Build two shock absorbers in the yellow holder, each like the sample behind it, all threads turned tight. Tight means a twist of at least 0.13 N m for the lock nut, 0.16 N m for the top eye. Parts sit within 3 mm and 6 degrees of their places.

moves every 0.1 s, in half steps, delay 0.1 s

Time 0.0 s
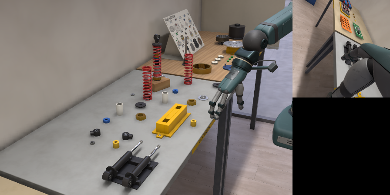C524 R563618490500600499417500445096t515488623i521606624m504606625e657549558

hold
R500496500
R500488500e500488500
R500476500e500476500
R500466500e500462500
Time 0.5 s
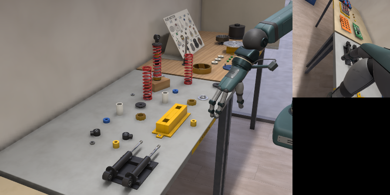C524 R563616490500600499417500445096t515488623i521606624m504606625e657547558

R500456500e500458500
R500446500e503456501
R501448502e503458501
R501454502e501458502
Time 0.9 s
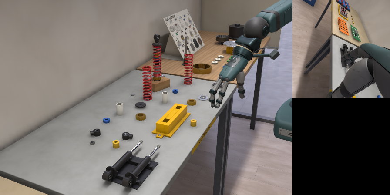C524 R563606490501600499417500445096t515488623i521606624m504606625e657538558

R500458500e500458500
R500460500e500458500
R500458500e500458500
R500458500e500458500
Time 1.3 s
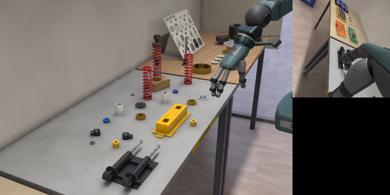C524 R563597490501600499417500445096t515488623i521606624m504606625e657529558

R500456500e500458500
R500460500e500458500
R500460500e500458500
R500458500e500458500
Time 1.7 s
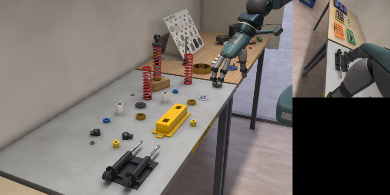C524 R563588490501600499417500445096t515488623i521606624m504606625e657521558

R500458500e500458500
R500456500e500458500
R500458500e500458500
R500460500e500458500
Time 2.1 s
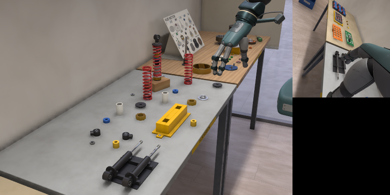C524 R563579490501600499417500445096t515488623i521606624m504606625e657512558

R501460502e500458500
R501462502e500458500
R500468500e499458498
R500480500e497468499
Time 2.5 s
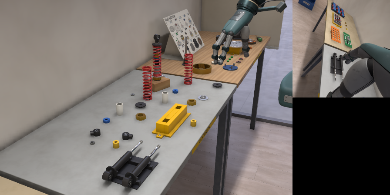C524 R563572490500600499417500445096t515488623i521606624m504606625e657503558

hold
hold
hold
hold
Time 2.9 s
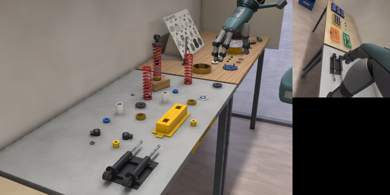C524 R563571490501600499417500445096t515488623i521606624m504606625e657501558

hold
R501506513503502497500
R502514530506506493500
R502528554508510488500
R501536576510514483500
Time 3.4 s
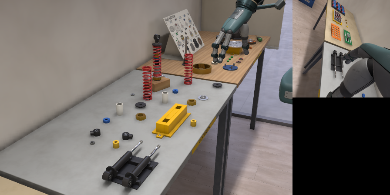C524 R564574496505600502415506448096t515488623i521606624m504606625e657501559

R503544591513518479500
R504546597512520477500
R506548602512522477500
R507546604510522478500
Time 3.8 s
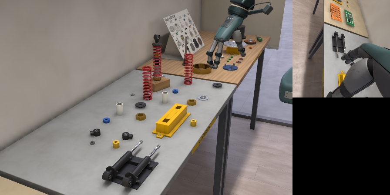C524 R566583515521597508411523462096t515488623i521606624m504606625e656501560

R510546605509522481500
R512544606507524482500
R515542607505526482500
R518542608504526485500
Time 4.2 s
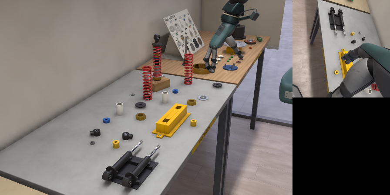C524 R569593535536593508409537479096t515488623i521606624m504606625e656501562

R520540609502528486500
R522538608501528488500
R526538609501530488500
R529536610500532491500
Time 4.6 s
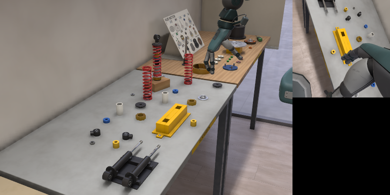C524 R574601556545589501411545498096t515488623i521606624m504606625e655501564

R532534611499534494500
R535532609500534496500
R539530607500534496500
R544530608499536498500
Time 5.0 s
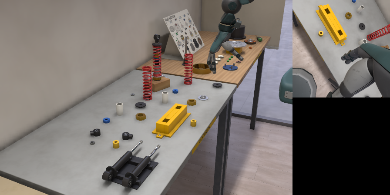C524 R581608577548587488415549520096t515488623i521606624m504606625e656501566

R545528607500536500500
R548524603501536502500
R550522603502538504500
R554520601502538505500
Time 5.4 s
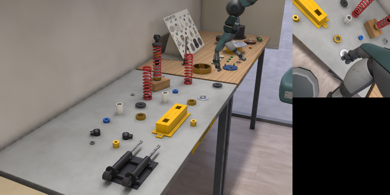C524 R591613597543587476423549542096t515488623i521606624m504606625e656501568

R557518599504538505500
R558516597505536506500
R561514593506536508500
R563512592509536509500
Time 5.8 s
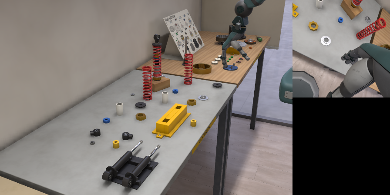C524 R601617615532589468436545562096t515488623i521606624m504606625e658501571

R566508589510536509500
R570506587510536509500
R571504586513534510500
R573502586516534511500
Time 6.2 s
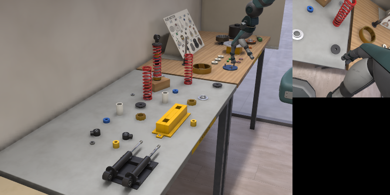C524 R614618632517593468451536579096t515488623i521606624m504606625e660501572

R576500582517534510500
R579498579517532510500
R580496576519532509500
R581494573521530508500
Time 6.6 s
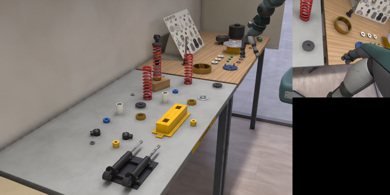C524 R627618647504597476470524592096t515488623i521606624m504606625e662501573

R583490573525530506500
R584488570525530506500
R587488568527528506500
R587488567528528505500
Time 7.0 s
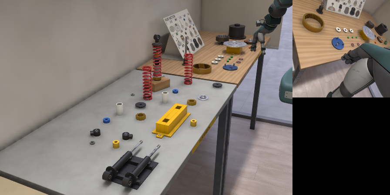C524 R643616662496600492490507599096t515488623i521606624m504606625e663501575

R588486566530526504500
R588484564529526502500
R586484560529524502500
R580484556527522501500
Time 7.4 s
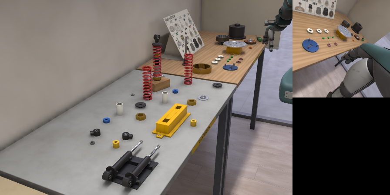C524 R659614675493599513508488599096t515488623i521606624m504606625e665502578

R562488545522516499500
R542492530515510500500
R524496514
R511496506504502498500
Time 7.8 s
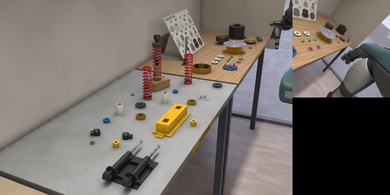C524 R668612682494597524516477596096t515488623i521606624m504606625e666503582

hold
hold
hold
B500500503
B500500508
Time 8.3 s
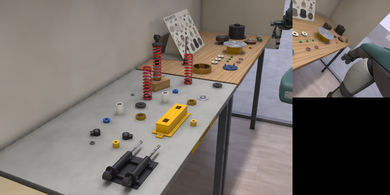C524 R669611682495597525516477596096t515488623i521606624m504606625e667503582

B500500516
B500500522
R497500499 B500500528
B500500534
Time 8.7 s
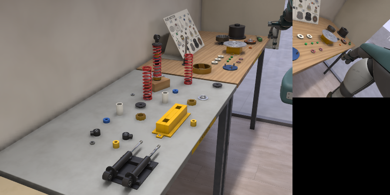C524 R661612682493597524510477597096t515488623i521606624m504606625e665503581

B500500540
B500500546
B500500551
B500500556
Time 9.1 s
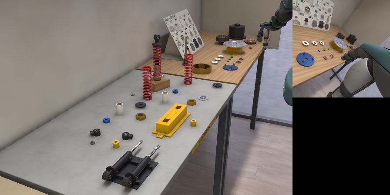C524 R645612679490597523498477597096t515488623i521606624m504606625e662503579

B500500561
R498500500 B500500565
B500500570
R498500498500500500500 B500500573
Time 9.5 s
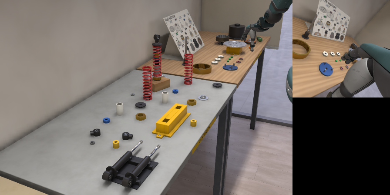C524 R623612671486597521480477595096t515488623i521606624m504606625e658503576

B500500577
B500500580
B500500583
B500500585
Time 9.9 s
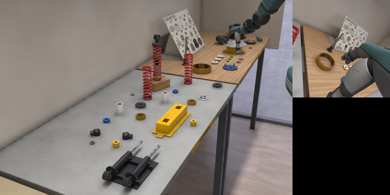C524 R598612655482597517459477588096t515488623i521606624m504606625e653503571

B500500587
B500500589
B500500590
B500500590
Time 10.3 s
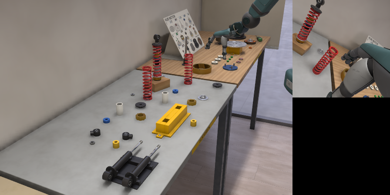C524 R576612632478597512438477575096t515488623i521606624m504606625e650503564

B500500590
B500500589
B500500589
B500500588
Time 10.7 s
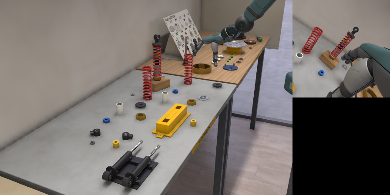C524 R559612603476597506421477556096t515488623i521606624m504606625e649503557

B500500585
B500500583
B500500580
B500500577
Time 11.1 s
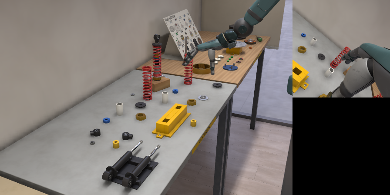C524 R551612573475597500410477536096t515488623i521606624m504606625e649503550

B500500574
B500500570
B500500566
R500500500 B500500561
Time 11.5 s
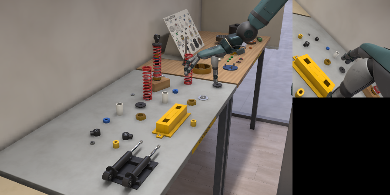C524 R550612547475597495404477517096t515488623i521606624m504606625e651503544

B500500556
B500500550
B500500545
R498500501 B500500539
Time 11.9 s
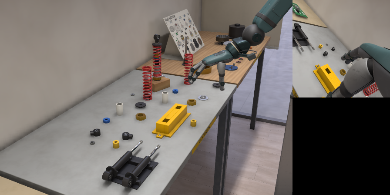C524 R553612528476597491403477502096t515488623i521606624m504606625e653503541

B500500534
B500500528
B500500522
B500500515
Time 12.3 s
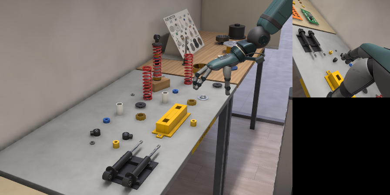C524 R555612518477597489403477494096t515488623i521606624m504606625e654503539

R500500502 B500500508
B501500503
B506500500
B513500499
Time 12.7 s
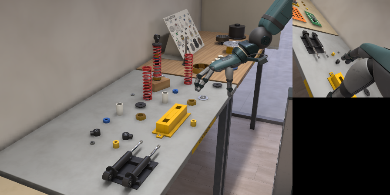C524 R556611516477597489403476493096t515488623i521606624m504606625e654503537

B521500499
B529500499
B537500499
B544500499
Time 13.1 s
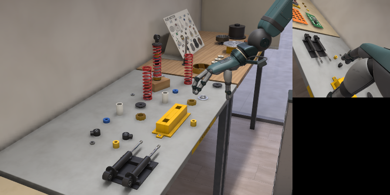C524 R552611506477597489403476493096t515488623i521606624m504606625e650503527

B550500499
B556500499
B561500499
B566500499
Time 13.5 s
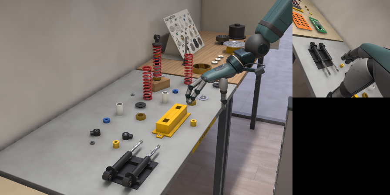C524 R543612485477597489403476493096t515488623i521606624m504606625e641503506

B569500499
B572500499
B574500499
B575500498
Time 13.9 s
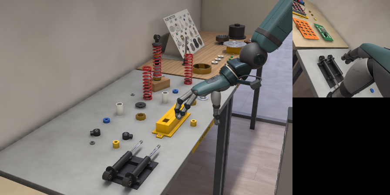C524 R532612458477597489403477493096t515488623i521606624m504606625e630503479

B576500498
B575500498
B572500499
B570500499
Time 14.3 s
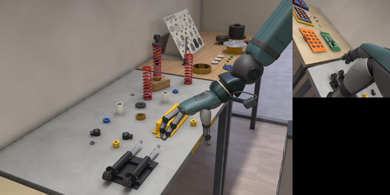C524 R520612430477597489403477494096t515488623i521606624m504606625e618503450

B567500499
B563500499
B557500499
B551500499
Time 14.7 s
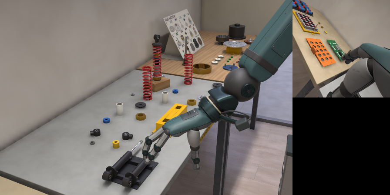C524 R510612405477597489403477494096t515488623i521606624m504606625e608503426

B545500499
B539500499
B532500499
B524500499
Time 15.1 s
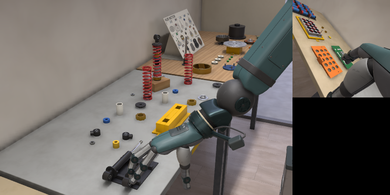C524 R503612390477597490403477494096t515488623i521606624m504606625e602503411

B516500500
B508500500
B502500496
B500500484
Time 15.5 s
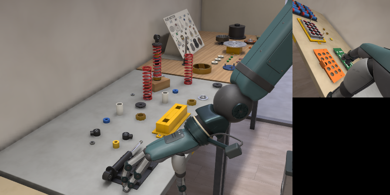C524 R501612387477597490403477495096t515488623i521606624m504606625e600503407

B500500468
R498500500 B500500453
B500500441
B500500432
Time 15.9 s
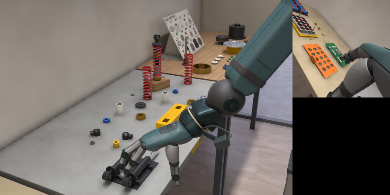C524 R498612402476597492403477506096t515488623i521606624m504606625e598503410

R501500502 B500500426
B500500424
B500500424
B500500429
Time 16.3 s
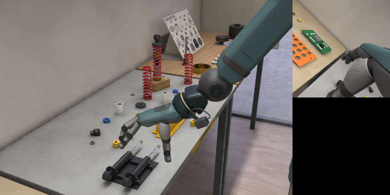C524 R496612430475597498407477527096t515488623i521606624m504606625e596503416

B500500437
B500500447
R500500500 B500500460
B500500475
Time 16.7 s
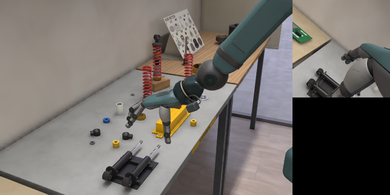C524 R499612450475597502412477542096t515488623i521606624m504606625e595503420

B500500490
R500500497
hold
hold
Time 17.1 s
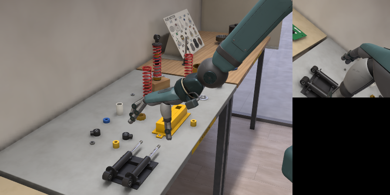C524 R499612452475597502413477543096t515488623i521606624m504606625e595503421

hold
hold
E493500
E475501
E447501
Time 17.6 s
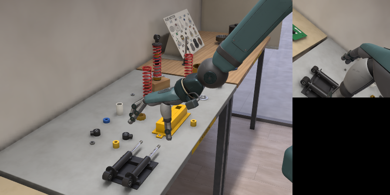C524 R499612452475597502413477543096t515488623i521606624m504606625e595503421

E416502
E387502
E363503
E344503
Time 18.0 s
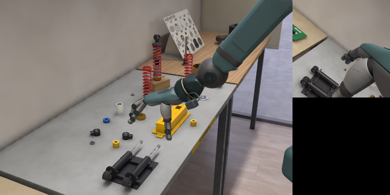C524 R499612452475597502413477543096t515488623i521606624m504606625e595503421

E333504
E330504
E335504
E348503
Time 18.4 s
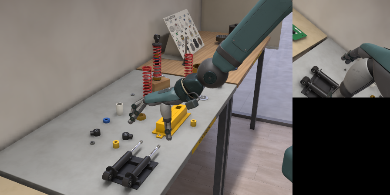C524 R499612452475597502413477543096t515488623i521606624m504606625e595503421

E368503
E394502
E425502
E457501
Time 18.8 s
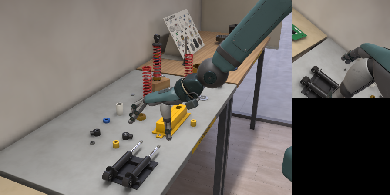C524 R499612452475597502413477543096t515488623i521606624m504606625e595503421

hold
hold
hold
hold
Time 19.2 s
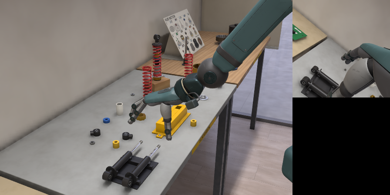C524 R499612452475597502413477543096t515488623i522605624m505606625e595503421

hold
hold
hold
hold
Ri501500500m501500500
Ri502500500m502500500
Ri502500500
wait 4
R497514506t500508501i500489501m500492500
R495532512501502501500t500511501i500485501m500488500
R490560523503504503500t500514501i501487500m500488500
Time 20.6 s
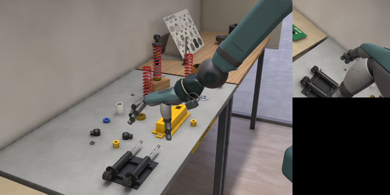C524 R499613452475597502413476543092t515493624i523598626m506602625e592504422

R486580531504504504500t500512500i501489500m500488500
R482592532504504504500t500512500i500488500m500488500
R482592527504502504500t500512500i500488500m500488500
R485572519503502503500t500511500i500495500m501489500
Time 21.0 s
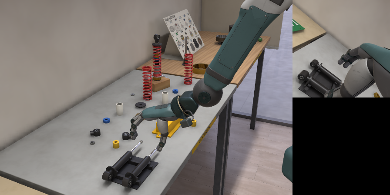C524 R496630458473596505415473545061t515508624i524582625m506586625e573512430

R491546510t500504500i500496500m501495500
R496522504t500503500i500498500m500496500
hold
Rt501512498i499494499m500493498
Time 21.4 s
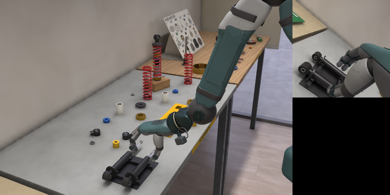C524 R494639460472596506415472545047t515516625i524577625m506578625e567516433

Rt500504500i500497500m500498500
R500502500t500499500i500501500m500501500
R497510500m500503501
R494520500501500501500
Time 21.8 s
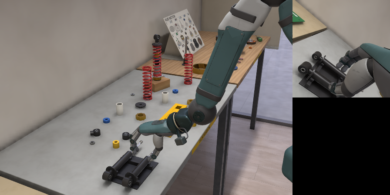C524 R494639460472596506415472545041t515520624i524575625m506575625e567516434

R490534502
R487546502
R487548502500500500500
R489542503
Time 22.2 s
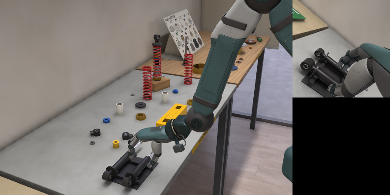C524 R492646461471596506415471544044t515518624i524576625m506576625e559523437

R493530502
R494518500
R497508500
hold
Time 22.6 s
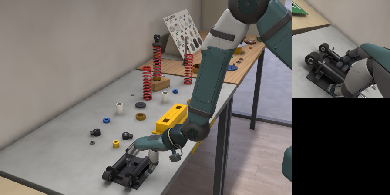C524 R490652461471596506415471544044t515518624i524576625m506576625e556526438

R500500500
hold
Rt500505500i500495500m500495500
hold
Rt500505500i500495500m500495500
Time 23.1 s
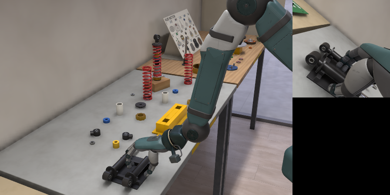C524 R490652461471596506415471544037t515521624i524572625m506573625e556526438

Rt500504500i500495500m500495500
Rt500504500i500496500m500495500
Ri500495500m500495500
Rt500504500i500495500m500495500
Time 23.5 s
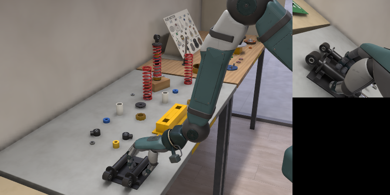C524 R490652461471596506415471544027t516525624i524567625m506567625e556526438

Rt500504500i500495500m500495500
Rt500504500i500495500m500495500
Rt499504500i500501500m500500499
Rt499501500i500501500
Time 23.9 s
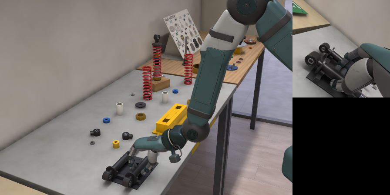C524 R490652461471595506415471544020t515530625i524564626m507564625e556526438

Rt500506498i499495498m500495498
Rt501512496i499490497m499490497
Rt502518494i498488497m499488496
hold
R503492500
R501484501
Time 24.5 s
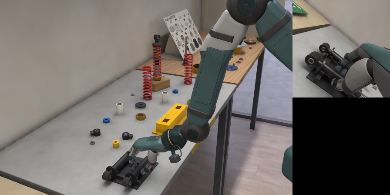C524 R490652461471596506415471544016t515531624i523562626m506562625e556526438

R504468504503500500500
R506454511506498500500
R510446528513498498500
R517446547520496496500
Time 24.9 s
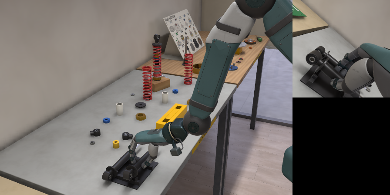C524 R491644464472595510414470542016t516531624i523561625m506561625e562521437

R524454567528496496500i499491497m500492497
R529464579534494492500
R532472585538494491500
R532476587538494491500
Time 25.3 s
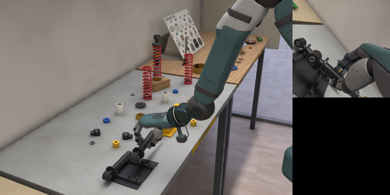C524 R497636479475592530411466531016t516531624i523561625m506561625e569517439

R533480589538496488500
R533482589536496487500
R533482586537496485500
R533482586537496485500
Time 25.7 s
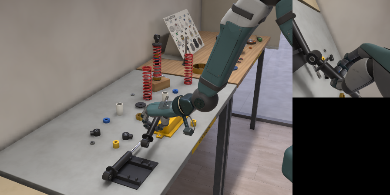C524 R503632498482583553407468519016t516531624i523561625m506561625e572517445

R532484585536496484500
R532484585534498482500
R532484585534498482500
R533486583534498480500
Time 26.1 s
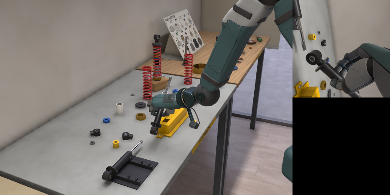C524 R510629516490569571404475510016t516531624i523561625m506561625e574519450

R532486582534498480500
R530486583533498478500
R530488583533500478500
R532488582531500477500
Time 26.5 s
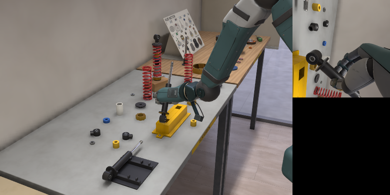C524 R516626534498552586401489504016t516531624i523561625m506561625e575522457

R530488580531500477500t500518494m499493497
R532488582533500476500
R530492580530500476500
R529498579528500474500
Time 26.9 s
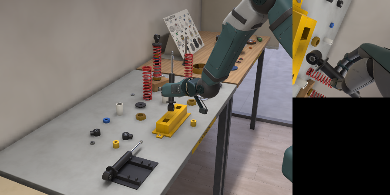C524 R522623551505531595400506503016t516531624i523562625m506561625e576526464

R527508569524500479500
R521516554520500483500
R513518533513500488500
R507514517
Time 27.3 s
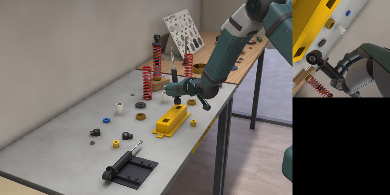C524 R526625563508516598402518505016t516531624i523562625m506561625e575533471

R503508505
hold
hold
Rt499518494
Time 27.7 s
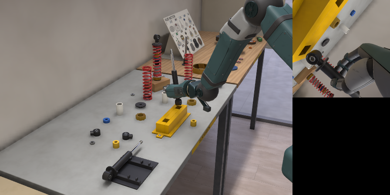C524 R527627564509516598402519505016t516531624i523562625m506561625e575534471

hold
R501498499
R501500499503500500500
R500502500505498497500
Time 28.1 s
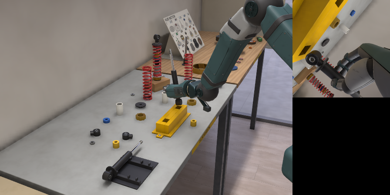C524 R527627564508515598402519506016t515531624i523562625m506561625e575534472

R499506499507498495500
R499508499510498495500
R499512499510498495500
R499512499507498495500
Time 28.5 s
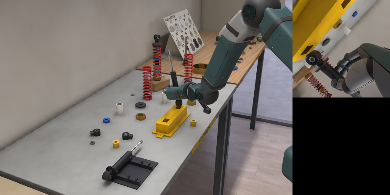C524 R526629564507509599403522505016t515531624i523562625m506562625e574537473

R499508499
R499506499
R497504500
R495500503
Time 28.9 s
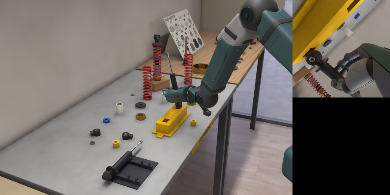C524 R526630564507508599403523505016t515531624i523562625m506562625e573539474

R496498502501500501500
hold
R504498498505500507500
R508498497508502512500
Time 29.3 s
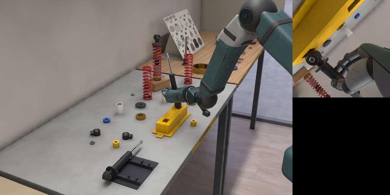C524 R525630564507507600402521505016t515531624i523562625m506562625e573539474

R514500494508502518500
R515502492510502519500
R514502491511502518500
R511502494509502514500
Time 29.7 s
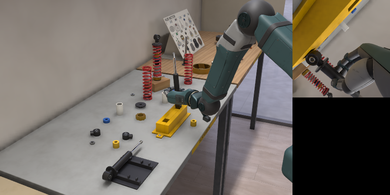C524 R528630562508501600401508508016t515531624i523562625m506562625e572543476

R508504497503502508500
R504504498502500504500
hold
R501504499
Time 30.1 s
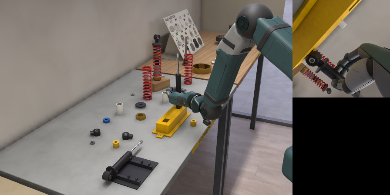C524 R529630562508499600400503508016t514531624i523562625m506562625e572545477

hold
hold
hold
R500500500
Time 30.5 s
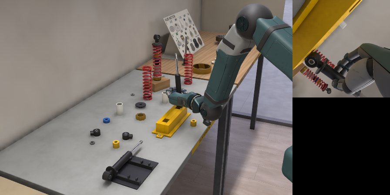C524 R529631562509499600400503509016t513531624i523561625m506562626e572545477

R500496500t503517495
R500490500
R500486500
R500486500500500500500
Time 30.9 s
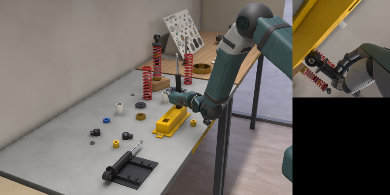C524 R529629562509499600400504509016t515531624i523561625m506562625e572544477

R500488500
hold
hold
hold
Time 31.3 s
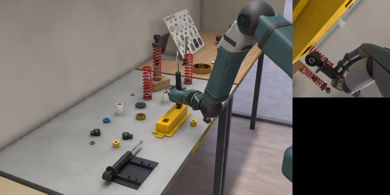C524 R529628562509499600400504509016t515531624i523561625m506562625e573543476

R500498500499500499500
R499496501497500495500
R495496503494500492500
R490494505491498489500
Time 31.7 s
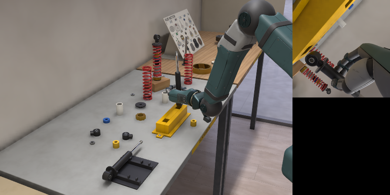C524 R529628562508502600401507508016t515531624i523561625m506562625e573541476

R489494506491498489500
R490494505491498489500
R492496503492498491500
R496494502495498493500
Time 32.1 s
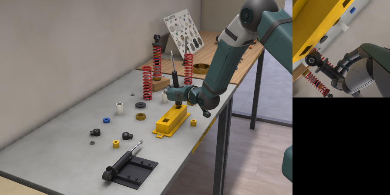C524 R527627563508507599401515506016t515531624i523562625m506562625e574538474

R497498500
R500498500
R500498500500500500500
hold
hold
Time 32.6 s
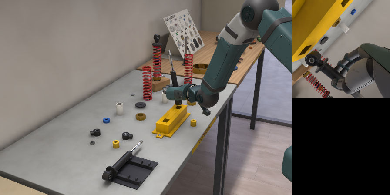C524 R526627564507508599402517506016t515531624i523562625m506562625e574537473

R500502500t502517494i499490496
R500508500
R500512500
R499512499
R499508499
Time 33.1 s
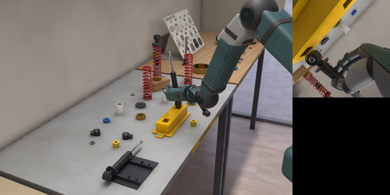C524 R526629564507508599402517506016t515531624i524562625m506562625e573539474

R497502500
R496500502
R495498503
R496498502501500501500
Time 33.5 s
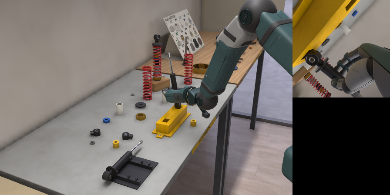C524 R525630564507508599402517506016t515531624i524562625m506562625e573540474

R501498499503500505500
R508500494506502511500
R512500492509502516500
R514502494510502519500
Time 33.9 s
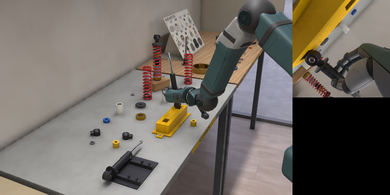C524 R526630563507506600401511507016t515531624i524561625m506562625e572542476

R514502494510502519500
R512504492508502515500
R510502495508500509500
R505502497504500504500
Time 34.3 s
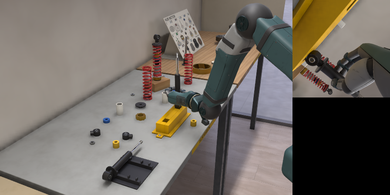C524 R529631562508501600400499508016t515531624i524561625m506562625e572546478

R503502500
R501500499500500500500
hold
hold
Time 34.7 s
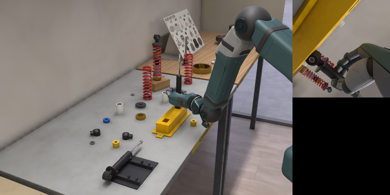C524 R529631562509500600400498509016t515531624i524561625m506562625e572546478

hold
R500502500
R500506500
R501512499
R501518499503500500500
R503524500
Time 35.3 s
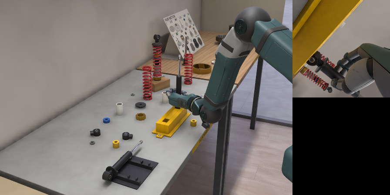C524 R529633562509499600400498509016t515531624i524561625m506562625e571548479

R503524500503500500500
R501518499
R501514499501500499500
R500508500
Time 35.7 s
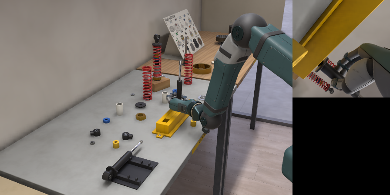C524 R530638562509498600400498509016t516531624i524561625m506562625e570553481

R500504500
R500500500
hold
hold
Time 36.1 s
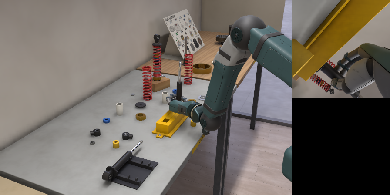C524 R530639562509498600400498509016t515531624i524561625m506562625e570553481

R500500497t501509498i499495499m500496499
Rt501500500i500499500m500499500
R501500496t500498500i500502500m500502500
R501500493t500496500i500504500m500504500
R499500486499498501500t500490500i500511500m500512499
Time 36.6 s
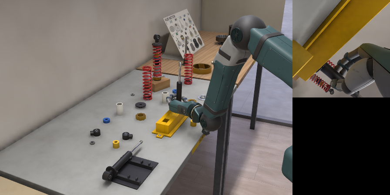C524 R530639561509497600400498509021t516529624i524564625m506564626e570553481

R494500476497496503500t500489500i500513500m500514499
R488498457492494506500i500509500m500509500
R482498439488492511500
R476494425480490517500
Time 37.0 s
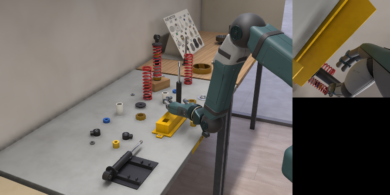C524 R527639553505503600400494505043t515518624i524576625m506577625e568550478

R470494422474488520500
R467492425473488521500
R468492428470490522500
R466492432469490520500
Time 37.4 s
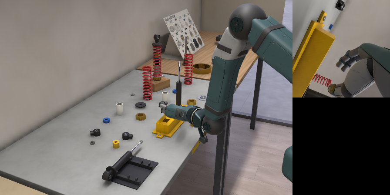C524 R521638537495522597402480500044t515518624i524576625m506577626e566542471

R466492432469490520500
R466492432470492519500
R465492434469492520500
R467492435467492519500
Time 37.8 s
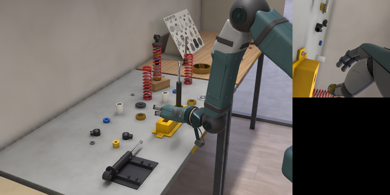C524 R513637523485542589406466500044t515518624i524576625m506577626e564535463

R467492435467494516500
R465492434467494516500
R464492435467494516500
R464494435465494515500
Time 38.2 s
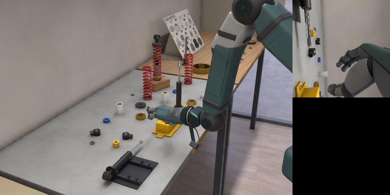C524 R506636509475559576411456505044t515518624i524576625m506577626e563529456

R462494434465496515500
R464494433464496513500
R464494433464496513500
R462494434464498513500
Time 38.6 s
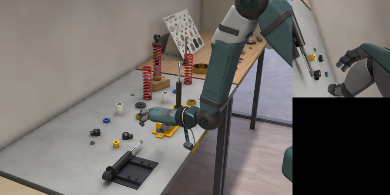C524 R499636495466574558415449515044t515518624i524576625m506577626e563525449

R462494434464498511500
R461496433462498509500
R459498431462498509500
R458502433464500508500
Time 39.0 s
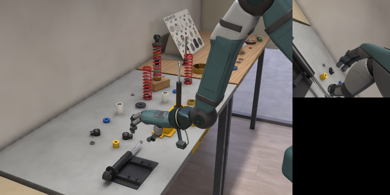C524 R491635481460584537419449528044t515518624i524576625m506577626e563522442

R457506437465500506500
R459514444469500505500
R462520455475500504500
R472520472483500504500
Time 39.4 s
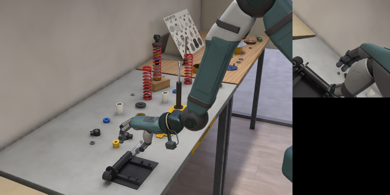C524 R482638469457588518421453539044t515518624i524576625m506577626e559523438

R482516487490500502500
R493508493
R497502497
hold
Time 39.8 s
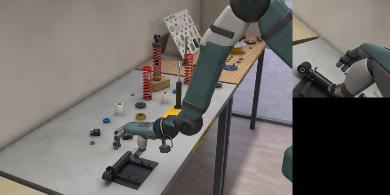C524 R480640467456589514421454541044t515518624i524576625m506577626e557525438

R500500500
R500502500
R497508500
R493518502
R488534505
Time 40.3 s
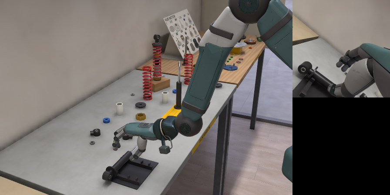C524 R479642467456589514421454541044t515518624i524576625m506577626e556526439

R483544507
R483544507
R485536505
R489526503
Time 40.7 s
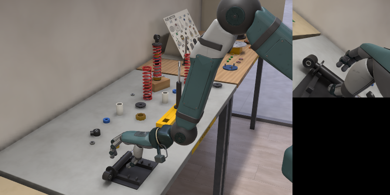C524 R476650469456589514421454541044t515518624i524576625m506577626e550534441

R493516502
R497508500
R500502500
hold
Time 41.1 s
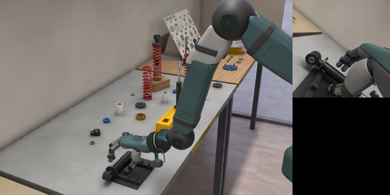C524 R475653469456589514421454541044t515518624i524576625m506577626e548536442

hold
Rt500505501i499495500m500494500
hold
Rt500505500i500495500m500494500
Rt500506500i500495500m500494500
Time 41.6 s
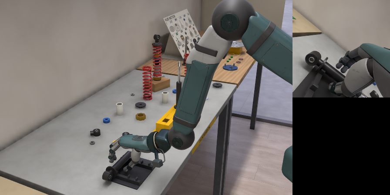C524 R475653469456589514421454541034t516522625i524571625m506571626e548536442

Ri500495500m500494500
Rt499505500i500495500m500494500
Rt499505500i500495500m500494500
Rt500505500i500495500m500494500
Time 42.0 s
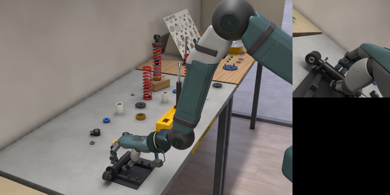C524 R475653469456589514421454541022t515528625i524565626m506564626e548536442

Rt500505500i500495500m500500499
Rt500504499i500498499m500496498
Rt501511497i499495498m500493497
Rt502517494i498491497m500489496
Rt502519493i498490497m500488495
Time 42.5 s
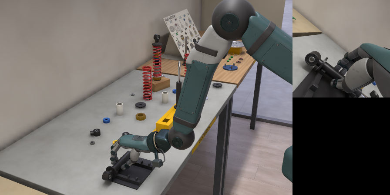C524 R475653469456589514421454541018t515531625i524563625m506563626e548536442

R500494500t502519493i499490497
R501484501
R503466503503500500500
R506452508506498500500
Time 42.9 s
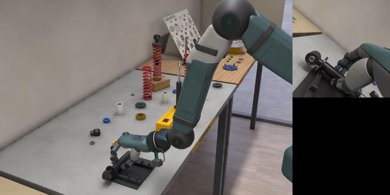C524 R475651469456589514421455541017t516531624i524562625m507562625e550534441

R511444518514498496500
R519446530519496493500
R525454541528494490500
R528464549532494488500
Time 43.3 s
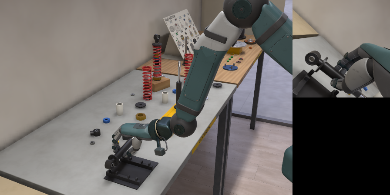C524 R478641474459588523418453534016t516531624i524562625m507562625e557526441

R528472552535494488500
R530476554536494487500
R531478552536494487500
R533480553535494485500
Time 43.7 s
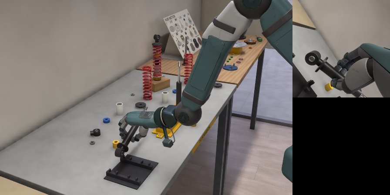C524 R484635485465583543413454518016t516531624i524562625m507562625e562523443

R531480555535496485500
R531482555534496482500
R530484554534496482500
R531484552534496482500
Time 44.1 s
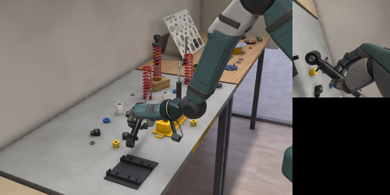C524 R490631497472574561408462504016t516531624i524562625m507562625e565522445

R531484555534496482500
R531484552533496481500
R530484554533498481500
R530484554533498481500
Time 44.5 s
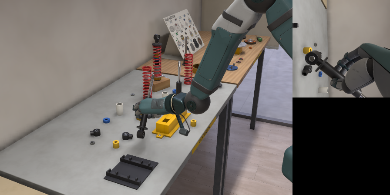C524 R497628508479561577404475494016t516531624i524562625m507562625e568521449

R531486555531498480500
R533488553531498477500
R533490553531498477500
R531490555533498478500
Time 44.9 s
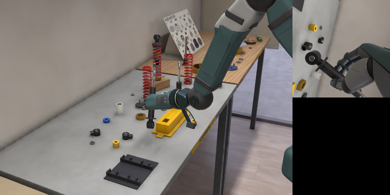C524 R503625520485544588401492488016t516531624i524562625m507562625e570522452

R530494554530498478500
R530498551528500477500
R527508545526500480500
R523516537520500483500
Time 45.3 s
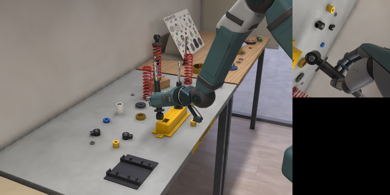C524 R509623531490526596401510487016t516531624i524562625m507562625e570525457

R516520525512500489500
R509514514507500495500
R504508504
hold
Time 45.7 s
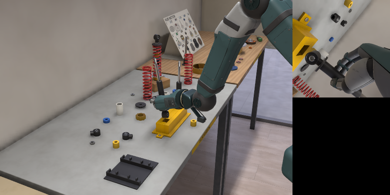C524 R512627535492519598402518488016t516531624i524562625m507562625e569528460

R500498500500500500500
hold
R500498500
R501504499501500499500
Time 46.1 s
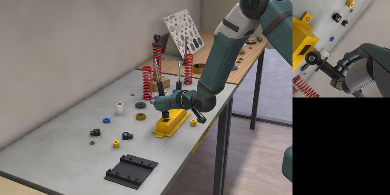C524 R512627536492519598402518488016t516531624i524562625m507562625e569528460

R500506500
R500510500501500499500t500520493m498490496
R500510500501500499500
R500510500
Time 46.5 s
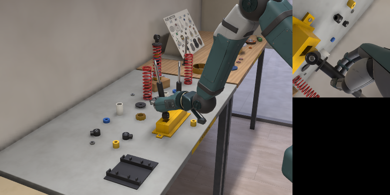C524 R512629536492518598402519488016t516531624i524562625m506562626e568530461

R497506500
R496502502
R495498503501500501500
hold
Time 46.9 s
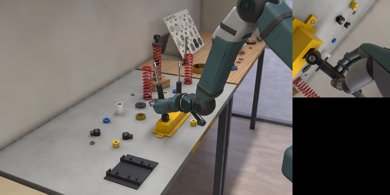C524 R511630536491518598403519488016t516531624i524563625m506562626e568531462

R499498499503500503500
R505498494505500510500
R511500494508502515500
R515502492510502519500
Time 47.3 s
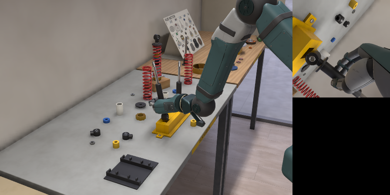C524 R511630536491515598402515489016t515531624i524562625m506563626e567532463

R515502492510502519500
R514502494509502516500
R511504497508502512500
R508504497
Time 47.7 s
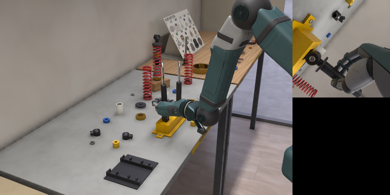C524 R514630534491507599400503491016t515531624i524562625m506563626e565537466

R504502498
R501500499
hold
hold
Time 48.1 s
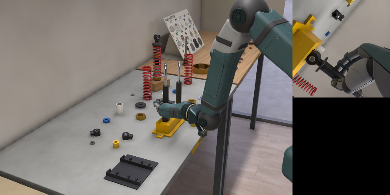C524 R515631534491506599400502491016t515531624i524563625m506563626e565538466

R500502500
R500506500
R501512499t500519494i498490497
R501518499
R501522499500500503500
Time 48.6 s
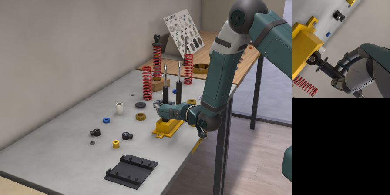C524 R515633534491506599400502491016t515531624i524563625m506563626e564540467

R501522499
R501520499
R500514500
R500510500
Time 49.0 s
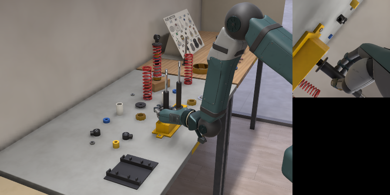C524 R515637534491506599400501491016t515531624i524562625m506562626e562544469

hold
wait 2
R501500499t500510497i499495498m500495498
Rt501500500i500499500m500499500
R501500496t500498500i500502500m500502500
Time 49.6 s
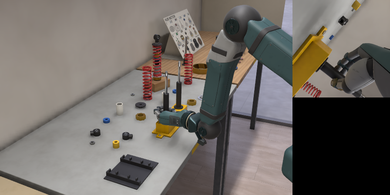C524 R515638534491506599400501491018t515530624i524563625m506563626e562545470

R501498493t500496500i500504500m500504500
R503496484496498502500t499490500i500510500m500511500
R506490476493498505500t500488500i500513500m500513499
R508480467486498509500t500491500i500509500m500509499
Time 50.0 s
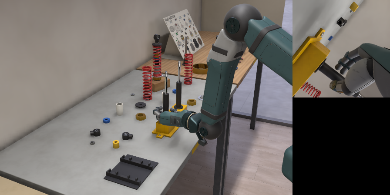C524 R516637531490508599400499490037t515521624i524573626m506573626e562543468

R508470464480498514500t500496500
R510462471474502517500
R510458482470504519500
R511456491469506520500m500499500
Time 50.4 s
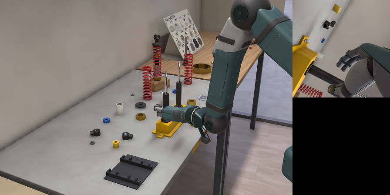C524 R518631525489524596401486492045t515517624i524577626m506577625e566532462

R510456495469508520500
R511458497469508520500
R510458498470508522500
R508458500469510523500
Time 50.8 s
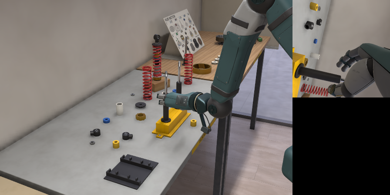C524 R520623524489544589404471503044t515517624i524577626m506576625e574522456

R508458500470510522500
R510458501469510520500
R510458501469512520500
R509458502470512522500
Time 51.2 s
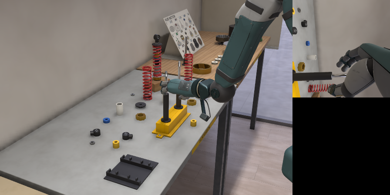C524 R521615523488561578411459518044t515517624i524577626m506576625e582514448

R507458501471512520500
R506458503471512520500
R507460504470514522500
R507460504472514523500
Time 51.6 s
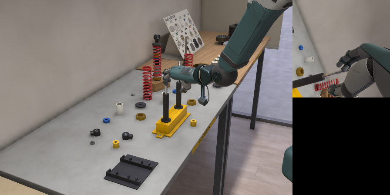C524 R523607523484574565420451535044t515517624i524577626m506576625e589508442

R507460504473514521500
R506460505471516520500
R505462507471516520500
R505462507473516521500
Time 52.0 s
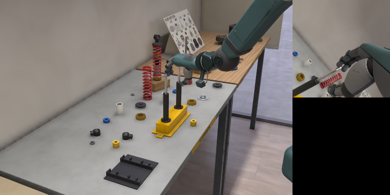C524 R524599523478583551433449554044t515517624i524577626m506576625e595505436

R505462507473516521500
R505460507473518521500
R505460507474518520500
R505464507474516520500
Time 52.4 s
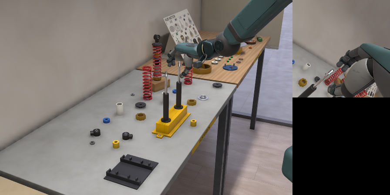C524 R524591524471588538448452571044t515517624i524577626m506576625e599504431

R502468507477516517500
R503476505482512514500
R502482504489508509500
hold
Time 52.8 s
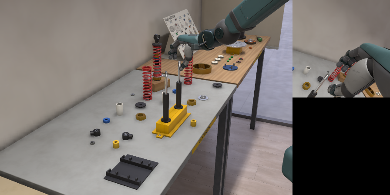C524 R524586525465589529460458581044t515517624i524577626m506576625e601503429

R500498500499502501500
hold
hold
R500498500
R500490500e500490500
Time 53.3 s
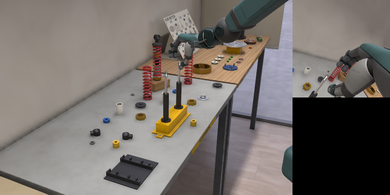C524 R524586525464589528460458582044t515517624i524577626m506576625e601503429

R500476500e500474500
R500464500e499464501
R500466500e499464501
R500480500e499478501
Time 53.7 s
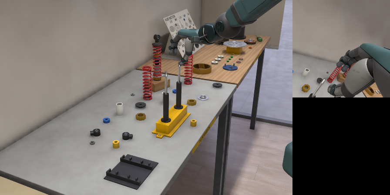C524 R524580525464589528460458582044t515517624i524577626m506576625e601497429

R500494500
hold
hold
hold
hold
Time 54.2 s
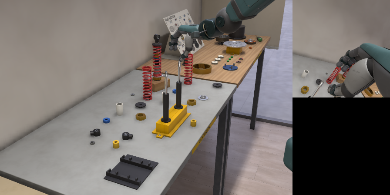C524 R524579525464589528460458582044t515517624i524577626m506576625e601496429

B499500505
B496500513
B494500524
R500500500 B491500533
B489500542
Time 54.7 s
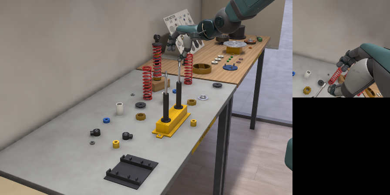C524 R521579521463589527457458580044t515517624i524577626m506576625e602496429

R499500499 B487499550
R500500500500500500500 B486499558
B484499565
R499500498 B482499570
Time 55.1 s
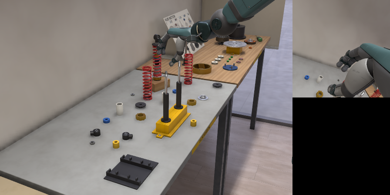C524 R512579508459589521445458572044t515517624i524577626m506576625e606496430

B480499575
B479498579
B478498583
B478498585
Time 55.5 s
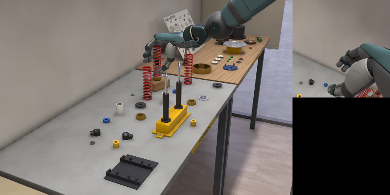C524 R502579487456589511431458558044t515517624i524577626m506576625e611496431

B478498585
B478498585
B478498584
B478498582
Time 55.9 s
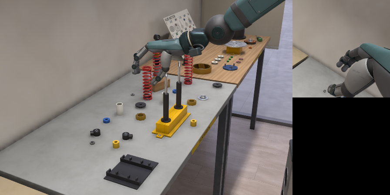C524 R496579462454589500418458540044t515517624i524577626m506576625e616496435

B480498579
B481498574
B482498569
B483499562
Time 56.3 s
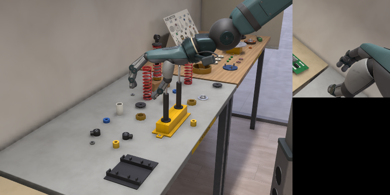C524 R497579438455589490412458520044t515517624i524577626m506576625e620496438

B486499554
B488499548
R500500498 B490499541
B492499532
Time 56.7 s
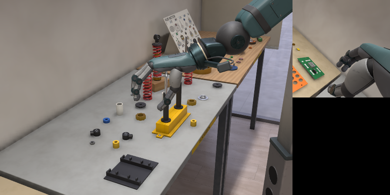C524 R500579422457589483409458506044t515517624i524577626m506576625e622496441

R500500502 B495499521
B497499512
R500500500 B498499503
B494499493
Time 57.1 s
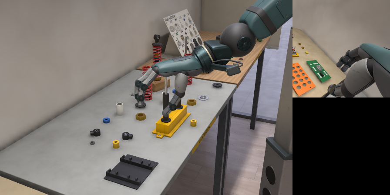C524 R502579417458589481409458502044t515517624i524577626m506576625e622496442

B488500481
B481500467
R497500505 B474501455
B468501446
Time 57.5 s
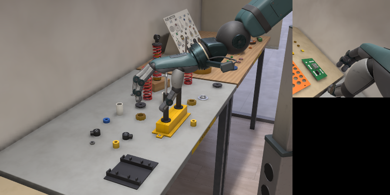C524 R499579430457589483410458507044t515517624i524577626m506576625e620496450

B463502436
R502498502 B458503428
R502498502500500500500 B454503422
B451504419
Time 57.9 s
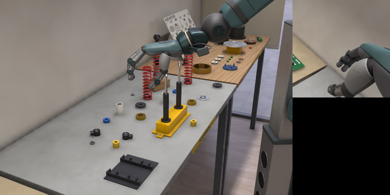C524 R494579471455589491412458523044t515517624i524577626m506576625e617496471

R500500502 B449504414
B448505413
B448505414
B448505415
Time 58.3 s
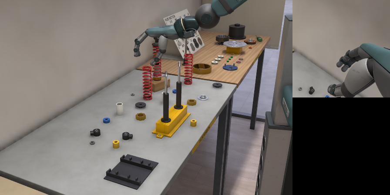C524 R499579526455589502420458543044t515517624i524577626m506576625e618496497

B450505420
B453504425
B456504432
B461503439
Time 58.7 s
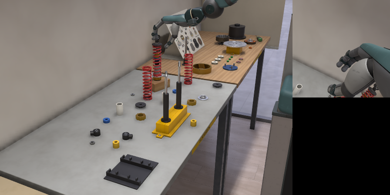C524 R516579577456589512432458560044t515517624i524577626m506576625e625496520

B466503447
R501500497 B471502457
B477502467
R499500498 B485502478
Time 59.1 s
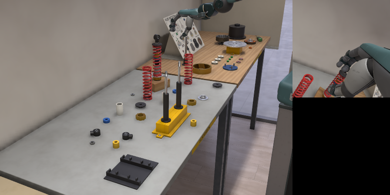C524 R534579607458589519442458570044t515517624i524577626m506576625e632496533

B492501488
R497500495
hold
hold
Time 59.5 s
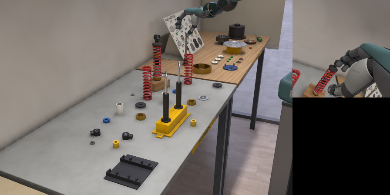C524 R538579612459589520444458571044t515517624i524577626m506576625e633496535

hold
R500500500500500500500 B500500500
Rt500497501i499504501m500496498
Rt500488501i497514501m499481487
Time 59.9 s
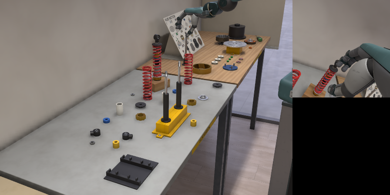C524 R538579612459589520444458571045t515517625i524577626m506576625e633496535

Rt500478500i495519500m499473472
Rt500476498i494522498m500474459
Rt500482497i494516497m501487465
Rm501496479
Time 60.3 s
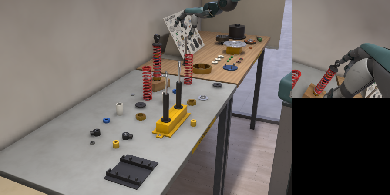C524 R538579612459589520443458571065t515494625i518601625m505545588e633496535

hold
hold
R506514498497502502500t500510502i500495502
R511532495491506504500t500517502i500489502
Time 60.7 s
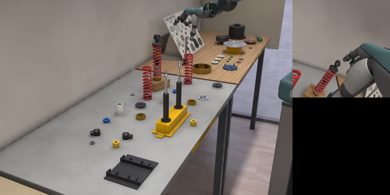C524 R538579612459589520444458571072t515488623i515606624m506543575e633496535

R522558489483512507500i500489501
R529580486478516511500t500511500i500488500
R537596483473520514500t500509500i500489500
R539602482471522514500t500504500i500490500
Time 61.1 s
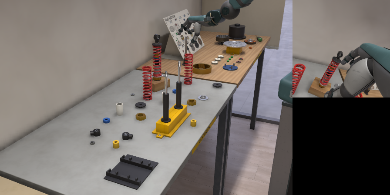C524 R543592609455588512453464581046t515506625i515590625m506543575e630497539

R540604481472522513500t500504500i500495500
R540604481473522514500t500499500i500501500
R539606482473522514500t500505500i500496500m500500499
R538606480473522514500t500502500i500498500
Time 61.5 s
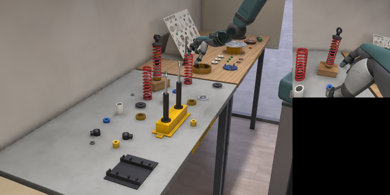C524 R550613605447584503470478593039t515510625i515584626m506543575e621502548

R533606481475522513500t500504500i500493500
R530604481475522513500t500499500i500499500
R520598483478518511500i500501500m500500501
R508586487483512507500
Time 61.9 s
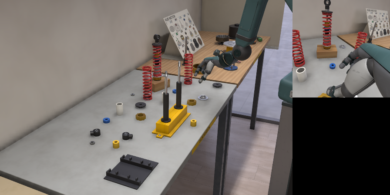C524 R557635600439579497486494599034t515512625i515579626m506543574e608513561

R497564492491506504500
R492540496496502501500
R494518499
R499504498500500500500
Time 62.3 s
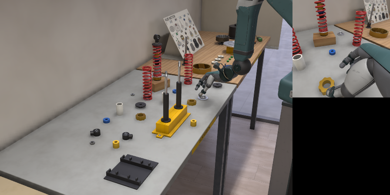C524 R556647599436577494490500600036t515511625i515581626m506543575e602521567

hold
hold
R494508499
R490518497500498500500
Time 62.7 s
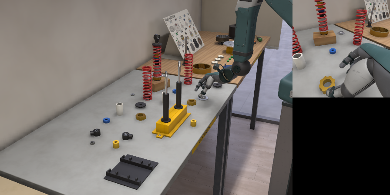C524 R556647599436577494490500600036t515511625i515581626m506543575e602522567

R482530496500496500500
R478538494500496500500
R475538493500496500500
R479532495500496500500
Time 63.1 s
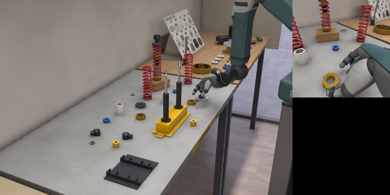C524 R552654598436577492488500599036t515511625i515581626m506543575e596528569

R483522497
R489516498500498500500
hold
hold
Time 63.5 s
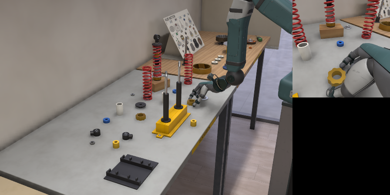C524 R549658597436576491486500599036t516511625i515581626m506543575e594532570

hold
Rt499504500i500495500
hold
Ri500495500
Rt499504500i500495500
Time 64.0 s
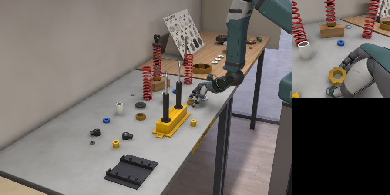C524 R549658597436577491486500599032t516514625i515577626m506543575e594532570

Ri500495500
Rt499505500i500494500
Ri500494500
Rt499506499i500494499
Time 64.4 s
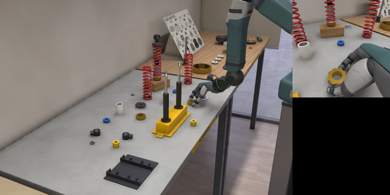C524 R549658597436577491486500599026t516517625i515571626m506543575e594532570

Ri500494499m500500499
Rt500515497i501486496m500500497
Rt501522495i503480494
Rt500514498i501487497m500500497
Rt500510498i501490498m500500497
R500492500m500500497
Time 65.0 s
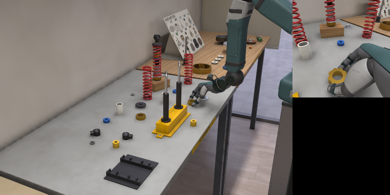C524 R549658597436577491486500599024t516518625i515570625m506544571e594532570

R499480498m500500497
R498456497i501490498m500500497
R494432492500498500500
R490410485500496500500m500500497
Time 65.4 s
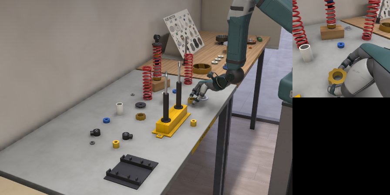C524 R549652597436576490485500599024t516518624i515570625m506544567e598524566

R484398477500494500500
R479392471500492500500m500500497
R477392468498492501500t501513498i502488497m500501498
R474392464498490501500t501516497i502485496
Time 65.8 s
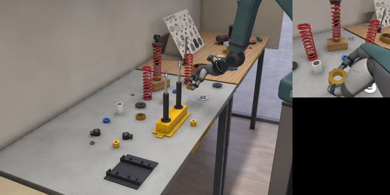C524 R545631592437576487481500598024t516518624i515570625m506544564e611507551

R474396460498490501500t501518497i502483496
R470396455498488501500t501520496i502481495
R467400450498486501500t501523495i502479494
R464408442500484500500t502523495i503478493
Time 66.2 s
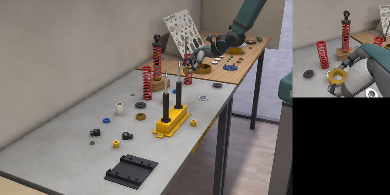C524 R540609583437576482474501596024t516518624i516570625m506545563e626498537

R462414436500482500500
R458426424500480500500
R455442414500478500500
R453462403500476500500
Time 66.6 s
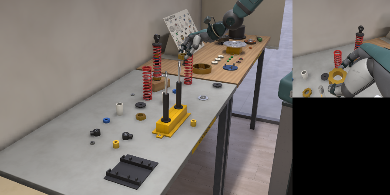C524 R533593570440576474461501592024t516519624i516569625m506545563e636495528

R450478400500474500500
R455494407500476500500
R462508419500480500500
R475514444500486500500
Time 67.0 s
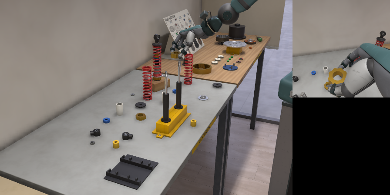C524 R524589551446576465446500584024t516519624i516569625m506545563e635495527

R487514468500492500500
R494508485t502520496i501481495
Rt502513498i500488497m500501499
Rt502510499i500491498
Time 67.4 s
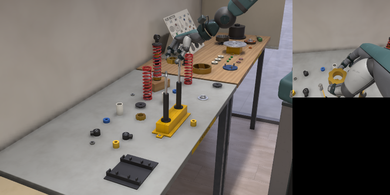C524 R521591545448577463442500582024t516518624i515570625m506545563e632495527

hold
R499500498
R493504490500498500500t500511498
R486508481500494500500
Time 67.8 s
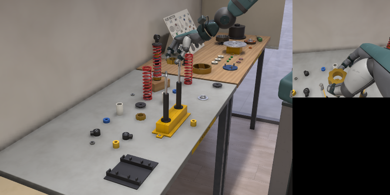C524 R521591545448576462442500581025t517518625i515570625m506546562e632495527

R477512468500492500500
R471516459500490500500
R478528466498492501500
R486542478498496504500
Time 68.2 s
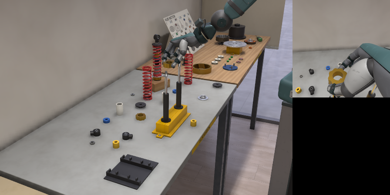C524 R516594538450577459437500578025t517518624i515570625m506546562e626497527

R499562491496502508500
R503578498491508511500
R506584501489510513500
R505578504489508513500
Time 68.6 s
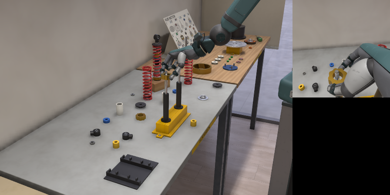C524 R516607536445572457439500579025t517518624i515570625m506546562e613501529

R504556502494506509500
R503534500
R500516500
R499508498
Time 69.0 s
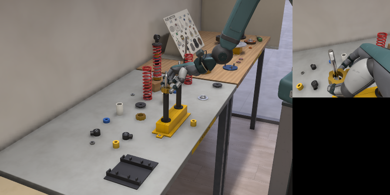C524 R516618537440567457442500581025t516518624i515570625m506546562e604506530

R496504498504496495500
R496500498507494490500t499510499i502490498
R496500498509490486500
R496502498511490485500
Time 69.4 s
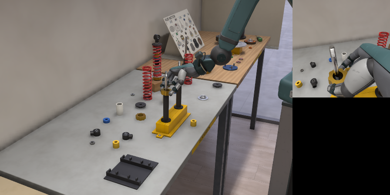C524 R515618536444571457439500580025t516518624i515570625m506546562e605505530

R497506500507492490500
R500510500504496495500
R500512500
R500510500
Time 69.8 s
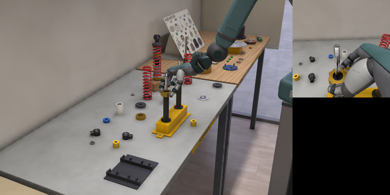C524 R515620536451577459436500577025t515518625i515570625m506546562e604506530

R500506500
hold
hold
R502512499
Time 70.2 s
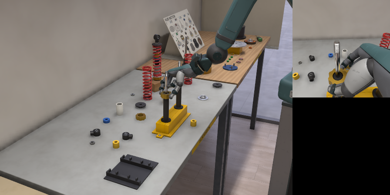C524 R515621536451577459436500577025t515518625i515570625m506546562e603506530

R500528500
R500548500
R500566500
R500576500
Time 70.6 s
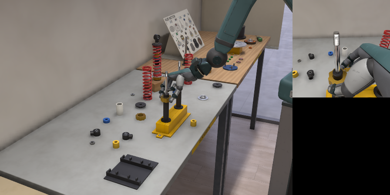C524 R515629536451577459436500577025t515518625i515570625m506546562e596511532

R500574500t502512498i501489497
R501562502t502510498i501490498
R503548500t502513498i501487497
R503530500t501510499i501490498
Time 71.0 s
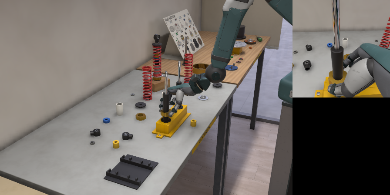C524 R515643536451577459436500577025t516518624i515570625m506546562e586521533

R500516500
Rt500512498i502487497
Rt500510498i502489497
Ri501489498
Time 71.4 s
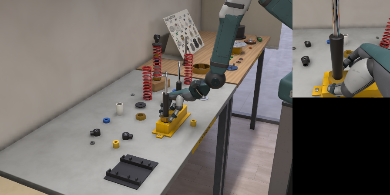C524 R515646536451576459436500577025t516518625i515570625m506546562e584523534

hold
Rt500508499i501492499
R503498500t500503500i501497500
Rt500499500i500501500
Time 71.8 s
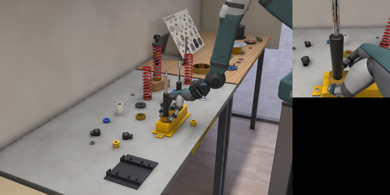C524 R515646536451577459436500577025t516518624i515571626m506546562e584522534

R503496500t500497500i500503499
R504494502t500495500i500504499
R511490505500502500500t499492500i500510500m500499505
R521486509500502497500t499496500i500508500m500499506
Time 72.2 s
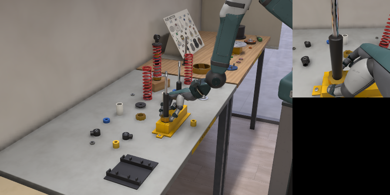C524 R516645536451577459436500577031t516514624i515575625m506545562e585521534

R544482513500504493500i500505500m500500506
R567480518498508487500m500500506
R586486527496510481500m500499505
R592496540495514476500m500499504
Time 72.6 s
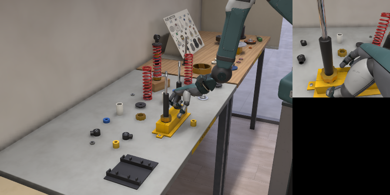C524 R526641540454579460439505579037t515511624i515582625m506544571e593514535

R588504557495518476500
R578508574495522479500
R564508589496526484500m500500501
R555508601497530490500
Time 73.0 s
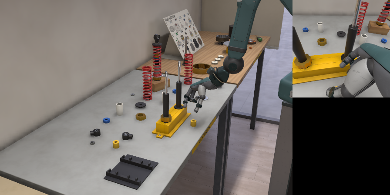C524 R544642552461584463453516587037t515511624i515582625m506544573e601509541

R550506607499530496500
R549504610503530500500
R549502610503530505500
R551502609506532508500
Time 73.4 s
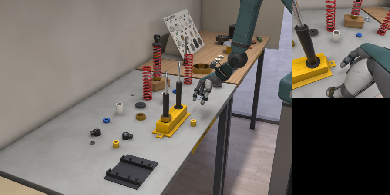C524 R553643573456585471472518594037t515511624i515582625m506544574e606510551

R554500606508532511500
R559500606511530512500
R561500602515530514500
R557504597516528516500
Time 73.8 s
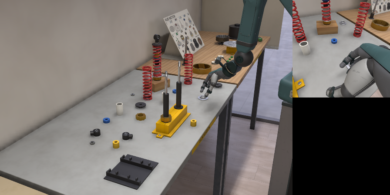C524 R564643594445582487492511599037t515511624i515582625m506544574e610513562

R545510583515524514500
R531516567513518511500
R516518543509510506500
R505514521505504504500
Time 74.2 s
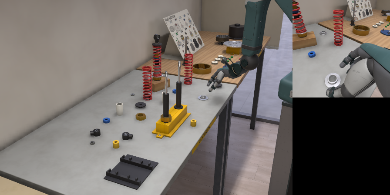C524 R571645609437577503506502600037t515511624i515582625m506544574e611519572

R500508507
hold
hold
hold
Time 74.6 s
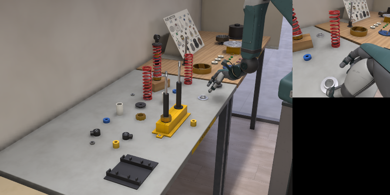C524 R571646611436577504507500600037t515511624i515582625m506544574e610520573

R498508501t500505500i500495500
R493518500500498500500
R484530502
R480538502500496500500t500502500i500498500
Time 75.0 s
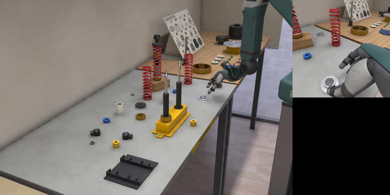C524 R569650611436577504506500600030t515515624i515577625m506544574e608524575

R478538501502496499500t501509499i501491499m500500498
R480532500500496500500t500503500i500496500m500500499
R486522500500498500500t501511498i501489498m500500498
R490514500500498500500t499497500i499505500m500500501
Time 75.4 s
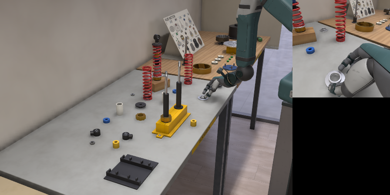C524 R565657611436577502504500600020t516522624i516570625m506544573e604530578

R494506502i499506501
Rt499493501m500500502
hold
R502500499t500499500
Rt500506500i500495500
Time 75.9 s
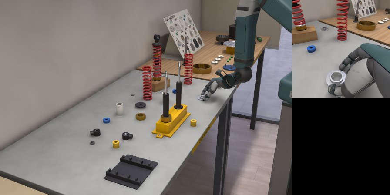C524 R565657612436577502503500600028t515517624i515576626m506544574e603531578

Rt500506500
Ri500494500
Rt500504500i500494500
Rt500504500i500494500
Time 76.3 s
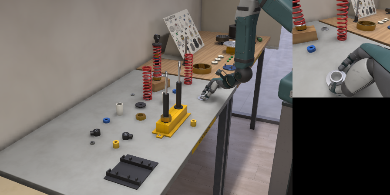C524 R565657611436577502503500600020t515523624i515571626m506543574e603531578

Rt500501500i500499500
Rt500508498i501491497m500500499
Rt501517496i502482495m500500497
Rt502520494i503479493
R500494500t501514497i502486497m500500497
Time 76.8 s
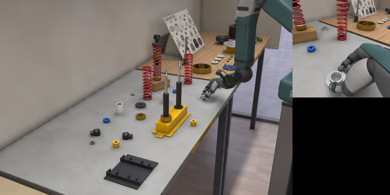C524 R565657611436577502503500600019t515523625i515569625m506544572e603531578

R499484498t500511497i501489497m500500497
R497462495500498500500m500500497
R492440489m500500497
R483422480500494500500t501511498m500500497
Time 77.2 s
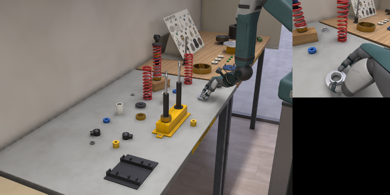C524 R564652611436577501503500600019t515522624i515569625m506544569e606524574

R475412469500490500500
R469408461500488500500m500500497
R465408454498486501500
R461412449498486501500t501514497i502487497m500501497
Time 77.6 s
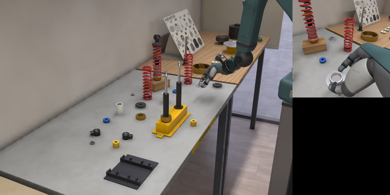C524 R560634604436577497496500600019t515522624i515569625m506544565e613509558

R459414446498484501500t501516496i502484496
R456414445500484503500t501519495i503482495
R455416444498484501500t501521495i503480494
R452418441498482501500t502523494i504477493
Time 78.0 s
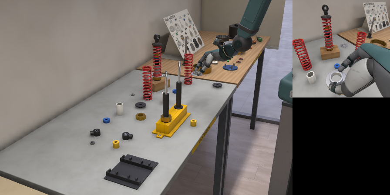C524 R551616594436576490485500599020t515522624i515569625m506545563e624499542

R453422438500482500500t502525493i503476492
R451426435500480500500
R447430432500480500500
R443438428498478501500
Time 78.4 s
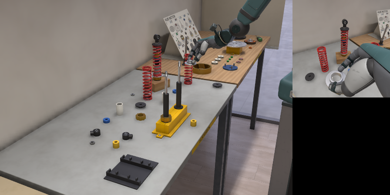C524 R542600581438576482472501596020t516522625i514569625m506545563e634495531

R442446423498478501500
R441456417500476500500
R438466414500476500500
R437478409500474500500
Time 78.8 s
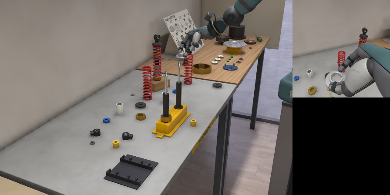C524 R531590565442576472457501591020t516522625i514569625m506545563e637494527

R440492410500476500500
R446502418500478500500
R455510431500482500500
R470514455501488502500
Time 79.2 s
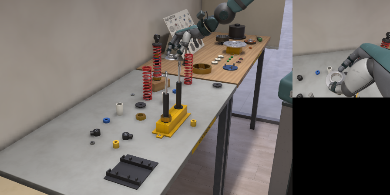C524 R520588548447577464444501583020t516522625i514569625m506545563e631495527

R484514474t501522494i503480494
R495508489500498500500t501514497i503487497m500501499
R498502494t500511498i502489498
hold
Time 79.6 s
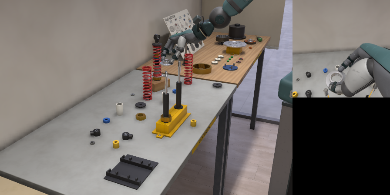C524 R517591544449577462440500580020t516522625i515569625m506545562e629496527

hold
R500504490500498500500i501489497
R499510478500496500500
R498518470500494500500
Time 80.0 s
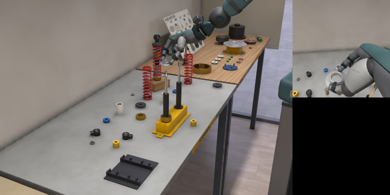C524 R517591542449577461439500579020t515522625i515568626m506546562e628496527

R498526467498494501500
R500542476498498504500
R502558489496502508500
R504574499493506510500
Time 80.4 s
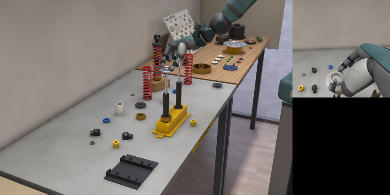C524 R516598537449575459437500578020t515522625i515568625m506546562e622498527

R507582503489510513500
R507576503489508513500
R504562502493506510500
R501540502
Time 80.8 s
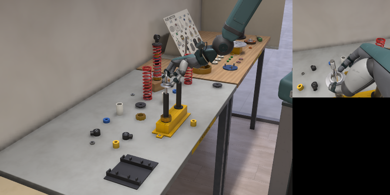C524 R517613537441568457442500581020t515522625i515568625m506546562e608504530

R501522502
R499508498
R496504498502498499500
R496502498505496494500
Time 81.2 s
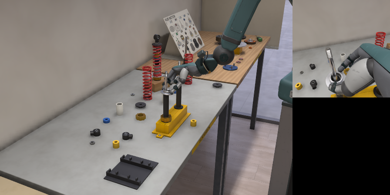C524 R517617537439567457442500582020t515522625i515568625m506546562e605505531

R496502498509492489500
R496500498509490486500
R496502498509490486500
R497508500506494491500
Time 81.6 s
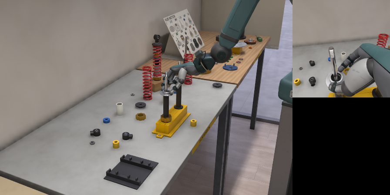C524 R516618537447574458438500578020t515522625i515569625m506546562e606504530

R500512500
R500512500502500499500
R500508500
hold
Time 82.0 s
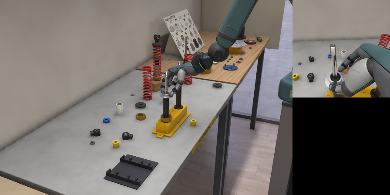C524 R516620537450577459436500577020t515523625i515568625m506546562e605505530

R500502500500500500500
hold
hold
R500516500
R500534500
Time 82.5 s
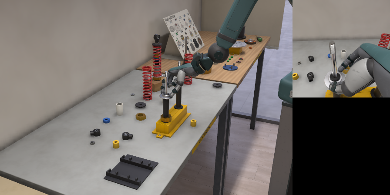C524 R516621537450577459436500577020t515523625i515568625m506546562e604506531

R499560498
R499576498
R502576499
R502562499t501512497i502488497
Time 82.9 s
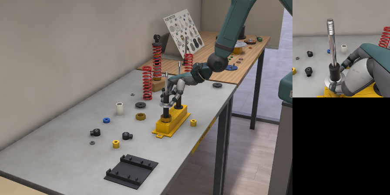C524 R516634537450577459436500577019t515523625i515568625m506546562e592515533

R500538500t501509498i501493498
R500520500m500499501
R500510500t499506499i501492498
Rt500507498i501492498
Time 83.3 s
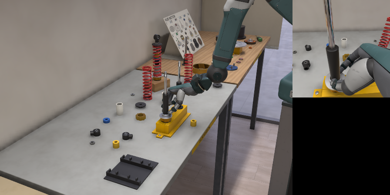C524 R516640537450576459436500577008t516530623i516562624m506545562e588518533

Rt500508498i501491498m500500501
Rt500510498i501490498
Rt500507498i501492498
Rt500502499i500498499
R499506498t500499500i500502500m500500499
R500504500t500497500i500504500
R503500500t500495500i500506500
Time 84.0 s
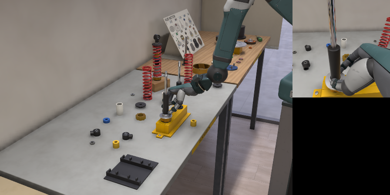C524 R516640537450576459436499577009t517530623i516563624m506545563e588518533

R511494505500502497500t499488501i499512501m500499505
R523488508499504496500t498488501i499514501m500499506
R547482513497506492500t499493501i499509501m500500506
R567482518495510486500i500502501m500500506
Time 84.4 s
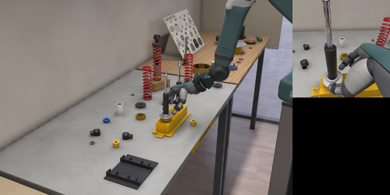C524 R521638538451577460438502578028t515518624i515577625m506544568e592515534

R581488528493514483500m500500506
R585498540490518480500i500499500
R573504561492522481500
R553506580495524486500
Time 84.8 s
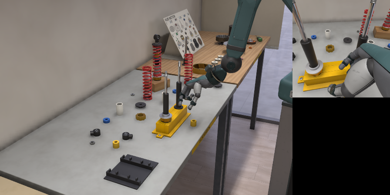C524 R538637546456581461449514585027t515518624i515576625m506544574e602508537

R530506597498526494500
R511502605500526500500
R496498611502524503500
R486498614507520507500
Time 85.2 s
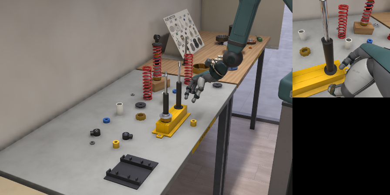C524 R541638567451581468465515593027t515518624i515576625m506544574e604509545

R477498612510518510500
R470498610510516510500
R467498608510514510500
R465502602511512512500
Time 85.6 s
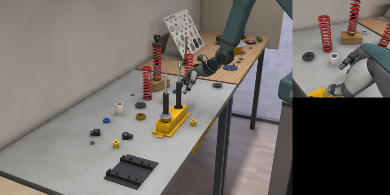C524 R534637589443579479475508597027t515518624i515576625m506544574e602514554

R463510586510508510500
R462518567510504507500
R470518541
R482514520504500502500
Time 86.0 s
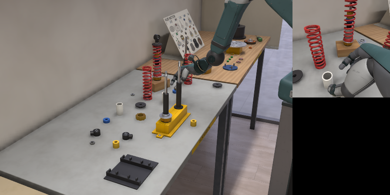C524 R526640603438577486478501598027t515518624i515576625m506544574e597521561

R493508507
R498502504501500502500
hold
R502500499
R500502497t500501500i500499500
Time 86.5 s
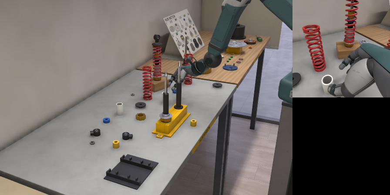C524 R525641604437577486478500598027t515518624i515576625m506544574e596523562

R496508498t500500501
R489518498
R483530497500498500500
R478538494500496500500
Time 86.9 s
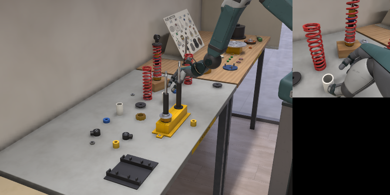C524 R524644604437577486478500598027t515518625i515576625m506544574e594526563

R475538493500496500500t500500499
R478532494
R485522496500498500500
R489514498
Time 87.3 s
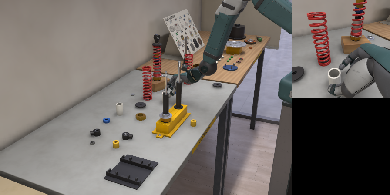C524 R520651602438577484476500597027t515518624i515575625m506544574e589532564

hold
hold
hold
Rt500505500i500495500
hold
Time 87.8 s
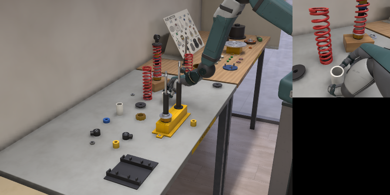C524 R519652602438577484475500597027t515518624i515575625m506544574e589533564

Ri500495500
Rt500503500i500495500
Rt500503500i500495500
Rt500503500i500495500
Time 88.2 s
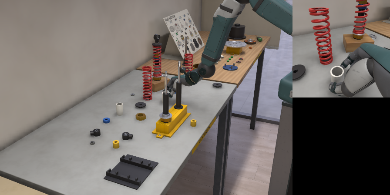C524 R519652602438577484475500597018t516523624i515569625m506544574e589533564

Rt500503500i500495500
Rt500504500i500497500
Rt500506499i501494498m500500499
Rt501513497i502487496m500500497
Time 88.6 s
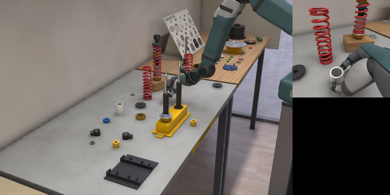C524 R519652602438577484475500597015t516525624i515566626m506544574e589532564

Rt501519494i503481493
R500494500t501518495m500500497
R499482498t501519495i502481494m500500497
R498462494500498500500i503481494m500500497
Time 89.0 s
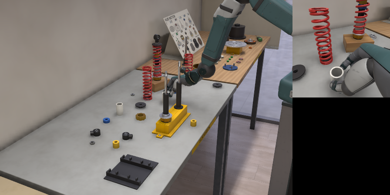C524 R519651602438577484475500597013t515526624i516564625m507544571e589531564

R498442487m500500497
R493424473499494498500
R486412461499492498500m500500497
R483410448499490498500
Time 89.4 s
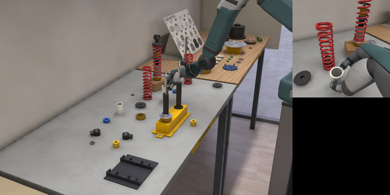C524 R517638598439577482472500596013t515526624i516564625m507544567e595520557

R481412440498488497500t503519495m500500497
R482414434498486497500
R483416431498486497500
R485418427499486498500m500501498
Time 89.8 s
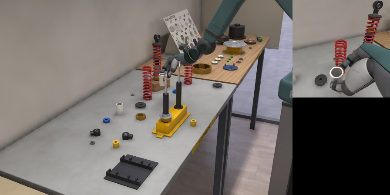C524 R514620586442578476465502594013t515526624i516564625m507544564e605509546

R488422425499486498500
R493424421500486500500
R495426417500484500500
R500428414500484500500
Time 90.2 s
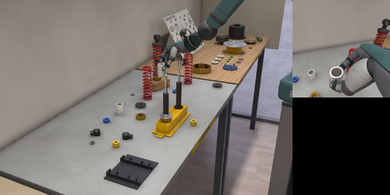C524 R513604571445578471456502590013t516526624i516564625m507545562e615501536

R504432413500484503500
R509436413500484503500
R511442413500484503500
R511456419500484503500
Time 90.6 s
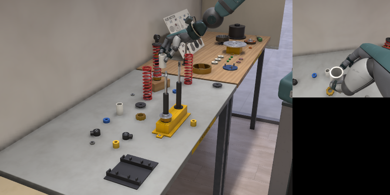C524 R514590554448578465446501584013t516526624i516564625m507545562e627496529

R510472431500486503500
R506488454
R501496474500494500500
R499502488
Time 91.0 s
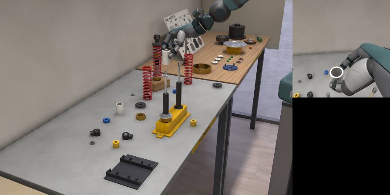C524 R516585542449577461439500580013t516526624i516564625m507545562e632495526

hold
R500500497
hold
hold
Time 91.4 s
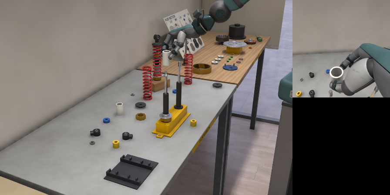C524 R516585541450577461439500579013t516526624i516564625m507545562e632495526

hold
R499506491500498500500
R497512482t504519495
R498524477498496501500
R499536478
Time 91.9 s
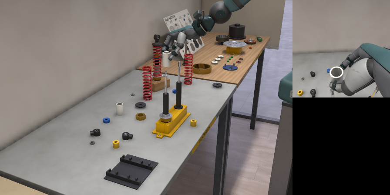C524 R516587539450577460437500578013t517526624i516564625m507545562e631495526

R502552489495500503500
R505566497493506507500
R507578503491508511500t501519494
R508580504491510514500
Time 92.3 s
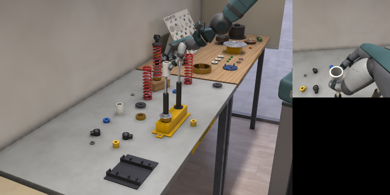C524 R517598537447573458439501579013t518527624i516564625m507545562e621498528

R508568504491508511500
R505550504495506506500
R502530503498502504500
R501516502
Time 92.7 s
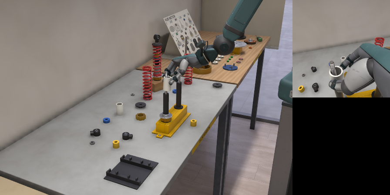C524 R517611537440568457443501582013t518527624i516564625m507545562e611502530

R499508498
R496504498502498496500t500518494
R495500496506494491500
R492498496509490489500
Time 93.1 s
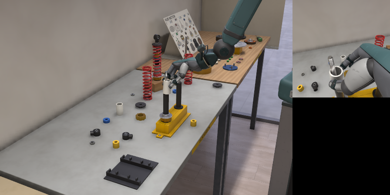C524 R517613537441569457442501581013t517527624i516564625m507545562e610502530

R492500496511490487500
R495502496509490489500
R497508500506494491500
R500512500
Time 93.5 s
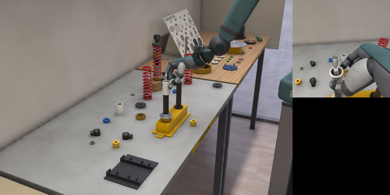C524 R516613536450576459437500577013t517527624i516564625m507545562e611502529

R500512500
R499508498
hold
R500502500
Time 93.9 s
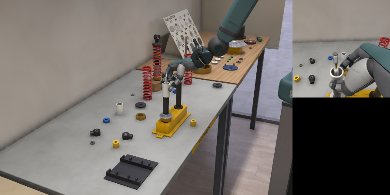C524 R516615536451577459436501577013t516527624i516564625m507545562e609503529

hold
hold
R502514499
R502530499
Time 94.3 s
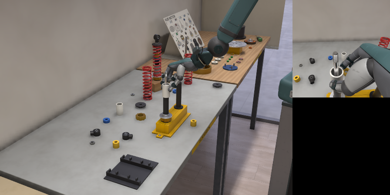C524 R516616537451577459436501577013t516527624i516564625m507545562e608503530

R499552498
R499566498
R500564500
R500552500
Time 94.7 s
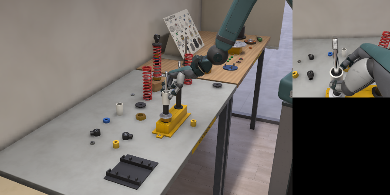C524 R516627536451577459436501577013t516527624i516564625m507545562e598510531

R500532500
R502516499
hold
hold
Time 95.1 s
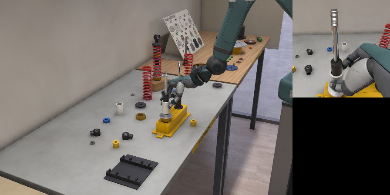C524 R516633536451577459436501577013t516527624i516564625m507545562e594513532

R500500500
hold
Rt502514497i501485496
Rt500505499i500495499
R503498500t500499500i500501500
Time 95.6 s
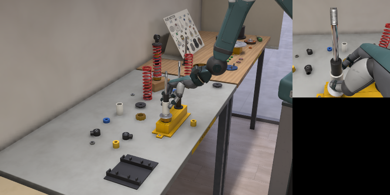C524 R516633536451577459436501577014t516527624i516565626m507545562e594513532

R503496500t500497500i501503500
R504494502t500495500i501504500
R507486507502500499500t500491500i500510499m500499505
R511476512503500498500t499494500m500498507
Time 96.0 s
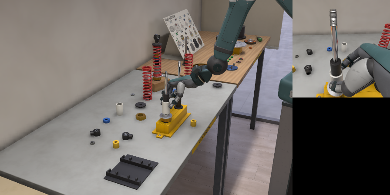C524 R516632537451577459436501577020t516522624i517569626m507545562e596511532

R511456519507498493500i499505500m500499509
R510440527511494487500
R494438533516490484500m500500504
R474448536516488484500m500500502
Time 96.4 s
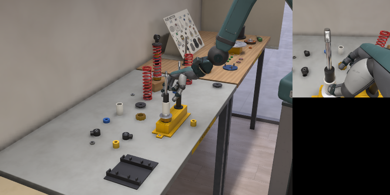C524 R519623541457582463435500576027t515518624i516576626m507543572e607504532

R445470540512492486500m500500502
R426492541509494489500
R413514540
R406528538502502499500
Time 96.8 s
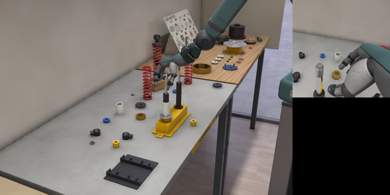C524 R507618549467589467430500571027t515517624i516576626m507543574e602508534

R407538535497506502500
R407544532496506505500
R408550529496506508500
R408554526496506508500
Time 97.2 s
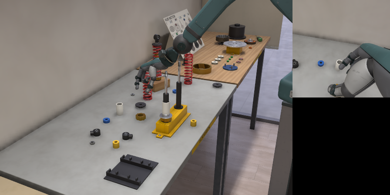C524 R488626556465588467432501573027t515517624i516576626m507543574e587521539

R411558524494508509500
R415560522494508509500
R420562516494506509500
R430560509496504508500
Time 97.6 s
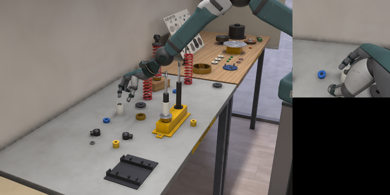C524 R469637560460585465436501577027t515517624i516576626m507543574e574539542

R451548501
R472532498
R487516499
R496506501500500503500
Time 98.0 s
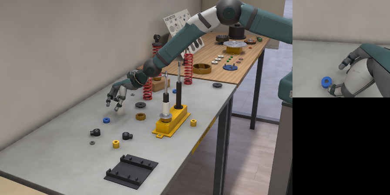C524 R460646560458583464436501577027t515517624i516576626m507543574e570549542

hold
hold
R498508497t500501500i500498499
R494518495i500499500
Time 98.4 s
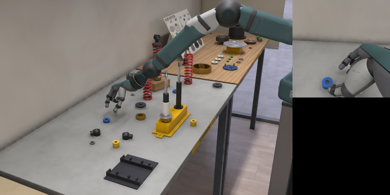C524 R459646560457583464436500577027t515517624i516576626m507543574e569550542

R487532489500498500500
R485542486
R484542484500498500500
R485534486500498500500
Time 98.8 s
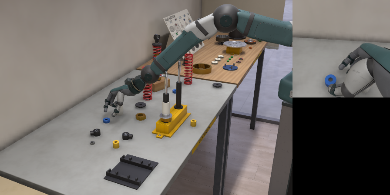C524 R457653558457583464435500576026t515518624i515575626m507543574e567557541

R489524491
R494516495
R498508497
hold
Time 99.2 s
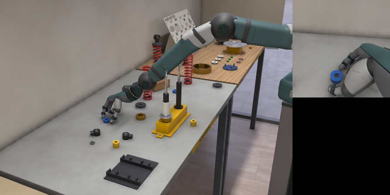C524 R455658556458583463435500576026t515518624i516575626m507543574e566562541

hold
Rt500504501i500495500
hold
Rt500504500i500494500
Rt499506500i499494500
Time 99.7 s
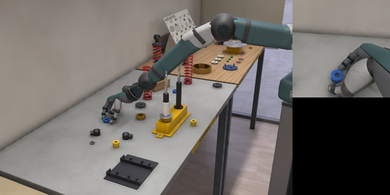C524 R455658556458583463435500576022t516520625i516571626m507543574e566561541

R498502501t499506500i499494500
Rt499505500i500494500
Rt500506500i501493500
Rt500505499i501495499
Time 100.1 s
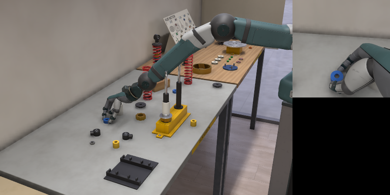C524 R455658556458583463435500576015t516525625i515566626m507543574e566562541

Rt500511497i501489497m500500498
Rt501517495i502483494m500500497
Rt501519494i503483494m500500497
R500494500t501520495i503481494m500500497
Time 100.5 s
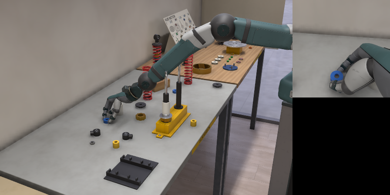C524 R455658556458583463435500576012t516527625i515564626m507543572e566562541

R502482499m500500497
R508458497t501516496i502484495m500500497
R518436494t500511497i502489497m500500497
R533416491t500509498i502490498m500500497
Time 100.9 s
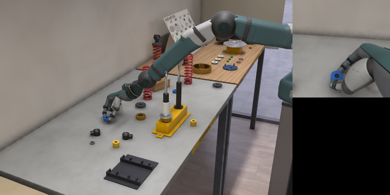C524 R456652556458583463435500576012t516527625i515564626m507544568e567554540

R549410487502498499500t500510497i502489497m500500497
R563410482t500513497i501487496m500500497
R570412477t501514496i502486495m500500497
R574414476t501516496i502485495m500501498
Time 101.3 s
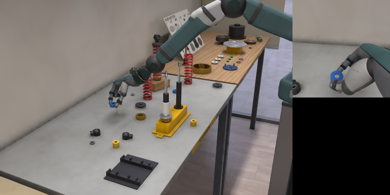C524 R466634553458583463434500575013t515526625i515564626m507544565e577533538

R574414476499500498500t502518495i503483495
R576416475t502520494i503482494
R577416474499498498500
R577418474
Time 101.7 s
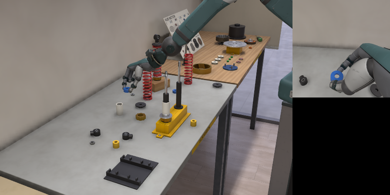C524 R482617549458583463434500575013t516527624i515564626m507545563e592515535

R577416474i503481494
R577418474
R576422472
R570434474500498500500
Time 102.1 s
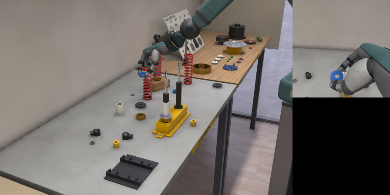C524 R498600544458582462434500575012t516527624i516564626m507545563e612502530

R561450478
R541472485500498497500
R520490490
R506500495t501516496i502483495
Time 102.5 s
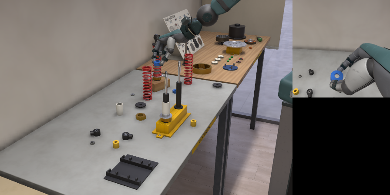C524 R509591541458583462433500574012t516527624i516564626m507545563e623497528

Rt501511498i501488497m500501499
Rt501509498i501490497
hold
R499502498
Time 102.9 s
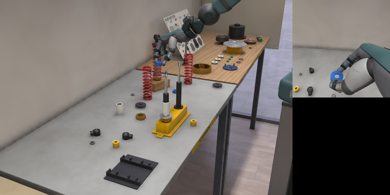C524 R510591540459583462433500574014t516526625i515564626m507545562e623497528

R505504497m500500501
R511506492
R518508487501498502500
R523512484
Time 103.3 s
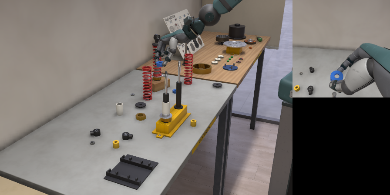C524 R511592539459583462432500574014t516526625i515564626m507545563e624497527

R523514484500498500500
R519514486
R511514492
R505514497500500500500
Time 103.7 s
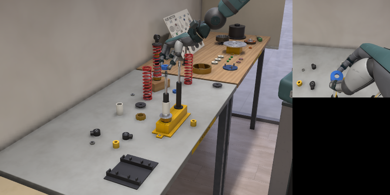C524 R515595536459583461431500573014t516526625i515564626m507545563e625497527

R500514497
R499514498
R500512500
R500510500
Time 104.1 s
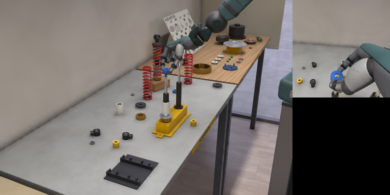C524 R516597536459582461431500573014t516526625i515564626m507545563e624497527

hold
hold
hold
R500514500
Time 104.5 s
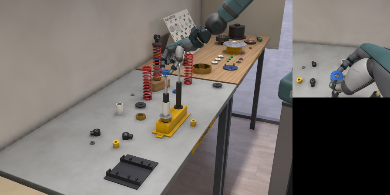C524 R516598536459583461431500573014t516526625i515564626m507545563e623497527

R500530500
R500554500
R500570500
R500572500
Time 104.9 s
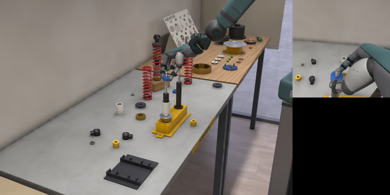C524 R516608536459583461431500572014t516526625i515565626m507545563e616500528

R500564500
R501548502
R503530500
R502518499
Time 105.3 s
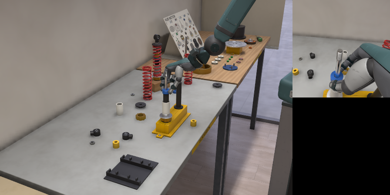C524 R516619536459583461431500573014t516526625i515565626m507545563e607504530

R500510500
hold
hold
hold
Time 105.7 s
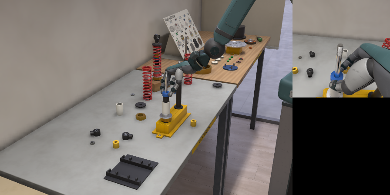C524 R516620536459583461431500573014t516526625i515565626m507545563e606504530

Rt500505499i501495499
R500498500t500499500i500499500
R503496500t500498500i500502500
R504492502t500496500i500504500
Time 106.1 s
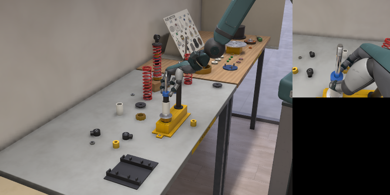C524 R516620536459583461431500573016t516525625i515566626m507545563e607504530

R505482504t500491500i500511500m500500502
R506468505t499493500m500499505
R504442502500500497500t499497500i500506500m499500506
R498420497501498494500i500501499m499500506
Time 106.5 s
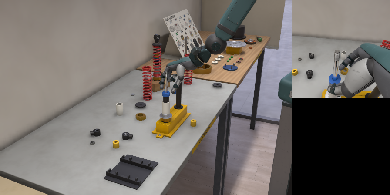C524 R517613537460583461431500573028t515518625i515576626m507545568e613501529

R482416481503492493500m500499505
R464432467503488493500i500499500m500499504
R445466454503486493500m500499503
R433498445501484494500
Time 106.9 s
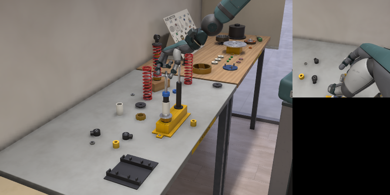C524 R511599531466585460426503568027t515518625i515576626m506544573e618499527

R427528439501484494500
R426550438500486497500
R426566442500488500500
R429576450498492501500
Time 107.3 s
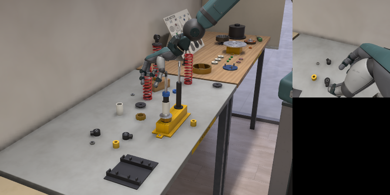C524 R496608519473587458420504560026t515518625i515575626m506543574e602507524

R434584459498494504500
R436590469
R441594483497500507500
R445596495497502510500
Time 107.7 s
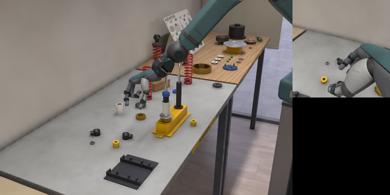C524 R482626512473586456418504557026t515518625i515575626m506543574e585521522

R452592502497504510500
R459584505497504507500
R472564503497502507500
R483542500
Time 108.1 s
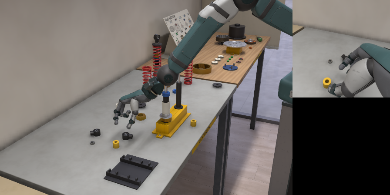C524 R473643512468583455419501559026t515518625i515575626m506543574e574535522

R493518500
hold
hold
hold
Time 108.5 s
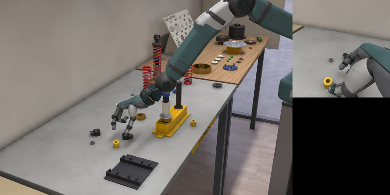C524 R472645512467583455419500559026t515518625i515575626m506543574e573537522

R499510498t500503500i500497500
R495520494t500502500i500498500
R491532487500498500500
R488540484
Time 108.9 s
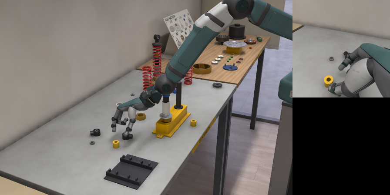C524 R471649511468583454419500558024t515520625i515574626m506543574e571540522

R488542484500496500500
R488534484
R492524489
R495516494
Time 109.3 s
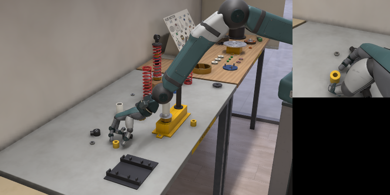C524 R469656508469583454418500557024t515520625i515574626m506543574e568547520

R498508497
R499502498
hold
hold
Rt500506500i500494500
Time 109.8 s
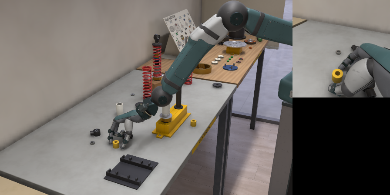C524 R469657507468583454418500557024t515520625i515574626m506543574e568548520

hold
Rt500506500i500493500
Rt500506500i500493500
Rt500506500i500493500
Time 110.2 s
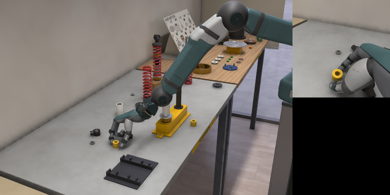C524 R469657507468583454418500557013t515527625i515566626m506543574e568548520

Rt500505500i501493500
Rt500504499i501495499
Rt500509497i501491497m500500498
Rt501514495i502487495m500500497
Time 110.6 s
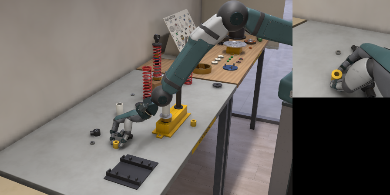C524 R469657507468583454418500557010t515528625i516563626m506544574e568548520

Ri502487495m500500497
R500496500t502515496i502486496m500500497
R500488500m500500497
R504468502m500500497
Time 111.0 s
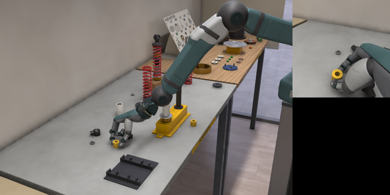C524 R469656507468583454418500557009t515530624i515563626m506544570e568547520

R508444504
R517420510502500499500i502485495m500500497
R527406517502502496500
R539400524501502494500
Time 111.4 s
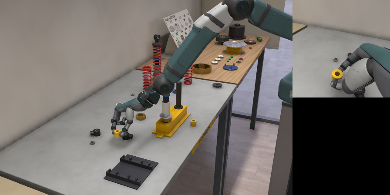C524 R472642510469583454418501557009t515530624i515563626m506544566e574535521

R548402529501504494500m500500497
R553404533501504494500
R557406538501506494500
R560410543500508497500t502514496m500501499
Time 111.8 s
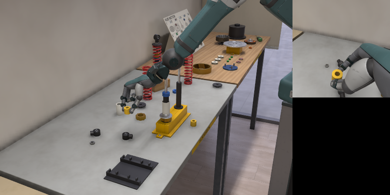C524 R483622517470585456420503560009t515530624i515563626m507544564e588518524

R563416546499508498500
R565420549500510500500
R568422550500510500500
R570424553500512503500
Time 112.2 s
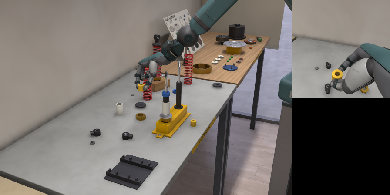C524 R496605527467584458424503565009t515530624i515563626m507545563e605505526

R571428555500514503500
R568438554500514503500
R561452550500512503500
R547472538500510503500
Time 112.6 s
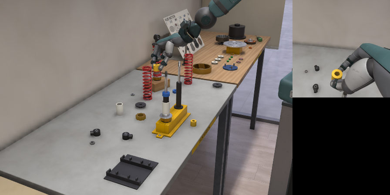C524 R510592537460583461431501572009t516530624i515562626m507545563e623497527

R527490525
R511500512500502500500
hold
R501500502500500500500
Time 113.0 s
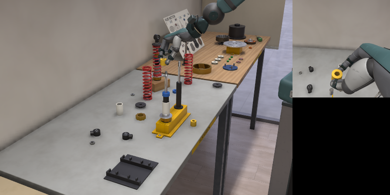C524 R513590540459583462433500574009t516530624i515562626m507545563e626496527

hold
hold
R501504494
R506510488500498500500
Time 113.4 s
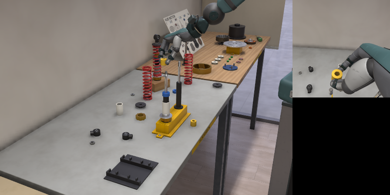C524 R514591540458583462433500574009t516530624i515562626m507545563e627496527

R510516483500496500500
R510518480500496500500
R508518484500496500500
R505516489
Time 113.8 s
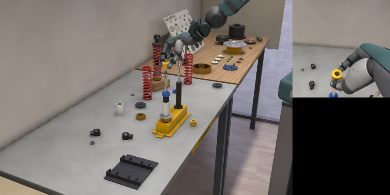C524 R516594537459583461431500573009t516530624i515562626m507545563e626496527

R502514496
R499514498
R500514500
R500512500
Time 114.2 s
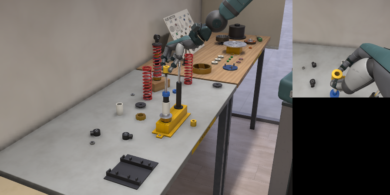C524 R516597536460583461431500572009t516530624i515562626m507545563e624497527

hold
hold
hold
R500514500
R500532500
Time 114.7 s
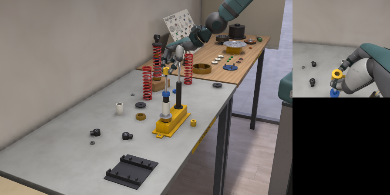C524 R516598536459583461431500572009t516530624i515562626m507545563e623497527

R500554500
R500568500
R500568500
R502556499
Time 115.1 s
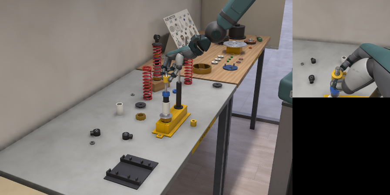C524 R516610536460583461431500572009t516530624i515562626m507545563e614501529

R502536499
R500518500
hold
hold
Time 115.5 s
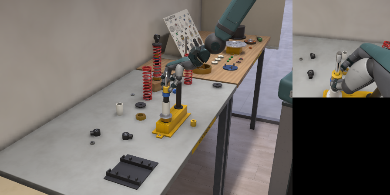C524 R516616536460583461431500572009t516530624i515562626m507545563e609503529

hold
R503498500t501511498i502489497
Rt500504499i500496499
R501496502t500499500i500501500
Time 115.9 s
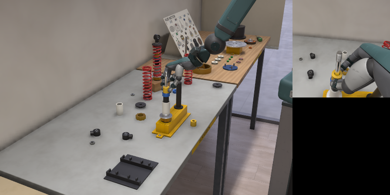C524 R516616536460583461431500572010t515529625i515562626m507545563e610503529

R502494503t500497500i500503500
R508488504t500495500i500505500
R516482506500502500500t500483499i500517499m500498503
R528474505i500517499m500497505
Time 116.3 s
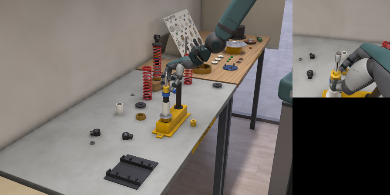C524 R517614537459583462431500572017t515525625i515567626m507545563e613501529

R539472499t500490500i500511500m500499509
R544478483m500500506
R545490463500494500500m500501505
R536500440500488500500
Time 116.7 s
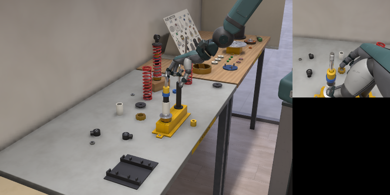C524 R525610535459583461431500573036t515512625i515582626m507543572e622498527

R524508424500482500500m500501502
R511512416499480498500
R502512417499480498500
R497510434500484500500
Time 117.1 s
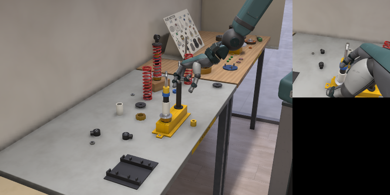C524 R530611520464583457423500564036t515512625i515582626m507544574e622497524

R497506455500488500500
R498502477
hold
hold
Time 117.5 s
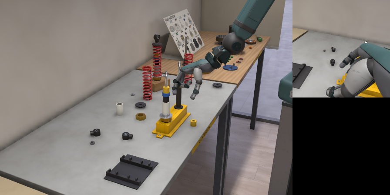C524 R529612512467583455419500558036t515512625i515582626m507544574e621498523

hold
B500500501
B500500510
B500500525
R500500497 B500500544
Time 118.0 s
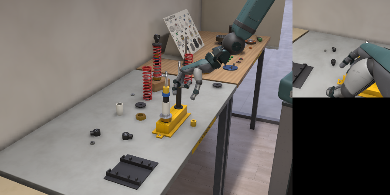C524 R530612510468583454418500557036t515512625i515582626m507544574e622498521

B500500558
B500500567
R502500499 B500500570
B500500566
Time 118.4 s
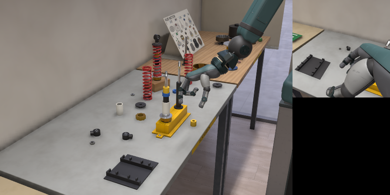C524 R536612489476583449409500542036t515512625i515582626m507544574e624498515

B500500557
B500500544
R498500501 B500500527
B498500510
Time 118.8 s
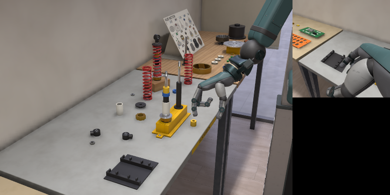C524 R544612471485583446404500528036t515512625i515582626m507544574e627498511

R499500502 B492500500
B481500498
B468500498
B457500499
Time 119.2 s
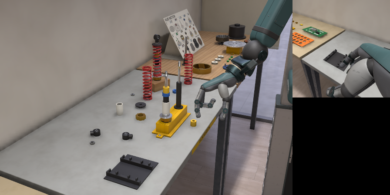C524 R546612475485583446404500527036t515512625i515582626m507544574e630498518

B448500499
B441500499
B435500499
B432500499
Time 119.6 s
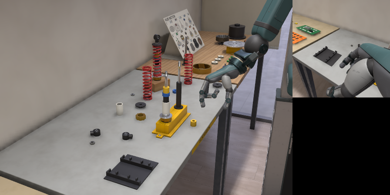C524 R553612496485583446404500528036t515512625i515582626m507544574e638498540

B431500499
B431500499
B435500499
B439500499
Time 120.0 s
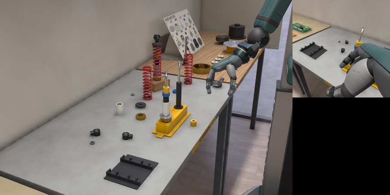C524 R563612523484583446404500528036t515512625i515582626m507544574e648498567

B447500499
B455500500
B466500500
B477500500
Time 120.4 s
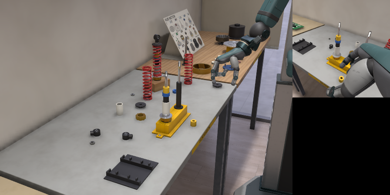C524 R571612543484583446404500528036t515512625i515582626m507544574e654498585

B490500499
B498500493
B501500480
B500500462
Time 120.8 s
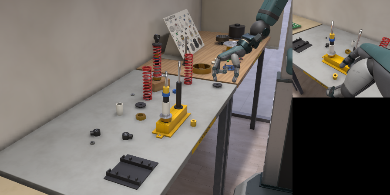C524 R571612548484583447404500529036t515512625i515582626m507544574e655498588

R499500504 B500500446
R499500503 B500500435
B500500429
B500500428
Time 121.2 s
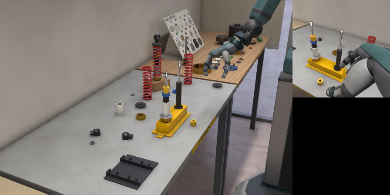C524 R563612567475583450410500544036t515512625i515582626m507544574e651498593

B500500433
B500500442
B500500455
B500500471
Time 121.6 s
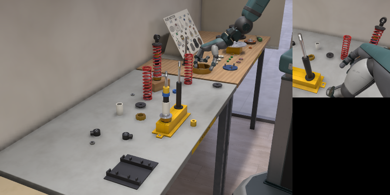C524 R557612590467583455420500560036t515512625i515582626m507544574e649498599

B500500488
R500500497
hold
R500500500
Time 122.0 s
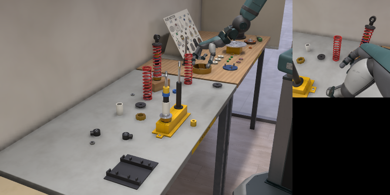C524 R556612595465583456422500562036t515512625i515582626m507544574e649498600

hold
hold
hold
E509500
E534501
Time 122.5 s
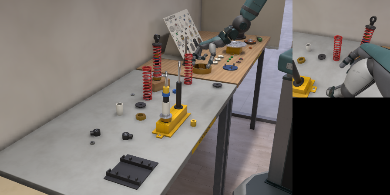C524 R556612595465583456422500562036t515512625i515582626m507544574e649498600

E568502
E601504
E623505
E627505
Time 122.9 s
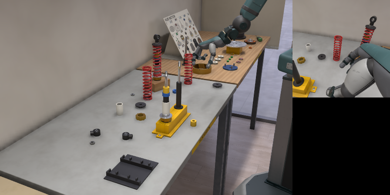C524 R556612595465583456422500562036t515512625i515582626m507544574e649498600

E614504
E584503
hold
hold
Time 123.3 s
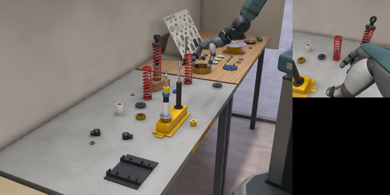C524 R556612595465583456422500562036t515512625i515582626m507544574e649498600

hold
hold
hold
hold
hold
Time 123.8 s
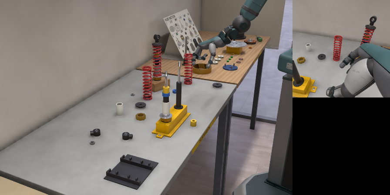C524 R556612595465583456422500562036t515512625i515582626m507544574e649498600

R488504497
R473510493500498498500
R447518486500496496500
R428524480498496496500
R414530475498496496500
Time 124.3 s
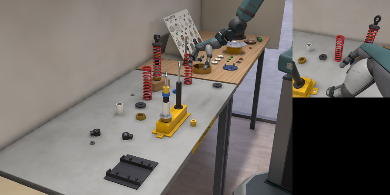C524 R549615593468584456421502561036t515512625i515582626m507544574e639501600

R408532474499496494500
R406532474499496494500
R404532474498496496500
R404534474498496496500
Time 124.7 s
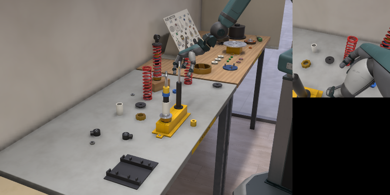C524 R530622587473584454419506559036t515512625i515582626m507544574e624511598

R406536472498496496500
R409538470
R411540470500496500500
R417546465502494504500
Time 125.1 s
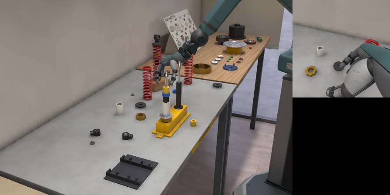C524 R511629581476585453418509556036t515512625i515582626m507544574e610524595

R424552462501492510500
R438556459501492512500
R454558461501492514500
R471546469
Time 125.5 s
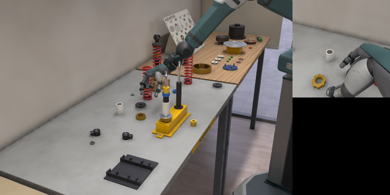C524 R496640573475584452415504552036t515512625i515582626m507544574e600539591

R484532478499496508500
R493514491
R498506498
hold
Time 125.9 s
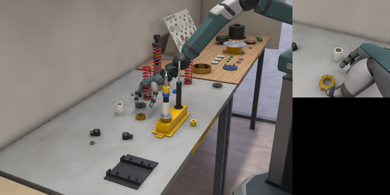C524 R493646569472583451413500550036t515512625i515582626m507544574e598544590

hold
R498508496
R497518492
R494532485500498500500
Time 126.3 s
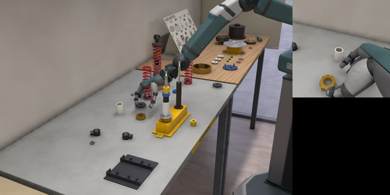C524 R493648568472583451413500550036t515512625i515582626m507544574e597545590

R490542481
R488540481500496500500
R492536483
R493524487
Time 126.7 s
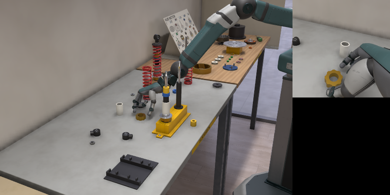C524 R491656564473583451412500548036t515512625i515582626m507544574e594553588

R497516492
hold
R500502500
hold
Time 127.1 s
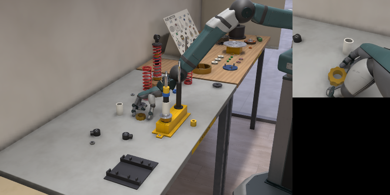C524 R490658563473583450412500547036t515512625i515582626m507544574e594555587

hold
Rt500505500i500495500
Rt500504500
Rt500504500i500495500
Rt500504500i500494500
Rt500504500i500494500
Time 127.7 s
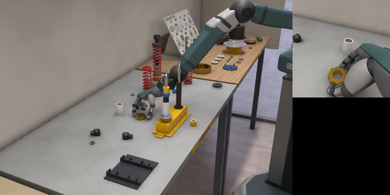C524 R490658563473583450412500548030t516516625i515576626m507544574e594555587

Rt500504500i500493500
Rt499501500i500498500
Rt500508499i501490498m500500499
Rt501518496i502482495m500500497
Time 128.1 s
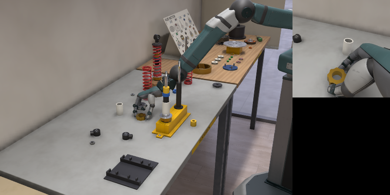C524 R490658563473583450412500548025t515518625i515572626m507544574e594555587

Rt502525494i503476493
R500498500t501521495i502480494m500500497
R500490500t500513497i502487497m500500497
R502474502t500510498i502490498m500500497
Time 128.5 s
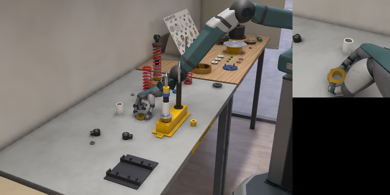C524 R490657563473583450412500548023t516519624i514570625m507544570e594555587

R504454504m500500497
R509434511m500500497
R518418518500502498500m500500497
R530408523500504498500
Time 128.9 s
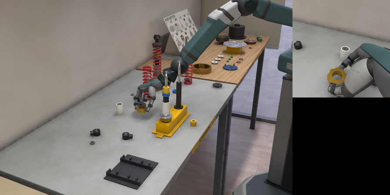C524 R492645565473583451412500548024t515519624i515571625m507544566e598544589

R538406524t500513498i501488497m500500497
R542408523500502500500t501516497i502485496m500501498
R546408517500502498500t501518496i502483495m500501498
R549408513t502521496i503481495
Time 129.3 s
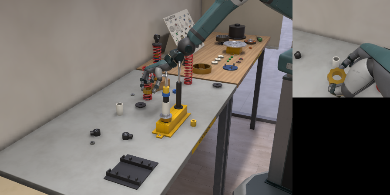C524 R500626570472583451414500550024t515519624i515570625m507545563e608526591

R553410510t502523495i503479494
R553410508500500500500t502524494i503478493
R556412506
R558412502
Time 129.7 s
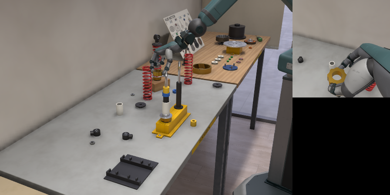C524 R511607572472583451414500551024t515519624i516570625m507545563e622512593

R562416501
R559428498500498500500
R553446496
R539468494
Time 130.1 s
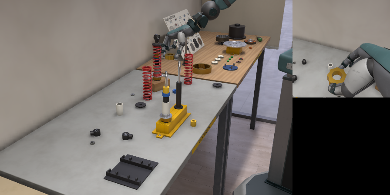C524 R524592572472583451413500550023t515519624i516570625m507545563e638502595

R524488497t502521495i502480494
R510498497t502514497i501487497
Rt501510498i500491498
Ri501491498
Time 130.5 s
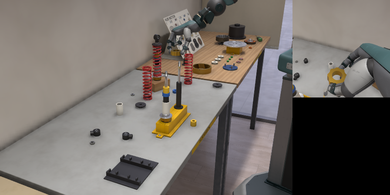C524 R527591572472583451413500550024t516519624i515570625m507545563e641501595

hold
hold
R505504490500496500500
R510510479502494500500
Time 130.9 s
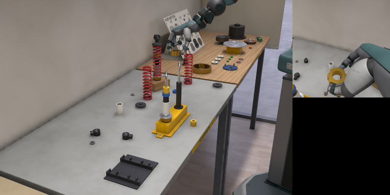C524 R527591571473583451413500549024t516519624i515571625m507545563e641501595

R513518469502492500500
R514528467500494498500
R510544479498498500500
R507558491494502503500
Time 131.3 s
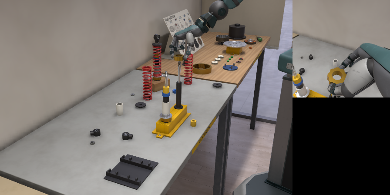C524 R530597566475583450411501546024t516519624i515571625m507545563e639502593

R504572500489508507500
R504580502485512508500
R504576504485510508500
R504562504489508507500
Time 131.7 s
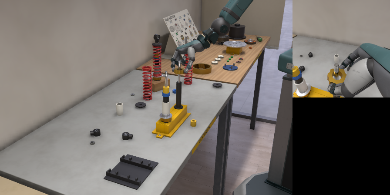C524 R530612566467577445414500551024t516519624i515571625m507545563e630507592

R502540504
R500522500
R500510498
R498504496502498498500
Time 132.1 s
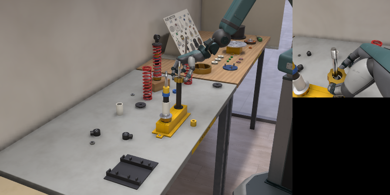C524 R530618566465575444415500553024t516519624i515571625m507545563e626510591

R498502496509494495500
R496500498513490493500
R496500498515488492500
R496504498513490491500
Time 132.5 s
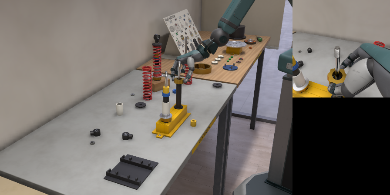C524 R530619565472581448412500548024t516519624i515571625m507545563e626510591

R498506498509492495500t499510499
R500510500
R500512500
R500510500500500500500
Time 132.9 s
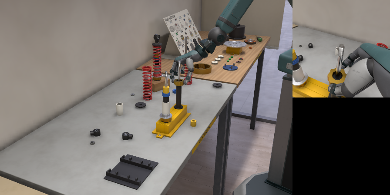C524 R530621565475583450410500545024t515519624i515571625m507545563e625510591

hold
hold
hold
R500512500
R500528500
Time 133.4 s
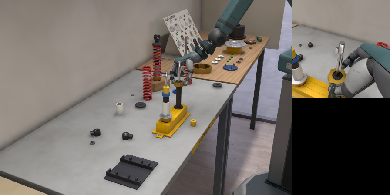C524 R530621565475583450410500545024t515519624i515571625m507545563e624511590

R500550500
R500566500
R500576500
R500576500
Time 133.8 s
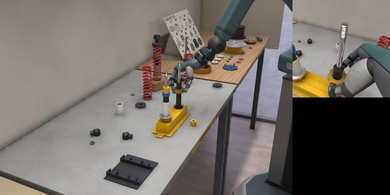C524 R530632565476583450410500545024t515519624i515571625m507545563e616518589

R502564502
R502548502
R500528500
R500514500
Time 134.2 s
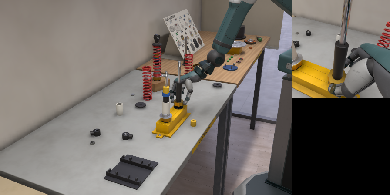C524 R530645565475583450410500545024t515519624i515571625m507545563e610525588

hold
Rt501510498
hold
hold
Rt501505499i501495499
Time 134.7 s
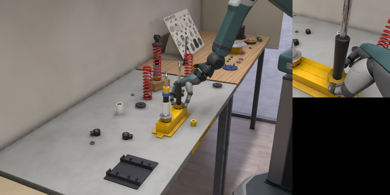C524 R530646565475583450410500545025t516519624i515571625m507545563e609525588

R500498502t500500501i500499500
R500496502t500498500i500502500
R502494504t500496500i500504500
R505488511500502500500t500491500i500511500m500499503
R510480521500504500500t500493500m500499507
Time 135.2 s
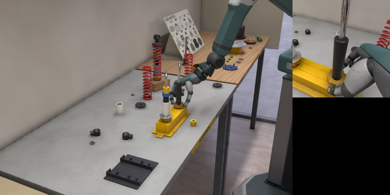C524 R530644566475583451411500545032t515514625i515577625m507545563e610524589

R518468540500508500500t500497500m500498507
R526458561498512500500i500502500m500499507
R532454582498518502500m499500505
R535456592498520502500
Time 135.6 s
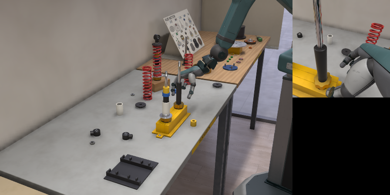C524 R535636578470583452415500553038t515510625i515583625m506543572e617517594

R534460596498522502500
R534462598498522502500m500500501
R536464600498524502500
R535466602498524502500
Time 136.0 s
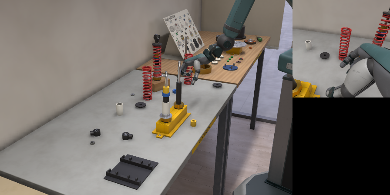C524 R542628598462581456424500566038t516511625i515583625m506543574e626509602

R535466604498526502500
R535468602498526502500
R535468602500526502500
R535468604500526502500
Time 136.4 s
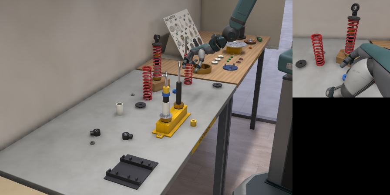C524 R549621619453580462438500578038t516511625i515583625m506543574e635504608

R535468604500526502500
R535468604498526502500
R535468604500528502500
R533470604500528504500
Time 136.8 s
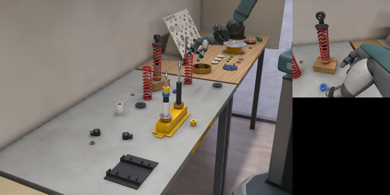C524 R555615639445578471453500589038t516511625i515583625m506543574e643501612

R531474604500526504500
R526478599500524502500
R517488584500520502500
R507500565500514502500
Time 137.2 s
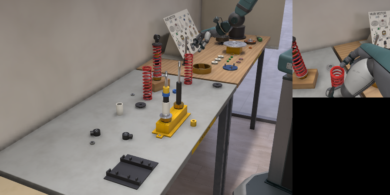C524 R560610659439577480469500595038t516511625i515583625m506543574e647500616

R500508540
R496508520
R499506506
R500502502
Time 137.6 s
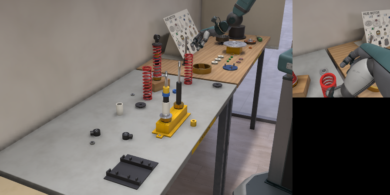C524 R560612664438577482472500596038t516511625i515583625m506543574e645501619

hold
hold
R496508500
R490518499
R480530498500498500500
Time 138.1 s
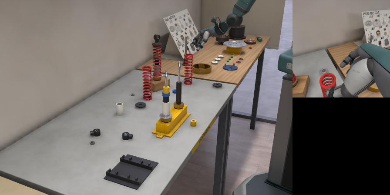C524 R559613664438577482472500596038t516511625i515583625m506543574e643502620

R474538497500496500500
R474540495500496500500
R477534493500496500500
R485522494
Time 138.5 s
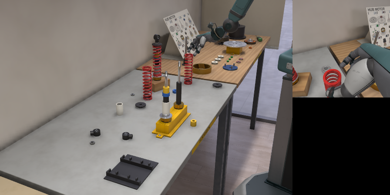C524 R554620663439577480469500595038t516511625i515583625m506543574e636507623

R490514497
R494506497
hold
R500500500
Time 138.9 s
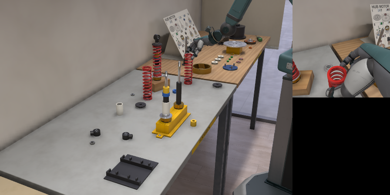C524 R552623662439577480468500595038t516511625i515583625m506543574e634508624

R502500500500500500500
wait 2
Rt499504500i500495500
hold
Rt500504500i500495500
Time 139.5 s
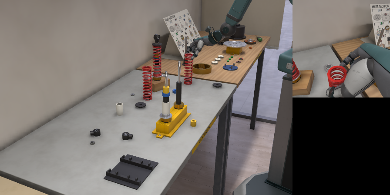C524 R552623662439577480468500595033t515513625i515579625m506543574e634508624

Rt500504500i500495500
Rt500504500i500495500
Rt500504500i500499500
Rt500504500i500501500
Rt500504500
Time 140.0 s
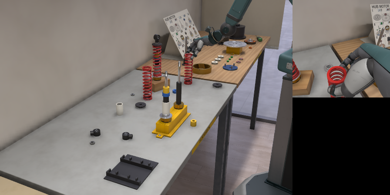C524 R552623663439577480468500595027t515518625i515576626m506543574e634508624

Rt500505500
Rt500503499i500496499
Rt501509498i501489498m500500498
Rt501515497i502482497m500500497
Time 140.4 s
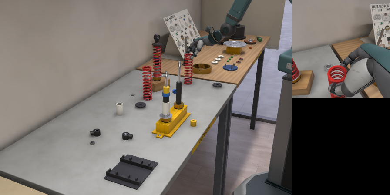C524 R552623662439577480468500595024t515520624i515576625m506543574e634508624

R500496500t501518496i502482497m500500497
R500488500t501518496i502482497m500500497
R500474500t502519496i502482496m500500497
R500458498m500500497
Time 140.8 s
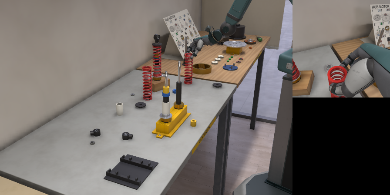C524 R552621663439577480468500595023t514521624i515574625m506543570e635507623

R497444488500498500500m500500497
R493432475502494500500
R485428456502490500500t503518496m500500497
R479428435502486502500
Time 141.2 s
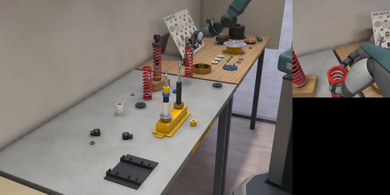C524 R551608658440577478465499594023t514521624i515574625m506543566e643501617

R472430419502482502500m500500497
R469434410502480502500
R470438406500478500500t504519496m500501498
R468440404500478500500
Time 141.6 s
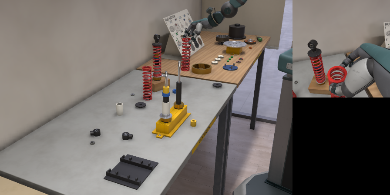C524 R545595641443576471452498588023t514521624i515574625m506544563e652497608

R468442404500478502500
R468442402500478502500
R468442402500478502500
R468444400500478502500
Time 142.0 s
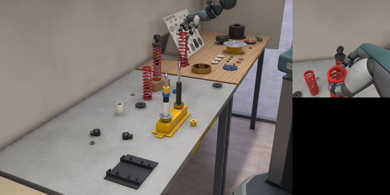C524 R539583621447576463439497580024t515521624i515574625m506544563e657496603

R468446400500478502500
R468446400500478502500
R470446400500478502500
R473446399500478502500
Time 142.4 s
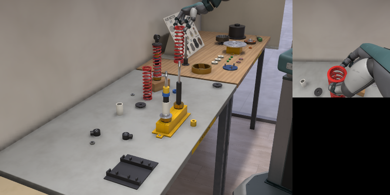C524 R533572601453576456428496570024t516521624i515574625m506544563e659495601

R473448397500480502500
R475452397500480500500
R475454395498480500500
R477456393498480500500
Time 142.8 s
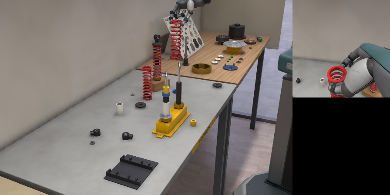C524 R528562580460576449419496558024t516521624i515574625m506544563e657496598

R481460391498480498500
R484468390498482498500
R485474394498482498500t501518496m500501500
R488486406498484496500
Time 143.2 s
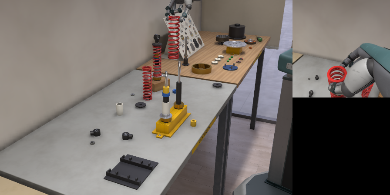C524 R524555559468576444412498547024t515521624i515574625m506545563e651497594

R493496429498490496500
R497502455498494498500
R500504478
hold
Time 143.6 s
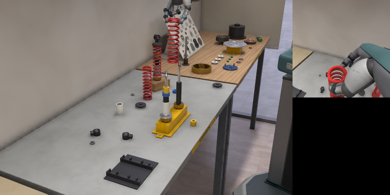C524 R523556548473577442409500542024t514521624i515574625m506545563e648498592

hold
hold
R495500489500498502500
R488502479
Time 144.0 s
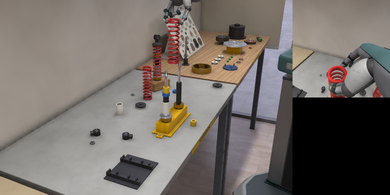C524 R523556547473576442409500542024t514521624i515574625m506545563e647499592

R479506466498496500500
R474508457498496500500
R474512457498496500500
R478520463498496500500
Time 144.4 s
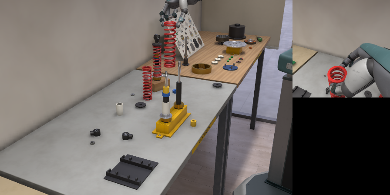C524 R518558539475576440408500539024t514521624i515574625m506545563e641501588

R486536478
R495554491
R500566498
R502570500t503518496
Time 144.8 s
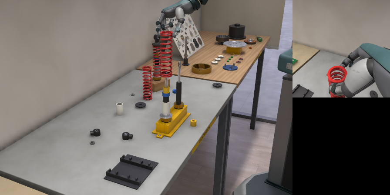C524 R516568536475576439408501538024t514521624i515574625m506545563e636504586

R502562500
R502552502
R502542502
R500540502
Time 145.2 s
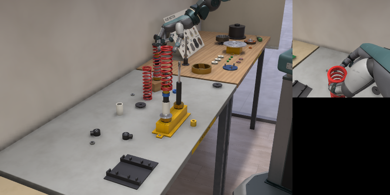C524 R516580536475576439408501538024t515521624i515574625m506545563e633506585

R500544500
R500546500
R502540500
R502528502
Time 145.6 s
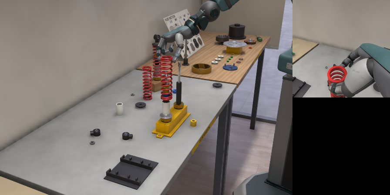C524 R516589536475576439408501538024t515521624i515574625m506545563e629508584

R502516502
R500510500
hold
hold
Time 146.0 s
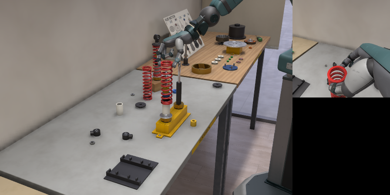C524 R516592536475576439408501538024t515521624i515574625m506545563e628509584

hold
hold
hold
R502510502
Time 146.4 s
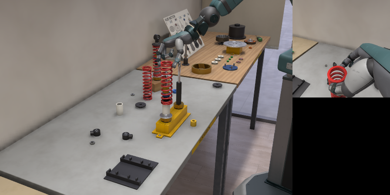C524 R516592536475576439408501538024t515521624i515574625m506545563e628509584

R502526502
R500542500
R500548500
R502542500
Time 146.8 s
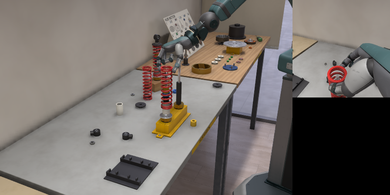C524 R516600536475576439408501538024t515521624i515574625m506545563e625512583

R502530500
R500516500
R500508500
hold
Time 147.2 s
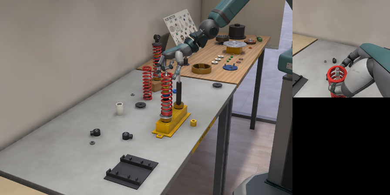C524 R516604536475575439408500538024t516521624i515574625m506545563e623513582

hold
R500502500
R500500500
R498496500
R498494502
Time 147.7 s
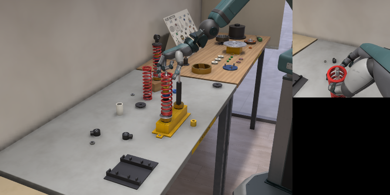C524 R516604536475576439408501538024t516521624i515574625m506545563e623513582

R498498502
R498502500
R498506500
R500506500
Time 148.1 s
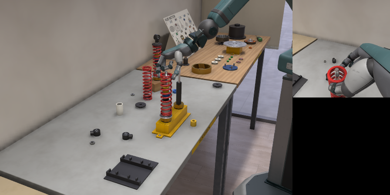C524 R515604536475576440408501538024t515521624i515574625m506545563e623513582

R500506500
R502504500
hold
hold
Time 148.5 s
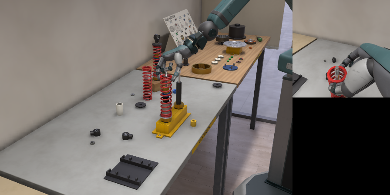C524 R516606536475576440408501538024t515521624i515574625m506545563e622514582

hold
R500500500t502514497i501487497
R500498502t500505499i500495499
Rt500499500i500501500
R502494504t500497500i500503500
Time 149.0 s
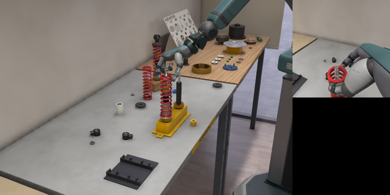C524 R516605537475576440408501538026t515520624i515576625m506545563e622514582

R503490512500502500500t500495500i500505500
R503484526500504500500t500490500i500508500m500499505
R503480549500508498500t500492500i500505500m500498507
R500474572500512496500t500496500m500498507
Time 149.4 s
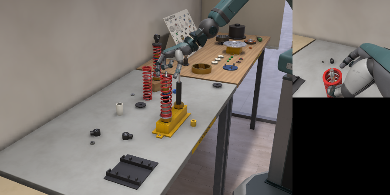C524 R516602542474576440409501541037t515511624i515583625m506544567e625511584

R498478594498518496500m500500506
R497484606498520496500m500500505
R496496612500520496500
R498502612500520496500
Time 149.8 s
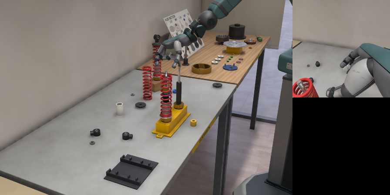C524 R515599562468576444415504553038t515510624i515583625m506543574e628508591

R504510613500520496500
R508514615500520498500
R514522614500520498500
R518526613500520498500
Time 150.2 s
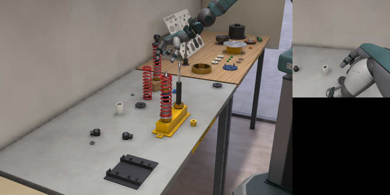C524 R517602585462577448424505564038t515510624i515583625m506543574e629507598

R521530609500520500500
R523532609500520500500
R525536607500520500500
R525538607500520500500
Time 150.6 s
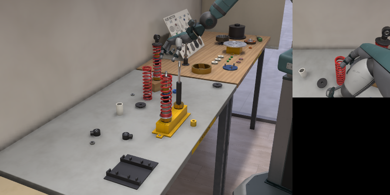C524 R521608607455577454434506575038t515510624i515583625m506543574e629507604

R525540607502520500500
R523538607502520502500
R523540607502520502500
R521542605502520500500
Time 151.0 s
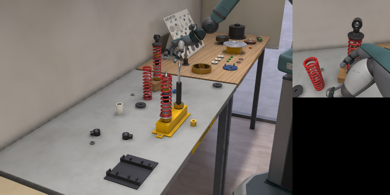C524 R525617629448576462445504583038t515510624i515583625m506543574e626510612

R519542605502518500500
R517542606502518500500
R515544606502518500500
R511544606502518502500
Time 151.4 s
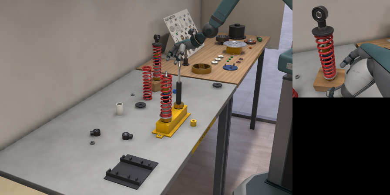C524 R528625650443577469456504590038t515510624i515583625m506543574e622516621

R509546606504516502500
R505546605504516502500
R501548605502514500500
R497550600502514500500
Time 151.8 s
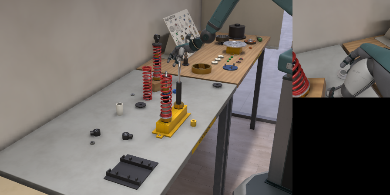C524 R529635671440576477467502594038t515510624i515583625m506543574e617525632

R493550586502510500500
R489548569502508500500
R489536545
R492524523502502502500
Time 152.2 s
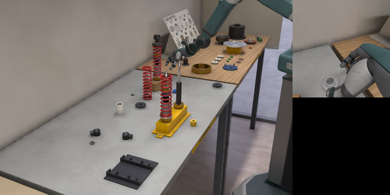C524 R526645685439577481472501596038t515510624i515583625m506543574e613536639

R495510510
R500504504
hold
hold
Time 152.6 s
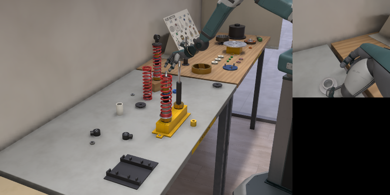C524 R526646687438576482472500596038t515510624i515583625m506543574e612537640

R496508498t500505500i500494500
R490516497500498500500
R483530494
R479538494500496500500t500499500i501500500
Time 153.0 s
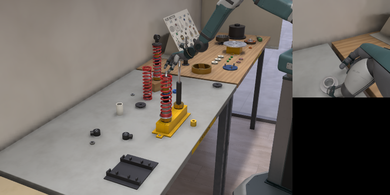C524 R524650686438576482472500596031t515515624i515578625m506543574e611540641

R479540492t500504500i501495500
R479532492500496500500t500503500i500499500
R485522494t500506499i500494499
R490514497t500501500i500501500
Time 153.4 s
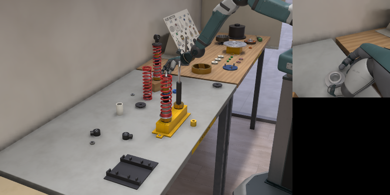C524 R520657684439577480469500595026t515518624i515575625m506543574e607547641

R496506500
R498502500
Rt500499500
hold
Rt500505500i499496500
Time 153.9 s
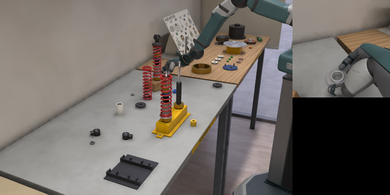C524 R519657684439576480469500595027t515518624i515576625m506543574e607548641

Ri500496500
Rt500505500i500496500
Rt500504500i500495500
Rt500504500
Rt500504500i500495500
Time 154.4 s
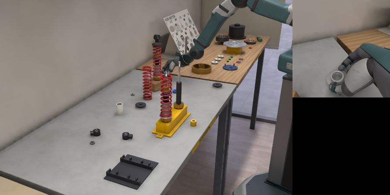C524 R519657684439576480469500595018t515524625i515570625m506543574e607548641

Rt500501500i500499500
Rt501508498i501492498m500500499
Rt501517495i502483495m500500497
Rt502524492i503476492
R500498500m500500497
R500492500t502524493m500500497
R500482498m500500497
R503464490500498500500m500500497
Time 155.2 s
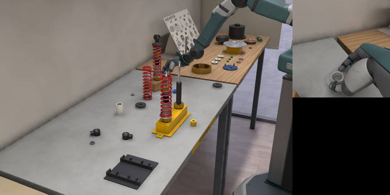C524 R519656684439576480469500595017t515524625i514570625m506543569e607547641

R508448479
R514436459500496500500m500500497
R518432440500492500500
R520434422500490498500m500500497
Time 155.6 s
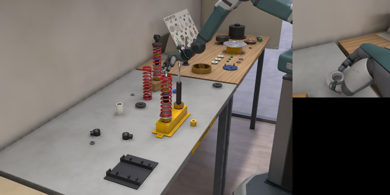C524 R521645679439576479467500594017t515524625i514570625m506543566e611535636

R524436410500488498500
R522440404500486498500
R520444402500486500500m500501499
R515444399500484500500
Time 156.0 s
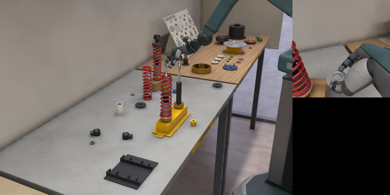C524 R526633661442577474459500591017t515524625i514570625m506543564e618521626

R513446399498484500500
R511446397498484500500
R507446396500482500500
R505446396500480500500
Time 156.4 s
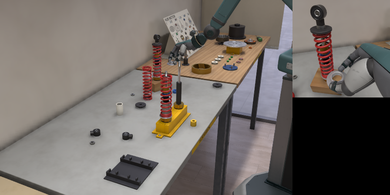C524 R529621641444577468450500586018t515524625i514570625m506544563e626511616

R503446396500480500500
R501446396498480500500
R501448396498480500500
R499448395498480500500
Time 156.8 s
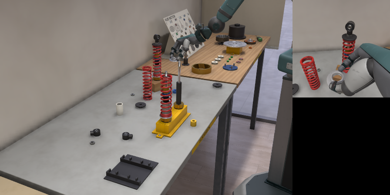C524 R531610620449577461438500579018t515524625i514570625m506544563e634504607

R499448395498480500500
R499448393498480500500
R501450396500480500500
R499450395500478500500
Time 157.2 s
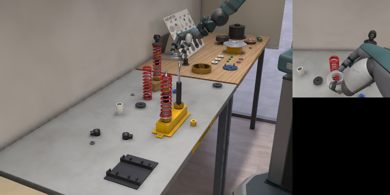C524 R531600599455577454428500569018t515524625i514570625m506544563e641500601

R499454395500480500500
R498464403498482500500
R499476417498484500500
R498488441500488500500
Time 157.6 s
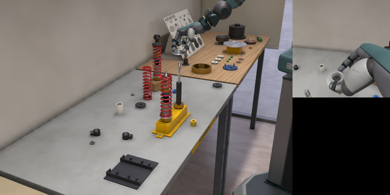C524 R531591579462577448419500559018t515524625i514570625m506544563e645499597

R500496466
hold
R501500494
hold
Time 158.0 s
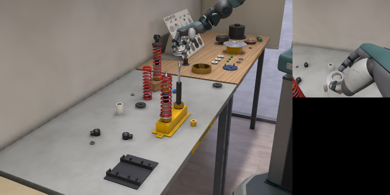C524 R531590573465577446417500555018t515524625i514570625m506544563e645499596

R500502498500500500500
hold
R500500500
R500500496
R499504486500498502500
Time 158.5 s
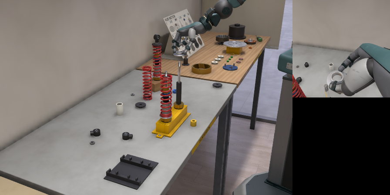C524 R531590573465577446417500555018t515524625i514570625m506544563e645499596

R499512472498496502500
R498520464498494502500
R499534468498496504500
R502550482496500504500
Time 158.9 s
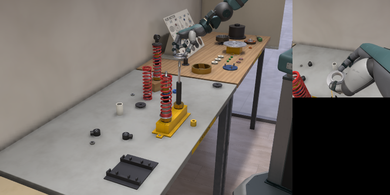C524 R531593567465576444415500553018t515524625i514570625m506544563e641501594

R503566494491504505500
R504576502487508509500
R506578505485508510500
R504570504487508509500
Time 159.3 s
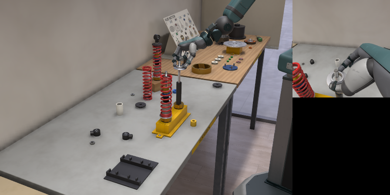C524 R531607566460570441417499556018t515524625i514570625m506544563e631506592

R502554504491506505500
R502534502
R500516500500500500500
R498506498
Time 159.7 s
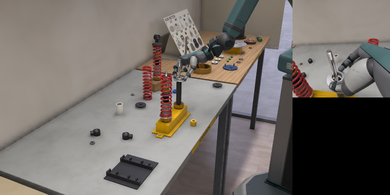C524 R531617566456565439419500558018t515524625i514570625m506544563e625510591

R496502496504496496500
R496502496511494493500
R496500498513492491500
R496500498515492492500
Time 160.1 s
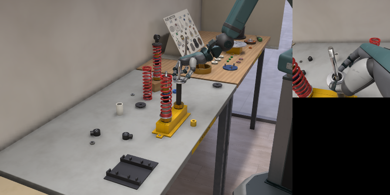C524 R531618565460570441417500556018t515524625i514570625m506544563e625510591

R498504498513492493500
R500510498507496495500
R500514500
R500512500
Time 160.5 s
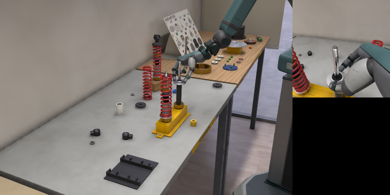C524 R531619565466575444415500552018t515524625i514570625m506544563e625510591

hold
hold
R500500500
hold
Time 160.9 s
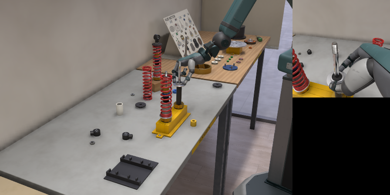C524 R531620565466575444415500552018t515524625i514570625m506544563e624511591

hold
R500514500
R500534500
R500560500
R500576500
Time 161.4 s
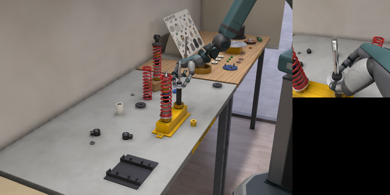C524 R530625565465575444415500552018t515524625i514570625m506544563e620515590

R500576500
R502562500
R502540500
R502520500
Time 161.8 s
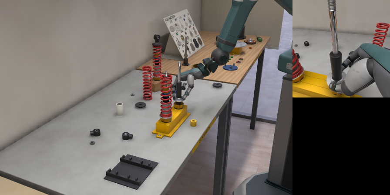C524 R530639565466575444415500552018t515525625i514570625m506544563e611523588

hold
hold
hold
Rt502521494i504479494m500501501
R502498500t500510497i502490497m500500505
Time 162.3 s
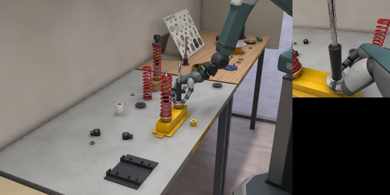C524 R530641565465575444415500552018t516525625i514570625m506544563e611523588

R502496502t500497500i501502500m500499509
R502494504t500493500i500506500m500500507
R505488511t499491500i499507500m500500506
R506484519500502500500t499494500i499505500
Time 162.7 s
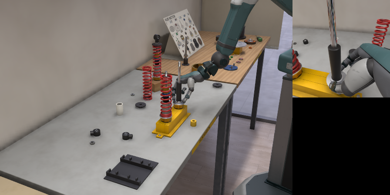C524 R531640566465575444415500552023t516521624i516574625m506544571e612522589

R502478534500506500500t500498500i500501500
R493476548500510502500
R472480551500512502500
R451490547498512502500
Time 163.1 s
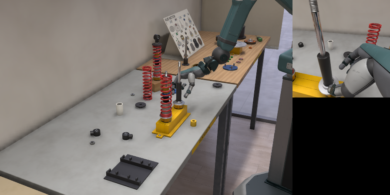C524 R530636574462575446418499557028t515517624i515576625m506544574e614520593

R428498539498510502500
R410502531498508502500
R401502524498508504500
R398504517498506504500
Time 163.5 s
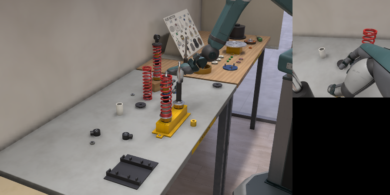C524 R514635581458574447422499562028t515517624i515576625m506544574e608526595

R396506513496506504500
R394508511
R397510507496504504500
R399512503
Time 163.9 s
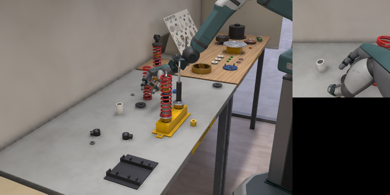C524 R493636582455572447424500565028t515517624i515576625m506544574e599539596

R410518497498502504500
R424522492
R449522489498500502500
R469516491
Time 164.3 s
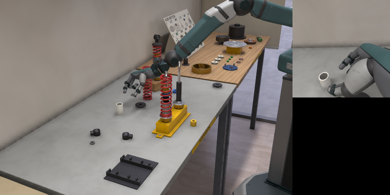C524 R475640581453570446424500565028t515517624i515576625m506544574e593554595

hold
R496502500
R500500500
hold
R500502500
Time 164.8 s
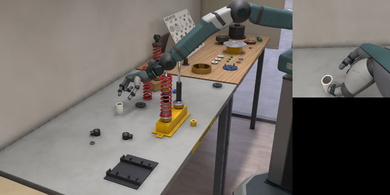C524 R473642580453570446424500565028t515517624i515576625m506544574e592557595

R496508496
R493516491500498500500
R488528485
R484536480500498500500
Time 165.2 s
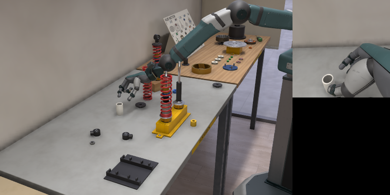C524 R472644579453570445424500565028t515517624i515576625m506544574e591561595

R482536478500498500500
R484530480500498500500
R490522485
R493514491500498502500
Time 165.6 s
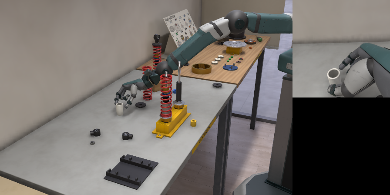C524 R468651575455570444423500564028t515517624i515576625m506544574e590570593

hold
hold
R500498500500500500500
hold
Rt500506500i500495500
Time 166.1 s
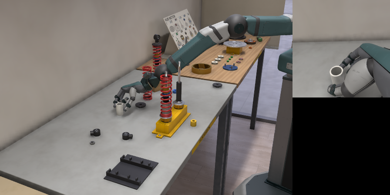C524 R468652574455569444422500563028t515517624i515576625m506544574e590571593

hold
Rt500505500i500495500
Rt500504500i500495500
Rt500504500i500495500
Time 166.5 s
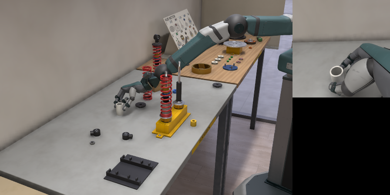C524 R468652574454569444422500563019t515523624i515570625m506544574e590571593

Rt500504500i500495500
Rt500504500i500495500
Rt500502499i500497499
Rt500510497i501490497m500500498
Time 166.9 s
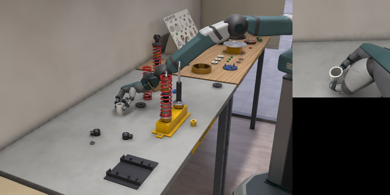C524 R468652574454569444422500563015t516526625i515567626m506544574e590571593

Rt501517495i502484495m500500497
Rt502520494i503482494m500500497
R500494500i503482494m500500497
R500484500m500500497
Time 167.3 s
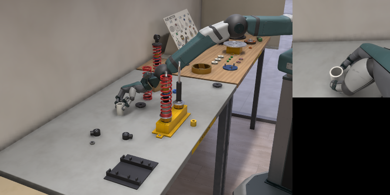C524 R467652574455569444422500563012t516527624i516565625m506544570e590571593

R506464501t501518495m500500497
R514446499m500500497
R526428497
R543418494m500500497
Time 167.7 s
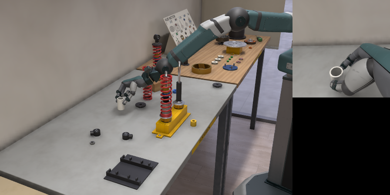C524 R470642574454569444422500563013t515527624i516565625m506544567e592560593

R557416494500498500500
R565418491m500500497
R570422489500498498500
R572424489500498498500
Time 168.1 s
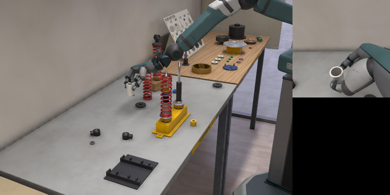C524 R483625573455569444422500562013t515527624i516565625m507544563e600537593

R573424490
R575424490500496498500
R576424488
R576424488500496500500
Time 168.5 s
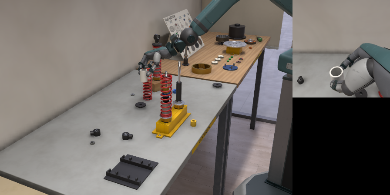C524 R498609571456569443421500561013t515527624i516565625m507544563e614520593

R574426488500496500500
R573426490
R575426490500496498500
R576430488t502519494m500501499
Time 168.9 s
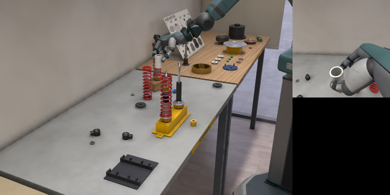C524 R514594570457569442420500560013t515527624i516565625m507544563e630506594

R568446489500496498500
R555462490
R535480492
R519492494500498500500
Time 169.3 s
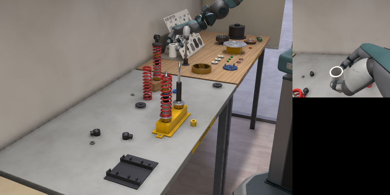C524 R526585569458569441419500558013t515528624i516565625m506545562e643500595

R506500497
hold
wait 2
R509506495500498500500
R515512490
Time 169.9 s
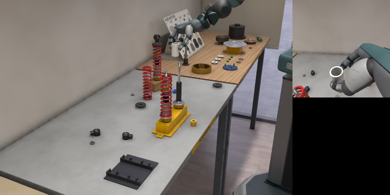C524 R526585568458569441418500558013t515528624i516565625m506545562e644499595

R520522486500496500500
R520532486t503518495
R515550494496500504500
R508564501491504505500
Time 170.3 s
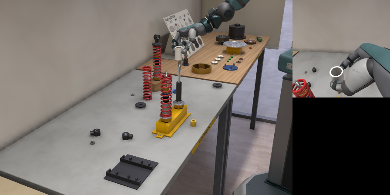C524 R530591566459569440417500556013t516527624i516565625m506545562e642500594

R506576505487508509500
R507580507487508509500
R506570505489506509500
R504554504491504505500
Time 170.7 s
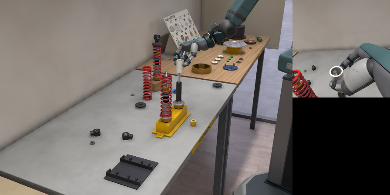C524 R532606566453562437420500560013t517527624i516565625m506545562e631506592

R502534502
R502518500
R498508498
R496506498502498498500
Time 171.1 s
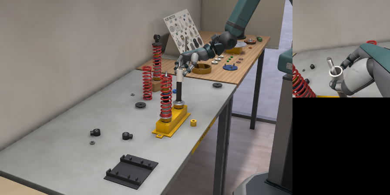C524 R532612566451559436421500561013t517527624i516565625m506545562e627509591

R494502495509496495500
R495498493513492491500
R497498494513492491500
R496502496513492491500
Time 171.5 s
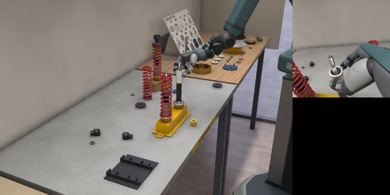C524 R531613565455565438419500558013t517527624i516565625m506545562e628508591

R498508500509496493500
R498512500t500518494
R500514500
R500510498500500500500
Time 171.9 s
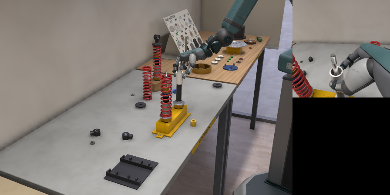C524 R530615565460569440417500556013t516527624i516565625m506545562e627509591

hold
R500500500
hold
hold
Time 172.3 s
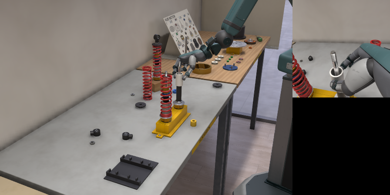C524 R531616565460569440417500556013t516528624i516565625m506545562e626509591

R500512500
R500530500
R500552500
R500566500
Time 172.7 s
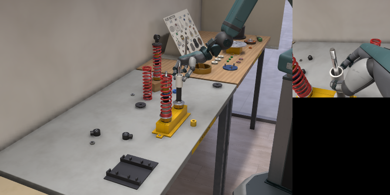C524 R531619565460569440417500556013t516528624i516565625m506545562e622512590

R500566500
R500552500
R502532500
R502516500
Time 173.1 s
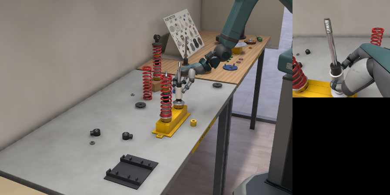C524 R530632565460569440417500556013t516528624i516565625m506545562e615519589

hold
hold
hold
Rt501509498i501491498
R500498502t500501500i500499500
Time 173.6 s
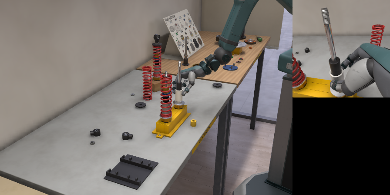C524 R531633565460569440417500556013t516528624i516565625m506545562e614519589

R502496502t500498500i500502500
R504494504t500496500i500504500
R507492511500502500500t500492500i500508500m500499503
R510488523500504500500m500499506
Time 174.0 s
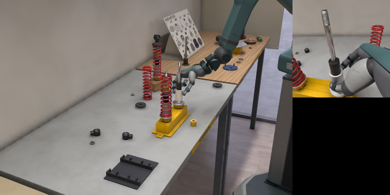C524 R531632566459569440417500556018t515524624i516569625m506545562e615518590

R517486546502508500500
R523486569502512498500m500500506
R523494589502516498500m500500506
R520504601502518498500m500500505
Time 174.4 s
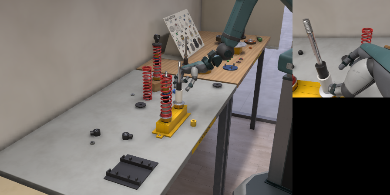C524 R535629577456570444421500562026t515518624i516575625m507544570e619515595

R517516606504520496500
R517520608504520496500
R517522608504520496500m500500501
R515524610504520496500
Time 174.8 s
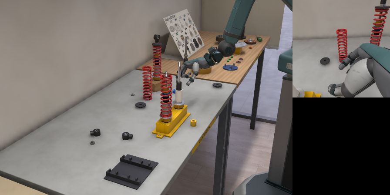C524 R538633598450572452430500572027t515518624i516575625m506544574e618515604

R513526610502522496500
R513526610502522496500
R511530606503520494500
R506532599505518494500
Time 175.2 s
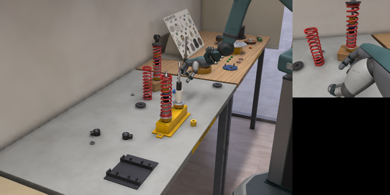C524 R541638620446574461442500581027t515518624i516575625m506544574e616518614

R500536580502514496500
R494536558502510498500
R492530533
R492520515
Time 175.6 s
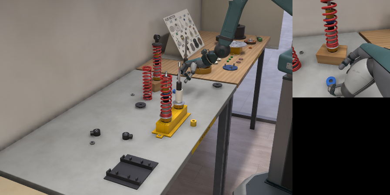C524 R540645635445576467449501586027t515518624i516575625m506544574e612524620

R495508506
hold
hold
hold
hold
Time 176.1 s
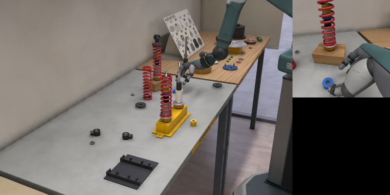C524 R539647636444576467449500586027t515518624i516575625m506544574e612526621

R496508498
R490518495500498500500
R485530490500496500500
R481538488500496500500
R479538486500496500500
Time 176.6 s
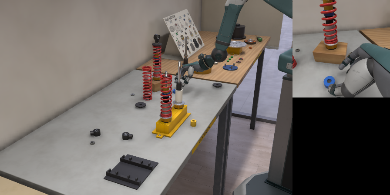C524 R537651635445577466448500585027t515518624i516575625m506544574e608531621

R479532488500496500500
R485522490
R492516495500498500500
R496506498
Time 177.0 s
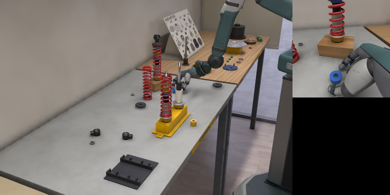C524 R533658632446577465446500584027t515518624i516575625m506544574e604536620

hold
Ri499500500
Rt499500501
Rt499504501i499495500
Ri500495500
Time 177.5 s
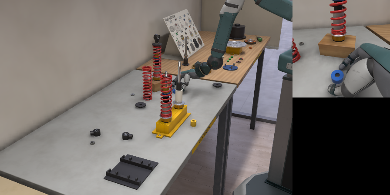C524 R533658632446577465446500584026t516518625i515574625m506544574e604536620

Rt499506500i500494500
Rt499507499i500494500
Ri500495500
Rt499506500i500494500
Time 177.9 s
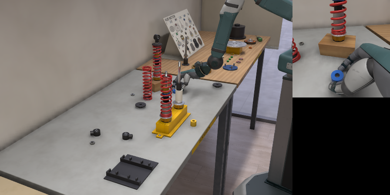C524 R533658632446577465446500584016t516525624i515568626m507544574e604536620

Ri500494500
Rt500502499i501496499
Rt500508497i501490497m500500498
Rt501515496i502485495m500500497
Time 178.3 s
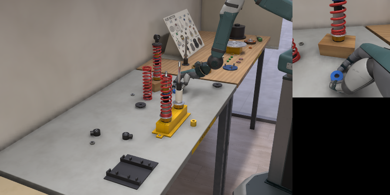C524 R533658632446577465446500584014t516526624i515565626m507544574e604536620

Rt500512497i501489497m500500497
R500494500t500509498i501491498m500500497
R500484500t500506498i501494498m500500497
R499464494m500500497
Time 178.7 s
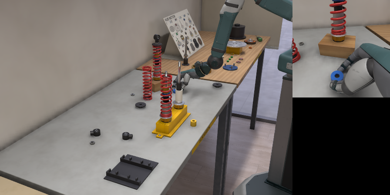C524 R533657632446577465446500584013t515526624i515565625m507544570e605535620

R499446486500498500500m500500497
R499428472500494500500m500500497
R498420458500492500500
R496416443500488500500m500500497
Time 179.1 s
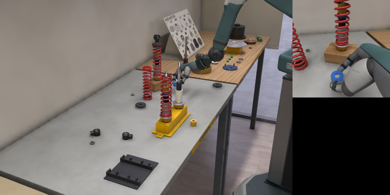C524 R533643627447576463443500582014t515526624i515565625m507544566e612524616

R497420433500486500500
R496422427500486500500
R496422425500486500500m500501498
R496424423500484500500t501508499i501493499
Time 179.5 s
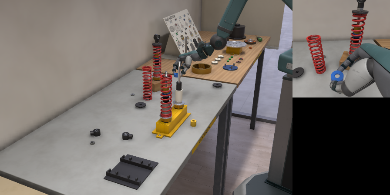C524 R532627613451577458435500576014t515526624i515565625m507544564e622512608

R496424423500484500500t501510498i501491498
R496424423500484500500t501508499i501493498
R496426423498484500500t500506499i501493498
R496426421498484500500t500508499i501491498
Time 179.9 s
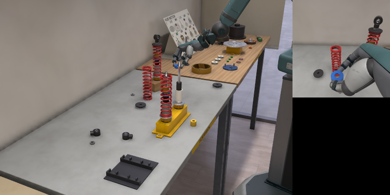C524 R532611598456577454427500569014t515526624i515565625m507545563e633505601

R496426419498484500500t501510498i502490498
R494426419500484500500t501512497i502488497
R494430421500484500500t501514496i502487496
R497446429500486500500t502515495i502485495
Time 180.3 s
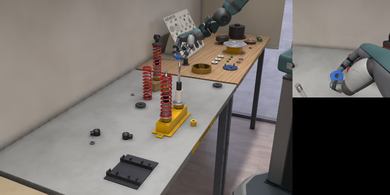C524 R531596582461577449420500560013t515527624i515565625m507545563e642500597

R498460441498488500500t501516496i502484495
R498480460
R499494476500496500500t501510498i502490497
R499500490500498500500t501506499i501494499
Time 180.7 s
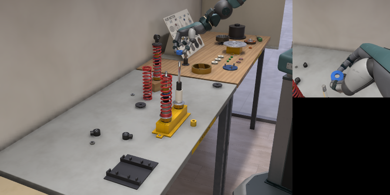C524 R531591573464577447417500556013t515527624i515565625m507545563e645499596

hold
hold
Ri501493498
R500502498
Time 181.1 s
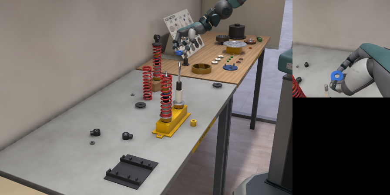C524 R531591573464577446417500555014t516526624i515565626m507545563e645499596

R499504494500498500500
R499506488
R498510480500496500500
R499514472500494502500
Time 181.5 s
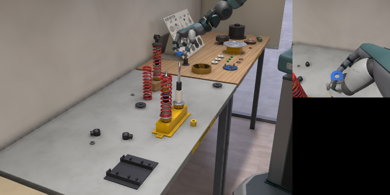C524 R531592570465577446416500554014t516526624i515565625m507545563e643500595

R497516472
R499514476500496500500
R499512486
R501512494
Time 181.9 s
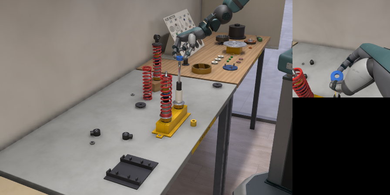C524 R530595566467576445414500551014t516526624i515565625m507545563e641501594

R500514498
R500514498
R500512500
R500508500
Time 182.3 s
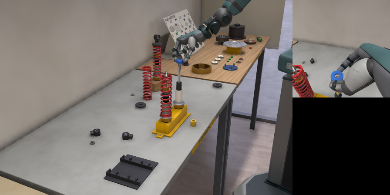C524 R530598565467576445414500551014t516526624i515565625m507545563e639502593

hold
R500502500
hold
hold
R500514500
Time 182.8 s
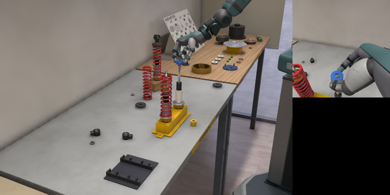C524 R530598565467576445414500551014t516526624i515565625m507545563e639502593

R500530500
R500554500500500500500t501508498
R500570500
R500574500
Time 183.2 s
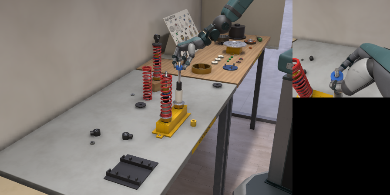C524 R530608565467576445414500551014t516527624i515565625m507545563e632505592

R500564500t500507498
R500546500
R502530500
R500516500
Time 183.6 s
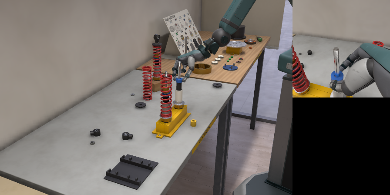C524 R530619565467576445414500551014t516527624i515565625m507545563e625510591

R500510500
hold
hold
hold
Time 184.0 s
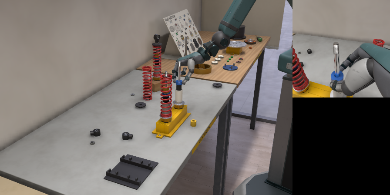C524 R530620565467576445414500551014t516527624i515565625m507545563e624511591

R502498502t500503499i500496499
Rt501500500i500499500
R502496502t500498500i500502500
R504496502t500496500i500504500
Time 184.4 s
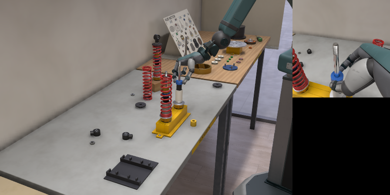C524 R531620566467576445414500551016t516525624i515567626m507545563e625510591

R507492509500502500500t499492500i500509500m500499503
R514488516m500499506
R530494519498504502500t500496501
R542506517496506502500i500501500m499500506
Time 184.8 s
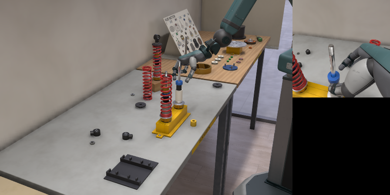C524 R534618568465576445415499553027t515518624i515575626m507544568e628508592

R552536505494504501500m499500506
R553562490494500503500
R550582467493496505500m500500502
R541588452494492503500m500500501
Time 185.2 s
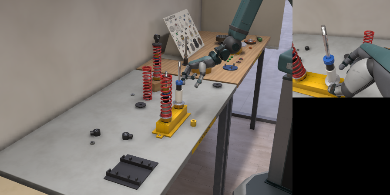C524 R544629566463572442415500553027t515518625i515575626m506544573e623512590

R526586442494490503500
R514580441496490504500m500500501
R503560452496492502500
R497540468498494500500
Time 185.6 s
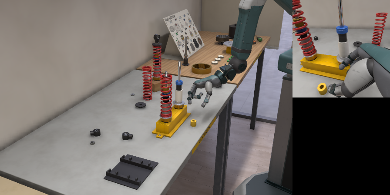C524 R548645555466570437412500548027t515518625i515575626m506544574e611525582

R498518484
hold
R500500498
hold
Rt500503499i500498499
R496506496t500507499i500494499m500500499
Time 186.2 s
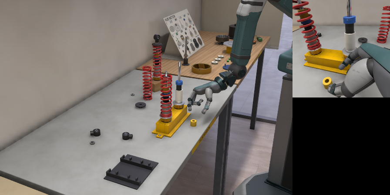C524 R548647553467570436411500546027t515518625i515575626m506544574e610527581

R495516489500498500500t500502500i500499500m500500501
R490528481500496500500t500505500i500496500m500500499
R489536475500496500500t500498500i500501500m500500501
R487536474500496500500i500501500
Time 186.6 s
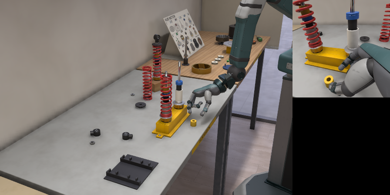C524 R546651550468570436411500545019t515523624i515572625m506543574e607532578

R488530479500496500500
R492520483
R495512489
R499506494
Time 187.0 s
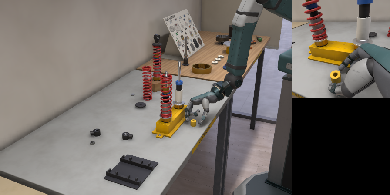C524 R544657546470570435410500543023t515521624i515573625m506543574e604537576

R500502498
R500500500
hold
Rt500505500i500496500
hold
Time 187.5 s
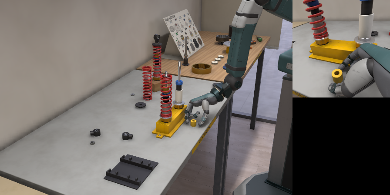C524 R544658546470569435410500543023t515521624i515573625m506543574e604537576

Ri500496500
Rt500504500i500496500
Ri500496500
Rt500503500i500496500
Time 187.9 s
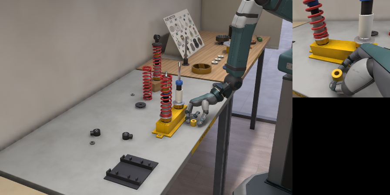C524 R544657546470569435410500543015t515526624i515568625m506543574e604537576

Rt500504500i500496500
Ri500496500
Rt499500500i500499500
Rt500504499i500495499m500500499
Rt501509497i501490497m500500497
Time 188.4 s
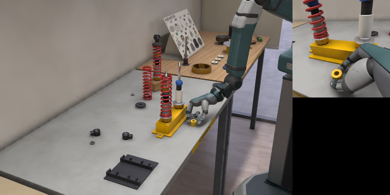C524 R544657546470569435410500543011t515528625i515565626m506543574e604537576

Rt501513496i502488496
Rm500500497
R500492500t501513497i502488497m500500497
R500482500m500500497
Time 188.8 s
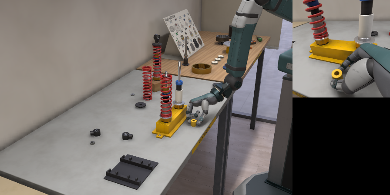C524 R544657546470569435410500543009t515530624i516564625m506544571e604537576

R502460500500500502500m500500497
R502440502m500500497
R504418504
R503404506m500500497
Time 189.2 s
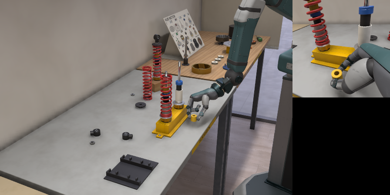C524 R544648546469569435410500543009t516530624i516564625m506544567e611527578

R505396511502500502500
R505392513m500500497
R501392514500502502500
R496394516500504502500
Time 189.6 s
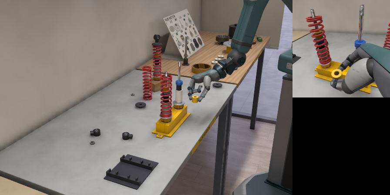C524 R545626548468569436410498543009t516530624i516564625m506544564e626511584

R488396521500504502500m500501499
R481398524500506500500
R467406529500508500500
R454414535500510500500
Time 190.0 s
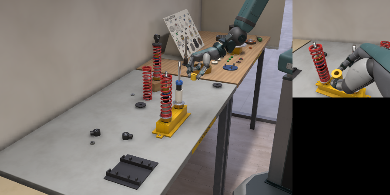C524 R542605553465569437412498547009t516530624i516564625m506545563e640502590

R439428542500512498500
R433444545500512496500
R435466543498512498500
R446484537498510498500
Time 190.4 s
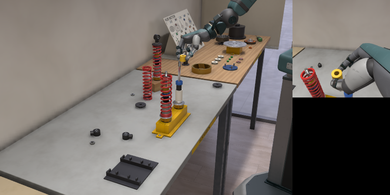C524 R530591561461569439415499553009t516530624i516564625m506545563e641501593

R465498524
R482502514500504500500
R493504507
hold
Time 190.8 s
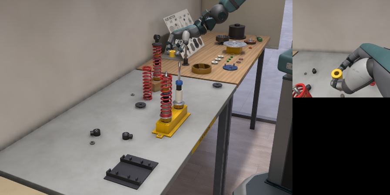C524 R523590565459569441418500557009t516530624i516564625m506545563e638502593

hold
hold
R506502499
R514506499
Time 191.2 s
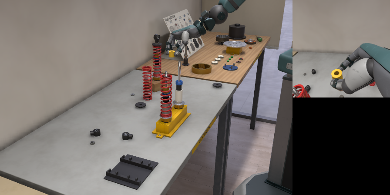C524 R523591566459569441418500557009t516530624i516564625m506545563e638502593

R524510499500500498500
R530514499500498498500
R530514497
R524514499
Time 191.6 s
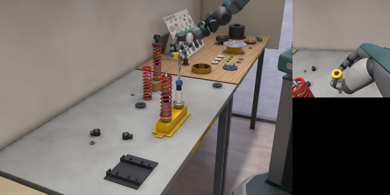C524 R529593566460569440417501556009t516530624i516564625m506545563e641501594

R516514498500500498500
R506514499
R502514500
R500514500
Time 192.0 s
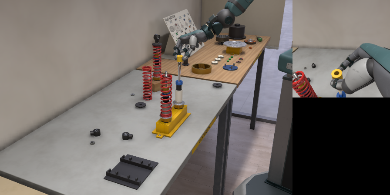C524 R531596565461570440417501556009t516530624i516564625m506545563e640501593

R500512500
R500510500
hold
R500502500
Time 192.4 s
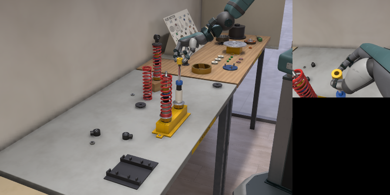C524 R531598565461570440417501556009t516530624i516564626m506545563e639502593

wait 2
R500514500
R500530500
R500554500
R500570500t502512497i501487496
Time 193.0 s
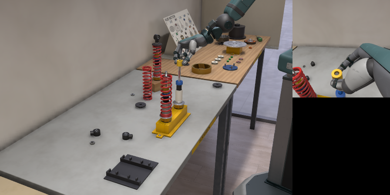C524 R531602565461570440417501556009t516530624i516564626m506545563e635504592

R500568500
R500556500
R502534500
R502518500
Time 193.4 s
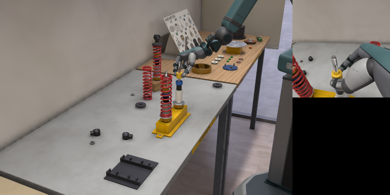C524 R531615565461570440417501556009t517530624i515564625m506545563e627509591

R500506500
hold
hold
hold
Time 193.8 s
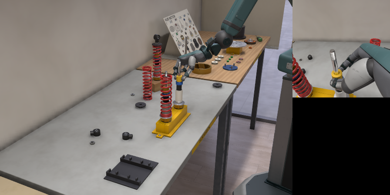C524 R531616565461570440417501556009t517530624i515564625m506545563e626509591

Rt500506498i501494498
R502498500t499500500i500499500
R502496502t500498500i500502500
R504494504t500496500i500504500
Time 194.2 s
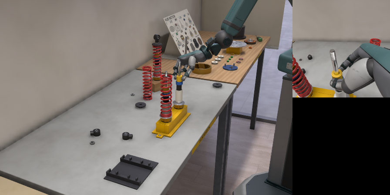C524 R531616565461570440417501556011t516529624i515565626m506545563e626509591

R505490513500502500500t500490500i500510500m500500502
R504484523500504500500t499483500i500517500m500499506
R500476542502508500500m500500507
R491470563502512498500m500500506
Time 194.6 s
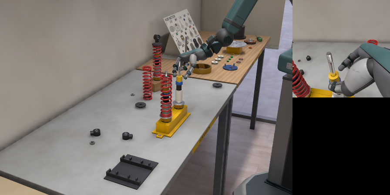C524 R532614569459570441419501558030t516516625i515578626m506544567e629507593

R479474582504514498500i500502500m500500506
R464480593504516498500
R453486598504516496500
R449490601504516496500m500500501
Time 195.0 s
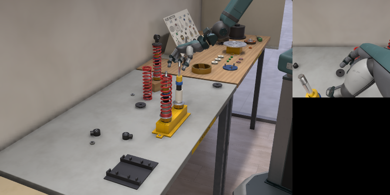C524 R526609586455572447425501566037t515511624i515583626m506544573e630506599

R447492603506514497500
R447494601506514497500
R446498597504514498500
R446504591504512498500
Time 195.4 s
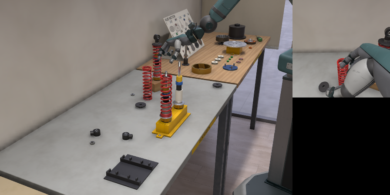C524 R515608606452575455432500573038t515511624i515583626m506544574e624510605

R450512571504508498500
R457518550502506498500
R469518527
R481514512
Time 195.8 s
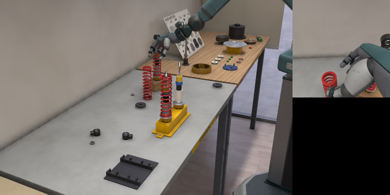C524 R505610618451576458436500577038t515511624i515583626m506544574e618516609

hold
R500504502
hold
R500500500
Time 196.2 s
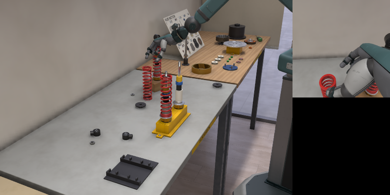C524 R503612619450576459436500577038t515511624i515583626m506544574e616517609

hold
R496508496
R493518493500498500500
R487530489
R482538484500496500500
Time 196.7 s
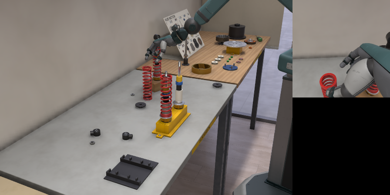C524 R502614618450576458436500576038t515511624i515583626m506544574e614520609

R482538482
R484532484500496500500
R487524489
R491514493
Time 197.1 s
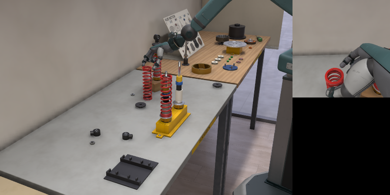C524 R499622615452577457434500575038t515511624i515583626m506544574e609525608

R496508498
R500502500
hold
hold
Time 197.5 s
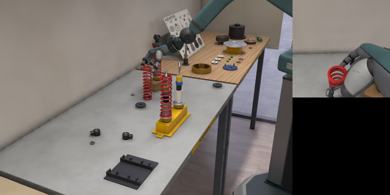C524 R498623614452576457434500575038t515511624i515583626m506544574e609526608

Rt500505500i500495500
hold
Ri500495500
Rt500504500i500495500
Ri500495500
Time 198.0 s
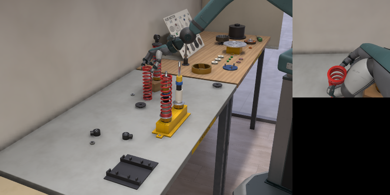C524 R498623615452576457434500575030t516515624i515577626m506544574e609525608

Rt500504500i500494500
Rt499504500i500500499
Rt499500500i500498500
Rt500506499i501491499m500500499
Rt501513498i502483497m500500497
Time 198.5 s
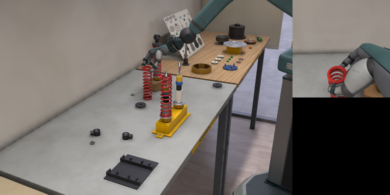C524 R498623615452576457434500575026t515518625i515575626m506544574e609525608

Rt501518496i502480495
Rt502518496i502482495m500500497
R500496500t502520496i502481496m500500497
R500490500m500500497
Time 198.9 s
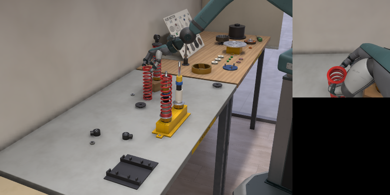C524 R498623615452576457434500575024t515519624i515572625m506544570e609525608

R500476500m500500497
R502460498
R507444495i503481495m500500497
R513430487500498500500
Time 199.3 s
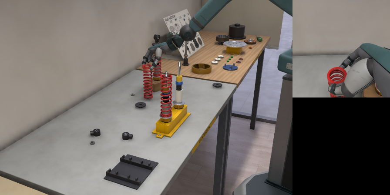C524 R498618614452576457434500575024t515519624i515572626m506544567e612522608

R523418476500496500500m500500497
R532412465500494500500
R541412454500492500500
R546416449500492498500m500501499
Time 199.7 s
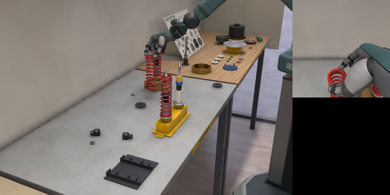C524 R503601609453576456432500573024t514519624i515572626m507544564e623511605

R550420445500492498500
R550420443500490500500
R550420441500490500500
R550422441500490500500
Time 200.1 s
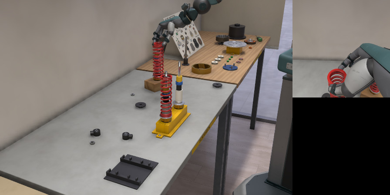C524 R513585598456577453427500568024t514519624i515572626m506545563e638502601

R550422441500490500500
R553422439500488498500
R553424439500488498500
R553426439498488500500t504520496
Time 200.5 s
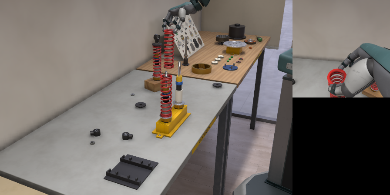C524 R524569587460577450422500563024t515519624i515572626m506545563e653496599

R550434445498490500500
R545448451500490500500
R534468461500492500500
R521486476
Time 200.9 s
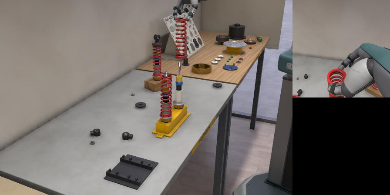C524 R534557576463577447418500557024t516519625i515572626m506545563e664494598

R509496487500498500500
hold
hold
hold
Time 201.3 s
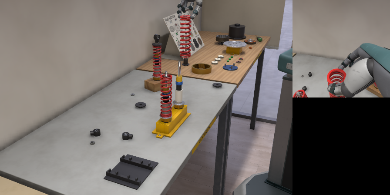C524 R536556574464577447417500556024t516519625i515572626m506545563e665494598

R493500489500498500500
R484500478500496498500
R475504467500494496500
R470508461500494496500
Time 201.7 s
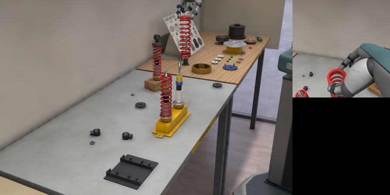C524 R534556571466577446416501554024t516519625i515572626m506545563e661495597

R477524469500494498500
R488542481
R497562492
R500572498
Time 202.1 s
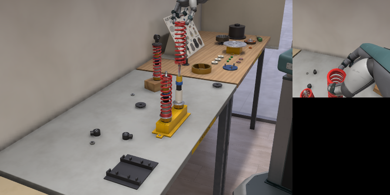C524 R530563566469578445414502551024t516519625i515572626m506545563e655496596

R500570500
R502560500
R502548500
R502544502
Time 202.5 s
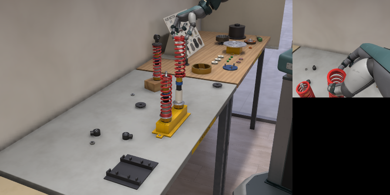C524 R530577565469578445414502551024t516519625i515572626m506545563e650498595

R500544502
R502550500500500498500t501519496
R500542500
R502532500
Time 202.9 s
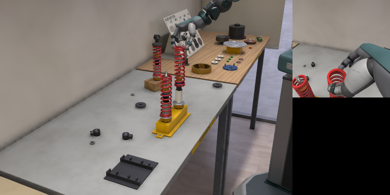C524 R530587566469578445414502551024t516519625i516571626m506545563e645499594

R502518500
R500512500
hold
R500500500
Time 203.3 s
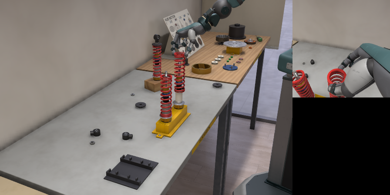C524 R530591566469578445414502551024t515519625i515571626m506545563e643500594

hold
hold
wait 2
R502510500
R502526500
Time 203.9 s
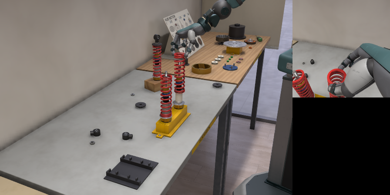C524 R530592566469578445414502551024t515519625i515571626m506545563e642500594

R500542500
R500550500
R502542500
R502530500t503520496
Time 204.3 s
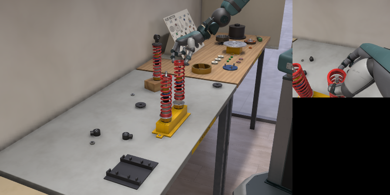C524 R530601566469578445414502551024t515519625i515571626m506545563e637503593

R500516500
R500510500
hold
hold
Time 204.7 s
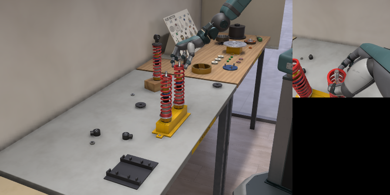C524 R530604566469578445414502551024t516519625i516571626m506545563e635504593

Rt502515497i501486497
R502498500t500505499i500495499
R502496502t500499500i500501500
R504494502t500497500i500503500
R503492508500502500500t501495500i501505500
R506490517500504500500t500488500i500514500m500499505
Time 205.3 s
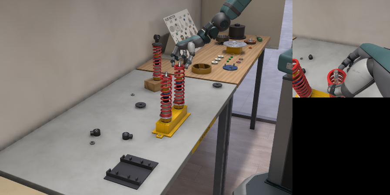C524 R530603566469578445414502551029t515516625i515574626m506545563e636503593

R505494533500506500500i500511500m500498507
R503500549500508500500t500496500m500498508
R492520559502510500500t500501500m500500506
R477540564502512500500m500501504
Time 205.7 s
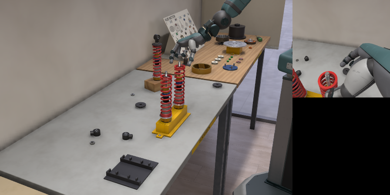C524 R531602574466578447417502556043t515507625i515586626m506543571e637503595

R461558564500512500500i500499500
R451566561500512502500
R444572554500510502500m500500501
R440574550500510502500
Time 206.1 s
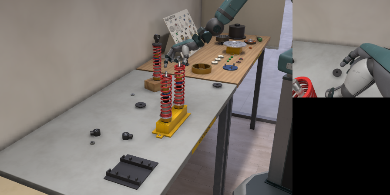C524 R523614586461578450422501562041t515508625i515585626m506544574e623511598

R435574545500508502500
R433574543500508502500
R434574539500506502500
R434574533500506502500
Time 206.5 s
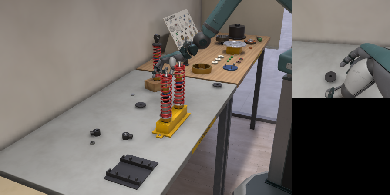C524 R509630594458577452425501567041t515508625i515585626m506544574e609525601

R437572522
R446566512500502502500
R461550506
R476532501
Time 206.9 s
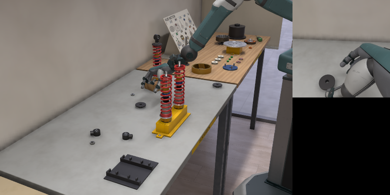C524 R497644598457577453427500568041t515508625i515585626m506544574e599540603

R488514499
hold
hold
hold
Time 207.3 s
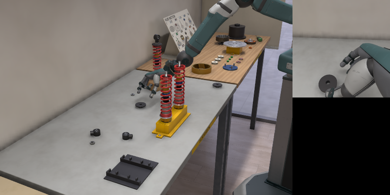C524 R494647598456577453427500568041t515508625i515585626m506544574e598542603

R498508498
R495518493500498500500
R487530487
R484538482500498500500
R484538480500498500500
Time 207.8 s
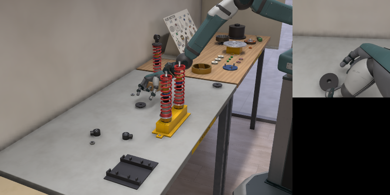C524 R493651596457577452426500567041t515508625i515585626m506544574e595547602

R486532482500498500500
R489522487500498502500
R493516491
hold
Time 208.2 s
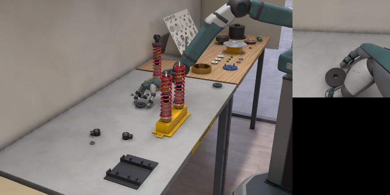C524 R490657593457576452425500566041t515508625i515585626m506544574e593553600

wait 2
Rt500503500i500497500
hold
Rt500503500i500496500
Rt500503500i500496500
Rt500503500i500496500
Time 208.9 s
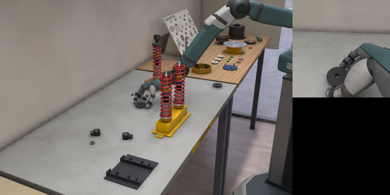C524 R490658592457576451425500566037t516511625i515581626m506544574e593553600

Rt500503500i500495500
Rt500503500i500495500
Rt500504500i500494500
Rt500504500i500494500
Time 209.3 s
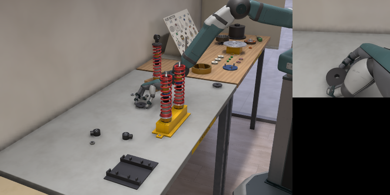C524 R490658592457576451425500566031t515514625i515576626m506544574e593553600

Rt500504499i500494499
Rt500512498i501487497m500500497
Rt501521496i502480495
R500496500t501522496i502480495m500500497
R500488500t502524496i503479495m500500497
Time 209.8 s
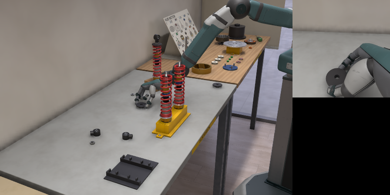C524 R490658592457576451425500566028t515515624i515573625m507544571e593553600

R502472496m500500497
R505450490500498500500m500500497
R508428481500496500500i502478494m500500497
R514416467500494498500
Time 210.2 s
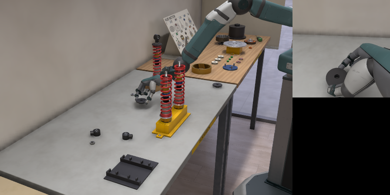C524 R491648591458576451424500565028t515516625i515573626m507544567e596546599

R521410452500492498500m500500497
R524410442500490500500
R527410436500490500500
R527414432500490500500t501522495m500501498
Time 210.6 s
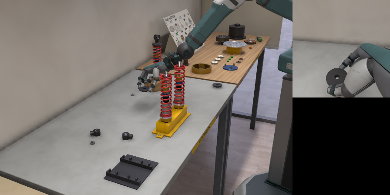C524 R496630580461576449420500560028t515516625i514573625m507544565e604531595

R529416433500488500500
R529416431500488500500
R529414431500488500500
R529416431500488500500
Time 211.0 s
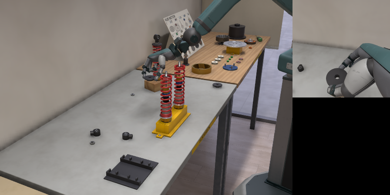C524 R502612567465576446416499554028t515516624i514573625m507545563e614519591

R530416429500488500500
R530418429498488498500
R527426432498488500500
R525442438500490500500
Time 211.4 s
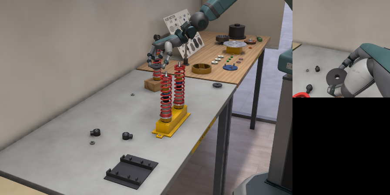C524 R508596553469576443412500547028t515516624i514573625m507545563e624511588

R519464454500492500500
R511482469
R506496485500498500500
hold
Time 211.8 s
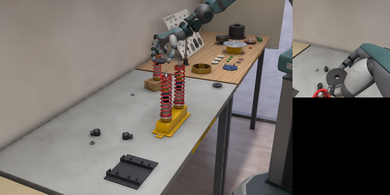C524 R511591546472576442410500543028t515516624i514573625m507545563e627510586

hold
R500500498500500500500
hold
hold
R503502494500498500500t500522496
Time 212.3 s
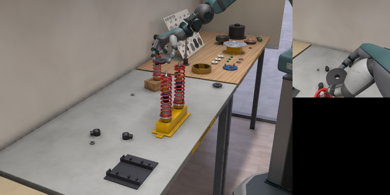C524 R511591546472576442410500543028t515516624i514573625m507545563e627510586

R507506487
R513510475500496500500
R514512467500494500500
R514512465500494500500
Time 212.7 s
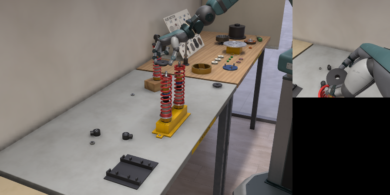C524 R513593541474576441409500540028t514516624i514573625m507545563e627510585

R513512469500494500500
R510512479
R507512489500498500500
R503514494
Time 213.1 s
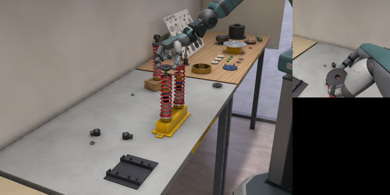C524 R515595537475576440407500538028t514516624i514573625m507545563e626510583

R500514498
R500514498
R500510500
R500506500
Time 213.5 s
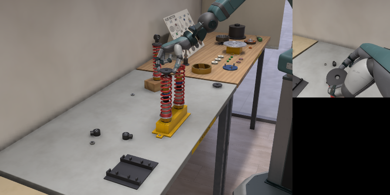C524 R515598536475576440407500538028t514516624i514573625m507545563e625511583

hold
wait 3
R500502500
R500504500
R500508500
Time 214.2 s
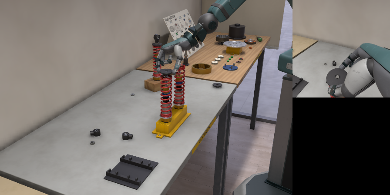C524 R515599536475576440407500538028t514516624i514573625m507545563e625512583

R500510500
R500512500
R500512500
R500510500
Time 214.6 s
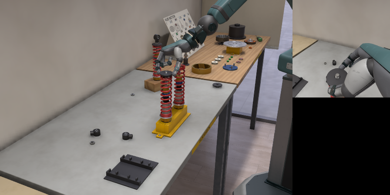C524 R515601536475576440407500538028t514516624i514573625m507545563e624513582

R500506500
hold
R502502500
hold
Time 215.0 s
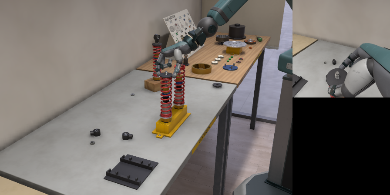C524 R515602536475576440407500538028t514516624i514573625m507545563e623513582

R500500500
Rt502517497i503483496
Rt501506499i501494499
R502498502t500499500i500501500
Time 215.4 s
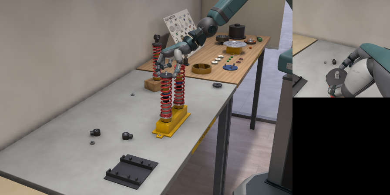C524 R515602536475576440407500538029t514516624i515573625m507545563e623513582

R502496502t500497500i500503500
R502494504t500495500i500505500
R505490511t500490500i500512500m500499505
R512486521502500500500t501495500i500509500m500498507
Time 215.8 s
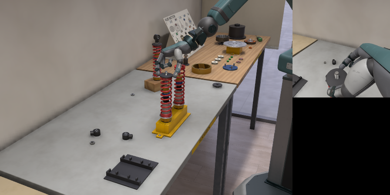C524 R515601537475576440407500538035t514511624i514578625m507545563e624512583

R522482543506502499500m500499507
R534480562510502497500t501501500m500500506
R542484579513502495500i501500500
R549492588517502496500t500501500m500500503
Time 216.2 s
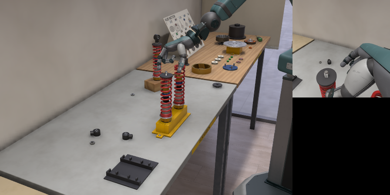C524 R520598547475579444408499539042t515507624i515586625m507543572e631506588

R551502592519500494500
R553510592519500494500
R551516592517500492500
R551522592517502492500
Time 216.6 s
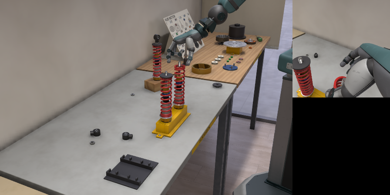C524 R531599566478586455408497539042t515508624i515586626m507543574e640501594

R551526590517502492500
R551530590517500492500
R549532590517500490500
R549534590515502490500
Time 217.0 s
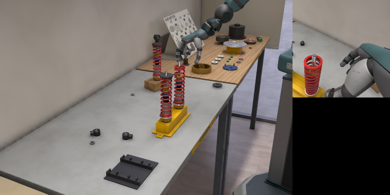C524 R542605584483592466408497540042t515508624i515586626m507543574e645499598

R551536590515502490500
R551538588515502490500
R551540588513504489500
R551540588513504491500
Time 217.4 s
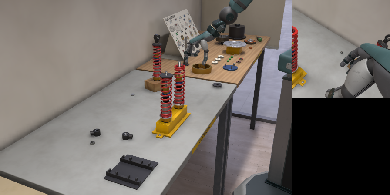C524 R553612602489596476409500541042t515508624i515586626m507543574e647498602

R553542588513504491500
R553542586513504489500
R555542586511506489500
R557544585511506491500
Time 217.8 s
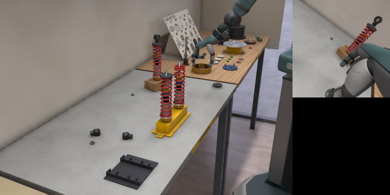C524 R564621619495599484410502544042t515508624i515586626m507543574e646499607

R560544583511506493500
R562546581513506495500
R564548577513508495500
R565550573512508497500
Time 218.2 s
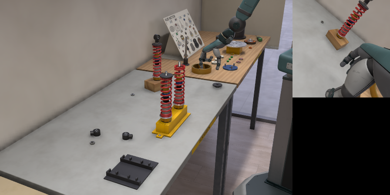C524 R576631636498600492412502548042t515508624i515586626m507543574e643501613

R558552562510508497500
R549552549508506497500
R533542534506504499500
R518528520
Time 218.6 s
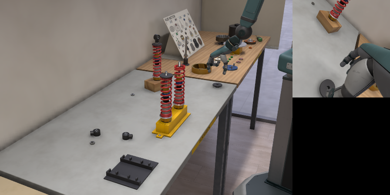C524 R587641647500600499415501553042t515508624i515586626m507543574e638506622

R509512509
R504504504
hold
R500500500500500500500
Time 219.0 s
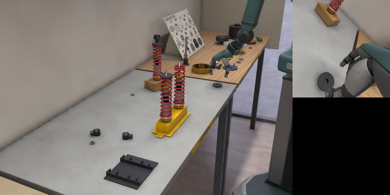C524 R588644649500600500415500553042t515508624i515586626m507543574e636507623

R500500500
R500508500
R498520502
R498536502
R498548502
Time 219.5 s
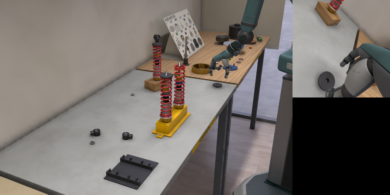C524 R588646649500600500415500553042t515508624i515586626m507543574e633510626

R500548500
R500542500
R500530500
R500518500
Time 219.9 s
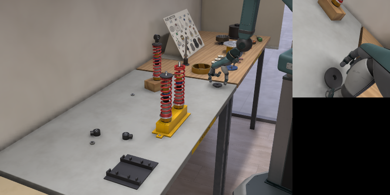C524 R588656649500600500415500553042t515508624i515586626m507543574e625517630

R500508500
hold
hold
hold
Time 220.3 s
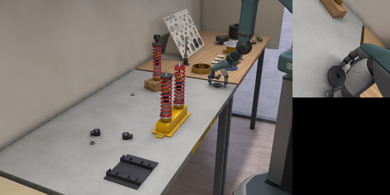C524 R588657649500600500415500553042t515508624i515586626m507543574e625517631

Rt500505500i500495500
hold
Ri500495500
Rt500504500i500495500
Ri500495500
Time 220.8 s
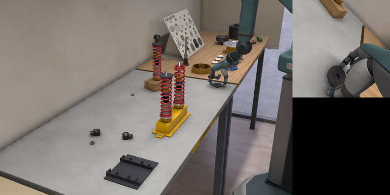C524 R588657649500600500415500553033t515513624i515579626m507543574e625517631

Rt500503500i500495500
Rt500504500i500495500
Rt501500500i500499500
Rt501508499i501492498m500500499
Rt501516498i501484497m500500497
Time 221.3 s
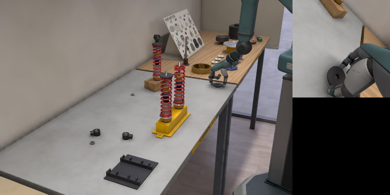C524 R588657649500600500415500553030t515515624i515576626m507543574e625517631

Rt501522496i502480495
Rt501521496m500500497
R500496500t501522495i502479495m500500497
R500488500m500500497
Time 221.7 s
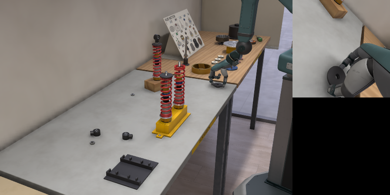C524 R588657649500600500415500553027t515517624i515574625m507543571e625517631

R498474496500498500500t501522496i503479495m500500497
R493456489500496500500
R482440476500492500500m500500497
R470430461500486500500
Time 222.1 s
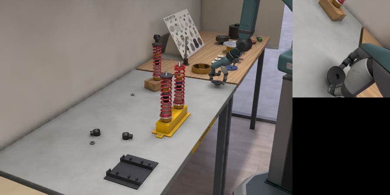C524 R587651648500600500414500552027t515517624i516574625m507543567e631511625

R460428445500480500500m500500497
R451430432500478500500
R445434426500476500500
R442436421500476500500m500501499
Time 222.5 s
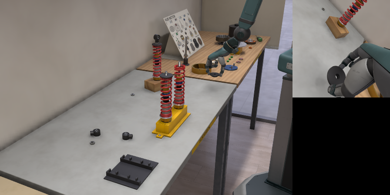C524 R579636636500600500408500539027t515517624i516574625m507543564e640502613

R440438421498476500500
R440440419498476500500
R442440417498478500500
R442442417500478500500
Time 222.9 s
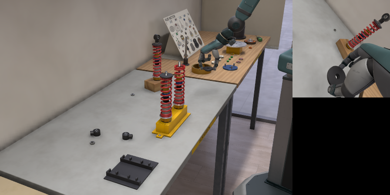C524 R567624621500600500403500523027t515517624i516574625m507544563e646499605

R440440417500478502500
R440442419500480502500
R442442419498482500500
R442442417498482500500
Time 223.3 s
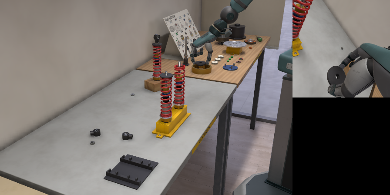C524 R555611605500600500400500508027t515517624i516574625m507544563e648498601

R442442417500482500500
R442442417500482500500
R442444419500484502500
R442446419498486502500
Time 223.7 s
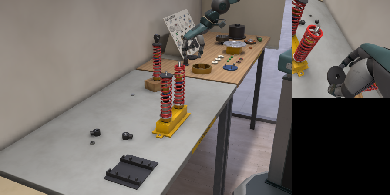C524 R543599589501600500400501495027t515517624i516574625m507544563e645499597

R446454422498486500500
R453466431500488500500
R463480448500490502500
R479492468
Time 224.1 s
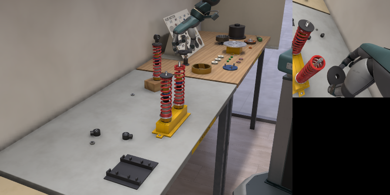C524 R532591575501600500401501485027t515517624i516574625m507544563e639502594

R492500483
hold
R498500498500500500500
hold
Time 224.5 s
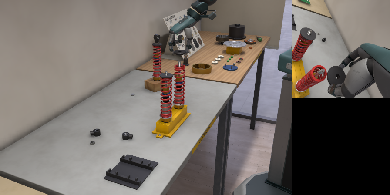C524 R530591572500600500401500484027t515517624i516574625m507544563e638502593

R500500500
R500502496t503522495m500501499
R501504490500498500500
R498508484
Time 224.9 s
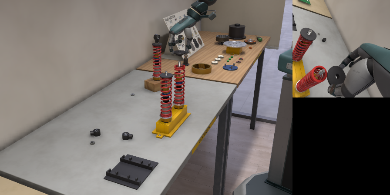C524 R530591571500600500401500484028t516517624i516574625m507545562e638502593

R497510476500496500500
R497514472500496500500
R499514472500496500500
R498514480
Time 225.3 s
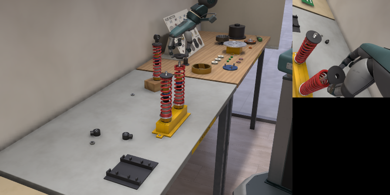C524 R530594566500600500402500481028t516517624i516574625m507545562e636504591

R499512490500498500500
R500512496
R502514498
R500514500
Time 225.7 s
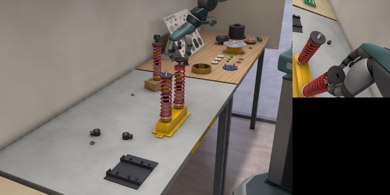C524 R530596564501600500402500480028t516517624i516574625m507545562e634504591

R500510500
R500506500
hold
hold
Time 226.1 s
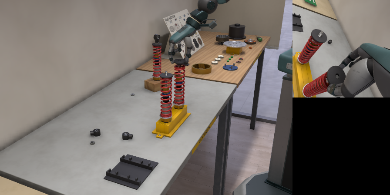C524 R530598564500600500402500480028t516517624i516574625m507545562e634505590

hold
R500502500t501521496
R500504500
R500508500
R500512500
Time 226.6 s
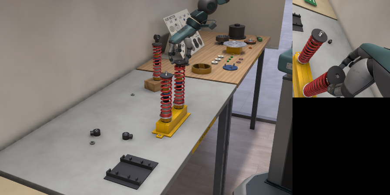C524 R530599564500600500402500480028t516517624i516574625m507545562e633505590

R500514500
R500512500
R500510500
R500508500
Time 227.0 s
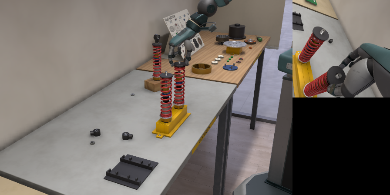C524 R530601564500600500402500480028t516517624i516574625m507545562e632506590

hold
hold
hold
Rt500519497i501484497
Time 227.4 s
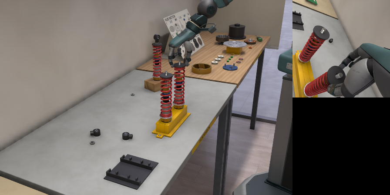C524 R529602564500600500402500480028t516517624i516574625m507545562e632506590

Rt500510500i500494501m500499502
Rt499493502i499512502m500499505
Rt500479500i500526499m500498508
Rt500473498i500525498m500499508
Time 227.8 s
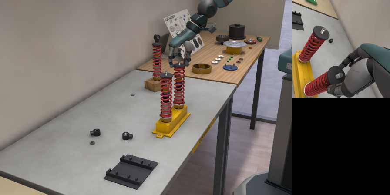C524 R530602564500600500402500480041t515510626i515587627m507544567e632506590

Rm500500506
Rt500488498i500508498m500501504
hold
hold
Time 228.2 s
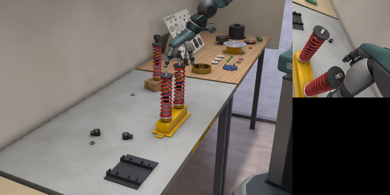C524 R529602564500600500402500480071t515488623i515604624m507544574e632506590

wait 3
R495506512498504500500t500512501i500492501
R485512527498508500500t500516500i500487501
R468524551496516500500t500516497i500488501
R457534568494522501500t500512491i500493498
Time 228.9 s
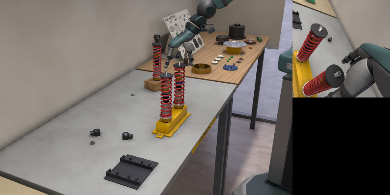C524 R528603568501600499401500484053t515501624i515593627m507544574e629507591

R447542581494524501500t501513484i500492489
R443546584494526501500t501510486i501489483
R439548584494526501500t501511491i501491484
R439550584494524501500t500510497i501491492
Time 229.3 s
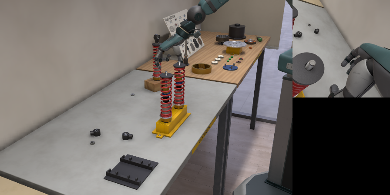C524 R516612583500600494400500502030t516516608i516579612m507544574e619515596

R439552582494524501500t500505500i501490498
R437552580492524503500t500502500i501495500
R435552580492524503500i500496500
R435554580494522503500i500498500
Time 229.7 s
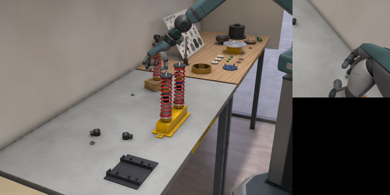C524 R503623599498599488402500519019t517523607i517570608m507544574e607527602

R437554578494520503500t500502500
R440554576494520503500t500501499i500497499
R440558576494520503500t500502500i500499500
R442560572494518503500t501503499i501497499m500500499
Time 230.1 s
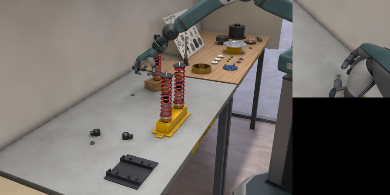C524 R490634615495599484406500533016t517525606i517567608m507544574e598543609

R449562561494516503500t501501500i500501500m499500500
R459558548496512504500
R475546528498508504500m500500501
R487532513
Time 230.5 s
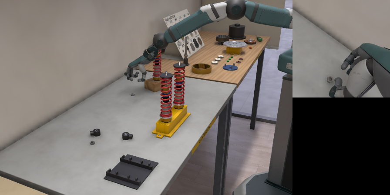C524 R480647626492598481410501543015t518526606i517568607m506544574e592562613

R495514506
R500506502
hold
hold
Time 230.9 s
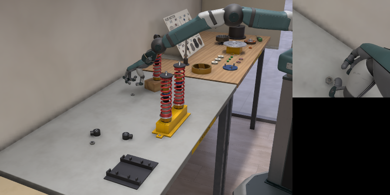C524 R480650627490598481410500544015t518526606i517568607m506544574e592564614

R498508498
R498520498
R497536494
R497546492500498500500
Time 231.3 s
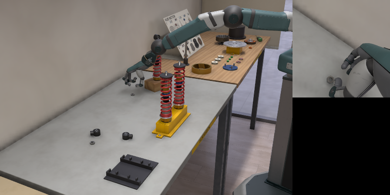C524 R479653626491598481410500543015t518526606i517568607m506544574e591567614

R497546492
R499542494
R498530496
R498518496
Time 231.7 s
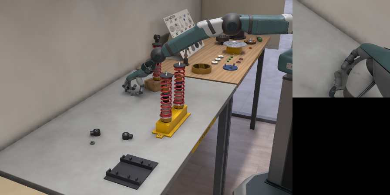C524 R479662625491598481410500543015t518526606i517568607m506544574e591575613

R498508498
hold
hold
Rt500505500i500495500
hold
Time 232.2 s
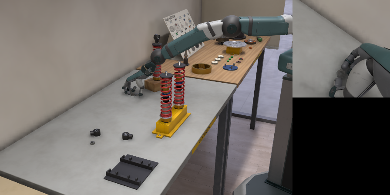C524 R478663625491598481410500543015t517526606i517568607m506544574e590576613

Ri501495500
Ri501495500
Ri501495500
Rt500502500i500495500
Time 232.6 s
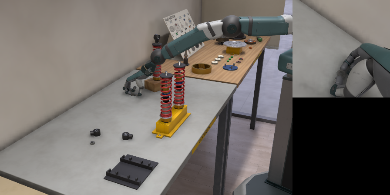C524 R478663625491598481410500543007t518531606i518561608m506544574e590576613

Rt500499500i499500500
Rt500501500i500499499m500500498
Rt500502499i500498498m500500497
R500496500t500503499i500497499m500500497
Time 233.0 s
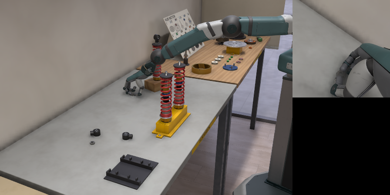C524 R478663625491598481410500543006t518531606i518560607m506544573e590576613

R502484498t500503499i501496499m500500497
R505464494t500502499m500500497
R511444487500498500500t500501500i501497499m500500497
R521430474500496500500m500500497
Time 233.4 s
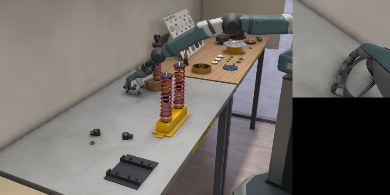C524 R479658624490598480409500543005t518532606i518560608m506544569e591568613

R532424461500494498500
R543422450500494498500t500500499
R550424443500492500500
R553428437500492500500t500501499m500500501
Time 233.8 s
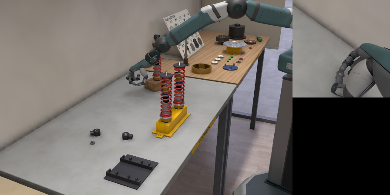C524 R486643616491598480408500539005t518532606i519560608m506544567e596546608

R553430433500490498500t500503499i500496498
R553432433500490498500m500500499
R555432433500490498500i501495498
R555432433500490498500i501495498m500500498
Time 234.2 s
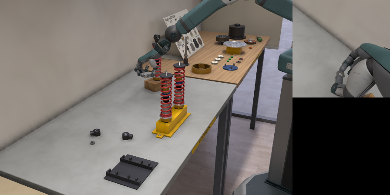C524 R497628603492598480405499533005t518532607i518560608m506544567e606529603

R556432431500490498500m500500498
R556434431500490498500
R556434431500490498500
R554434431500488498500
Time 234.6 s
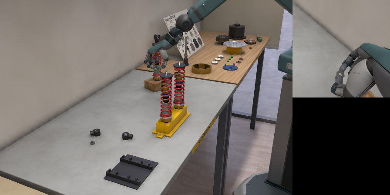C524 R509614590494598479403499525005t518532607i518560608m507544565e617516598

R556434431500488500500
R556436429500488500500
R556440429500488498500
R549452437500488498500
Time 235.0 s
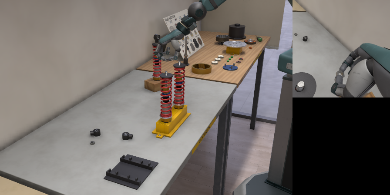C524 R521601576496598479401499517005t518532607i518560608m507544565e630506594

R542468448500490498500
R528486465500494498500i501496498
R514496479500496500500t499501499i500497499m500500501
R505500490m500500502
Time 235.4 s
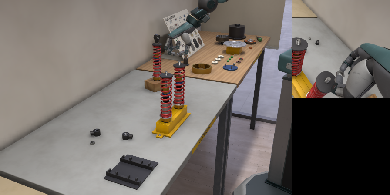C524 R528595567498598479401500511005t518532607i518560608m507544565e636503592

hold
R500500498m500500502
hold
hold
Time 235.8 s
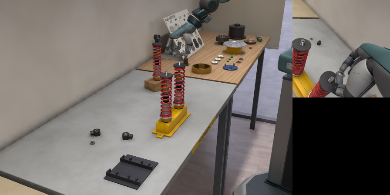C524 R529595566498598479401500510005t517532606i518560609m507544567e636503592

hold
R502504496
R503510492498500498500
R505518488
R505520488
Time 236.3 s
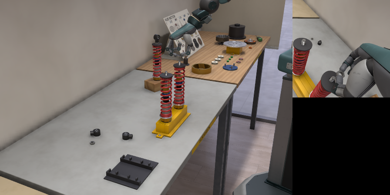C524 R529597565498598478401501510005t517532606i518560609m507544567e635504592

R503518492498500500500
R500512496
R500508500
R502506500
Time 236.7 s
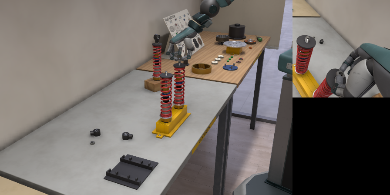C524 R530600564498597477401501510005t517532606i518560609m507544567e634504591

hold
hold
R500500500
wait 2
R500502500
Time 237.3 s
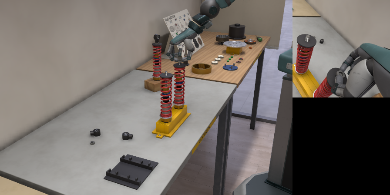C524 R530601564498597477401501510005t517532606i518560609m507544567e634504591

R500504500498502500500
R500506500496506502500
R500506500492510503500
R502506502481520504500
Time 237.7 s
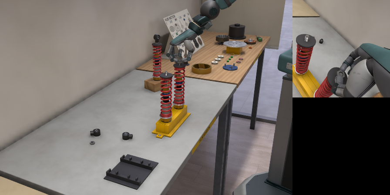C524 R530602564497597474401500514005t517532606i518560609m507544567e634505591

R502504502473530507500
R502502502475528507500
R502500502481520506500
hold
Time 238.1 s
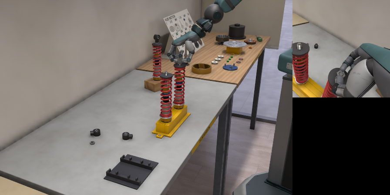C524 R530602564487591460405500532005t517532606i518560609m507544567e635504592

Ri501496497
R500500502500500500500
hold
hold
hold
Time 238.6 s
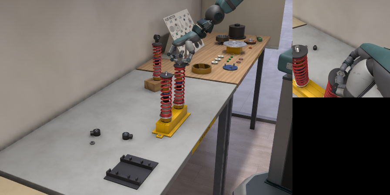C524 R530602564486590459406500533005t517532606i518560608m507544567e635504592

R500502498522476498500i500498499
R498504498544450499500t499500500i500500501
R496504496562430501500t500498500i500502500
R498502496568418503500t500495501i500504500
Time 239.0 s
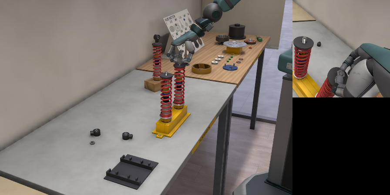C524 R530603564495598482400495503006t517532606i518562609m507544568e633505591

R501498494569412511500t500495501i500504499
R501498494568412523500t499497500
R503498494563418535500t500500499i500502500m500500502
R505500494556428538500m500500504
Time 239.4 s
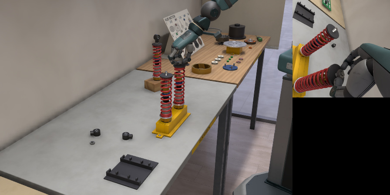C524 R529602565478595523418495442013t517527607i518565608m506544568e634505590

R502500496535456526500m500500505
Rm500500504
R500500500502498502500
Ri499500499
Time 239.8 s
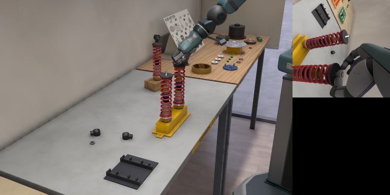C524 R529602565462587532432497427012t517528606i518566608m506544573e635504589

Rm500500501
Rt500505501i500495500
hold
Ri501495500
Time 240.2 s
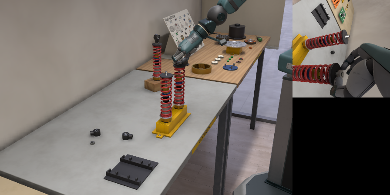C524 R529602565462587532432497427007t517531607i518563608m507544574e636504589

Rt501500500i501495500
Rt500498499i500499499
Rt500501498i500497498m500500499
R500500500t501505497i501495497m500500497
Rt501506497i501494497
R500500500496504498500t500506498i501492497m500500497
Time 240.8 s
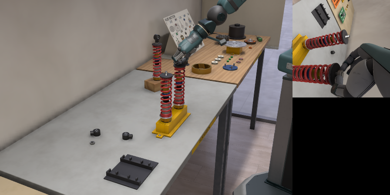C524 R529602565462587532432497427005t518532606i518560607m507544572e635504589

R498500502480524484500t500506498m500500497
R498500504461548470500m500500497
R495500506445570464500t501506497m500500497
R497500506437584469500
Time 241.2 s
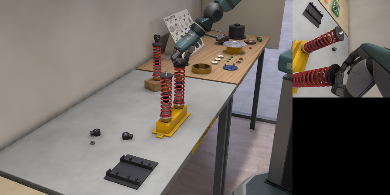C524 R529602565485597518412495452005t517532606i518560608m507544568e633505590

R499502506430592479500m500500497
R501502506427592490500
R503502506425586502500m500500497
R505502507430574513500
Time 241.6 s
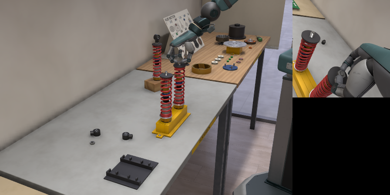C524 R529603564491595471401496517005t518532606i518560608m507544565e634504591

R504502504455544511500
Rm500501499
hold
R500500500500500500500
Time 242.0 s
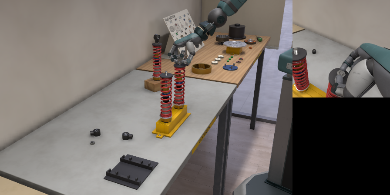C524 R529602564479587456407496536005t518532606i518560608m507545563e635504592

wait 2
R498500498525476493500t500504498i501494497
R496500496550450487500t500501499i500498499
R496498496565430491500t500499500i500501500
R499498494570418499500t500496501i500503500
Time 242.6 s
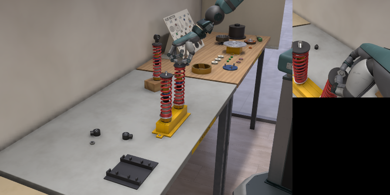C524 R529603564492596474401496514006t518532606i518560608m507545563e634505591

R501498494571410512500t499494501i499505500
R501498494570410521500t499495501
R503500494565416533500t499499500
R505500494558426538500t500501499i500502500m500499504
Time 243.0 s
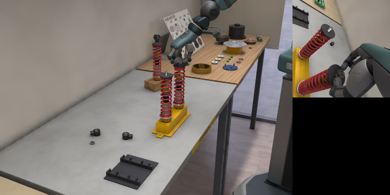C524 R529603565484597519413495451014t518526607i517565608m507545563e634505590

R502498496537454528500m500498507
Ri500500499m500498507
Rm500500506
R500502500m500501504
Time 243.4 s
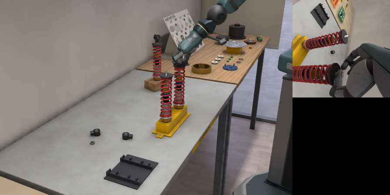C524 R529602565462587532431496428012t518528606i517566608m507543570e635504589

Rt500505500i501495500m500501503
hold
Ri501495500
Rt499498500i500495500
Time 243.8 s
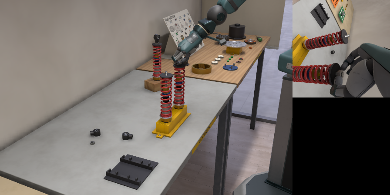C524 R529602565463587531431496428007t518531607i518562608m507544574e635504589

Rt500497500i499500500
Rt500501499i500498499
Rt501505497i501496497m500500497
Rt500507497i501494497
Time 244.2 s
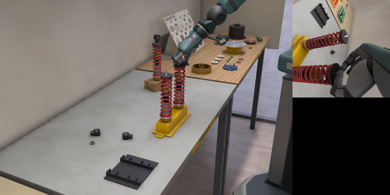C524 R529602565463587531431496428006t518531606i518560607m507544573e635504589

R500500500498504498500m500500497
R500500502482524484500t500506498i501492497m500500497
R498500504461548470500m500500497
R496500504445570466500m500500497
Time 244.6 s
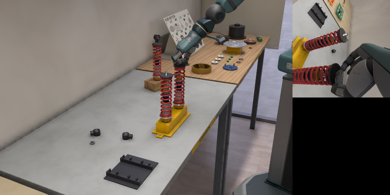C524 R529602565477594524419495441005t518532606i518560608m507544569e634505589

R497500506437584469500m500500497
R499502506430590480500
R501502506427590490500m500500497
R503502506427584502500
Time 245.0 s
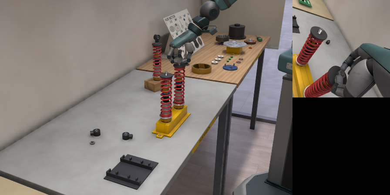C524 R530603564495598483400495501005t518532606i518560608m507544566e633505591

R503502506430572511500
R504502504455544509500m500501498
R502500502481518504500
hold
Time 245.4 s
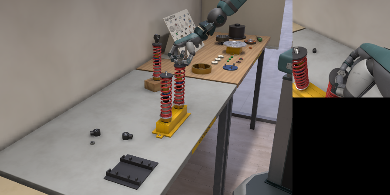C524 R529603564480587456407497536005t517532606i518560608m507545563e635504592

hold
hold
R498498500525476495500t500504498i501494497
R496498498551450489500t500501499i500498499
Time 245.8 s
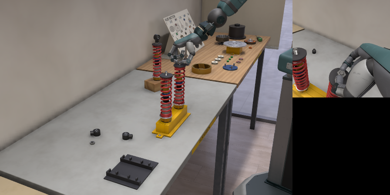C524 R529603564483590460405496531005t518532606i518560608m507545563e635504592

R496498496567428491500t500499500i500501500
R499498494571418497500t500496500i500503500
R501498494571412510500t499495500i499505500
R501500494570410521500
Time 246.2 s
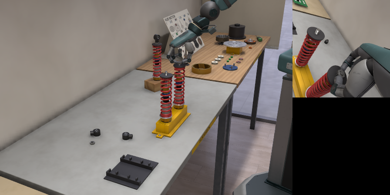C524 R529603565494600503404495474010t518529606i518563608m507545563e633505590

R503500494565414533500t500499500
R505500492558426538500i500502500m500499505
R504498496535454528500i500501499m500498507
R502500498515482512500m500498508
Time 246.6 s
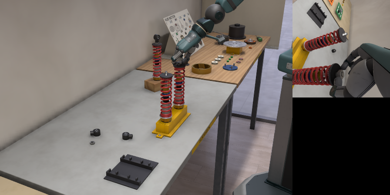C524 R529602565464588531430496429012t518528606i517566608m507544567e635504589

R498500500m499500506
Rm499501504
R500500500t500505500i501495500m500501503
hold
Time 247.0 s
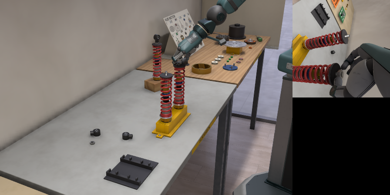C524 R529602565463587532431497428011t518529606i518565608m506543573e635504589

Ri500495500m500500501
Rt500497500i500495500
Rt500497500i500499500
Rt500501499i500498499m500500499
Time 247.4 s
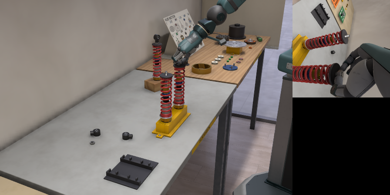C524 R529602565463587532431497428008t517529607i518560608m506543574e635504589

Rt501505498i501496498m500500497
Rt500507497i501494497
R500500500496504498500m500500497
R500500502480524484500t500507498i501492497m500500497
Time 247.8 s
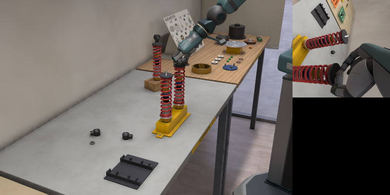C524 R529602565463588531430496429005t518532606i518560608m506544571e635504589

R498500504461548470500m500500497
R495500506445570466500m500500497
R497502506437584469500m500500497
R499502506430590479500
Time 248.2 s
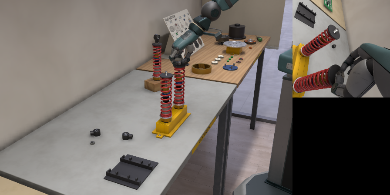C524 R529603565493600507405495468005t518532607i518560608m506544567e633505590

R501502506429590490500i502492496m500500497
R503502506427584502500
R505502507430572511500
R504502504455544511500t501506497m500501498
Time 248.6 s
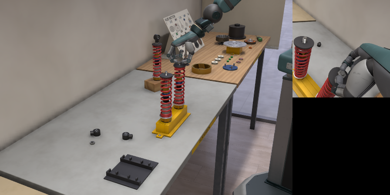C524 R530603564485591462404496529005t517532607i519560608m506544564e635504592

R502500502481518504500
R498500502
R500500502500500500500
hold
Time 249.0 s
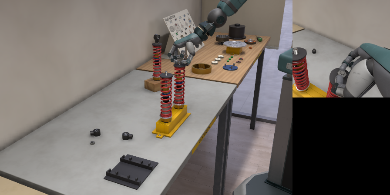C524 R529603564480587456407497537005t518533606i519560608m506545563e635504592

hold
hold
R498498498525476493500t501504498i501494497
R496498496552450487500t500501499i500498499
R495498493567428491500t500499500i500501500
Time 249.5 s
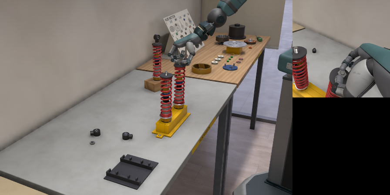C524 R530603564487593464403496526005t518532606i519560608m506545563e634504592

R499498494572416500500t499497500i500503500
R501498494573408512500t499495500i500505500
R501498494572408524500t499495501
R503500494567414535500t500498500
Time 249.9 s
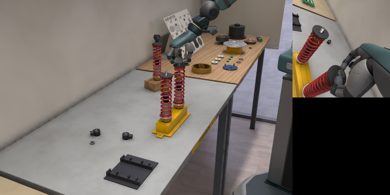C524 R529603565491599510407495464011t518528606i519564608m506545563e633505590

R505500494558426540500i499502500m500499505
R504498496537454530500m500499506
R502500498515482512500m500500507
Rm500500506
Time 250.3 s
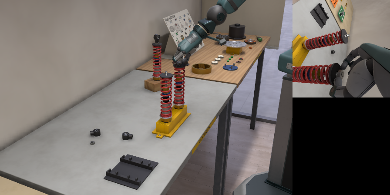C524 R529602565460586532432496427013t518527607i518566608m506544568e636504589

Rm500500505
Rt500505500i500494500m500500504
hold
Ri500494499
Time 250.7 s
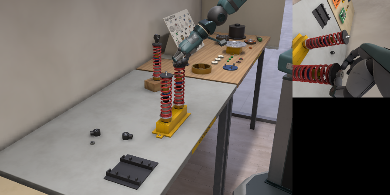C524 R529602565461586532432497426009t518530606i518564608m506544574e635504589

Rt500498500i501494500
Ri500499499
Rt500501498i501497498m500500499
Rt500506497i500496496m500500497
Rt500507497i501494496
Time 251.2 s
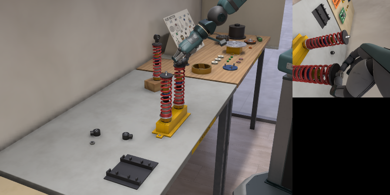C524 R529602565461586532432497426007t518530606i518560608m506544574e635504589

R500498502496504498500t500505498m500500497
R498498502480524484500t500505498i501491496m500500497
R496500504461548468500m500500497
R495500506443570464500i502491496m500500497
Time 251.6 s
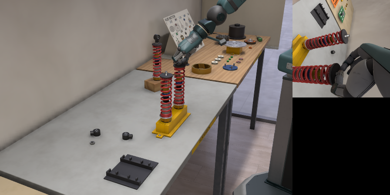C524 R529602565471592528424495435005t518532606i518560608m506544570e634505589

R497502506435584469500
R499502506430592479500m500500497
R501502506427592488500
R503502506425586502500i501492496m500500497
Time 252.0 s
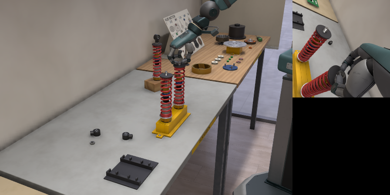C524 R529603564496599490400495492005t518532606i519560608m506544566e633505591

R505502507428574511500
R504502504453546511500
Rm500501498
Rt500502498i501494497
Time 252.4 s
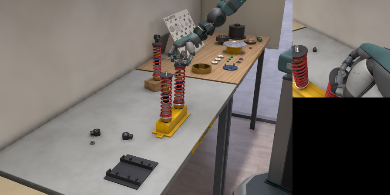C524 R530603564479587456407496536005t518532606i518560608m506544564e635504592

Rt500500499i500496498m500501499
R500498500504496498500i500497499m500500501
R498498498525478493500t500501500i500499500m500500501
R498498498547452489500t500499500i500501500
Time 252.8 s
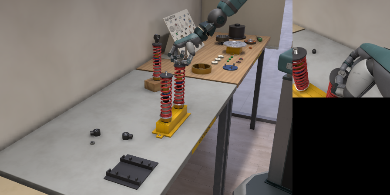C524 R529603564481589458406496534006t518532606i518560608m506545563e635504592

R498498496565430491500t500497500i500503500
R499500494573416498500t500495501i500505499
R499498494571410510500t499496500
R501498494568410521500t500499500i500502500
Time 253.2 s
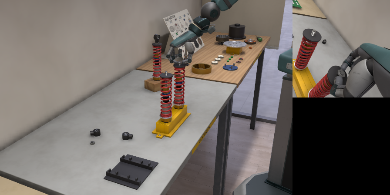C524 R529603565496600498402496481012t518528607i518564608m506545563e633505590

R503498494565416533500i500502500m500499504
R505500494558426540500t500501500m500499507
R502500496537454528500m500499507
R502500498515482512500m500500506
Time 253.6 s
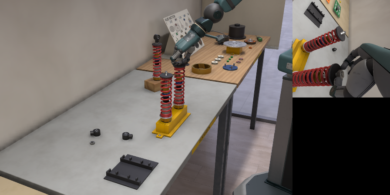C524 R529603565465589530429496430013t517528607i518566608m506544569e635504589

Ri499500500m500500504
R500500500
Rt500505500i500495500
Rm500500501
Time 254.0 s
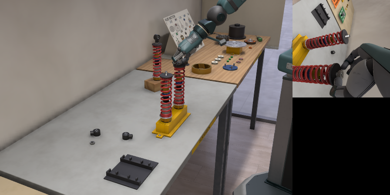C524 R529602565462587532431497428012t517528607i517566608m506543574e635504589

Ri500495500
Rt500497500i501495500
Ri501495500
Rt500500499i500499499
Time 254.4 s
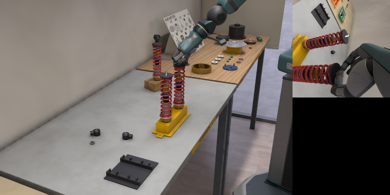C524 R529602565462587532431497428007t517530607i518560608m506543574e635504589

Rt500504498i500498498m500500497
Rt501507497i501496497
R500500500496504498500i501495497m500500497
R498500502480524484500t501506498i502492497m500500497
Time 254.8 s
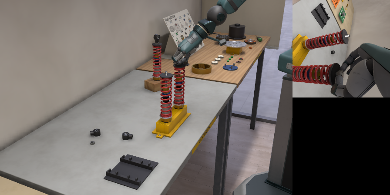C524 R529602565463587532431496428005t518532606i518560607m507543572e635504589

R498500504461548470500i501492497m500500497
R496502504445570464500m500500497
R497502506437584469500m500500497
R499502506430590481500
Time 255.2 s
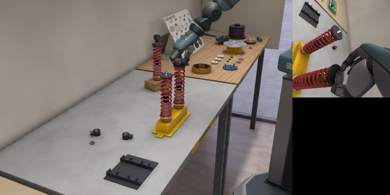C524 R529603565490599512408496460005t518532606i518560608m507544568e633505590

R501502506427590490500t500506497m500500497
R503502506425584502500
R505502507430574511500
R504500504455546509500t500506497i501491496m500501498
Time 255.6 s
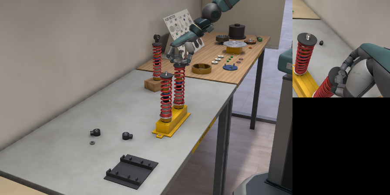C524 R529603564488593466403495523004t518533606i518560608m507544565e635504592

R502500502481518504500
hold
hold
R498498500527476495500t501505498i501494497
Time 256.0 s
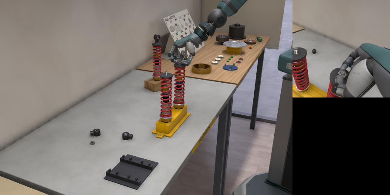C524 R529603564480587456407497537005t517533606i518559608m507545563e635504592

R496498498551450489500t500502499i500498499
R496498496567428491500t500499500i500501500
R499500494573416498500t499497500i499503500
R499500494573410510500t499494500i500505500
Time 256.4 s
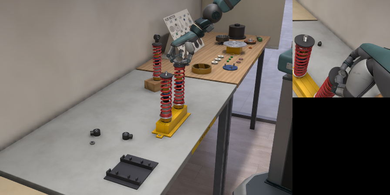C524 R530603565496599486400495498006t518532607i518561609m507545563e633505591

R501500492570408521500t499494500i499506499m500499505
R503498494567414535500t500497500m500498507
R505498494558426540500t501501500i500501500m500499507
R504498496537454528500i500499500m500500506
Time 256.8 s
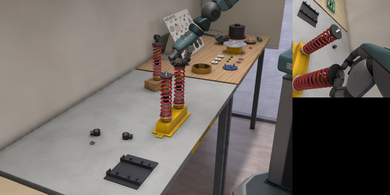C524 R529603565473593527422495437014t517526607i517567608m507543569e635504589

R502500498515482512500
Rm500501503
hold
R500500500t500504500i501495500
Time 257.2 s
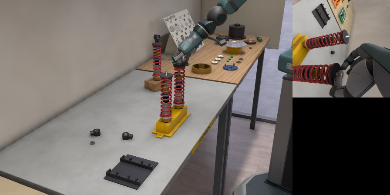C524 R529602565461586532432497427012t518528607i517566608m507544574e635504589

Rt500504500
Rt500504500i501495500
Rt500498500i501495500
Ri500497500
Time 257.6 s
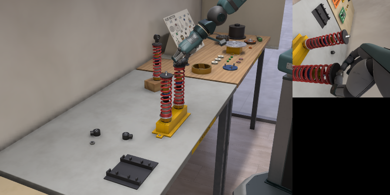C524 R529602565461586532432497427008t518530607i519560609m507544574e635504589

Rt500501498i500498498m500500499
Rt500506497i500497497m500500497
Rt500507497i501494496
R500500500496504498500m500500497
R498500502480524484500t500506498i501492496m500500497
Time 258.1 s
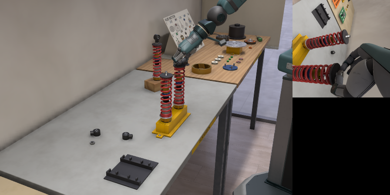C524 R529603565462587532431496428006t518532606i518560608m507544571e635504589

R498500504461548470500t500505498m500500497
R495500506445570464500m500500497
R497500506435584467500m500500497
R499500506430592479500
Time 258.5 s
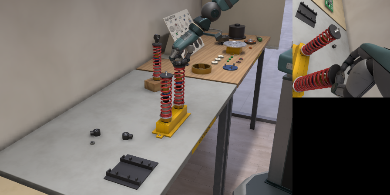C524 R529603565493599508406496467005t518532606i518560608m507544567e633505590

R501502506427592490500m500500497
R503502506425586504500
R503502506428574511500
R504502504455546509500m500501498
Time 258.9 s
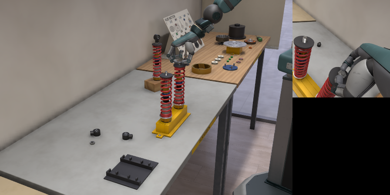C524 R529603564484591462404496529005t518532606i518560608m507544564e635504592

R502500502481518504500
hold
Rt500502499i501494498
R500498500506496499500t500501500i501497499
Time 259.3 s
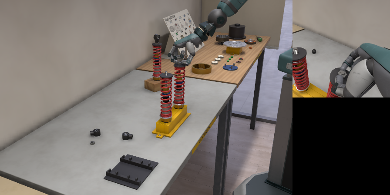C524 R529603564479587456407497537005t518533606i518560608m507545563e635504592

R498498498527476493500t500500499i500499500
R496500498549452489500t500499500i500501500
R496500496565430493500t500497500i500503499
R499500494572416500500t499495500i499504499
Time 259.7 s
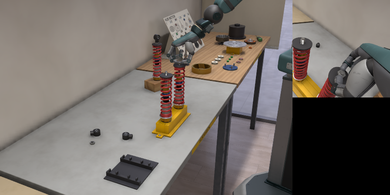C524 R529603564494598480400495506008t518531606i518562608m507545563e633505591

R501498494573408512500
R501498494572408522500t500499500
R503498494569414535500i500502500m500499505
R505500494560424541500m500499506
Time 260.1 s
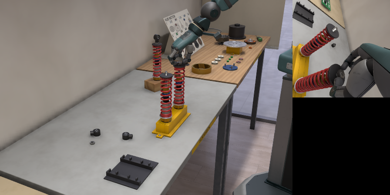C524 R529603565478595524418495442012t517528606i517565608m507545564e634505590

R504498496537454528500m500500506
R502500498515482512500m499500506
Rm499499505
Rm500499504
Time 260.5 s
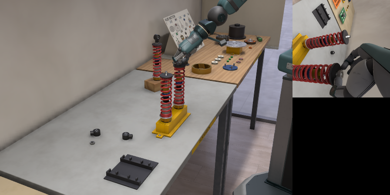C524 R529603565460586533433497426012t518528606i518566608m506544572e635504589

Rt500505500i500495500
hold
Ri501495500
Rt500497500i501495500
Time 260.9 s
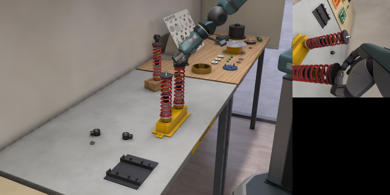C524 R529603565460586532433497426006t518532607i518562608m506543574e635504589

Rt500497500i500499500
Rt500501499i500498499m500500499
Rt500505497i500496497m500500497
Rt500507497i501494497
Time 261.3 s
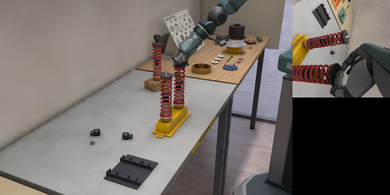C524 R529603565460586532433497426006t518531606i518560607m507543573e635504589

R500500500496504498500m500500497
R498500502480524484500t501506498i502493497m500500497
R498500504461550468500m500500497
R495500506444572462500m500500497
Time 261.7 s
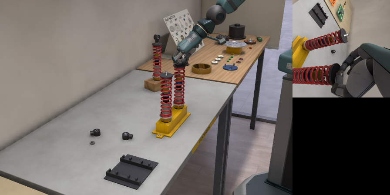C524 R529603565475594525421495439005t518532606i519560608m507543569e634505589

R497500506435584467500m500500497
R499500506430590479500
R501502506427592490500m500500497
R503502506423588502500
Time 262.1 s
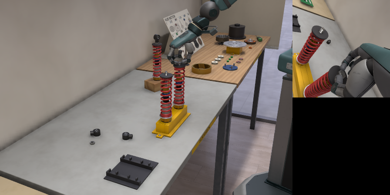C524 R530603564496599484400495500005t518532606i519560608m507543565e633505591

R503502506428576511500
R504500504455546509500i500492496m500501499
R502500502481518504500
hold
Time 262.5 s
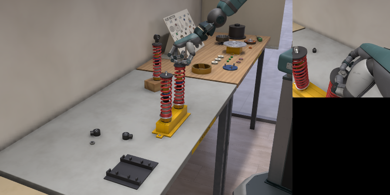C524 R530603564480587456407497537005t518533606i518560608m507544564e635504592

hold
R498500500527476495500t500504498i501494497m500501499
R496498498551448489500t500501499i500498499m500500499
R496498496569426491500t500499500i500501500m500499500
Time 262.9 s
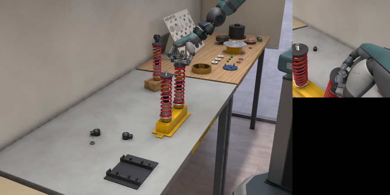C524 R529603564489594469402495520005t518533606i518560608m507545563e634504592

R499498494574414500500t500496500i500503500m500499501
R501498492573408512500t499495500i499505500
R501498492570408523500
R503500494567414535500t500499500
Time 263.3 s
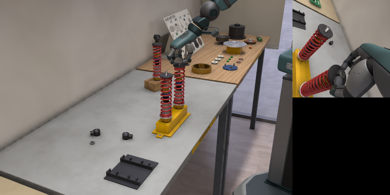C524 R529603565487598515411495455012t518528606i517565608m507544564e633505590

R505500494560426541500i500501500m500500504
R504500496537454530500m500500506
R502500498t499500500m500500506
Rm500500506
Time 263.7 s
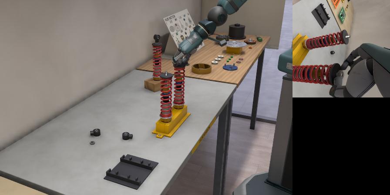C524 R529603565460586532433496426012t518528606i517566608m507544569e635504589

R498500500500500500500m500500505
hold
hold
Rt501505500i501495500
hold
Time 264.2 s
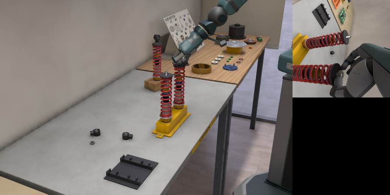C524 R529603565460586532433496426012t517528606i517566608m507544574e635504589

Rt500504500i500495500
Rt499497500i500495500
Rt500498499i500499499
Rt501502499i501497498m500500499
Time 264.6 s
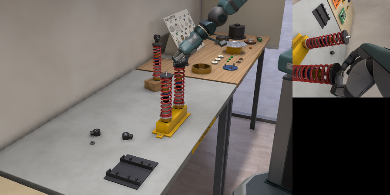C524 R529603565460586532433496426007t517530606i518560608m507544574e635504589

Rt501506498i501495497m500500497
Rt500506498i501494497
R500500500496504496500t500506498i501492497m500500497
R498500502480524482500t500506498m500500497
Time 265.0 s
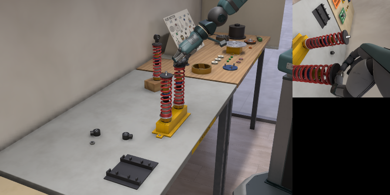C524 R529603565460586532433496426005t518532606i518560608m507544571e635504589

R498500504461548468500t500506497m500500497
R497500506443572464500m500500497
R497502508435586467500
R499502508428592476500m500500497
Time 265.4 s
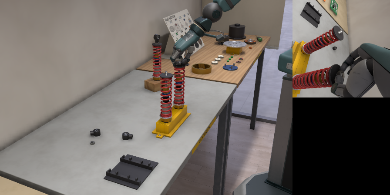C524 R529603565489598513409495459005t518532606i518560608m507544567e633505590

R501502506427592488500
R503502506425586502500t500506497i502491495m500500497
R503502506428574513500
R504500504453546511500t500505499i501496499m500501498
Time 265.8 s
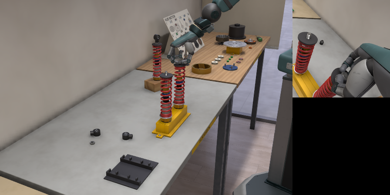C524 R530603564488594467403496522000t518536604i519553605m507544564e635504592

Rt500501501i500500502
Rt500499501i499502502
R498500500500500500500t500500501i500500501m500500501
Rt500503502i500499502m499499511
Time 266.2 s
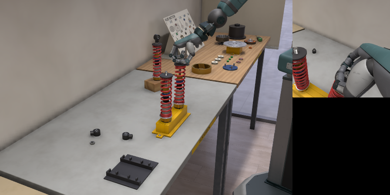C524 R530603564480587456407497536000t518538605i519552606m507545563e635504592

Rt499494502i498511502m500499508
R500496500t499489502i497518501m500500506
R500492500t499488502m500500502
R500486500t500492501i499507499m500500502
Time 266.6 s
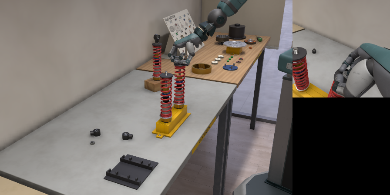C524 R529603564480587456407497536009t517531607i517565608m507544571e635504592

R500484500t500497499i500501500m500500503
Ri500499500m500500502
R500496500
hold
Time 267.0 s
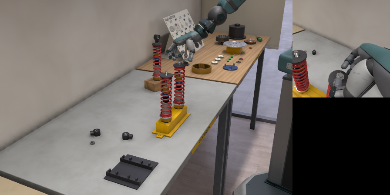C524 R529600564480587456407497536015t517526606i517568608m506543574e637503592

hold
R502506500
R500514500
R500516500
R500512500
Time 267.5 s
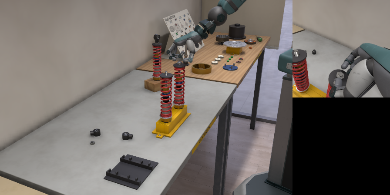C524 R529602564480587456407497536015t517526606i517568608m506543574e635504592

hold
hold
hold
R498500500521482494500t500502500i500499500
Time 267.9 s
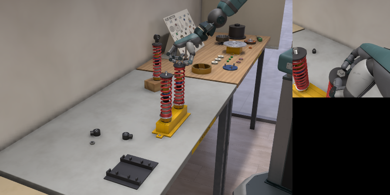C524 R530603564480587456407497536015t517526606i517568608m506543574e635504592

R496500498541460488500t500504499i501496499m500500498
R496498496555442490500t500501500i500499500m500500499
R498498496559432496500t500503499i500497499m500500498
R498498496558428502500t500499500i500499500m500500501
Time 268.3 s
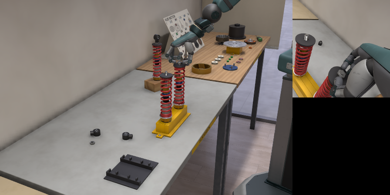C524 R530603565496599485400496499011t517529606i517566607m506543573e633505591

R500498496552434507500i500500501
R500500496532458505500i500501501
R500500498
hold
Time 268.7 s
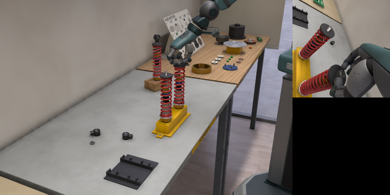C524 R529603565494599508406497467012t517528606i518566608m506543574e632506590

hold
Rt500504501i500495500
hold
Rt500504500i500495500
Rt500503500i501495500
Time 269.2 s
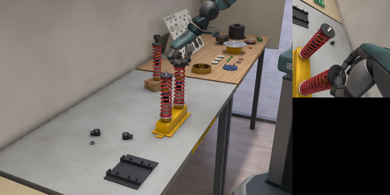C524 R529603565494600508406497467007t517531607i518561608m506543574e632506590

Rt500498500i500497500
Rt500500498i500498498
Rt501503497i501496497m500500497
Rt501507497i501494496
R500500500492512499500t501505498m500500497
R500500502474534495500t500506498i501492497m500500497
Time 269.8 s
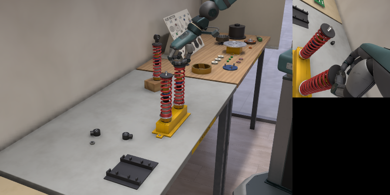C524 R529603565494600507405497468005t518532606i518560608m507543571e632506590

R502500504458554494500m500500497
R501500506446566496500m500500497
R504502504441570502500m500500497
R504502504439566510500
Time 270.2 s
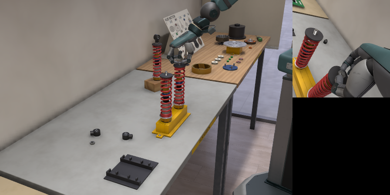C524 R529603564494597478400496508004t517532606i518559608m507543568e634505591

R504500504451548511500t501506497m500500497
R502500502475524507500
hold
Rm500501498
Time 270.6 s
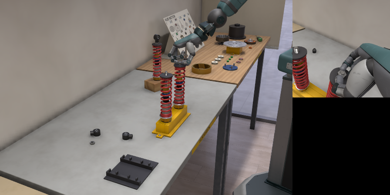C524 R529603564479587456407496536004t517533606i518559608m507544564e635504592

hold
R500498500515488496500t501503499i501496498m500501500
R498496498537466490500t499500500i500499500m500499501
R496494496557442490500t500498500i500502500
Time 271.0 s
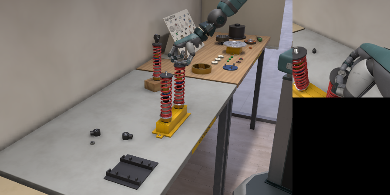C524 R530603564484590461405496530005t518533607i518560608m507545563e635504592

R496496496569422495500t499496500i499504500
R499496494572412504500t499494499i499506499m500500503
R501498494571410516500t500495500i500506499m500500506
R503500494568412527500t501499500i500503499m500500506
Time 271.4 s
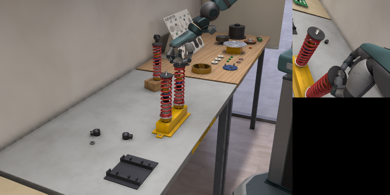C524 R529603565494600503404495473012t517527606i517565608m507543566e633505590

R505502494564418537500i500500499m500500506
R505502494549440533500t500502500i500499500m500500504
R502502498524470519500m500500503
hold
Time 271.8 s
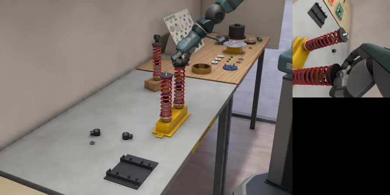C524 R529603565464588531430497428013t517527606i517566608m507543573e635504589

hold
hold
Rt500504500i500495500
hold
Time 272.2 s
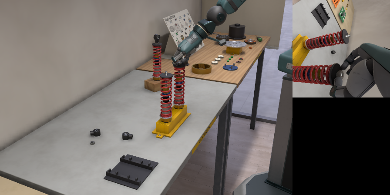C524 R529603565463587532431497428011t517529607i517565608m507543574e635504589

Ri501495500
Rt500498500i501495500
Ri501495500
Rt500499500i500499500
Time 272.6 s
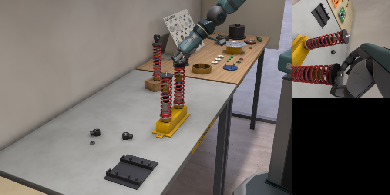C524 R529603565463587532431497428007t517529607i519559608m507543574e635504589

Rt500503498i500498498
Rt501506498i501496497m500500497
Rt501507497i501494496
Ri501494497m500500497
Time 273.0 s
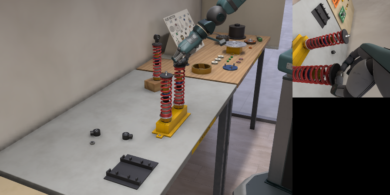C524 R529603565463587532431497428005t518531606i519559608m507543572e635504589

R500500500489512493500t500506498i501492497m500500497
R498500502470536477500m500500497
R496500504453560467500t501506497m500500497
R497502506439578465500i502492496m500500497
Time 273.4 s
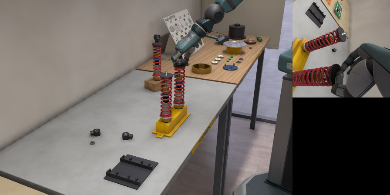C524 R529603565481596521416495446005t517532607i518559608m507543568e633505590

R499502506432588475500
R501502506429592484500m500500497
R501502506428588496500
R503502506427580508500
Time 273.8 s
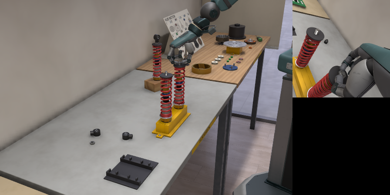C524 R530603564494597477400496509004t518533606i519559608m507543565e633505591

R503502506440560512500m500501498
R502500504469530509500
hold
hold
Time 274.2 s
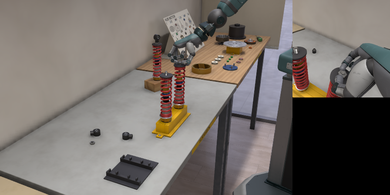C524 R529603564479587456407496536004t518533606i519559608m507544563e635504592

R502498500500500500500
hold
hold
hold
R498496500525476493500t500502499i500496498
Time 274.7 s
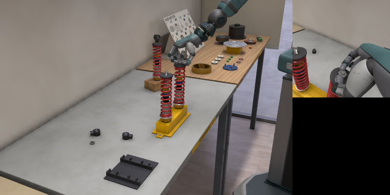C524 R529603564479587456407496536004t518533606i519559608m507544563e635504592

R496494498552450487500t500500499i500499500
R496494496567428491500t500498501i500502500
R499496494572416500500t499496500i500504499
R501498494573410512500t499494500i499506499m500499503
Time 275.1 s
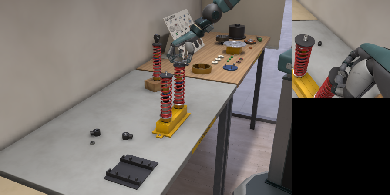C524 R529603565496599486400495497007t518531607i519561609m507544563e633505591

R501500494570410521500i499506499m500499506
R503502494567414533500t500499500i499503500m500500506
R505502494558426540500i499500500m500500506
R504502496537454530500m499500506
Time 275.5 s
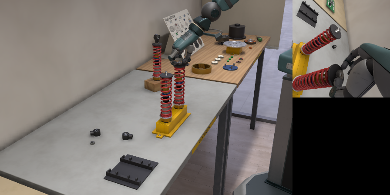C524 R529603565473593527422496437014t517527607i518567608m507544569e635504589

Ri500499500
hold
hold
Rt500505500i500495500
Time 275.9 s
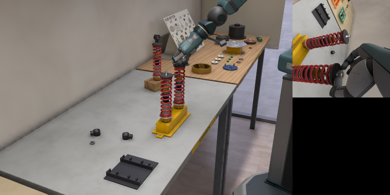C524 R529603565461586532432496427013t517527607i517566608m506543574e635504589

hold
Ri501495500
Rt500498500i501494500
Ri501494500
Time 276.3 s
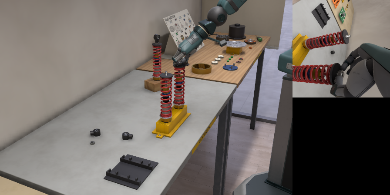C524 R529603565461586532432496427007t517531607i518562608m506543574e635504589

Rt500498499i500499499
Rt500503498i500499498
Rt501506498i501496497m501500497
R500500500496504498500t501507497i501494496
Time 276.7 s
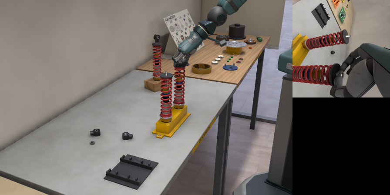C524 R529603565461586532432496427007t517530606i518559608m506543574e635504589

R498500502480524484500m500500497
R498500504461548468500t500506498i501492497m500500497
R496500504445570464500m500500497
R497500506435584469500i502491496m500500497
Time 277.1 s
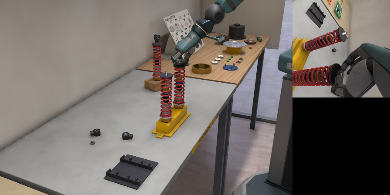C524 R529603565481596522416496446005t518532606i518560608m506543569e633505590

R499502506430590479500m500500497
R501502506427592490500
R503502506425586502500m500500497
R503500506430574511500
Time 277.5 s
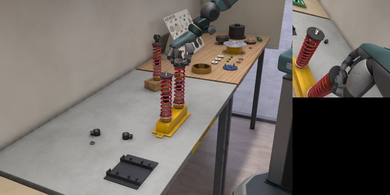C524 R530604564494597477400496509004t517532606i519559608m506543566e634504591

R504500504455546509500
R500500502481518506500m500501498
hold
hold
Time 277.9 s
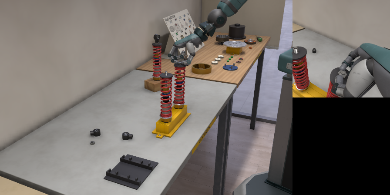C524 R529603564479587456407496537004t517532606i519559608m506544563e635504592

hold
R500496500525476493500t501504498i501494497
R498494498550452487500t500501499i500498499
R496494496565430491500t500499500i500501500
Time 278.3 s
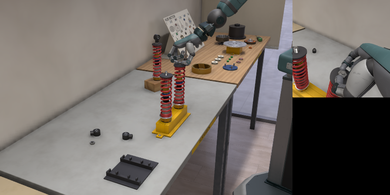C524 R530603564486592464404496526005t518532607i519559608m506544562e634504592

R497496494570418499500t499497500i500503500
R499496494571412510500t499495500i500505499
R501498494568412519500t499494501i499506499m500499505
R503502494565416531500t500496500m500498507
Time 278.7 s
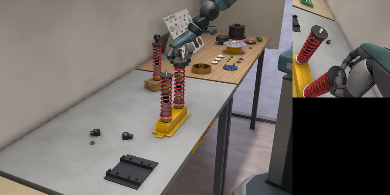C524 R529603565492599508406495467011t517528607i519564608m506544563e633505590

R505502494557426536500t500500499i499501500m500498507
R504502496535456526500t500502499m500500506
R502500498515482512500m500501505
hold
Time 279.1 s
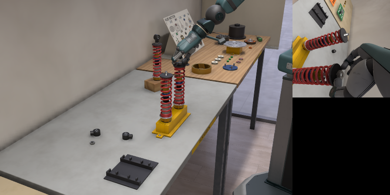C524 R529603565465588531429496429013t517527606i518566608m506543572e635504589

hold
Rt500504500i500495500
hold
Ri501495500
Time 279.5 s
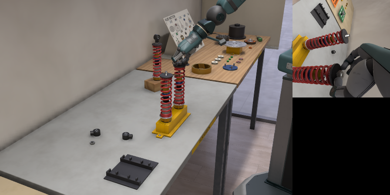C524 R529603565464588531430497429010t517529606i518564608m506543574e635504589

Rt500498500i500495500
Ri500495500
Rt500499499i500499499
Rt501504498i501498498m500500499
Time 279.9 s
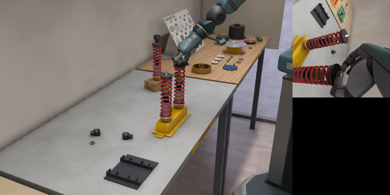C524 R529603565464588531430497429008t517528606i518559608m507543574e635504589

Rt501507498i501497498m500500497
R500500500496504498500t501504499
R498500502480524484500t500503499i501495498m500500497
R498502504463548472500m500500497
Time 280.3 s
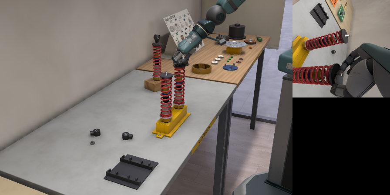C524 R529603565470591528425496434005t518531606i519560608m507543571e634504589

R495502506445570468500m500500497
R497502506437582471500i501494497m500500497
R499502506432588481500t500503498i501493496m500500497
R501502506429588490500t500504498i501492496m500500497
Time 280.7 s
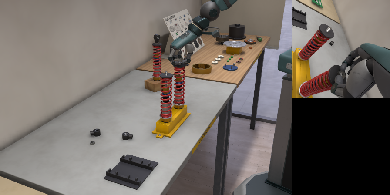C524 R530603564496600495401495485005t518532606i519560608m507544567e633505590

R503502506427582502500m500500497
R503502506430572511500t500504498
R502500504455544509500t500506498i501494497m500501498
Rt500504499i500497500
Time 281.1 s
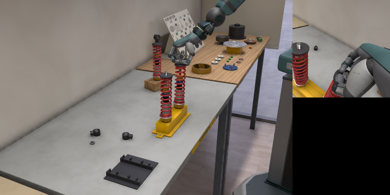C524 R530603564480588456407497536000t518536604i520552605m507544564e635504592

R500500502498502502500t500501500i500500501m500501499
Rt500500501
Ri500500501m500500501
Rt500501500m500500502
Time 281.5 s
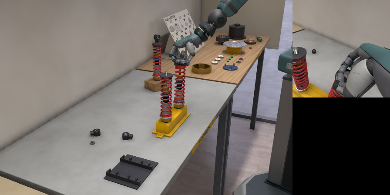C524 R530603564479587456407496537000t518537605i520552606m507545563e635504592

Rt500501500
R500496500t499498501i499503501m500499503
R500492500t499493502i498511502m500500506
R500486500t499490502i497515501m500500506
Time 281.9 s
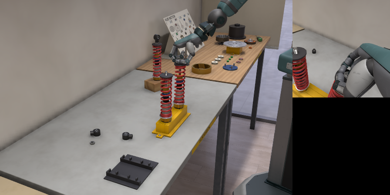C524 R530603564479587456407496536000t518535606i519556607m507544567e635504592

R500484500t500491502i498513501m500500502
R500488500t500494502i499507500m500500502
Rt500497499m500499504
hold
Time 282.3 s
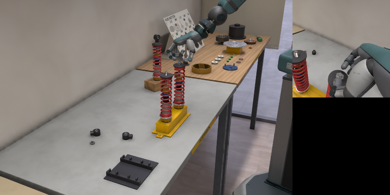C524 R529600564479587456407496536015t517526608i517568608m507544572e637503592

hold
R500506500
R500514500i500499500
R500516500
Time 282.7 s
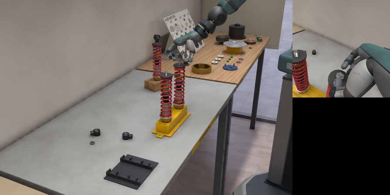C524 R529602564479587456407496536015t517526606i517568608m507543574e636503592

R500510500
R500504500
hold
hold
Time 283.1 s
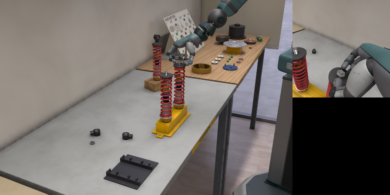C524 R529603564479587456407496536015t517526606i517568608m507543574e635504592

hold
R498498498519482494500t500501500i500498499
R498496498539462488500t500504499i501496498m500500498
R496496496551446489500t500501500i500499500m499500500
R496498496555438494500t500504499i500497499m500500498
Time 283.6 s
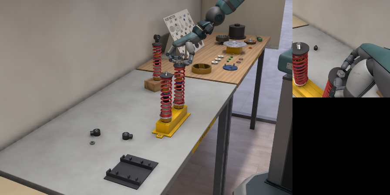C524 R530603564490595470402496519012t517528606i518565607m507543573e634504591

R498502496554434500500t500500501i500500501m500500501
R500502496548438505500i500501501
R500502496530460505500
R500500498
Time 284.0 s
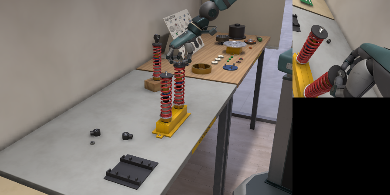C524 R529603565496600503403497474011t517528606i518566608m506543574e632506590

hold
hold
Rt500505500i500495500
hold
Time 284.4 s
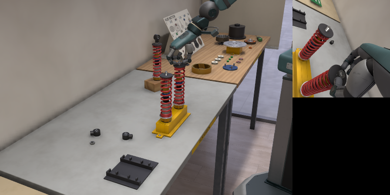C524 R529603565495600505404497472010t517529607i518565608m506543574e632506590

Ri500495500
Rt500498500i501495500
Ri500499499
Rt500501498i500498498m500500499
Rt501505497i501496497m500500497
Rt501506497i501494497
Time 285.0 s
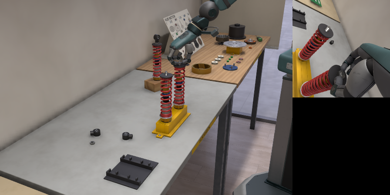C524 R529604565495600505404497472006t518531606i518560607m506543573e632506590

R500500500492512499500m500500497
R500500502476532495500t500506498i501493497m500500497
R502500504460550496500m500500497
R502500504450562499500i501492497m500500497
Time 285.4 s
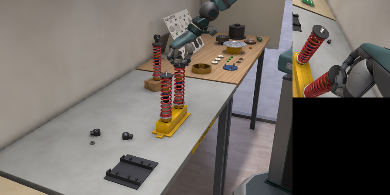C524 R529604564497599490400496492004t518532606i518560607m506543569e633505591

R504502504443564502500m500500497
R504502504443560508500
R504500504455544511500t501506497i502492496m500500497
R502500504475522507500
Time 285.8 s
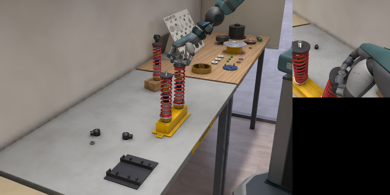C524 R530603564481589458406496534004t517533606i518560608m506543565e635504592

hold
Rm500501499
hold
R500498500515488496500t500503499i500496498
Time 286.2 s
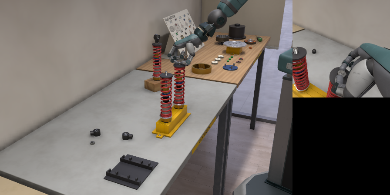C524 R529603564479587456407496536004t518533606i519560608m506544564e635504592

R498494498537464490500t499500500i500499500m500499501
R496494496557440490500t500498501i500502500
R497496494569422495500t500496500i500504500
R499498494572412504500t500495501i500504500
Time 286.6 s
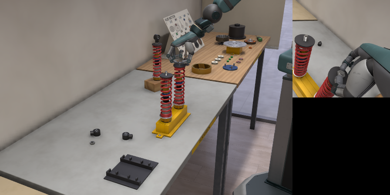C524 R529603564495599486400495498007t518530607i519562608m507543564e633505591

R501498494571408516500i500503500
R503500494568412527500t500499499i500503499m500500502
R505502494564418539500i499502499m500500506
R505502494549440535500m500500506
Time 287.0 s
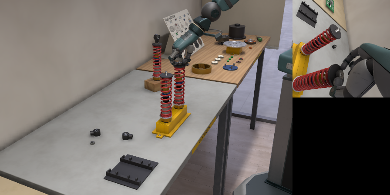C524 R529603565474593526422495438012t518527607i518566608m507543567e634505589

R502500498524470519500i499500500m500500506
Rm500501504
R500502500m500501503
R500502500500500500500
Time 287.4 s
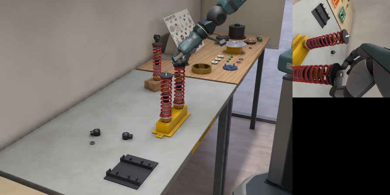C524 R529603565462587532431497428013t518528606i518566608m506544573e635504589

hold
R500500500
Rt500505500i500495500
hold
Ri501495500
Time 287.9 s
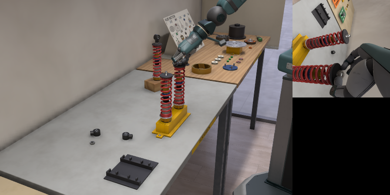C524 R529603565462587532431497427008t518531606i518563608m507544574e635504589

Rt500497500i501495500
Ri501495500
Rt500500499i500499499
Rt500505499i500498498m500500498
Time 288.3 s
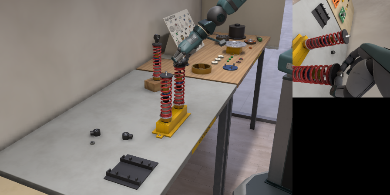C524 R529603565462587532431497427008t518529606i519559608m507544574e635504589

Rt501507498i501496497m500500497
R500500500489514491500i501495497m500500497
R498500502470536475500t500507498i501493497m500500497
R498500504453560467500i501492497m500500497
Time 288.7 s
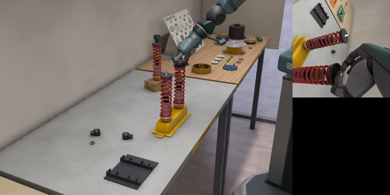C524 R529603565472592527423496436005t518532606i518560608m507544570e634505589

R497502506439578467500t500506497m500500497
R499502506432588475500m500500497
R501502506429592484500
R501502506426588496500m500500497
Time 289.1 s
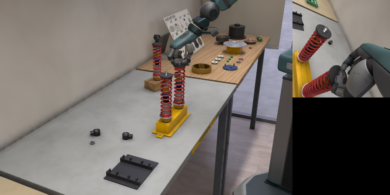C524 R530604564496599489400495492004t517532606i518559608m507544567e633505591

R503502506425582508500
R503500506440560512500m500500497
R502500504469530507500
hold
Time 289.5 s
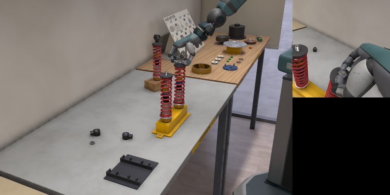C524 R530603564480587456407497536004t517533606i518559608m507544563e635504592

hold
hold
R500496498527476495500t501503499i501496498
R498496498551450489500t500500499i500499500
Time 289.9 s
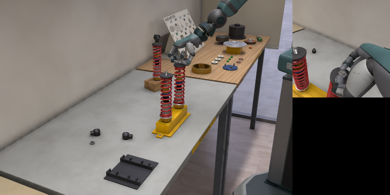C524 R530603564483590460405496531004t518533606i518560608m507544563e635504592

R496496496567428491500t500498501i500502500
R497496494573416498500t499496500i499504500
R499496492573408512500t499494500i499506499m500500503
R501498492572408524500i499506499m500500506
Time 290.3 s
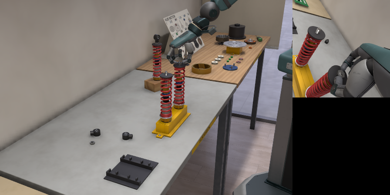C524 R529603565494600504404495472011t517528607i517564608m507544564e633505590

R505500494567414535500t500499499i500503499m500499507
R505502494560426541500t500501500m500500506
R502502496537454528500i500499500m500500505
Rt500501500
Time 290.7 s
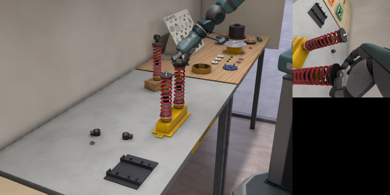C524 R529603565462587532431496427013t517527606i517567608m507543572e635504589

hold
R502500500500500500500m500500501
hold
hold
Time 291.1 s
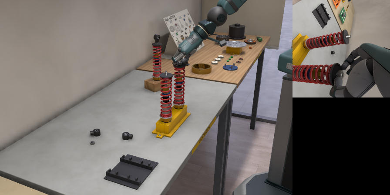C524 R529603565461586532432497426012t517528606i517566608m507543574e635504589

Rt500504500i500495500
hold
Rt500504500i500495500
Rt500498500i501495500
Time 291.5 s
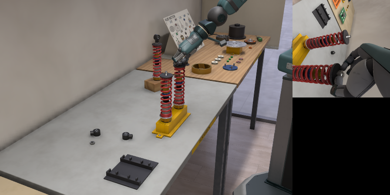C524 R529603565461586532432497426007t517531606i518562608m507543574e635504589

Ri501495500
Rt500500499i500499499
Rt500504499i500498498m500500499
Rt501507498i501496497m500500497
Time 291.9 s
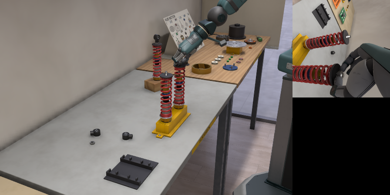C524 R529603565461586532432497426007t517530606i518560608m507543574e635504589

R500500502496504498500t501506498i501494497
R498500502480524484500t501506497i502492496m500500497
R496502504461550468500m500500497
R495502506443572464500m500500497
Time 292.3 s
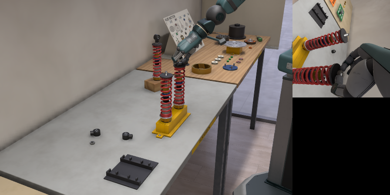C524 R529603565476594525420496440005t518532606i519560608m507543570e634505589

R497502506435584469500m500500497
R499502506430590479500
R501502506427592488500m500500497
R503502506423586502500
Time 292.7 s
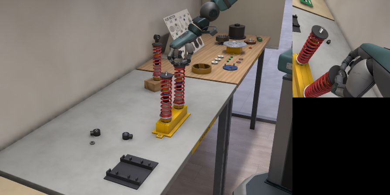C524 R530603564496599484400496500005t518532606i519560608m507544566e633505591

R503502506428574511500m500500497
R504502504455546509500
R500500502481518504500
Ri500492496m500501499
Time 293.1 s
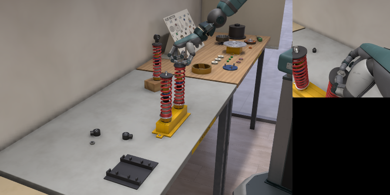C524 R529603564480587456407497537005t518532606i519560608m507544564e635504592

hold
hold
hold
R500498498523478494500t500504498i501494498
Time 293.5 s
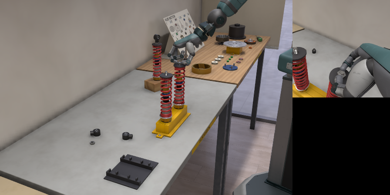C524 R529603564480587456407497536005t518532606i518560608m507544563e635504592

R498496498547454489500t500501499i500498499
R496496496563432491500t500499500i500501500
R497498494567422497500t500496500i500503499
R499498494568416507500t499495500i499505500
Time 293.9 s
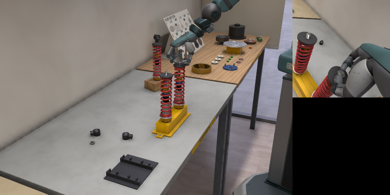C524 R529603565496599489400496493008t519531607i518562608m507544563e633505591

R501498494567414517500
R503500494561418529500t499499500m500499502
R505502494555428534500i500501500m500499506
R504502496534456524500
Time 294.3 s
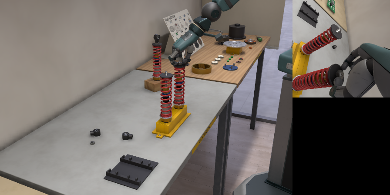C524 R529603565474593526422496438012t518527607i517565608m507543565e634505589

R500500498513484509500m500500506
Rm499500506
hold
R502500500t500505500i500495500m500500503
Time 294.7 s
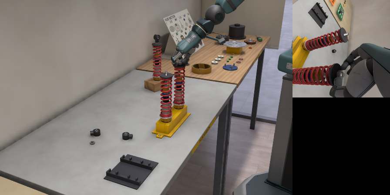C524 R529603565468590529427496432012t517528607i517566608m506543573e634504589

hold
Ri501495500
Rt500498500i501494500
Rt500498499i500499499
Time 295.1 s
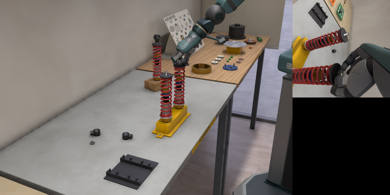C524 R529603565468590529427496432007t517530607i518560609m507543574e635504589

Rt500502498i500498498m500500499
Rt501506497i501496497m500500497
Rt501506498i501494497
R500500500498504498500m500500497
R498500502481522486500t500506498i501492496m500500497
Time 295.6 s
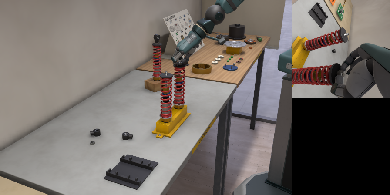C524 R529603565468590529426496432005t518532606i518560608m507543571e634504589

R498502504465546474500m500500497
R498502504449568470500m500500497
R499502506438580473500
R499502506433586483500m500500497
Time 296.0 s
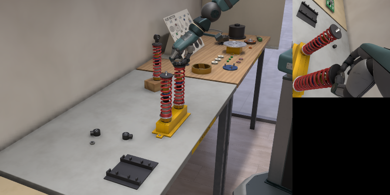C524 R529603565492599509407496464005t518532606i518560608m507543568e632505590

R501502506430586493500
R503502506429580505500m500500497
R503502506434568511500
R504500504459542510500
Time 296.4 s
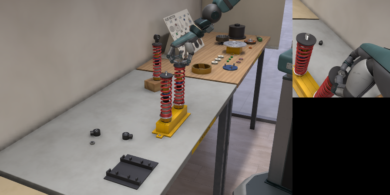C524 R530603564487593465403496524005t518532607i518560608m507543564e635504592

R502500502483516504500m500501499
hold
hold
R498498498525476495500t500504497i501493497
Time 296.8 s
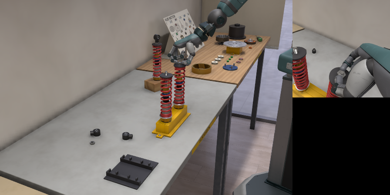C524 R530603564480587456407497537005t518532607i518560608m507544563e635504592

R496496496549450489500t500502499i500498499
R497496494567430491500t500499500i500501500
R499496494571418497500t500496502i500503500
R501496494571410510500t499495501i499505500
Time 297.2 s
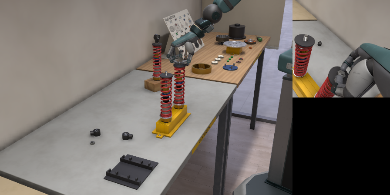C524 R530603564496599485400495499007t518531607i518561608m507544563e633505591

R501498494570410521500t499496500
R503502494565416533500t500499499m500500501
R503502494558426538500t500500499m500499505
R502500496537454528500m500498507
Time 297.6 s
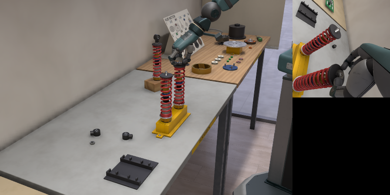C524 R529603565475593526421495439013t518527607i517566608m507544564e634504589

Rm500500506
Rm500500505
Rm500501504
Rt500505500i501495500m500500503
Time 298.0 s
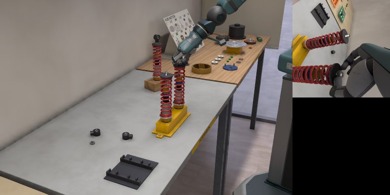C524 R529603565463587531430496428012t518527607i517566608m507543572e635504589

hold
Ri501495500
Rt500498500i501495500
Rt500498499i500499499
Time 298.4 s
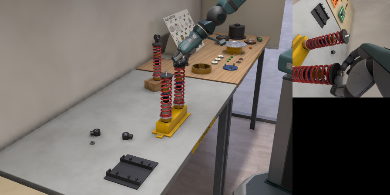C524 R529603565463588531430496428007t517530607i518560608m507543574e635504589

Rt500502498i500498498m500500499
Rt500506498i500495497m500500497
Rt501507498i501494497
R500500500496504498500m500500497
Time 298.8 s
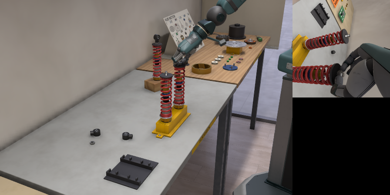C524 R529603565463588531430496428005t518531606i518560608m507543571e635504589

R500502502482524484500t501506497i502492496m500500497
R498502504463548470500m500500497
R495502506445570466500m500500497
R497504506437584469500
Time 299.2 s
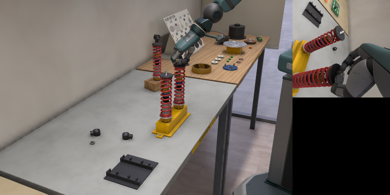C524 R529603565486598517412495453005t518532606i519560608m507543568e633505590

R499504506430590481500m500500497
R501504506429590490500
R503502506427584502500
R503502506430572511500m500501498
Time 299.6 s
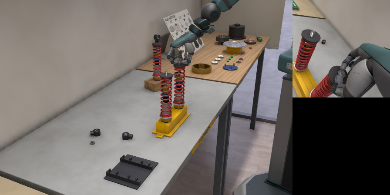C524 R530604564491595471401496517005t518532606i519560608m507543565e634505591

R504500504455544511500
R502500502481516504500
hold
R500500502500500500500
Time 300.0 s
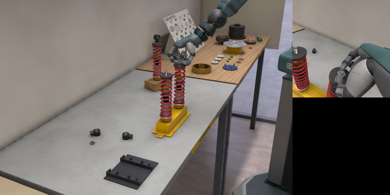C524 R529603564480587456407497537005t518532606i519560608m507544563e635504592

hold
hold
hold
R498498498525476493500t500504498i501494497
R496496496552450487500t500501499i500498499
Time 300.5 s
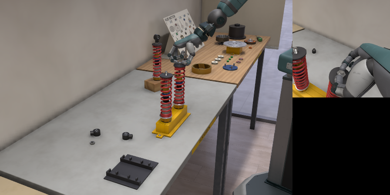C524 R530603564480588457406496535005t518532606i519560608m507544563e635504592

R497496494567428491500t500499500i500501500
R499498494570416499500t500496500i500503500
R501498494571410512500t499495500i500505500
R501498494570408523500
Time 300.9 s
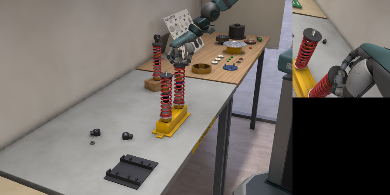C524 R529603565496600498402496481009t519530606i519562608m507544563e633505590

R503500494567414535500t499499500i499503500m500500501
R505500494558426540500m500499505
R504500496537456528500m500499507
R502500498515482512500i499500500m500499507
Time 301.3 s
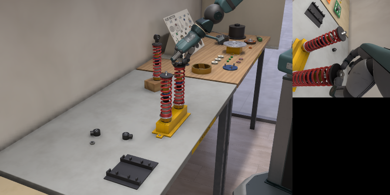C524 R529603565464588531429496429012t518528606i518566608m507544566e635504589

Rm500500506
hold
R500500500t500505500i500495500
hold
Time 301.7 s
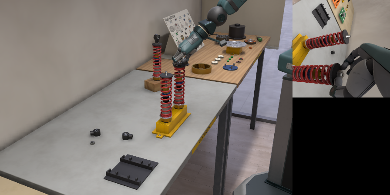C524 R529603565461586532432496427012t518528606i517566608m507543573e635504589

Ri501494500
Rt500498500i501494500
Ri500499499
Rt500502499i500498498m499500499
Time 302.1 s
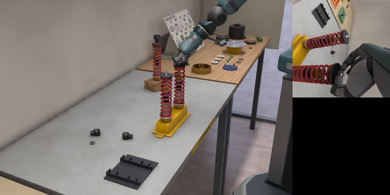C524 R529603565461586532432496427007t517530607i518560609m507543574e635504589

Rt501506497i501496497m500500497
Rt500507497i501494496
R500500500496504498500t500505498m500500497
R498502502480524484500t500506498i501491496m500500497
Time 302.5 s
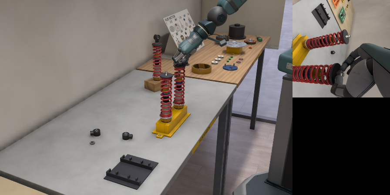C524 R529603565461587532432496427005t518532606i518560608m507543571e635504589

R496502504461548468500m500500497
R495502506445570464500m500500497
R497504506437584469500
R499504506430592479500i501492496m500500497
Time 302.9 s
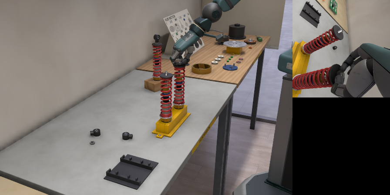C524 R529603565489599513409495459005t518532606i518560608m507543567e633505590

R501504506427592490500
R503504506425586502500
R505502507430574511500m500501498
R503502506455546509500
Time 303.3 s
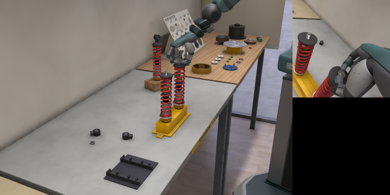C524 R530603564488593466403496523005t518532607i518560608m507543565e635504592

R502502504481518504500
hold
R500500500
R500500500504496500500t500504497i501494497
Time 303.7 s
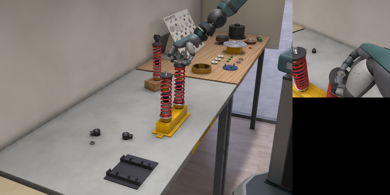C524 R529603564480587456407497537005t518532607i518560608m507544563e635504592

R498498498525476495500t500502499i500498499
R498498496547454489500t500499500i500501500
R496498496563432491500t500496502i500503500
R499498494570418499500t499494501i499505500
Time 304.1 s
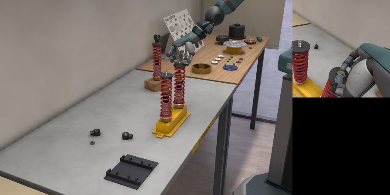C524 R530603564492596473401496514007t518531607i518561608m507544563e633505591

R499498494571410510500
R501498494568410519500t500498499
R503500494565416531500t500501499i500501500m500499505
R505500494556426538500m500499507
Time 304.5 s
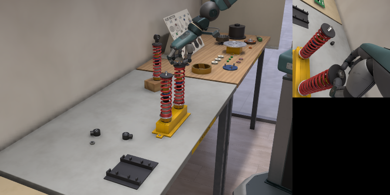C524 R529603565486597518413496451014t517526607i517565608m507544563e633505590

R504500496535456528500m500499507
Rm500500505
R498500500502498500500m500500504
hold
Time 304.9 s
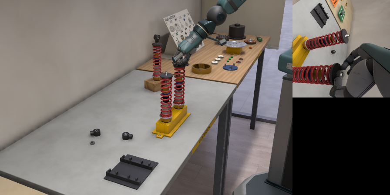C524 R529603565464588531430496429012t517528607i517566608m507543572e635504589

R500500500500500500500
hold
hold
Rt500505500i500494500
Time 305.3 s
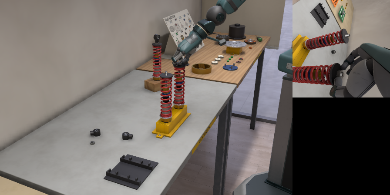C524 R529603565464588531430496429012t517528607i517566608m507543574e635504589

hold
Ri501494500
Rt500498500i501494500
Rt500499499i500498499
Rt501503498i501496497m500500498
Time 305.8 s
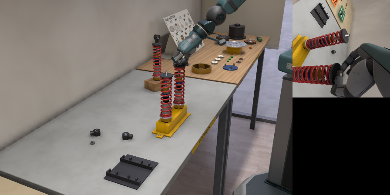C524 R529603565464588531430496429007t517529607i518559609m507543574e635504589

Rt501507497i501495496m500500497
Rm500500497
R500500500496504498500t500507497i501492496m500500497
R500500500482524484500m500500497
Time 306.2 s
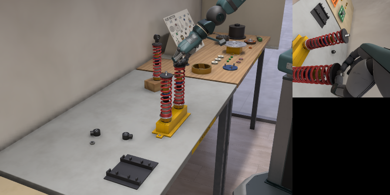C524 R529603565465589531429496430005t518532606i518560608m507543570e635504589

R498502502463548472500m500500497
R495504506447570468500m500500497
R497504506437582471500
R499504506432590481500t501506497m500500497
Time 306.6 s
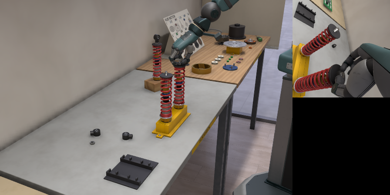C524 R529603565493600506405495469005t517532606i518560608m507543566e632505590

R501504506429590490500
R503504506427584502500
R506502505430572511500m500501498
R504500504455544509500
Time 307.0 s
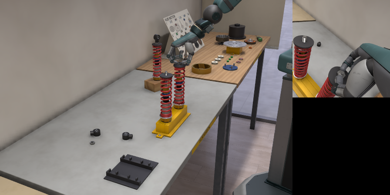C524 R529603564485591462404496529005t517532607i518560608m507544564e635504592

R502500502481518504500
hold
hold
R500498500525476495500t501505497i501493497m500501500
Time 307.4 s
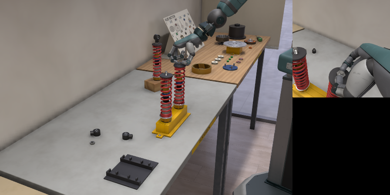C524 R529603564480587456407497537005t517532607i518560608m507544563e635504592

R498498498549452489500t500502499i500498499m500501500
R496498496565432491500t500499500i500501500m500499500
R497498494569420497500t499496501i500503500m500499500
R499498494569412509500t499494501i500505500
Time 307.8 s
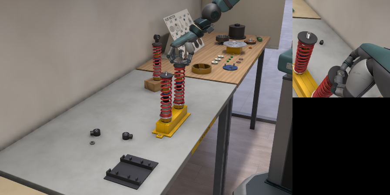C524 R530603565497599490400496492007t518531607i518562609m507544563e633505591

R501498494568412519500t499495501i499504500
R503500494563418529500t499499499i499504499m500500503
R505500494555428534500t500501499m500499506
R504500496535454526500i500501500m500499508
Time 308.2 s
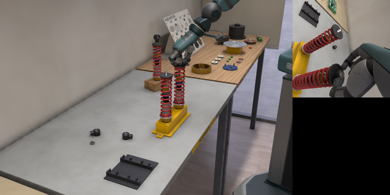C524 R529603565473592527423496436013t517527607i517566608m507543566e634505589

Rm500500506
Ri500499500m500501505
hold
Rt501505500i501495500m499500502
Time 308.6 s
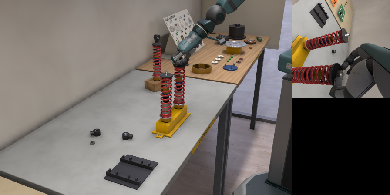C524 R529603565466589530428497430013t517527607i517566608m507544573e635504589

Ri501495500
Rt500504500i500495500m500500501
Rt499497500i500495500
Ri500495500
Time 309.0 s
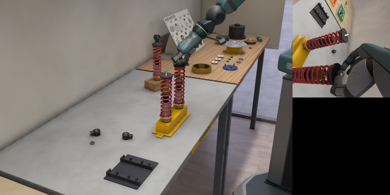C524 R529603565466589530428497430007t518531607i518561608m506543574e635504589

Rt500501498i500498498
Rt501505498i501497497m500500497
R500500500t501507497i501495496
R500500500496504498500m500500497
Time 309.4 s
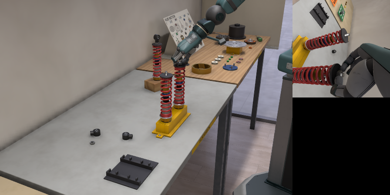C524 R529603565466589530428497431006t518531606i518560608m507544572e635504589

R498500502481524486500t500506498i501492497m500500497
R498502504463548474500m500500497
R498504504447568468500i502491496m500500497
R497504506439582471500m500500497
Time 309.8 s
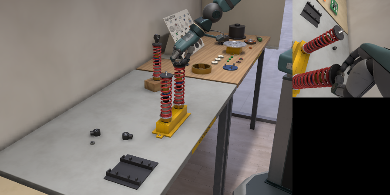C524 R529603565487598515411495456005t518532606i518560608m507544568e633505590

R499504506432588481500
R501504506430588493500i501492496m500500497
R503504506429582505500
R506502505432570511500
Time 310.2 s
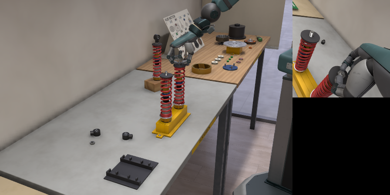C524 R529604564490595471402495517005t518532607i518560608m507544565e634505591

R504500504457542510500m500501498
R502500502481516504500
hold
R500500500500500500500
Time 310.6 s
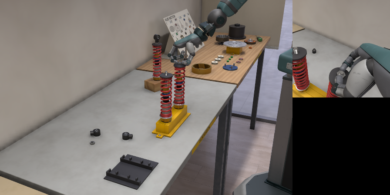C524 R529603564479587456407497537005t517532607i518560608m507545563e635504592

R500500500504496498500t500504498i501494497
R498498500525476493500t500501499i500498499
R498498498549452489500t500499500i500501500
R498498496565430493500t500496501i500503500
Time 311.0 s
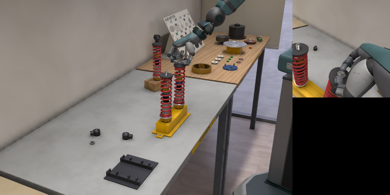C524 R529603564490595469402496520006t518532607i518560609m507545563e634504592

R499500494570416499500t499494502i499505500
R499498492573410512500t499495501
R501498494570410521500t500499499
R502500496567414533500i500502500m500500501
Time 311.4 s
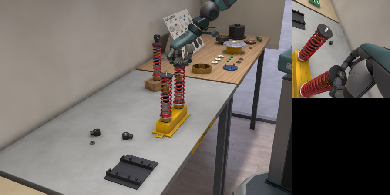C524 R529603565488598514410495457014t517526608i517565609m507545563e633505590

R505500494558426538500m500499505
R502500496537454528500i500501499m500500506
R502500498m500499506
Rm500500505
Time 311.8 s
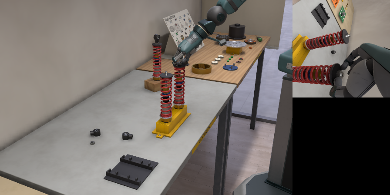C524 R529603565462587532432497427013t517527607i517566608m507544569e635504589

R500500500m500500504
R500500500500500500500t500505500i500495500m500500504
hold
Ri500495500
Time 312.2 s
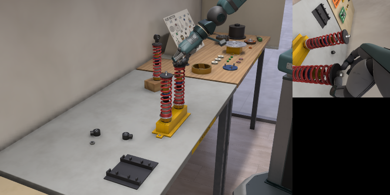C524 R529603565462587532432497427008t517530607i518563608m507543574e635504589

Rt500498500i501495500
Ri501495500
Rt500499499i500500499
Rt500503498i500498498m500500499
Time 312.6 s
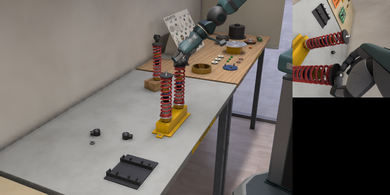C524 R529603565462587532432497427008t517529606i518560608m507544574e635504589

Rt501506497i501496497m500500497
R500500500496504498500t501506497i501494497
R498500502480524484500t500505498m500500497
R498502502461548470500t500506498i501492497m500500497
R496504504445570466500m500500497
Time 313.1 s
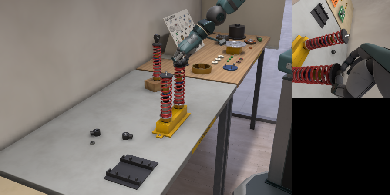C524 R529603565472592527423496436005t517532606i518560607m507544571e634505589

R497504506435584469500m500500497
R499504506430592479500
R501506506427592488500t502506497m500500497
R503504506425586502500
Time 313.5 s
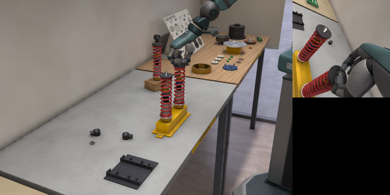C524 R530603564496599490400495492005t517532606i518560608m507544567e633505591

R503504506430574511500m500500497
R504502504455546511500
hold
Rm500501498
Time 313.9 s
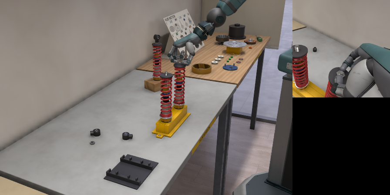C524 R530603564480587456407497536005t518532607i518560608m507544564e635504592

R500502500500500500500t500503498i501494497
R500502500504496498500t500501499i501497498m500501499
R498500498523478494500i500499500m500500501
R496498498545456489500t500499500i500501500m500499501
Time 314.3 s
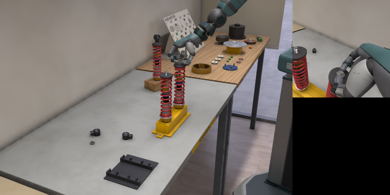C524 R530603564483590460405496531006t518532606i518560608m507545563e635504592

R496498496561434490500t499496501i499503500m500499501
R499500494569422497500t499494501i499505500
R499498494567416509500
R501498494566414519500t500499500
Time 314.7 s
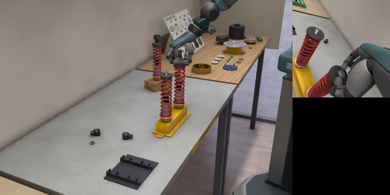C524 R529603565495600501403495477013t517527607i517565608m507544564e632505590

R503498494562418527500t500501499i500502499m500499505
R503500494555428532500m500500506
R502500496534456524500m500500506
Rm499500506
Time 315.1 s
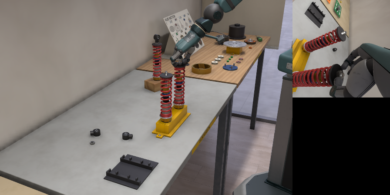C524 R529603565469591529426496433013t517528606i517567607m507543570e634504589

R500500500502498502500
Ri500499500
hold
Rt500505500i500496500m500501501
Ri500496500
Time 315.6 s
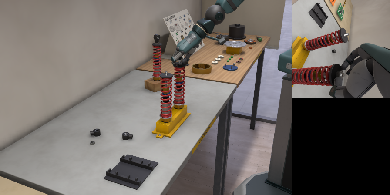C524 R529603565468590529427496432012t517528606i517566607m506543574e635504589

Ri500495500
Rt500497500i501495500
Ri501495500
Ri501495500
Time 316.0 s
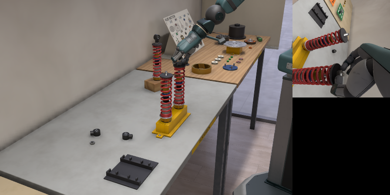C524 R529603565468590529427496432007t517530607i518561608m506544574e635504589

Rt500501499i500499499
Rt500504498i500498498m500500498
Rt501507498i501496497m500500497
Rt501506498i501495497m500500497
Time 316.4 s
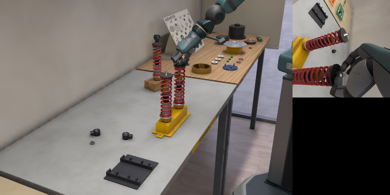C524 R529603565468590529427496432006t517530606i518559607m506544573e634504589

R500500500498504498500t501506498i501493497m500500497
R498502502481522486500m500500497
R498504504465548474500i501492496m500500497
R497504506447568470500m500500497
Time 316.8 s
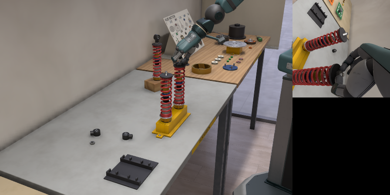C524 R529603565477594525420496441005t517532606i518560608m506544569e633505589

R497506506438580473500
R499506506433586483500m500500497
R501506506430586493500
R503504506429580505500t500505497m500500497
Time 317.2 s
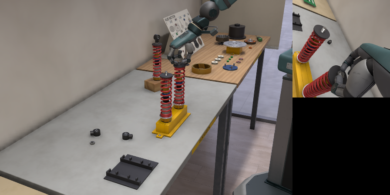C524 R529603564496599488400495495005t518532606i518560608m506544566e633505591

R504504504432570511500
R504504504457542510500
R502502502481516504500m500501499
hold
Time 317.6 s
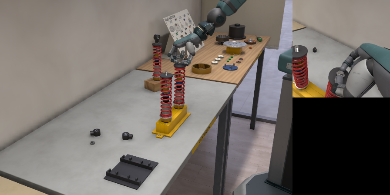C524 R530603564480588456407496536005t518532607i518560608m506544564e635504592

R500502500
R500502500504496498500t500504498i501494497
R498500498523478492500t500501499i500498499
R496500498545456489500t500499500i500501500
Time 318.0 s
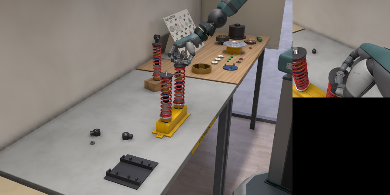C524 R530603564481589458406496534006t518532607i518560608m506545563e635504592

R496500496561434492500t499496500i499503500
R499500494567422497500t499495500i499505500
R499498494568416507500
R501498494565414517500t500499500
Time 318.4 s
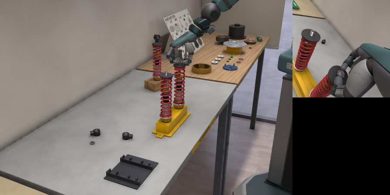C524 R530604565497600495401496485012t517528606i518564608m506545563e632505590

R503498494562418527500i500502500m500499504
R503500494555428532500i500501500m500500506
R502500496534456524500m500500506
Rm500500506
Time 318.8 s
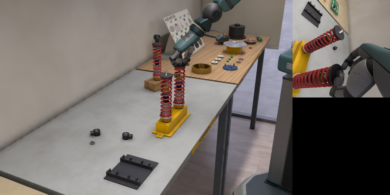C524 R529603565472592528424497435013t518527606i517566608m506544568e634505589

R500500500502498502500m500499505
Rm500499504
Rm500500502
Rt500505500i500495500
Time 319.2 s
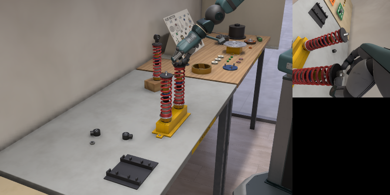C524 R529603565469590529426496433012t518527606i517566608m506543574e634504589

hold
Ri501495500
Rt500498500i501495500
Ri501495500
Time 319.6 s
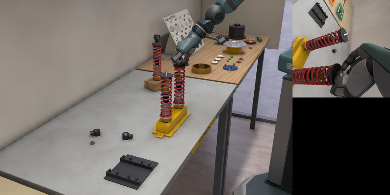C524 R529603565469591529426496433007t518530607i518560608m506544574e634504589

Rt500500499i500499499
Rt500505498i500498498m500500498
Rt501508497i501496497m500500497
R500500502498504498500i501495497m500500497
R498500502481524486500t501507498i501493497m500500497
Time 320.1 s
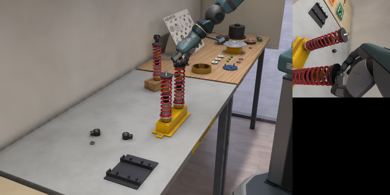C524 R529603565469591529426496433005t518532606i519560608m506544572e634504589

R498502502465548474500t501507497m500500497
R498504504449568472500i501492497m500500497
R497504506440580476500m500500497
R499504506435584485500
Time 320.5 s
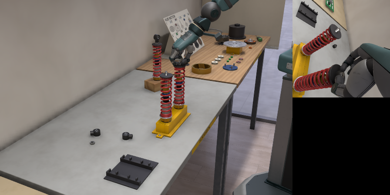C524 R529603565492599509406495465005t518532606i518560608m506544568e632505590

R501504506432584493500m500500497
R503504506429580505500
R504504504432570511500m500500497
R504502502457542510500
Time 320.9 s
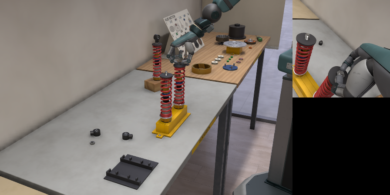C524 R530603564487593465403496524005t518532606i518560608m506544565e635504592

hold
Rt500505497i501493496m500501499
Rt500503498i501495497
R500502500504496500500t500502499i501496498
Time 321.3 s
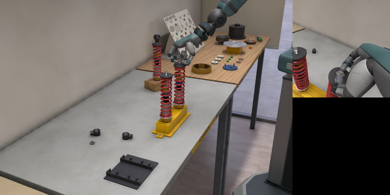C524 R530603564480587456407497536005t518532606i518560608m506544563e635504592

R498500498523478494500t500501500i500498500
R496498498545456489500t500499500i500501500m500499501
R496498496563434491500t500496501i500503500
R499500494569420497500t499494501i499505500
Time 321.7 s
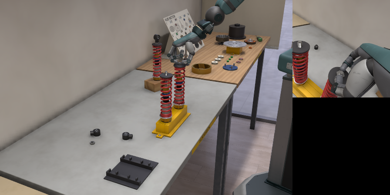C524 R530603564492596473401496515006t518532607i518561608m506544563e633505591

R499500494569414509500i499504500
R501498494566414519500t500499499
R503498494563418529500t500501499i500502500m500500504
R503500494557428534500i500501499m500500506
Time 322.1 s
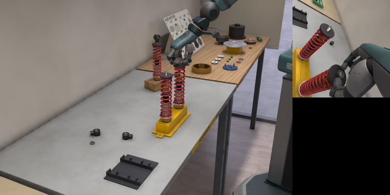C524 R529603565486598516411495454013t517527607i517565608m506544564e633505590

R502500496536456524500m500499507
Rm500500506
R500500500502498500500m500500505
R500500500500500500500
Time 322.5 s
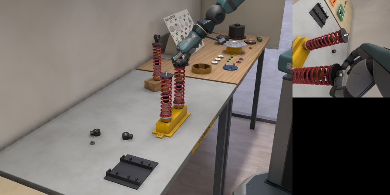C524 R529603565467590530428497431012t517528607i517566608m506543572e635504589

hold
hold
Rt500505500i500495500
hold
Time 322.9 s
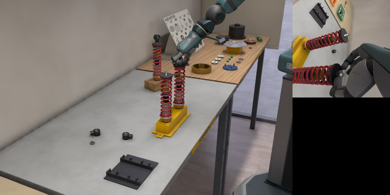C524 R529603565467590530428497431011t517529607i517565608m506543574e635504589

Ri500495500
Rt500498500i501495500
Rt500497500i501495500
Rt500498499i500500499
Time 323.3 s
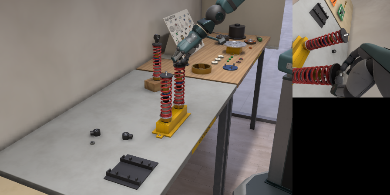C524 R529603565467590530428496431007t517530607i518559608m506543574e635504589

Rt500503498i500498498m500500499
Rt500505498i500497498m500500497
R500502500496504498500
R498502502481524486500t500501500i500498499m500500497
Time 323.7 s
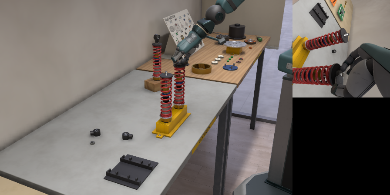C524 R529603565468590530427496432005t517532606i518560608m506543572e635504589

R498504504463548474500m500500497
R497504506447568470500t501501499i501497498m500500497
R497504506438580473500t501502499i501496498m500500497
R499504506434586481500i501495498m500500497
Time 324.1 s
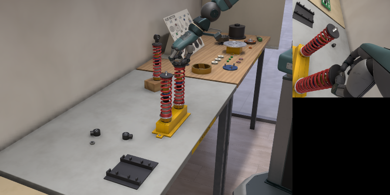C524 R529603565494600505404495471005t517532606i518560607m506543568e632505590

R501504506430586493500t501503499m500500497
R503502506429582505500t501504498i501494498m500500497
R504502504432570511500i501493497
R504502502457542510500m500501498
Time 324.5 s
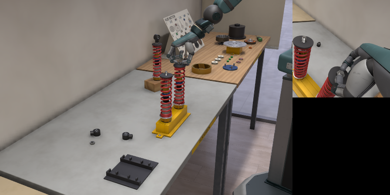C524 R529603564484591461405496530005t518532606i518560608m506543564e635504592

R502502502483516504500
Ri501494497m500501499
Rt500501498i501496498m500501499
R500500500500500500500i500497499m500501500
R500500500504496498500t499500500
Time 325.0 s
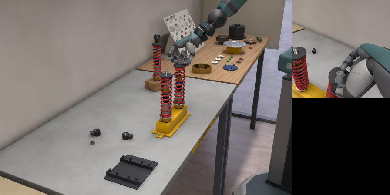C524 R529603564480587456407497536006t518532606i518560607m506545563e635504592

R498498498525478495500t500501500i500499500m500499500
R496498496547454489500t500499500i500501500m500499500
R497498494563432491500t500496501i500504500
R499500494569420497500t500495501i500505500
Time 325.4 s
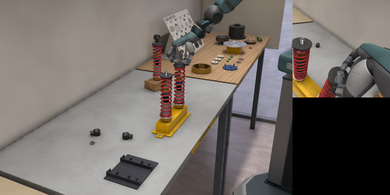C524 R530603564494598479400496507008t518531606i518562608m506544563e633505591

R499498494569412509500t500497500
R501496494568412521500m500499504
R502498496563416531500i499501500m500500506
R504500496557428536500t499500500m500500506
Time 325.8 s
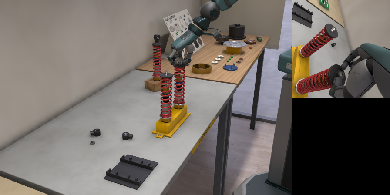C524 R529603565481596521416495446012t518528606i518565608m506544566e633505590

R502500496535456526500m500500506
R500500498515482510500m500500505
Rm500500504
hold
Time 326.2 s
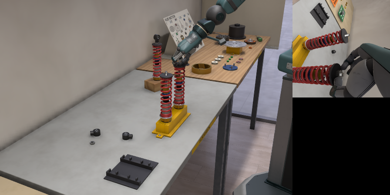C524 R529603565465589531429497429012t517528606i517566608m506544573e635504589

Rt500505500i500495500
hold
Ri501495500
Rt500499500i501495500
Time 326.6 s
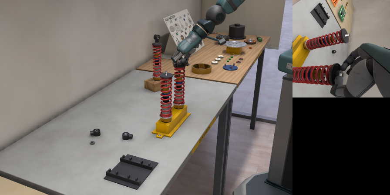C524 R529603565466589531429497430006t517531607i518561608m506544574e635504589

Rt500497500i501495500
Rt500500499i500499499
Rt500504498i500498498m500500498
Rt501507497i501496497m500500497
R500500500496504498500i501495497m500500497
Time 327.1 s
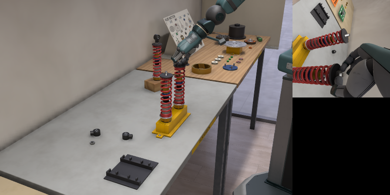C524 R529603565466589531429497430006t517531606i518559608m506544573e635504589

R500502502479524486500t501507497i501492496m500500497
R498504502463548474500m500500497
R498504504447570468500m500500497
R497506506437582471500m500500497
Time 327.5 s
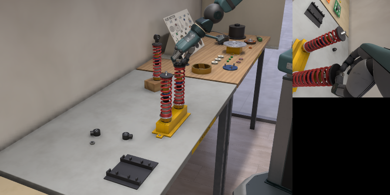C524 R529603565483596520415495448005t517532606i518560608m507544569e633505590

R499506506432588481500
R501506506429588490500m500500497
R503504506427582502500
R503504506430572511500m500500497
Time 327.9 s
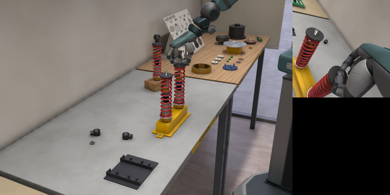C524 R530603564494597477401496509005t517532606i518560608m507544565e634504591

R504504504455544509500
R502502502481518504500
Rm500501499
hold
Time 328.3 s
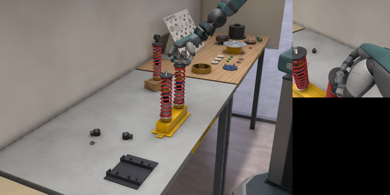C524 R529603564480587456407497537005t518532606i518560608m507544563e635504592

R500502500504496498500t500505497i501494497
R498500498525478495500t500502499i500498499
R498500496545454489500t500499500i500501500m500499501
R496498496561434490500t500496500i500503500
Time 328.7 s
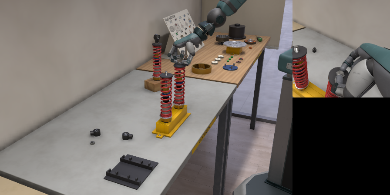C524 R530603564486592464404496526005t518532606i518560608m507545563e634504592

R497500494567422497500t499494500i499505500
R499498494567416509500t499496500
R501498494566414519500t500499500i500503500m500500502
R503498494561418529500m500500506
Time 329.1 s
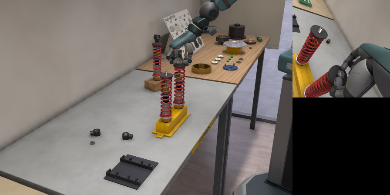C524 R529603565493600506405495469013t517527606i517565608m507544564e633505590

R503500494555428532500i500501500m500500506
R502500496534456524500m500500506
R502500500515482510500m500500505
hold
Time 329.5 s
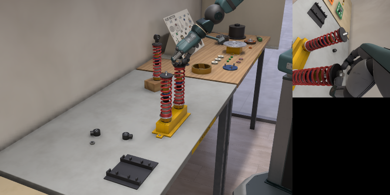C524 R529603565468590529427496432012t518528606i517566608m507544571e635504589

Rm500500502
Rt500505500i501495500m500500501
hold
Ri500495500
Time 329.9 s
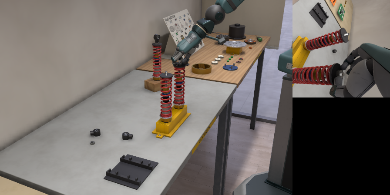C524 R529603565468590530427497432007t518531606i518563608m507543574e634504589

Rt500502500i500495500
Rt500497500i501495500
Rt500501498i501497498
Rt501509495i502491494m500500498
Rt502517491i503486490m500500497
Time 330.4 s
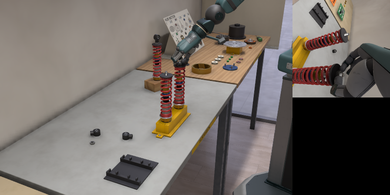C524 R529603565468590530427497432006t518531606i519559608m507543574e634504589

R500500500496504498500t502517491i503484490m500500497
R498504500481524488500t502519490i504481488m500500497
R498508502464546476500t502517491i504483489m500500497
R498510504451564471500t502514493i503485492m500500497
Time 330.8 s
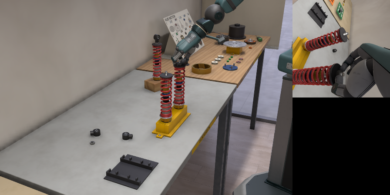C524 R529603565477594525420496440005t517532606i518560608m507544570e633505589

R497512506442576474500t503516491i504483490m500500497
R499510506438582481500t503517490i504482489m500500497
R501510506435584491500t503518490i504481488m500500497
R503508506434578501500m500500497
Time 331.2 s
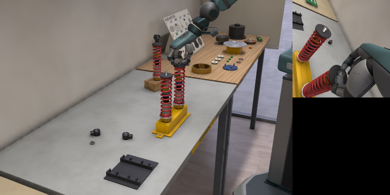C524 R529604564496599490400496492005t517532606i518560608m507544566e633505591

R504508504437568507500m500501498
R504506502459542508500m500501498
hold
hold
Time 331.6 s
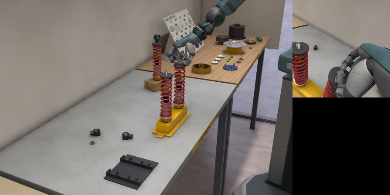C524 R530604564483590459405496532005t518532606i519560608m507545563e635504592

hold
Rt501510496i501490495
Rt499500500i500499500
Rt500498500i500502500
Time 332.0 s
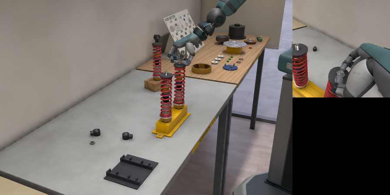C524 R530604564483590459405496532005t518532607i518560608m507545563e635504592

Rt500495500i500504500
R500504500t500494502i500505500
Rt500495502
Rt499496501
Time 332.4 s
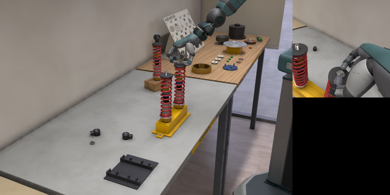C524 R530604564483590459405496532012t519528606i518565608m507545563e634504592

hold
R498502498512488497500t498497500
R498498498533466491500
R496496496553444492500
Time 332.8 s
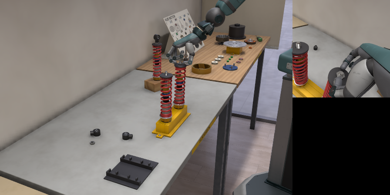C524 R530604564489594467403496522014t518526606i518565608m507545563e634504592

R496498496563428497500
R499498494566418507500
R501498494565416515500t500502500i499501500m500499503
R503498494562418525500m500499506
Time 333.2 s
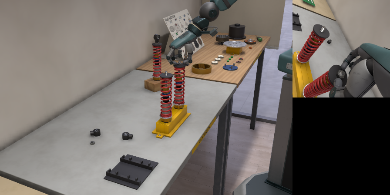C524 R529604565492599509406496466015t517526606i518566608m507544563e632506590

R503500494559424534500m500498507
R504502496545442531500m500500506
R502500498522472516500m500500505
hold
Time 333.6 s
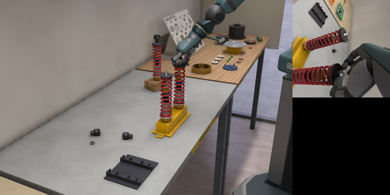C524 R529603565466589530428497430013t517527606i517566608m507543571e635504589

hold
R500500500500500500500
Ri500500499
Rm500500501
Rt501505500i501495500
hold
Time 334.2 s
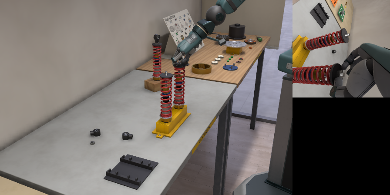C524 R529603565466589530428497430012t517527606i517566607m507543573e635504589

hold
Ri500495500
Rt500497500i500495500
R500502500t500498500i500499500
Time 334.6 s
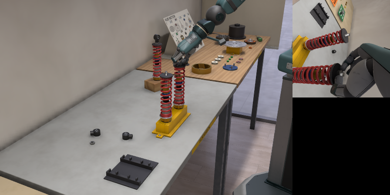C524 R529603565466589530428497430006t518531607i518560608m507543574e635504589

Rt500506497i501495496m500501499
Rt501514493i502489492m500500497
Rt502518491i503484490
Rt502515493i503485491m500500497
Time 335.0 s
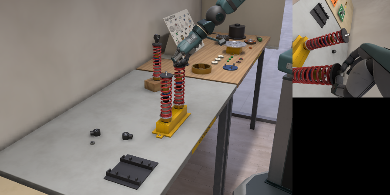C524 R529603565466589530428497430005t517532606i518560608m507543571e635504589

R500502502491512493500t502513493i503485492m500500497
R498506502472534479500t501515492i502484491m500500497
R496508504457556471500t502517491i502483490m500500497
R497510506449568470500t502518490i503481488m500500497
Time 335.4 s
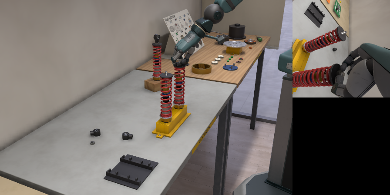C524 R529603565482596520415495448005t517532606i518560608m507543568e633505589

R500510504456558477500t503518490m500500497
R500508502477532488500m500500497
R500508502
hold
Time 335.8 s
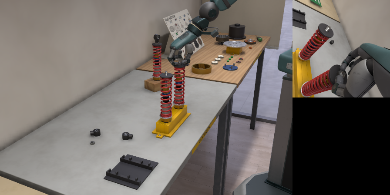C524 R529604565495600504404497473004t517533606i519560608m507543564e632506590

Rm500501499
R500508502494508499500
R500508502482522496500
R502508504474534495500
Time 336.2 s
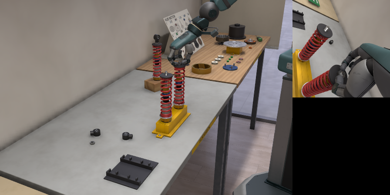C524 R529604564496600499402496479005t517533606i519560608m507544563e632506590

R502508504468540495500
R502506504474534497500
R502506502486520499500
hold
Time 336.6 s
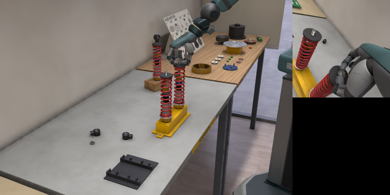C524 R530604564496599483400496501005t516533606i519560608m507544563e633505591

R500506502
hold
R500506502494508499500
R502506502486518501500
R502506502478526502500
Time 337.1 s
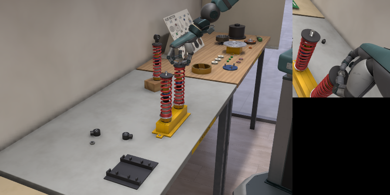C524 R530604564496598481400496505005t516533606i519560608m507544563e633505591

R502506504472532503500t506518490i503481488m500501499
R502506504476526503500
R502506502488514503500
hold
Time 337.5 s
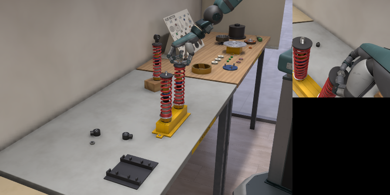C524 R530604564489594466403496523005t516533606i518560608m507545562e634504592

R500506502498502500500
hold
hold
R502506502490510503500
R502506502481518504500
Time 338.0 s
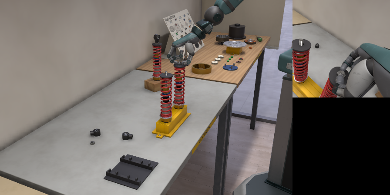C524 R529604564488593465403496524005t516533606i518560608m507545562e634504592

R502506504486514503500
R500506504494506501500
hold
hold
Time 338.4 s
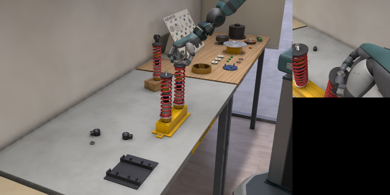C524 R530604564483590459405496532005t516533606i518560609m507545562e634504592

Rt504514493i503485491
Rt502505498i501495498
Rt499499500i499501500
Rt498496500i498503500
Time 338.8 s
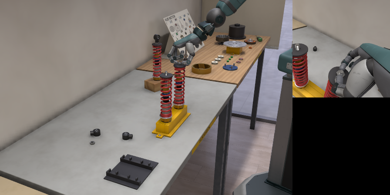C524 R530604564483590459405496532006t517533606i519560609m507545562e634504592

Rt499494501i499505500
Rt500493501i499506499m500499505
Ri499506499m500499506
Rt500495501i499503499m500500506
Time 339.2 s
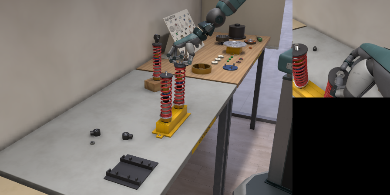C524 R529604564483590459405497532013t517527606i517567608m507544566e634504592

R500502498504496500500i500499500m499500506
R498500498523478494500t500500501i501498499m499499506
R498496498543456490500t500507499i501493498m500499502
R496500496555438494500t501512496i502489495m500500497
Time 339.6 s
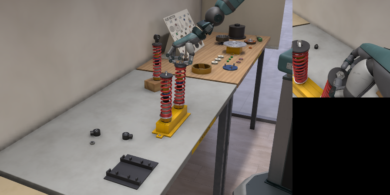C524 R530604564491595471402496517012t518528606i518565607m506544573e634505591

R498502496556434500500t501512496i502490496m500500497
R498502496536454500500t500496501i499505502m500500502
R500502498514482499500t498495502i498506503m500499504
Rt497494501i498507503
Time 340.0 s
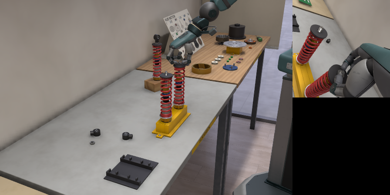C524 R530604565498600496401497484009t518530605i518565607m506543573e632506590

Rt499497501i500502501m500500502
Rt499498501
Rt500499501i500499500
hold
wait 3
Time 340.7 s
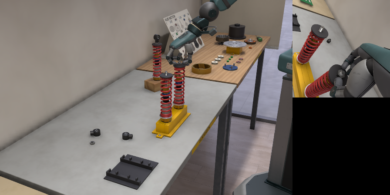C524 R530604565497600496401497484012t517528606i517567608m506543574e632506590

hold
Rt501500501
hold
hold
hold
hold
hold
Rt501500500
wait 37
R500502500498502500500t500499501
R500504500488514499500
R500506502478528500500
R500506504470538501500
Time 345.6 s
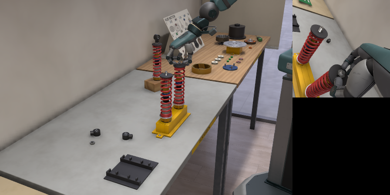C524 R530604564497600491400497491012t517528606i517567608m506543574e632505591

R502506502468540501500t501499501
R500506500478526500500
R500506500490512501500
Rt501499501
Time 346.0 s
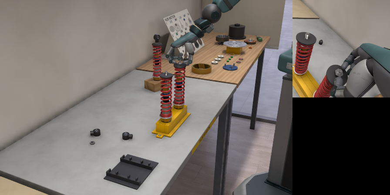C524 R530604564494596474401497513012t517528606i517567608m506543574e633505591

hold
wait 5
Rt500499501
hold
hold
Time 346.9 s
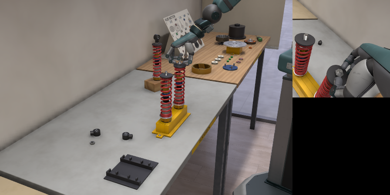C524 R530604564493596474401497514012t518528606i517567608m506543574e633505591

hold
R500506500488514503500t499499501
R500506502475526505500
R502506502479522506500
R500506500490510503500
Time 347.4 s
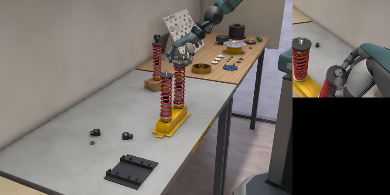C524 R530604564487592464404496526012t517528606i517567608m506543574e634504592

hold
hold
hold
hold
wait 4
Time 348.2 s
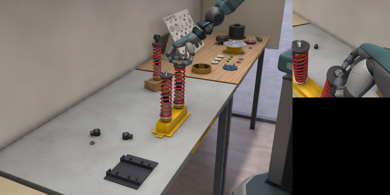C524 R530604564486592463404497527012t517528606i517567608m506543574e634504592

R498504500502498500500
R498500500516484498500
R496498498533466495500
R496500496543452494500
R498502496544446499500
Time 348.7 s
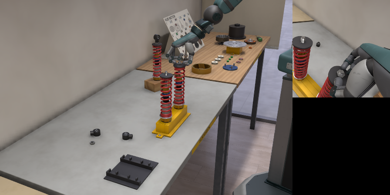C524 R530604564494597476401496511013t517527606i517567608m506543574e633505591

R500502498530462499500
R500502500
R500502500502498500500
R500502500
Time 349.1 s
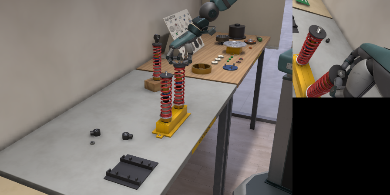C524 R530604565498600493401497488013t517527606i517567608m506543574e632506590

Rt500504500i500495500
Rt500505500
Ri501495500
Ri501494500
Ri500500499
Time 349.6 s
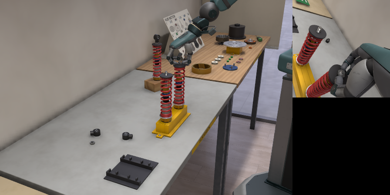C524 R530604565498600493401497489006t517532606i518562609m506543574e632506591

Rt501503498i501494497m500500499
Rt501510494i502488493m500500497
Rt502516491i504482489
R500502500498502500500m500500497
R500502500486518501500t502518490i504481489m500500497
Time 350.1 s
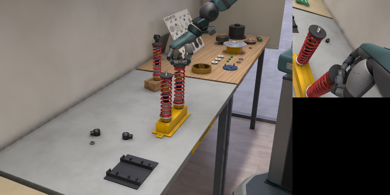C524 R530604565498600493401497489005t518532606i518561608m506543572e632506591

R502504502470538501500m500500497
R502504502455552503500t503518491m500500497
R502504502451554507500
R502504502465536506500t504517491m500500497
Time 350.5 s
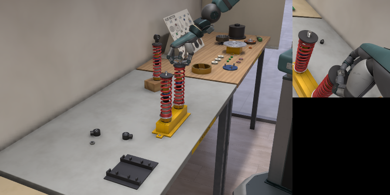C524 R530604564491595471402496517004t516533606i518560608m506543568e634504591

hold
R500506500496504502500m500500497
hold
hold
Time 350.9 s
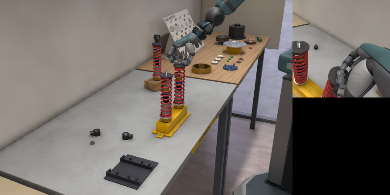C524 R530604564485591462404496528004t515533606i518561609m506543565e634504592

R498506500496504502500i504481487m500501499
R500504502492508501500
R500504502492508501500
hold
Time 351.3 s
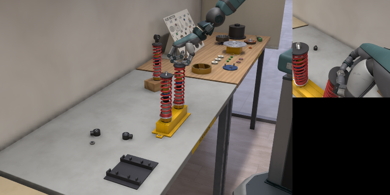C524 R530604564484590460405497531004t514533606i518561609m506544563e634504592

hold
Rt505513494i503485491m500501499
Rt502504498i501494497m500501500
Rt500499500i500501500m500499500
Rt499496501i499503500m500499501
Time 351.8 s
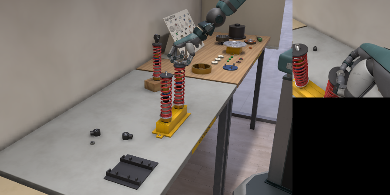C524 R530604564483590459405497532005t515533606i518561609m506545563e634504592

Rt499494501i499505500
Rt501493502i499506499m500499505
R500504500t502493502m500500506
Rt503494502i500503499m500500506
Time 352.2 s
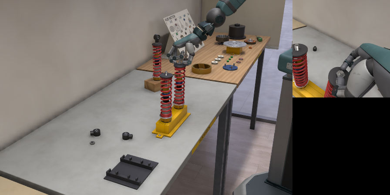C524 R529604564483590459406497533011t515529605i517566608m506543566e634504592

R500504500504496500500i500500499m500500506
R498500498521480496500t501500500i500498499m500500505
R498498496539460492500t500506499i501493498m500500501
R496498496551444493500t500511496i502490496m500500497
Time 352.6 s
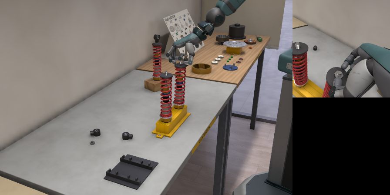C524 R530604564488593466403496524014t518526606i517566607m506543573e634505591

R498502496551440497500t500512496i502489496
R498502498532460499500t499497501i499505502m500500502
R500502498512484499500t499495502i499506503m500500502
Rt498494502i498507503m500500502
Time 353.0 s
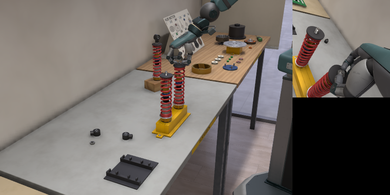C524 R530604565497600492401496490007t518531605i518563606m506543572e632506591

R500500500500500500500t499496501i499502501m500500502
hold
Rt501503501i501495500
R500502500i501494500
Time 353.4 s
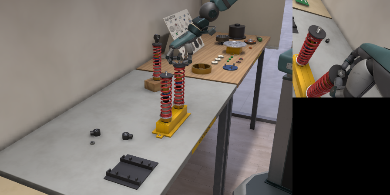C524 R530604565497600492401497489013t517527606i517567608m506543574e632506591

Ri501494499
Rt500503500i500494500
Ri500500499
Rt500502500
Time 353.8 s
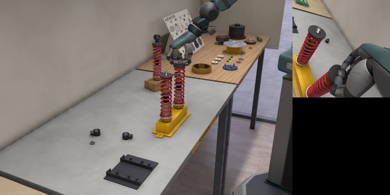C524 R529604565497600492401497489006t518531607i518561609m506543574e632506591

Rt500501499i501495498m500500499
Rt501508496i502487495m500500497
Rt502514492i504482490
Rt502517491i504482489m500500497
R502502500498504500500t502518490i504481489m500500497
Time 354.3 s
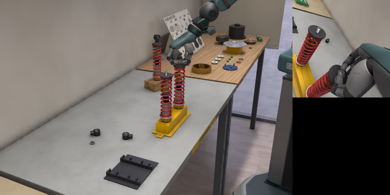C524 R529604565498600492401497489005t518532606i518560608m506543572e632506591

R502504500484520500500m500500497
R502506502468540501500t502518490m500500497
R502506502455552503500i504481488m500500497
R502504502453552507500
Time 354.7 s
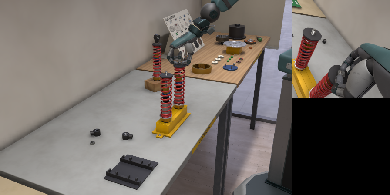C524 R530604564494597478400496509004t516533606i518560609m507543568e633505591

R502504502467534507500m500500497
hold
R500504500496504502500
Rm500501498
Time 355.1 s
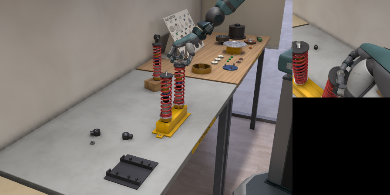C524 R530604564485591462404496529004t515533606i518560609m507543565e634504592

hold
Rt504513494i503484490
Rt502504498i501494497m500500501
Rt500499500i500501500m500499501
Rt500496501i500503500m500499501
Rt500494501i500505500
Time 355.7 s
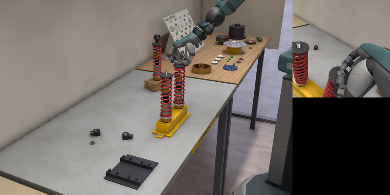C524 R530604564485591462404496529005t515532605i518562609m507543564e634504592

Rt500493502i499507499m500500505
Rt501493502m500500506
Rt502494502i499503499m500500506
R500504500504496498500t502495501i500499499m500500505
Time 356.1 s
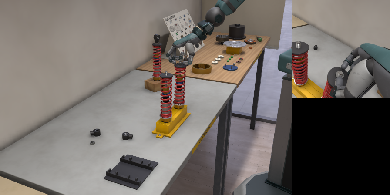C524 R530604564485591462404496529014t517527606i517568608m507543570e634504592

R498500498519482496500t501500500i500497499m500500504
R498498498535462494500t500507498i501493497m500501500
R496498496547448495500t500512496i502489495m500500497
R496500496546446499500t501513495i502489495
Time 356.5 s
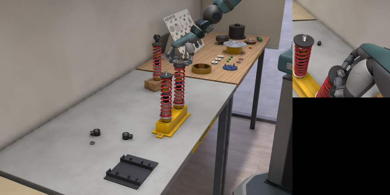C524 R530604564495598480400496506006t518532604i518561605m507544571e633505591

R498502498530464499500t500496501i499505503m500500502
R500502498512486499500t499495502i499506503m500500502
Rt498494502i499507503m500500502
Rt499497501i500502501m500500502
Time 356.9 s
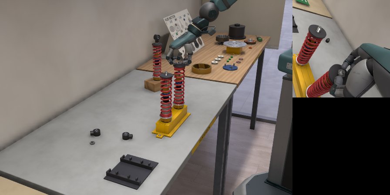C524 R529604565498600493401497489012t518528606i517567608m507543572e632506590

Rt500503501i501495500
Ri500495500
Ri500495500
R500502500t500503500i500495500
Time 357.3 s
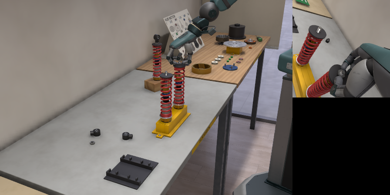C524 R530604565498600492401497489008t518531606i518563608m507543574e632506590

Ri500500499
Rt500501500i500501499
Rt500504497i501493496m500500499
Rt501510495i503485493m500500497
R500502500498504502500t502516492i504481490
R500502502484520500500t502516491m500500497
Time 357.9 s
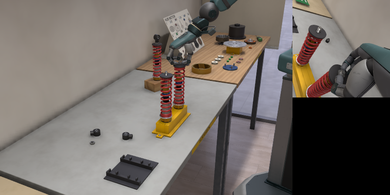C524 R529604565497600492401497490005t518532606i518561608m507543572e632506591

R502504502468538501500t502518490i504481489m500500497
R502504502455552503500m500500497
R504504502453552507500m500500497
R504504502467534507500
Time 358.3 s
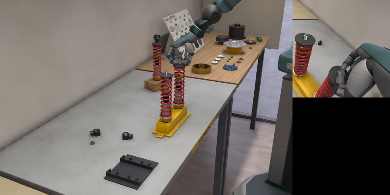C524 R530604564489594467403496522004t515533606i518561608m507543568e634504591

R502504502486514503500t505517491m500500497
hold
Rm500500497
Rt504513494i503485492
Rt501505498i501495497m500500501
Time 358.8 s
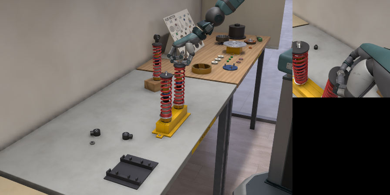C524 R530604564486592462404496528004t515533606i518561609m507543564e634504592

Rt500499500i500501500
Rt500496501i500503500
Rt499494501i499505500
R500504500t499495501
Rt499496501
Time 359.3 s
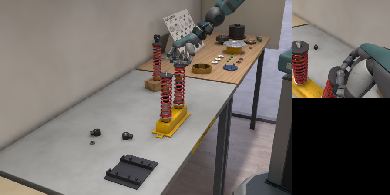C524 R530604564486591462404497529009t515530605i518564609m507543566e634504592

Rt499497501
R500504500504496500500t499496501i500501500
R498500498523476496500
R498498496543452492500i500501500
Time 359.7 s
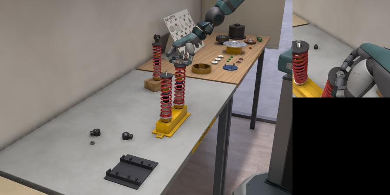C524 R530604564489594467403496522012t515527605i517566608m507543566e634504592

R497496494559432496500
R499498494564420505500t499499501
R501496494565416515500t500501501m500500502
R501498494564416525500t502502500m500500505
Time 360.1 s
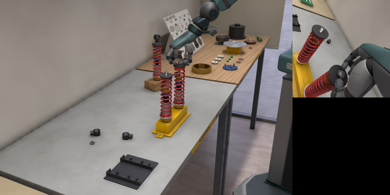C524 R529604565493600507405496468014t514526607i517566608m507543566e632505590

R503500494561420535500m500500506
R504502496554432538500t502501500m500500505
R504500498533458528500m499500503
R502500498513484511500
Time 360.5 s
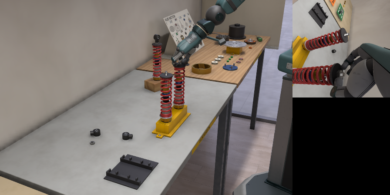C524 R529603565462587532431496427012t517528606i517566608m506543573e635504589

Rm500500501
R498500500t501500500
Rt501505500i501494500m500500501
hold
Ri500494500
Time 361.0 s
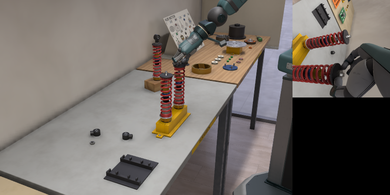C524 R529603565461586532432496427009t517530607i518564608m506543574e635504589

Rt500497500i500494500
Ri500499499
Rt500505497i501494496m500501499
Rt501514494i502488492m500500497
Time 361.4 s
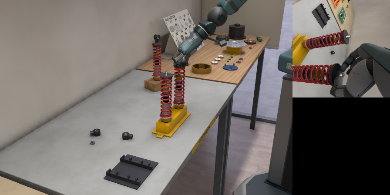C524 R529603565461586532432496427008t517529607i518559608m506543574e635504589

Rt502518491i503484489m500500497
R500500500498502498500t502513494i503486492m500500497
R500504502487514489500m500500497
R498506502476530477500t501514492i502484490m500500497
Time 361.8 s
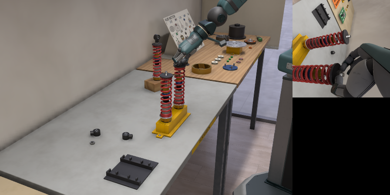C524 R529603565462587532431496428005t518532606i519560608m506543570e635504589

R498508504467542472500t502516491i503483489m500500497
R497510506467546474500t503516490m500500497
R500508504478532484500m500500497
R500508504m500500497
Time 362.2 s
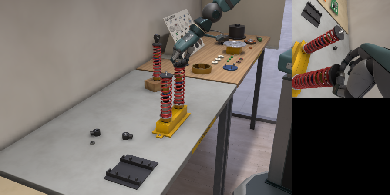C524 R529603565485597519413496450005t514532607i520560608m506543566e633505589

hold
Rt507516489m500501498
Rt505513492i501487492m500501499
Rt502505498i500495498m500500501
R500506504t500499500i500501500
R500504502t500496501i500503500
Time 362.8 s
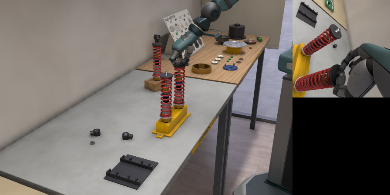C524 R529603565487598517412496452005t514532607i520560608m506544564e633505589

R498498504t499494501i500505500
R498488504t500492501i498509500m500499504
R497474506500502500500t502492500m500500506
R494454515500504500500t503498499i498504500m500500506
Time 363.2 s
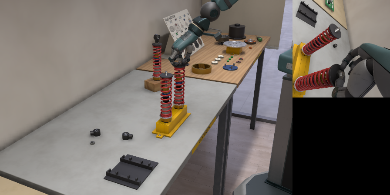C524 R529602565487598518412497453016t514525608i519567608m506543567e633505590

R489438527500506500500m500500505
R481438542500508498500i499500500m500500504
R476444554502510496500
R479460550502508496500
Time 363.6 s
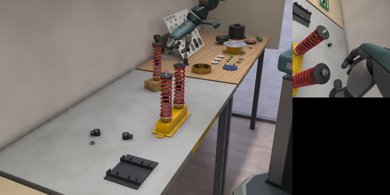C524 R527591571489598518410498457018t516524607i517570608m506543573e636503593

R486474537500506498500
R494488519500504500500
hold
hold
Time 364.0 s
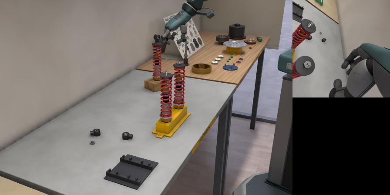C524 R524586578491598519408499460018t516524607i517570608m506543574e636503594

hold
B500500501
B500500510
B500500527
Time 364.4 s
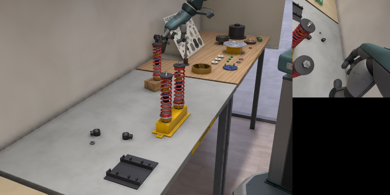C524 R524586577490598519408499460018t516524607i517570608m506543574e636503594

R500500498 B500500546
B500500559
R500500498 B500500565
B500500564
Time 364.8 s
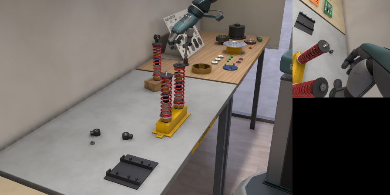C524 R531586552488598517416499446018t516524607i517570608m506543574e639503586

B500500557
B500500543
B500500525
R499500502 B501500508
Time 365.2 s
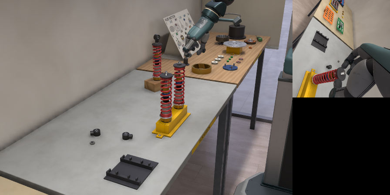C524 R540586533485598516424499436018t516524607i517570608m506543574e643503581

R498500504 B505500499
B511500498
B518500499
B524500499
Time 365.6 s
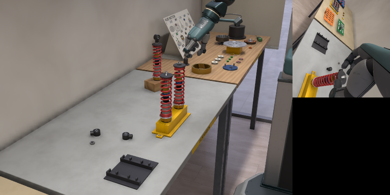C524 R538586530485598515423499436018t516524607i517570608m506543574e641503577

B529500499
B534500500
B540500500
B546500500
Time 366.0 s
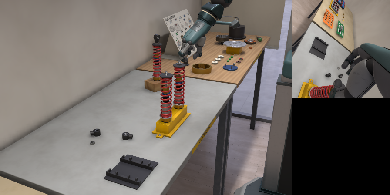C524 R532586518485598515423499436018t516524607i517570608m506543574e635503565

B551500499
B555500499
B559500499
B562500499
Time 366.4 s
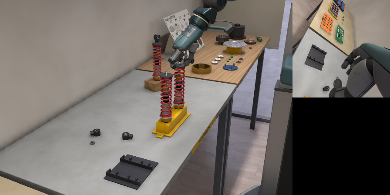C524 R522586498486598516423499436018t516524607i517570608m506543574e625503545

B566500499
B570500499
B572500499
B574500499
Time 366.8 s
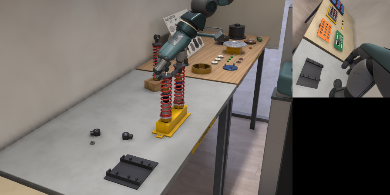C524 R509586472486598516423499436018t516524607i517570608m506543574e612503519

R500500500 B575500499
B577500499
B577500499
B578500499
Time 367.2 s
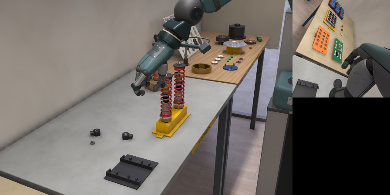C524 R495586444486598516423499436018t516524607i517570608m506543574e598503491

B578500499
B577500499
B576500499
B574500499
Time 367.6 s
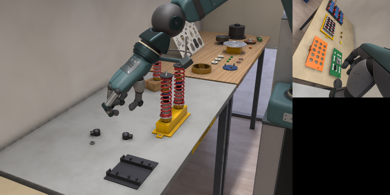C524 R480586416486598516423499437018t516524607i517570608m506543574e583503463

B571500499
B569500499
B566500499
B562500499
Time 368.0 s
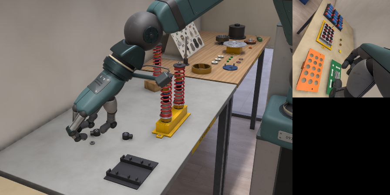C524 R467586391486598516423499437018t516524607i517570608m506543574e570503437

B558500499
B554500500
B550500500
B545500500
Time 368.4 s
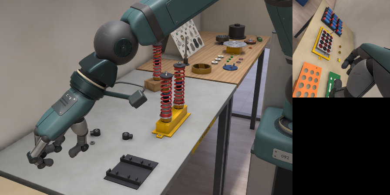C524 R456586370486598516422499437018t516524607i517570608m506543574e560503417

B540500499
B534500499
B529500499
B523500500
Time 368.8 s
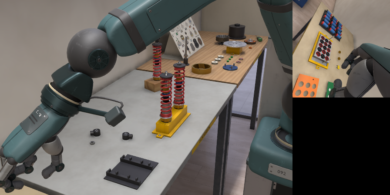C524 R449586358486598516422499437018t516524607i517570608m506543574e553503404

B517500500
B511500500
hold
B501500495
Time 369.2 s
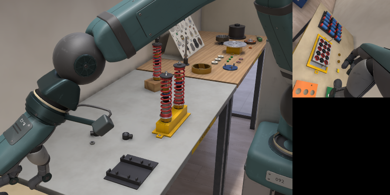C524 R447586353486598516422499437018t516524607i517570608m506543574e551503399

B499500484
B500500469
R499500502 B500500455
B500500444
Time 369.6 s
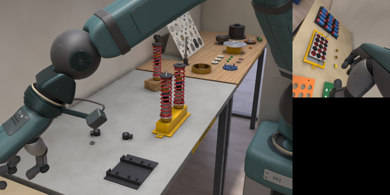C524 R442586365487598517418499443018t516524607i517570608m506543574e549503402

R499500502 B500500434
R499500502 B500500427
B500500423
B500500421
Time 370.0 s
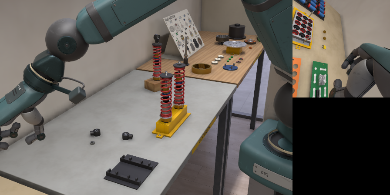C524 R432586397491598519408499461018t516524607i517570608m506543574e544503412

B500500421
B500500423
B500500429
B500500437
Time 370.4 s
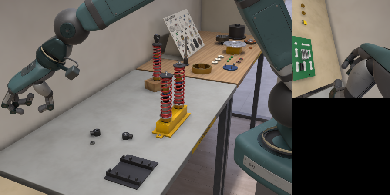C524 R429586433495598521402499482018t516524607i517570608m506543574e542503423

B500500447
B500500458
R500500500 B500500471
R500500498 B500500485
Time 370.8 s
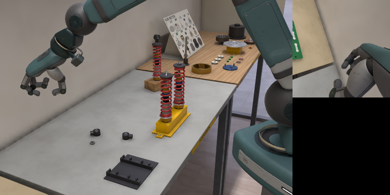C524 R431586454498598521400499495018t516524607i517570608m506543574e542503430

hold
R499498498
hold
R500500500
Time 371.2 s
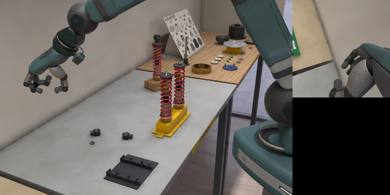C524 R431586455498598521400499496018t516524607i517570608m506543574e542503430

hold
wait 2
E490501
E465502
E431503
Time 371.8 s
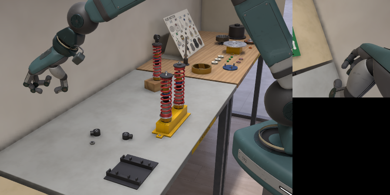C524 R431586455498598521400499496018t516524607i517570608m506543574e542503430

E398504
E379504
E377505
E394504
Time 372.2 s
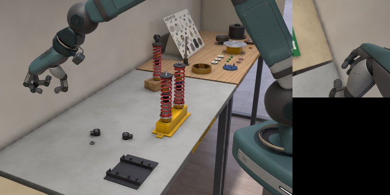C524 R431586455498598521400499496018t516524607i517570608m506543574e542503430

E427503
hold
hold
hold
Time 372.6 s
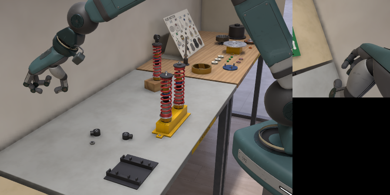C524 R432586455498598521400499496018t516524607i517570608m506543574e542503430

hold
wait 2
R502510511500502500500t501502500i500498500
R506524523500504500500t500502499i500497499
R511544543500508500500t500500499i500499500
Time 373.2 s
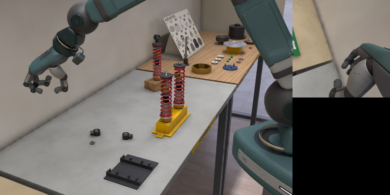C524 R432587456498598521400499497016t517525607i517569607m506543574e541504431

R513560561500512500500t500504499i500497499m500500499
R517574573500514500500t501500500i500500501m500500501
R518578579500514500500m500500501
R520578580501514498500t500499501
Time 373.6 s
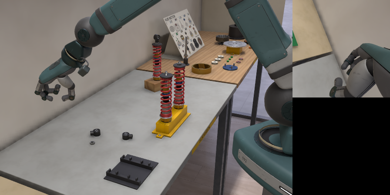C524 R435600469500598521400499505014t517527606i517567608m506543574e537507436

R520578580501514498500i500501500
R520580580500514500500
R520578580500514500500
R519578581500514500500
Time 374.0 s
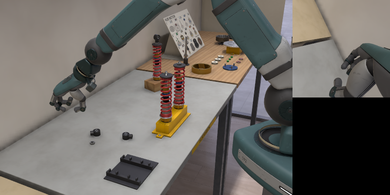C524 R439617485503598521401500515015t517526607i517568608m506543575e530514445

R520578580500514500500
R521582578500514500500
R519582577502512501500
R518582569502512501500
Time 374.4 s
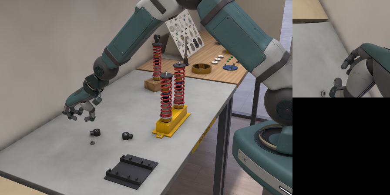C524 R443633500506598520403500525015t517526607i517568608m506543575e525523454

R515578557500510500500
R512562541500506500500
R508540524
R503520509502502501500
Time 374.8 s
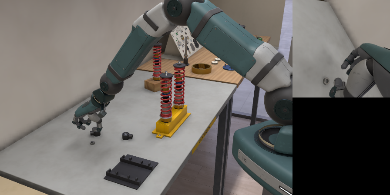C524 R445648511507598520405500531015t517526607i517568608m506543575e521532461

R502506504
R502500501500500500500
hold
hold
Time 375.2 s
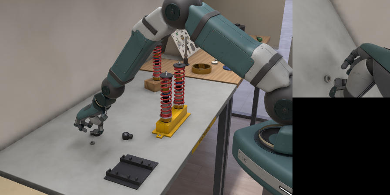C524 R446649512507598520405500531015t517526607i517568608m506543575e521533462

R499510502
R501520503
R501536506
R500544507
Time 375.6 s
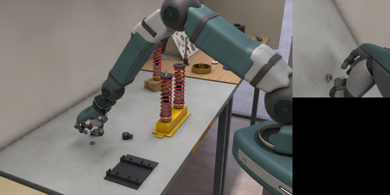C524 R446653512507598520405500531015t517526607i517568608m506543575e519536463

R500546507500502500500
R501540506
R502528504
R502520504
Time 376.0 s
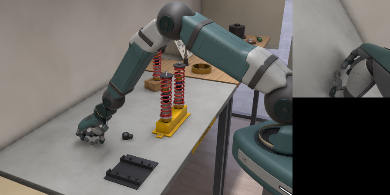C524 R446662513507598520405501532015t517526607i517568608m506543575e517542465

hold
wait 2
Rt500505500i500496501
hold
R501504498500500500500i500496501
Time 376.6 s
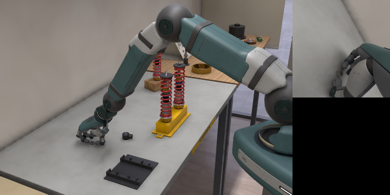C524 R446662514507598520405500532011t517528607i517566607m506543575e517542465

Ri501495501
Rt501501500
Rt500498500i500495500
Ri500499500
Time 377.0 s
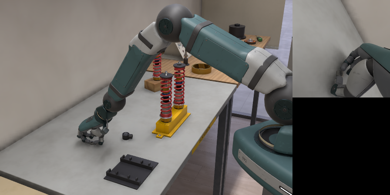C524 R445662514506598521405499532006t518531607i518561608m506543575e517542465

Rt500501498i500499499m500500498
Rt500503499i500498499m500500497
R503504499m500500497
R503498499t500503499i500497499m500500497
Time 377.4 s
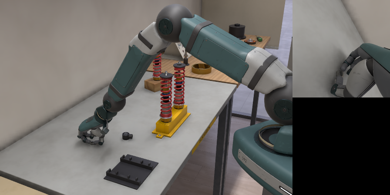C524 R446662514507598521405500532006t517531606i518560607m506543572e517542465

R503492499m500500497
R506472502i501496499m500500497
R512448503500502500500t500501500i500497500m500500497
R528428508500504500500
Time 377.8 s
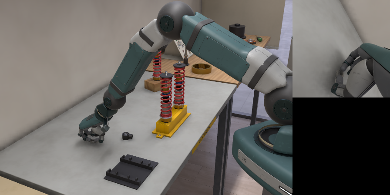C524 R447657514507598520406500533005t517532606i518560608m506543568e519538464

R546418513500508500500i500497499m500501499
R564414520500510500500
R575416524498512499500
R581420526498512499500
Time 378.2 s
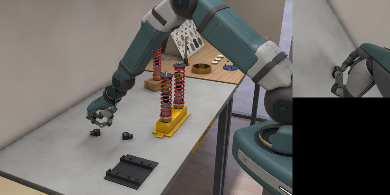C524 R459640518508598520408499539005t517532607i518560608m506544567e530523462

R582422527498514499500t500503499i501496498
R584422528500514500500i501495498m500500499
R586424529500514500500
R588426530499516497500m500500498
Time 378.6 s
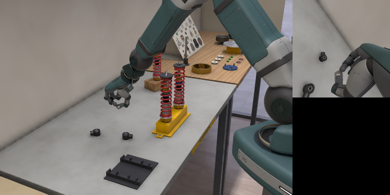C524 R476624523509598519412499548005t517532607i518559608m506544566e543511457

R588426530499516497500
R588426530498516499500t501504498
R589426531500518500500
R591428533500518500500
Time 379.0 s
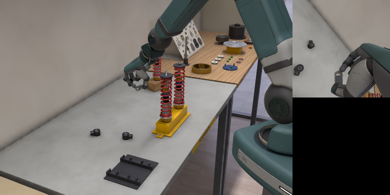C524 R493608528512598518419499558005t518532607i518559608m506544565e556503451

R591432533499518497500
R586442532499518497500
R580456530500516500500
R563474524500514500500
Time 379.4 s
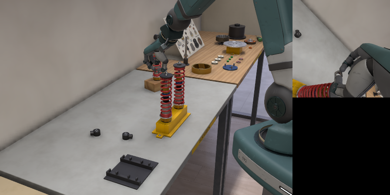C524 R510597534514598516427500568005t518532607i518559608m506544565e566498445

R540488516t499504498
R521500509501504498500t499503498i500497498
Rm500500501
Rm500500502
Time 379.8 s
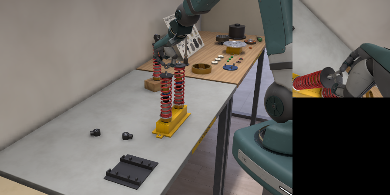C524 R516595536515598515429500571005t517532607i518559608m506544565e568498444

hold
Rm500500502
R500500500499502502500
R502498501498506503500
R503498502496512507500
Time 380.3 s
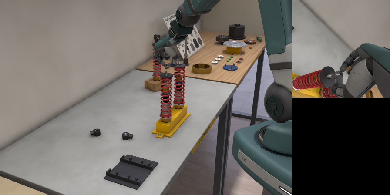C524 R516595536514598515431499572005t517532607i518559608m506544568e568498444

R505500503492520512500
R505500503492524516500
R505500503491528518500
R508500503491528518500
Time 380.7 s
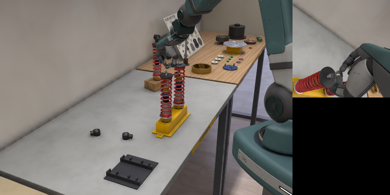C524 R516595536506600507444497583005t517532607i518559608m506544568e568498444

R508500503491530518500
R507500504492530519500
R507500504492530519500
R508500503491530518500
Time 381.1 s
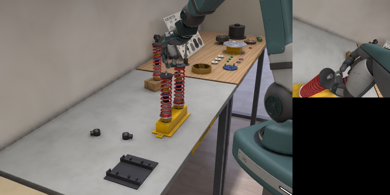C524 R517595537493600501463496593005t517532607i518559608m506544568e569497444

R508500503491528518500
R508500503491528518500
R508500503492530519500
R508500503492530519500
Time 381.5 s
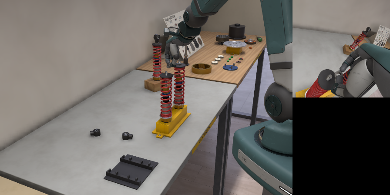C524 R518595537479598497483499599005t517532607i518559608m506544568e570497444

R508500503492528519500
R509502501491528518500
R509502501490528520500
R506502502492528519500
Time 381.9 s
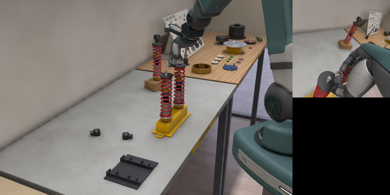C524 R519595537465594497503505600005t517532607i518559608m506544568e570497443

R506500502494526517500
R506502502493522515500
R504502500495516511500
R503500499497508505500
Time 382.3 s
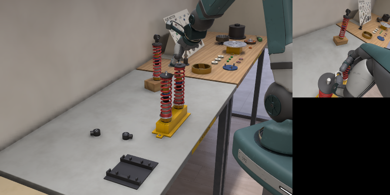C524 R520596538455589499518510598005t517532607i518559608m506544568e571497443

R503498499499504502500
hold
hold
R499500502
R496502500500498500500
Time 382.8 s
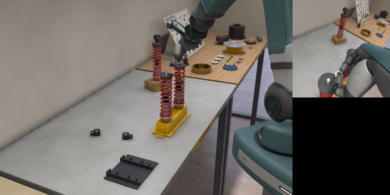C524 R520595538454589499520511597005t517532607i518559608m506544568e571497443

R492504497
R485506493501494498500
R479508491501492498500
R478510490501494498500
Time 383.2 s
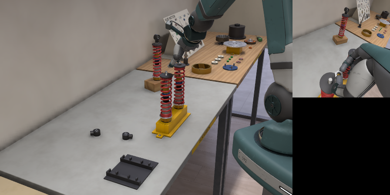C524 R518596537454589498517510598005t517532607i518559608m506544568e570497443

R484512495500496500500
R491512496
R497510498500498500500
R498508499
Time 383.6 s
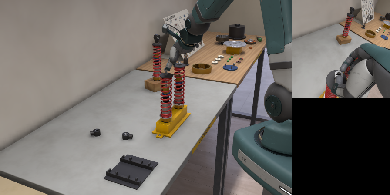C524 R515599536455589497514510598005t517532607i518559608m506544568e569498445

R500506500
R500504500
hold
hold
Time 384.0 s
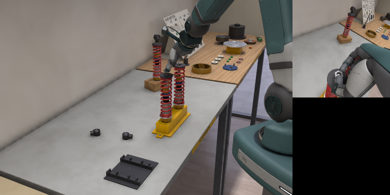C524 R515600536455589497514510599005t517532607i518559608m506544568e569498445

hold
R500502500
R500504500
R500506500501504503500
R501508498500508507500
R502506497503514514500
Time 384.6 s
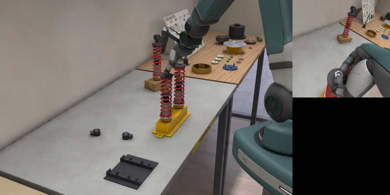C524 R515601536454589498515510598005t517532607i518559608m506544568e568498446

R502504497505520522500
R502502497505520522500
R503502499504514517500
hold
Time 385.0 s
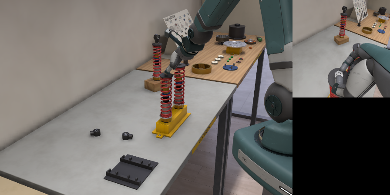C524 R515601535442581507526510596005t517532607i518560608m506544568e569498445

R500502500501502503500
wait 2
Rt500502499i500497499
Rt500501500i500499500
Rt500499500i500501500
Rt500496501i500503500
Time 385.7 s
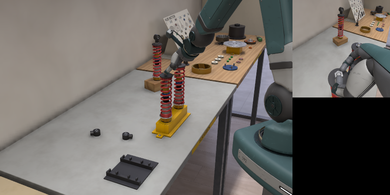C524 R515601536441580508528510596005t517532607i518560608m506544568e569498445

Rt500494501i500505500
Rt500497500i499505500m500500501
Rt500499499m500499504
Rm500499505
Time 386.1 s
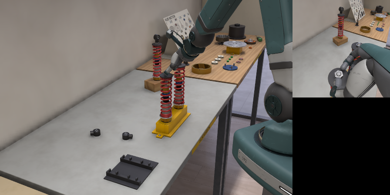C524 R515601536441580508528510596012t517527607i517565608m506544569e569498445

R500500500502496497500m500500504
R497504501513480484500m500500503
R492506502522460466500
R490504501519440445500m500500501
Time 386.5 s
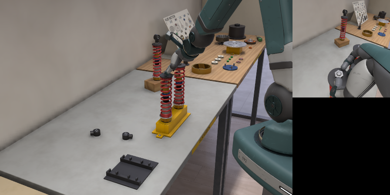C524 R515602536449586507514500599012t517528607i517566608m506543574e568498446

R492500502511428431500
R494498501513420428500
R494498501520416432500
R494498498529418440500
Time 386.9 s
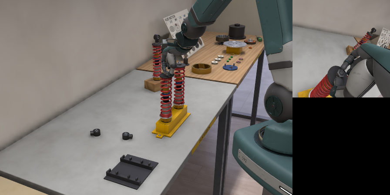C524 R515603536494600502459495591012t517528607i517566608m506543574e566499447

R495498497533424450500
R497498498522452469500
R498500499
hold
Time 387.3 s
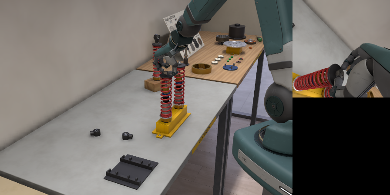C524 R516602536514597519428497570012t517528607i517566608m506543574e566499447

R498500499500500500500
hold
Rt501505500i501495500
hold
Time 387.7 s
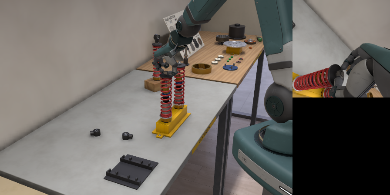C524 R515602536514597519428497570011t517529607i517565608m506543574e566499447

Ri501495500
Rt500500499i501495500
Rt500497499i500499499
Rt500501498i500497498m500500499
Rt500505498i500496497m500500497
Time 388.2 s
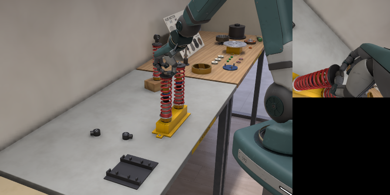C524 R515603536514597519428497570007t518530606i518560608m506543574e566499447

Rt500506498i501494497
R500500500498504503500m500500497
R502500501486528517500t501506498i502492497m500500497
R504500500474556536500m500500497
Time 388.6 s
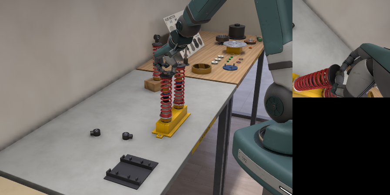C524 R515602536511598515434496575005t517532606i519560608m506543570e566499447

R506502502469578551500m500500497
R507502500473586564500m500500497
R506502499482584572500
R507502497490574570500i500492496m500500497
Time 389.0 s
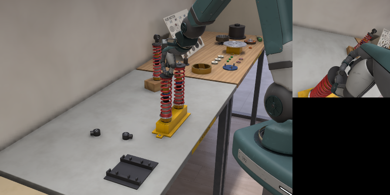C524 R515603536471596501487495599005t518532606i519560608m506543566e567498446

R506502499496546547500
hold
Rm500501498
R500500500500500500500
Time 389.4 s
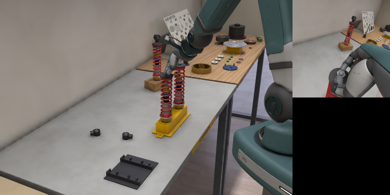C524 R514603536453588507509496600005t518532607i518560608m507544564e568498446

hold
R500500500500496496500t500504498i501494497
R497500501500478474500t500502499i500498499
R496500502503454452500t500499500i500501500
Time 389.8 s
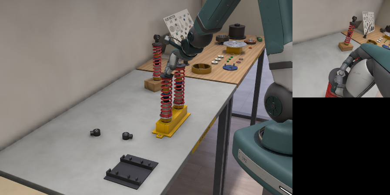C524 R515603536459591505502496600005t518532607i518560608m506544563e568498446

R494498501510432437500t500496501i500503500
R493498500517418433500t499494501i499505500
R494498498527414436500
R494500498538412441500t500499499
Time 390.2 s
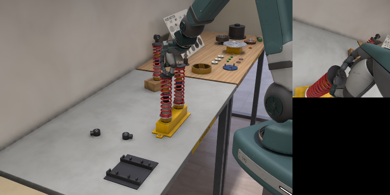C524 R515603536501600506449496586013t518527608i517565608m506544563e566499447

R493500496548416448500t500501499i500502500m500499505
R496500495550428456500m500499506
R498498496535456472500m500501507
R499498497514482490500m500500506
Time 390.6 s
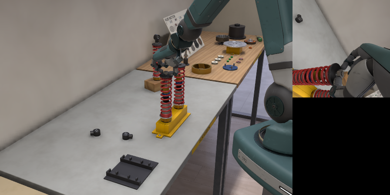C524 R515602537520589541413496549013t518527607i517566608m507544569e566498445

Rt499500500m500500505
R500500500500500500500
Rm500500502
Rt500505500i500494500
hold
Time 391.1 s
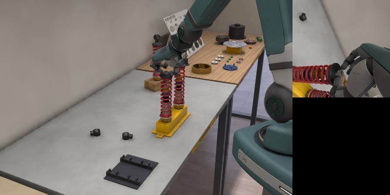C524 R515602537520588543412497548013t517528607i517566608m506544574e566498445

Ri501494500
Ri501494499
Rt500498499i500498499
Rt501501498i501496497m500500499
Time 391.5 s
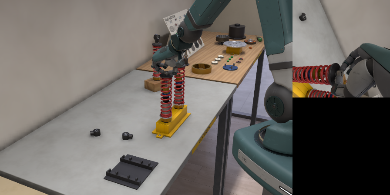C524 R515602537520588542412497548006t517531607i518560609m507543574e566498445

Rt501504497i501495496m500500497
Rt500506497i501494497
R500500500498504503500t500506497i501493497m500500497
R499500502481524514500m500500497
R501500503463548528500m500500497
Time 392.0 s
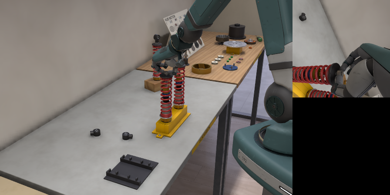C524 R515602537519589540414496550005t518532606i518560608m507544571e566498446

R502500504454570542500m500500497
R505502503455582552500
R506502502464588560500t501505497i502492496m500500497
R507502500472588565500
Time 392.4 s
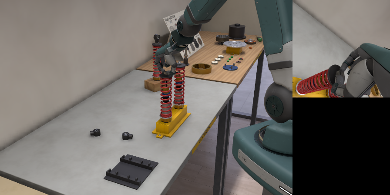C524 R515603536499600505451496587005t518532606i518560608m507544567e566499447

R506504499483582570500m500500497
R506504499492570568500
R504502498497544546500
R503500499m500501499
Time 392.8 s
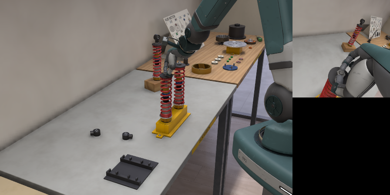C524 R514603536455589506506496600005t518533606i519560608m507544564e568498446

hold
hold
R499498502500476474500t500504498i500493497
R496498502502450449500t500501499i500498499
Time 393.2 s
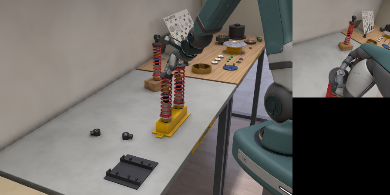C524 R515603536454589507508496600005t518533606i519560608m507545563e568498446

R493498503511430435500t499499500i500501500
R494498501519418434500t499496501i500503500
R494498498530410436500t499495501i500505500
R493500496539410440500
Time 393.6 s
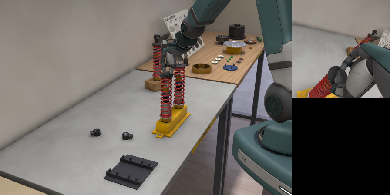C524 R515603536496600504455495589009t518530607i518563608m507545563e566499447

R494500494549414446500t500499499i500503500m500499501
R496500495553426455500m500499505
R498498496536454473500i499501500m500498507
Rm500499507
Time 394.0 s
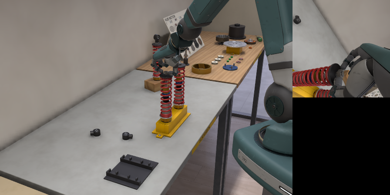C524 R515602537519589541413496549012t518528606i518566608m507543566e566498445

Rm500500506
R500502500500500500500
hold
R500500500
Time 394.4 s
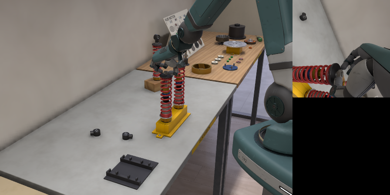C524 R515602537520587545412496546012t518528606i517567608m507543573e566498445

Rt500505501i501494500m500501501
hold
Rt500504500i501494499
Rt499497500i500494500
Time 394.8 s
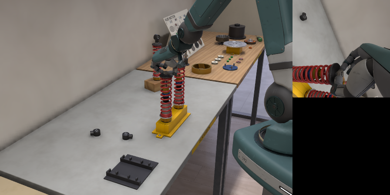C524 R515602537520587545412496547006t518531607i518561608m507544574e566498445

Rt500498499i500498499
Rt500502498i500497498m500500498
Rt501507497i501496497m500500497
Rt501507497i501495497m500500497
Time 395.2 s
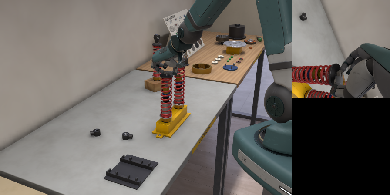C524 R515602537520587544412496547006t518531606i518560608m507544573e566498445

R500500500496504502500t501507498i502492497m500500497
R502500501479524515500m500500497
R502500504461548527500i501492496m500500497
R504500505453570543500t500506497m500500497
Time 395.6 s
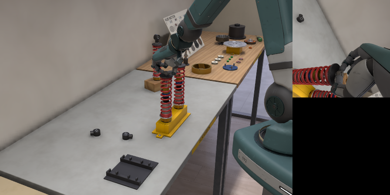C524 R515602536517594529421496561005t518532606i519560608m507544569e566499446

R505502503454584553500
R506502502461590560500m500500497
R507502500469590566500
R506502499483584570500m500500497
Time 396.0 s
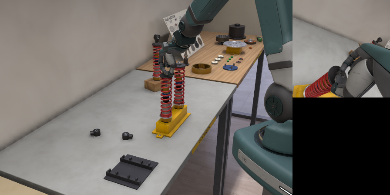C524 R515603536483599500473496596004t518533606i518559608m507544565e567499447

R507500497492572568500
R506500499497544546500
R504498500500518519500m500501499
hold
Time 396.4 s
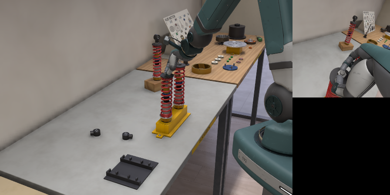C524 R514603536453588507509497600004t518533606i518560608m507544563e568498446

R500498500
hold
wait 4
R497496501500480478500t500503499i501496498
R497496501501458458500t500500499i500499500
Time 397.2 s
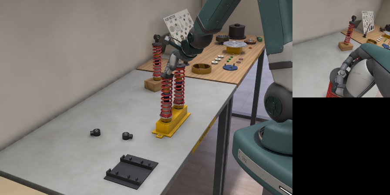C524 R514603536454588507508497600005t518533606i518560608m507545563e568498446

R496496502507442445500t500498501i500502500
R496498500512432441500t500496500i500504499
R496498500520426444500t499495499i499504499
R494500498525424447500t499497500
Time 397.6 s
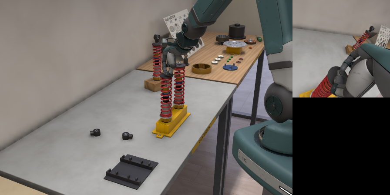C524 R515603536490600501464496593010t518529607i518563608m507545563e566499447

R495500497534424451500t500499500i500503500m500499503
R495500497541426455500i500502500m500499507
R498500496549432460500i500501500m500498507
R499500494549442468500m499500506
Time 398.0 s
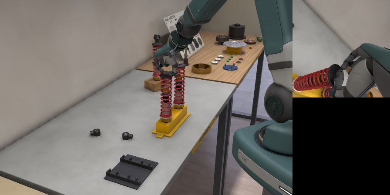C524 R515602537517594529420496560013t517527606i518566608m507544568e566498446

R499500494533464478500m499500505
hold
Rm500500502
hold
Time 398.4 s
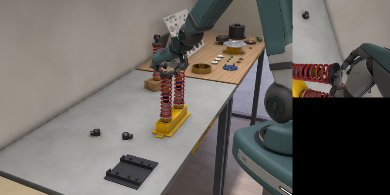C524 R515602537520584551409497541013t518527606i517566608m506543574e566498445

hold
hold
Rt500505500i500495500
hold
Ri501495500
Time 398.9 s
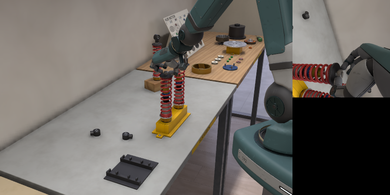C524 R515602537520584551409497541008t518531607i518563608m506543574e566498445

Rt500502500i501495500
Rt500497500i500497500
Rt500499499i500498499
Rt501503498i501496497m500500497
R500500500t500506497i501494496
R500500500491510506500m500500497
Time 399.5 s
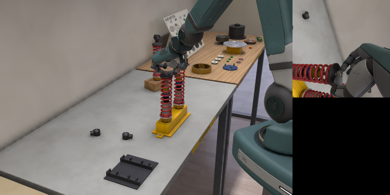C524 R515602537520584550409497541006t518531606i518560607m506543572e566498445

R501500503473528516500t500506498i501493497m500500497
R502500504458548528500m500500497
R502500504453562536500m500500497
R503500502457570544500t501506497m500500497
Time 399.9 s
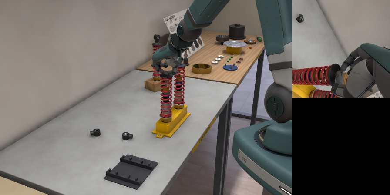C524 R515602536517595527422496563005t517532606i518560608m506543568e566499447

R505502503462574547500
R506502502469576551500m500500497
R506502502477576557500
R506504499485572560500
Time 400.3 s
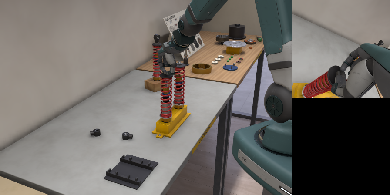C524 R515603536488599500466496594005t518532606i518560608m506543565e567499447

R507504497491566561500m500501498
R504504498496548550500
R503502499500524526500
hold
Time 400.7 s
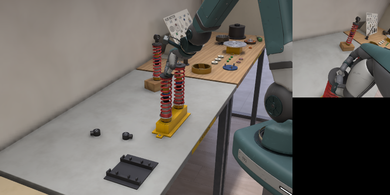C524 R514602536454588507508497600005t518532606i518560608m506544563e568498446

R500502500
hold
R498502499501488487500t500503498i501496498
R497502501501466465500t499500500i500499500
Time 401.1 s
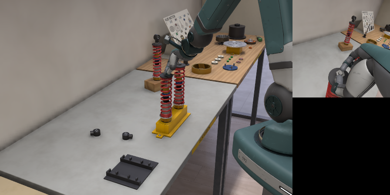C524 R515602536455589506506496600005t518532606i518560608m506544563e568498446

R494500501505442444500t500498500i500502500
R494500501512424434500t499495500i499504500
R493500500522416436500t499495501i499504500
R494498498532414440500t500497500
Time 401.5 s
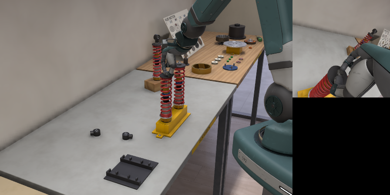C524 R515603536495600503457496590011t518528606i518564608m506544563e566499447

R495498497540414445500i500502500m500499503
R496498495549420451500t500501500m500499506
R496500495543440463500m500500506
R498500496523470484500m500500506
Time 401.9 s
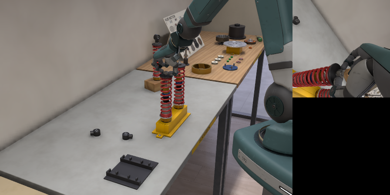C524 R516602536519591537415496553012t518528607i518566608m506543568e566498446

R498500499508492495500m500500506
hold
hold
Rt500505500i501495500
hold
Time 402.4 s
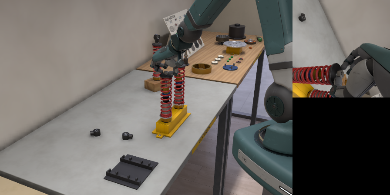C524 R515602536520589541413496550012t518528607i518566608m506543574e566498445

Ri500495500
Rt500500499i500495500
Rt500498499i500499499
Rt500501498i501497497m500500499
Rt500505497i501495496m500500497
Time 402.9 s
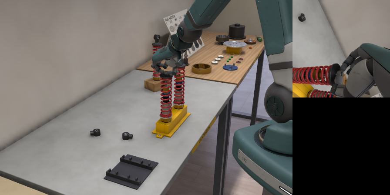C524 R515602537520589541413496550006t518531606i518560607m506543573e566498445

Rt500506498i501494497
R502498501490512508500t501506498i501493498m500500497
R501498503471536522500m500500497
R502500504458560535500t501506497i501492497m500500497
R505502503455576547500m500500497
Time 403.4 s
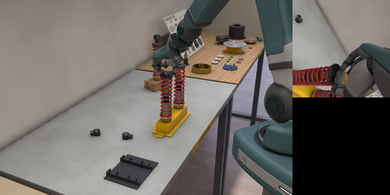C524 R515602536516595526423495564005t518532606i518560608m506544569e566499447

R506502502460584555500
R507502500467588562500m500500497
R506504499478584567500
R506504499489578572500t500506497m500500497
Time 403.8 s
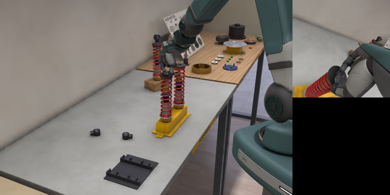C524 R515603536482598499475496597005t518532606i518560608m506544566e567499447

R507504497496556557500
R504502498499528531500
Rm500501499
hold
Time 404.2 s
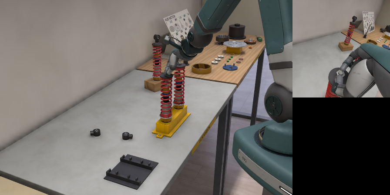C524 R514602536452588508509496599005t518532606i518560608m506544563e568498446

hold
R497502501500476474500t500503499i501496498
R496502502502452449500t499500500i500499500m500499500
R493500503508432436500t500498500i500502500
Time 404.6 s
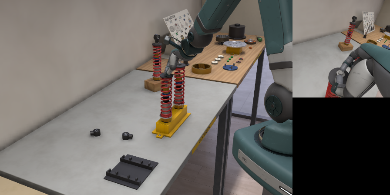C524 R515603536462593503498496600005t518532606i518560608m506545563e568498446

R494500501516420434500t499495500i499505500
R494498498529414437500t499495501
R495498497537412443500t499497500
R496498495545418448500i500502500m500500504
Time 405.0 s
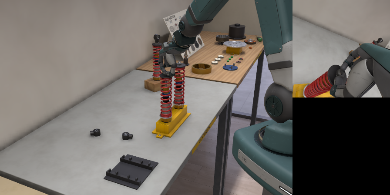C524 R515603536505599509443495582012t517527607i517565608m506544563e566499447

R496500495547428457500t500501500m500500506
R497500498533456474500t500501500m500499507
R498500499514482490500m500500506
Rm500500505
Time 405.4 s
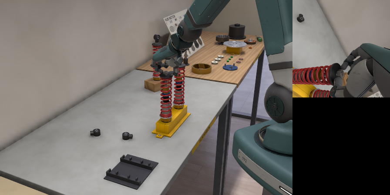C524 R516602537520589540414496550012t517528607i517566608m506543570e566498445

hold
Rt501505500i501494500m500501502
hold
Rt500504500i500494500
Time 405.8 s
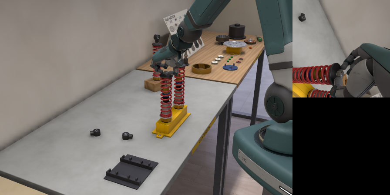C524 R515602537520589540413496550008t518530607i518563609m506543574e566498445

Rt500501500i501494500
Rt500499499i501497498
R500500500t500502497i501495496m500500497
R500500500496504502500t501506496i501494495
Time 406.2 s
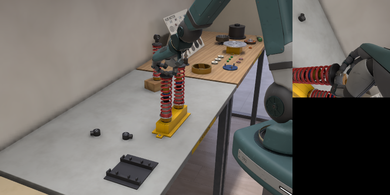C524 R515602537520589540414496550006t518531606i519559608m506544573e566498445

R502500501481524514500t500506497i500495497m500500497
R503498502465548528500t500506498i501492497m500500497
R502500504457568541500m500500497
R503500502457580551500m500500497
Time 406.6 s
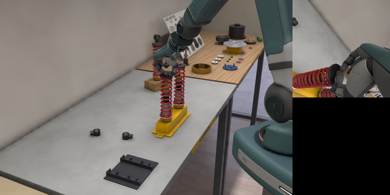C524 R515603536511598516433495574005t518532606i518560608m506544569e566499447

R506502502465586558500t500506497m500500497
R507502500473588564500
R507502497484582568500m500500497
R507502497493570567500
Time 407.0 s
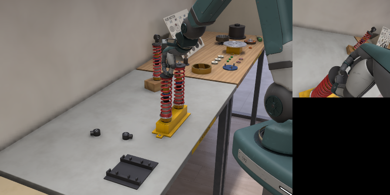C524 R515603535470595501489496599005t518532606i518560608m506544566e567498446

R506500499498544544500
Rt501507497i502491496m500501498
R499498502501502503500
hold
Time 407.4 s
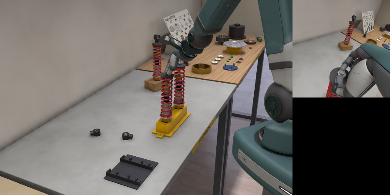C524 R514603536453588507509497600005t518532607i519559609m506545563e568498446

hold
R499498502502476475500t501505497i501494496
R496498502502450449500t500502499i500498499
R494498501510428433500t500499500i500501500
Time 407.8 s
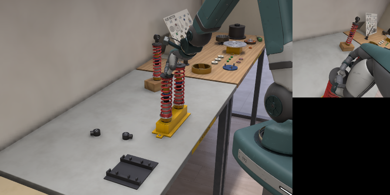C524 R515603536468595502492496600005t518532607i519560609m506545563e567498447

R496498500518416431500t499496500i500503500
R494498498531410434500t499495500i500505500
R493500496539410440500t499494501i499507499m500499505
R494500494551416447500t500498500m500499506
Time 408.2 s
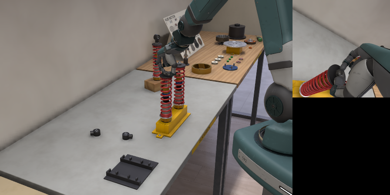C524 R515603536511598515433496575013t517527607i518565609m506545564e566499447

R497500493554426457500t500501499i499502499m500500506
R498500496536454473500t500502499i499499500m500500506
R498500499515482488500m500499505
Ri500499500
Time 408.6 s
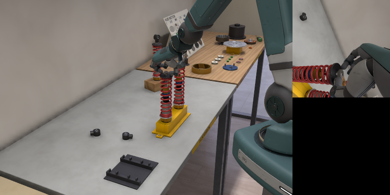C524 R515602537520587546411497546013t517528606i517567608m506544572e566498445

Rm500500502
Rt500504500i501495500
hold
Rt500504500i500495500
Ri500495500
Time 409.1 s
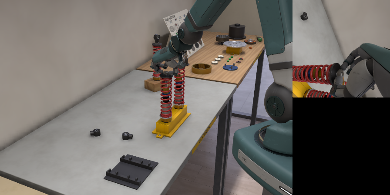C524 R515602537520587546411497545007t517531606i518562608m507544574e566498445

Rt500497500i501495500
Rt500499499i500498498
Rt501504498i501496497m500500497
Rt501508497i501495496
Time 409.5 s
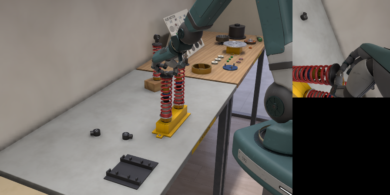C524 R515602537520587546411497546007t518530606i518560608m507544573e566498445

R500500500496504502500m500500497
R502500501479524515500t500507498i501492497m500500497
R502500504460550529500t500506498m500500497
R504500505451570542500m500500497
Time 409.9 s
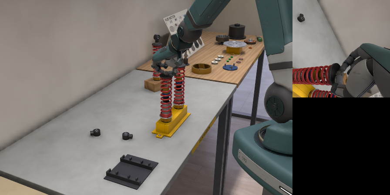C524 R515603536517594529421495561005t518532606i518560608m507544569e566499446

R505500503452584552500t500506497m500500497
R506500502461590560500
R507502500471590567500m500500497
R506502499483584570500
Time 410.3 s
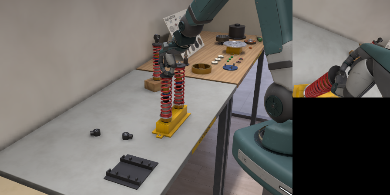C524 R515603536483599500473496596005t518532606i518560608m507544566e567499447

R507502497490574570500
R506500499497546546500m500501498
R503500499500518519500
hold
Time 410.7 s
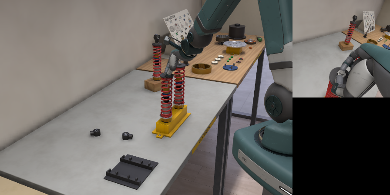C524 R515603536453588507509497600005t517532606i518560609m507545563e568498446

hold
hold
hold
R502500501
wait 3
R497500501500476474500t500503499i501496498
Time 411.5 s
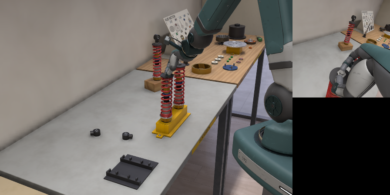C524 R515603536453588507509497600005t518532606i518560609m507545563e568498446

R496500502502450449500t499500500i500499500
R494498501512428434500t500498500i500502500
R493500500520416432500t499496500i499504500
R494500498531410434500t499494499i499507499m500499503
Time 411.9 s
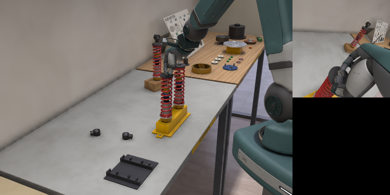C524 R515603536485599501470495595007t518531607i518561609m507545563e567499447

R495500497539410440500t499496500m500499506
R496498495549416446500t500499500i500503499m500500506
R496498495554426454500i500499500m500500506
R496500495537454472500i500499500m500500505
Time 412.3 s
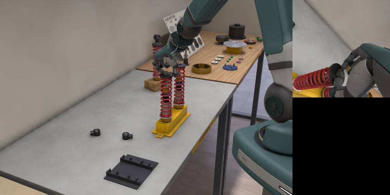C524 R516603537518593532419496558014t517527606i517567608m507544569e566498446

R497500498516482489500t500501500m500500504
hold
hold
Rt501504500i501495500
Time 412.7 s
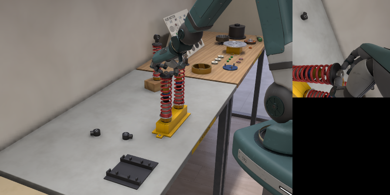C524 R515603537520586546411496545013t517528606i517566608m507544573e566498445

hold
Rt500504500i500495500
Ri500495500
Rt499497500i500497500
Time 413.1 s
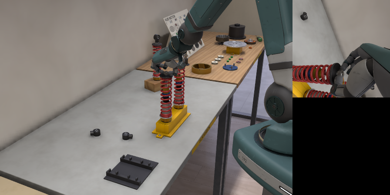C524 R515603537520587546411496545007t517531607i518560608m507544574e566498445

Rt500500499i500498499
Rt501504498i501496497m500500497
Rt501506497i501494496
R501500498496504502500m500500497
R502500501479524515500t500506498i501492497m500500497
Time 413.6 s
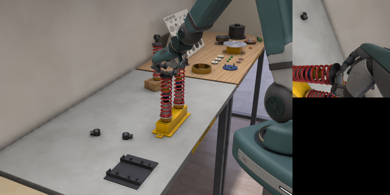C524 R515603537520587545411496546005t518532606i518560608m507544571e566498445

R502500504460550529500m500500497
R504500505451570542500m500500497
R505502503452584552500i502492496m500500497
R506502502461590560500
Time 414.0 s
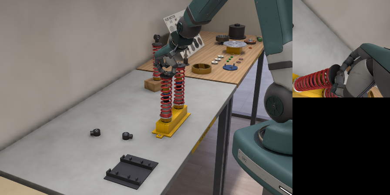C524 R515603536505599509442495582005t518532606i518560608m507544567e566499447

R507502500471592567500t500506497m500500497
R506502499482586572500
R507502497490574570500
R506500499497544546500t501506497i501492496m500501498
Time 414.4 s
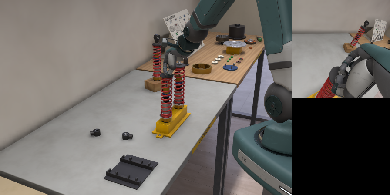C524 R515603535459591504501496600004t517533606i519559608m507544564e568498446

R504498500500518519500
hold
hold
R497496501501474472500t501505498i501494497
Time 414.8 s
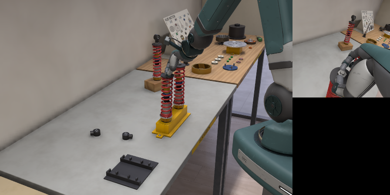C524 R515603536452588508510497599005t517533606i519559608m507545562e568498446

R496494502503448447500t500502499i500498499
R493494503510428433500t500499500i500501500
R493496500520416432500t500497500i500503500
R494496498531410434500t499495499i500504499
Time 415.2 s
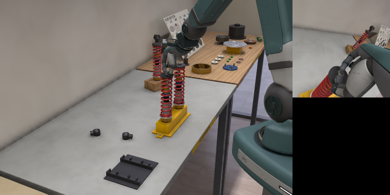C524 R515603536492600502462495592007t518531607i519562609m507545562e567499447

R495498497540408438500t499494500i499506499m500499505
R494502494552414445500t500497500i499504499m500498507
R496504495555426455500t500500501i499502500m500498508
R498504496537454472500t500501500i499500500m499500506
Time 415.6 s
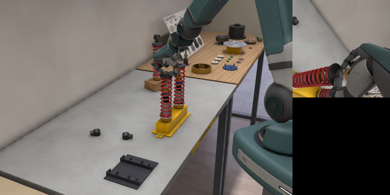C524 R516603537519590539415495552014t517527607i518567608m507543569e566498446

Rt500501500m499501505
R500500500503498499500i500499500
hold
hold
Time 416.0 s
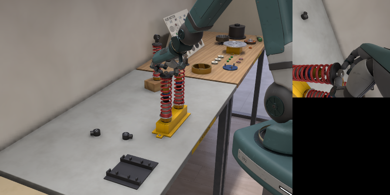C524 R516603537520586547411496545013t517527607i518566608m506544574e566498445

Rt500505500i500495500
hold
Ri500495500
Ri501495500
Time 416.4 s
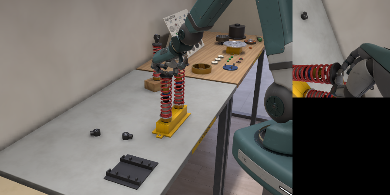C524 R516603537520586547411496545007t517531607i518562608m506544574e566498445

Rt500497499i500499499
Rt501500498i501497498m500500499
Rt501504498i501495497m500500497
Rt501506498i501494497
R500500500496504502500m500500497
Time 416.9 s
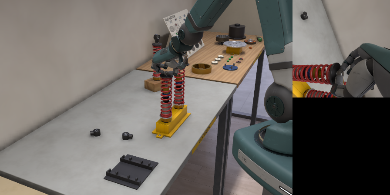C524 R516603537520586547411496545006t518532606i518561607m506544571e566498445

R502500501479524515500t500506498i501492497m500500497
R501500503458548528500m500500497
R502500504448570543500t500505498i501493497m500500497
R505500503452584552500t500502499i501495498m500500497
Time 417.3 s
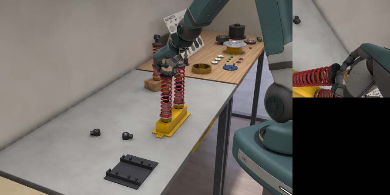C524 R515603536513597519429496570005t518532606i518560608m506544568e566499447

R506500502460592562500m500500497
R507502500471592567500
R506502499482586572500t500503498m500501498
R507502500490574570500t500504498i501494497
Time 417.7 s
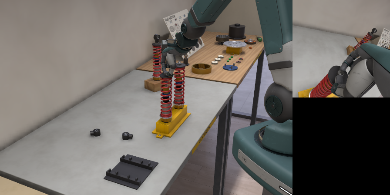C524 R515603536471596501488495599005t518532606i518560608m506544565e567499447

R506500499497546546500m500501498
R503500499500518519500
hold
hold
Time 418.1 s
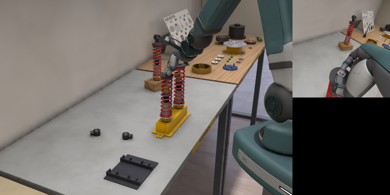C524 R514603536452588507509497600006t517532606i518560608m506545563e568498446

R500496500501480477500i501495498
R497494501500458455500t500501499i500498499
R496494502506440442500t500499500i500501500
R494496501513430439500t500496500i500503499
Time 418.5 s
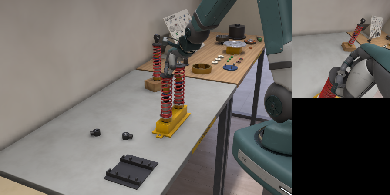C524 R515603536476597500483496598006t518532606i518561608m506545563e567499447

R496498500521424442500t499495500i499504499
R494500498528422446500
R495500497537422450500t500499500i500503500m500499502
R496498495544426454500m500499505
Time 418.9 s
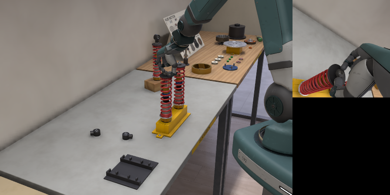C524 R516603536512598516432496574013t517527606i518565607m506545563e566499447

R497500493552432460500m500500506
R496504495553442465500m500500506
R498504496536464478500m500500506
Rm500499505
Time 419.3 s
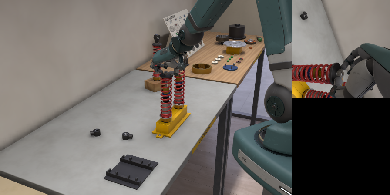C524 R515603537520582553408496539013t517528606i518566607m506544571e566498445

hold
hold
Rt500505500i500495500
hold
Ri500495500
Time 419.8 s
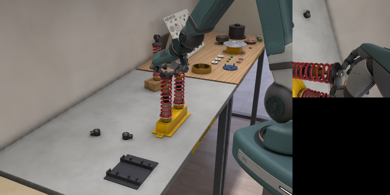C524 R515603537520582554408497539009t517530607i518564608m506543574e566498445

Rt500502500i500495500
Rt500498499i500499499
Rt501501498i501497498m500500499
Rt501504497i501495497m500500497
Rt500505498i501494497
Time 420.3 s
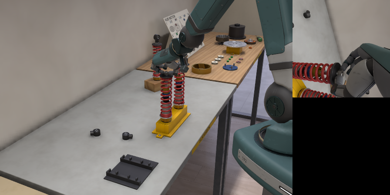C524 R515603537520582554408497539005t518532605i518561607m506543573e566498445

R500500500490510505500t500506498i501493497m500500497
R501498503470528517500m500500497
R502500504455548528500i501492497m500500497
R502500504450562537500m500500497
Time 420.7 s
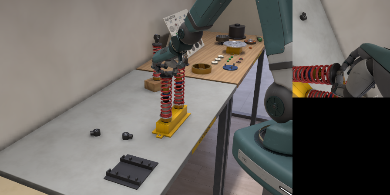C524 R516603537518592535417496556005t518532606i518561608m506543569e566499446

R502500504453572543500m500500497
R505502503460576548500
R506502502469578551500m500500497
R507502500477578557500
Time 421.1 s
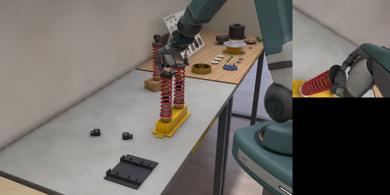C524 R515603536495600502458496591005t518532606i518560608m506543565e566499448

R506502499484574561500
R506502499492568564500m500501499
R506500499496550550500t500507497
R504500498500526526500
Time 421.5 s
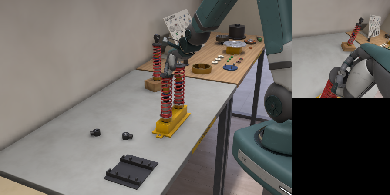C524 R515603536456589506506496600005t517533606i518560608m506544563e568498446

hold
R500500500500500500500
hold
R500500500500500500500
R499498502500490488500t501503498i501496498
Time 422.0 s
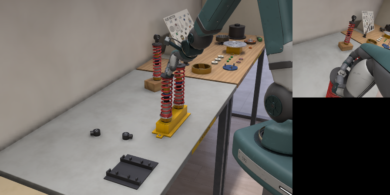C524 R515603536453588507509496600004t517533606i518560608m506544563e568498446

R497496501499472468500t500499500i500499500
R496494502503452452500t500497501i500502500
R494496501509436442500t499496500i499504500
R494498501516428442500t499496501i499504500
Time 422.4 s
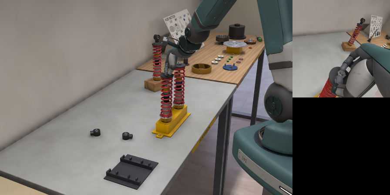C524 R515603536475597500484496599008t517531607i518562608m506544563e567499447

R496498500523424446500t500498500i500503500
R495498497531424449500i500502500m500499504
R495498497538424453500m500500506
R496500495544430457500m500500506
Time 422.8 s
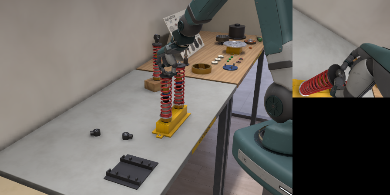C524 R516603536511598515434496575012t517528607i518565608m506544566e566499447

R498504496551436462500m500500506
R499504494543452473500m500500505
R498502496523476486500
Rm500500502
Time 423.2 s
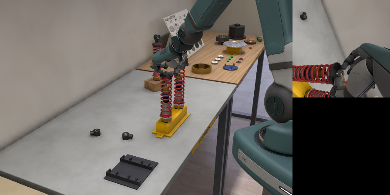C524 R516603537520584550409496542012t517528607i518566608m506544573e566498445

hold
hold
Rt501505500i501494500
hold
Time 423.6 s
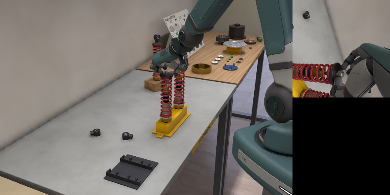C524 R515603537520584551409497541010t517529607i518565608m506544574e566498445

Ri500494500
Rt500501500i500499499
Rt500500499i500497498m500500499
Rt500502498i501494497m500500497
Rt500505496i501493496
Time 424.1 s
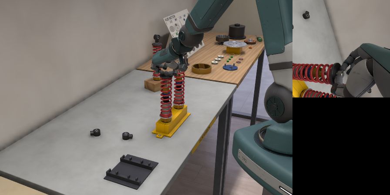C524 R515603537520584551409497541006t518531607i518561608m506544574e566498445

Rt500505497i501494497m500500497
R502498501491510506500t500507497i501492497m500500497
R502498504472528518500m500500497
R502498504458548528500m500500497
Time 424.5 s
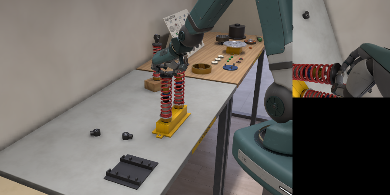C524 R515603537520587546411496546005t518532606i518560608m506544569e566498445

R502500504453562536500m500500497
R503500502456570543500
R505502503462576547500m500500497
R506502502469576551500
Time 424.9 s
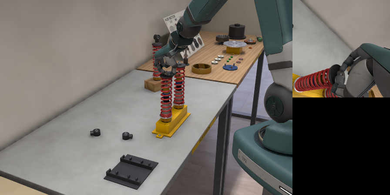C524 R515603536506599510441496581005t517532607i518560609m506544566e566499448

R506502499476576556500
R506500499485572560500t501506497m500501498
R506500499493566562500
R506500499496548550500
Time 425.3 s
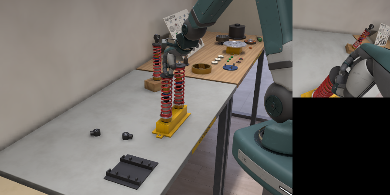C524 R515603536468595501492496600004t517533606i518559608m506544563e568498446

R503500499500524526500
hold
hold
R501500498500500500500
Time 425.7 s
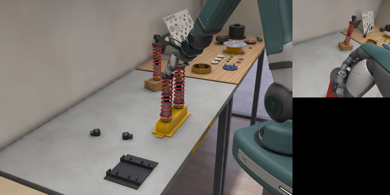C524 R514603536453588508509496600004t517533606i518559608m506545563e568498446

hold
hold
hold
R499496502500476474500t501503499i501496498
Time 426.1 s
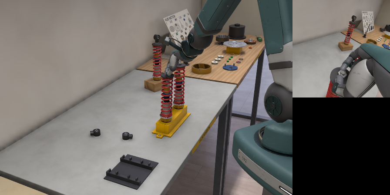C524 R515603536453588508509496600004t517533606i518559608m506545563e568498446

R496494502502450449500t499500500i500499500
R493494503509430434500t500498500i500502500
R493496500518416431500t499496500i499504500
R494498498531410434500t499494500i499506499m500499503
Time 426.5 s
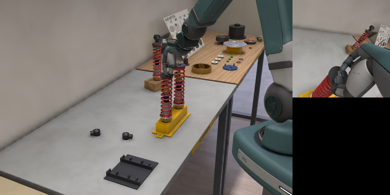C524 R515603536492600501462496592008t518530607i518562609m506545563e567499447

R495500497541410441500i499506498m500499506
R496502495551416447500t500499500i500503499m500500506
R496502495553426455500i500500499m500500506
R498502496535454472500i500499500m500500506
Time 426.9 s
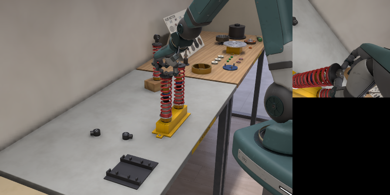C524 R516603537519591538415495553014t517527607i517567607m506544569e566498446

R498500499514482490500
R500500500
hold
Rt501504499i501495500m500500501
R500500500500500500500
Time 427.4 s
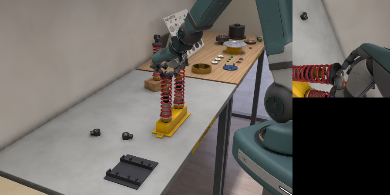C524 R516603537520587545411497546013t517527607i517566607m506544574e566498445

Rt500504500i500495500
Ri500495500
Rt500502500i500498500
Rt500498499
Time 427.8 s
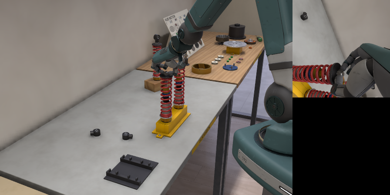C524 R515603537520587545411497546007t518531606i518561608m506544574e566498445

R500500500t501501498i501497498m500500498
Rt500504498i501494497m500500497
R500500500496504502500t500506498i501494497m500500497
R502500501479524515500t500507498i501493497m500500497
R502500504460548529500i501492497m500500497
R504500505451570542500m500500497
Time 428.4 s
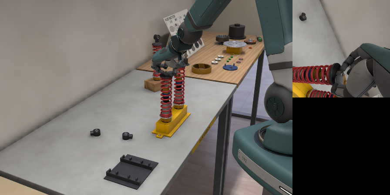C524 R516603536518592534417496556005t518532606i518560608m507544570e566499446

R505502503454584553500m500500497
R506502502461590560500m500500497
R507502500471590567500
R506504499482584572500m500500497
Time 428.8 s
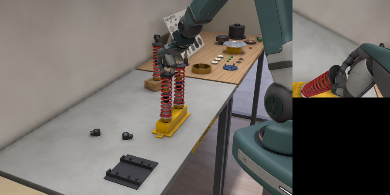C524 R515603536489599501465496594005t518532606i518560608m507544566e567499447

R507504497492574568500
R507502497497544546500
R503500499500518519500t501506497m500501498
hold
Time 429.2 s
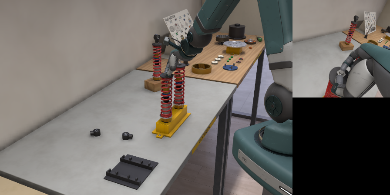C524 R515603535453588507509497600005t517532606i518560608m507544564e568498446

hold
hold
R497498501500476474500t500504498i501494497
R496496502502450449500t500502499i500498499
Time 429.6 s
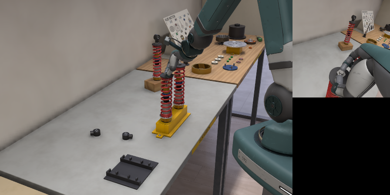C524 R515603536454588507508497600005t518532606i518560608m507545563e568498446

R494494501511430435500t500499500i500501500
R494496501519418434500t500496500i500503500
R494498498530412436500t499494500i499505499
R495500497539410440500i499504500
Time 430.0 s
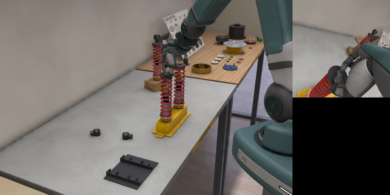C524 R515603536496600503456495590009t518530606i518562608m507545563e566499447

R496500495548416448500t500499500
R496502495550428456500t500501500i500502500m500499505
R498502496535456472500m500499506
R498500499515482488500i500500499m500501507
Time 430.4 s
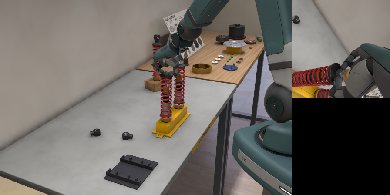C524 R516603537519589540414496551013t518527607i517566608m507544565e566498445

Rm500500506
R498500499m500500505
hold
Rm500500502
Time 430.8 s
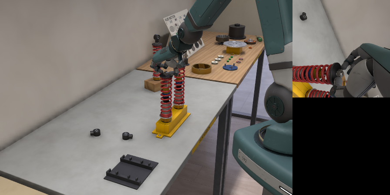C524 R515603537520588544412497547012t518528607i517566608m507544573e566498445

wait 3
Rt500505500i501495500
R500500500500500500500
Ri500495500
Rt500499500i500495500
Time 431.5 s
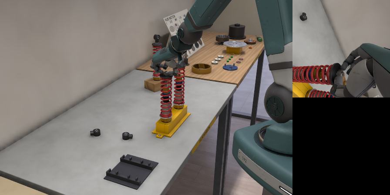C524 R515603537520588543412497547007t518531607i518562608m507544574e566498445

Rt500498500i500499500
Rt500501498i500498498m500500499
Rt501505497i501496497m500500497
Rt500506497i501494497
R500500500490512508500m500500497
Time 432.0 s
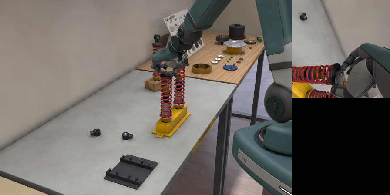C524 R515603537520588543412497547005t518532605i518561607m507544572e566498445

R502500501470536521500t500506498i501492497m500500497
R502500504456560536500m500500497
R504502505452578548500m500500497
R505502503459586557500m500500497
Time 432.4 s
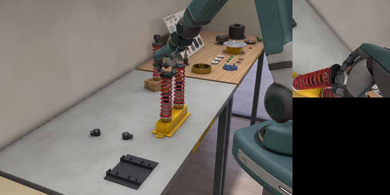C524 R515603536509599513437495577005t518532606i518560608m507544568e566499447

R507502500466590564500
R507504500477588569500m500500497
R507504500488580571500
R507502497494558558500
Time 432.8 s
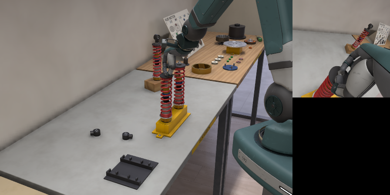C524 R514603536464593503496496600005t518532606i518560608m507544564e567499447

R504500498499530531500m500501498
R502500501501508510500
hold
hold
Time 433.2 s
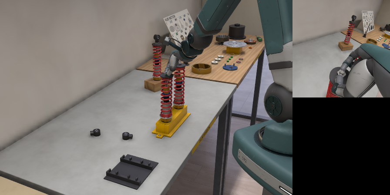C524 R514603536453588507509497600005t518533606i518560608m507545563e568498446

hold
hold
R500498500500500500500
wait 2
R499496502502476475500t500503499i501496498
R496496502502450449500t500500499i500499500
R494496501510428433500t500498501i500502500
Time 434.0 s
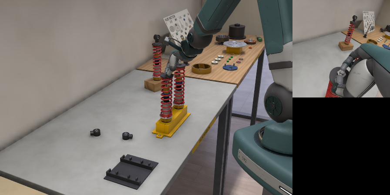C524 R515603536463593503498495600005t518532607i518560608m507545563e567499447

R496496500518416431500t499496500i499504500
R496498500531410434500t499495501i499505499
R494498498541410441500t500497499
R494500494551414447500m500499504
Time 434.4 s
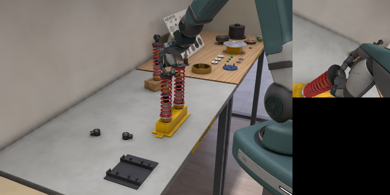C524 R516603536507599511440495580012t517528607i517565608m507545563e566499447

R497502493554426454500i500501500m500498507
R498502496537454472500m500498507
Rm500500506
Rm499501505
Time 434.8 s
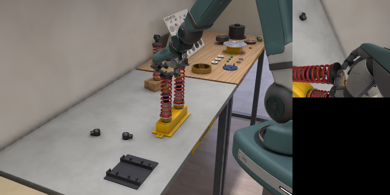C524 R516603537520587546411497546012t518527606i517566608m507543570e566498445

hold
Rt500505500i501495500m500500502
hold
Ri500495500
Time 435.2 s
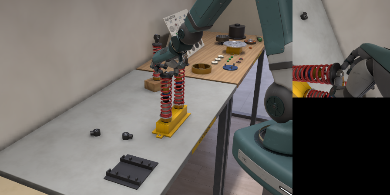C524 R515603537520587546411497546009t518530606i518564608m506543574e566498445

Ri500495500
Rt500497500i500497500
Rt500499499i500498498
Rt500503498i501496497m500500497
Rt500506498i501494497
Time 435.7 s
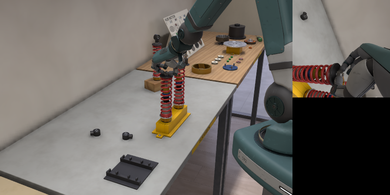C524 R515603537520587546411497546007t518530606i518560607m506543574e566498445

R501500498496504502500m500500497
R502500501479524515500t501506498i502492497m500500497
R502502504460548529500m500500497
R502502504451570542500i501492496m500500497
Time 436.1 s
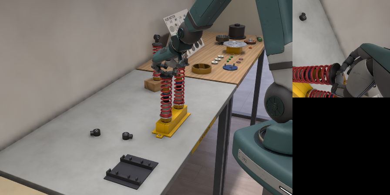C524 R516603537518592535417495556005t518532606i519560608m507543570e566499446

R503504502452584552500m500500497
R506504502461590560500
R507504500471590567500m500500497
R507504497482586572500
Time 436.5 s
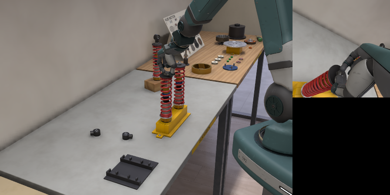C524 R515603536489599501465495594005t518532606i518560608m507543566e567499447

R507504497490574570500
R506502499497546546500m500501498
hold
R500502500501502503500
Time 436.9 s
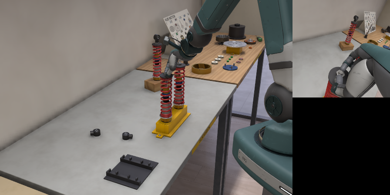C524 R515603536453588507509497600005t518532606i518560608m507544563e568498446

hold
R501500498500496496500t500504498i501494497
R497500501502478475500t500501499i500498499
R496498502503454454500t500499500i500501500
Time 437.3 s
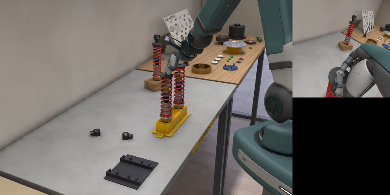C524 R515603536455589506507497600005t518532606i518560608m507544563e568498446

R494498501509434439500t500496500i500503500
R494498501516420434500t499495500i499505500
R494498498527414436500
R494498498535414442500
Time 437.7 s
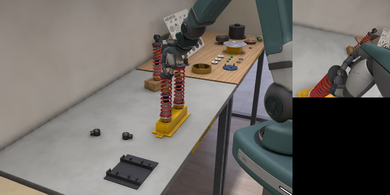C524 R515603536495600502457496590012t518528606i518564608m507544563e566499448

R495498497544418450500i500501500m500499505
R496500495547430457500t500501500m500498507
R498502496532456473500m500499507
Rm500500506
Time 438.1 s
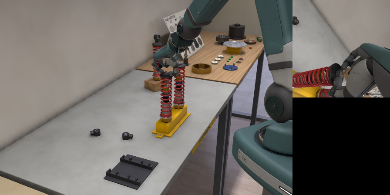C524 R516603537519591537416496554012t518527606i517566608m507543568e566498446

Rm500501504
R500500500500500500500m500501503
hold
hold
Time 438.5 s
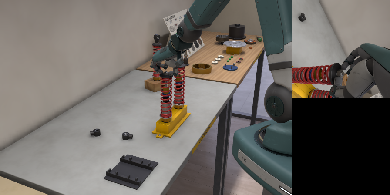C524 R516603537520590539414497551012t518528606i517566608m507544574e566498446

Rt500505500i501495500
hold
Ri501495500
Rt499501500i500495500
Rt500498499i500498499
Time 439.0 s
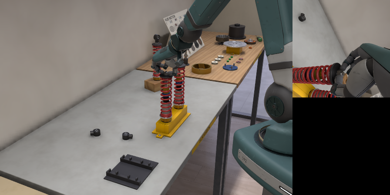C524 R516603537520590539414497551006t517532607i518560609m507544574e566498446

Rt500501498i500496497m500500498
Rt501505497i501495496m500500497
Rt501506497i501495497m500500497
R500500500498504503500t500507497i501493497m500500497
R500500500481524514500t500506498m500500497
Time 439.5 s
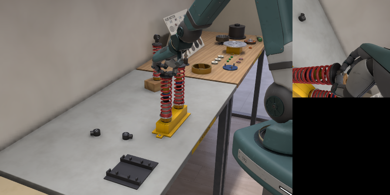C524 R515603537520590539414496552005t518532606i518560608m507544570e566499446

R502502501465548528500m500500497
R503502502457568541500m500500497
R505502503459580549500
R506502502466586559500m500500497
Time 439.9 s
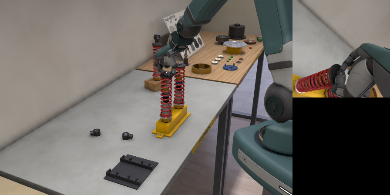C524 R515603536503600507446496584005t517532606i518560608m507544567e566499448

R507502500475586565500
R506502499484580568500t501506497m500500497
R506502499491570566500
R506502499498542544500
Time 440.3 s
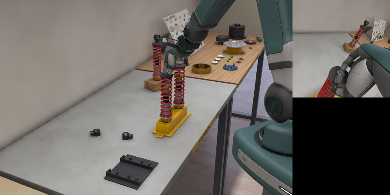C524 R514603536459591504502496600005t517532606i518560608m507544563e568498446

R503500499501516517500
hold
hold
R499498502500476474500t501504498i501494498m500501500
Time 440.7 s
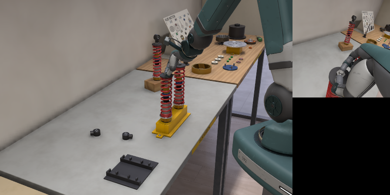C524 R514603536453588507509496600005t518532606i518560608m507544563e568498446

R497496501502452449500t500502499i500498499
R494496501509430434500t500499500i500501500m500499500
R493498500517418433500t499497500i500504500m500499500
R494498498530412436500t499495500i500505500
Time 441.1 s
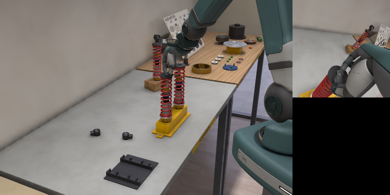C524 R515603536491600501463496593007t518531606i518562608m507544563e566499448

R494498498539410440500
R496500495548416448500t499498500i499502500m500500502
R496502495552428457500m500500506
R498500496536454473500m500500508
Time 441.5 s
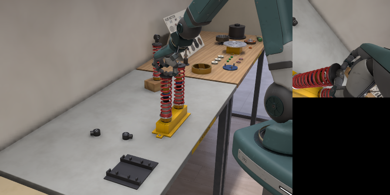C524 R516603537519591536416495555012t517527606i517566608m507543566e566499446

hold
Rm499500505
hold
Rt501505500i501495500m500500503
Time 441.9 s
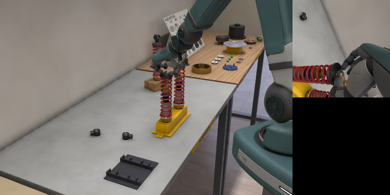C524 R516603537520588543412496547012t517527606i517566608m506543573e566498445

hold
Ri501494500
Rt500502500i500494500
Rt500498500i500498499
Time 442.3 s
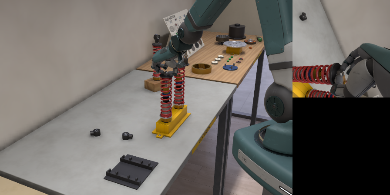C524 R515603537520588543412496548006t518531607i518560609m507543575e566498445

Rt500501498i501497497m500500498
Rt500505497i501495496m500500497
Rm500500497
R500500500496504502500t501507498i501493497m500500497
R502502501480524513500m500500497
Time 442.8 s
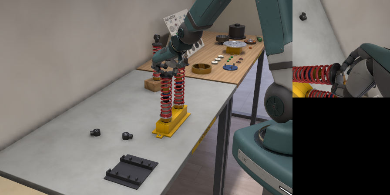C524 R515603537520588542413496548005t518532606i518560608m507543571e566498445

R501502503463548528500i502492497m500500497
R502504504454570542500m500500497
R505504503455582552500
R506504502462588559500m500500497
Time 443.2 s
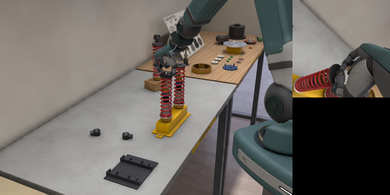C524 R515603536504600509443495582005t518532606i519560608m507544567e566499448

R507504500471590567500
R507502497483584570500m500500497
R507500497492572568500
R506500499497544546500
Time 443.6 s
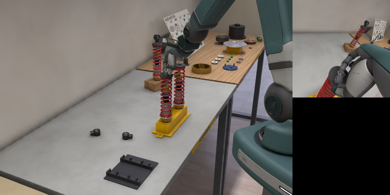C524 R514603535460591504501496600005t518532606i519560609m507544564e568498446

Ri500492496m500501499
hold
R500500500500500500500
R501500498
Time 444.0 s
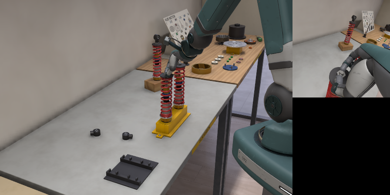C524 R514603536453588507509497600005t518532607i518560608m507544563e568498446

R500500500500496496500t500505498i501494497
R499498502500478474500t500502499i500498499
R496496502503454452500t500499500i500501500
R494496501510432437500t500496501i500503500
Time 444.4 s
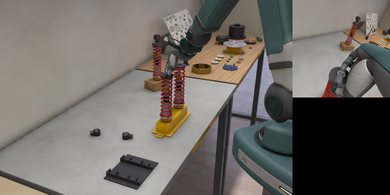C524 R515603536467595502493496600006t518532607i518561609m507545563e567498447

R493498500516420434500t499494501i499505500
R494500498527414436500t499494501i499506499m500499505
R495500497538412441500t499499499m500500506
R496498495548416448500i500501500m500500506
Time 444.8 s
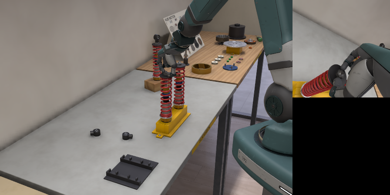C524 R516603536509599514436495577015t517526608i517567608m507544567e566499447

R496500495550428456500i500499500m500500506
R498500496533456474500i500499500
R498500499514482490500m500500503
hold
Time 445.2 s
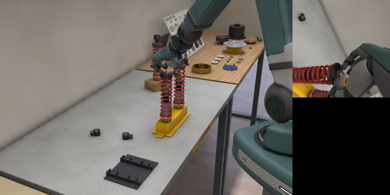C524 R516603537520589542413496549013t517527607i517566608m507544573e566498445

Rm500500501
Rt501505500i501495500
hold
R500500500i500495500
Rt500502500i500495500
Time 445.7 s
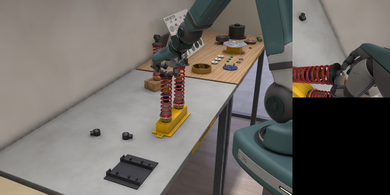C524 R516603537520589542413496549007t518531607i518562608m507544574e566498445

Rt500498499i500499499
Rt500500498i501497498m500500499
Rt500504497i501495496m500500497
Rt500505498i501494497
R500500500496504502500t500506498i501493497m500500497
R502500501480524513500m500500497
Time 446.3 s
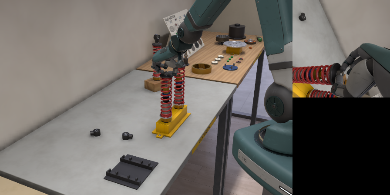C524 R515603537520589541413496549005t518532606i518560607m507544571e566498446

R502502504463548528500t501506498m500500497
R502504504456568543500i501492497m500500497
R503504502457582551500
R506504502464588560500m500500497
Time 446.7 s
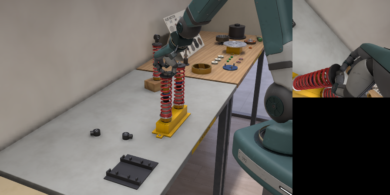C524 R515603536508599512438495578005t517532606i518560608m507544567e566499448

R507506500472588565500
R507504497482582569500t501506497m500500497
R507504497491570566500
R506504499498544544500
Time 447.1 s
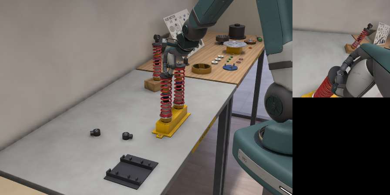C524 R515603536464593502496496600005t518532606i518560608m507544564e568498446

R503502499m500501499
hold
R501502498500500500500
R500502500500496496500t500504498i501494497
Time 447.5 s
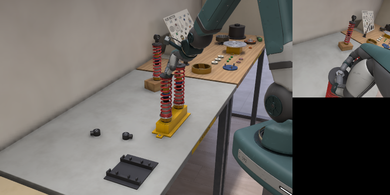C524 R515603536453588507509497600005t518532606i518560608m507545563e568498446

R497500501502476475500t500501499i500498499
R494498501503454452500t500499500i500501500
R494498501510432437500t499496500i499503500
R494500501517418433500t499495500i499505500
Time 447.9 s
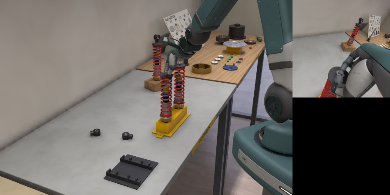C524 R515603536473596500486496599006t518532606i518561608m507545563e567499447

R494500498528412435500
R494498498538412441500t500499500
R494498494548416448500i500502500m500499505
R497500493550428456500i500501500m500499506
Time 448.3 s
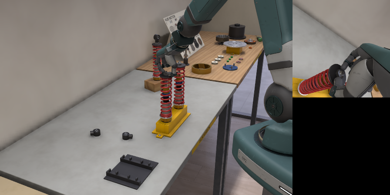C524 R516603536513597519430496571013t518527606i517565608m507545563e566499447

R498500496535454472500m500500506
Rm499500506
R499500502503498499500m499500505
hold
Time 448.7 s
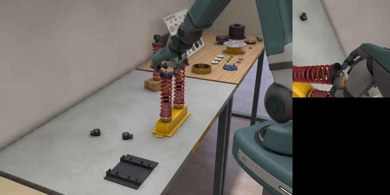C524 R516603537520588542412497548012t518528606i517566608m506544571e566498445

Rm500500502
Rt500505500i501495500
hold
Ri500494500
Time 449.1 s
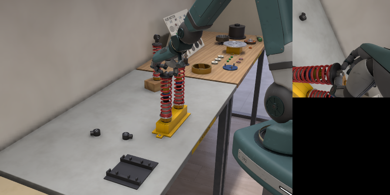C524 R515603537520588543413496548007t518531606i518563608m506544574e566498446

Rt500502500i500494500
Rt500497500i500499499
Rt500500499i501497498m500500499
Rt500504497i501495496m500500497
Rt500506497i501494496
R500500500496504502500m500500497
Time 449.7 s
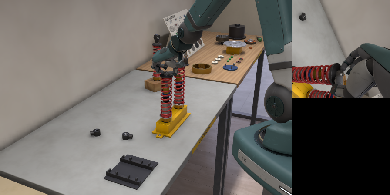C524 R515603537520588542413496548005t518532606i518560607m506544572e566498446

R500500500480524513500t501506498i502492497m500500497
R502502501463548528500m500500497
R503502502456568543500i501492497m500500497
R505504503455582552500
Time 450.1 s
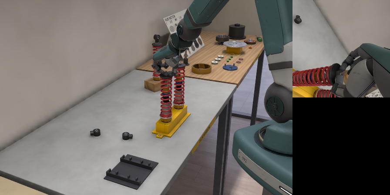C524 R515603536514596522426496568005t517532606i519560608m506544568e566499447

R506504502462588559500m500500497
R507504500472588565500
R507504497483582570500m500500497
R507502497492572568500
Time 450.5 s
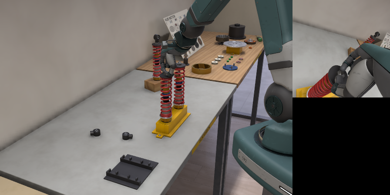C524 R515603536477597500481496598005t518532607i518560608m506544565e567499447

R506502499497544546500
R503502499500518519500m500501499
hold
hold
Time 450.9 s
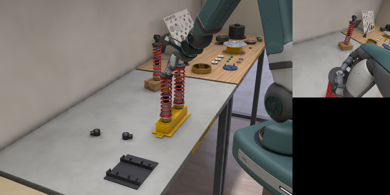C524 R514603536452588507510497599005t518532607i518560608m506544563e568498446

R498498499500476474500t500504498i501494497
R496498502504452450500t500502499i500498499
R493498503510432437500t500499500i500501500
R494498501516422434500t500496500i500503500
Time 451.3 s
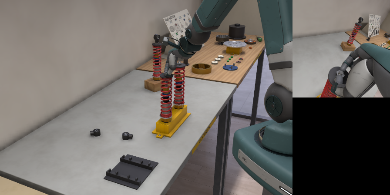C524 R515603536472596501487495599005t518532607i518560608m506545563e567499447

R494498498527414436500t499495500i499505500
R494500498535414442500t499496500
R495500497544418450500t500499500
R496500495547428457500i500502500m500499505
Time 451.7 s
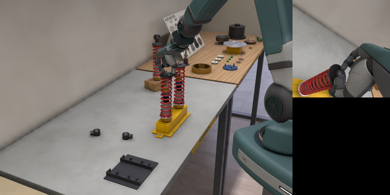C524 R515603536512598517431496573013t518527607i517565608m506545563e566499447

R498500496532456473500t500501500m500498507
R499500497514482490500m500499507
Rm500500506
hold
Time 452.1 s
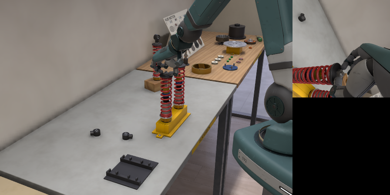C524 R516603537520590540414496550012t518528607i517566608m506543570e566498446

Rt500505500i501494500m500501503
hold
Ri500494500m500500501
Rt500499500i500494500
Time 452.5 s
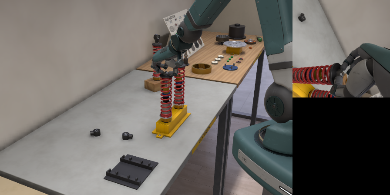C524 R516603537520590540414496551006t518532607i518562608m506544574e566498446

Rt500499499i500498499
Rt500502498i501496497m500500498
Rt500506497i501495496m500500497
R500500500m500500497
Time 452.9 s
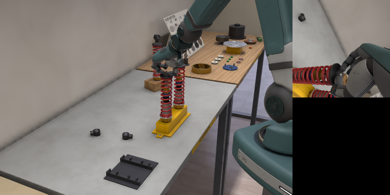C524 R515603537520590540414496551005t518532606i518560608m506543572e566498446

R500500500496504502500t501507497i502492496m500500497
R502500501481524514500t500504499i501494498m500500497
R503502502465548528500t500502499i501495498m500500497
R502504504457568541500m500500497
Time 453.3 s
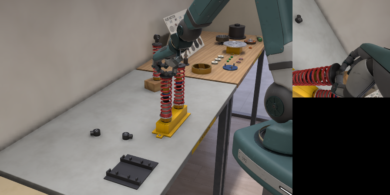C524 R516603536516596525424496565005t518532606i518561608m506543569e566499447

R503504502457580551500t500502499m500500497
R506502502465586558500
R507502500473586564500t500503499i501494497m500501498
R506502499484580568500t500504498i501493497m500501498
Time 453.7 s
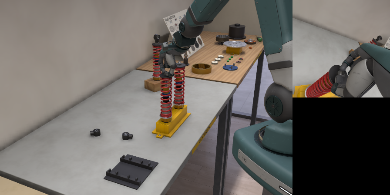C524 R515604536482598499475496597005t518532606i518560608m506544565e567499447

R508500498493570567500t500505498i501492496m500501498
R506500499498542544500m500501498
Rt501506497
R502498501501502503500i502492496
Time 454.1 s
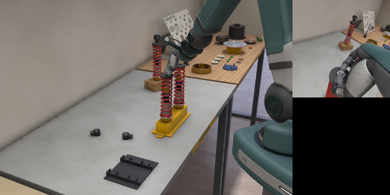C524 R514603536453588507509497600006t517532607i518560608m506545563e568498446

hold
R500498500500496496500t500505498i501494497
R497498501500476474500t500502499i500498499
R496496502503452452500t500499500i499501500
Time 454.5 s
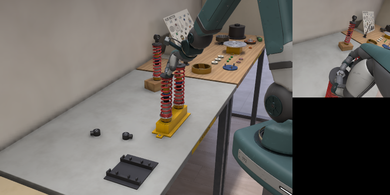C524 R515603536458591505503496600006t518532607i519560608m506545563e568498446

R494496501510430437500t500496500i499504500
R494498501517418433500t499494500i499505500
R494500498529410433500t499496500
R495500497539410440500t500499500i500503500m500499503
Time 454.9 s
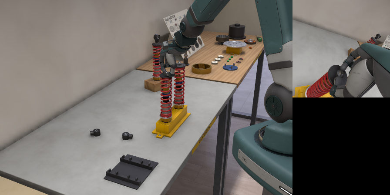C524 R515603536502600506448496585013t517527607i517565608m506545563e566499448

R496498495551416447500t500501500m500498507
R496500495553426455500m500498507
R496500495536454473500m500500507
Rm500500505
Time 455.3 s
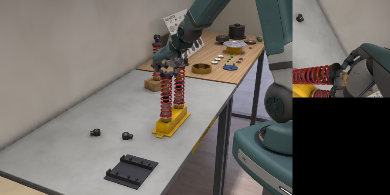C524 R515603537520588543412496548012t517528607i518566608m506543571e566498445

Ri500500499
R500500500500500500500
hold
Rt500505500i500495500
hold
Ri500495500
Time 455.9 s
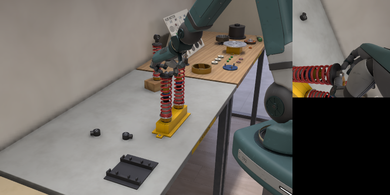C524 R515603537520587544412496547009t517530607i518564608m506543574e566498445

Rt500501500i500495500
Rt500497500i501495500
Rt500499499i500498499
Rt501504497i501497497m500500498
Rt501507497i501496497m500500497
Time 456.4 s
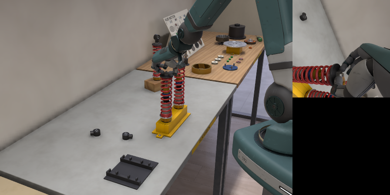C524 R515603537520587544412496547006t517530606i518559608m506543574e566498445

R502500501496504502500m500500497
R502502501480524513500t501507497i501493497m500500497
R502502504461548527500m500500497
R504504505451570542500i501492497m500500497
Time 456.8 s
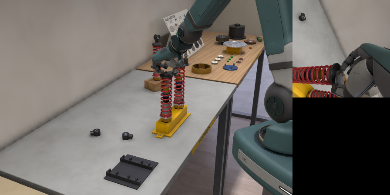C524 R515603536518592534418496556005t518532606i518560608m506543570e566499446

R505506503454584553500m500500497
R506506502461590560500
R507506500469590566500m500500497
R506506499482584572500
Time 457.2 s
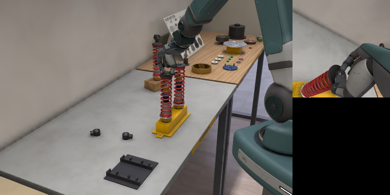C524 R515603536489599501465496594004t518533606i518560608m506543566e567499447

R507504497492574568500
R507504497497546546500m500501498
R503502499500518519500
hold
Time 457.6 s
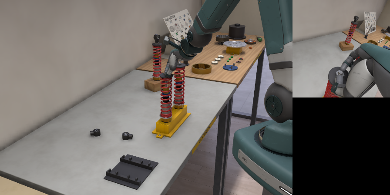C524 R515603536453588507509497600005t518533606i518560608m506544563e568498446

hold
R497500501500478474500t500504498i501494497
R496498502501452451500t500501499i500498499
R493498503510432437500t500499500i500501500
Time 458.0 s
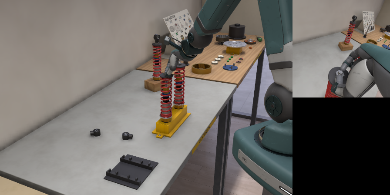C524 R515603536462593503498496600005t519533606i518560608m506544563e567498447

R494500501518420435500t499496500i499503500
R494500498527414436500t499495500i499505500
R495500497536412440500
R496498495545418448500t500499500
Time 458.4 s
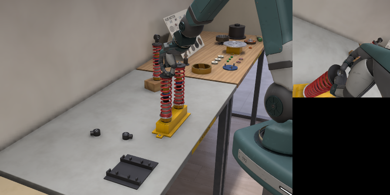C524 R516603536505599509443496582011t518528606i518564608m506544563e566499447

R496500495549428458500i500502500m500499505
R497500498533456474500i500501500m500500506
R498500499514482490500m500500506
Rt499500500m500500506
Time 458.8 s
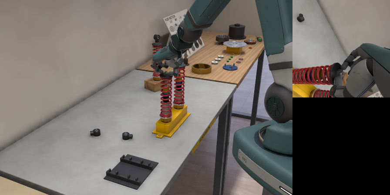C524 R516603537520589540414496550012t518528606i517566608m506544568e566498446

Rm500500505
Rt500505500i501495499m500500504
hold
Ri500495500
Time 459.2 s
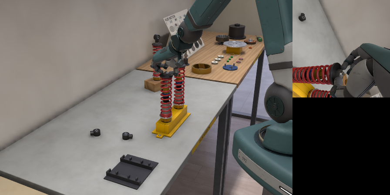C524 R516603537520589541413496550009t517530606i518564608m506544574e566498446

Ri500495500
Rt500497500i500499500
Rt500500499i501497498m500500499
Rt500504498i501495497m500500497
Rt500506497i501495497
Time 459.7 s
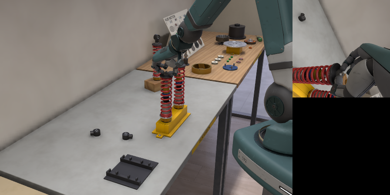C524 R516603537520589540414496550006t518531606i518560607m507544573e566498446

R500500500496504502500t501506498i501493497m500500497
R501502503481524514500t501506498m500500497
R501504503464548527500i501492497m500500497
R503504502457568541500m500500497
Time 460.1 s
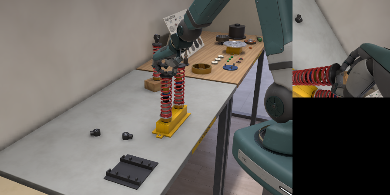C524 R515603536516595526423496564005t518532606i518560608m507544569e566499447

R506506502457580551500m500500497
R507506500464588560500
R507506500472588565500m500500497
R507504497483580567500
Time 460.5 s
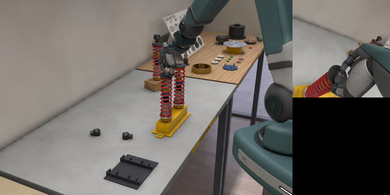C524 R515603536482598500475495597005t518532606i518560608m507544566e567499447

R507504497493570567500
R506502499498544544500m500501498
R503502499500518519500
hold
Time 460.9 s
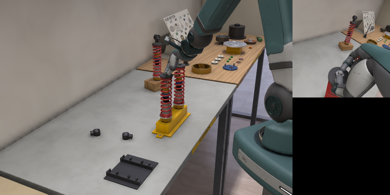C524 R515603536453588507509497600005t518532606i518560608m507545563e568498446

Rt500504498i501494497
R500502500500496496500t500503499i501496498
R497500501500476474500t500501499i500498499
R496498502503454452500t500499500i500501500
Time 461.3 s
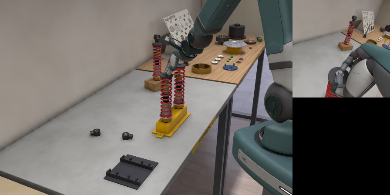C524 R515603536458591505503496600005t518532606i518560608m507545563e568498446

R494498501509434439500t500496500i500503500
R494500501516420434500t499495500i499505500
R494500498528412435500
R494498498538412441500
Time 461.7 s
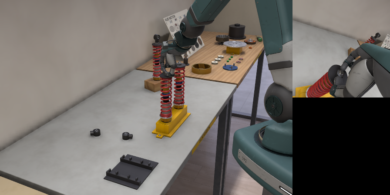C524 R516604536501600505449496586012t518528606i517565608m507545563e566499448

R496498495545418448500i500502500m500499505
R496500495547428457500i500501500m500499506
R498500496533456474500m500500506
R498500499514482490500t500501500m500500506
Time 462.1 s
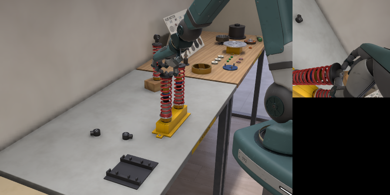C524 R516603537520590540414496551013t517527606i517566608m507544568e566498446

Rm500500505
Rm500500504
Rt500505500i500495500
hold
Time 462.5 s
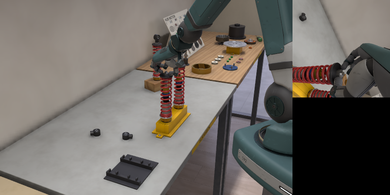C524 R516603537520589541413497549011t517529606i517565608m507544574e566498446

Ri501495500
Ri501495500
Rt500499500i500499500
Rt500499499i500497498
Rt501503498i501495497m500500497
Rt501505497i501494496
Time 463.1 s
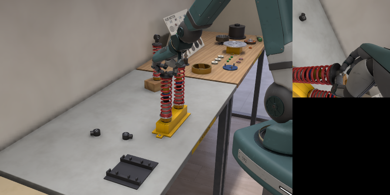C524 R516603537520589541413497549006t517531606i518560608m507544573e566498446

R500500500498504503500i501495497m500500497
R500502500481524514500t500507497i501493497m500500497
R501502503463548528500m500500497
R502504504456568543500t501506497i501492497m500500497
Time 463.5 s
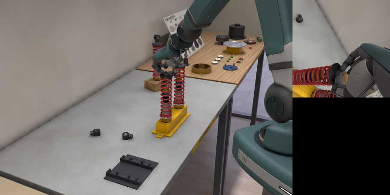C524 R515603536516595526423496564005t517533606i518560608m507544569e566499447

R505506503457582551500m500500497
R507506500464588560500
R507504500472588565500m500500497
R506504499484582568500
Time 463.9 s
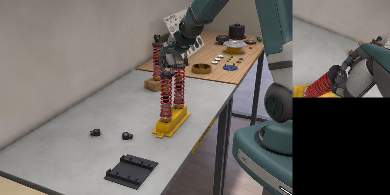C524 R515603536482598500475496597005t517533606i518561608m507544566e567499447

R507504497493570567500
R507504497498544544500m500501498
R503502499
hold
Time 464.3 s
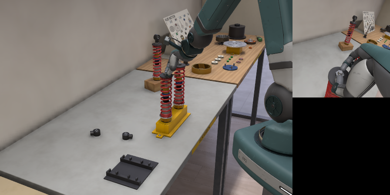C524 R515603536453588507509497600005t518533606i518560608m507545563e568498446

R500502500500500500500
R500502500500496496500t501504498i501494497
R497500501501478477500t500501499i500498499
R496498502502454453500t500499500i500501500
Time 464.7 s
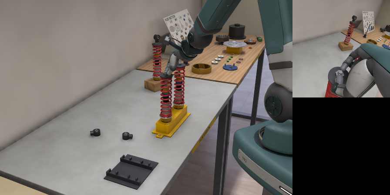C524 R515603536458591505503496600005t518533606i518560608m507545563e568498446

R494498501509434439500t499496500i499503500
R494500501516420434500t499495500i499505500
R494500498527414436500
R494498498535414442500t500499500
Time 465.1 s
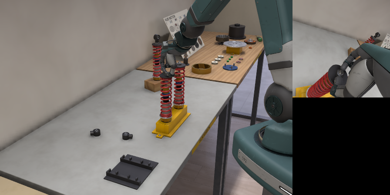C524 R516604536500600505450496587012t517528606i517565608m507545563e566499448

R495498497544418450500i500501500m500499505
R496500495547428457500m500498507
R498500496533456474500m500498508
R498500499514482490500m499500506
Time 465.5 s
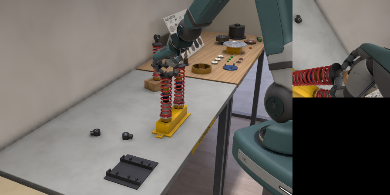C524 R516603537519590539415496552011t517528606i517566608m507543570e566498446

Rm499501504
hold
Rt500505501i501494500m500500502
hold
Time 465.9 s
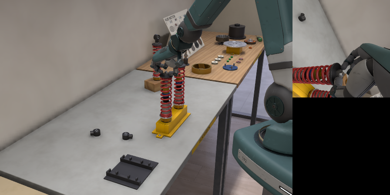C524 R515603537520590540414496550010t517529606i518565608m506544574e566498446

Rt500504500i500494499
Rt500501500i500494500
Rt500499499i500497499m500500499
Rt500502498i501495497m500500497
R501502498496504502500t501506496i502494495
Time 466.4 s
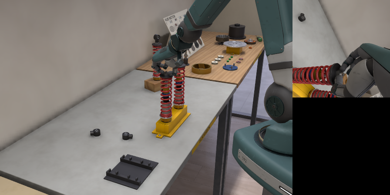C524 R515603537520590540414496551006t517531607i518559609m506543574e566498446

R502502501481524514500t501506497m500500497
R503502502465548528500t501507497i501492496m500500497
R502504504457568541500m500500497
R503504502457580551500m500500497
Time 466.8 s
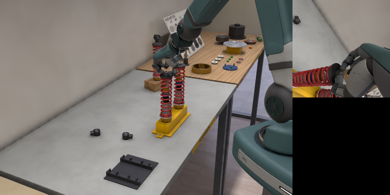C524 R516603536514597520428496569005t517532606i518560608m506543570e566499447

R506504502465586558500m500500497
R507504500473586564500
R507504497484582568500m500500497
R507504497493570567500
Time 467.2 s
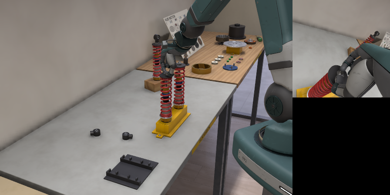C524 R515603536476597499482496598005t517533606i518560608m506543566e567499447

R506502499498542544500
R502502501500516519500m500501498
hold
R500502500500500500500t500505497i501492497m500501499
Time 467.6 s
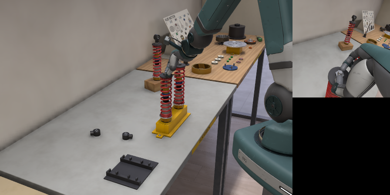C524 R515603536452588507509497600005t518532606i518560608m506544563e568498446

R500502500500496496500t500504498i501494498
R497500501502478475500t500502499i500498499
R496498502502454453500t500499500i500501500
R494498501509434439500t500496500i500503500
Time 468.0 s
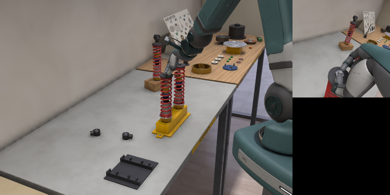C524 R515603536462592503499496600005t518532606i518560608m506545563e567498447

R494500501516420434500t499495500i499505500
R494500498527414436500
R494498498535414442500t500499500i500503500m500499502
R496498495545418448500m500499505
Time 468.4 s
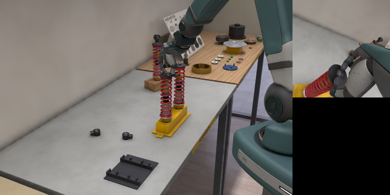C524 R516603536505600508444496582012t517528606i517565608m506545563e566499447

R496500495547428457500m500500506
R498500496533454474500m500500506
R498500499514482490500m500500506
hold
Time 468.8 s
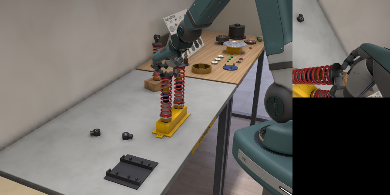C524 R516603537520590540414496551012t518528606i518566608m506544570e566498446

Rm500500503
Rt500505500i500495500
hold
Ri500494500
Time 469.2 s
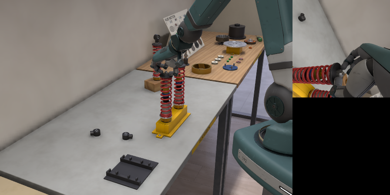C524 R516603537520590540414496551009t518530606i518564608m506543574e566498446

Rt500502500i501494500
Rt500497500i500499499
Rt500500499i501497498m500500499
Rt500504497i501495496m500500497
Rt500506497i501494496
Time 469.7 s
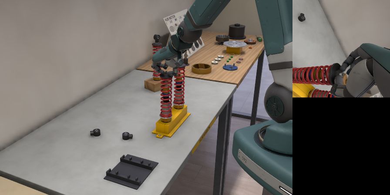C524 R516603537520590540414496551005t518532606i518560608m506543573e566498446

R500500500496504502500i501494497m500500497
R502502501481524514500t501506498i502492497m500500497
R503502502465548528500m500500497
R503504502457568541500m500500497
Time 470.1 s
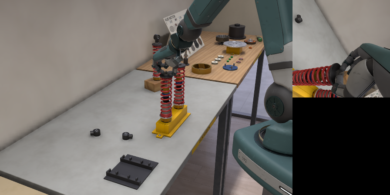C524 R516603536516595525424496565005t517532606i519560608m506544569e566499447

R503506502457580551500
R506506502465586558500i500492496m500500497
R507504500473586564500
R507504497484580568500m500500497
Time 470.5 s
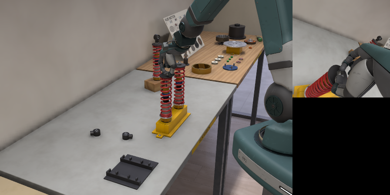C524 R515603536482598500474496597005t518532606i518560608m506544565e567499447

R507504497493570567500
R506502499497544546500
Rt501506497m500501499
hold
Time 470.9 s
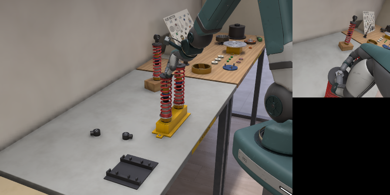C524 R515603536453588507509497600005t518532607i518560608m506544563e568498446

R501502498500500500500t500504497i501494497m500501499
R500502500500496496500t500503498i501495498
R497500501501478477500t500501499i500498499
R496498502500456455500t500499500i500501500m500499501
R494498501507436441500t500496501i500503500
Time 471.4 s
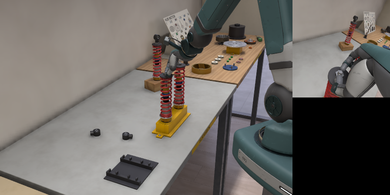C524 R515603536462592503499496600005t518532607i518560608m506545563e567498447

R494500501515424436500t499494501i499505500
R496500500526416438500t499496500
R494498498534416443500
R495498497541420451500t500501499i500502500m500500504
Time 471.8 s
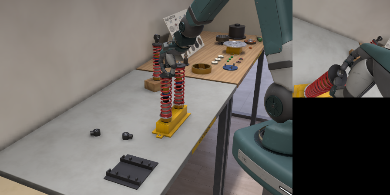C524 R516603536504600508445496583013t517527607i517565608m506544563e566499448

R496500495544430457500m500500506
R498500496531456475500m500500506
Rm500500506
R500500500501498498500m500500505
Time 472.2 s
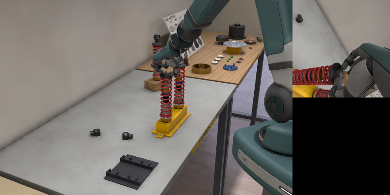C524 R516603537519591537416496554012t517528606i517566608m506544570e566499446

hold
Rt500505500i500495500
R498500499500500500500
Ri501495500
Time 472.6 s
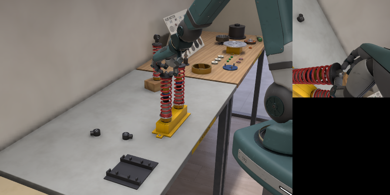C524 R516603537519591537416496553009t517530606i518564608m506543574e566499446

Ri501494500
Rt500496500
Rt500500499i500497498
Rt501509495i502491494m500500498
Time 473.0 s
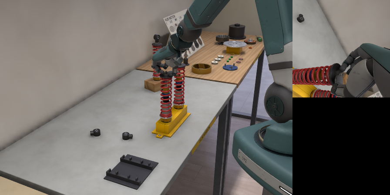C524 R515603537519591537415496553006t517530606i518559609m506543574e566499446

Rt502517491i503487490m500500497
R502502501497504501500t502518491i503485490m500500497
R502506501485522512500t502519490i503482489m500500497
R502510501469542525500t502515492i503484491m500500497
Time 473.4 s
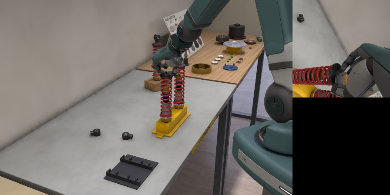C524 R516603537519592534417496555005t517532606i519560608m506544571e566499446

R503512502462560537500m500500497
R505510503462572544500t503516492i502482490m500500497
R506510502466578552500t504518490i503481488m500500497
R507510500474578555500t503518490m500500497
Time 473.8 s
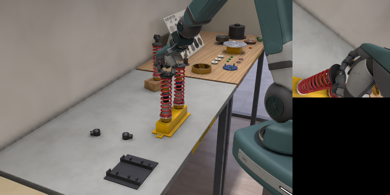C524 R515604536500600506450495586004t517533606i519560608m506544567e566499448

R506508499482574557500m500500497
R506506499487564556500m500501498
R506506499495540537500
R504506500497518515500
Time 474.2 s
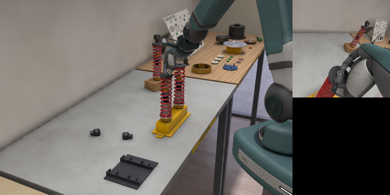C524 R515604536463593502497496600005t517533606i518560608m506544564e567499447

R503506499
hold
hold
R501506498500506507500
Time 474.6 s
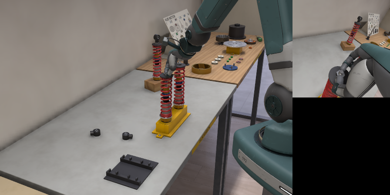C524 R515604536461592503500497600005t517533606i518560608m506545563e567498447

R503506499500510512500
R503506499499508509500
R502506501500504504500
hold
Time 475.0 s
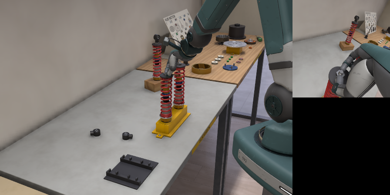C524 R515604536456590506505496600005t517533606i518560608m506545563e568498447

hold
Rt503514493i503485492m500500499
Rt501505498i501494498m500500499
Rt500499500i500501500m500500501
Rt499496500i499503500m500500501
R500504500t499494501i499506500
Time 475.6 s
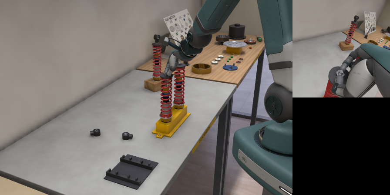C524 R515604536456590506506496600006t517532606i518561609m506545564e568499447

Rt499495501
Rt499496501
Rt499497501
R501504498500496496500t499497501i500501500
R498500499501476477500t499497501
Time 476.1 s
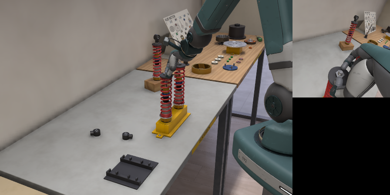C524 R515604536456590506506497600012t517528606i517566608m506545564e568498447

R496496500503452454500
R494496501511432438500t498497501
R494498501521418435500
R493498500530414439500t500502500m500499504
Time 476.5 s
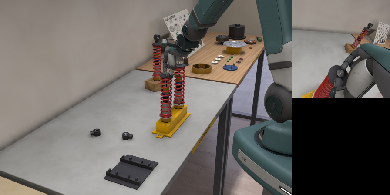C524 R515604536487599500468496595016t516525607i517566608m506545564e566499448

R494498498540412442500t501503500m500499505
R496500495550418449500m500500506
R497500493552428457500t501501500m500500506
R498500496535456475500
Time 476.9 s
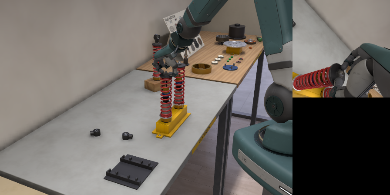C524 R516603537518593533419495558013t517528607i517566608m506544570e566499446

R498502499514484490500
Rm500500501
R500500500500500500500m500500501
Ri500500499
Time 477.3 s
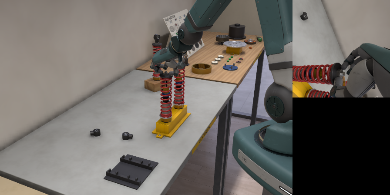C524 R515603537520587545411496546012t517528607i517567608m506544573e566498445

Rt501505500i501494500m500500501
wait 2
Ri500494500
R500502500t500500499i500496498
Rt501507495i502490494m500500498
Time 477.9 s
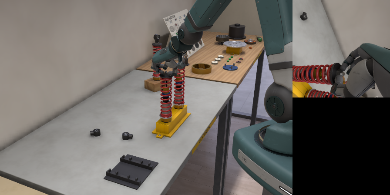C524 R515603537520587545411496546005t518532607i518560609m506543574e566498445

Rt501515492i503485490m500500497
Rm500500497
R501502498496504502500t501515492i502484490m500500497
R502506501481522511500t501516491m500500497
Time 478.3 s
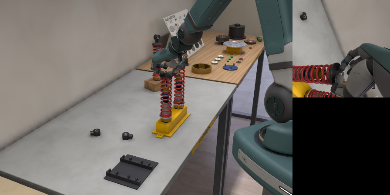C524 R515603537520587545412496547004t518532606i521559608m506543571e566498445

R502508504463542524500t502518490i501481489m500500497
R504510505457560534500i502481489m500500497
R505510503459564538500
R504510500474544526500m500500497
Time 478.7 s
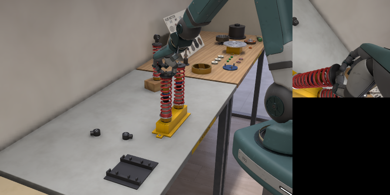C524 R515603536512598517431496572004t516533607i518560608m506544567e565499448

hold
hold
Rm500501498
R504510500499504502500
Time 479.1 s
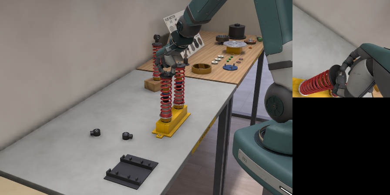C524 R515604536506599509441496581005t515533607i518560608m506544564e565499448

R504510500493516510500
R506510502488530518500
R506510502484538525500
R506510502485540526500t507519489
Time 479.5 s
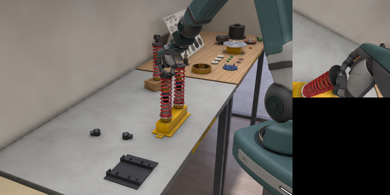C524 R515604536496600503456496590005t513532607i518560608m506545563e566499448

R506510499491528518500
hold
R504510500
hold
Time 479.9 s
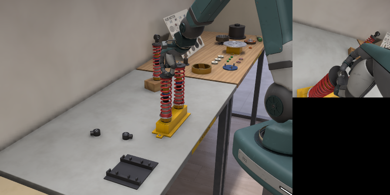C524 R515604536488599500467496594005t513532607i518560608m506545563e566499448

R504510500497504501500t510520488
R504510500495514508500
R506510502495522516500
R507510500497518512500
hold
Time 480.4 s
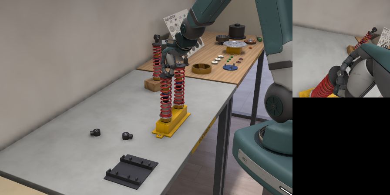C524 R515604536481598500476496597005t513532607i518560608m506545563e567499448

R504508500497504501500
hold
hold
R503508499496518514500i503482490
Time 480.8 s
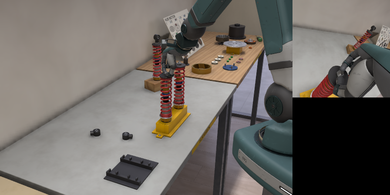C524 R515604536481598499476496597005t514532607i518560608m506545563e567499448

R506508499495532526500
R506508499496526521500
Ri503481488
hold
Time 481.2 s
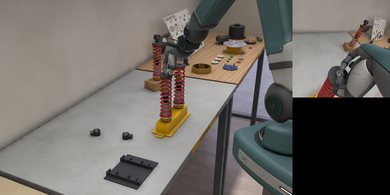C524 R515604535469595501491496599005t515532607i519560609m506545563e567499447

hold
R504508500499516513500
R506508499498526525500t509520488i504481489
R506508499499522521500
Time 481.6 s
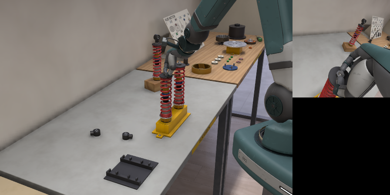C524 R514603535461592503499496600006t514532607i518561609m506545563e567498446

R506508502
hold
hold
Rt507516492i502485492
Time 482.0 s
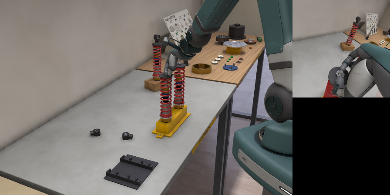C524 R514603535458591505503496600006t515532607i518561609m506545563e568498446

R503506502t503506498i501494498
R504504500t500499500i501501500
R504500500t499496501i500503500
R503490502t499494502i500506500
R504476505499498497500t500492499i499511499m500499505
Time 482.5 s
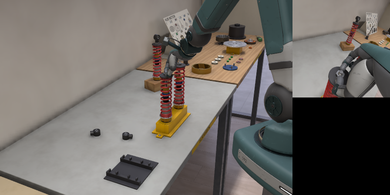C524 R515603536458591505503496600009t515530607i518563609m506545563e568498446

R510460514501494491500t501495499i499507499m500500506
R518452524503490485500t502498499i499503499m500500506
R524460540504486479500m500500506
R528474552505482474500m500499505
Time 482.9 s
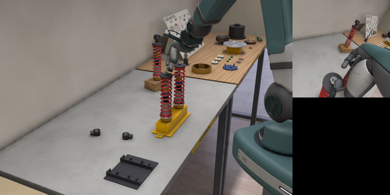C524 R517595539465593504498495600018t516524607i517571608m506544570e570497444

R531488563505478470500
R532498568505478470500
R533508571505476470500
R531514570504478472500
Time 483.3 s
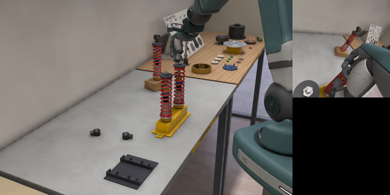C524 R524593552484599503482494598018t517524607i517570608m506543574e568500453

R526522562504480476500
R521526549503484481500
R515526529502490489500
R509518515502494494500
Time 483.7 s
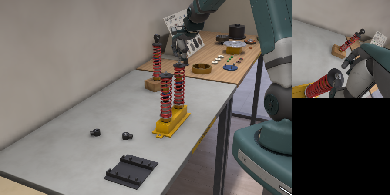C524 R529598564500600504468497595018t517524607i517570608m506543574e567505462

R504510505
hold
hold
hold
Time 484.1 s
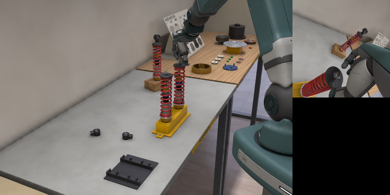C524 R530600565501600504466497594018t517524607i517570608m506543574e567506463

R500506500t500502499i500497499
R500514500501498498500t501508497i501491496m500500498
R499518502t500503499i500496499m500501500
R499516502t501509497i501492497m500500498
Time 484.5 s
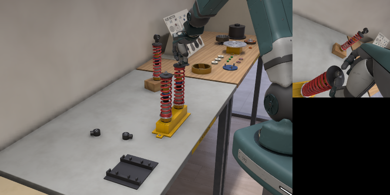C524 R530602565502600505465496594010t517529605i518564606m507543573e566506464

R500510500t500498501i500500501m500500501
R501506498i499503502m500500502
Rt500495502
R500502500t500498501
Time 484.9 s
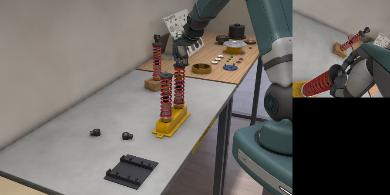C524 R530604565502600505465496594012t517528606i517566608m507543574e566507465

Ri500501500
hold
Rt500505500i501495500
hold
Ri500495500
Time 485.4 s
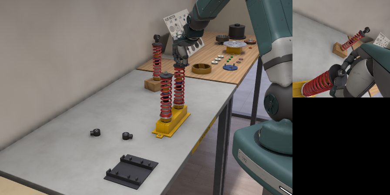C524 R530604565502600505465496594008t517530606i518563608m507544575e566507465

Rt500502500i500495500
Ri500499500
Rt500503498i501494497m500500498
Rt501511494i502488493m500500497
Rt502516491i504483489m500500497
R500500500499504502500m500500497
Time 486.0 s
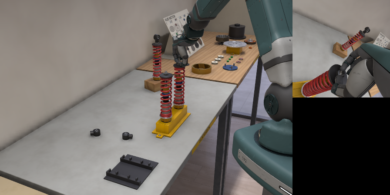C524 R530604565502600505465496594005t517532606i518560608m507544572e566507465

R501504498497518512500t502518490i504481489m500500497
R503506499494534524500m500500497
R504508498492546535500t503518490m500500497
R504508498493546536500m500500497
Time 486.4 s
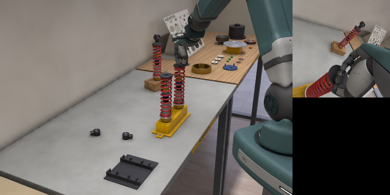C524 R530604565487599502485496599005t516533606i518560608m507544568e567507464

R504506498496532524500
R503506499498514511500m500500497
hold
hold
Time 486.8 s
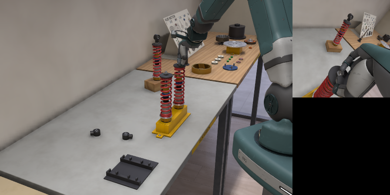C524 R530604565477597503499497600005t515533606i518560608m507544565e567506464

R503506499501512510500m500501498
R503506499501524520500
R504506498501530527500
R503506499503530528500
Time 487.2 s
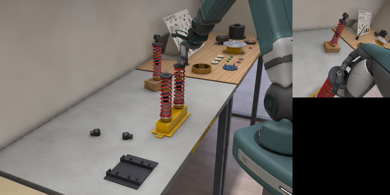C524 R529604565467594507512496599005t514533606i518561609m507545563e568506463

R503506499503520521500
hold
hold
Rt507518490i504480486
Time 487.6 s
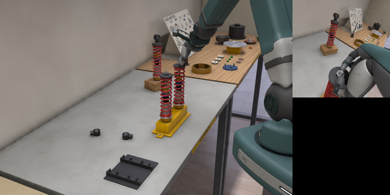C524 R529603565459591512520496598005t514533606i518561609m507545563e568505462

Rt506514493i503484490
Rt502505498i501494497
Rt500499500i501501500
R503502499t499497500i500503500
R502500501t499494500i499506500
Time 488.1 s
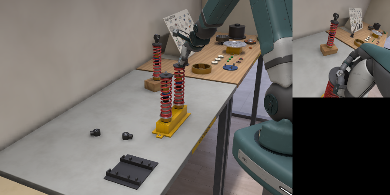C524 R529604565459590512521496598006t514533606i519561609m507545563e568505462

R502492501t500491501i498510499m500499505
R503486499t502489502i499507499m500498507
R502476501t503495501i500503499m500498507
R500470500t502500500m500500506
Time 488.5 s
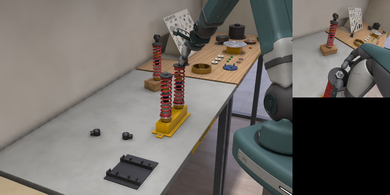C524 R530602565459590512521497598020t515522607i517571608m507543568e568504461

R500472500i500499499m500501504
R500478500m500501503
hold
R500496500
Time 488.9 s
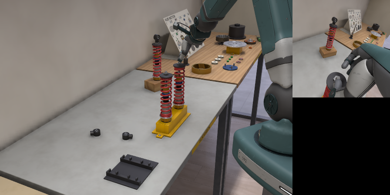C524 R530596565459590512521496598018t517524607i517570607m507543573e569503459

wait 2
Rt501500501i500501503
R500500500t501495508i498508511
Rt502482516i497521516
Rt499472515i499528512
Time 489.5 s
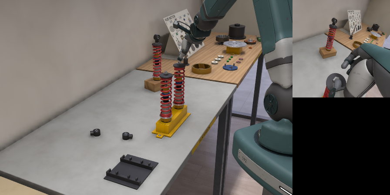C524 R530596565459590512521496598024t518521612i516576616m507544574e569503459

Rt498471507i501522505
Rt499483501
Rt499493499i501506499
Rt499497499i500503499
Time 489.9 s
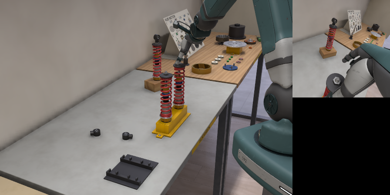C524 R530596565459590512521496598068t517490624i516603625m507544574e569503459

hold
hold
hold
hold
R485504497498498499500t500514502i500486502
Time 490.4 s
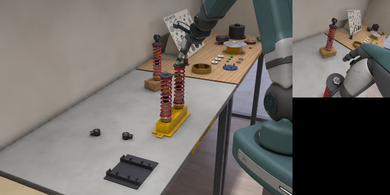C524 R530596565459590512521496598071t515488623i516605624m507544574e569503459

R467508493498494499500t500518502i500482502
R440518485498488499500i500485501
R419526478498484499500t500511500i500488500
R406534472498482499500t500511500i500489500
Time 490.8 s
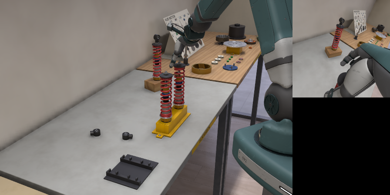C524 R519600562459591508513498599044t515506625i516586626m507544574e565505461

R401538469498482499500t500505500i500496500
R401544465498482499500t501516498i501486498m500500498
R401548462498482499500t500502500i500497500m500500501
R403552459500482500500t499501500
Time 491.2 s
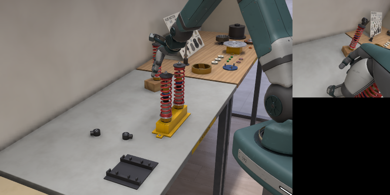C524 R499609555459591501500499600024t516519624i516573625m507544573e557509464

R407554456500482500500
R411556454500482500500
R411556454500482500500
R411556454500482500500
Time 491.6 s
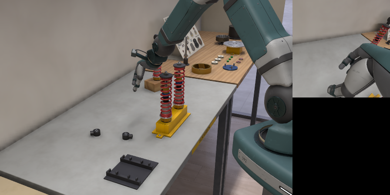C524 R481620546460591495487499599029t515516625i516577626m507544575e547515467

R412558452500484500500
R413560454500484500500
R417562456500484500500
R422564459500486500500
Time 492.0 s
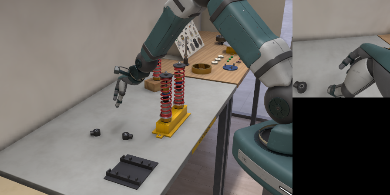C524 R463633537461592490475500597029t515516625i516577626m507544575e536524469

R433562464500488500500
R451550473500492500500
R470536483500496500500
R485518493
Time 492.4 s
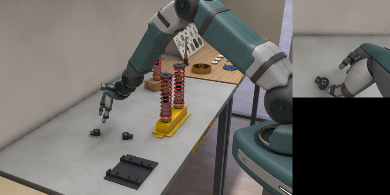C524 R453644531462592487468500595029t515516625i516577626m507544575e528532470

hold
R500500500500500500500
R501500498
hold
R497508498
R494518498
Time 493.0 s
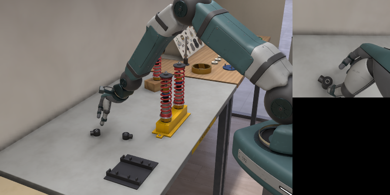C524 R452644531462592487468500595029t515516625i516577626m507544575e528533471

R491534496500498500500
R487544494
R485544493502498501500
R487538494502498501500
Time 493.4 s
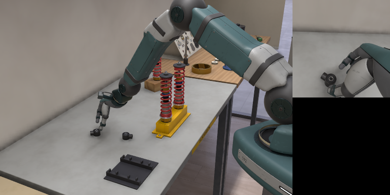C524 R450652530462592486467501594029t515516625i516577626m507544575e524539472

R491528496500498500500
R494518498
hold
R498502499
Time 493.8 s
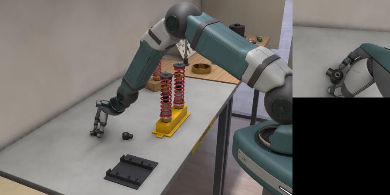C524 R448657529462592486466500594029t515516625i516577626m507544575e523543473

hold
hold
Rt500505500i499495500
hold
Rt500505500i500494500
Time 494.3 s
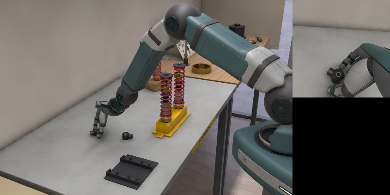C524 R448657529462592486466500594026t515518625i515574626m507544575e523543473

Rt500505500i500494500
Rt500505500i500494500
Rt500505500i500494500
Rt500505500i500494500
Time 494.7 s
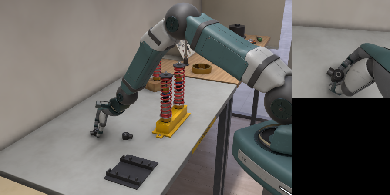C524 R448657529462592486466500594017t515524625i515567626m507544575e523543473

Rt500505500i501494500
Rt500504499i500495499
Rt501511497i502489496m500500497
Rt502517495i503483494
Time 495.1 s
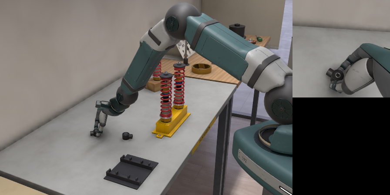C524 R448657529462592486466500594013t515526625i515564626m507544575e523543473

Rt501519494i503482493m500500497
R500498500t502520494i503482494m500500497
R500492500m500500497
R503482499m500500497
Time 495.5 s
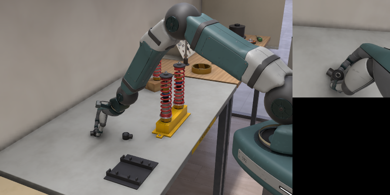C524 R448657529462592486466500594012t515527624i516563625m507544570e523542473

R507462500504496498500i502481494m500500497
R513444501509492497500
R523432501514486493500m500500497
R533430500521480490500
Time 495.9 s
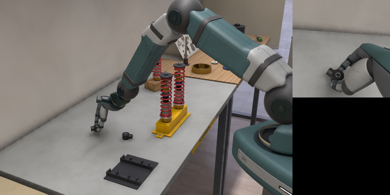C524 R450649530464593489462497593012t515527624i515564626m507544567e527534470

R539436499525478487500m500500497
R542444498526476486500
R543450499524476485500
R543452499525478483500m500501499
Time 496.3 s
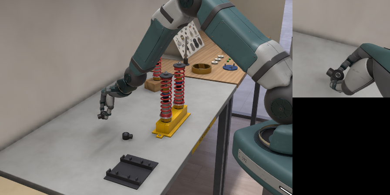C524 R458636530474597500447485584012t516527624i515563626m507544564e534523466

R543454499527478484500
R542456501527478484500
R543458499527478484500
R543456499525478483500
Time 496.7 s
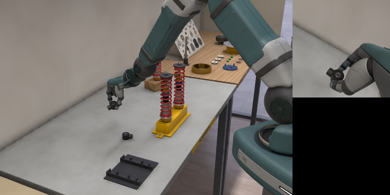C524 R468627531484597516433477570012t516527624i515563626m507545563e541515462

R543456499526480481500
R543458499526480481500
R543460499526480481500
R545460500526480481500
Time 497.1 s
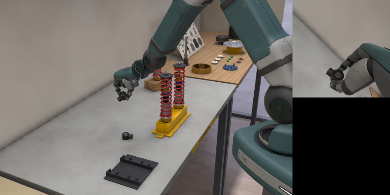C524 R477618531492594533420475554012t516527624i515563626m507545563e548509457

R545458500529480481500
R545458500527482480500
R545460500527482480500
R544460502527484480500
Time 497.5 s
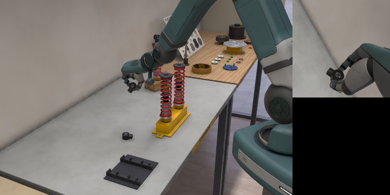C524 R486609532499586550410477538012t516527624i515563626m507545563e555503451

R545462500527484480500
R545462500526484479500
R547462502527486477500t500519494i503481493
R547462502527486477500
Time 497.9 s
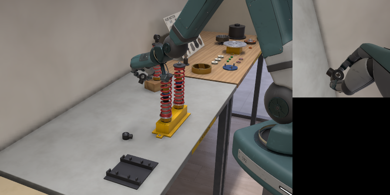C524 R496600532505574567404485523012t516527624i515563626m507545563e561499445

R547464502527486477500
R547466502527488477500
R547466502528488475500
R546468503528488475500
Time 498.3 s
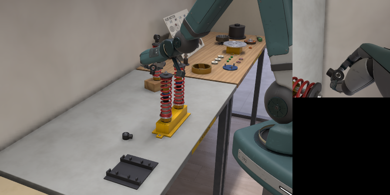C524 R505592533509559581401498512012t515527624i515563625m507545563e568496438

R543476504524490477500
R538486503522492481500
R528496501514494485500
R518502502508498491500
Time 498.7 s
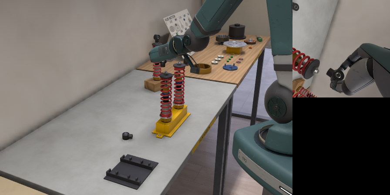C524 R513587533510542590401512506012t515527624i515563625m507545563e571495435

hold
hold
hold
hold
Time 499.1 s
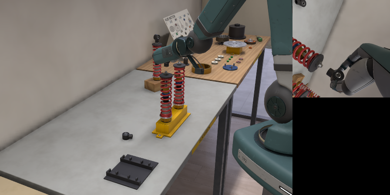C524 R515588533511540591401515506012t515527624i515563625m507545563e571495435

R500506500501500498500
R501514498
R499518497503498499500t502519495
R499518497
R498516499
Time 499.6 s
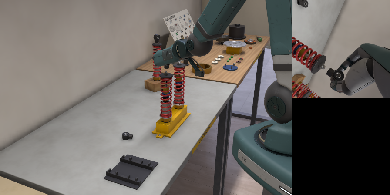C524 R515590533511539591401515505012t515527624i515563625m507545563e569496437

R500512500
R500508500
hold
R500502500
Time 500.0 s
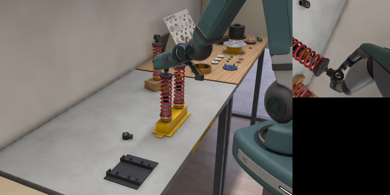C524 R515593533511539592401515505012t515527624i515563625m507545563e568496439

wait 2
Rt501510498i501491498
Rt501500500i500499500
Rt500498500i500502500
Rt500496500i500504500
Rt500491499i500511499m500500502
Rt500488499i500516499m500499505
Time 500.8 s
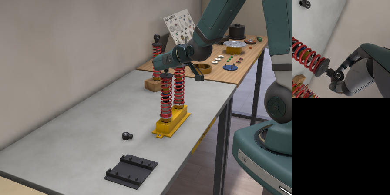C524 R515593533511539592401515505020t514522624i515569626m507545563e568496439

Rt500492500i500511500m499498507
Rm499499507
Rt501500500m500500506
Ri500499500
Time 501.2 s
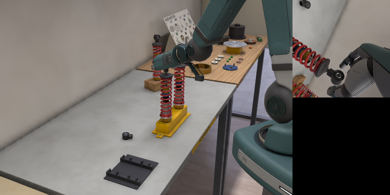C524 R515593533511539592401515505033t515514624i515580626m506543572e568496439

R499498502493500496500
R498494506479502489500m500500501
R496492509459504478500
R496490509441506469500
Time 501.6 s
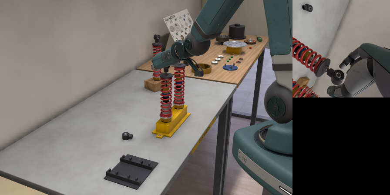C524 R514593534515551585403524503032t515514624i515579625m507543574e570496437

R495490508430506462500
R493492510421508456500
R492496512416512453500
R492498512422514454500
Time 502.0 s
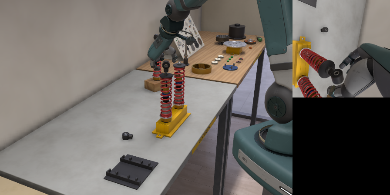C524 R514592535539579547414550489032t515514624i515579625m507543574e562500449

R493500510437514461500
R497502505458510473500
R500502500480506487500
hold
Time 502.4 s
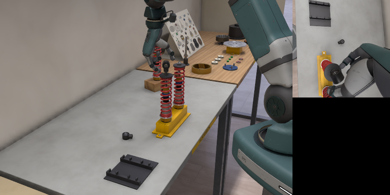C524 R514592535557580518424560477032t515514624i515579625m507543574e552510464

hold
hold
Rt500505500i500495500
hold
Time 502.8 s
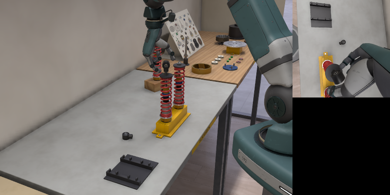C524 R514592535558580518424560477031t515515624i515578626m507543574e552510464

Ri500495500
Rt500503500i500494500
Rt500503500i500494500
Ri500494500
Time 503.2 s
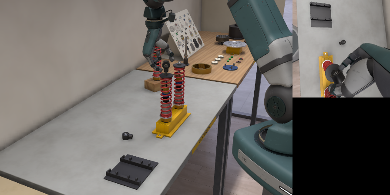C524 R514592535557580518424560477022t515520624i515571626m507543574e552510464

Rt500503501i500494500
Rt499503501i500494500
Rt499504500i500499500
Rt500506500
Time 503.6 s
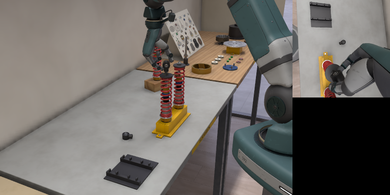C524 R514592535557580518424560477016t515524625i515567626m507543574e552510464

Rt500506499
Rt500503500
Rt500505499i501491498m500500499
Rt501511497i502485496m500500497
Rt502516495i503481494
Rm500500497
R499500502500514500500t501516496m500500497
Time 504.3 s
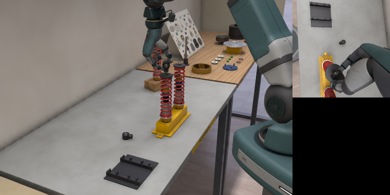C524 R514592535557580518423560477012t516528624i515565625m507544571e552510464

R500500504500538500500m500500497
R499500509500568500500i502483495m500500497
R501500513500596500500
R503502514500612500500m500500497
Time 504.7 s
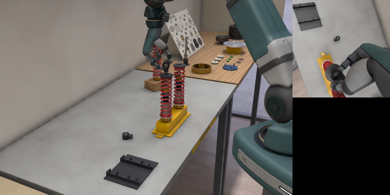C524 R514592535560580491421560512012t514528624i515565625m507544568e552513467

R506500513500618500500
R508500513500618500500t504516495m500500497
R512500510500618500500
R513500506500618500500
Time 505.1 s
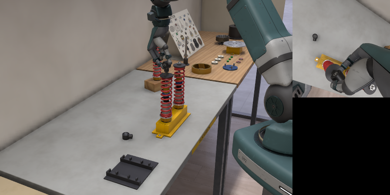C524 R514592536533579449456561567012t514527624i515565625m507544564e554513469

R514500504502618501500m500501498
R513500501502618501500
R516500498500618500500
R513500494500620500500
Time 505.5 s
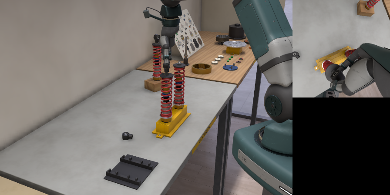C524 R515592536484580442521560577013t515527624i515564625m507545562e558510466

R513500492500618500500
R511500490500618500500
R508500488500618500500
R506500487500618500500
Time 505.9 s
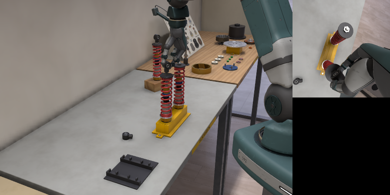C524 R516592536446580473572560535013t515527624i515564625m507545562e562505460

R503500485500618500500
R500500486500618500500
R495500485498618499500
R494500487498610499500
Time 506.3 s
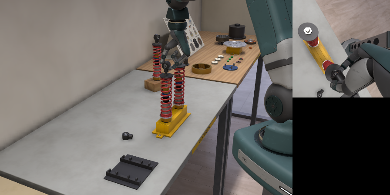C524 R516592535444580523574560470013t515527624i515564625m507545562e562502455

R494500491498594499500
R496500495500566500500
R498500496500532500500
hold
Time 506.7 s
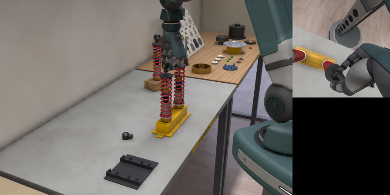C524 R516593534461580546551560439013t515527624i515564625m507545562e561502454

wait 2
Rt501508498i501492498
Rt499500500i500499500
Rt500498500i500502500
Rt500496500i500504500
Rt501492500i500511500m500499503
Rt501491500m500499507
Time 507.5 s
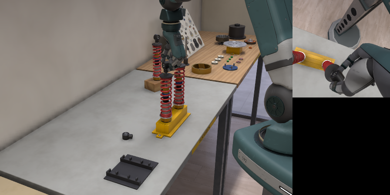C524 R516593534461580546551560439019t515523624i515568625m507545562e561502454

Rt500496500i500506500m499499509
Ri500501500
Rt500501500m500500505
Rt500501500
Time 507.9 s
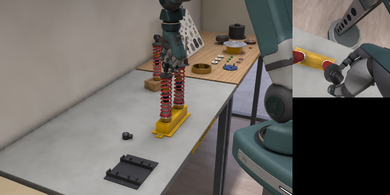C524 R516593534461580546551560439027t515517624i515576626m506543572e561502454

R501498503500486500500
R504498505500462500500
R505498508500432500500
R505500510500404500500
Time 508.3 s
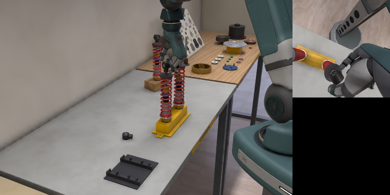C524 R516592535454580538561560449027t515518624i515575626m507543574e562502454

R504500512500388500500
R503500514500384500500
R500500514500382500500
R496500514500382500500
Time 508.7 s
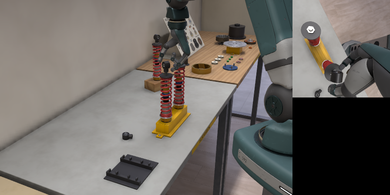C524 R516592535440580494580560507027t515518624i515575626m507543574e562504458

R492500512500382500500
R491500511502382501500
R490500508502382501500
R490500505500382500500
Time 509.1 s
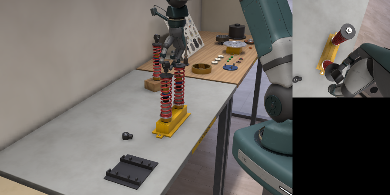C524 R516592536464580451547560564027t515518624i515575626m507543574e560508465

R486500503500382500500
R486500500500382500500
R485500497500382500500
R487500494500382500500
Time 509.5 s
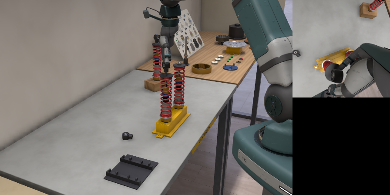C524 R515592536513580441483560578027t515518624i515575626m507543574e555513469

R489500491500382500500
R490500489500382500500
R492500487500382500500
R494500487500382500500
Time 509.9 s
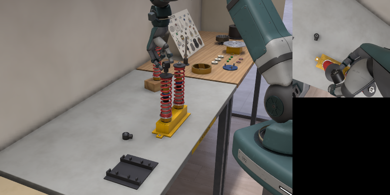C524 R514592536552580470431560539027t515518624i515575626m507543574e552513468

R500500486500384500500
R503500485500382500500
R504500486500382500500
R506500487500382500500
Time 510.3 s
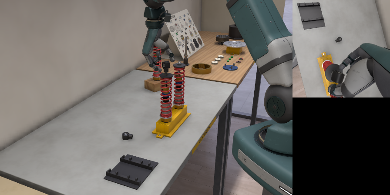C524 R514592535557580519424560474027t515518624i515575626m507543574e552510463

R509498489500382500500
R513498492500382500500
R513500494498382499500
R514500497498382499500
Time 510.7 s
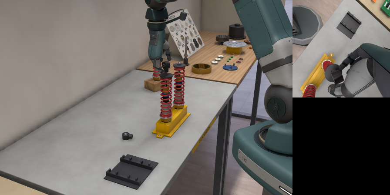C524 R515592534523580556469560427027t515518624i515575626m507543574e556505457

R513500499500392500500
R512500500500406500500
R508500503500436500500
R503500502500468500500
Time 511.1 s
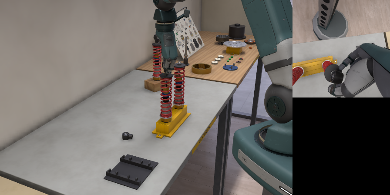C524 R516592534481580557526560424027t515518624i515575626m507543574e559503454

hold
hold
hold
Rt500505500i500494500
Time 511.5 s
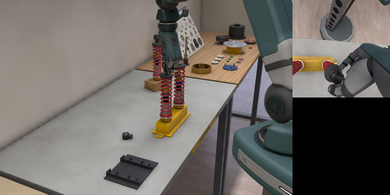C524 R516592534476580555531560427027t515518624i515575626m507543574e560503454

hold
Ri500494500
Rt500504500i500494500
Rt500504500i500494500
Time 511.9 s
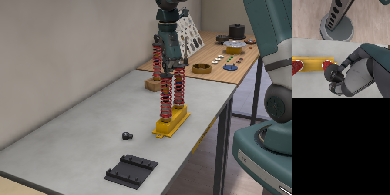C524 R516592534476580555531560427018t515523624i515568626m507543574e560503454

Rt500504500i500493500
Rt500501500i501493500
Rt500502500i500496499
Rt501509498i502491497m500500499
Rt501515496i502486495m500500497
R497500501500514500500t501517495i502484494
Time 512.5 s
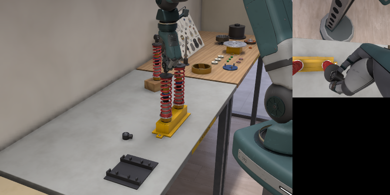C524 R516592534477580555531560426013t515525624i515563626m507543573e560503454

R496500500500536500500t501517496i502483495m500500497
R491500499500566500500m500500497
R488500500500592500500m500500497
R486500500500608500500t503517496m500500497
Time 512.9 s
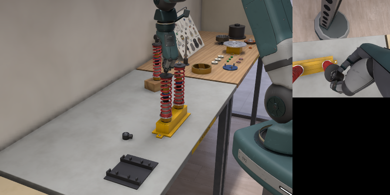C524 R515592534496580560505560420012t514526624i515563626m507544569e557504456

R486502503500614500500
R488502507500614500500t503516496m500500497
R489502510500614500500
R492500512500614500500m500500497
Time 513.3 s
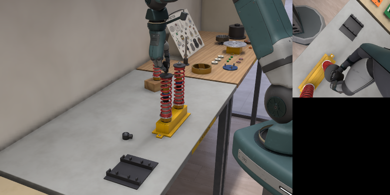C524 R514593534541580544446560441012t514526624i515562626m507544566e553508461

R496500514500614500500
R499502513500614500500
R500502514502614501500i503484494m500501499
R503500514502614501500
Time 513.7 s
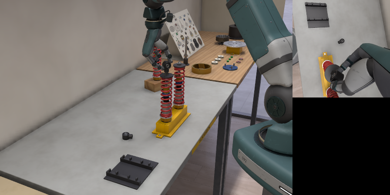C524 R514593535560580501420560498012t514526624i515562626m507544564e552513467

R507500512500614500500
R508500510500614500500
R511500509500614500500
R512500508502614501500
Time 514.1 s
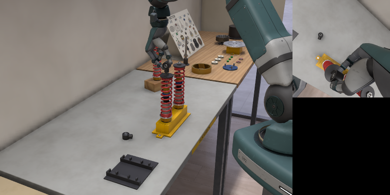C524 R514593536542580456445561557013t514526624i516562626m507545563e554514469

R513500506502614501500t504517496
R512500503500606500500
R512500500500590500500
R507500500500564500500
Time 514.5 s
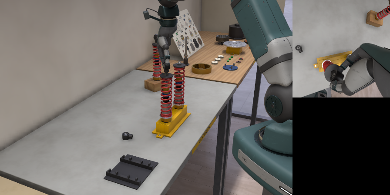C524 R515593537500580440500560580013t515526625i516562626m507545563e557511468

hold
R499500497500508500500
hold
hold
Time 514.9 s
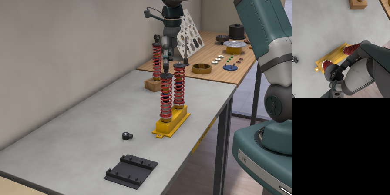C524 R515593536487580441517560578013t516526625i516563626m507545563e558510467

R500500500
Rt502508498i501492498
Rt499500500i500499500
Rt500498500i500502500
Rt500496500i500504500
Rt500491500i500512500m500499503
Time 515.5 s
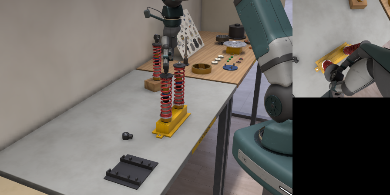C524 R515593536488580441517560578017t515523625i516565626m507545563e558510467

Rt500492500i500513499m500500506
Rt500497500i500509499m499499507
Ri499502500m499500506
Rm500500505
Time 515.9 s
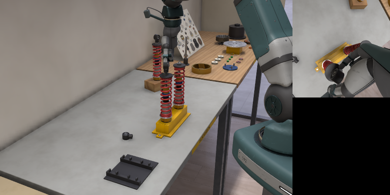C524 R515593536488580441517560578028t515517625i515577625m506543570e558510467

Ri500498500
R497500501500486500500m500500502
R494498501500460500500i500499500
R491498499500430500500
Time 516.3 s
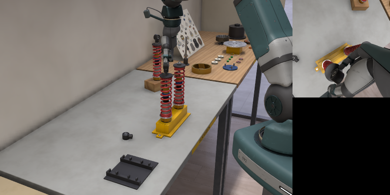C524 R515593536495580440507560579027t515518625i515575625m506544574e557511467

R488500497500402500500
R487500494500386500500
R487500494500380500500
R489500491500380500500
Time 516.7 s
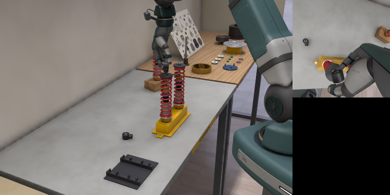C524 R514592536538580453450560562027t515518625i515575626m506544574e554513469

R493500488500380500500
R494500487500380500500
R498500484500378500500
R500500486500378500500
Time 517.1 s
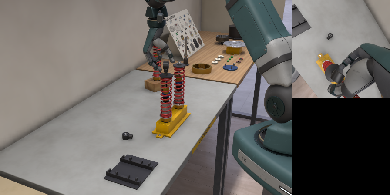C524 R514593535560580498420560503027t515518625i515575626m506544574e552512466

R504498486500380500500
R508500488500380500500
R510500488500380500500
R511500490500378500500
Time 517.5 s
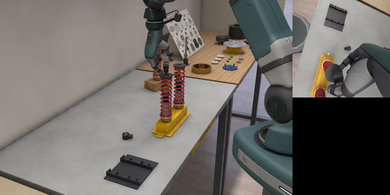C524 R514593534540580545446560441027t515518625i515575626m506544574e554508460

R513500494498378499500
R514500497498388499500
R513500499500404500500
R507498500500434500500
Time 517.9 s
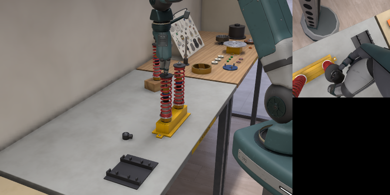C524 R515593534497580560504560420027t515518625i515575626m506544574e558504455

R503500499500468500500
hold
hold
hold
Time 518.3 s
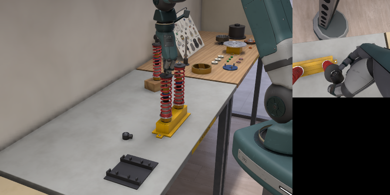C524 R515593534488580559515560422027t515518625i515575626m506544574e559503455

Rt500506500i500495500
hold
Rt500505500i500494500
Rt500505500i500494500
Rt500505500i500494500
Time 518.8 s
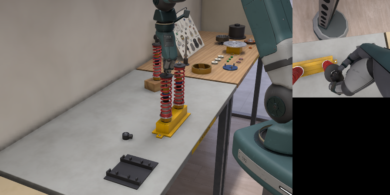C524 R515593534489580559515560422018t515524625i515569626m506544574e559503455

Rt500501500i500494500
Ri500494500
R500500500t500505499i500496499
Rt500512497i501492497m500500498
Rt501515496i502490496m500500497
R498500499500514500500t500509498i501493498m500500497
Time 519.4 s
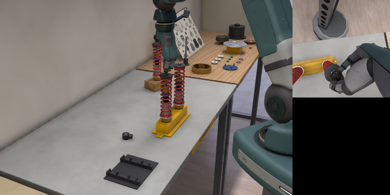C524 R515593534489580559515560422013t516526624i515565625m506544572e559503455

R496500500500540500500m500500497
R491500499500570500500t500509498i501491498m500500497
R487502501500598500500t502509498m500500497
R485502505500616500500m500500497
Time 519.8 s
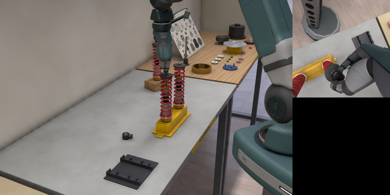C524 R515593534516580558479560423013t514527624i515565625m506544568e556505457

R487500508500622500500m500500497
R491500511500622500500t503511497i502490497m500500497
R492500512500622500500t503512497m500500497
R496500514500624500500t503513497i502487496
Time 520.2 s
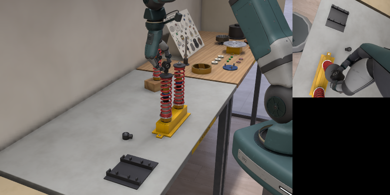C524 R514593535555580525428560466012t514527624i516565625m506544565e552510463

R499502513500624500500t503513497m500501498
R502500516500622500500t503515496i501485495
R506500513500622500500t503516496
R508500513502622501500
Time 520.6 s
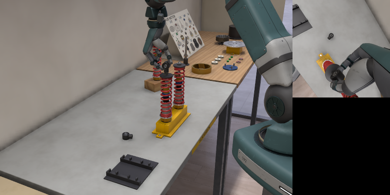C524 R514593536555579473428561534013t514527624i515564625m507545563e552514469

R510500511502622501500
R512500508502622501500
R514500504500624500500
R515500503500622500500
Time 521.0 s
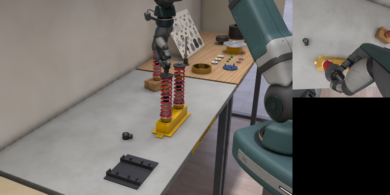C524 R515593536515580441480560577013t515527624i515564625m507545563e556512469

R514500500500622500500
R515500495500622500500
R513500492500622500500
R511500490500622500500
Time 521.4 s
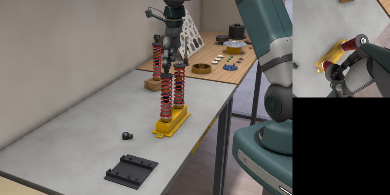C524 R516593536465580451547560565013t515527624i515564625m507545563e560508464

R509500489500622500500
R506502487500624500500
R503502485500622500500
R501500484500622500500
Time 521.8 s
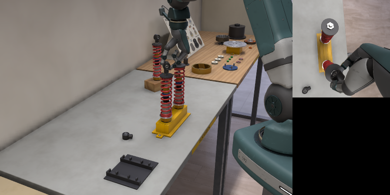C524 R516593535440580496580560506013t515527624i515564625m507545563e562504457

R497500486500622500500
R494500487498614499500
R492500490498598499500
R494500494498568499500
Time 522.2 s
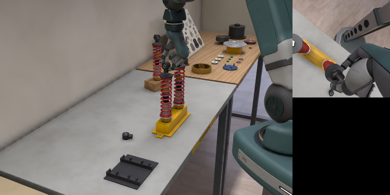C524 R516593535455580540560560447013t515527624i515564625m507545563e561502454

R498500496500532500500
R501500498500510500500t504516496
hold
hold
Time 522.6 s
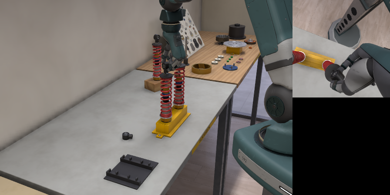C524 R516593534461580546551560439013t516527624i515564625m507545563e561502454

hold
R500500500t501508498i501493498
Rt499500500i500500501
Rt500498500i500502500
Rt500496500i500504500
Rt500492500i500509500m500500502
Rt500492500i500509500m500499507
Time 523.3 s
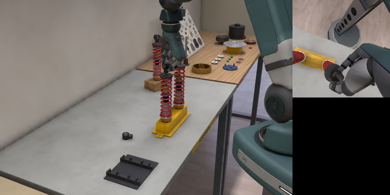C524 R516593534461580546551560439018t515523624i515568625m507545563e561503454

Rt500496500m500498508
Rm500499507
Rt500501500m500500505
hold
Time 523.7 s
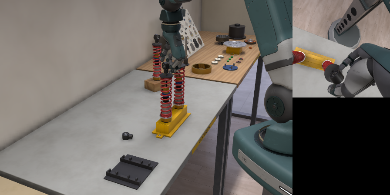C524 R516593534461580546551560439027t515518624i515575625m507543572e561503454

R502500501500486500500
R503498502500462500500
R506498506500432500500
R507498512500404500500
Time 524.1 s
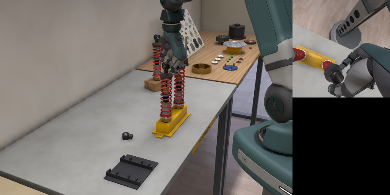C524 R516593534454580539561560449026t515518624i515575625m507543574e562502454

R505500515500388500500
R502500516500382500500
R499502513500382500500
R497500512500382500500
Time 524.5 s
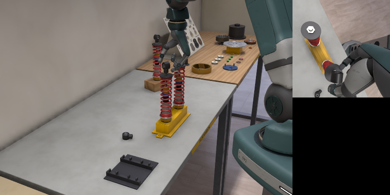C524 R516593536440580494580560507026t515518624i515575625m507543574e562504458

R493500510500382500500
R491500511502382501500
R489500510502382501500
R487500506500382500500
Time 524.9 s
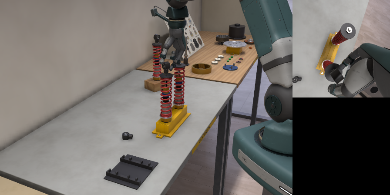C524 R516593536465580451547560564026t515518624i515575625m507543574e560508465

R486500503500382500500
R486500500500382500500
R486500496500382500500
R487500494500382500500
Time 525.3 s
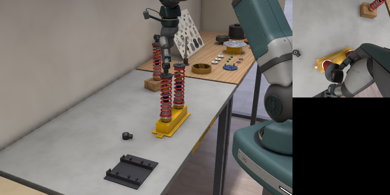C524 R515593536513580441483560578026t515518624i515575625m507543574e555513469

R488500492500382500500
R490500489500382500500
R494500487500382500500
R495500485500382500500
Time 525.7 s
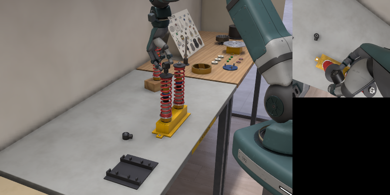C524 R514593536552580470431560539026t515518624i515575625m507543574e552513468

R500500486500382500500
R501500487500382500500
R503498488500384500500
R506500487500382500500
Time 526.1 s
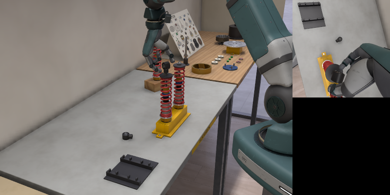C524 R514593535557580520424560474026t515518624i515575625m507543574e552510463

R509500489500382500500
R513500492500382500500
R513498494498382499500
R514500497498382499500
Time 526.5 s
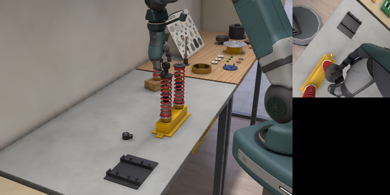C524 R515593534523580556469560427026t515518624i515575625m507543574e556505457

R513500499500392500500
R512500500500408500500
R506500502500436500500
R503500502500468500500
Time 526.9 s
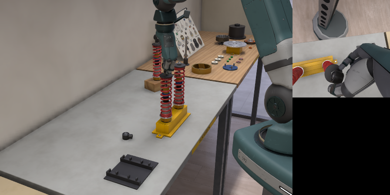C524 R516593534481580557525560424026t515518624i515575625m507543574e559503454

hold
hold
Rt500505500i500495500
hold
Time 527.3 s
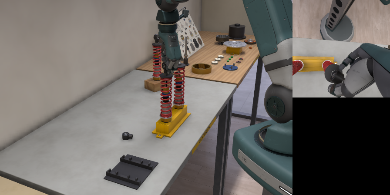C524 R516593534476580556531560427026t515518624i515575625m507543574e560503454

Rt500505500i500495500
Rt500504500i500495500
Rt500504500i500495500
Rt500504500i500495500
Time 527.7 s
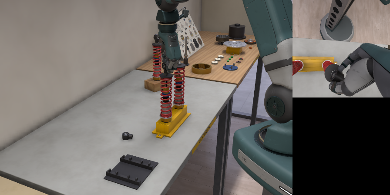C524 R516593534477580556531560426017t515524625i515569625m507543574e560503454

Rt500499500i500495500
Ri500495500
Rt500502500i500499500
Rt500509498i501494498
Rt501515497i502488496m500500497
Rt501517496i502485495
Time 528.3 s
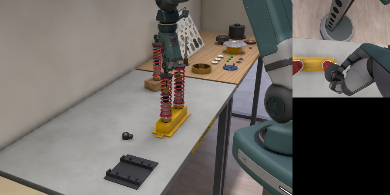C524 R516593534477580556531560426013t515526624i515564625m507544573e560503454

R498500499500504500500t501516496m500500497
R497500498500524500500t501516496i502485495m500500497
R494500498500550500500m500500497
R489500498500580500500m500500497
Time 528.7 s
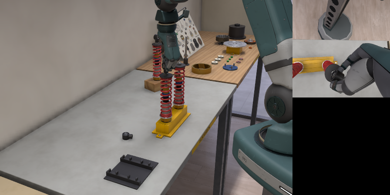C524 R515593534486580559518560422012t514526624i515563625m507544569e559503455

R487500499500602500500
R486502503500612500500t503516496m500500497
R487500506500614500500
R488500507500614500500m500500497
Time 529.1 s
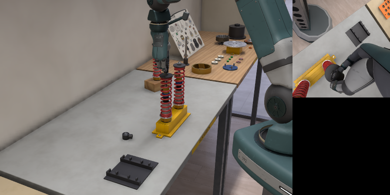C524 R514593534530580552460560431012t514526624i515563625m507544566e555507459

R491502511500616500500
R492500512500616500500
R496500514500614500500m500501499
R499500513500614500500
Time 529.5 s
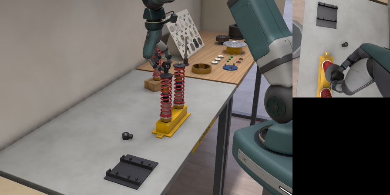C524 R514593535559580513422560482012t515527624i515563625m507544564e552511465

R501500513502614501500
R506500513502614501500
R507500512500614500500
R510500511500614500500
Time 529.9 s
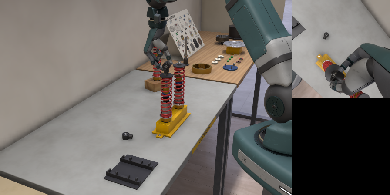C524 R514593536550580466434561545013t515527624i515563625m507545563e552514469

R511500509502614501500
R513500506502614501500
R512500503500612500500
R512500500500598500500
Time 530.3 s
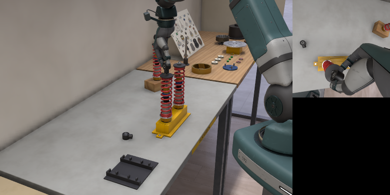C524 R515593536510580440487560579013t515526624i515563625m507545563e556512469

R510500499500580500500
R506500499500546500500
R503500499500516500500
R500500500
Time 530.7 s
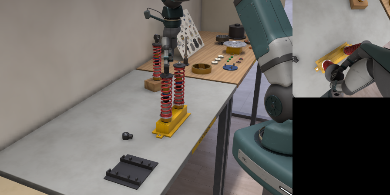C524 R515593536488580441517560578013t515526624i515563625m507545563e558510467

R500500500500500500500
Rt502513497i502489497
Rt501504499i501496499
Rt500499500i500501500
Rt500497500i500503500
Rt500495500i500505500
Rt500491500i500511500m500499505
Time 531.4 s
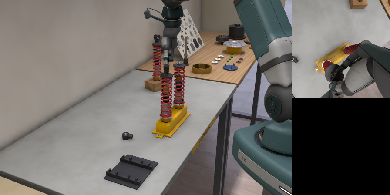C524 R515593536488580441517560578018t515523625i515567625m507545563e558510467

Rt500494500m500498507
Rt500497500i500505500m499499507
Rm499500506
Rt500501500
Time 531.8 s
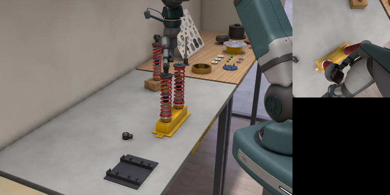C524 R515593536488580441517560578027t515517625i515575625m506543571e558510467

R498500499500496500500
R496500500500476500500m500500501
R493498500500450500500m500500501
R490498501500422500500
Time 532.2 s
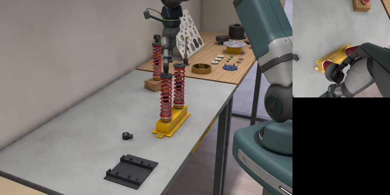C524 R515593536498580440503560580026t515518625i515575625m506543574e557511468

R488500500500402500500
R489502495500392500500
R488500492500388500500
R490498489500388500500
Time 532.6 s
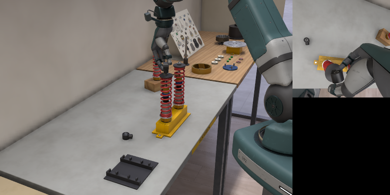C524 R514593536539580454448560561026t515518625i515575625m506543574e554514469

R493500488500388500500
R496500488500388500500
R497500486500390500500
R500498486500390500500
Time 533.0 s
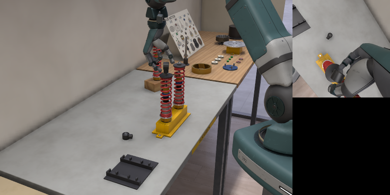C524 R514593535560580496420560505026t515518625i515575625m506543574e552512466

R503498488500390500500
R505500489500388500500
R508500488500388500500
R509500489500390500500
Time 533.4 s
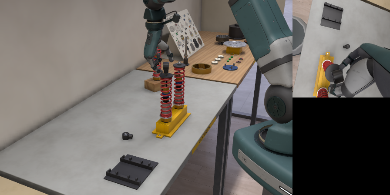C524 R514593535545580540440560447026t515518625i515575625m506543574e553508461

R512498493498392499500
R510500495498404499500
R508500498500424500500
R506500499500454500500
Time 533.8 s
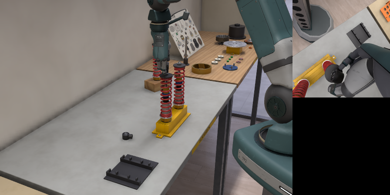C524 R515593534510580559487560421026t515518625i515575625m506543574e557505456

hold
hold
hold
Rt500505500i499495500
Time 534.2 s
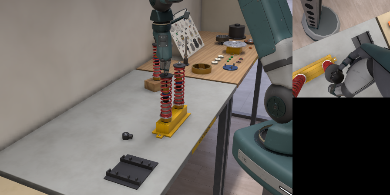C524 R515593534505580560493560420026t515518625i515575625m506543574e557505456

hold
Rt500505500i500495500
Rt500505500i500494500
Rt500505500
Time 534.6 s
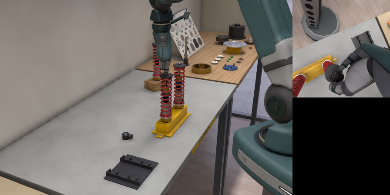C524 R515593534505580560493560420017t515524625i515570626m506543574e557505456

R500500500t500505500i500494500
Rt500499500i500494500
Rt500499500i500494500
Rt501507498i501495498
Rt501515497i502490497m500500497
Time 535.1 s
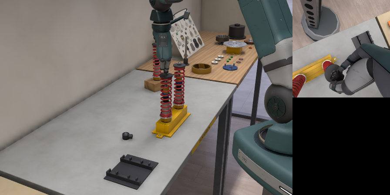C524 R515593534505580560493560420014t515525625i515564626m506543574e557505456

Rt502520495i503486495
Rt501518495m500500497
R498500499500512500500i502484495m500500497
R496502500500536500500m500500497
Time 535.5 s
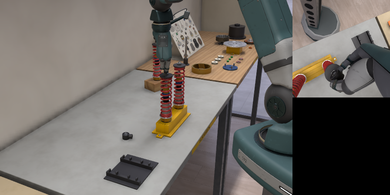C524 R515593534507580560491560421011t515528624i516564626m506543570e557505456

R492502502500564500500m500500497
R490502505500590500500
R490502508500606500500t504517495m500500497
R491502511500610500500
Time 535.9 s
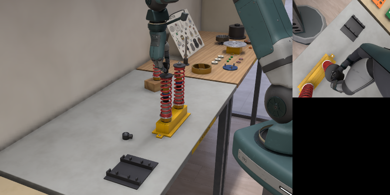C524 R514593534539580546448560439011t514528624i516564625m506544567e554508460

R492502512500612500500i502485495m500500497
R494502513500612500500
R499502513500612500500
R500502514500610500500m500501498
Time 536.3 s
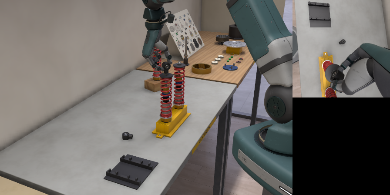C524 R514593535560580504421560494011t515528624i516564625m506544564e551512466

R503502514502612501500
R507502512502612501500
R510502511500612500500
R511502509500610500500
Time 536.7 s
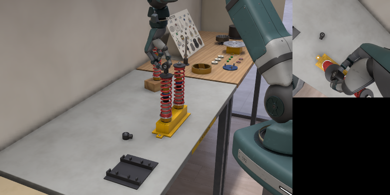C524 R514593536545580460441561553012t515528624i516564625m506545563e553514469

R512502508500610500500
R514502504502612501500
R513502501502604501500
R512502500500588500500
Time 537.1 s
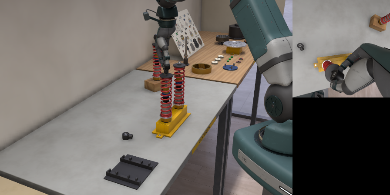C524 R515593537504580440495560580012t515528624i516564625m506545563e557512468

R508502498500562500500
R504502498500530500500
hold
hold
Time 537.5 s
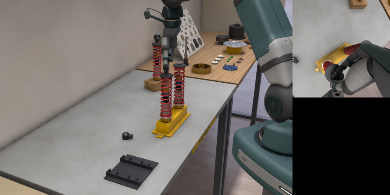C524 R515593537487580441517560578012t515527624i516564625m506545563e558510467

Rt502513497i501489497
Rt501504499i500496499
Rt500499500i500501500
Rt500497500i500503500
R500500500t500496500i500505500
Rt500491500i500511500m500499505
Rt500493500i500509500m500498507
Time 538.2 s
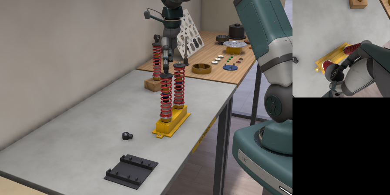C524 R515594537487580441517560578019t515523624i515568625m506544563e558510467

Rt500496500i500505500m500499509
Rm500500506
Rm500501504
R500500500500496500500
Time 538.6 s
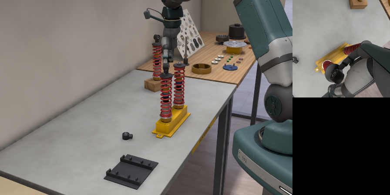C524 R515593537487580441517560578027t515518624i515576625m506543572e558510467

R497500501500476500500t500501500
R493498500500450500500m500500501
R489498498500422500500
R488500497500400500500
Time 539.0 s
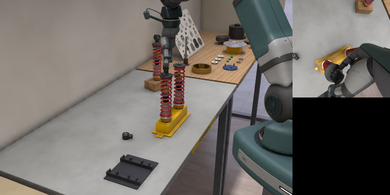C524 R515593537502580440498560580027t515518624i515576625m506543574e556512468

R487502494500390500500
R488500492500388500500
R489500491500390500500
R495500490500390500500
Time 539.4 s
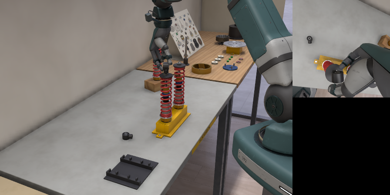C524 R514593536543580458442560555026t515518624i515576625m506543574e553514469

R496500488500388500500
R499498487500390500500
R500498486500390500500
R501500487500388500500
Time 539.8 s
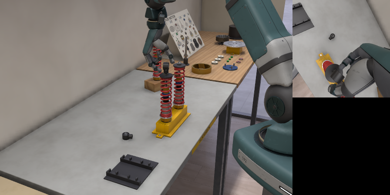C524 R514593535560580502420560498026t515518624i515576625m506543574e552512465

R506500487500388500500
R508500488498390499500
R511500490498390499500
R512500493500390500500
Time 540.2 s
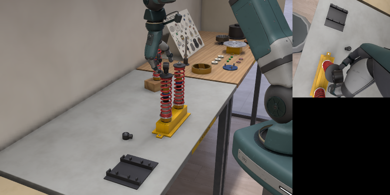C524 R514593534541580544446560441026t515518624i515576625m506543574e554507460

R510498495500404500500
R508498498500422500500
R504500500500456500500
R502502501500484500500
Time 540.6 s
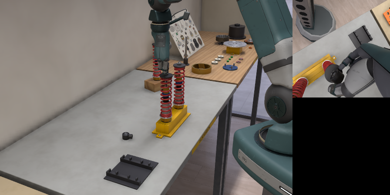C524 R515593534507580560491560421026t515518624i515576625m506543574e557505456

R500500500
hold
Rt500505500i499495500
hold
Rt500505500i500495500
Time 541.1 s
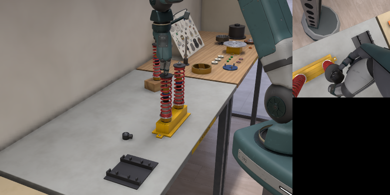C524 R515593534505580560493560421023t515521624i515573625m506543574e557505456

Rt500504500i500494500
Rt500504500
Rt500504500i500494500
Rt500505500i500494500
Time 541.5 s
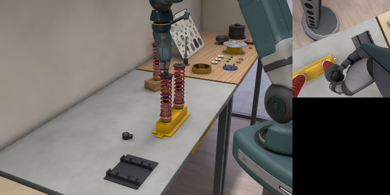C524 R515593534505580560493560421015t515525625i515567626m506543574e557505456

Rt500500499i500497500
Rt501508498i502491498m500500499
Rt502517495i503483494m500500497
R500500500500504500500t502524492i504477491
R497500501500524500500m500500497
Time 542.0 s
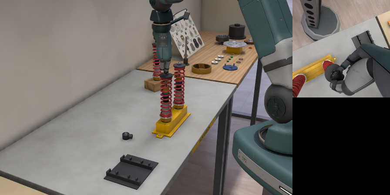C524 R515593534505580560493560421012t515527624i516564625m506544572e557505456

R493500500500550500500t502524492i503478491m500500497
R489500502500582500500m500500497
R490500505500604500500m500500497
R489500510500614500500
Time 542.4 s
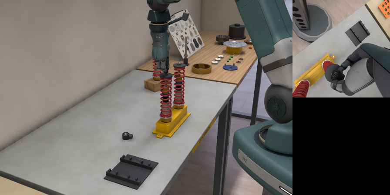C524 R514593534530580552460560431011t514528624i515564625m506544569e554507460

R491500511500616500500t504523493m500500497
R494500513500616500500
R496500514500616500500m500500497
R499500513500614500500
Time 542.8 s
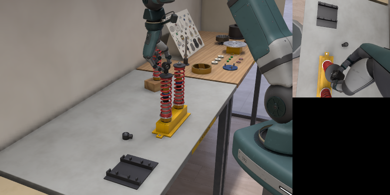C524 R514593535559580513422560482011t514528624i515564625m507544565e551512466

R503500514500616500500
R506500513502616501500m500501499
R507500512502616501500
R511500509500616500500
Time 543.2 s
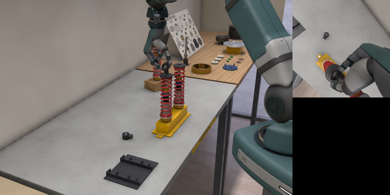C524 R514593536550580466434560545011t514528624i515564625m507544563e553514469

R512500508500616500500
R513500506502616501500
R515500503502616501500
R516500498500616500500
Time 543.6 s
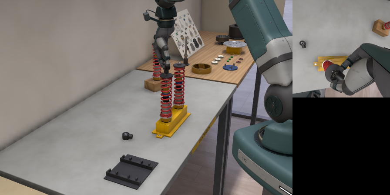C524 R515594537508580440489560579012t514528624i515564625m507545563e557512468

R514500497500616500500
R512500493500616500500
R511500490500616500500
R509500489500616500500
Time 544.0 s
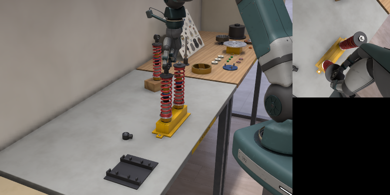C524 R516594536462580454551560561012t514528624i515564625m507545563e560507463

R508500488500612500500
R505500489500598500500
R502500489500580500500t505524492i504478492
R500500493500548500500
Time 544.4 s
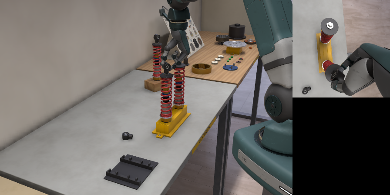C524 R516594536440580492579560511011t512528624i515564625m507545563e562504457

hold
R500500500498504499500t510523493
hold
hold
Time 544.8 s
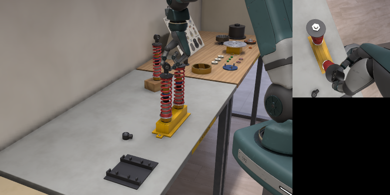C524 R516594535440580501580560499011t511528624i517564625m507545563e562504457

R499500497500526500500
R499500494500548500500t511524492
R500500493500538500500
R500500496498516499500
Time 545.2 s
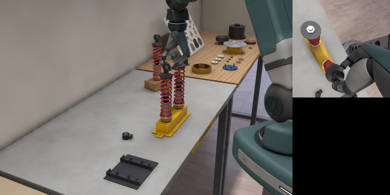C524 R516594535441580513578560484011t511528624i517564625m507545563e562503456

R500500500t513524492
hold
hold
R499500497500520500500
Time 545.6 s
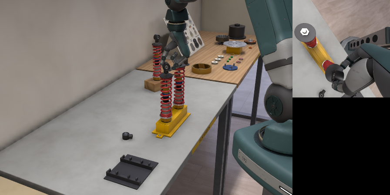C524 R516594535441580514578560481011t511528624i517564625m507545563e562503456

R499500494500536500500
R499500494498530499500t514524492
hold
hold
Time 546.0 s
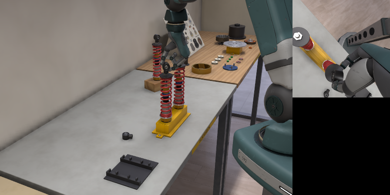C524 R516594535445580524573560469011t511528624i517564625m507545563e562503455

hold
R500498500t508513497i500489497
Rt499500500i500499500
R501496498t500498500i500502500
R501494498t501496500i501504500
R499488497502498501500t503490500i500510500m500499503
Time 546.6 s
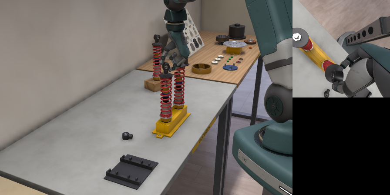C524 R516593535445580524573560468015t510526624i517567626m507545563e562503455

R497482493502494501500t503489500i499512499m500500506
R496480483503486502500t503493500i498510499m500499507
R493482474505478503500i498503499m500500506
R488492466508470503500i499499500m500500505
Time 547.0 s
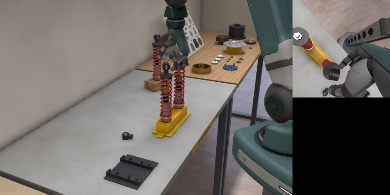C524 R515590533443579521575561474030t514516624i516579625m507544570e564501451

R485502464508464503500
R481512466508462503500
R480516468508462503500
R478518471511462502500m500500501
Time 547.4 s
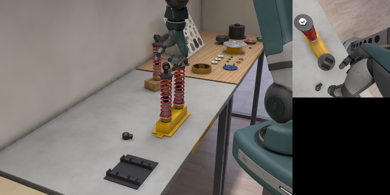C524 R512591525437577511577564497030t514516624i515577625m507544574e565499446

R477520473511462502500
R475520476511462502500
R474522481511462502500
R472522484511462502500
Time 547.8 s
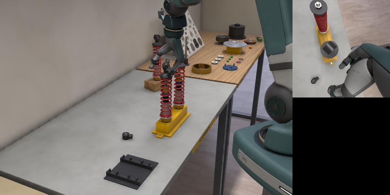C524 R507595519434575498573564523030t514516624i515577625m507544574e565498444

R471522486512464500500
R470524488512464500500
R472526489512464500500
R472526492513464501500
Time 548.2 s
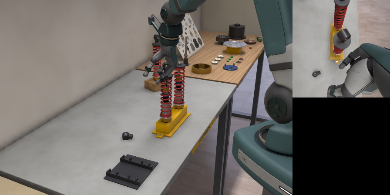C524 R501600516436576487564562546030t514516624i515577625m507544574e563499445

R473526494514464500500
R472528496514462500500
R472530499514464500500
R473532501516464498500
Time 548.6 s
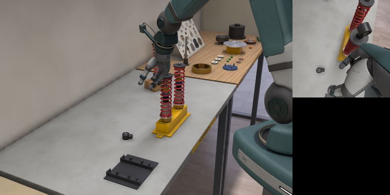C524 R496605515441578478548556567030t514516624i515577625m507544574e560500447

R473532504516464498500
R473534504516464498500
R474536507516466498500
R477536509518466498500
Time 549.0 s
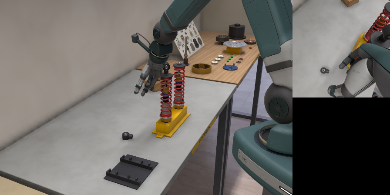C524 R490613515449581472529547583030t514516624i515577625m507544574e555503451

R479538510518466498500
R480540513519466496500
R479542515519466496500
R480544516519468496500
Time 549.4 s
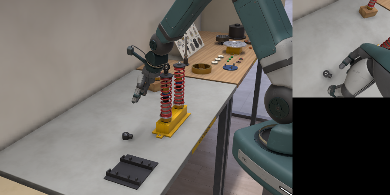C524 R486621518458586472508535593030t514516624i515577625m507544574e550507457

R483546515520468494500
R482548517520468494500
R482552517520468494500
R481558514520470494500
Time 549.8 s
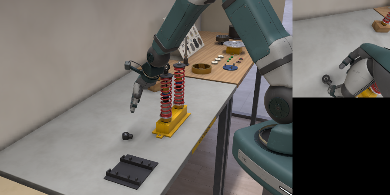C524 R483631522468592476487521597030t514516624i515577625m507544574e544513463

R482560512518474495500
R486550507512480496500
R489536502508488498500
R496518500
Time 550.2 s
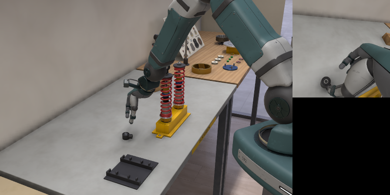C524 R480642524476595481471512595030t514516624i515577625m507544574e539520468

hold
R500500500500500500500
R500500500
R500502500
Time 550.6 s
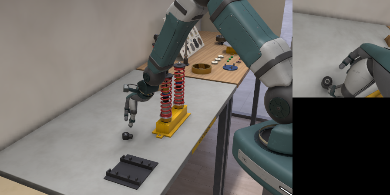C524 R479644524476595482470510595030t514516624i515577625m507544574e539521468

R499510497
R497520498
R493534496500498500500
R490544493
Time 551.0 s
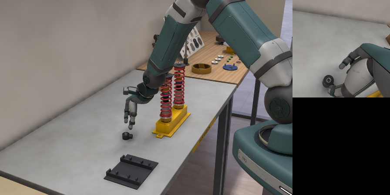C524 R478648523476595482469510595030t514516624i515577625m507544574e537523469

R491546492500498500500
R493540493500498500500
R494528494
R495518497500498500500
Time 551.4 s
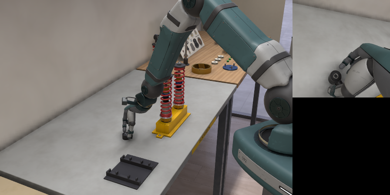C524 R477656522476595481468511594030t514516624i515577625m507544574e533529472

hold
hold
R501500498
hold
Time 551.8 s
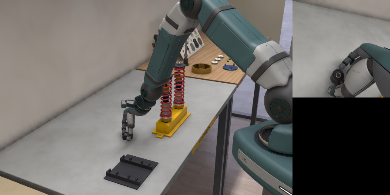C524 R477657522477595481467511594030t514516624i515577625m507544574e533529472

Rt501505500i500496500
hold
Ri500496500
Rt500504500i500496500
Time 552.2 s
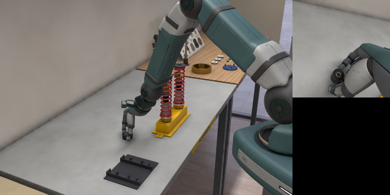C524 R477657522477595481467511594023t515520624i516573625m507544574e533529472

Ri500496500
Rt500503500i500496500
Rt500503500i500496500
Rt500503500i500496500
Rt500503500i500496500
Rt500504500i500496500
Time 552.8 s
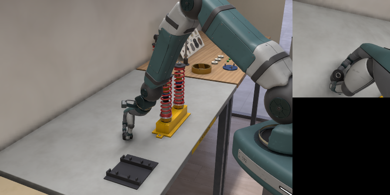C524 R477657522477595481467511594015t515526624i516566626m507544574e533529472

Rt500501500i500501500
Rt500505499i500494498m500500499
Rt501512497i502487496m500500497
Rt501517495i502482494
R500498500i502484495m500500497
R500492500t501517495i502484495m500500497
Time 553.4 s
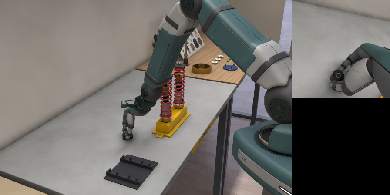C524 R477657522477595481467511594012t515527624i515564625m507544572e533529472

R502482501m500500497
R502458504501502503500m500500497
R506434506504504505500t502516496i503483495m500500497
R511412509508506510500
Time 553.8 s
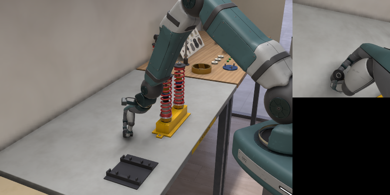C524 R477651522475595482468510594012t515528624i515565625m507544568e536524469

R516400513510510514500m500500497
R520394517511512519500
R522394521513514520500i502484495m500500497
R525396524514516523500
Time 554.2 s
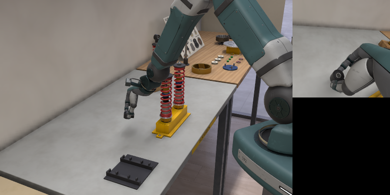C524 R480631526464593491475499597012t515527624i516564625m507544565e546512462

R530398524514518526500
R534404524516518527500
R536412526516518527500
R539420528518518528500
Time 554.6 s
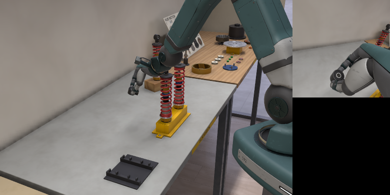C524 R485609531447585506488485598012t515528624i515564625m507544563e556504453

R541428529517518530500
R544438528517518530500
R545446527517518530500
R546454528518518531500
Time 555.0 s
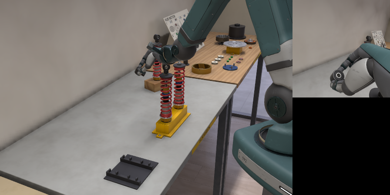C524 R493594537433570524506473596012t515528624i515564625m507544563e562501450

R548462529518516531500
R548470529519516529500
R551476528519516529500
R551480528519514529500
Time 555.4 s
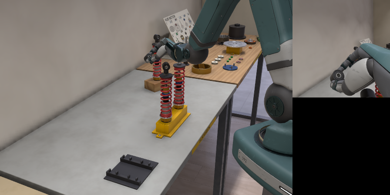C524 R503586544423550540523464590012t515528624i515564625m507544563e563501453

R551484528521514530500
R550490530521512530500
R551496531523512531500
R551500531524510530500
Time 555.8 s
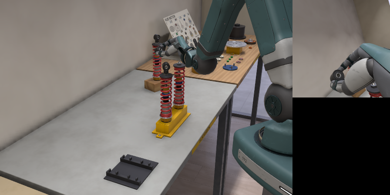C524 R513582550419527553540458582012t515528624i515564625m507544563e562506463

R553502529524510530500
R553506529526508529500
R553512529526506529500
R548518529524506525500
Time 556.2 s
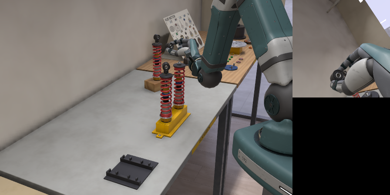C524 R523582556420500560554454571012t515528624i515564625m507544563e561517477

R541522524522504521500
R530520517515502514500
R518516509509502508500
hold
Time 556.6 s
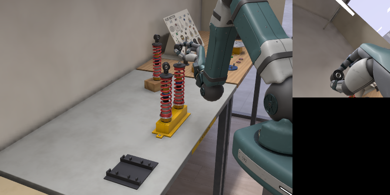C524 R530585561423481561561453564012t515528624i515564625m507544563e561527487

hold
Rt503517495m500501500
hold
R500500500
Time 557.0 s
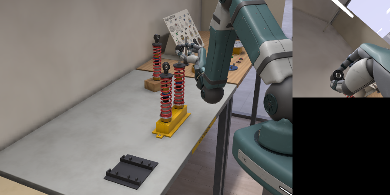C524 R531586561423480561562453563012t515528624i515564625m507545563e562528487

R501506503
R501512506502500501500
R500520507503500502500
R501528510
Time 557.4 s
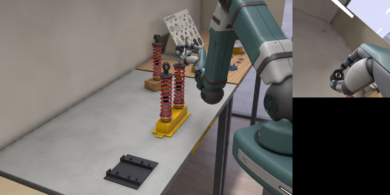C524 R531587561423479561562453562012t515528624i515564625m507545563e561530489

R501526510502500501500
R501520506
R501514503
R500510500
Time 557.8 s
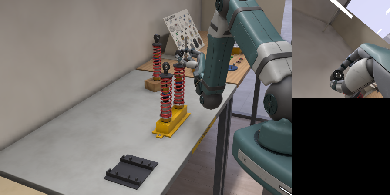C524 R531592563423478560562452562012t515528624i515564625m507545563e561535492

R500506500
R500504500
hold
hold
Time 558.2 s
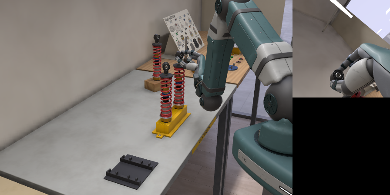C524 R531593563423478560562452562012t516528624i515564625m507545563e560536492

Rt501512497i502488497
Rt500504499i501496499
Rt500499500i500501500
Rt500497500i500503500
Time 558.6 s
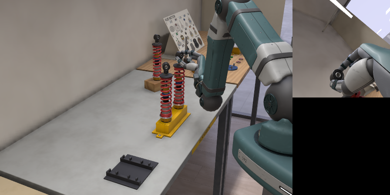C524 R531593563423478560562452562013t516527624i515566625m507545563e560536492

Rt500495500i500504500
Rt500486500i500513500m500499505
Rt500489500m500500506
Rt499493500i500508500m499500506
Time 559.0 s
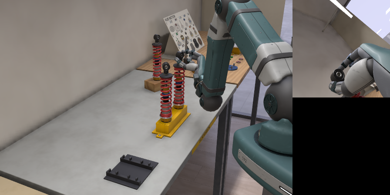C524 R531593563423478560562452562027t516518624i515575626m507544566e560536492

Ri500502500m499500506
Rm500499505
hold
R500498500494506487500
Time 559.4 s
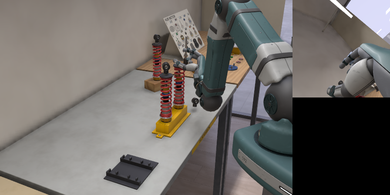C524 R531593563423478560562452562033t515514624i515580626m506544573e560536492

R497492501486512470500m500500501
R494484498473518439500
R494480498461520413500
R492480497457514396500
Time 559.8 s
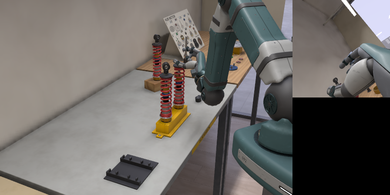C524 R531593564428509568553443563033t515514624i515580626m506544574e564519480

R491482499458502392500
R488486504459490390500
R488488507460478393500
R487490506461466394500
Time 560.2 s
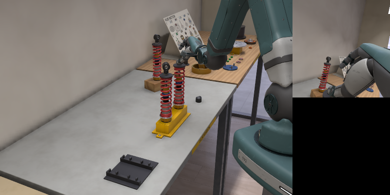C524 R530592564461572557505440580033t515514624i515579626m506544574e569502457

R488494504464456398500
R488498504463446402500
R488502504464436408500
R487504501464428415500
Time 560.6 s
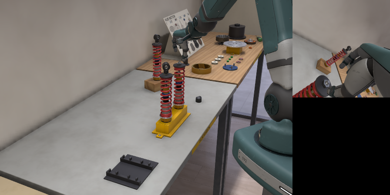C524 R529591564509595530446479582033t515514624i515579626m506544574e568502456

R488506500465420422500
R491506496466414428500
R493506496466408438500
R497504493466404445500
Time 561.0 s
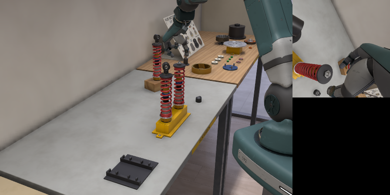C524 R529592564544586525413534536033t515514624i515579626m506544574e562509467

R500504493466400454500
R502502494466398461500
R504502493467398469500
R506502494476414482500
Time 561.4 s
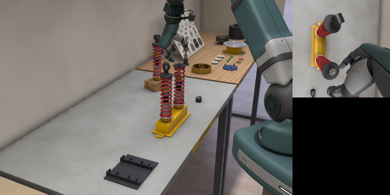C524 R529592564548578540429561465033t515514624i515579626m506544574e556518476

R507500497485434490500
R504500498492464495500
R503500499
hold
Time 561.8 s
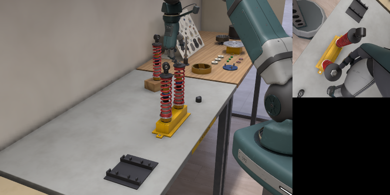C524 R529592563535580549454560435033t515514624i515579626m506544574e556520478

hold
R498494499502502501500t500501500i500499500
R494488501503506502500t500506500i500494500m500500499
R492486509509514504500t500501500i500499500m499500500
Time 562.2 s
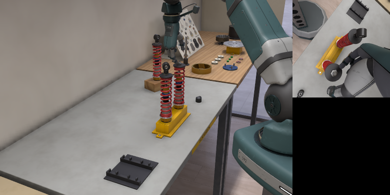C524 R529591564535580549453560436032t515514624i515579626m506544574e556520478

R492488519513522506500t501508499i501493499m500500499
R496496528516528508500t500499500i500501500m500500501
R501508536517532511500
R506516539517534511500
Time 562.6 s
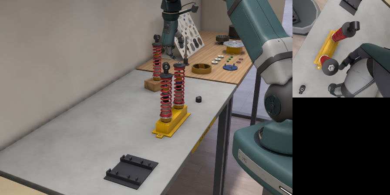C524 R528590568540577550440563450026t515519624i516575625m506544574e556520478

R507520540516534513500
R509526537516534513500
R512530534516534513500
R515534531516532515500
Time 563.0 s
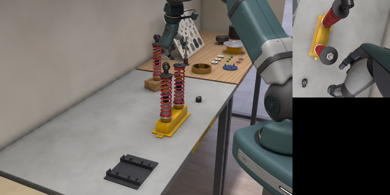C524 R530594576545575548425561474029t515516624i515577626m506544575e558522480

R517538530516532515500
R518540528516532515500
R520544527514532516500
R523546524514532516500
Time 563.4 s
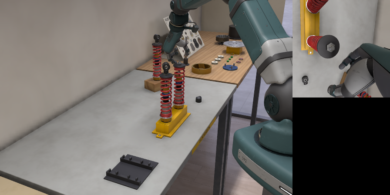C524 R534602582548575545416554500029t515516624i515577626m506544575e560522482

R524550522514532519500
R524550522514532519500
R525552521514530519500
R525552521516530520500
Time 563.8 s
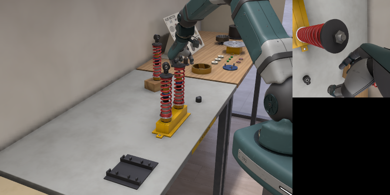C524 R538613587548578540413542524029t515516624i515577626m506544575e562524484

R526554519516530520500
R526556519515528521500
R526560519515528521500
R526562519516528523500
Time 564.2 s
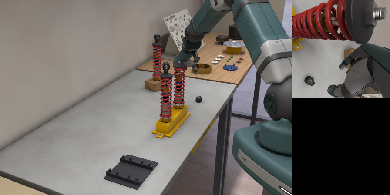C524 R544624591545580539415525547029t515516624i515577626m506544575e564528488

R526564519516526523500
R527568520515524521500
R529570521514522519500
R523556520510516514500
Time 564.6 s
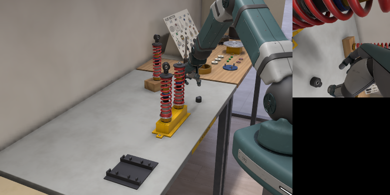C524 R549638595540583539423507564029t515516624i515577626m506544575e566535493

R516538515506510509500
R507518507
hold
R500500500
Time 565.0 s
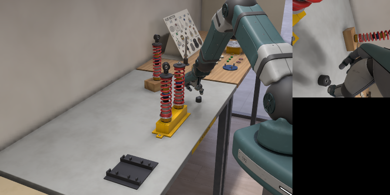C524 R552646598538583540428500569029t515516624i515577626m506544575e567540496

hold
R500502500
R503508502
R506518506
R511530509500502500500
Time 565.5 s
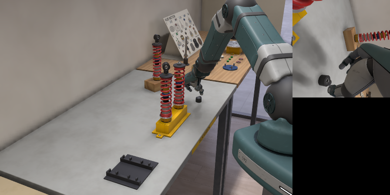C524 R552647598538583540428500569029t515516624i515577626m506544575e567541497

R513540513
R515542514500502500500
R515536514502502501500
R512524510502502501500
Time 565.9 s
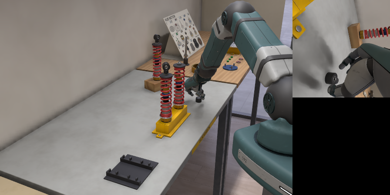C524 R555655601539583539429501570029t515516624i515577626m506544575e568548500

R507516507
hold
R500502500500500500500
hold
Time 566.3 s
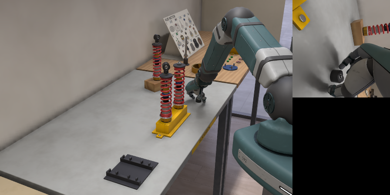C524 R556657602539583539429500571029t515516624i515577626m506544575e568550501

hold
Rt500505500i500495500
hold
Ri500494500
Rt500504500i500494500
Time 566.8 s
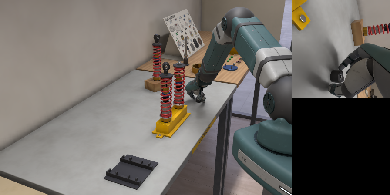C524 R556657602539583539429500571023t515521624i515572626m506544575e568550501

Ri500494500
Rt500503500i500494500
Rt500504500i500494500
Ri500494500
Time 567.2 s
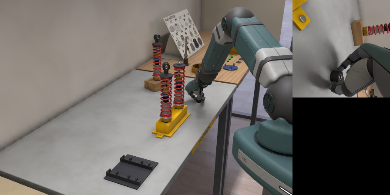C524 R556657602539583539429500571016t515524624i515565626m506544575e568550501

Rt500501500i500498499
Rt500506499i501492498m500500499
Rt501513497i502486496m500500497
Rt502519495i503482494
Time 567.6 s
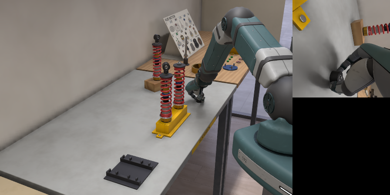C524 R556657602539583539429500571014t515525624i516563626m506544574e568550501

Rm500500497
R500492500t502519495i503482494m500500497
R500482500t501519495m500500497
R500462496500504504500m500500497
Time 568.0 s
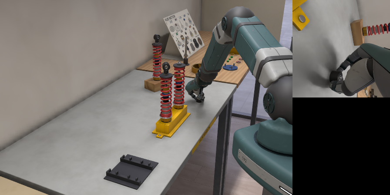C524 R556656602539583539429500571013t515526624i517562626m506544570e568549500

R500446493499510509500
R499434487498516518500t502519495m500500497
R498436484498520522500
R499442480498524525500m500500497
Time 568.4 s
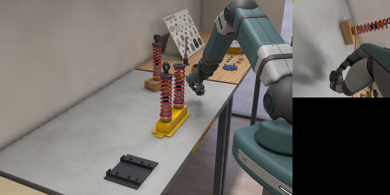C524 R556644600533588535437493577012t515526624i517562626m506544566e569539496

R499450480499524528500
R497456479498526529500i502481493m500500497
R497458479496526528500
R496460481496524528500
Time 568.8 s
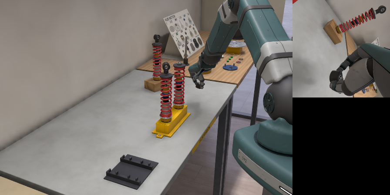C524 R555635595520594528455483588013t515526624i516562626m506544563e570531491

R498460482496524528500
R496462483496524528500
R495462482496524528500
R495464482498524529500
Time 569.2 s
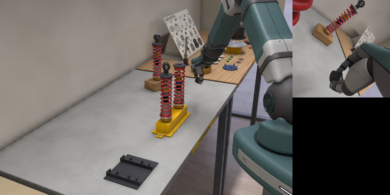C524 R553627591506597524475478594012t515526624i516562626m506544563e571524486

R495464482498524529500
R494464484496524528500
R492464483495524530500
R492466483495524530500
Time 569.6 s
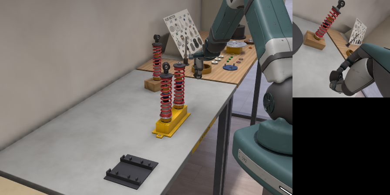C524 R551619588489597522496478597012t515526624i516562626m506544563e571519481

R491466485496524528500
R491466485496524528500
R491466485495524530500
R491466485495524530500
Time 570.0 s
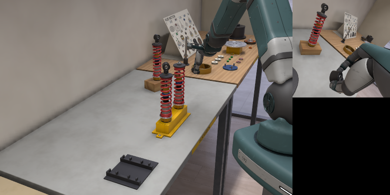C524 R549612584472593522518482597012t515526624i516562626m506544563e572514476

R491468485496524528500
R491468485494522527500
R491468485493522529500
R491468485495524530500
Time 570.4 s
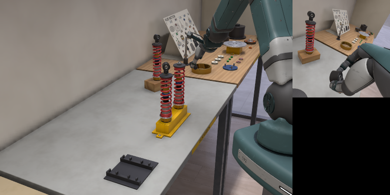C524 R546605581457587525536492593012t515526624i516562626m506544563e572510471

R490468486495524530500
R488468485495522530500
R488468485493522529500
R488470485493522529500
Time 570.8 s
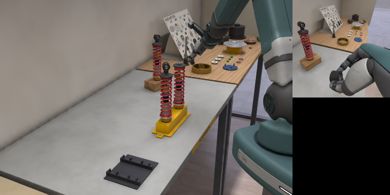C524 R543598579444577530552505585012t515526624i516562626m506544563e572507466

R488470485495522530500
R486470484495522530500
R486470484493522529500
R486472484493522529500
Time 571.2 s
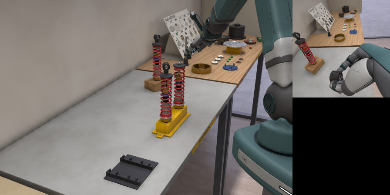C524 R540592576434566537563520575012t515526624i516562626m506544563e572504461

R488476485493522529500
R488480485493522529500
R487488487494518524500
R490496489496512517500
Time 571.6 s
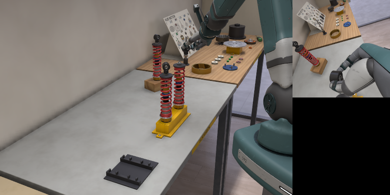C524 R538587573429554545568537564012t515526624i516562626m506544563e572502457

R494502494498508511500
hold
hold
hold
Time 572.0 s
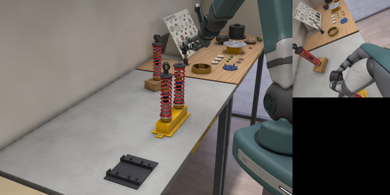C524 R537587572428551547568541561012t515526624i516562626m506544563e572502457

R496502495501498498500
R492504487503496499500
R485506479504494498500
R482508472505492496500
R481510471505490496500
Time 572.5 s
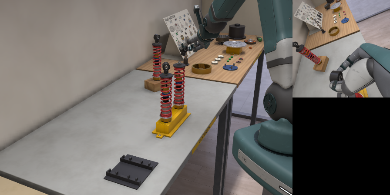C524 R535589569427551545567539564012t515526624i516562626m506544563e572501455

R481508474507492497500
R485510479504494498500
R490514486501496498500
R494512494
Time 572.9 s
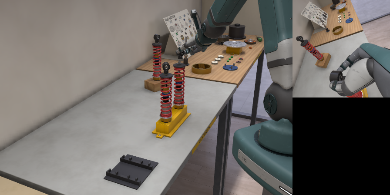C524 R532591564426551543564535569012t515526624i516562626m506544563e571501454

R497510498
R500506500
R500504500
hold
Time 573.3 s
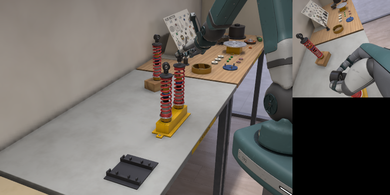C524 R532593564426551543564535569012t516526624i516562626m506544563e571501455

hold
R500502500
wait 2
R500504500t501514496i502486495m500501500
Rt500505499i500495499
R500502500t500499500i500501500m500499500
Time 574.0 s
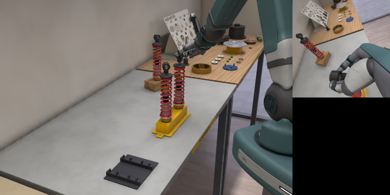C524 R531593564426551543564535569014t516525624i515563626m507545563e571501455

Rt500497500i500503500m500499500
Rt500495500i500505500
Rt499484499i500520499m500500504
Rt499488500i500517500m500500508
Rt499494500i500511500m500500509
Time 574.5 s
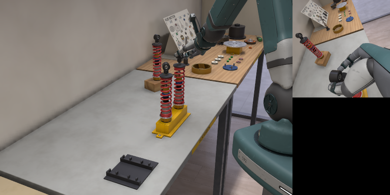C524 R531593564426551543564535569030t516515624i515576626m507543565e571501455

Ri500502500
Rm500500504
hold
hold
hold
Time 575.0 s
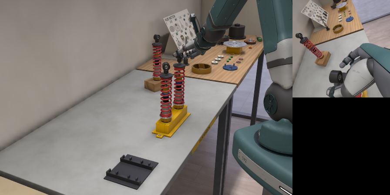C524 R531593564426551543564535569036t515512624i515581626m507543574e571501455

R497496501499492490500
R496492502497484479500
R494490506496470462500
R496490507493456448500
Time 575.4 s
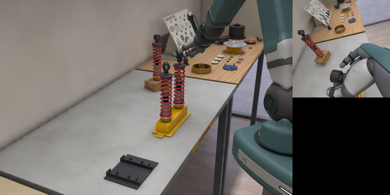C524 R531592564430562534560527575036t515512624i515581626m507543574e571501455

R495490508490446441500
R492492509489444443500
R490494508490440446500
R490496508489438447500
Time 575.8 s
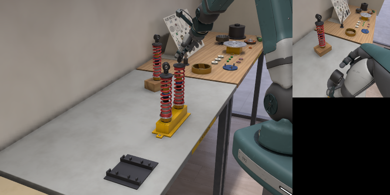C524 R531592565453588505534513593036t515512624i515582626m507543574e570503458

R490496505489436450500
R490498505489434455500
R488500504489432457500
R488500504490430460500
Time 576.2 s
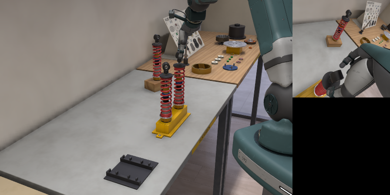C524 R530592565488598483493516598036t515512624i515582626m507543574e567507466

R487500501489428462500
R488500500490426465500
R489502498490426467500
R492502497491426470500
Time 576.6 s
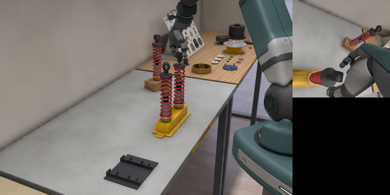C524 R529592565524595479450530581036t515512624i515582626m507543574e562513473

R491502496489426474500
R492502495487424475500
R493504496489422476500
R496502495490422479500
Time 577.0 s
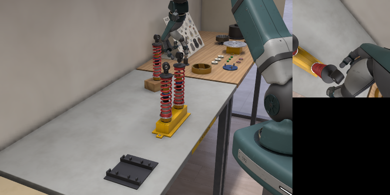C524 R529592565549587492423547542036t515512624i515582626m507543574e558519478

R498502492489422481500
R498502492489422484500
R500502493490422486500
R502500494489420488500
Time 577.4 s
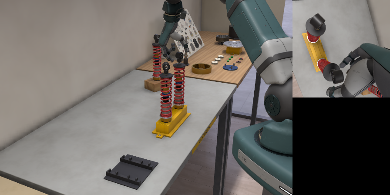C524 R529592564556581517419558493036t515512624i515582626m507543574e556522480

R503500492489420491500
R503500492491422492500
R504500493493436496500
R505500496495454497500
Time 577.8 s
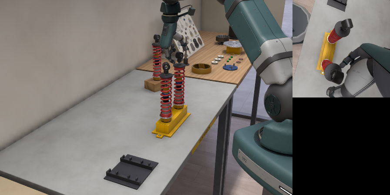C524 R529592564546580540438561450036t515512624i515582626m507543574e555521479

R503500499497474498500
hold
R500500500
hold
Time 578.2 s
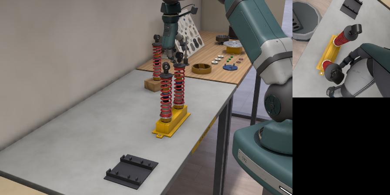C524 R529592564541580543445560442036t515512624i515582626m507543574e555521479

Rt500505500i500495500
hold
Ri500495500
Rt500504500i500495500
Rt500504500i500495500
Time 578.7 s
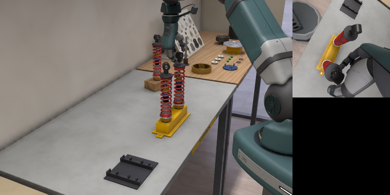C524 R529592564542580543445560442027t515517624i515575626m507543574e555521479

Rt500504500i500495500
Rt500504500i500495500
Rt500504500i500494500
Rt500504500i500494500
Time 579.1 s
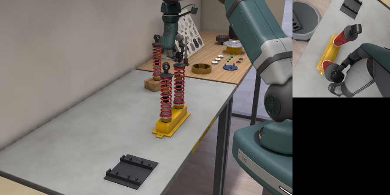C524 R529592564542580543445560442019t515522624i516569626m507543574e555521479

Rt500504500i500494500
Rt500504500i500494500
Rt500504500i500499500
Rt500502500i500496499
Rt500508498i501490497m500500498
Rt501513496i502484495m500500497
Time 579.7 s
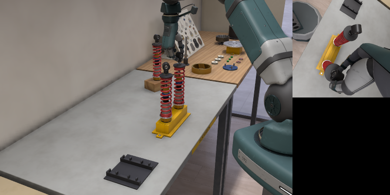C524 R529592564542580543445560442013t515526625i515564626m507543574e555521479

Rt501515495i503483494m500500497
R500498500500504500500t501516496i503482495m500500497
R499500502500524500500m500500497
R497500505500548500500m500500497
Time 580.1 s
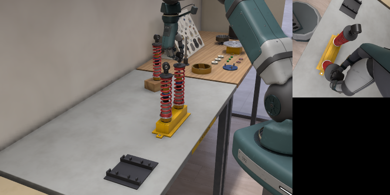C524 R529592564544580541441560446012t515526624i516563626m507544570e555522480

R495500508500576500500m500500497
R495500511500596500500
R497500512502606501500t503516496m500500497
R501500513502608501500
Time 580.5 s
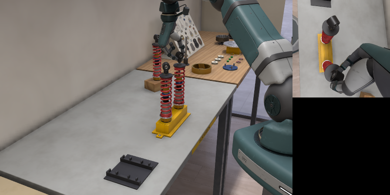C524 R528592564560580507421560491012t514526624i516563626m507544566e554529485

R504500512500608500500i502484494m500500497
R504500512500608500500
R507500512500608500500
R508500510500608500500m500501499
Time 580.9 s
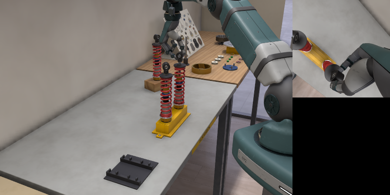C524 R529592565548580463437560549012t514526624i515563626m507544563e555534490

R510500507500608500500
R513500506502608501500
R512500503502606501500
R513500501500606500500
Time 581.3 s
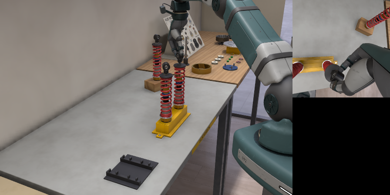C524 R530593566509580441488560579013t514526624i515562625m507545563e559532489

R511500498500592500500
R508500498500574500500
R504500498500544500500
hold
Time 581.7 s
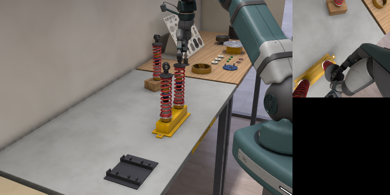C524 R530593565477580444530560574013t514526624i515562625m507545563e561527487

R500500500
hold
Rt503512497i502488496
Rt501504499i501496499
Rt500499500i500501500
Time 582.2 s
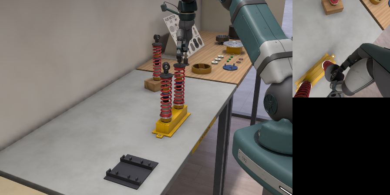C524 R530593566477580444531560574013t515526624i515563625m507545563e561527486

Rt500497500i500503500
Rt500495500i500505500
Rt500490500i500513500m500499505
Rt500495500m500498507
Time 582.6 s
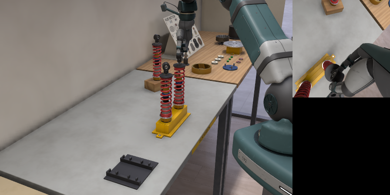C524 R530593565477580444531560574023t515520624i515570626m507544564e561527486

Ri500506500m500498507
Rm499500506
Ri500499500m499501504
R500500500500496500500m500501503
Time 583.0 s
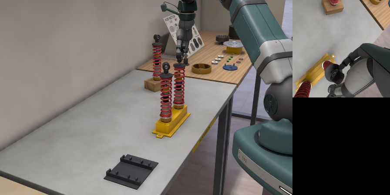C524 R530593565477580444531560574027t515518624i515576626m506543572e561527486

R497498501500474500500
R493498503500446500500m500500501
R489498502500416500500
R487500499500392500500
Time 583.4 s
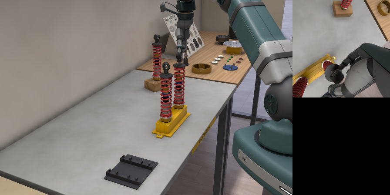C524 R530592566498580440503560580027t515518624i515576626m506543574e560531489

R486500496500382500500
R485500493500380500500
R489500491500380500500
R492500487500378500500
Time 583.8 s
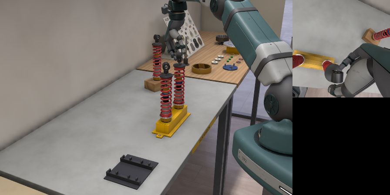C524 R529592565544580458442560555027t515518624i515576626m506543574e555534490

R494500487500378500500
R495500485500378500500
R500498486500380500500
R503498485500380500500
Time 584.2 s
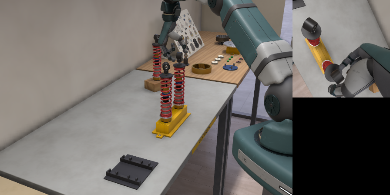C524 R529592564560580506421560492027t515518624i515576626m506543574e554528485

R506500487500378500500
R508500488498378499500
R511500490498380499500
R513500492500382500500
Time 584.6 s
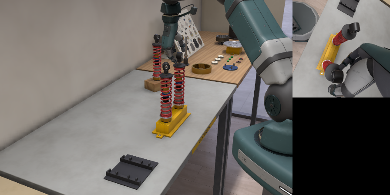C524 R529592564534580549455560434027t515518624i515576626m506543574e556520478

R513500494500396500500
R509498497500416500500
R504500500500450500500
hold
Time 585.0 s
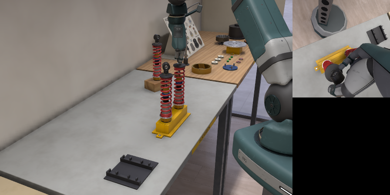C524 R530592563500580560499560420027t515518624i515576626m506543574e559515474

hold
hold
Rt501505500i500494500
hold
Rt501505500i500494500
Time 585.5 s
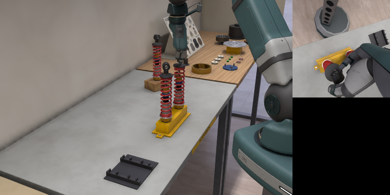C524 R530592563500580560500560420023t515520624i515573626m506543574e559515474

Rt500504500i500493500
Rt500504500i500494500
Rt500504500i500493500
Rt500504500i500498499
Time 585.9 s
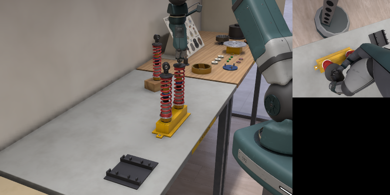C524 R530592563500580560500560420015t515525625i515566626m506543574e559515474

Rt500503499i500495498
Rt500508498i501489497m500500498
Rt500514496i502483495m500500497
R498500499500514500500t501515496i503483495m500500497
R496500500500538500500t501515496i503483495m500500497
R492500502500570500500m500500497
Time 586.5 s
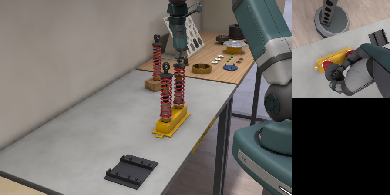C524 R530593563504580560495560420012t515526624i515564625m506544571e558516474

R488500504500600500500m500500497
R487500508500616500500m500500497
R489500510500622500500
R492500512500622500500m500500497
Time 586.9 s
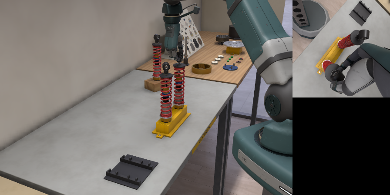C524 R529593564542580543444560443012t514526624i516563626m506544567e555523480

R496500514500624500500
R497500515500624500500t504515496m500500497
R500500514500624500500
R504500512500622500500
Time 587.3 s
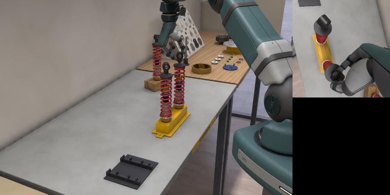C524 R529593565560580494421560507012t514526624i516563626m506544564e554532487

R508500513502622501500i502484495m500501499
R511500512502622501500
R512500508500622500500
R513500506500622500500
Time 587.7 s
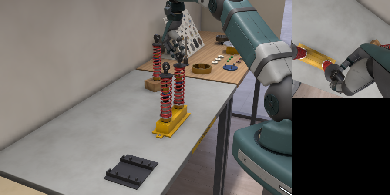C524 R529593565535580451454560565013t515526624i516563626m506545563e557534490

R515500503500622500500
R516500498502624501500
R515500495500622500500
R513500494500622500500
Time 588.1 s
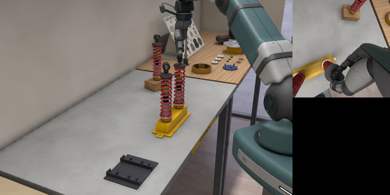C524 R530593565484580442521560577013t515526624i516563626m506545563e561527486

R512500493500622500500
R508500488500624500500
R507500485500624500500
R503500485500622500500
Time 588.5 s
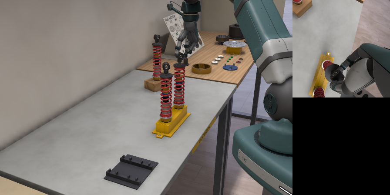C524 R531593565445580475573560533013t515526624i516563626m506545563e564519479

R500500486500622500500
R497500486500624500500
R495500485500624500500
R492500487500614500500
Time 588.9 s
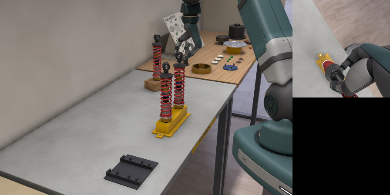C524 R531593564446580526572560466013t515526624i516563626m506545563e563514473

R491500492498598499500
R493500496498568499500
R497500498498532499500
hold
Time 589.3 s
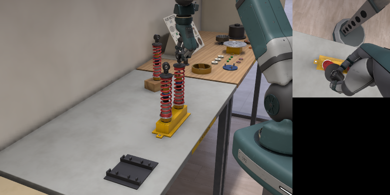C524 R530593563470580552540560431013t515526624i516563626m506545563e561514473

Rt504516496i502485495
R500500500500500500500
hold
Rt502508498i501492498
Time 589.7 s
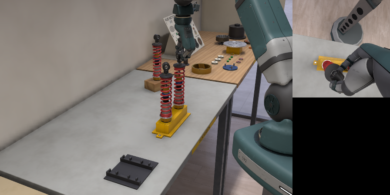C524 R530593563471580552539560430013t516526624i516563626m506545563e561514473

Rt499500500i500499500
Rt500498500i500502500
Rt500496500i500504500
Rt500491500i500512500m500500502
Rm500500506
Rt500497500i500507499
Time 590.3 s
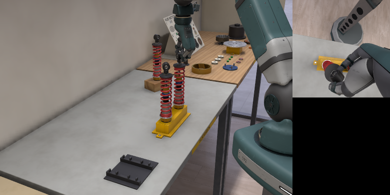C524 R530593563471580552539560430025t515519624i516572626m506545564e561514473

Rt500501500i500501499m500500506
Rm500499505
Rm500499505
R502498501500486500500
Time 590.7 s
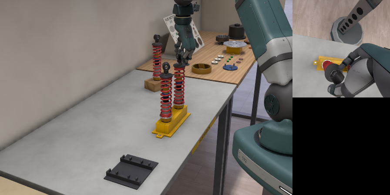C524 R530593563471580552539560430027t515518624i516575625m506544572e561514473

R505498503500462500500
R508498505500432500500
R509500508500404500500
R507500512500388500500
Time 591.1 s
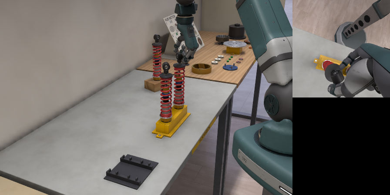C524 R531593564455580539560560447026t515518624i516575625m506543574e563514474

R503500514500382500500
R503500514502382501500
R499500513502382501500
R496500514500382500500
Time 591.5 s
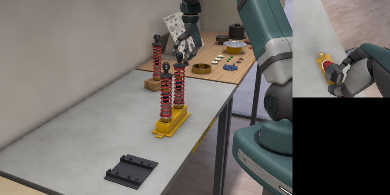C524 R531593565440580493579560509026t515518624i516575625m506543574e564518479

R492500512500382500500
R491500511500382500500
R488500507502382501500
R487500506500382500500
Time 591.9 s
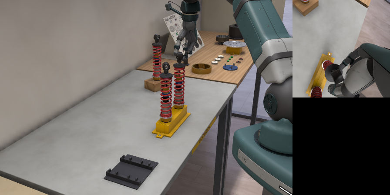C524 R530593565466580450546560565026t515518624i516575625m506543574e562526486

R486500503500382500500
R486500500500382500500
R486500496500382500500
R488500492500382500500
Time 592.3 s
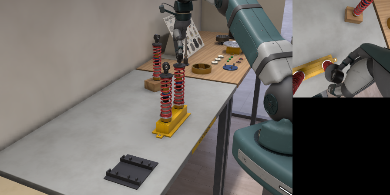C524 R529593566514580441481560578026t515518624i516575625m506543574e558534490

R489500491500382500500
R490498489500382500500
R492500487500382500500
R497500486500382500500
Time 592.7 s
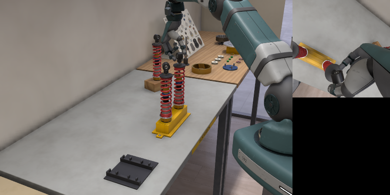C524 R529593565553580472430560538026t515518624i516575625m506543574e554533488

R500500486500382500500
R503498485500382500500
R504498486500384500500
R506500487500382500500
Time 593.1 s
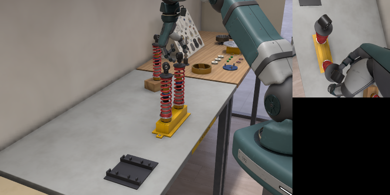C524 R529593564556580521425560473026t515518624i516575625m506543574e554525482

R509500489500382500500
R513500492500382500500
R513498494498382499500
R514500497498392499500
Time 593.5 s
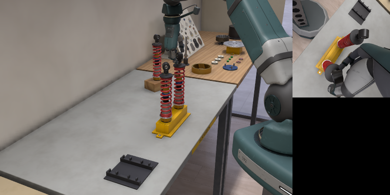C524 R529593563522580556471560426026t515518624i516575625m506543574e557517475

R512500500500406500500
R507500500500434500500
R503498499500468500500
hold
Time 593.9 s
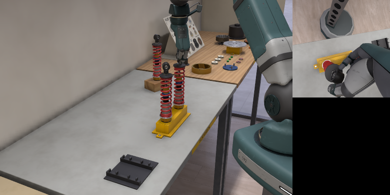C524 R530593563488580559516560422026t515518624i516575625m506543574e560514473

R499500502
hold
Rt500505500i500496500
hold
Rt500505500
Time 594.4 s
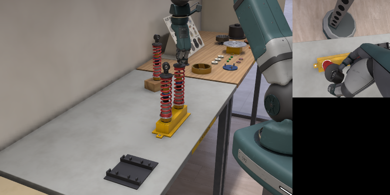C524 R530593563487580559517560422023t515521624i516573625m506543574e560514473

Rt500504500i500497500
Rt499504500i499497500
Rt499504500i499497500
Rt500499500i500497500
Ri500496500
hold
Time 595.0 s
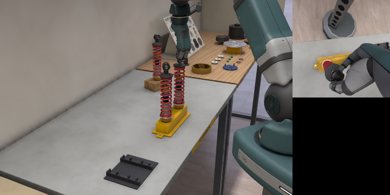C524 R530593563487580559517560422016t515524625i515566625m506543574e560514473

Ri500496500
Ri500496500
Ri500496500
Rt500505499i500497499
Rt500511498i501492498m500500497
Rt501516496i502487495
Rt501515496i502486495m500500497
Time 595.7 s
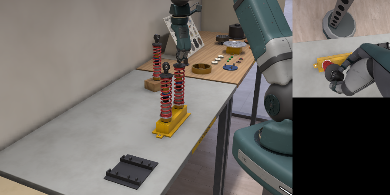C524 R530593563487580559517560422013t515526624i515564625m507544572e560514473

R498500499500514500500t502516496i503485495m500500497
R496500500500538500500t501515496m500500497
R491500499500566500500m500500497
R489500502500592500500t502515496m500500497
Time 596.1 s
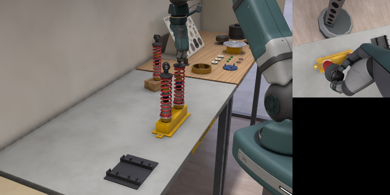C524 R530593563502580560497560420012t514527624i516563625m507544568e559516474

R488500504500608500500
R487500506500612500500t503515496m500500497
R488500507500614500500
R491500511500614500500t504515496m500500497
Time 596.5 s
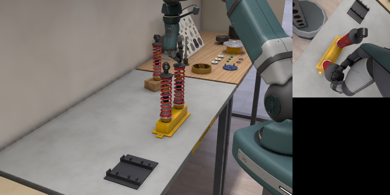C524 R529593564544580541442560446012t514527624i516563625m507544565e555522480

R494500513500614500500
R497500512500614500500
R500500512500614500500m500501499
R503500514502614501500
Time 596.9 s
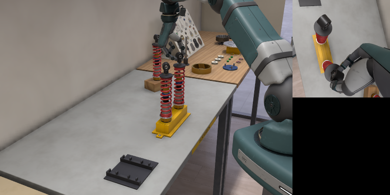C524 R529593564560580496420560505012t515527624i516563625m507544563e554531486

R506500513502616501500
R507500512500614500500
R508500510500614500500
R512500508500614500500
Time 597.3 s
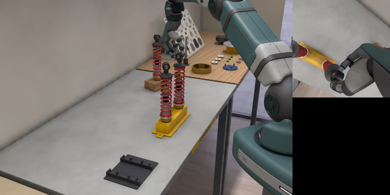C524 R529593565538580453449561561013t515527624i516563625m507545562e556535490

R514500504500614500500
R513500501502614501500
R513500501502606501500
R511500498500590500500
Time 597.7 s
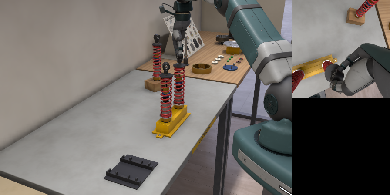C524 R530593566493580440509560579013t515527624i516563625m507545562e560530488

R507500497500564500500t504515496
hold
R500500500500508500500
hold
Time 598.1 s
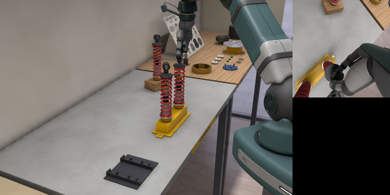C524 R530593565477580444531560574013t516527624i516563625m507545562e561527486

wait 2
Rt501508498i500492498
Rt499500500i500499500
Rt500498500i500502500
Rt501496500i501504500
Rt500492500i500510500m500499503
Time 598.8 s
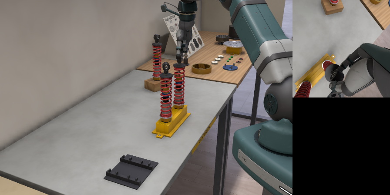C524 R530593566477580444531560574017t516524624i516566625m507545562e561527487

Ri500510500m500499507
Rt499497500i499506500m500499508
Rm500500506
R500500500500486500500m500500505
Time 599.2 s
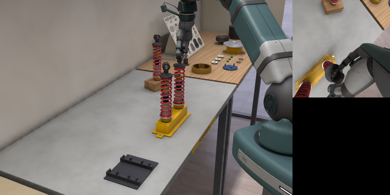C524 R530593566477580444531560574026t515518624i516575625m507543571e561527487

R497498501500462500500
R492498502500434500500
R487498501500408500500
R485500497500394500500
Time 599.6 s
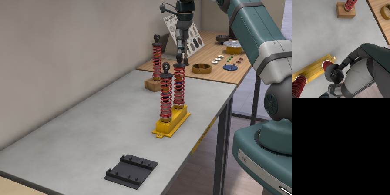C524 R530593566502580440497560580026t515518624i515575625m507543574e559531489

R486500496500388500500
R488500492500386500500
R489502491500386500500
R490500489500386500500
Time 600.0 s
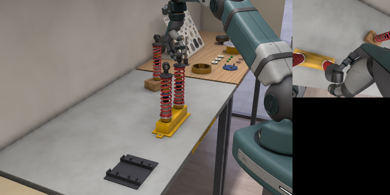C524 R529593565545580460440560553026t515518624i515575625m507543574e555534490

R494498487500386500500
R497500486500386500500
R500500486500386500500
R504500486500386500500
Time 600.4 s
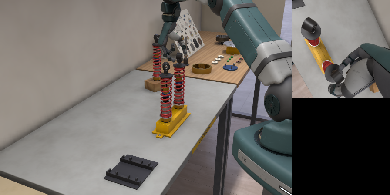C524 R529593564560580505420560493026t515518624i515575625m507543574e554528485

R506498487500386500500
R508498488500386500500
R509500489498388499500
R510500492498396499500
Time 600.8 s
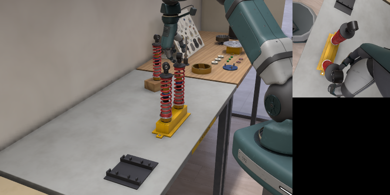C524 R529593563537580547450560438026t515518624i515575625m507543574e556520478

R510500495500410500500
R507500497500436500500
R503500499500470500500
hold
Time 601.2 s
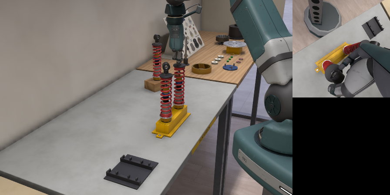C524 R530593563512580559484560422026t515519624i515575625m507543574e558517475

hold
hold
Rt500505500i500496500
hold
Ri500496500
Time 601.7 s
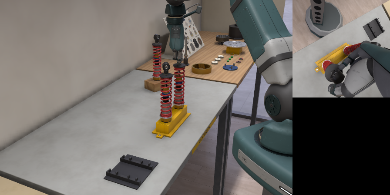C524 R530593563512580559484560422023t515521624i515573625m507543574e558517475

Rt500504500i500496500
Ri500496500
Rt500503500i500496500
Rt500501500i500496500
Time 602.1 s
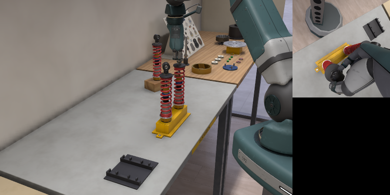C524 R530593563512580559484560422016t516525624i516568625m507543574e558517475

Rt500499500i500496500
Ri500496500
Rt500501500i500499500
Rt500508498i500494498m500500499
Rt501514497i502489496m500500497
Rt501516496i502485495
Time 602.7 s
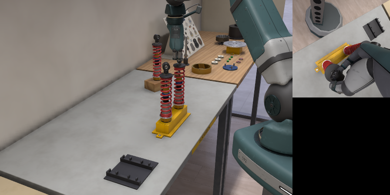C524 R530593563512580559484560422013t515526624i515564625m507544572e558517475

Rm500500497
R498500499500512500500m500500497
R496500500500538500500m500500497
R492500502500568500500m500500497
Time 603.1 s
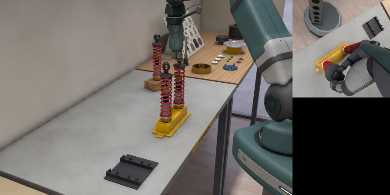C524 R529593563519580557475560424012t515527624i515563625m507544569e557517476

R488500507500596500500
R489500510500612500500m500500497
R492500512500616500500
R494500513500618500500m500500497
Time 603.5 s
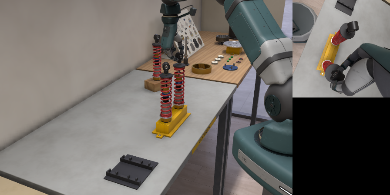C524 R529593564553580529430560461012t514527624i515563625m507544565e554524482

R496500514500618500500
R500500514500618500500
R503500514500618500500t503515496m499501499
R506500513502618501500
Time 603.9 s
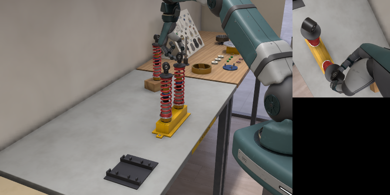C524 R529593565557580480425561526012t514527624i515564625m507544563e554533488

R510500511502618501500
R511500509500620500500
R513500509500620500500
R514500504500618500500
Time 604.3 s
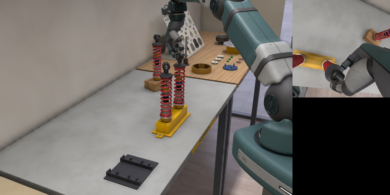C524 R529593565523579444470561574013t515527624i515563625m506545563e557534490

R514498500502618501500
R516500498502618501500
R514500497500618500500
R512500493500618500500
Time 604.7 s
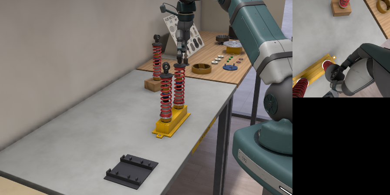C524 R530593565474580446535560572013t515527624i515564625m506545563e562526486

R511500490500618500500
R509500487500618500500
R506500487500618500500
R501500487500618500500
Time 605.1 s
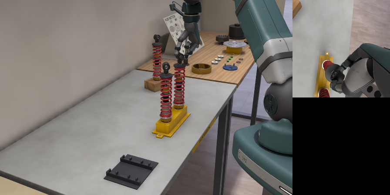C524 R531593565442580484577560522013t515527624i515564625m506545563e564518479

R500500486500618500500
R497500486500618500500
R494498487500618500500
R492498487498610499500
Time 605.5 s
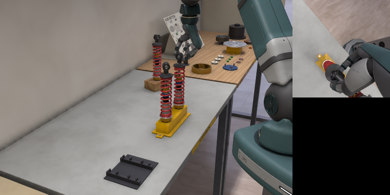C524 R531593564449580533567561457012t515527624i515564625m506545563e563514473

R492500490498594499500
R494500494500566500500
R498500499500532500500
hold
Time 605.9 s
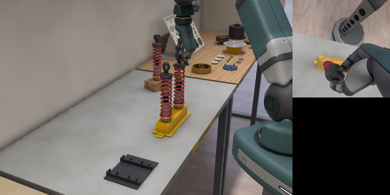C524 R530593563470580553539561431012t515527624i515564625m506545563e561513473

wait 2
Rt501507498i501493498
Rt499500500i500499500
Rt500498500i500502500
Rt500496500i500504500
Rt500492500i500510500m500500502
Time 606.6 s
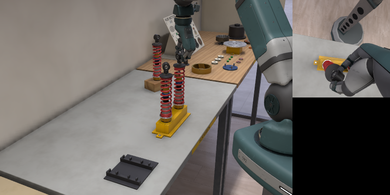C524 R530593563470580553539560431017t515524624i515566625m506545563e561514473

Rm500499506
Rt500496500m500500506
Rm500500506
R500498500500486500500m500500506
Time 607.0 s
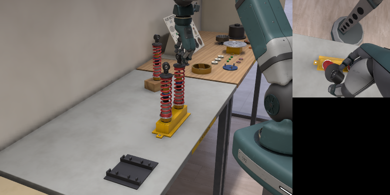C524 R530593563470580553539560431027t515518624i515575625m506544569e561514473

R503498502500462500500
R508498505500432500500
R509500508500406500500m500500501
R507500512500388500500
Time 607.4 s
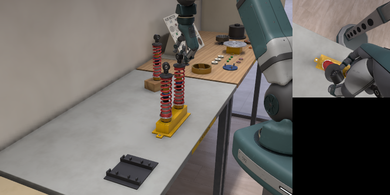C524 R531593564451580535565560454027t515518624i515575625m506544574e563514474

R503500514500382500500
R502498516500382500500
R499500513500382500500
R496500514502382501500
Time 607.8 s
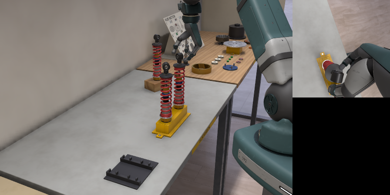C524 R531593565441580486578560517027t515518624i515575625m506544574e564518479

R492500512502382501500
R491500511500382500500
R488500507500382500500
R487500506500382500500
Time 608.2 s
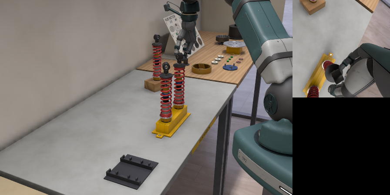C524 R530593565471580447539560570027t515518624i515575625m506544574e562526486

R486500503500382500500
R487500499500382500500
R486500496500382500500
R487500494500382500500
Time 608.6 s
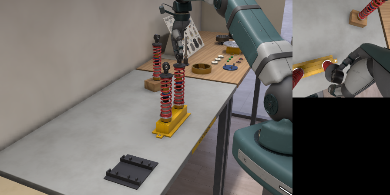C524 R529593565520580443473560575027t515518624i515575625m506544574e558533490

R489500491500382500500
R490500489500382500500
R494500487500382500500
R497500486500382500500
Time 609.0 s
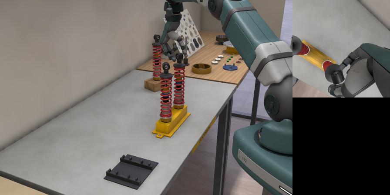C524 R529593565556580477426560530027t515518624i515575625m506544574e554533488

R498500484500382500500
R501498487500382500500
R504498486500384500500
R508500488500382500500
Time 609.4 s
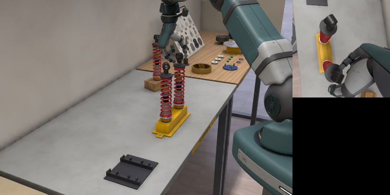C524 R529593564554580527428560465027t515518624i515575625m506544574e554525482

R509500489500382500500
R513498492500382500500
R513498494500382500500
R512500496498392499500
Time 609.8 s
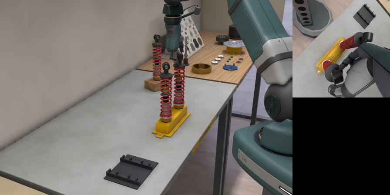C524 R530593563516580558479560423027t515518624i515575625m506544574e557517475

R510500499498406499500
R507500500500436500500
R504500500500468500500
hold
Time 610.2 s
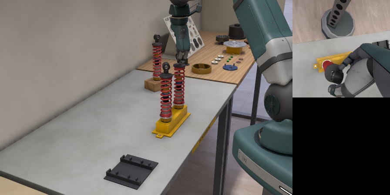C524 R530593563487580559517560422027t515518624i515575625m506544574e560514473

hold
hold
Rt501505500i500496500
hold
Rt500504500i500496500
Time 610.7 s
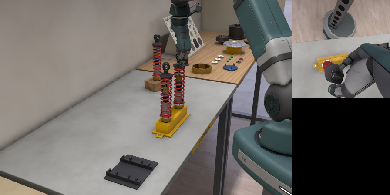C524 R530593563487580559517560422024t515520624i515573625m506544574e560514473

Rt500503500i500496500
Rt500503500i500496500
Rt500503500i500496500
Rt500503500i500496500
Rt500499500i500496500
Ri500496500
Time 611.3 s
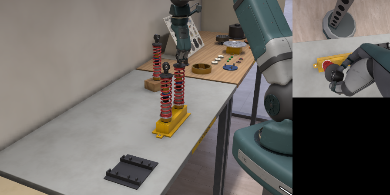C524 R530593563487580559517560422016t515523624i516565626m506544574e560514473

Ri500496500
Rt500503500i500498500
Rt501509499i501493498m500500498
Rt501512498i501490497m500500497
Rm500500497
R497500501500514500500t501512497i502488496m500500497
R496500500500538500500m500500497
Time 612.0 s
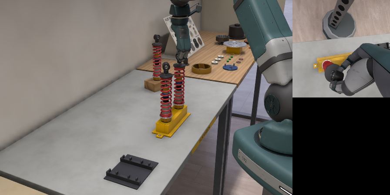C524 R530593563488580559517560422013t515526624i515564625m506544571e560515473

R490500501500566500500m500500497
R487500501500592500500i501487496m500500497
R488500504500608500500t502512497m500500497
R487500506500614500500m500500497
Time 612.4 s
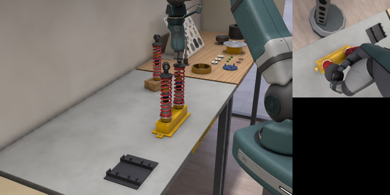C524 R529593563519580557475560424013t515526624i516564625m506544567e557518477

R490500508500614500500t502514497i502485496m500500497
R491500511500614500500
R494500513500614500500t502515496i502484495m500501498
R496500514500614500500
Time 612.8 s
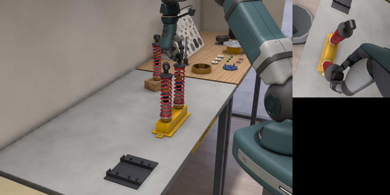C524 R528593564555580525428560465013t515526624i515563625m506544564e554527483

R500500514502614501500
R503500514502614501500
R506500513500614500500
R507500512500614500500
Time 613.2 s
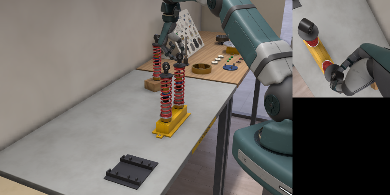C524 R529593565556580478426560529013t515526624i515563625m506545563e554534489

R508500510502614501500
R512500508502614501500
R514500504500614500500
R515500503500614500500
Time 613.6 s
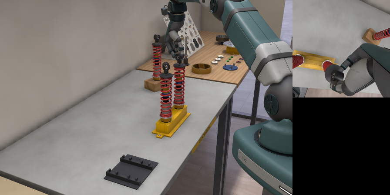C524 R529594566523580444470560574013t515526624i515563625m506545563e558533490

R514500500500606500500
R511500498500590500500
R507500497500564500500
R503500499502532501500
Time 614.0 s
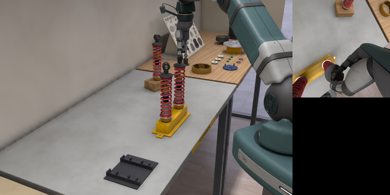C524 R530594565481580442525561576013t515526624i515563625m506545563e561528487

hold
R500500500500500500500
hold
hold
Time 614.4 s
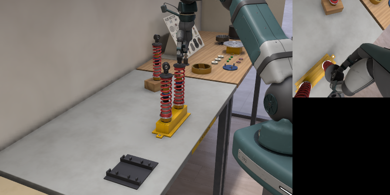C524 R530594566477580445531560574013t515526624i515563625m506545563e561527487

Rt501508498i501492498
Rt499500500i500499500
Rt500498500i500502500
Rt500496500i500504500
Rt500491500i500511500m500500502
Rt500493500i500512500m500497504
Rt501497500i500507500m500498507
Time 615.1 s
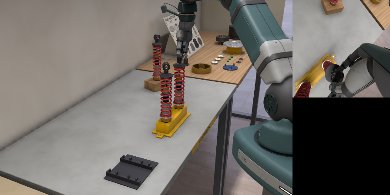C524 R530594566477580444531560574024t514519624i515572626m506545564e561527486

Rm500499507
R497498501500486500500i500499500m500501506
R494498501500462500500t500501500m500501504
R490500501500432500500m500501503
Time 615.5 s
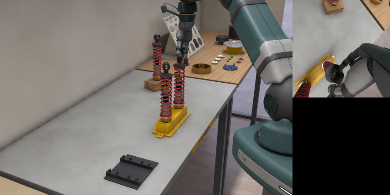C524 R530593566481580443526560576027t515518624i515576626m506543572e561528487

R488500500500404500500
R487500499500388500500m500500501
R486500496500382500500
R488500492500382500500
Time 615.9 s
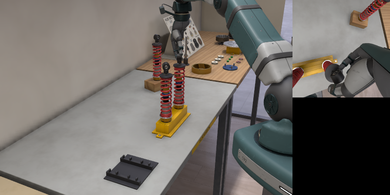C524 R529593566521580444472560575027t515518624i515575626m506544574e557534490

R490500489500380500500
R492498487500382500500
R494498487500382500500
R497500486500382500500
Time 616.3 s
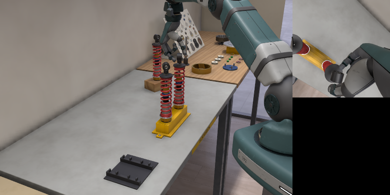C524 R529593565556580479425560528026t515518624i515575626m506544574e554532487

R501500487500382500500
R505500484500382500500
R507500485500380500500
R508498488498380499500
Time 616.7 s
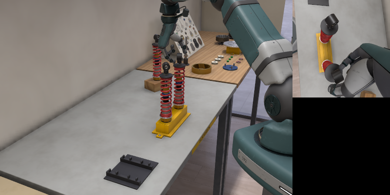C524 R529594564553580529429560463026t515518624i515575626m506544574e555523481

R510498492498382499500
R512500493500390500500
R512500496500406500500
R508500498500434500500
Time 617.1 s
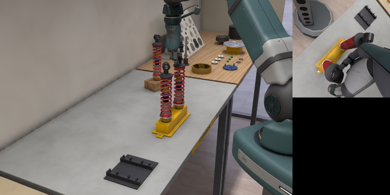C524 R529593563516580558478560423026t515518624i515575626m506544574e558517475

hold
R500500500500492500500
hold
hold
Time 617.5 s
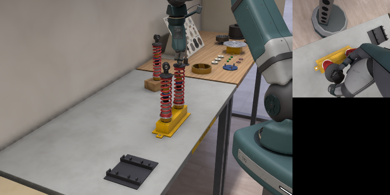C524 R530593563504580560495560420026t515518624i515575626m506544574e558516474

Rt500505500i500494500
hold
Ri500494500
Rt500504500i500494500
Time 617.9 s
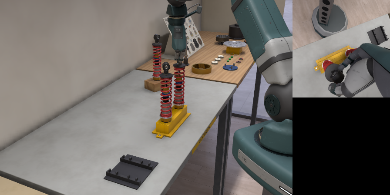C524 R530593563504580560495560420020t515522624i515570626m506544574e558516474

Ri500494500
Rt500504500i500494500
Rt500504500
Rt500499500
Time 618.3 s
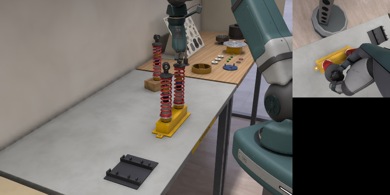C524 R530593563504580560495560420014t515525625i515565626m506544574e558516474

Rt500508498i501489497m500500499
Rt501517495i503481493m500500497
Rt502524492i504476490
Rt502523493i504477491m500500497
R498500499500514500500m500500497
R496500500500538500500m500500497
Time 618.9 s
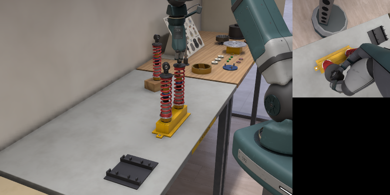C524 R530594563506580560492560421012t515527624i515563625m507544570e558516474

R492500502500566500500m500500497
R490500505500594500500
R488500507500610500500m500500497
R489500510500616500500
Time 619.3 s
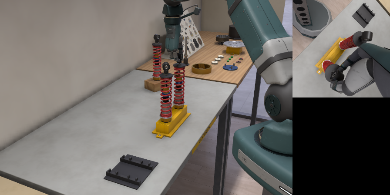C524 R529594563539580546448560439012t514527624i515563625m507544567e555521479

R492500512500616500500t504522493m500500497
R496500514500616500500
R499500513500616500500
R500500514500616500500m500501498
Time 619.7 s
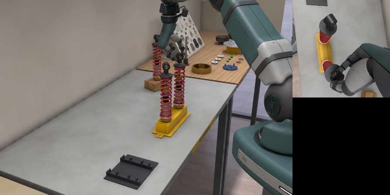C524 R529594564560580502420560497012t515527624i515563625m507544564e554529486

R503500514500616500500
R507500512502616501500
R510500511502616501500
R511500509500616500500
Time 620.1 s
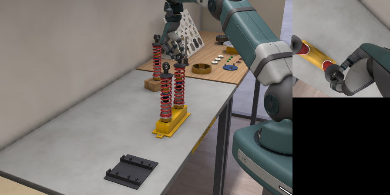C524 R529594565542580457444560557012t515527624i515563625m507545563e556534490

R512500508500616500500
R514500504500616500500
R514500500502616501500
R514500497502616501500
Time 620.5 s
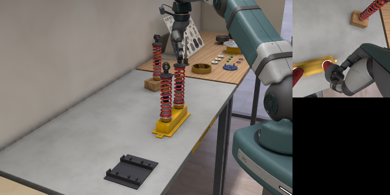C524 R530594566497580440504560580012t515527624i515563625m507545563e560531489

R512500496500606500500
R510500495500592500500
R508500495500564500500
R502500497500530500500t508523493
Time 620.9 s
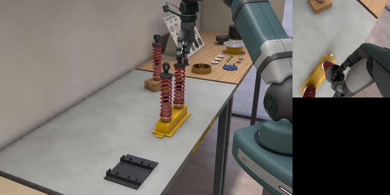C524 R531594565461580454551560561012t510527624i515563625m507545563e563524484

hold
R500500500500502500500
hold
Rt511523493
R501500498500516500500
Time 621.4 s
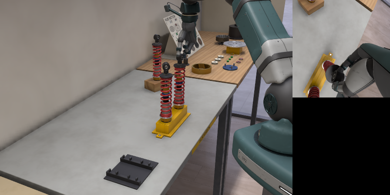C524 R531594565460580455554560559012t510527624i515562625m507545563e563523484

R503500495500544500500
R503500495500550500500
hold
R501500498t512523493i503479492
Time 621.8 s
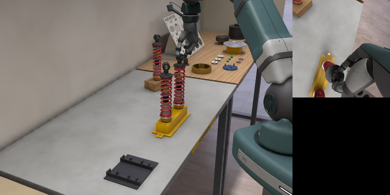C524 R531594565450580467566560545012t510527624i516563625m507545563e563521482

R501500498498502499500
Rt514523493
hold
R501500498500510500500
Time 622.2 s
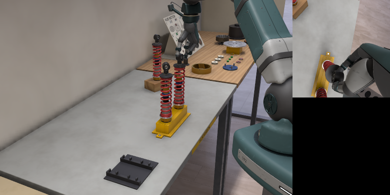C524 R531594565450580467567560544012t510527624i515563625m507545563e563521482

R501500498500524500500
R502500497500528500500
Rt515524492
hold
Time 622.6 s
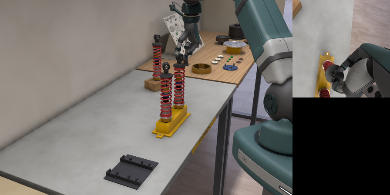C524 R531594565446580474572560535012t511527624i515563625m507545563e564520480

hold
R500498500t507512497i501489497
R500496500t499500500i500499500
R500494500t499498500i500502500
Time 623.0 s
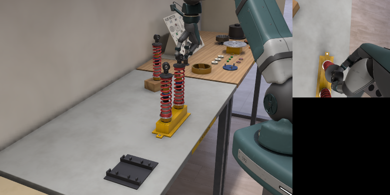C524 R531594565446580474572560535013t511526624i515563626m507545563e564520480

R501492498t500496500i500504500
R501488498t502490500i500511499m500500502
R500480500t503480500i500524499m500499507
R500466500t503482500i501528498m500498507
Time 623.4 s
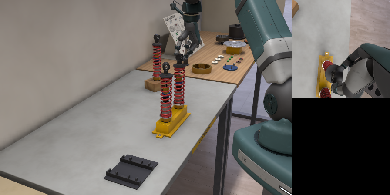C524 R531592565446580474572560534025t512519624i515573626m507545564e564519480

R498454499i500515499m500499507
R500442500t502496500i500502500m499500505
R500434500
R500432500i500497501m500500502
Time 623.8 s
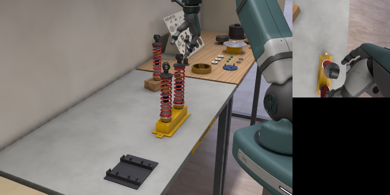C524 R531582565445580475572560534049t515504624i515592625m506543572e564518479

R500436500
R500452500m500500501
R501468498
R500484500
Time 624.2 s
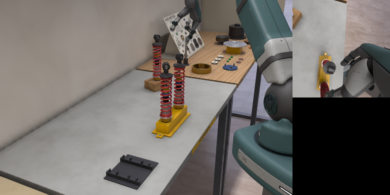C524 R531570565445580475572560534048t515504624i515590626m506543574e564519479

R500494500
hold
hold
hold
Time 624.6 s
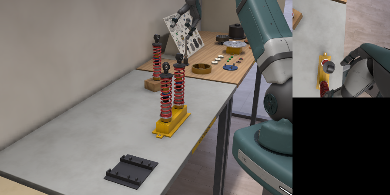C524 R531569565446580474572560534048t515504624i515589626m506543574e564519479

hold
hold
hold
hold
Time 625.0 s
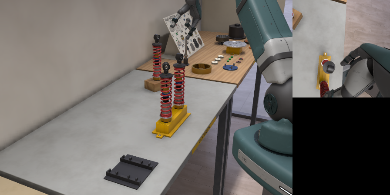C524 R531569565446580474572560534048t515504624i515589626m506543574e564519479

hold
hold
hold
hold
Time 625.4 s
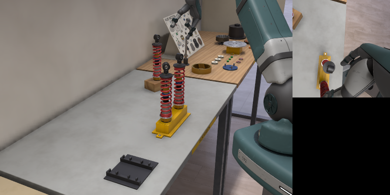C524 R531569565446580474572560534048t515504624i515589626m506543574e564519479

done
